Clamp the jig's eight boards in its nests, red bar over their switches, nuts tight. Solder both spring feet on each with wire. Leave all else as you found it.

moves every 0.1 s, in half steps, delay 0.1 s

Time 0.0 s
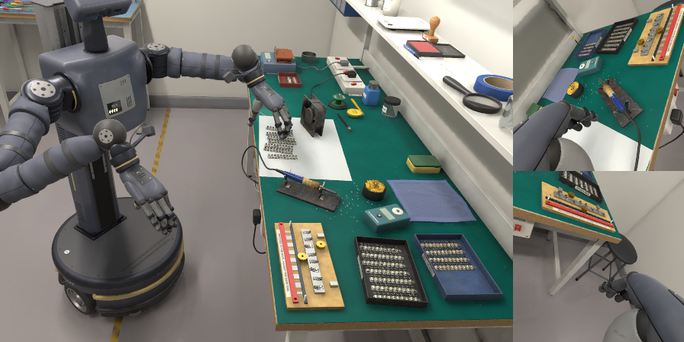C534 R446672450500600500583500444096t515488623i521606624m504606625r487607622l472604602e354657446 L516654533499600500417500556096t515512623i521394624m504394625r487393622l472396602e500642620

hold
Lm500502500
Li498500500m500519499r500511501l500502501
Li496500500m500544485r500542494l502524507
Li495500500m501554462r502563467l506554496
Lm502539457r503549448l507560468
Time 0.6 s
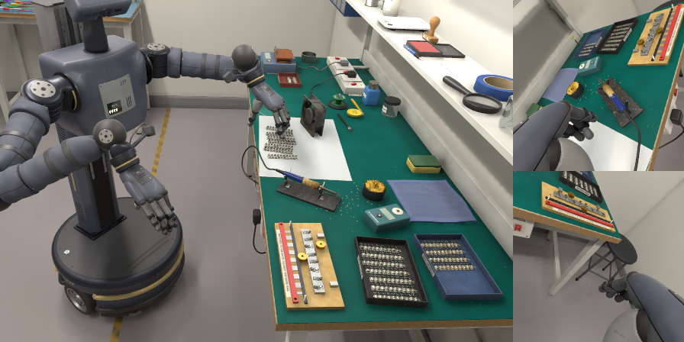C534 R446672450500600500583500444096t515488623i521606624m504606625r487607622l472604602e354657446 L516654533499600500417500556085t515512623i518395624m504430616r487425619l473413608e500642620

Li498500500m502516471l504536455
Lm501503489l501509466
Lm500501494l500499488
Lm500500495r500499495l501500495
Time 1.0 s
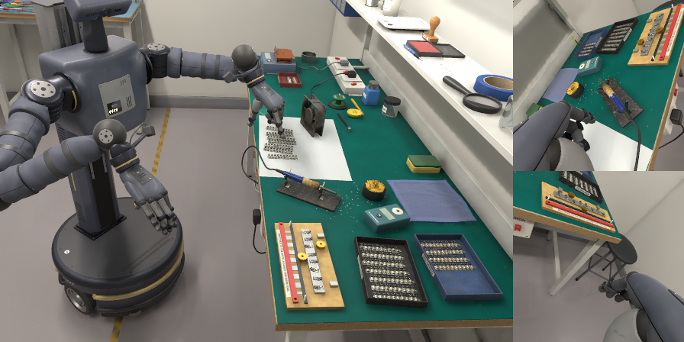C534 R446672450500600500583500444096t515488623i521606624m504606625r487607622l472604602e354657446 L516654533499600500417500556072t515512623i515395624m506456579r490461571l478462564e500642620

Rm500498500 Ll501500496
Ri498500500m500481499r500489501l500498501 Ll500499497
Ri496500500m500456485r500458494l502476507
Ri495500500m502446462r502437467l506446496
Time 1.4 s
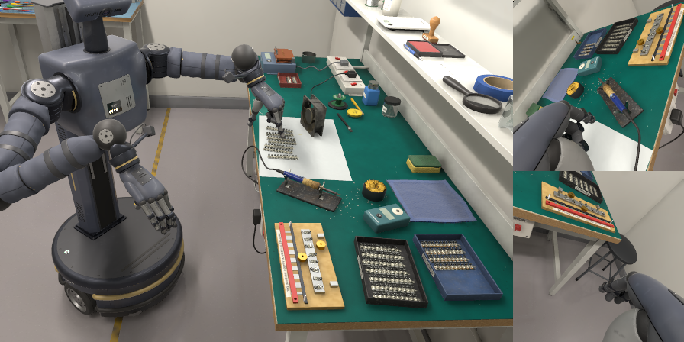C534 R446672450500600500583500444096t515488623i520606624m504592625r487598623l472602604e354657446 L516654533499600500417500556072t515512623i515394624m506456574r490460566l479461560e500642620

Rm502461457r503451448l507440467
Ri498500500m502484471l505464455
Rl501491466
Rm500499494l500501485
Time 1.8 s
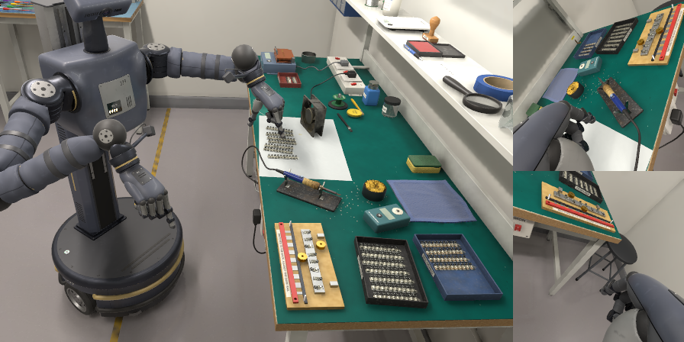C534 R446672450500600500583500444071t515488623i516605624m506544580r490539572l479537569e354657446 L516654533499600500417500556072t515512623i515394624m506456574r490460566l479461560e500642620

Rm500500495r500501495
R500496500 L500496500
R500484500r500500498e500484500 L500484500e500484500
R500468500r500500499e500468500 L500468500e500468500
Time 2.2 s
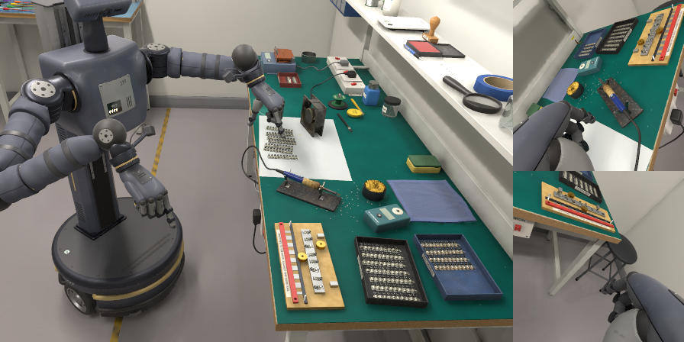C534 R446672449500600500583500444072t515488623i515606624m506543574r490540567l479539560e354657446 L516654533499600500417499556072t515512623i515394624m506456574r490460566l479461560e500642620

R500454500e500456500 L498454501e500456500
R498446501e504452498 L498446501e501452497
R500452500e504458498 L500452500e501456497
R500464500e502466499 L500464500e500464500
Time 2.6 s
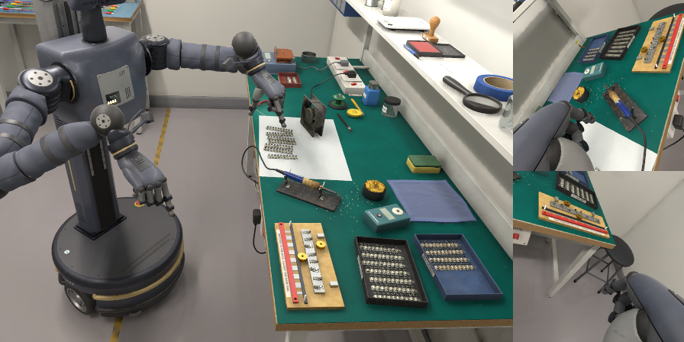C534 R446661449500600500583500444072t515488623i515606624m506543574r490540566l479539560e354649446 L516644533499600500417500556072t515512623i515394624m506456574r490460566l479461560e500634619

R501472502e500470500 L500472500e500470500
R499470503e498470501 L501470502e500472500
R498466501e498466501 L501466502e500468500
R500462500e500462500 L500462500e500462500
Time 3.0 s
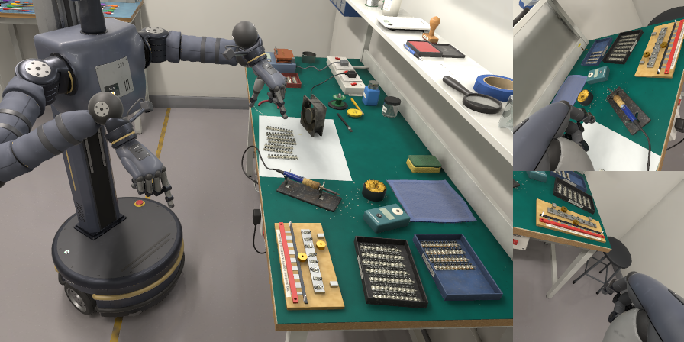C534 R446655450500600500583500444072t515488623i515606624m506543574r490540566l479539560e354642446 L516637533499600500417499556072t515512623i515394624m506456574r490460566l479461560e500627619

R500462500e500462500 L500462500e500462500
R500462500e500462500 L500462500e500462500
R500466500e498464501 L500466500e501464502
R500478500e495470503 L500478500e500470504
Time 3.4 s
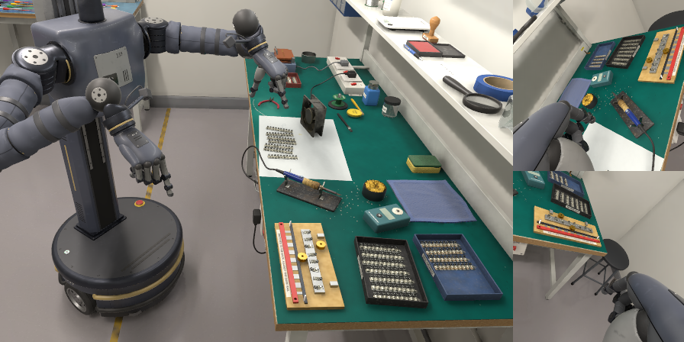C534 R446647450500600500583500444072t515488623i515606624m506543574r490540566l479539560e354634446 L516629533499600500417500556072t515512623i515394624m506456574r490460566l479461560e500619619

hold
hold
hold
hold
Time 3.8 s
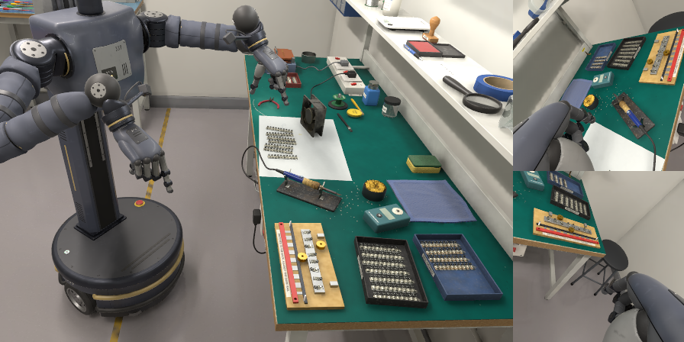C534 R446645450500600500583500444072t515488623i515606624m506543574r490540566l479539560e354630447 L516627533499600500417499556072t515512623i515394624m506456574r490460566l479461560e500615620

hold
L498498501
R501498502502500499500
R501500506504500498500
R501504511508500498500e495494498
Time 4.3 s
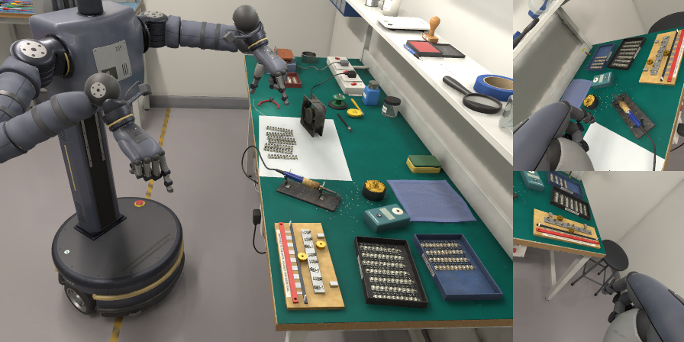C534 R446645450500600501583500444072t515488623i515606624m506543574r490540566l479539560e354630447 L516627533499600500417500556072t515512623i515394624m506456574r490460566l479461560e500615620

R500504515512502497500e488492497
R498504521517502494500e484494499
R499506527522502494500e484492499
R499506531526504495500e481488498
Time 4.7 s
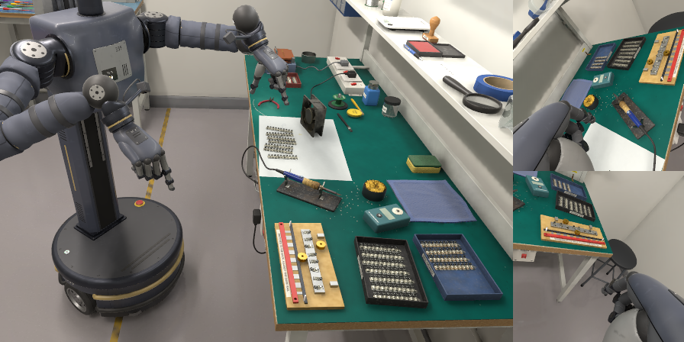C534 R446646454503599511582504443072t515488623i515606624m506543574r490540566l479539560e352629446 L516627533499600500417500556072t515512623i515394624m506456574r490460566l479461560e500615620

R498504534531506495500e477486498
R498504538536506492500e473486499
R496502544541510492500e476486500
R493498547546512494500e471484500
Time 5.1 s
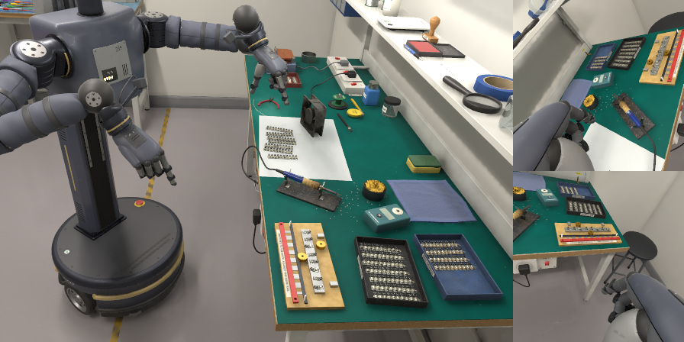C534 R446647463509594534580514441072t515488623i515606624m506543574r490540566l479539560e347626446 L516627533499600500417500556072t515512623i515394624m506456574r490460566l479461560e500615620

R491492548552516494500e468482502
R493486547557520495500e463482502
R492480545563524497500e464482503
R493474543567528498500e460480505
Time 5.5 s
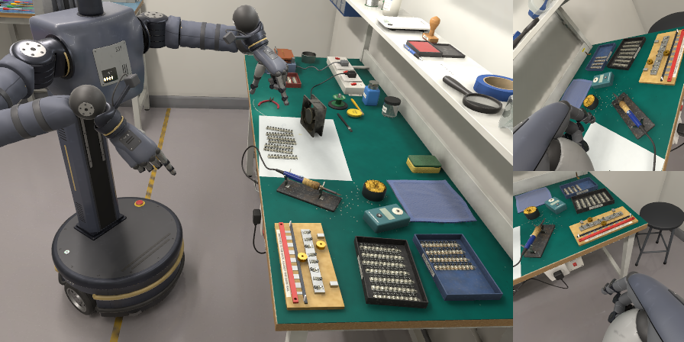C534 R445644474518574565573534441072t515488623i515606624m506543574r490540566l479539560e341623446 L516627533499600500417500556072t515512623i515394624m506456574r490460566l479461560e500615620

R495466537571530500500e460478505
R496456530575534500500e459482508
R500448520580538502500e462482509
R502442510583538503500e465484510
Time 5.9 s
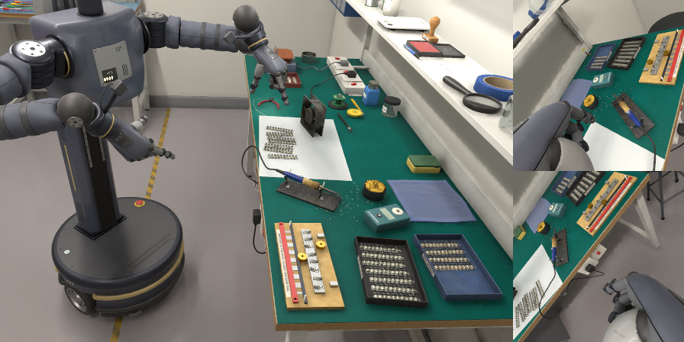C534 R445635482537532587559564451072t515488623i515606624m506543574r490540566l479539560e333618447 L516627533499600500417499556072t515512623i515394624m506456574r490460566l479461560e500615620

R508436498585538503500e467484509
R512434488588540504500e473482508
R516434477588538504500e481486507 L500500500
R520434467588536504500e486490504
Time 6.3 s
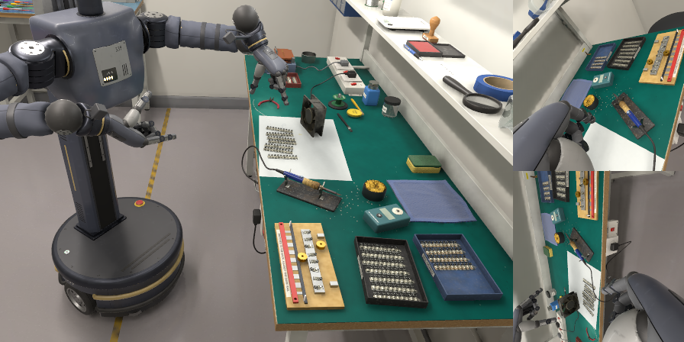C534 R448619481562480576547587485072t515488623i515606624m506543574r490540566l479539560e326615449 L516627533499600500417499556072t515512623i515394624m506456574r490460566l479461560e500615620

R523438459588536504500e492490502
R524444452588534504500e496492500
R523454450586532504500e501492497
R526466446583530508500e509494496
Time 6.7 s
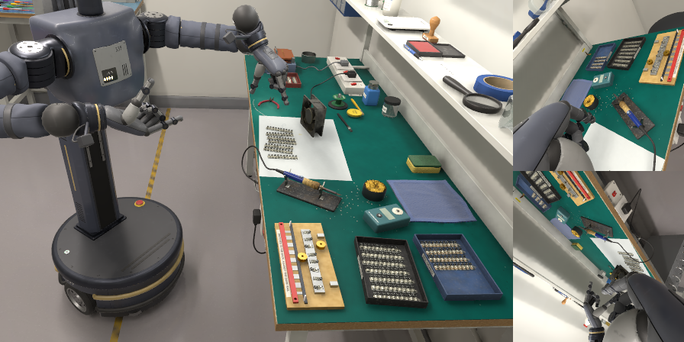C534 R453605470578446532546584529072t515488623i515606624m506543574r490540566l479539560e324613450 L516627533499600500417500556072t515512623i515394624m506456574r490460566l479461560e500615620

R525480444582530511500e511492495
R522496443581530513500e511490495 Le501500502
R519512445581528518500e510490493
R516526449578528521500
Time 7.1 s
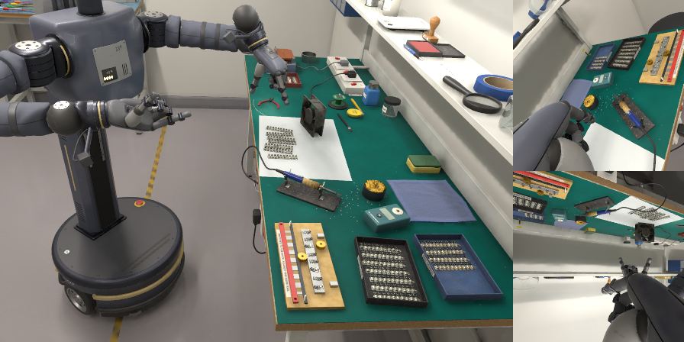C534 R458603456584450481550560563072t515488623i515606624m506543574r490540566l479539560e326611449 L516627533499600500417500556072t515512623i515394624m506456574r490460566l479461560e500615620

R510538456577528524500
R506550464574528527500e510486498
R499560474573526530500e510490498
R494568483571526533500
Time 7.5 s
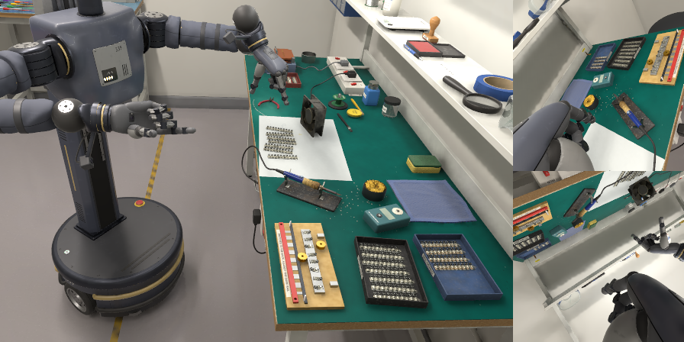C534 R460613445582488445556529577072t515488623i515606624m506543574r490540566l479539560e328608448 L516627533499600500417500556072t515512623i515394624m506456574r490460566l479461560e500615620

R487572491567524535500
R481574498562524535500
R475572503559522537500e506486499
R471568509555520538500e508484498
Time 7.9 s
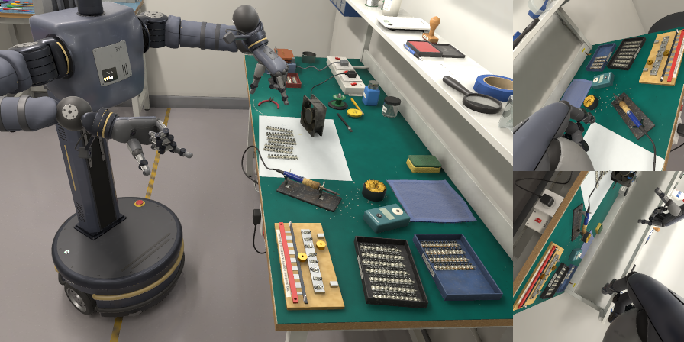C534 R457631443568537437566508575072t515488623i515606624m506543574r490540566l479539560e330606448 L516627533499600500417500556072t515512623i515394624m506456574r490460566l479461560e500615620

R466562513551518538500e508488498
R465558519546516538500e508488498
R462550522543514535500
R463542524540512534500
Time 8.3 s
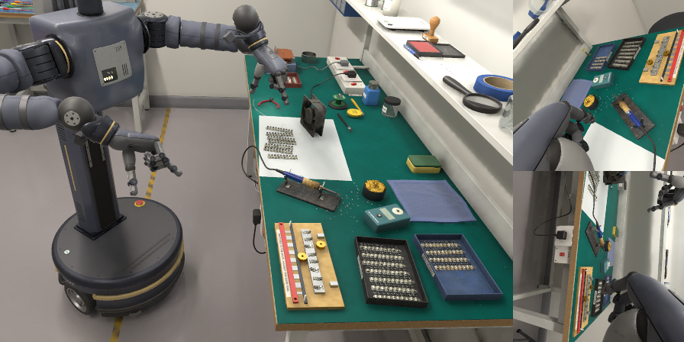C534 R449645447545574450574501568072t515488623i515606624m506543574r490540566l479539560e332603447 L516627533499600500417500556072t515512623i515394624m506456574r490460566l479461560e500615620

R463536526537508533500
R464528528534504531500
R466522527530502528500e508492498
R471514527530502526500e508488498
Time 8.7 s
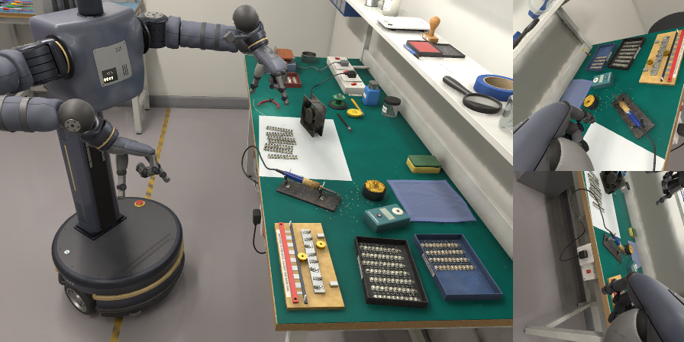C534 R440653453523593470577502564072t515488623i515606624m506543574r490540566l479539560e333603447 L516627533499600500417500556072t515512623i515394624m506456574r490460566l479461560e500615620

R474508525528502522500
R477504522524500518500
R479502521520498515500
R482500519517498514500
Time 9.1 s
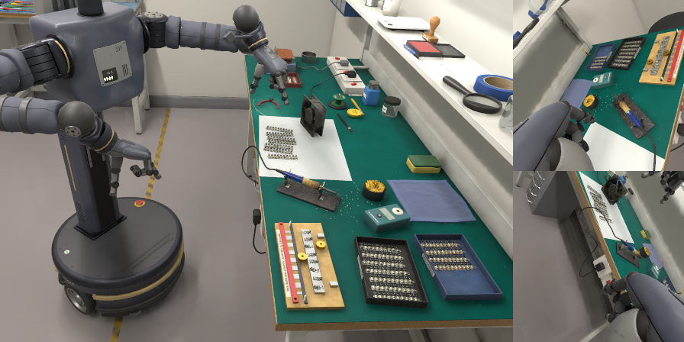C534 R434655459508599488577501564072t515488623i515606624m506543574r490540566l479539560e334602447 L516627533499600500417500556072t515512623i515394624m506456574r490460566l479461560e500615620

R485498516516498510500
R490498511512498508500
R493498508509500505500
R496498506504500505500
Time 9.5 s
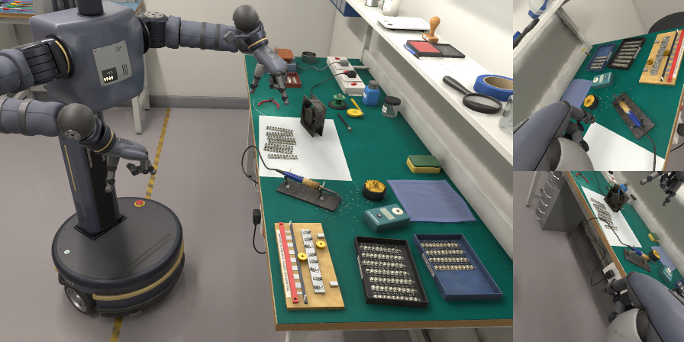C534 R431655462501600498576500565072t515488623i515606624m506543574r490540566l479539560e335602447 L516627533499600500417500556072t515512623i515394624m506456574r490460566l479461560e500615620

R497498503e504492500
hold
hold
hold
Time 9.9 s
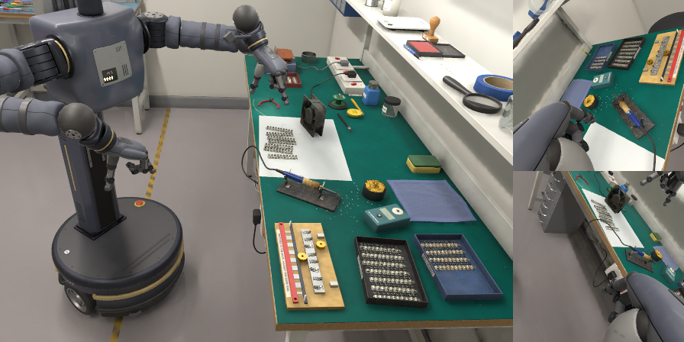C534 R430654463500600500576500565072t515488623i515606624m506543574r490540566l479539560e335601447 L516627533499600500417500556072t515512623i515394624m506456574r490460566l479461560e500615620

R500510500502500499500t500505501i500495501 L486506502500492500500t500495501i500505501
R498520501t500512502i500489502 L469512504500482500500t500488502i500511502
R497524499t500513501i500487501 L443522505500466500500t500487501i500513501e500494480
R497522499t500511498i500487494 L418532505500452500500t500489498i500513494e500474471
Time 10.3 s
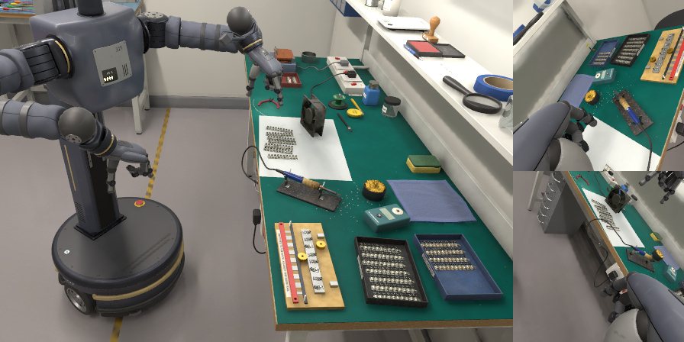C534 R430657463500600501576500565059t515496625i515597625m506543574r490540566l479539560e335602447 L511629534499600500412500548059t515504625i515403625m506456574r490460566l479461560e500615619

R500514500t500510492i500489489e502502499 L401538506500444500500t500490492i500511489e499454459
Rt500511485i501488483e500498500 L395542507501440502500t500489485i501512483e495436447
R500500500t501510485i501490488 L391544508501438502500t500490485i501510488e486414432
Rt501511490i501490494 L391544508501436502500t501489490i501510494e474398420
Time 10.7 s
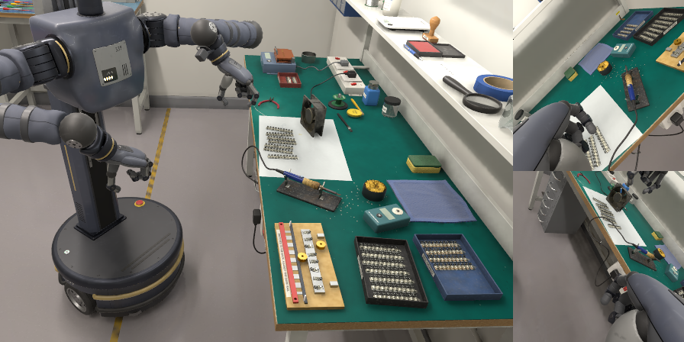C534 R430660463500600500576500565034t516512613i516578611m506543574r490540566l479539560e336602446 L491637535500600499400500508034t516488613i516422610m506456574r490460566l479461560e500607611

Rt501512495i501491499 L392542510503434501500t501488495i501510499e462404409
Ri501489500 L394542509503434501500i501510500e455428402
Rt501509499i501495500 L400540509503440501500t501491499i501505500e451444408
Ri501495500 L409536509501446502500t500498500i500501499e448448421
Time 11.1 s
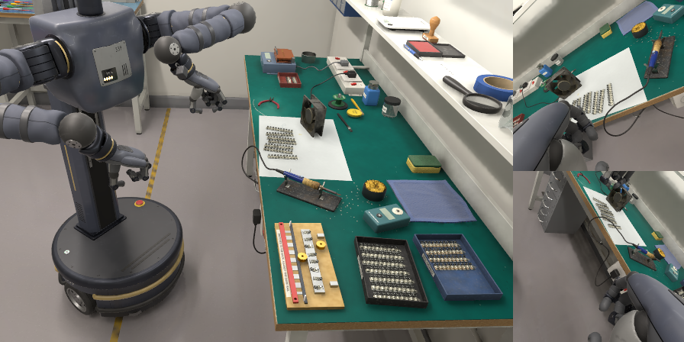C534 R430660463500600500576500565015t517525606i517566608m506543574r490540566l479539560e335602446 L468646537501600500407501462015t517475606i517434608m506456574r490460566l479461560e493589593

Rt500505500 L433526507501460502500t500497498i501507496m500500498r500500498l500500498e452450443
Rt499497500i500496499l500501499 L453516504502476504500t501500500i500502500m500500501r499500500l501500500e430406462
Rt500495500i500499500 L476508500502486504500t501498501m500500501r500500501e432402481
Rt500500499i500498499 Lt501494499i501505499m500500499r500500499l501500500e462446493
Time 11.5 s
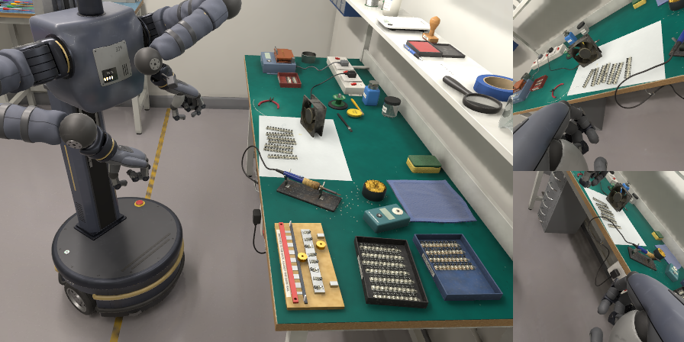C534 R430660463500600500576500565010t517528606i518562607m506543574r490540566l478539560e335602446 L456652538501600500420501440010t517472606i518437606m506457574r490460565l479461559e481575580

Rt501509497i501492496m500500498r500501498l501500498 L498500501499498503500t500500501i500499501m500500499r500500499
Rt500500501i500501500m500500499r500500499l501500500 Lt500501500m500500501r500500501l500500501
Rt500499501m500500501r500500501l500500501 Lt500502501r500500501l500500501
Rt500499501 Lm500500501
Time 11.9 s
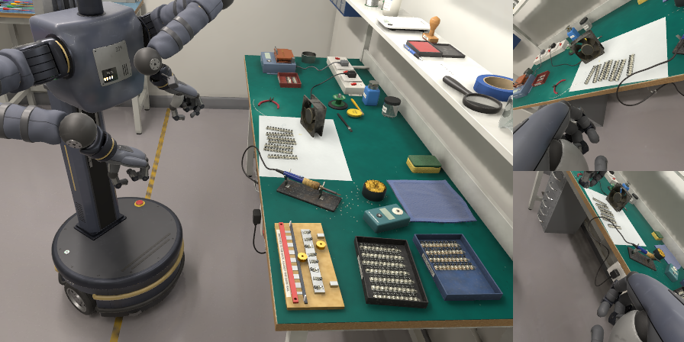C534 R430660463500600500576500565007t517530606i518560606m506543573r490540565l479539559e335602446 L455652538500600500421500439009t518470606i518436608m506457574r490460566l479461559e476568579

hold
Rt500501500
L500500500
hold
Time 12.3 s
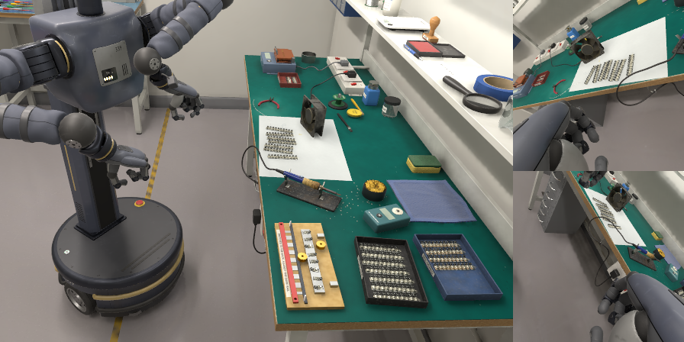C534 R430660463500600500576500565008t517531606i518563607m506543574r490540566l478539560e335602446 L455652538500600500421500439009t518470607i518436608m506457574r490460566l479461560e476568579

hold
B500500498
B500500490
B500500475
R497500499 L499498498 B500500459
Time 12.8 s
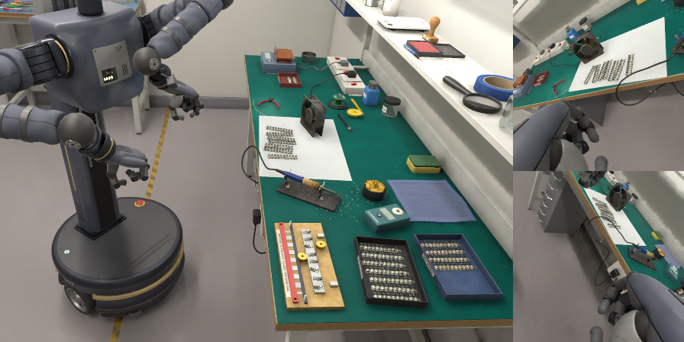C534 R429660462500600500576500564008t517531606i518563607m506543574r490540566l478539560e334602447 L455652538500600500420500439009t518470607i518436608m506457574r490460566l479461560e476568578

L497498497 B500500445
B500500436
R497500499 B500500430
L500500500 B500500427
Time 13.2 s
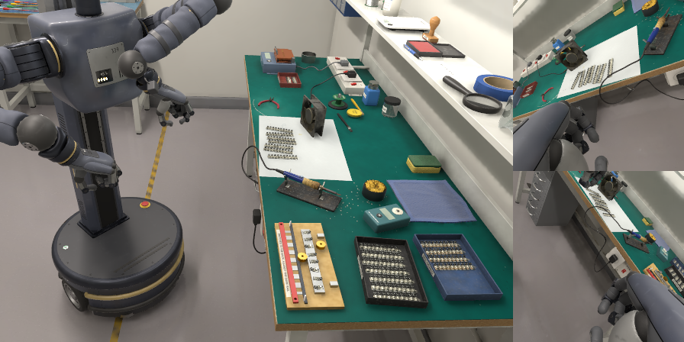C534 R410660455500600500585500552008t517531606i518563607m506543574r490540566l478539560e314602454 L447652525500600500412500452009t518470607i518436608m506457574r490460566l479461560e474568562

B500500428
B500500433
B500500442
B500500453
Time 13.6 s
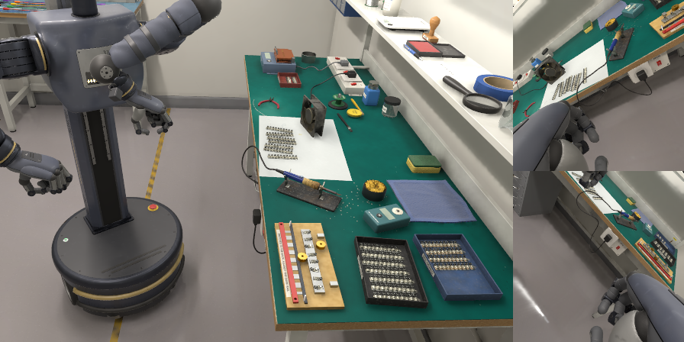C534 R382660450500600500594500533008t517531606i518563607m506543574r490540566l478539560e288602469 L433652511500600500404500471009t518470607i518436608m506457574r490460566l479461560e468568541

B500500467
R503500503 B500500483
R505500502 L503500503 B502500496
B509500501
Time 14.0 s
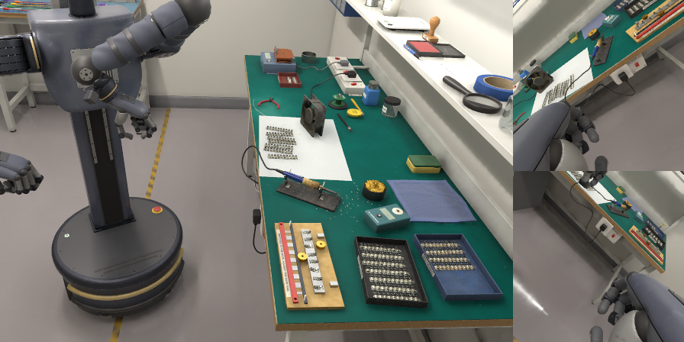C534 R368660449501600500597499523008t517531606i518563607m506543574r490540566l478539560e277602478 L425652505500600500402500482009t518470607i518436608m506457574r490460566l479461560e463568531

B518500501
B527500501
B535500501
B543500500
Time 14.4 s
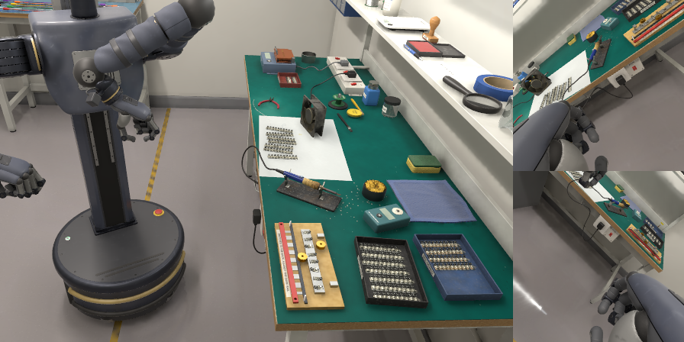C534 R372659444500600500597500523008t517531606i518563607m506543574r490540566l478539560e280602472 L429651500500600500402500481009t518470607i518436608m506457574r490460566l479461560e466568526

B550500500
B557500500
B562500500
B566500499
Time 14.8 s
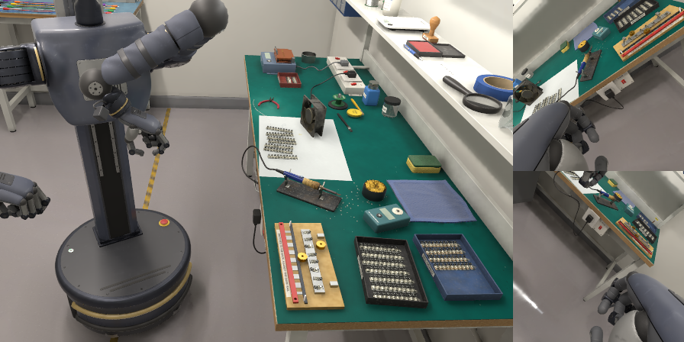C534 R382659426500600500597500524008t517531606i518563607m506543574r490540566l478539560e290602454 L439651481500600500402500481009t518470607i518436608m506457574r490460566l479461560e476568508

B569500499
B571500500
B571500500
B571500500
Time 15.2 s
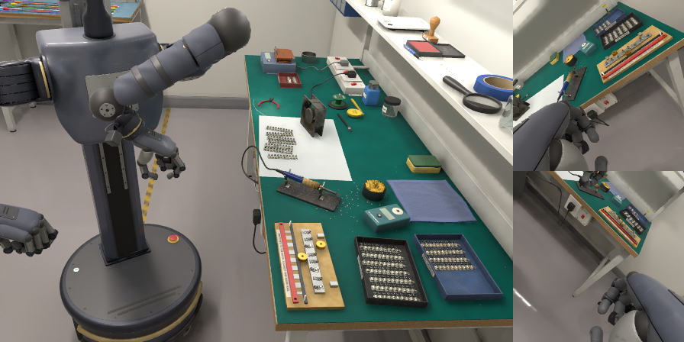C534 R396660400500600500597500523008t517531606i518563607m506543574r490540566l478539560e304602428 L453651456500600500402500482009t518470607i518436608m506457574r490460566l479461560e490568482

B570500500
B567500500
B563500500
B558500500
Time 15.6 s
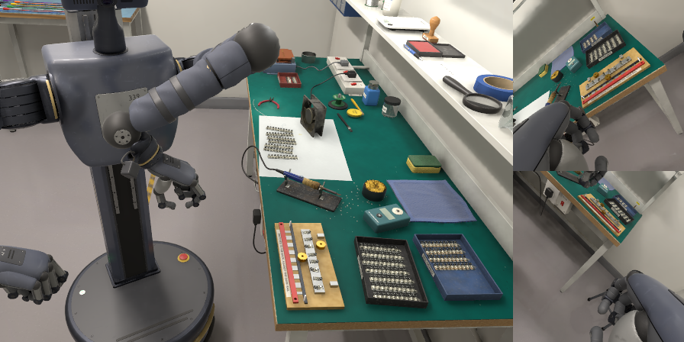C534 R410660374500600500597500523008t517531606i518563607m506543574r490540566l478539560e318602402 L467652429500600500402500482009t518470607i518436608m506457574r490460566l479461560e504568456

B553500500
B546500500
B538500500
B529500500
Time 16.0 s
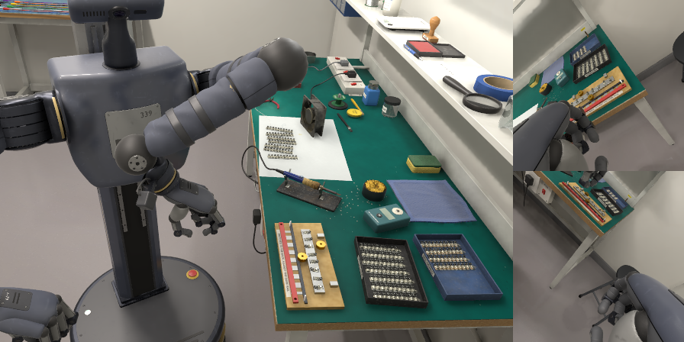C534 R421660354500600501597500523008t517531606i518563607m506543574r490540566l478539560e329602382 L478652409500600500402500482009t518470607i518436608m506457574r490460566l479461560e515568436

B521500499
B512500500
B504500501
B500500508
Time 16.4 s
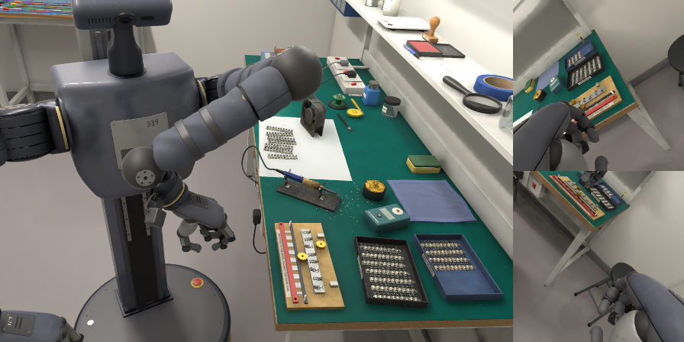C534 R426660345500600501597500523008t517531606i518563607m506543574r490540566l478539560e334602374 L482652401500600500402500482009t518470607i518436608m506457574r490460566l479461560e520568427

B500500519
R503498501 B500500532
B500500543
L504500500 B500500553
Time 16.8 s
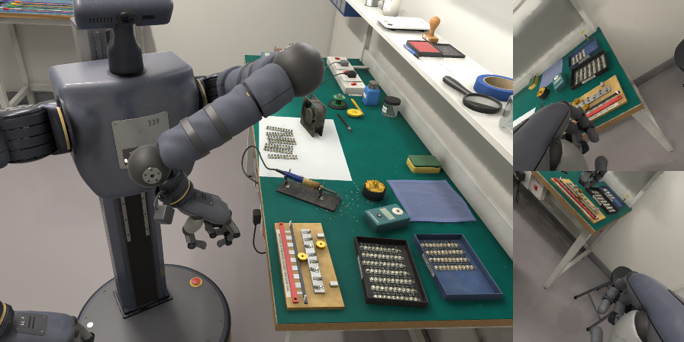C534 R432660346500600500596499528008t517531606i518563607m506543574r490540566l478539560e339602369 L486651404500600500403500477009t518470607i518436608m506457574r490460566l479461560e522568432

R503498501 B500500561
B500500568
R503500501500498500500 L501500502 B500500573
B500500577
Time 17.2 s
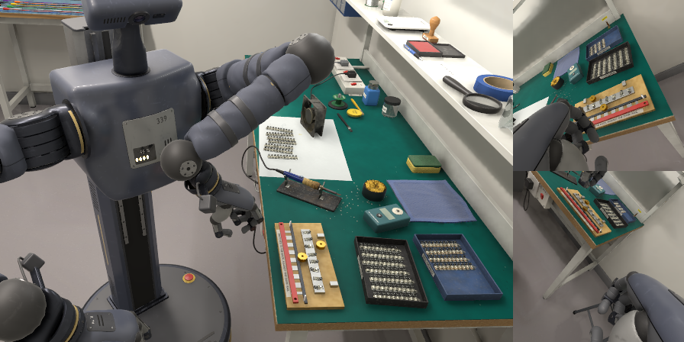C534 R456659348500600500590500544008t517531606i518563607m506543574r490540566l478539560e360602355 L498651415500600500408500460009t518470607i518436608m506457574r490460566l479461560e529568449

B500500580
B500500581
B500500579
B500500576
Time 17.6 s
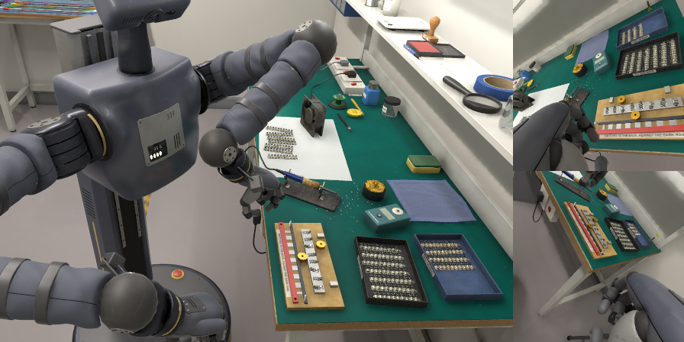C534 R485660358500600501576500565008t517531606i518563607m506543574r490540566l478539560e391602343 L511652433500600500420500440009t518470607i518436608m506457574r490460566l479461560e533568473

B500500572
B500500566
B500500558
B500500549
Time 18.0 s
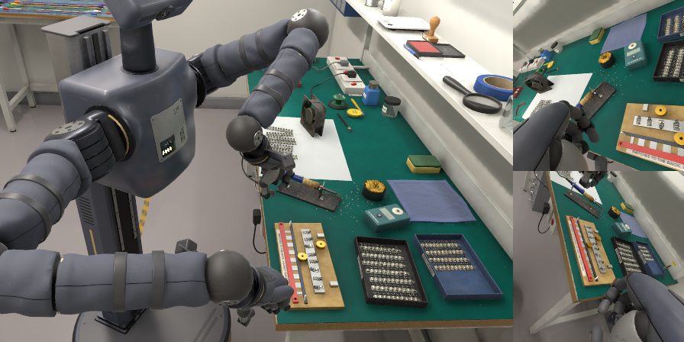C534 R510660373500600501561500579008t517531606i518563607m506543574r490540566l478539560e421602338 L519652452500600500435500424009t518470607i518436608m506457574r490460566l479461560e532568496

R497500499 B500500539
L499500498 B500500528
B500500517
R497500497500502500500 L499500498
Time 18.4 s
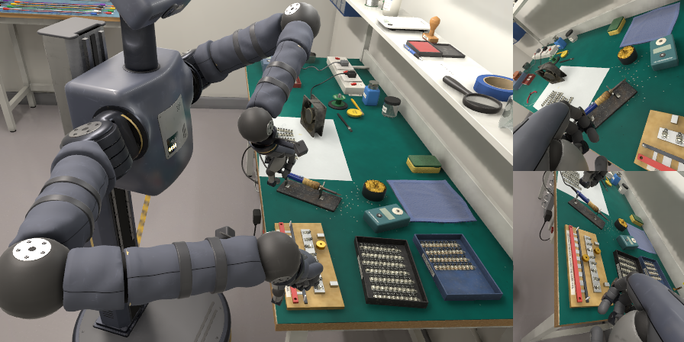C534 R522660384500600500551500586008t517531606i518563607m506543574r490540566l478539560e438602338 L522652463500600500444500417009t518470607i518436608m506457574r490460566l479461560e529568508

L499500498
hold
hold
hold
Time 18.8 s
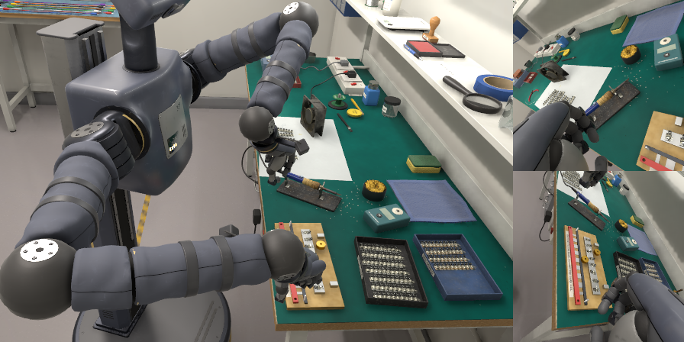C534 R523660384500600500550500586008t517531606i518563607m506543574r490540566l478539560e439602338 L522652464500600500445500416009t518470607i518436608m506457574r490460566l479461560e529568509

L503504497500514500500t500501500i500499500
L506510489500530500500t499506501i499494500
L510520478500552500500
L514528469500570500500t499504500
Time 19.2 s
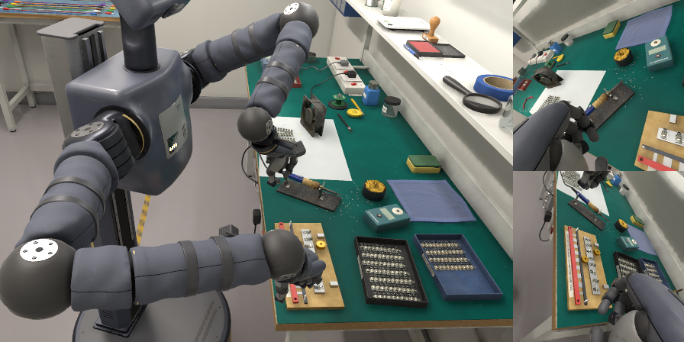C534 R523660384500600500550500586008t517531606i518563607m506543574r490540566l478539560e439602338 L523653463500600500437500422012t518472607i518434608m506457574r490460566l479461560e529569509

L517532466500584500500t500501499
L519532465499590498500e509506520
L518534463499592498500e513510527
L517534461500592500500e520522539
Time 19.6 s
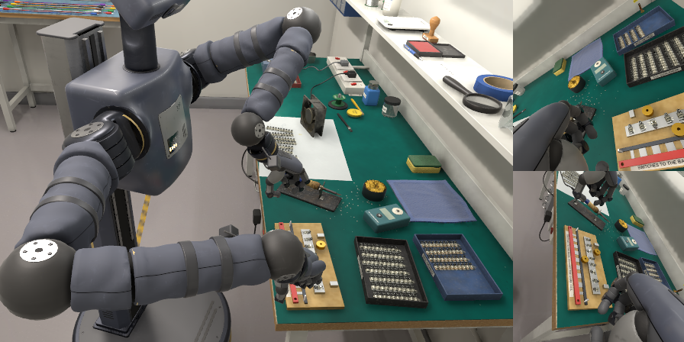C534 R523660384500600500550500586008t517531606i518563607m506543574r490540566l478539560e439602338 L526659456500600500405500469018t517476607i517430608m506457574r490460566l479461560e531571511

L518534463498592501500e532546556
L521532464497592499500e531548563
L521534464497590499500e522538556
L520534462497592499500e513528547
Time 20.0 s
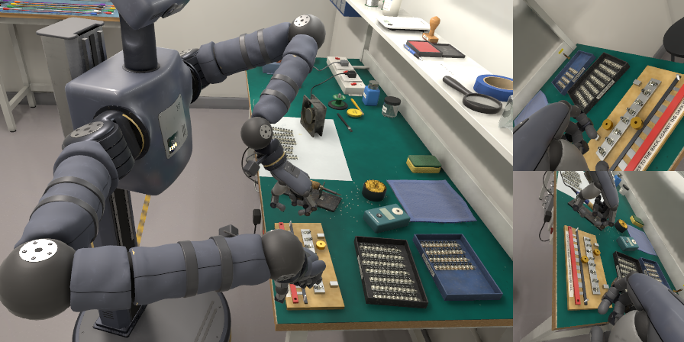C534 R523660384500600501550500586008t517531606i518563607m506543574r490540566l478539560e439602338 L530666447500600501407499536018t517476606i517430608m506457574r490460566l479461560e536578521

L520534462498592501500e508518536
L519534465500590500500e504508514
L518534467498584501500e496490486
L514534469498576501500
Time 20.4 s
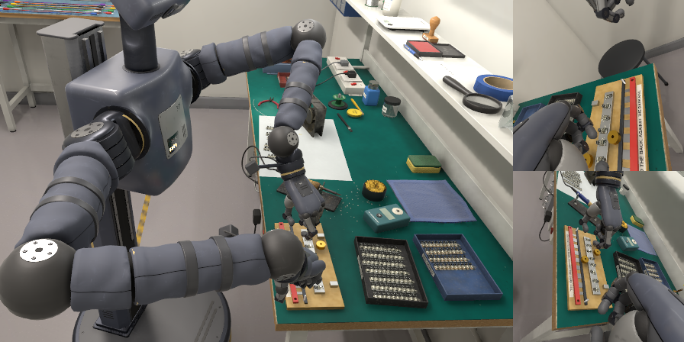C534 R523660384500600500550500586008t517531606i518563607m506543574r490540566l478539560e439602338 L534674440500600501448499586018t517476606i517430608m506457574r490460566l479461560e538582527

L512536474498560501500e475462423
L509538481498540501500e467462405
L508532488497520499500e484490441
L506520495e512526501
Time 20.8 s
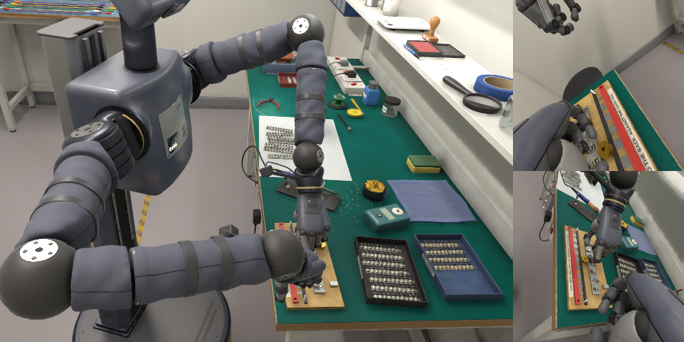C534 R523660384500600500550500586008t517531606i518563607m506543574r490540566l478539560e439602338 L537682434500600501491499600018t517476606i517430608m506457574r490460566l479461560e533575511

L505512502e522534527
Le512520516
hold
hold
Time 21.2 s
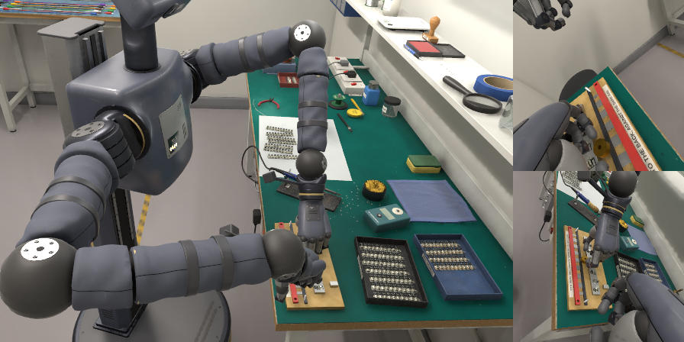C534 R523660385500600500550500586008t517531606i518563607m506543574r490540566l478539560e439602338 L538685434500600500493500600018t517476606i517430608m506457574r490460566l479461560e535579512

hold
hold
hold
hold
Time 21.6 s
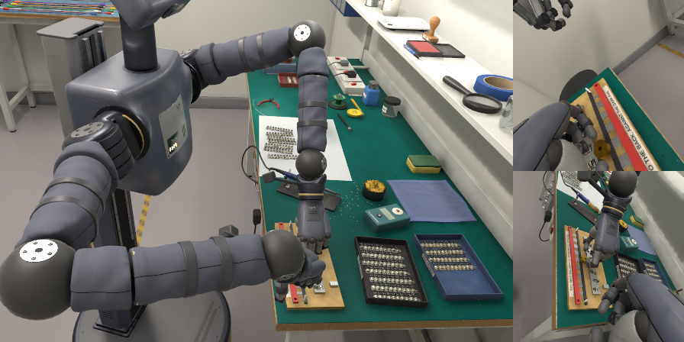C534 R523660384500600500550500586008t517531606i518563607m506543574r490540566l478539560e439602338 L537685434500600500493500600018t517476606i517430608m506457574r490460566l479461560e535579512

L498500501
hold
hold
hold
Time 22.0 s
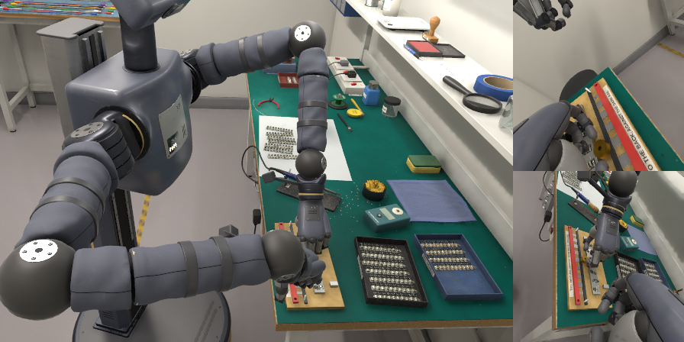C534 R523660384500600500550500586008t517531606i518563607m506543574r490540566l478539560e439602338 L537685434500600500493500600018t517476606i517430608m506457574r490460566l479461560e535580513

hold
L504506494500502500500e499504489
L508512490
L507514492
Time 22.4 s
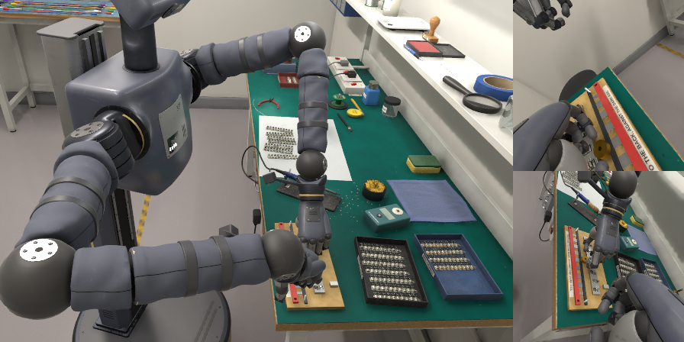C534 R523660384500600500550500586008t517531606i518563607m506543574r490540566l478539560e439602338 L538686433500600500494500600018t517476606i517430608m506457574r490460566l479461560e535580512

L503512497
hold
hold
hold
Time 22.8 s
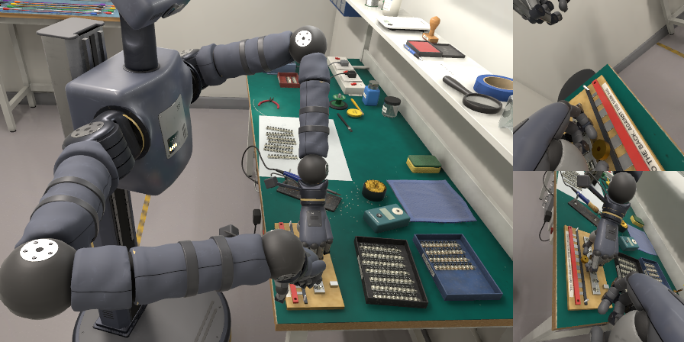C534 R523660384500600500550500586008t517531606i518563607m506543574r490540566l478539560e439602338 L539688432500600500494500600018t517476606i517430608m506457574r490460566l479461560e536582511

L500500500t501495500i501505500
hold
Lt500496500i500505500
Li501505500
Lt500499500i501505500
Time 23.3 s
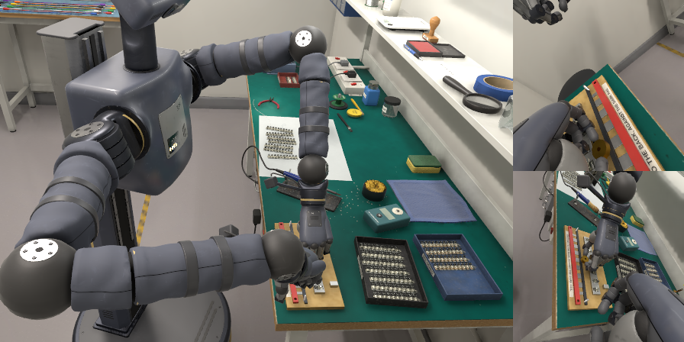C534 R523660384500600500550500586008t517531606i518563607m506543574r490540566l478539560e439602338 L539688432500600500494500600011t518472607i518435608m506457574r490460566l479461560e536582511

Lt500502499i500501499
Lt500499499i500502498m500500498r500500498l500500499
Lt500496498i500504497m500500497r500500497l500500497
L500498500t501495498m500500497r500500497
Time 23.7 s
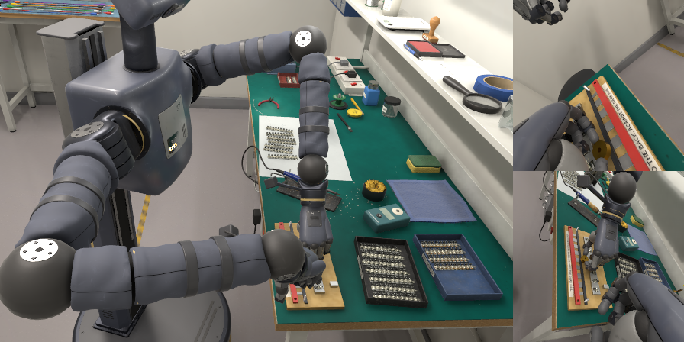C534 R523660384500600500550500586008t517531606i518563607m506543574r490540566l478539560e439602338 L539688432500600500494500600011t517473606i518437608m506457574r490460566l479461559e536582511

L500494500t501494498i501506498m500500497r500500497l501500497e503502512
L500492500m500500497r500500497e506506517
L498492501i501507498m500500497r500500497l501499498e507508521
L498492501m500500497r500500497l500500498e507510515
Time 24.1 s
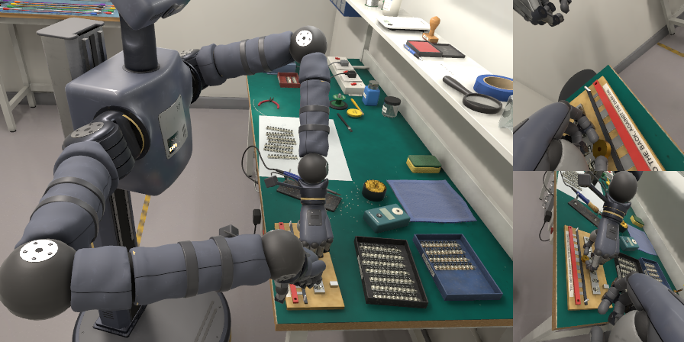C534 R523660384500600500550500586008t517531606i518563607m506543574r490540566l478539560e439602338 L539687432500600500494500600009t518471606i518437608m506457570r490460561l479461556e536583512

Lm500500497l500500498e503504507
Lm500500497r500499497l500500498
hold
Lt499495497m500499498l500499498
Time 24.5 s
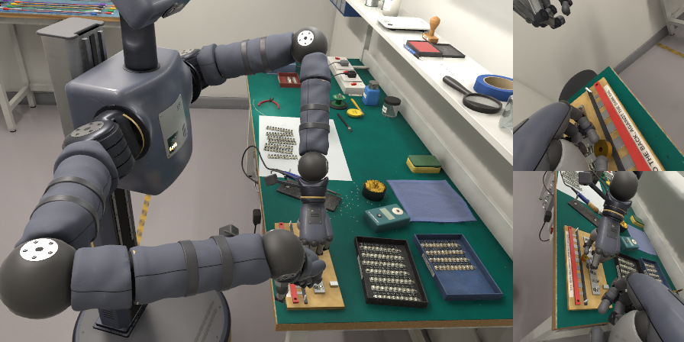C534 R523660384500600500550500586008t517531606i518563607m506543574r490540566l478539560e439602338 L538686433500600500494500600008t519470606i518438608m506456566r490460558l479460553e537583514

hold
Lm500499498r499499499l500499499
L500496500
L500492500
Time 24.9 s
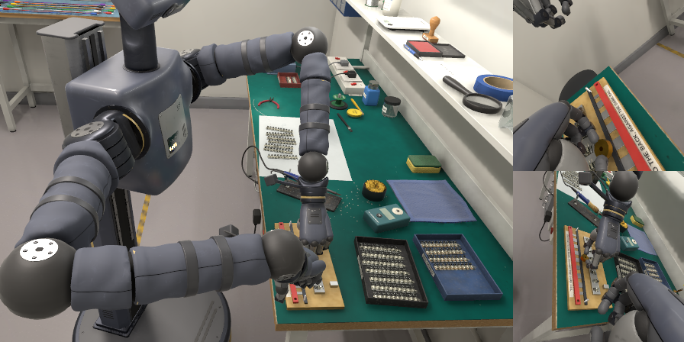C534 R523660384500600500550500586008t517531606i518563607m506543574r490540566l478539560e439602338 L538686433500600500494500600008t519470606i518437608m506455564r490459557l478459551e537583514

L502484504500498500500r500498499l500499500e505504520
L500478509503494501500e504502529
L499478522503484501500e505500540
L498484538504472498500e507506554
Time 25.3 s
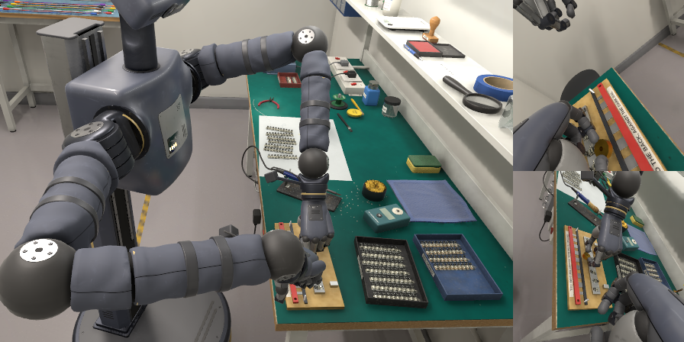C534 R523660384500600500550500586008t517531606i518563607m506543574r490540566l478539560e439602338 L539683433500600501492499600009t519470606i518437608m506455563r490457556l478458551e538584518

L499488551505460497500
L500494562507450497500
L504496566507446497500
L509498566507444497500e501512546
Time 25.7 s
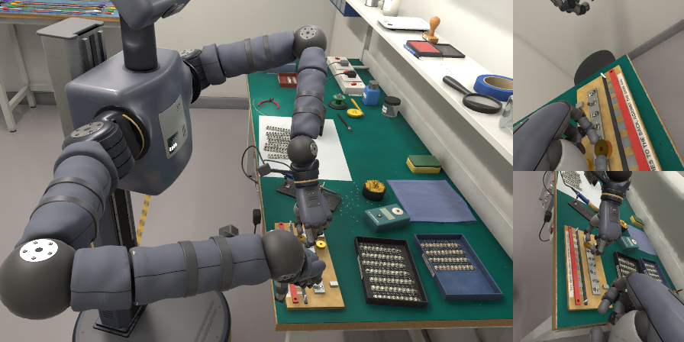C534 R523660384500600501550500586008t517531606i518563607m506543574r490540566l478539560e439602338 L538681444501600505466496594009t519470606i518437608m506455563r490457556l478458551e539587531

L513502567508446498500e497504532
L519504564508448498500e497500528
L522510556508456498500
L519518542506466499500
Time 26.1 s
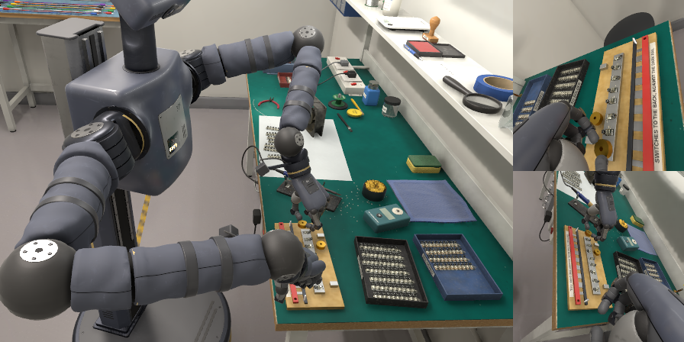C534 R523660384500600501550500586008t517531606i518563607m506543574r490540566l478539560e439602338 L541681458499600510432492573009t519470606i518437608m506455563r490457556l478458551e539590540

L512526525504478500500
L505526511
L499522503502498499500
L498514501
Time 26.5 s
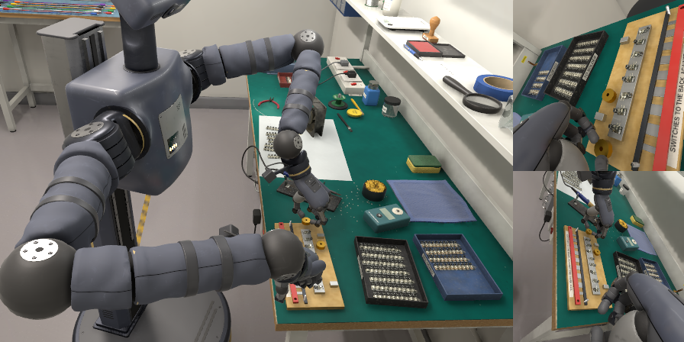C534 R523660384500600500550500586008t517531606i518563607m506543574r490540566l478539560e439602338 L544685464498599512420491560009t519470606i518437608m506455563r490457556l478458551e540593541

L500506500
hold
L500500500
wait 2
Lt499498499i501504498
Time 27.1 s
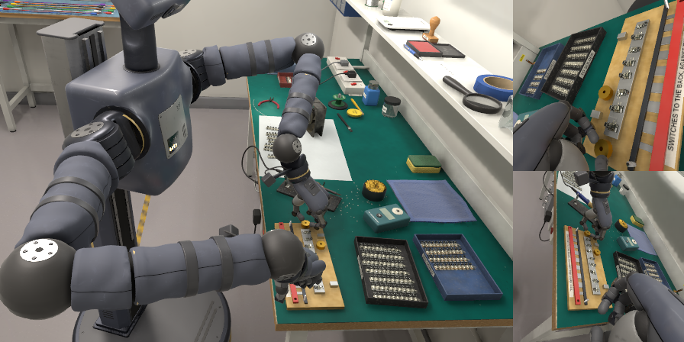C534 R523660384500600500550500586008t517531606i518563607m506543574r490540566l478539560e439602338 L544687464498599513420491560009t519470606i518437608m506455563r490457556l478458551e540595540

Lt500499500i500501500
Lt500501500i500499500
Lt500503500i500497500
Lt500505501i500496500
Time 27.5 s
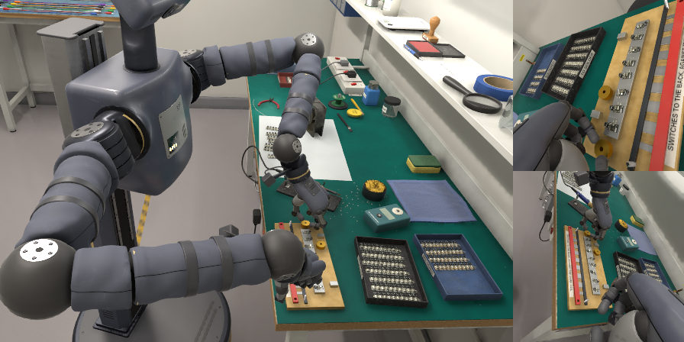C534 R523660384500600500550500586008t517531606i518563607m506543574r490540566l478539560e439602338 L544687464498599513420491560009t519470607i518437609m506455563r490457556l478458551e540595540

Lt499504500i499495500m500501502r500501502l500501501
Lm500501506r500502504l501502503
Lt499500499i500498499r500503505l501502506
L500496500m500500506r500501506l500501504
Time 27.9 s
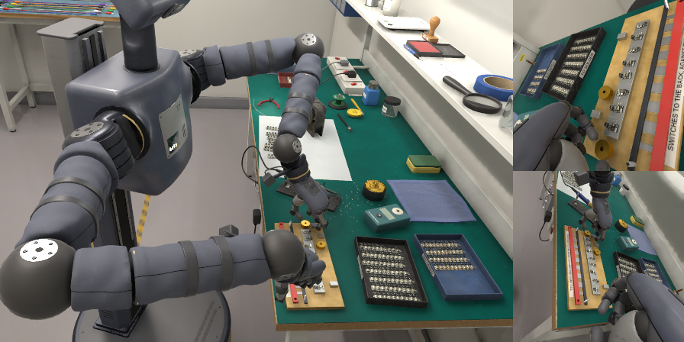C534 R523660384500600500550500586008t517531606i518563607m506543574r490540566l478539560e439602338 L544687464498599513420491560016t518475607i517432609m506456565r490458558l478459552e540595540

L500488500m500500506l500500502
L500480500r500500504l500500502
L498478501r500500502
L498484501m500500501r500500502e496482502
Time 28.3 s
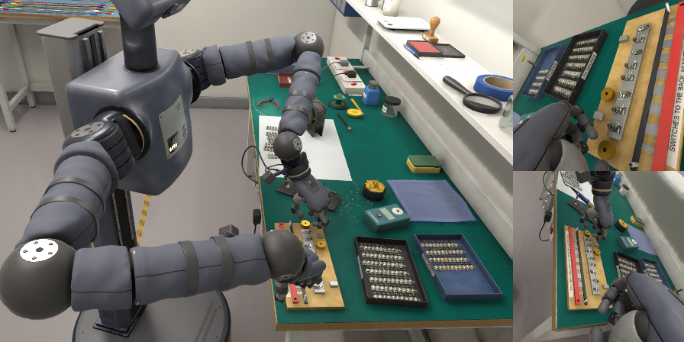C534 R523660384500600500550500586008t517531606i518563607m506543574r490540566l478539560e439602338 L544685464498599513420491560016t517475606i517431608m506456573r490459564l478460557e540593541

L500492500l501500501
hold
hold
Ll500501501
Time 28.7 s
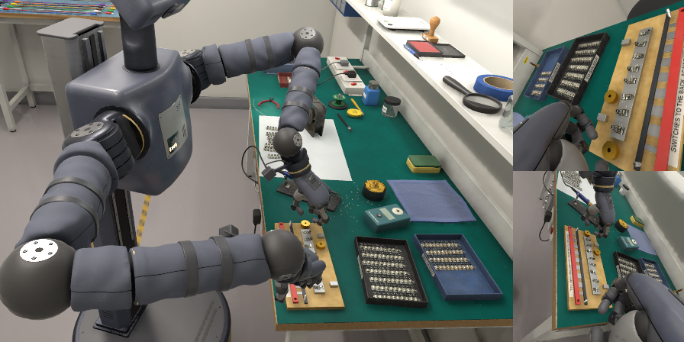C534 R523660384500600500550500586008t517531606i518563607m506543574r490540566l478539560e439602338 L544683464498599513420491560016t517475606i517431608m506456574r490459566l479460559e539591541

hold
L498496496499496498500t500495500i500505500
L496488486497488497500
L488480470496476495500i500505500
L479476450492462493500
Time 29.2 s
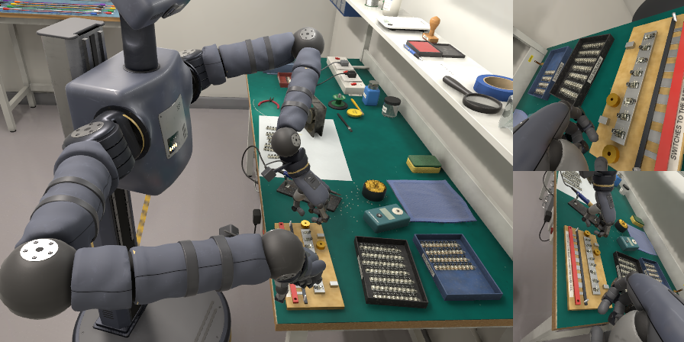C534 R523660385500600500550500586008t517531606i518563607m506543574r490540566l478539560e439602338 L543681462499599511417493555010t517471606i518435608m506456574r490460566l478461559e540591540

L468480431490452489500t500502500
L460490419490446487500t500499499i500504499m500500498r500500498l501499498e504542379
L453500414490444487500t500501500i500501500m500500501r500501500l501500500e494556368
L453510414490446487500t500499499i500502499m499500500r500501500
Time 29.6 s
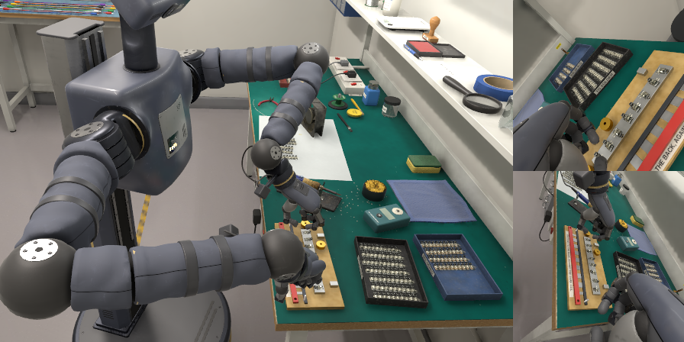C534 R523660384500600500550500586008t517531606i518563607m506543574r490540566l478539560e439602338 L536678447504600505403503522007t517470606i518439607m506457573r490460565l479461558e541595521

L458516423490452489500t500499500i500498500m500500501r500500501l500500501e472568383
Re500498500 L467524443492464493500e476578421
L480528467496478495500t500500501e482572456
L492524488497490497500e490552483
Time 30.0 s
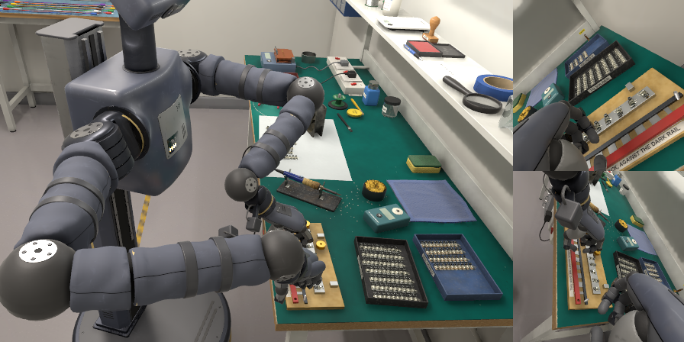C534 R522660384500600501550500586008t517531606i518563607m506543574r490540566l478539560e439602338 L529682432510600501401510491007t517469606i518437607m506457574r490460566l479461559e536609497

L499516498e497530499
L500508500
hold
L500500500
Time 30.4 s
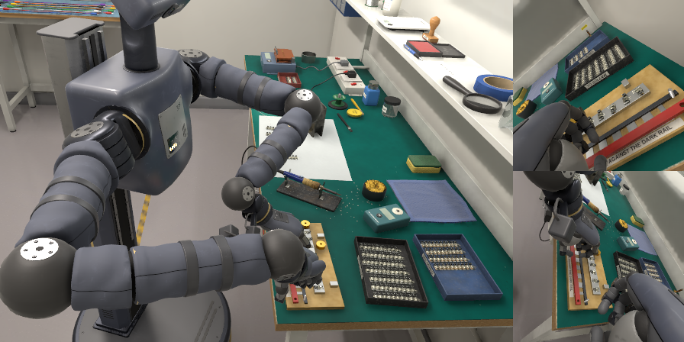C534 R523660384500600500550500586008t517531606i518563607m506543574r490540566l478539560e439602338 L528685431511599501401511488008t517469606i518437607m507457574r490460566l479461559e535617495

hold
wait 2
L502504504
L505512506e502518508
L505518506e501532511
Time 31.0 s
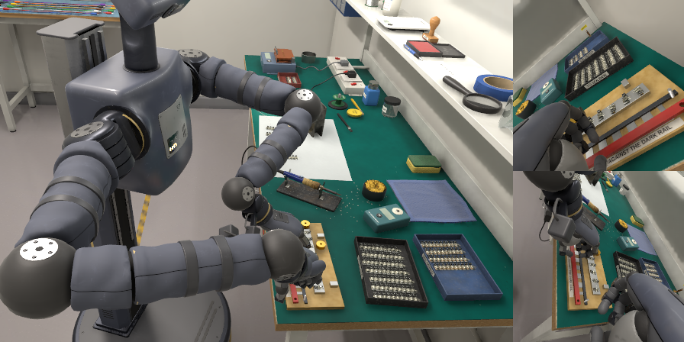C534 R523660384500600500550500586008t517531606i518563607m506543574r490540566l478539560e439602338 L528685432511599501401511488008t517469606i518437607m507457574r490460566l479461559e535617496

L503520505e500530509
L501516502502500499500e498526505
L498510501e497524503
L498504501
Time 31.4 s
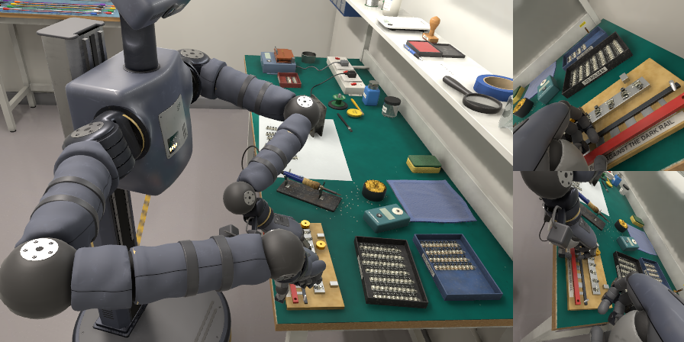C534 R523660384500600500550500586008t517531606i518563607m506543574r490540566l478539560e439602338 L529689433511599501401511488008t517469606i518437607m507457574r490460566l479461559e535623497

hold
L500502500
hold
Lt500496500i500504501
Lt500495500
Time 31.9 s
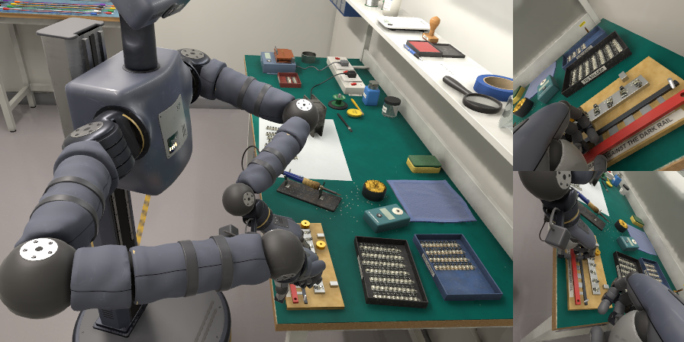C534 R523660384500600500550500586008t517531606i518563607m506543574r490540566l478539560e439602338 L529690433511599501401511488007t517469606i518437607m507457574r490460566l479461559e535625498

Li500505500
Li500505500
Lt500502499i500501499
Lt501500498i501502498m500500499r500500498l500500499
Lt501497498i501503498m500500497r500500497l501500497
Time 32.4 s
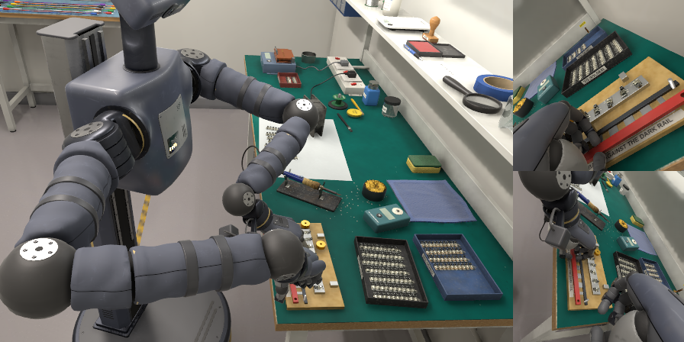C534 R523660384500600500550500586008t517531606i518563607m506543574r490540566l478539560e439602338 L529690433511599501401511488002t517466606i518442608m507457574r490460566l479461559e535625498

L500498500r500500497e500510504
L500494500t500496499i500504499m500500497r500500497l501500497e501510506
L500486500m500500497r500500497e501510506
L500478500m500500497r500500497l500500498e502508508
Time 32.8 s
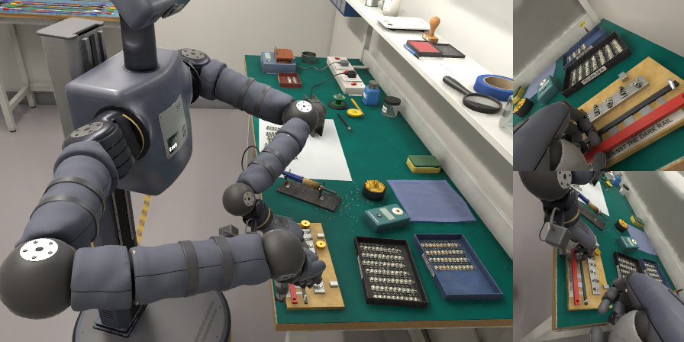C534 R523660384500600500550500586008t517531606i518563607m506543574r490540566l478539560e439602338 L529689433511599501401511488001t518466606i519442607m507457571r490460563l479461556e535626498

L501464502t501495498i501504498m500500497r500500497l500500498e502506510
L503452505498500501500m500500497l500499498e508488512
L505446520499502503500m500500497r500499497l500499498e516456521
L510442535499504507500e522426534
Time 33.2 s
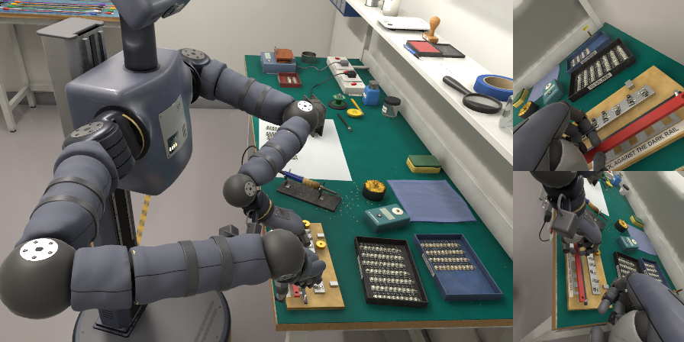C534 R523660384500600500550500586008t517531606i518563607m506543574r490540566l478539560e439602338 L529682433510599501401510489001t518466606i519442608m507456567r490460559l479460553e536626500

L517446556501506511500t500495498m500499498l500499498e529406562
L521454574500506513500m500499498r499499499e526428585
L523464588501508511500e519442603
L525474597502508508500e512444611
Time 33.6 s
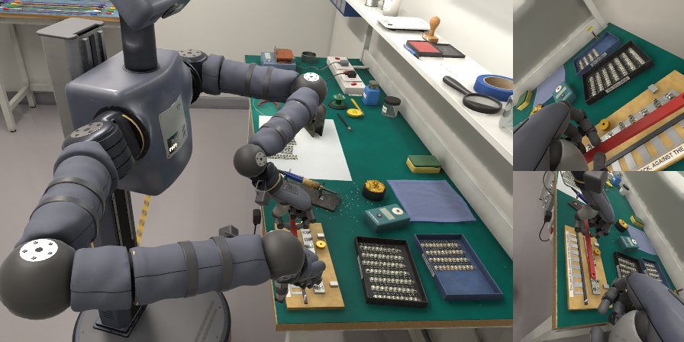C534 R523660384500600501550500586008t517531606i518563607m506543574r490540566l478539560e439602338 L532671444504600500400504492001t518465606i519442608m507456564r490459557l478459551e541610512

L527486602502508504500r500498499l500499500e504458617
L529492606501508502500e493476629
L528498608501508502500e482490632
L530496607500508500500e470498640
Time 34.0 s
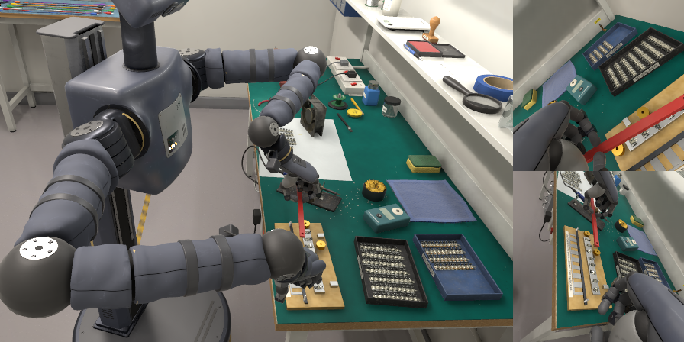C534 R523660384500600501550500586008t517531606i518563607m506543574r490540566l478539560e439602338 L537668465500600500400500498001t518465606i519442608m507455563r490457556l478458551e542602538

L530494607500508500500e455508642
L528496608502508499500e442508641
L528496608502508499500
L529494606500506500500
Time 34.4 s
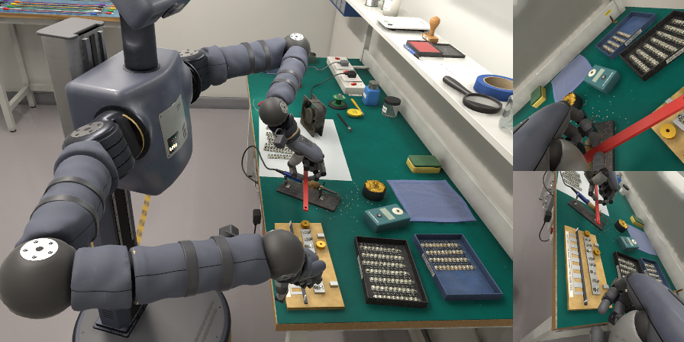C534 R523660384500600501550500586008t517531606i518563607m506543574r490540566l478539560e439602338 L543667488500600500400500505001t518465606i519442608m507455563r490457556l478458551e532603567

L527494602500506500500
L524496595502506499500
L518498571502506499500
L513498547
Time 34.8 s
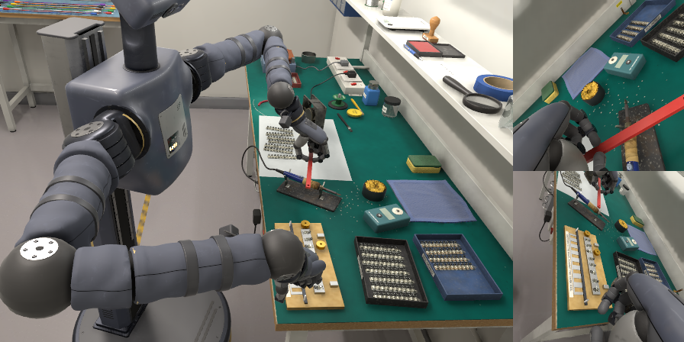C534 R523660385500600501550500586008t517531606i518563607m506543574r490540566l478539560e439602338 L548666510500600500400500510001t518465606i519442608m507455563r490457556l478458551e513605592

L507498521
L503498505500500500500
hold
L500500500
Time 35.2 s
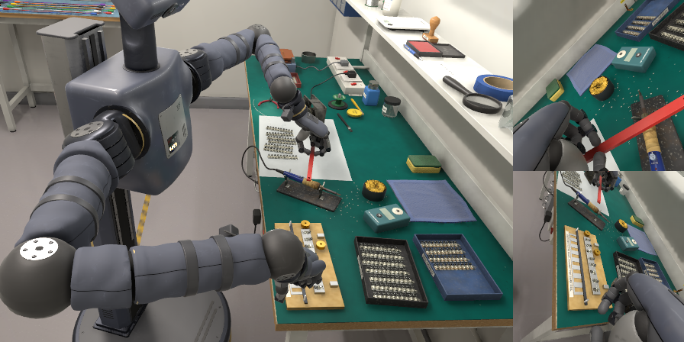C534 R523660384500600500550500586008t517531606i518563607m506543574r490540566l478539560e439602338 L550666516500600500401500511001t518465606i519442608m507455563r490457556l478458551e506606597

hold
hold
R507504515500496500500t500493502i499507500
R515510533500490500500
R527518558500484500500t500495500
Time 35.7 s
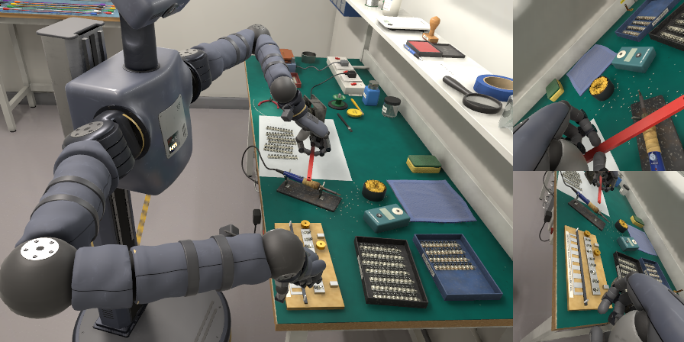C534 R523660385500600500550500587010t517529607i518565608m506543574r490540566l478539560e440602338 L550666516500600500401500511001t518465606i519442608m507455563r490457556l478458551e506606597

R539526579500478500500
R545530594500472500500
R549532601500470500500e607500536
R548532603499470498500e607502545
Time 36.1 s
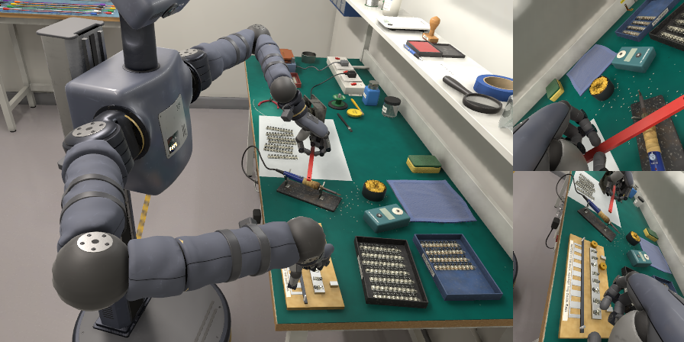C534 R530665401499600500535500594018t517524607i517570607m506543574r490540566l478539560e456602342 L550666516500600500401500511001t518465606i519442608m507455563r490457556l478458551e506606597

R548532603499472498500e607508556
R548532603502472499500e602516563
R547534602502472499500 Le501494497
R544534594499472498500
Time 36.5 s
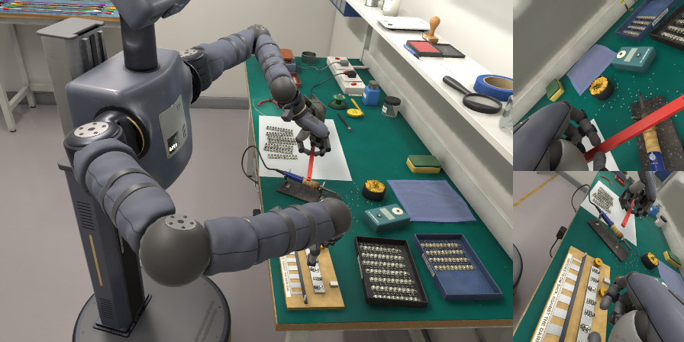C534 R541672423499600500514500599018t517524607i517570607m506543574r490540566l478539560e479603354 L550666516500600500401500511001t518465606i519442608m507455563r490457556l478458551e506607597

R539534585499474498500
R529538562500482500500
R518538540502490499500
R508530516
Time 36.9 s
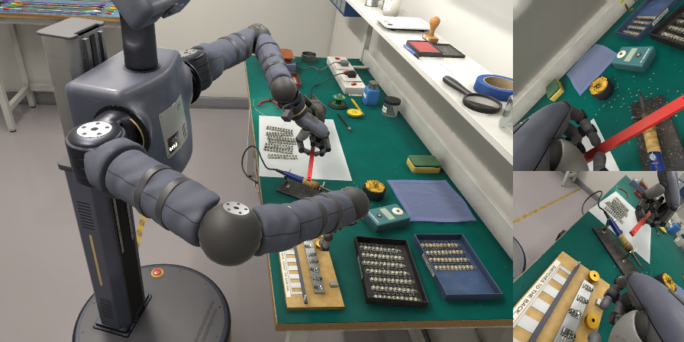C534 R549680441499600500496500600018t517524607i517570607m506543574r490540566l478539560e495610369 L550666516500600500401500511001t518465606i519442608m507455563r490457556l478458551e506606597

R502522504
R501510497499500498500
hold
hold
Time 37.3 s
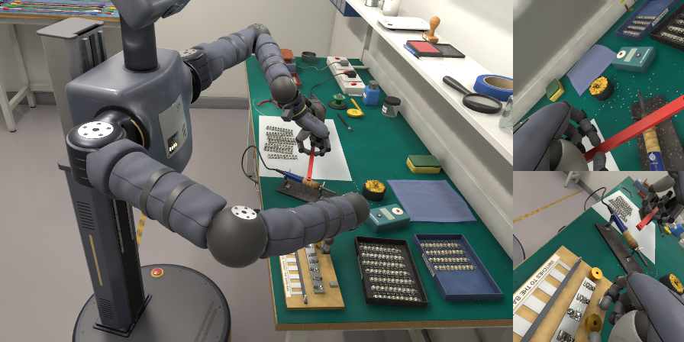C534 R550685443500600500494500600018t517524607i517570607m506543574r490540566l478539560e497613371 L550666516500600500401500511001t518465606i519442608m507455563r490457556l478458551e506606597

hold
hold
R503508503
R505516506501500502500
R505518506
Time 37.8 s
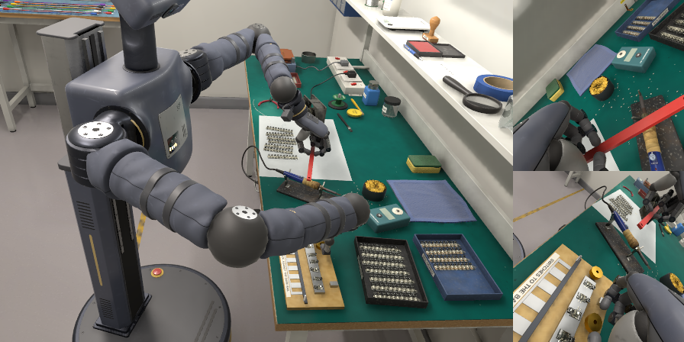C534 R551686443500600500494500600018t517524607i517570607m506543574r490540566l478539560e497614371 L550666516500600500401500511001t518465606i519442608m507455563r490457556l478458551e506606597

R503514503
hold
hold
hold
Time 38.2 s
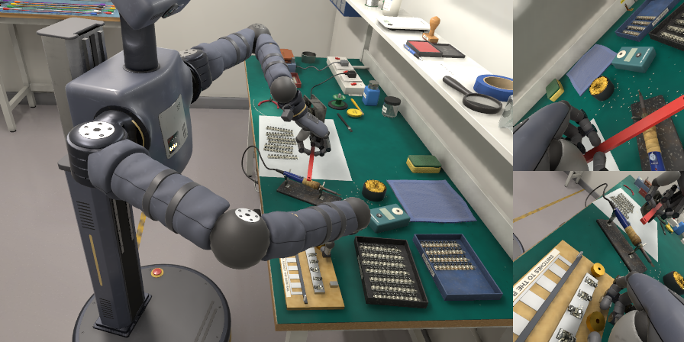C534 R551688444499600500494500600018t517524607i517570607m506543574r490540566l478539560e498616373 L550666516500600500401500511001t518465606i519442608m507455563r490457556l478458551e506606597

Rt500505500i500495501
hold
Ri500495500
Ri501494500
Rt500501500i501494500
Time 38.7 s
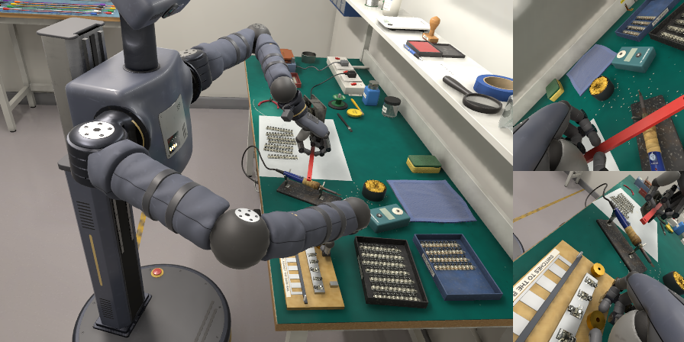C534 R551688444499600500494500600011t517528607i517565608m506543574r490540566l478539560e498616373 L550666516500600500401500511001t518465606i519442608m507455563r490457556l478458551e506606597

Rt500498499i500499499
Rt500501498i500498497m500500498r500500498l500500499
Rt501505498i501496497m500500497r500500497l501500497
R500498500m500500497r500500497
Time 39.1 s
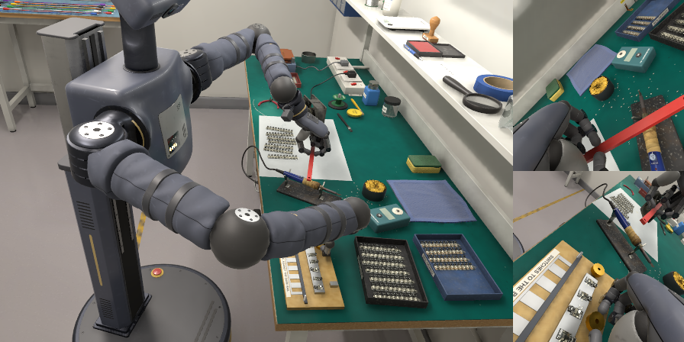C534 R551688444499600500494500600011t517527606i518563608m506543574r490540566l478539559e498616373 L550666516500600500401500511001t518465606i519442608m507455563r490457556l478458551e506606597

R498494501t500505499i501495499m500500497r500500497l501501497
R499486498t500506498i501494498m500500497r500500497
R499476494500502500500m500500497r500500497l500500498e497478495
R501472482500512500500i501493497m500500497r500500497l500500498
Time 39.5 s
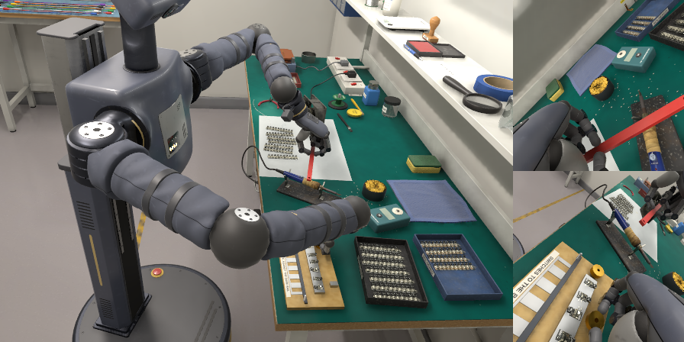C534 R551687444499600500494500600009t518529607i518563608m506543569r490540562l479540556e498615372 L550666516500600500401500511001t518465606i519442608m507455563r490457556l478458551e506606597

R501474464500524500500t500504498i501495498m500500497l500500498
R500482443500536500500t500502499i500496499r500501498l500501498
R501488427500548500500m500501499
R500494419500554500500t500502498m500501500r499502500e447466447
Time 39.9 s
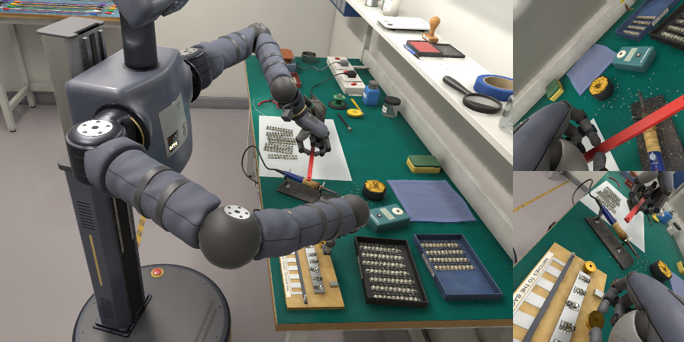C534 R551682437499600500510500599009t518529607i518563608m506543566r490540559l479541553e493610366 L550666516500600500401500511001t518465606i519442608m507455563r490457556l478458551e506605597

R500496414500556500500l500500501
R497494418500556500500t500503498i501496498
R493496422500556500500i501495497
R485502425498556501500i501496498
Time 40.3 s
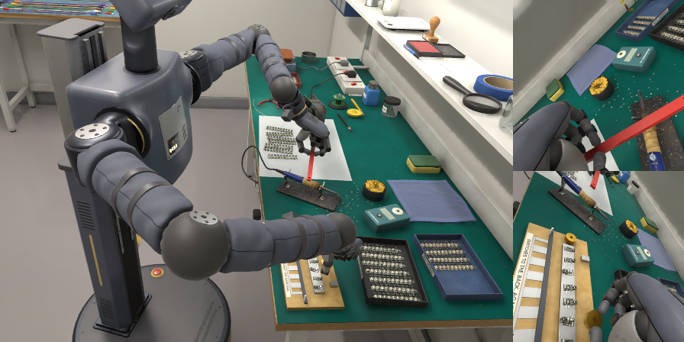C534 R551681419500600500549500587008t518530606i518562609m506544566r490542559l478541553e481603355 L550666516500600500401500511001t518465606i519442608m507455563r490457556l478458551e506606597

R482506431498554501500i501495497m500500499r500500499l501500499e452466474
R481512445500546500500t499504498r500501498e458488475
R484520461500532500500t499503498i501495498m500500498l500500498e468510479
R490526478500520500500t499502499i501496499m500500499r500500499l500500499e483522488
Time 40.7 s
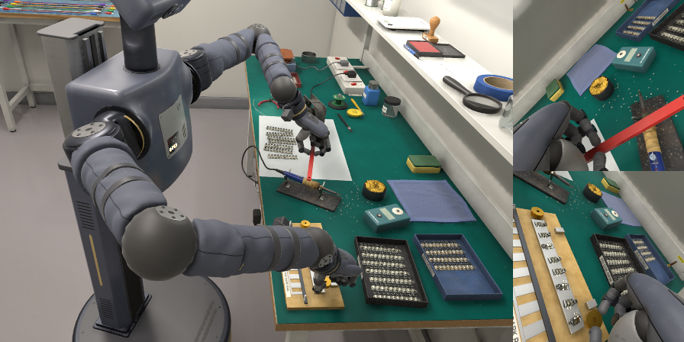C534 R548682405500600500578500563008t518530607i518562608m506544565r490542558l479541553e471598349 L550666516500600500401500511001t518465606i519442608m507455563r490457556l478458551e506606597

R496528491m500500501r500499501l500500501e492524493
R499522498m500500502e498522496
R500512500498502501500e502516499
R500504500e499512498
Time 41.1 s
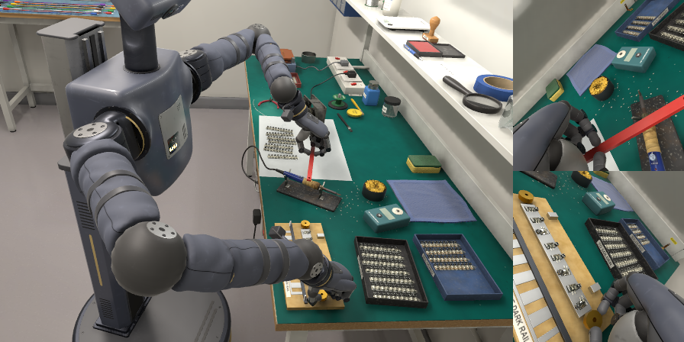C534 R547687402500600500583500556008t518530607i518562609m506544565r490542558l478541553e469602347 L550666516500600500401500511001t518465606i519442608m507455563r490457556l478458551e506606597

R500502500500500500500e497506497
Ri500496498m500500501r500500501
Rt500502498
Ri501495498
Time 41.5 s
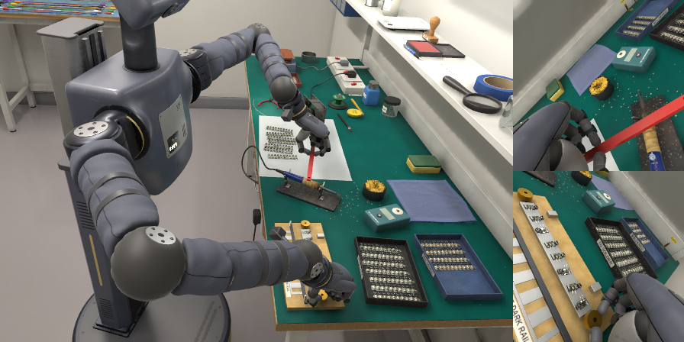C534 R547688402500600500583500555008t517530607i518562609m506544566r490542559l478541553e469604347 L550666516500600500401500511001t518465606i519442608m507455563r490457556l478458551e506606597

R499502498t500504498i501494497m500500498r500501498l501500499
R500500496t500501499i501496498
R500500491t500502499m500500499r500500499
R502500490
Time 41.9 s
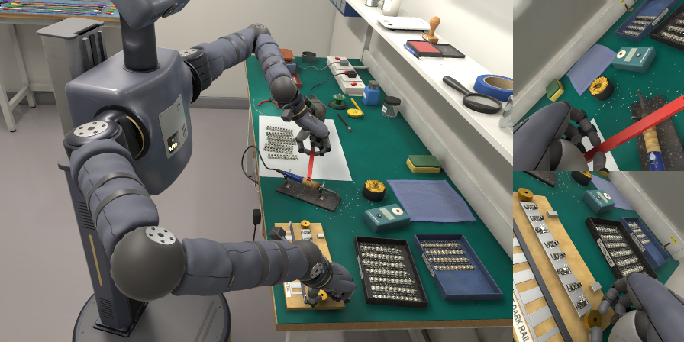C534 R547688402500600500583500555008t518530607i518562608m506544565r490542558l479541552e469604347 L550666516500600500401500511001t518465606i519442608m507455563r490457556l478458551e506606597

R501500493m500500501r500500501l500500501
Rr500500501
Rm500500501
hold
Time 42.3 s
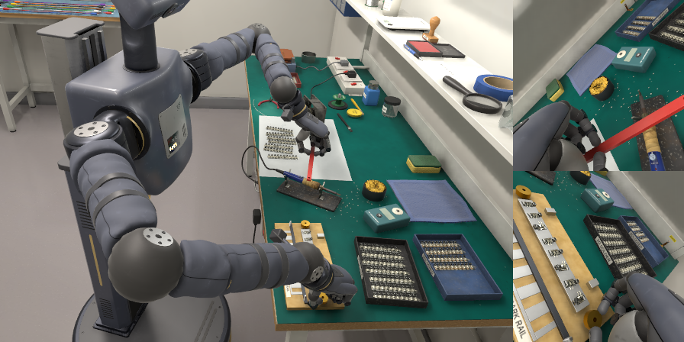C534 R547688400500600500583500555008t518530607i518562608m506544566r490542559l478541553e468604347 L550666516500600500401500511001t518465606i519442608m507455563r490457556l478458551e506606597

hold
R500502500t500501499i500498499
Rt500499500i500499500
Rt500498500i500502500
Rt500497501i500503500
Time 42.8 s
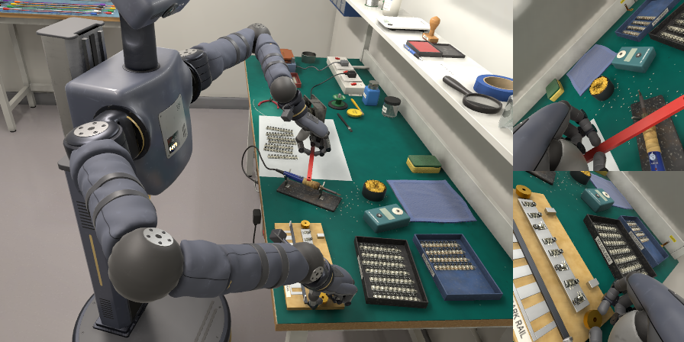C534 R547688400500600500583500555009t518529607i518562608m506544566r490542559l478541553e468604347 L550666516500600500401500511001t518465606i519442608m507455563r490457556l478458551e506606597

Rt500496500i500505500 Lt501495498
Rt499497500i499505500m500499503r500500502l500500502
Rm500499505r500498503l500500503
Rm500500506r500498504
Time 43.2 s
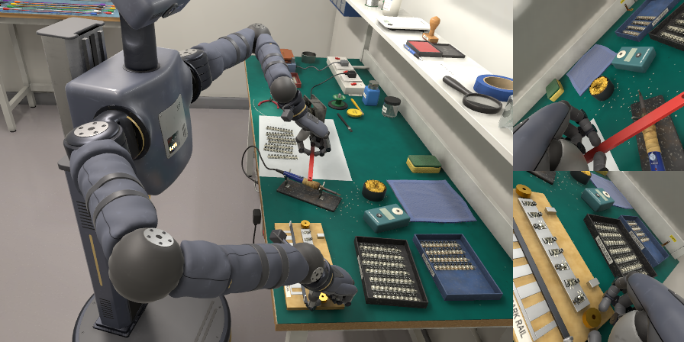C534 R547688400500600500583500555015t517525607i517568608m506544568r490542560l478541554e468604347 L550666516500600500401500511001t518465606i519442608m507455563r490457556l478458551e506606597

R500494500t500500499i500500499m500500504r500499505
R500486500m500500503r500501503l500500502
R500480500r500500502
R500480500r500500501
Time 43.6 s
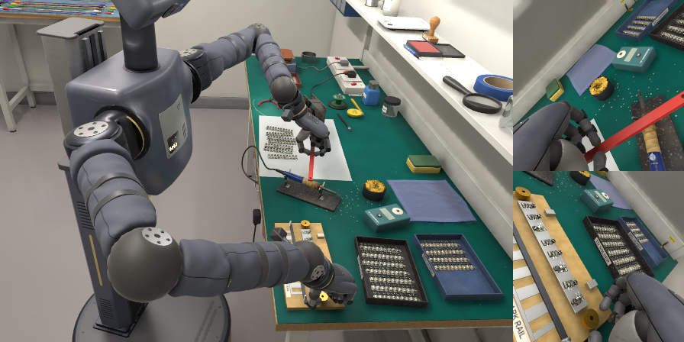C534 R547686400500600500583500555016t517525606i517568607m506543574r490541565l478541557e468604346 L550666516500600500401500511001t518465606i519442608m507455563r490457556l478458551e506606597

R500484500l500499501
hold
hold
Rl501499501
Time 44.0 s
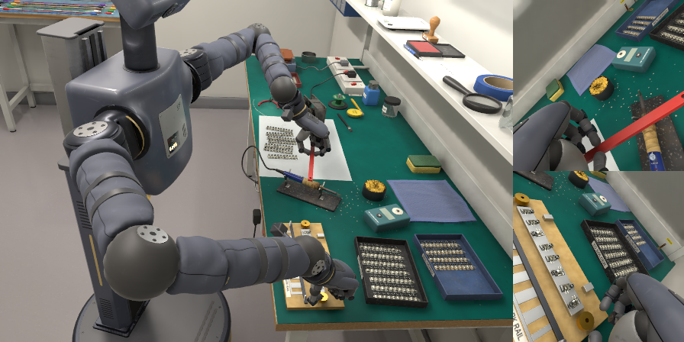C534 R547684400500600500583500555016t517525606i517568607m506543574r490540566l478540558e467603346 L550666516500600500401500511001t518465606i519442608m507455563r490457556l478458551e506606597

hold
R500500504500494500500t500505500i500495500
R499500512500482500500
R498502525500464500500
R498502543500444500500i500498500
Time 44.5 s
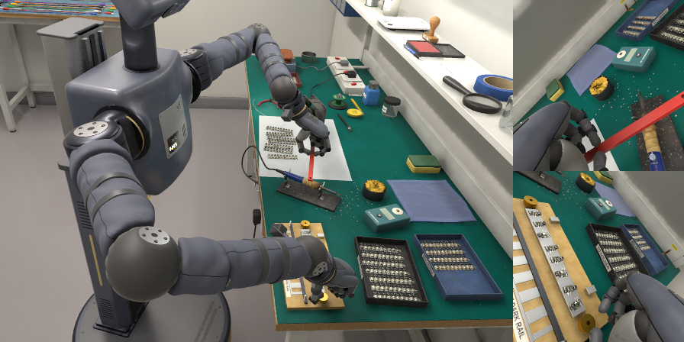C534 R547683402500600500578500562010t517529606i518564608m506543574r490540566l479539559e467603346 L550666516500600500401500511001t518465606i519442608m507455563r490457556l478458551e506606597

R497502554500428500500t500498500
R497502561500418500500t500501499i500496499m500500498r500500498l500500499e551536529
R496502563500414500500t500499500i500499500m500501500r500499500l500500501e563532541
R497500565502412499500t500503499i500497499m500500499r500500499l500500499e570532551
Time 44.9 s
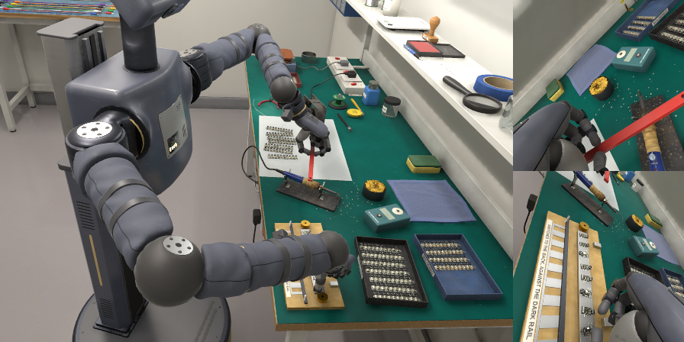C534 R546684413499600499536501593008t517530606i518562607m506543573r490540565l479539559e475611350 L550666516500600500401500511001t518465606i519442608m507455563r490457556l478458551e506606597

R497502565502412499500t501501501i500501501m500500501r500500501l500500501e569528558
R498502563500412500500m500500501e575522571
R496502563500412500500t500500501e575516580
R496500563500414500500i500501500e568510585
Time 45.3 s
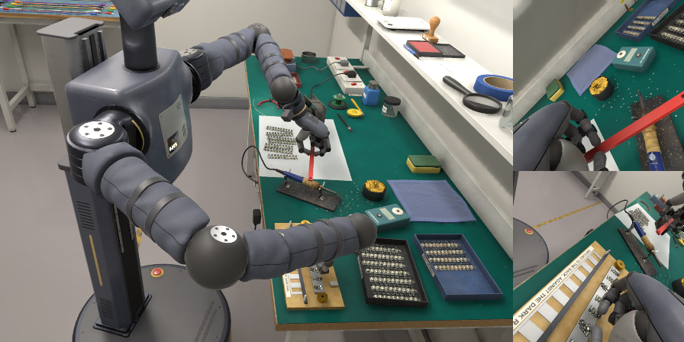C534 R545684427500600500472500596007t518531606i518563608m506543574r490540566l479539560e490616363 L550666516500600500401500511001t518465606i519442608m507455563r490457556l478458551e506606597

R496500563500414500500e566506595
R496500563500414500500e560504602
R496500563500414500500e555502609
R498498563499414498500e544502610
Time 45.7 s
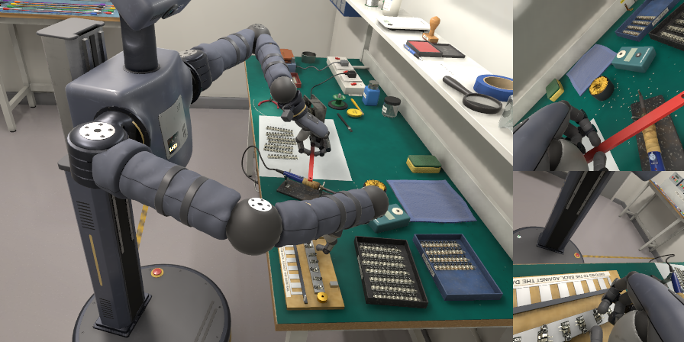C534 R545684441499600501421499561007t518531607i518563608m506544574r490540566l478539560e504618383 L550666516500600500401500511001t518465606i519442608m507455563r490457556l478458551e506606597

R496500559499418498500e536500607
R496504553500428500500e524510595
R498506538500446500500e512516569
R498508523500468500500
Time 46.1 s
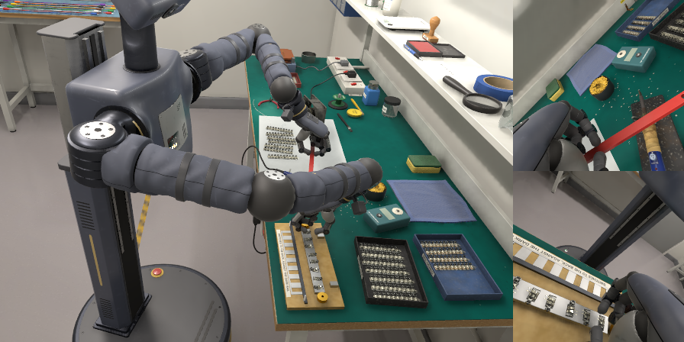C534 R544685453499600500400499509007t518531607i518563608m506544574r490540566l478539560e511619404 L550666516500600500401500511001t518465606i519442608m507455563r490457556l478458551e506606597

R500506509500484500500
hold
R500500500
hold
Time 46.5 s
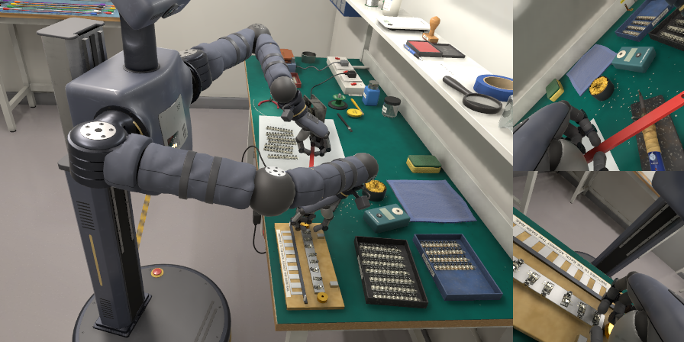C534 R544686455499600500400499498007t517531607i518563608m506544574r490540566l478539560e512621410 L550666516500600500401500511001t518465606i519442608m507455563r490457556l478458551e506606597

hold
R496502502499500498500
R494504505e499512498
R494508505e497518497
R495510503e497516497
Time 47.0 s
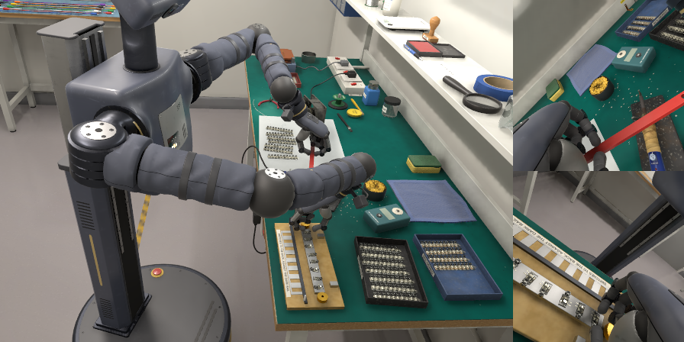C534 R543686456500600500400500498007t517531607i518563608m506544574r490540566l478539560e512622410 L550666516500600500401500511001t518465606i519442608m507455563r490457556l478458551e506606597

R498508501e498510501
R498506501
hold
hold
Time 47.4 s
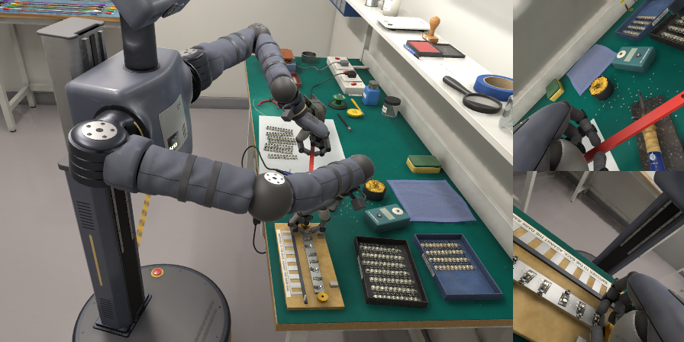C534 R543688456500600500400500498007t517531607i518563608m506544574r490540566l478539560e511624410 L550666516500600500401500511001t518465606i519442608m507455563r490457556l478458551e506606597

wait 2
Rt500505500i500495500
hold
Rt500501499i500499499
Rt500502498i500498498m500500498r500500498l500500498
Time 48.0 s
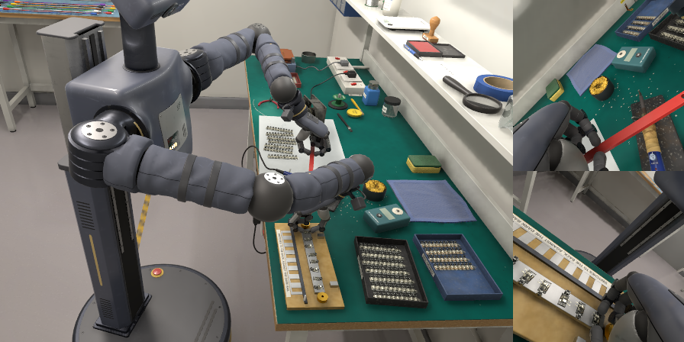C534 R543688456500600500400500498004t517533607i518561609m506544574r490540566l478539560e511624410 L550666516500600500401500511001t518465606i519442608m507455563r490457556l478458551e506606597

Rm500500497r500500497
R500496500m500500497r500500497l501500497
R491492500499500498500m500500497r500500497
R479490498496500495500m500500497r500501498l500501498
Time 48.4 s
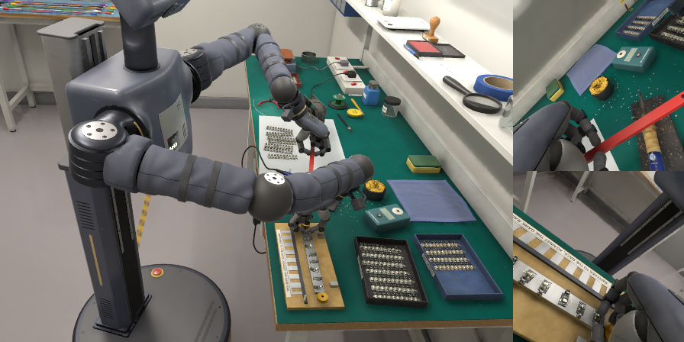C534 R543688456500600500400500498004t517533606i518561607m506544571r490540563l479539558e511624410 L550666516500600500401500511001t518465606i519442608m507455563r490457556l478458551e506606597

R463492497495502494500
R448496498496504491500r500501499
R448502498496504491500
R460508499497504493500
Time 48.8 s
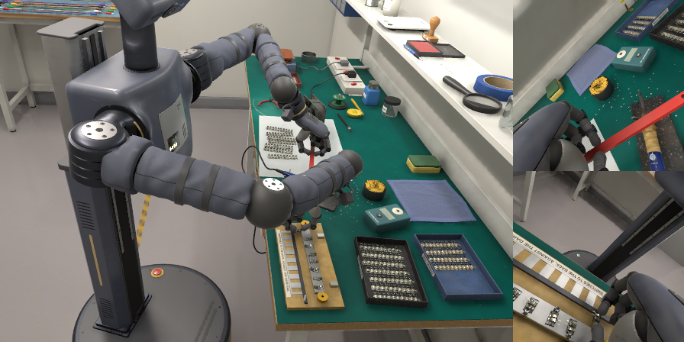C534 R536686455505600497400505499004t517533606i518561607m506544568r490541561l478540556e510623402 L550666516500600500401500511001t518465606i519442608m507455563r490457556l478458551e506606597

R474512501
R489510501
R498506501
hold
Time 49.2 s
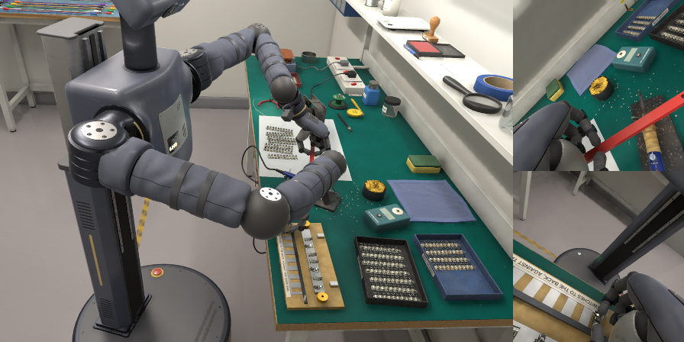C534 R530688455508600495400508501004t517533606i518561607m506544568r490541561l478540556e509624398 L550666516500600500401500511001t518465606i519442608m507455563r490457556l478458551e506606597

hold
hold
R501502497500502500500
R501504497500504500500
hold
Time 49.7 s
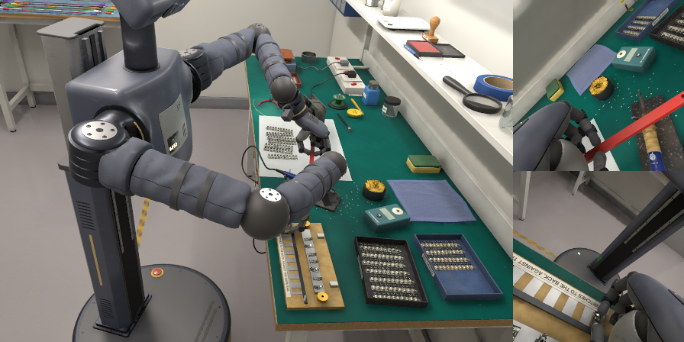C534 R530689455508600495400508502004t517533606i518561607m506544568r490541561l478540556e509624398 L550666516500600500401500511001t518465606i519442608m507455563r490457556l478458551e506606597

R500502500
hold
hold
Rt501502500l501500499
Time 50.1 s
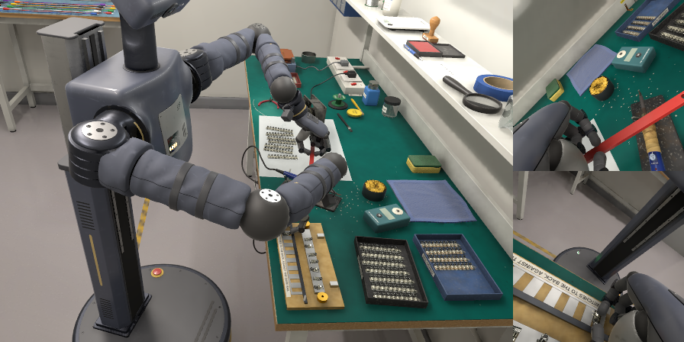C534 R530689455508600495400508503004t517534606i518561607m506544568r490541561l478540556e509625398 L550666516500600500401500511001t518465606i519442608m507455563r490457556l478458551e506606597

hold
hold
R500502500500496500500
R500502500500494500500e506492508
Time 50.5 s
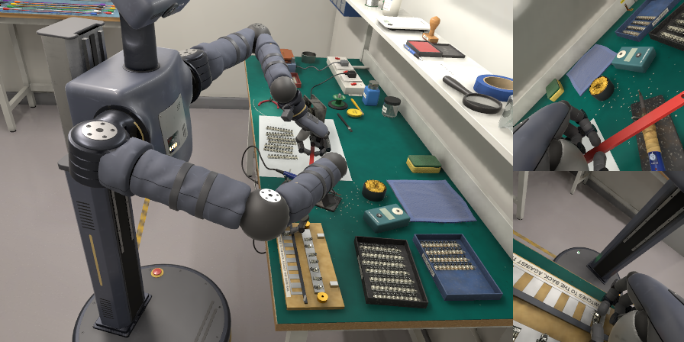C534 R530689455508600495400508502004t518534606i518561607m506544568r490541561l479540555e509625398 L550666516500600500401500511001t518465606i519442608m507455563r490457556l478458551e506606597

Re505492506
R500500500500498500500
R500500500500498500500
hold
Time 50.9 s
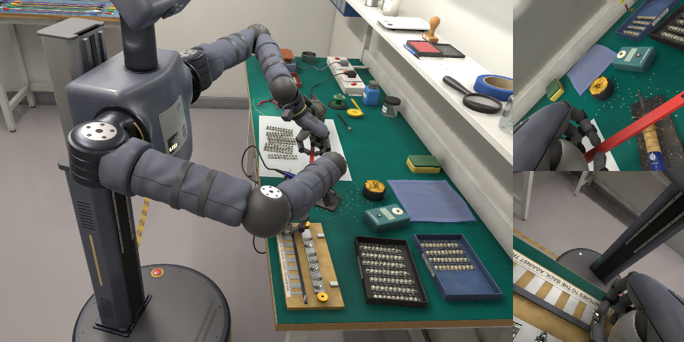C534 R530689455508600495400508499004t518534606i518561607m506544568r490541561l479540555e509623398 L550666516500600500401500511001t518465606i519442608m507455563r490457556l478458551e506606597

hold
R501502502500496500500
R499502503500492500500
hold
hold
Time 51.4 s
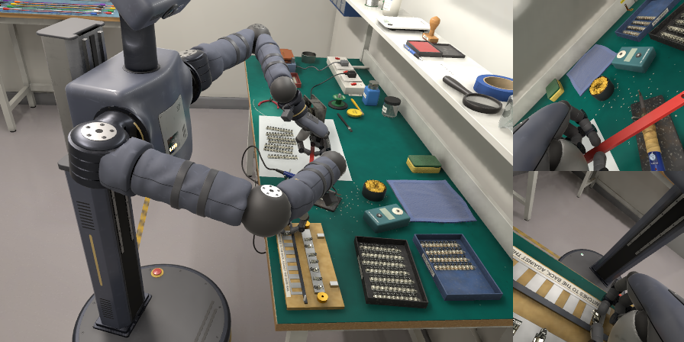C534 R530689455508600495400508496003t518534606i518561607m506544568r490541561l479540555e509623399 L550666516500600500401500511001t518465606i519442608m507455563r490457556l478458551e506606597

hold
Rt499501500i500499500
Rt501500500i500499500
Rt500498500i500502500
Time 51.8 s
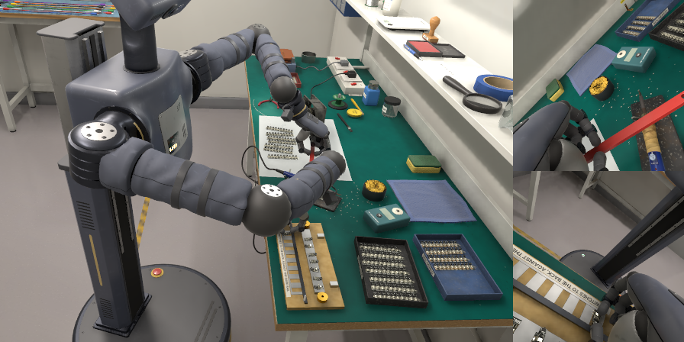C534 R530689455509600495400508495004t518534606i518561608m506544568r490541561l479540555e509623399 L550666516500600500401500511001t518465606i519442608m507455563r490457556l478458551e506606597

R502502499 Lt501495497i500504499
R504500498i500501500
R504498500
R503496501
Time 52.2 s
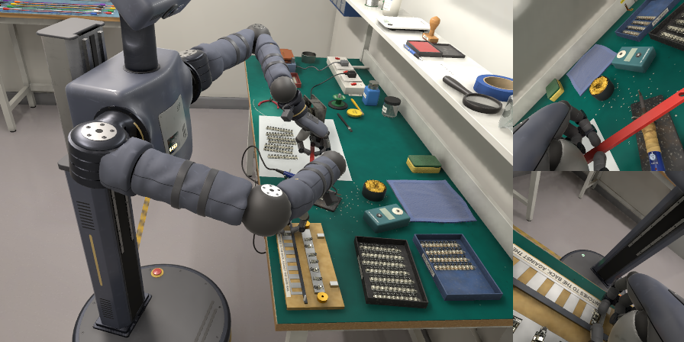C534 R530689455508600495400508495005t518533606i518563607m506544568r490541561l479540555e509623400 L550666516500600500401500511001t518465606i518442608m507455563r490457556l478458551e506606597

R498492501
R499490498m500500501r500500501l500500501
R503490497500498500500t500499500m500500503r500500502l500500502
R514490491501498502500m500500504r500499503l500499503
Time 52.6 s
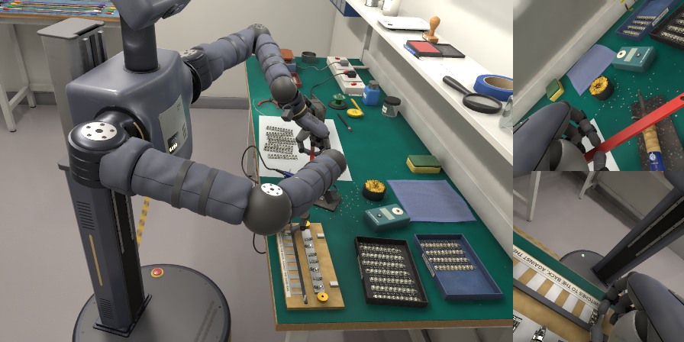C534 R530688455508600495400508495006t518532606i518563608m506544568r490541561l479540555e509623399 L550666516500600500401500511001t518465606i518442609m507455563r490457556l478458551e506606597

R526488486503496505500i500501500m500500504r500499503
R541490479504494509500l500500502
R554494473504492509500m500500502r499500502l500500502
R550500475504492509500
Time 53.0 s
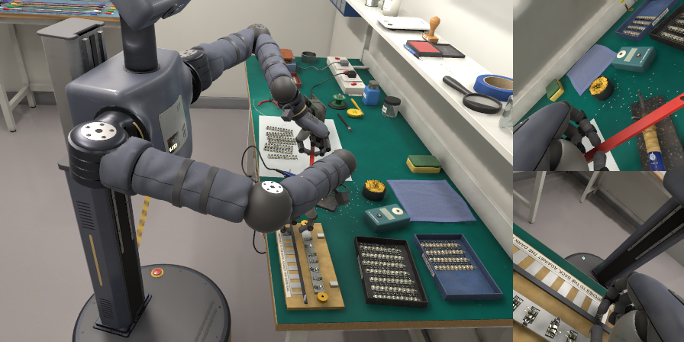C534 R536686453505600497400505493007t518531606i518563608m506543573r491540564l479539558e510622401 L550666516500600500401500511001t518465606i518442609m507455563r490457556l478458551e506606597

R537500481503492505500r500500501
R521500488502496504500
Rt499499500
hold
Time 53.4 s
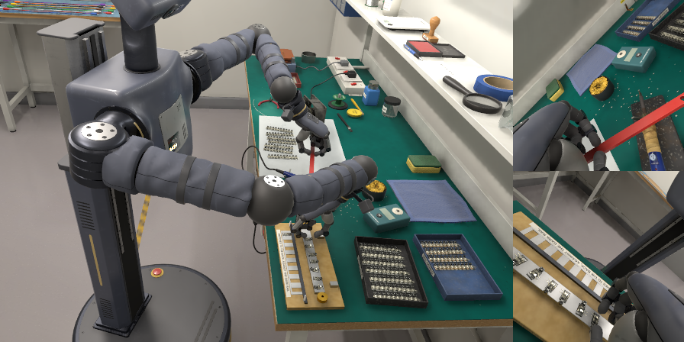C534 R544686449500600500401500488007t518531606i518564608m506543574r490540566l479539560e511623406 L550666516500600500401500511001t518465606i518442609m507455563r490457556l478458551e506606597

hold
hold
R498502501 Lt500496498i501505497
R497504503499500498500
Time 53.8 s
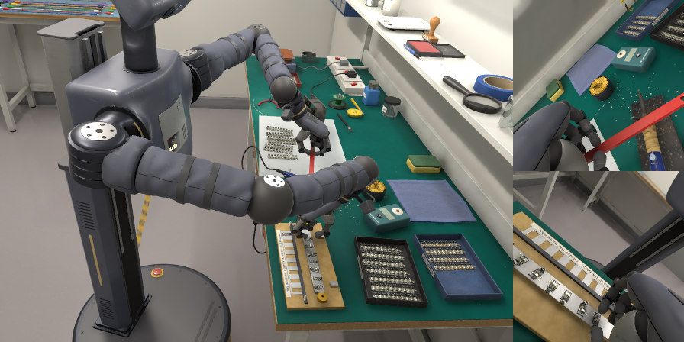C534 R544686448500600500401500488008t517531606i518564608m506543574r490540566l479539560e511623406 L550666516500600500401500511001t518465606i518442609m507455563r490457556l478458551e506606597

R495508504
R495510504
R496508502
R500506500
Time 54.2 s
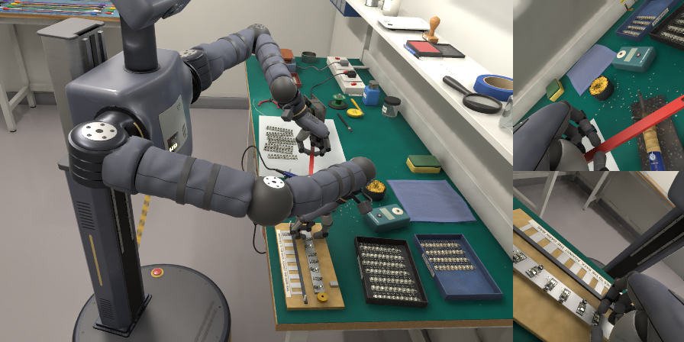C534 R543687449500600500401500488008t517531606i518564608m506543574r490540566l479539560e511624406 L550666516500600500401500511001t518465606i518442608m507455563r490457556l478458551e506606597

hold
hold
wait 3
Rt500504500i500495500
hold
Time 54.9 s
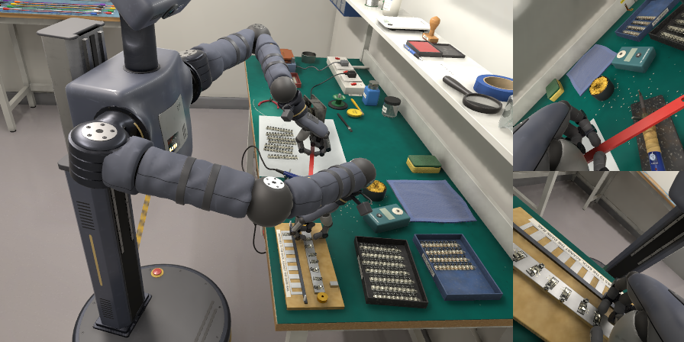C534 R543688449500600500401500488008t517531606i518563608m506543574r490540566l479539560e511624407 L550666516500600500401500511001t518465606i518442608m507455563r490457556l478458551e506606597

Rt500504500i500495500
Rt500499500i500499500
Rt500501499i500498499m500500498r500500498l500500498
Rm500500497r500500497
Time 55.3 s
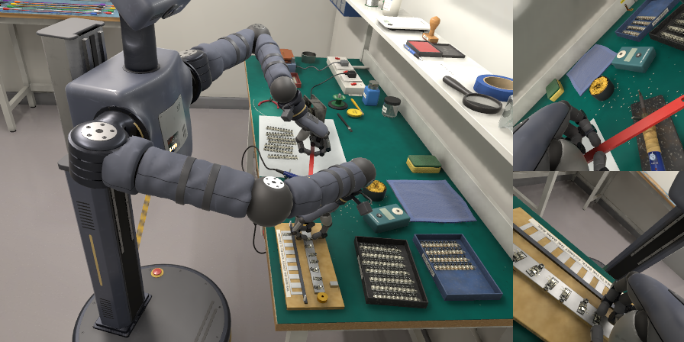C534 R543688449500600500401500488004t517532607i518560608m506543574r490540566l479539560e511624407 L550666516500600500401500511001t518465606i518442608m507455563r490457556l478458551e506606597

Rt501502499i501497499m500500497r500500497l501500497
R497496499m500500497r500501498
R493494499499500498500m500500497r500501498l500501498e500488491
R480490500498504496500
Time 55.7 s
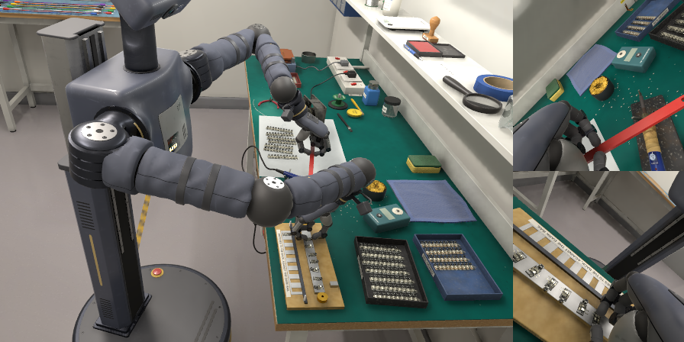C534 R543687449500600500401500488004t518532606i519560608m507543570r490541562l479539556e511624406 L550666516500600500401500511001t518465606i518442608m507455563r490457556l478458551e506606597

R464492499497510495500
R450496497496514491500
R447500496496514491500
R455506499497512493500
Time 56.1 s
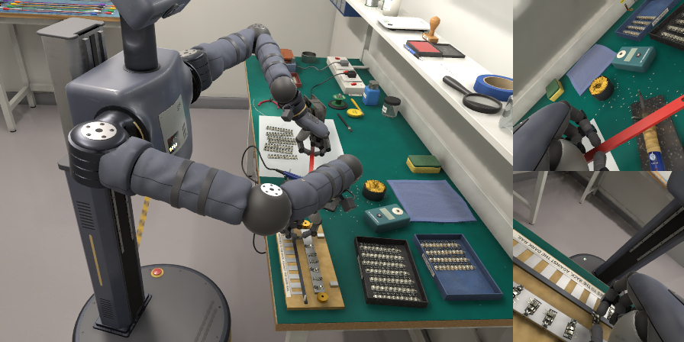C534 R535686449506600496400506495004t518532606i519560608m507543568r490541561l478540555e509622398 L550666516500600500401500511001t518465606i518442608m507455563r490457556l478458551e506606597

R471512500498508496500
R487512500
R497508499 Lt499496499i501506497
hold
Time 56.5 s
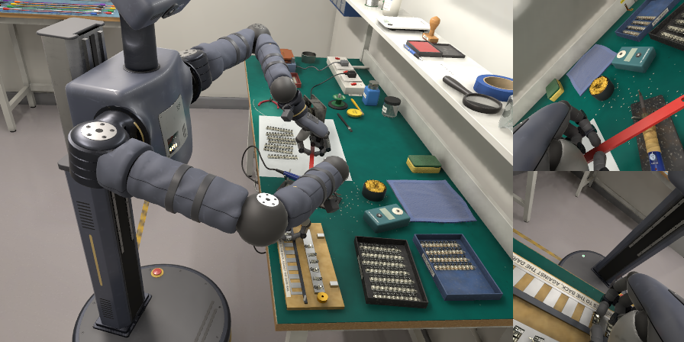C534 R530688449508600495400508500004t518532606i519560608m507543568r490541561l478540555e507623393 L550666516500600500401500511001t518465606i518442608m507455563r490457556l478458551e506606597

hold
hold
R498500501500502500500
R498502501
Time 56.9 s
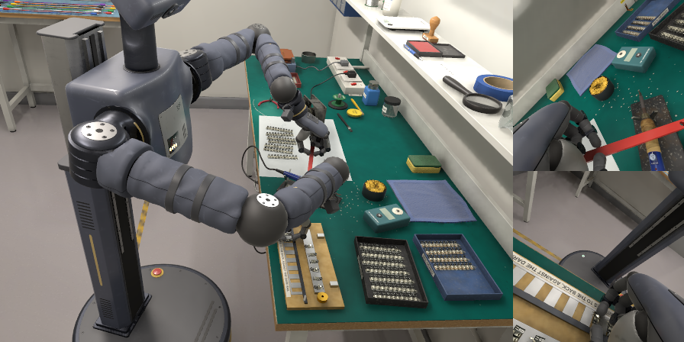C534 R530689448508600495400508500004t518532606i519560608m507543568r490541561l478540555e507624393 L550666516500600500401500511002t517466607i518443608m507455563r490457556l478458551e506606597

hold
R500502500
R500502500
hold
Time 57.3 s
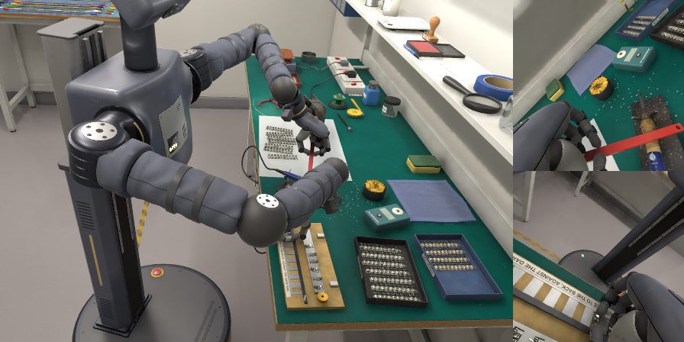C534 R530689449508600495400508501004t518532606i519560608m507543568r490541561l478540555e507624393 L550666516500600500401500511002t517466607i518444608m507455563r490457556l478458551e506606597

hold
Rt500501499i500499499
Rt500500501i500499500
Rt500498500i500502500 Lt502495497i501504498
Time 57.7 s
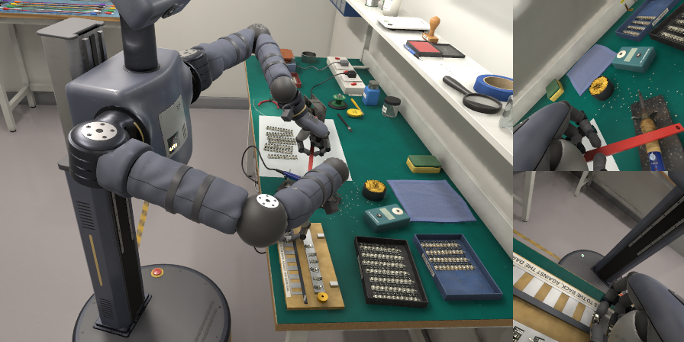C534 R530689449508600495400508501004t518533606i519560608m507543568r490541561l478540555e507624393 L550666516500600500401500511002t517466607i518444608m507455563r490457556l478458551e506606597

Rt500497501i500503500
Rt500497500
hold
hold
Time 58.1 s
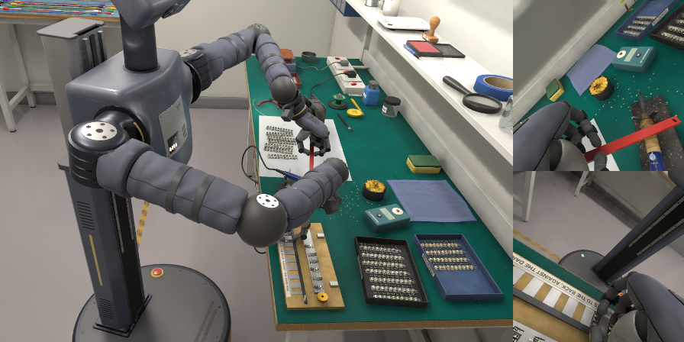C534 R530689449508600495400508501008t518530606i519563608m507543568r490541561l478540555e507624393 L550666516500600500401500511001t518466607i519443608m507455563r490457556l478458551e506606597

R502500499
R504500500
R504500500
R504498500
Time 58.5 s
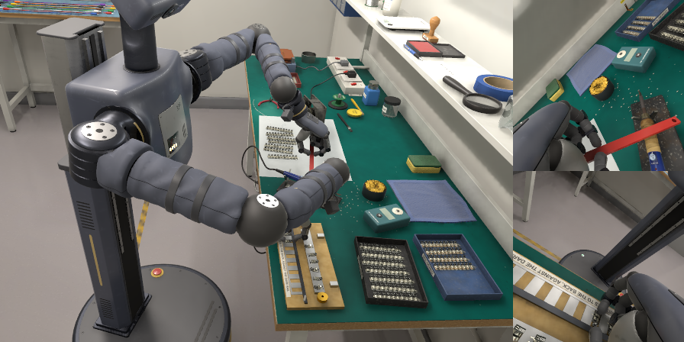C534 R531689449508600495400508501009t518530606i519563608m507543568r490541561l478540555e507624393 L550666516500600500401500511001t518466607i519443608m507455563r490457556l478458551e506606597

hold
R500494500t500501500i500501500m500500502r500500501l500500501
R498492501m500500503r500500502l500499502
R498490501500502500500i499500500m500500504r500499503l501499503e502488499
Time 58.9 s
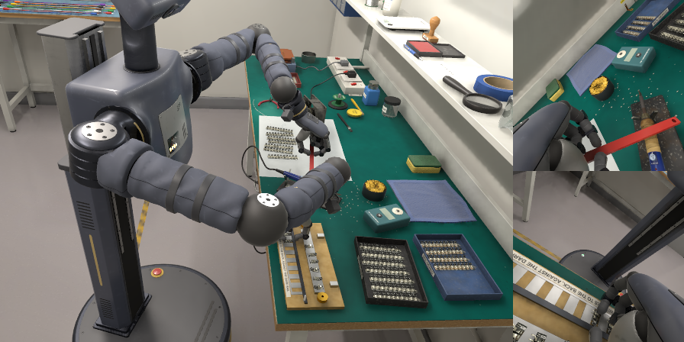C534 R531688449508600495400508501008t518530606i519563608m507543570r490541562l478540556e507624393 L550666516500600500401500511001t518466607i519443608m507455563r490457556l478458551e506606597

R500490500500506500500m500500503r500499503
R503490497500520500500m500500502
R505490496500540500500m500500502r500500502l500500501
R508494494501562502500
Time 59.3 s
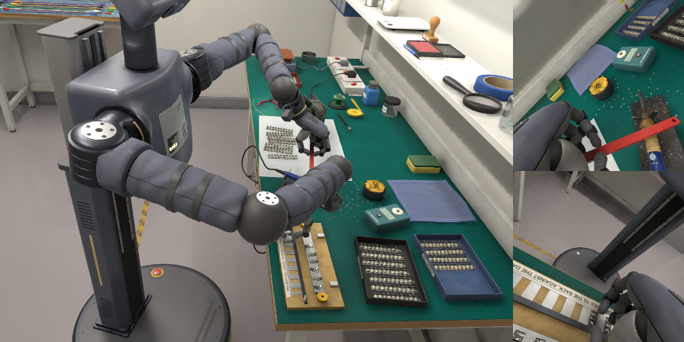C534 R531686448508600494401508511008t518530606i518563608m507543573r491540565l479539559e507622392 L550666516500600500401500511001t518466607i519443608m507455563r490457556l478458551e506606597

R511498495503578501500e478508453
R510500493503588501500e470506441
R510498493504590500500e467506438
R512498492504590500500e462504436
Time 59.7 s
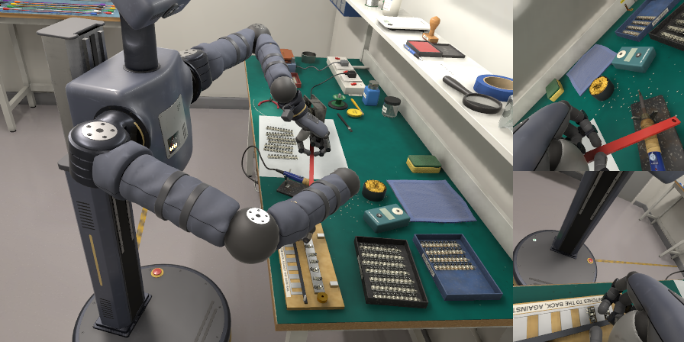C534 R533686447503600492423507564008t518530606i518563608m507543574r491540566l479539559e503624383 L550666516500600500401500511001t518466607i519443608m507455563r490457556l478458551e506606597

R512500492504590500500e457502436
R510500493504590500500e453498436
R509500491504590498500e456492443
R509500491504590498500e455484446 Lt499495497
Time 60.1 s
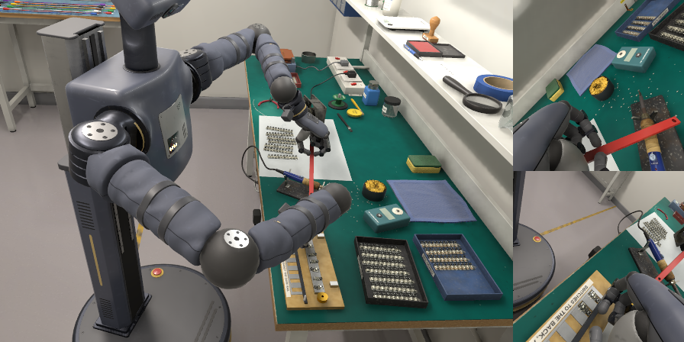C534 R536686446498600495479505598008t518530606i518563608m507543574r491540566l479539559e494624369 L550666516500600500401500511001t518466607i519443608m507455563r490457556l478458551e506606597

R510500493504590498500
R510498493504588498500
R509498496504584498500e476492476
R507500497501580497500e475536485
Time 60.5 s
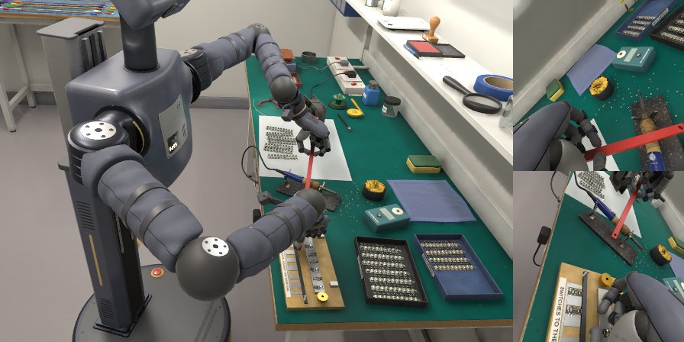C534 R538686444497600498542503591008t518530606i518563608m507543574r491540566l479539559e487620360 L550666516500600500401500511001t517466607i519443608m507455563r490457556l478458551e506606597

R508502494499584498500e473578495
R511500490501590497500e484574508
R514498491500588496500
R511498495500578496500
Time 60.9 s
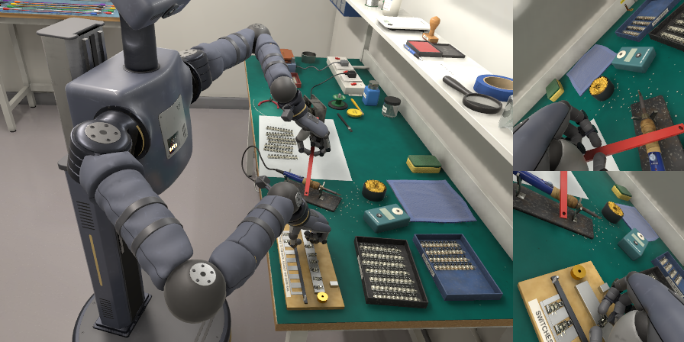C534 R539686443498600500587501550008t518530606i518563608m507543574r491540566l479539559e482631359 L550666516500600500401500511001t517466607i519443608m507455563r490457556l478458551e506606597

R507500497499558498500
R505500497499538498500
hold
hold
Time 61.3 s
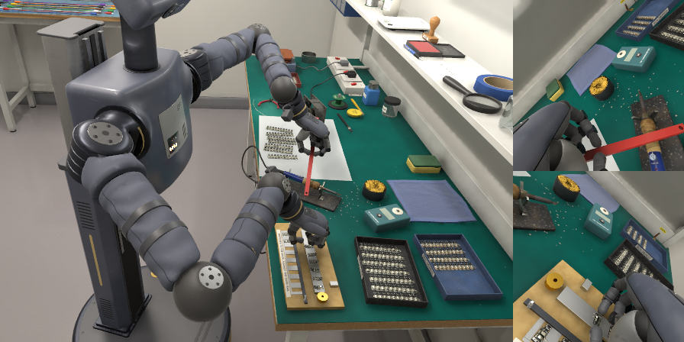C534 R541685442501600501599499515008t518530606i518563608m507543574r491540566l479539559e484637363 L550666516500600500401500511001t517466607i519443608m507455563r490457556l478458551e506606597

hold
R501502497498502501500
R504506494
R505510496
R503510497
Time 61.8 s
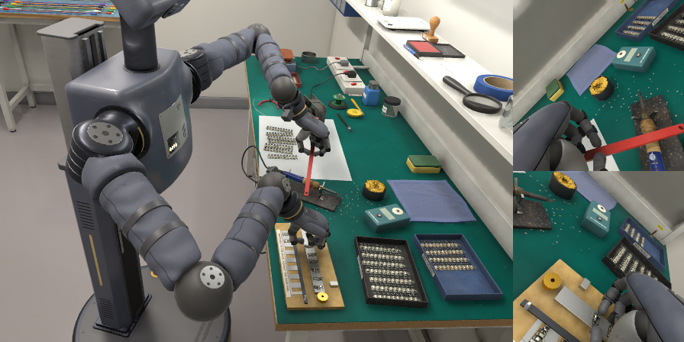C534 R541686442500600500599500513008t518530606i518563608m507543574r491540566l479539559e484637364 L550666516500600500401500511001t517466607i519443608m507455563r490457556l478458551e506606597

R501508497
R499506498
R500504500
hold
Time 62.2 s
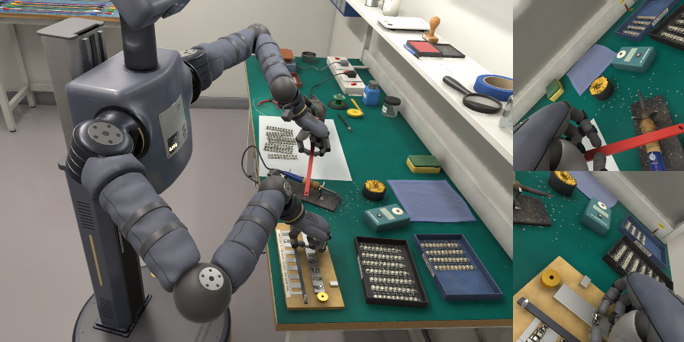C534 R542688441500600500599500513008t518530606i518563608m507543574r491540566l479539559e484638364 L550666516500600500401500511001t517466607i519443608m507455563r490457556l478458551e506606597

hold
hold
Rt500505500i501495500
hold
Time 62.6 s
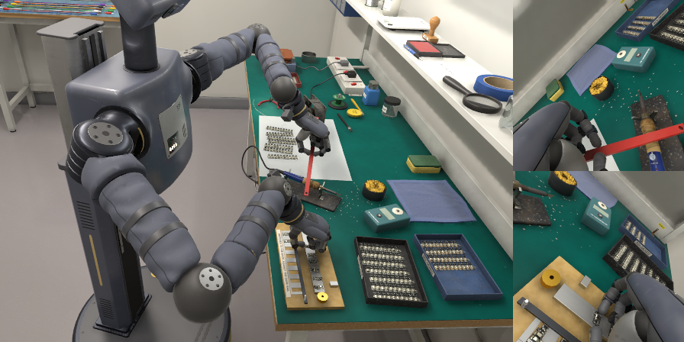C534 R542688441500600500599500513008t518530606i518563608m507543574r491540566l479539559e484638364 L550666516500600500401500511001t517466607i519443608m507455563r490457556l478458551e506606597

Rt499503500i500495500
Rt500500499i500499499
Rt500501498i500498498m500500498r500500498l500500498
Rt500502498i500497498m500500497r500500497 Lt501495497
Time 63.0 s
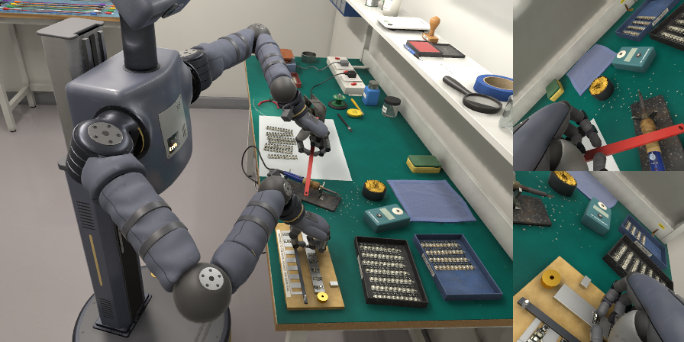C534 R542688441500600500599500513004t518532607i518560608m507543574r491540566l479539559e484638364 L550666516500600500401500511001t517466607i519443608m507455563r490457556l478458551e506606597

R500498500m500500497l500500497
R500496500500498500500m500500497r500500497
R498492501500488500500
R496488500500472500500t500502499m500500498r499501498l500501499
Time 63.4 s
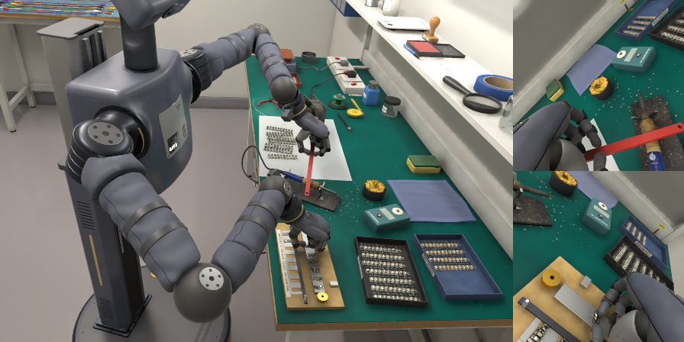C534 R542688441500600500599500515004t518533606i518560608m507543570r491540562l479539556e484638364 L550666516500600500401500511001t518466606i519443608m507455563r490457556l478458551e506606597

R493488499501450502500e486466474
R491494500499428503500
R489498501499418503500
R489500501500416504500e499452483
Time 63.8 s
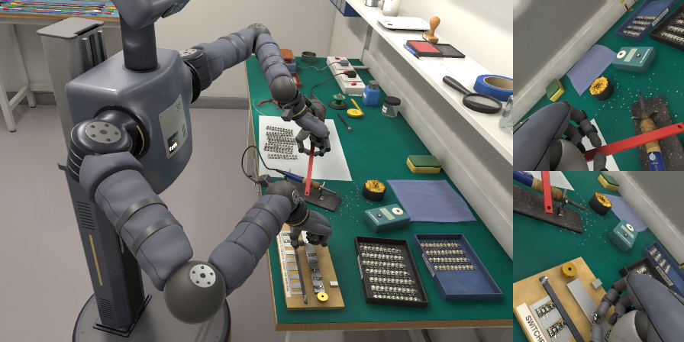C534 R540686442499600499585502553004t518533606i518560608m507543569r490541561l478540555e482632359 L550666516500600500401500511001t518466606i519443608m507455563r490457556l478458551e506606597

R491498500502418504500e509458496
R491498500501420502500
R490498502501420502500
R490500502499416503500
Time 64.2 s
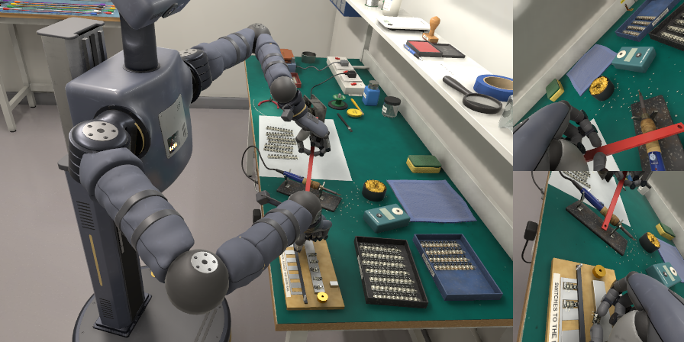C534 R538686441498600497540503591004t518533606i518560608m507543569r490541561l478540555e483624358 L550666516500600500401500511001t518466606i519443608m507455563r490457556l478458551e506606597

R487500501498410501500
R486500502498406501500
R487498501496406502500
R487500501496408502500e551496558
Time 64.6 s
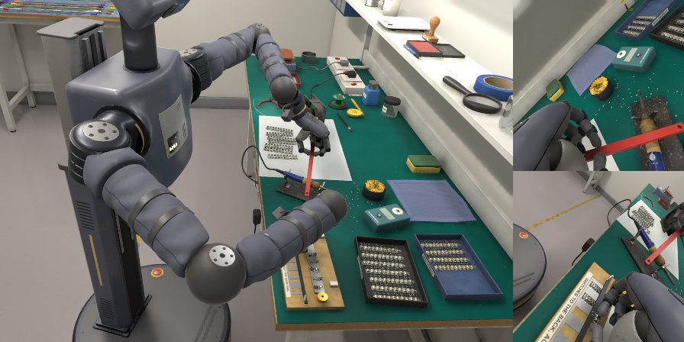C534 R535686442499600495476505597004t518533606i518560608m507543569r490541561l478540555e489627365 L550666516500600500401500511001t518466606i519443608m507455563r490457556l478458551e506606597

R487500501497408499500e549490559
R487500501497408499500e541490556
R486500502497408497500e539484555
R487502500497410497500e535478552
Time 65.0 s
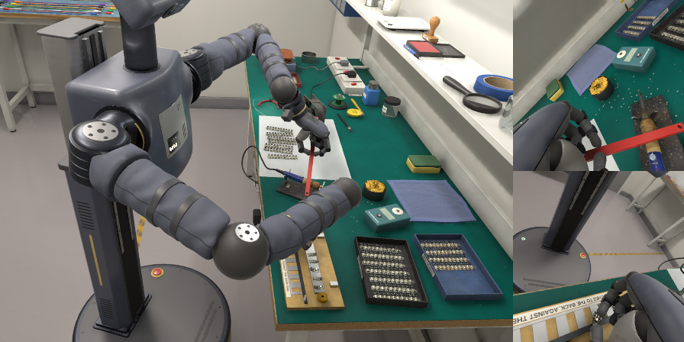C534 R533686442503600494421506561004t518533606i518560608m507543569r490541561l478540555e499626376 L550666516500600500401500511001t518466606i519443608m507455563r490457556l478458551e506606597

R488502499497414497500e528484546
R491508500497430499500e519494537
R494512501497450499500e516496530
R496512500498474501500
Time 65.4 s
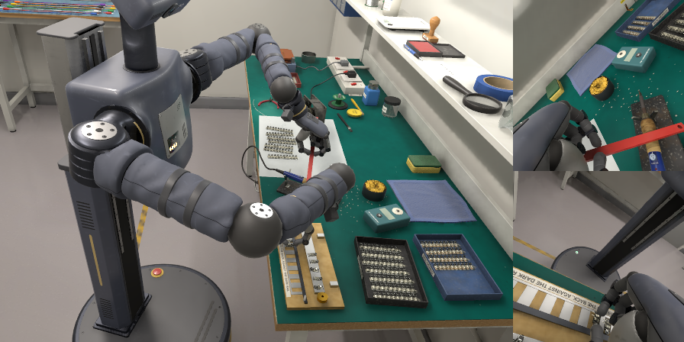C534 R531687442508600495401508509004t518533606i518560608m507543569r490541561l478540555e504623386 L550666516500600500401500511001t518466606i519443608m507455563r490457556l478458551e506606597

R498508501
R499506498500498500500
hold
hold
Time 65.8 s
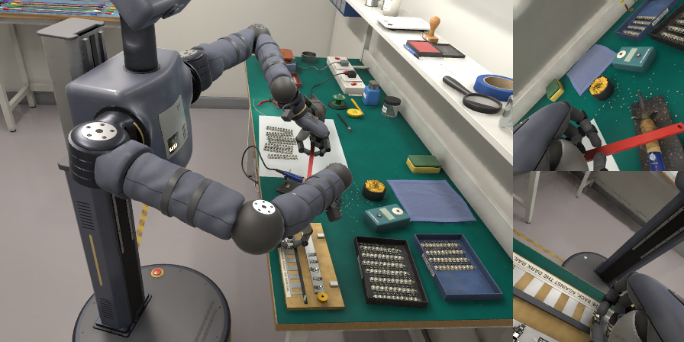C534 R530689442508600495400508500004t518533606i518560608m507543569r490541561l478540555e505623388 L550666516500600500401500511001t518466606i519443608m507455563r490457556l478458551e506606597

hold
R500500500500504500500
R500502500
hold
R500502500
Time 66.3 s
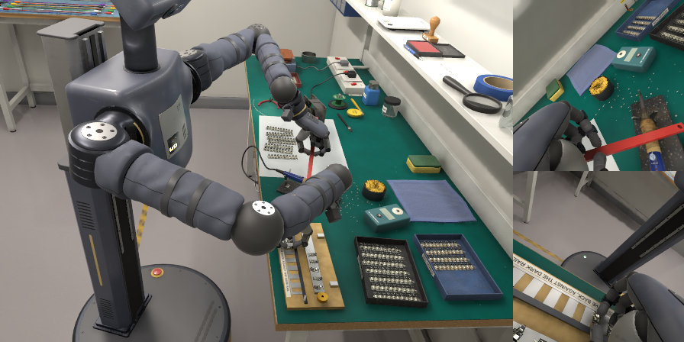C534 R530689442508600495400508502004t518533606i518560608m507543569r490541561l478540555e505624388 L550666516500600500401500511001t518466606i519443608m507455563r490457556l478458551e506606597

hold
hold
hold
Rt500501500i500498500
Rt500500499i500499500
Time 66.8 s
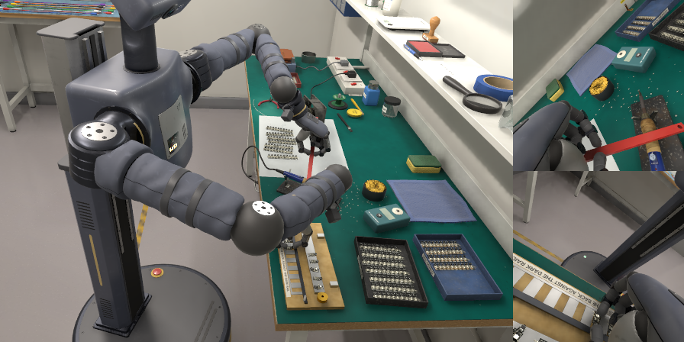C534 R531689442508600495400508502004t518533606i518560608m507543569r490541561l478540555e505624388 L550666516500600500401500511001t518466606i519443608m507455563r490457556l478458551e506606597

Rt500498500i500502500
Rt500498500
Ri500503500m500500501r500500501l500500501
Rm500500503r500500502l500500502
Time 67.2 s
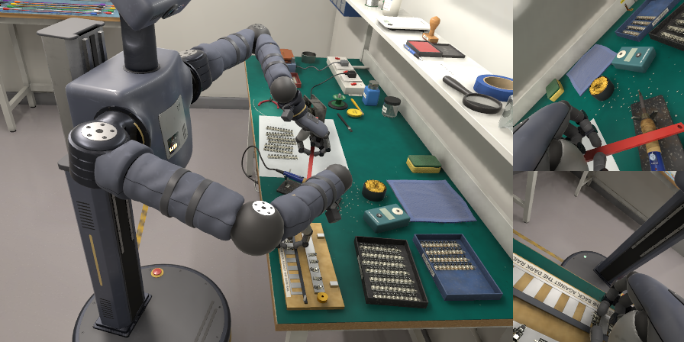C534 R531689442508600495400508502007t518531606i518562608m507543569r490541561l478540555e505624388 L550666516500600500401500511001t518466606i519443608m507455563r490457556l478458551e506606597

R500500500m500500504 Lt502495498
R503500501r500500502l500500502
R504500500m500500502r500500502
Rr500500502
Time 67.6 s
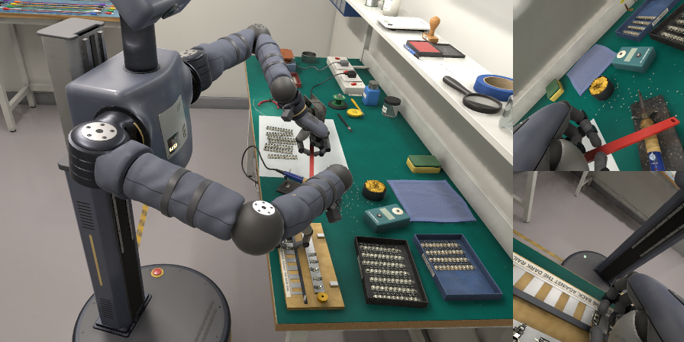C534 R531689442508600495400508502008t518531606i518563608m507543573r490541564l478540558e505624388 L550666516500600500401500511001t519466607i519443608m507455563r490457556l478458551e506606597

R502496499r500500502
R500492500l501499501
R500488500
R504490498
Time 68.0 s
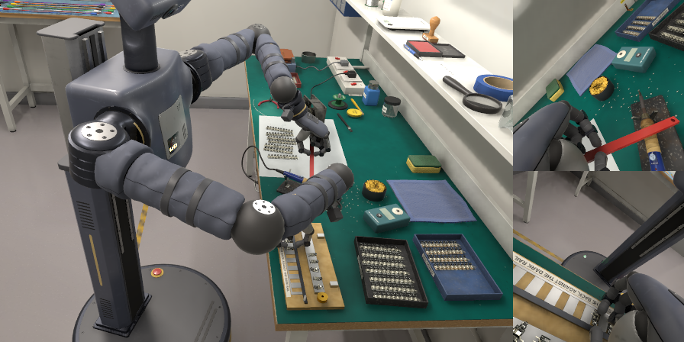C534 R531688442508600495400508502008t518531606i518563608m507543573r490541566l478540559e506623388 L550666516500600500401500511001t519466607i519443608m507455563r490457556l478458551e506606597

R514490491501498502500m499500501
R528490485503494505500
R543492478503490507500
R554496473504488509500
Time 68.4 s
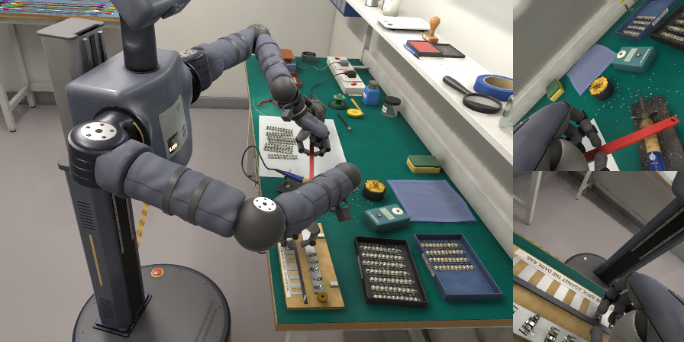C534 R535686440506600497400506499008t518531606i518563608m506543574r490541566l478539559e506623389 L550666516500600500401500511001t519466607i519443608m507455563r490457556l478458551e506606597

R549498473504488509500
R537500481503490507500
R521500488
R508500494500498500500
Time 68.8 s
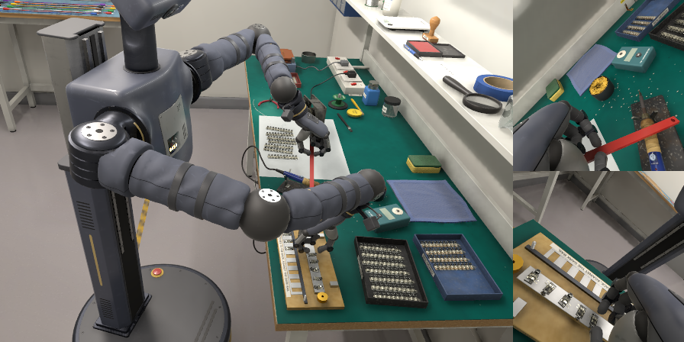C534 R544686435500600500400500492008t518531606i518563608m506543574r490541566l478539559e508623396 L550666516500600500401500511001t519466607i519443608m507455563r490457556l478458551e506606597

R502500499
hold
hold
hold
R496502502
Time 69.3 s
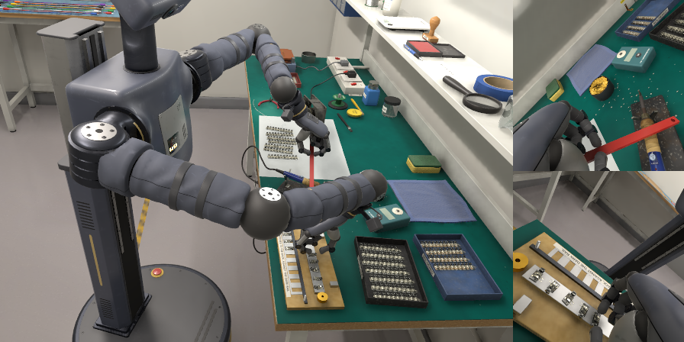C534 R545686435500600500400500491008t518531606i518563608m506543574r490541566l478539559e509623397 L550666516500600500401500511001t519466607i519443608m507455563r490457556l478458551e506606597

R495504503
R495506504
R497508503e502498504
R497508503 Lt499495498
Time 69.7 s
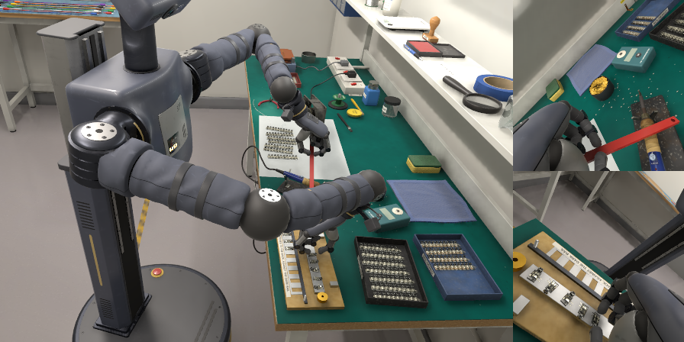C534 R544686435500600500400500491008t518531606i518563608m506543574r490541566l478539559e508623396 L550666516500600500401500511001t519466607i519443608m507455563r490457556l478458551e506606597

R498506501
hold
hold
hold
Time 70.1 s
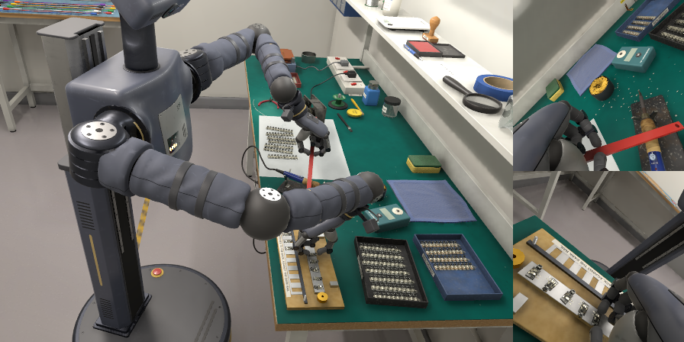C534 R544688436500600500400500491008t518531606i518563608m506543574r490541566l478539559e509623397 L550666516500600500401500511001t518466607i519443608m507455563r490457556l478458551e506606597

hold
Rt500505500i500495500
hold
Ri501495500
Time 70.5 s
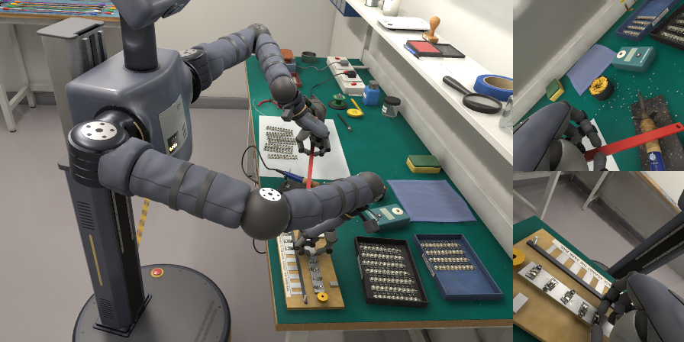C534 R544688436500600500400500491004t518533606i518561608m506543574r490541566l478539559e509623397 L550666516500600500401500511001t518466607i519443608m507455563r490457556l478458551e506606597

Rt500499499i500498499
Rt500501498i500497498m500501498r500500498l500500499
Ri500498498m501500497r500500497l500500498
Rt500503499i500498499m501500497r500500497l501500497
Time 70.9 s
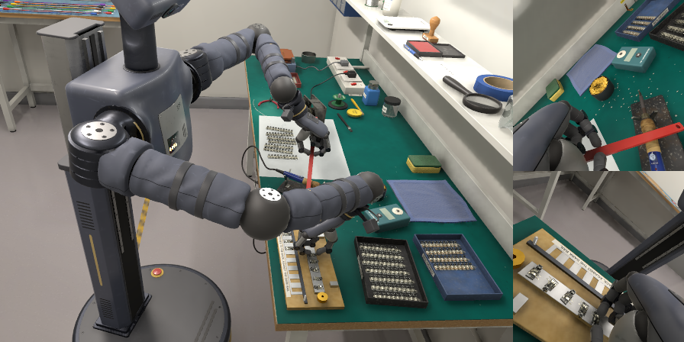C534 R544688436500600500400500491004t517532606i518559608m506543573r490541565l478539558e509623397 L550666516500600500401500511001t518466607i519443608m507455563r490457556l478458551e506606597

R500496500t500502499m500500497r500500497
R493494499499502498500r500501498l500501498
R480490500498504496500m500500498r500501498
R465490501497506495500
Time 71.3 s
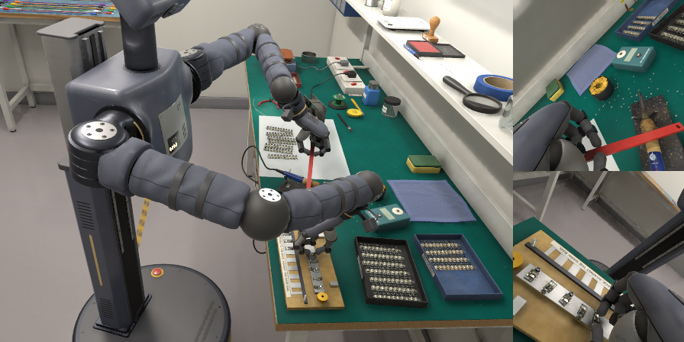C534 R543687436501600499400501492004t518533606i518560608m506544569r490541562l478540555e508623396 L550666516500600500401500511001t518466607i519443608m507455563r490457556l478458551e506606597

R449494499496510491500
R445502499496512491500
R453508499497510493500e486498465
R471512500498506496500
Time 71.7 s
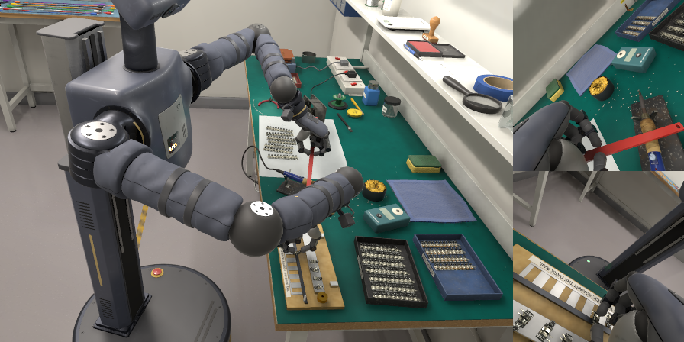C534 R533686436507600496400507499004t518533606i518560608m507543569r490541561l478540555e505623386 L550666516500600500401500511001t518466607i519443608m507455563r490457556l478458551e506606597

R487510501
R496508502500500500500
hold
hold
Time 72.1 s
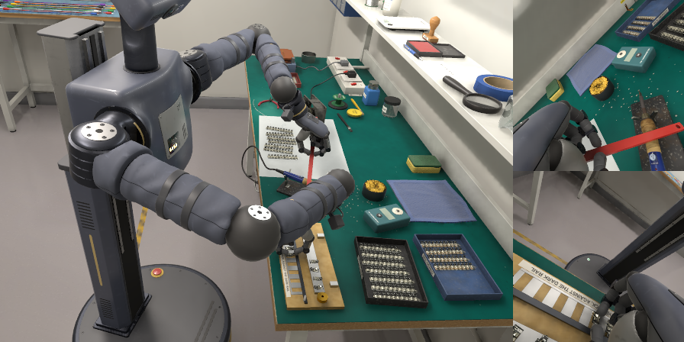C534 R531688436508600495400508501004t518533606i518560608m507543569r490541561l478540555e503623383 L550666516500600500401500511001t518466607i519443608m507455563r490457556l478458551e506606597

hold
R500500500500502500500
R500502500500504500500
R502504499500504500500
hold
R500502500
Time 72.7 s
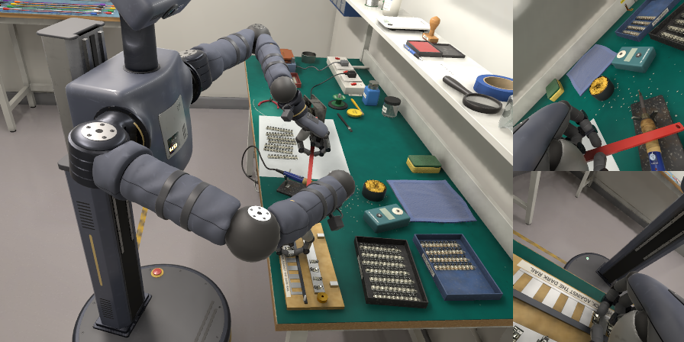C534 R531689436508600495400508503004t518533606i518560608m507543569r490541561l478540555e503623383 L550666516500600500401500511001t518466607i519443608m507455563r490457556l478458551e506606597

hold
hold
R498502501500502500500
hold
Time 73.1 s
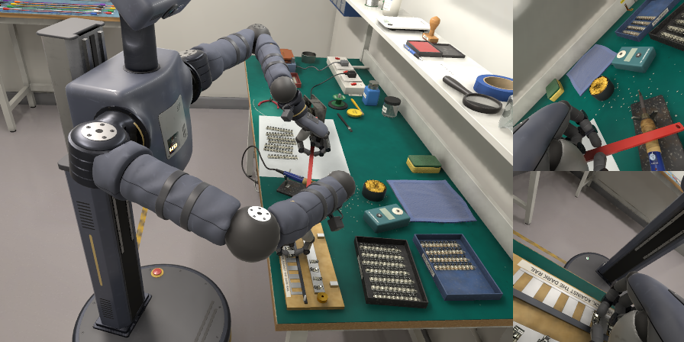C534 R531689436508600495400508503004t518533606i518560608m507543569r490541561l478540555e503623383 L550666516500600500401500511001t518466607i519443608m507455563r490457556l478458551e506606597

R498502501500502500500
hold
hold
L503498505496500500500
L505498511489500501500
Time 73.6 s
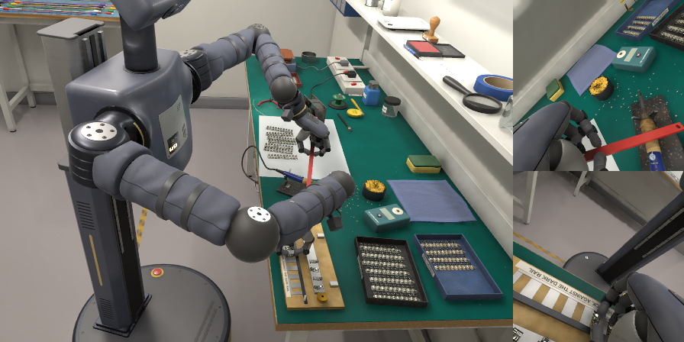C534 R531689436508600495400508504004t518533606i518560608m507543569r490541561l478540555e503623383 L550666516500600500401500511001t518466607i519443608m507455563r490457556l478458551e506606597

L508498523478500501500t501495497
L512496530472502502500
L513498538470500501500
L516502539468500502500
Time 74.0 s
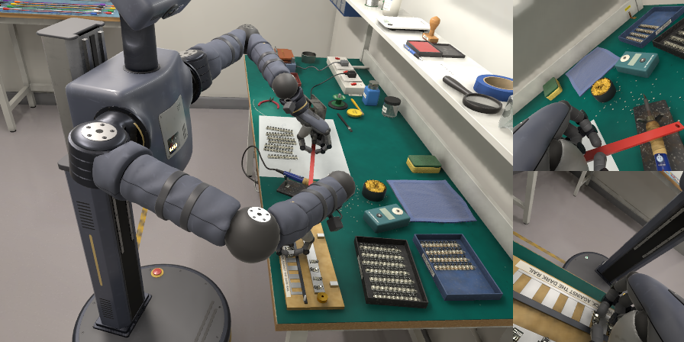C534 R531689436508600495400508504004t518533606i518560608m507543569r490541561l478540555e503623383 L552665519499599487401501512001t518466607i519443608m507455563r490457556l478458551e496609603

L518512544470500503500
L523522549474500505500
L524532553477498506500
L525538554478498506500
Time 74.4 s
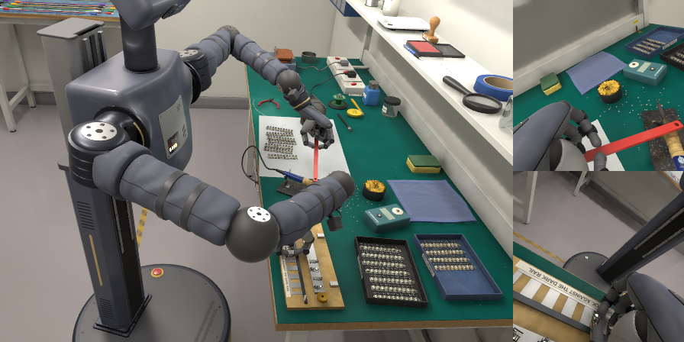C534 R531689436508600495400508504004t518533606i518560608m507543569r490541561l478540555e503623383 L556667528497594466401501512001t518466607i519443608m507455563r490457556l478458551e481612608

L525542554483500506500
L524542551483500506500
L519544542486500504500
L514546531490498502500
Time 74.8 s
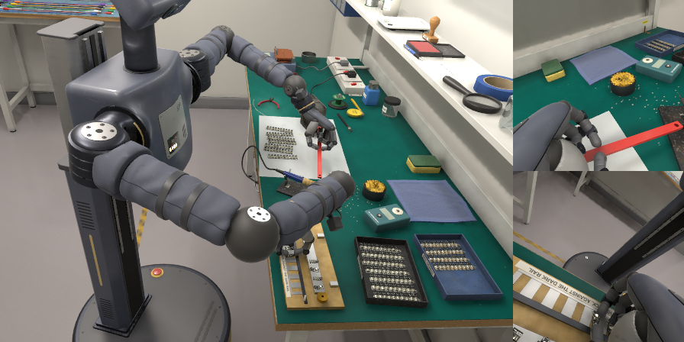C534 R531689436508600495400508504004t518533606i518560608m507543569r490541561l478540555e503623383 L561676538493588452401498511001t518466607i519443608m507455563r490457556l478458551e477612609

L509548520494500501500
L506548513496500502500
L503542507498500501500
L500532504498500501500
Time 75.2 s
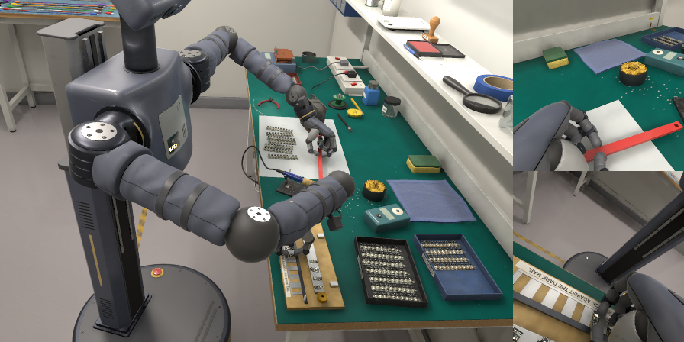C534 R531689436508600495400508504004t518533606i518560608m507543569r490541561l478540555e503623383 L563686543492585448401497511001t518466607i519443608m507455563r490457556l478458551e480612609

L499522503
L501514502
L500510500
L500506500
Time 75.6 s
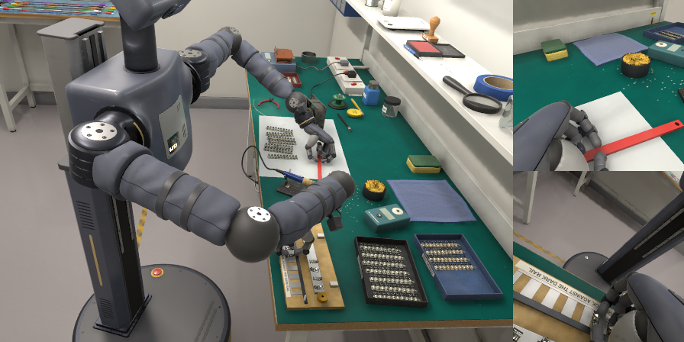C534 R531689436508600495400508504004t518533606i518560608m507543569r490541561l478540555e503623383 L563691544492584447401497511001t518466607i519443608m507455563r490457556l478458551e482613608

L500504500500500500500
hold
hold
Lt500497499i500503498
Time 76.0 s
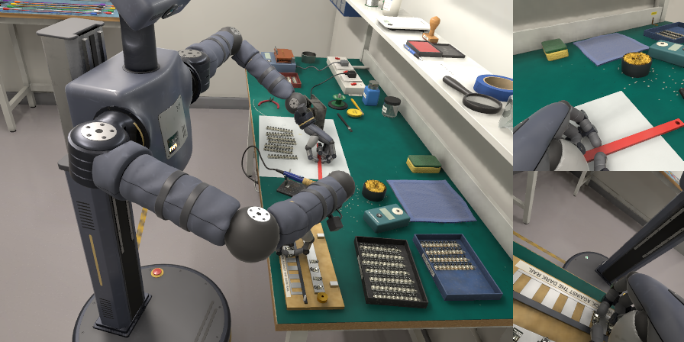C534 R531689436508600495400508504004t518533606i518560608m507543569r490541561l478540555e503623383 L564692544492584447401498510002t518466606i519443608m507455563r490457556l478458551e483613608

Rt500501500i500499500 Lt500499500i500501500
Rt500499500i500501500 Lt500501500i500499500
Rt500497501i500502500 Lt500502500i500498500
Ri500503500 Lt500504501i500496500
Rt500498500 L499500498t500504500i500496500
L499500498t500501500i500495500m500500502r500501501l500501501
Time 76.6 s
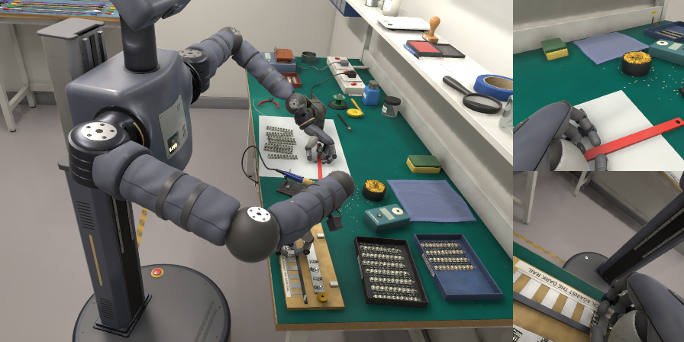C534 R531689436508600495400508504006t518531606i518562608m507543569r490541561l478540555e503623383 L563692544492584447401497511006t519469607i519441608m507455563r490457556l478458551e483613608

Li499497500m500501506r500501502l500500503
Rt500499500 Lt499499500m500502507r500502506l500501504
R502500499i499500500 L500498500m500501507r500501504l501503504
L500498500m500500505r500503504l501502505
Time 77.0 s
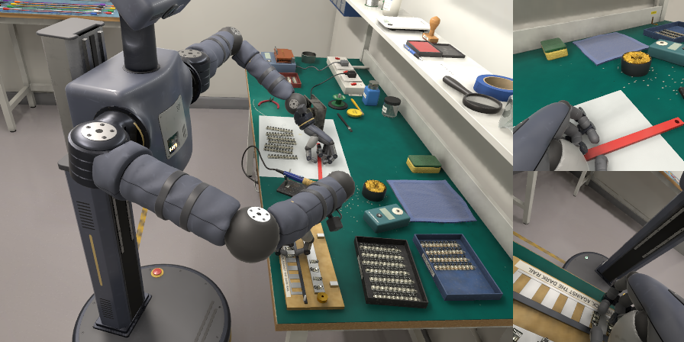C534 R531689436508600495400508504008t518530606i518563608m507543569r490541561l478540555e503623383 L563692544492584447401497511007t518469607i518437608m507457570r490459560l478459554e483613608

R504500500t500501500 L500494500r500502503
R504500500 L500492500r500501503
R504498500 L499488498504500498500l500500502
R502496499 L499488498508500498500
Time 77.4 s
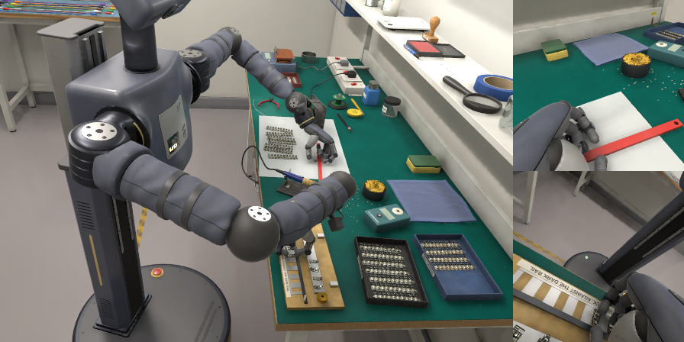C534 R531689436508600495400508504007t518531606i518563608m507543569r490541561l478540555e503623384 L563691544492584447401497511008t518469607i518437608m507457573r490461564l478461559e482613608

R500492500i500501500m500500501r500500501l500500501 L497488499516498497500r500499501
R497492499m500500503r500500502l500499502 L497490497525498493500r500499501
R501492497t500500501m500500504r500499503l501499503 L496492495531498490500m499500501r500499501
R507490497501500502500m500500504r500499503l501499503 L498494496533496491500
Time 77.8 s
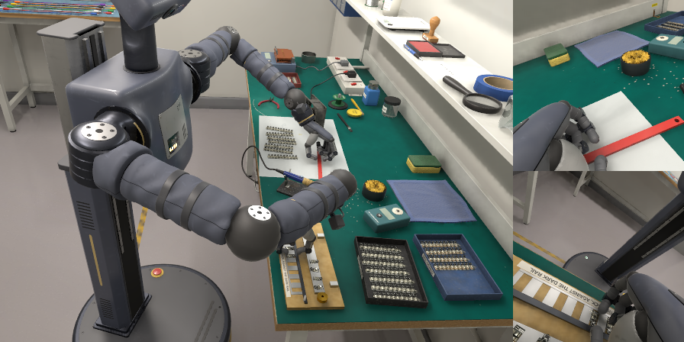C534 R531688436508600495400508504007t518531606i518563608m507543571r490541562l478540557e504623384 L563689544496591459400500510008t518469607i518437608m507457574r490460565l478461560e481612608

R522490490502498504500r500500502 L500494496535496490500
R535490481503498507500r500500502 L500496496534496489500
R548492476506498508500l500500501 L498496496534496489500
R554496473506498508500 L498496496531498490500
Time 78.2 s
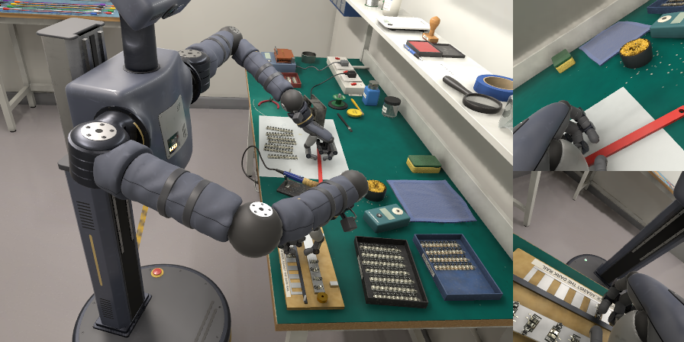C534 R537686433504600497400504503007t518531607i518564608m507543574r490540565l479539559e504622385 L563688544503599483400505507008t518469607i518437608m506457574r490460566l478461560e483612608

R545500477503496507500 L500496496523498494500
R530502484502498504500 L499500498516498497500
R515500493501498502500 L500500500508500498500
hold
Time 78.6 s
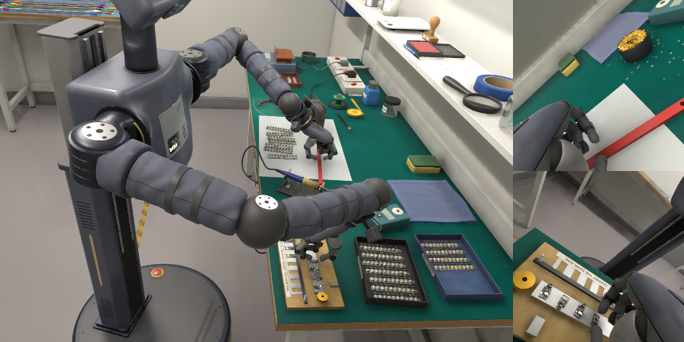C534 R545686429500600500400500502007t518531607i518564608m507543574r490540566l478539560e507623391 L563688544508600499400508506008t518469607i518437608m506457574r490460566l478461560e488612606

R500500500
hold
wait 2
R498502501
R495504504499502498500e498496496
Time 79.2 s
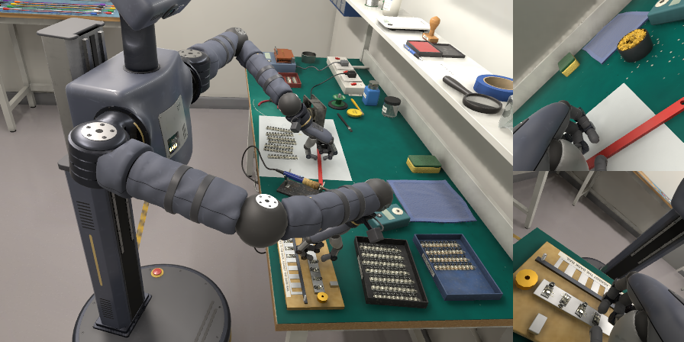C534 R545686429499600500400499501007t518531607i518564608m507543574r490540566l478539560e507623392 L563688544508600499401508507008t518469607i518437608m506457574r490460566l478461560e488612606

R495508504e499496498
R497508503
R499508503
R498506501
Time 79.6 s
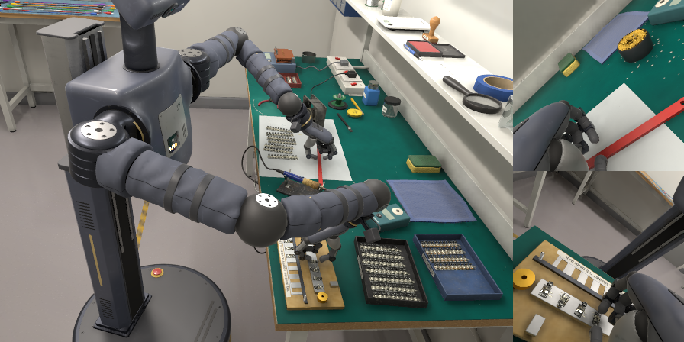C534 R545687430500600500400500502007t518531607i518564608m507543574r490540566l478539560e507623392 L563688544508600499401508507008t518469607i518437608m506457574r490460566l478461560e488612606

R500504500
hold
hold
Ri500499500
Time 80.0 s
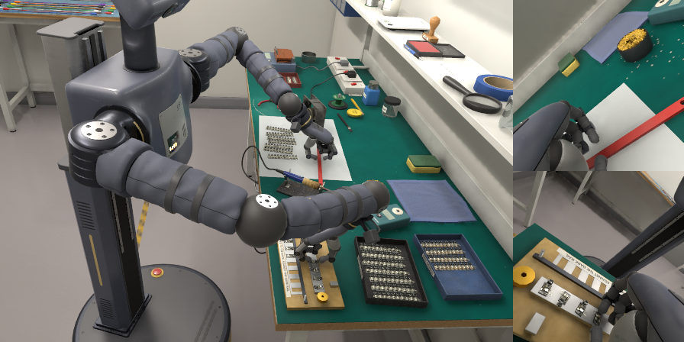C534 R545688430500600500400500502007t518531607i518564608m507543574r490540566l478539560e507623392 L563688544508600499401508507008t518469607i518437608m506457574r490460566l478461560e488612606

hold
Rt500503500i500497500
Rt500505499i501495500
hold
Rt500499500i500499500
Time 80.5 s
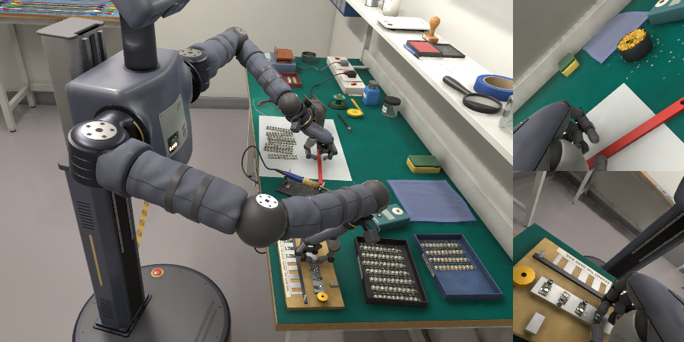C534 R545688430500600500400500502004t518533607i518561608m507543574r490540566l478539560e507623392 L563688544508600499401508507008t518469607i518437608m506457574r490460566l478461560e488612606

Rt500501498i500498498m500500499r500500499l500500499
R499498498m500500497r500500497l501500497
R496494500t500502499i500498499
R485490500499500498500m500500497r500500497l501500498
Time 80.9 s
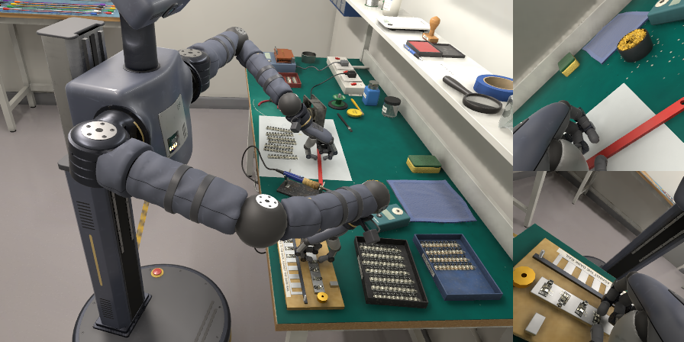C534 R545688430500600500400500502004t518533606i518560607m507543572r490540564l479539558e507623392 L563688544508600499401508507008t518469607i518437608m506457574r490460566l478461560e488612606

R471490500497500495500r500501498l500501498
R454494497497500493500m500501498r500501498
R444500497496498491500
R450506497495498494500
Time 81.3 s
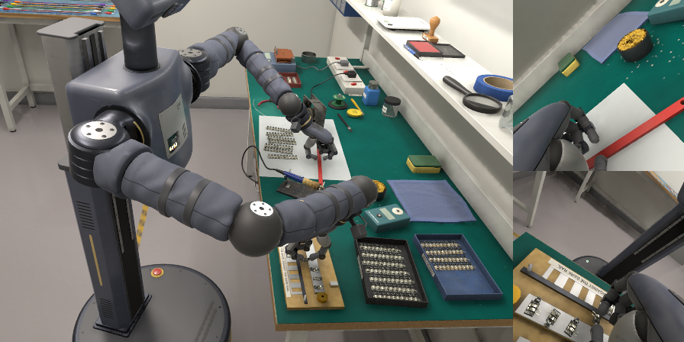C534 R538686429505600497400505502004t518533606i518560608m507544569r490541561l479540555e504622385 L563688544508600499401508507008t518469607i518437608m506457574r490460566l478461560e488612606

R464510499496500495500e486494474
R482512499e495496489
R493508499e499504498 L500500500
R500504500500500500500e501502502
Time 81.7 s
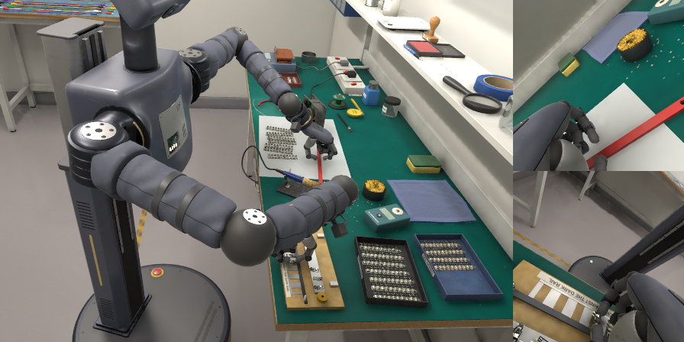C534 R531688429508600495400508501004t518533606i518560608m507544569r490541561l479540555e501622379 L563688544508600499401508507008t518469607i518437608m506457574r490460566l478461560e488612606

R500502500
hold
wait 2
R502500499
hold
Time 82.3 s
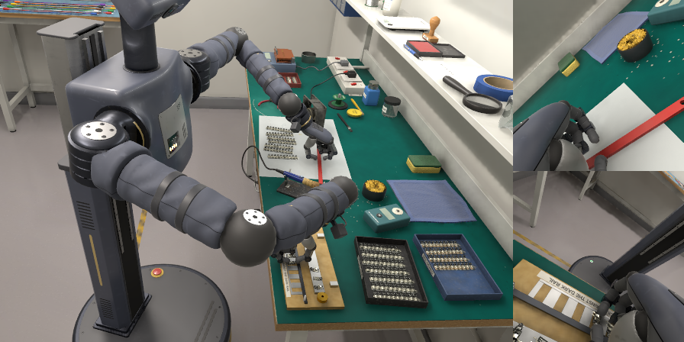C534 R531689429508600495400508501004t518533606i518560608m507544569r490541561l479540555e501622379 L563688544508600499401508507008t518469607i518437608m506457574r490460566l478461560e488612606

R502502499
R500504500
hold
hold
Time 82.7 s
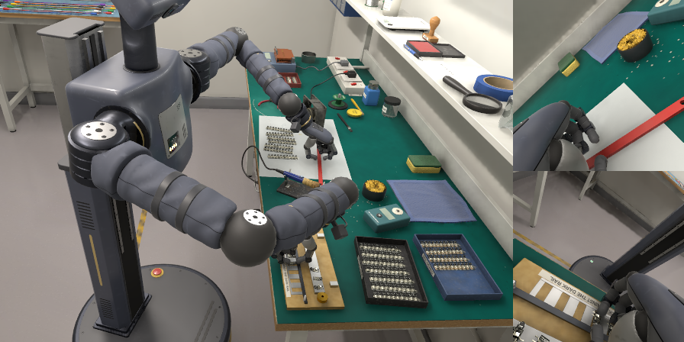C534 R531689429508600495400508501004t518533606i518560608m507544569r490541561l479540555e502622380 L563688544508600499401508507008t518469607i518437608m506457574r490460566l478461560e488612606

hold
Rt500501500i500499500
Rt499500500i500499500
Rt500498500i500502500
hold
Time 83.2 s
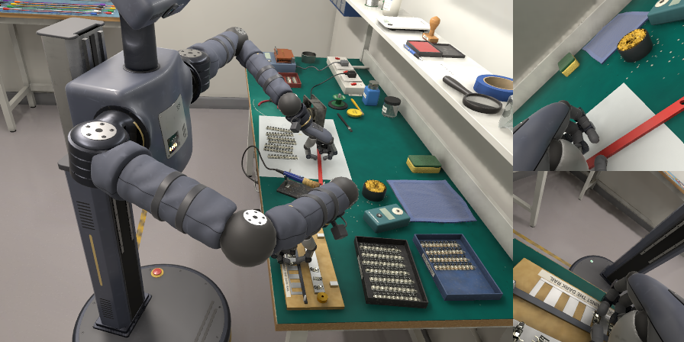C534 R531689429508600495400508501004t517533606i518560608m507544569r490541561l479540555e502622380 L563688544508600499401508507008t518469607i518437608m506457574r490460566l478461560e488612606

hold
hold
hold
R502500499
R504500500
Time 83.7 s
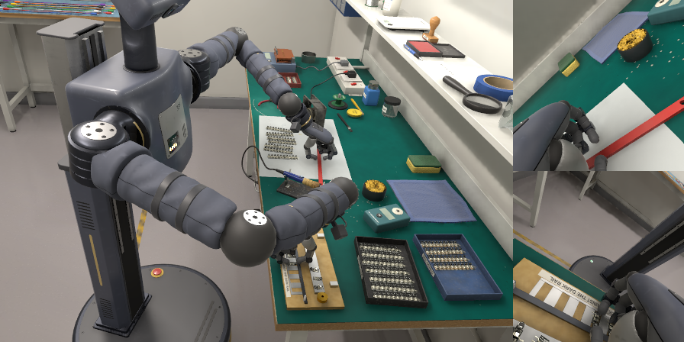C534 R531689429508600495400508501007t517531606i518562608m507544569r490541561l479540555e502622380 L563688544508600499401508507008t518469607i518437608m506457574r490460566l478461560e488612606

R504498500
R502494499
R500492500i500501500m500500502r500500502l500500501
R499490498500504500500
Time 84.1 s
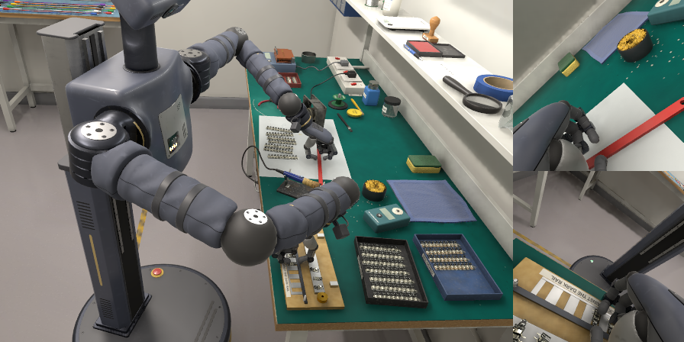C534 R532688429508600495400508501007t517531606i518562608m507544569r490541561l479540555e502622380 L563688544508600499401508507008t518469607i518437608m506457574r490460566l478461560e488612606

R500490500500508500500m500500503r500500502l500500502
R502490499500520500500m500499503r500500502
R504490498500538500500m500499503l500500502
R506492495503560501500r500500502
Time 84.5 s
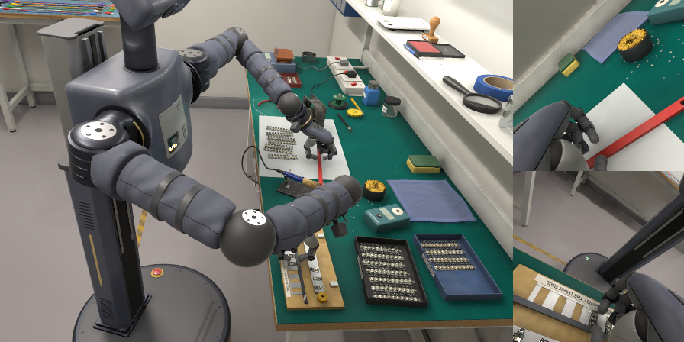C534 R532686429507600494401508512007t517531606i518563608m507543572r490541564l478540557e501622379 L563688544508600499401508507008t518469607i518437608m506457574r490460566l478461560e488612606

R508496494503576501500e473506462
R510500493503586501500r500499501e469508457
R511500495503588501500r500499501l501499501e462504451
R511500495504588500500
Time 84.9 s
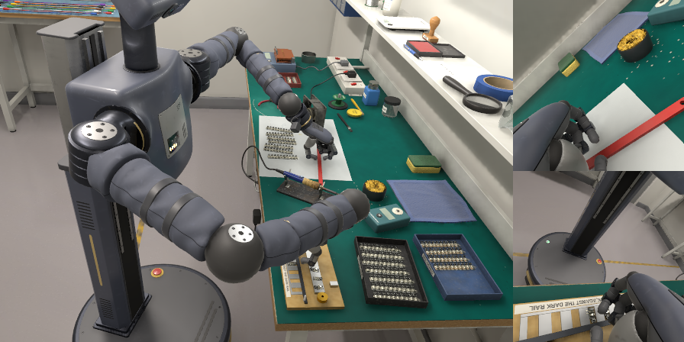C534 R534686428503600492423507563007t517531606i518563608m507543574r490540566l478540559e496623372 L563688544508600499401508507008t518469607i518437608m506457574r490460566l478461560e488612606

R510498493504590500500
R508500494504590498500
R508500494504588498500e445492448
R510500493504588498500
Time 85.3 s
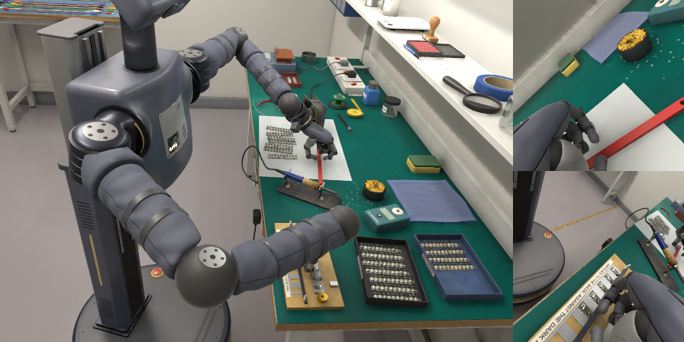C534 R536686427499600494478505597007t517531606i518563608m507543574r490540566l479539559e486624361 L563688544508600499401508507008t518469607i518437608m506457574r490460566l478461560e488612606

R510500493502590499500
R508500494502588499500
R509498496503582497500
R507498497503578497500
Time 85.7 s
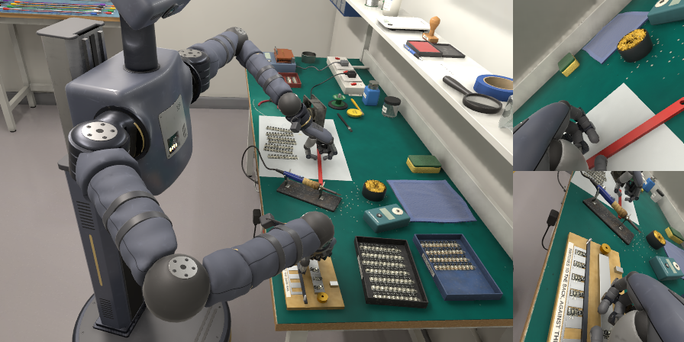C534 R538686425497600497541504591007t517531606i518563608m507543574r490540566l479539559e476621352 L563688544508600499401508507008t518469607i518437608m506457574r490460566l478461560e488612606

R507500497502578499500e477516489
R506502495500580500500e480542496
R508502494499584498500e491546504
R512498492500588496500
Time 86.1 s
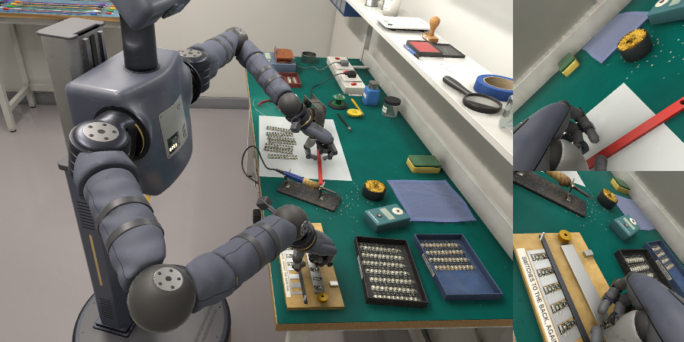C534 R540686424497600499584503555007t517531606i518563608m507543574r490540566l479539559e471624349 L563688544508600499401508507008t518469607i518437608m506457574r490460566l478461560e488612606

R513498494500586496500
R512498497498580496500
R507500497497562497500
R505500497497542499500
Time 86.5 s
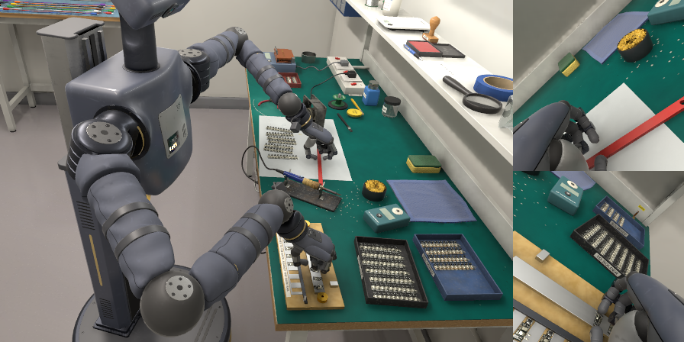C534 R542685423500600501600500498007t517531606i518563608m507543574r490540566l479539559e474632353 L563688544508600499401508507008t518469607i518437608m506457574r490460566l478461560e488612606

R502500499500522500500
R500500500500508500500
hold
R500500500
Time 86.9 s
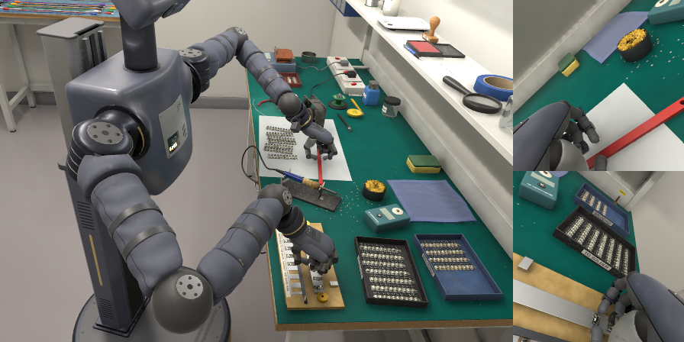C534 R542686423500600500599500484007t517531606i518563608m507543574r490540566l479539559e477634356 L563688544508600499401508507008t518469607i518437608m506457574r490460566l478461560e488612606

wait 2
R501502497
R502506495e501492497
R504510494e499498498
R502510495e497502499
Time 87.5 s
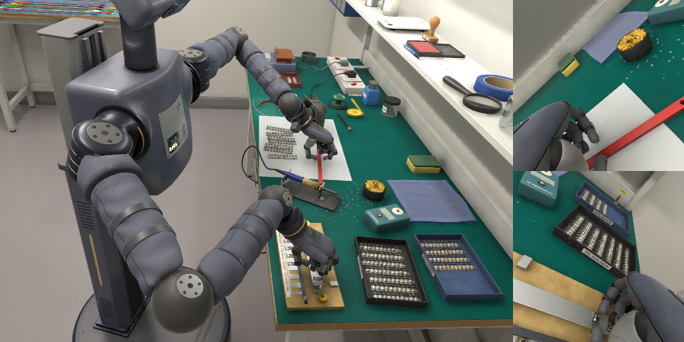C534 R543686423500600500599500484007t517531606i518563608m507543574r490540566l479539559e477634356 L563688544508600499401508507008t518469607i518437608m506457574r490460566l478461560e488612606

R501508497500502500500
R499506498
R500504500
hold
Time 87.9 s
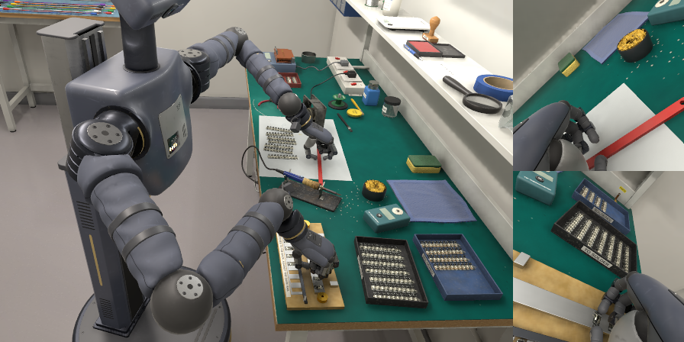C534 R543688422500600500599500484007t517531606i518563608m507543574r490540566l479539559e477634356 L563688544508600499401508507008t518469607i518437608m506457574r490460566l478461560e488612606

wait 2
Rt500503500i500497500
Rt500505500i500495500
hold
Rt500499500i500499500
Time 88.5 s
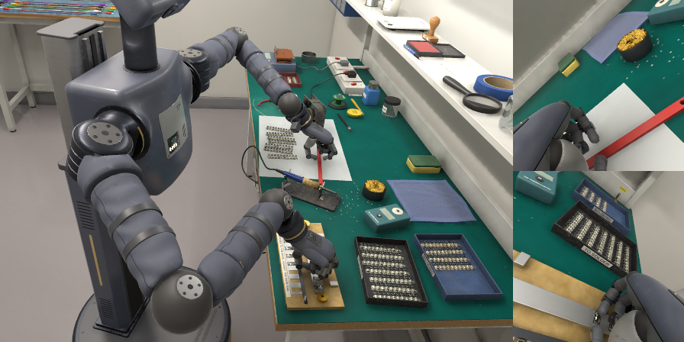C534 R543688422500600500599500484004t517533606i518561608m507543574r490540566l479539559e477634356 L563688544508600499401508507008t518469607i518437608m506457574r490460566l478461560e488612606

Rt500501498i500498498m500500499r500500498l500500499
Rm500500497r500500497l500500498
Ri500498499l500500497
R500496500500498500500m500500497r500500497
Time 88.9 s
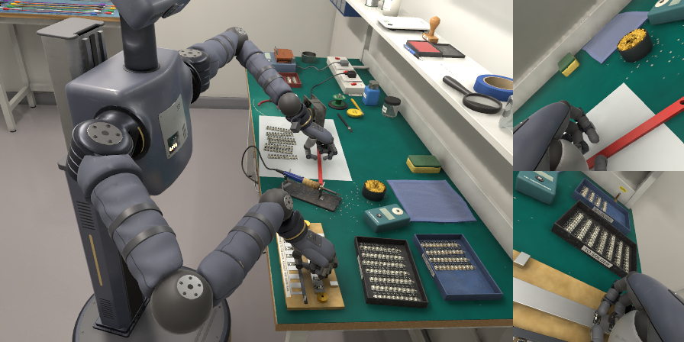C534 R543688422500600500599500484004t517533606i518561607m507543572r490540564l479539558e477634356 L563688544508600499401508507008t518469607i518437608m506457574r490460566l478461560e488612606

R500492500500496500500l500501498
R497490499500482500500t500501500m500501498r500501498
R496490500500464500500
R493492499501442502500
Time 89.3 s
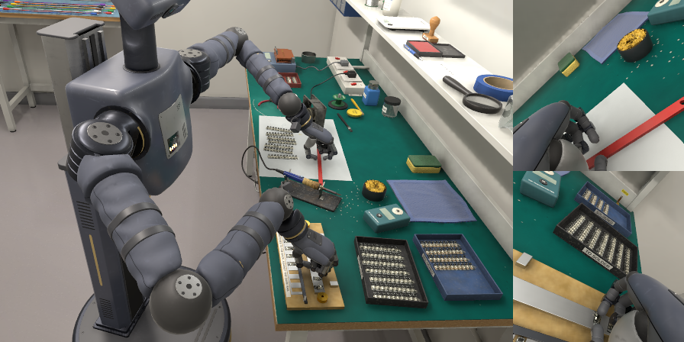C534 R543687422500600500599500489004t517533606i518561608m507543569r491540561l479540555e476633355 L563688544508600499401508507008t518469607i518437608m506457574r490460566l478461560e488612606

R489496501501424502500
R489498501501412502500e475458474
R489500501502410504500e494436483
R491498500502416504500e510430493
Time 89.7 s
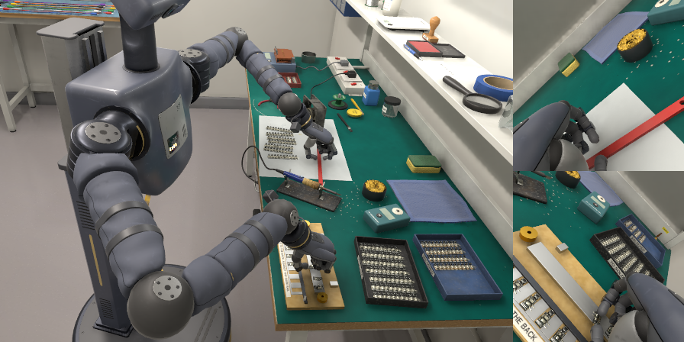C534 R541686422498600499592502540005t517533606i518560608m507544569r491541561l479540555e470627349 L563688544508600499401508507008t518469607i518437608m506457574r490460566l478461560e488612606

R493498499501422502500e517454503
R493498499500424500500
R491498500500420500500
R490500502499416503500
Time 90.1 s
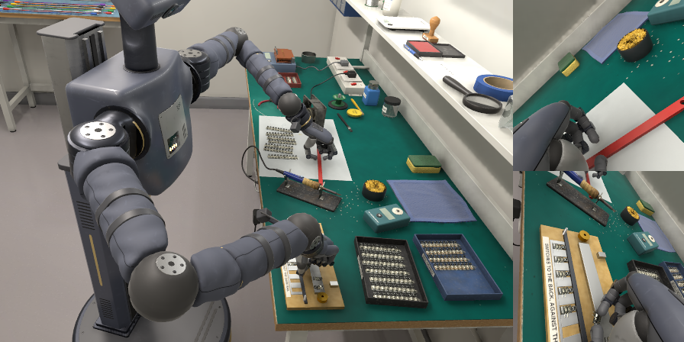C534 R539686422498600498554503584005t517533606i518560608m507544569r491541561l479540555e473618349 L563688544508600499401508507008t518469607i518437608m506457574r490460566l478461560e488612606

R488500503499412503500
R488500503499410503500e551512538
R488500503498408501500e552504542
R489500501496408500500e555502547
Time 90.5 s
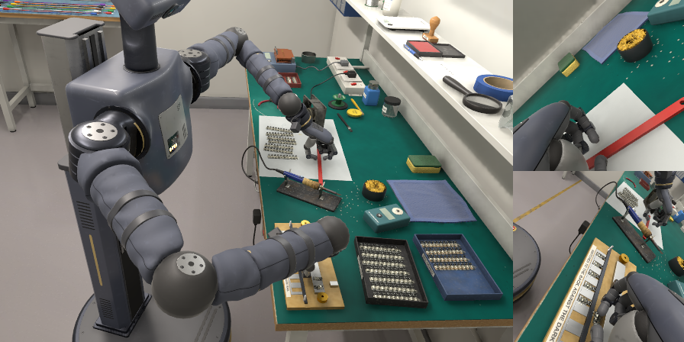C534 R537686422498600496495504600005t517533606i518560608m507544569r491541561l479540555e480622355 L563688544508600499401508507008t518469607i518437608m506457574r490460566l478461560e488612606

R489500501496408500500e554500550
R489500501496408500500e549496550
R487500501497408499500e544494548
R487500500497410499500e538494544
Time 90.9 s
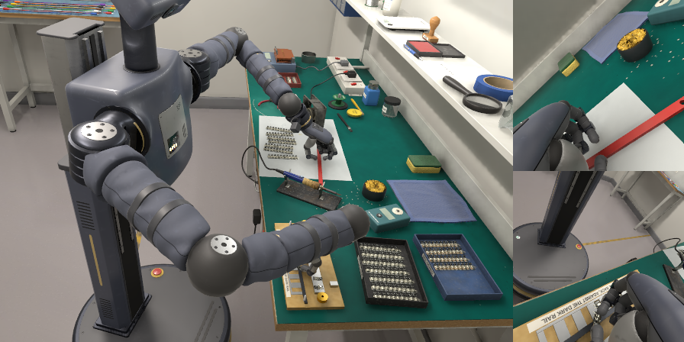C534 R535686422502600493433506574005t517533606i518560608m507544568r491541561l479540555e491622365 L563688544508600499401508507008t518469607i518437608m506457574r490460566l478461560e488612606

R488502499497412499500e535490541
R491504500497420499500
R492508502497438499500
R494512501497458499500
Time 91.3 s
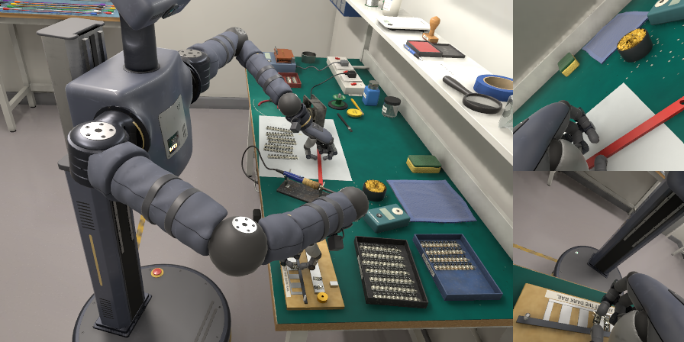C534 R532686423507600495402508520005t517533606i518560608m507544568r491541561l479540555e498620373 L563688544508600499401508507008t518469607i518437608m506457574r490460566l478461560e488612606

R497512499500480500500
R497510499500494500500
Rt501502499
hold
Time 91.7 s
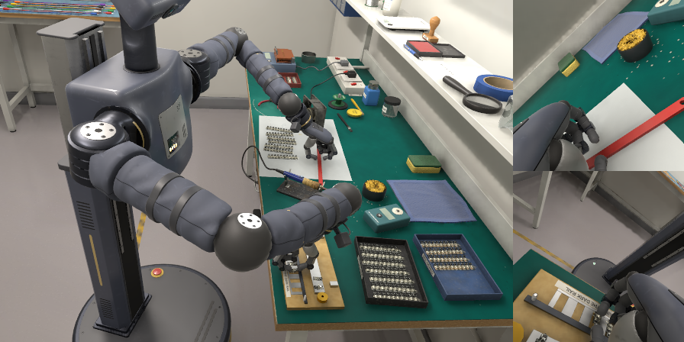C534 R532688423508600496400508501005t517533606i518560608m507544569r491541561l479540555e499621376 L563688544508600499401508507008t518469607i518437608m506457574r490460566l478461560e488612606

hold
R502500499
R502502499
R502504499
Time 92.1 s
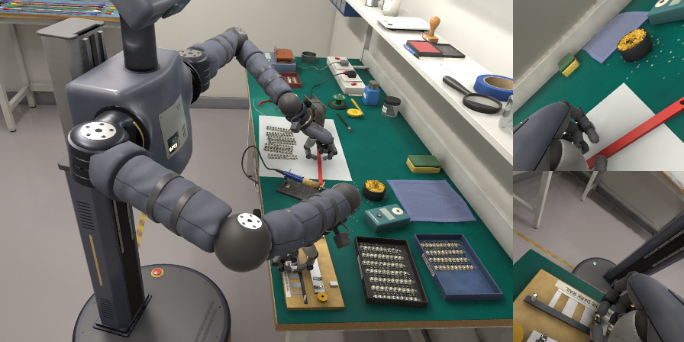C534 R532689422508600495400508501005t518533606i518560608m507544568r491541561l479540555e499621376 L563688544508600499401508507008t518469607i518437608m506457574r490460566l478461560e488612606

hold
hold
hold
hold
Rt500501500i500499500
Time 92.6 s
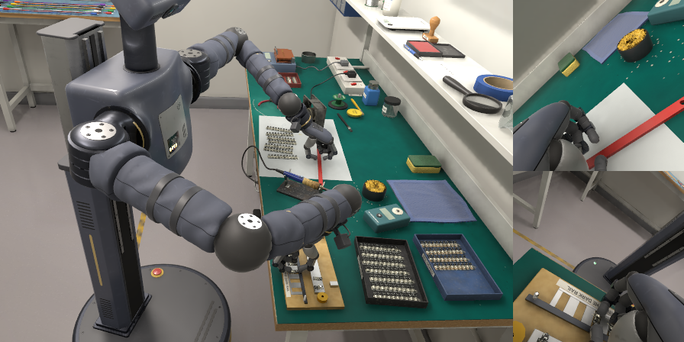C534 R532689422508600495400508501004t518533606i518560608m507544569r491541561l479540555e499621376 L563688544508600499401508507008t518469607i518437608m506457574r490460566l478461560e488612606

Rt500499500i500499500
Rt500498500i500502500
Rt500498500
Ri500503500m500500502r500500502l500500501
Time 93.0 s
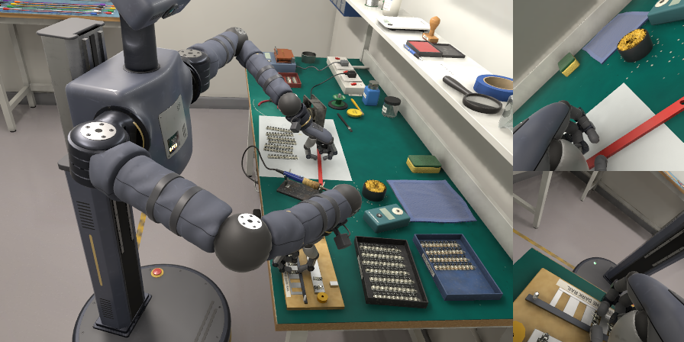C534 R532689422508600495400508501006t518531606i518561608m507544568r491541561l479540555e499621376 L563688544508600499401508507008t518469607i518437608m506457574r490460566l478461560e488612606

Rm500500504l500499502
R500500500l500499503
R502500499m499500503r499500502
R504500500l500500502
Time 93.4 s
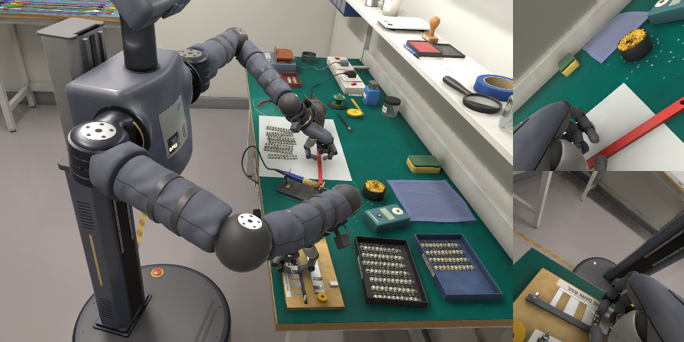C534 R532689422508600495400508501008t518531606i518563608m507544572r491541563l478539558e499621376 L563688544508600499401508507008t518469607i518437608m506457574r490460566l478461560e488612606

Rr500500502
R503496501
R500492500
R500488500m500500501
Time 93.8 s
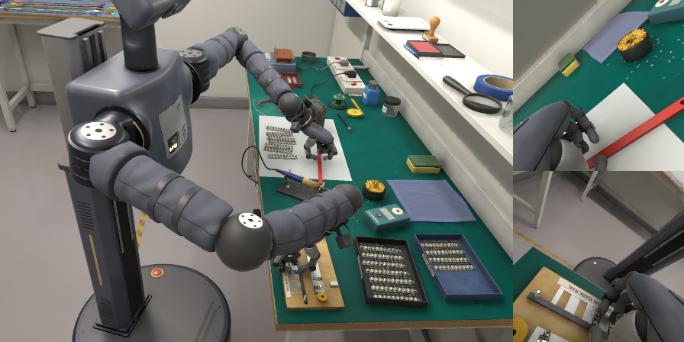C534 R533689422508600495400508501008t518531606i518563608m506544573r490541565l478539559e500621376 L563688544508600499401508507008t518469607i518437608m506457574r490460566l478461560e488612606

R501490497
R512490492502504504500r500499501
R528490485503508505500l501500500
R543492478505510506500e513494518
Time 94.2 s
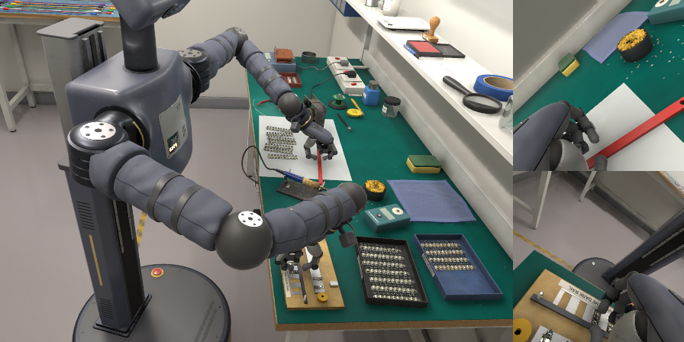C534 R534686421507600496400507503008t518531606i518563608m506544574r490540566l478539559e500620376 L563688544508600499401508507008t518469607i518437608m506457574r490460566l478461560e488612606

R552496474506512508500
R550498475506512508500
R535500481503508505500
R521500488502504504500
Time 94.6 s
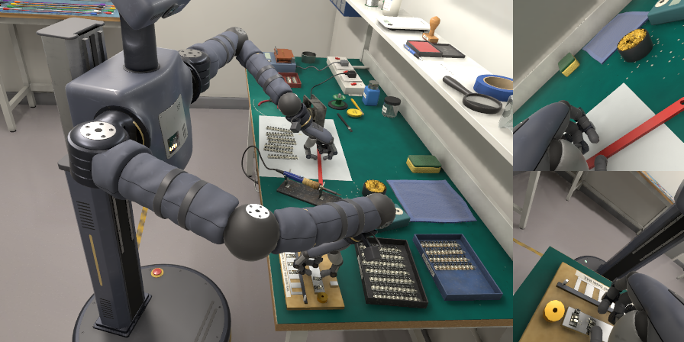C534 R544686416500600500401500511008t518531606i518563608m506544574r490540566l479539559e503620381 L563688544508600499401508507008t518469607i518437608m506457574r490460566l478461560e488612606

hold
hold
R500500500499500498500
R500500500
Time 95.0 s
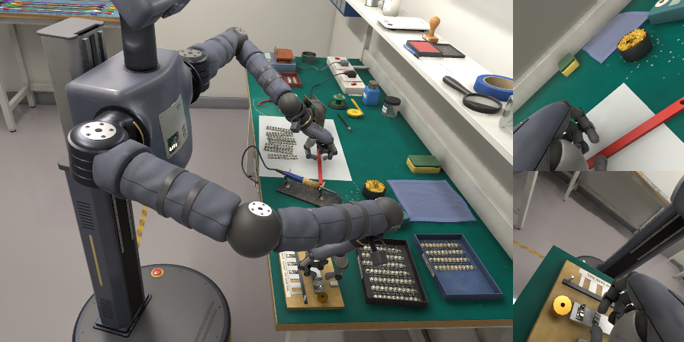C534 R546686416499600500401499512008t518531606i518563608m506544574r490540566l479539559e504621384 L563688544508600499401508507008t518469607i518437608m506457574r490460566l478461560e488612606

hold
hold
R499502503
R495504504
R496508506
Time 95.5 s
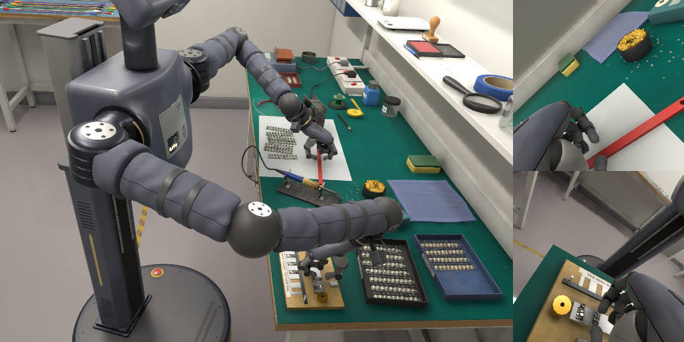C534 R546686416500600500401500512008t518531606i518563608m506544574r490540566l479539559e504621383 L563688544508600499401508507008t518469607i518437608m506457574r490460566l478461560e488612606

R497510503
R497508503
R498506501
hold
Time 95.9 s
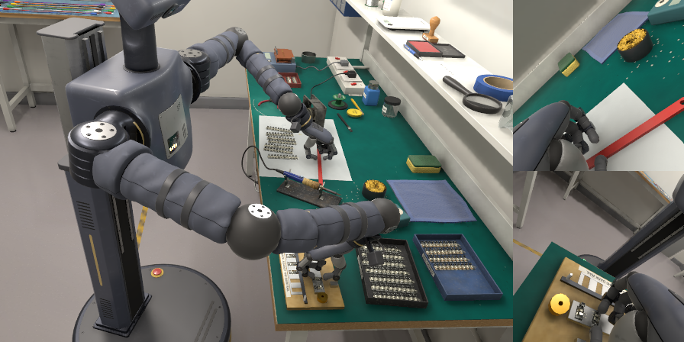C534 R545688417500600500401500512008t518531606i518563608m506544574r490540566l479539559e504622384 L563688544508600499401508507008t518469607i518437608m506457574r490460566l478461560e488612606

hold
hold
Rt499505500i500495500
hold
Rt500504500i500495500
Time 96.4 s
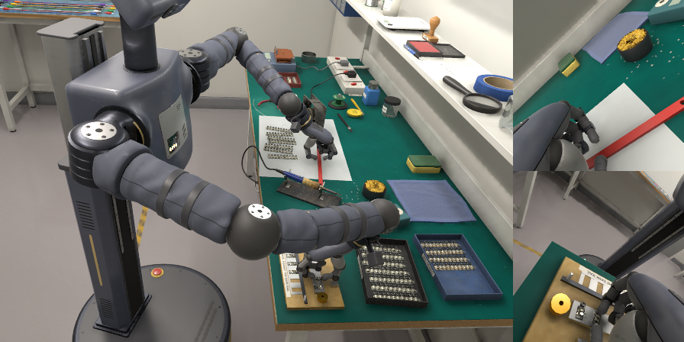C534 R545688417500600500401500512004t517533606i518561608m506544574r490540566l479539559e504622384 L563688544508600499401508507008t518469607i518437608m506457574r490460566l478461560e488612606

Rt500499499i500499499
Rt501500498i501498498m500500498r500501498l500500498
Rm500500497r500500497
Rt500502499i500498499m500500497r500500497l500500497
R500496500m500500497r500500497
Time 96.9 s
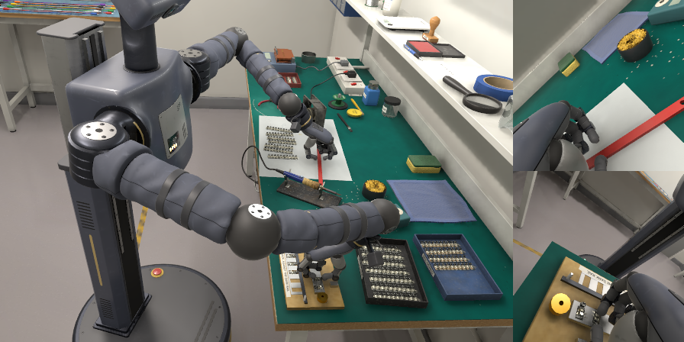C534 R545688417500600500401500512005t518532606i519560607m506544572r490540564l479539558e504622384 L563688544508600499401508507008t518469607i518437608m506457574r490460566l478461560e488612606

R491492500499498498500m500500497l500501498
R478488499498494496500r500501498
R462490498497492493500
R448496498494488492500e475482454
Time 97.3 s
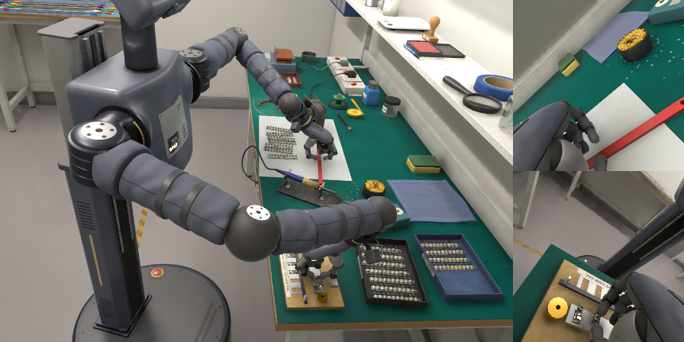C534 R543687417501600499401501510004t518533606i518560608m506544569r490540561l479540555e502621381 L563688544508600499401508507008t518469607i518437608m506457574r490460566l478461560e488612606

R446504498494488492500
R458510500495490494500
R476512500497494497500
R489510501
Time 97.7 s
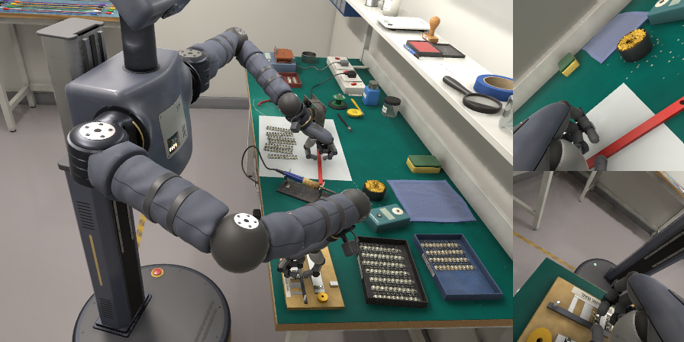C534 R533687416508600496400508502004t518533606i518560608m506544568r491541561l479540555e498619373 L563688544508600499401508507008t518469607i518437608m506457574r490460566l478461560e488612606

R497506499
hold
R500500500
hold
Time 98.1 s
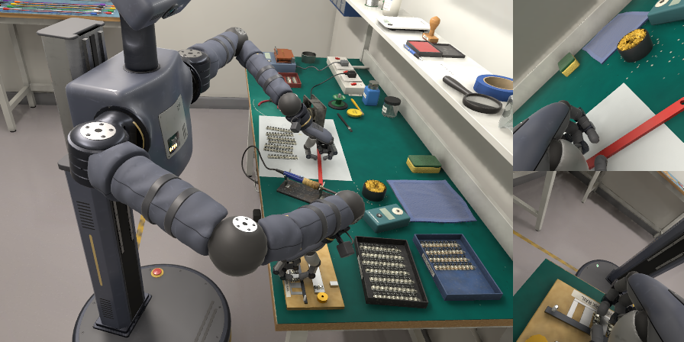C534 R532688416508600495400508501004t518533606i518560608m506544568r491541561l479540555e497620372 L563688544508600499401508507008t518469607i518437608m506457574r490460566l478461560e488612606

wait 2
R500502500
R502502499500502500500
R502504499
hold
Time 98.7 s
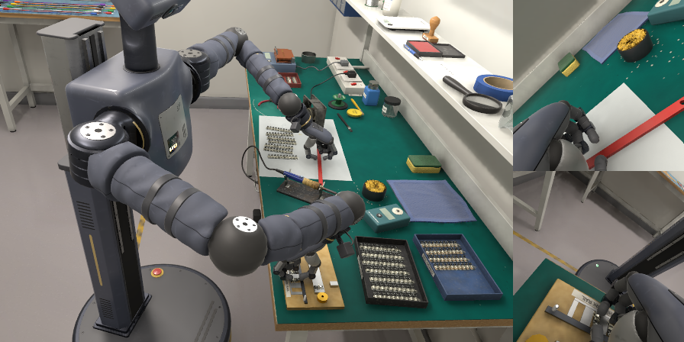C534 R532689416508600495400508502004t518533606i518560608m506544568r491541561l479540555e497620373 L563688544508600499401508507008t518469607i518437608m506457574r490460566l478461560e488612606

R500502500
hold
hold
Rt500501500i500499500
Rt500499500i500499500
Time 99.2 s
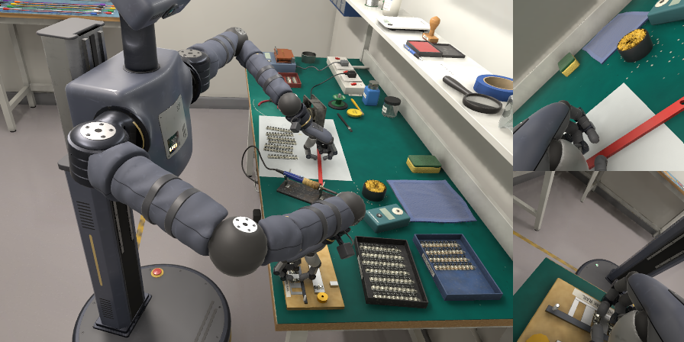C534 R532689416508600495400508502004t518533606i518560608m506544568r491541561l479540555e497620373 L563688544508600499401508507008t518469607i518437608m506457574r490460566l478461560e488612606

Rt500498500i500502500
hold
hold
Rm500500501r500500501
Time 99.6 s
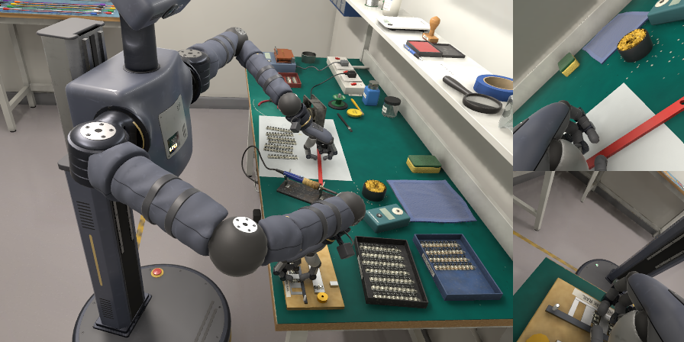C534 R532689416508600495400508502006t518531606i518562608m506544568r491541561l479540555e497620373 L563688544508600499401508507008t518469607i518437608m506457574r490460566l478461560e488612606

hold
R503500501
hold
R503498501
R502496499
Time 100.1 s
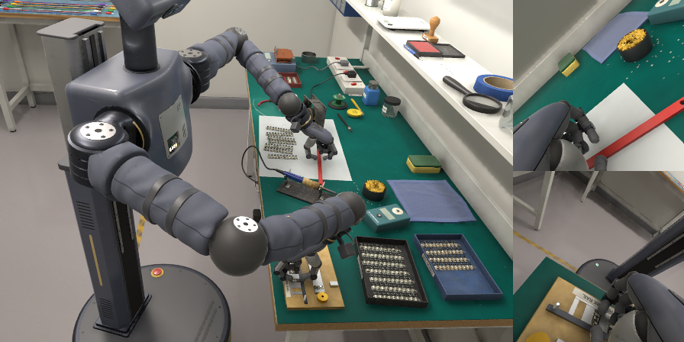C534 R533689416508600495400508502007t518531606i518562608m506544569r491541562l479540555e498620373 L563688544508600499401508507008t518469607i518437608m506457574r490460566l478461560e488612606

R500492500m500500501r500500501l500500501
R499488498m500500503r500500502l500500502
R499486498500502500500i500501500m500500504
R500486500500510500500m500500502r499500502l500500502
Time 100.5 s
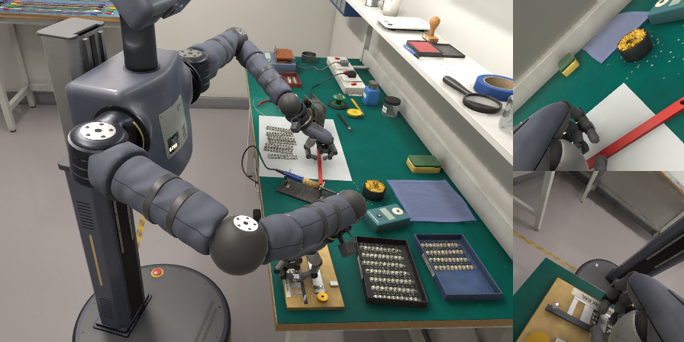C534 R533688416508600495400508502007t518531606i518562608m506544570r491541563l478540556e498620373 L563688544508600499401508507008t518469607i518437608m506457574r490460566l478461560e488612606

R502484499500524500500m500500502r499500502
R505486497502544499500
R508490494503566501500l500499501e478498473
R510496493503580501500r500499501
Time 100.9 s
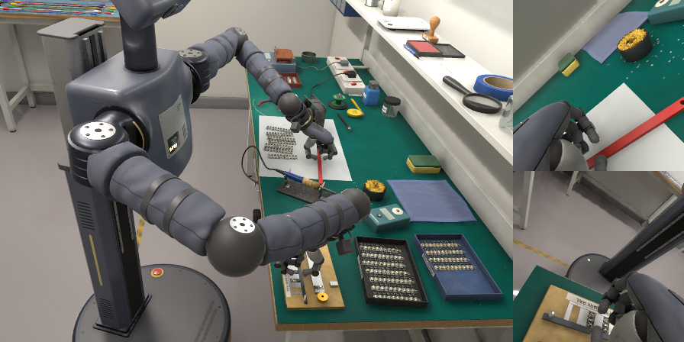C534 R533685416507600494402508519007t518531606i518564608m506543574r490541565l478540558e496619371 L563688544508600499401508507008t518469607i518437608m506457574r490460566l478461560e488612606

R512500492503586501500
R512502492503588501500l501500501
R510500493504590500500e455504455
R510498493504590500500e450496453
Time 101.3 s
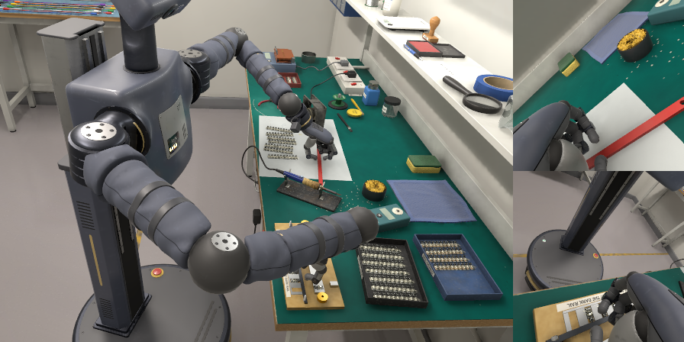C534 R535684414502600493431506573008t518531606i518564608m506543574r490540566l478539559e489621363 L563688544508600499401508507008t518469607i518437608m506457574r490460566l478461560e488612606

R510500493504588498500e442496452
R510500493504588498500e439498453
R510500493504588498500e441496459
R508500494502588499500e443486462
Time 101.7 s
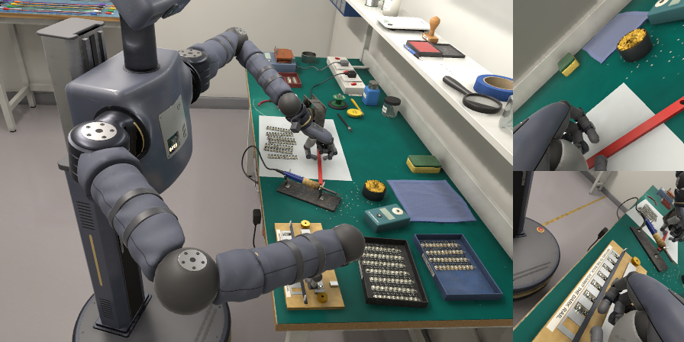C534 R538684413498600495490504599008t518531606i518564608m506543574r490540566l479540560e478620353 L563688544508600499401508507008t518469607i518437608m506457574r490460566l478461560e488612606

R508500494501588497500e450478468
R510498493501586497500
R509498496503580497500
R507500497501576497500e472506487
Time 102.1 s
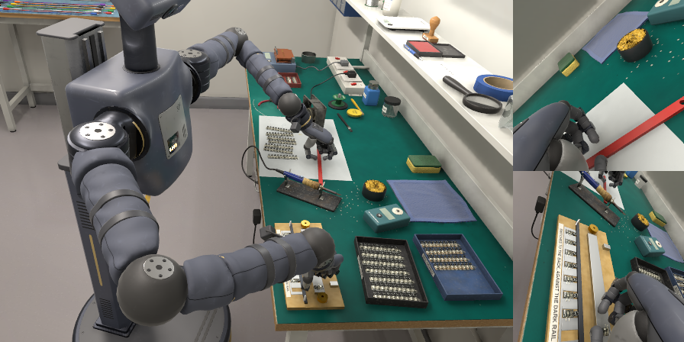C534 R540684412497600497552504586008t518531606i518564608m506543574r490540566l479540560e468616347 L563688544508600499401508507008t518469607i518437608m506457574r490460566l478461560e488612606

R506502495501576497500e474538492
R510500493501578497500e485552500
R510502493501576497500e498540505
R511502495498570496500e511530510
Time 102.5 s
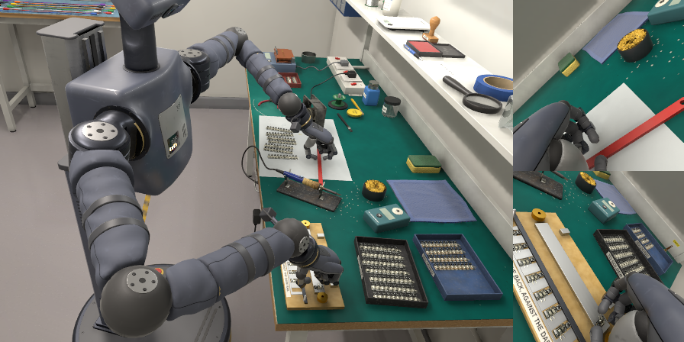C534 R541684411498600500589502545008t518531606i518564608m506543574r490540566l479540560e463622345 L563688544508600499401508507008t518469607i518437608m506457574r490460566l478461560e488612606

R507504497499550498500
R504506498499530498500
R502506499499514498500
hold
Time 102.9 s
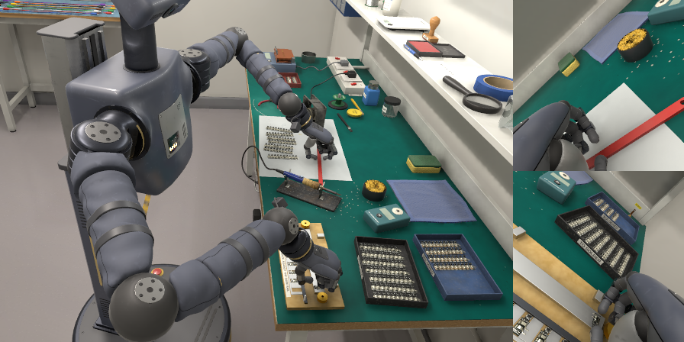C534 R543685410500600500600500509008t518531606i518564608m506543574r490540566l479540560e465627347 L563688544508600499401508507008t518469607i518437608m506457574r490460566l478461560e488612606

R500500500
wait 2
R501502497
R504506494
R504510494501502502500
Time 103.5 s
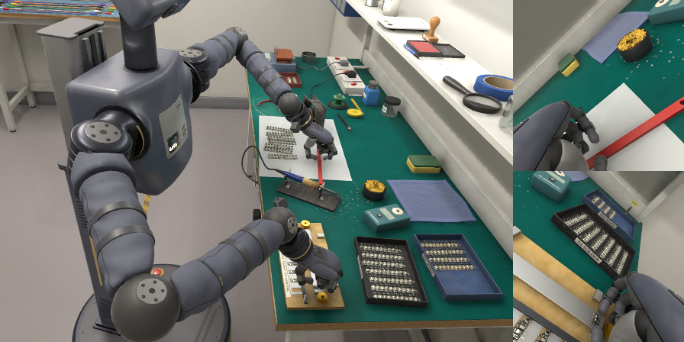C534 R543686410500600499600500507008t518531606i518564608m506543574r490540566l479540560e466627347 L563688544508600499401508507008t518469607i518437608m506457574r490460566l478461560e488612606

R503510497
R502508499
R500506500
hold
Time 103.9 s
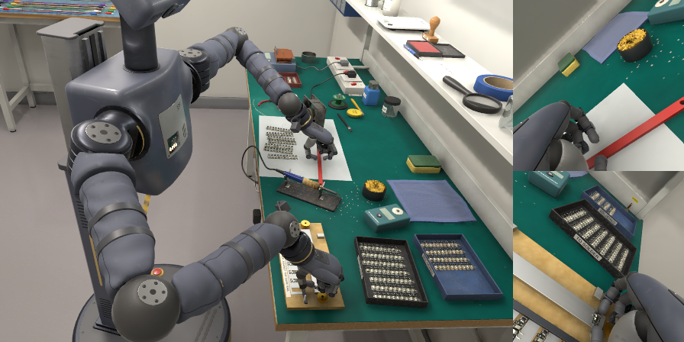C534 R544688409500600500600500507008t518531606i518564608m506543574r490540566l479540560e466628347 L563688544508600499401508507008t518469607i518437608m506457574r490460566l478461560e488612606

hold
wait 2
Rt500505500i500495500
hold
Ri500495500
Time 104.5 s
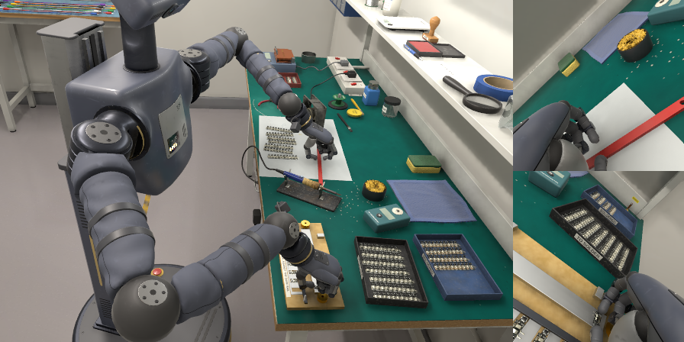C534 R544688409500600500600500507006t518532606i518562608m506543574r490540566l479540560e466628347 L563688544508600499401508507008t518469607i518437608m506457574r490460566l478461560e488612606

Rt500499499i500499499
Rt500500498i500498498m500500498r500501498l500500498
Rt501502498i501497498m500500497r500500497
R500498500m500500497l500500497
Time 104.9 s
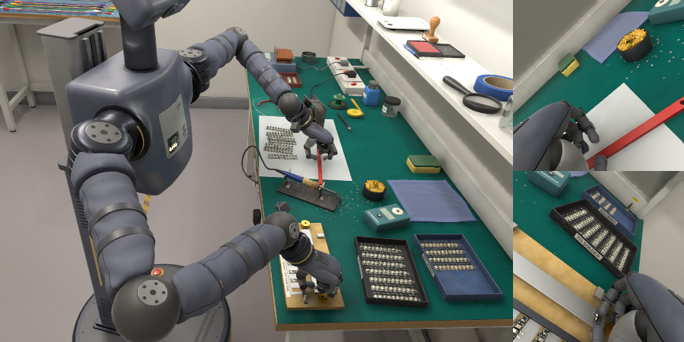C534 R544688409500600500600500507005t517532606i518560607m506543573r490540565l479540559e466628347 L563688544508600499401508507008t518469607i518437608m506457574r490460566l478461560e488612606

R500494500t500502500m500500497r500500497
R500488500501494497500l500500498
R500484500500484500500m500500498r500501498
R496484500501466502500
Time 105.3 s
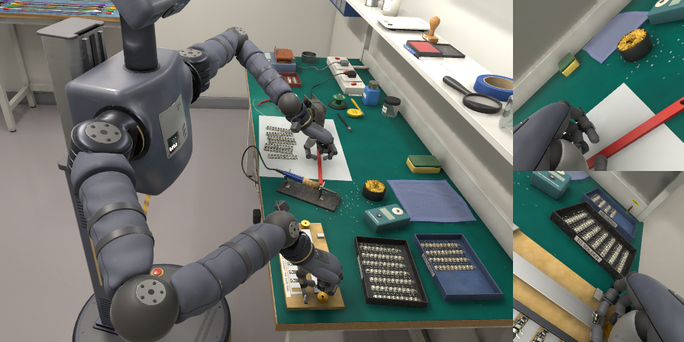C534 R544686409500600500600500510004t518532607i519560607m506544569r490540562l478540556e465628347 L563688544508600499401508507008t518469607i518437608m506457574r490460566l478461560e488612606

R491488500501444502500
R489494501499428503500e490462489
R490498498499424503500e502462495
R493498499501424502500e506480499
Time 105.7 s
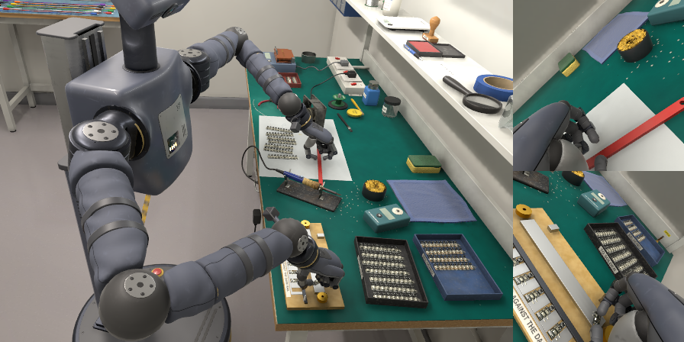C534 R542684409498600499587502550004t518532607i519560607m506544568r490541561l478540555e463622345 L563688544508600499401508507008t518469607i518437608m506457574r490460566l478461560e488612606

R492498502501422502500
R490498502501420502500
R487500501499416503500
R487502501499412503500i500498500
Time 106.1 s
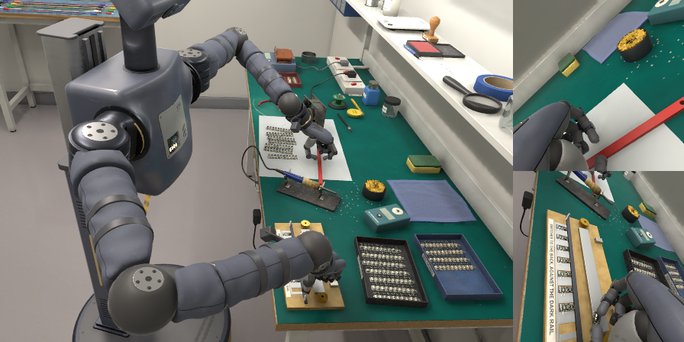C534 R540684409497600498546503589004t518532607i519560607m506544568r490541561l478540555e466621346 L563688544508600499401508507008t518469607i518437608m506457574r490460566l478461560e488612606

R488500503498408501500
R488500503496408502500t500503498e559504537
R488500503496408502500e561496540
R489500501496408502500e560496545
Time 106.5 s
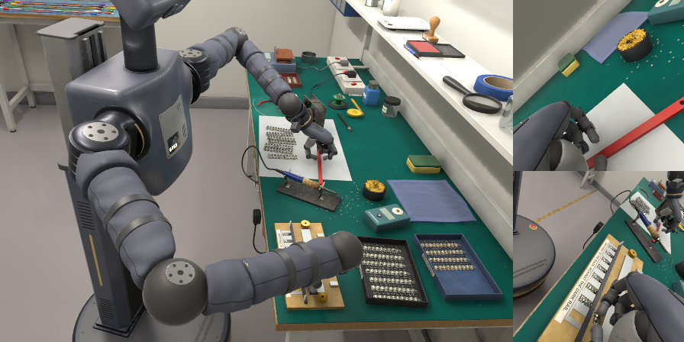C534 R537684409499600495482505598004t518533606i518560608m506543568r490541561l478540555e476624352 L563688544508600499401508507008t518469607i518437608m506457574r490460566l478461560e488612606

R487500501496408500500e553498544
R487500500497410499500e550486541
R487500500497410499500e541482536
R487500500497410499500e538482535
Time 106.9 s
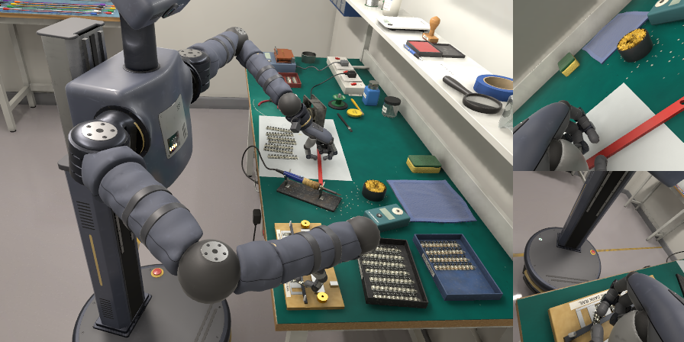C534 R535684409503600494425506566004t518533606i518560609m506543568r490541561l478540555e487622361 L563688544508600499401508507008t518469607i518437608m506457574r490460566l478461560e488612606

R487502501497414497500
R489506501497422497500
R493514499497442499500
R496520500498464501500
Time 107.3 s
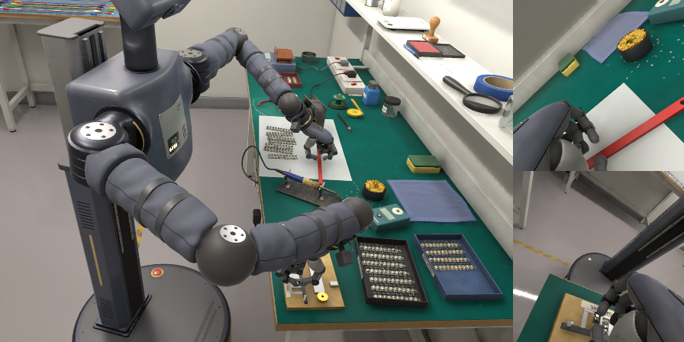C534 R533685410508600495401509512004t518533606i518560609m506543568r490541561l478540555e493620367 L563688544508600499401508507008t518469607i518437608m506457574r490460566l478461560e488612606

R498518501498484501500
R498512501
R500506500
hold
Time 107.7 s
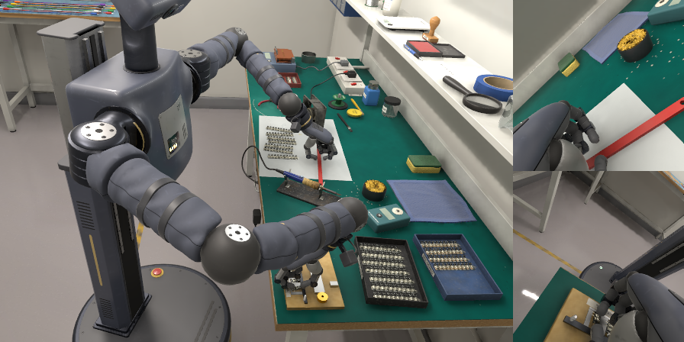C534 R532688410508600495400508500004t518533606i518560609m506543568r490541561l478540555e495621369 L563688544508600499401508507008t518469607i518437608m506457574r490460566l478461560e488612606

hold
R500502500500506500500
R499504498500510500500t500502499i500497498
R499504498500508500500
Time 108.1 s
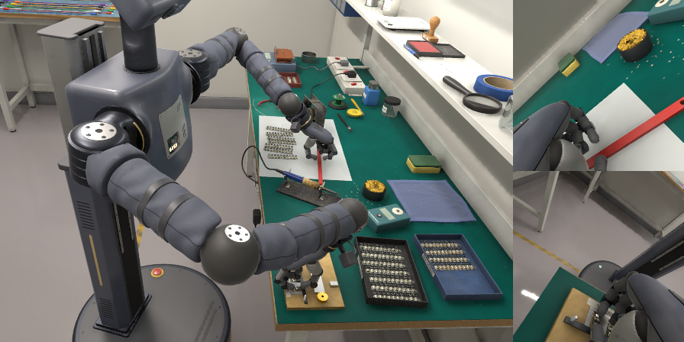C534 R532689410508600495400508503004t518533606i518560608m506543568r490541561l478540555e495621369 L563688544508600499401508507008t518469607i518437608m506457574r490460566l478461560e488612606

R500504500
hold
R500502500
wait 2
Rt500501500i500498500
Rt500500501i500499500
Rt500498500i500502500
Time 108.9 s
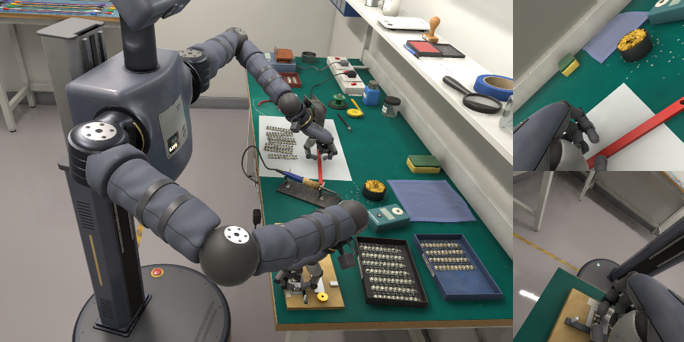C534 R532689410508600494400508505004t518533606i518560608m506543568r490541561l478540555e494622369 L563688544508600499401508507008t518469607i518437608m506457574r490460566l478461560e488612606

hold
Rt500498500
hold
hold
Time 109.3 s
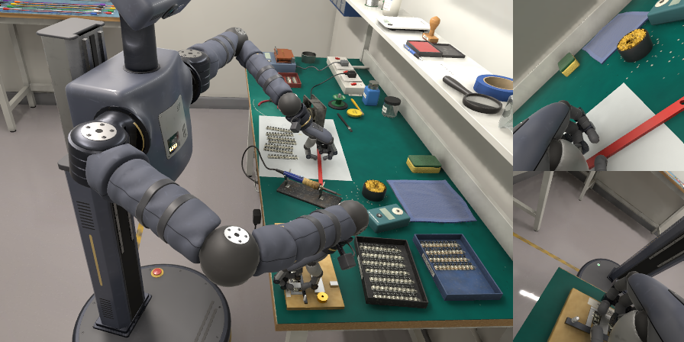C534 R532689409508600494400508505006t518531606i518562608m506543568r490541561l478540555e494622369 L563688544508600499401508507008t518469607i518437608m506457574r490460566l478461560e488612606

R503500501t500498501
R504500500
R504500500
R502496499
R500492500
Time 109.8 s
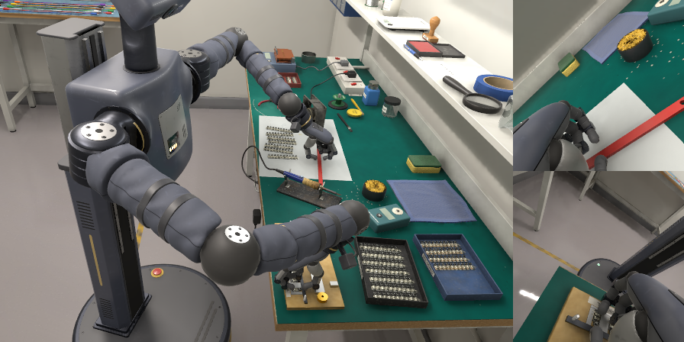C534 R533689410508600494400508505007t518530606i518562608m506543568r490541561l478540555e495622369 L563688544508600499401508507008t518469607i518437608m506457574r490460566l478461560e488612606

R500486500t500501500i500501500m500500502r500500501l500500501
R500480500m500500504r500500502l500500502
R498472496500506500500m500500504l501499502
R496462491502518499500m500500503r500500502l501499502e487480482
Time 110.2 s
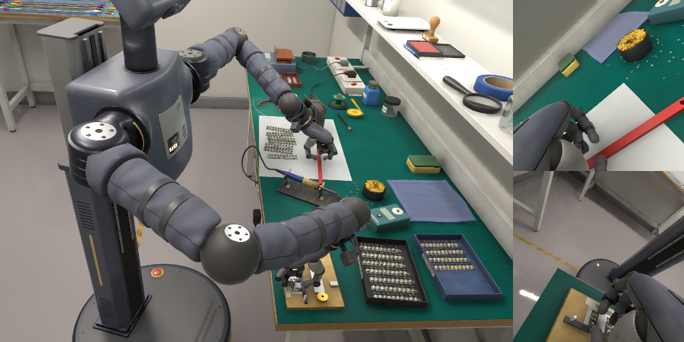C534 R533687410508600494400508505008t518531607i518563608m506543570r490541562l478540556e495621369 L563688544508600499401508507008t518469607i518437608m506457574r490460566l478461560e488612606

R493458481502536499500m500500502r500500502l501500502e478476471
R488460468503556501500r500500502e465482459
R483464459503572503500m500500501r500500502l500500501e446492446
R482466456505584502500e435494440
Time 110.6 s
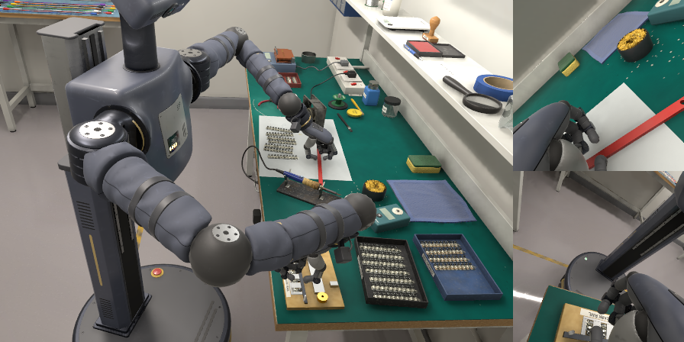C534 R532678406507600494405508530007t518531606i518563608m506543573r490541565l479539559e490617363 L563688544508600499401508507008t518469607i518437608m506457574r490460566l478461560e488612606

R481470454505588502500e426492440
R483470453505588502500e415490440
R483468453504588500500e410490444 Le500498500
R481468454504586500500e402492450
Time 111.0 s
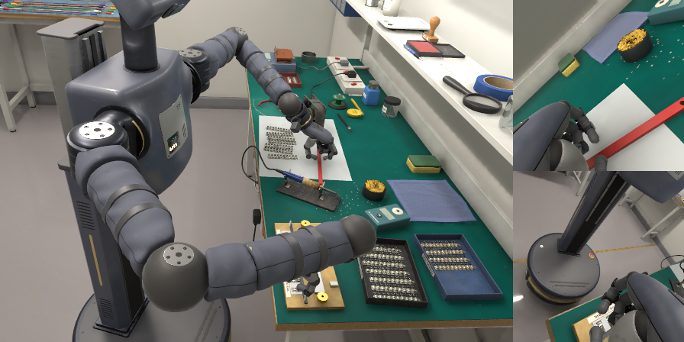C534 R528672396501600495441505581007t518531606i518563608m506543574r490540566l478539559e474615350 L563688544508600499401508507008t518469607i518437608m506457574r490460566l478461560e488612606

R480468452504586498500e396486456
R480472452504588498500e395486463
R481472454504586498500
R483470457504580498500
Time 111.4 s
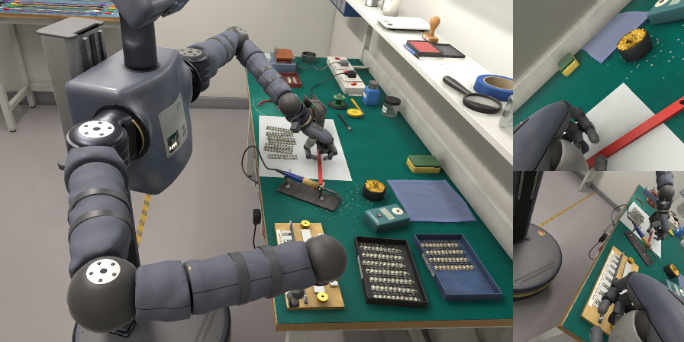C534 R524665386499600497501503600007t518531606i518563608m506543574r490540566l478539559e453612340 L563688544508600499401508507008t518469607i518437608m506457574r490460566l478461560e488612606

R484476466504566498500
R489482476504548498500
R493490485502528499500
R499496494500512500500
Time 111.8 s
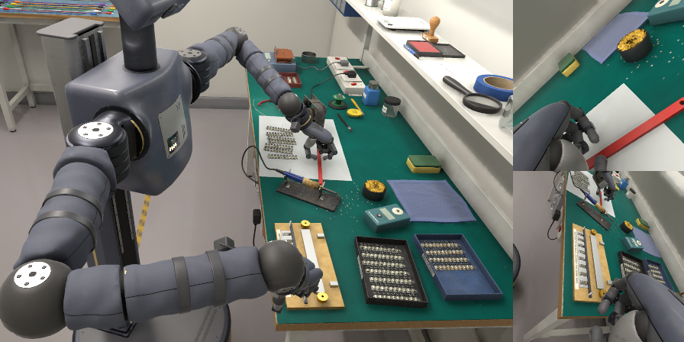C534 R520660379500600500548500588007t518531606i518563608m506543574r490540566l478539559e435611337 L563688544508600499401508507008t518469607i518437608m506457574r490460566l478461560e488612606

hold
hold
hold
L502504499500498500500
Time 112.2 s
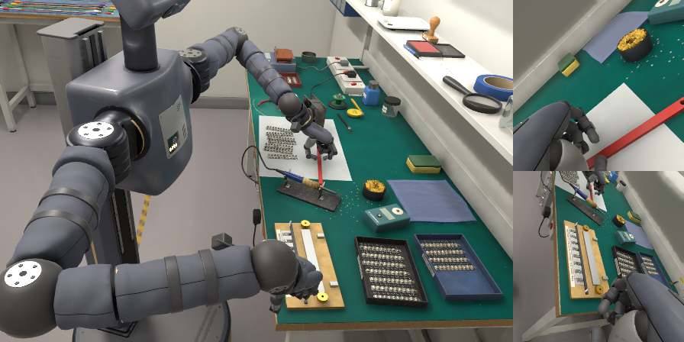C534 R520659378500600500553500585007t518531606i518563608m506543574r490540566l478539559e434611337 L563688544508600499401508507008t518469607i518437608m506457574r490460566l478461560e488612606

L504510498
L504514498500498500500
L504514498500498500500
L502514499
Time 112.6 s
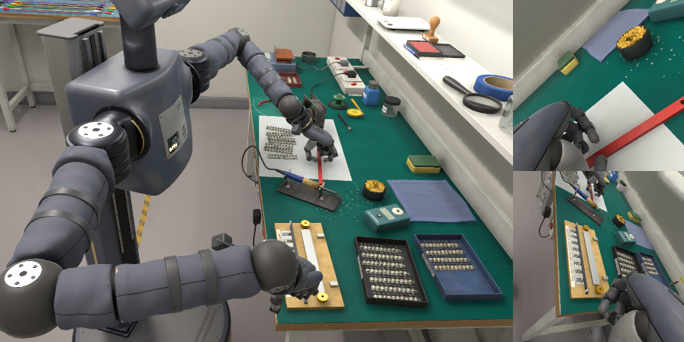C534 R520659378500600500553500585007t518531606i518563608m506543574r490540566l478539559e434611337 L564690544508600499400508505008t518469607i518437608m506457574r490460566l478461560e489612606

L500514500
L500510500
L500508500
hold
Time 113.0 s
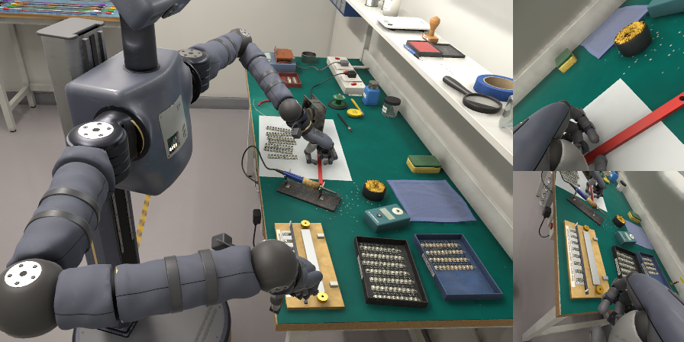C534 R520659378500600500553500585007t518531606i518563608m506543574r490540566l478539559e434611337 L564692544508600499400508505008t517469606i518437608m506457574r490460566l478461560e491613605

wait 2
Lt500495500i500505500
R500500500
Li501505500
Lt501502501i501505500
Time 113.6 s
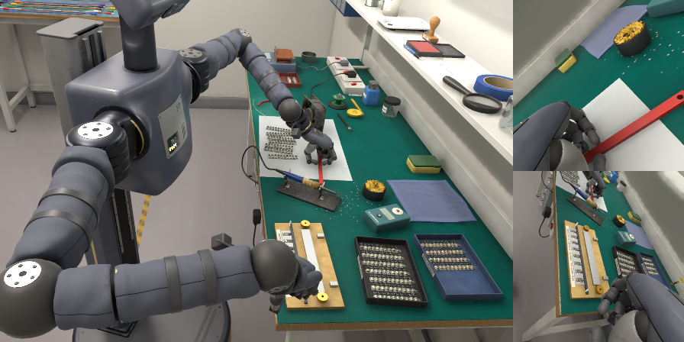C534 R520659378500600500553500585007t518531606i518563608m506543574r490540566l478539559e434611337 L564692544508600499400508505003t517467606i518440608m506457574r490460566l478461560e491613605

Li500501499
Lt500499499i500503498m500499499l501500499
Lt501495498i501505497m501500497r500500497l501500497
hold
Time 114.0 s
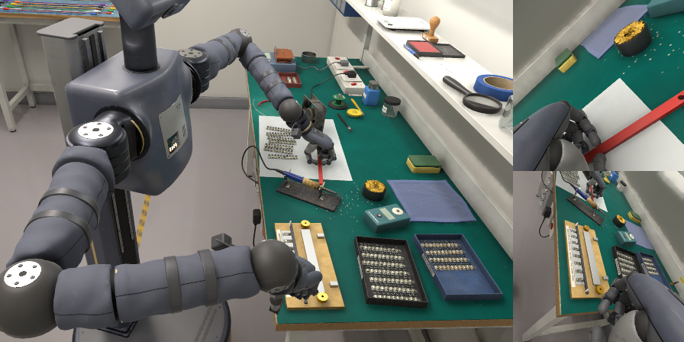C534 R520659378500600500553500585007t518531606i518563608m506543574r490540566l478539559e434611337 L564692544508600499400508505002t517467606i518442608m506457574r490460566l478461560e491613605

L500500500i501505498m500500497r500500497l501500497
L500498500t501495498m500500497r500500497l501500497
L500488500m500500497
L500476500i501506497m500500497r500500497l500500498
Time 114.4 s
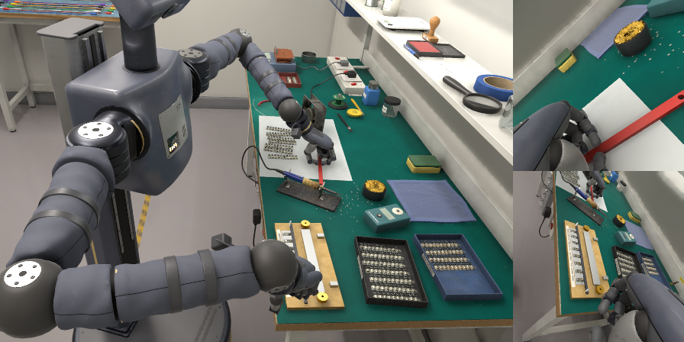C534 R520659378500600500553500585007t518531606i518563608m506543574r490540566l478539559e434611337 L564692544508600499400508505001t518466606i519443608m506457570r490460562l479461556e491613605

L500460500
L499444498m500500497r500499497l500500498
L495434489501500502500
L490432474500500504500m500500497l500499498
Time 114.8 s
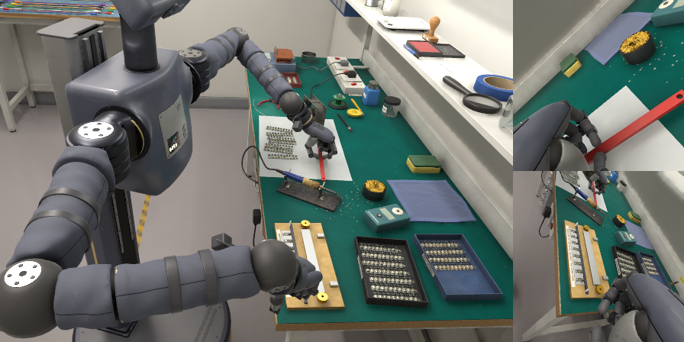C534 R520659378500600500553500585007t518531606i518563608m506543574r490540566l478539559e434611337 L564685544508600499400508505001t518466606i519443608m506457566r490460559l479461554e488612606

L483438457501502506500m500499498r499499499
L476446443502502508500
Re499500498 L477456445502502508500e539484484
Re499500498 L483470457501502506500m500499499r500499499l500499499e533482485
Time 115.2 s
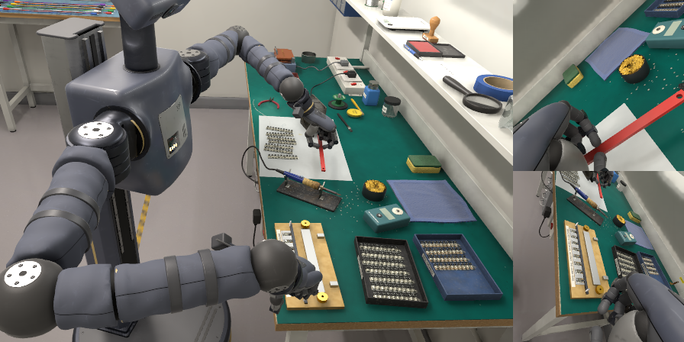C534 R520659378500600500553500585007t518531606i518563608m506543574r490540566l478539559e434611337 L560671536504600500400504506001t518466606i519443608m506456563r490459557l479460552e491611605

L489484476500500504500
hold
L499498498
hold
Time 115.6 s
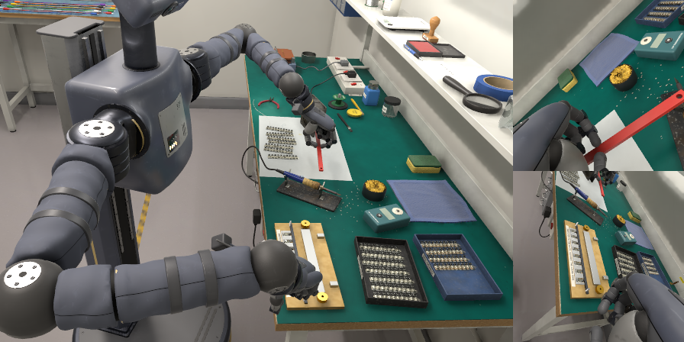C534 R520659378500600500553500585007t518531606i518563608m506543574r490540566l478539559e434611337 L557667530500600500400500506002t518466606i519443608m506455563r490458556l478459551e495608603

hold
hold
L495500485
L489502463
L482504433499498498500e560484463
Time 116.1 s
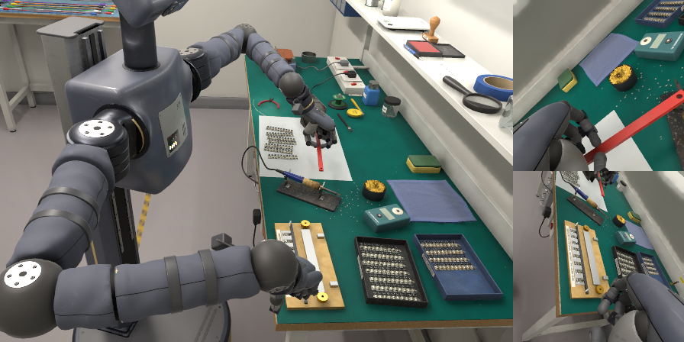C534 R520659378500600500553500585007t518531606i518563608m506543574r490540566l478539559e434611337 L557667529500600500400500506002t518466606i519443608m506455563r490458556l478459551e496608603

Re499498498 L476504410498496496500
L471502394498496496500
L468504389499494498500
L468506387499494498500
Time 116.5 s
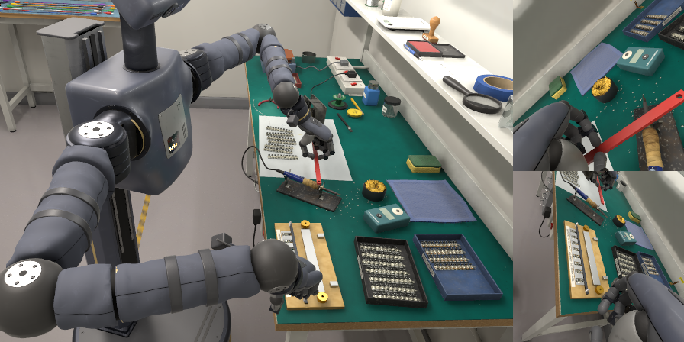C534 R520659378500600500553500585007t518531606i518563608m506543574r490540566l478539559e434610337 L552668511502600499400502504002t518466606i519443608m506455563r490458556l478459551e513604591

L469506386498496496500
L469506386497496497500e579500371
L468504387497496499500e565500364
L468502387499496498500e552506359
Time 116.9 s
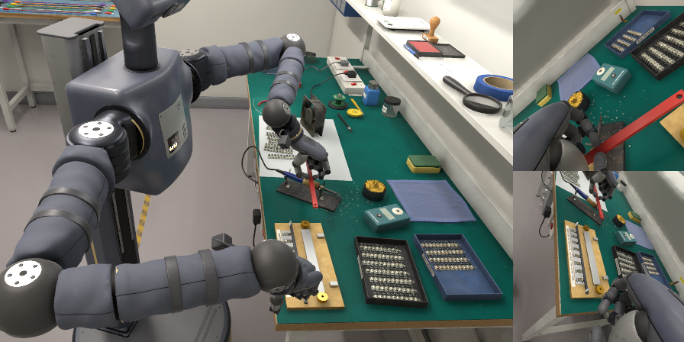C534 R520660378500600500553500585007t518531606i518563608m506543574r490540566l478539559e434611337 L546669487504600498400504500002t518466606i519443608m506455563r490458556l478459551e534604566

L468504387498496496500e537510355
L468506387498494496500
L470506388497496497500
L473512394497496499500e498518377
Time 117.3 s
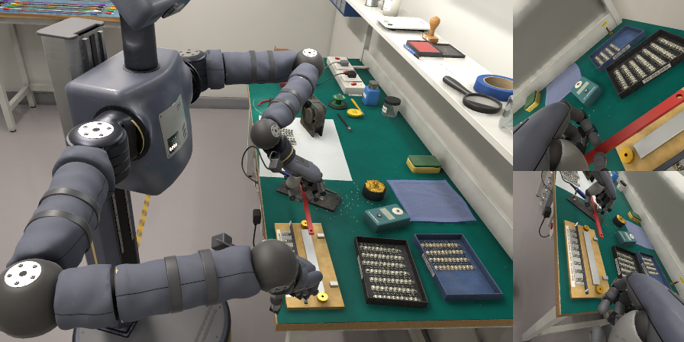C534 R520659378500600500553500585007t518531606i518563608m506543574r490540566l478539559e434611337 L540670463507600498400507496002t518466606i519443608m506455563r490458556l478459551e542606536

L476518401499498498500
L482528409
L487534420
L493536442
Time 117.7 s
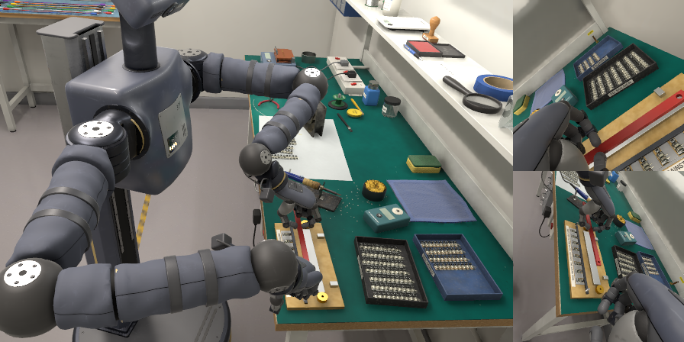C534 R520659378500600500553500585007t518531606i518563608m506543574r490540566l478539559e434610337 L535674441508600498400508495002t518466606i519443608m506455563r490458556l478459551e541611512

L494534463
L499526483
L500516496
L500506500
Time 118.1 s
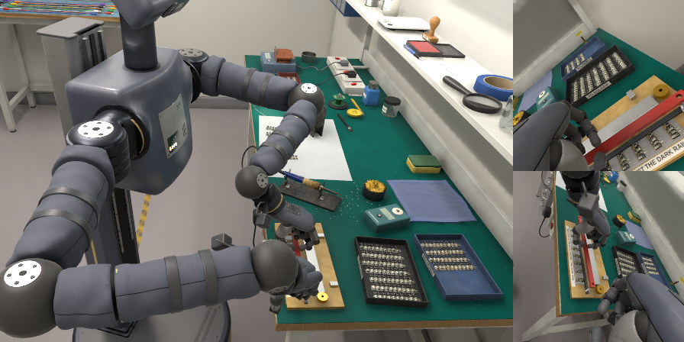C534 R520659378500600500553500585007t518531606i518563608m506543574r490540566l478539559e434610337 L534681432508600498400508495002t518466606i519443608m506455563r490458556l478459551e538616503

hold
hold
L500508500500498500500e497500495
L502516499502496499500e497500488
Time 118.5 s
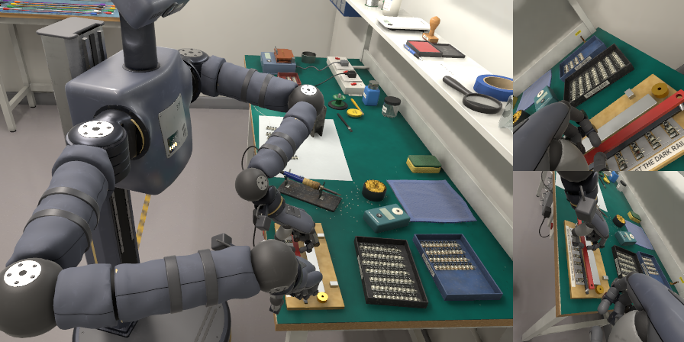C534 R520659378500600500553500585007t518531606i518563608m506543574r490540566l478539559e434610337 L534682432508600497400508495002t518466606i519443608m506455563r490458556l478459551e538617503

L502514499e497506493
Le499504498
hold
hold
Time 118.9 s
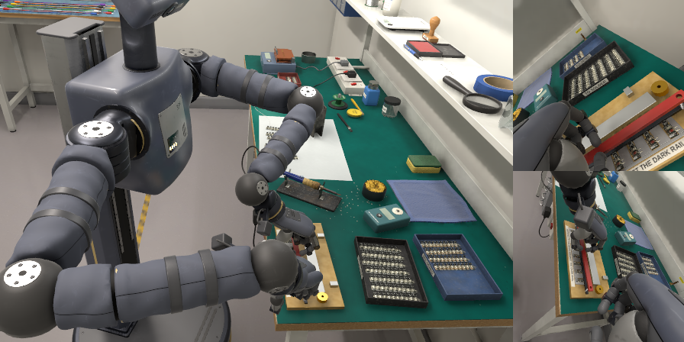C534 R520660378500600500553500585007t518531606i518563608m506543574r490540566l478539559e434610337 L534685432508600498401508493002t518466606i519443608m506455563r490458556l478459551e538617502

hold
hold
hold
L500504500
L500506500
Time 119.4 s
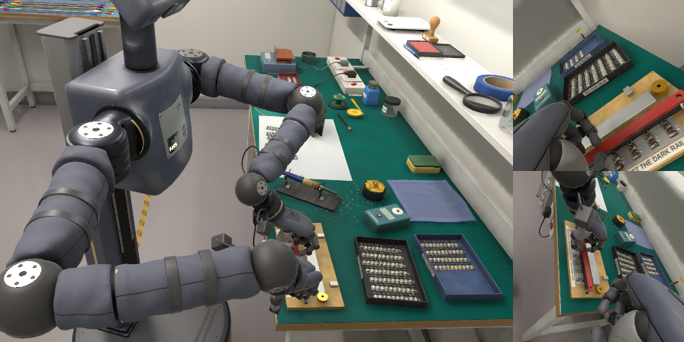C534 R520659378500600500553500585007t518531606i518563608m506543574r490540566l478539559e434611337 L534685432508600498401508493002t518466606i519443608m506455563r490458556l478459551e538617501

L500508500
L500510500
L500512500
L501510502
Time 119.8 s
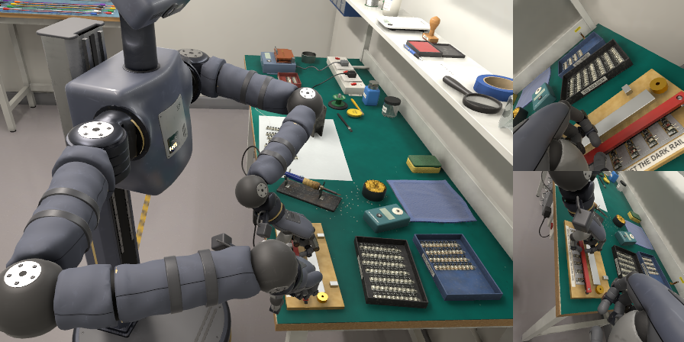C534 R520659378500600500553500585007t518531606i518563608m506543574r490540566l478539559e434611337 L534686432508600498401508493002t518466606i519443608m506455563r490458556l478459551e538619501

L501508502
L501508502
hold
hold
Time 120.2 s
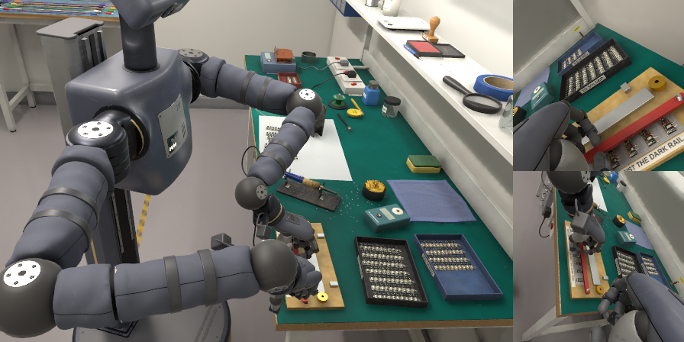C534 R520659378500600500553500585007t518531606i518563608m506543574r490540566l478539559e434610337 L534687432508600498401508493002t518466606i519443607m506455563r490458556l478459551e537619501

hold
hold
L501500502
hold
L503500501500502500500
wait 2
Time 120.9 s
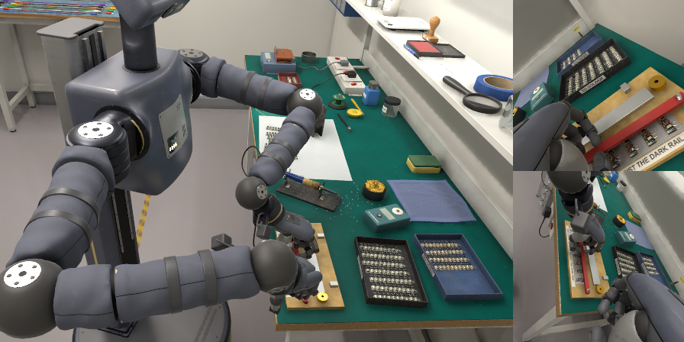C534 R520659378500600500553500585007t518531606i518563608m506543574r490540566l478539559e434611337 L535687432508600498401508494002t518466606i519443608m506455563r490458556l478459551e538619502

hold
L500500500
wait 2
L500502500
L500504500
L500506500
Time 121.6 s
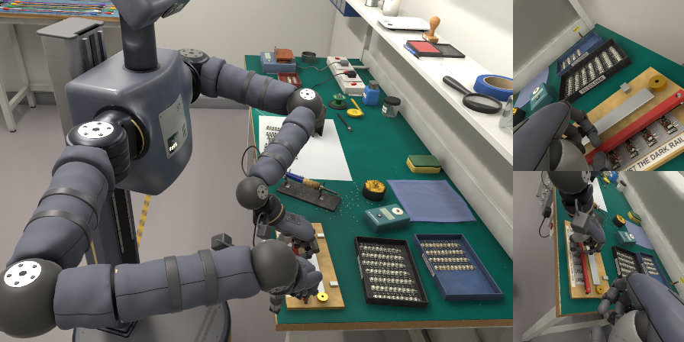C534 R520659378500600500553500585007t518531606i518563608m506543574r490540566l478539559e434611337 L535688432508600498401508494001t518466606i519444607m506455563r490458556l478459551e538619502

L500506500
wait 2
Lt500496498i501504498r500499500
Lt500499500i500501500
Lt500501500i500499500r500501500
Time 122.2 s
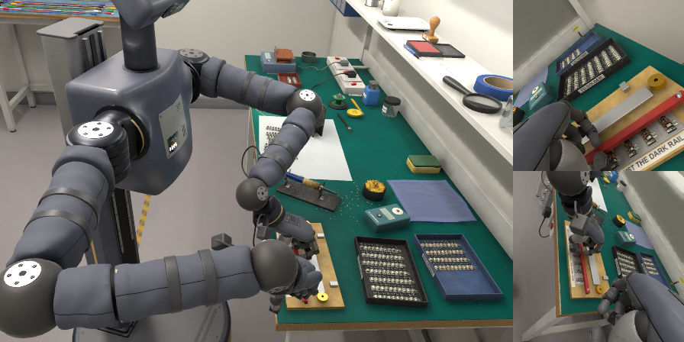C534 R520659378500600500553500585007t518531606i518563608m506543574r490540566l478539559e434611337 L535688432508600498401508494001t518466606i519444607m506455563r490458556l478459551e537620502

Lt500503500i500498500r500501500
Lt500504501i499496500
Lt500504500
Lt500501500i499496500m500501502r500500501l500501501
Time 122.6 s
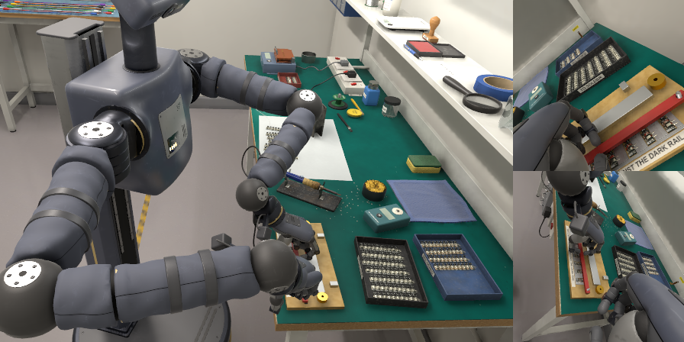C534 R520659378500600500553500585007t518531606i518563608m506543574r490540566l478539559e434611337 L535689432508600498401508494005t518469606i519441607m506455563r490458556l478459551e537620502

L500500500m500501506r500502503l501502503
Lm500502507r500501506l501501505
L500496500m500501507l500501503
L501490502t499500500m500500505r500500503l500500502
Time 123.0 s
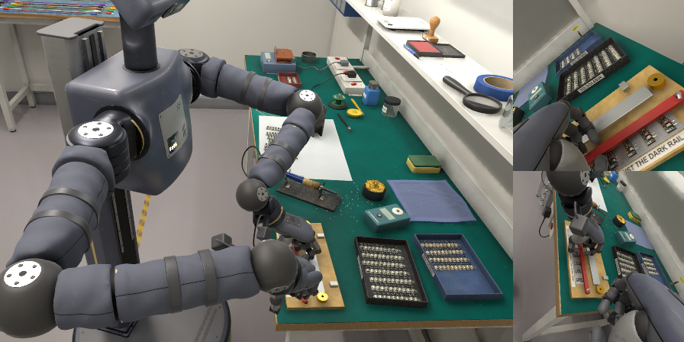C534 R520659378500600500553500585007t518531606i518563608m506543574r490540566l478539559e434611337 L535689432508600498401508494008t518470606i518438607m506457568r490460560l479460554e537620502

L500480504m500499504r500500502l500500502
L500468509r500500502
L500456524501500502500r500500502l500500502e509468520
L501452541r500500502
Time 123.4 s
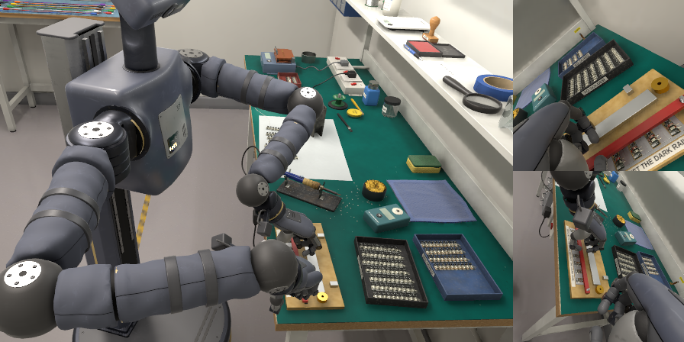C534 R520659378500600500553500585007t518531606i518563608m506543574r490540566l478539559e434611337 L535685433508600498401508494008t517470606i518437607m507456574r490460563l478461557e538618503

L503456563500500504500r500500502l501500502
L504464580502500508500
L505472588502500508500
Re500500500 L505478582502500508500e508478584
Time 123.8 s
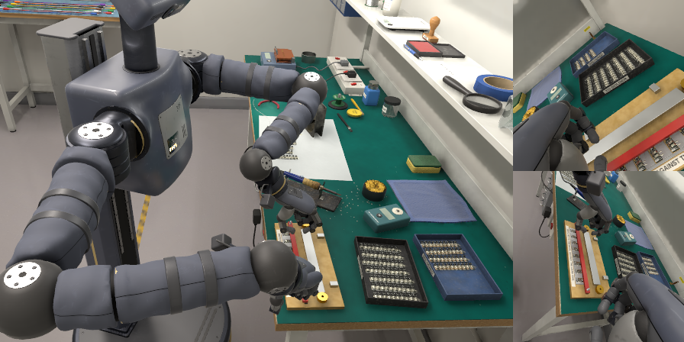C534 R520659378500600500553500585007t518531606i518563608m506543574r490540566l478539559e434611337 L535676445505600498400505494008t517470606i518437607m507456574r490460566l479461559e542612515

L504486562503500505500
L503490540502500504500
L502496519
L501498506
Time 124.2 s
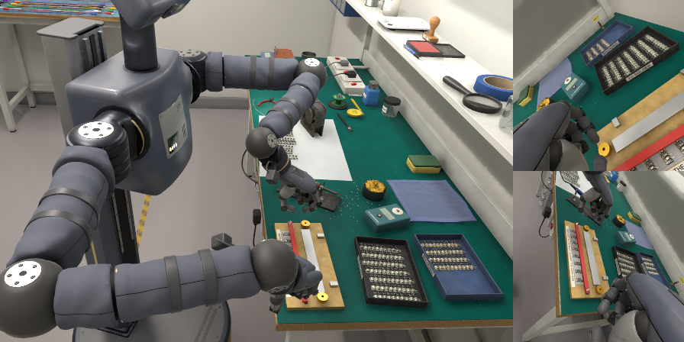C534 R520659378500600500553500585007t518531606i518563608m506543574r490540566l478539559e434611337 L536672459501600499400501494008t517470606i518437607m507456574r490460566l479461559e543609530

L500500500503500501500
L500500500
hold
hold
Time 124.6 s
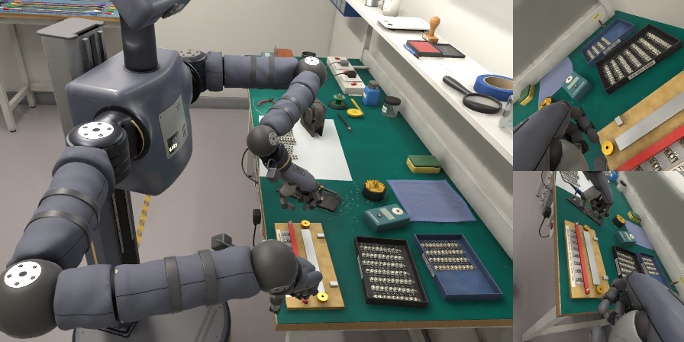C534 R520659378500600500553500585007t518531606i518563608m506543574r490540566l478539559e434611337 L536672459500600500400500494008t517470606i518437607m507456574r490460566l479461559e543608530

Rt504502501i499503501m500500501
Rt524514502i498520509m499500514r500499505l500500502
Rt541531495i500550507m498528545r498509534l500499513
Rt541546481i505563495m497581544r494551553l493522540
Rt520552470i507554480m499600513r493594530l483565536
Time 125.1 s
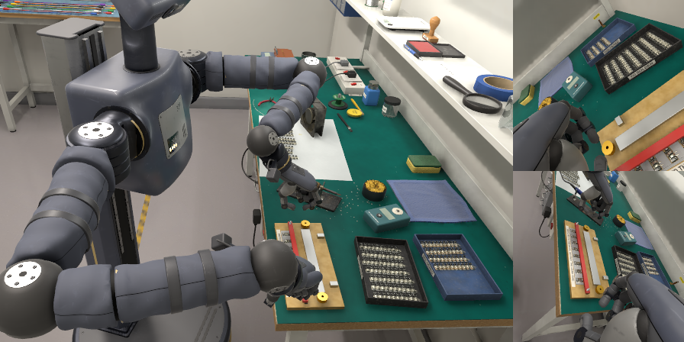C534 R520659378500600500553500585008t543544609i516588618m505546596r490539578l479538564e434611337 L536672460500600500400500494008t517470606i518437607m507456574r490460566l479461559e543608530

Rt494545470i509529482m500573485r495586499l482577511
Rt489526482r499547482l488557485
Rt495509493i503501499m501506495
Rt499497505i502492508m500476514r501493505l499505495
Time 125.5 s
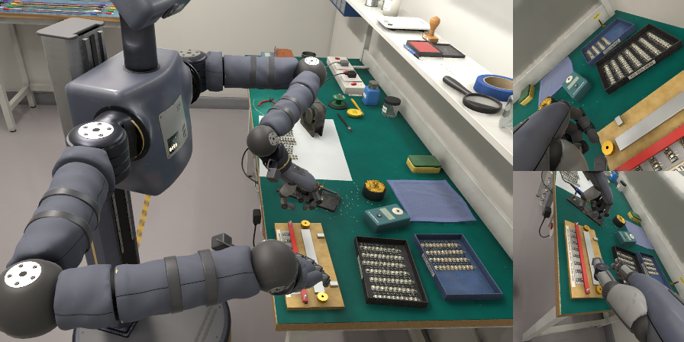C534 R520659378500600500553500585028t559601575i526642599m504646609r483636606l461614593e434611337 L536672460500600500400500494008t517470606i518437607m507456574r490460566l479461559e543608530

Rt494488514i502483515m501420512r503446517l501483511
Rt484482518i502478516m501399471r506406490l511438512
Rt478481514i501478514m501428443r506417449l518421479
Rt482490506m501475452r503459444l513444455
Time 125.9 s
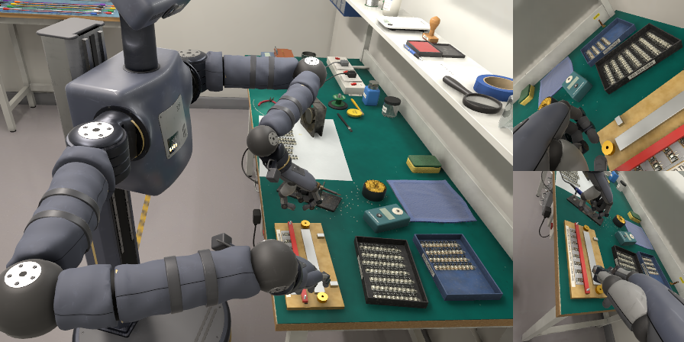C534 R520659378500600500553500585000t551591589i528625613m505564616r487577619l464593603e434611337 L536672460500600500400500494008t517470606i518437607m507456574r490460566l479461559e543608530

Rt491495501i500492504l509482461
Rt497498499m500500493l502500482
Rt500497500m500501495r500501494l501501493
Lt500500501i500498502m500500501
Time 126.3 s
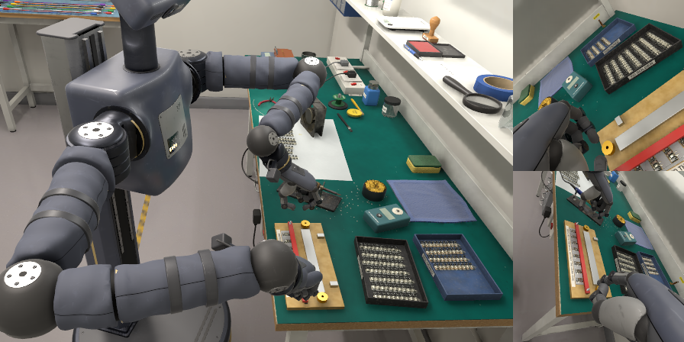C534 R520659378500600500553500585000t533581594i529611621m506539568r490536563l478537558e434611337 L536672459500600500400500494008t517470606i518437607m507456574r490460566l479461559e543608530

Rm500501498r500501497 Lt501507509i499490511m499499510
Rt499499500 Lt501518517i500476517m498488533
Lt500531516i503466514m499459547
Lt498533507i504472505m501446537
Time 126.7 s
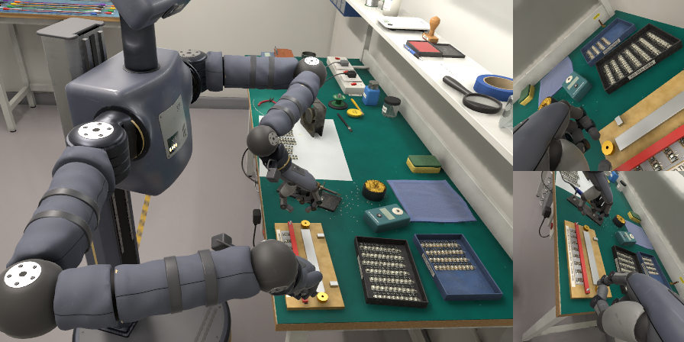C534 R520659378500600500553500585000t534578594i529610621m506540564r490537559l478538554e434611337 L536672459500600500400500494023t518478617i517424620m505455589r490460566l479461559e543608530

Li506487499m502453515
Lt498511498i504494498m501474501
hold
hold
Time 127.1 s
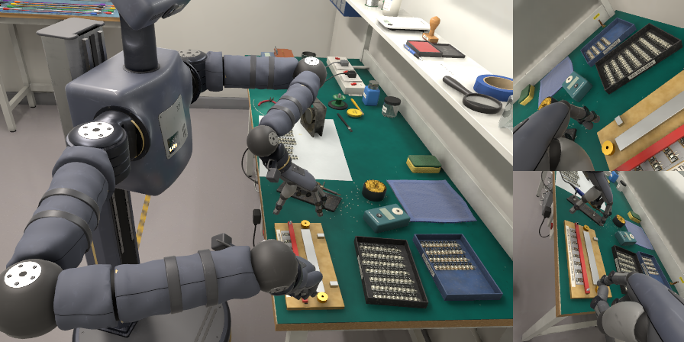C534 R520659378500600500553500585000t533578594i529610621m506540564r490537559l478538554e434611337 L536672460500600500400500494096t516510624i523397625m506397626r490460566l479461559e543608530

hold
R494506516503500497500 L506500504500490500500t500493501i500512501m500509500
R486514535508502494500 L512498508500478500500t500489501i500516501m500513500e500500491
R471526562516506488500 L520498510500464500500t500486500i500514500m500513500e499482483
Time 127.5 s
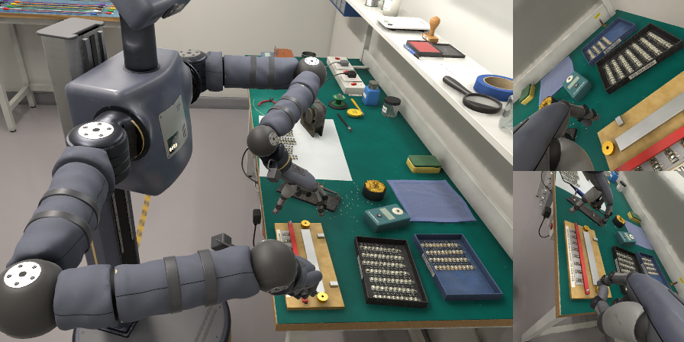C534 R520660379501600501553499585000t533578594i529610621m506540564r490537559l478538554e433611337 L536672460500600500400500492096t515510624i524398625m506396625r490460566l479461559e543609530

R462536584523508483500e450510501 L526498512500454500500t499488500i500512500m500512500e498462477
R454544601527508478500 L523496511500458500500t499487500i500513500m500512500e498460481
R456542609529508478500 L517494508500470500500t500486500i500513500m500512500e497460484
R451548613529508478500 L510500507500484500500t500488500i500512500m500512500
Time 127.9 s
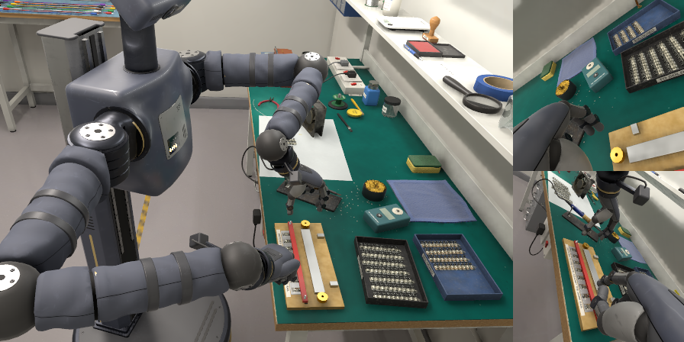C534 R513667396513598515556480581000t533578594i529610621m506540564r490537559l478538554e424612338 L541671462500600500407500464062t515493624i524418625m506414625r490460566l479461559e542603526

R455546607529508478500 Lt500490500i500510500m500512500
R465534578523506483500 L500500500t500491500i500504500m500511500
R479520549513504490500 Lt500496500i500503500m500505500
R487514535510504493500 Lt500497500m500503500
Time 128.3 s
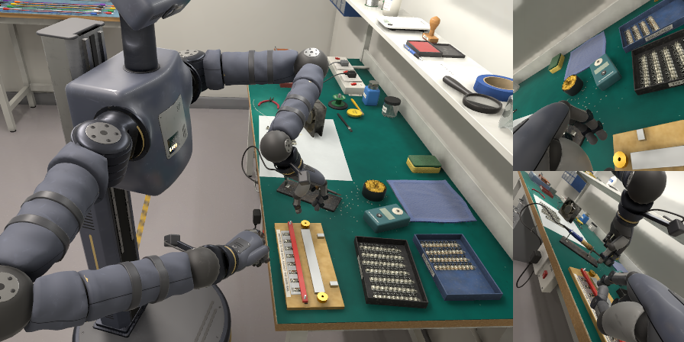C534 R505676418528590533555457572000t533578594i529610621m506540564r490537559l478538554e421615338 L542671463500600500410500457034t515479624i524431625m506429625r490460566l479461559e542600525

R486512533508502494500 Lt501500500i500501500m500501500
R486514533508502494500 Lt501495499i500502499m500503499r500500499l500500499
R486512533508502494500 Lt500499500i500501500m500501500r500501500l500500501
R488514532508502494500e494540505 Lt500495499i500502500m500502500r500500499l500500499
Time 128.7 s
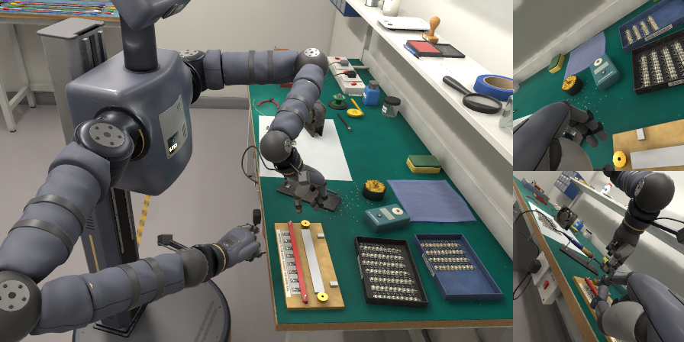C534 R502678425533587537554450568000t533578594i529610621m506540564r490537559l478538554e422618338 L542671463500600500410500457028t515475624i524433625m506432625r490460566l479461559e542600525

R489516534508502494500e490552507 Lt499501500i500498500m500499500r500500501l500500501
R486522537510502493500e486560513 Lt500500501i500499500m500499500
R486524537510502493500e482564517 Lt500501501
R488524536508504494500e481564520
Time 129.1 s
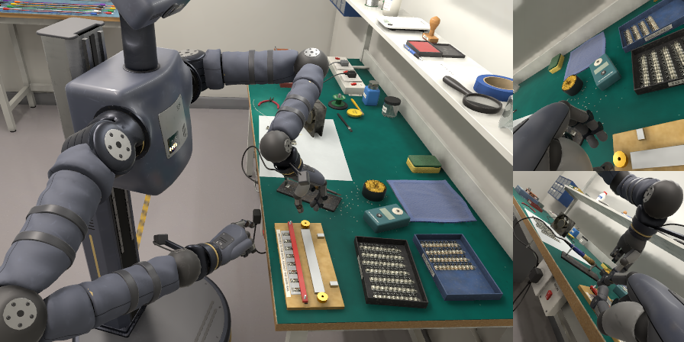C534 R499682432537583542553444563000t533578594i529610621m506540564r490537559l478538554e421628340 L542671463500600500410500457027t515474624i524432625m506433625r490460566l479461560e542600525

R486524537508504494500e479564525
R492540541506502495500e482578533
R499560547506502495500e483590545
R508574547
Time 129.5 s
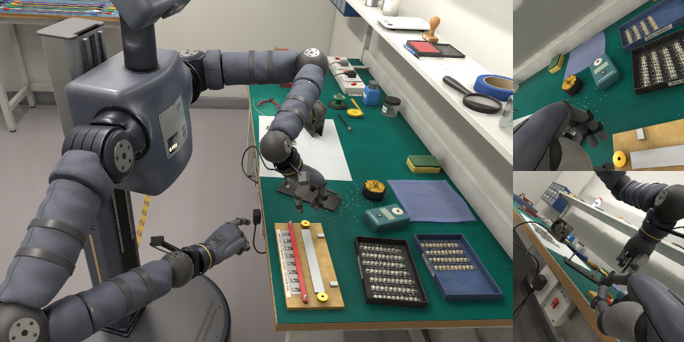C534 R497688440542578546552438559000t533578594i529610621m506540564r490537559l478538554e417642345 L542671463500600500410500457027t515474625i524432625m506432625r490460567l479461560e542600525

R512578541
R514574535
R512568532
R509554524
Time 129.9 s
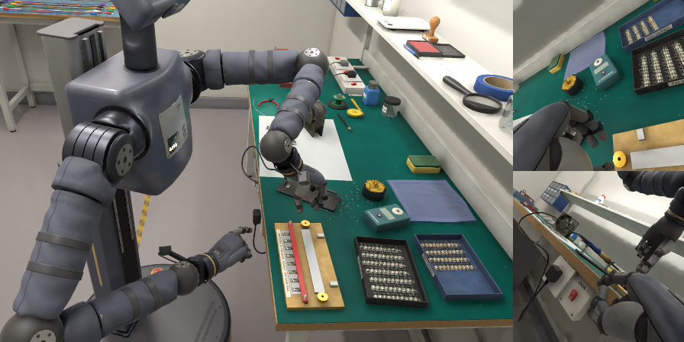C534 R500703449543577548551436557000t533578594i529610621m506540564r490537559l478538554e414662358 L542671463500600500410500457027t515474625i524432625m506432625r490460567l479461560e542600525

R506538517
R503518507
R501506502
hold
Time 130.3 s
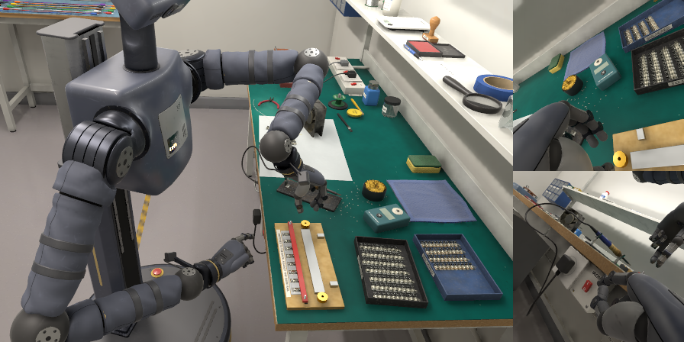C534 R501712453543577548551436557000t533578594i529610621m506540564r490537559l478538554e411670367 L542671463500600500410500457027t515474625i524432625m506432625r490460567l479461560e542600525

R500500500
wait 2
R503502505
R506506513e518506501
R510512526e528512504
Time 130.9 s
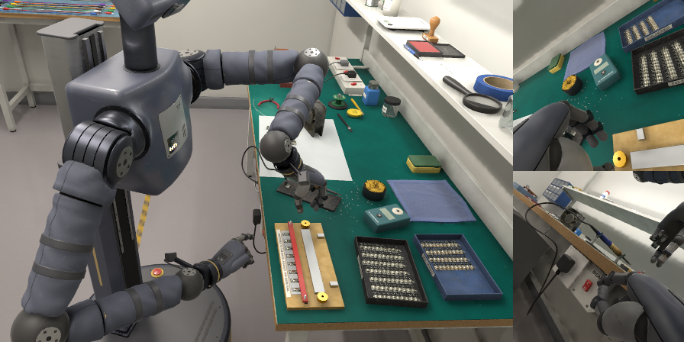C534 R501712454543577547551436557000t533578594i529610621m506540564r490537559l478538554e411670367 L542671463500600500410500457027t515474625i524432625m506432625r490460567l479461560e542600525

R514516535e535516508
R516518539e542518509
R517518536e545514508
R516512530e542510500
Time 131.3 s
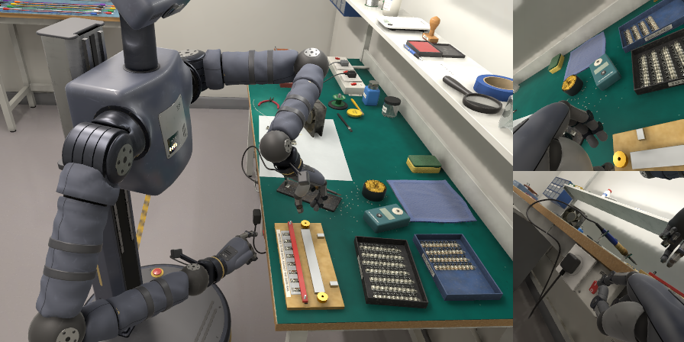C534 R504715460543577547551436557000t533578594i529610621m506540564r490537559l478538554e418673368 L542671463500600500410500457027t515474625i524432625m506432625r490460567l479461560e542600525

R516506519e540504497
R515504509500500500500e532500494
R515500504e528498494
R513498500e522496494
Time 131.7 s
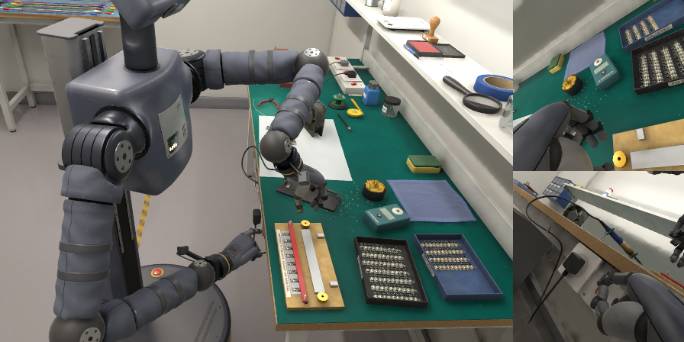C534 R508717465543577548551436557000t533578594i529610621m506540564r490537559l478538554e427675369 L542671463500600500410500457027t515474625i524432625m506432625r490460567l479461560e542600525

R513498500e518496496
Re514498496
hold
R497502497i497503499
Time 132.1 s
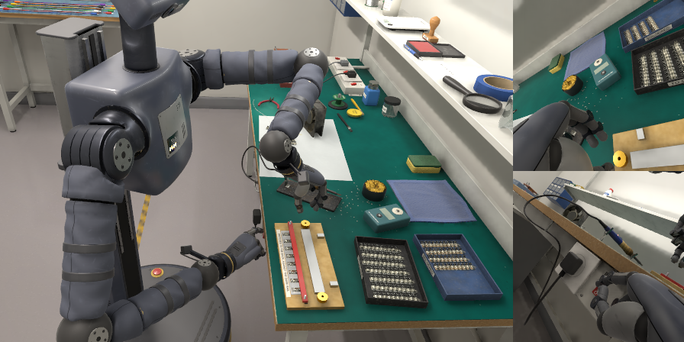C534 R509717465543576548550436558000t533578594i531608622m506540564r490537559l478538554e430674368 L542671463500600500410500457027t515474625i524432625m506432625r490460567l479461560e542600525

R488502492
R475496485i497502499
R464486475i499500500
R457474460i501499500
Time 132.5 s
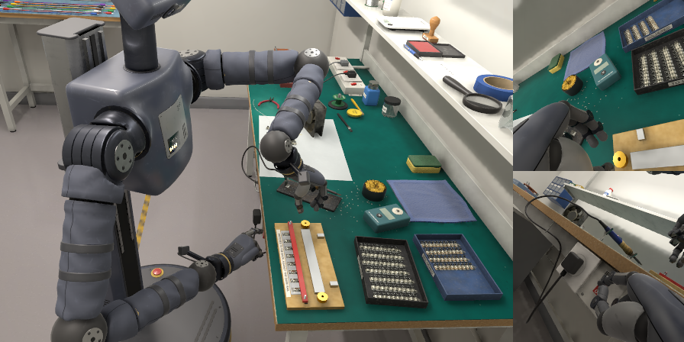C534 R507716464543577548551436557000t533578594i528611621m506540564r490537559l478538554e426674367 L542671463500600500410500457027t515474625i524432625m506432625r490460567l479461560e542600525

R454464448
R455458441
R461460443
R471470456
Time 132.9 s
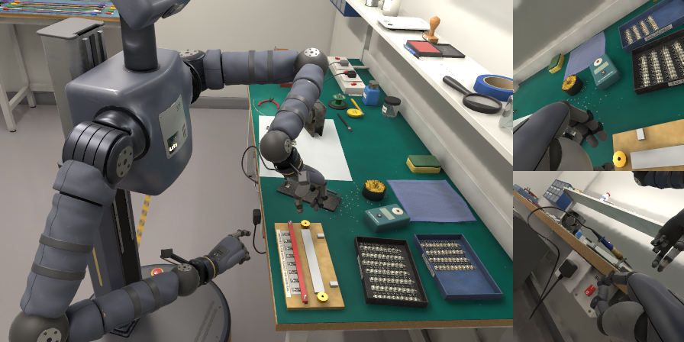C534 R498709453543577548551436557000t533578594i528610621m506540564r490537559l478538554e409667364 L542671463500600500410500457027t515474625i524432625m506432625r490460567l479461560e542600525

R480480472
R491490486
hold
R500500500
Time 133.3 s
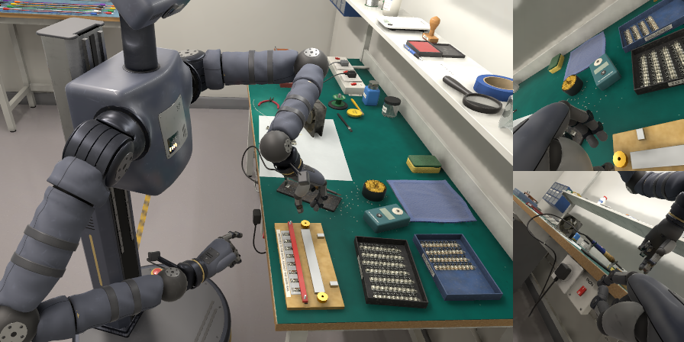C534 R493705447543577548551436557000t533578594i529610621m506540564r490537559l478538554e400662363 L542671463500600500410500457027t515474625i524432625m506432625r490460567l479461560e542600525

hold
hold
hold
Rt500498503
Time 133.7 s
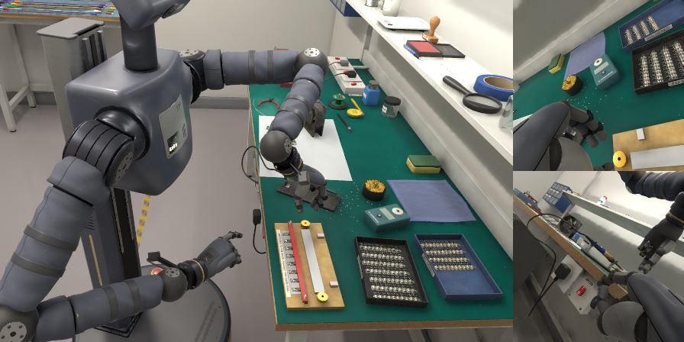C534 R493705446543577548551436557000t533578594i529610621m506540564r490537559l478538554e400662364 L542671463500600500410500457027t515474625i524432625m506432625r490460567l479461560e542600525

Rt499485515i499499501m500498512
Rt494456530i497498502m499510540r500501501l500500501
Rt489430527i496497503m500541556r500501503l501501503
Rt486430513i496496503m500564544r500502506l501500503
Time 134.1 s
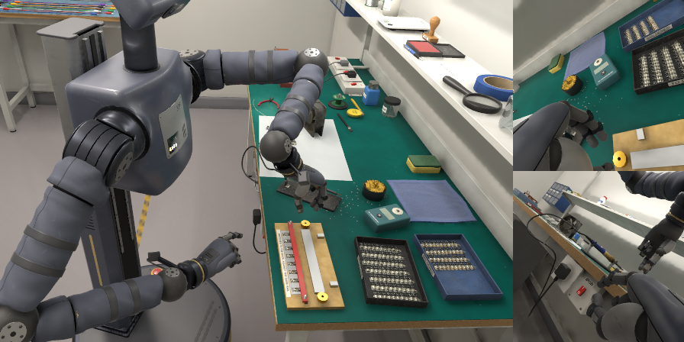C534 R493705447543577548551436557000t531561612i527609622m506538582r490538559l478538554e400662364 L542671463500600500410500457027t515474625i524432625m506432625r490460567l479461560e542600525

Rt488453499i498497501m502554518l501501504
Rt493477496m501528502l500501503
Rm501510499l500500501
Rm500503500r500501501l500500501
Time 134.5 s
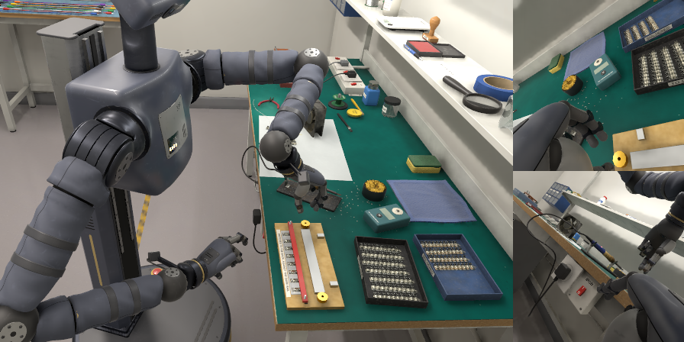C534 R493705447543577548551436557096t516491624i523602625m506603625r490539565l479539559e400662364 L542671463500600500410500457027t515474625i524432625m506432625r490460567l479461560e542600525

Rt499499500
Re494504507
Re485510520
Re475516531
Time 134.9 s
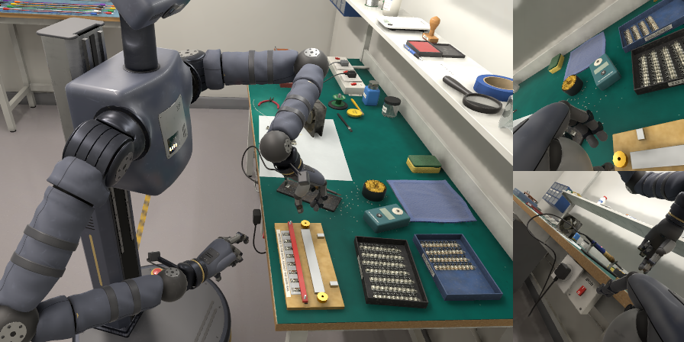C534 R493705446543577548551436557096t515487623i523601626m506606625r490540566l478539560e400663364 L542671463500600500410500457027t515474625i524432625m506432625r490460567l479461560e542600525

Re472520539
R500492496496498502500t500510502i500494500m500492500e488506512
R500476487492496506500t500514502i500491500m500488500e518476463 L500502500
R501456478487494510500t500514501i500491499m500488500e530458442 L502504499
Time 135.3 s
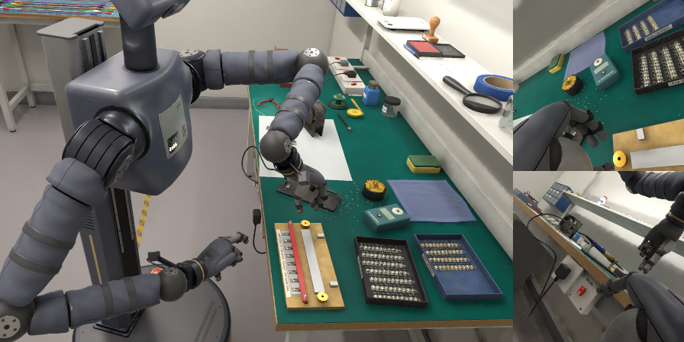C534 R493704446542577547551437558096t515490623i523600626m506604625r490540566l478539560e395665370 L542671463500600500410500457027t515474625i524432625m506432625r490460567l479461560e542600525

R500440471483494515500i500492499m500488500e523462454 L502506499
R500434467480492518500i500489500m500488500e518474467 L500504500
R508430459474488521500t500503498i500488500m500488500 L498504501
R523426450468480521500t500509499i500488500m500488500 L498504501
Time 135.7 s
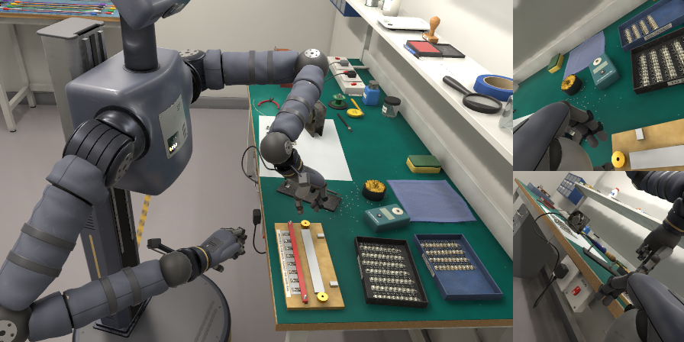C534 R493693440532586539553449568067t515504625i523586625m506587625r490540566l478539560e401658360 L542672463500600500410500457027t515474625i524432625m506432625r490460567l479461560e542601525

R536426444465472520500t500511500i500488500m500488500e609490459 L500506500
R545436444465464519500t500512500i500490500m500489500e627520488 L502506499
R552446445465458519500t500511500i500495500m500495500e645540512 L500504500
R557452447466450516500t500510500i500497500m500496500e660528521 L500504500
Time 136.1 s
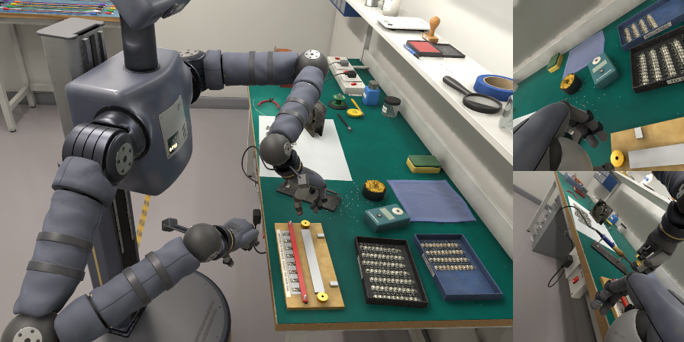C534 R499679428514597521544476587041t515515624i523571626m506572626r490540566l478539560e421657353 L542673463500600500410500457027t515474625i524432625m506432625r490460567l479461560e542601525

R561460452470436512500t500501499i500497499m500497499r500500499l501500499e661500520 L501508502
R563474460477424508500t500501500i500499500m500498500r500499500l501500500 L501510502
R560488468488418503500t500501500i500499500m500499500r500499500e623460514 L500508500
R556500474496414500500t500504500i500499500m500499500r500500498l500501498e603438503 L500508500
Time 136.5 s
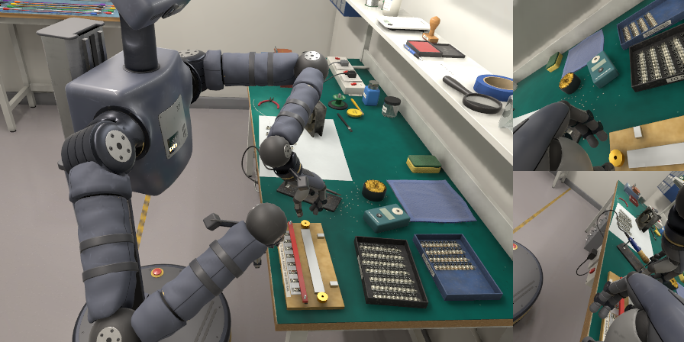C534 R511671417500600502502498600030t515522624i523567625m506567625r490540566l479539559e453658357 L542675463500600500410500457027t515474625i524432625m506432625r490460567l479461560e542602524

R553504477497414499500t500500501i501500500m500501500r500501500l500501500e595420500 L500508500
R553506477499414498500t500503500i500499500m500499500r500501500l500500499e592416508 L500508500
R554506479500414500500t500501500i500501500m500501500r500500501l500500501e589416521 L500508500
R553506477500414500500r500500501e587416530 L500506500
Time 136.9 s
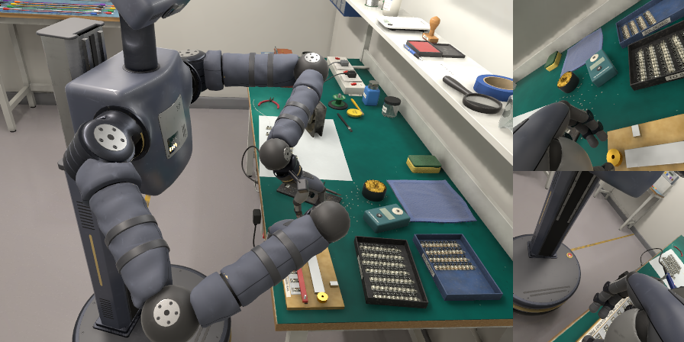C534 R522671412500600500443500582028t515524625i524567625m506567625r490540565l479539559e474643358 L542676463500600500410500457027t515474625i524432625m506432625r490460567l479461560e542603524

R553504477499414498500e579414536 L500506500
R553506477499412498500e574412545 L498506501
R554506479500412500500e566410553 L498506501
R550506479500416500500e553420553 L498506501
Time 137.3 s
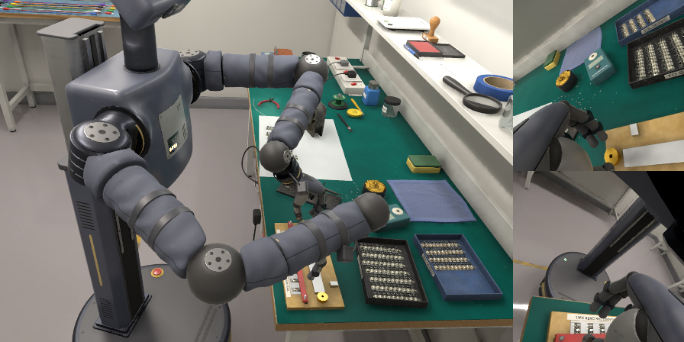C534 R534672407500600500405500532028t515525624i524568625m506568625r490540566l479539559e491625366 L542678463500600500410500457027t515474625i524432625m506432625r490460567l479461560e542604524

R546508481499424498500e543438551 L501506502
R537514485499440498500e530452541 L500504500
R522518490500460500500e517472527 L500502500
R511520495500478500500e509490515
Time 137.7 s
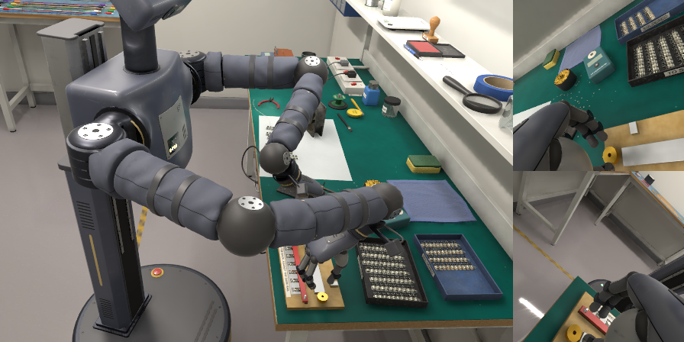C534 R544674403500600500402500479028t515525624i524568625m506568625r490540566l479539559e501612377 L542679463500600500410500457027t515474625i524432625m506432625r490460567l479461560e542605524

R504524498e503498507 L500502500
R500522500e504498505 L500504500
R500514500e501496502
R500508500e501500502 L500502500
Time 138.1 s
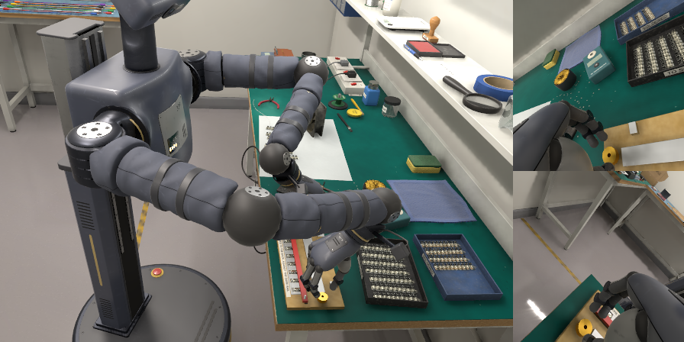C534 R545679403500600500405500469028t515525624i524568625m506568625r490540566l479539559e503610380 L542680463500600500410500457027t515474625i524432625m506432625r490460567l479461560e542605524

Re500500500
hold
hold
R501504502 L500506500
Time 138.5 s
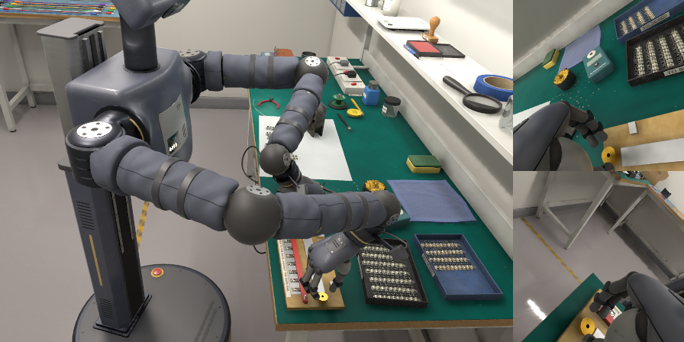C534 R545680402500600500405500469028t515525624i524568625m506568625r490540566l479539559e503610380 L542680463500600500410500457027t515474625i524432625m506432625r490460567l479461560e542605524

R501510502500498500500 L500512500
R500518500 L500518500
R500520500 L500520500
R500518500 L500516500
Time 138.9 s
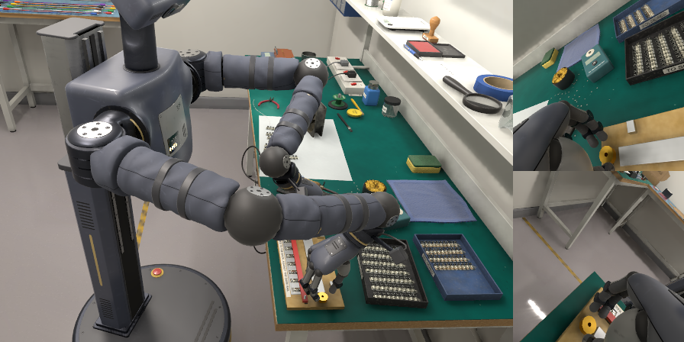C534 R545682403500600500405500468028t515525624i524568625m506568625r490540566l479539559e503611380 L542682463500600500410500457027t515474625i524432625m506432625r490460567l479461560e542607523

R500512500 L500512500
hold
hold
R497506499
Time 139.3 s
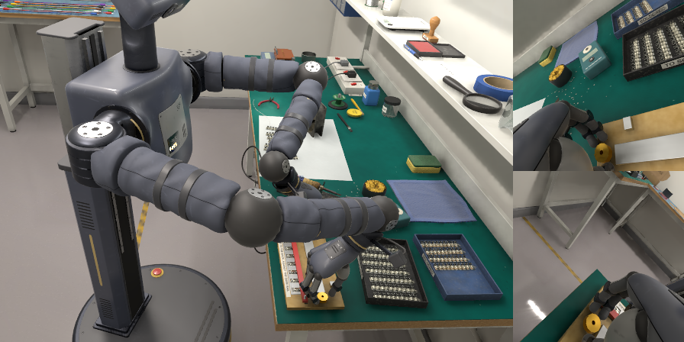C534 R546684403500600500405500468026t515525624i524568625m506565624r490540566l479539559e503612381 L542685463500600500410500457027t515474625i524432625m506432625r490460567l479461560e542609523

Rm500504501
Rt500504500i500497500m500499501 Lt500495500i500503501m500503501
Rt500505500i500496500m500498501 Lt500494500m500504501
Rt500505500i500496500m500497501 Lt500494500i500505500m500505500
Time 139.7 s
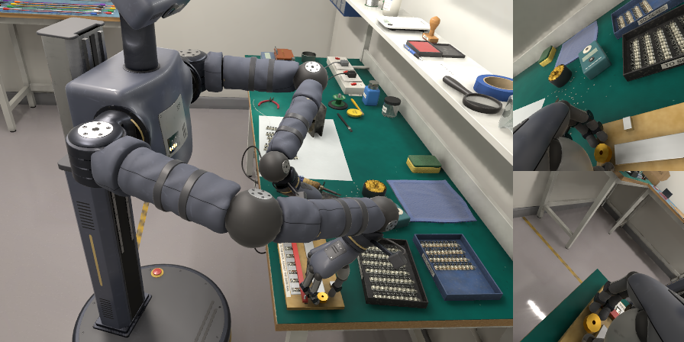C534 R546684403500600500405499468024t515526624i524567625m506564624r490540566l479539559e503613381 L542685463500600500410500457025t515473625i524433625m506433625r490460567l479461560e542609523

Rt500504500i500496500m500497501 Lt500494500i500507500m500506500
Rt500499500i500496500m500502500 Lt500500499i500507499m500501499
Ri500495500 Lt500491497i499504498m500504498r500500499l500500499
Rt500507498i500499499m500497499 Lt502482494i499505497m500507496r500500497l500500497
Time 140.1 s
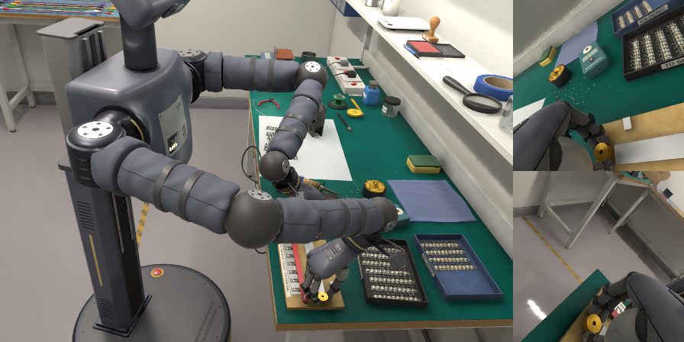C534 R545685403500600500405500468019t515528625i524562625m506562625r490540566l479539559e503613381 L542685463500600500410500457018t515470625i524438626m506437626r490460567l479461560e542609523

Rt501517496i499496499m500494499r500500497l500500498 Lt502481494l501500497
R500500500t502522493i498493497m500491497l501500497 Lt502484495i499506498r500500497
Rt502519494r500500497 Lm500508497r500500497l501499498
Rt501514496m500492497r500500497l501501498 Lr500500497l500500498
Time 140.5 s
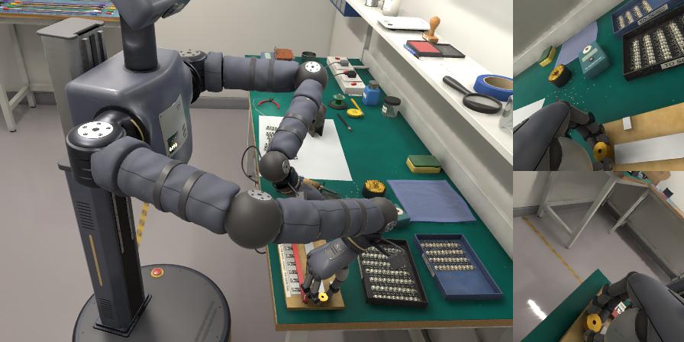C534 R545685403500600500405500468015t515531624i524563626m506561625r490540564l479539558e503613381 L542685463500600500410500457015t515467624i524438625m506436625r490460563l479461557e542609523

R500492500r500500497l500500498 L500494500r500500497l500500498
R498484501r500500497l500500498 L500488500r500500497l500500498
R491474500r500500497l500500498 L497480499
R479472498 L491476500500498500500r500499497l500499498
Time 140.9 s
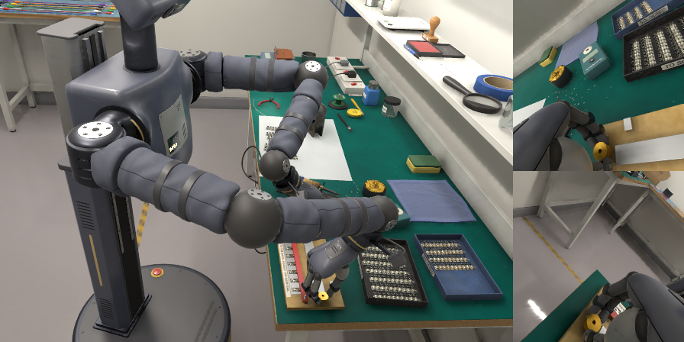C534 R545683403500600500405500468015t516531624i523562625m506560625r490540560l479540555e503612380 L542684463500600500410500457015t515467624i524438625m507436625r491460560l479460554e542608523

R464478494i499492498r500501497l500501498 L478476499500496500500
R455490494e478480466 L466482498500492500500e498490481
R463498495 L462490498500490500500r499499499l500499499
R475502498m500493497r499501499l500501499 L462498498500490500500
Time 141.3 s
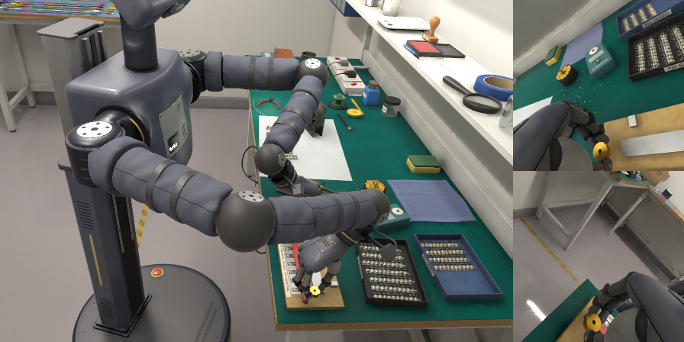C534 R539679402500600500405500468015t516531624i523562625m506560625r490541557l478541552e499608374 L538679463500600500411500454015t515467624i524438625m507436625r491459557l479459552e542606522

R488502499 L471502500501494502500
L482502499501496502500t502485496r500498499l500500499
Rr500502499l500500499
hold
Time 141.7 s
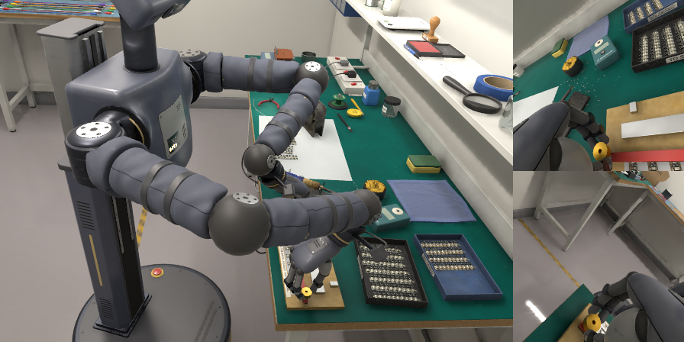C534 R536679401500600500405500468015t516531624i524562625m507560625r490542556l478542552e498608372 L532679462500600500413500450015t515467624i524438625m507436625r490458556l478458551e542607518

hold
R501500502 L500502500
R499502503 L499504498
hold
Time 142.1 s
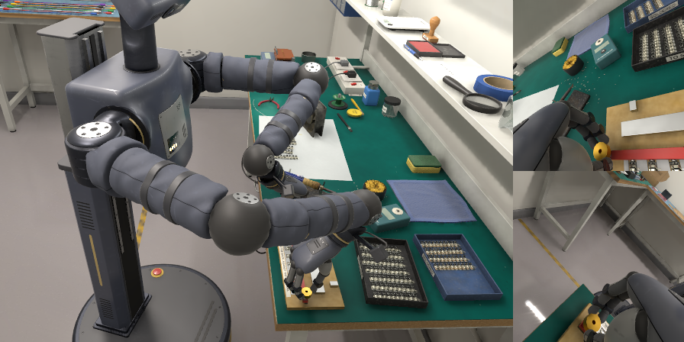C534 R536679402500600500405500468015t516531624i524562625m507560625r490543556l478542551e498608372 L532679462500600500414500450015t515467624i524438625m507436625r490457556l478458551e542607518

hold
hold
R501502502 L500502500
R501504502 L500504500
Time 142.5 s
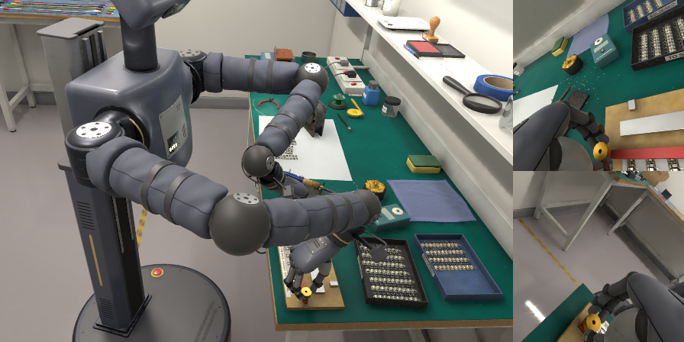C534 R535680402500600500405500468015t516531624i524562625m507560625r490543556l478542551e498608372 L532680462500600500414500450015t515467624i524438625m507436625r490457556l478458551e542608518

R500504500 L500506500
R500506500 L500506500
R498508501 L498506501
R500506500 L500506500
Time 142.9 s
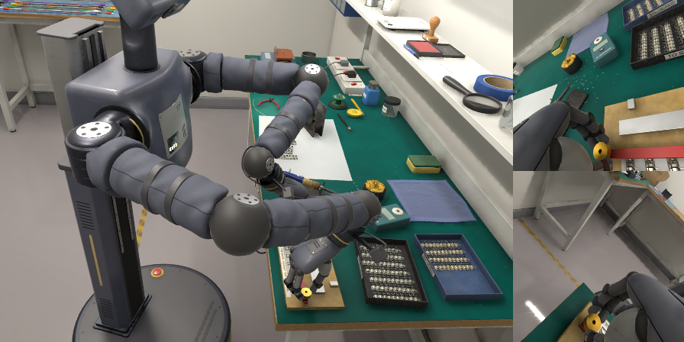C534 R536681402500600500405500468015t516531624i524562625m507560625r490543556l478542551e498608372 L532681462500600500414500450015t515467624i524438625m507436625r490457556l478458551e542608517

R500502500
Rt500516495i499491497
Rt500514496i499492497m499494498 Lt502485495
hold
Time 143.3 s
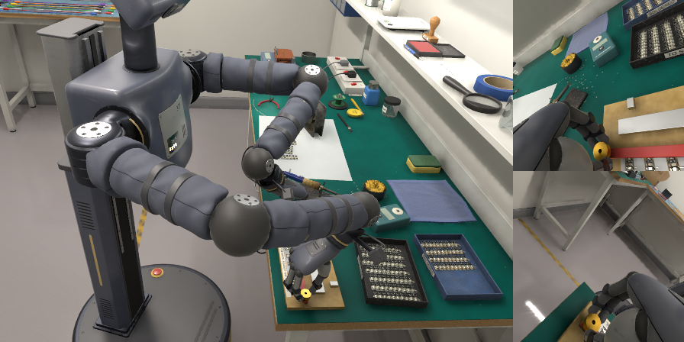C534 R535681402500600500405500468015t515531624i524562625m507560625r490543556l478542551e498609372 L532682462500600500414500450015t516467624i524438625m507436625r490457556l478458551e542609517

hold
R500500500502502499500t501520493i498489496m500491496 Lt503480492i498510497m499512495
Rt501522492i498488496 L500500500499502498500t503478492
R500500500500502500500m499490496 L500500500499504498500i498511497
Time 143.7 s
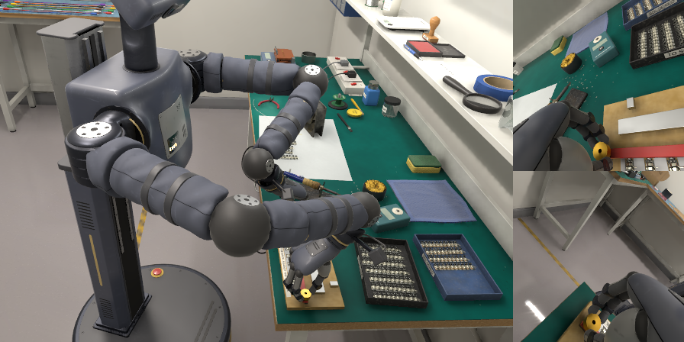C534 R535681402500600500405500469015t515531624i524562625m506560625r490543556l478542551e498609372 L532682462500600500414500450015t516467624i524438625m506436625r490457556l478458551e542609517

R500500500500510500500t502522492 L500498500500512500500t503477491m500513494
R502500499500546500500 L500500500500546500500
R502500499500584500500m500491496e484514481 L499500503500584500500t502478491m500512495e502464552
R502500499500602500500 L499498503500602500500
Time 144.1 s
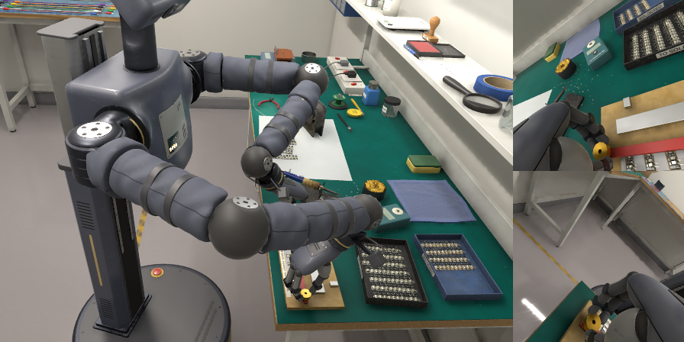C534 R536681402500600500401500483014t515532624i524562625m505559625r490543556l478542551e497610371 L532682462500600500407500463014t516467624i524438625m506437625r490457556l478458551e542607520

R502500499500604500500t503524491i498487495m500490495e464510455 L501498502500606500500e496454586
R501500497500604500500t503522492i498488496m500491496 L502498504500606500500t502475491i498511496m499513495
R499500498499604498500t503523492i498487496m500490496e441502444 L502500504499606498500t502472488i498513495m499514494e483466602
R499500498501604497500t505526490i497486495m500490495 L502500504499606498500t502469486i498514494m499515493
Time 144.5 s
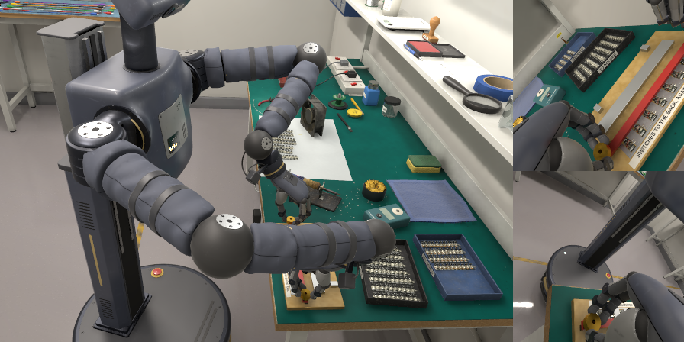C534 R536682402500600500416500555013t514532624i525562625m505558624r490543556l478542551e490613363 L532682463500600500407500538014t517467624i524438625m507437625r490457556l478458551e541598537

R499500498502604499500t505528489i497484494m500489495e426496440 L502500504500606500500t502471487i498513495e475448565
R497500497502602499500t505526490i496485495m500490496 L503500503500604500500t501472488m499514494
R497500497502596499500t505524491i496486495m501492497 L502500504501598502500
R497500499502570499500t506522492i497487495m501493497e445488468 L503500501500570500500e484422452
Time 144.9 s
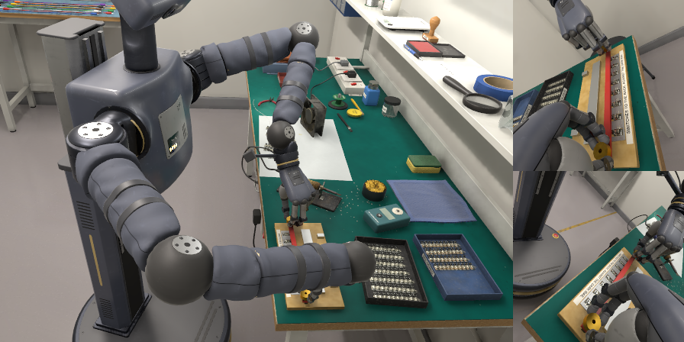C534 R536682401500600499477501597012t513533624i525562625m505557624r490543556l478542551e476612351 L532682463500600500461500592014t517467624i525438625m506437625r490457556l478458551e537588550

R496500500500538500500t505520493i498488496m501494497 L504500500498538501500
R496500502500520500500t505519494i498489496m500494497 L503500503501522502500t501473489i497512496e495476476
R496500502499516498500t505518494 L503500503501516502500t501476490i497511496m500513494e496486482
R496500502499516498500t504517494i497489496m500495497 L502500499500510500500e499494487
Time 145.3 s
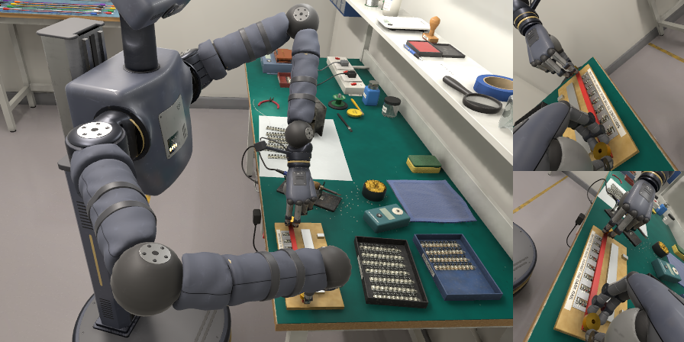C534 R536681401500600500514500599013t514532624i525562625m506558625r490543556l478542551e468610346 L532682463500600500497500600014t517466624i524438625m506437625r490457556l478458551e534576542

R496500502500516500500t504515495m500496498 L504500498499506498500t500475490i498512496e499496494
R498500501500516500500t504517494i497488496m500495498 Lt499480493i499509497m499510496e501498497
R498500501498516501500t505523492i497486495m500492497 Lt499479492e500500496
R498500501498516501500t505524491i497485494m500491496 Lt499477491i498511497m499512495e499500498
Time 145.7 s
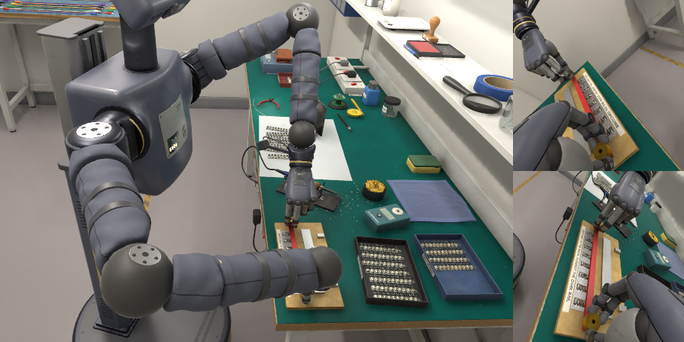C534 R536681401500600501526499596013t515532624i524562625m506558625r490543556l478542551e465609345 L532682463500600499503501600014t517467624i524438625m507437625r490457556l478458551e534575541

R498500501500516500500t505525491i497484494 Lt500474489i498512496m499513494
R496500502500516500500t505524491 Lt500472489i497513496
R497500503500516500500 Lt500473489
R497500503499510498500t505523492i497485495m500493497
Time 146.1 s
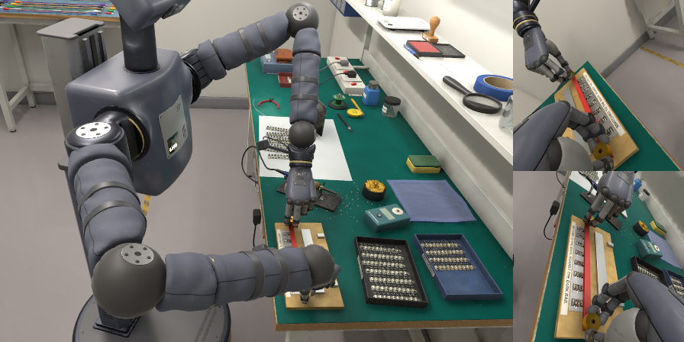C534 R536681401500600500538500592012t515532624i525562625m506558624r490543556l478542551e463609344 L532682463500600499503501600014t517467624i524438625m506438625r490457556l478458551e534575541

R497500503499504498500 Lt499474489
Rt505521493i496486496m500494498
R499500503t505519494i497488496m500495498
Rt505517495i497489496m500496498 Lt499475490i498512496m500512495
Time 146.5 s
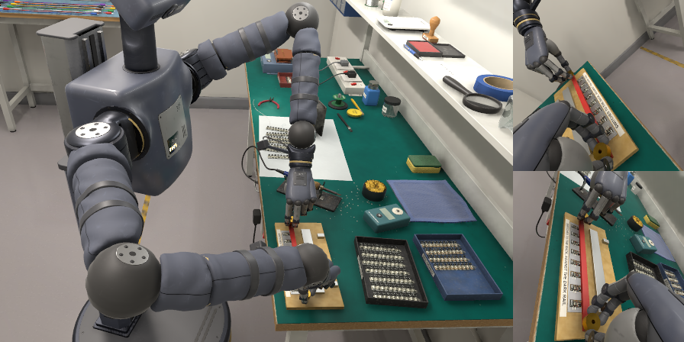C534 R536681401501600500544499590013t514532624i525562625m506558625r490543556l478542551e461608343 L532682463500600499503501600014t517467624i523438625m505438625r490457556l478458551e534575541

Rt505515495i498490496m500497498
Rt505514496m500498499
hold
Rt505518494i497488496m500495498
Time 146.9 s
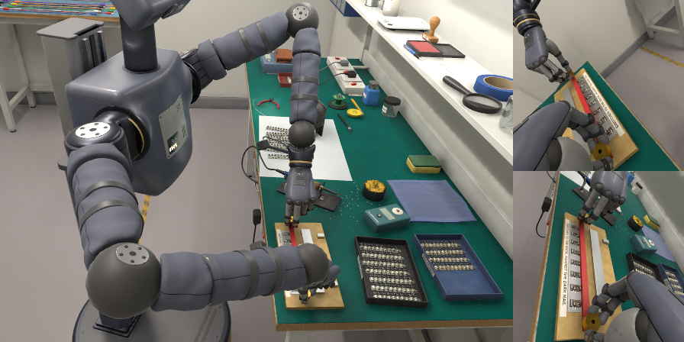C534 R536681401501600500543499590014t515531624i524562625m505558625r490543556l478542551e462608343 L532682463500600499503501600014t516467624i523438625m506438625r490457556l478458551e534575541

Rt505520493i497487495 Le502500504
Ri497486495 Lt498476491i499511496e507518519
Rt504521493 Le510542541
Rm501495498 Le511560552
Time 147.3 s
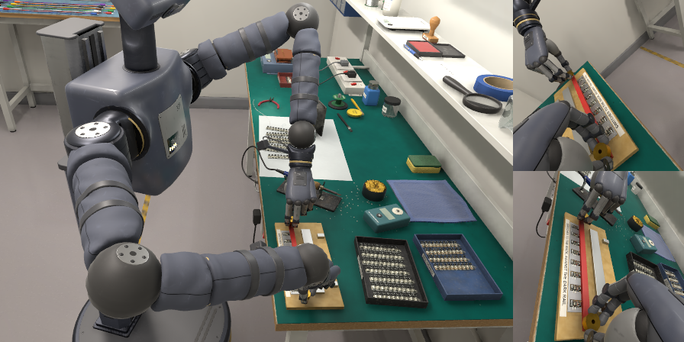C534 R536681401501600500543499590013t516532624i524562625m505557625r490543556l478542551e462608343 L532682463500600499503501600014t516467624i524439625m506438625r490457556l478458551e534576542

Li498510497m500511495e509568558
Lt499476491i498509497e506570552
Rt504520493 Le503570545
Le501570539
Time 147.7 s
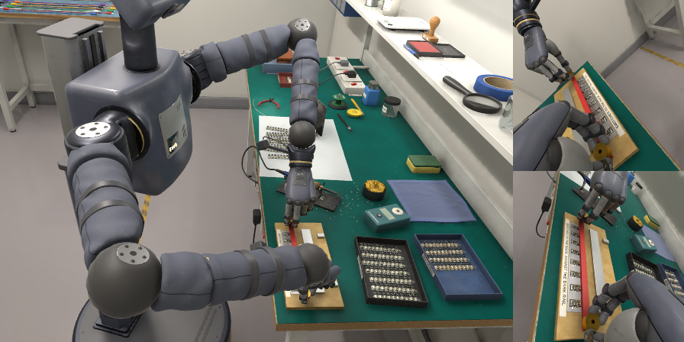C534 R536681401501600500543499590013t516532624i524562625m506557625r490543556l478542551e462608343 L532682463500600500503500600014t515468624i524439625m506437625r490457556l478458551e536590553

L504498500e498562534
Le498536519
hold
hold
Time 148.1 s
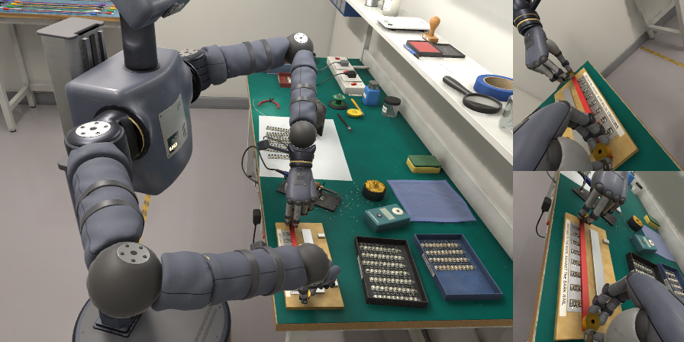C534 R536681401501600500543500590013t516532624i524562625m506557625r490543556l478542551e462608343 L532682463500600499503501600014t515468624i524439625m506437625r490457556l478458551e536601560

hold
R496500502499522503500 L504500500500522500500e502508499
R496502500499546503500e488468497 L506500499502544499500e504526498
R494502501498556501500 L506498499502552499500
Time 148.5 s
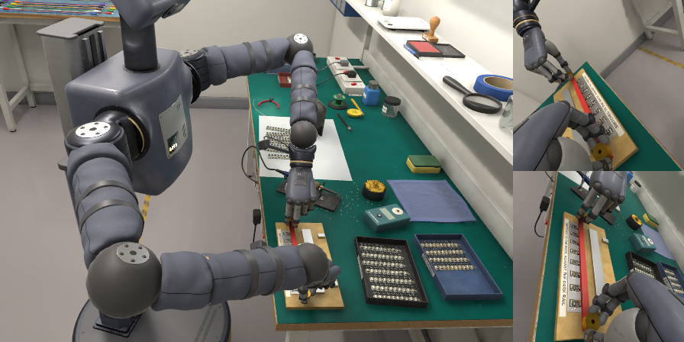C534 R536681401500600500549500587013t516532624i524562625m506557625r490543556l478542551e461607343 L532682463500600500509500600014t515467624i524439625m506437625r490457556l478458551e536602560

R494502501498556501500 L505498497500554500500
R495502503501554502500e490484498 L505498496500554500500
R495502503501554502500 L503498497500554500500
R495502503500556500500 L503498497500554500500
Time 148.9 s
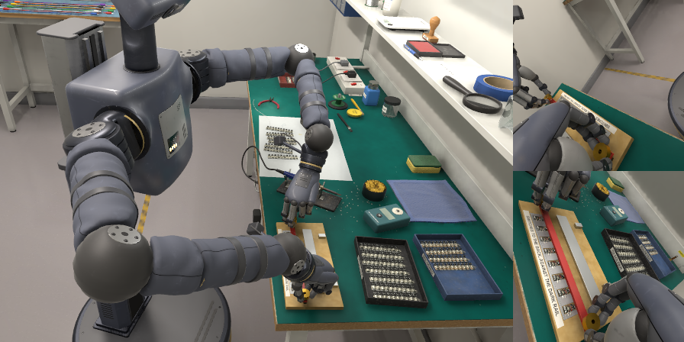C534 R535681401499600499579501561013t515532624i524562625m506557625r490543556l478542551e459600343 L533682463501600500546500589014t515468624i524439625m506437625r490457556l478458551e537609558

R495502504500560500500 L502498495500558500500t501476491
R495502504500568500500 L504500494500566500500e515516442
R497502503500576500500 L504500494501572502500
R497502503500588500500 L501498493500584500500
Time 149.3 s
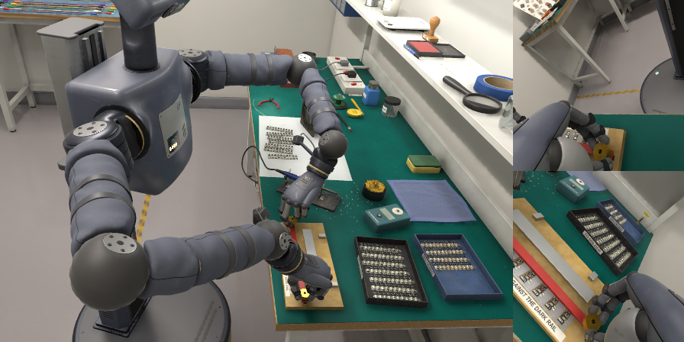C534 R535681401499600500598501521013t515532624i524562625m506558625r490543556l478542551e458604342 L533682463501600500579500562014t516468624i524439625m506437625r490457556l478458551e540614550

R498502505500598500500e566520529 L501500493500594500500t500475490i497511496e513504408
R500502504500604500500 L500500491500600500500
R500502504500604500500e592518550 L500500491502602499500
R500502504498604501500 L498500492502602499500t499474489i498513495m499513494
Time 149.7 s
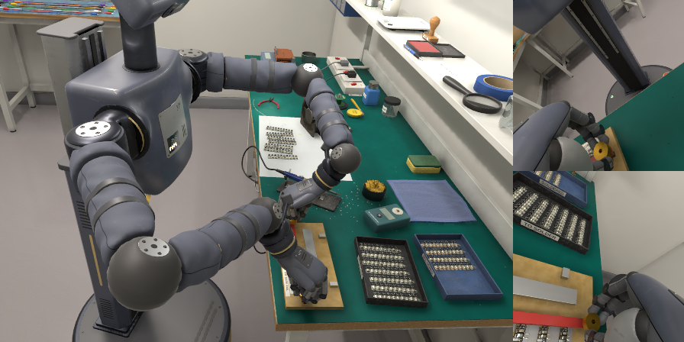C534 R534682401499600501589501454013t515532624i524562625m506558625r490543556l478542551e470608347 L534682463500600499600500501014t517467624i524438625m506437625r490457556l478458551e542615533

R503502505498602501500e582522559 L498498490502602499500t499473489i498514495e494488417
R502500504498572501500 L496500491500602500500t499472488m500514494e492484426
L496498491500600500500i497515495e491482438
R503502501500506500500 L494498492502568499500t498473488
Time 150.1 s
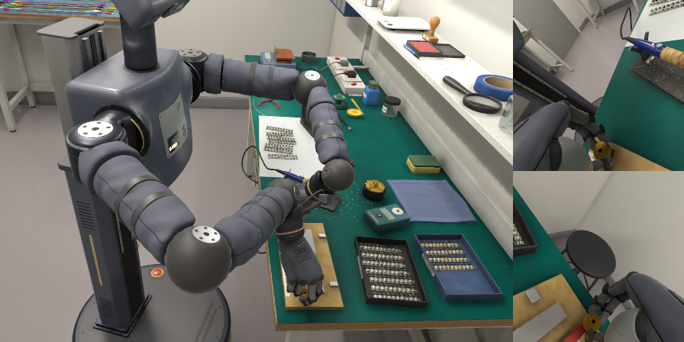C534 R534682401500600501541501409013t515532624i524562625m506558625r490543556l478542551e484612357 L534682462500600499575499433014t517466624i524438625m506437625r490457556l478458551e542613517

L495498494502530499500
Lt498475489
hold
Rt504517495i498487496m500496499 L497500495t499479492i498512496m499513495
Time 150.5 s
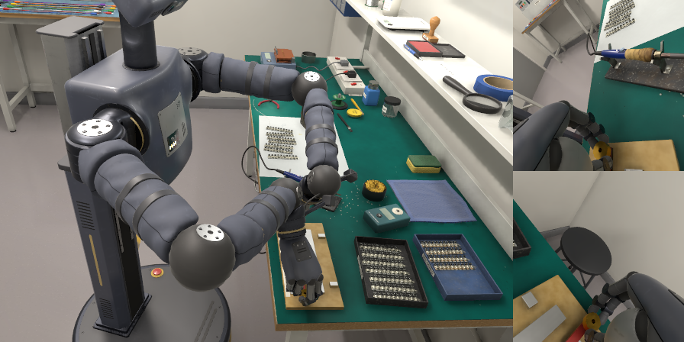C534 R534682401500600501538501408013t515532624i524563625m506558625r490543556l478542551e485612358 L533682462500600500551500414014t516466624i524437626m507436626r490457556l478458551e541612512

R502502504500488500500t502507498i499495498m500498499 L497500495500488500500t499491497i499505498m500506498
R503502503500476500500t500499500i500501500m500501500 L497500495500476500500t500501500i500499500m500499500
R503502501500474500500t500498500i499501500m500502500 L500500496500474500500t500502500i500498500m500499500
R503500501500478500500t500497500i499502500m500503500 L498500496500480500500t500503500i499498500m500498500
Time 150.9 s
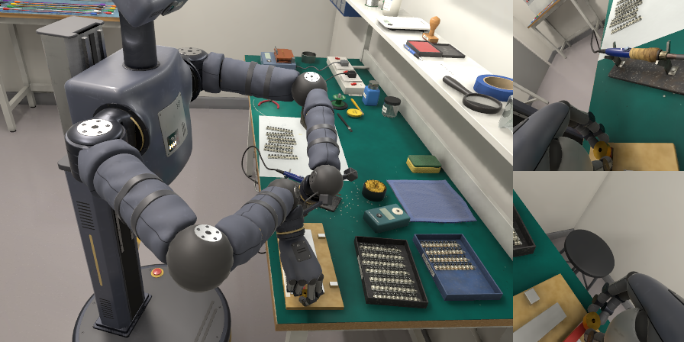C534 R534682401500600501545501411015t515532624i525564625m506559625r490543556l478542551e484611357 L533682462500600500557500418016t516467624i525436626m507434626r490457556l478458551e541612513

R503500503500454500500t500496500i500503500m500504500 L501498502500454500500t500504500i499497500m500498500
R505498502500416500500t500494500i500507499m501511500r500498504l501499503e442478456 L502496508500414500500t500507500i499495499m500495499r500502504l500501503e508504556
R503494501500394500500i500505500m501512501r500499503l500499503 L502496508498392501500t500506500m500497499r500501503e507504583
R498492501500388500500i500502500m501508500r500498507l501498506 L501494506500388500500i500498500m499499500r500502507l501502506e503506593
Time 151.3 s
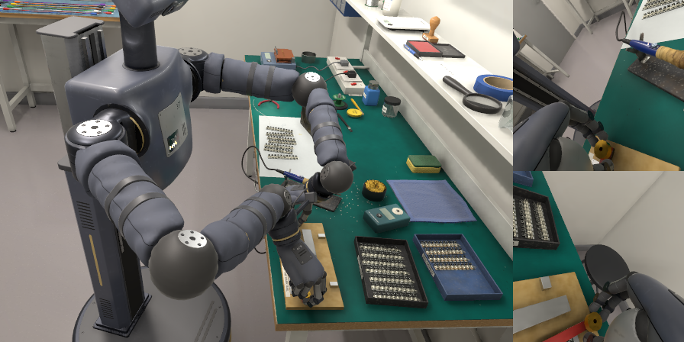C534 R535682401499600501574501433025t515527624i524568625m506565625r490543557l478541551e477609352 L534681462500600500583500444026t516471624i524431626m507431626r490457557l478459551e542614519

R498496501501392497500i500499500m500501500r500499504 L499496503500392500500t499502500i500501500r500500504l501501504
R497500499502398499500m500498500r500500504l500500503e435476473 L498498501500398500500m500501500r500500504l500500503e494504593
R499500498500412500500r500500502l500500502 L500498500498410501500i500501500r500500502l500500502
R502496499501430497500r500500502e480466496 L501498502498428501500r500500502e491492566
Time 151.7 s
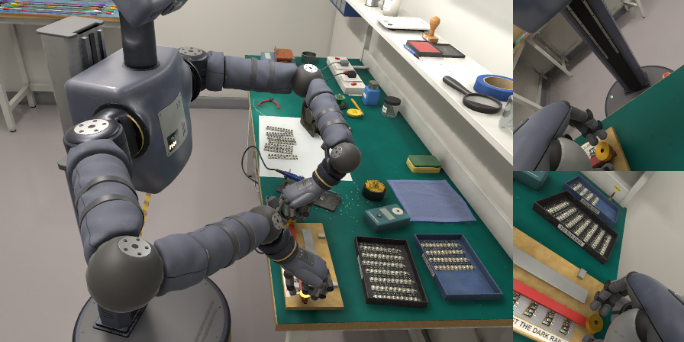C534 R534681402498600500600502504031t515524624i524570625m506571625r490541563l478539557e461604343 L533681463501600500598499519031t515475624i524430625m506430626r490459563l478460557e542615537

R502498499502442499500 L501500502498442501500
R501498497500446500500r500499501l501500501 L500500500498446501500r500501501l501500501
R501500497500448500500r500499501 L498500501498448501500r500501501
R502500499500450500500r500499501e502510499 L499500503500450500500r500501501e488484536
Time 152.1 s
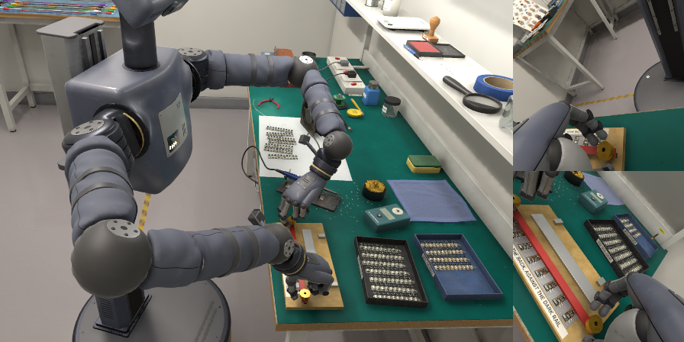C534 R534681402499600500587501549031t515524624i524570625m506570625r490541565l479539559e459597343 L534681463500600500578500562031t515476624i524430625m507430625r490459565l478461559e540614550

R500500500500450500500 L499500503500450500500
R497502499500448500500 L499500498500448500500e493470528
R500500500500448500500 L500500500500448500500e492464521
R501500502500450500500 L501498502500450500500
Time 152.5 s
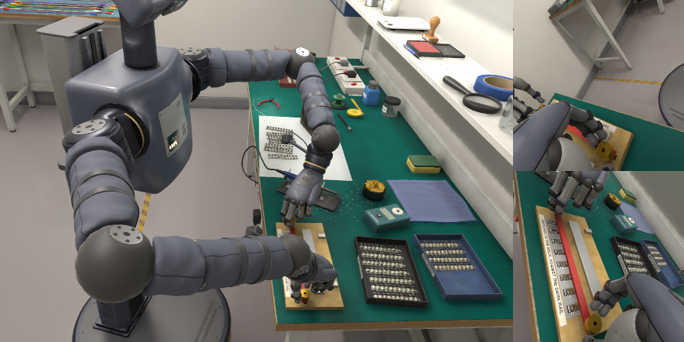C534 R535681401499600499564501577031t515524624i524570625m506570625r490540566l479539559e460601343 L533681463500600500550500587031t515476624i524430625m507430625r490460566l479461559e538610557

R499498503500450500500 L499500503500452500500e494458511
R498498501502450499500 L497500499500452500500
R500500500502452499500 L499500498500452500500e499446487
R500502500500452500500 L497500499500450500500
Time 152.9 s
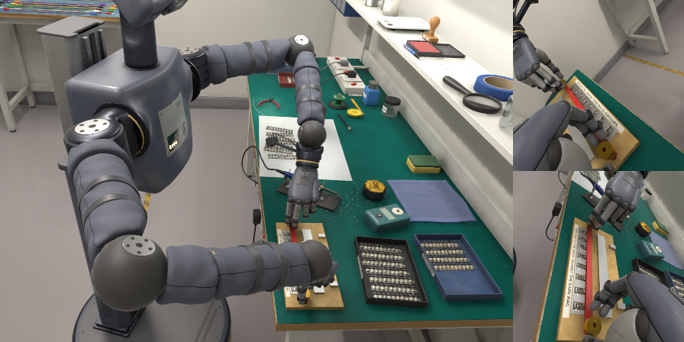C534 R535680402499600500532501595031t515524624i524570625m506570625r490540566l479539559e464606344 L534681463501600500516500599031t515476624i524430625m507430625r490460566l479461559e536601559

R500500500498448501500 L498498501500448500500
R500500500500446500500e540506519 L498500501498446501500
R501500502500446500500 L503500501498444501500
R502500499499440498500 L502500499500436500500
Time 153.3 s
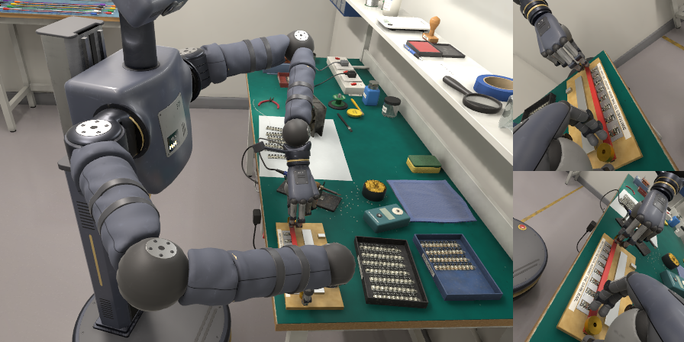C534 R535681402500600500495500600031t515524624i524570625m506570625r490540566l479539559e471609348 L533681463500600500479500598031t515476624i524430625m507430625r490460566l479461559e536600560

R499502498497422499500e559506541 L502498499500418500500e512550479
R500502500498404501500 L499498498500400500500
R501500502498394501500e574500560 L501498497498390501500e523546417
R501500502500390500500 L499502498500388500500
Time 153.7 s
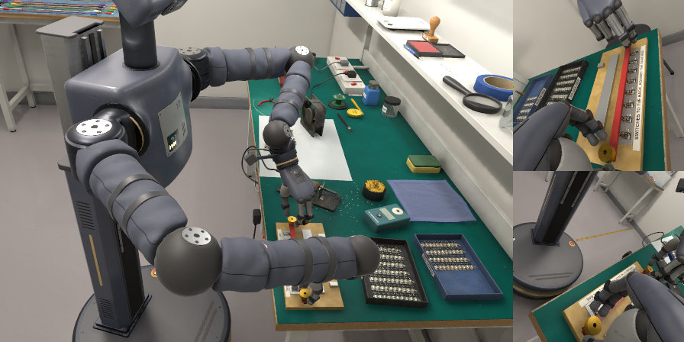C534 R535681401501600499443501582031t515524624i524570625m506570625r490540566l479539559e483610356 L533680463500600500429499570031t515476624i524430625m507430625r490460566l479461559e538611556

R500500500500388500500e557492557 L499504498502388499500e519542388
R499504498498388501500 L497506499502386499500e512524382
R500504500497388499500 L497506499503386501500e507486382
R500504500498400501500 L497504499503398501500e502460395
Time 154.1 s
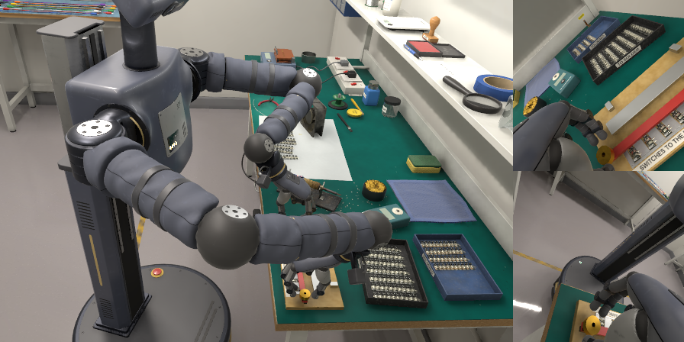C534 R535681402501600500401501515031t515524624i524570625m506570625r490540566l479539559e494609368 L534681463500600499400500496031t515476624i524430625m507430625r490460566l479461559e542619534

R500502500498440501500 L500502500502436499500
R500502500500478500500 L500500500e499488478
Le500494496
hold
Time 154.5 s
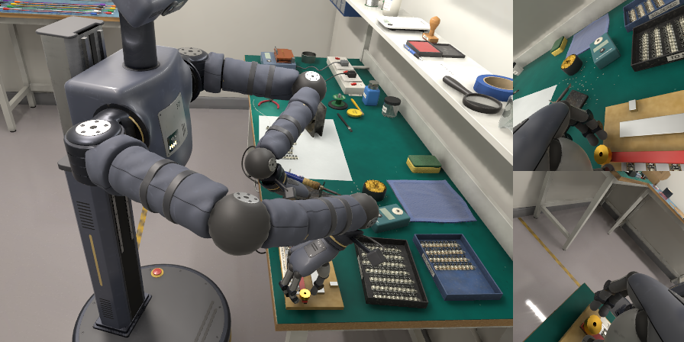C534 R535682401500600500405501468031t515524624i524570625m506570625r490540566l479539559e498607372 L533682463501600500414500449031t515476624i524430625m507430625r490460566l479461559e542614521

hold
hold
Le499514503
Le498534510
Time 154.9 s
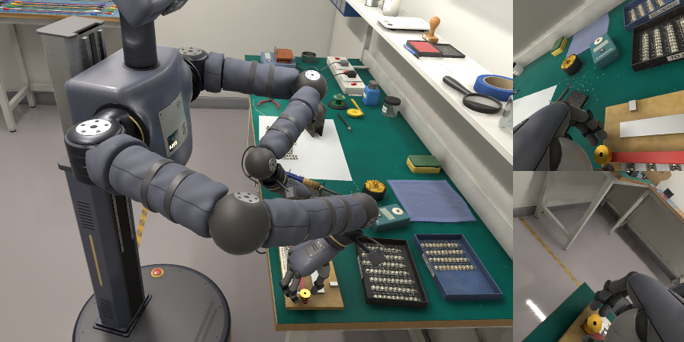C534 R535682402501600500405501468031t515524624i524570625m506570625r490540566l479539559e498607372 L534682463500600500414500449031t515476624i524430625m507430625r490460566l479461559e542614520

Rt500503500i500498500m500497500 Lt500498500i500503500m500504500e497542512
R502498499t500510500i500489500m500489500 Lt500490500i500510500m500511500e495538509
R503498497498502501500t501508499i499497500m500496499 L497502499501502502500t501493499i499504500m500504499
R502498499498504501500t500501500i500499500m500498500 L497500497t502480494i498508497m499508496r500500497l500500498
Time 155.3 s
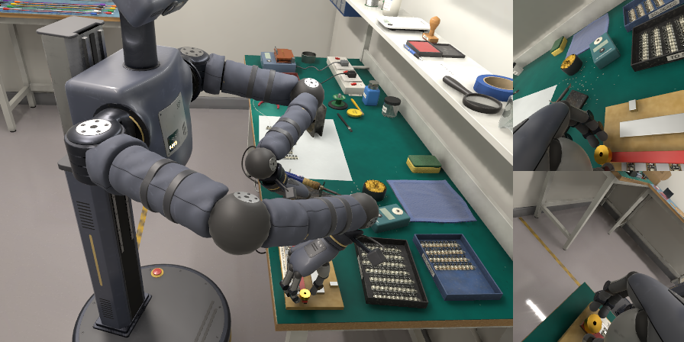C534 R535682402501600500405501468023t515528624i524566625m507566625r490540566l479539559e498607372 L533682463500600500414500450024t515473624i524434625m507435626r490460566l479461559e541621522

R500500500500510500500t501504499i499497499m500498499 L499500498500508500500t503468486i498512494m499512493
R500500500500542500500t502519494i499489497m499489497r500501498l500500498 L500500500500542500500t504466484i498515494m499515493r500500497l501500497
R499500498500580500500t504533486i498482494m499483493r500500497e483510477 L501498502500582500500t503466484i498516494m499517492r500500497
R499500498500600500500t506537482i497481493m499482491r500500497l501500497 L501498502499604498500i498516494r500500497l501499498
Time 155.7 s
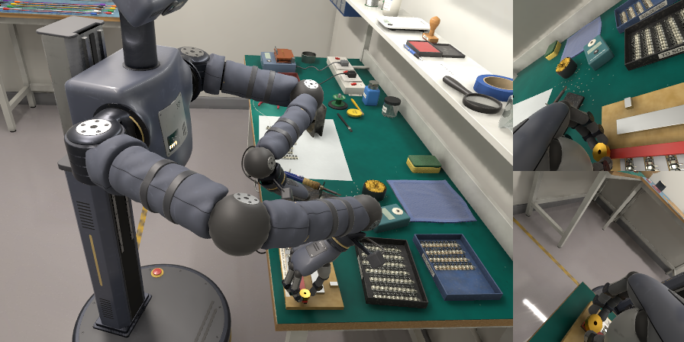C534 R535682401500600500402500482016t514531624i524562625m506562625r490540565l479539559e497608371 L533682462499600500408499461014t516467623i523438624m506437624r490460563l479461557e542621524

R499498498500604500500r500500497 L501498502499608498500r500500497l500500498e498452591
R499498498502606499500t507537482r500500497l501500498 L501498502501608497500t503465483m500516493r500500497l500500498
R499500498502608499500r500500497l500500498e444504442 L501498502499608498500e484458604
R499500498500608500500t506534484m499484492r500500497l500500498 L501498502500610500500r500499498l500499498
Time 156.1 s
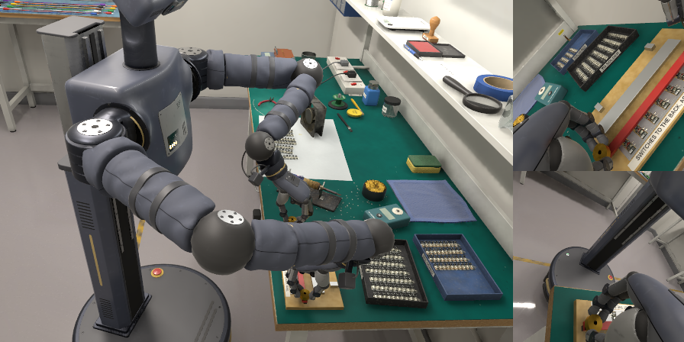C534 R535682401500600499415500553014t513532624i523562625m507561624r490540561l479539556e490611363 L533682462500600501406499535014t516467623i523439624m505438624r490460559l479460554e541611542

R500500500500606500500t506531486i498484494m499485493l500500498 L501498502500610500500e477446574
R499500498502598499500t506529488i498485495m498486494r500501498l500501498 L500500500500600500500
R499498498501588497500t506528488i497486495m498487494r500501498l500501498e431488455 L500500500498590501500t502466483r499499499l500499499e489422505
R500498500501574497500t505525490i497487496m499488495 L500500500498576501500
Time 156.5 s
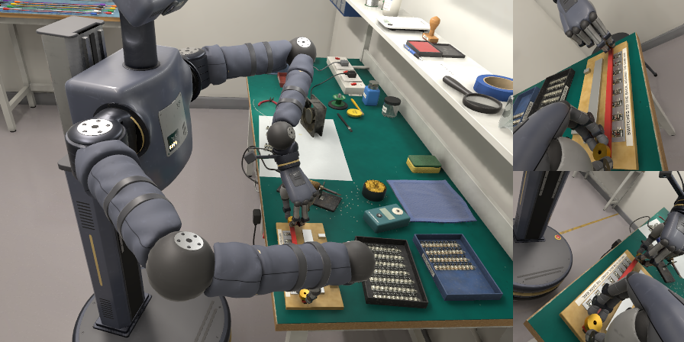C534 R535682401499600499475500597014t514532624i525561625m507561625r490540558l479540553e476611351 L532682463500600502457498590013t517467623i523439624m505438624r491459558l479459552e537601556

R500500500502550499500m500489495r499501499l500501499 L501498497498552501500
R500500500502530499500t504524491 L499498498498532501500m500517492r500499499
R500500500500522500500t504523491i498487495m499490495r500501499l500501499 L501498497498524501500
R500498500500522500500m499490496r500502499 L504500498499522498500e498476477
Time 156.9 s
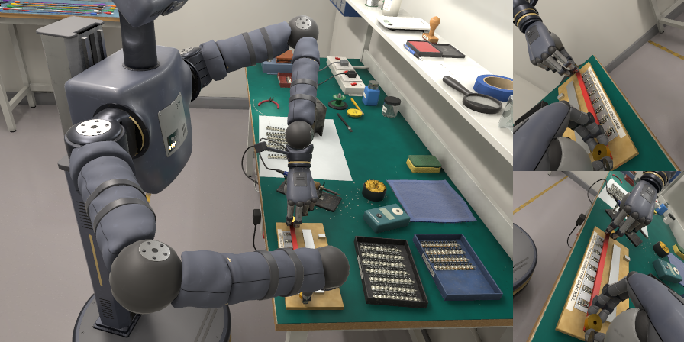C534 R535682401500600500515500599014t515532624i524562625m506560625r490541557l478541551e467609346 L532682463501600501497499600013t516467623i523440624m505438624r490458557l478458551e536584549

R500498500500522500500i498488496 L503498497499522498500
R501500502499522498500t504526490i497487495m500489495e487486495 L499498498498522501500e505532526
R501500502499522498500i497486495 L499500498498522501500t500466483i498515495m500516492r500499499e508566541
R498498501500522500500t504527489 L499500498500524500500
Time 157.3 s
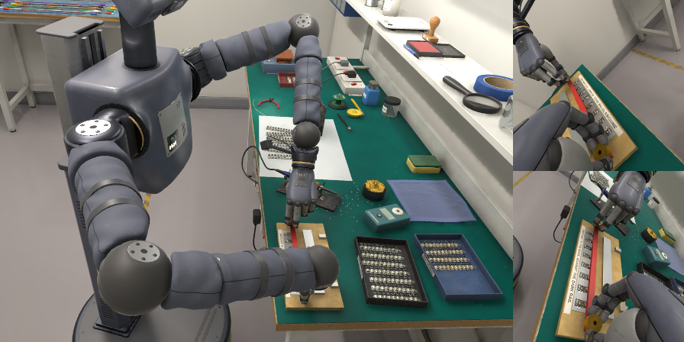C534 R535682401500600500531500595014t515531624i524562625m506560625r490543556l478542551e464607345 L533682463501600500513500599013t517467623i523439624m506438624r490458556l478458551e536584548

R499498503500524500500 L502498499500524500500e504570533
R499500503500534500500 L499500498502536499500t501467484i498513494m498516492e504572522
R500500500500548500500e488466497 L499500498500548500500t501468485i498512495m498515493e503586512
R500500500500556500500 L501498497499556503500t501468486i498511496e506576499
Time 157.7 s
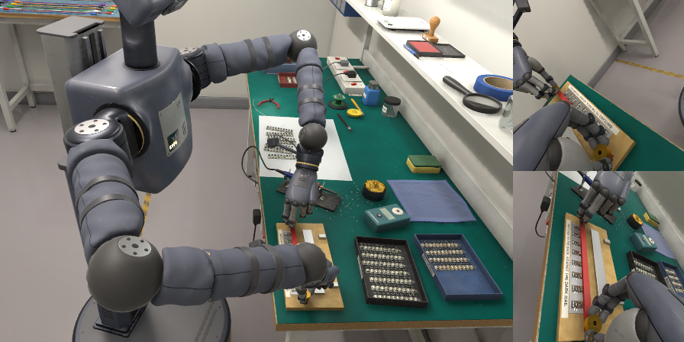C534 R535682401500600500549500587014t515531624i523561625m506560625r490543556l478542551e462605343 L533682463502600500533499594013t515468623i524441624m507438624r490457556l478458551e538599555

R500500500500556500500 L501498497501558502500
R498500501500552500500e494474501 L500500496500556500500
R499500503500550500500e489508494 L500500496500554500500t502469486
R499500503500550500500 L498500496500552500500
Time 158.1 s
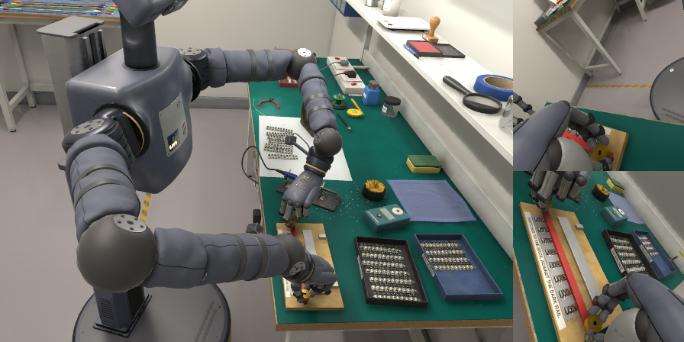C534 R535682401500600500579500562014t515531624i523561625m506560625r490543556l478542551e460597344 L533682463501600500567500574014t515468623i524440624m506438624r490457556l478458551e539610553

R499500503500554500500 L498500496500554500500
R499500503500564500500 L498500496500564500500
R501500502500574500500 L498500496502576499500e511506429
R501500502500586500500 L497500497502586499500
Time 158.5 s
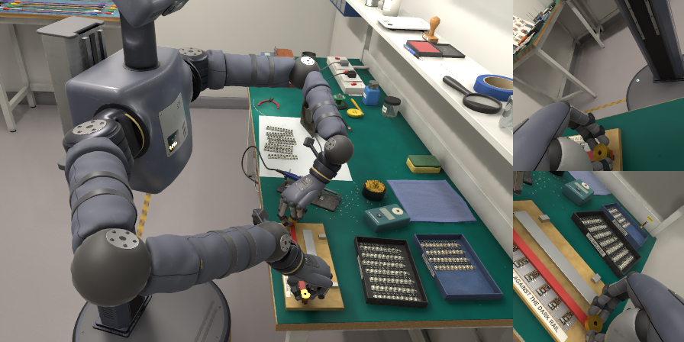C534 R535682401499600500597500526014t513532624i523561625m506561625r490543556l478542551e458602342 L533682463501600499591500541014t516468623i524440624m506439624r490457556l478458551e541614544

R501500502500596500500 L496500495502598499500e505498412
R501500502500604500500 L496500495501606502500e501490407
R501500502498606501500 L494500496503608501500e498480404
R501500502498606501500 L494500496502608499500
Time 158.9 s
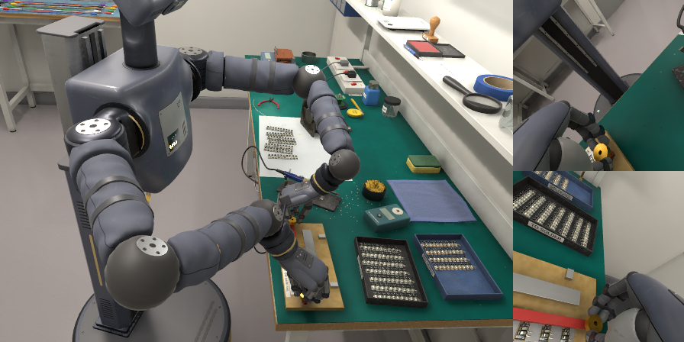C534 R535682401500600502591501459014t513532624i523561625m506561625r490543556l478542551e469607347 L533682463500600499596499474014t516468623i524440624m506439624r490457556l478458551e542613526

R503500501498606501500e583524561 L494500496502610499500e492482431
R501500502498588501500 L495500498502590499500t499469486m500513493
R501498502498548501500 L495500498502548499500
L497500499
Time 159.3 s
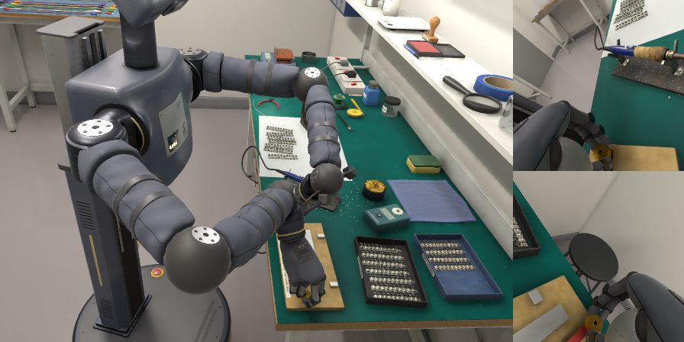C534 R535682401501600501542500409014t513532624i523561625m506561625r490543556l478542551e484612357 L533682462500600499554499416014t516468623i524440624m506438624r490457556l478458551e541609513

Rt507527490
hold
R501500502498494501500t504515495i499492497m499493497 L496500502500494500500t501482494i498507498m499509497
R501500502498480501500t500501500i500499500m500499500 L496500502500482500500t500498500i500501500m500501500
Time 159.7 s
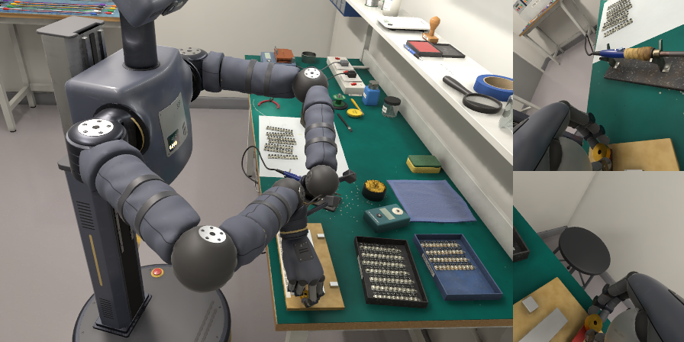C534 R535682401501600501536500407014t514532624i523562625m506561625r490543556l478542551e485613358 L533682462500600499549500413014t514467623i524440624m507437624r490457556l478458551e541609512

R501500502501474502500t499499500i500501500m500501500 L496500502500474500500t500501500i500499500m500499500
R498500501501480502500t499497500i500502500m501503500 L497500499500478500500t500502500i500497500m500497500
R500500500500468500500t499497500i500503500m500503500 L498500501500466500500t500502500i500496500m500497500
R501498497500430500500t500494500i500506500m500506500r500499502l500499501e453476465 L501498502500432500500t500506500i500494500m500494500r500501502l500501502e506508537
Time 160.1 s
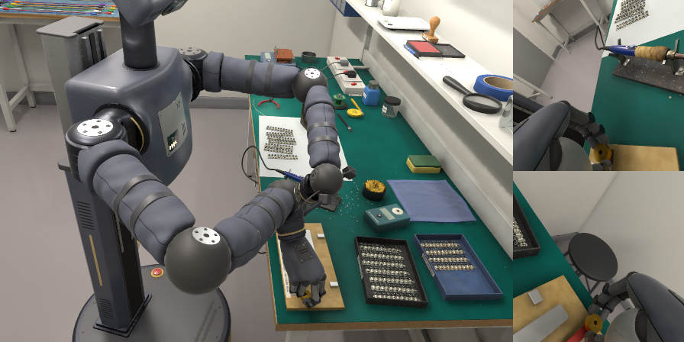C534 R535682401500600501548500412019t514530624i524564626m506563625r490543556l478542551e483612357 L532682462500600499560500420019t514470624i524438625m507435625r490457556l478458551e541610513

R500494496500400500500t501495500m500506500r500498504l500499504 L502496504500400500500t501506500i500494500m500497500r500502504
R497492497500390500500i500503500r500497505l500499503 L501494502500388500500t501504500r500501503l500502505e506504581
R497496499500390500500r500499506l501499505 L499496503500388500500m499500500r500501506l500501503
R499498498500392500500l500500503e422478465 L501496502500390500500e497498598
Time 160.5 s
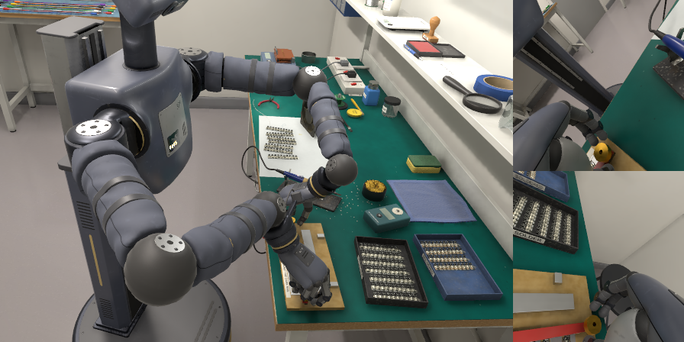C534 R535681401500600501590501457031t514524624i524570626m506570625r490541560l478541554e470607347 L532681462500600499596499471030t515476624i524431625m507431625r490459559l478460554e542612525

R499500498500400500500r500501503l500500503e447468480 L499500503498400501500r500500504l501500502
R502498499499420498500m500499500r500500502 L501498502498420501500r500500502
R502498499501438497500e491468500 L499500503498438501500r500500502e492490554
R499500498502446499500r500499501l501500501 L500500500498444501500l500500502
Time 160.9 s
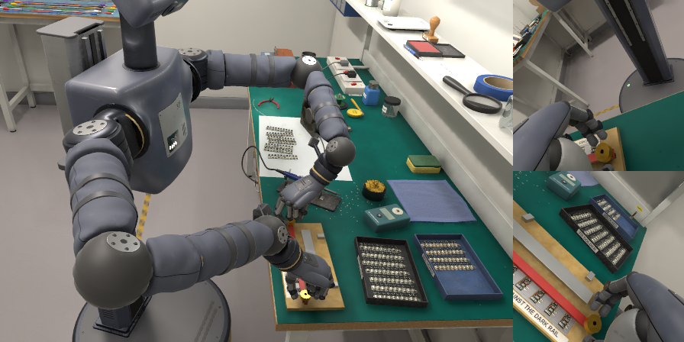C534 R535681401499600499597501526031t514524624i524570626m506570625r490541565l478540558e458602342 L532681462501600500591499541031t515476624i524430625m506430625r490459564l479461557e541612543

R501498497500446500500 L500500500500446500500
R501498497500448500500r500500501e503502501 L499500503500448500500
R502498499500450500500l500499501 L501498502498450501500
R499502498500450500500 L500500500498450501500e490474531
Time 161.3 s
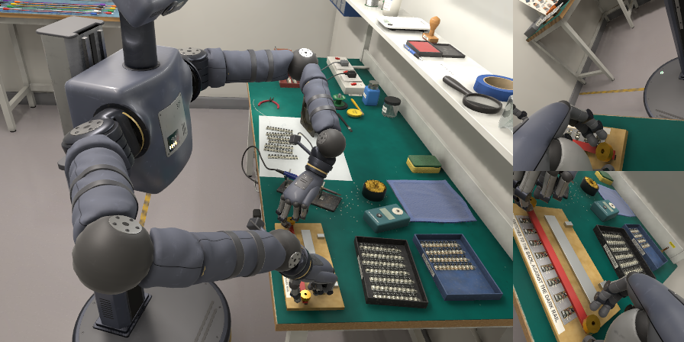C534 R536680401500600500579500561031t514524624i524570626m506570625r490540566l479540558e459597343 L532681463501600500568500573031t515476624i524430625m506430625r490459566l478461559e539609552

R500500500500448500500 L499500498500450500500e493454514
R499500503500450500500 L498500501502452499500
R498500501500454500500 L498500501500454500500
R500498500502456499500 L500498500500456500500e495444489
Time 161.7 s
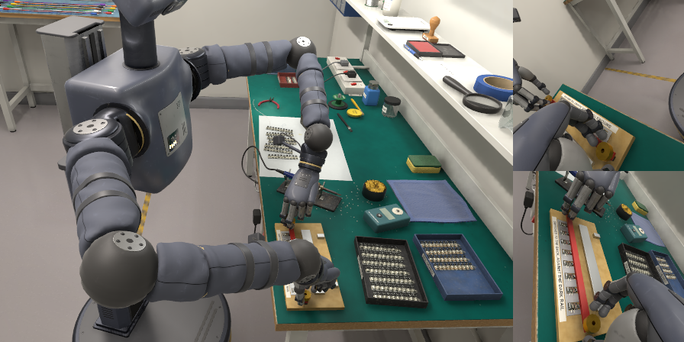C534 R535681401499600500553501585031t514524624i524570626m506569625r490540566l478539559e461604343 L532681463501600500537499593031t515476624i524430625m506430625r490459566l478461559e538601556

R501500502500456500500 L500500500500456500500e495438480
R500502500500458500500 L498498501500458500500e495460489
R500500500500454500500 L496500500501454502500e498510514
R500500500500450500500 L498500501500448500500e500556533
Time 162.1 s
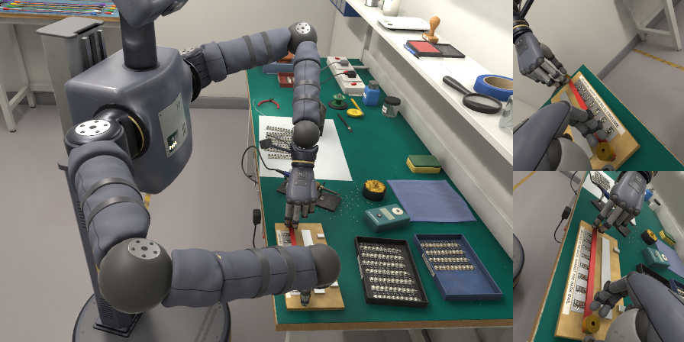C534 R535681401500600500523500597031t514524624i524570626m506569625r490540566l478539559e466608345 L532681462501600500506499600031t515476624i524430625m506430625r490459566l478461559e536591554

R501500502500446500500 L503500501499444498500
R501500502500444500500 L504498500497442499500
R500502500498432501500 L502500499500430500500
R499502498497412499500e565504545 L501500497500410500500e514552469
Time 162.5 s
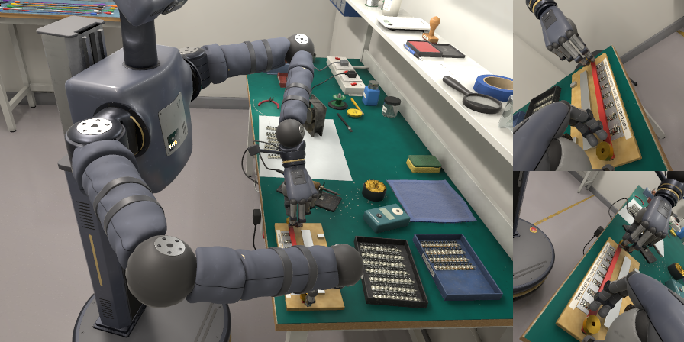C534 R535681401500600500485500599031t514524624i524570626m506569625r490540566l478539559e473610349 L532681463500600501468500595031t515476624i524430625m506430625r490459566l478461559e536603559

R500500500499398498500 L501500497500394500500
R503498501500392500500e573494563 L501498497498388501500
R500500500498390501500 L499500498500386500500
R500502500498388501500 L499504498502386499500e514546388
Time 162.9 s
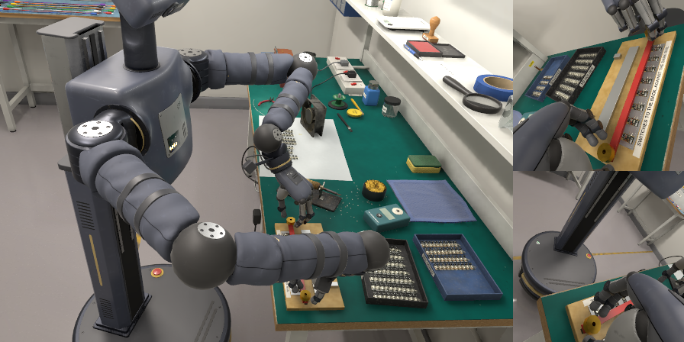C534 R535681401501600500424500565031t514524624i524570626m506569625r490540566l478539559e487611360 L532681462499600500413499550031t515476624i524430625m506430625r490459566l478461559e540614549

R500506500498388501500 L497508499503388501500e509510381
R502504499497388499500 L497506499503388501500e505468381
R499504498497414499500 L499502498502412499500e500460410
R500500500498456501500 L498500501504454498500
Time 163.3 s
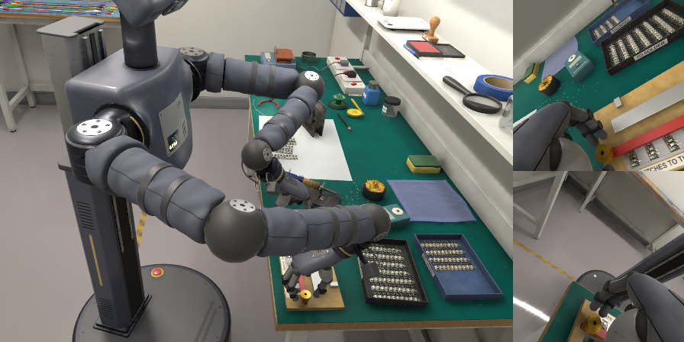C534 R536682401500600500401500490031t514524624i524570626m506569625r490540566l478539559e497609370 L532682462499600499405499470031t515476624i524430625m506430625r490459566l478461559e542616525

hold
R501500502
hold
L499500498
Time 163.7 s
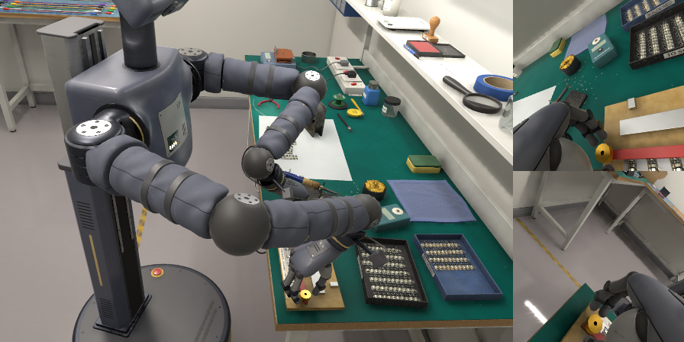C534 R536682401500600499404500470031t514524624i524570626m506569625r490540566l478539559e498608372 L532682463500600501413500451031t515476624i524430625m506430625r490459566l478461559e542614520

hold
L501500497
hold
hold
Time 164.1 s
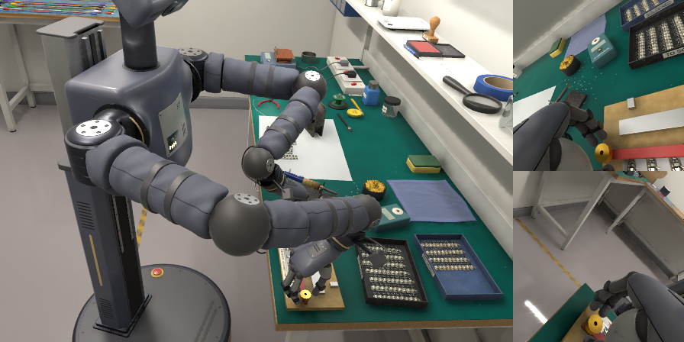C534 R536682401500600499404500471031t514524624i524570626m506569625r490540566l478539559e498608372 L532682462500600501412500452031t515476624i524430625m506430625r490459566l478461559e542614519

hold
hold
Le500522509
Le498540514
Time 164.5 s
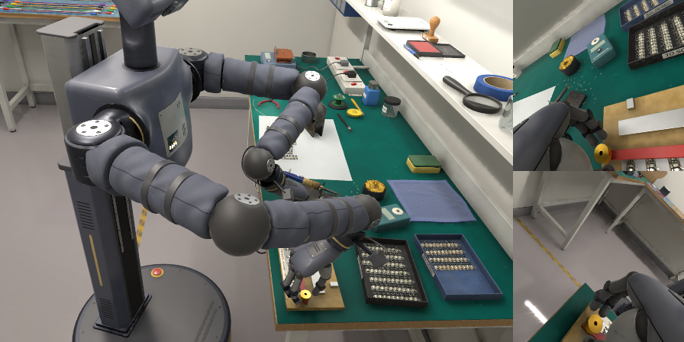C534 R536682401500600499404500471031t514524624i524570626m506569625r490540566l478539559e498608372 L532682462500600501412500452031t515476624i524430625m506430625r490459566l478461559e542614519

Rt501506500i500494500m500493500 Lt500495501i500505501m500506501e496542511
R500500500500502500500t501511500m500490500 L499500498t500493500i500506500m500505500
Ri500494500m500495500 L498500496500502500500t501487497i499506499m500506498r500500499l501500499e499516503
R500498500500504500500t500498500i500494500m500496500 L500498496500504500500t500496500i500505500m500505500r500500501l500500501e499510503
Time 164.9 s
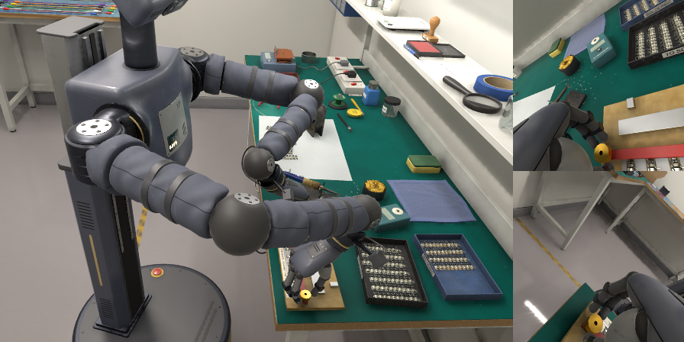C534 R536682401500600499404500471021t515529624i524565626m506563625r490540566l478539559e498608372 L532682462500600501412500452023t515472624i524434626m506435625r490459566l478461559e541621521

R498500501500520500500t501510497i499494498m500494497r500500499 L500500500500520500500t500502501m500501501e502496514
R500500500499558498500t503526490i498489495m499487493r500500497l501500498 L501500502498558501500t500503501i500503501m500498501
R500500500501590497500t504534485i497486494m499484492e478510473 L500502500500592500500t501487496i499505498m500505497r500500499l501500499e509452566
R500498500502604499500t503526489i498490496m499487494r500500497l501500497 L500500500499604498500t503471489i498511495m500513494r500500497l501500497
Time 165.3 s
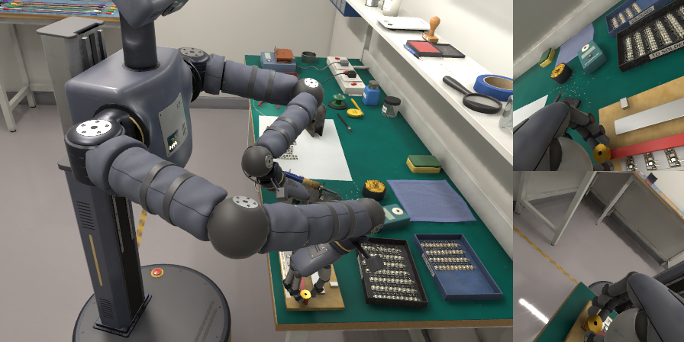C534 R536682401500600499400500490016t515531624i524561625m506562625r490540565l479539559e497609371 L532682462499600501405500470019t515472625i524439626m506436626r490459566l478461560e542620525

R498498501502604499500t503525490i498489496r500500497e461506454 L499498503499606498500t504461481i497516492m499518491
R498498501500604500500m499486494r500500497l501500498 L501498502500608500500t503464482m499518491r500500497l500500497
R501498502500604500500r500500497l500500498 L502496504500608500500t501465483i497515494m499518492r500500497
R500498500502604499500r500500497l500500498e431500442 L501496502498608501500t499466483m500518492r500500497l501500498e477448583
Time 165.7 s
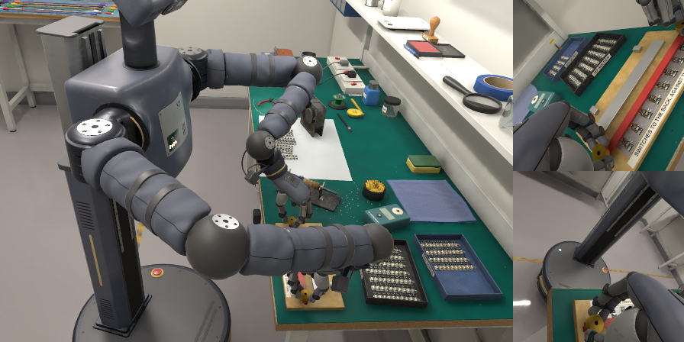C534 R535682401500600499421501562015t515532624i523561625m506562625r490540561l479539556e489611361 L532682462500600501411499545012t519467623i523442624m505438624r490459563l479461557e541610543

R500498500502602499500t502524491i498490497l500500498 L501498502498604501500r500500497l501499498
R500498500500594500500r500501498l500501498e429490451 L500498500498596501500t497468485m500516492r500500497l500499498e486426522
R500498500500586500500 L498500501498588501500t496471487i499514495m499515493l500500498
R500498500502562499500t502523491m500487494r499501498l500501499 L500498500498564501500t495473488i499512495m499514493r500499497l500500498
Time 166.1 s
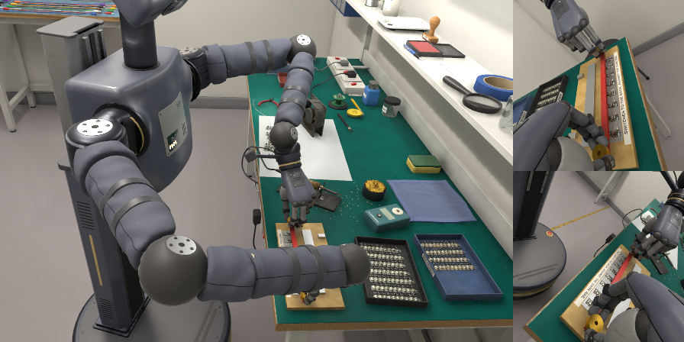C534 R535682401499600499483501599015t515532624i523561625m506562625r491540558l479540553e474611350 L532682462500600501465499594012t520467624i522441624m506439625r490460559l479460554e537598555

R500498500502534499500l500501499 L504498498498534501500t495475489i499510496m500513494l500499498
R500498500500518500500e488490492 L501498497500520500500t495477491i498508497
R501498502499514498500t502522492i499491497r500502499l500501499 L499498498500516500500t495477491m500512495r499499499e492442444
R500498500499514498500 L504498498499514498500t495479492i499506498m500511495l500499499e490446445
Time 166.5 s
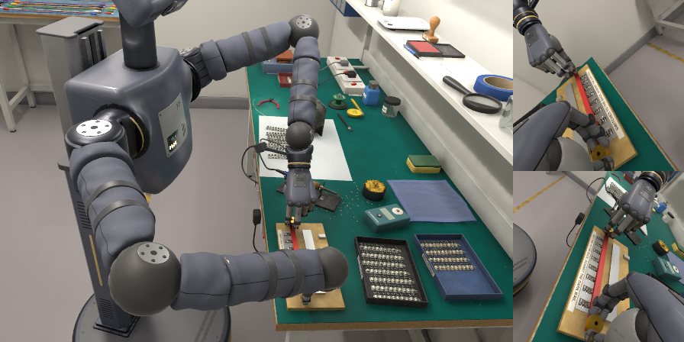C534 R535682401499600500515500599015t515531624i523561625m507562625r490541557l478541552e467609346 L532682462500600500498500600012t518468624i524442624m506438625r491459557l479459551e536583547

R498498501500516500500t502524491 L506498499501514497500r499499499e495476474
R500498500500516500500 L504498498500514500500t496476490i499507497m500512494r500499499e502508504
R501498502500514500500t503521492i499493497m498488494 L497500499498516501500t497475490i498508497m500514494
R499498503500514500500t503523491i499492497m498487494 L497498499500516500500t497473489m500514493
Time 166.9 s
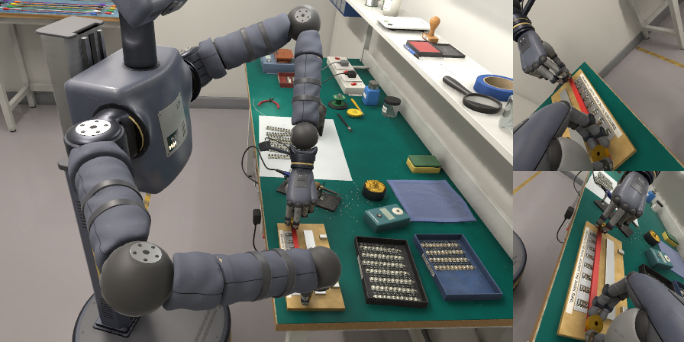C534 R535682401500600500526500596015t514531624i524560625m507562625r490543556l478542551e465608345 L533682462501600500508500600013t516468624i524443624m506438625r490458556l478458551e535577541

R501498502500516500500t504526489i498491496m499486493 L499498498500516500500t498472488i498508497m499515493
R501498502500516500500t504531487i498489496m500484493 L498498496501516502500
R501498502500516500500t505534484i498487495m499483491 L499498498500516500500
R499498503500514500500m499482491e492488497 L499498498500516500500
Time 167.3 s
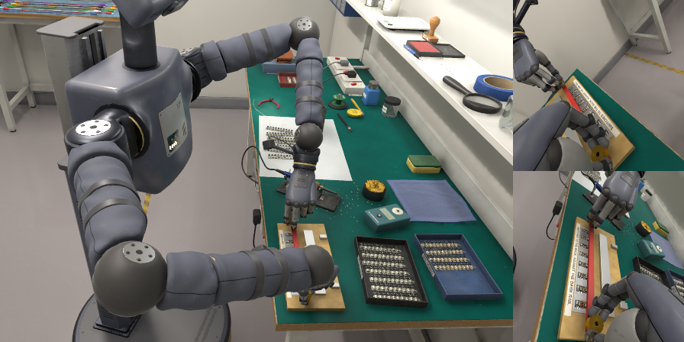C534 R535682401500600500537500593014t514531624i524560624m506562625r490543556l478542551e463608344 L532682462501600500520500598013t515468624i523443624m505438625r490457556l478458551e537587549

R500498500500520500500m499483491 L501498497500522500500
R501498502500536500500t505533485i497488496 L501498497500536500500
R499498503500550500500t505531486i497489496m499483492e491460500 L499498498500550500500
R499498503500556500500t504530487i498489496m501485493 L499498498500558500500
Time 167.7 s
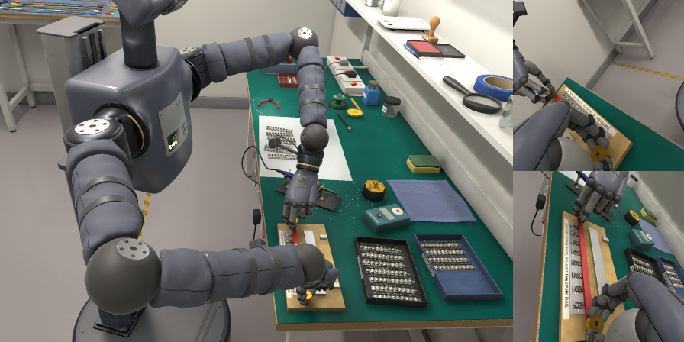C534 R535682401499600500553501585014t515532624i524560624m504561625r490543556l478542551e461605343 L533682462501600500537499593012t515468624i523443624m505438625r490457556l478458551e538596553

R498498501500554500500t504529487e497460503 L499498498501558502500
R498498501500552500500t503528488i498490496e493484499 L498498496501554502500
R496498502500550500500i498491497 L497498495500552500500t497473488i499507497
R497498503500550500500t504527489m499485493 L497498495500552500500
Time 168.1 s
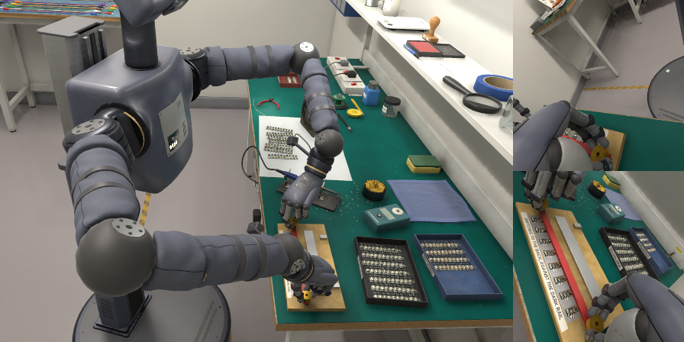C534 R535682401499600500581501558014t515532623i524559624m506562625r490543556l478542551e460598343 L533682463501600500570500571012t516468624i523443624m505439625r490457556l478458551e540605549

R499500503500556500500t504526490i499492497 L498498496500558500500
R499500503500568500500 L498498496500570500500e512512440
R499498503499580498500t505525490m499485493 L496498495500582500500t497471488
R499498503499592498500 L495498494502592499500t497470487e508504413
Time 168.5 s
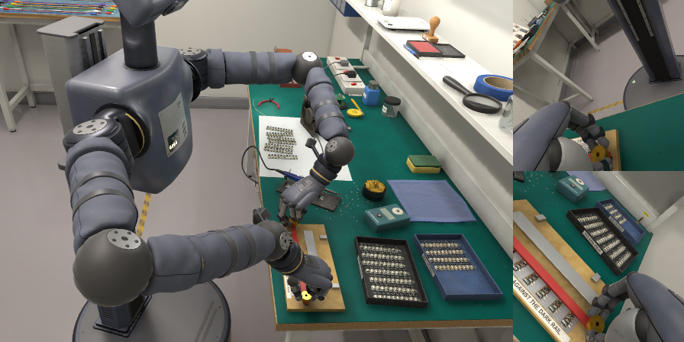C534 R535682401499600500598501520014t514532623i524559624m506562625r490543556l478542551e459602343 L533682463501600499593500536012t516468624i523443624m505439625r490457556l478458551e542609541

R499498503500600500500t505526489e569520530 L496498495502602499500i499508497m501515492e505500405
R500498504500604500500t505528489i498491497m500483492 L497498497502608499500t496471487
R500498504498606501500t505529487i498490496m500482491e591516553 L495498498503608501500e494496415
R500498504498606501500i498489496 L495498498502608499500
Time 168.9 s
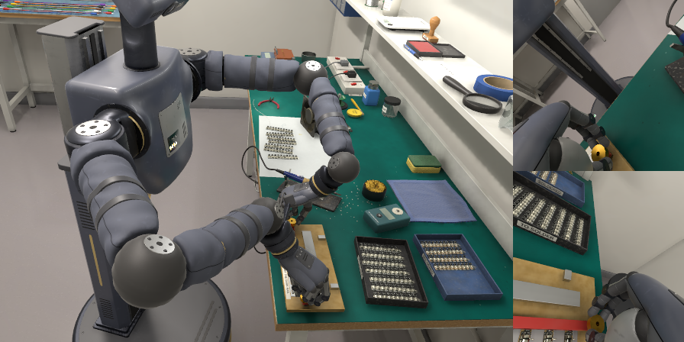C534 R535682401500600501588501452014t514532623i524560625m505562625r490543556l478542551e471607348 L533682462501600498594499466013t515468624i524443624m507437625r490457556l478458551e542609523

R498498505498604501500e578522559 L495498498502606499500e488486437
R498498505498572501500t505528488 L497498499502574499500
R498498505498530501500 L498498501502532499500t500472488i498507498m498519492
hold
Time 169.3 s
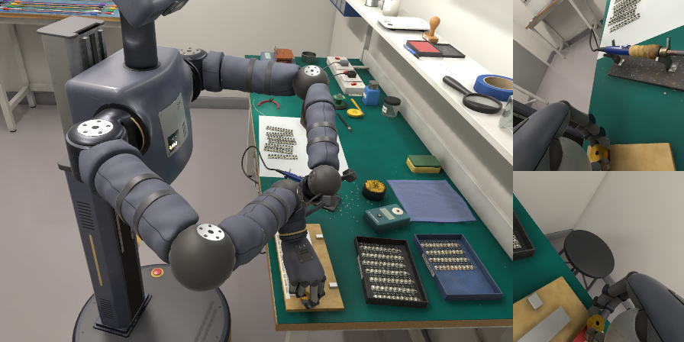C534 R536682401501600500538500408013t515533623i523560625m505563625r490543556l478542551e485611358 L533682462499600499551500414012t512467623i524443624m508436625r490457556l478458551e541607511

Lt503472488i499506498m498520491
Rt503524490i498490496m500484492 Lt502477491i499505498m498517493
R499498503500490500500t501510497i499496499m500493498 L496498502500490500500t501490497i500502499m499507497
R497498503500476500500t500499500i500501500m500501500 L496498502500476500500t499500500i500499500m500499500
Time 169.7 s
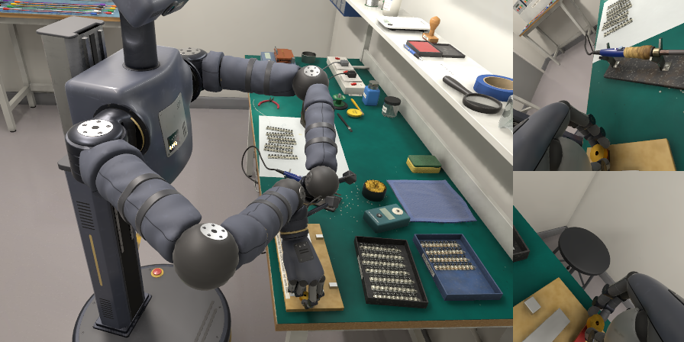C534 R535682401501600500536500407014t515533623i523561625m505563625r490543556l478542551e486612359 L533682462499600499548500413013t512467623i523443624m507436625r490457556l478458551e541607511

R497498503500474500500t500498500i500502500m500502500 L496498502500474500500t499501500i500498500m501498500
R499498503500480500500t500497500i500502500m500503500 L498498501500480500500t499502499i500497500m500497500
R499498498501454502500t500496500i500502500m500503500e470484474 L497498499500454500500t500503499i500496500m500497500e506502522
R498496492501416502500t500494501i500505500m501505500r500500503l500499503 L494496496499416498500t501506500i500491501m500495500r500500503l500502503
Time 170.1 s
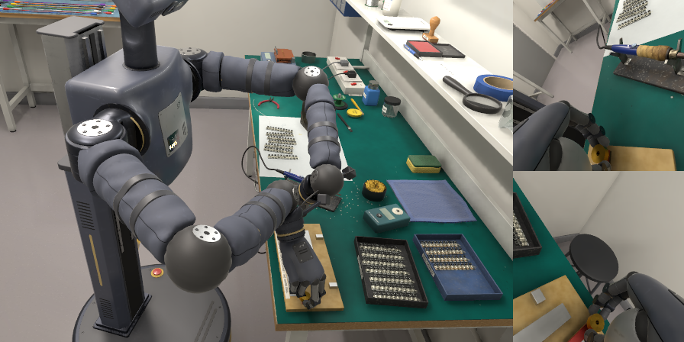C534 R535682401501600500550500413019t515531623i524564625m505566626r490543556l478542551e483611356 L532682462499600500561500421018t511470624i524441624m507433625r490457556l478458551e541608513

R496494491500394500500t500495501m501504499r500499504e410476443 L494494496499394498500t502506501i500489501m499498500r500501503l500501503e510504570
R496494495499390498500m501502500r500498507l501498506e405476447 L496494500500388500500t503503501i499491501r500502507l501502506
R497496499499392498500t500498500m501500500 L501496502498390501500i500497500r500501504l501501503
R500500500500396500500r500501503l500500503e432478472 L501500502498394501500i500501500l500500502e499500593
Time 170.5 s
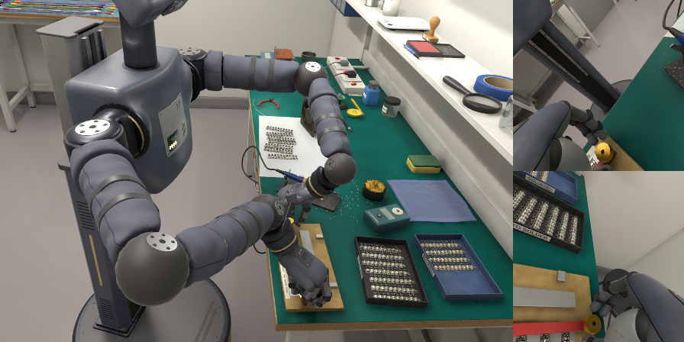C534 R535681400500600500593500464030t515525624i524569625m506571625r490541561l478540555e467606346 L531681461501600500598499479032t513476624i524429625m506430625r490459560l478460554e543609525

R500500500500410500500r500500502l500500502e458468486 L501500502498410501500r500500502l500500502
R501498497502430499500 L501498502498430501500
R501498497502442499500e491486500 L501500502498442501500r500500502e492488550
R501500497500446500500r500499501l501500501e508468507 L500500500498446501500r500500502l500500502
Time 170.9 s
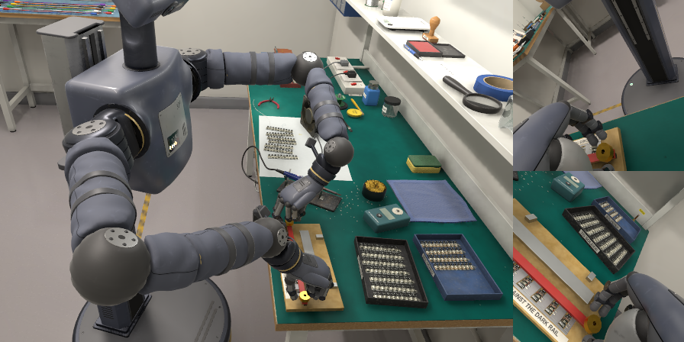C534 R535681400499600500596501529031t515524624i524569625m507570626r490541565l478539559e458600342 L531681461501600500590500543031t515476624i524430625m506430625r490459563l478460558e542608542

R501500497500448500500 L500500500500448500500
R504498498500450500500r500500501e508502503 L501498502500450500500
R500500500500452500500 L499500503500450500500r500501501
R497502499500450500500 L497500499498450501500
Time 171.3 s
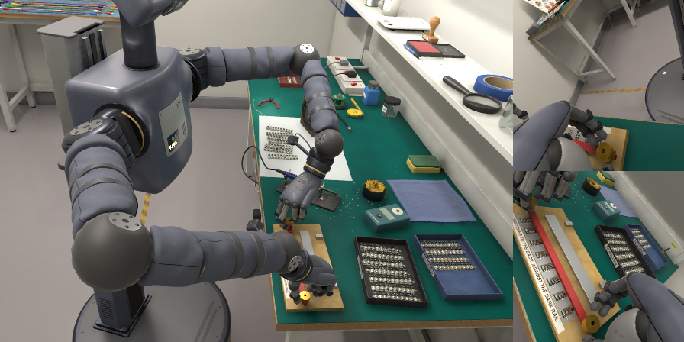C534 R535681400499600500578501562031t515524624i524569625m507570626r490540566l479539559e459597343 L531681462500600500567500574031t515476624i524430625m506430625r490459565l478460559e540604550

R497500499500450500500 L497500499500452500500e492460512
R499500503500462500500 L500500500500464500500
R501498502502474499500 L500498500499476498500
R500500500500482500500 L500500500500482500500
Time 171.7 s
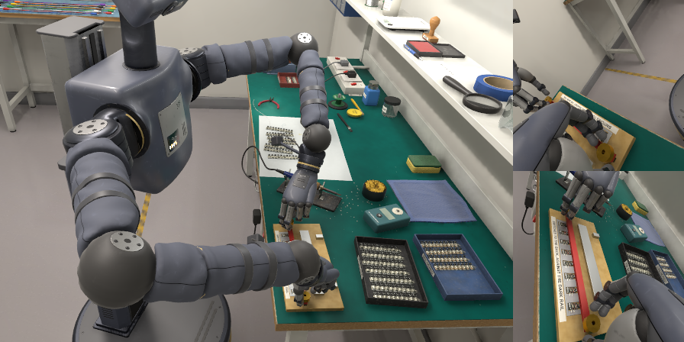C534 R535681400499600500554501584031t515524624i524569625m507570626r490540566l479539560e460603343 L531681461501600500539500592031t515476624i524430625m506430625r490460566l478460560e538598553

R500500500500484500500 L500500500500484500500
R498500501500484500500 L500500500500484500500
R500500500500484500500 L500498500500484500500
R501498502500484500500 L498500501500484500500
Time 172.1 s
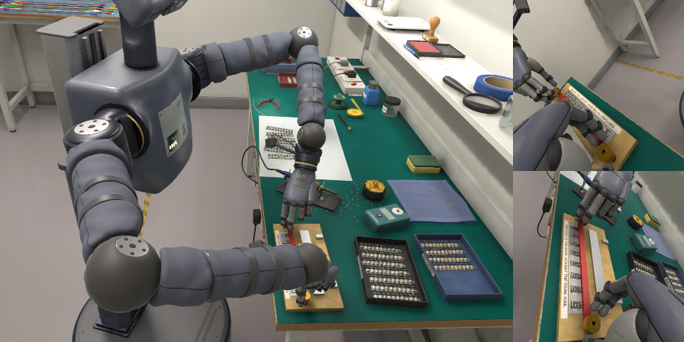C534 R535681400500600500543500590031t515524624i524569625m507570626r490540566l479539560e462605343 L531681461501600500527500596031t515476624i524430625m506430625r490460566l478460560e538593552

R501500502500484500500 L500500500500484500500e496458478
R500500500500484500500 L500500500500484500500
R499500498500484500500 L499500498500484500500
R499500498500484500500 L497500499500484500500
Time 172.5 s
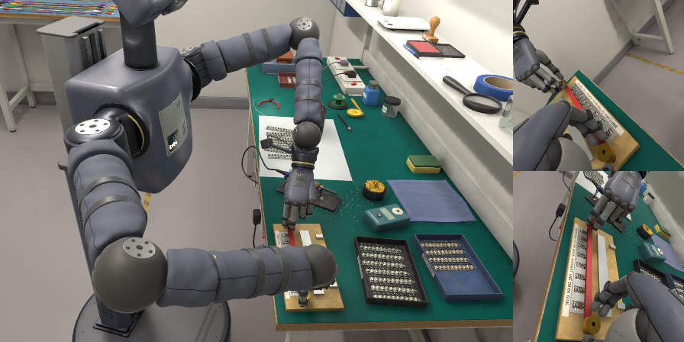C534 R535681400500600500532500595031t515524624i524569625m507570626r490540566l479539560e464606344 L531681461501600500515500599031t515476624i524430625m506430625r490460566l478460560e537585548

R498500501500484500500 L497500503502484499500e487448458
R500500500500484500500 L497500503503484501500e493480485
R501500502500478500500e517500508 L497500499501478502500e507532530
R501498502500462500500 L502500499498460501500e516588577
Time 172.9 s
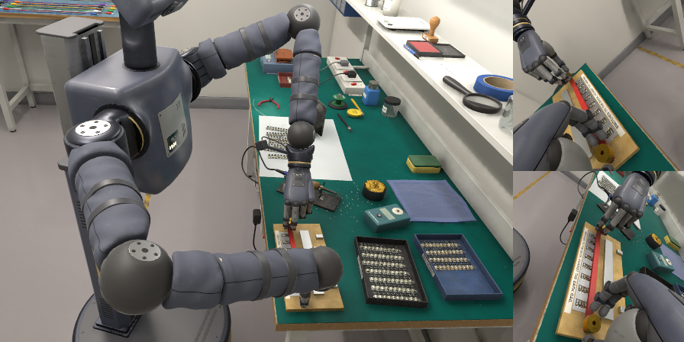C534 R535681400500600500520500598031t515524624i524569625m507570626r490540566l479539560e465608345 L531681462501600501503499600031t515476624i524430625m506430625r490460566l478460560e535576541

R501500502500448500500 L504500500497446499500
R501500502500442500500 L505498502499440498500
R500500500498430501500e555506534 L502498499500428500500e508574512
R501500497498410501500 L501498497500406500500
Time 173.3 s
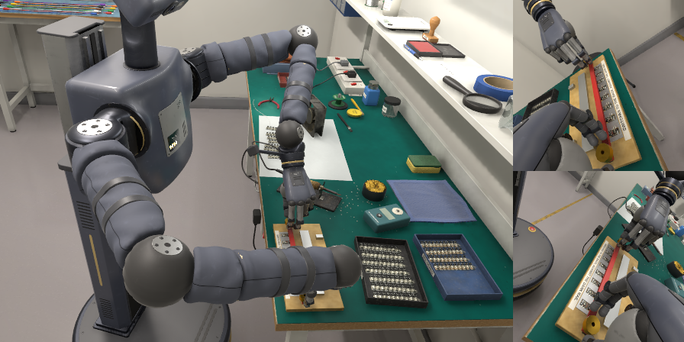C534 R535681400500600500486500599031t515524624i524569625m507570626r490540566l479539560e473609349 L531681462500600501469499595031t515476624i524430625m506430625r490460566l478460560e537595554

R502500499500396500500e578502559 L501500497500392500500e521558442
R501502502500390500500 L500500500500388500500
R500502500498388501500e563494561 L500502500500386500500e518538390
R498504501498388501500 L497504499502386499500e512530384
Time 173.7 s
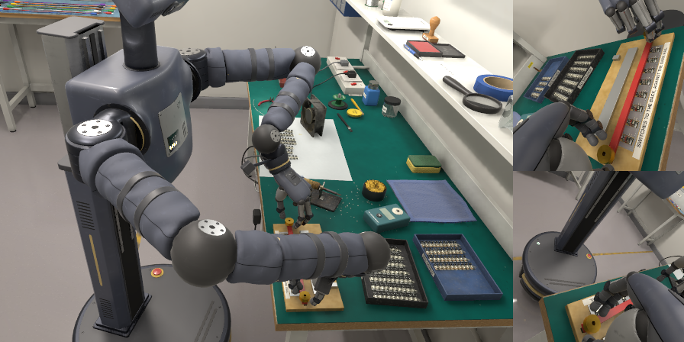C534 R535681400500600500424500565031t515524624i524569625m507570626r490540566l479539560e487610360 L531681461499600500413499550031t515476624i524430625m506430625r490460566l478460560e541607545

R500504500498388501500 L497506499502388499500e503524386
R500504500497390499500 L497508499503388501500e498496391
R500502500499414498500 L498506501503412501500e494482415
R499502498500456500500 L498500501504454500500
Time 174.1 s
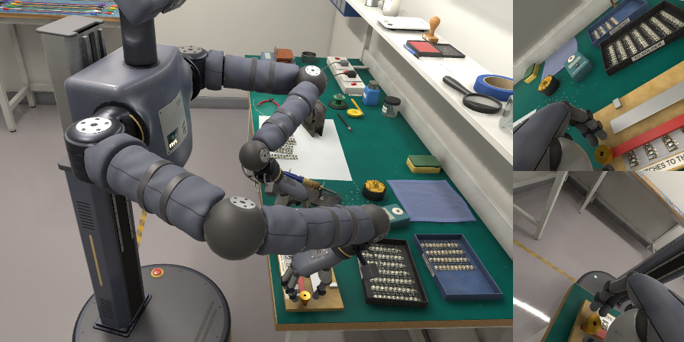C534 R535681400500600500401500490031t515524624i524569625m507570626r490540566l479539560e497608370 L531682461500600499405499470031t515476624i524430625m506430625r490460566l478460560e542611522

hold
L498502501
hold
hold
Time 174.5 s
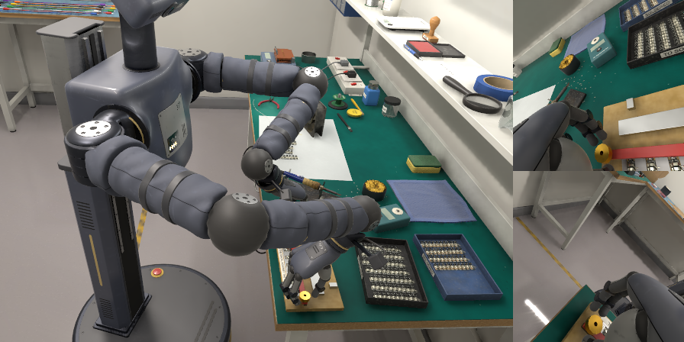C534 R535682400500600500404500471031t515524624i524569625m507570626r490540566l479539560e497607371 L531682461500600500413500451031t515476624i524430625m506430625r490460566l478460560e542610517

R498500501t500503500i500496500m500495500 L499500498500502500500t500497500i500504500m500504500
R499500503500502500500t500508500i500492500m500492500 L500500496t500492500i500508500m500508500
R501500502500504500500t500510498i500496499m500495498r500500499l500500499 L501500497500504500500t501490498i500504499m500505498r500500499l501500499
R500500500500512500500t500501500i500498500m500497500r500499500l500499500 L500500500500512500500t500499500i500502500m500503500r500499500l501501500
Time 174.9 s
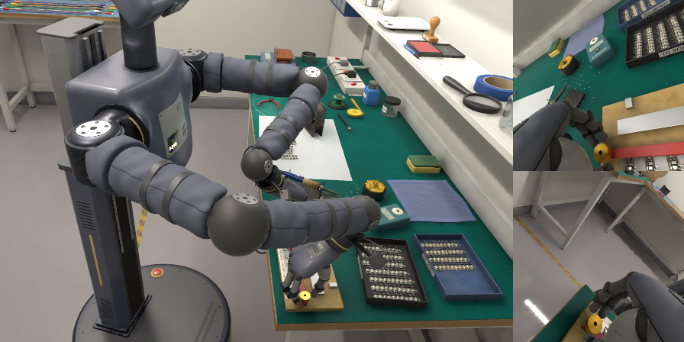C534 R535682400500600500404500471023t515527624i524565625m507566626r490540566l479539560e497607371 L531682461500600501412500452024t515473624i524434625m506434625r490460566l478460560e542610517

R500500500500546500500t500505499i500496499m500496499 L500500500500546500500t500499500i500501500m500502500
R500498500500582500500t502520494i498489497m499488496r500500498l500500498e485508478 L500498500500582500500t502483495i499509498m500509497r500500498l500500499e505464555
R500500500500600500500t504534486i497483494m499483492r500500497l501500497 L501498502500602500500t504468487i498516494m499515493r500500497l500500497e504452575
R500498500500604500500t505536483i497482493m499482491r500500497 L501498502499606498500t504464482i498516493m499517491l501500497
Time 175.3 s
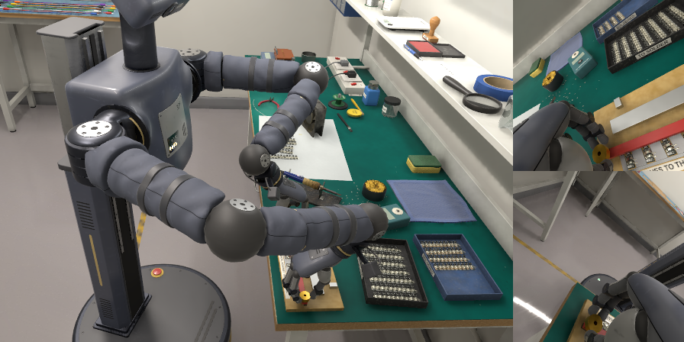C534 R535682400500600500400500503016t515531624i524562625m506562625r490540565l479539559e496609369 L531682461499600501402500482016t516469624i523439625m506437625r490459565l479461559e542606522

R498498501500606500500t505536482i497480492m499482491r500500497l501501497 L502498504499608498500t502466483r500500497l501499497e493458598
R498500501500606500500t506535482m499481491r500500497l501500497 L499498503500608500500t500467484i497514495m500519491r500500497
R498498501502604499500t506534483i497481493r500500497l500500498e433500441 L500496500500608500500r500500497l500500498e480456586
R500498500502604499500t505533484i497482493m499483492r500500497l500500498 L502498499498606501500r500500497l500500498e479444558
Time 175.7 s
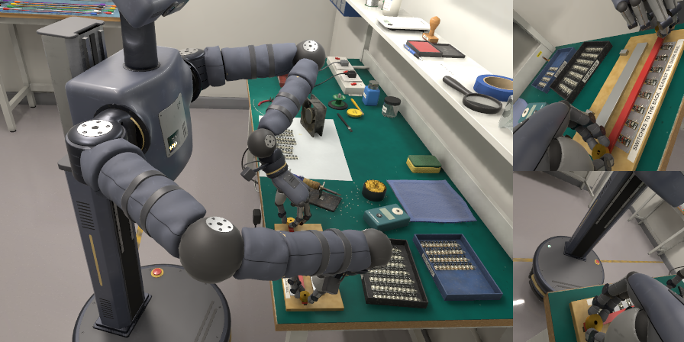C534 R535682400500600499431501572013t514533624i524561625m507562625r490540561l479539555e486611359 L531682461500600501418499557010t519465623i524442623m506437624r490460561l479460555e541598541

R500500500499600498500t505530486i497484494m497484493l500501498 L502498499498604501500t499469485i497511496m499518492l500500498
R498498501501596497500t505526489i496487495m497486494r500501498l500501498 L500500500500598500500t498473488i498508497m499515494r500499497l500499498
R500498500502576499500t504523491i497488496m499488495e440488466 L502500499498578501500t497475489m499514494l500499498e482414447
R500498500502554499500t504521492i497489496m500491496l500501499 L504498498498552501500t497476490i499507497e484434441
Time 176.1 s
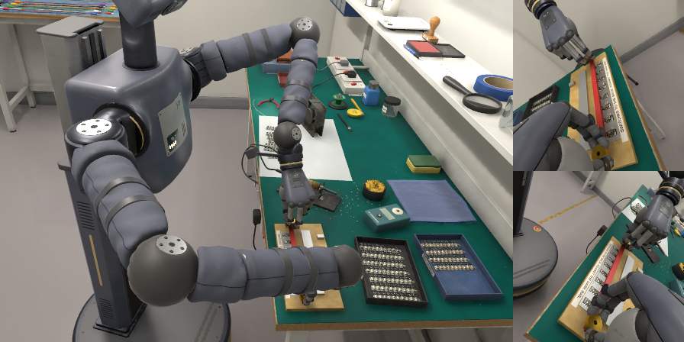C534 R535682400500600499497501600013t515532624i525561625m505561625r491540558l479540552e471610348 L531682462501600501479499598011t518466623i523443624m507437625r491459558l479460553e537583546

R501498502500540500500t503520493r499501499 L505498496498530501500t497477491i499506498m499513495r499499499l500499499e491464458
R501498502500536500500t503520493i497489496l500501499 Lt497478491i499505498e497486479
R501498502500536500500t503521492r499501499l500501499 Lt497478491m500512495r499499499
R499498503500532500500t503523492r500502499 Lt496479492i499504498r500498499
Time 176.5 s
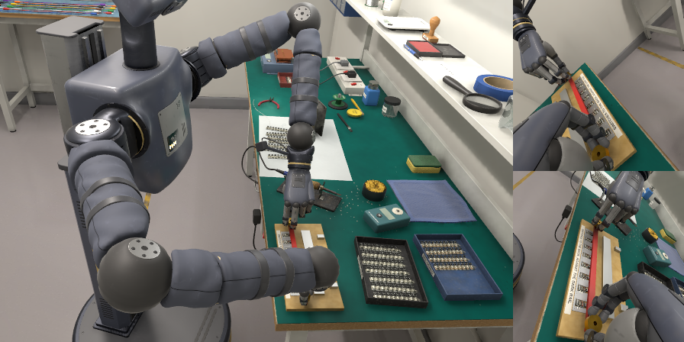C534 R535682400499600500531500595014t515531624i524561625m505561625r490541557l478541551e464607345 L531682462501600500505500600012t517467624i523443624m505438625r490458557l478458551e535574538

R499498503502520499500t503525490i498488495m500490495 Lt496478491i499505498
Rt504527489i498486495m500488495 Lt496476490m500513494
Lt497475490i499506498
Rt505528488m500488494 Lt497474489
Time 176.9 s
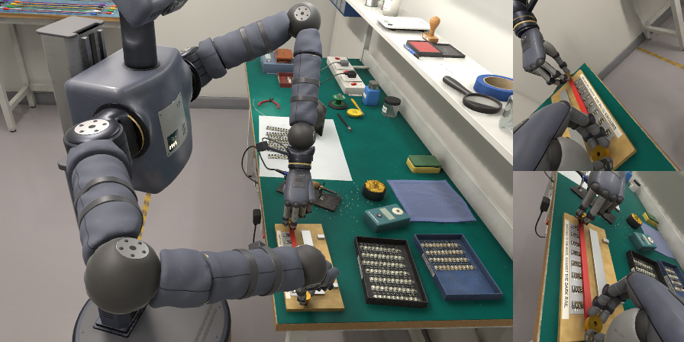C534 R535682400500600501546500589014t515532624i524560625m505560625r490543556l478542551e461606343 L531682462501600500505500600012t516467624i524443624m506438625r490457556l478458551e535574538

Lm499514494
Rt504526490m500489495
Lt497475490m499513494
Rt504525490i498488495m500490495
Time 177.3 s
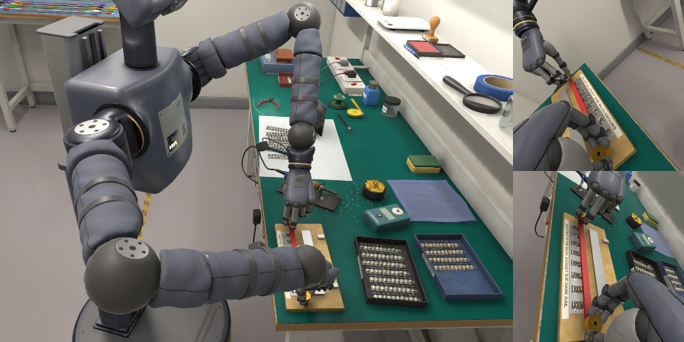C534 R535682400500600501546499589014t515532624i524560625m505560625r490543556l478542551e461606343 L531682462501600500505500600012t516467624i524443624m507438625r490457556l478458551e535574538

Rt504523491i498489496m500491496
Rt503522492 Lt496476490i498504498
Ri497490496 Le503512507
Rm500492496 Le508532532
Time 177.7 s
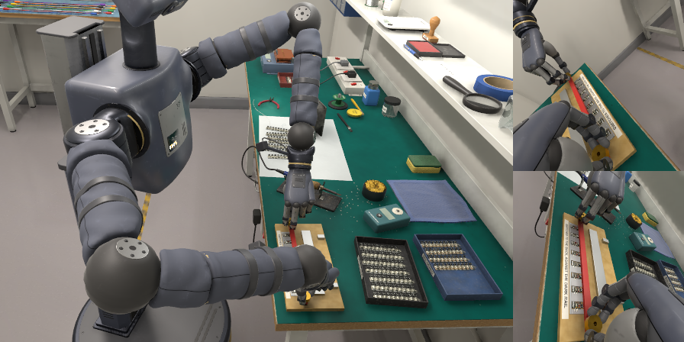C534 R535682400500600501546499589014t515531624i524560625m506560625r490543556l478542551e461606343 L531682462501600500505500600012t516467624i524443624m506438625r490457556l478458551e535574538

Lt497474489i499505498e512552550
Lt498473488i499506498m499514493e512566560
Rt504525490i498488495m500490495 Lm499515493e510574559
Le506578550
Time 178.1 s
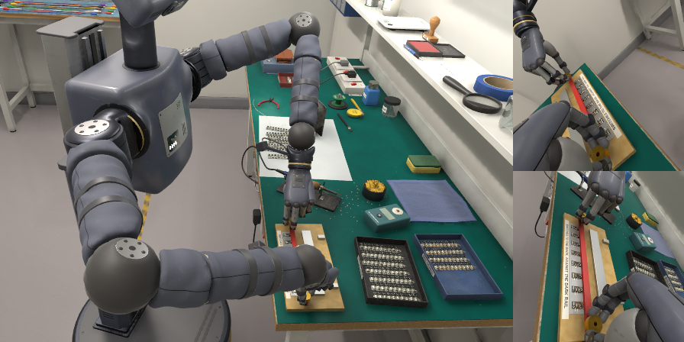C534 R535682400500600501546500589014t515531624i523561625m505561625r490543556l478542551e461606343 L531682462501600500505500600012t515467624i523444623m506437625r490457556l478458551e537584547

Rt504527489i498487495m500489495 Lt499472488e501578546
Rt504528488 L505498496e499580540
Rt505529488i498486495m500488495 Le495580537
Re503500501 Le492578530
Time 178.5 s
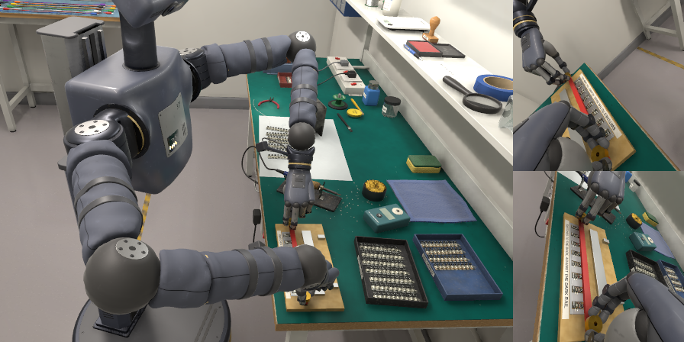C534 R535682400500600501546500589014t515531624i523560625m506560625r490543556l478542551e461606343 L531682462501600500506500600012t515467624i523444623m506438625r490457556l478458551e537600557

Lt498473488i499504498e490574522
Rt504527489i498487495m500489495 L503498497499498498500
Rt504525490i498488495m500490495
hold
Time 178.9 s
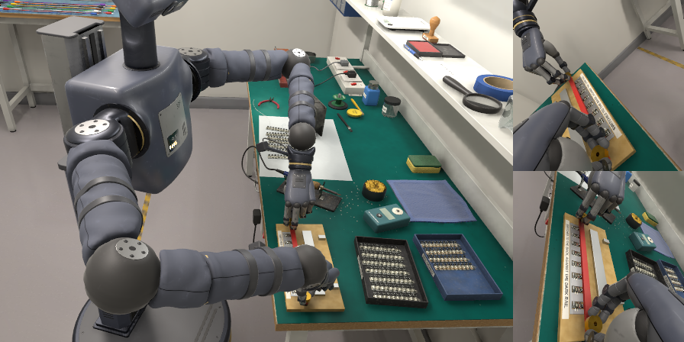C534 R535682400500600501546500589014t515531624i523560625m506560625r490543556l478542551e461606343 L531682461501600500505500600012t514467623i523444623m506437625r490457556l478458551e535613562

Rt503524491i498489496m500491496
Lt499472488i499505499
R499498503498504501500 L501498497499506503500
R498500501498526501500 L503498497501526502500
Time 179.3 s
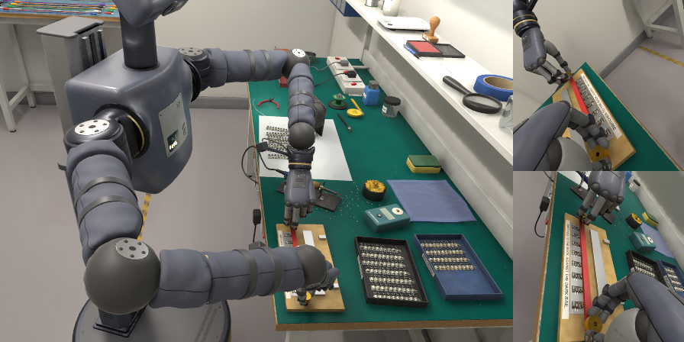C534 R535682400500600501546500589014t515531624i523560625m506560625r490543556l478542551e461606343 L532682462502600500505500600012t514467623i523444623m506437625r490457556l478458551e535613562

R500500500498546501500e490466498 L507496497501544502500t499474489i499504498e507510481
R500500500498554501500t504524491 L509496496501552502500e505530482
R500500500498554501500m500490495e497464503 L506496495500554504500t498475490m500514493e504544476
R499500503500552500500t504525491i498488496e490492498 L502496495499554503500e506534471
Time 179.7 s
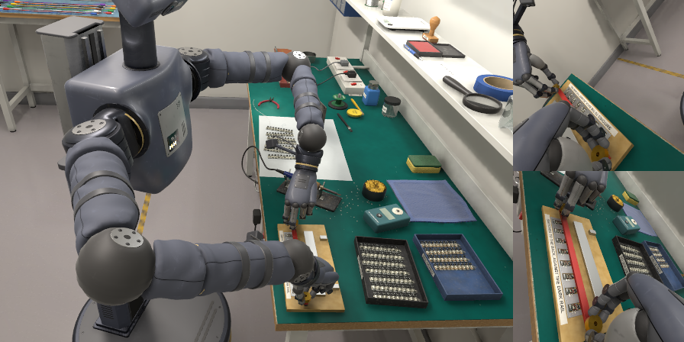C534 R535682400499600499569501573014t514531624i523560625m506561625r490543556l478542551e460600343 L532682462501600501531499595012t514467623i523444624m506437625r490457556l478458551e536616560

R498500501500552500500 L501496493499552503500t498474489m500515493
R498500501500552500500 L501496493500550500500
R499500503498558501500 L499496494500556500500t499473488
R499500503498570501500 L499496494501568502500e516504440
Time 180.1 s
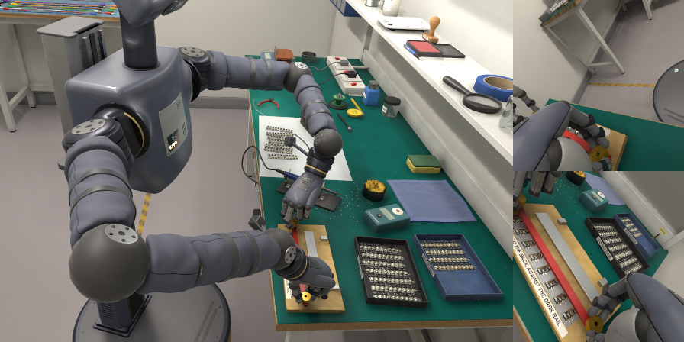C534 R535682400499600500591501542014t513532624i523560625m506561625r490543556l478542551e458600342 L533682462500600500564500577012t514468624i523444623m507438625r490457556l478458551e537621554

R501500502499580498500t507523491i498489496 L498496492501576502500
R501500502499590498500 L496496491501586502500
R501500502500600500500 L494496492501596502500e513498404
R501500502500604500500t507524491m500488495 L494496492501602502500t498472488e510484398
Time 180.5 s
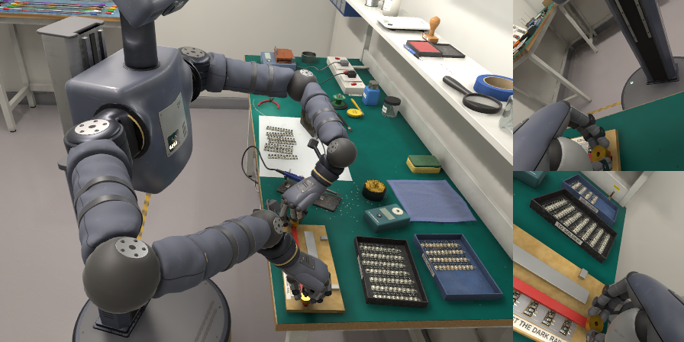C534 R535682400499600500599501487014t513532624i523560625m506562625r490543556l478542551e462606344 L533682462500600501594499533012t515467623i523443624m507437625r490457556l478458551e540623541

R499500503498604501500t507525490i498487495 L494496492501602502500e505478405
R500500504498606501500 L494496492500602500500t498472488i499506498m499516492e500482410
R500500504498600501500 L495496494500602500500e496484420
R498498505498566501500 L495496494500602500500e494478430
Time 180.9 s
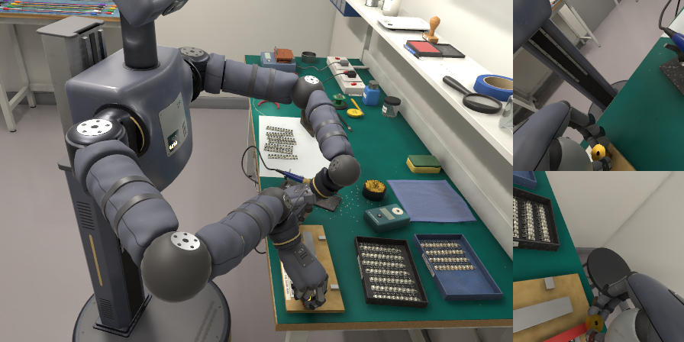C534 R535682400500600501562501422014t514533624i524561625m506562625r490543556l478542551e479610353 L533682462501600500592500461012t515466623i524442624m507436625r490457556l478458551e542619523

R498498505499528503500 L494496496503598501500e493472442
Rt507524490i497485494m500486494 L494496496503566501500t499474489m498518492
L495496498
Lt501476489m498520491
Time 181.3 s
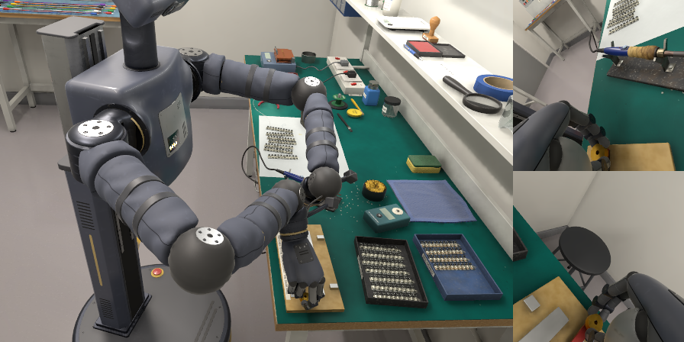C534 R535682400500600501536501407014t515533623i524562625m506562625r490543556l478542551e485613358 L533682461500600501551500414012t513465623i524443624m508435625r490457556l478458551e541615512

Rt504525490i497484494
R502500504500498500500t503520492i498487495m500489495 Lt500483494i499503499m499515494
R499500503500486500500t501508498i499495499m500496499 L497496499499488498500t500493498i500501500m499506498
R499498503498474501500t500499500i500501500m500501500 L497496499499476498500t500501500i500499500m500499500
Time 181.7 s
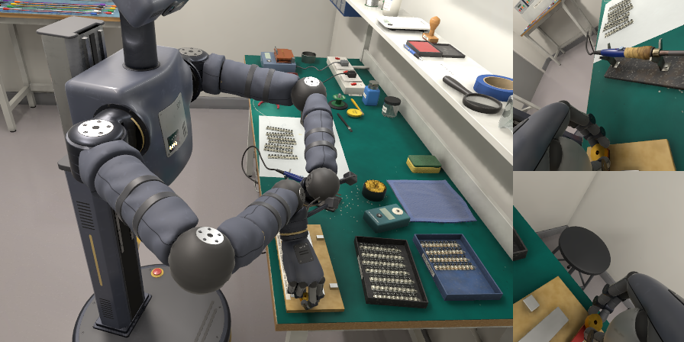C534 R535682400500600501536501407014t516533623i523562625m506562625r490543556l478542551e485613358 L533682461500600501549501413012t513466623i524443624m507435625r490457556l478458551e541615511

R502500504498474501500t500498500i500502500m500502500 L497498499500476500500t500502500i500498500m500498500
R501500502501478502500t500497500i500502500m500503500 L497498499501478502500t500503500i500497500m500498500
R500498500501450502500t500496500i500503500m500503500e463482473 L495496498498450501500t500504500i500496500m500497500e505500524
R498496496498414501500t499494500i500506499m500506499r500498503l500499501 L492496497498412501500t501507500i500492500m500495499r500500503l500501501
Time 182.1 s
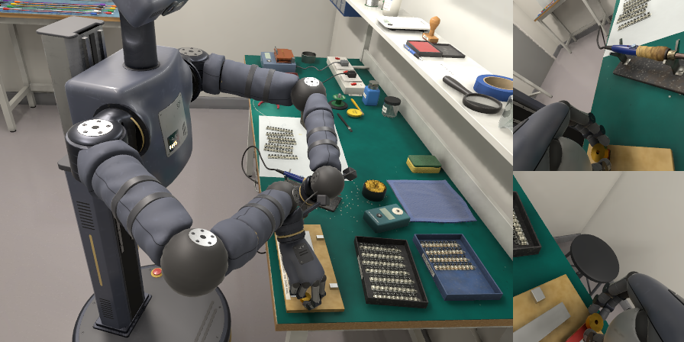C534 R535682400500600501551501414019t517531624i524565626m506565626r490543556l478542551e482612355 L533682461501600501562500421018t513468623i524439624m507432626r490457556l478458551e541616513

R498494496498394501500m501505499r500498506l501498505 L495494498500390500500t501506501i499492501m500497500r500502506l500502505
R499496498500390500500t499497501i500502500m501502500r500498506l500499504e409478452 L497496499500388500500t502504501i499492501m499501500r500503507l500501504e505512582
R499496498500392500500r500500502l500499503 L501496502498394501500t501502501i499497501r500501504l500501502
R499498498500398500500t499499500m500499500r500500502l501498503e437470474 L501498502498398501500i500501500r500500502l501502503e497498594
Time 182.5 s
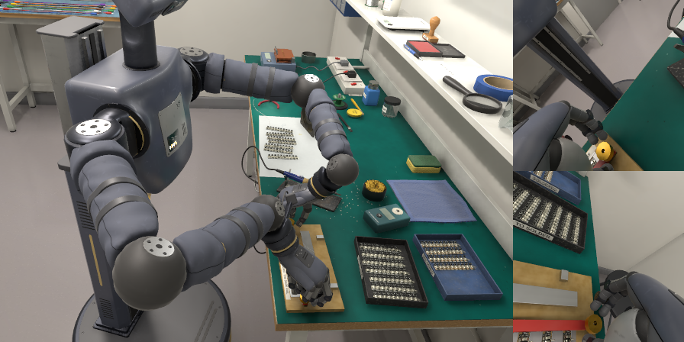C534 R535681400499600500594501467031t516525624i524570625m506571625r490540561l478540555e467607346 L532681460501600501598500481031t514475624i524430625m507429626r490459561l478460555e542618526

R499500498502412499500r500500502 L499500503499412503500i500502500r500500502l501501503
R501498497502430499500l501499502e480472496 L499498503498430501500l501501502
R501500497500442500500r500500502 L501500502498440501500r500500502l500500502
R502500499500444500500r500500502l500500501 L500500500500444500500r500501501
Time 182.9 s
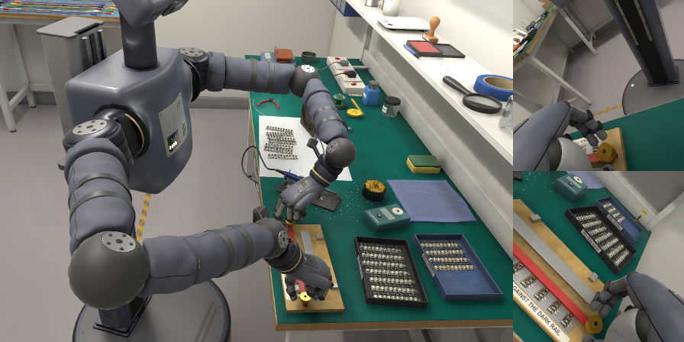C534 R535681400498600500595502531031t515524624i524570625m507570625r490540564l479538558e457601342 L532681460500600501590500544031t514476625i524430626m506430626r490459564l479462558e541618543

R502500499499446498500r500500502 L498500501500446500500r500501501e491488542
R501498497499446498500l500501501e502512499 L498498501500446500500l500499501
R499500498500446500500 L501498502498446501500
R500500500503446501500l500501501 L500500500498446501500e490478535
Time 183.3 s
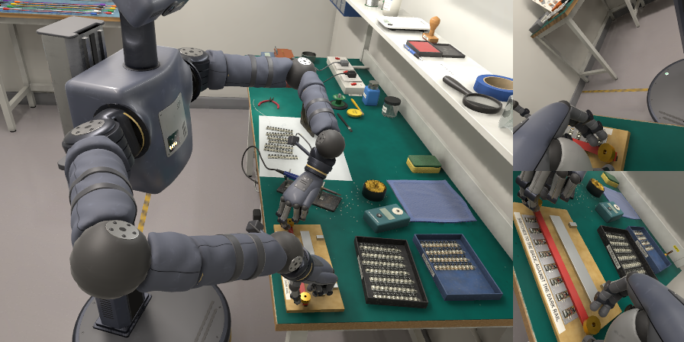C534 R535681400499600498576501565031t515524624i524570625m506570625r490540566l479538559e458599343 L532680461499600501565500576031t514476625i524430626m506430626r490460566l478461559e539616552

R501500502500446500500 L500500500500446500500e493462528
R499500503500444500500 L500500500500444500500
R498500501500442500500 L499500503500442500500
R500500500502440499500 L498500501500440500500e497458503
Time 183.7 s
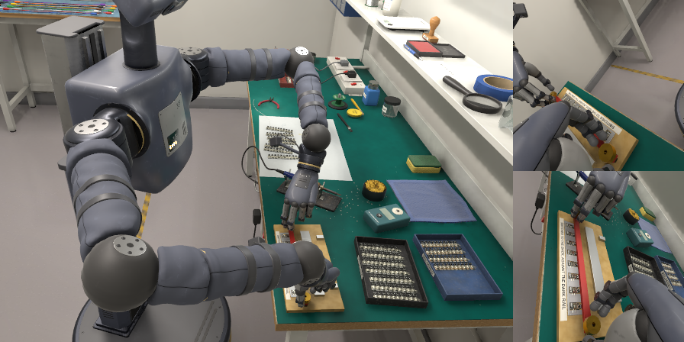C534 R535681400500600499545501589031t515524624i524570625m506570625r490540566l479539560e461605343 L532681461499600500529500596031t514476625i524430626m506430626r490460566l478461560e537610558

R500500500500440500500 L498498501500440500500
R500500500500440500500 L497498499500440500500
R500500500500440500500e544504524 L500500500498440501500e500516504
R500500500500438500500 L502500499498436501500
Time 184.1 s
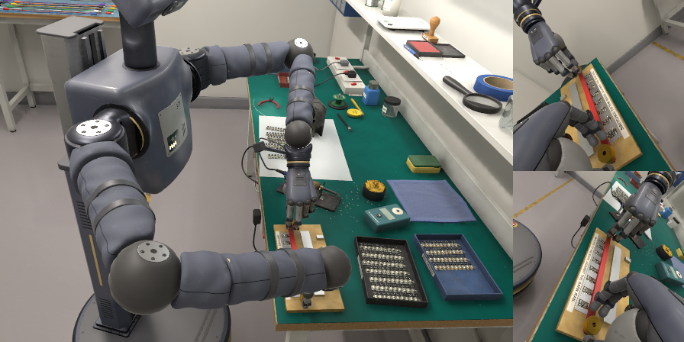C534 R535681400500600499503501600031t515524624i524570625m506570625r490540566l479539560e469610347 L531681461500600500487500599031t514476625i524430626m506430626r490460566l478461560e536606560

R500500500497426499500 L502500499500422500500e504560485
R500502500497410499500e568504548 L501500497500406500500
R503500501500398500500 L502498499500396500500
R503498501500392500500e570496560 L502498499500390500500e520546405
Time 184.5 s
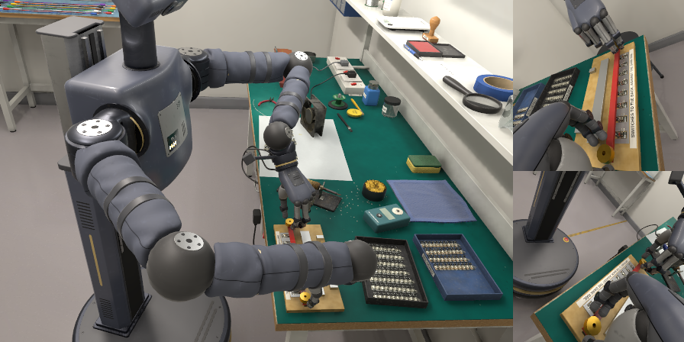C534 R535681400501600499450501587031t515524624i524570625m506570625r490540566l479539560e480611354 L531681461499600500436500577031t514476625i524430626m506430626r490460566l478461560e537616557

R500502500498390501500 L499502498500386500500
R499502498497390499500e551490553 L498504496500386500500e511530376
R499504498498388501500 L497506499503386501500e510490374
R502502499498390501500 L498504501504388500500e507458382
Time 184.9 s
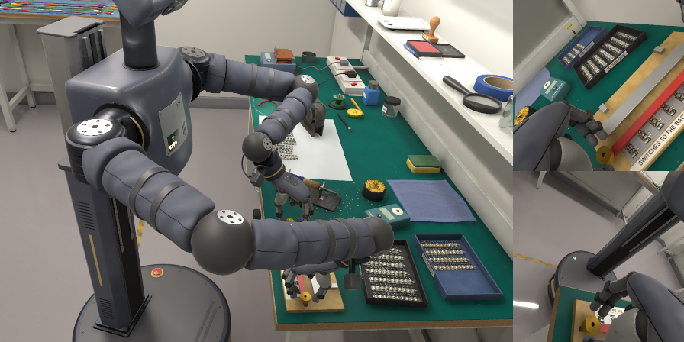C534 R535681400501600500403501525031t515524624i524570625m506570625r490540566l479539560e493610366 L532681460500600498400500506031t514476625i524430626m506430626r490460566l478461560e541625536

R500502500498420501500 L498502501504420498500e501466420
R500502500499464498500 L500500500502464499500
L498500501501490502500
hold
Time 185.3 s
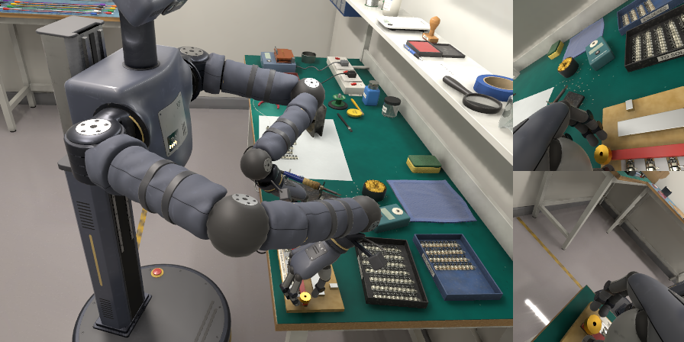C534 R535682400501600500405501469031t515524624i524570625m506570625r490540566l479539560e497607371 L532681460501600499412501452031t514476625i524430626m506430626r490460566l478461560e541619520

hold
hold
L500500500e497522503
Le496530506
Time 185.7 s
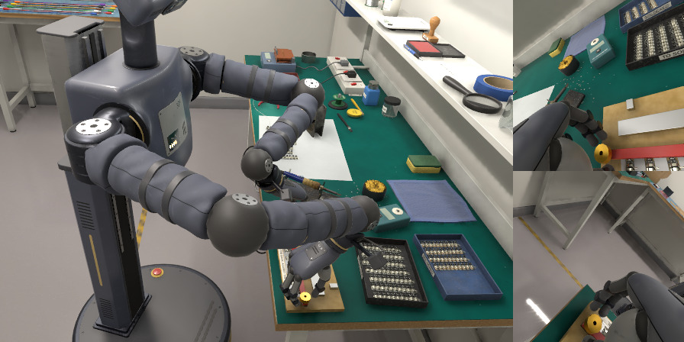C534 R535682400501600500405501469031t515524624i524570625m506570625r490540566l479539560e497607371 L532682460501600499413500451031t514476625i524430626m506430626r490460566l478461560e541619519

Rt500507500i500492500m500492500 Lt501494500i500506500m500505500
R502498499499502503500t500503500i500498500m500498500 L500500500503502501500
R502500499499504503500t501516496i499492498m499493497r500500498l500500498 L500502500503504501500t500495500i500506500m500506500
R500500500t500503500i500495500m500495500r499500500l501500500 Lt500495500i500506500m500506500
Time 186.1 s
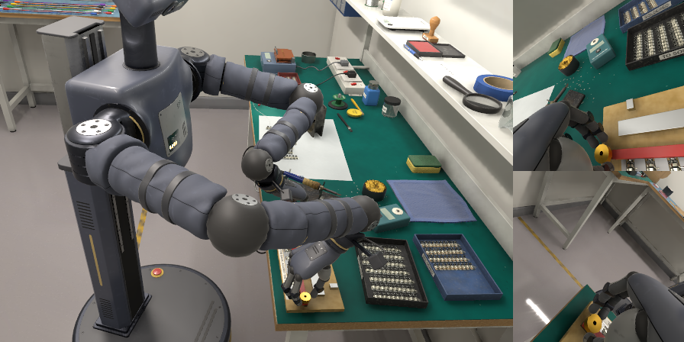C534 R535682400501600500405501470022t515528624i524565625m506565625r490540566l479539560e497608371 L532682461500600500412500452022t515472625i524435626m506434626r490460566l478461560e541623520

R500500500500526500500t500496501i500497501m500497501r500500501 L500500500500526500500t500499500i500501500m500501500
R498500501500566500500t501505499i500498499m500499500r500500501 L500500500500568500500t501486496i499506498m500506497r500500499l501500498
R500502500500596500500t503523492i498492496m499493496r500500497l500500498e478516473 L501500502500596500500t502474490i498512495m500511494r500500497
R501500502500604500500t504533486i498486494m499487493 L502500504500606500500t502469486i498514494m499514493l501500497
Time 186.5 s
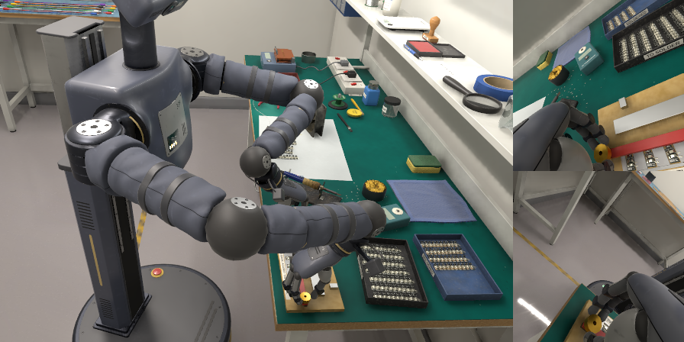C534 R535682400500600500400500493019t515529624i524562626m506563625r490540566l479539560e496610370 L532682460500600501404500473017t516470625i524439625m506437625r490460566l479461559e542620524

R500498500500604500500t503526490i498489496m500489495r500500497l500500497e458506453 L502498504500606500500t502468485i498514494m499514493r500500497e497450598
R498498501500604500500t504527488i498486495m500487494r500500497l501500497 L500498504499608498500t502468485i497515494m499515493r500500497l501500497
R498498501502606499500t505530486i497484494m500486493e437500441 L502498504499608498500t501468485m500516492r500500497e481456597
R498498501502606499500t506532484m499485492r500500497l501501498 L501498502500608500500t500470485r500500497l500500498
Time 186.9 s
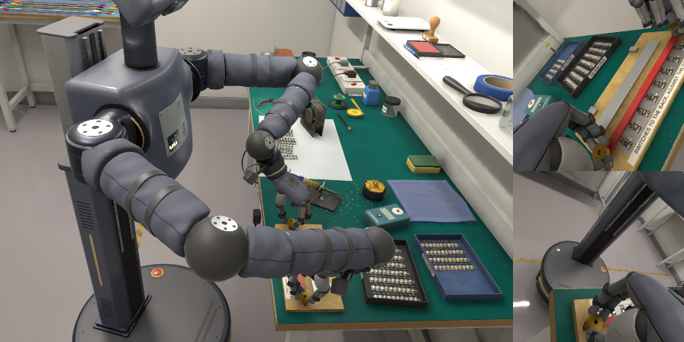C534 R535682400500600499423500564014t514533623i524562624m506562624r490540562l479539556e488612361 L531682461500600501412500548012t518466623i524441624m505438625r490460562l479461556e541611543

R499498503502600499500t506532485r500500497l500500498 L501498502500602500500t499471486r500500497l500500498e482438557
R499498503502592499500t505525489i497487495m500488494l500500498 L501498502498594501500t499472487i498513495l500500498
R500498504501582497500m501490496r500501497l500500498e438484461 L500498500498584501500t498473488m501515493r500499498l500499498
R500496504499560498500t505529487i497485494m501489495l500501498 L502498499498560501500
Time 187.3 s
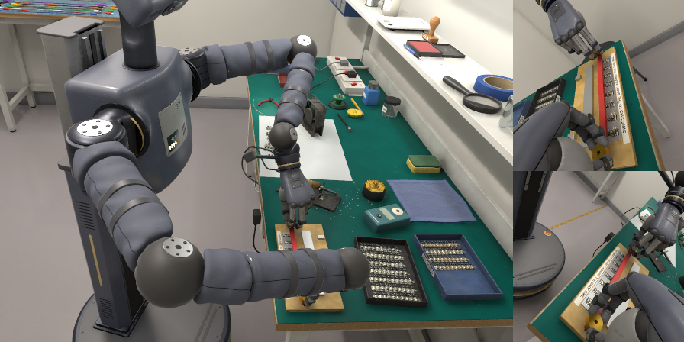C534 R535682399499600500485500599013t514533623i524562624m504561623r490540559l479540553e473611349 L531682461501600501468499595011t518466623i523441624m504438625r491460558l479461553e538598555

R501496502500536500500t505533484i497483493m500487494 L501498497498536501500t498475489i499510496l500499499
R502498504502524499500r499501499l500501499 L504498498498524501500t498476489m501514493r499499499l500499499e493432446
R502498504502522499500r499502499l500501499 L505498497500522500500t497476490i499508497m501513494e497468470
R500496504499520498500 L505498496500522500500t497477490r499498499l500499499e505518511
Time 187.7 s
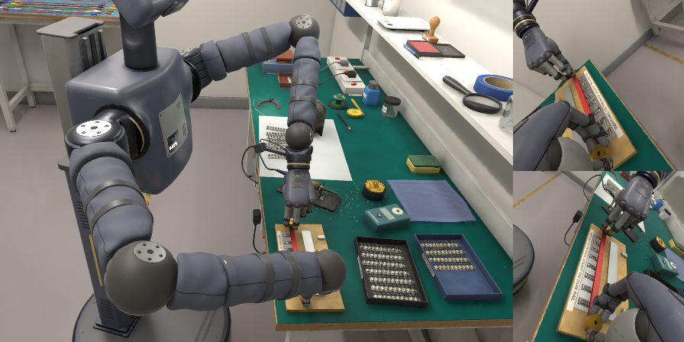C534 R535682400500600500519500598013t514533623i523562624m505560623r490541557l478541551e466609345 L531682461501600500501500600012t517467623i524442624m505438625r490459557l478459552e536582546

R499498503498520501500 L501498497498522501500t497475489
R500498504500520500500 L501498497498522501500
R500496504500522500500 L501498497500522500500e505560535
R499498503499522498500 L501498497500524500500t498472488m500514493
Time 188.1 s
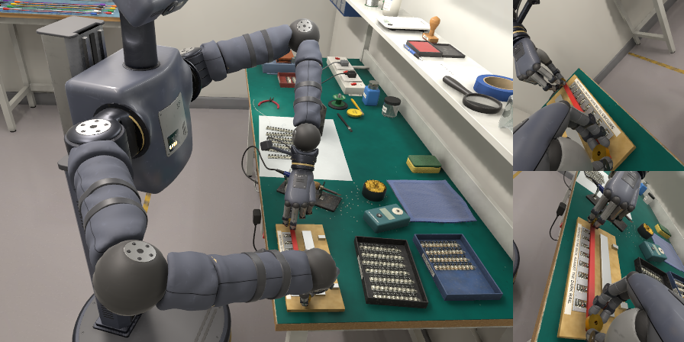C534 R535682400500600501535500594013t514533623i523561624m505561624r490542556l478541551e463608344 L532682461501600500517500598012t516467623i524443624m506438625r490458556l478458551e537589550

R499498503499532498500 L501498497500534500500e504570522
R499498503498544501500e488466497 L501498497500546500500
R501498502498552501500 L501498497501554502500
R501498502498556501500 L502498495501558502500
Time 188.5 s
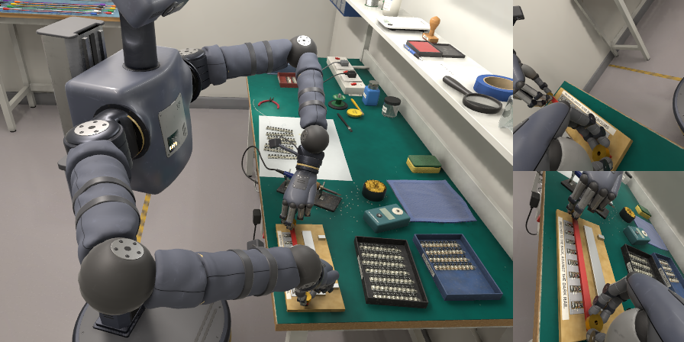C534 R535682400500600500557500582013t513533623i523561624m505561624r490542556l478541551e460604343 L532682462501600500541499591012t516468623i524443624m507438625r490458556l478458551e538602555

R499498503500554500500e496472502 L500498496498556501500
R499498503500550500500 L500498496498552501500
R499498503499548498500 L499498494500550500500
R499498503497550499500 L499498494500552500500
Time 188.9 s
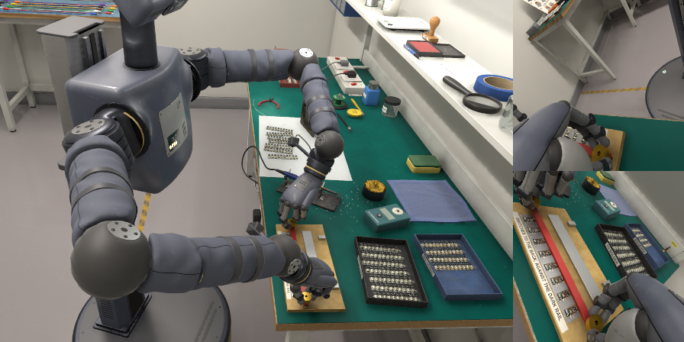C534 R535682400499600501584500554013t512533623i523561624m504561624r490542556l478541551e459598343 L532682462501600499573500568012t516468623i524443624m507438624r490458556l478458551e540609550

R499498503498560501500 L499498494501562502500
R501498502500572500500 L497498495501574502500
R501498502499582498500 L497498495502584499500e509502419
R501498502497594499500 L495498494502594499500
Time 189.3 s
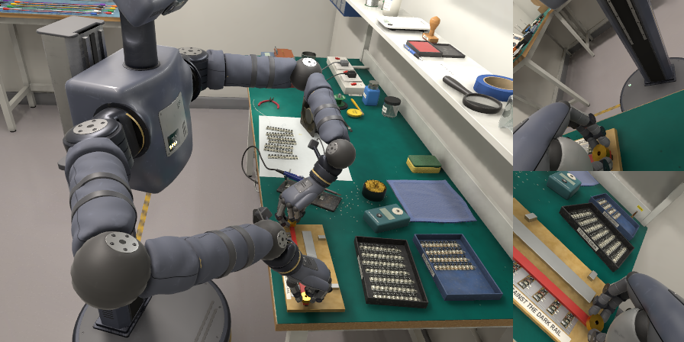C534 R535682400499600501599501514013t511533623i523561624m504562624r490542556l478541551e458603342 L532682462500600499596500529012t516468623i524443624m507438624r490458556l478458551e542613539

R501498502497602499500e581516537 L495498494500604500500e501496402
R502498504497606499500 L496498495501608502500e496494409
R502498504498606501500 L497498497502608499500
R502498504498606501500 L497498497502608499500e490488432
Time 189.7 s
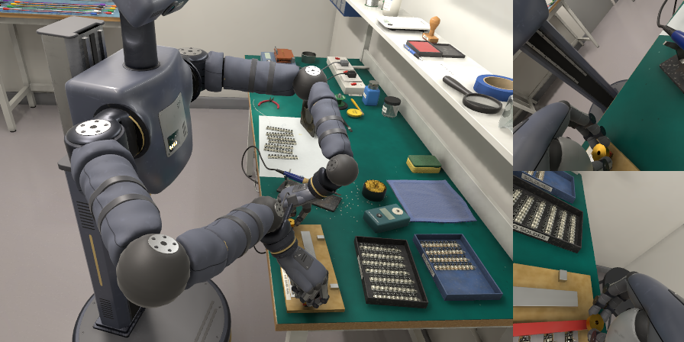C534 R535682400501600501583500445013t512534623i523561624m504562624r490542556l478541551e472608349 L532682461500600499591499458012t515467623i524442624m507437625r490458556l478458551e542612522

R500496504496592502500t509531485m501485493r500501500e568524552 L495498498502594499500
R499496503496554502500 L496498500503556501500
hold
Lt501474489m498518492
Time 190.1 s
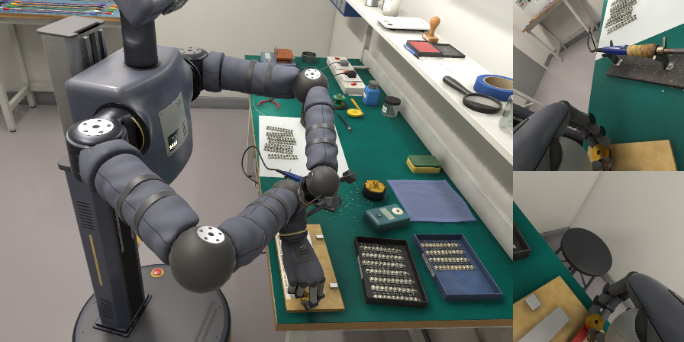C534 R535682400501600501536500407013t513534623i523562624m505562624r490543556l478541551e485612358 L532682461499600499549500413012t514466623i524442624m507436625r490458556l478458551e541609511

Rt507527488i498484494m500488494
R501496502500496500500t504517494i499491497m500492497 L496498500501496497500t501482493i498505498m499512495
R501496502500484500500t501504499i499498499m500498499 L496498500501484497500t500496499i500501500m501503499
R499498503500474500500t500499500i499501500m500501500 L496498502500474500500t500501500i500499500m502499500
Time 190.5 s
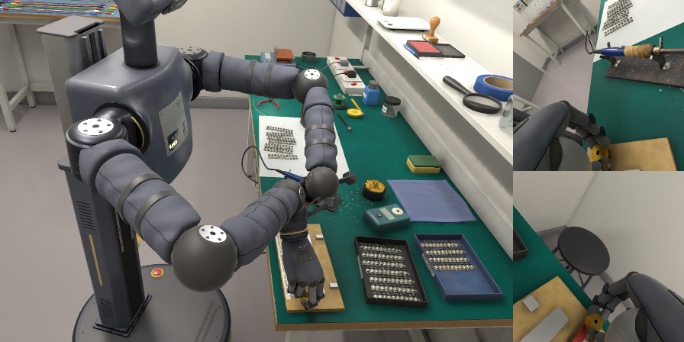C534 R535682400500600500536500407014t514533623i524562624m505562624r490543556l478541551e485612358 L532682461500600500549500413012t514466623i524442624m505436625r490458556l478458551e541609511

R498498501500478500500t500498500i499502500m500502500 L498498501500476500500t500502500i500498500m501498500
R500498500500474500500t499497500i500502500m500503500 L498498501500472500500t500503500i500497500m501497500
R501496497500440500500t500493500i500504500m500505500r500499501l500500501e460476470 L496496500500438500500t500506500i500494500m500495500r500500501l500500501e506510532
R502496495500406500500t500494501i500505500m501505500r500498503l500499503 L496496500498404501500t501507500i500492500m500495500r500500503l500502504e509508562
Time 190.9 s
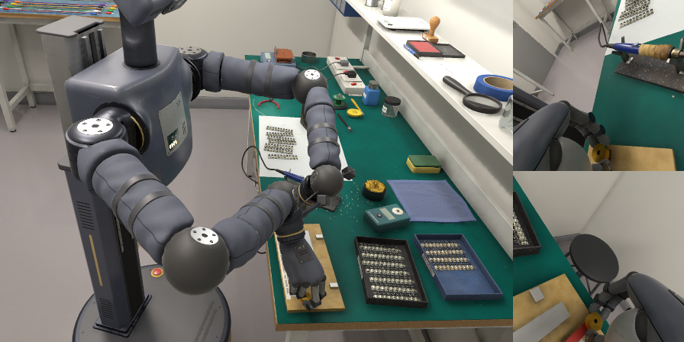C534 R535682400500600500552500415020t514531623i523566625m505566625r490543556l478541551e482611356 L532682461500600500564500423018t514469623i524439624m507433625r490458556l478458551e541611513

R500494496500390500500t501495501i500503501r500497504l501497504 L498494501498390501500t501505501i499493501m499499500r500501503l500501503
R497494499499390498500m501501501r500499506l501498505 L498494501500388500500r500502506l501502505e504504591
R497496499499394498500 L499498503501392502500l501500503
R497500499500400500500r500499503e442470479 L501498502498398501500r500500504l500499503e495496588
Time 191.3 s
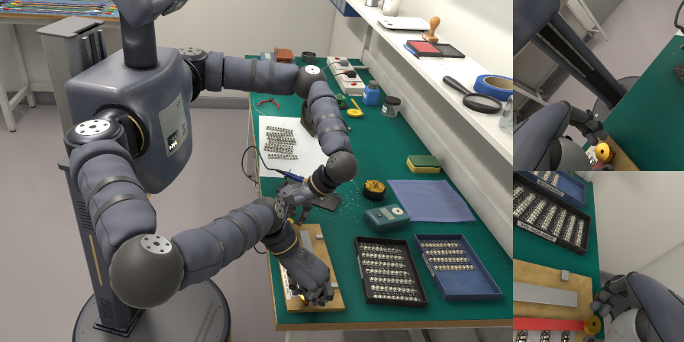C534 R535681400500600500596500472031t515524624i524570626m506570625r490540561l479539555e466606345 L531681461501600500599499487031t514476624i524431625m506430625r490459560l478460555e543612528

R499500498502418499500r500499503l500500502 L501500502498416501500t501500500r500500502l500500502
R501498497502436499500r500500502 L501498502498436501500r500500502
R501500497500444500500r500500502l500500502e502466504 L500500500498446501500e494490549
R501500497500448500500 L500500500498448501500r500500501l501500501
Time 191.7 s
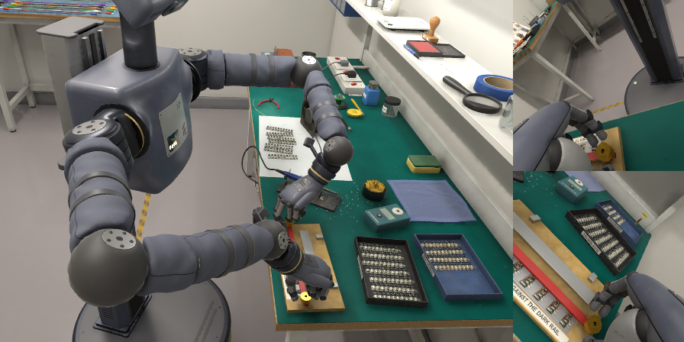C534 R535681400500600500595500532031t515524624i524570626m506570625r490540565l478539558e457601342 L531681461500600500588500548031t515476624i524430625m506430625r490460565l478460558e541612544

R502498499500450500500r500500501e506488504 L501500502500448500500r500500501
R502500499500452500500l501500501 L499500503500450500500l501500501
R500500500500450500500e501512497 L498498501500452500500l500501501e492476530
R497500499500450500500e500534496 L499498498500452500500
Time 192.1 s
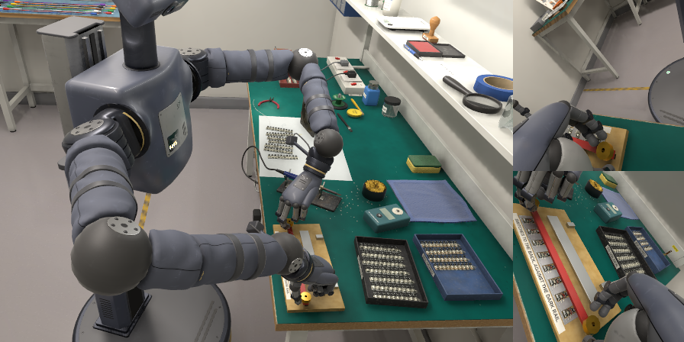C534 R535681400500600500577500564031t515524624i524570626m506570625r490540566l478539559e459598343 L531681461500600500564500577031t515476624i524430625m506430625r490460566l479460559e539609552

R498500501500452500500 L500500500500452500500e493454514
R500502500500454500500 L500500500500454500500
R501498502502456499500 L500500500500458500500
R501498502502458499500 L498500501500458500500e496442486
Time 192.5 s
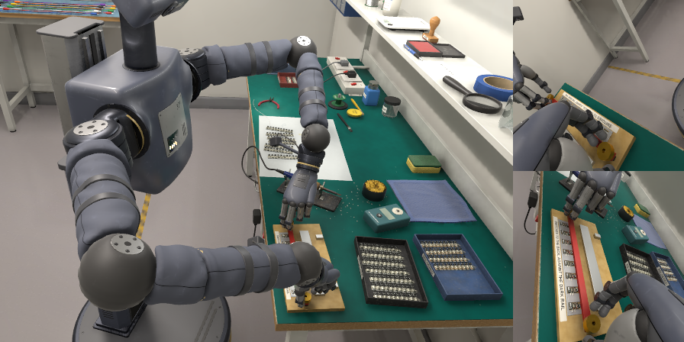C534 R535681400500600500550500586031t515524624i524570626m506570625r490540566l479539560e461604343 L532681461501600500534500594031t515476624i524430625m506430625r490460566l478461560e538600555

R500500500500458500500 L498500501500458500500
R500500500500458500500 L496498500500460500500e497472493
R497502499500454500500 L496500500501454502500e499536527
R500500500498446501500 L500500500500444500500
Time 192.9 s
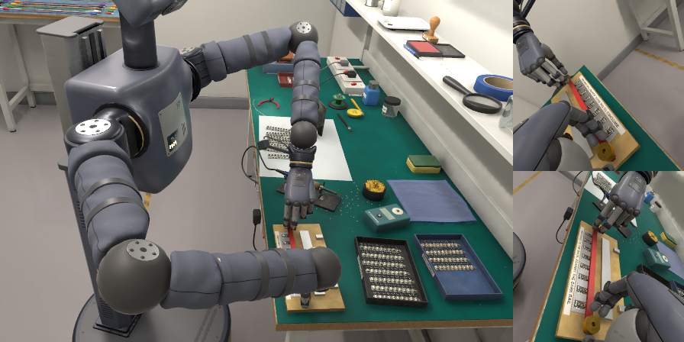C534 R535681400500600501521499598031t515524624i524570626m506570625r490540566l479539560e465608345 L531681461501600501505499600031t515476624i524430625m506430625r490460566l478461560e537590552

R502500504498442501500e548504524 L505500502499438498500
R501500502500436500500 L504498500499432498500
R499500498500418500500 L501498497498414501500
R501500497500400500500e579504556 L501498497498396501500e516558449
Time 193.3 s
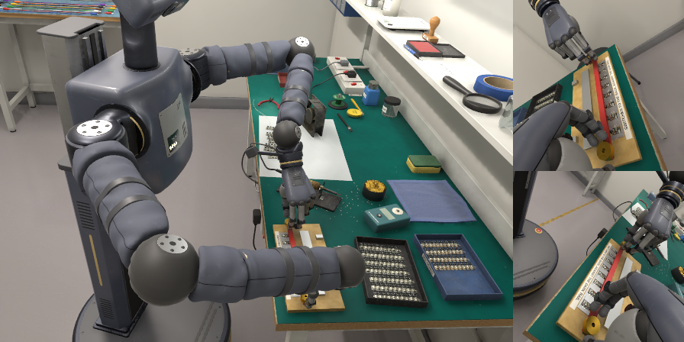C534 R535681400500600500479500598031t515524624i524570626m506570625r490540566l479539560e474610350 L531681462500600501462499592031t515476624i524430625m506430625r490460566l478461560e537604558

R503502501498390501500 L501500497499388498500
R501500502497388499500e570494565 L501500497499386498500e522546395
R498504501498388501500 L499504498500386500500
R499504498498388501500e547490553 L497506499501386502500e506532385
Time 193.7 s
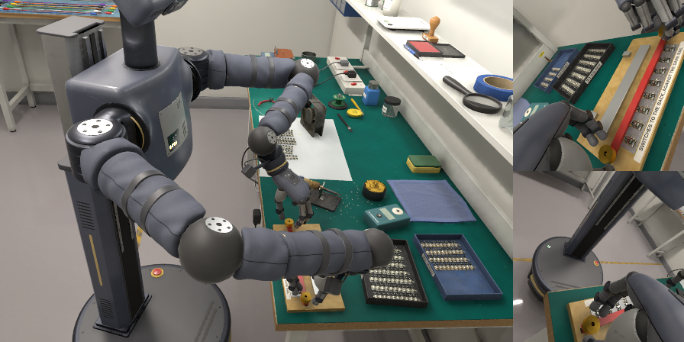C534 R535681400500600500417500556031t515524624i524570626m506570625r490540566l479539560e489610362 L532681461500600500408500538031t515476624i524430625m506430625r490460566l478461560e541616543

R500506500498388501500 L496508500503388501500e505486381
R502504499499400498500 L497504499503398501500e500460394
R500502500500440500500 L499500498503436501500e498470439
R500500500498478501500
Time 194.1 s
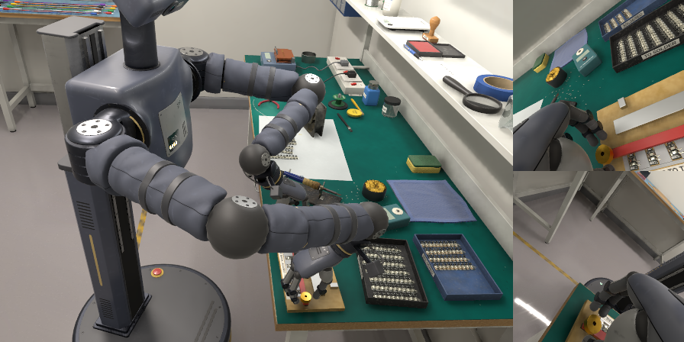C534 R536682400500600500402500481031t515524624i524570626m506570625r490540566l479539560e497608371 L531682461500600499408500461031t515476624i524430625m506430625r490460566l478461560e542616521

hold
L501500502
hold
L498500501502500499500
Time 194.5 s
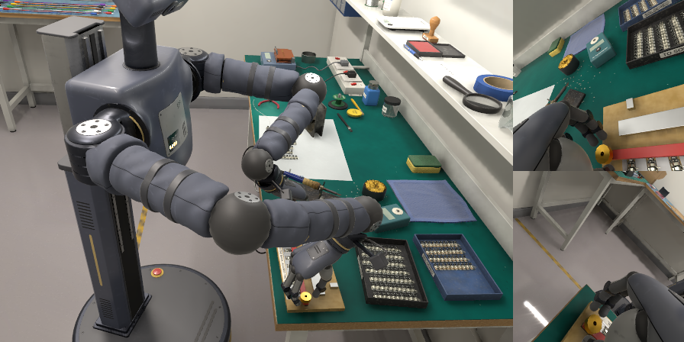C534 R536682400499600500404499471031t515524624i524570626m506570625r490540566l479539560e498607372 L531682461500600500413500451031t515476624i524430625m506430625r490460566l478461560e542615519

hold
L501500502500500500500
hold
hold
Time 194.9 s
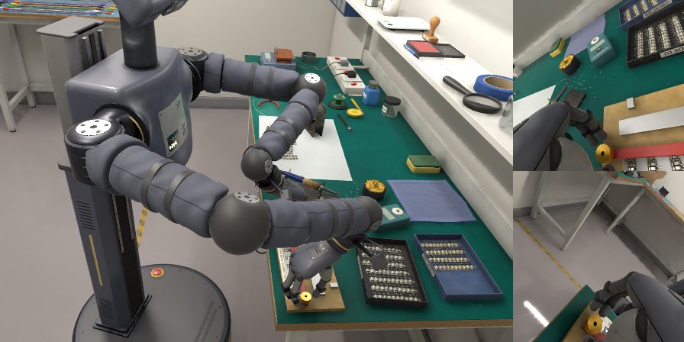C534 R536682400499600499404499471031t515524624i524570626m506570625r490540566l479539560e498607372 L531682461500600501413500451031t515476624i524430625m506430625r490460566l478461560e542615518

Ri500498500m500499500 Lt500499500i500501500
R498500501502502499500t500508501i500493500m500491500 L499500498t500491500i500509500m500509500
Rt500510501m500490500 L498500496500502500500t500495499i500502500m500502500l501500499
R500500500501502497500t500505500i500493500m500494500 L498500496500504500500t501483495i499508497m500507497r500500498l501499498
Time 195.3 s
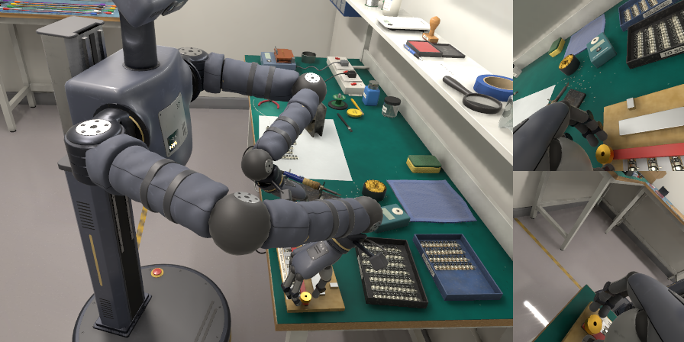C534 R535682400500600500404500472027t515525624i524567626m506567626r490540566l479539560e498607372 L531682461500600501413500452026t515474625i524433626m506433625r490460566l478461560e542615519

R500500500499510498500t500502499i500498499m500499499 L499500498499512498500t503471488i498512495m499511494r500500497l501500497
R500500500500546500500t501513496i499494498m500495497r500500498l500500499 L503500501499544498500t504464483i498516494m499515493r500500497l501500497e505472524
R501500502500584500500t503523492i498490496m499490495r500500497l500500497 L503498503500582500500t504467484r500500497
R500500500500602500500t505531487i498485495m499487494r500500497l501500497e473514466 L503498503500600500500t504466484i498516495m500515494r500500497l501500497
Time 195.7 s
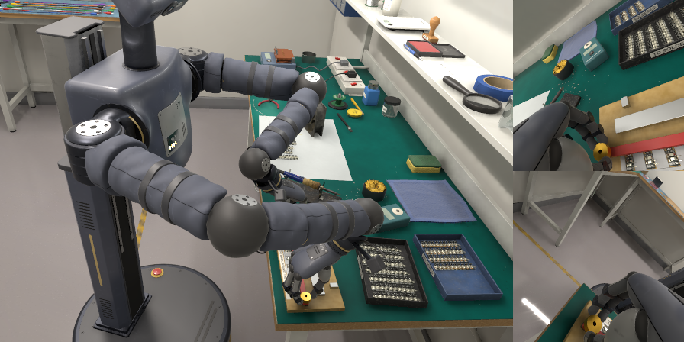C534 R535682400501600500401501486017t514530625i524562625m506561625r490540566l479539560e497608371 L531682461500600500406500465014t516467623i523438624m505437623r490460563l479461557e542613520

R500498500500606500500t506535483i497482493m499484492r500500497l501501497 L502498504500606500500i498516494r500500497
R498498501502608499500r500500497l501501497e451504448 L502498504499606498500r500500497l500500498e493456598
R498498501502608499500t506534484r500500497 L501498502499606498500t503466483r500499497l500500498
R498498501502606499500t506533485m499486493r500500497l500500498e430498440 L503498501500606500500e480458591
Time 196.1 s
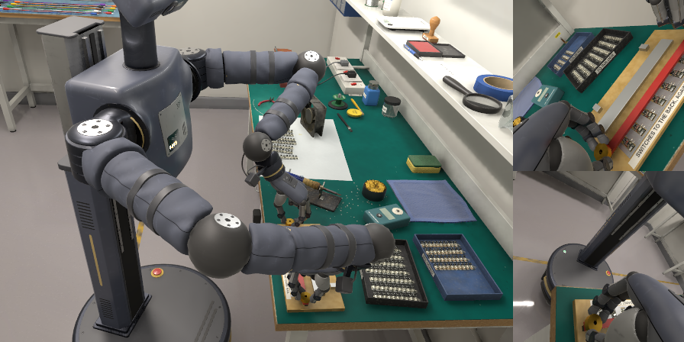C534 R536682400500600499418501558014t513532624i523562625m506560624r490540562l479540555e489611362 L531682461500600500407500537014t517467623i524439624m506438624r490460560l479461554e542604537

R498498501502606499500t506531487i498483494m500486494r500501497l500500498 L503498501500606500500e478448567
R499498503502602499500t506529488i498484494m500488495l500500498 L501500502499600498500r500499498l500499499e481432535
R499498503502594499500t506526490i498486495m500489496r500501498l500501498 L501500502498594501500
R497498503502570499500t506524491i498488496m499490496r500501498 L503498501498572501500
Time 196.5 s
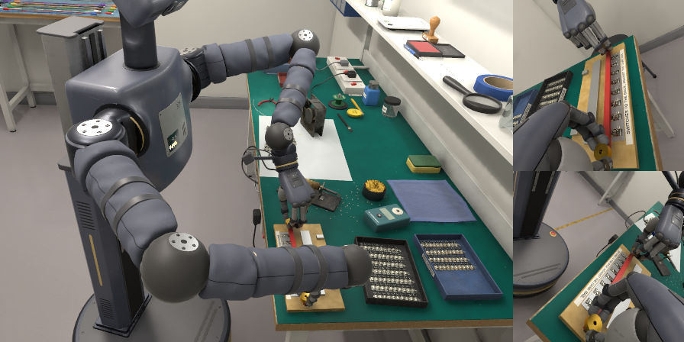C534 R536682400500600499481501598014t513532624i524561625m507560625r490541558l479540553e475610350 L531682461500600501457499590014t516467623i524439624m506438624r490459557l479461552e538593550

R497498503502542499500t505523492m499491496 L502498499498540501500i497515494r499499499l500499499
R499498503500522500500t505521492i498489496m500492496r499501499l500501499 L502498499500522500500
R499498503500516500500t505521493r499501499e489488494 L502498499500516500500e495474474
R499498503500516500500r500501499 L500500500500516500500e496480478
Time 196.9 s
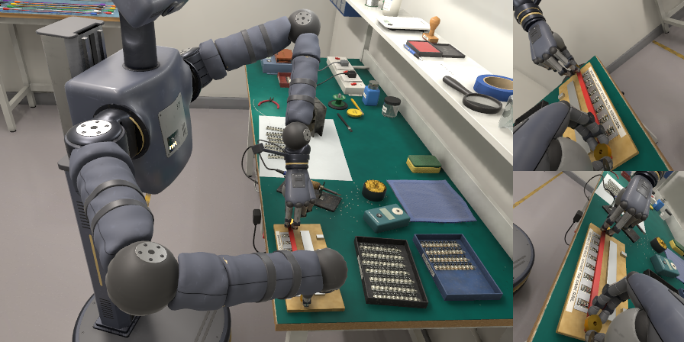C534 R536682400500600500518500598014t514531624i524562625m506560625r490542557l478541551e467609346 L531682461500600500493500600014t516467623i524439624m506438624r490458556l478459551e536579543

R497498503500516500500t505524491i498488496m499491496r500501499 L498500501500516500500e495478476
R497498503499516498500t505525491 L500500496499516498500e501500493
R497498503501516497500t506526490i498487496m499490496 L499500489499514498500e516564548
R499498503500516500500t506527489i498487495 L503498497498516501500e518610591
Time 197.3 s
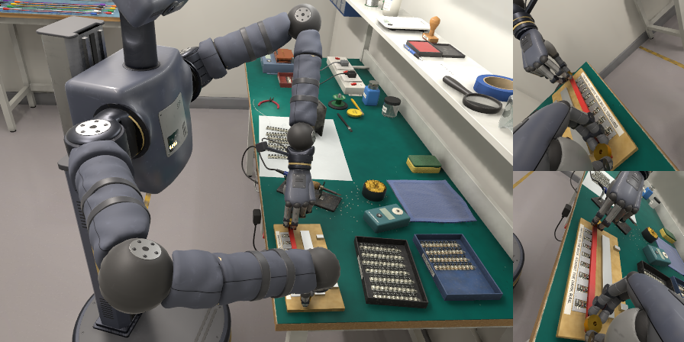C534 R535682400500600500529500596015t514531624i523562625m506560624r490543556l478542551e465607345 L531682461501600500504500600014t517467623i524439624m506438624r490458556l478459551e535576540

R500498504500514500500t506527490 L504498505498516501500t501464483i498513495r500499500l500499500e509594571
R500498504500514500500t505526490m500492496 L504498505500518500500
R499498503502516499500 L500498500502516499500e501538522
R499498503500518500500 L499500498500518500500t501466484i497515494
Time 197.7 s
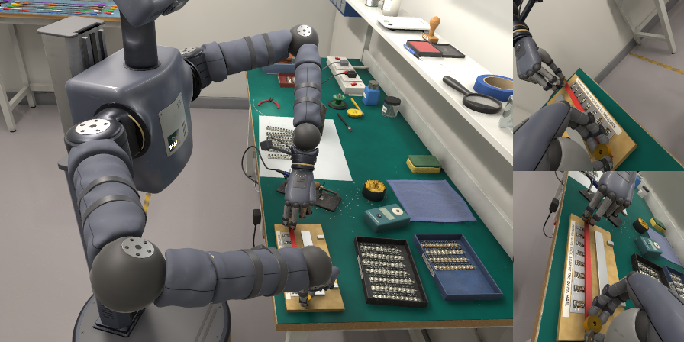C534 R535682400500600500540500592014t514531624i523561625m505559624r490543556l478542551e462606344 L532682461500600500516500599014t516467623i524439624m506438624r490457556l478458551e537593553

R499498503500528500500 L500500500500528500500e502554514
R500498504500540500500 L500500500500540500500e502570514
R500498504499550498500e497456503 L500498500500548500500e503574505
R499498503499552498500 L500498500500552500500
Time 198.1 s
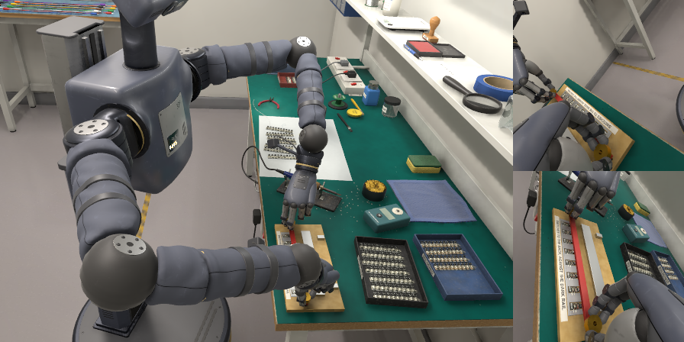C534 R535682400500600500558500581014t514531624i523561625m505559624r490543556l478542551e460603343 L532682461500600500535500594014t515467623i523439624m506438624r490457556l478458551e538604556

R499498503500550500500e496476502 L500500500500552500500
R498498505500550500500e489510494 L500500500500550500500
R498498505500550500500e488534492 L499500498500550500500t502467484i498514494
R500498504500550500500t506527490m500490496e487544491 L499500498500550500500
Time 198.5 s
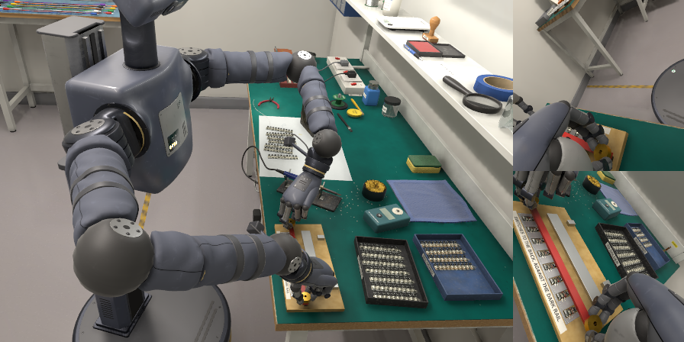C534 R535682400499600499584501554014t513531624i523561625m505560624r490543556l478542551e459598343 L532682462500600500567500575014t515467623i523439624m506438624r490457556l478458551e539612552

R500498504500560500500e492562493 L499500498500540500500
R500498504499582498500e504574500 L499500498500522500500e503506483
R500498504499598498500 Lt501466483i498515494
R503498505499604498500
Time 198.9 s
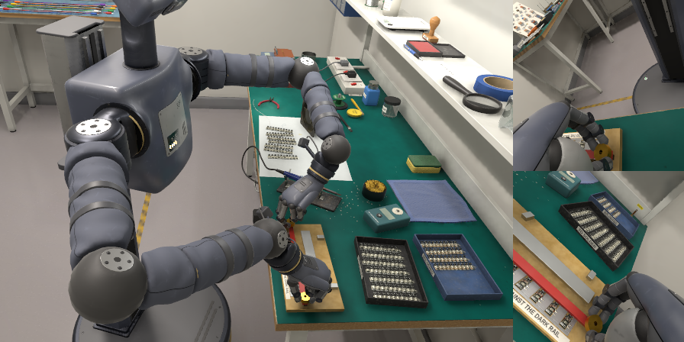C534 R535682400499600500599501511014t513532624i523561625m505560625r490543556l478542551e457610342 L532682461500600499584501554014t516467623i523439624m506438624r490457556l478458551e540614547

R503498505499586498500t506525491
R503498505499546498500
R501498506499514498500
R500498504t507524491m501490495
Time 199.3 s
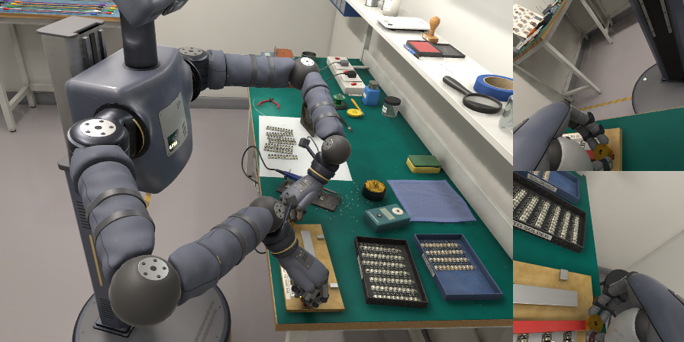C534 R535682400499600500589500455014t513532624i523562625m505560625r490543556l478542551e467617346 L532682461500600499585501553014t516467623i523439624m506438624r490457556l478458551e540614546

R500498504500500500500
R500498504500516500500t506522492 L500500500502516499500
R501498502500550500500t506523491e545508526 L500500500502550499500
R501498502500562500500 L499500498502562499500
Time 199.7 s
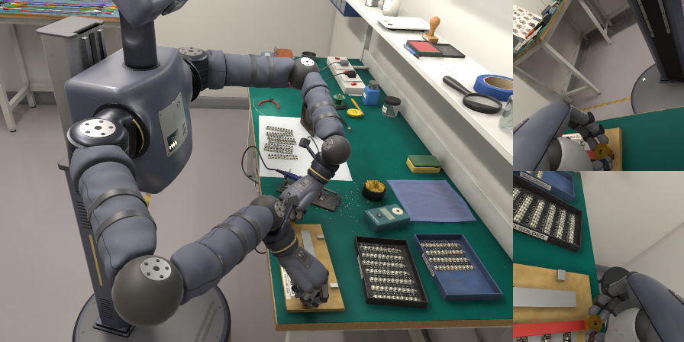C534 R535682400500600500587500450014t514532624i523562625m506561625r490543556l478542551e468617347 L532682462500600499587500550014t516467623i523439624m506438624r490457556l478458551e541615545

R501498502500538500500 L499500498500540500500
Rt506525490i498486495m499489495
Lt499467484
hold
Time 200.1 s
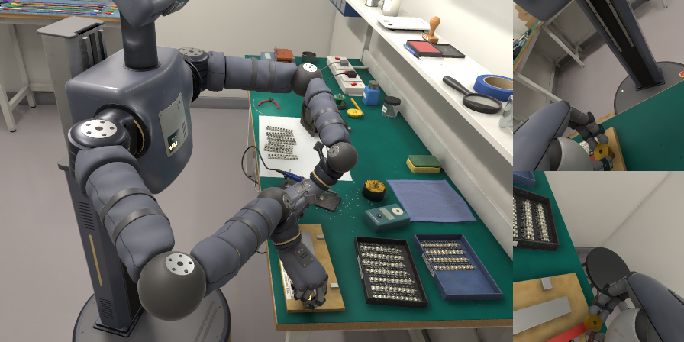C534 R535682400500600500569500428014t514532624i523562625m506561625r490543556l478542551e475619351 L532682461500600499597501524014t517467623i523438624m506438624r490457556l478458551e542616538

hold
R501498502500536500500 L498500501502538499500e504496461
R501498502500568500500 L498500501502568499500
R502498504500554500500 L499500498502554499500
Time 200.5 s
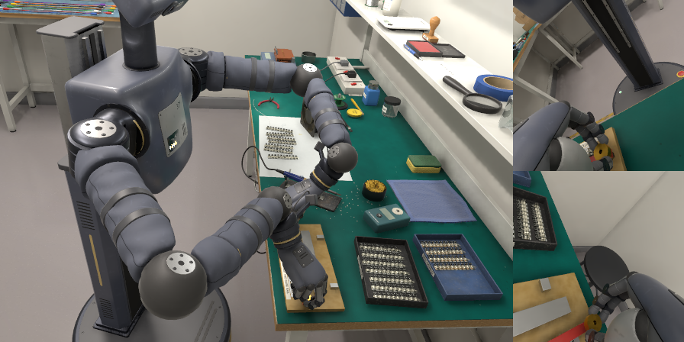C534 R535682400500600500562500422014t514532624i523562625m506561625r490543556l478542551e477620352 L532682461500600499599500514014t517467623i523439624m506438624r490457556l478458551e542615536

hold
hold
hold
R501498502500488500500t504513496i499492498m500494498 L499500503500488500500t498482494i499508498m500508497
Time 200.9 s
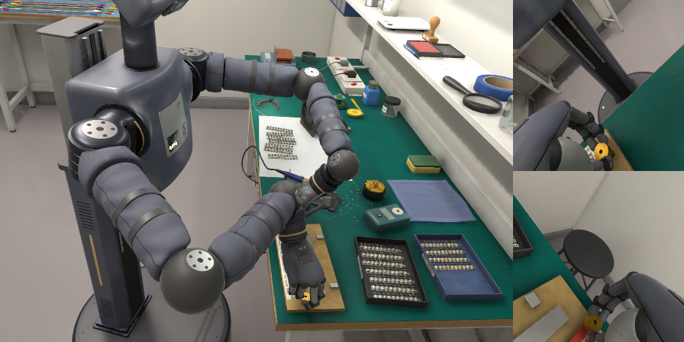C534 R535682400500600500542500409014t513532624i523562625m506561625r490543556l478542551e481622356 L532682461500600499600500491014t517467623i523438624m506438624r490457556l478458551e542616529

R501498502500476500500t501500500i500499500m500499500e489488490 L499500503500474500500t500501500i500501500m500501500
R501498502500478500500t500499500i500501500m500501500 L501500502502476499500t500501500i500499500m500499500
R500498500500480500500t499498500i500502500m500503500 L501500502502478499500t500502500i500497500m500497500
R500498500500456500500t499497500i500503500m500504500 L500498500499448498500t500502500i500496500m500497500e497494546
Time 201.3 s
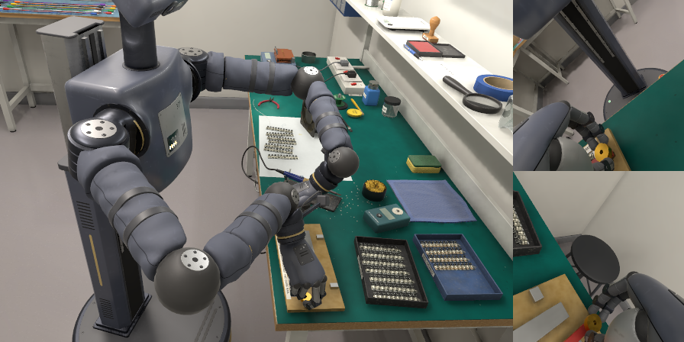C534 R535682400500600500552500415018t514530624i524564626m506562625r490543556l478542551e479620354 L531682461500600500600500504018t517470624i524437625m506437625r490457556l478458551e542616533

R499496498500424500500t500493500i500506500m500507500r500499502l500499501 L498498501499410498500t500506500i500494500m500495500r500501502l500501501
R499492498500408500500t501494500i500504500r500498506l501498505 L497498503500392500500t499506500i500494500r500500504l501502505e486484593
R497494499500404500500t501497500r500499504l500499504 L497500503498396501500i500497501r500501503l501501503
R499496498499404498500t501499500l501498504e423474463 L500500500498432501500t499502501i500500501m500499501r500503504l501502503
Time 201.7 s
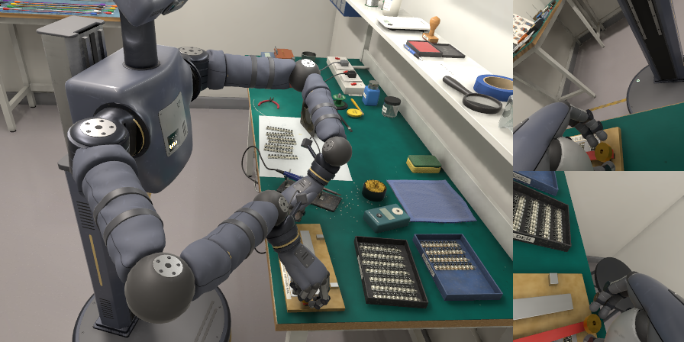C534 R535681400499600500585501447030t514524624i524569626m506569625r490541558l478540552e469617347 L531682461501600500583499556028t517475624i524431625m506432624r490458558l478459553e540614546

R499500498502406499500r500499505l500499504 Lr500502504l501502503
R501500497502412499500r500499505l501499504 Lr500502504
R501502497502418499500r500500504e473468488 Lt499500500r500500502
R500504500500426500500r500500502 Lr500500502l500500501
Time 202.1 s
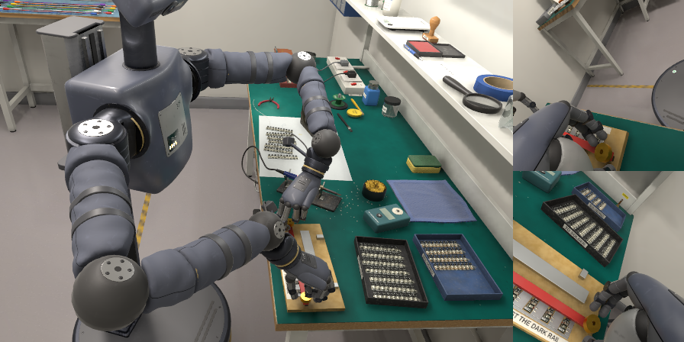C534 R535681400499600499599501513031t515524624i524569626m506570625r490540564l479539558e456612341 L531682461500600500563500578031t516477625i524431626m506430625r490460563l479462557e539612553

R502502499500434500500 Ll500500501
R502502499500438500500 Lr500500502
R501500497502450499500 Ll500499501
R500500500502472499500
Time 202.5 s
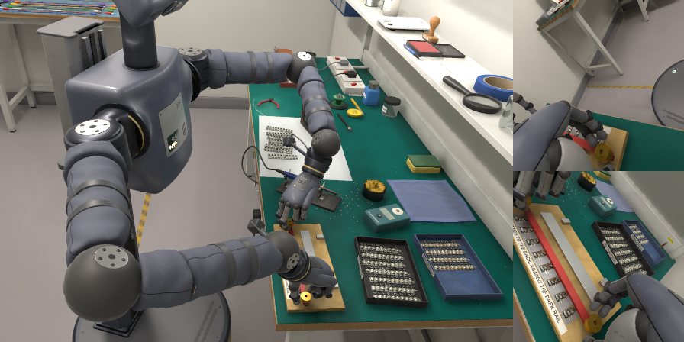C534 R535682400499600499581501559031t515524624i524569626m506570625r490540566l479539559e456607341 L531682461500600500563500578031t515477625i524431626m506430625r490460565l479462558e539613553

hold
hold
Ll501500501
Rt500507500i500494500m500493500 Lt500492500i500506500m500505500
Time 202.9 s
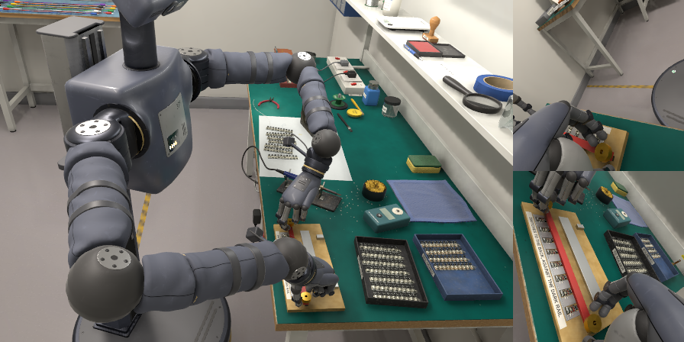C534 R535682400500600500573500568031t515524624i524569626m506570625r490540566l479539559e456608341 L531682461500600500563500578031t515477625i524431626m506430625r490460566l478461559e539613553

Rt500511500m500490500 L498500501t500489500
R501500502t500505500i500493500m500495500 Lt500495500i500506500m500505500
R501500502500502500500t500504500i500494500 Lt500500499i500506500m500505500
Rt501512496i499493497m500494497r500500499 L497500499500502500500t500499500i500502500m500503500
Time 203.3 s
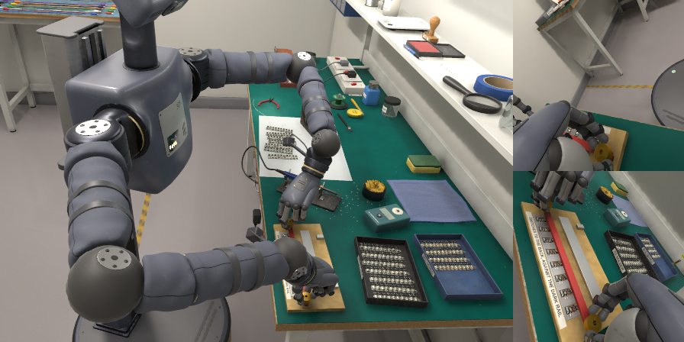C534 R536682400500600500573500568018t515530625i524564626m506563626r490540566l479539559e456608341 L531682461500600500563500578019t515470625i524436626m506435626r490460566l479461560e539613553

R500500500500504500500t503525490i498489495m500488494r500500497l500500498 L500500500500504500500t501485496i499506498m500505498r500499499l500500499
R500500500500516500500t503525490i498489496m500487495l501500497 L500500500500516500500t503472490i498511496m500510495r500500497l500500497
R501500502500536500500t503525490i498488496m499488495r500500497e492502497 L500500500500536500500t504465485i497515494m500514493e508504470
R499500503500552500500t504527489i497487495m499487494r500500497l501501497e488522497 L499500498500554500500r500500497l501500497e507498477
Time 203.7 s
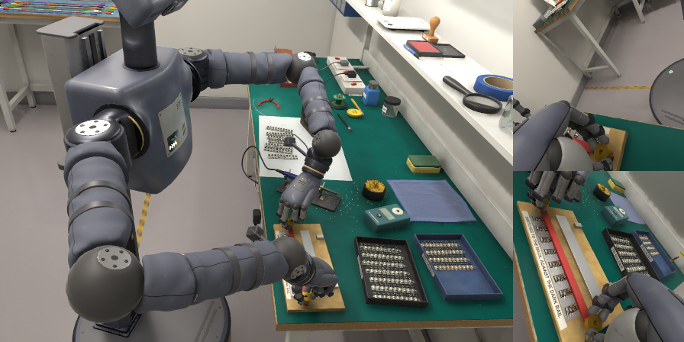C534 R535682400500600500577500564014t514532624i524561625m507562625r490540564l479539557e456607341 L531682461500600500567500574015t516468624i524439626m506437625r490460565l479461559e539613552

R500498500500558500500t506530486i497486494m499485493r500500497e488538497 L499498498500558500500i498517493m499515493r500500497e506502471
R502498499499542498500t508532485m500484492r500500497l500500498 L497498499501540502500t499470487m499513494r500500497l501499498
R502498499499518498500t508527489i498488496m500486494r500500497l500500498 Lt495472488i498516494m500511495r500500497l500500498
Rt508529487i497487495m499485493l500500498 L498498501502504499500t494476490i497513495m501510495r500500497l500500498
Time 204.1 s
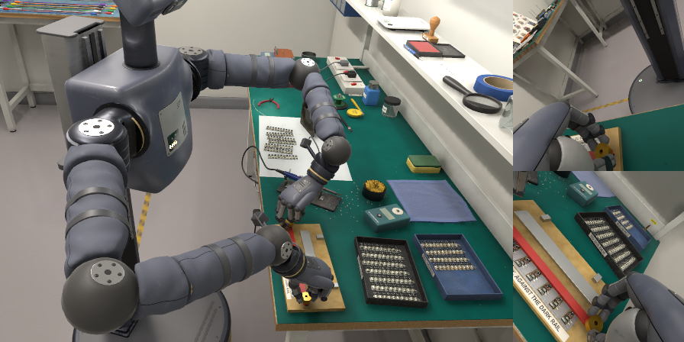C534 R535682400500600500594500534013t512533623i524560625m506562625r490540560l479539554e454613341 L531682461500600499588500547012t521466624i525439625m505439625r490460561l479461555e541614544

Rt509530487r500501498l500501498 Lt493478491i497512496l500500498
Rt509527488i497488495m499486493 Lt492479492i498511496m500509496r500499498l500499498
Rt509526490i498489496m499486494l500501499
Rt509525490m499487494r499501499l500501499 Lt491480492r500499499l500499499
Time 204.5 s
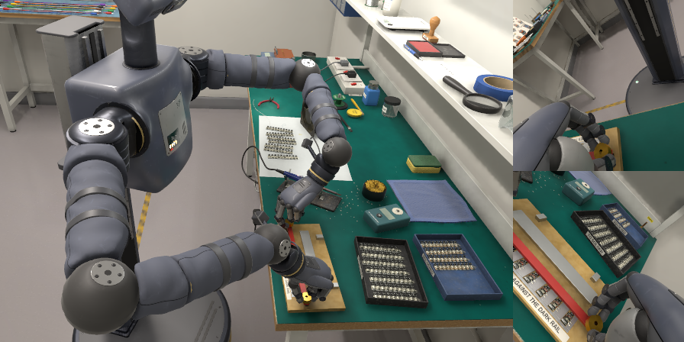C534 R535682400500600500594500533014t512533623i524560625m506562625r491541557l479540552e454613341 L531682461500600500589500546013t521466624i524439625m506438625r490460558l479460553e541614544

R500496500 Li498510497r500499499l500499499
Rt508524490r500501499l500501500 L500498500
hold
Lt492480492m501509496r499499499
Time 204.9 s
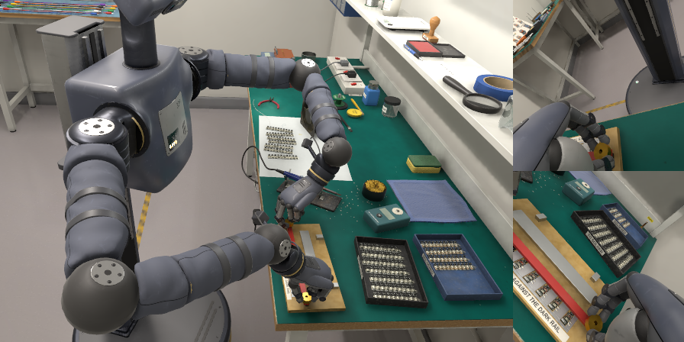C534 R535682400500600500594500533013t513533623i524560625m505562625r490541557l478541551e454613341 L531682461500600500589500546013t519467624i525439625m505438625r490459557l478459551e541614544

Rt509525490r499502499 L498498501
R501498502500518500500e500516500 L498498501500512500500t492481492r500498499
R499498503500552500500 L498498501500536500500
R500496500500562500500 L498498501500544500500t498481493
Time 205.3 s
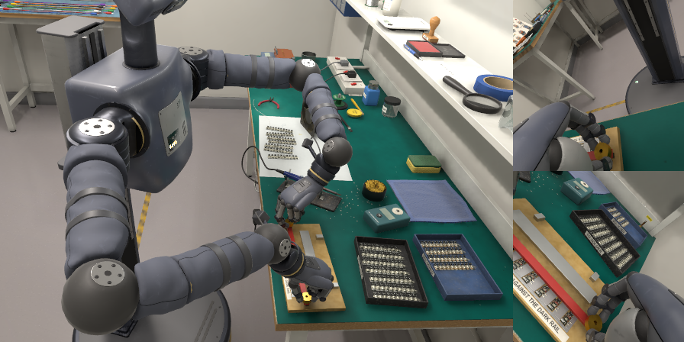C534 R536682400500600500596500529013t514533624i525561625m505561625r490543556l478542551e454614341 L531682461500600500590500543013t513467624i525439626m506438625r490458556l478459551e541615543

R502496499499540498500 L498498501500528500500t499479492i497512496
hold
R500496500500502500500
hold
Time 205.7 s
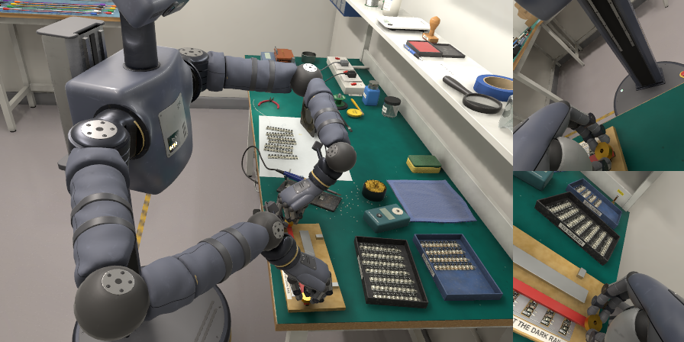C534 R536682400500600500600500500013t514533624i525561625m505561625r490543556l478542551e456617342 L531682461500600500597500524013t513467624i525438626m506439625r490457556l478459551e542616538

hold
R500498500500526500500 L498500501500526500500e502494477
R500498500500548500500 L498500501500546500500
R499496498500538500500t509525490i496488495m500489495 L498498501500536500500t499479492i497513495
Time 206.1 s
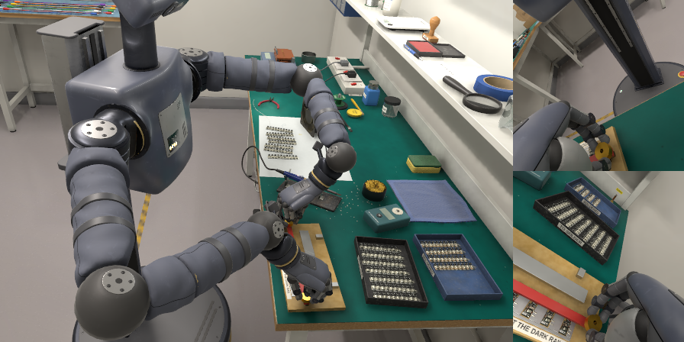C534 R536682400500600500600500494013t513533623i525561625m505561625r490543556l478542551e457618342 L531682461500600500598500518013t514467624i525438626m506439625r490457556l478459551e542615536

R501496497 L499498503500516500500
hold
Rt511526489i497487495 Lt497477492i497514495
Lt498476491
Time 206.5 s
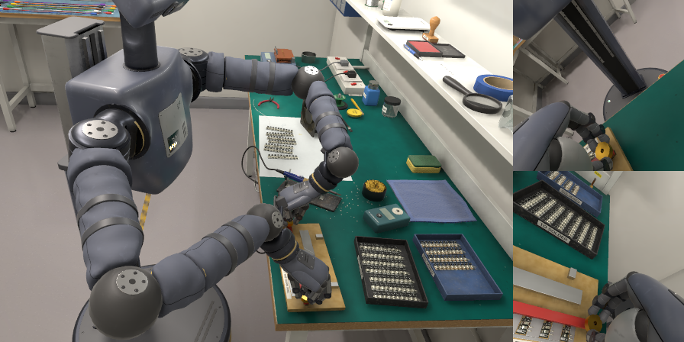C534 R536682400500600500598500478014t513532624i524562625m505561624r490543556l478542551e460619344 L531682461500600499600500502014t516467624i525438626m506440625r490457556l478459551e542615532

Rt511528488i498485494m500488494
Lt497477491
R500498500500504500500 L499498503500504500500
R498498501500526500500t508528488i497484494m500491496 L498498501500520500500t497478492m500507497
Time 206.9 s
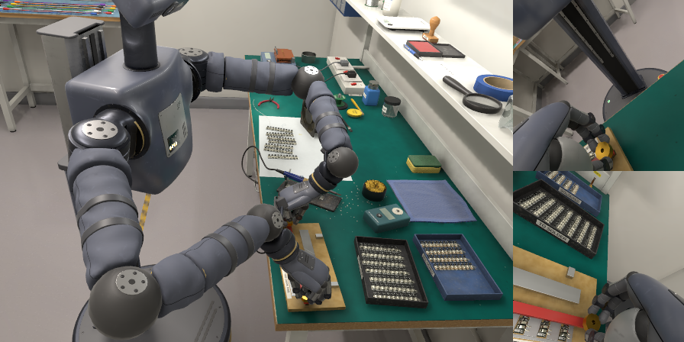C534 R536682400500600500598500478013t515532624i524562625m506559624r490543556l478542551e460619344 L531682461500600500600500502013t516467624i525438626m506439625r490457556l478459551e542615532

R499498503500546500500 L498498501500536500500
R501498502498536501500 L500498500500528500500
Lt495479492m501505497
hold
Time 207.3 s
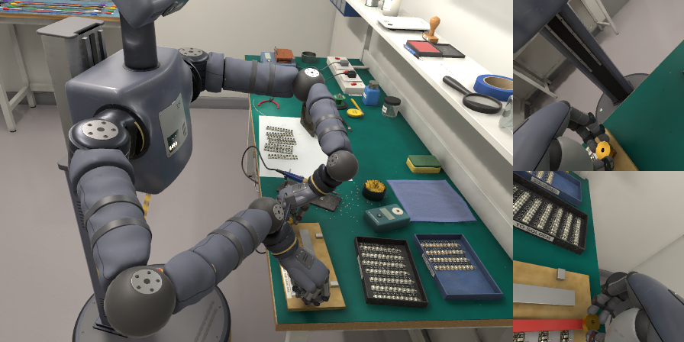C534 R536682400500600500590500457012t513533623i525561625m506558623r489543556l478542551e465621346 L531682461500600500599500486013t518467624i525437626m505440625r490457556l478459551e542616528

Rt511525490m500494498 Lt493480493m501505498
hold
Rt511524490i496486495m500495498 Lt492481493
R500498500500496500500t508518493i497489496m500497498 L498500501500498500500t494485495i498511496m500503498
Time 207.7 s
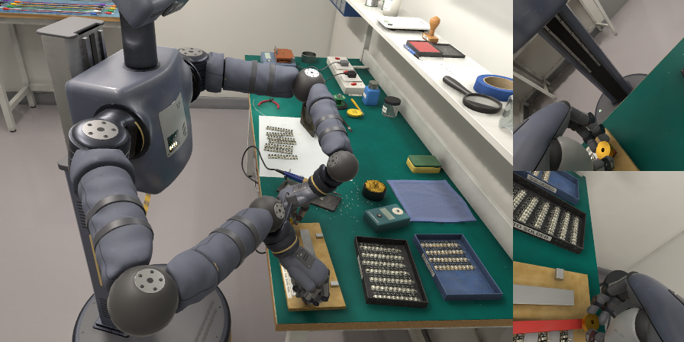C534 R536682400500600500590500457012t514533624i525561625m506558624r489543556l478542551e465621346 L531682461500600500599500485014t518467624i525437626m506440625r490457556l478459551e542616528

R500498500500470500500t503506499i499496499m500499500 L498500501500470500500t498495498i499504499m500501499e500494524
R502498499500444500500t500499500i501500500m500501500 L501500502500444500500t500501500i500499500m500499500
R500498500500446500500t499498500i500502500m500502500 L501498502500448500500t500502500i500498500m500498500
R499498503502464499500t499497500i500502500m500504500 L501498502500466500500t501503500i500497500m500497500
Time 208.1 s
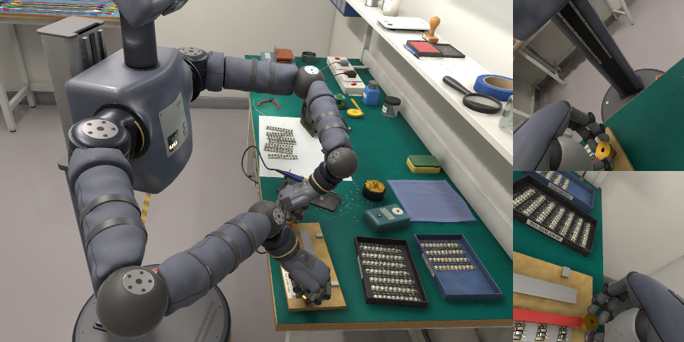C534 R536682400500600499597500476015t515531624i526563625m506558624r489543556l478542551e461620344 L531682461500600500600500506016t517468624i525436626m506439625r490457556l478459551e542615533

R500500504t499496499i500503499m500504500 L500500504498484501500t501504500i500496500m500496500
R501500506500496500500t500492500i500509500m500511501r500498504l501498502 L499500507t499509500i499492500m500491500r500502504l500500503
R501496506i499507500r500499503l501497503 L498496505t498508500i499494499l500501503
R500490504500498500500t501495501i498504500m500507501r500498506l500498505 L499492503500500500500i499497499m501495500r500502506l501502506
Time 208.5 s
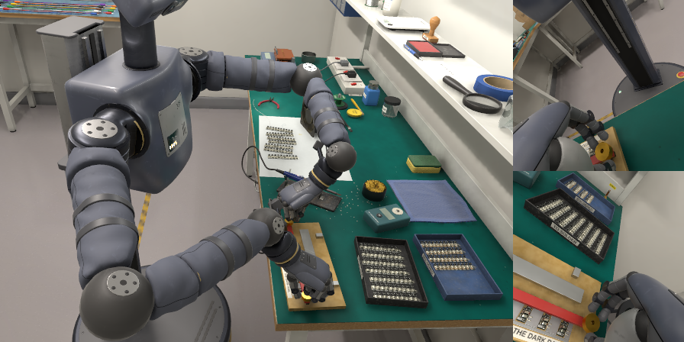C534 R536682400500600500600500492025t514526623i526568625m506565624r490543557l478541552e458619343 L531682462500600500598500522027t518474625i525430626m506433625r490458557l478459552e542616539

R501482502500492500500r500499504 L500482500500494500500
R503474501500482500500i499500500r500500504 L503474501500484500500t499500500r500500504l500500503e498480521
R504466505501460502500m500501500r500500502l501500502 L507464506500462500500t499500500m500499500r500500502l500500502e495472542
R506460508501440502500r500500502 L509458509500442500500r500500502e490472560
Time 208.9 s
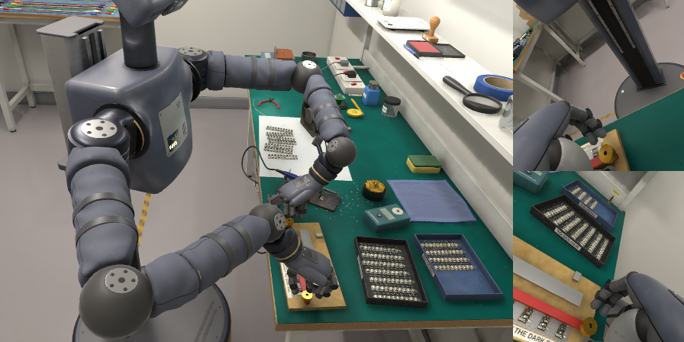C534 R536678401500600500600500499036t515521624i524572625m506572625r490541563l478539557e458617342 L531678462500600499596500527036t516479625i524427625m507428625r490459563l479461558e542613541

R510456511500428500500r500500502l501500502 L511456510500430500500r500500502e486472570
R510458511499424498500e497480497 L513460509500428500500l500500501e481468568
R508468507501438497500r500499501l500500501e505484502 L510470507498440501500e482472552
R505478506502456499500r500499501l500500501 L506478504498458501500
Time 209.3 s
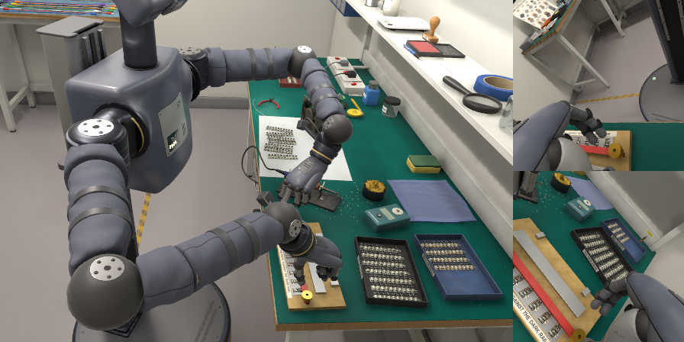C534 R538669403500600499589501546036t515521624i524572625m506572625r490541565l479539559e456611341 L534670464500600500573500568036t515479625i524427625m506428625r490459566l479461559e539607554

R503488503500476500500 L503488501500478500500
hold
hold
hold
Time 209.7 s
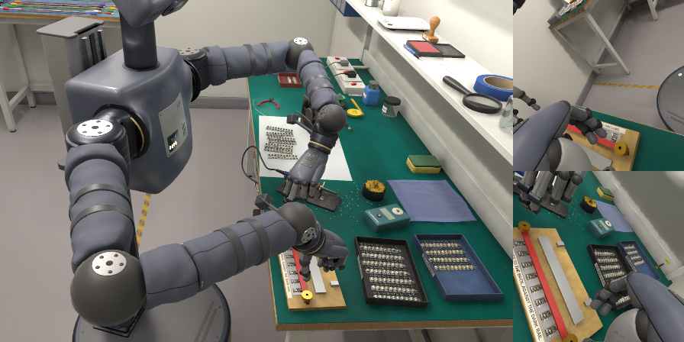C534 R539667404500600500577500563036t515521624i524572625m506572625r490540566l478539560e457610342 L534667465500600500558500581036t515479625i524427625m506428625r490459566l478461560e537604559

hold
hold
hold
R498502501
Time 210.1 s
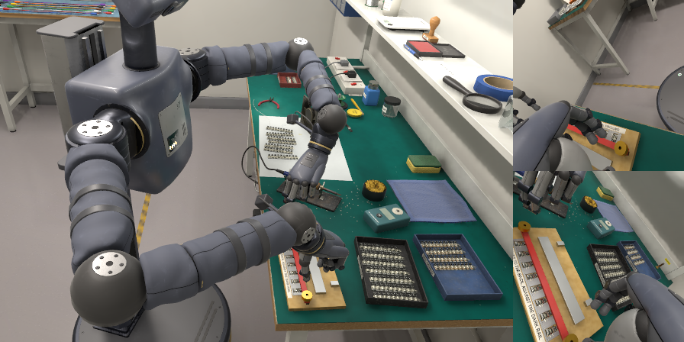C534 R539667404500600500577500563036t515521624i524572625m506572625r490540566l478539560e457610342 L534667465500600500558500581036t515479625i524427625m506428625r490459566l478461560e537604559

hold
hold
hold
Lt500501500i500499501
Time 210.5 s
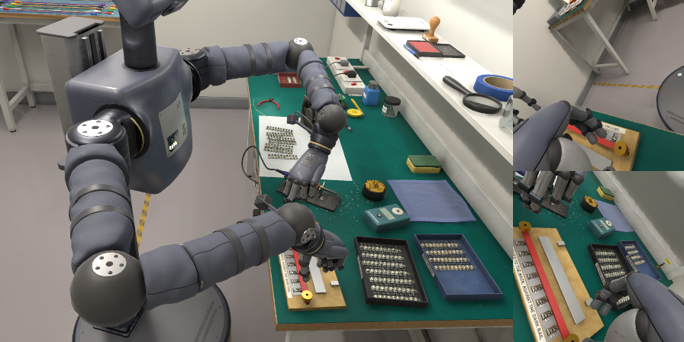C534 R539667404500600500578500563036t515521624i524572625m506572625r490540566l478539560e457610342 L534667465500600500559500581036t515479625i524427625m506428625r490459566l478461560e537604559

Lt500507501i499492502m499509495
Lt500518502i496480502m499524479
Lt500527500i496473499m499525464
R500500500 Lt500525497i494478496m499516461
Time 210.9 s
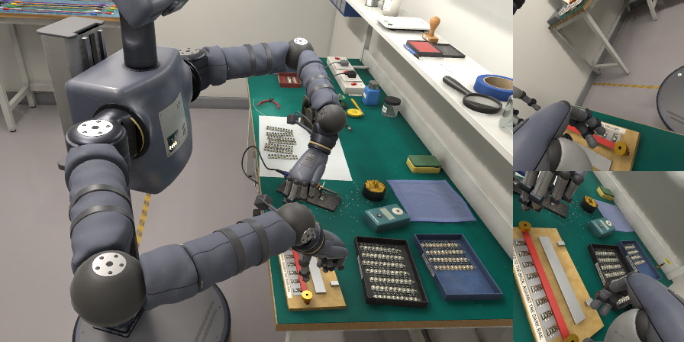C534 R539667404500600500578500563036t515521624i524572625m506572625r490540566l478539560e457610342 L534667465500600500559500581044t515487626i522417628m507440617r490459566l478461560e537604559

Lm500504476
Li496496498m501502490
Lm501501494
hold
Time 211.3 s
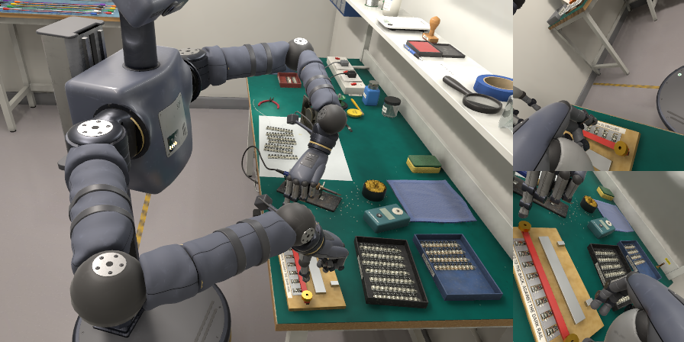C534 R539667404500600500578500563036t515521624i524572625m506572625r490540566l478539560e457610342 L534667465500600500559500581069t515511623i516399625m505456578r490459566l478461560e537604559

hold
Rt502501500i500502500
Rt524513499i501512501m500509503r500499503
Rt546533488i502540494m500536503r499505528l500499509
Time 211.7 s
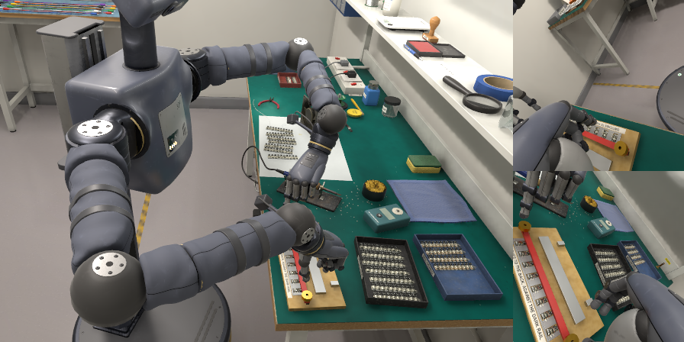C534 R539667404500600500578500563036t515521624i524573625m506572625r490540566l478539560e457610342 L534667465500600500559500581069t515512623i515398625m506457574r490459566l478461560e537604559

Rt548551472i503558480m499557493r495541553l494516537
Rt524560458i502551474m498563477r494587538l484557540
Rt493552461i500526483m498539480r494595499l478578515
Rt488530476i500509492m499519484r497556482l485561490
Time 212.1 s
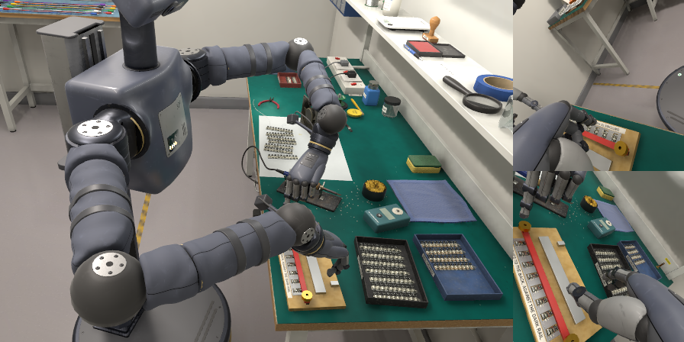C534 R539667404500600500578500563044t571572598i527631609m505632619r485583621l472558599e457610342 L534667465500600500559500581069t515512623i515398625m506457574r490459566l478461560e537604559

Rt494510491l496523488
Rt499502498i499488507m500496502r501500500l501504496
Rt502499501i497465512m500473514r502484509l502494503
Rt504496503i497450505m500452512r503461511l505478508
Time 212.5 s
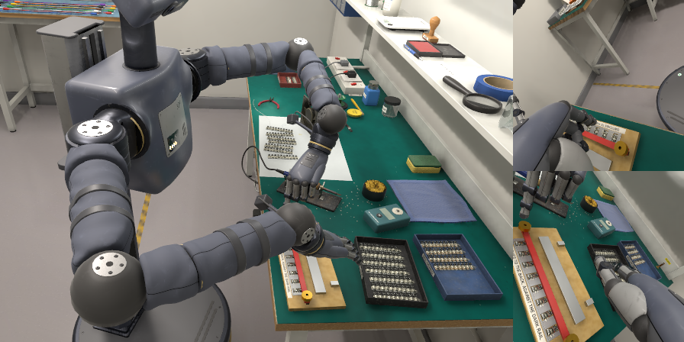C534 R539667404500600500578500563027t560601575i526636604m504649606r483638604l459616592e457610342 L534667465500600500559500581069t515512623i515398625m506457574r490459566l478461560e537604559

Rt503495504i498458495m500449501r503452503l507463504
Rt503496503i499479494m500467495r502463495l507466497
Ri500493496r501480491l504477492
Rt501499501i500498498m500493497
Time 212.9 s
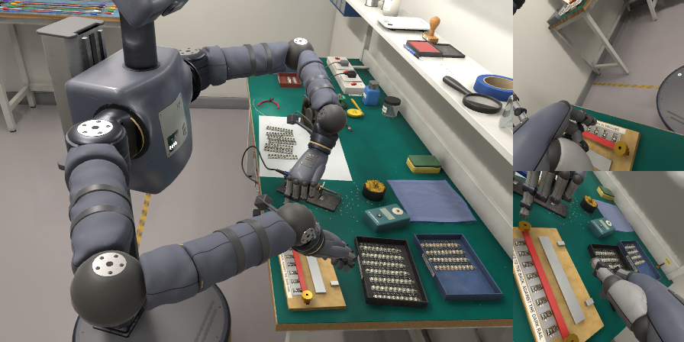C534 R539667404500600500578500563000t563597579i523583607m504591614r487587611l467579597e457610342 L534667465500600500559500581069t515512623i515398625m506457574r490459566l478461560e537604559

hold
hold
hold
L504498514500486500500t500494501i500502500
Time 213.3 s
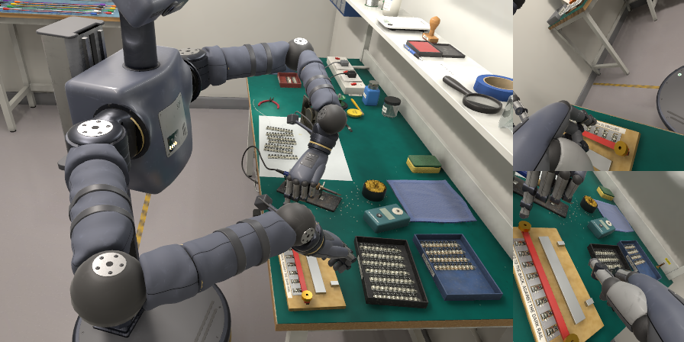C534 R539667404500600500578500563000t564596580i523581605m504584612r487579606l468569591e457610342 L534667465500600500559500581069t515512623i515398625m506457574r490459566l478461560e537604559

L511494528500468500500t500485501i500510500
L523490549500442500500t500485499i500510500
L528490566500420500500t500488495i500507498e448468588
L533488575500408500500t500490488i500509487e437464593
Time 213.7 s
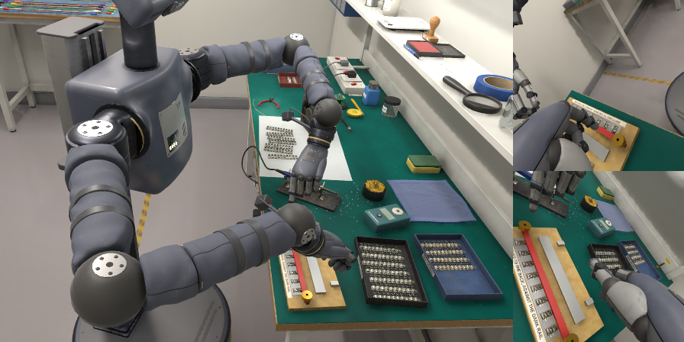C534 R539667404500600500578500563000t564596580i523581605m504584611r487579606l468569591e457610342 L537666470500600500538500592051t515498624i515409626m506457574r490459566l478461560e533602567

L533486575498406501500t500489484i500511482e434474586
R499500512501500502500 L532486573498406501500t501489488i501510485e435490574
R499498527501498502500 L533488575500406500500t501488494i501510494e440512565
R500496553502494504500 L533488582500402500500t501490498i501510499e446524554
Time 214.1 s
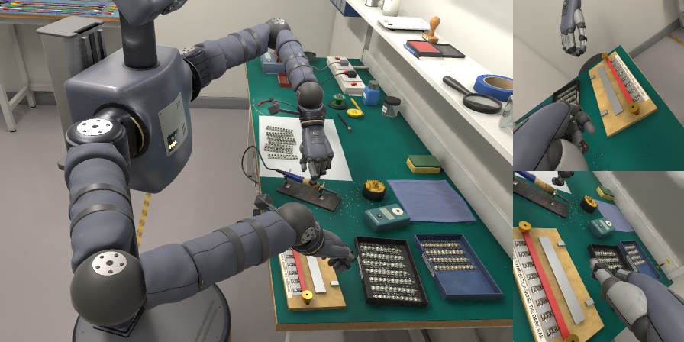C534 R539667405500600500578500563000t564596580i523581605m504584611r487579606l468569591e457610342 L544663486500600500472500596029t516484608i516422609m506457574r490459566l478461560e519597585

R501492579503492503500 L532488589500400500500t501489499i501512500
R500494599504488505500 L530492598500402500500t501493500i501505500
R499492608505488506500 L525496607501404502500i501505500
R500492610505488506500 L519496612503408501500i500501500
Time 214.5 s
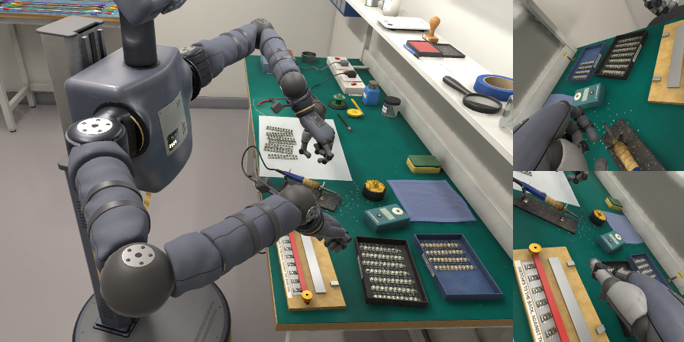C534 R539666420497600502574501568000t564596580i523581605m504584611r487579606l468569591e467610346 L550661505500600499416501555010t517471607i517435608m506457574r490459566l478461560e507602596

R499490613505488506500e575496547 L516498616503410501500t500501498i501507497m500500499r500500499l501500499
R499492613505488506500e577494557 L513498618503410501500t500501500i500502500m500500501r500501500l501500500
R499490613505488506500e572498559 L511498618503410501500t500497499i500504499m500499500
R500490610507488506500e567504564 L500500619503410501500t501489496i502509496m500500498r500500498l500500498
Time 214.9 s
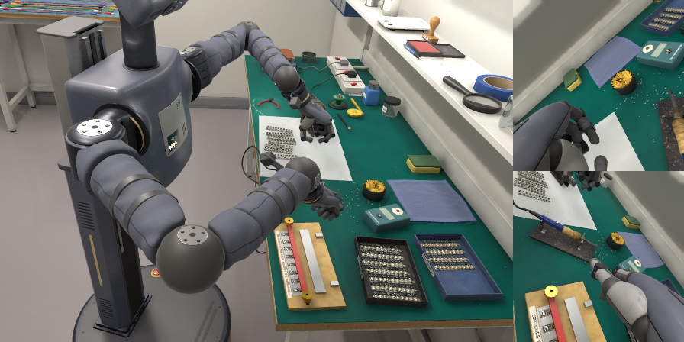C534 R538664444492600505567502574000t564596580i523581605m504584611r487579606l468569591e483609356 L553661529500600499400500491007t518470606i518439607m506457574r490460565l479461559e497606602

R500492610506488504500e566500571 L483504620503410501500t500498499i500502499m500499500r499500500l499500500
R499496608504488505500 L466506622501410502500t500502501i499496502m500500501l500500501
R498498605504488505500 L451506624501410502500
R499502598504490505500 L443506624502410504500r500500501
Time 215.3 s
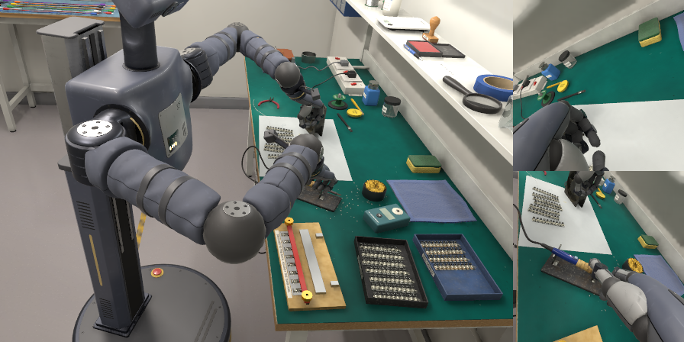C534 R538662468487599507560502580000t564596580i523581605m504584611r487579606l468569591e497609372 L550661554501600499426500433002t518466605i519442606m506456574r490460565l478461559e488609606

R500508590506492504500 L439508621502410504500
R500514581506492504500e533514566 L437510615502412504500i500499500e439522511
R500518577504492505500 L431512609502418504500e438520509
R500516575503492503500 L430514601502422504500e439494511
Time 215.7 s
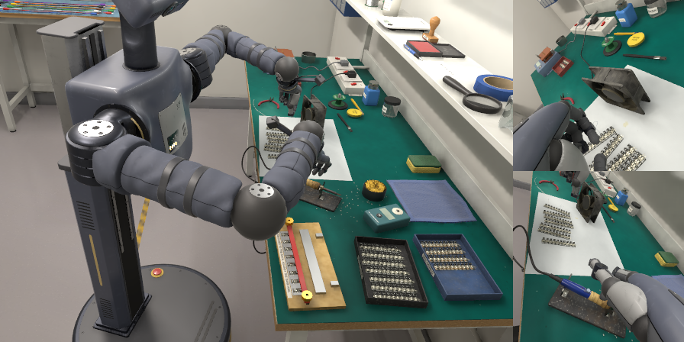C534 R537664488482598510554501584000t564596580i523581605m504584611r487579606l468569591e506613387 L538663579501600499482499402005t518468606i518438608m506456574r490460566l479461560e474613610

R499516573503492503500 L426516598502424504500e440476508
R499512564503492503500 L436512585501434502500e449476504
R499508547503494503500 L453506561501452502500
R500506529 L470504536501470502500
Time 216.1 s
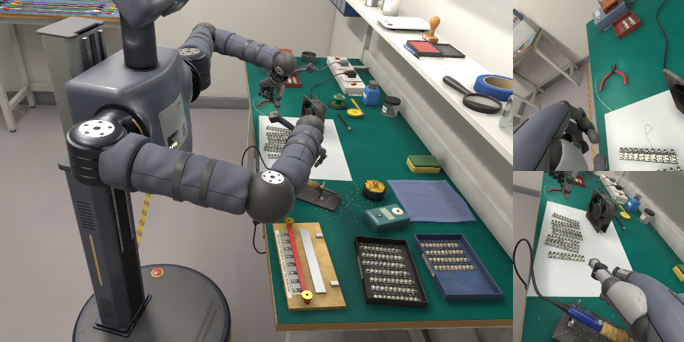C534 R537667503479597510549501587000t564596580i523581605m504584611r487579606l468569591e510616401 L523666599501600500535499406006t518468606i518438608m506456574r490460566l479461560e461611611

L487502515
hold
hold
L501498497500500500500
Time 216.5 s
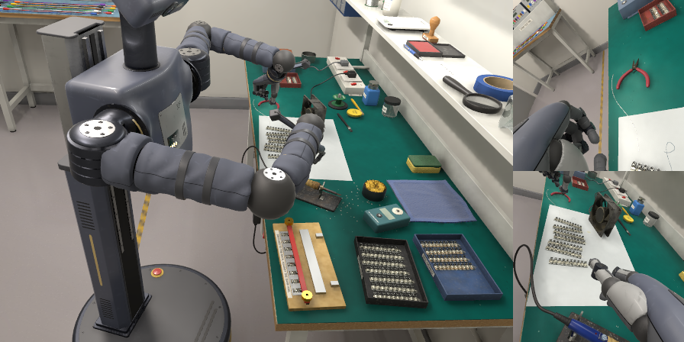C534 R537668507478597511548501588000t564596580i523581605m504584611r487579606l468569591e511617404 L520666604500600500547500412006t518468606i518438608m506456574r490460566l479461560e458610611

hold
hold
L500500500
hold
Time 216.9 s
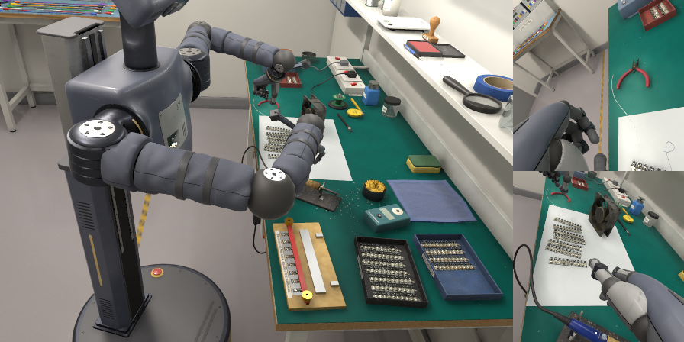C534 R537668507478597511548501588000t564596580i523581605m504584611r487579606l468569591e511617404 L520666604500600500547500412006t518468606i518438608m506456574r490460566l479461560e458610611

hold
hold
R500512500 L494506516500486500500e496492502
R500528500 L486512537500470500500e497482499
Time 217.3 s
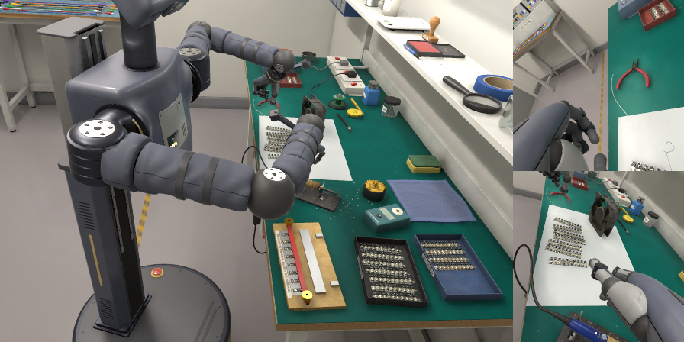C534 R537668507478597511548501588000t564596580i523581605m504584611r487579606l468569591e511617404 L520666604500600500547500412006t518468606i518438608m506456574r490460566l479461560e458610611

R500542500e500508504 L477520566500448500500e497468499
R498550501502500499500e496528500 L470526589500428500500e505458497
R497550499 L470532598500416500500e519464498
R499546498 L477534592500410500500e532480498
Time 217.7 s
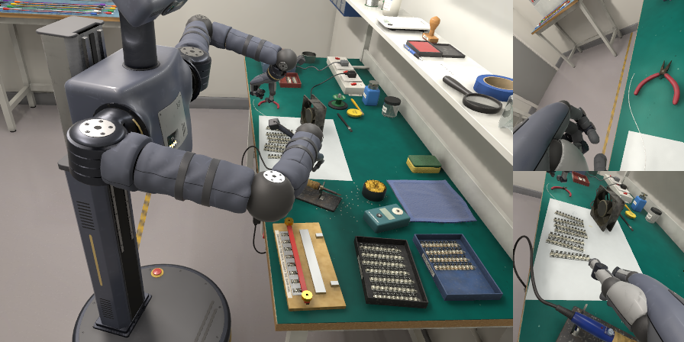C534 R537676507478597511548500588000t564596580i523581605m504584611r487579606l468569591e511621404 L515670617500600500575500434006t518468606i518438608m506456574r490460566l479461560e458604611

R502540499 L484538580502412499500e539506499
R500532500 L490536569502420499500e541516499
R497524497 L494528549500438500500
R494516492 L496518530500458500500
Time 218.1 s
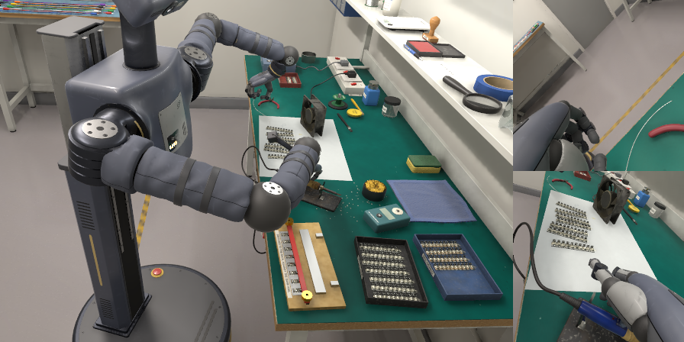C534 R537685507478597512548500588000t564596580i523581605m504584611r487579606l468569591e510626405 L512678634500600500600500491006t518468606i518438608m506456574r490460566l479461560e466603611

R491508486 L498508514502480499500
R489502481
R489500481
R489498481
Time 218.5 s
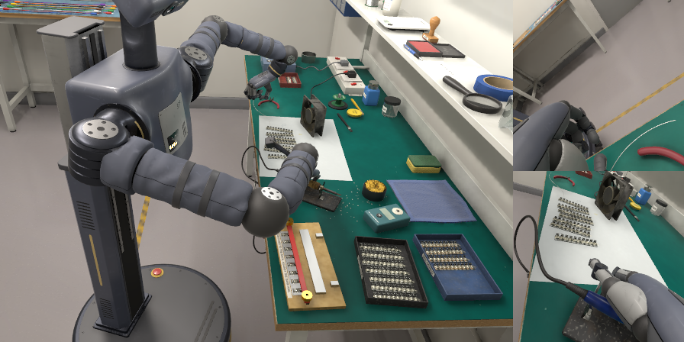C534 R535687504479597512548500588000t564596580i523581605m504584611r487579606l468569591e509627402 L511681638500600500599500511006t518468606i518438608m506456574r490460566l479461560e470605610

R492498484
R494498487
R497500493
hold
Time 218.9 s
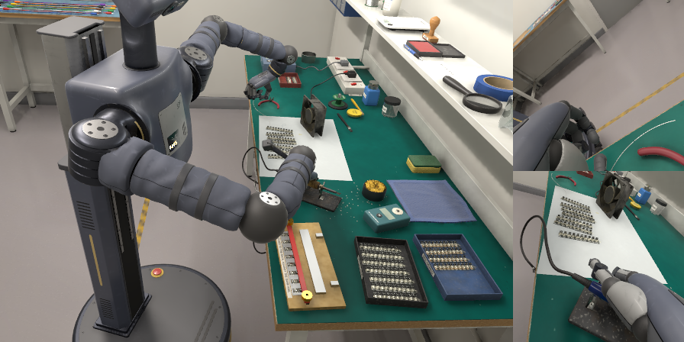C534 R534687501479597512548500588000t564596580i523581605m504584611r487579606l468569591e508627399 L511681638500600500599500511006t518468606i518438608m506456574r490460566l479461560e469605610

hold
R498500501500502500500l500499499
Ri500489494m500487493r500488494
Ri499487493m500485492r501486493
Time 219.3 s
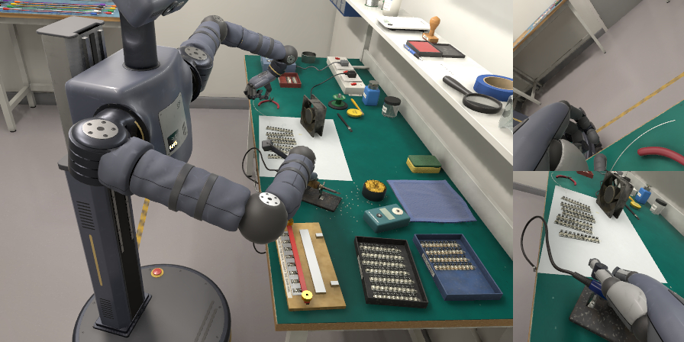C534 R534687501479597512548500588000t564596580i523581605m504584611r487579606l468569591e508627398 L511681638500600500599500511006t518468606i518438608m506456574r490460566l479461560e469605610

Ri499487492m500487491r501487492
Ri500502502m500489490r501489490l500500501
Rm501490490r500491490
Rm501491489r500492489
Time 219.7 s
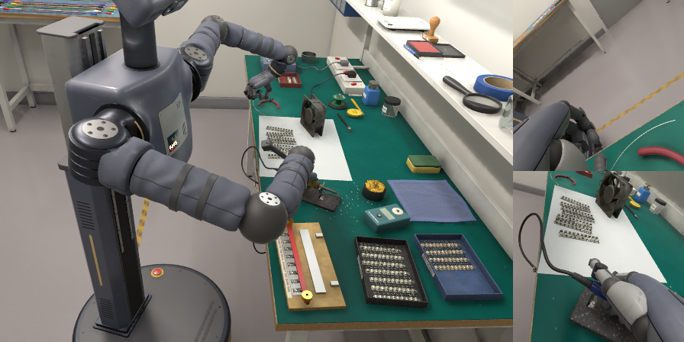C534 R533687501479597512549500587000t564596580i522568598m504566600r488561595l468568591e508627398 L511681638500600500599500511006t518468606i518438608m506456574r490460566l479461560e469605610

Rm500493489r500494489
Rm500493489r500500501
Ri500497498m500500499r500500499l501495496
Rt499501500i500496498m500499499r500499499l501495495
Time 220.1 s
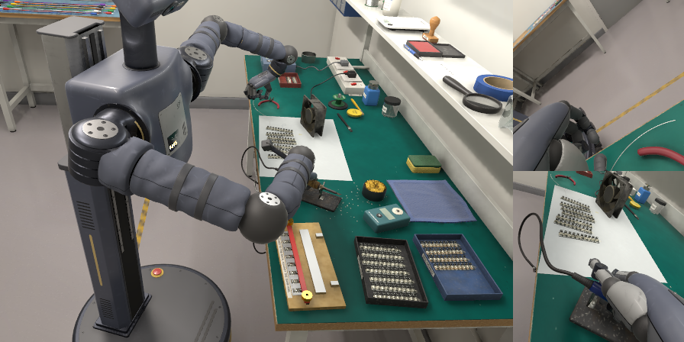C534 R533687501479597512549500587000t564596580i523573602m505555585r488553584l468568591e508627398 L511681638500600500599500511006t518468606i518438608m506456574r490460566l479461560e469605610

Rt498501500i500495497m500499498r500499498l501495496
Rt499500500i500495496r500498497l500496498
Ri500494496m500499497r500498497l500496498
R499496498t499501499i500495496m500499497r500498497l500496497
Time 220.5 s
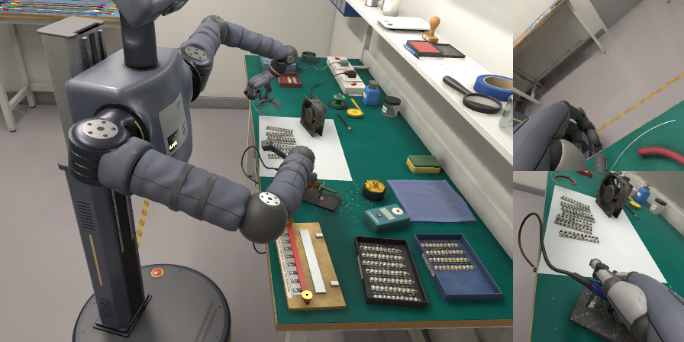C534 R534687501479597512548500587000t563597580i523567598m505554583r488553583l469562586e508627398 L511681638500600500599500511006t518468606i518438608m506456574r490460566l479461560e469605610

R501492497t496502499i500496496m500499496r500499497
R501484497i499497497m500499496r500499497
R499474498500500500500t497501500i499497497m500499496r500499497
R500458500t496501499i500497497m500499497r500499497l501499499
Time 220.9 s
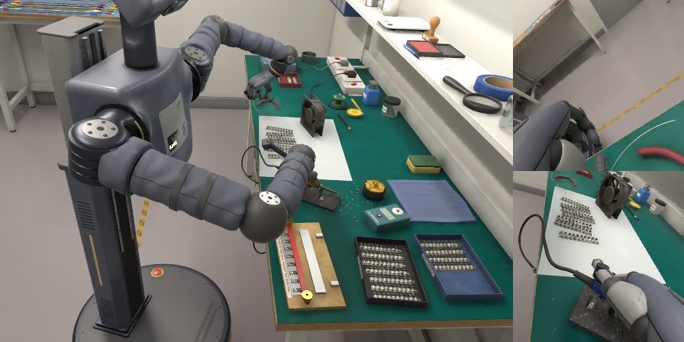C534 R534685501479597512548500587000t560598579i523562593m505552579r488551579l469559584e508626398 L511681638500600500599500511006t518468606i518438608m506456574r490460566l479461560e469605610

R500448500i500497497m500499497r500499497l501499499
R499442498504502500500t497501499i500497497m500499497r500499497l500499499e502470490
R495442494509504500500t498501500i500497497m500499497r500499497l500499499e496472473
R491452486522510501500i500497497m500499497r500499497l500499499
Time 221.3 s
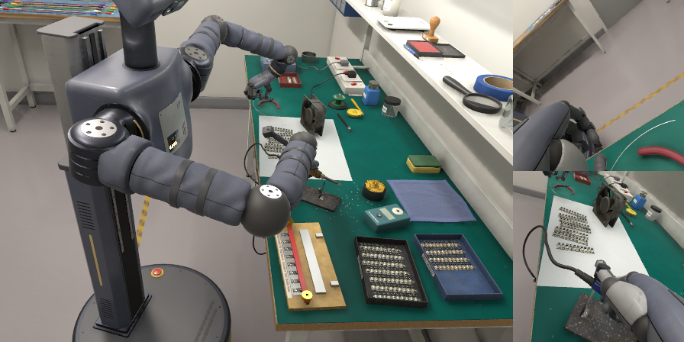C534 R533675501479597513549499587000t556599578i522558589m505551575r488550575l470558583e509621397 L511681638500600500599500511006t518468606i518438608m506456574r490460566l479461560e469605610

R486462480533516500500i500498497m500500497r500499497l500499499
R483472473544520500500i500498497m500500497l500499499
R479476468551522501500i500498497m500500497r500500497l500499499 L499498498
R479478464552522502500i500498497m500500497r500500497l500499499
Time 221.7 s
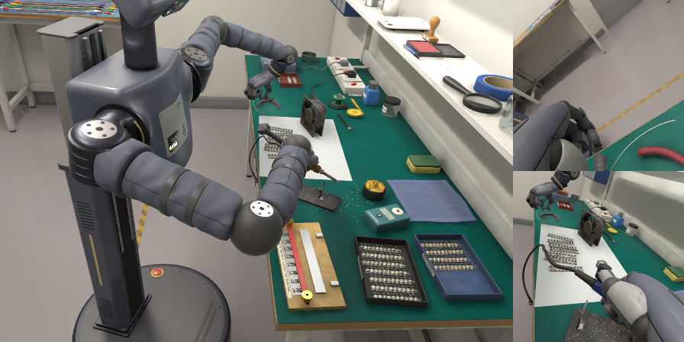C534 R531667498482592536558480579000t554600578i522555586m505550572r488548572l470556582e503624384 L511681638500600500599500511006t518468606i518438608m506456574r490460566l479461560e469605610

R481476458552522502500i500498497m500500497l500499499
R481474454553522500500i500498497m500500497r500500497l500499499
R480472447553524500500i500498497m500500497l500499499
R481472440551524501500i500498497m500500497r500500497l500499499
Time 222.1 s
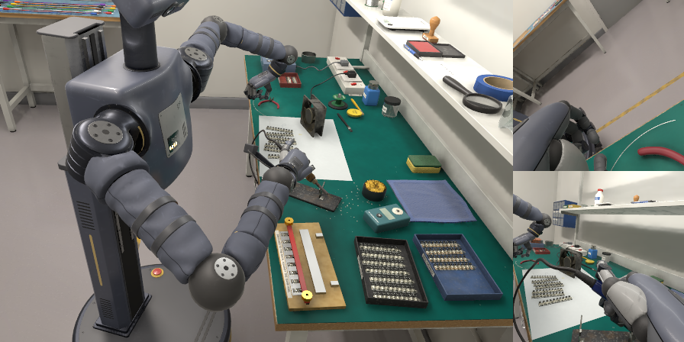C534 R527660490490571570569454556000t554600578i522552582m505549569r488547569l470555580e487641368 L511681638500600500599500511006t518468606i518438608m506456574r490460566l479461560e469605610

R482472438552522502500i500498497m500500497
R482472433554522502500i500499497m500500497r500500497l500499499
R482474429553522500500i500499497m500500497
R483476426548522500500i500499497m500500497r500500498l501499499
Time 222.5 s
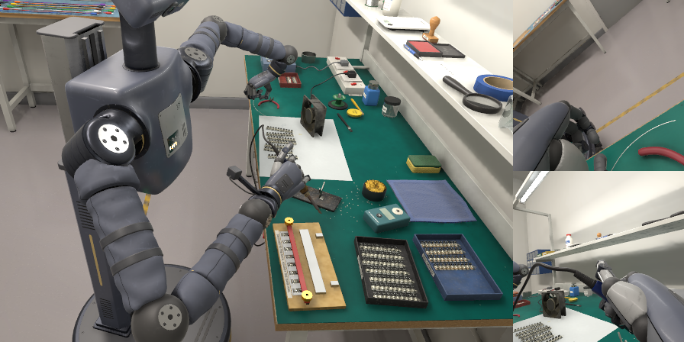C534 R524653478504539592577440523000t554600578i522549579m505547566r488546567l470554579e463656360 L511680638500600500599500511006t518468606i518438608m506456574r490460566l479461560e469605610

R483478431547520501500i500499497r500500498l501499499
R488484446536516501500i500499497m500501497r500500498l500499499
R493488466524510500500i500499497m500501497r500500498l500499499
R498494486i500499497r500500498l500499499
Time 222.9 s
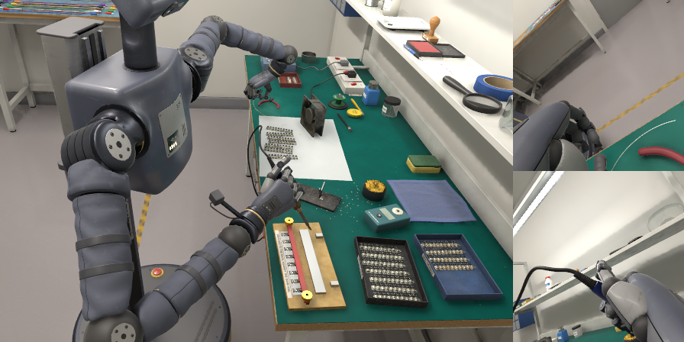C534 R521648463518509598578438492000t554600578i522547577m505546564r488545565l471553578e446660357 L511680638500600500599500511006t518468606i518438608m506456574r490460566l479461560e469605610

Ri500499497m500501497r500500498l500499499
R500500500501500502500i500499497m500501497r499500498l500499499
Ri500499497r499500498l500499499
Ri500499497m500501497r500500498l500499499
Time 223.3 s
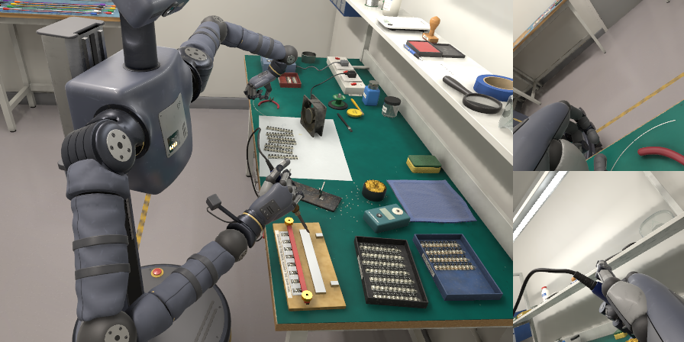C534 R521647461520504598578438487000t554600578i522545574m505545561r488543562l470552577e444660357 L511681638500600500599500511006t518468606i518438608m506456574r490460566l479461560e469605610

Ri500499497r500501498l500499499
Ri500500497m500501497r500501498l500499499
Ri500500497r500501498l500499499
Rt501499500i500500497m500501497r500501498l500499499
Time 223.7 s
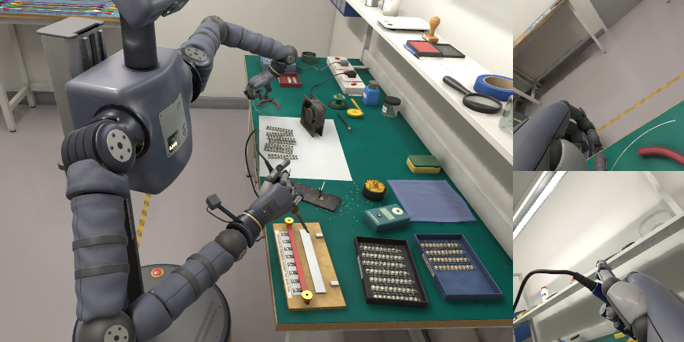C534 R521647461520504598578438487000t554600578i522543572m505544559r488542560l470550576e444660357 L511681638500600500599500511006t518468606i518438608m506456574r490460566l479461560e469605610

Rt504498501i500500497r500501498l500499499 L498508501499500503500
Rt507497501i500500497m500501497r500501498l500499499 L498526505500504504500
Rt509496502i500500497r500501498 L499542507499506507500
Rt507497501i500500497m500501497r500501498l500499499 L497550508499508507500
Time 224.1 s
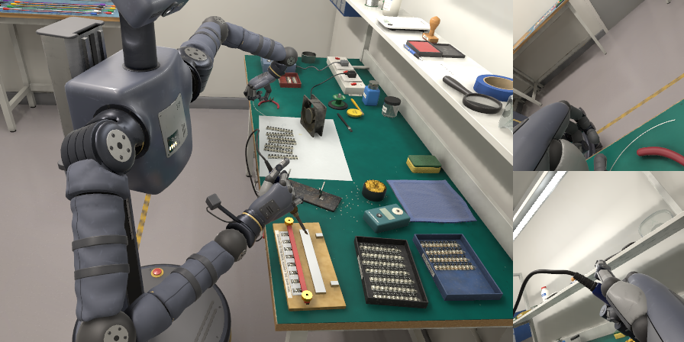C534 R521647461520504598578438487000t557599579i522542569m505543557r488541558l471549574e444660357 L511683638499600500600501509006t518468606i518438608m506456574r490460566l479461560e471606610

Ri500500497r500501498l500499499 L498546505501506506500
Ri500500497m500501497r500501498l500499499 L499532503
Ri500500497l500499499 L498516501
Ri500500497r499501498l500499499 L495506498
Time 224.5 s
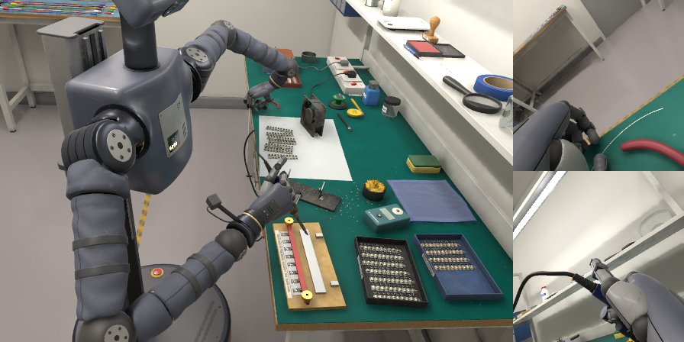C534 R521647462520504598578438487000t563597579i522541567m505542555r488540556l471548573e444660357 L510692640494600500600506506006t518468606i518438608m506456574r490460566l479461560e477608609

Ri501500497l500499499 L492504497t500501501
Ri501500497r500501498l500499499 L487504495
Ri500500497r500501498l500499499 L484504494t499501502
Ri500500497m500502499r500501498l500499499 L484504494
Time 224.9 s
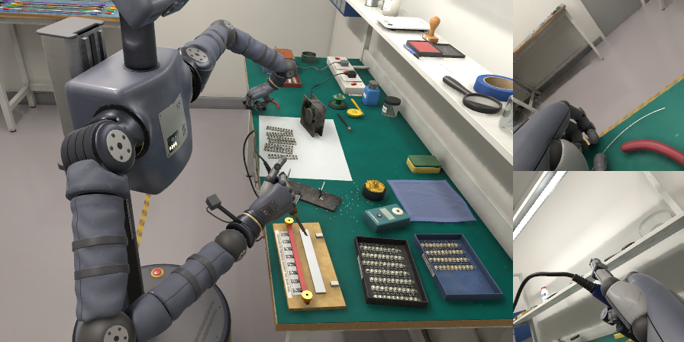C534 R521647461520504598578438487000t564596579i522539565m505542554r488540554l471547572e444660357 L509693639495600500600505506006t518468605i518438607m506456574r490460566l479461560e476607610

Ri500500497l500499499 L484504494
Ri500500497r500501498l500499499 L483504492t499501502
Ri500500497l500499498 L484504494
Ri500501497 L487504495
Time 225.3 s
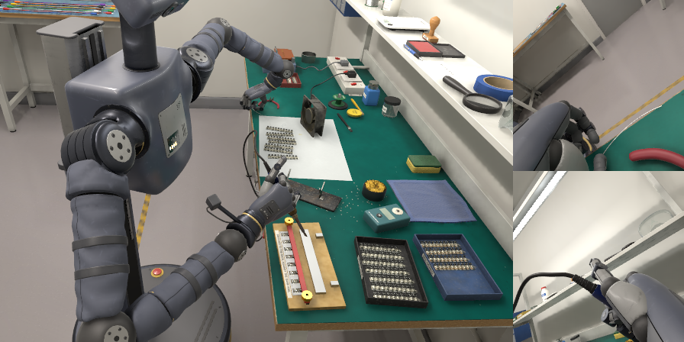C534 R521647461520504598578438487000t564596579i522539562m505542553r488539552l471545571e444660357 L506692638495600500600505506006t518468606i518438608m506456574r490460566l479461560e473606610

Ri500501497r499501498 L489500496
Rl500500498 L495490498
L502482499
Ri500501498r500501498 L514476496499496498500
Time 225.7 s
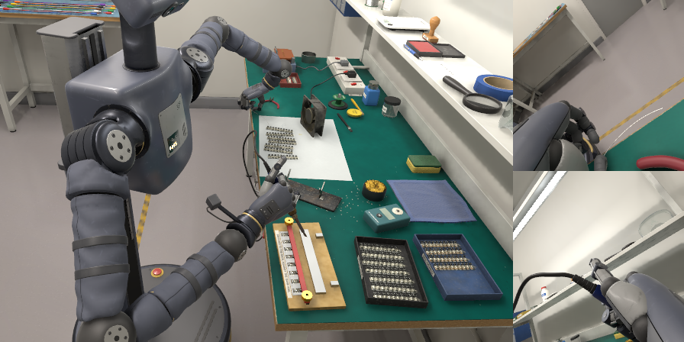C534 R521647462520504598578438487000t564596579i522539560m505541552r488539551l471545569e444661357 L504692637495600500600505506007t517469607i518438608m506456574r490460566l479461560e471605610

Rl500500499 L523476494500492496500t501499499
L532480494500488496500
Rl500500499 L534484493500488496500
L532488492500490496500
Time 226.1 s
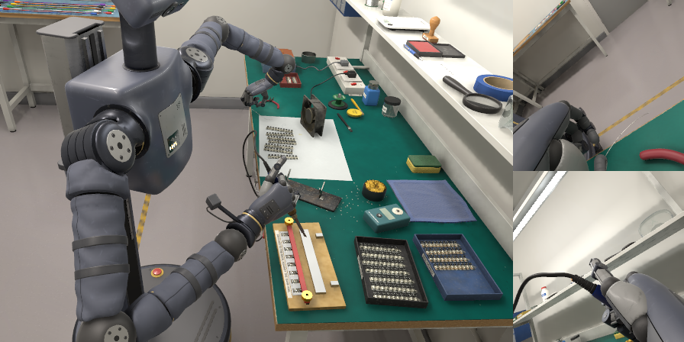C534 R521647461520504598578438487000t564596579i522539560m505541552r488539551l471545568e444660357 L509687636497600500599503511006t518468607i518438608m506456574r490460566l479461560e472605610

Rl500500499 L522490494500494496500
hold
Rr500501498l500500499
hold
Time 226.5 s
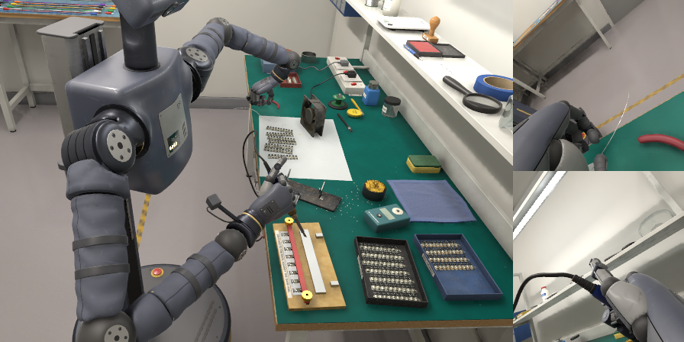C534 R521647461520504598578438487000t564596579i522539560m505541552r488539551l471545567e444660357 L514685635499600500599501516006t518468607i518438608m506456574r490460566l479461560e474606610

hold
Rl500500499
hold
hold
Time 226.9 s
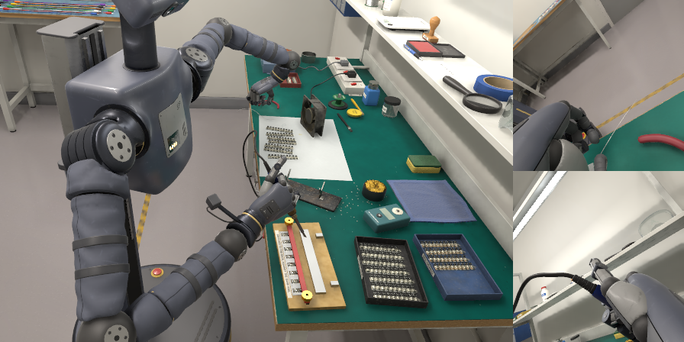C534 R521647461520504598578438487000t564596579i522539560m505541552r488539550l471544567e444660357 L514685635499600500599501516006t518468607i518438608m506456574r490460566l479461560e474606610

Rl500500499
hold
hold
hold
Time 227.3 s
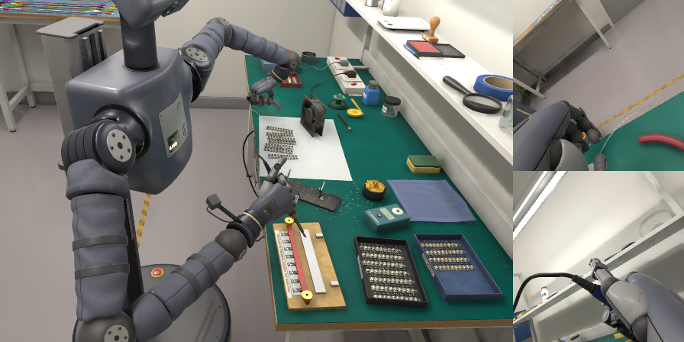C534 R521647461520504598578438487000t564596579i522539560m505541552r488539550l471544566e444660357 L514685635499600500599501516006t518468607i518438608m506456574r490460566l479461560e474606610

Rr499501498l500500499
hold
hold
hold
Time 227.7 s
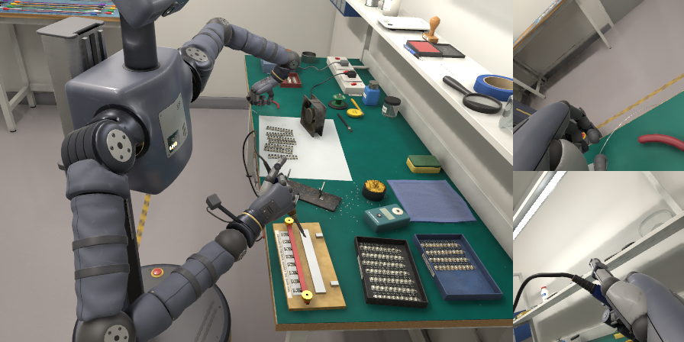C534 R521647461520504598578438487000t564596579i522539560m505541552r488539550l471544566e444660357 L514685635499600500599501516006t518468607i518438608m506456574r490460566l479461560e474606610

hold
hold
L495502503499496494500e497480499
L488502508501492488500e491464500
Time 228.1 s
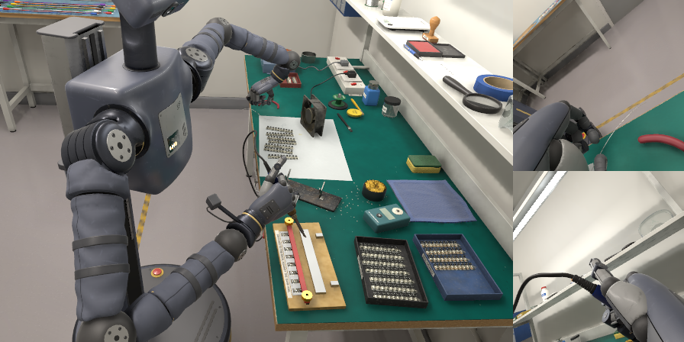C534 R521647461520504598578438487000t564596579i522539560m505541552r488539550l471544566e444660357 L514685635499600500599501516006t518468607i518438608m506456574r490460566l479461560e474606610

Rl500500499 L478504515502486479500e476454500
L471506522503480468500e449450499
L461506531502474457500
R498498501 L454508534501470451500
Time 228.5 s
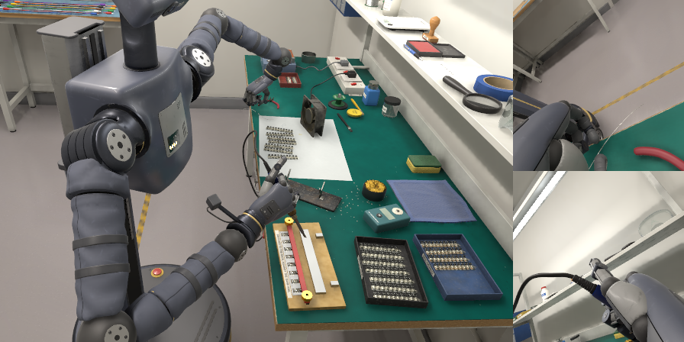C534 R521647461520504598578438487000t564596579i522539560m505541552r488539550l471544566e444660357 L510686638514599502596486525006t518468607i518438608m506456574r490460566l479461560e468597610

L452512533501468449500
L455512532501470451500
L462512527503474459500
L472508520502482471500
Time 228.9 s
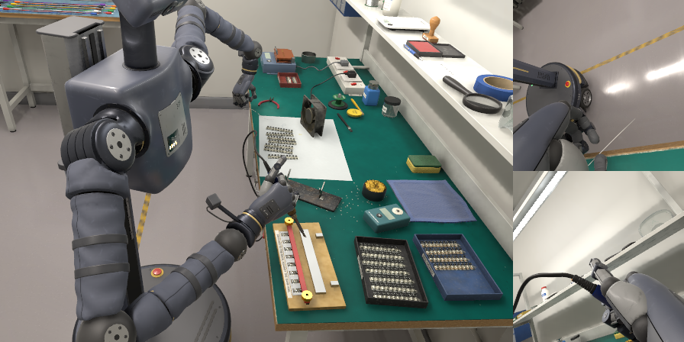C534 R521647462520504598578438487000t564596579i522539560m505541552r488539550l471544566e444660357 L502688646547588511577454544006t518468607i518438608m506456574r490460566l479461560e450591609

L484504512501490482500
hold
hold
L502500499500500500500
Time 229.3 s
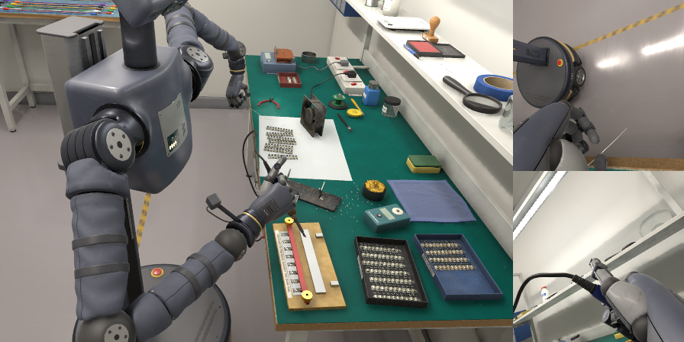C534 R521647462520504598578438487000t564596579i522539560m505541552r488539550l471544566e444660357 L498689649558580516564442550006t518468607i518438608m506456574r490460566l479461560e441592607

hold
hold
L503506497
L506512495
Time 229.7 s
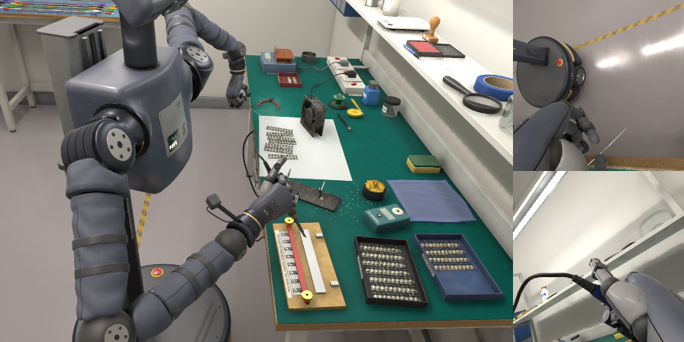C534 R521647462520504598578438487000t564596579i522539560m505541552r488539550l471544566e444660357 L499689649558579516564442551006t518468607i518438608m506456574r490460566l479461560e441592607

L511520490
L513524490
L512522492
L512516497
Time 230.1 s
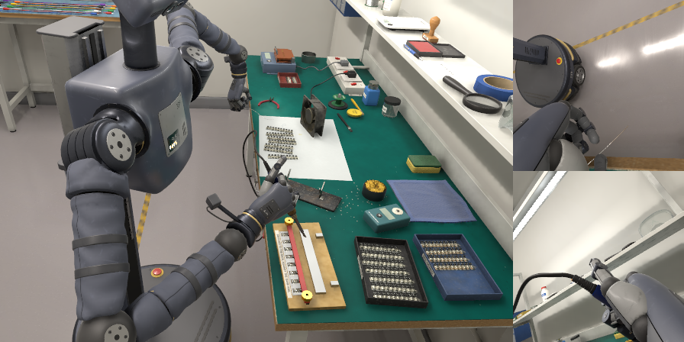C534 R521647462520504598578438487000t564596579i522539560m505541552r488539550l471544566e444660357 L501693647558579516564442550006t518468607i518438608m506456574r490460566l479461560e443593608

L509510500
L505508502
hold
hold
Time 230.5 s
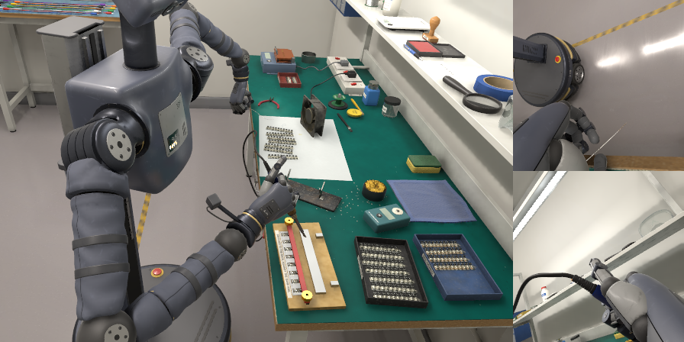C534 R521647462520504598578438487000t564596579i522539560m505541552r488539550l471544566e444660357 L502696647558579517564442550006t518468606i518438608m506456574r490460566l479461560e445595609

hold
Lt500496500i501505500
hold
Li500505500
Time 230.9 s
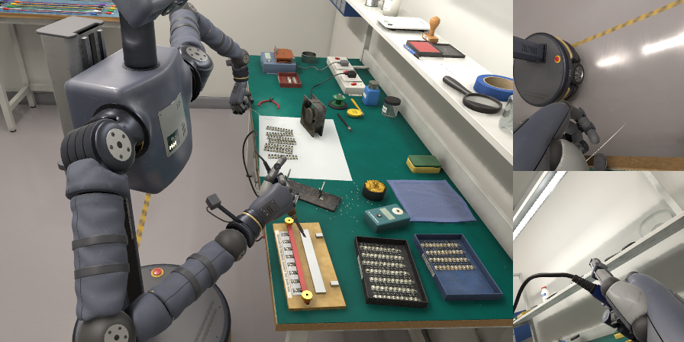C534 R521647462520504598578438487000t564596579i522539560m505541552r488539550l471544566e444660357 L502696647558579517564442550004t518467606i518439608m506456574r490460566l479461560e445595609

L502502499i500505500
Lt499499500i500505500
Lt500498501i501505500
Lt499498501
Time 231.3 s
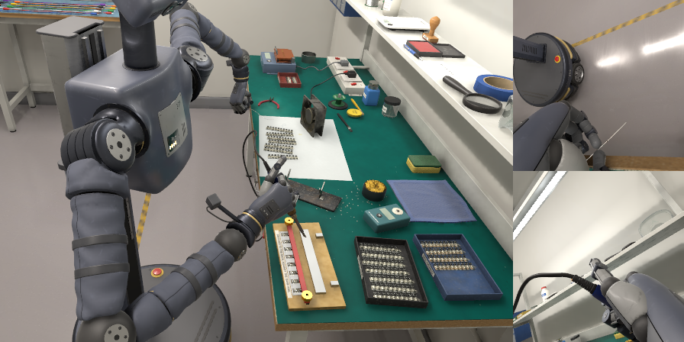C534 R521647462520504598578438487000t564596579i522539560m505541552r488539550l471544566e444660357 L502696647558579517564442550000t518463606i519446608m506456574r490460566l479461560e446595609

Lt499497501
Lt499496500i500505499
Lt500496500
Lt500495500
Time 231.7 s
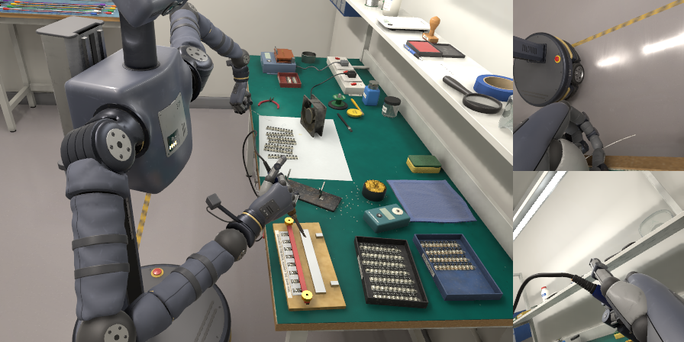C534 R521647462520504598578438487000t564596579i522539560m505541552r488539550l471544566e444660357 L503696647558579516564442550000t518460607i519449608m506456574r490460566l479461560e446595609

hold
Lt500494499
Lt500494499
Lt500496497i501504497r500500499l500500499
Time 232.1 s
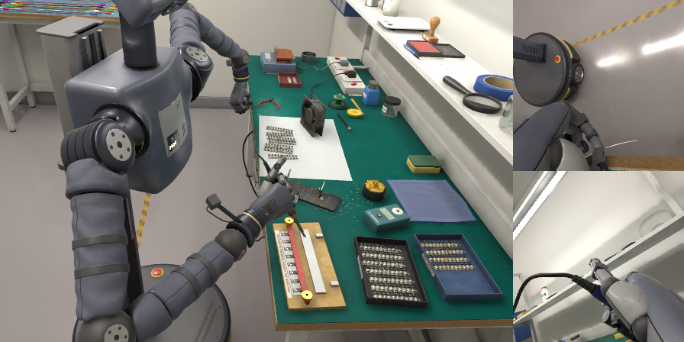C534 R521647462520504598578438487000t564596579i522539560m505541552r488539550l471544566e444660357 L502696647558579517564442550000t517459608i519449609m506456574r490460566l479461560e446595609

Li501505496m500500497r500500497l500500497
L502500499t501496497
L502496499m500500497r500500497l501500497
L501488502m500500497r500499498
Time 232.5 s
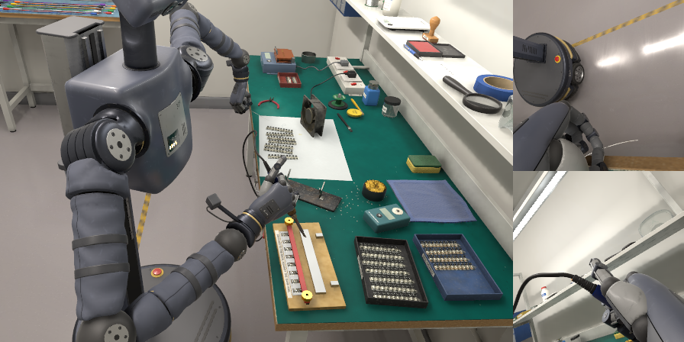C534 R521647462520504598578438487000t564596579i522539560m505541552r488539550l471544566e444660357 L503696647558579516564442551000t517459607i519449609m506456572r490460564l478461557e446595609

L501480502r500499498l500499498
L498468501
L499454498m500500499r500499499
L505442496498506501500
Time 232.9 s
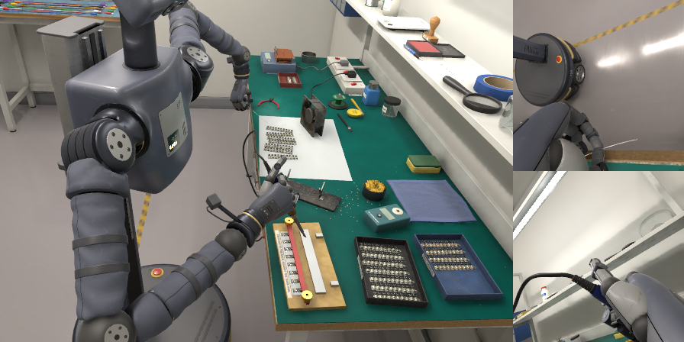C534 R521647462520504598578438487000t564596579i522539560m505541552r488539550l471544566e444660357 L503692647558580516564443551000t517459607i519449609m507456569r490459561l478460555e444593608

L512438488496514502500
L521438479495526504500
L532440470492538506500e509492500
L538444463490546507500
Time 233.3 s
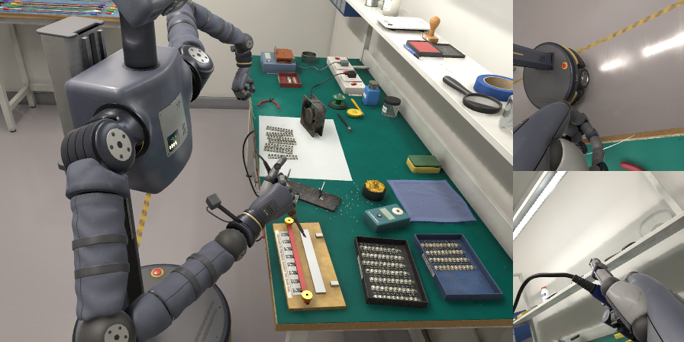C534 R521647462520504598578438487000t564596579i522539560m505541552r488539550l471544566e444660357 L505679644558581509570444545000t517459607i519449609m507456568r490459561l478460555e443588606

L541448461490546507500
L536458468493540508500
L527470477495528504500
L514482487496516502500
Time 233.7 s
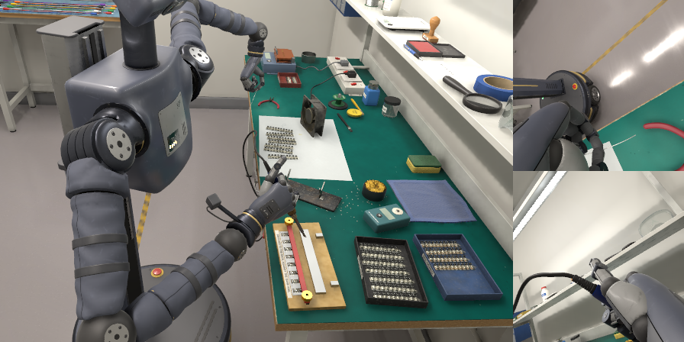C534 R521647462520504598578438487000t564596579i522539560m505541552r488539550l471544566e444660357 L513668636553584485584451523000t517459607i519449609m507456568r490459561l478460555e448587607

L504492494
hold
hold
hold
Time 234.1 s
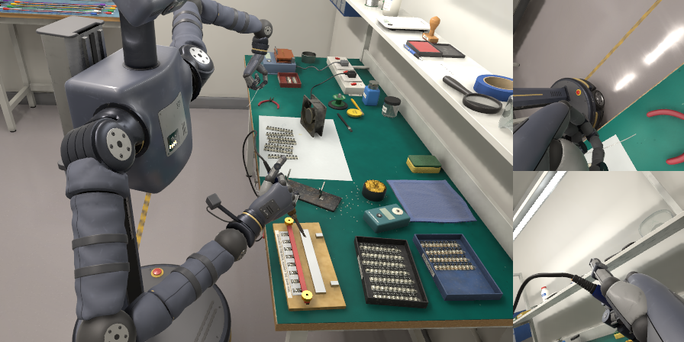C534 R521647462520504598578438487000t564596579i522539560m505541552r488539550l471544566e444660357 L515666634551584480586452518000t517459607i519449609m507456568r490459561l478460555e449587608

hold
L500500500
hold
hold
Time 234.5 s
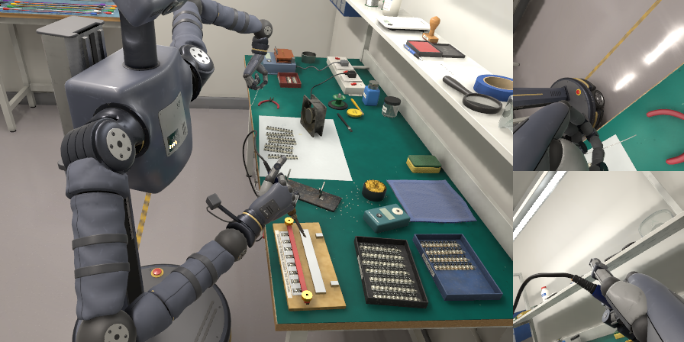C534 R521647462520504598578438487000t564596579i522539560m505541552r488539550l471544566e444660357 L515666634551584480586452518000t517459607i519449609m507456568r490459561l478460555e449587608

hold
hold
hold
hold
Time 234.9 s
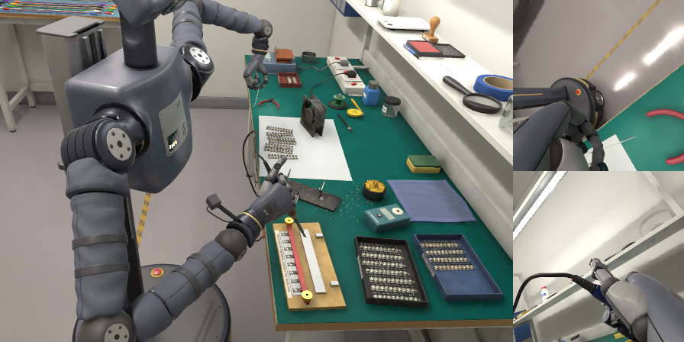C534 R521647462520504598578438487000t564596579i522539560m505541552r488539550l471544566e444660357 L515666634551584480586452518000t517459607i519449609m507456568r490459561l478460555e449587608

hold
hold
hold
hold
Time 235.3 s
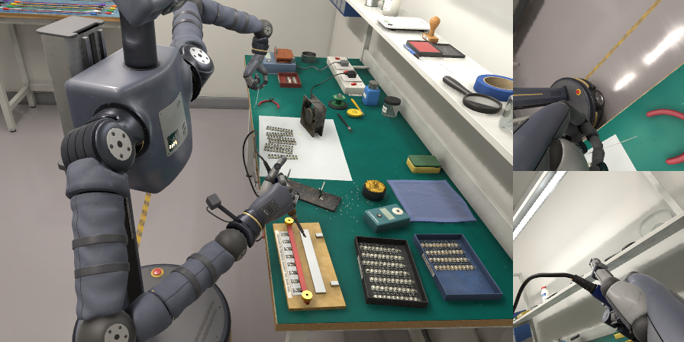C534 R521647462520504598578438487000t564596579i522539560m505541552r488539550l471544566e444660357 L515666634551584480586452518000t517459607i519449609m507456568r490459561l478460555e449587608

hold
hold
hold
hold
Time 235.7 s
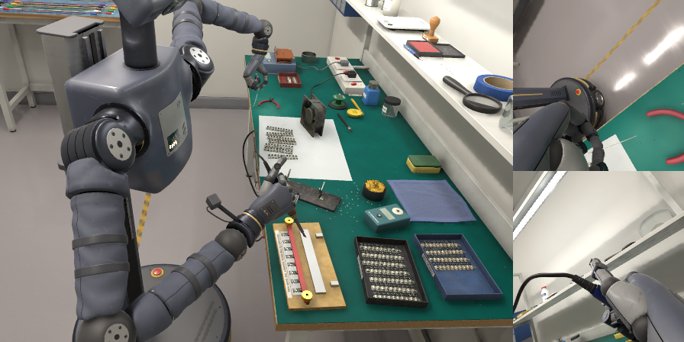C534 R521647462520504598578438487000t564596579i522539560m505541552r488539550l471544566e444660357 L515666634551584480586452518000t517459607i519449609m507456568r490459561l478460555e449587608

hold
hold
hold
hold
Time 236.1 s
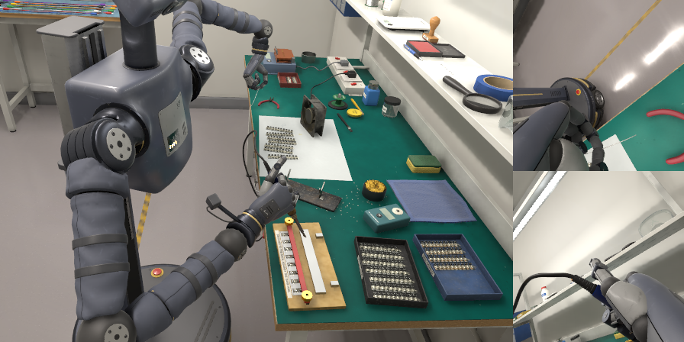C534 R521647462520504598578438487000t564596579i522539560m505541552r488539550l471544566e444660357 L515666634551584480586452518000t517459607i519449609m507456568r490459561l478460555e449587608

hold
hold
hold
hold
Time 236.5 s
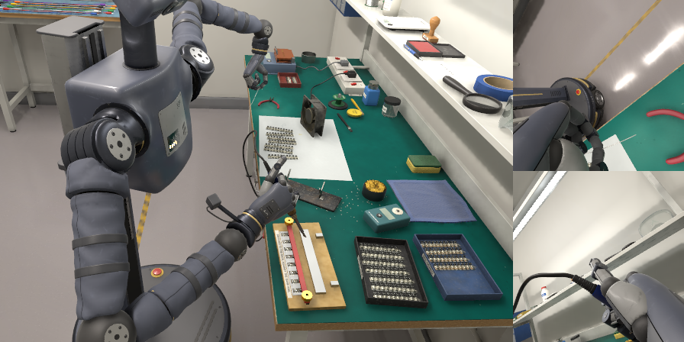C534 R521647462520504598578438487000t564596579i522539560m505541552r488539550l471544566e444660357 L515666634551584480586452518000t517459607i519449609m507456568r490459561l478460555e449587608

hold
hold
hold
hold
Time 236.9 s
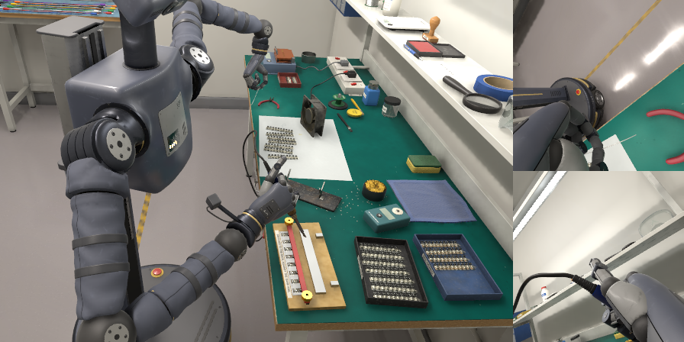C534 R521647462520504598578438487000t564596579i522539560m505541552r488539550l471544566e444660357 L515666634551584480586452518000t517459607i519449609m507456568r490459561l478460555e449587608

hold
hold
hold
hold
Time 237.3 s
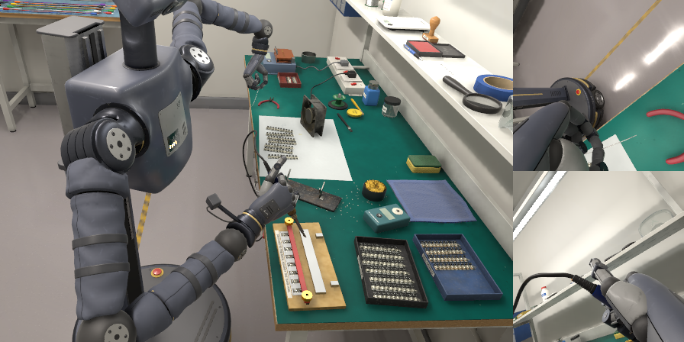C534 R521647462520504598578438487000t564596579i522539560m505541552r488539550l471544566e444660357 L515666634551584480586452518000t517459607i519449609m507456568r490459561l478460555e449587608

hold
hold
hold
hold
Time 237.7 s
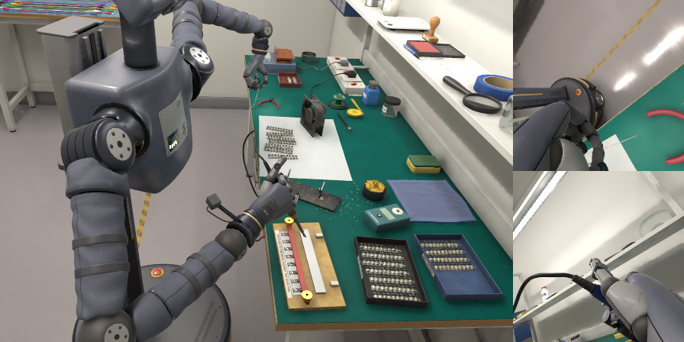C534 R521647462520504598578438487000t564596579i522539560m505541552r488539550l471544566e444660357 L515666634551584480586452518000t517459607i519449609m507456568r490459561l478460555e449587608

hold
L507496490502510499500
L515490480504522498500
L526482461505540496500
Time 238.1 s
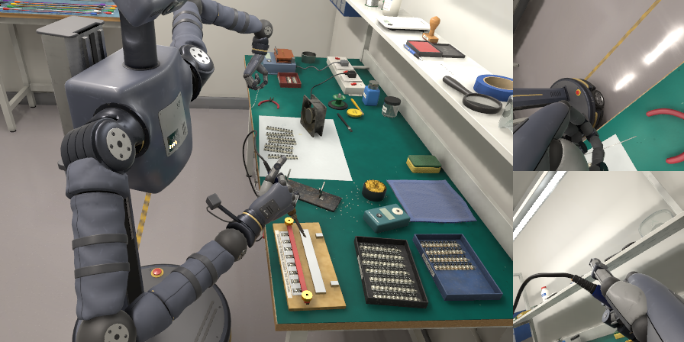C534 R521647462520504598578438487000t564596579i522539560m505541552r488539550l471544566e444660357 L515666633551584479586452516000t517459607i519449609m507456568r490459561l478460555e449587607

L537476446505554496500
L542476430505564496500
L545478415503568497500
L545484402504568498500e525516506
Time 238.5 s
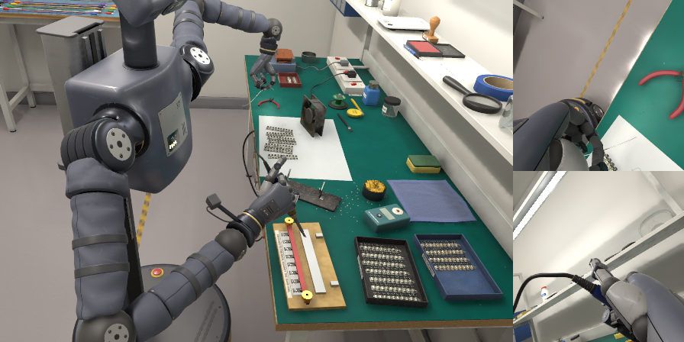C534 R521647462520504598578438487000t564596579i522539560m505541552r488539550l471544566e444660357 L522662622543583465584449482000t517459607i519449609m507456568r490459561l478460555e451586607

L545488393503566501500
L545490387501566502500
L544492385501566502500
L540494382501564502500
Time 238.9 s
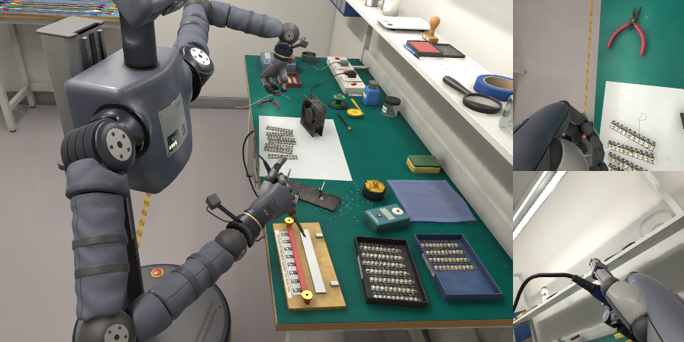C534 R521647462520504598578438487000t564596579i522539560m505541552r488539550l471544566e444660357 L531659599521584450565450443000t517459607i519449609m507456568r490459561l478460555e459590609

L538496381501562502500
L532498379499560503500
L530498378496558502500
L527500377495556503500
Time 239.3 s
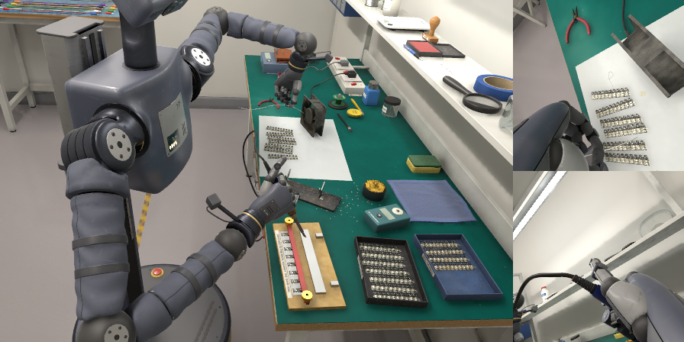C534 R521647462520504598578438487000t564596579i522539560m505541552r488539550l471544566e444660357 L538658574495585447534451419000t517459607i519449609m507456568r490459561l478460555e475599609

L524500376495556503500
L522502375496554502500
L519502374498552501500e608552439
L510504374501552502500e602520435
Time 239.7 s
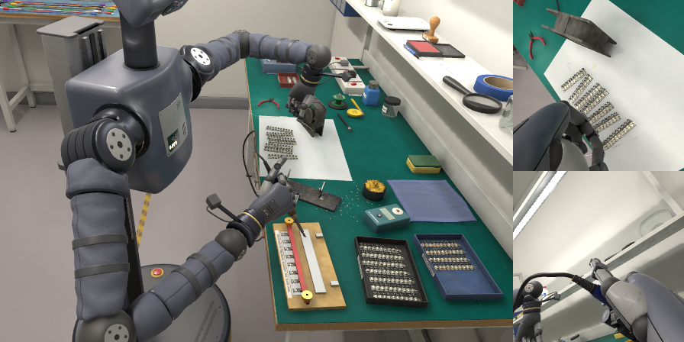C534 R521647462520504598578438487000t564596579i522539560m505541552r488539550l471544566e444660357 L542658548472583451499449414000t517459607i519449609m507456568r490459561l478460555e496616602

L504504375502550499500e598502426
L497508380502546499500e585502427
L493510391502540499500e576496425
L494508417502530499500e555488442
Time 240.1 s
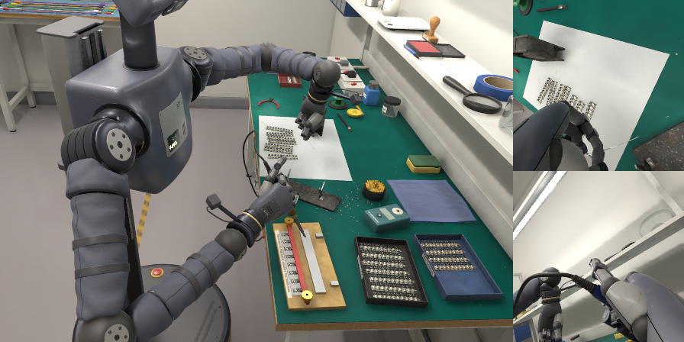C534 R521647462520504598578438487000t564596579i522539560m505541552r488539550l471544566e444660357 L543659522457583466468451419000t517459607i519449609m507456568r490459561l478460555e517618587

L497504446499520498500e534480460
L497502475
hold
hold
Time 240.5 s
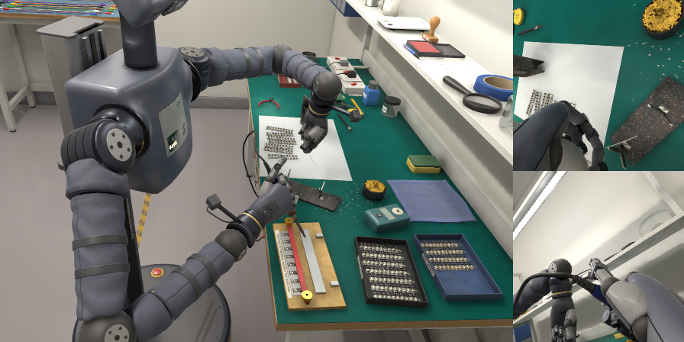C534 R521647461520504598578438487000t564596579i522539560m505541552r488539550l471544566e444660357 L542660510452584474455452425000t517459607i519449609m507456568r490459561l478460555e526616578

L501500502500500500500
hold
hold
hold
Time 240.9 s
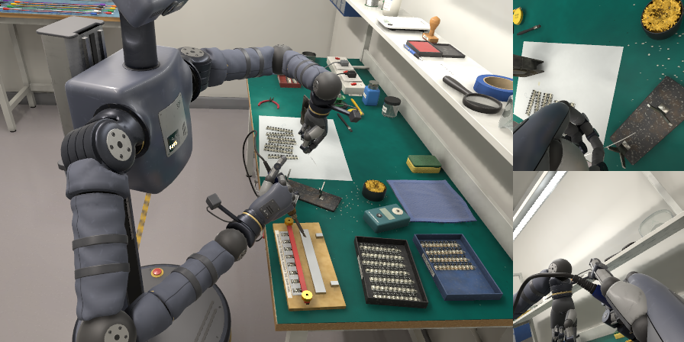C534 R521647462520504598578438487000t564596579i522539560m505541552r488539550l471544566e444660357 L542660510452584474455451425000t517459607i519449609m507456568r490459561l478460555e526616578

R495502503500496500500 L490502489499506498500e506490493
R487504506500492500500e511486490 L478508473498512496500e511482486
R476508511499486503500e515476489 L464516451497522495500e521474473
R470512516499482503500e520470486 L453524436498528492500e529468458
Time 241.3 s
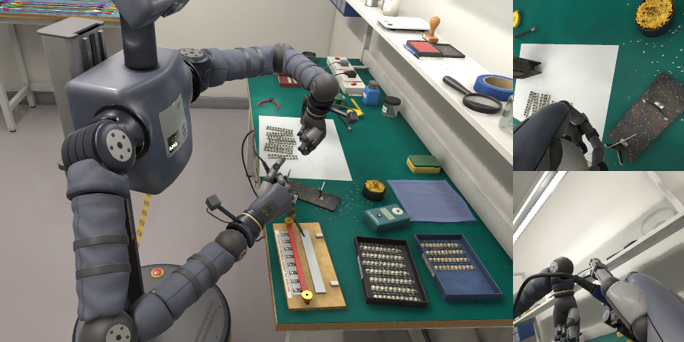C534 R520647462517504598578438489000t564596579i522539560m505541552r488539550l471544566e445659356 L540661507452584476451452427000t517459607i519449609m507456568r490459561l478460555e527614577

R464516521498478505500 L446530430498532492500e533482447
R462516522498476505500 L448532431497532493500
R462516522498474505500 L454538438497528493500
R461516520499474503500 L460542448497524495500
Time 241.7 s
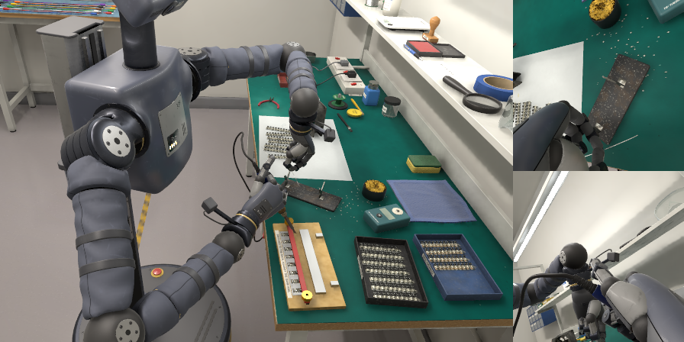C534 R512650466502505600581441501000t564596579i522539560m505541552r488539550l471544566e450653353 L530667494453587485434454441000t517459607i519449609m507456568r490459561l478460555e533611566

R461516520499474503500 L466540454497520495500
R465516519497476503500 L468538460497518495500
R474512514497482503500 L475530470498514496500
R485506509499488503500 L484520481499510498500
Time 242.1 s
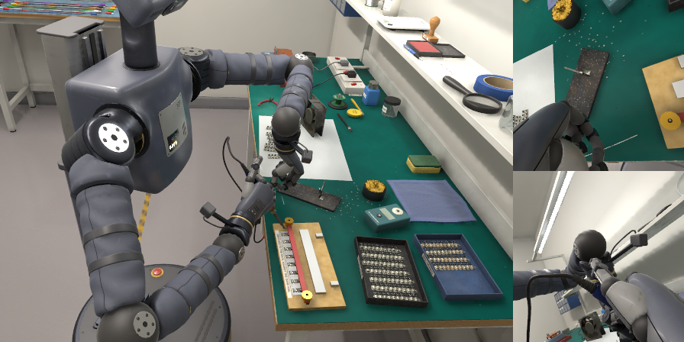C534 R503654471484506599580443517000t564596579i522539560m505541552r488539550l471544566e456649353 L523676484455589491423456453000t517459607i519449609m507456568r490459561l478460555e538616555

R493502503 L494510492
hold
hold
L500498500
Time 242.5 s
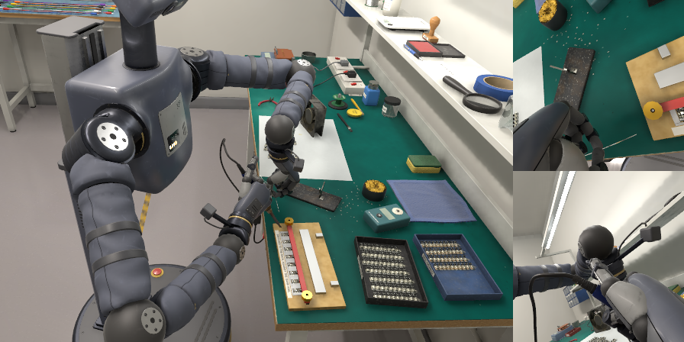C534 R501655472479506598580444521000t564596579i522539560m505541552r488539550l471544566e458648353 L521679481455589493421457456000t517459607i519449609m507456568r490459561l478460555e539618552

hold
hold
hold
hold
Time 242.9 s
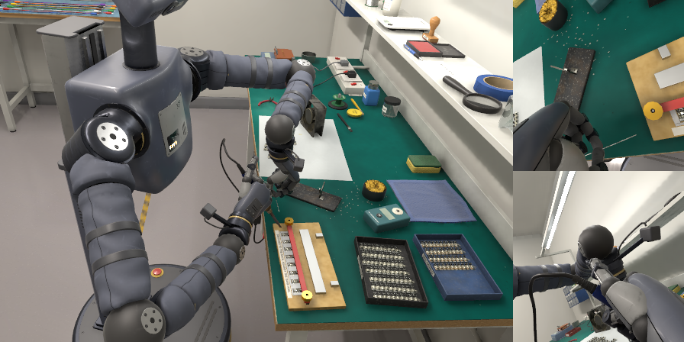C534 R501655472479506598580444521000t564596579i522539560m505541552r488539550l471544566e458648353 L521678481455589493421457456000t517459607i519449609m507456568r490459561l478460555e539618552

hold
hold
hold
hold
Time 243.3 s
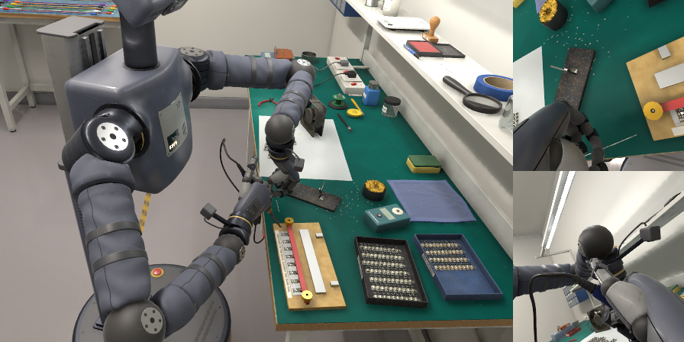C534 R501655472479506598580444521000t564596579i522539560m505541552r488539550l471544566e458648353 L521678481455589493421457456000t517459607i519449609m507456568r490459561l478460555e539618552

hold
hold
L501500493505500502500
L505498482514502507500e513488461
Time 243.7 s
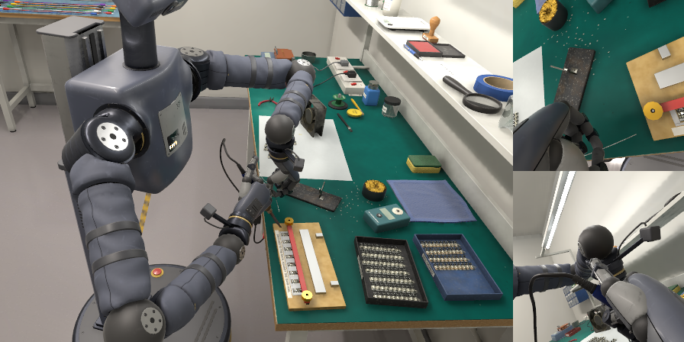C534 R501655472479506598580444521000t564596579i522539560m505541552r488539550l471544566e458648353 L521678481455589493421457456000t517459607i519449609m507456568r490459561l478460555e539618552

R500500500 L509498467526504512500e519470423
L513496457534504517500e519450394
L513496452539504517500e513446381
Re500498500 L512494455536504516500e502452385
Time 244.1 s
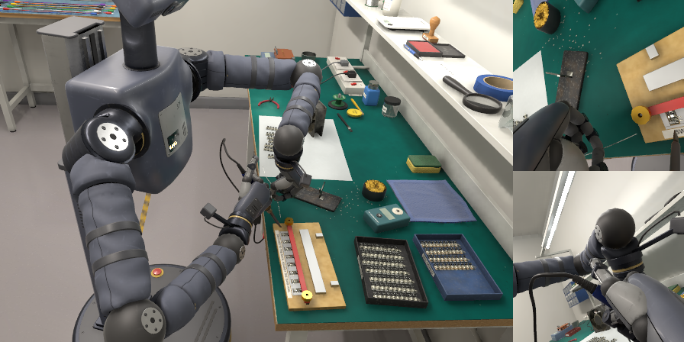C534 R501655472479506598580444521000t564596579i522539560m505541552r488539550l471544566e458648353 L522678476448585509424458451000t517459607i519449609m507456568r490459561l478460555e542612537

L510496465528504513500e495470408
L507498477519502509500e493484437
Le496492473
hold
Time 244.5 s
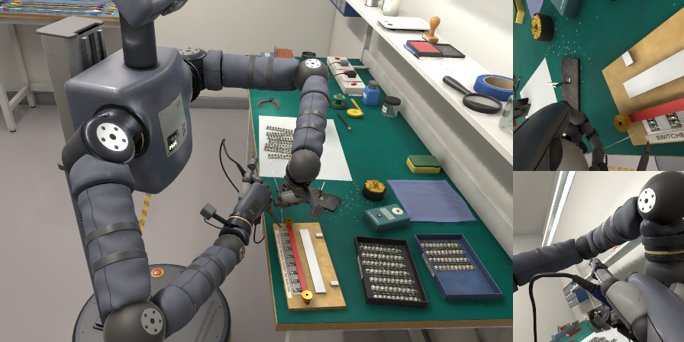C534 R501655472479506598580444521000t564596579i522539560m505541552r488539550l471544566e458648353 L524677469440575527427462444000t517459607i519449609m507456568r490459561l478460555e542605517

hold
L500500500
hold
hold
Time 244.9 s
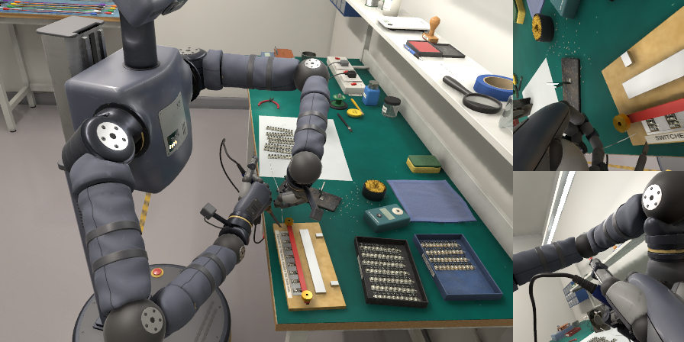C534 R501655472479506598580444521000t564596579i522539560m505541552r488539550l471544566e458648353 L524677469440575528427462444000t517459607i519449609m507456568r490459561l478460555e542604517

hold
hold
hold
hold
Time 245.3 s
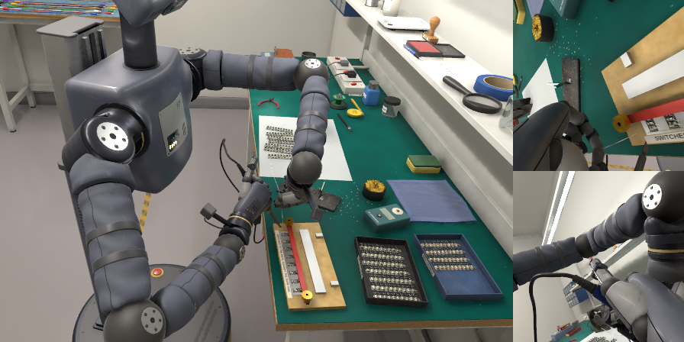C534 R501655472479506598580444521000t564596579i522539560m505541552r488539550l471544566e458648353 L524677468440575528427462444000t517459607i519449609m507456568r490459561l478460555e542605517

R502504499502498499500e504508500 L501502497
R506510499504496498500 L503506497
R511516499504496498500 L504510494498500501500
R511516499505496497500 L506510493
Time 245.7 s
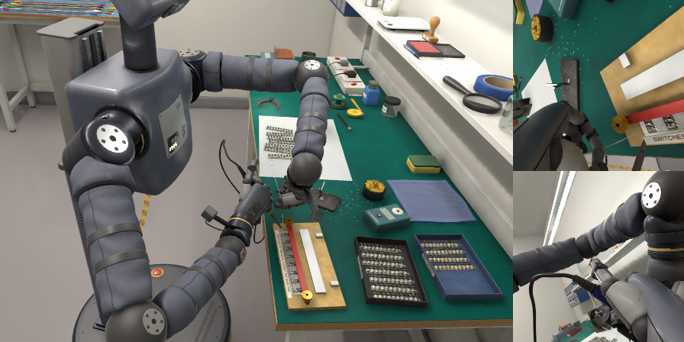C534 R501656472478505597580443521000t564596579i522539560m505541552r488539550l471544566e459649353 L524677468440575528427462444000t517459607i519449609m507456568r490459561l478460555e542606516

R504518500 L504510494
R502516499 L505508496497500499500
R500510500 L501504497
R500506500
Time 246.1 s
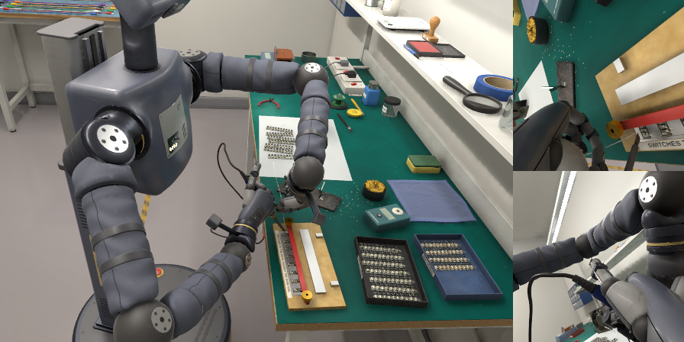C534 R503659471476503597579442521000t564596579i522539560m505541552r488539550l471544566e461650355 L526679467440575527427461444000t517459607i519449609m507456568r490459561l478460555e542607516

hold
hold
hold
hold
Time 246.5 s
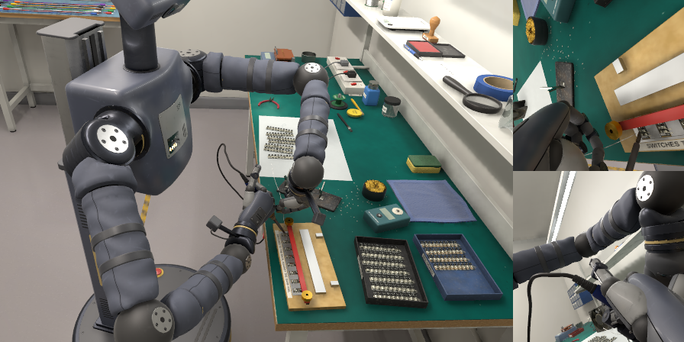C534 R503660471476503597579442521000t564596579i522539560m505541552r488539550l471544566e461651355 L525679467440575526427461444000t517459607i519449609m507456568r490459561l478460555e542607516

hold
hold
hold
hold
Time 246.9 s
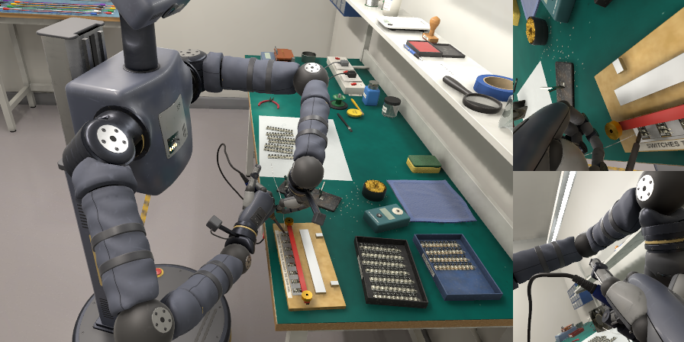C534 R503660471476503597579442521000t564596579i522539560m505541552r488539550l471544566e461651355 L525679467440575526427461444000t517459607i519449609m507456568r490459561l478460555e542607516

hold
hold
hold
hold
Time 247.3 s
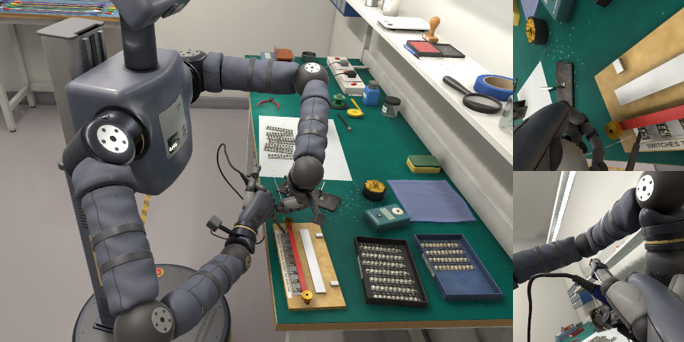C534 R503660471476503597579442521000t564596579i522539560m505541552r488539550l471544566e461651355 L525679467440575526427461444000t517459607i519449609m507456568r490459561l478460555e542607516

hold
hold
R500502500
R500504500
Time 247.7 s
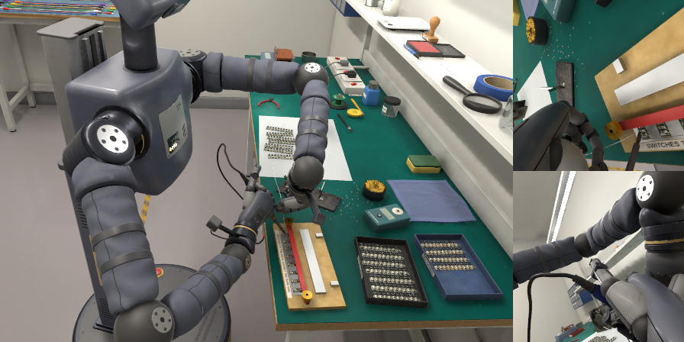C534 R503660471476503597579442521000t564596579i522539560m505541552r488539550l471544566e461651355 L525679467440575526427461444000t517459607i519449609m507456568r490459561l478460555e542607516

R498506501
hold
R500502500
Rl500500499
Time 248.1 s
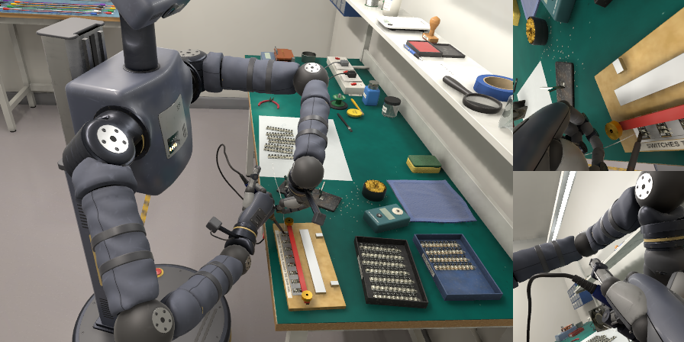C534 R503661471476503597578442521000t564596579i522539560m505541552r488539550l471544566e461651355 L525679467440575526427461444000t517459607i519449609m507456568r490459561l478460555e542607516

hold
hold
hold
hold
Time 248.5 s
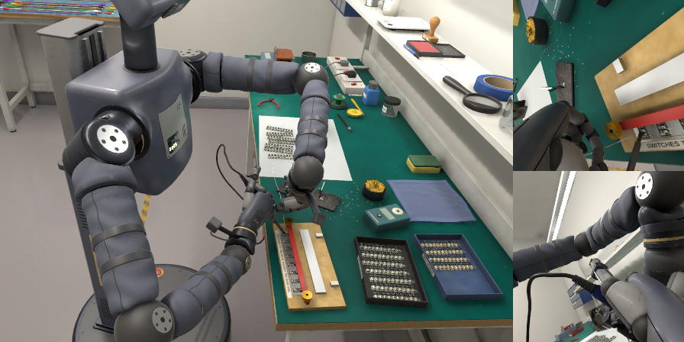C534 R503661471476503597578442521000t564596579i522539560m505541552r488539550l471544566e461651355 L525679467440575526427461444000t517459607i519449609m507456568r490459561l478460555e542607516

hold
R499496498
R499492498
hold
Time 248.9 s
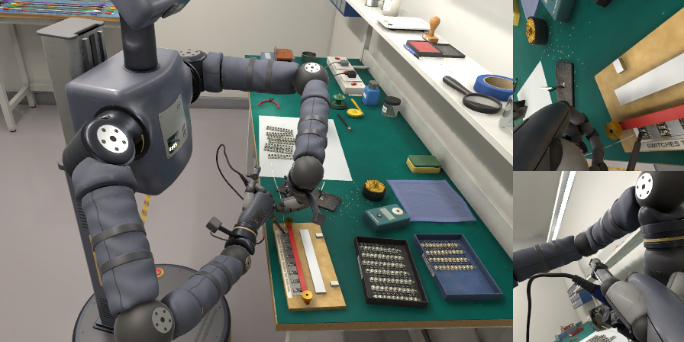C534 R503661471476503597578442521000t564596579i522539560m505541552r488539550l471544566e461651355 L525679467440575526427461444000t517459607i519449609m507456568r490459561l478460555e542607516

R498496501
R498500501
R498504501
R498506501
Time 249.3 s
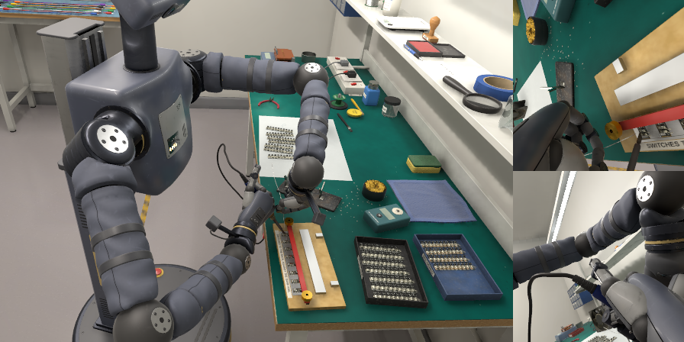C534 R503660471476503597579442521000t564596579i522539560m505541552r488539550l471544566e461651355 L525679467440575526427461444000t517459607i519449609m507456568r490459561l478460555e542607516

R500504500
R500502500
hold
hold
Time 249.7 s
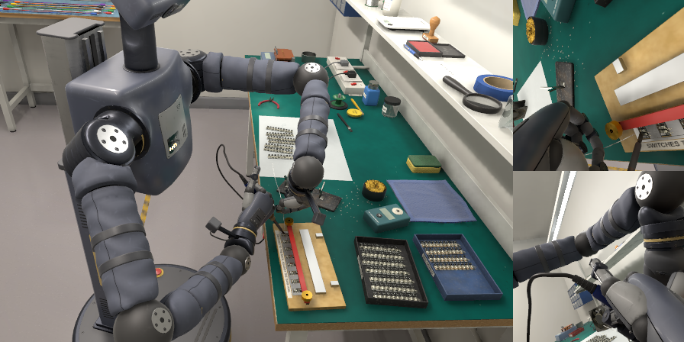C534 R503661471476503597578442521000t564596579i522539560m505541552r488539550l471544566e461651355 L525679467440575526427461444000t517459607i519449609m507456568r490459561l478460555e542607516

hold
hold
hold
hold
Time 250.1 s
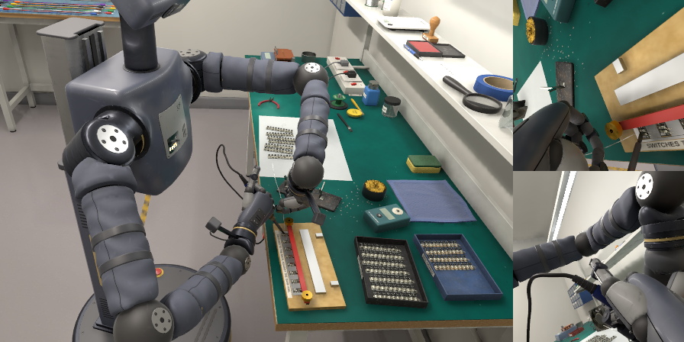C534 R503661471476503597578442521000t564596579i522539560m505541552r488539550l471544566e461651355 L525679467440575526427461444000t517459607i519449609m507456568r490459561l478460555e542607516

hold
hold
hold
hold
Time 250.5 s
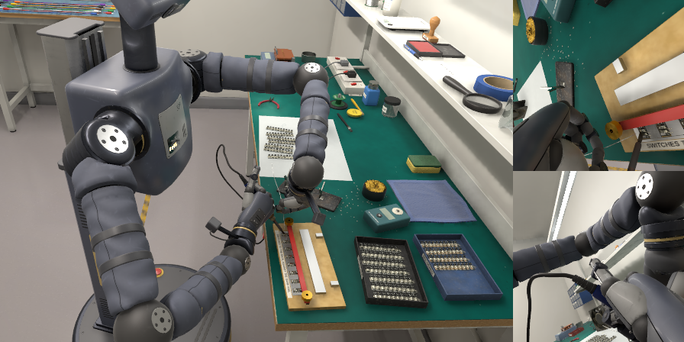C534 R503661471476503597578442521000t564596579i522539560m505541552r488539550l471544566e461651355 L525679467440575526427461444000t517459607i519449609m507456568r490459561l478460555e542607516

hold
hold
hold
hold
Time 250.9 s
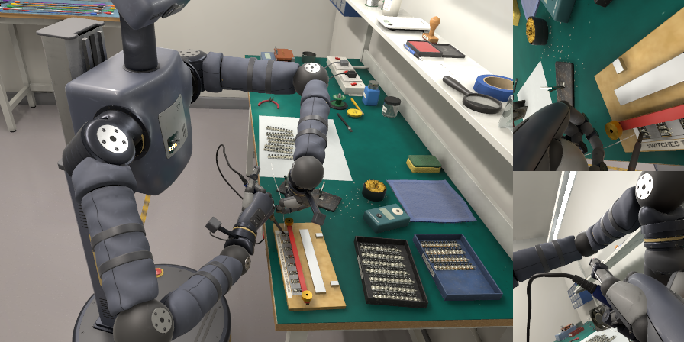C534 R503661471476503597578442521000t564596579i522539560m505541552r488539550l471544566e461651355 L525679467440575526427461444000t517459607i519449609m507456568r490459561l478460555e542607516

hold
hold
hold
hold
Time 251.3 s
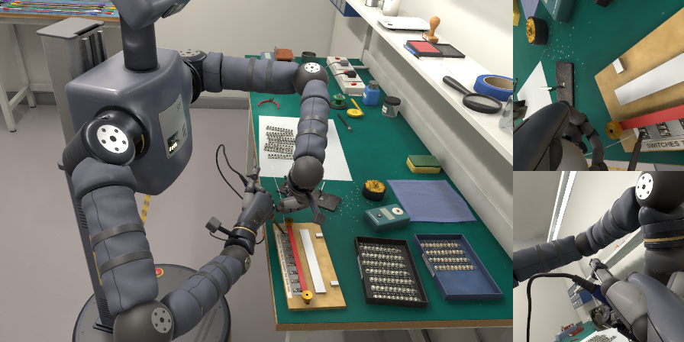C534 R503661471476503597578442521000t564596579i522539560m505541552r488539550l471544566e461651355 L525679467440575526427461444000t517459607i519449609m507456568r490459561l478460555e542607516

hold
hold
L502502495
L503504492
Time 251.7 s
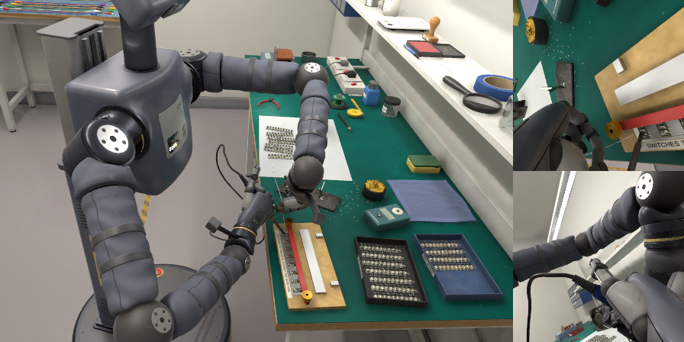C534 R503661471476503597578442521000t564596579i522539560m505541552r488539550l471544566e461651355 L525679467440575526427461444000t517459607i519449609m507456568r490459561l478460555e542607516

L502508495
L500508500
L500506500
L500502500
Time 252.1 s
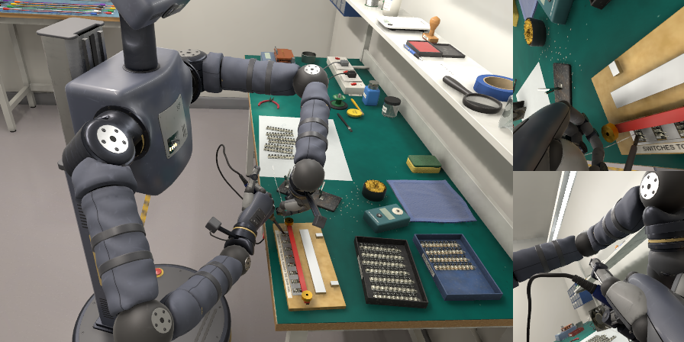C534 R503661471476503597578442521000t564596579i522539560m505541552r488539550l471544566e461651355 L526681466440575526427461444000t517459607i519449609m507456568r490459561l478460555e541608515

hold
hold
hold
hold
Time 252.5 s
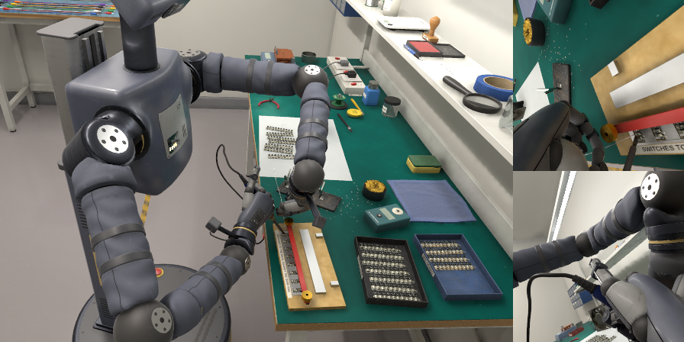C534 R503661471476503597578442521000t564596579i522539560m505541552r488539550l471544566e461651355 L526681466440575526427461444000t517459607i519449609m507456568r490459561l478460555e541608515

hold
hold
hold
hold
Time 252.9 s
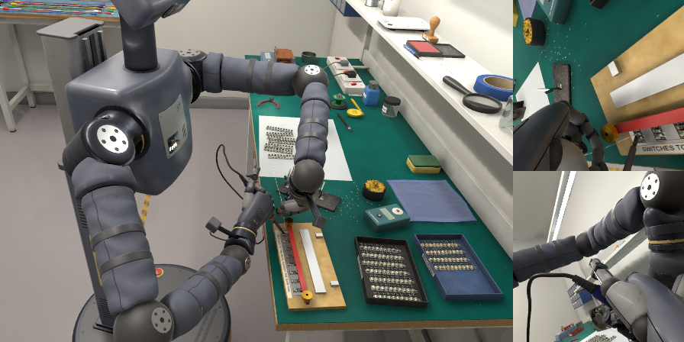C534 R503661471476503597578442521000t564596579i522539560m505541552r488539550l471544566e461651355 L526681466440575526427461444000t517459607i519449609m507456568r490459561l478460555e541608515

hold
hold
L500496500
L499492503
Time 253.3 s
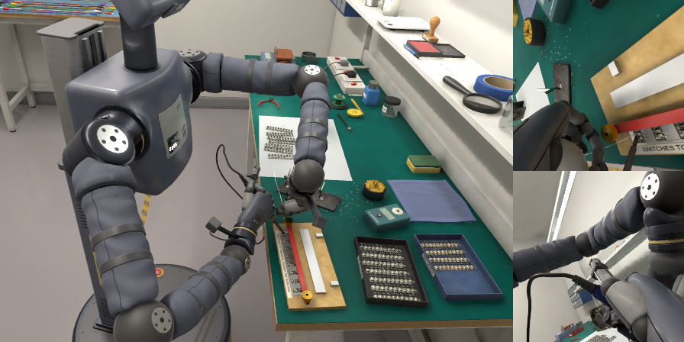C534 R503661471476503597578442521000t564596579i522539560m505541552r488539550l471544566e461651355 L526681466440575526427461444000t517459607i519449609m507456568r490459561l478460555e541608515

L498492505
L498494505
hold
hold
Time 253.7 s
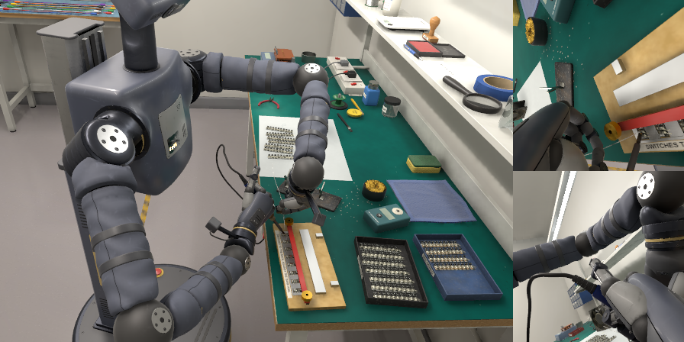C534 R503661471476503597578442521000t564596579i522539560m505541552r488539550l471544566e461651355 L526680466440576526427461444000t517459607i519449609m507456568r490459561l478460555e542607516

hold
hold
hold
hold
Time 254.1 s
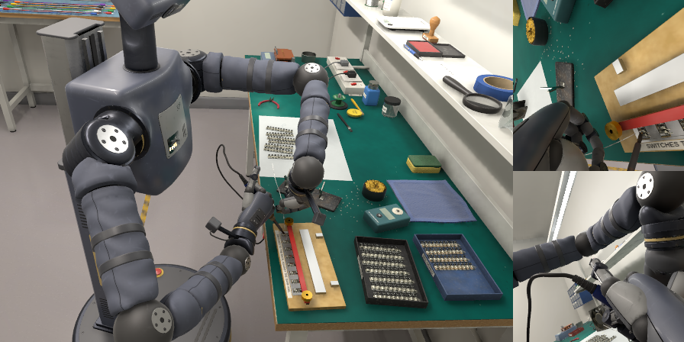C534 R503661471476503597578442521000t564596579i522539560m505541552r488539550l471544566e461651355 L526679466440575526427461444000t517459607i519449609m507456568r490459561l478460555e542607516

hold
hold
R500496500 L498502501
R500492500 L496500500
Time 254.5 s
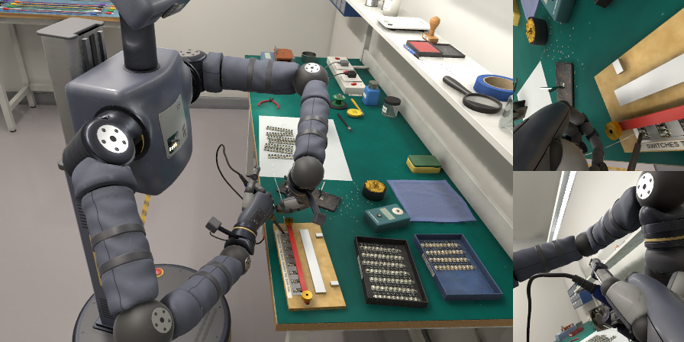C534 R503661471476503597578442521000t564596579i522539560m505541552r488539550l471544566e461651355 L526679466440575526427461444000t517459607i519449609m507456568r490459561l478460555e542607516

R496492500 L496500500
R493496499 L496500500
R493500499 L496500500
R497504499
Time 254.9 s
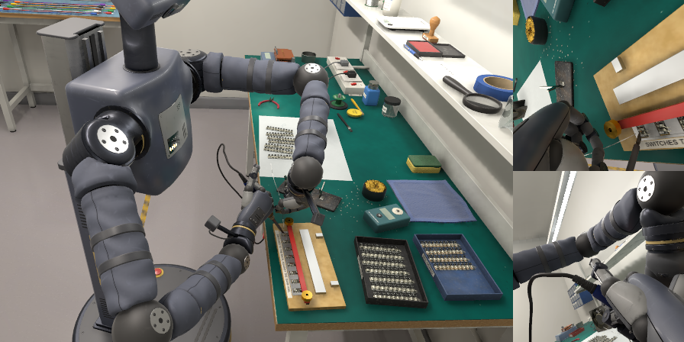C534 R502660471476503597579442521000t564596579i522539560m505541552r488539550l471544566e460651355 L525680466440575526427461444000t517459607i519449609m507456568r490459561l478460555e542607516

R500506500
hold
R498502501
hold
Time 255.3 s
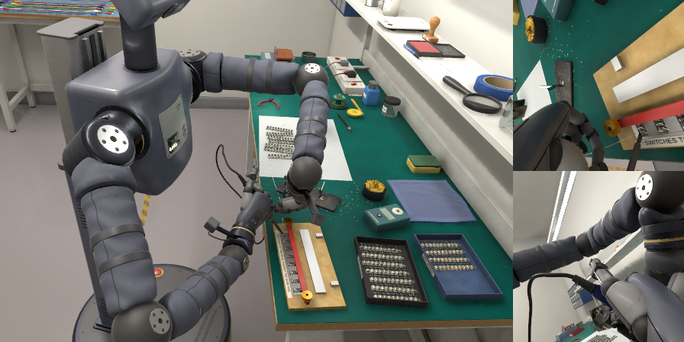C534 R502661471476503597578442521000t564596579i522539560m505541552r488539550l471544566e460651355 L524680466440575526427461444000t517459607i519449609m507456568r490459561l478460555e542607516

hold
R500500500
hold
hold
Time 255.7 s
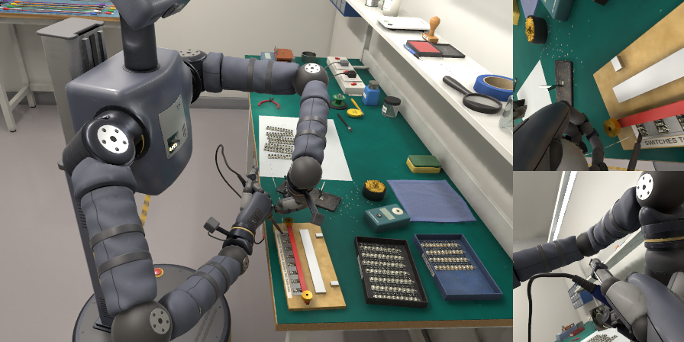C534 R501661471476503597578442521000t564596579i522539560m505541552r488539550l471544566e460651355 L524680466440575526427461444000t517459607i519449609m507456568r490459561l478460555e542607516

hold
hold
hold
hold
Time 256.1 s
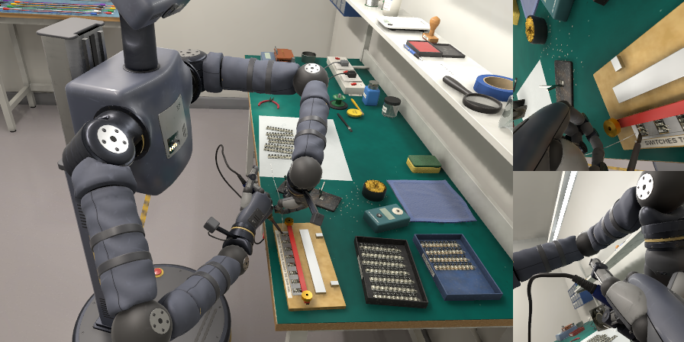C534 R502661471476503597578442521000t564596579i522539560m505541552r488539550l471544566e460651355 L524680466440575526427461444000t517459607i519449609m507456568r490459561l478460555e542607516

hold
hold
hold
hold
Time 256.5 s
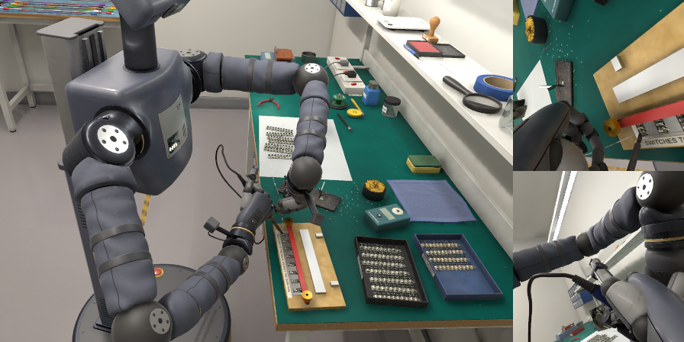C534 R502661471476503597578442521000t564596579i522539560m505541552r488539550l471544566e460651355 L524680466440575526427461444000t517459607i519449609m507456568r490459561l478460555e542607516

hold
hold
hold
hold
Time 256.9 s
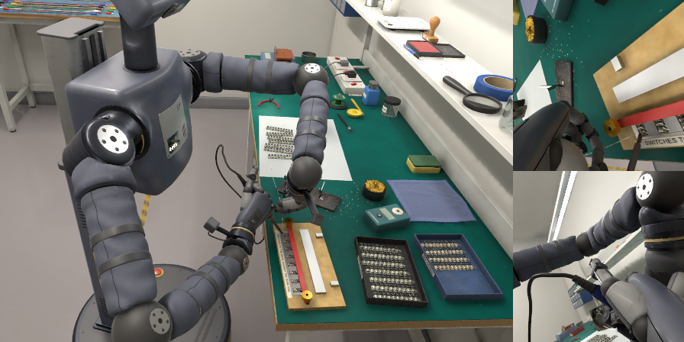C534 R502661471476503597578442521000t564596579i522539560m505541552r488539550l471544566e460651355 L524680466440575526427461444000t517459607i519449609m507456568r490459561l478460555e542607516

hold
hold
L501502497
L503502497
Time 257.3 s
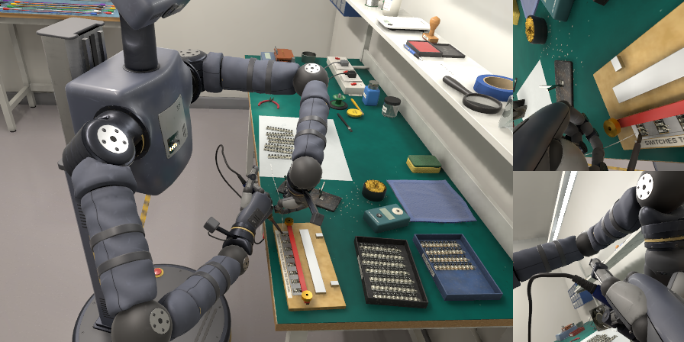C534 R502661471476503597578442521000t564596579i522539560m505541552r488539550l471544566e460651355 L524680466440575526427461444000t517459607i519449609m507456568r490459561l478460555e542607516

L503506497
L501508497
hold
hold
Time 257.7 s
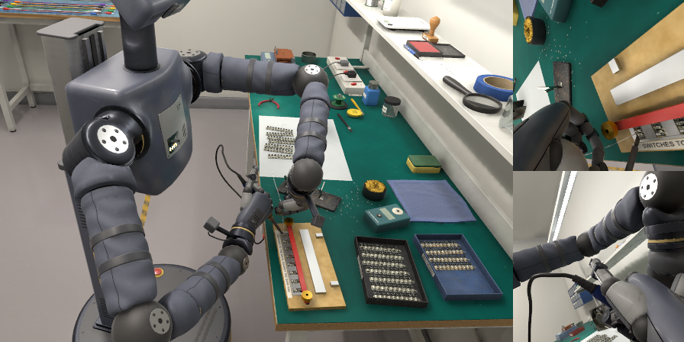C534 R502661471476503597578442521000t564596579i522539560m505541552r488539550l471544566e460651355 L525681466440575526427461444000t517459607i519449609m507456568r490459561l478460555e541608515

hold
hold
hold
hold
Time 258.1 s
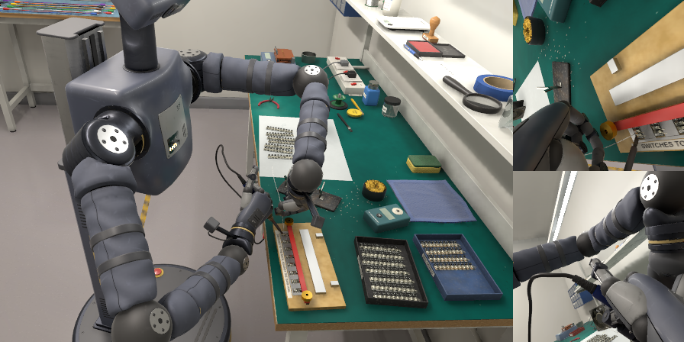C534 R502661471476503597578442521000t564596579i522539560m505541552r488539550l471544566e460651355 L525681466440575526427461444000t517459607i519449609m507456568r490459561l478460555e541608515

hold
hold
hold
hold
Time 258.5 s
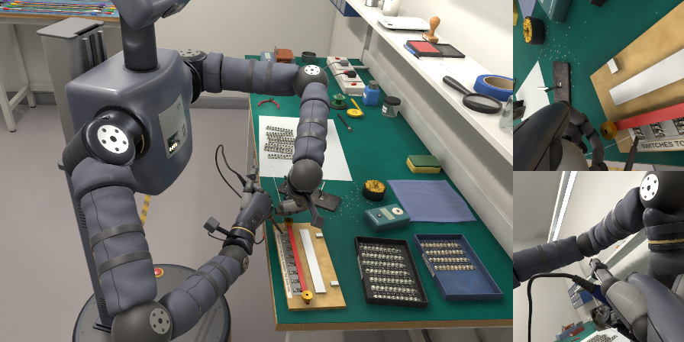C534 R502661471476503597578442521000t564596579i522539560m505541552r488539550l471544566e460651355 L525681466440575526427461444000t517459607i519449609m507456568r490459561l478460555e541608515

hold
hold
L499496503
L499492503
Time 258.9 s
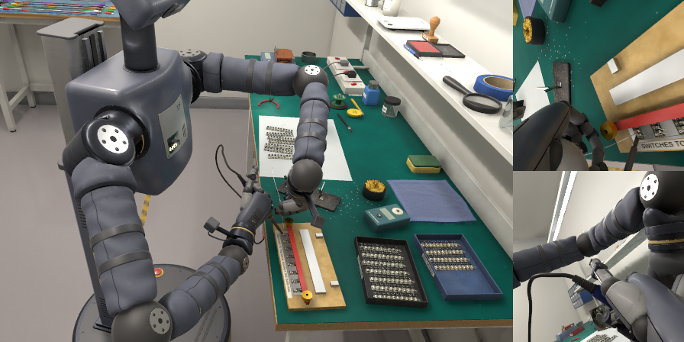C534 R502661471476503597578442521000t564596579i522539560m505541552r488539550l471544566e460651355 L525681466440575526427461444000t517459607i519449609m507456568r490459561l478460555e541608515

L499492503
L497496503
hold
hold
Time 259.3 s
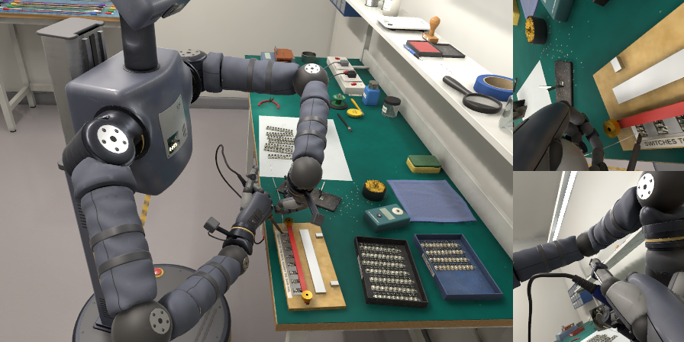C534 R502661471476503597578442521000t564596579i522539560m505541552r488539550l471544566e460651355 L525680466440576526427461444000t517459607i519449609m507456568r490459561l478460555e542607516

hold
hold
R500494500 L500498500
R499488498 L499496498
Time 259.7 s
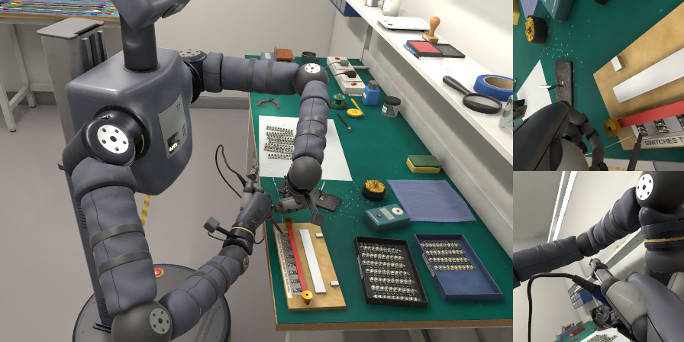C534 R502661471476503597578442521000t564596579i522539560m505541552r488539550l471544566e460651355 L524680466440575526427461444000t517459607i519449609m507456568r490459561l478460555e542607516

R501486493 L501494493
R504488485 L503494488
R506494475 L504496480
R506500471 L506500475
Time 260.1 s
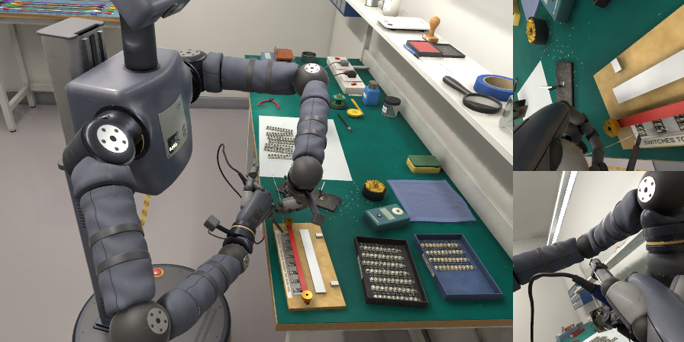C534 R502659470476503597579442521000t564596579i522539560m505541552r488539550l471544566e460649354 L525679465440575526427461444000t517459607i519449609m507456568r490459561l478460555e541607515

R504504476 L505504478
R504508485 L505506482
R502508495 L502504490
R500508500
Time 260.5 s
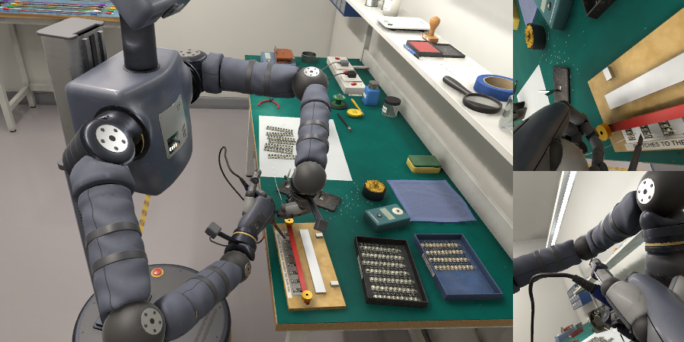C534 R503660465476503597579442521000t564596579i522539560m505541552r488539550l471544566e458647352 L526679460440575526427461444000t517459607i519449609m507456568r490459561l478460555e541608510

R499506503 L500502500
R500506500
hold
hold
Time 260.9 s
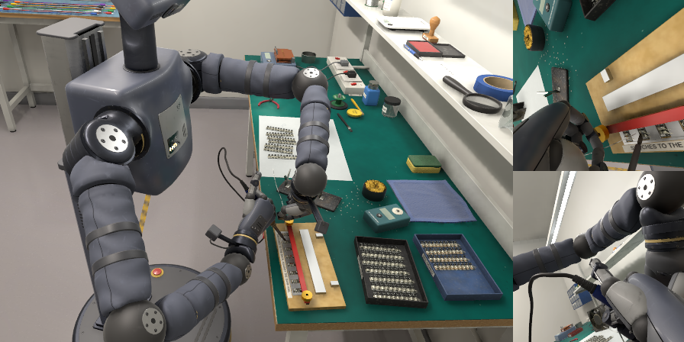C534 R503661465476503597578442521000t564596579i522539560m505541552r488539550l471544566e459647352 L526680460440575526427461444000t517459607i519449609m507456568r490459561l478460555e540608510

R500500500
hold
hold
hold
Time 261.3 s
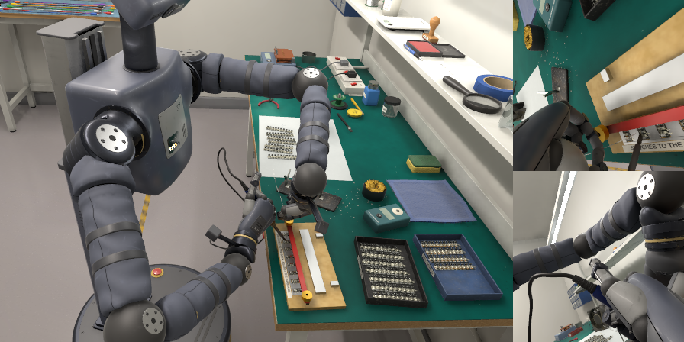C534 R503661465476503597578442521000t564596579i522539560m505541552r488539550l471544566e459647352 L526680460440575526427461444000t517459607i519449609m507456568r490459561l478460555e540608510

hold
hold
hold
hold
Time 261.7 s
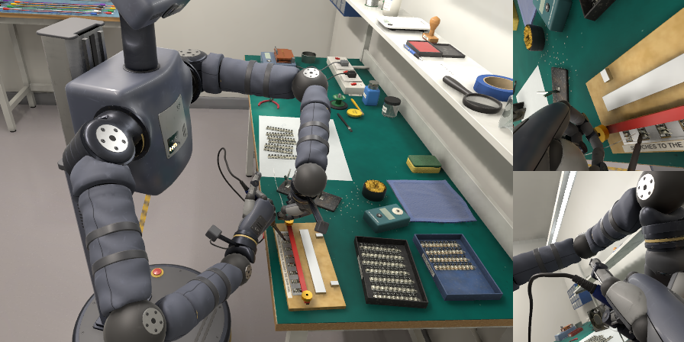C534 R503661465476503597578442521000t564596579i522539560m505541552r488539550l471544566e459647352 L526680460440575526427461444000t517459607i519449609m507456568r490459561l478460555e540608510

hold
hold
hold
hold
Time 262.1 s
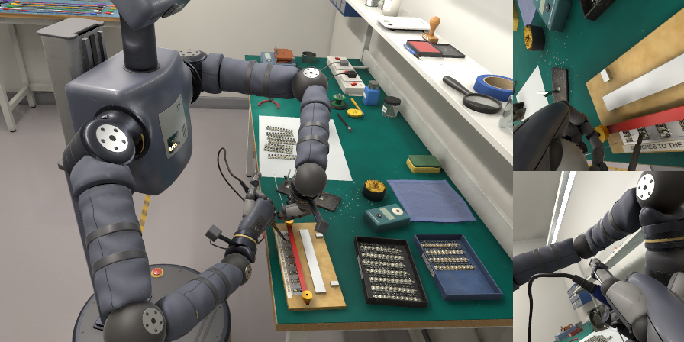C534 R503661465476503597578442521000t564596579i522539560m505541552r488539550l471544566e459647352 L526680460440575526427461444000t517459607i519449609m507456568r490459561l478460555e540608510

hold
hold
hold
hold
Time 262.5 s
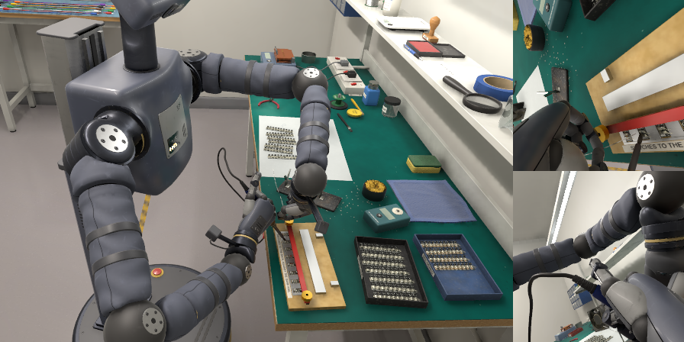C534 R503661465476503597578442521000t564596579i522539560m505541552r488539550l471544566e459647352 L526680460440575526427461444000t517459607i519449609m507456568r490459561l478460555e540608510

hold
hold
L501500497
L500502496
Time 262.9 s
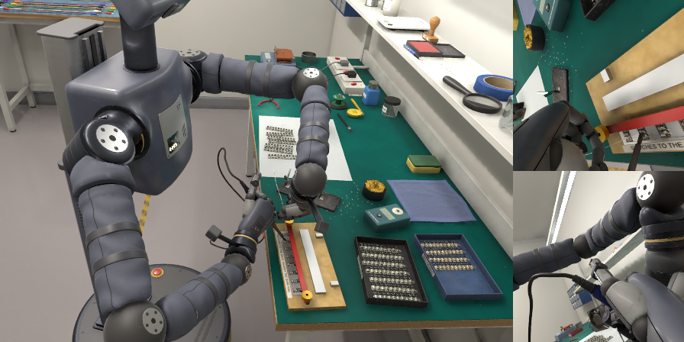C534 R503661465476503597578442521000t564596579i522539560m505541552r488539550l471544566e459647352 L526680460440575526427461444000t517459607i519449609m507456568r490459561l478460555e540608510

L500504496
L499508498
hold
L500502500
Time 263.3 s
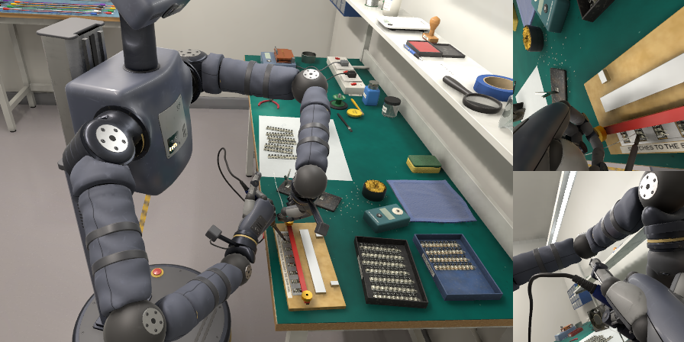C534 R503661465476503597578442521000t564596579i522539560m505541552r488539550l471544566e459647352 L526681459440575526427461444000t517459607i519449609m507456568r490459561l478460555e540609509

hold
hold
hold
hold
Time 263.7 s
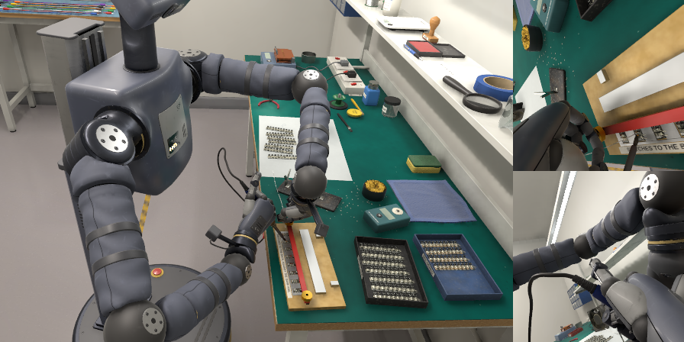C534 R503661465476503597578442521000t564596579i522539560m505541552r488539550l471544566e459647352 L526681459440575526427461444000t517459607i519449609m507456568r490459561l478460555e540609509

hold
hold
hold
hold
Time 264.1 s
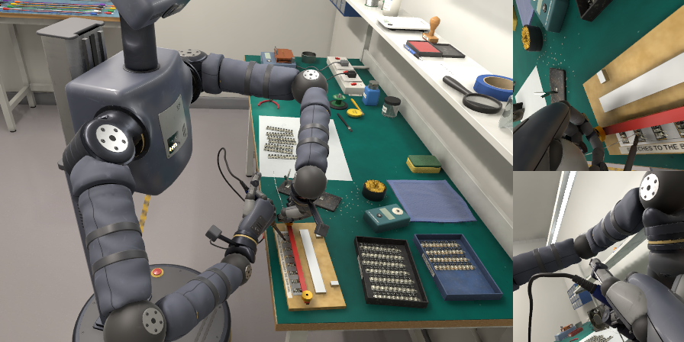C534 R503661465476503597578442521000t564596579i522539560m505541552r488539550l471544566e459647352 L526681459440575526427461444000t517459607i519449609m507456568r490459561l478460555e540609509

hold
hold
L500496500
L501492502
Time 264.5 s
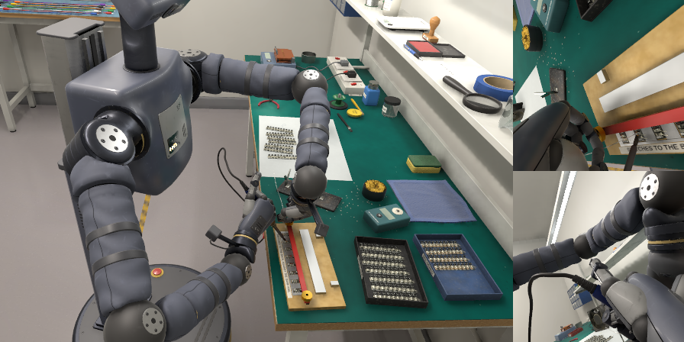C534 R503661465476503597578442521000t564596579i522539560m505541552r488539550l471544566e459647352 L526681459440576526427461444000t517459607i519449609m507456568r490459561l478460555e540609509

L500492504
L498496505
hold
hold
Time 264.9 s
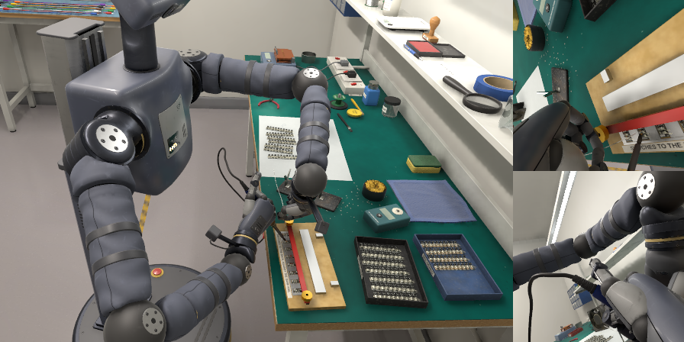C534 R503661465476503597578442521000t564596579i522539560m505541552r488539550l471544566e459647352 L526680460440576526427461444000t517459607i519449609m507456568r490459561l478460555e540608510

hold
hold
hold
R500496500 L497500499
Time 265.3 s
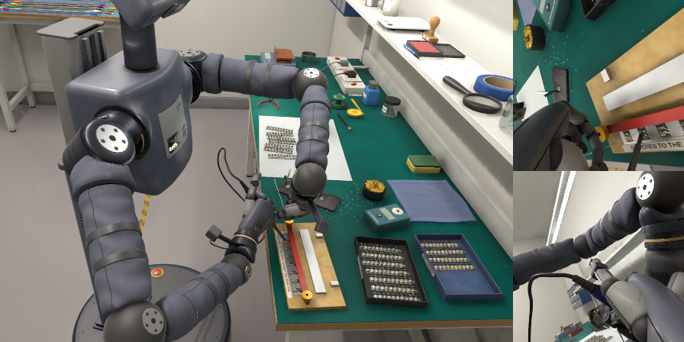C534 R503661465476503597578442521000t564596579i522539560m505541552r488539550l471544566e459647352 L526680460440576526427461444000t517459607i519449609m507456568r490459561l478460555e540608510

R500492500 L496500500
R497492499 L496500500
R493496499 L496500500
R494502501
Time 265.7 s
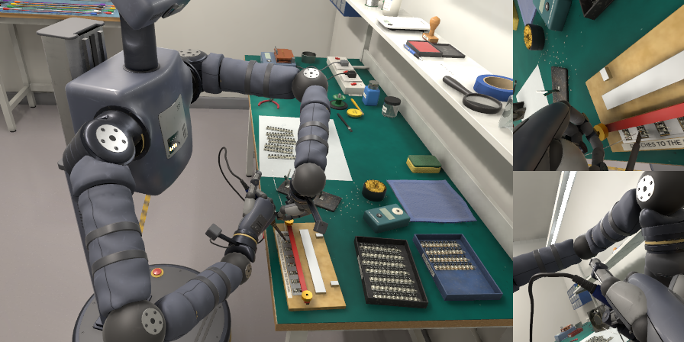C534 R503660465476503597579442521000t564596579i522539560m505541552r488539550l471544566e458647352 L526680460440576526427461444000t517459607i519449609m507456568r490459561l478460555e540608510

R496504502
R498506501
hold
R500502500
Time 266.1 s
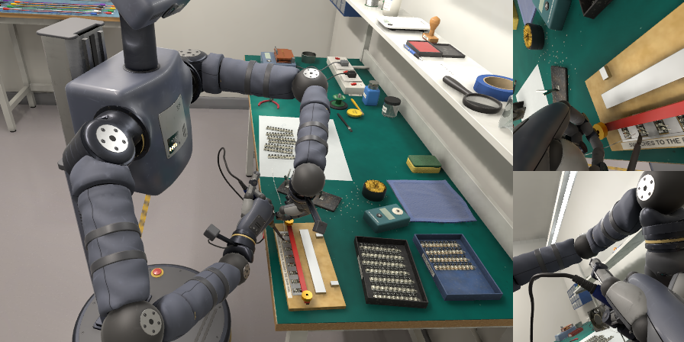C534 R502661465476503597579442521000t564596579i522539560m505541552r488539550l471544566e458647352 L525680460440575526427461444000t517459607i519449609m507456568r490459561l478460555e540609510

hold
hold
hold
hold
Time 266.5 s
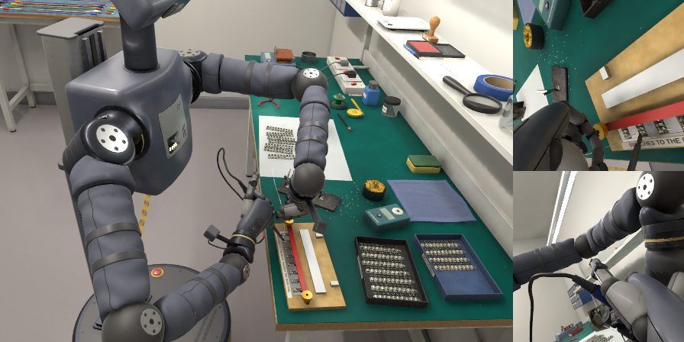C534 R502661465476503597578442521000t564596579i522539560m505541552r488539550l471544566e458647352 L525680460440575526427461444000t517459607i519449609m507456568r490459561l478460555e540609510

hold
hold
hold
hold
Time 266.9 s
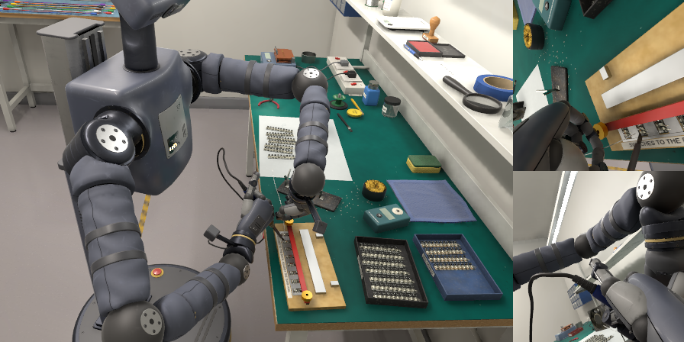C534 R502661465476503597578442521000t564596579i522539560m505541552r488539550l471544566e458647352 L525680460440575526427461444000t517459607i519449609m507456568r490459561l478460555e540609510

hold
hold
hold
hold
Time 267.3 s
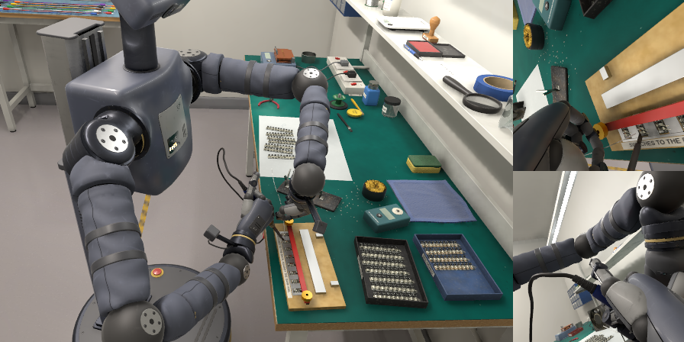C534 R502661465476503597578442521000t564596579i522539560m505541552r488539550l471544566e458647352 L525680460440575526427461444000t517459607i519449609m507456568r490459561l478460555e540609510

hold
hold
hold
hold
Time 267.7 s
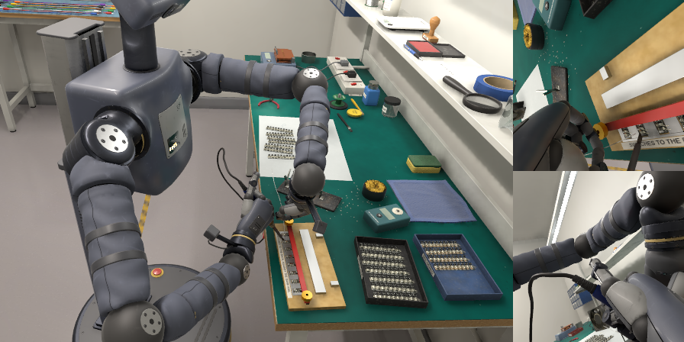C534 R502661465476503597578442521000t564596579i522539560m505541552r488539550l471544566e458647352 L525680460440576526427461444000t517459607i519449609m507456568r490459561l478460555e540609510

hold
L501500497
L500502496
L500506496
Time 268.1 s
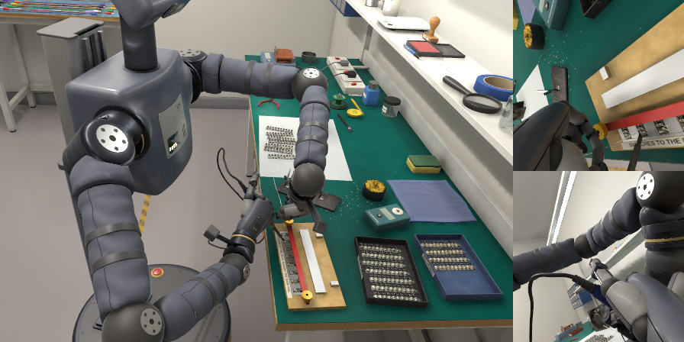C534 R502661465476503597578442521000t564596579i522539560m505541552r488539550l471544566e458647352 L525680460440576526427461444000t517459607i519449609m507456568r490459561l478460555e540609509

L500508500
hold
L500502500
hold
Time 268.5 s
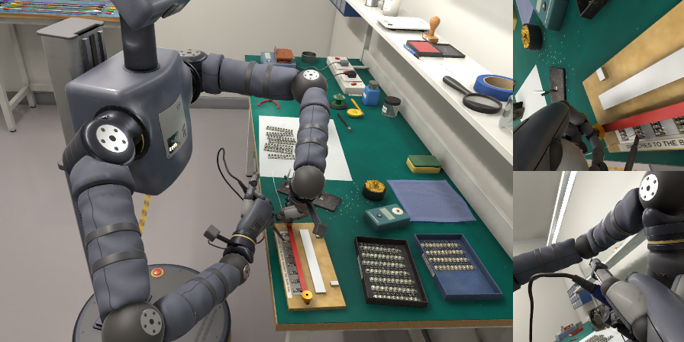C534 R502661465476503597578442521000t564596579i522539560m505541552r488539550l471544566e458647352 L525681459440575526427461444000t517459607i519449609m507456568r490459561l478460555e540609509

hold
hold
hold
hold
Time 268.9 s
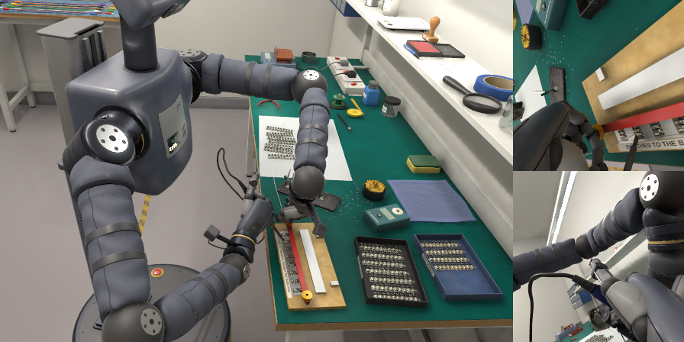C534 R502661465476503597578442521000t564596579i522539560m505541552r488539550l471544566e458647352 L525681459440575526427461444000t517459607i519449609m507456568r490459561l478460555e540609509

hold
hold
hold
hold
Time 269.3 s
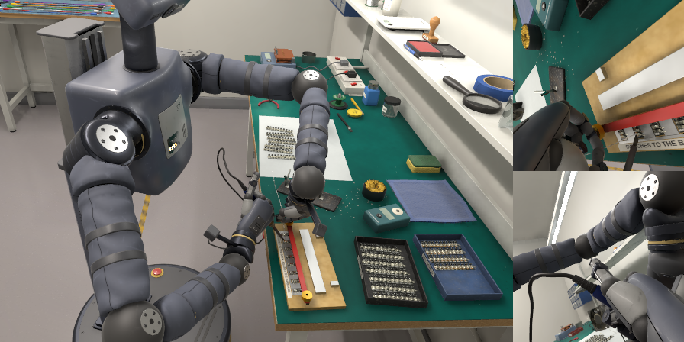C534 R502661465476503597578442521000t564596579i522539560m505541552r488539550l471544566e458647352 L525681459440575526427461444000t517459607i519449609m507456568r490459561l478460555e540609509

hold
L501496502
L499492503
L499492503
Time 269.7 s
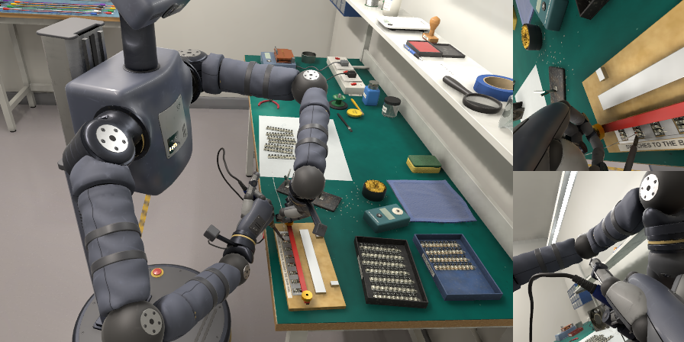C534 R502661465476503597578442521000t564596579i522539560m505541552r488539550l471544566e458647352 L525681459440575526427461444000t517459607i519449609m507456568r490459561l478460555e540609509

L499496503
L499498503
hold
hold
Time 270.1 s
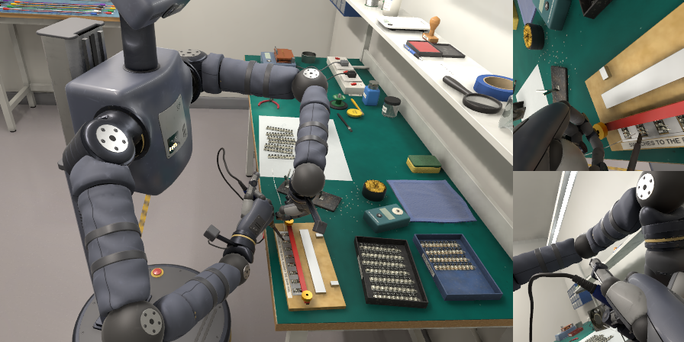C534 R502661465476503597578442521000t564596579i522539560m505541552r488539550l471544566e458647352 L525680460440576526427461444000t517459607i519449609m507456568r490459561l478460555e540609510

hold
hold
R500494500 L500498500
R499488498 L500496500
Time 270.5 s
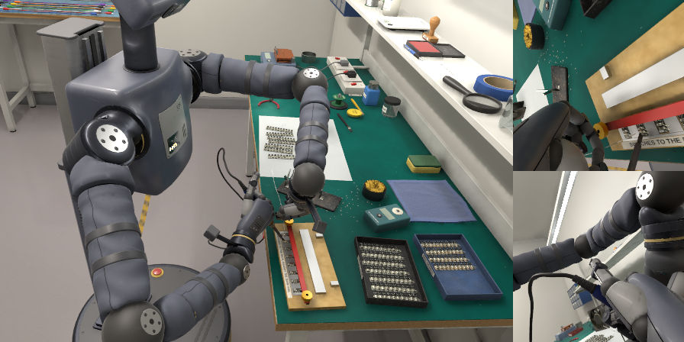C534 R502661465476503597578442521000t564596579i522539560m505541552r488539550l471544566e458647352 L525680460440576526427461444000t517459607i519449609m507456568r490459561l478460555e540609510

R501486493 L502496495
R504488485 L501496488
R506494475 L502498481497500499500
R506500471 L505500478495500498500
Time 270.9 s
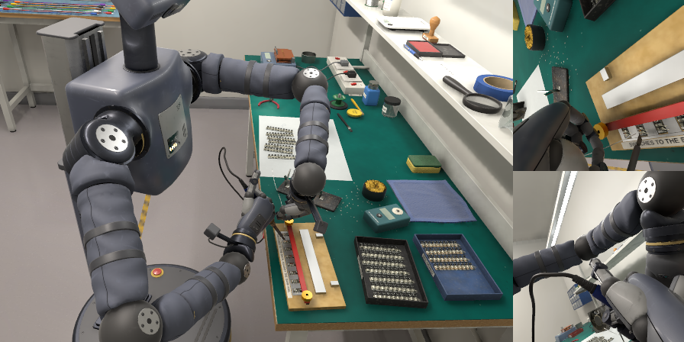C534 R503659463476503597579442521000t564596579i522539560m505541552r488539550l471544566e457646350 L525679459440576526427461444000t517459607i519449609m507456568r490459561l478460555e540608509

R505504478 L505504478
R503508488 L503506483497500497500
R500510496 L500506491
R499508498 L501504497
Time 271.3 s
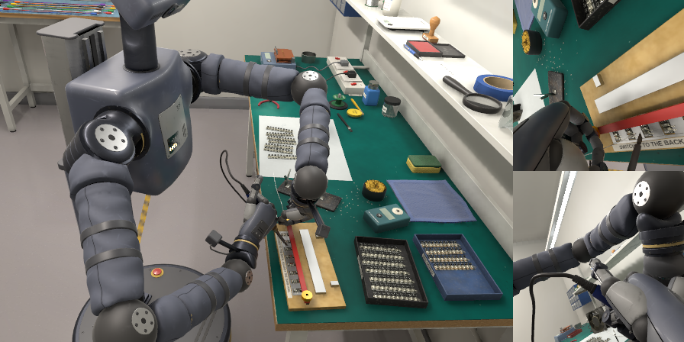C534 R504660458476503597579442521000t564596579i522539560m505541552r488539550l471544566e456644349 L526679454441577524426460446000t517459607i519449609m507456568r490459561l478460555e540609506

R498506501
hold
R500502500
R500502500
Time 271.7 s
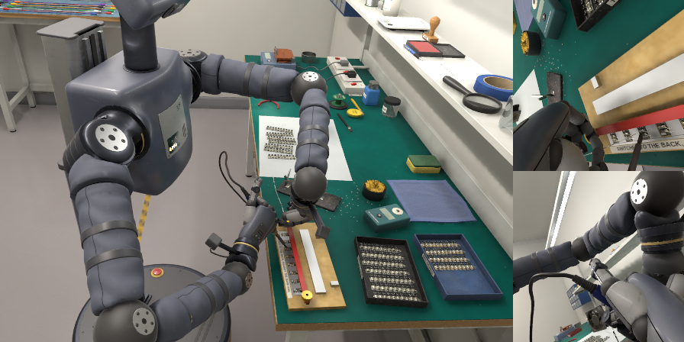C534 R504661458476503597578442521000t564596579i522539560m505541552r488539550l471544566e456644349 L526680454441577524426461446000t517459607i519449609m507456568r490459561l478460555e539609506

hold
hold
hold
hold
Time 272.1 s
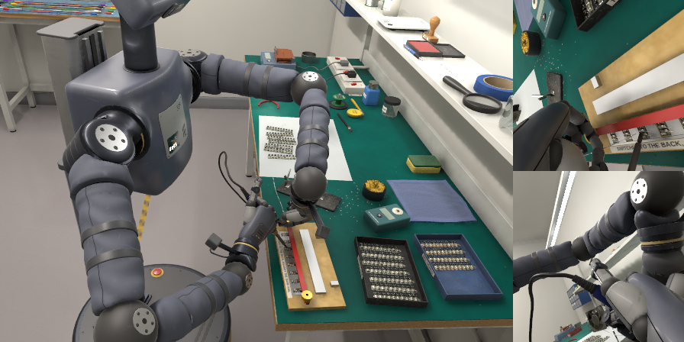C534 R504661458476503597578442521000t564596579i522539560m505541552r488539550l471544566e456644349 L526680454441577524426461446000t517459607i519449609m507456568r490459561l478460555e539609506

hold
hold
hold
hold
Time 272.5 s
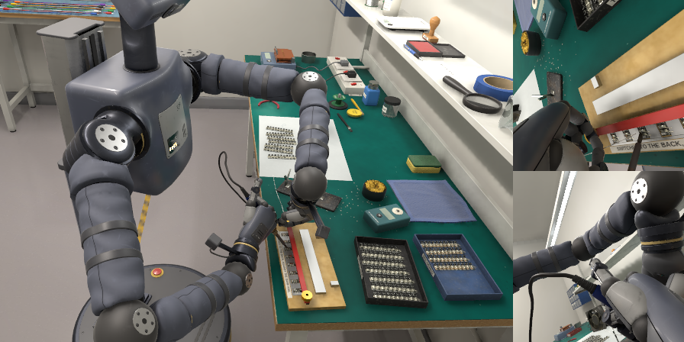C534 R504661458476503597578442521000t564596579i522539560m505541552r488539550l471544566e456644349 L526680454441577524426461446000t517459607i519449609m507456568r490459561l478460555e539609506

hold
hold
hold
hold
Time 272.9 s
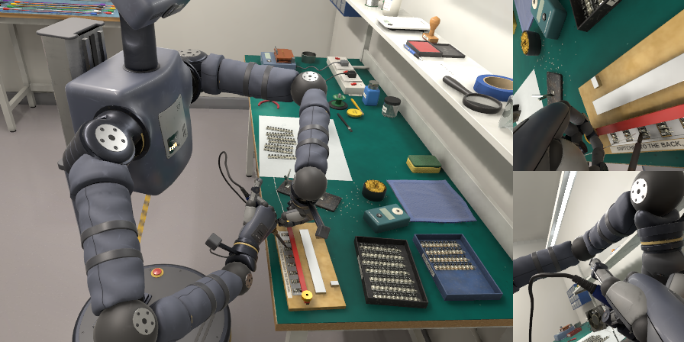C534 R504661458476503597578442521000t564596579i522539560m505541552r488539550l471544566e456644349 L526680454441577524426461446000t517459607i519449609m507456568r490459561l478460555e539609506

hold
hold
hold
hold
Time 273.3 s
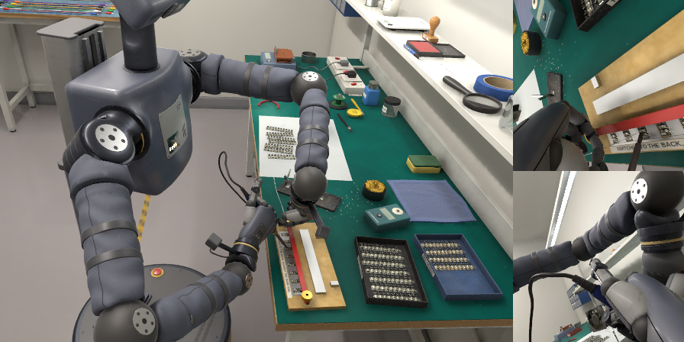C534 R504661458476503597578442521000t564596579i522539560m505541552r488539550l471544566e456644349 L526680454441577524426461446000t517459607i519449609m507456568r490459561l478460555e539609506

hold
hold
L501500497
L504502494e497494495
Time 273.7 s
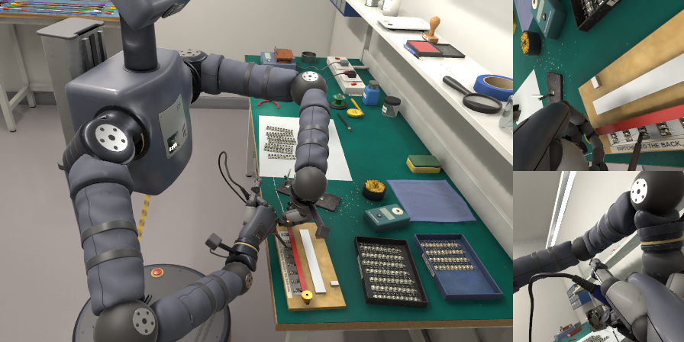C534 R504661458476503597578442521000t564596579i522539560m505541552r488539550l471544566e456644349 L526680454441577524426461446000t517459607i519449609m507456568r490459561l478460555e539609506

Re502498499 L502506495
L501508497
hold
hold
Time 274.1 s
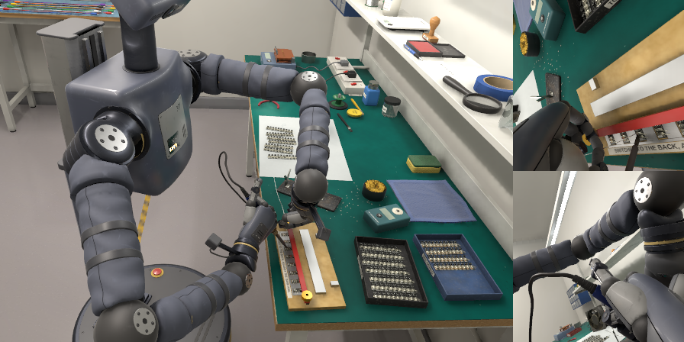C534 R504661458476503597578442521000t564596579i522539560m505541552r488539550l471544566e456644349 L527681453441577524426461446000t517459607i519449609m507456568r490459561l478460555e539609505

hold
hold
hold
hold
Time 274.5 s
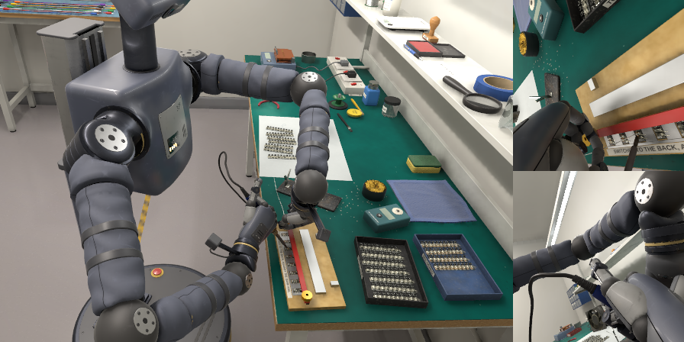C534 R504661458476503597578442521000t564596579i522539560m505541552r488539550l471544566e456644349 L527681453441577524426461446000t517459607i519449609m507456568r490459561l478460555e539609504

hold
hold
hold
hold
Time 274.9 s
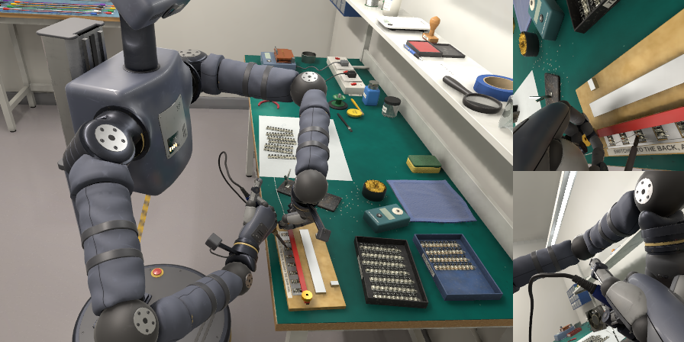C534 R504661458476503597578442521000t564596579i522539560m505541552r488539550l471544566e456644349 L527681453441577524426461446000t517459607i519449609m507456568r490459561l478460555e539609505

hold
hold
L499496503
L499492503
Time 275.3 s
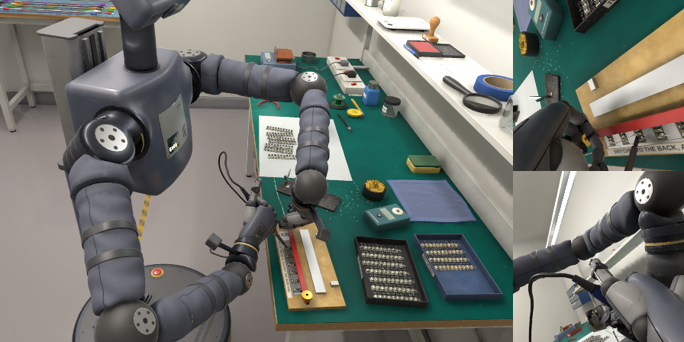C534 R504661458476503597578442521000t564596579i522539560m505541552r488539550l471544566e456644349 L527681453441577524426461446000t517459607i519449609m507456568r490459561l478460555e539609505

L499492503
L497496503
hold
hold
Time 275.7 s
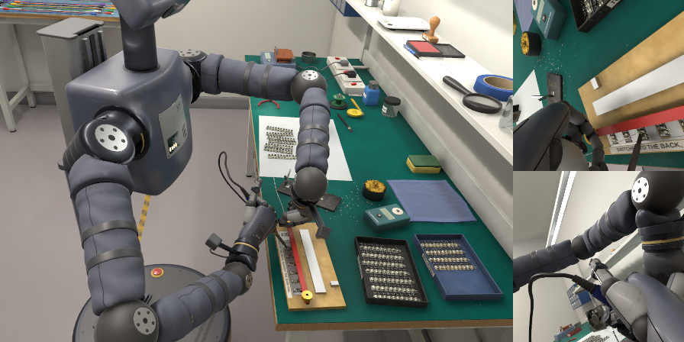C534 R504661458476503597578442521000t564596579i522539560m505541552r488539550l471544566e456644349 L527680454441577524426461446000t517459607i519449609m507456568r490459561l478460555e539608505

hold
R500496500 L498500501
R500492500 L496500500
R497492499 L496500500
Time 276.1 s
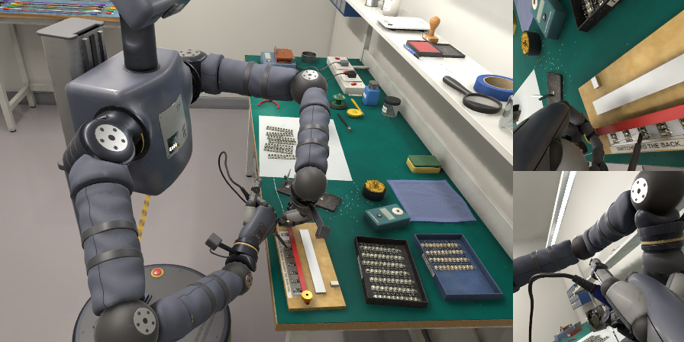C534 R504661458476503597578442521000t564596579i522539560m505541552r488539550l471544566e456644349 L526680454441577524426461446000t517459607i519449609m507456568r490459561l478460555e539608505

R493496499 L496500500
R494500501
R498504501
R500506500
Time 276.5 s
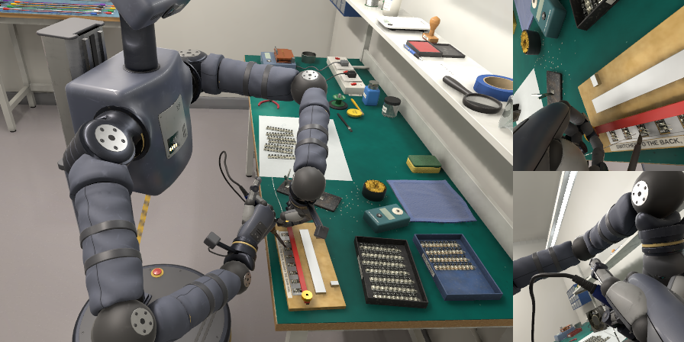C534 R503660458476503597579442521000t564596579i522539560m505541552r488539550l471544566e456643349 L526680454441577524426461446000t517459607i519449609m507456568r490459561l478460555e539608505

hold
R498502501
hold
hold
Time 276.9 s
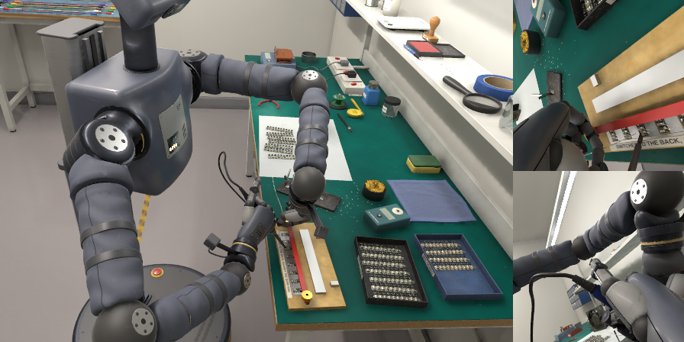C534 R503661458476503597578442521000t564596579i522539560m505541552r488539550l471544566e456644349 L526680454441577524426461446000t517459607i519449609m507456568r490459561l478460555e539608505

hold
hold
hold
hold
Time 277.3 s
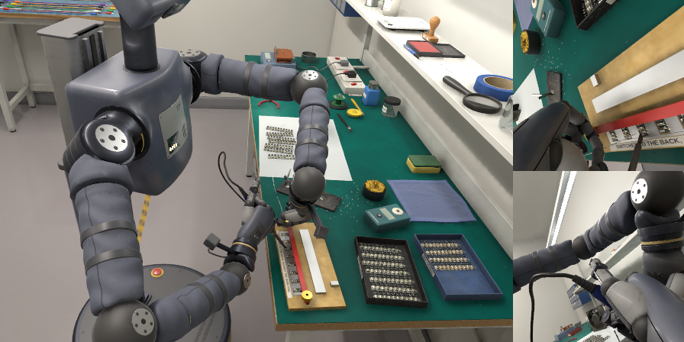C534 R503661458476503597578442521000t564596579i522539560m505541552r488539550l471544566e456644349 L526680454441577524426461446000t517459607i519449609m507456568r490459561l478460555e539608505

hold
hold
hold
hold
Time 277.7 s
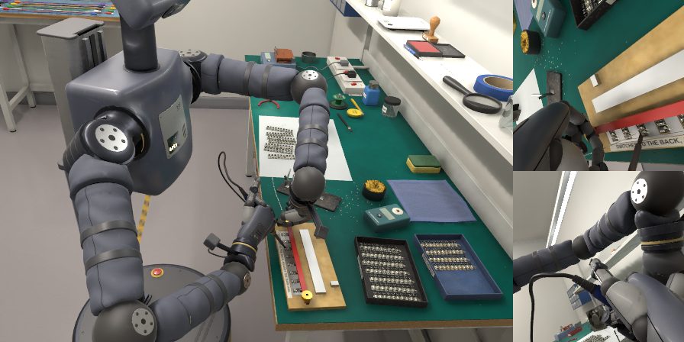C534 R503661458476503597578442521000t564596579i522539560m505541552r488539550l471544566e456644349 L526680454441577524426461446000t517459607i519449609m507456568r490459561l478460555e539608505

hold
hold
hold
hold
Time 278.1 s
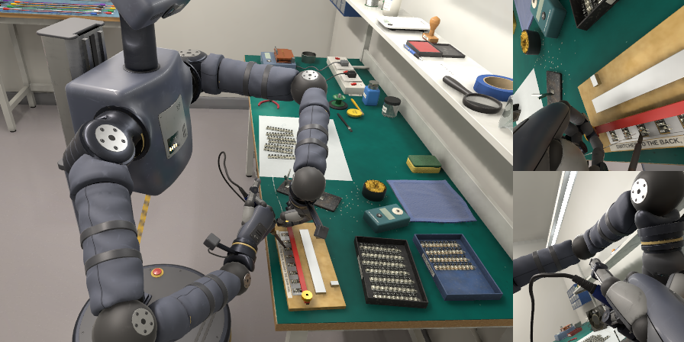C534 R503661458476503597578442521000t564596579i522539560m505541552r488539550l471544566e456644349 L526680454441577524426461446000t517459607i519449609m507456568r490459561l478460555e539608505

hold
hold
hold
L499502498
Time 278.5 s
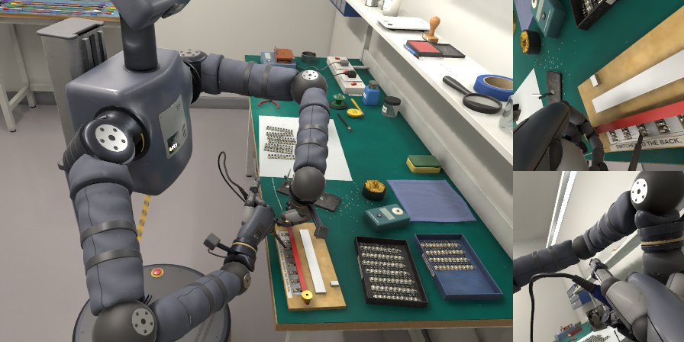C534 R503661458476503597578442521000t564596579i522539560m505541552r488539550l471544566e456644349 L526680454441577524426461446000t517459607i519449609m507456568r490459561l478460555e539608505

L500502496
L500506496
L501508497
hold
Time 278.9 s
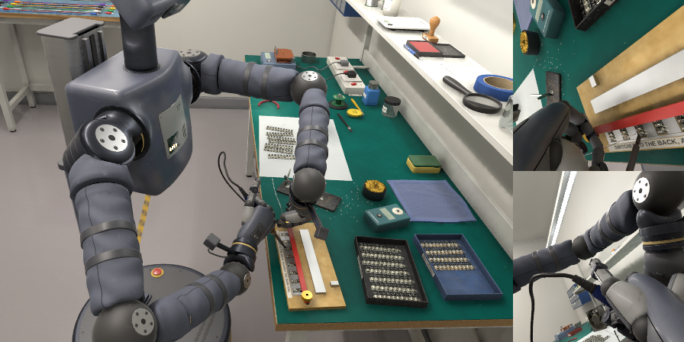C534 R503661458476503597578442521000t564596579i522539560m505541552r488539550l471544566e456644349 L526681453441577524426461446000t517459607i519449609m507456568r490459561l478460555e539609505

hold
hold
hold
hold
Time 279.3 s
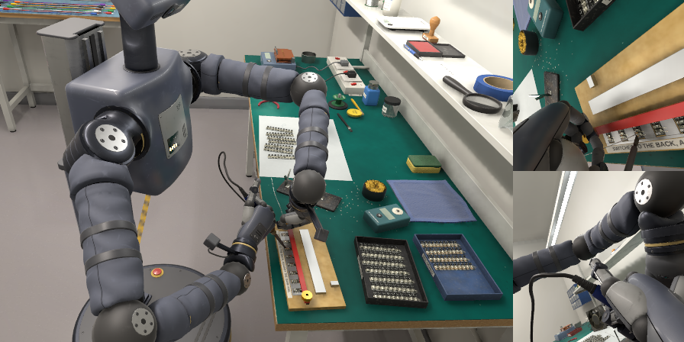C534 R503661458476503597578442521000t564596579i522539560m505541552r488539550l471544566e456644349 L526681453441577524426460446000t517459607i519449609m507456568r490459561l478460555e539609504

hold
hold
hold
hold
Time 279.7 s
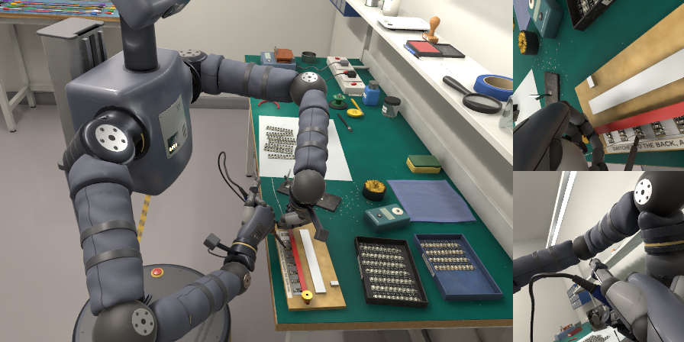C534 R503661458476503597578442521000t564596579i522539560m505541552r488539550l471544566e456644349 L526681453441577524426461446000t517459607i519449609m507456568r490459561l478460555e539609505

hold
hold
hold
L498496501
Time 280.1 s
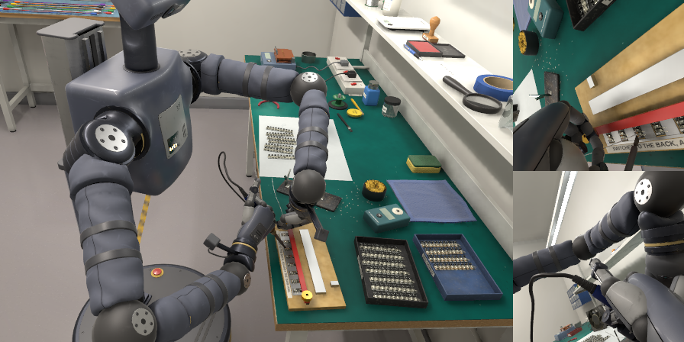C534 R503661458476503597578442521000t564596579i522539560m505541552r488539550l471544566e456644349 L526681453441577524426461446000t517459607i519449609m507456568r490459561l478460555e539609505

L498492501
L499492503
L500496504
hold
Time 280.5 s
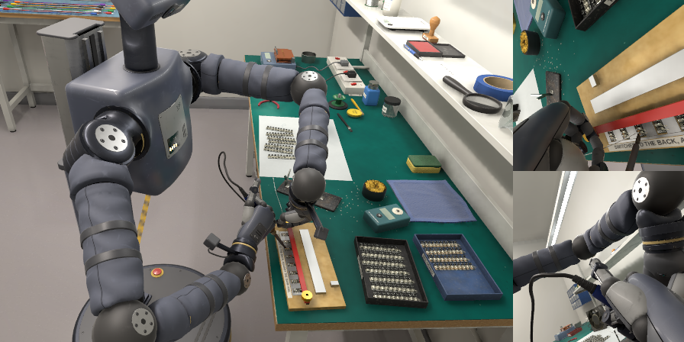C534 R503661458476503597578442521000t564596579i522539560m505541552r488539550l471544566e456644349 L526680453441577524426461446000t517459607i519449609m507456568r490459561l478460555e539608505

hold
hold
R500494500 L498498501
R501488497 L500496500
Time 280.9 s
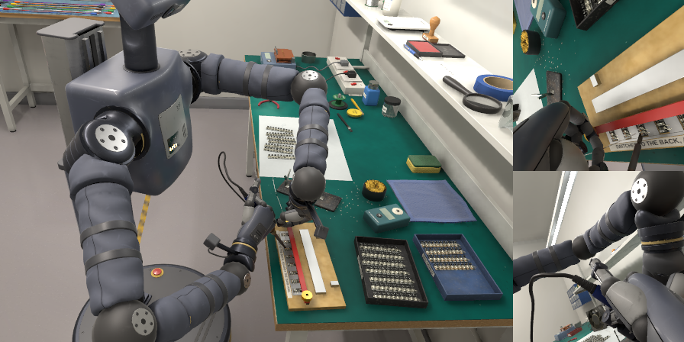C534 R503661458476503597578442521000t564596579i522539560m505541552r488539550l471544566e456644349 L526680454441577524426461446000t517459607i519449609m507456568r490459561l478460555e539608505

R503486492 L502494495
R504488485 L501496488497500499500
R504494476 L502498481495500498500
R506500471 L505502478495500498500
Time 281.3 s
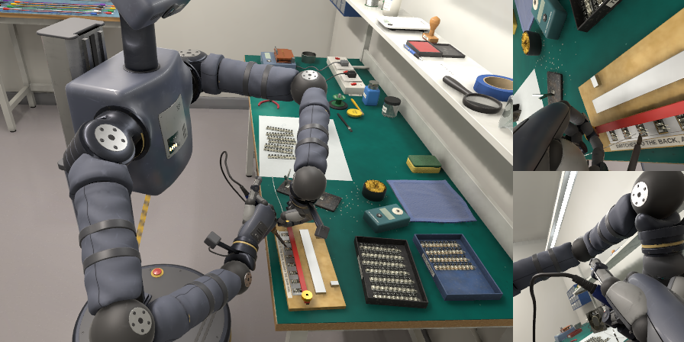C534 R503659457476503597579442521000t564596579i522539560m505541552r488539550l471544566e455642348 L526679453441578523426460446000t517459607i519449609m507456568r490459561l478460555e539608505

R505506478 L505504478495500498500
R502508486 L505506482
R502508495 L502506490497500499500
R502508499
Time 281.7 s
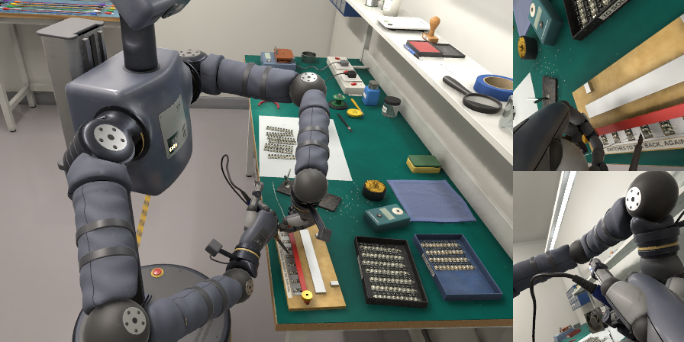C534 R504660452476503597579442521000t564596579i522539560m505541552r488539550l471544566e454640347 L527680448442579521425459447000t517459607i519449609m507456568r490459561l478460555e538609502

R500506500
R498504501
L500500500
R500502500
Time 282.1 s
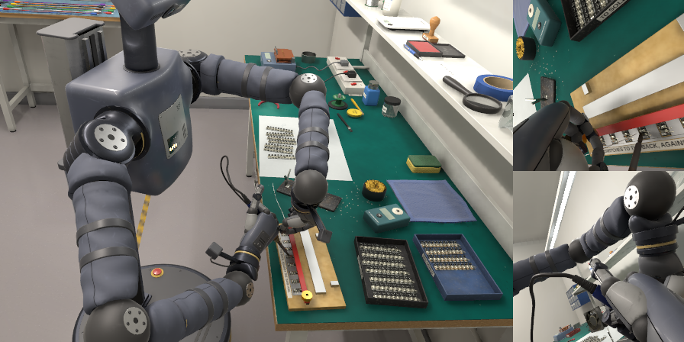C534 R504661452476503597578442521000t564596579i522539560m505541552r488539550l471544566e454641347 L527680448443579520425459447000t517459607i519449609m507456568r490459561l478460555e538609502

hold
hold
hold
hold
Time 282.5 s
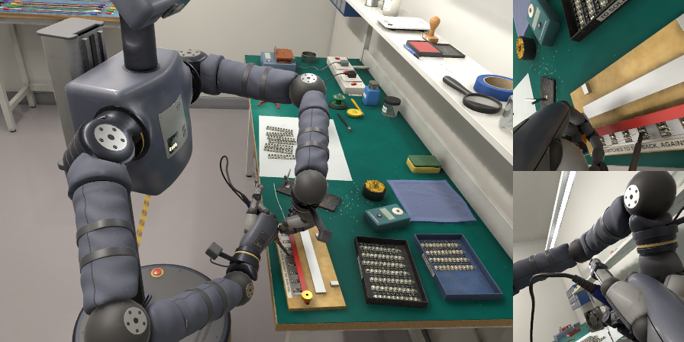C534 R504661452476503597578442521000t564596579i522539560m505541552r488539550l471544566e454641347 L527680448443579520425459447000t517459607i519449609m507456568r490459561l478460555e538609502

hold
hold
hold
hold
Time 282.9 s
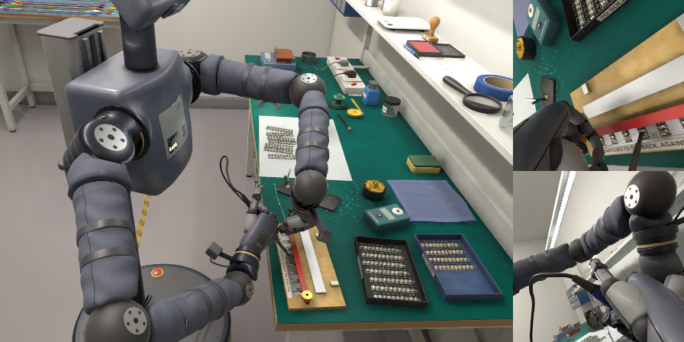C534 R504661452476503597578442521000t564596579i522539560m505541552r488539550l471544566e454641347 L527681448443579520425459447000t517459607i519449609m507456568r490459561l478460555e538609502

hold
hold
hold
hold
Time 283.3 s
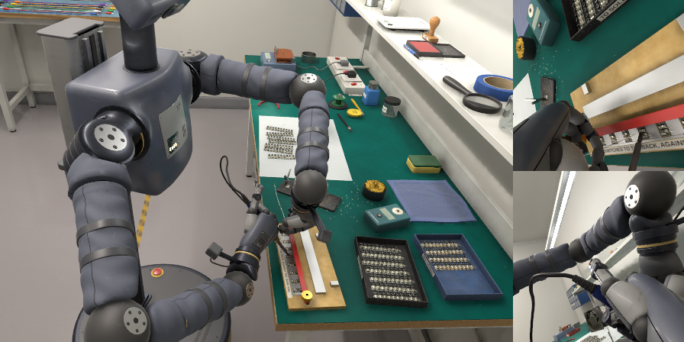C534 R504661452476503597578442521000t564596579i522539560m505541552r488539550l471544566e454641347 L527680448443579520425459447000t517459607i519449609m507456568r490459561l478460555e538609502

hold
hold
hold
hold
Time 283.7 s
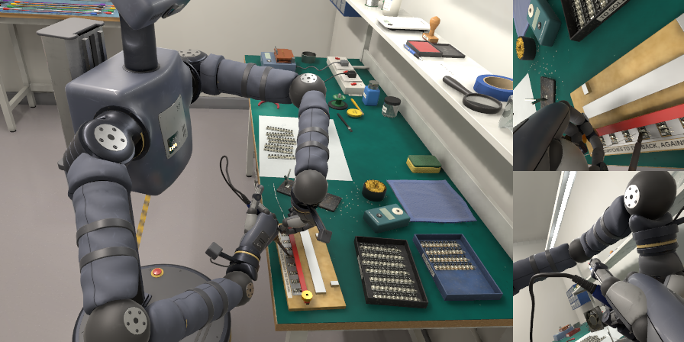C534 R504661452476503597578442521000t564596579i522539560m505541552r488539550l471544566e454641347 L527680448443579520425459447000t517459607i519449609m507456568r490459561l478460555e538609502

hold
hold
hold
hold
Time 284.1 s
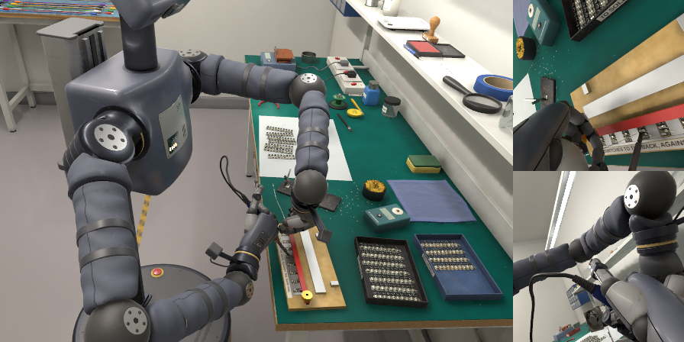C534 R504661452476503597578442521000t564596579i522539560m505541552r488539550l471544566e454641347 L527680448443579520425459447000t517459607i519449609m507456568r490459561l478460555e538609502

hold
hold
hold
L501502497
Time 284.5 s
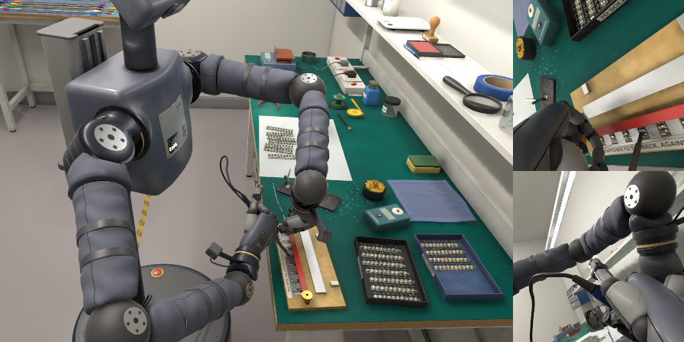C534 R504661452476503597578442521000t564596579i522539560m505541552r488539550l471544566e454641347 L527680448443579520425459447000t517459607i519449609m507456568r490459561l478460555e538609502

L503504497
L503506497
L501508497
hold
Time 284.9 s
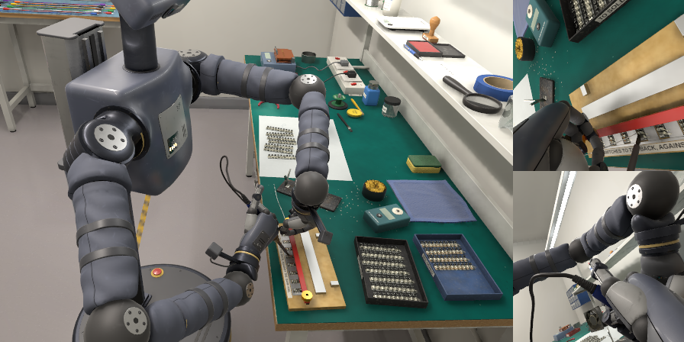C534 R504661452476503597578442521000t564596579i522539560m505541552r488539550l471544566e454641347 L527681447443579520425459447000t517459607i519449609m507456568r490459561l478460555e538610501

hold
hold
hold
hold
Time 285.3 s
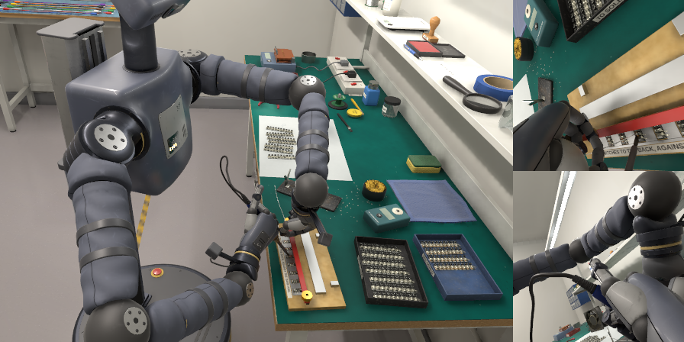C534 R504661452476503597578442521000t564596579i522539560m505541552r488539550l471544566e454641347 L527682447443579520425459448000t517459607i519449609m507456568r490459561l478460555e538610501

hold
hold
hold
hold
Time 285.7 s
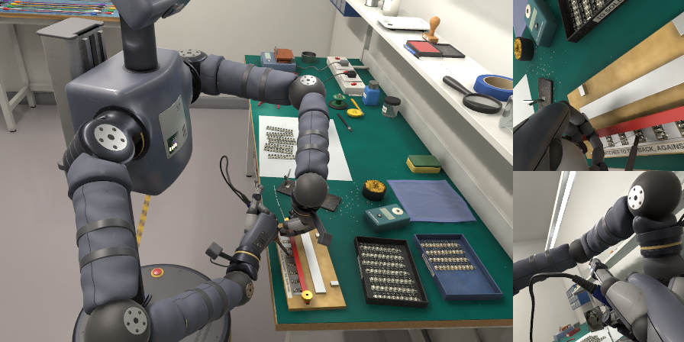C534 R504661452476503597578442521000t564596579i522539560m505541552r488539550l471544566e454641347 L527682447443579520425459447000t517459607i519449609m507456568r490459561l478460555e538610501

hold
hold
hold
L501496502
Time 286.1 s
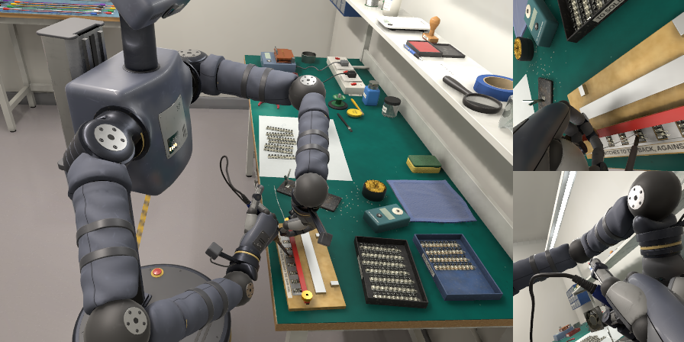C534 R504661452476503597578442521000t564596579i522539560m505541552r488539550l471544566e454641347 L527682447443579520425459447000t517459607i519449609m507456568r490459561l478460555e538610501

L499492503
L497492503
L497496503
hold
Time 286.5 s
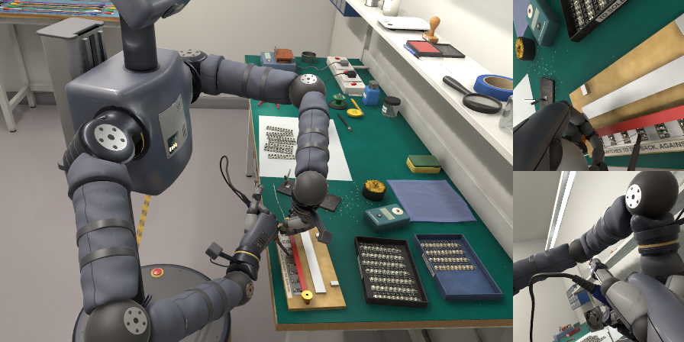C534 R504661452476503597578442521000t564596579i522539560m505541552r488539550l471544566e454641347 L527681447443579520425459447000t517459607i519449609m507456568r490459561l478460555e538609502

hold
hold
hold
R500496500 L498500501
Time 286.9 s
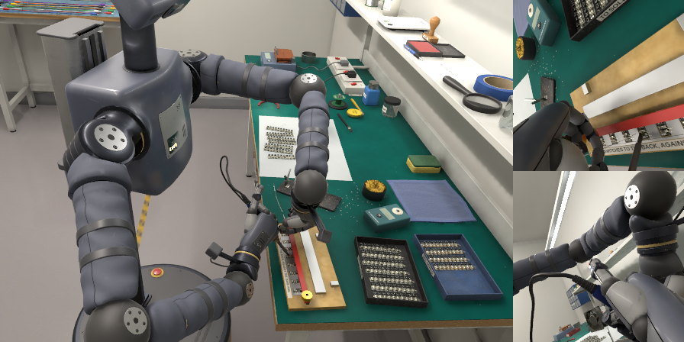C534 R504661452476503597578442521000t564596579i522539560m505541552r488539550l471544566e454641347 L527681448443579520425459447000t517459607i519449609m507456568r490459561l478460555e538609502

R500492500 L496500500
R496492500
R493496499 L496500500
R493500499
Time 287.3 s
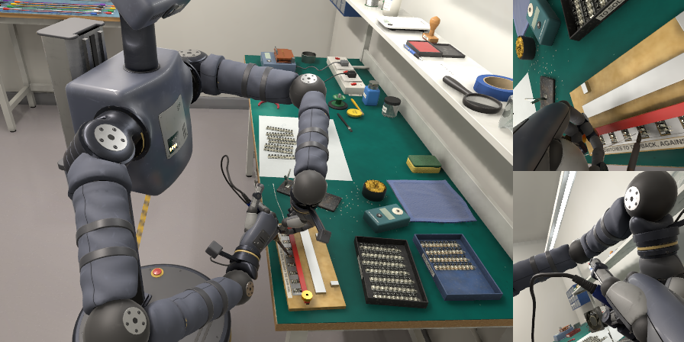C534 R504660452476503597579442521000t564596579i522539560m505541552r488539550l471544566e454641347 L527681448443579520425459447000t517459607i519449609m507456568r490459561l478460555e538609502

R497504499
R500506500
hold
R500502500
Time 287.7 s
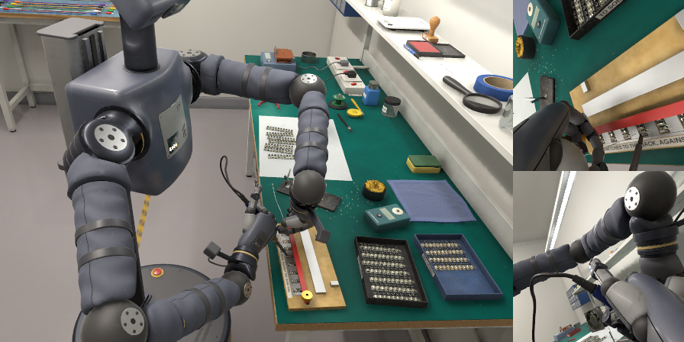C534 R503661452476503597579442521000t564596579i522539560m505541552r488539550l471544566e453641347 L526681448443579520425459447000t517459607i519449609m507456568r490459561l478460555e538609502

hold
hold
hold
hold
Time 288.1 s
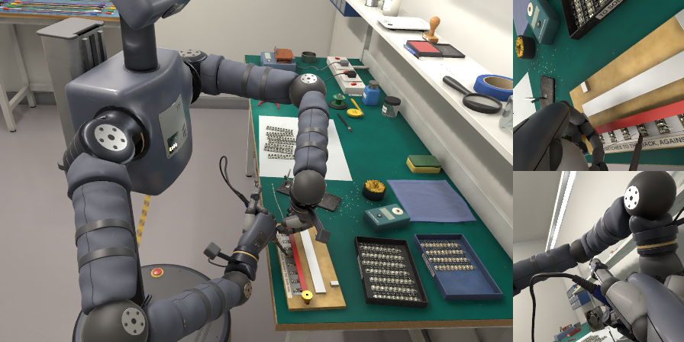C534 R503661452476503597578442521000t564596579i522539560m505541552r488539550l471544566e453641347 L526681448443579520425459447000t517459607i519449609m507456568r490459561l478460555e538609502

hold
R500500500
hold
hold
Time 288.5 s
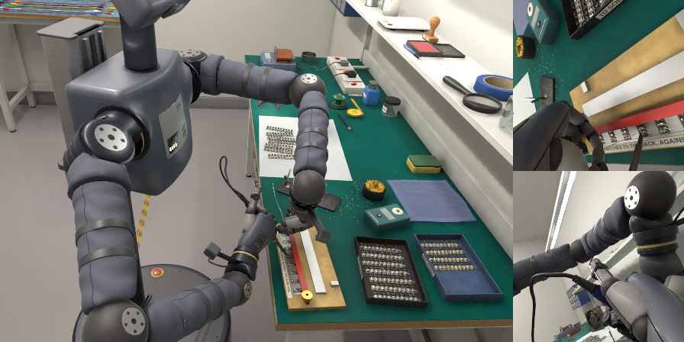C534 R503661452476503597578442521000t564596579i522539560m505541552r488539550l471544566e453641347 L526681448443579520425459447000t517459607i519449609m507456568r490459561l478460555e538609502

hold
hold
hold
hold
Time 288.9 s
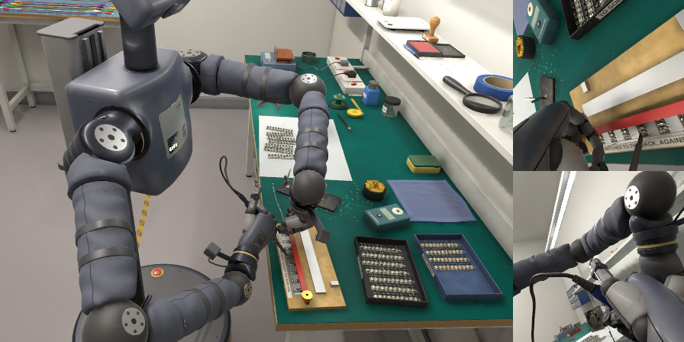C534 R503661452476503597578442521000t564596579i522539560m505541552r488539550l471544566e453641347 L526681448443579520425459447000t517459607i519449609m507456568r490459561l478460555e538609502

hold
hold
hold
hold
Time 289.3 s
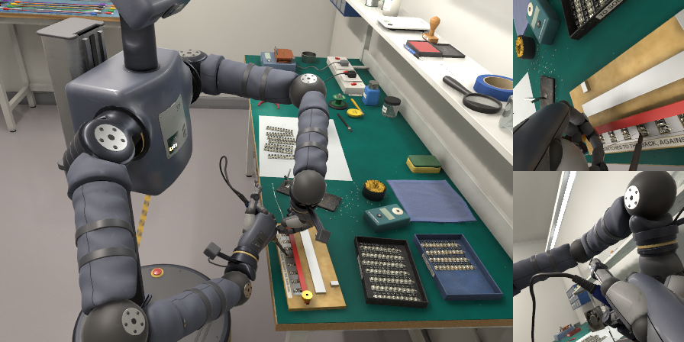C534 R503661452476503597578442521000t564596579i522539560m505541552r488539550l471544566e453641347 L526681448443579520425459447000t517459607i519449609m507456568r490459561l478460555e538609502

L501500497
L502500495
L502504495
L501508497
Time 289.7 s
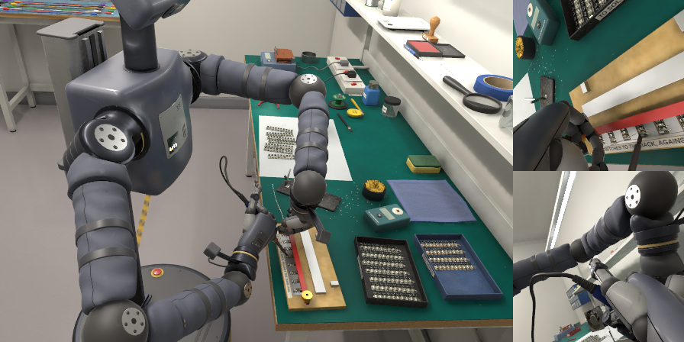C534 R503661452476503597578442521000t564596579i522539560m505541552r488539550l471544566e453641347 L526681447443579520425459448000t517459607i519449609m507456568r490459561l478460555e538609502

hold
hold
hold
hold
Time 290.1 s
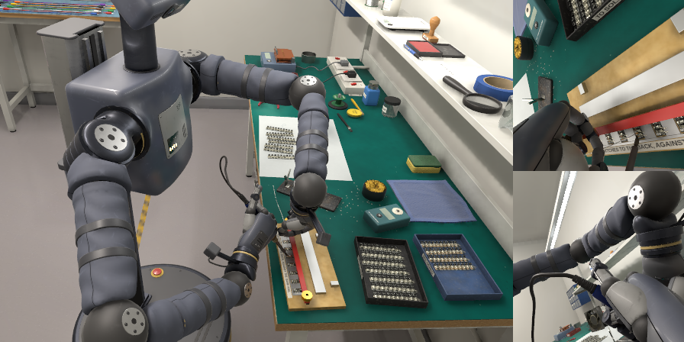C534 R503661452476503597578442521000t564596579i522539560m505541552r488539550l471544566e453641347 L527682447443579520425459447000t517459607i519449609m507456568r490459561l478460555e538610501

hold
hold
hold
hold
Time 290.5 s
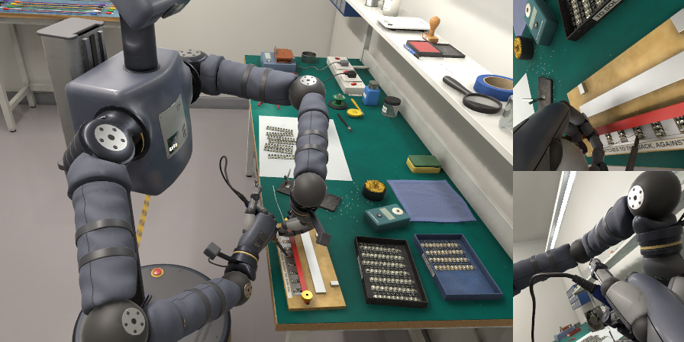C534 R503661452476503597578442521000t564596579i522539560m505541552r488539550l471544566e453641347 L527682447443579520425459447000t517459607i519449609m507456568r490459561l478460555e538610501

hold
hold
hold
hold
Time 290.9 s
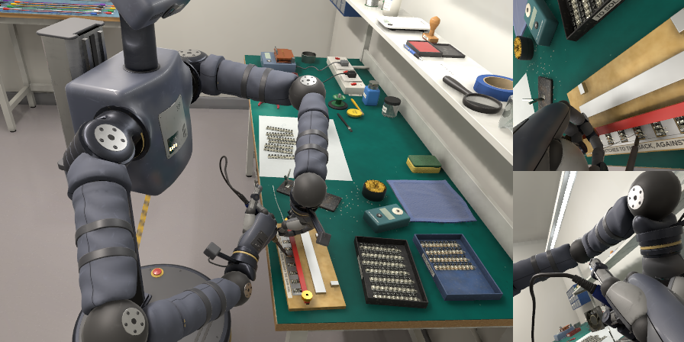C534 R503661452476503597578442521000t564596579i522539560m505541552r488539550l471544566e453641347 L527682447443579520425459447000t517459607i519449609m507456568r490459561l478460555e538610501

L498496501
L499492503
L499492503
L500496504
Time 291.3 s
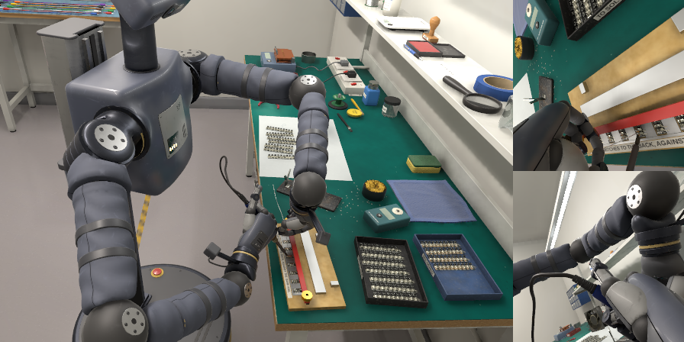C534 R503661452476503597578442521000t564596579i522539560m505541552r488539550l471544566e453641347 L526681447443579520425459448000t517459607i519449609m507456568r490459561l478460555e538610501

hold
hold
hold
hold
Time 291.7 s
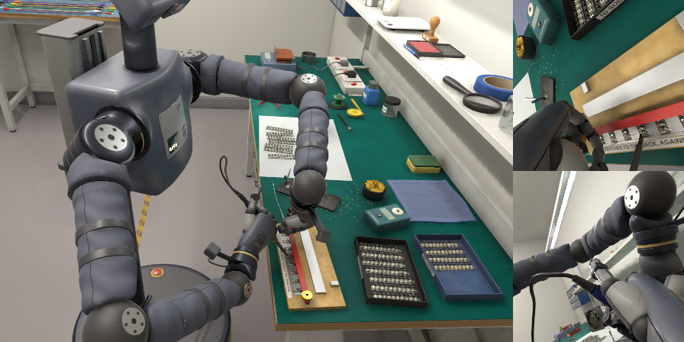C534 R503661452476503597578442521000t564596579i522539560m505541552r488539550l471544566e453641347 L526681448443579520425459447000t517459607i519449609m507456568r490459561l478460555e538609502

R500494500 L498498501
R500486500 L499496498
R501484493 L500496496498500501500
R501490484 L501496488497500499500
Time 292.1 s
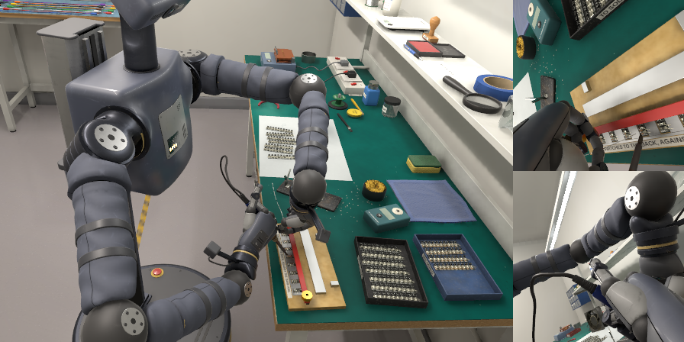C534 R503660452476503597579442521000t564596579i522539560m505541552r488539550l471544566e453640346 L526680448443579520425459447000t517459607i519449609m507456568r490459561l478460555e538609502

R504494476 L502498481495500498500
R507498472 L504502476495500498500
R507504477 L506506480495500498500
R502510486 L503506483
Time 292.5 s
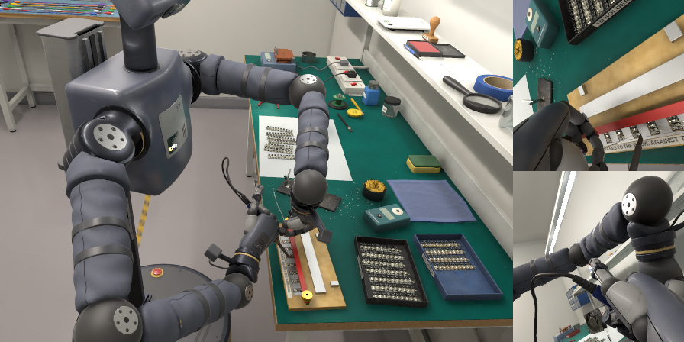C534 R504659447476503597579442521000t564596579i522539560m505541552r488539550l471544566e451638345 L527680444443580518425458449000t517459607i519449609m507456568r490459561l478460555e538609500

R500510496 L502506490497500499500e498518496
R500508500e505500502 Le502522504
R500506500e507496501
R500504500
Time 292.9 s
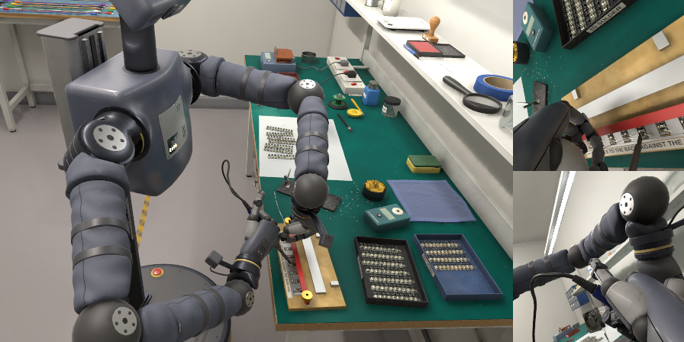C534 R505661445476503597579442521000t564596579i522539560m505541552r488539550l471544566e451638345 L528681441444581516425458450000t517459607i519449609m507456568r490459561l478460555e537612499

hold
hold
hold
hold
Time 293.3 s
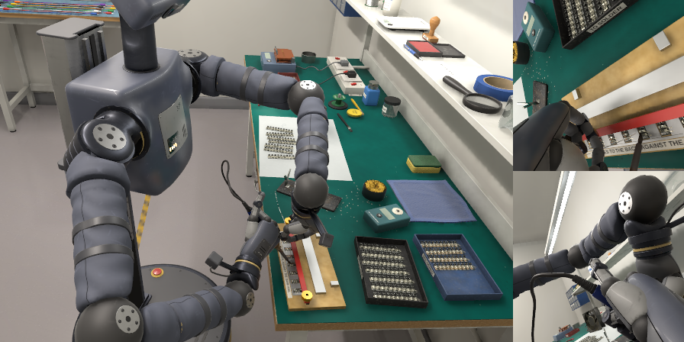C534 R505661445476503597578442521000t564596579i522539560m505541552r488539550l471544566e452638345 L528681441444581516425458450000t517459607i519449609m507456568r490459561l478460555e537613500

hold
R500500500
hold
hold
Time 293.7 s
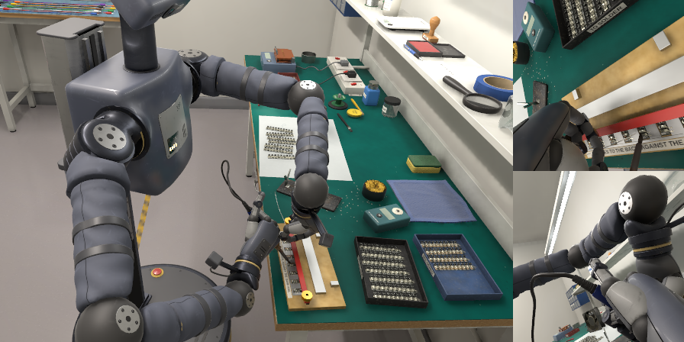C534 R505661445476503597578442521000t564596579i522539560m505541552r488539550l471544566e452638345 L528681441444581516425458450000t517459607i519449609m507456568r490459561l478460555e537613500

hold
hold
hold
hold
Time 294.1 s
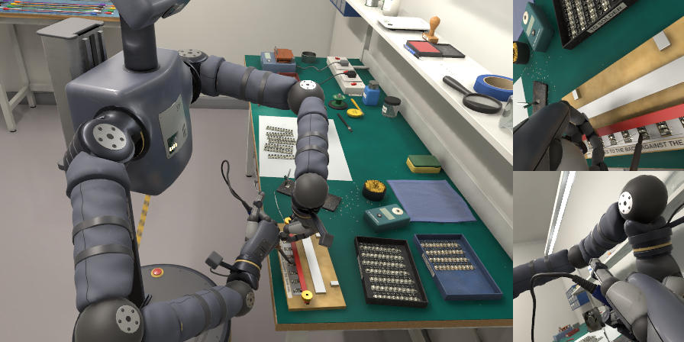C534 R505661445476503597578442521000t564596579i522539560m505541552r488539550l471544566e452638345 L528681441444581516425458450000t517459607i519449609m507456568r490459561l478460555e537613500

hold
hold
hold
hold
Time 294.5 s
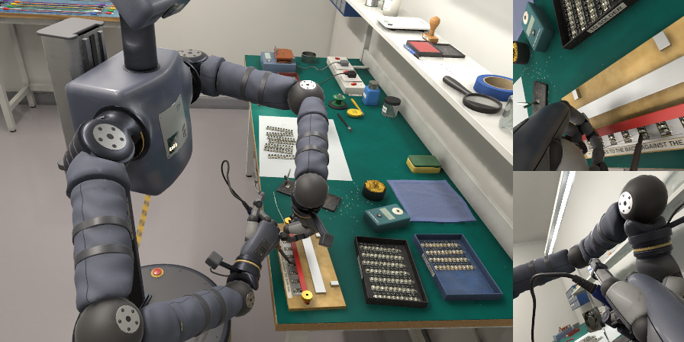C534 R505661445476503597578442521000t564596579i522539560m505541552r488539550l471544566e452638345 L528681441444581516425458450000t517459607i519449609m507456568r490459561l478460555e537613500

hold
hold
hold
hold
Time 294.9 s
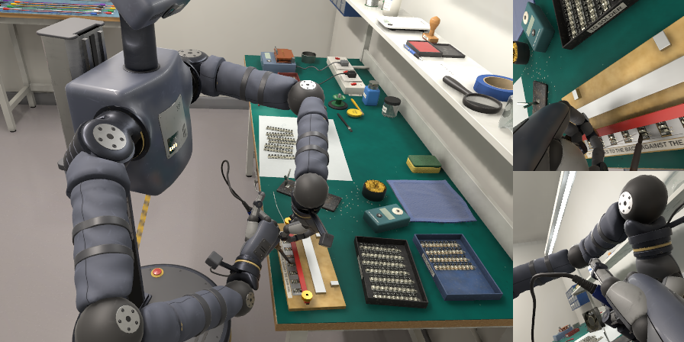C534 R505661445476503597578442521000t564596579i522539560m505541552r488539550l471544566e452638345 L528681441444581516425458450000t517459607i519449609m507456568r490459561l478460555e537613500

hold
hold
hold
hold
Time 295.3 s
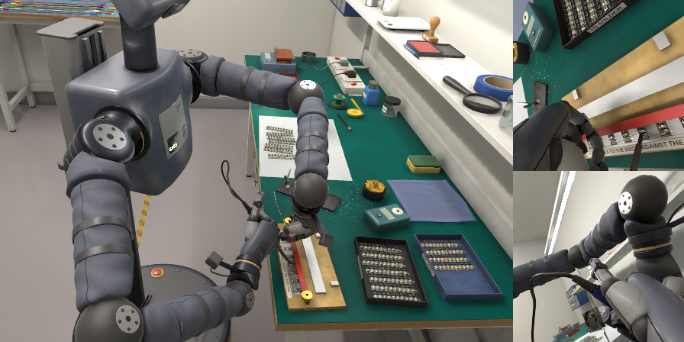C534 R505661445476503597578442521000t564596579i522539560m505541552r488539550l471544566e452638345 L528681441444581516425458450000t517459607i519449609m507456568r490459561l478460555e537613500

hold
hold
hold
hold
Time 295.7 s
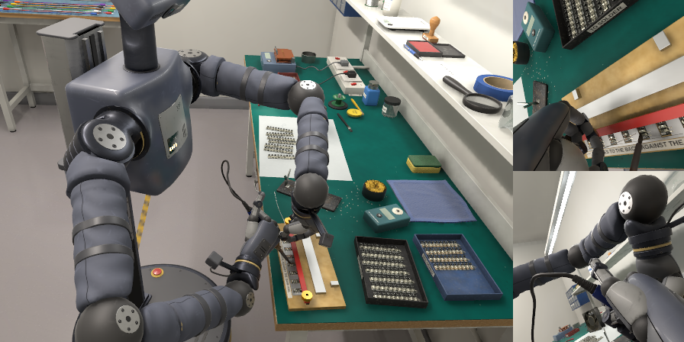C534 R505661445476503597578442521000t564596579i522539560m505541552r488539550l471544566e452638345 L528681441444581516425458450000t517459607i519449609m507456568r490459561l478460555e537613500

hold
hold
hold
L501502497
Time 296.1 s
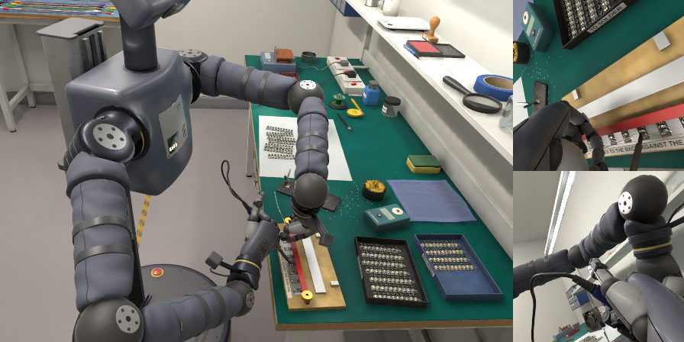C534 R505661445476503597578442521000t564596579i522539560m505541552r488539550l471544566e452638345 L528681441444581516425458450000t517459607i519449609m507456568r490459561l478460555e537613500

L502504495e498516496
L501506497e499524503
L500508500e499522503
hold
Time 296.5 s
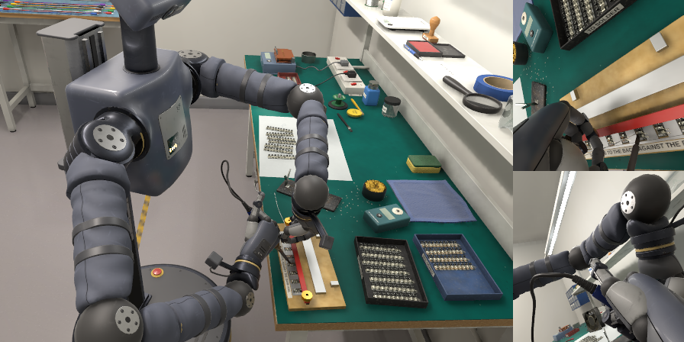C534 R505661445476503597578442521000t564596579i522539560m505541552r488539550l471544566e452638345 L528682441444581516425458450000t517459607i519449609m507456568r490459561l478460555e537616499

hold
hold
hold
hold
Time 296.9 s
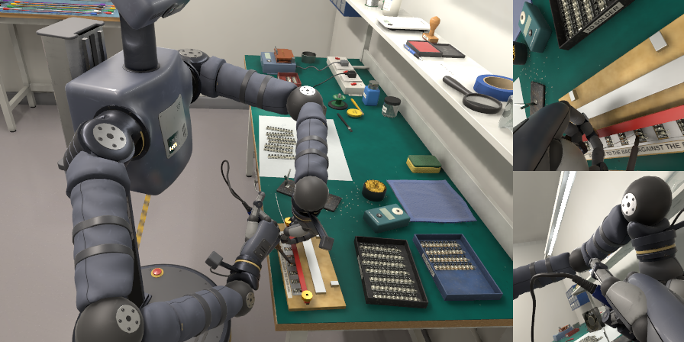C534 R505661445476503597578442521000t564596579i522539560m505541552r488539550l471544566e452638345 L528683441444581516425458450000t517459607i519449609m507456568r490459561l478460555e537617499

L500500500
hold
hold
hold
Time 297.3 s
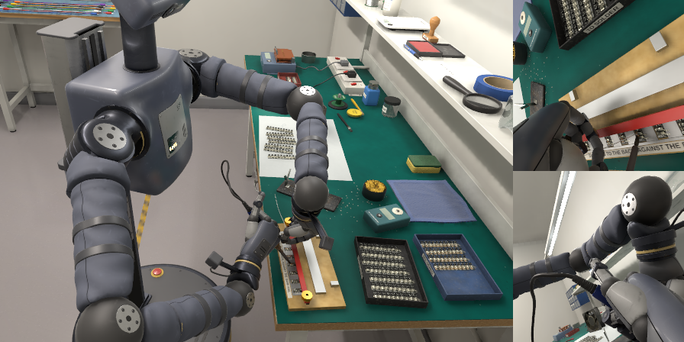C534 R505661445476503597578442521000t564596579i522539560m505541552r488539550l471544566e452638345 L528683441444581516425458450000t517459607i519449609m507456568r490459561l478460555e537617499

hold
hold
hold
L500496500
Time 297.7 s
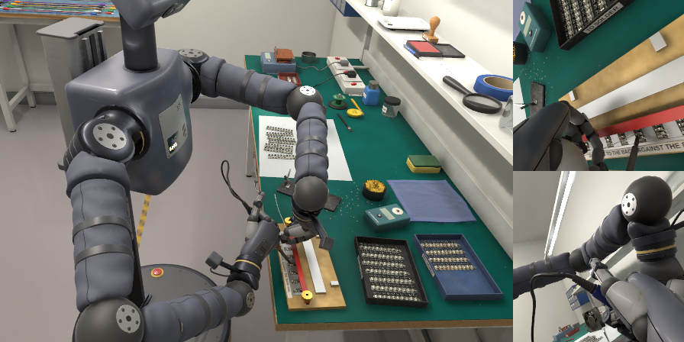C534 R505661445476503597578442521000t564596579i522539560m505541552r488539550l471544566e452638345 L528683441444581516425458450000t517459607i519449609m507456568r490459561l478460555e537617499

L499492503
L499490503
L498494505e502486499
hold
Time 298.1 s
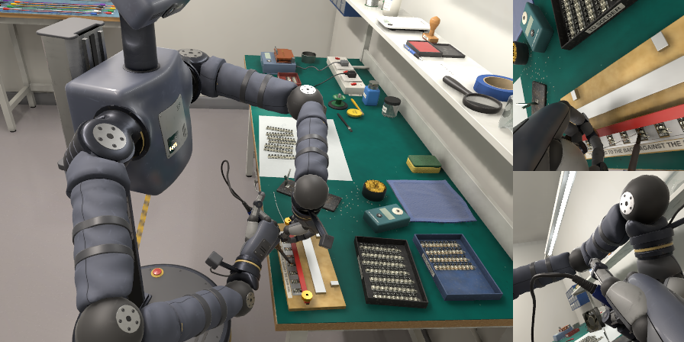C534 R505661445476503597578442521000t564596579i522539560m505541552r488539550l471544566e452638345 L528681441444581516425458450000t517459607i519449609m507456568r490459561l478460555e537616500

hold
hold
hold
hold
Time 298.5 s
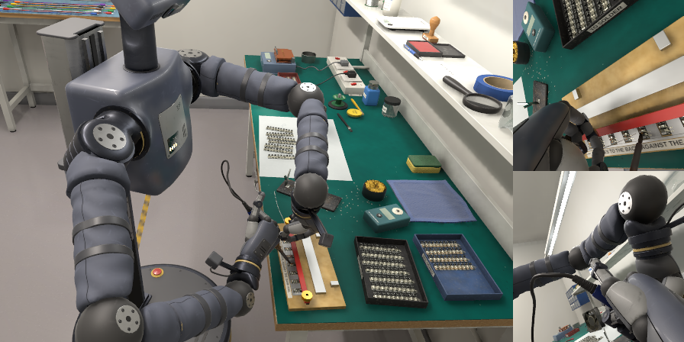C534 R505661445476503597578442521000t564596579i522539560m505541552r488539550l471544566e452638345 L528681442444581516425458450000t517459607i519449609m507456568r490459561l478460555e537614500

hold
hold
hold
R500496500 L497500499
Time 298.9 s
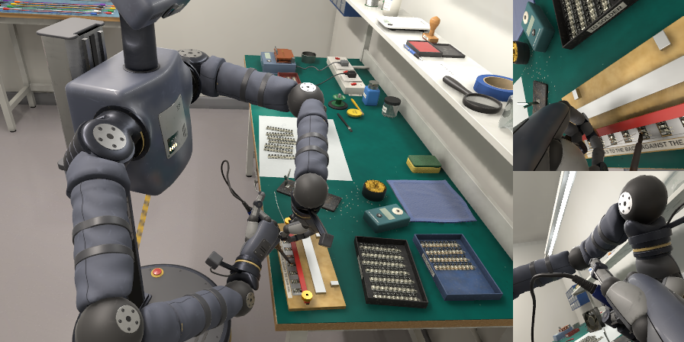C534 R505661445476503597578442521000t564596579i522539560m505541552r488539550l471544566e452638345 L527681442444581516425458450000t517459607i519449609m507456568r490459561l478460555e537614500

R500492500 L496500500
R496492500 L496500500
R493496499 L496500500
R496502500
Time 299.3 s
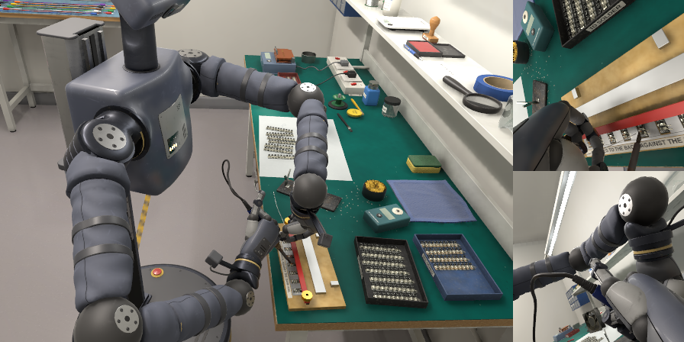C534 R505660445476503597579442521000t564596579i522539560m505541552r488539550l471544566e452637345 L527681441444581516425458450000t517459607i519449609m507456568r490459561l478460555e537615500

R498504501
R500506500
R500506500
hold
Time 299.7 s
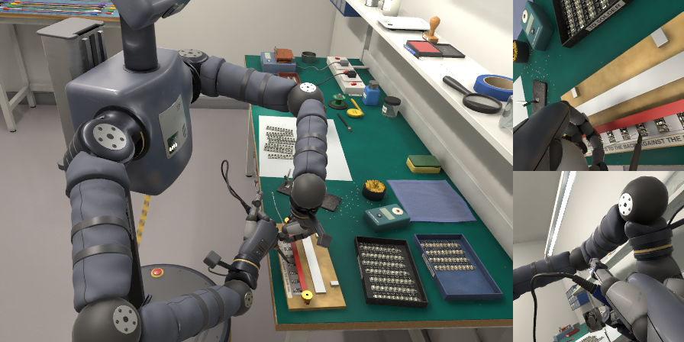C534 R504661445476503597579442521000t564596579i522539560m505541552r488539550l471544566e451637345 L527681441444581516425458450000t517459607i519449609m507456568r490459561l478460555e537615500

hold
Rl500500499
hold
hold
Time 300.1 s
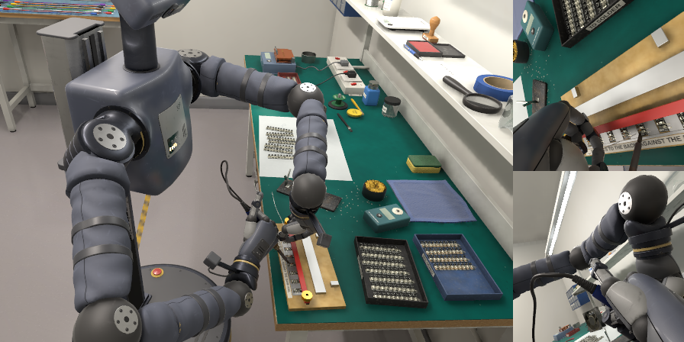C534 R504661445476503597578442521000t564596579i522539560m505541552r488539550l471543566e451638345 L527681441444581516425458450000t517459607i519449609m507456568r490459561l478460555e537615500

hold
hold
hold
hold
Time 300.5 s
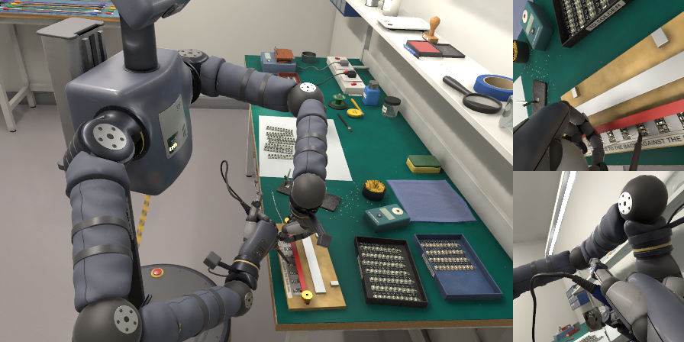C534 R504661445476503597578442521000t564596579i522539560m505541552r488539550l471543566e451638345 L527681441444581516425458450000t517459607i519449609m507456568r490459561l478460555e537615500

hold
hold
hold
hold
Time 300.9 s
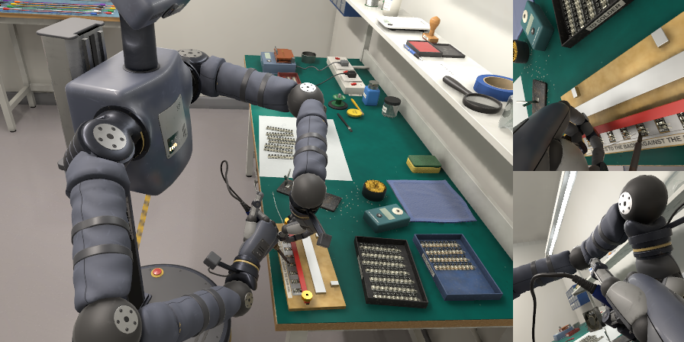C534 R504661445476503597578442521000t564596579i522539560m505541552r488539550l471543566e451638345 L527681441444581516425458450000t517459607i519449609m507456568r490459561l478460555e537615500

hold
hold
hold
hold
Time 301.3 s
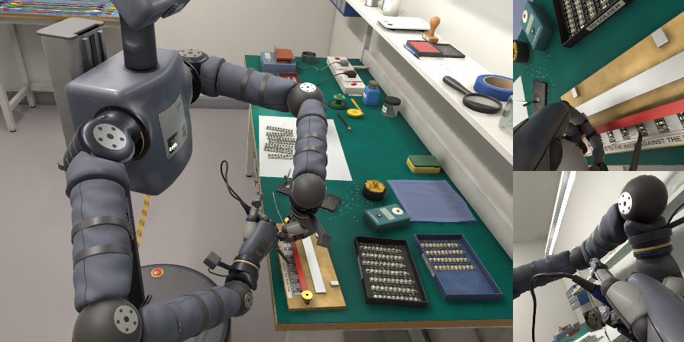C534 R504661445476503597578442521000t564596579i522539560m505541552r488539550l471543566e451638345 L527681441444581516425458450000t517459607i519449609m507456568r490459561l478460555e537615500

hold
hold
hold
hold
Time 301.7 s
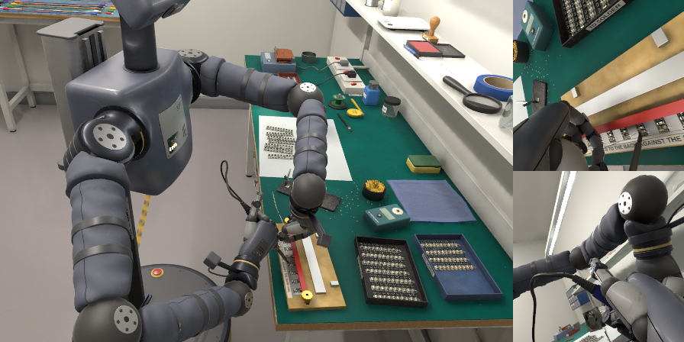C534 R504661445476503597578442521000t564596579i522539560m505541552r488539550l471543566e451638345 L527681441444581516425458450000t517459607i519449609m507456568r490459561l478460555e537615500

L501500497
L502502495e497514495
L502504495
L502508499
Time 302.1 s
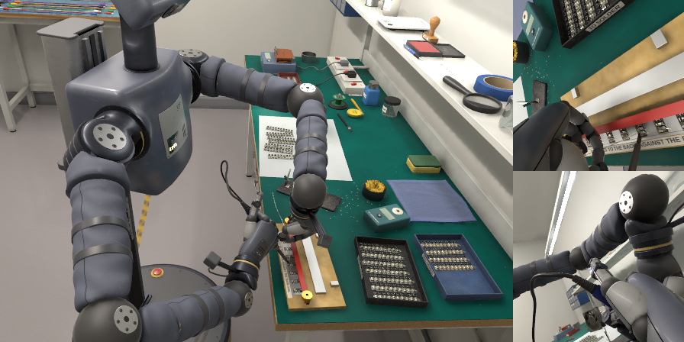C534 R504661445476503597578442521000t564596579i522539560m505541552r488539550l471543566e451638345 L527681441444581516425458450000t517459607i519449609m507456568r490459561l478460555e537616499

hold
hold
L500500500
hold
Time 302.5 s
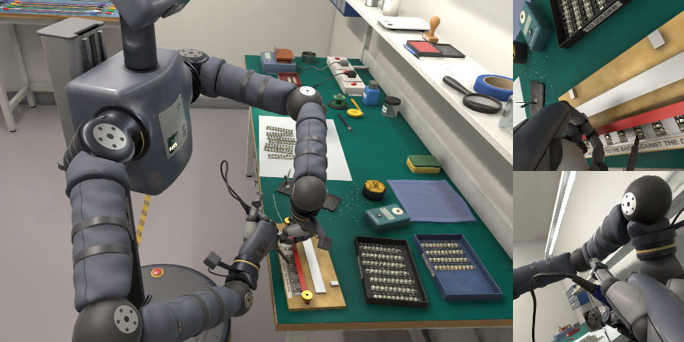C534 R504661445476503597578442521000t564596579i522539560m505541552r488539550l471543566e451638345 L527682441444581516425458450000t517459607i519449609m507456568r490459561l478460555e537617499

hold
hold
hold
hold
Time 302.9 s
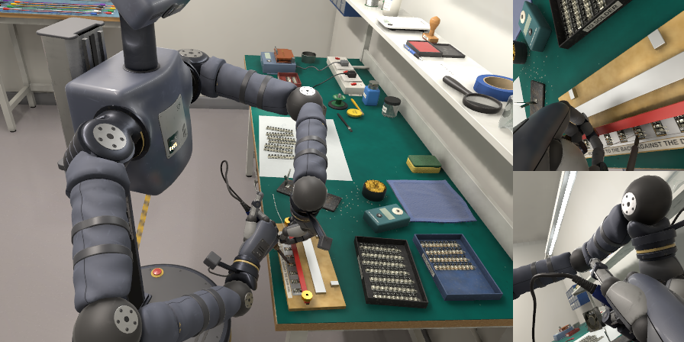C534 R504661445476503597578442521000t564596579i522539560m505541552r488539550l471543566e451638345 L527682441444581516425458450000t517459607i519449609m507456568r490459561l478460555e537617499

hold
hold
hold
hold
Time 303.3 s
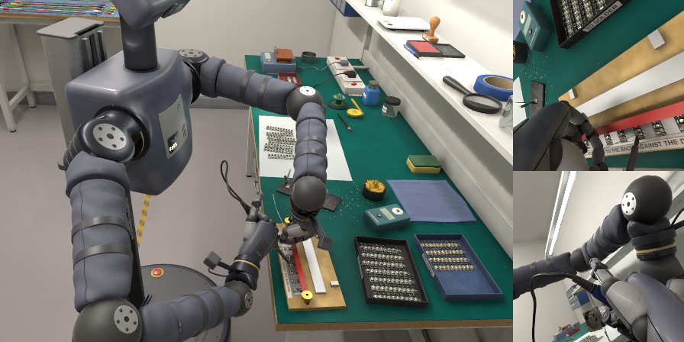C534 R504661445476503597578442521000t564596579i522539560m505541552r488539550l471543566e451638345 L527682441444581516425458450000t517459607i519449609m507456568r490459561l478460555e537617499

L498496501
L499492503
L499492503
L500496504e502486499
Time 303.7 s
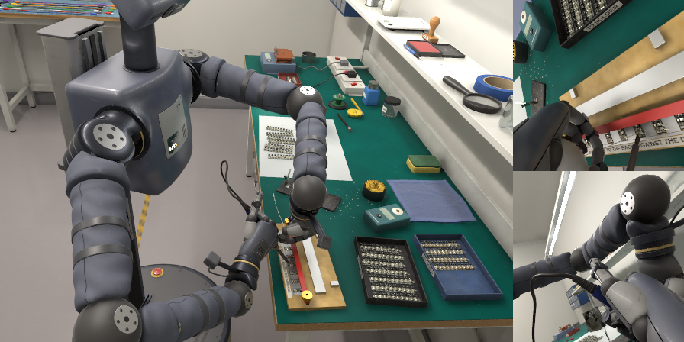C534 R504661445476503597578442521000t564596579i522539560m505541552r488539550l471543566e451638345 L527682441444581516425458450000t517459607i519449609m507456568r490459561l478460555e537617500

Le501486497
hold
L498500501
hold
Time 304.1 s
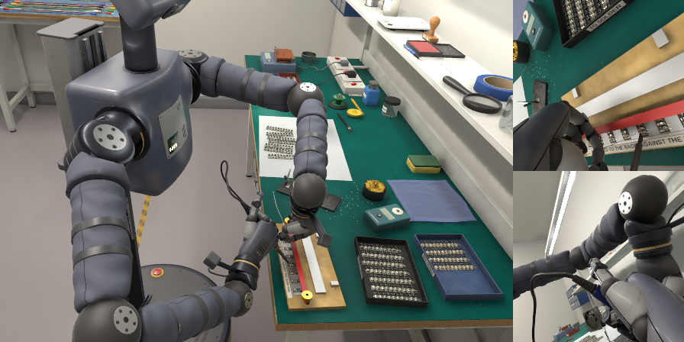C534 R504661445476503597578442521000t564596579i522539560m505541552r488539550l471543566e451638345 L527681441444581516425458450000t517459607i519449609m507456568r490459561l478460555e537614500

hold
hold
hold
R500492500 L500498500
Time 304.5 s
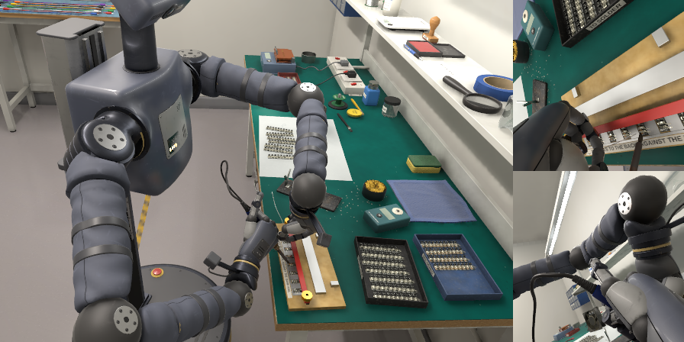C534 R504661445476503597578442521000t564596579i522539560m505541552r488539550l471543566e451638345 L527681442444581516425458450000t517459607i519449609m507456568r490459561l478460555e537615500

R499486498 L499496498
R501486493 L501494493
R502490486 L503494488e496508491
R506494475 L504498480497500499500e494518487
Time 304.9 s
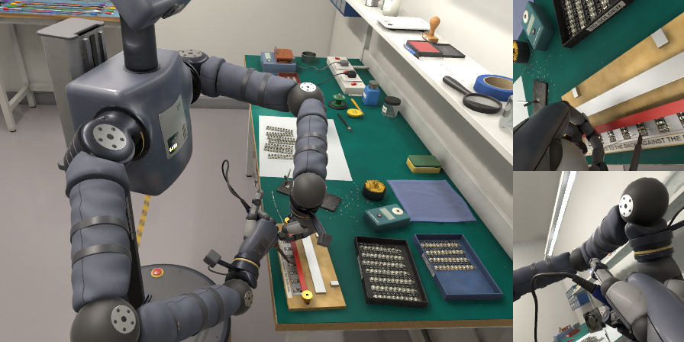C534 R504659445476503597579442521000t564596579i522539560m505541552r488539550l471543566e451637344 L527681441444581516425458450000t517459607i519449609m507456568r490459561l478460555e537614499

R506500471 L505502478e493518490
R505504478 L505504478497500499500e492510484
R503508488 L504504480497500497500e494504487
R502508495 L502504490
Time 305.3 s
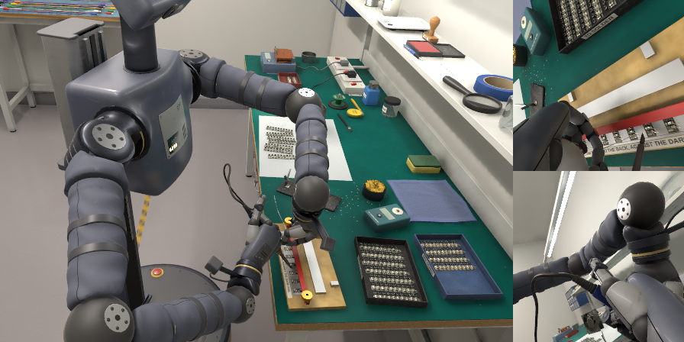C534 R505659439476503597579442521000t564596579i522539560m505541552r488539550l471543566e449635343 L528681436444582515424457450000t517459607i519449609m507456568r490459561l478460555e536617496

R500508500 L501504497
R500508500
R500506500
L498500501
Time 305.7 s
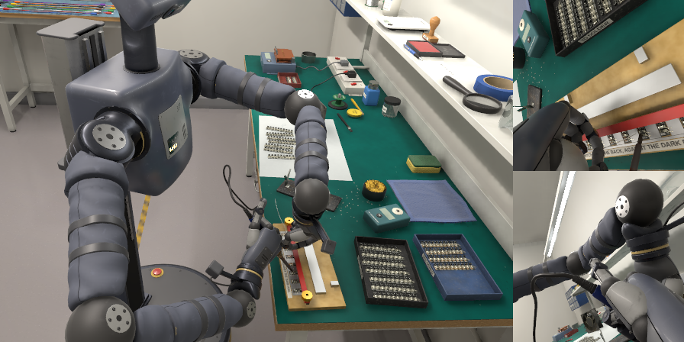C534 R506661439476503597579442521000t564596579i522539560m505541552r488539550l471543566e450636344 L528681435445582514424458451000t517459607i519449609m507456568r490459561l478460555e535618495

hold
hold
R500500500
hold
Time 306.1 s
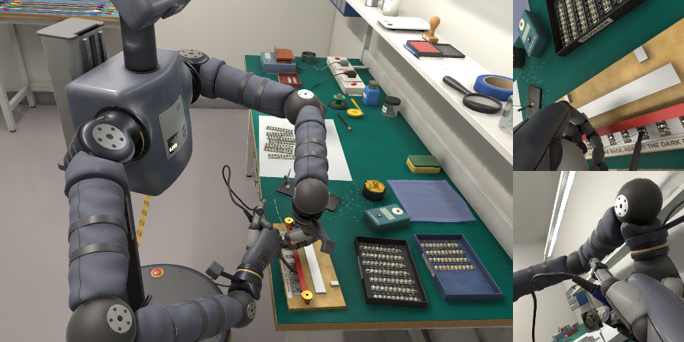C534 R506661439476503597578442521000t564596579i522539560m505541552r488539550l471543566e450636344 L528682435445582514424458451000t517459607i519449609m507456568r490459561l478460555e535618496

hold
hold
hold
hold
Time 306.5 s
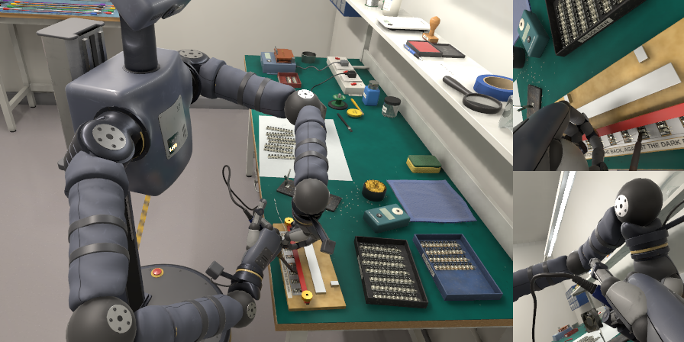C534 R506661439476503597578442521000t564596579i522539560m505541552r488539550l471543566e450636344 L528682435445582514424458451000t517459607i519449609m507456568r490459561l478460555e535618496

hold
hold
hold
hold
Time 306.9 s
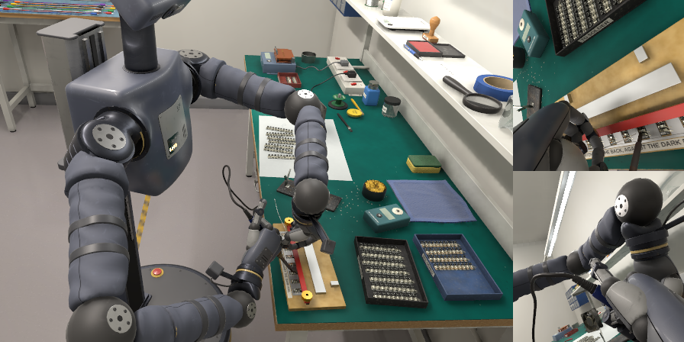C534 R506661439476503597578442521000t564596579i522539560m505541552r488539550l471543566e450636344 L528682435445582514424458451000t517459607i519449609m507456568r490459561l478460555e535618496

hold
hold
hold
hold
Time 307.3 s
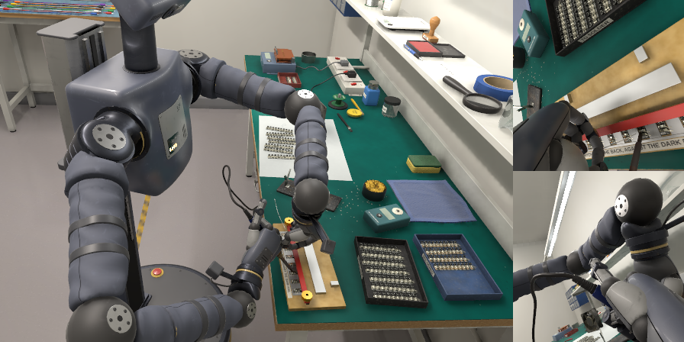C534 R506661439476503597578442521000t564596579i522539560m505541552r488539550l471543566e450636344 L528682435445582514424458451000t517459607i519449609m507456568r490459561l478460555e535618496

hold
hold
hold
L501502497
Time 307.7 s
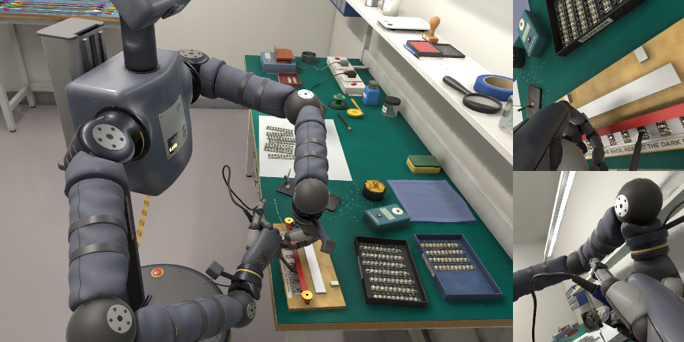C534 R506661439476503597578442521000t564596579i522539560m505541552r488539550l471543566e450636344 L528682435445582514424458451000t517459607i519449609m507456568r490459561l478460555e535618496

L503502497
L503506497
L501508497
hold
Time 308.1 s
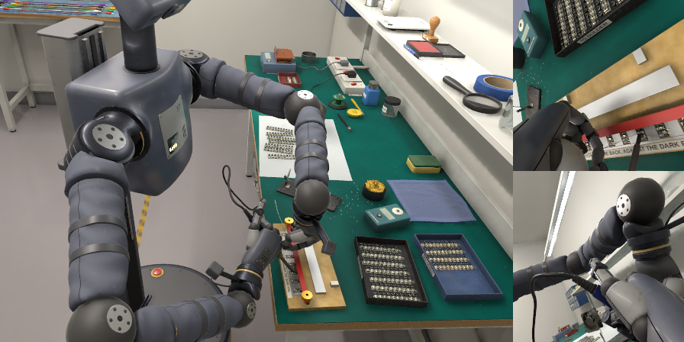C534 R506661439476503597578442521000t564596579i522539560m505541552r488539550l471543566e450636344 L528682435445582514424458451000t517459607i519449609m507456568r490459561l478460555e535618495

hold
hold
hold
hold
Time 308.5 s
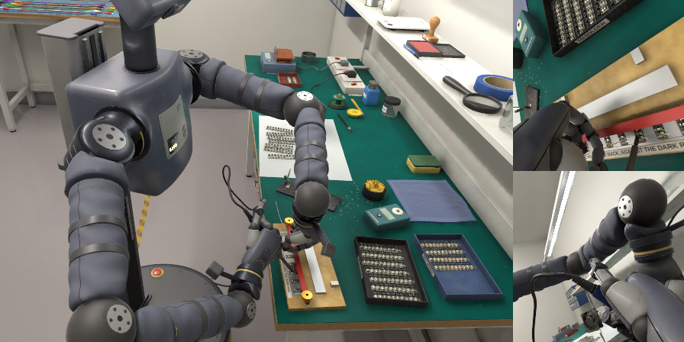C534 R506661439476503597578442521000t564596579i522539560m505541552r488539550l471543566e450636344 L528683434445582514424458451000t517459607i519449609m507456568r490459561l478460555e535618495

hold
hold
hold
hold
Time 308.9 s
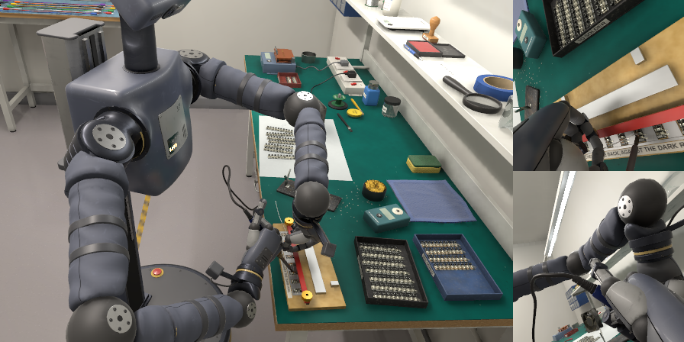C534 R506661439476503597578442521000t564596579i522539560m505541552r488539550l471543566e450636344 L528683434445582514424458451000t517459607i519449609m507456568r490459561l478460555e535618495

hold
hold
hold
L501496502
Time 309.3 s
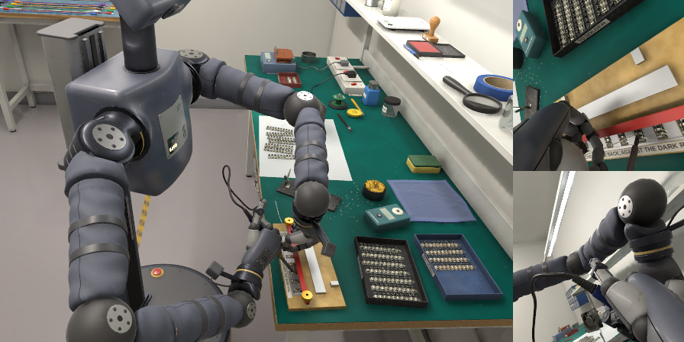C534 R506661439476503597578442521000t564596579i522539560m505541552r488539550l471543566e450636344 L528683434445582514424458451000t517459607i519449609m507456568r490459561l478460555e535618495

L499492503
L497492503
L497496503
hold
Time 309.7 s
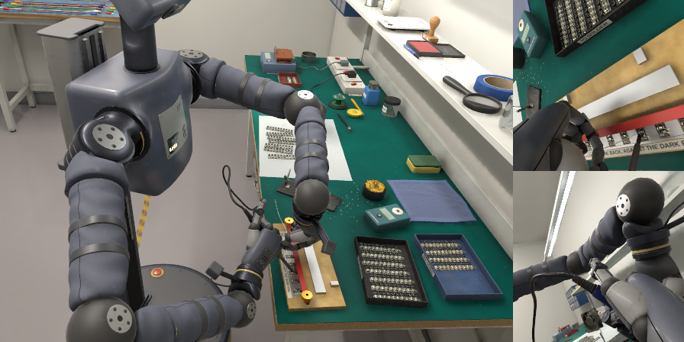C534 R506661439476503597578442521000t564596579i522539560m505541552r488539550l471543566e450636344 L528682435445582514424458451000t517459607i519449609m507456568r490459561l478460555e535618495

hold
hold
R500496500 L498500501
R498492501 L496500500
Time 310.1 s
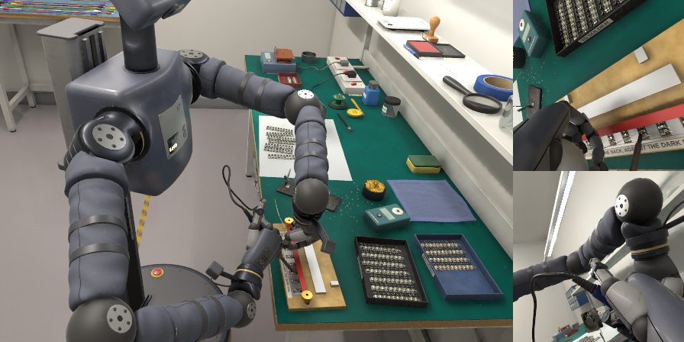C534 R506661439476503597578442521000t564596579i522539560m505541552r488539550l471543566e450636344 L528681435445582514424458451000t517459607i519449609m507456568r490459561l478460555e535618496

R496492500 L494500501
R493496499
R495502498
R497506499 L500500500
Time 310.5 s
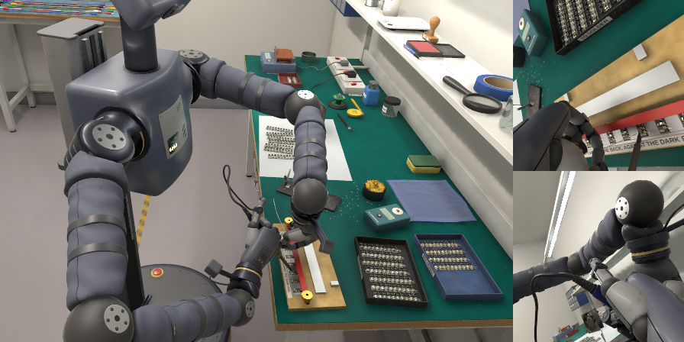C534 R505660439476503597579442521000t564596579i522539560m505541552r488539550l471543566e449635343 L527681435445582514424458451000t517459607i519449609m507456568r490459561l478460555e535618496

R500506500
hold
R500502500
hold
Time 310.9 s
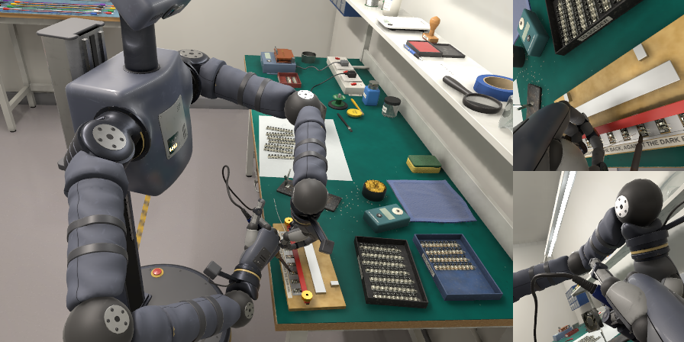C534 R505661439476503597578442521000t564596579i522539560m505541552r488539550l471543566e449636343 L527682435445582514424458451000t517459607i519449609m507456568r490459561l478460555e535618496

hold
R500500500
hold
hold
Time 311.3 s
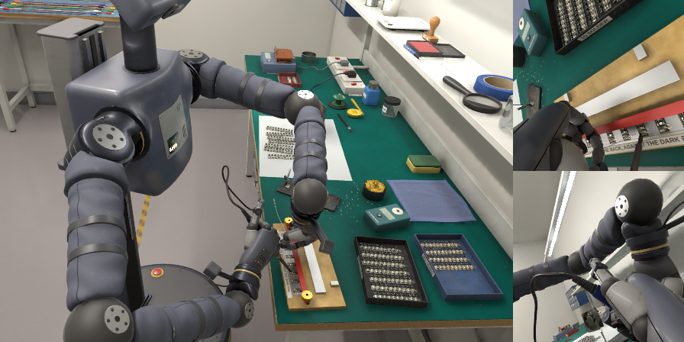C534 R504661439476503597578442521000t564596579i522539560m505541552r488539550l471543566e449636344 L527682435445582514424458451000t517459607i519449609m507456568r490459561l478460555e535618496

hold
hold
hold
hold
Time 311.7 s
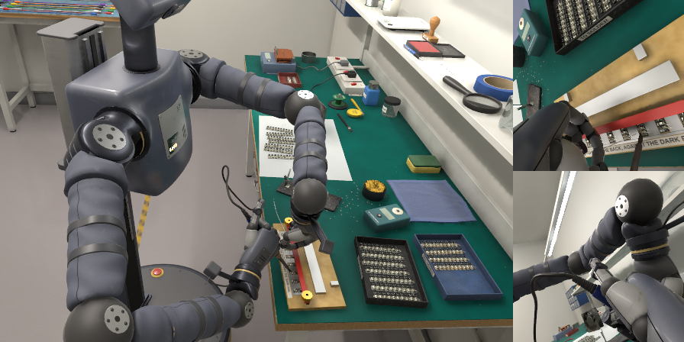C534 R504661439476503597578442521000t564596579i522539560m505541552r488539550l471543566e449636344 L527682435445582514424458451000t517459607i519449609m507456568r490459561l478460555e535618496

hold
hold
hold
hold
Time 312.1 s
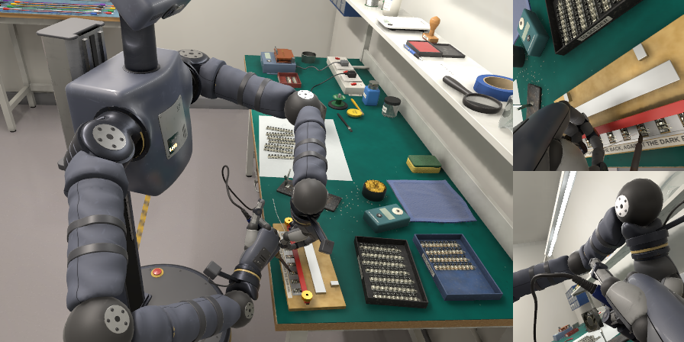C534 R504661439476503597578442521000t564596579i522539560m505541552r488539550l471543566e449636344 L527682435445582514424458451000t517459607i519449609m507456568r490459561l478460555e535618496

hold
hold
hold
hold
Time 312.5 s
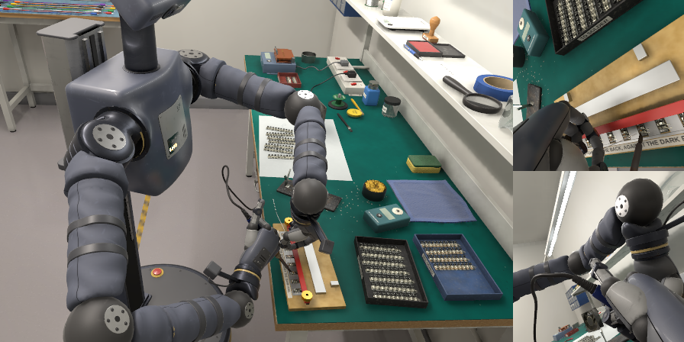C534 R504661439476503597578442521000t564596579i522539560m505541552r488539550l471543566e449636344 L527682435445582514424458451000t517459607i519449609m507456568r490459561l478460555e535618496

hold
hold
L499500498
L500502496
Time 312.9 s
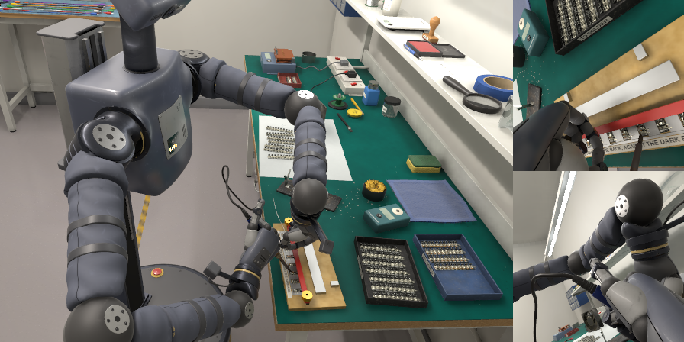C534 R504661439476503597578442521000t564596579i522539560m505541552r488539550l471543566e449636344 L527682435445582514424458451000t517459607i519449609m507456568r490459561l478460555e535618496

L500504496
L501508497
L499508498
L500504500
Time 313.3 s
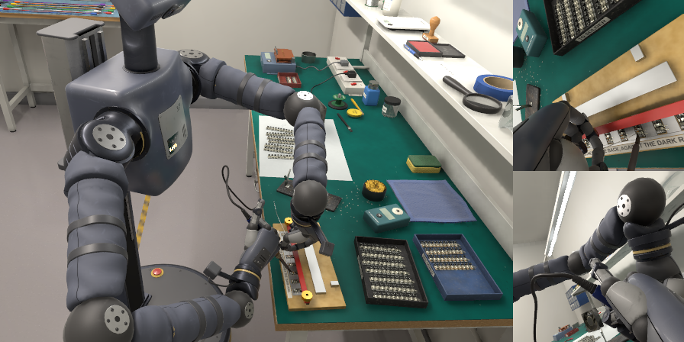C534 R504661439476503597578442521000t564596579i522539560m505541552r488539550l471543566e449636344 L527682434445582514424458451000t517459607i519449609m507456568r490459561l478460555e535618495

hold
hold
hold
hold
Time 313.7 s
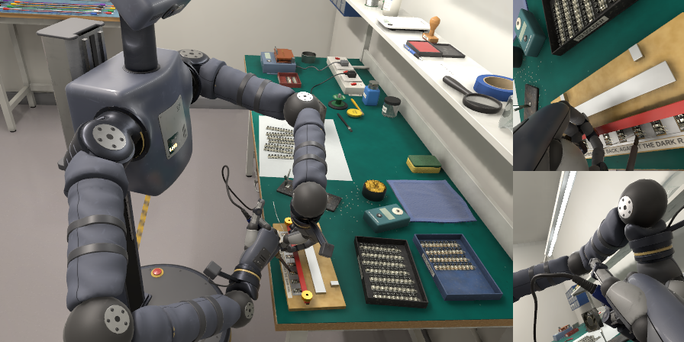C534 R504661439476503597578442521000t564596579i522539560m505541552r488539550l471543566e449636344 L527683434445582514424458451000t517459607i519449609m507456568r490459561l478460555e535619495

hold
hold
hold
hold
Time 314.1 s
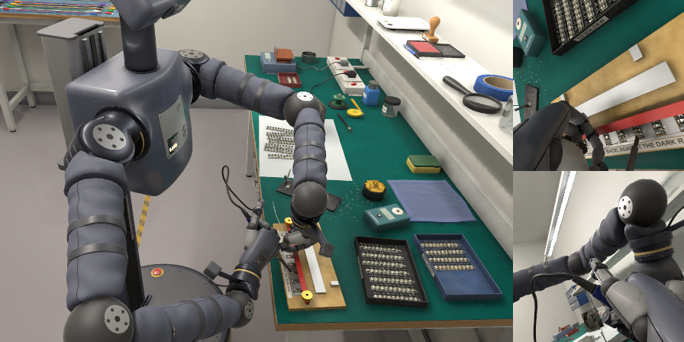C534 R504661439476503597578442521000t564596579i522539560m505541552r488539550l471543566e449636344 L527683434445582514424458451000t517459607i519449609m507456568r490459561l478460555e535619495

hold
hold
L500496500
L498492501
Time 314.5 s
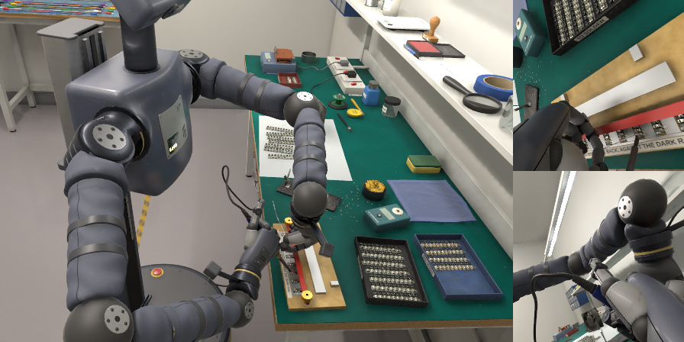C534 R504661439476503597578442521000t564596579i522539560m505541552r488539550l471543566e449636344 L527683434445582514424458451000t517459607i519449609m507456568r490459561l478460555e535619495

L499492503
L500496504
L500498504
hold
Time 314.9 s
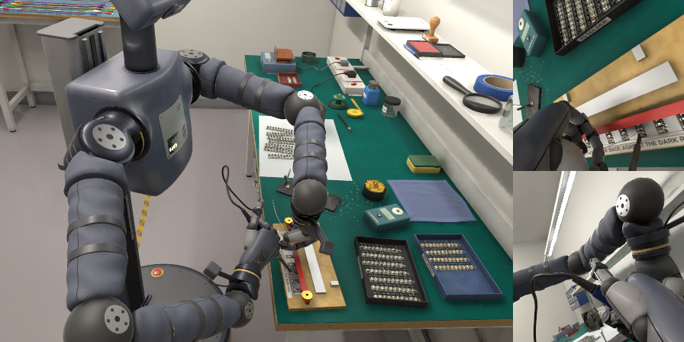C534 R504661439476503597578442521000t564596579i522539560m505541552r488539550l471543566e449636344 L527682435445582514424458451000t517459607i519449609m507456568r490459561l478460555e535618495

hold
hold
hold
hold
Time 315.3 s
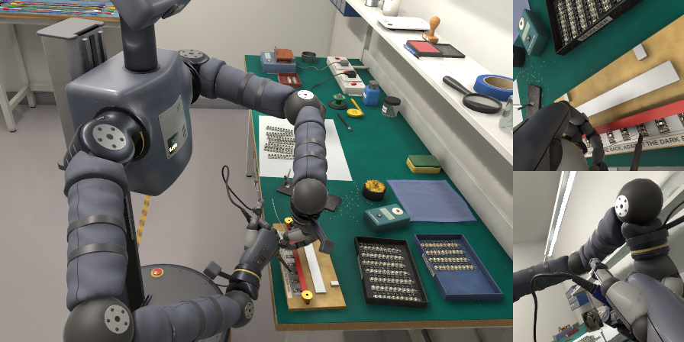C534 R504661439476503597578442521000t564596579i522539560m505541552r488539550l471543566e449636344 L527682435445582514424458451000t517459607i519449609m507456568r490459561l478460555e535618496

hold
hold
hold
hold
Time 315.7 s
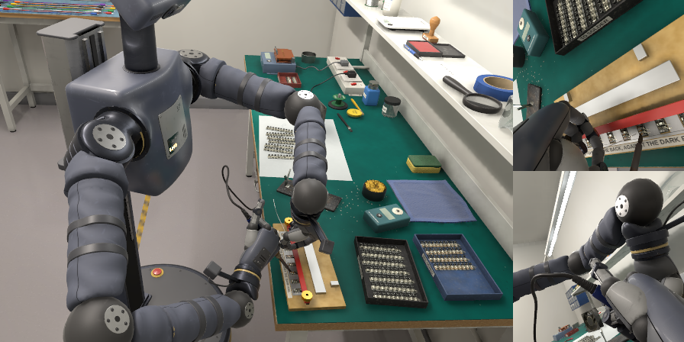C534 R504661439476503597578442521000t564596579i522539560m505541552r488539550l471543566e449636344 L527682435445582514424458451000t517459607i519449609m507456568r490459561l478460555e535618496

hold
hold
hold
hold
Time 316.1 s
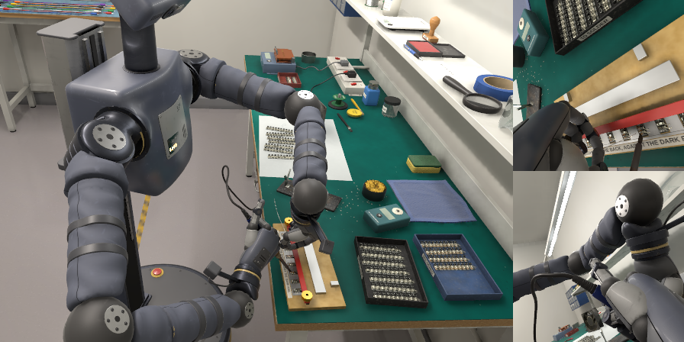C534 R504661439476503597578442521000t564596579i522539560m505541552r488539550l471543566e449636344 L527682435445582514424458451000t517459607i519449609m507456568r490459561l478460555e535618496

hold
R500494500 L500498500
R499488498 L500496500
R501486493 L500494496
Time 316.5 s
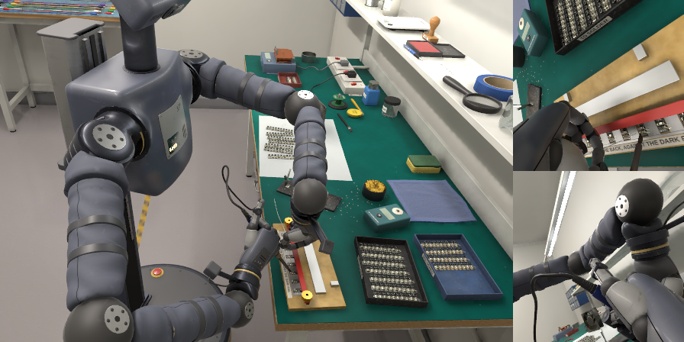C534 R504661439476503597578442521000t564596579i522539560m505541552r488539550l471543566e449635343 L527681435445582514424458451000t517459607i519449609m507456568r490459561l478460555e535618496

R504488485 L501494488
R505494478 L504498480
R507500472 L504500476497500499500
R505504478 L505504478
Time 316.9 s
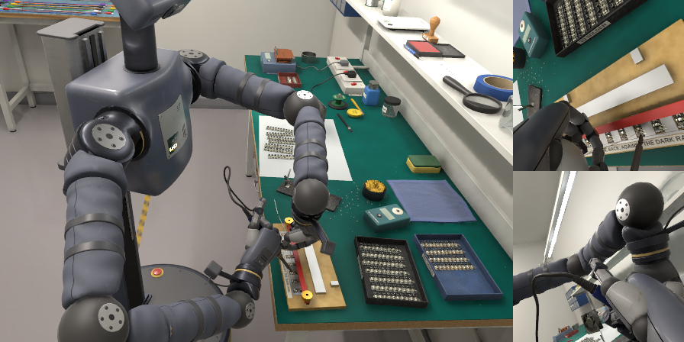C534 R505659436476503597579442521000t564596579i522539560m505541552r488539550l471543566e448634343 L528681433445582514424458451000t517459607i519449609m507456568r490459561l478460555e534618493

R503508488 L503506483
R500508496 L502506490
R499508498
R500506500
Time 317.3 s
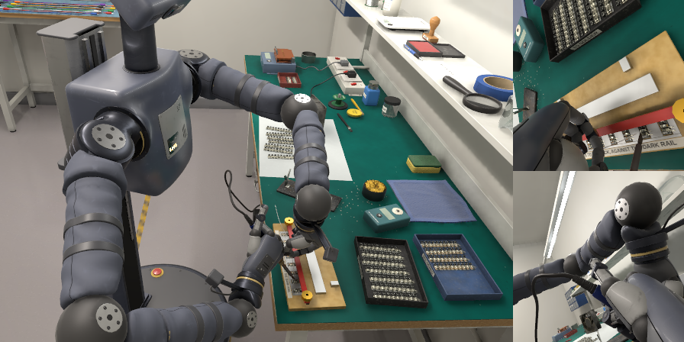C534 R506660433476503597579442521000t564596579i522539560m505541552r488539550l471543566e447633342 L529682429445583513424457451000t517459607i519449609m507456568r490459561l478460555e533618490

R500504500
R500502500
hold
hold
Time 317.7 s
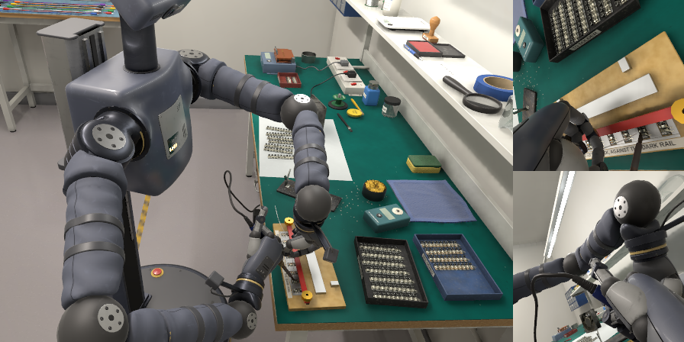C534 R506661433476503597578442521000t564596579i522539560m505541552r488539550l471543566e448634343 L529682429445583513424457451000t517459607i519449609m507456568r490459561l478460555e533618490

hold
hold
hold
R500500500
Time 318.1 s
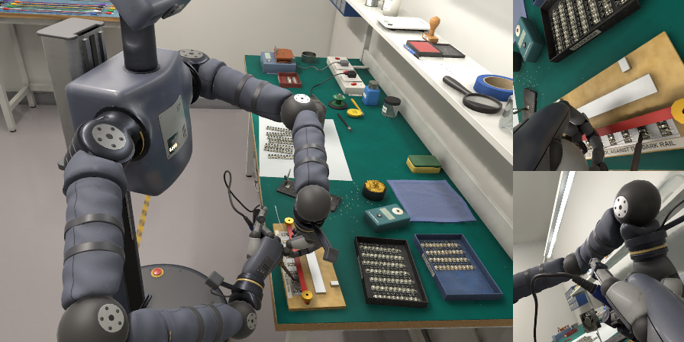C534 R506661433476503597578442521000t564596579i522539560m505541552r488539550l471543566e448634343 L529682429445583513424457451000t517459607i519449609m507456568r490459561l478460555e533618490

hold
hold
hold
hold
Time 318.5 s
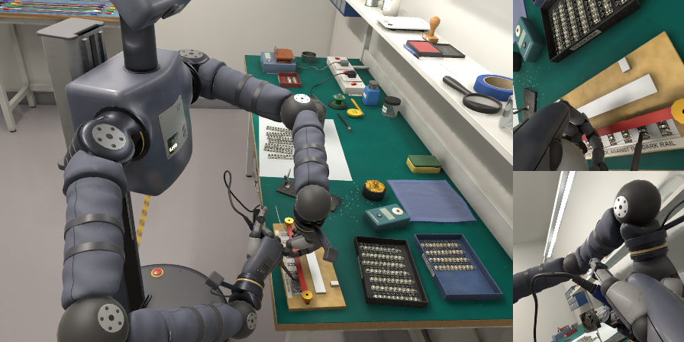C534 R506661433476503597578442521000t564596579i522539560m505541552r488539550l471543566e448634343 L529682429445583513424457451000t517459607i519449609m507456568r490459561l478460555e533618490

hold
hold
hold
hold
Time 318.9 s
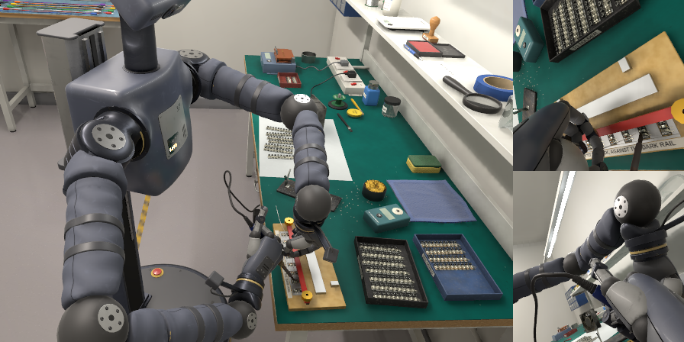C534 R506661433476503597578442521000t564596579i522539560m505541552r488539550l471543566e448634343 L529682429445583513424457451000t517459607i519449609m507456568r490459561l478460555e533618490

hold
hold
hold
hold
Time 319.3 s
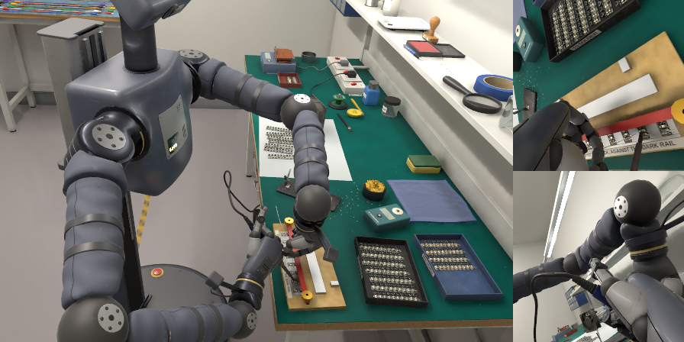C534 R506661433476503597578442521000t564596579i522539560m505541552r488539550l471543566e448634343 L529682429445583513424457451000t517459607i519449609m507456568r490459561l478460555e533618490

L502502499
L503504497
L503506497
L501508497
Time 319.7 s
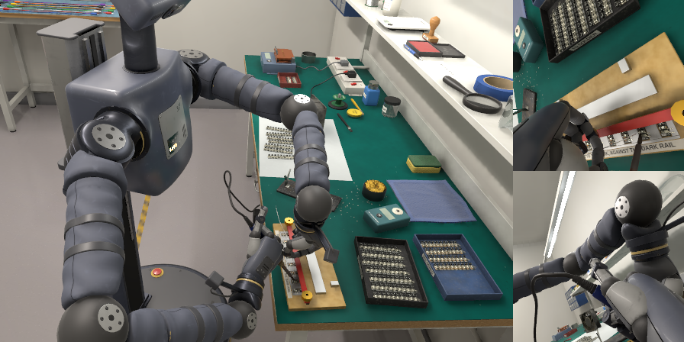C534 R506661433476503597578442521000t564596579i522539560m505541552r488539550l471543566e448634343 L529682429445583513424457451000t517459607i519449609m507456568r490459561l478460555e532619490

hold
hold
hold
hold
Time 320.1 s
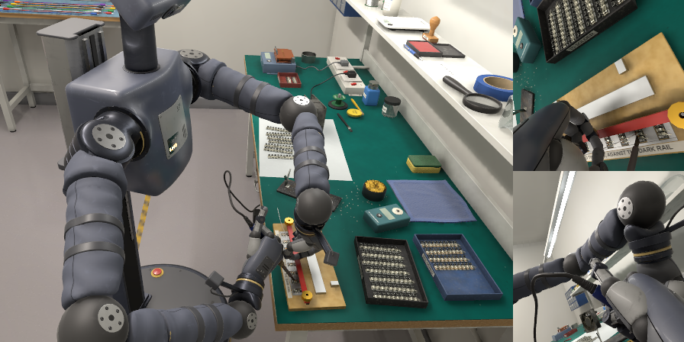C534 R506661433476503597578442521000t564596579i522539560m505541552r488539550l471543566e448634343 L529683428445583513424457451000t517459607i519449609m507456568r490459561l478460555e532619489

hold
hold
hold
hold
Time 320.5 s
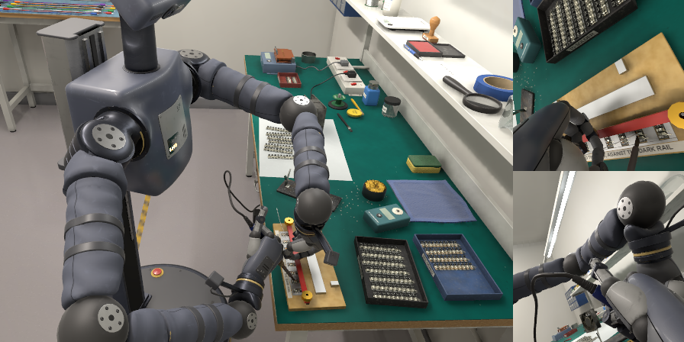C534 R506661433476503597578442521000t564596579i522539560m505541552r488539550l471543566e448634343 L529683428445583513424457451000t517459607i519449609m507456568r490459561l478460555e532619489

hold
hold
hold
hold
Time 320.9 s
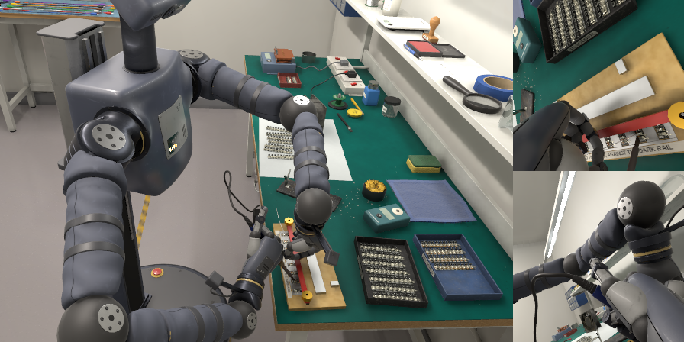C534 R506661433476503597578442521000t564596579i522539560m505541552r488539550l471543566e448634343 L529683428445583513424457451000t517459607i519449609m507456568r490459561l478460555e532619489

L498496501
L499492503
L499492503
L497496503
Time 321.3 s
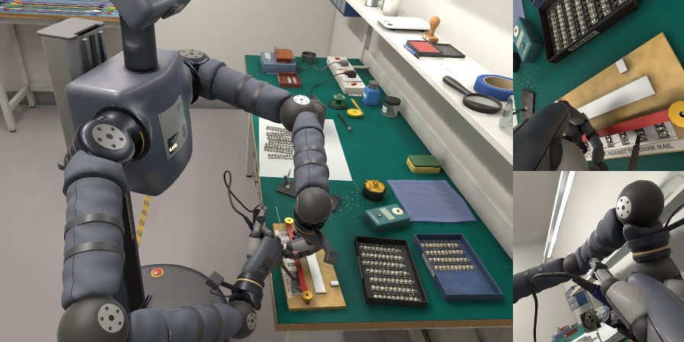C534 R506661433476503597578442521000t564596579i522539560m505541552r488539550l471543566e448634343 L529682428445583513424457451000t517459607i519449609m507456568r490459561l478460555e532619490

L497498503
hold
hold
hold
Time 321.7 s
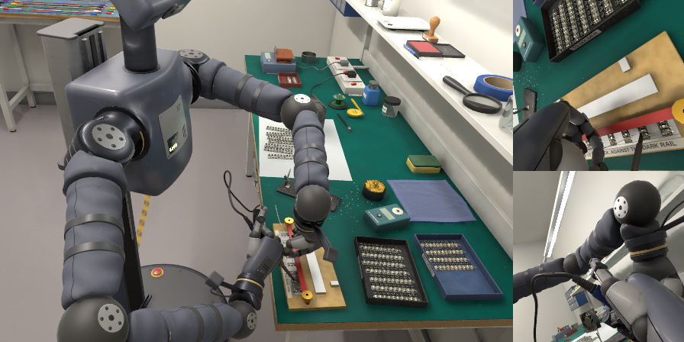C534 R506661433476503597578442521000t564596579i522539560m505541552r488539550l471543566e448634343 L529682429445583513424457451000t517459607i519449609m507456568r490459561l478460555e533619490

hold
R500496500 L497500499
R500492500
R496492500 L496500500
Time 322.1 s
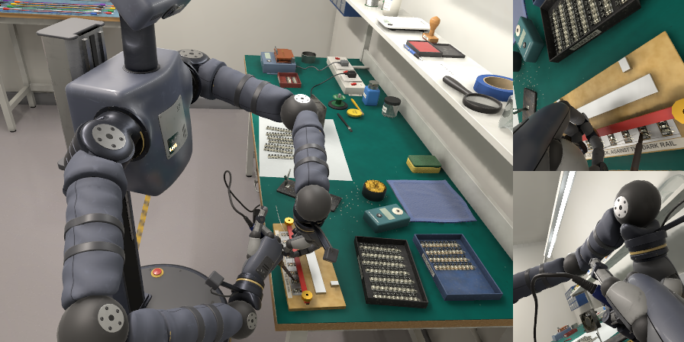C534 R506661433476503597578442521000t564596579i522539560m505541552r488539550l471543566e448634343 L529682429445583513424457451000t517459607i519449609m507456568r490459561l478460555e533619490

R493496499 L496500500
R494502501
R498504501 L498500501
R500506500
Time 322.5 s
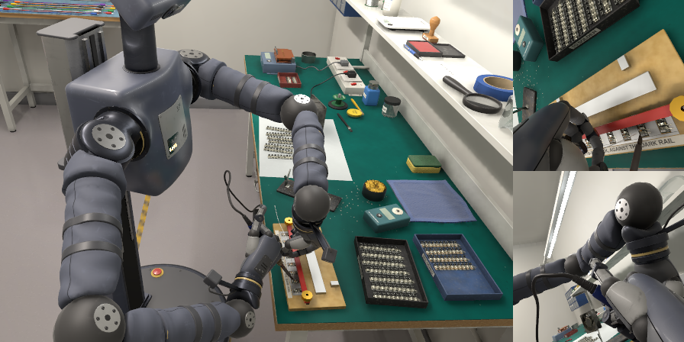C534 R505660432476503597579442521000t564596579i522539560m505541552r488539550l471543566e447633342 L528682429445583513424457451000t517459607i519449609m507456568r490459561l478460555e533619490

hold
R500502500
hold
hold
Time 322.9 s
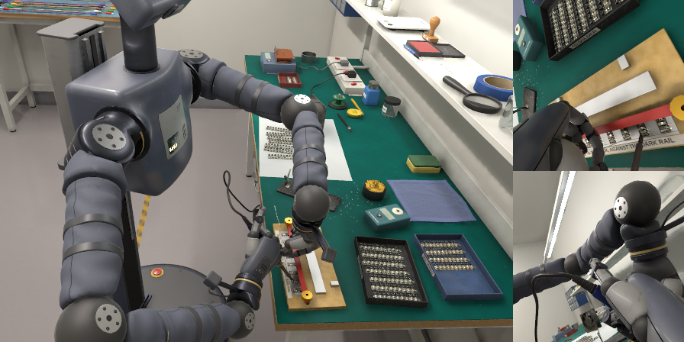C534 R505661432476503597578442521000t564596579i522539560m505541552r488539550l471543566e447634342 L528682429445583513424457451000t517459607i519449609m507456568r490459561l478460555e533619490

hold
hold
hold
hold
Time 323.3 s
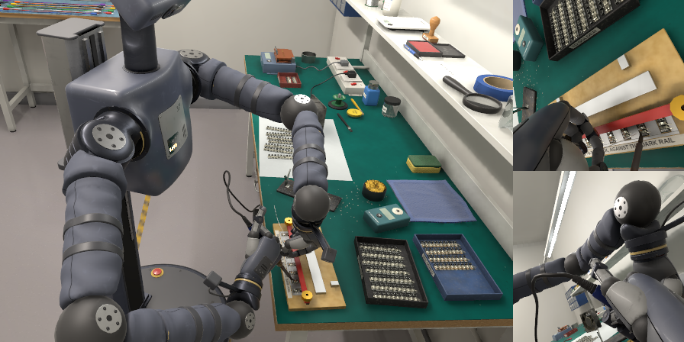C534 R505661432476503597578442521000t564596579i522539560m505541552r488539550l471543566e447634342 L528682429445583513424457451000t517459607i519449609m507456568r490459561l478460555e533619490

hold
hold
hold
hold
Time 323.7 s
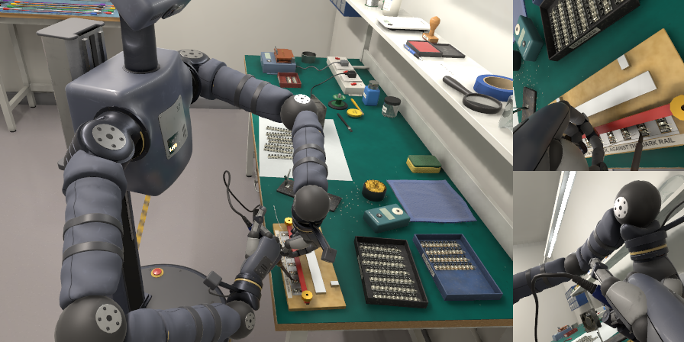C534 R505661432476503597578442521000t564596579i522539560m505541552r488539550l471543566e447634342 L528682429445583513424457451000t517459607i519449609m507456568r490459561l478460555e533619490

hold
hold
hold
hold
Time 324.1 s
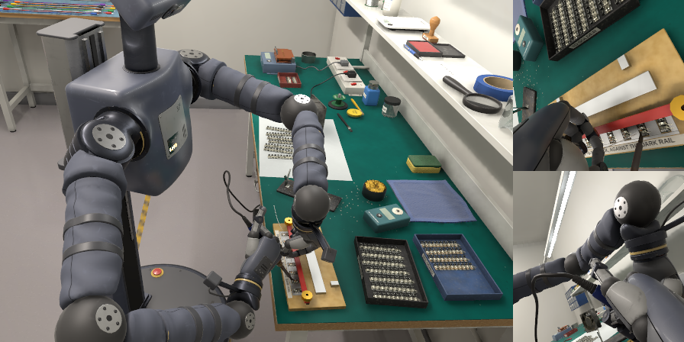C534 R505661432476503597578442521000t564596579i522539560m505541552r488539550l471543566e447634342 L528682429445583513424457451000t517459607i519449609m507456568r490459561l478460555e533619490

hold
hold
L501500497
L502502495
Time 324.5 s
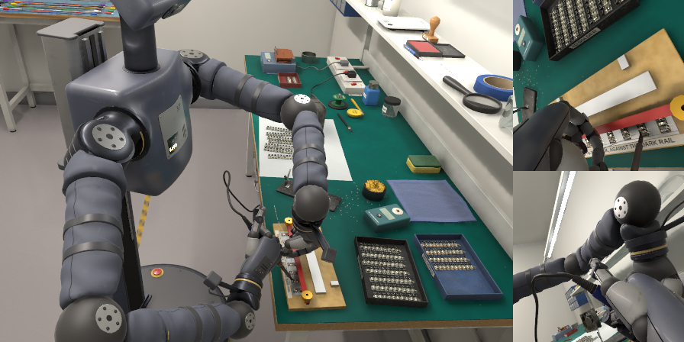C534 R505661432476503597578442521000t564596579i522539560m505541552r488539550l471543566e447634342 L528682429445583513424457451000t517459607i519449609m507456568r490459561l478460555e533619490

L502504495
L501508497
hold
hold
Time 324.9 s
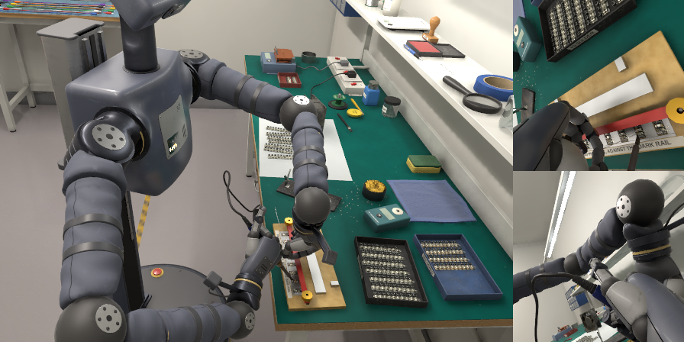C534 R505661432476503597578442521000t564596579i522539560m505541552r488539550l471543566e447634342 L528683428445583513424457451000t517459607i519449609m507456568r490459561l478460555e532619489

hold
hold
hold
hold
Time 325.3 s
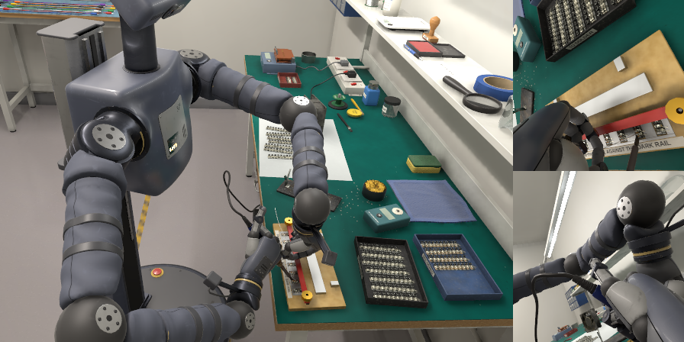C534 R505661432476503597578442521000t564596579i522539560m505541552r488539550l471543566e447634342 L528683428445583513424457451000t517459607i519449609m507456568r490459561l478460555e532619489

hold
hold
hold
hold
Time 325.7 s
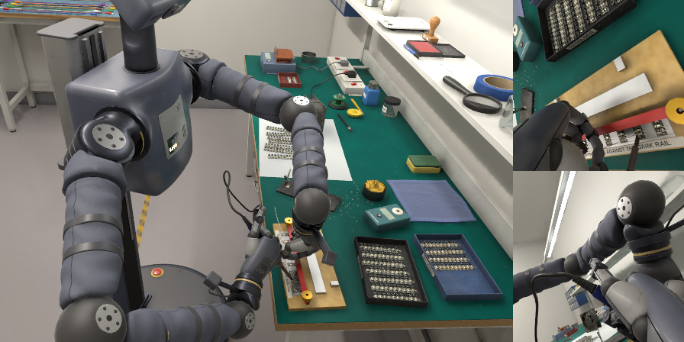C534 R505661432476503597578442521000t564596579i522539560m505541552r488539550l471543566e447634342 L528683428445583513424457451000t517459607i519449609m507456568r490459561l478460555e532619489

hold
hold
L501496502
L499492503
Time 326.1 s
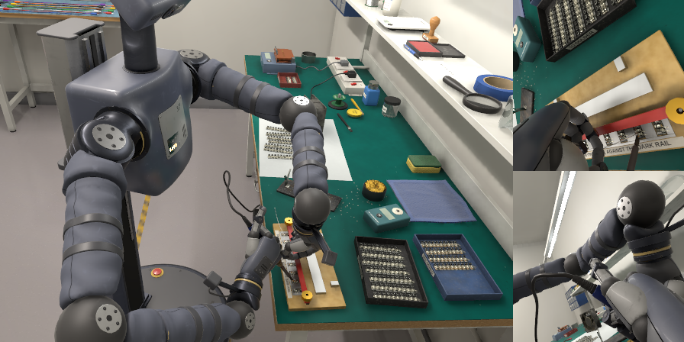C534 R505661432476503597578442521000t564596579i522539560m505541552r488539550l471543566e447634342 L528683428445583513424457451000t517459607i519449609m507456568r490459561l478460555e532619489

L497492503
L498496505
hold
hold
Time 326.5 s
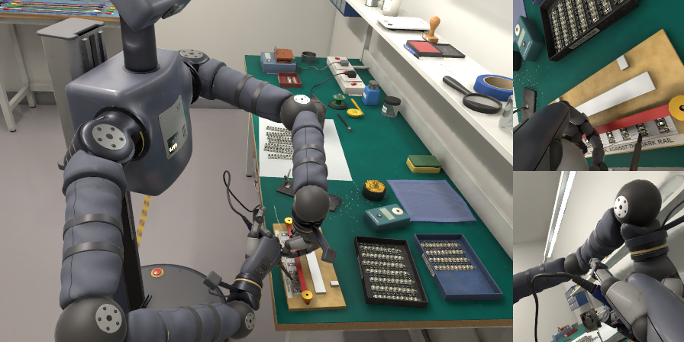C534 R505661432476503597578442521000t564596579i522539560m505541552r488539550l471543566e447634342 L528682429445583513424457451000t517459607i519449609m507456568r490459561l478460555e533619490

hold
hold
hold
hold
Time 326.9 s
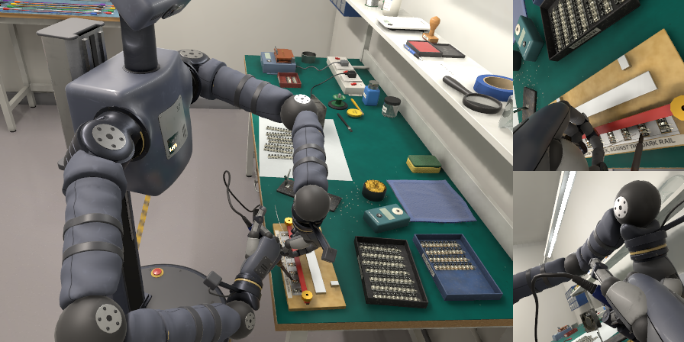C534 R505661432476503597578442521000t564596579i522539560m505541552r488539550l471543566e447634342 L528682429445583513424457451000t517459607i519449609m507456568r490459561l478460555e533619490

hold
R500494500 L500498500
R499488498 L499496498
R501486493 L501494493
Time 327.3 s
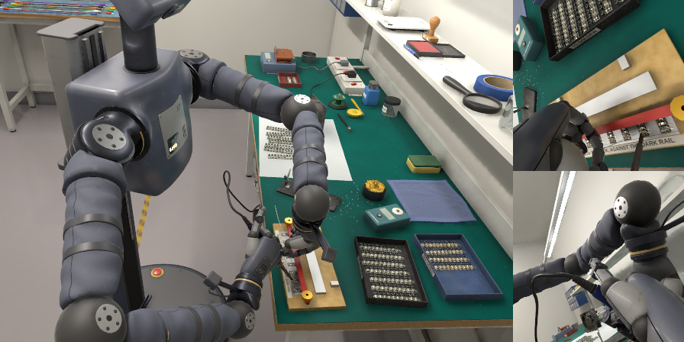C534 R505661432476503597578442521000t564596579i522539560m505541552r488539550l471543566e447634342 L528682429445583513424457451000t517459607i519449609m507456568r490459561l478460555e533619490

R504488485 L501496488497500499500
R506494475 L504498480
R506500471 L507500477
R504504476 L505504478498500501500
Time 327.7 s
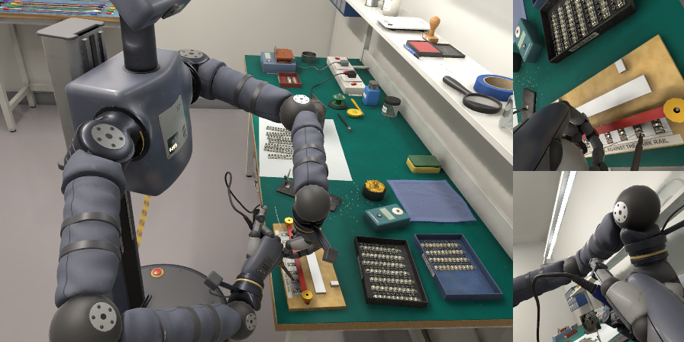C534 R506659429476503597579442521000t564596579i522539560m505541552r488539550l471543566e445632342 L528681426446583512424457452000t517459607i519449609m507456568r490459561l478460555e532618488

R502508486 L502506481
R500508496 L501504488
R500508500 L501502497499500498500
R500506500 L501502502
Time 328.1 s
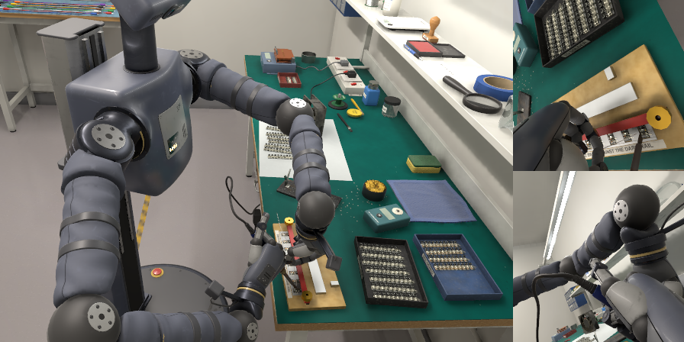C534 R507660426476503597579442521000t564596579i522539560m505541552r488539550l471543566e445632342 L529682422445583511424456452000t517459607i519449609m507456568r490459561l478460555e529619484

R500506500
hold
hold
hold
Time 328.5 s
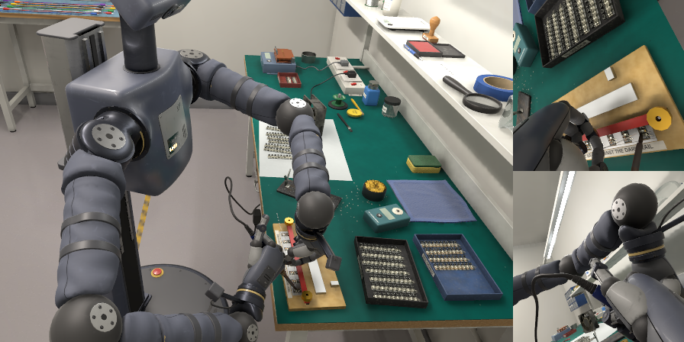C534 R506661426476503597578442521000t564596579i522539560m505541552r488539550l471543566e446633342 L529682423446583511424457452000t517459607i519449609m507456568r490459561l478460555e530619485

hold
hold
hold
hold
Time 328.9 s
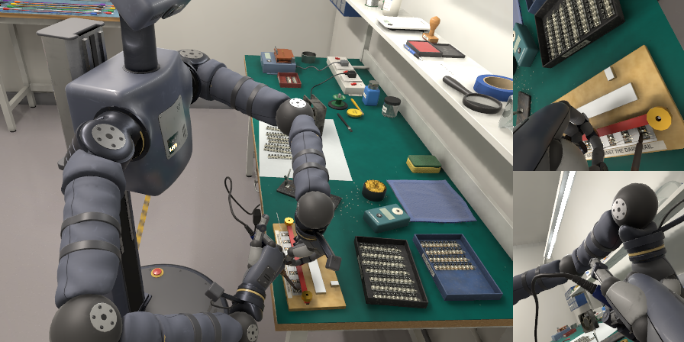C534 R506661426476503597578442521000t564596579i522539560m505541552r488539550l471543566e446632342 L529682423446583511424457452000t517459607i519449609m507456568r490459561l478460555e530619485

hold
hold
hold
hold
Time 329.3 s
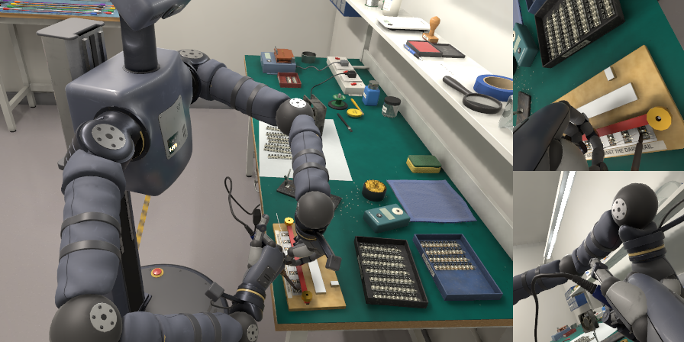C534 R506661426476503597578442521000t564596579i522539560m505541552r488539550l471543566e446632342 L529682423446583511424457452000t517459607i519449609m507456568r490459561l478460555e530619485

hold
hold
hold
hold
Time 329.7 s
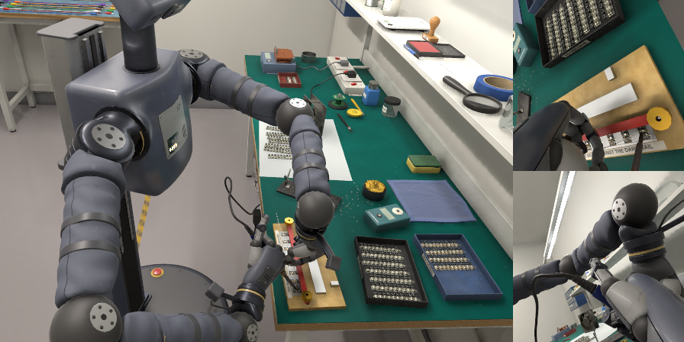C534 R506661426476503597578442521000t564596579i522539560m505541552r488539550l471543566e446632342 L529682423446583511424457452000t517459607i519449609m507456568r490459561l478460555e530619485

hold
hold
hold
L502500499
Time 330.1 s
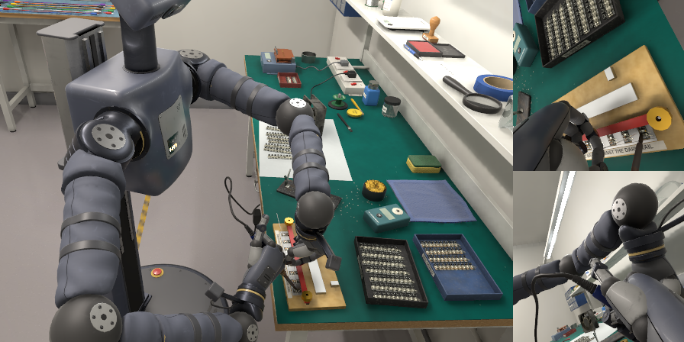C534 R506661426476503597578442521000t564596579i522539560m505541552r488539550l471543566e446632342 L529682423446583511424457452000t517459607i519449609m507456568r490459561l478460555e530619485

L503502497
L502502495
L502506495
L501508497
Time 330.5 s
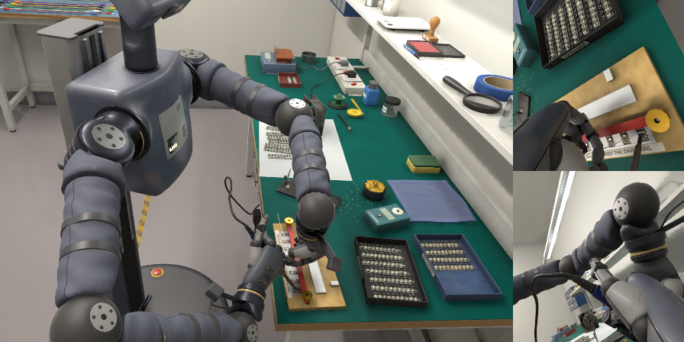C534 R506661426476503597578442521000t564596579i522539560m505541552r488539550l471543566e446632342 L530682422446583511424457452000t517459607i519449609m507456568r490459561l478460555e529619484

L499506498
hold
hold
hold
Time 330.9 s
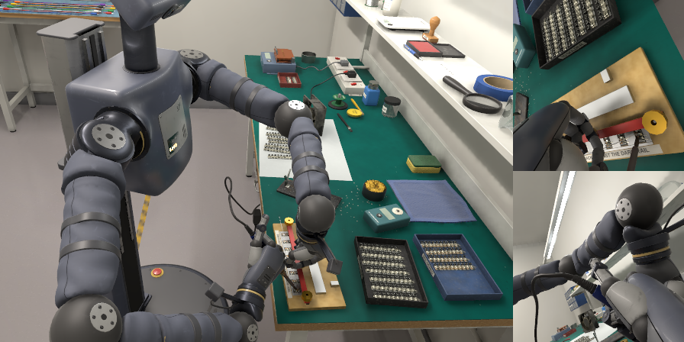C534 R506661426476503597578442521000t564596579i522539560m505541552r488539550l471543566e446632342 L530683421446583511424457452000t517459607i519449609m507456568r490459561l478460555e529620483

hold
hold
hold
hold
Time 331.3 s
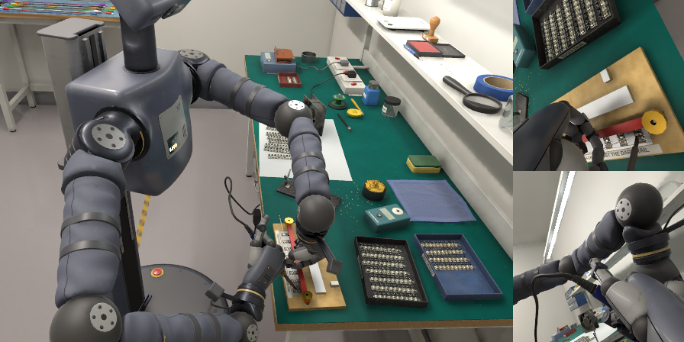C534 R506661426476503597578442521000t564596579i522539560m505541552r488539550l471543566e446632342 L530683421446583511424457452000t517459607i519449609m507456568r490459561l478460555e529620484

hold
hold
hold
hold
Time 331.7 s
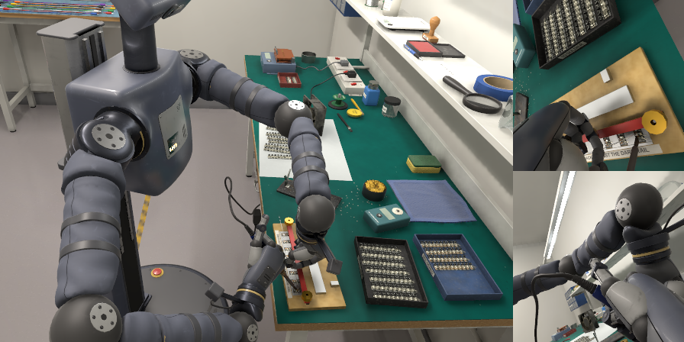C534 R506661426476503597578442521000t564596579i522539560m505541552r488539550l471543566e446632342 L530683421446583511424457452000t517459607i519449609m507456568r490459561l478460555e529620484

L501496502
L499492503
L498492505
L498496505
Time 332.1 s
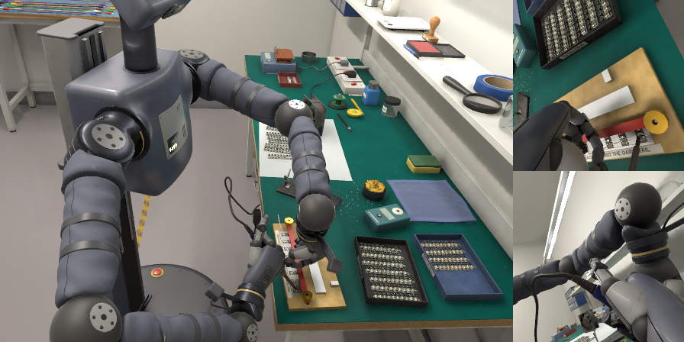C534 R506661426476503597578442521000t564596579i522539560m505541552r488539550l471543566e446632342 L530683422446583511424457452000t517459607i519449609m507456568r490459561l478460555e529619484

L499498503e502494504
Le500494500
R500500500
hold
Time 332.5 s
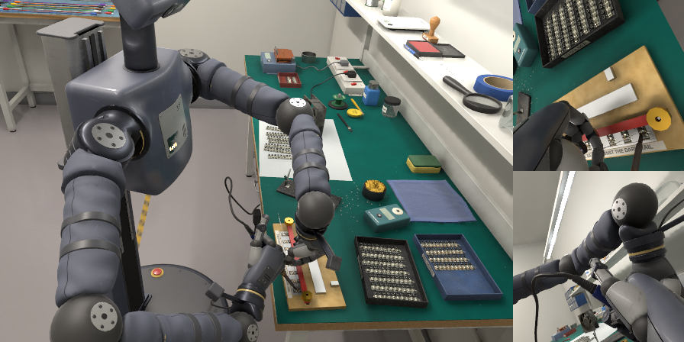C534 R507661426476503597578442521000t564596579i522539560m505541552r488539550l471543566e446632342 L529682422446583511424457452000t517459607i519449609m507456568r490459561l478460555e529618485

hold
hold
hold
hold
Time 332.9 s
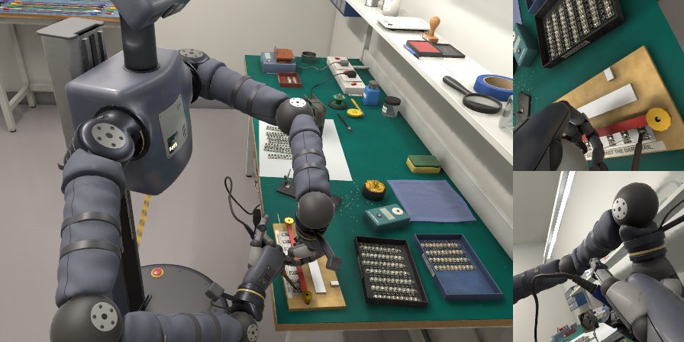C534 R507661426476503597578442521000t564596579i522539560m505541552r488539550l471543566e446632342 L529682422446583511424457452000t517459607i519449609m507456568r490459561l478460555e529618484

hold
hold
hold
hold
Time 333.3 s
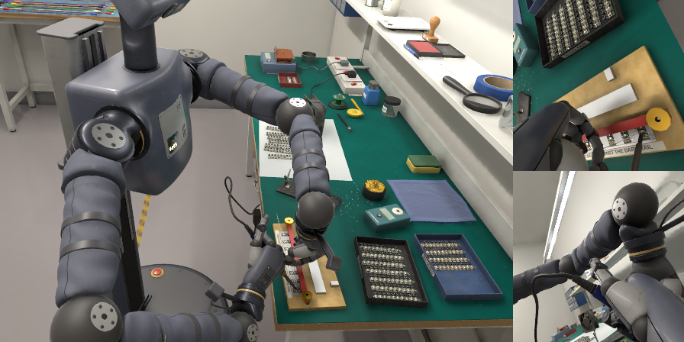C534 R507661426476503597578442521000t564596579i522539560m505541552r488539550l471543566e446632342 L529682422446583511424457452000t517459607i519449609m507456568r490459561l478460555e529618484

hold
hold
hold
hold
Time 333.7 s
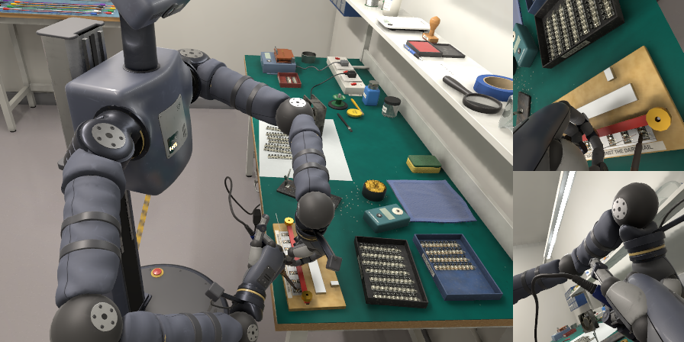C534 R507661426476503597578442521000t564596579i522539560m505541552r488539550l471543566e446632342 L529682422446583511424457452000t517459607i519449609m507456568r490459561l478460555e529618484

hold
hold
R500496500 L498500501
R500492500 L496500500
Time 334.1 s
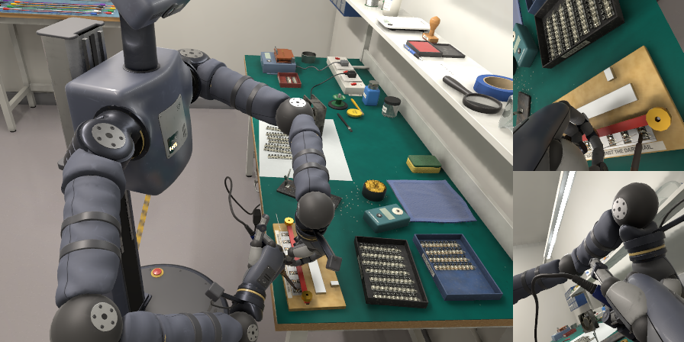C534 R507661426476503597578442521000t564596579i522539560m505541552r488539550l471543566e446632342 L529682422446583511424457452000t517459607i519449609m507456568r490459561l478460555e529618484

R496492500 L494500501
R493496499
R496502500
R497504499
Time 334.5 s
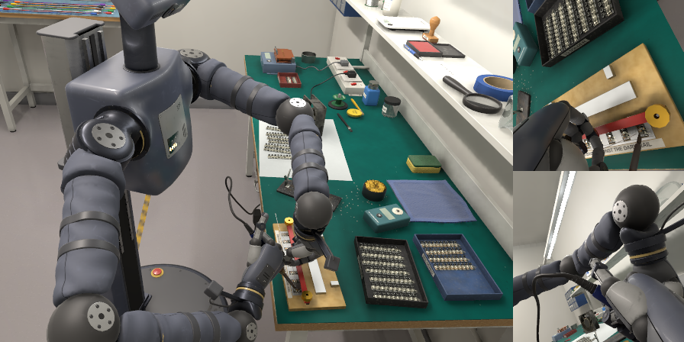C534 R506660426476503597579442521000t564596579i522539560m505541552r488539550l471543566e445632342 L528682422446583511424457452000t517459607i519449609m507456568r490459561l478460555e529619485

R500506500
R500504500
hold
hold
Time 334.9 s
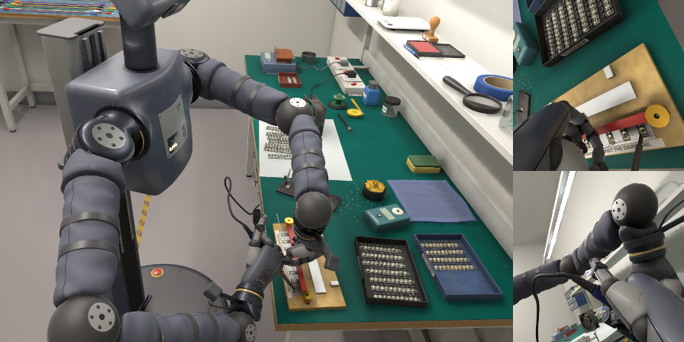C534 R506661426476503597579442521000t564596579i522539560m505541552r488539550l471543566e445632342 L528682422446583511424457452000t517459607i519449609m507456568r490459561l478460555e529619485

hold
hold
R500500500
hold
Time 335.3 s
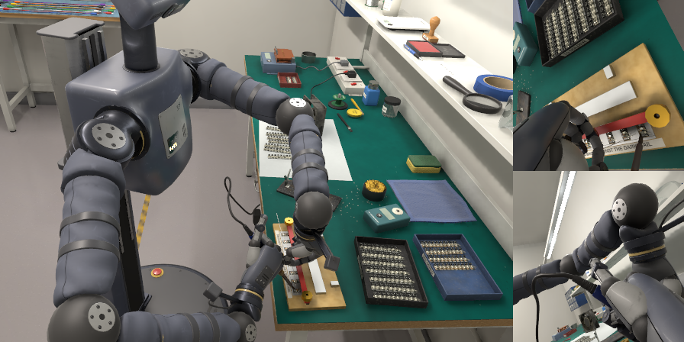C534 R506661426476503597578442521000t564596579i522539560m505541552r488539550l471543566e445632342 L528682422446583511424457452000t517459607i519449609m507456568r490459561l478460555e529619485

hold
hold
hold
hold
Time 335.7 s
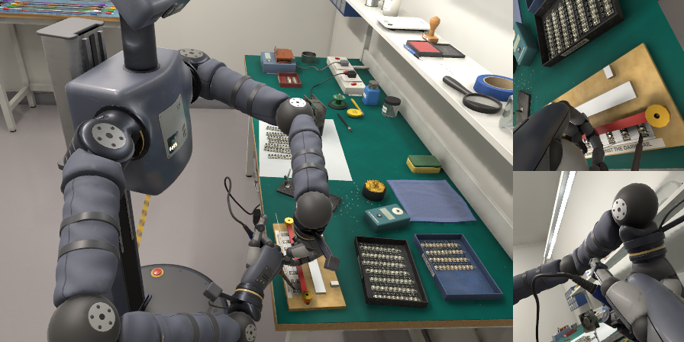C534 R506661426476503597578442521000t564596579i522539560m505541552r488539550l471543566e445632342 L528682422446583511424457452000t517459607i519449609m507456568r490459561l478460555e529619485

hold
hold
hold
hold
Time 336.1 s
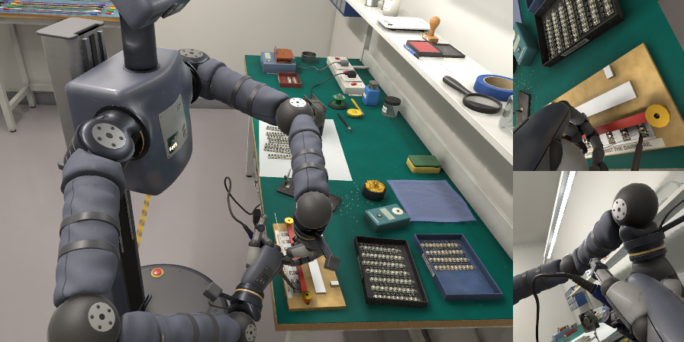C534 R506661426476503597578442521000t564596579i522539560m505541552r488539550l471543566e445632342 L528682422446583511424457452000t517459607i519449609m507456568r490459561l478460555e529619485

hold
hold
hold
hold
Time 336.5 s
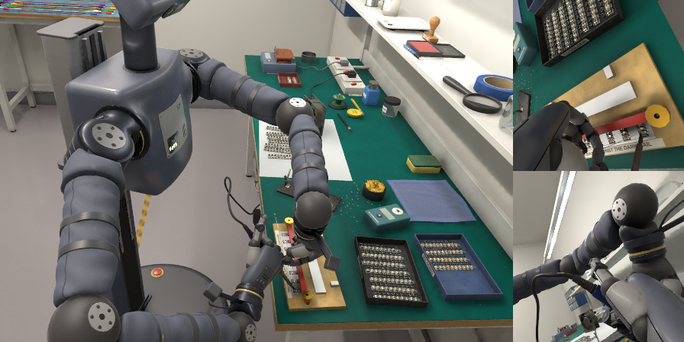C534 R506661426476503597578442521000t564596579i522539560m505541552r488539550l471543566e445632342 L528682422446583511424457452000t517459607i519449609m507456568r490459561l478460555e529619485

hold
hold
hold
hold
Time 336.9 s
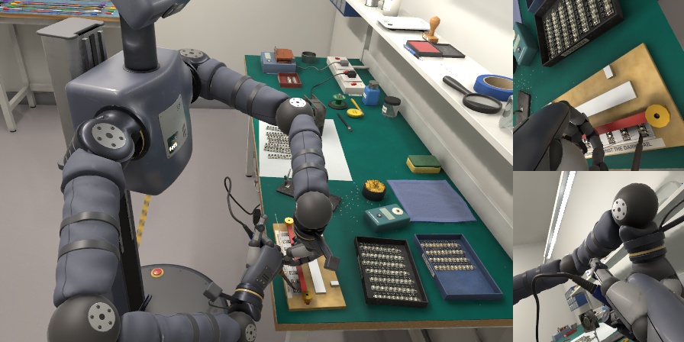C534 R506661426476503597578442521000t564596579i522539560m505541552r488539550l471543566e445632342 L528682422446583511424457452000t517459607i519449609m507456568r490459561l478460555e529619485

hold
hold
hold
hold
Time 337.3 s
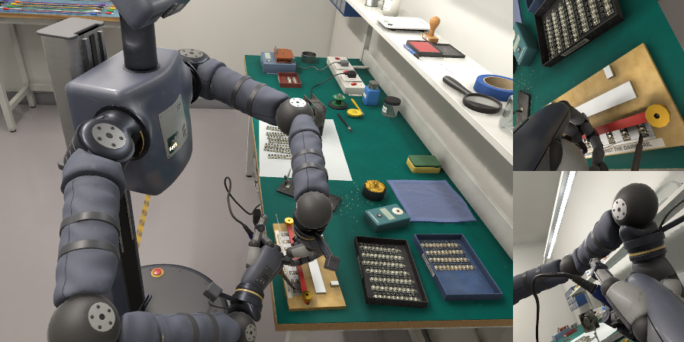C534 R506661426476503597578442521000t564596579i522539560m505541552r488539550l471543566e445632342 L528682422446583511424457452000t517459607i519449609m507456568r490459561l478460555e529619485

hold
hold
hold
L499500498
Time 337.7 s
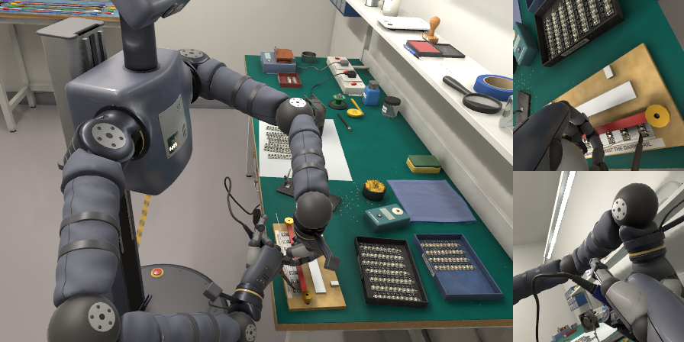C534 R506661426476503597578442521000t564596579i522539560m505541552r488539550l471543566e445632342 L528682422446583511424457452000t517459607i519449609m507456568r490459561l478460555e529619485

L500502496
L500506496
L501508497
hold
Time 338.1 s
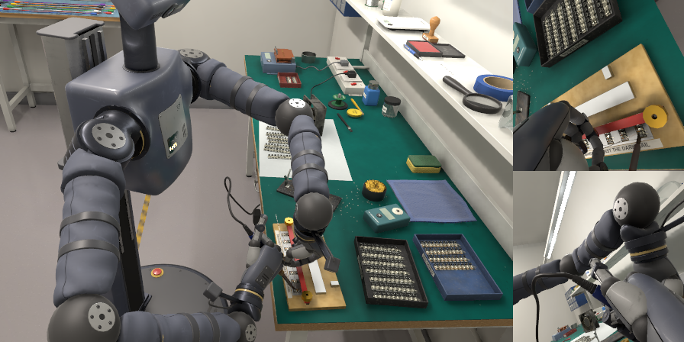C534 R506661426476503597578442521000t564596579i522539560m505541552r488539550l471543566e445632342 L528683422446583511424457452000t517459607i519449609m507456568r490459561l478460555e529619484

hold
hold
hold
hold
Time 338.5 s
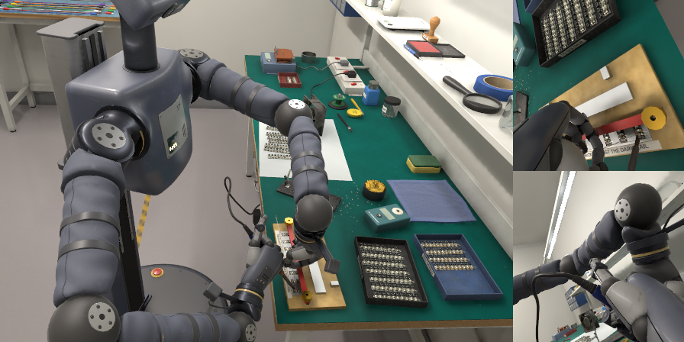C534 R506661426476503597578442521000t564596579i522539560m505541552r488539550l471543566e445632342 L529683422446583511424457452000t517459607i519449609m507456568r490459561l478460555e529619484

hold
hold
hold
hold
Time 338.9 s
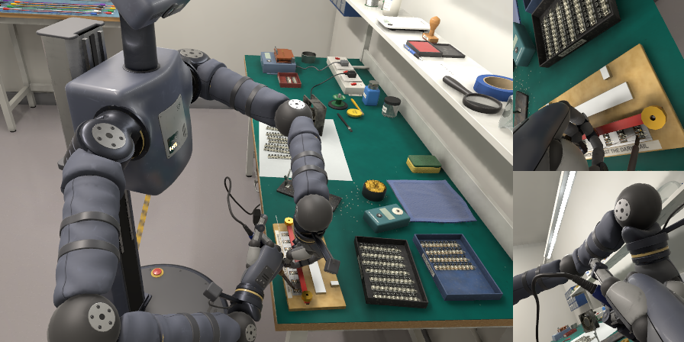C534 R506661426476503597578442521000t564596579i522539560m505541552r488539550l471543566e445632342 L529683422446583511424457452000t517459607i519449609m507456568r490459561l478460555e529619484

hold
hold
hold
L500496500
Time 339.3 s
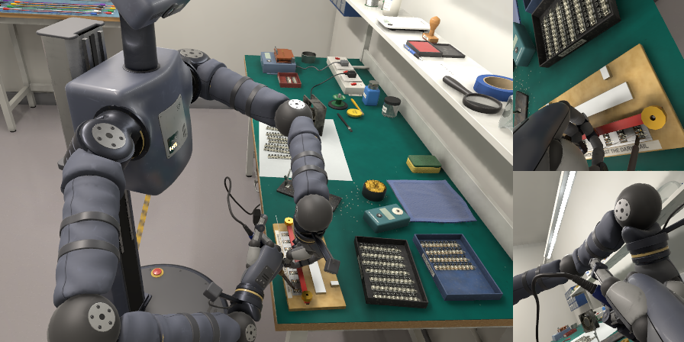C534 R506661426476503597578442521000t564596579i522539560m505541552r488539550l471543566e445632342 L529683422446583511424457452000t517459607i519449609m507456568r490459561l478460555e529619484

L498492501
L497492503
L498496505
hold
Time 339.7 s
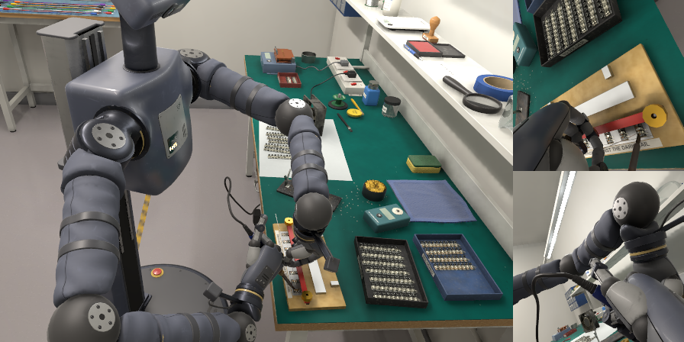C534 R506661426476503597578442521000t564596579i522539560m505541552r488539550l471543566e445632342 L528682422446583511424457452000t517459607i519449609m507456568r490459561l478460555e529619484

hold
hold
hold
hold
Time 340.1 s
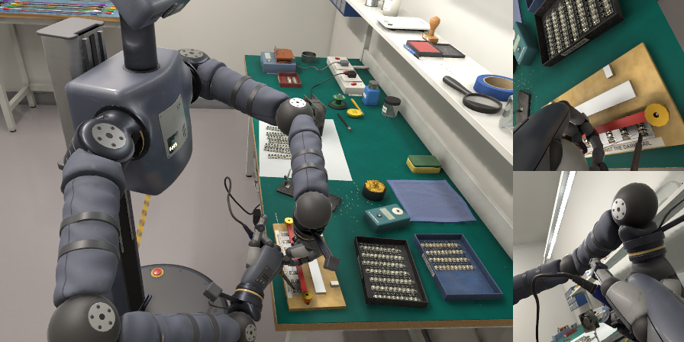C534 R506661426476503597578442521000t564596579i522539560m505541552r488539550l471543566e445632342 L528682422446583511424457452000t517459607i519449609m507456568r490459561l478460555e529619485

hold
R500498500 L500494504
R500492500 L500488509
R500484500 L500478515
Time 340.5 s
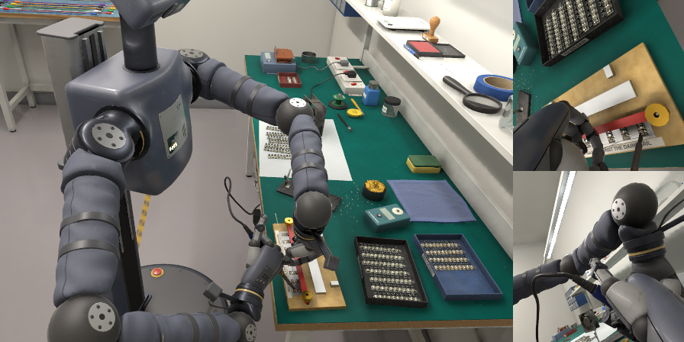C534 R506661426476503597578442521000t564596579i522539560m505541552r488539550l471543566e445632342 L528682423446583511424457452000t517459607i519449609m507456568r490459561l478460555e530619485

R497478499 L500466524
R496476500 L502450537
R494472501 L506438550e529460553
R492470502 L511436566500498500500e533456566
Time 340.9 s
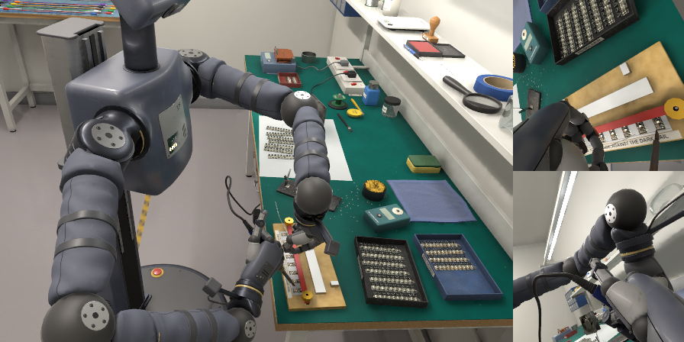C534 R505657426476503597579442521000t564596579i522539560m505541552r488539550l471543566e443630341 L528675427446583511424457452000t517459607i519449609m507456568r490459561l478460555e533615490

R489470501 L513442580500494500500e531440581
R491476500 L515458599497488499500e527420597
R493482499 L520474614496480500500e521420618
L524488628496474500500e516454634
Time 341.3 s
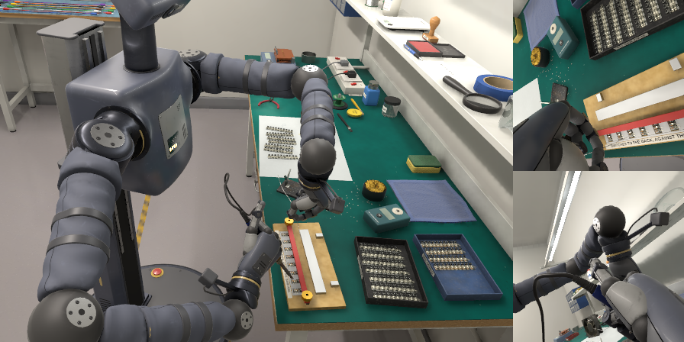C534 R504651426476503597579442521000t564596579i522539560m505541552r488539550l471543566e440627340 L531663444447584508425457449000t517459607i519449609m507456568r490459561l478460555e540602508

R501496502 L525494634496474500500e507482644
L525498634496474500500e496496648
R502498504 L526496633496472500500e482500647
R502502514497498497500 L525498634496472500500e469504642
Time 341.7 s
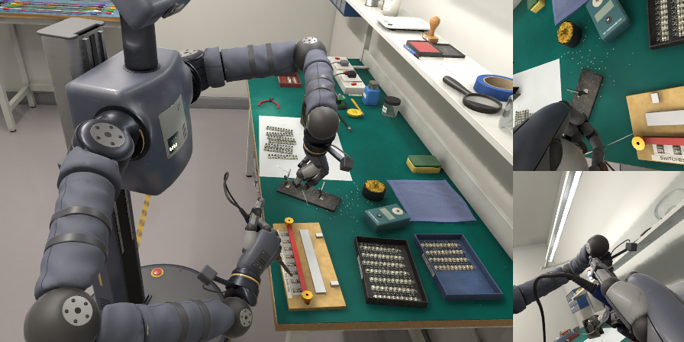C534 R503650426476503597579442521000t564596579i522539560m505541552r488539550l471543566e439627339 L536661471447585494436455438000t517459607i519449609m507456568r490459561l478460555e541596538

R506506528491498495500 L524496632496474500500e455506642
R512510545484498494500 L522496633496472500500e443510634
R516512559481496493500 L520496634496470500500e431510627
R517512565479496492500e546502509 L516494636496464500500
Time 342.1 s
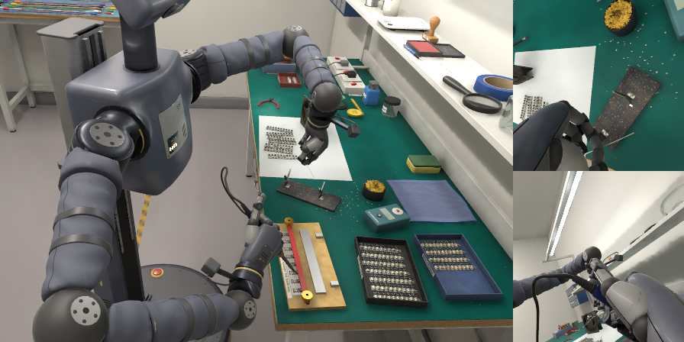C534 R505652431475510596577441526000t564596579i522539560m505541552r488539550l471543566e443627340 L540660499450584479450452428000t517459607i519449609m507456568r490459561l478460555e532597568

R519514564479496492500 L514492635496458502500
R519514564478496490500 L508490635499452503500
R518514567478496490500 L503490635498450501500
R519514566476496491500 L496492634500448500500
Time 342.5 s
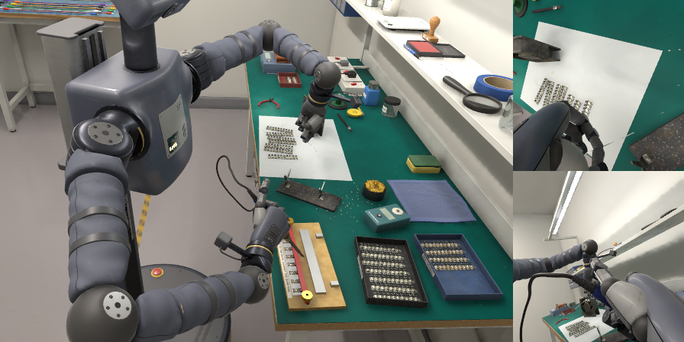C534 R508655445473526593572441537000t564596579i522539560m505541552r488539550l471543566e453628343 L543659527458583462474449418000t517459607i519449609m507456568r490459561l478460555e513601591

R520518563476496491500 L487496634502444499500
R520518563476496491500 L480498633504442498500
R522520562476496491500 L475500631504442498500
R522518562478496490500 L472500630505440497500
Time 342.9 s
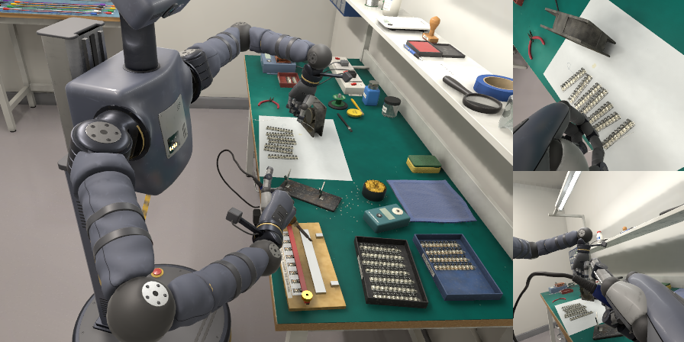C534 R513660459472543586567444550000t564596579i522539560m505541552r488539550l471543566e466628347 L542658555477583449508449414000t517459607i519449609m507456568r490459561l478460555e490608605

R522520562478496490500 L470500631505438496500
R522520562475496489500 L465504629503436497500
R524520562473496490500 L459506627499434498500e412508510
R526520561475496489500 L456508624499432498500e415482506
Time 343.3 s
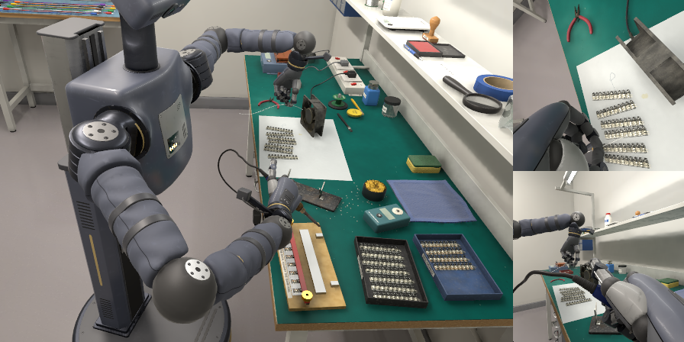C534 R517665472473558576561449561000t564596579i522539560m505541552r488539550l471543566e480625356 L536658582504584446544450426000t517459607i519449609m507456568r490459561l478460555e469614611

R526522561475496489500 L455508622499432498500e422462503
R526522561473496490500 L453508618499432498500
R528522560473494488500 L454508616498432496500
R529524562473494488500 L458514610498434496500
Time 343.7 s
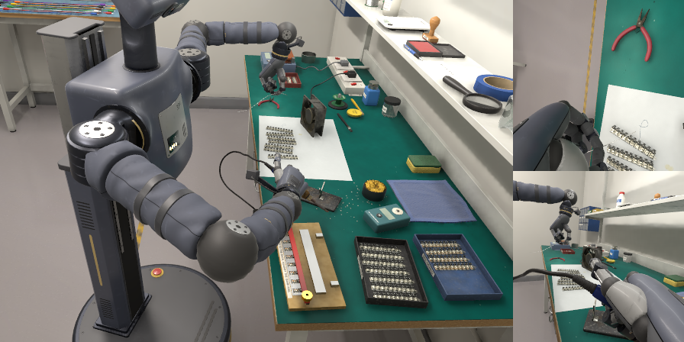C534 R523670485475573563555457572000t564596579i522539560m505541552r488539550l471543566e495616369 L527660609531583454574448457000t517459607i519449609m507456568r490459561l478460555e452609611

R530524561473496488500e535466552 L462520604499436494500e466460494
R531524558473496488500e543464588 L463524596500438491500e471464494
R539522561470496487500e545420627 L464520589500440491500e477494498
R537518562472494487500 L469524585500444491500
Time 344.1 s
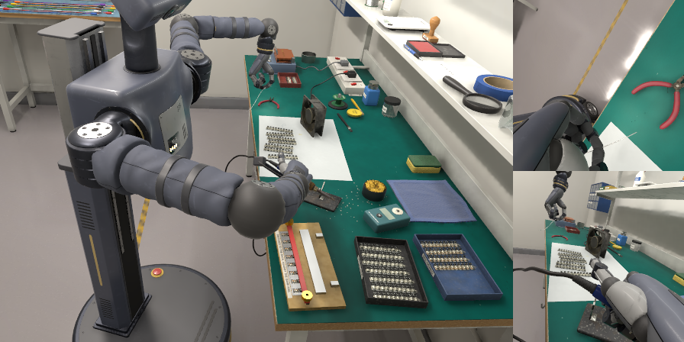C534 R529676496479586547549468581000t564596579i522539560m505541552r488539550l471543566e506608386 L520664632552581473583445496000t517459607i519449609m507456568r490459561l478460555e444605609

R535526557473496488500 L470528582499450494500
R525518544478496490500 L478518561499460494500
R515510522487498495500 L486508535500474496500
R506504508494500496500 L491502515502488499500
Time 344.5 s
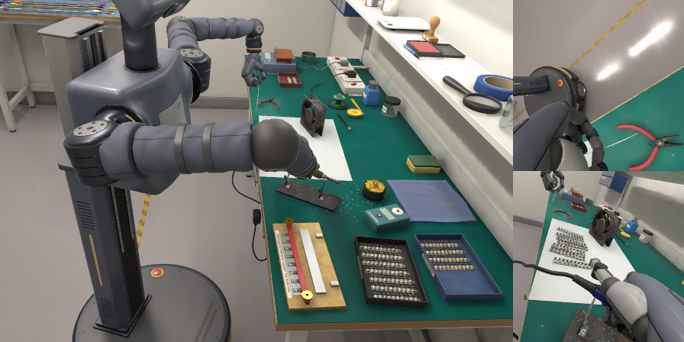C534 R536681507484594530544480588000t564596579i522539560m505541552r488539550l471543566e511594411 L514669650563577493576441527000t517459607i519449609m507456568r490459561l478460555e442607609

L497500503502496499500
hold
hold
hold
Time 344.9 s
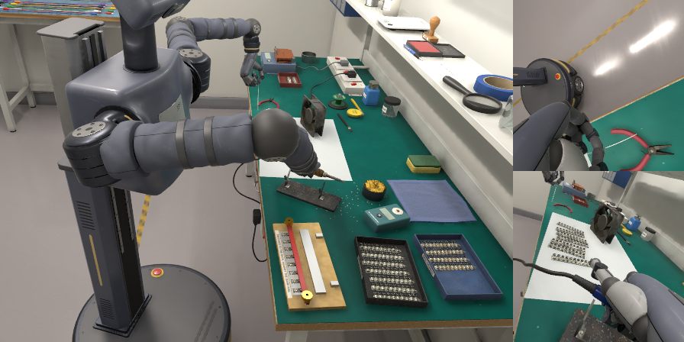C534 R537681508486595527543482588000t564596579i522539560m505541552r488539550l471543566e511593415 L513669652564577498574440530000t517459607i519449609m507456568r490459561l478460555e442607609

hold
hold
hold
L499498498
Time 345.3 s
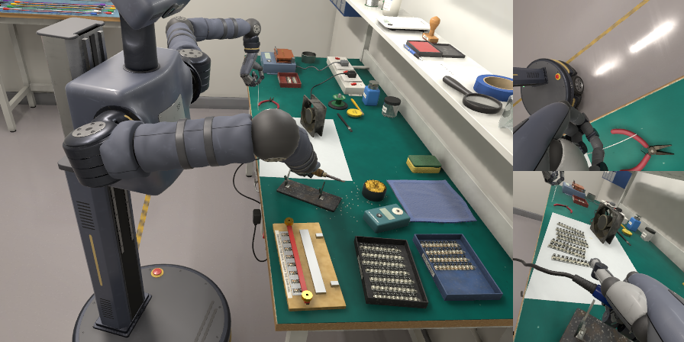C534 R537681508486595527543481588000t564596579i522539560m505541552r488539550l471543566e511593415 L513669652564577498574440530000t517459607i519449609m507456568r490459561l478460555e441607609

hold
hold
hold
hold
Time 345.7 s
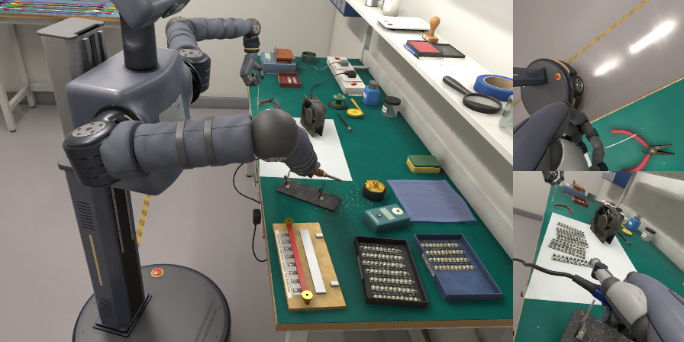C534 R537681508486595527543481588000t564596579i522539560m505541552r488539550l471543566e511593415 L513669651564577498574440530000t517459607i519449609m507456568r490459561l478460555e441607609

hold
hold
hold
hold
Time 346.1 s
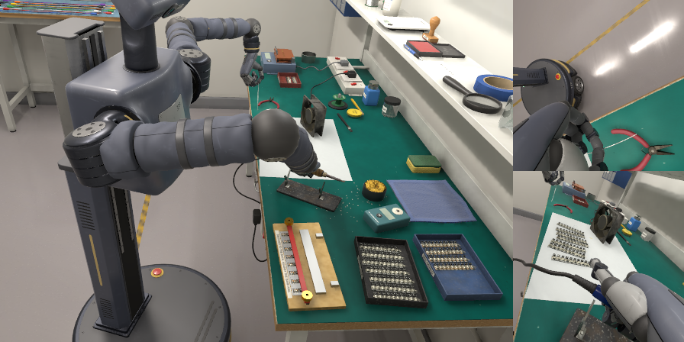C534 R537681508486595527543481588000t564596579i522539560m505541552r488539550l471543566e511593415 L513669651564577498574440530000t517459607i519449609m507456568r490459561l478460555e441607609

R500514500 L502512499498496501500
R500528500e506536495 L504524500497492503500
R500538500e506542495 L507536501494488507500
R502538499e505540497 L509542500493486508500
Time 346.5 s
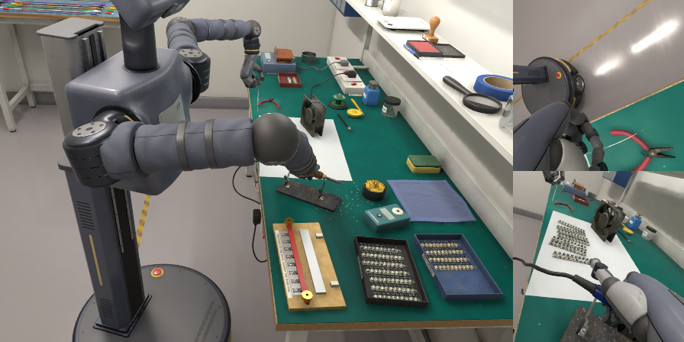C534 R537684508486595527543481588000t564596579i522539560m505541552r488539550l471543566e512596414 L513671651563578499574441533000t517459607i519449609m507456568r490459561l478460555e442607609

R502530499 L509546500493486508500
R500520500 L507546501494486507500
R500514500 L502540499495490504500
R499512498 L497530499497498503500
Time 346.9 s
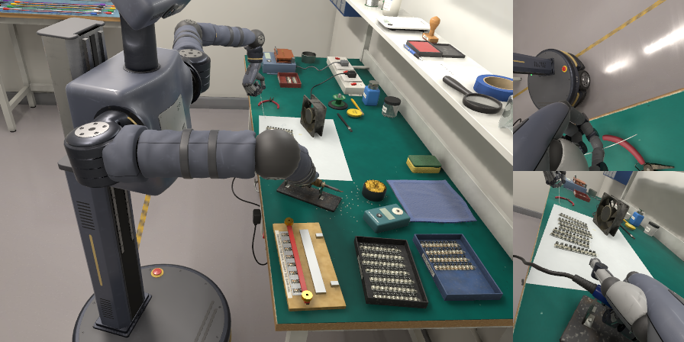C534 R537691508485595527543481588000t564596579i522539560m505541552r488539550l471543566e513603414 L515681652559581501573447543000t517459607i519449609m507456568r490459561l478460555e449610610

L493522499499506503500
L491516500501510502500
L488516499501514502500
L487514500502514499500
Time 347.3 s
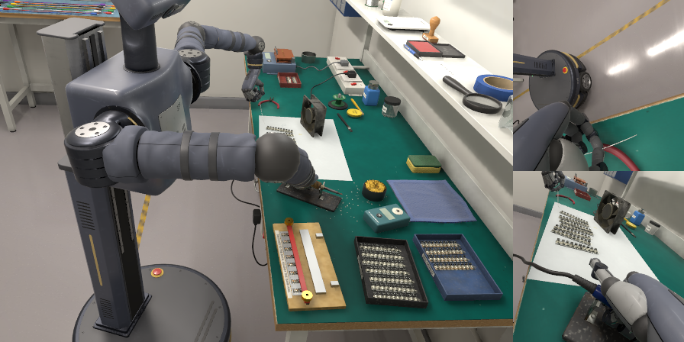C534 R537692508486595527543481588000t564596579i522539560m505541552r488539550l471543566e513604414 L514686652557582499575449542000t517459607i519449609m507456568r490459561l478460555e451611611

R500500500 L488512499502512499500
L491508500500508500500
L496504500501504502500
hold
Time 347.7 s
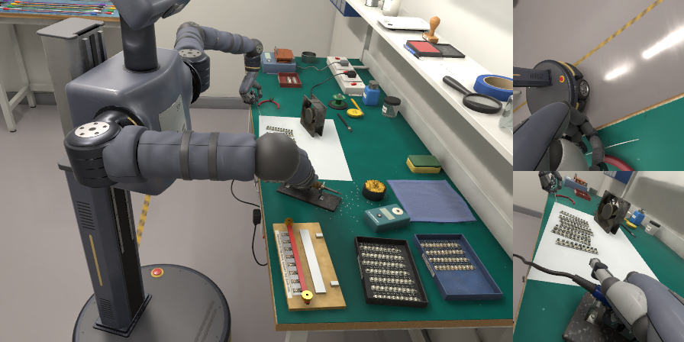C534 R537692508486595527543481588000t564596579i522539560m505541552r488539550l471543566e513604414 L512689651557582494578448535000t517459607i519449609m507456568r490459561l478460555e450611611

hold
hold
R499498498i500500502m500500503r500500503l500500501 Lt501497498i501503497
R501496497i500506521m500501525r501501524l500504509 Lt500502499i500498499m500500502r500500502l500500502
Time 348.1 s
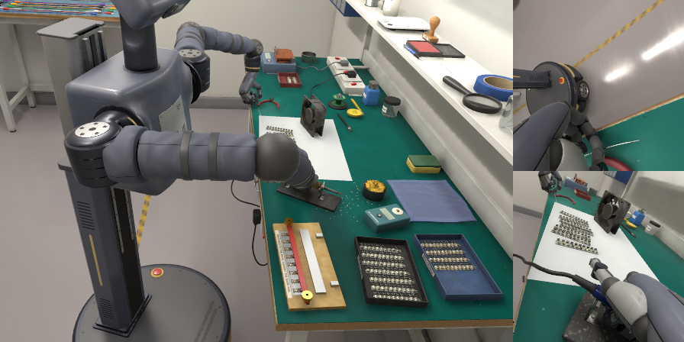C534 R537692508486595527543481588000t564596579i522539560m505541552r488539550l471543566e513604414 L511689651556582494579449535000t517459607i519449609m507456568r490459561l478460555e450611611

R500494496i500527539m500519548r500519546l498515520 Lt500507500i499492499m500501504
R499492494i501540537m499540551r499539548l496524522 Lt500509500i498490500m500501504r500500502
R499492494i501534521m500539531r498533528l497520514 Li498491500m500501503r500500502l500500502
R498492492i501515507m500525511r499519509e499500489 Li499493501m500500502r500500502
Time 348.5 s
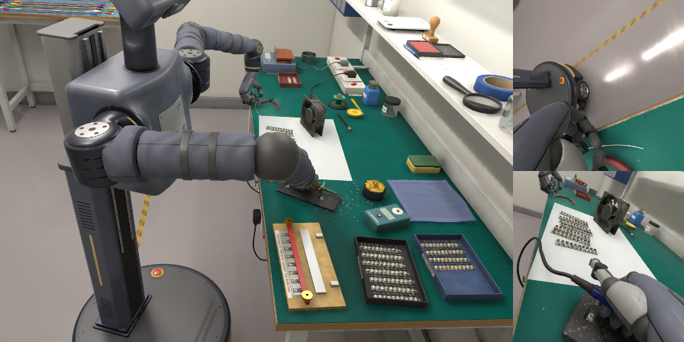C534 R537691508486595527543481588000t564596579i522562598m505557600r488555596l469557586e512603413 L511689651556582494579449535000t517465607i519443607m507457572r490459563l478460557e450611611

R497496493i500506502m500512504r499510503 L502502499i499498500r500500502
R499494494m500508502r500508502l500501500 Li500500501
R499492494i500502500m500504500r500504501 Lr500501501l501501501
R499492494m500501499r500501500 L500500500r500501501
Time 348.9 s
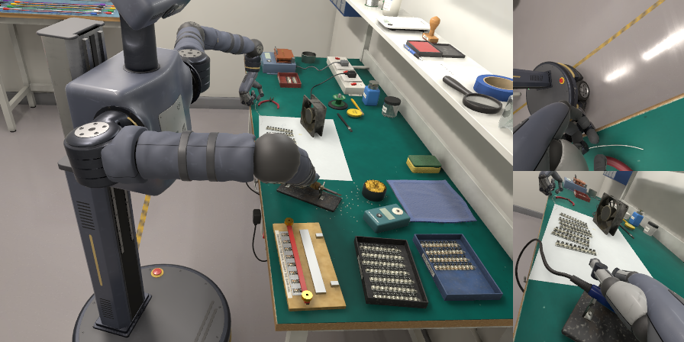C534 R537690506486595527543481588000t564596579i523580605m505584612r487577606l468568591e512602411 L511689651556583494579449535006t517468607i518438608m507457574r490459565l478460558e450611611

R499494494m500499499 L500494500
R500494496m500499500 L500488500
L500478500
R501498502e501510497 L501468502i500501499
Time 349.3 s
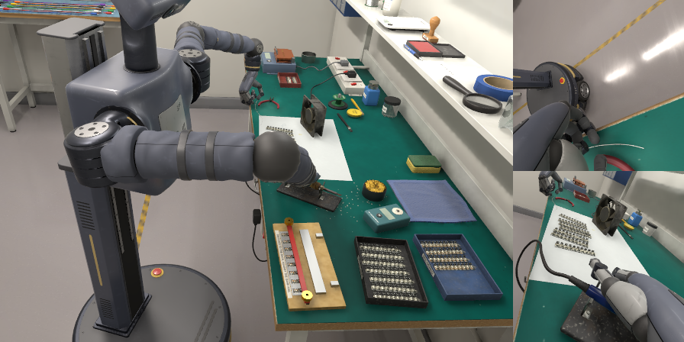C534 R537688505486595527543481588000t564596579i523580605m505585611r487578606l468568591e512601410 L511688651556583494579449535006t517468607i518438608m507457574r490460566l479461559e450611610

R504498509e502510504 L502456504
R508496516 L504448505
R509492520 L505440506
R510488522 L505440506
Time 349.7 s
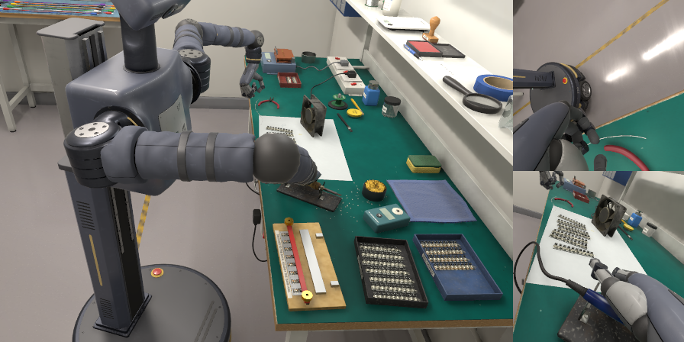C534 R538688507486595527543481588000t564596579i523580605m505584611r487578606l468568591e512602411 L512679652556583494579449535006t517468607i518438608m507457574r490460566l479461559e449608610

R507472515 L503450505
R504452509e496472495 L502464504
R503438503e494466487 L502482504
R502436499e493464485 Le501506497
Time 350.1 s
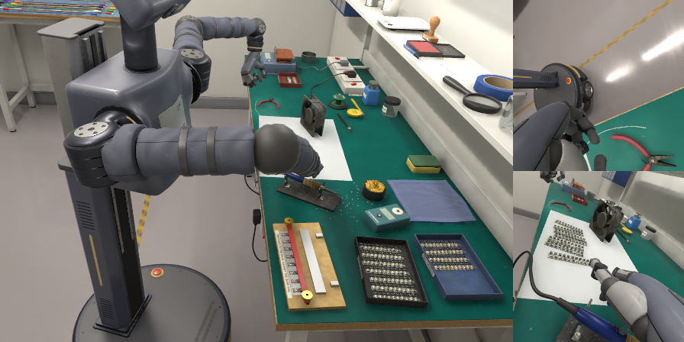C534 R539682510486595527543481588000t564596579i523580605m505584611r487578606l468568591e512599413 L513669653556583494579449535006t517468607i518438608m507457574r490460566l479461559e449606610

R500444500e493468490 L502500499
R500460500e495482489
R500478500e497492493
hold
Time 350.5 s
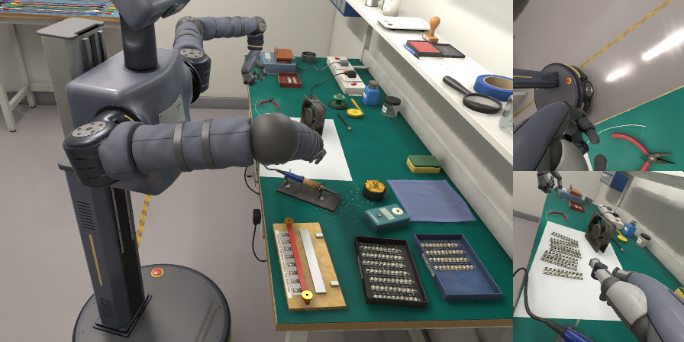C534 R539670510486595527543481588000t564596579i523580605m505584611r487578606l468568591e511592410 L513668654556582494579449535006t517468607i518438608m507457574r490460566l479461559e449607610

hold
hold
Ri500503502
Rt499502499i501518507m500509505r500504502l500501501
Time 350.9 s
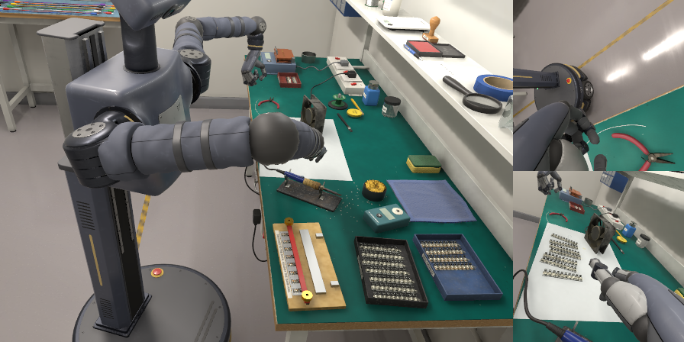C534 R539670510486595527543481588000t564596579i523580605m505584611r487578606l468568591e510592410 L513668654556582494579449535006t517468607i518438608m507457574r490460566l479461559e449607610

Rt495505497i502539506m500532509r499520508l499509505
Rt494506497i503551493m499550502r497543506l496528508
Rt493506496i503540485m499550489r496554492l494544498
Rm500531485r497538487l495536492
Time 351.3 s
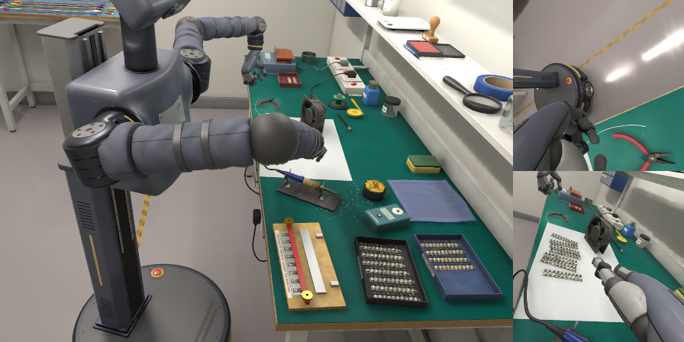C534 R539670510486595527543481588005t560600577i525621611m505619620r486603615l466581598e510592410 L513668653556582494579449535006t517468607i518438608m507457574r490460566l479461559e449607610

Ri501507494m500514489r499517489l497523488
Rt499500501i500501499m500503497
Rt500495506i501494506m500475516r501491507l499502499
Rt496488513i502481516m500420515r503446519l501481513
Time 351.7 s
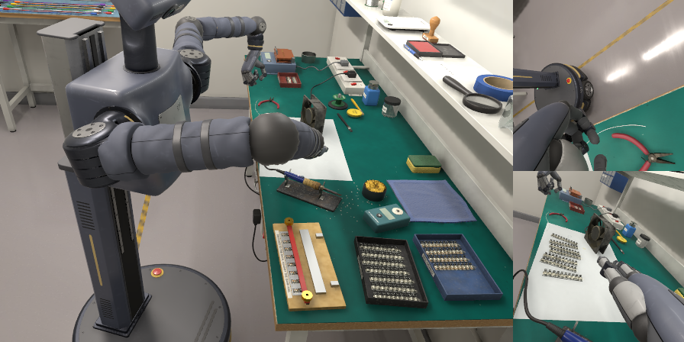C534 R539670510486595527543481588027t556604575i527642598m504650605r483641602l461621587e510592410 L513668653556582494579449535006t517468607i518438608m507457574r490460566l479461559e449607610

Rt489483516i502476518m501397474r506405492l510436512
Rt479482512i501481513m501426444r506415451l517420478
Rt482486507r504457444l513445454
Ri500492504
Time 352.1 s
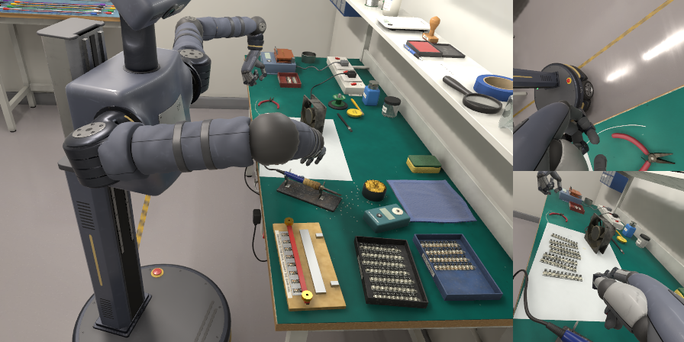C534 R539670510486595527543481588000t543587592i529618617m505542588r489544594l470554597e510592410 L513668653556582494579449535006t517468607i518438608m507457574r490460566l479461559e449607610

Rt497497500m500500493l502500483
Rt500498500m500501495r500501495l501500494
R494502492502502499500m500501496r500502496l501500497
R485504476503504497500
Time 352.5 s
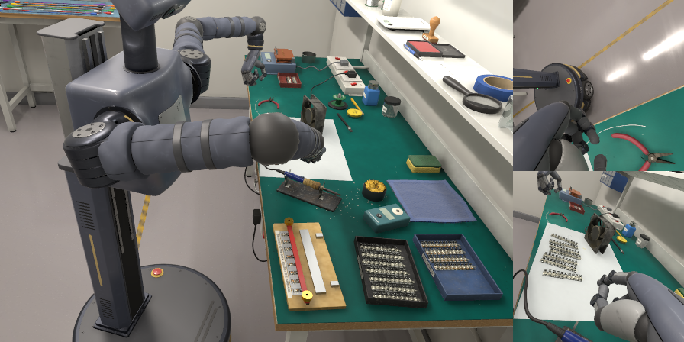C534 R539670510486595527543481588000t533579594i529610621m505540566r491536562l478537556e510592410 L513668653556582494579449535006t517468607i518438608m507457574r490460566l479461559e449607610

R469510453505506491500
R452514425509510485500
R438520405511514482500e474468429
R432522395513516481500e471504399
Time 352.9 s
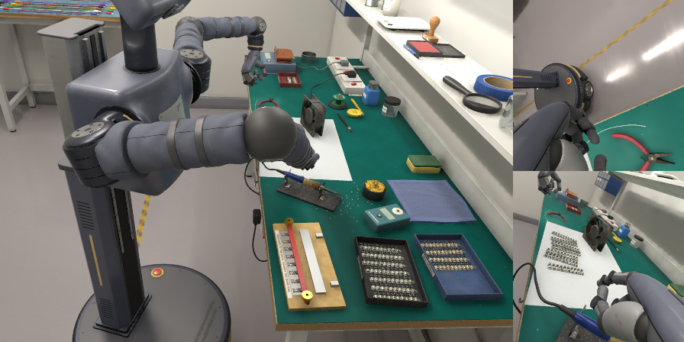C534 R534672501493595531546475585000t533578594i529610621m505540564r491538559l478537555e508585404 L513668654556582494579449535006t517468607i518438608m507457574r490460566l479461559e449607610

R429528390513516481500e465542377 L499498498
R426528389512516479500e451568362
R428526392512516479500e427600351
R430524396512516479500e391620341
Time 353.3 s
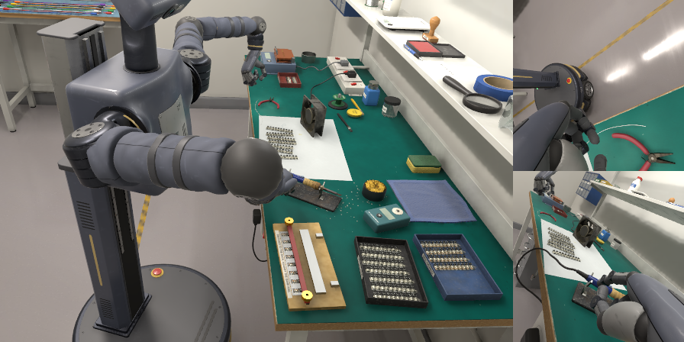C534 R520677478512591540551460576000t533578594i529610621m505540564r491538559l478537555e500592379 L513668653556582494579449535006t517468607i518438608m507457574r490460566l479461559e449607610

R429526394512516479500
R430526391512516479500
R434530400513514481500
R444536418512512483500e322568439
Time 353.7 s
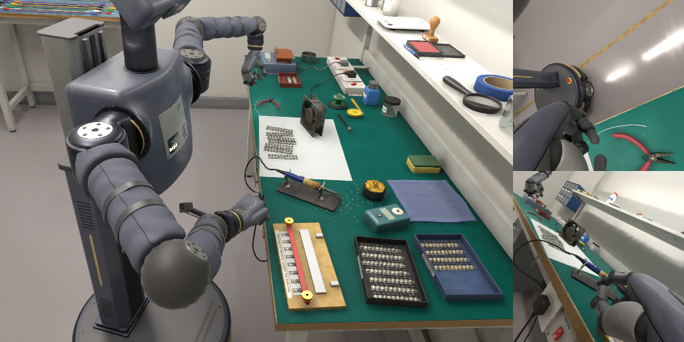C534 R506681456531583546552445565000t533578594i529610621m505540564r491538559l478537555e471616348 L513668653556582494579449535006t517468607i518438608m507457574r490460566l479461559e449607610

R461548445508510488500e376558476
R484560479503506492500e446558503
R502570508e501562517
R513576527
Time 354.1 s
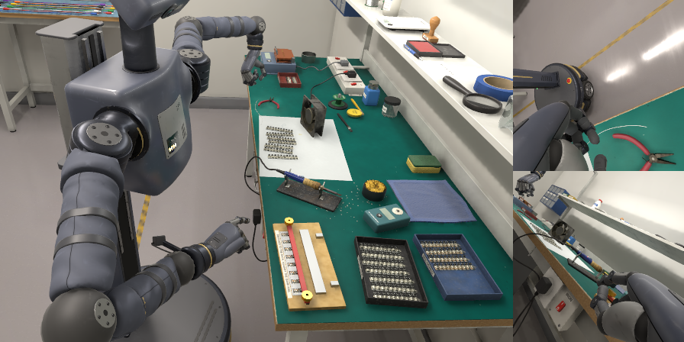C534 R497691444542577548551436557000t533578594i529610621m505540564r491538559l478537555e445629341 L513668653556582494579449535006t517468607i518438608m507457574r490460566l479461559e449607610

R515574533
R513570534
R511558528500502500500
R509542520
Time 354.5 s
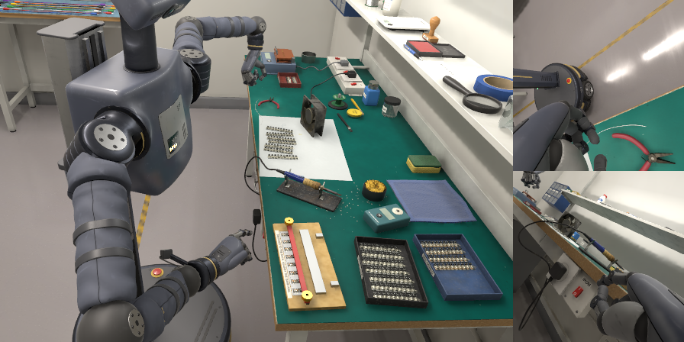C534 R500707450542577548551436557000t533578594i529610621m505540564r491538559l478537555e453642347 L513668653556582494579449535006t517468607i518438608m507457574r490460566l479461559e449607610

R505524511
R502510504
hold
hold
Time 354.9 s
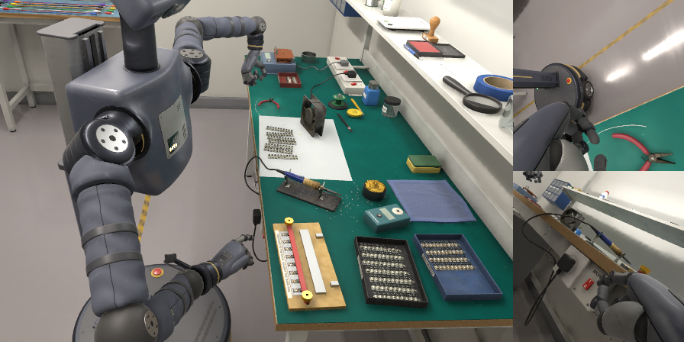C534 R501713453543577548551436557000t533578594i529610621m505540564r491538559l478537555e456647351 L513668653556582494579449535006t517468607i518438608m507457574r490460566l479461559e449607610

R503504505e511502506
R506510513
R509518524
R513524534
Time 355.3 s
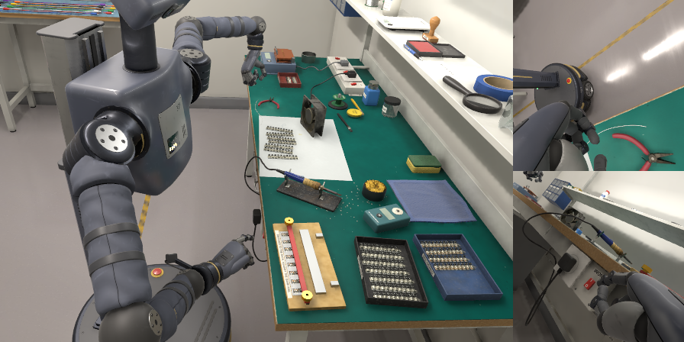C534 R502714454543577548551436557000t533578594i529610621m505540564r491538559l478537555e457648352 L513668653556582494579449535006t517468607i518438608m507457574r490460566l479461559e449607610

R515526537
R515528537499500498500
R516522530
R516516521
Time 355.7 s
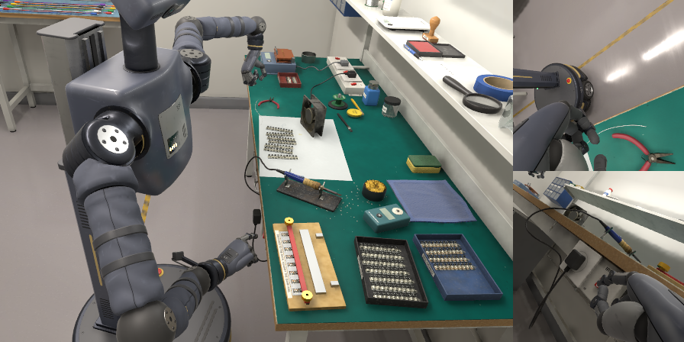C534 R505719462543577548551436557000t533578594i529610621m505540564r491538559l478537555e462655358 L513668653556582494579449535006t517468607i518438608m507457574r490460566l479461559e449607610

R516508510
R515502504
R513500500e513496505
R513498500
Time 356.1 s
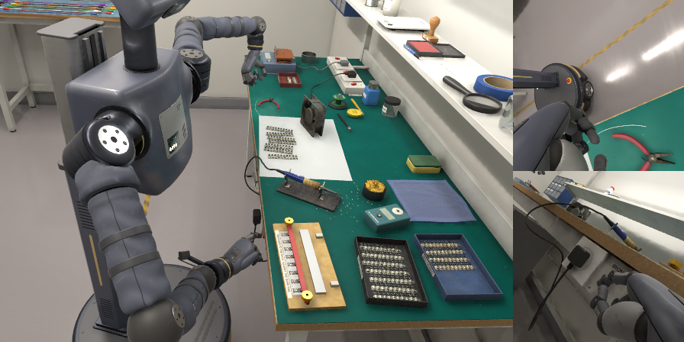C534 R508722465543577548551436557000t533578594i530610621m505540564r491538559l478537555e464657361 L513668653556582494579449535006t517468607i518438608m507457574r490460566l479461559e449607610

Ri498501500
R504500500
R497500497i497503499
R487498495
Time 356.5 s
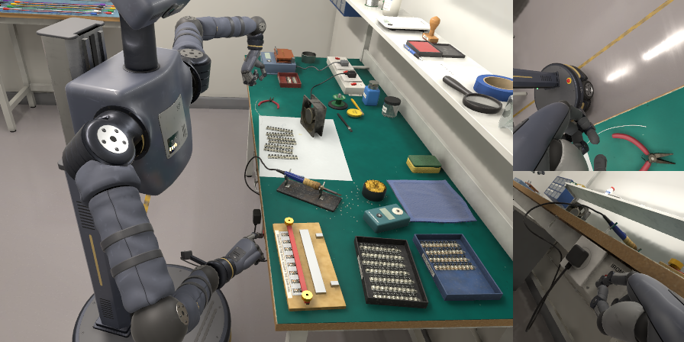C534 R509721465543576548550435557000t533578594i530608622m505540564r491538559l478537555e466657362 L513668653556582494579449535006t517468607i518438608m507457574r490460566l479461559e449607610

R474490486i498503499
R463480473
R458464458i501500500
R455450446i501499500
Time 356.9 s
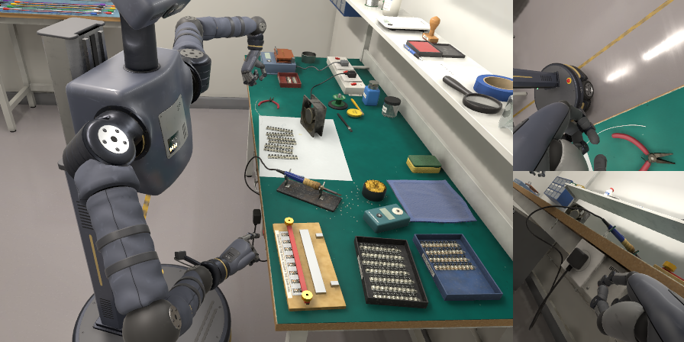C534 R505719462543577548551436557000t533578594i528611621m505540564r491538559l478537555e462655358 L513668653556582494579449535006t517468607i518438608m507457574r490460566l479461559e449607610

R458444442e451440446
R461446445e451438452
R472458458
R480474472
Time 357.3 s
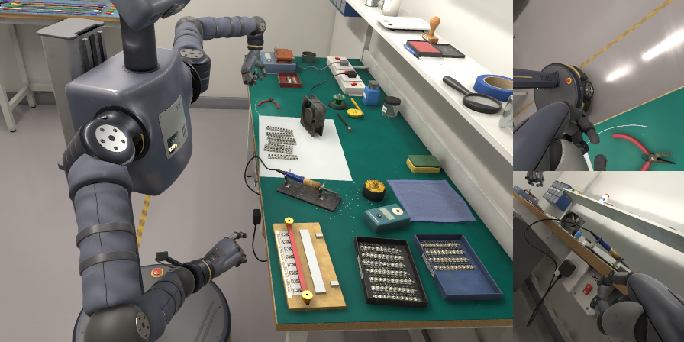C534 R496708450543577548551436557000t533578594i529610621m505540564r491538559l478537555e451643347 L513668653556582494579449535006t517468607i518438608m507457574r490460566l479461559e449607610

R490488487
hold
hold
hold
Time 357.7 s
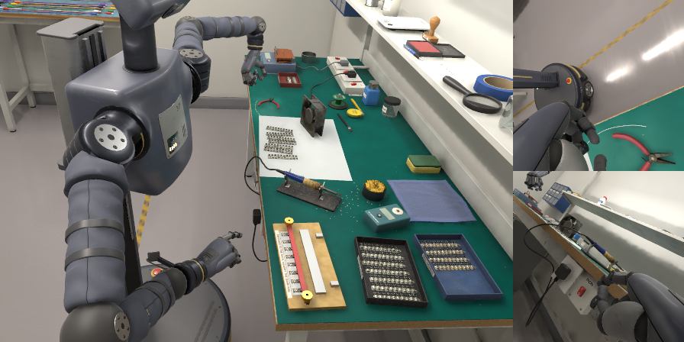C534 R493705447543577548551436557000t533578594i529610621m505540564r491538559l478537555e447639344 L513668653556582494579449535006t517468607i518438608m507457574r490460566l479461559e449607610

hold
hold
hold
hold
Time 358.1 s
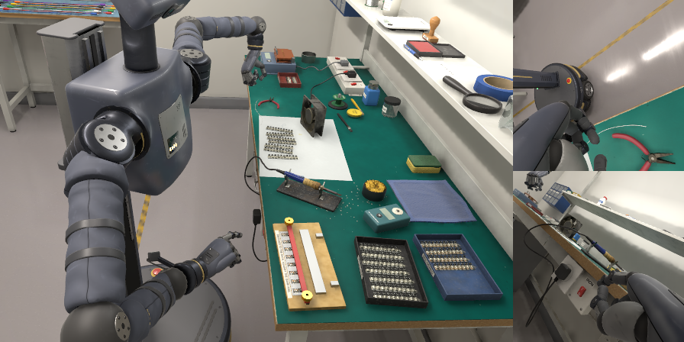C534 R493705447543577548551436557000t533578594i529610621m505540564r491538559l478537555e447639344 L513668653556582494579449535006t517468607i518438608m507457574r490460566l479461559e449607610

hold
hold
hold
hold
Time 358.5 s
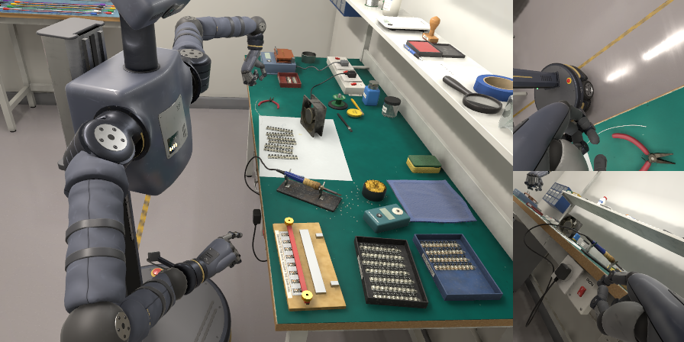C534 R493705447543577548551436557000t533578594i529610621m505540564r491538559l478537555e447639344 L513668653556582494579449535006t517468607i518438608m507457574r490460566l479461559e449607610

hold
hold
hold
hold
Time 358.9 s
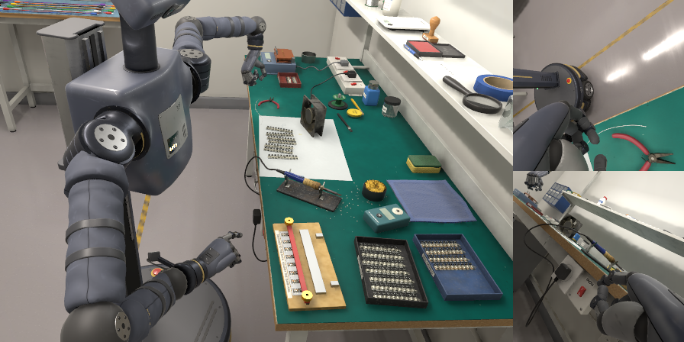C534 R493705447543577548551436557000t533578594i529610621m505540564r491538559l478537555e447639344 L513668653556582494579449535006t517468607i518438608m507457574r490460566l479461559e449607610

hold
hold
hold
hold
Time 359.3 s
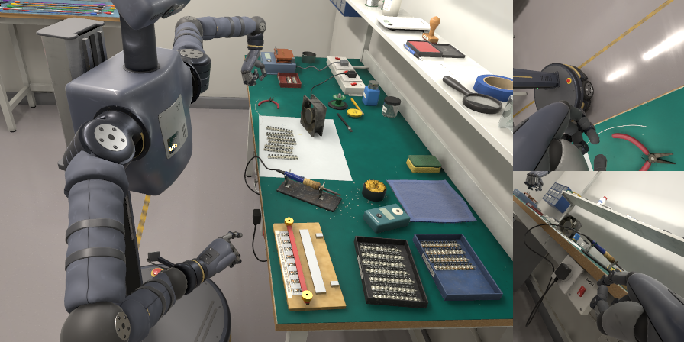C534 R493705447543577548551436557000t533578594i529610621m505540564r491538559l478537555e447639344 L513668653556582494579449535006t517468607i518438608m507457574r490460566l479461559e449607610

done
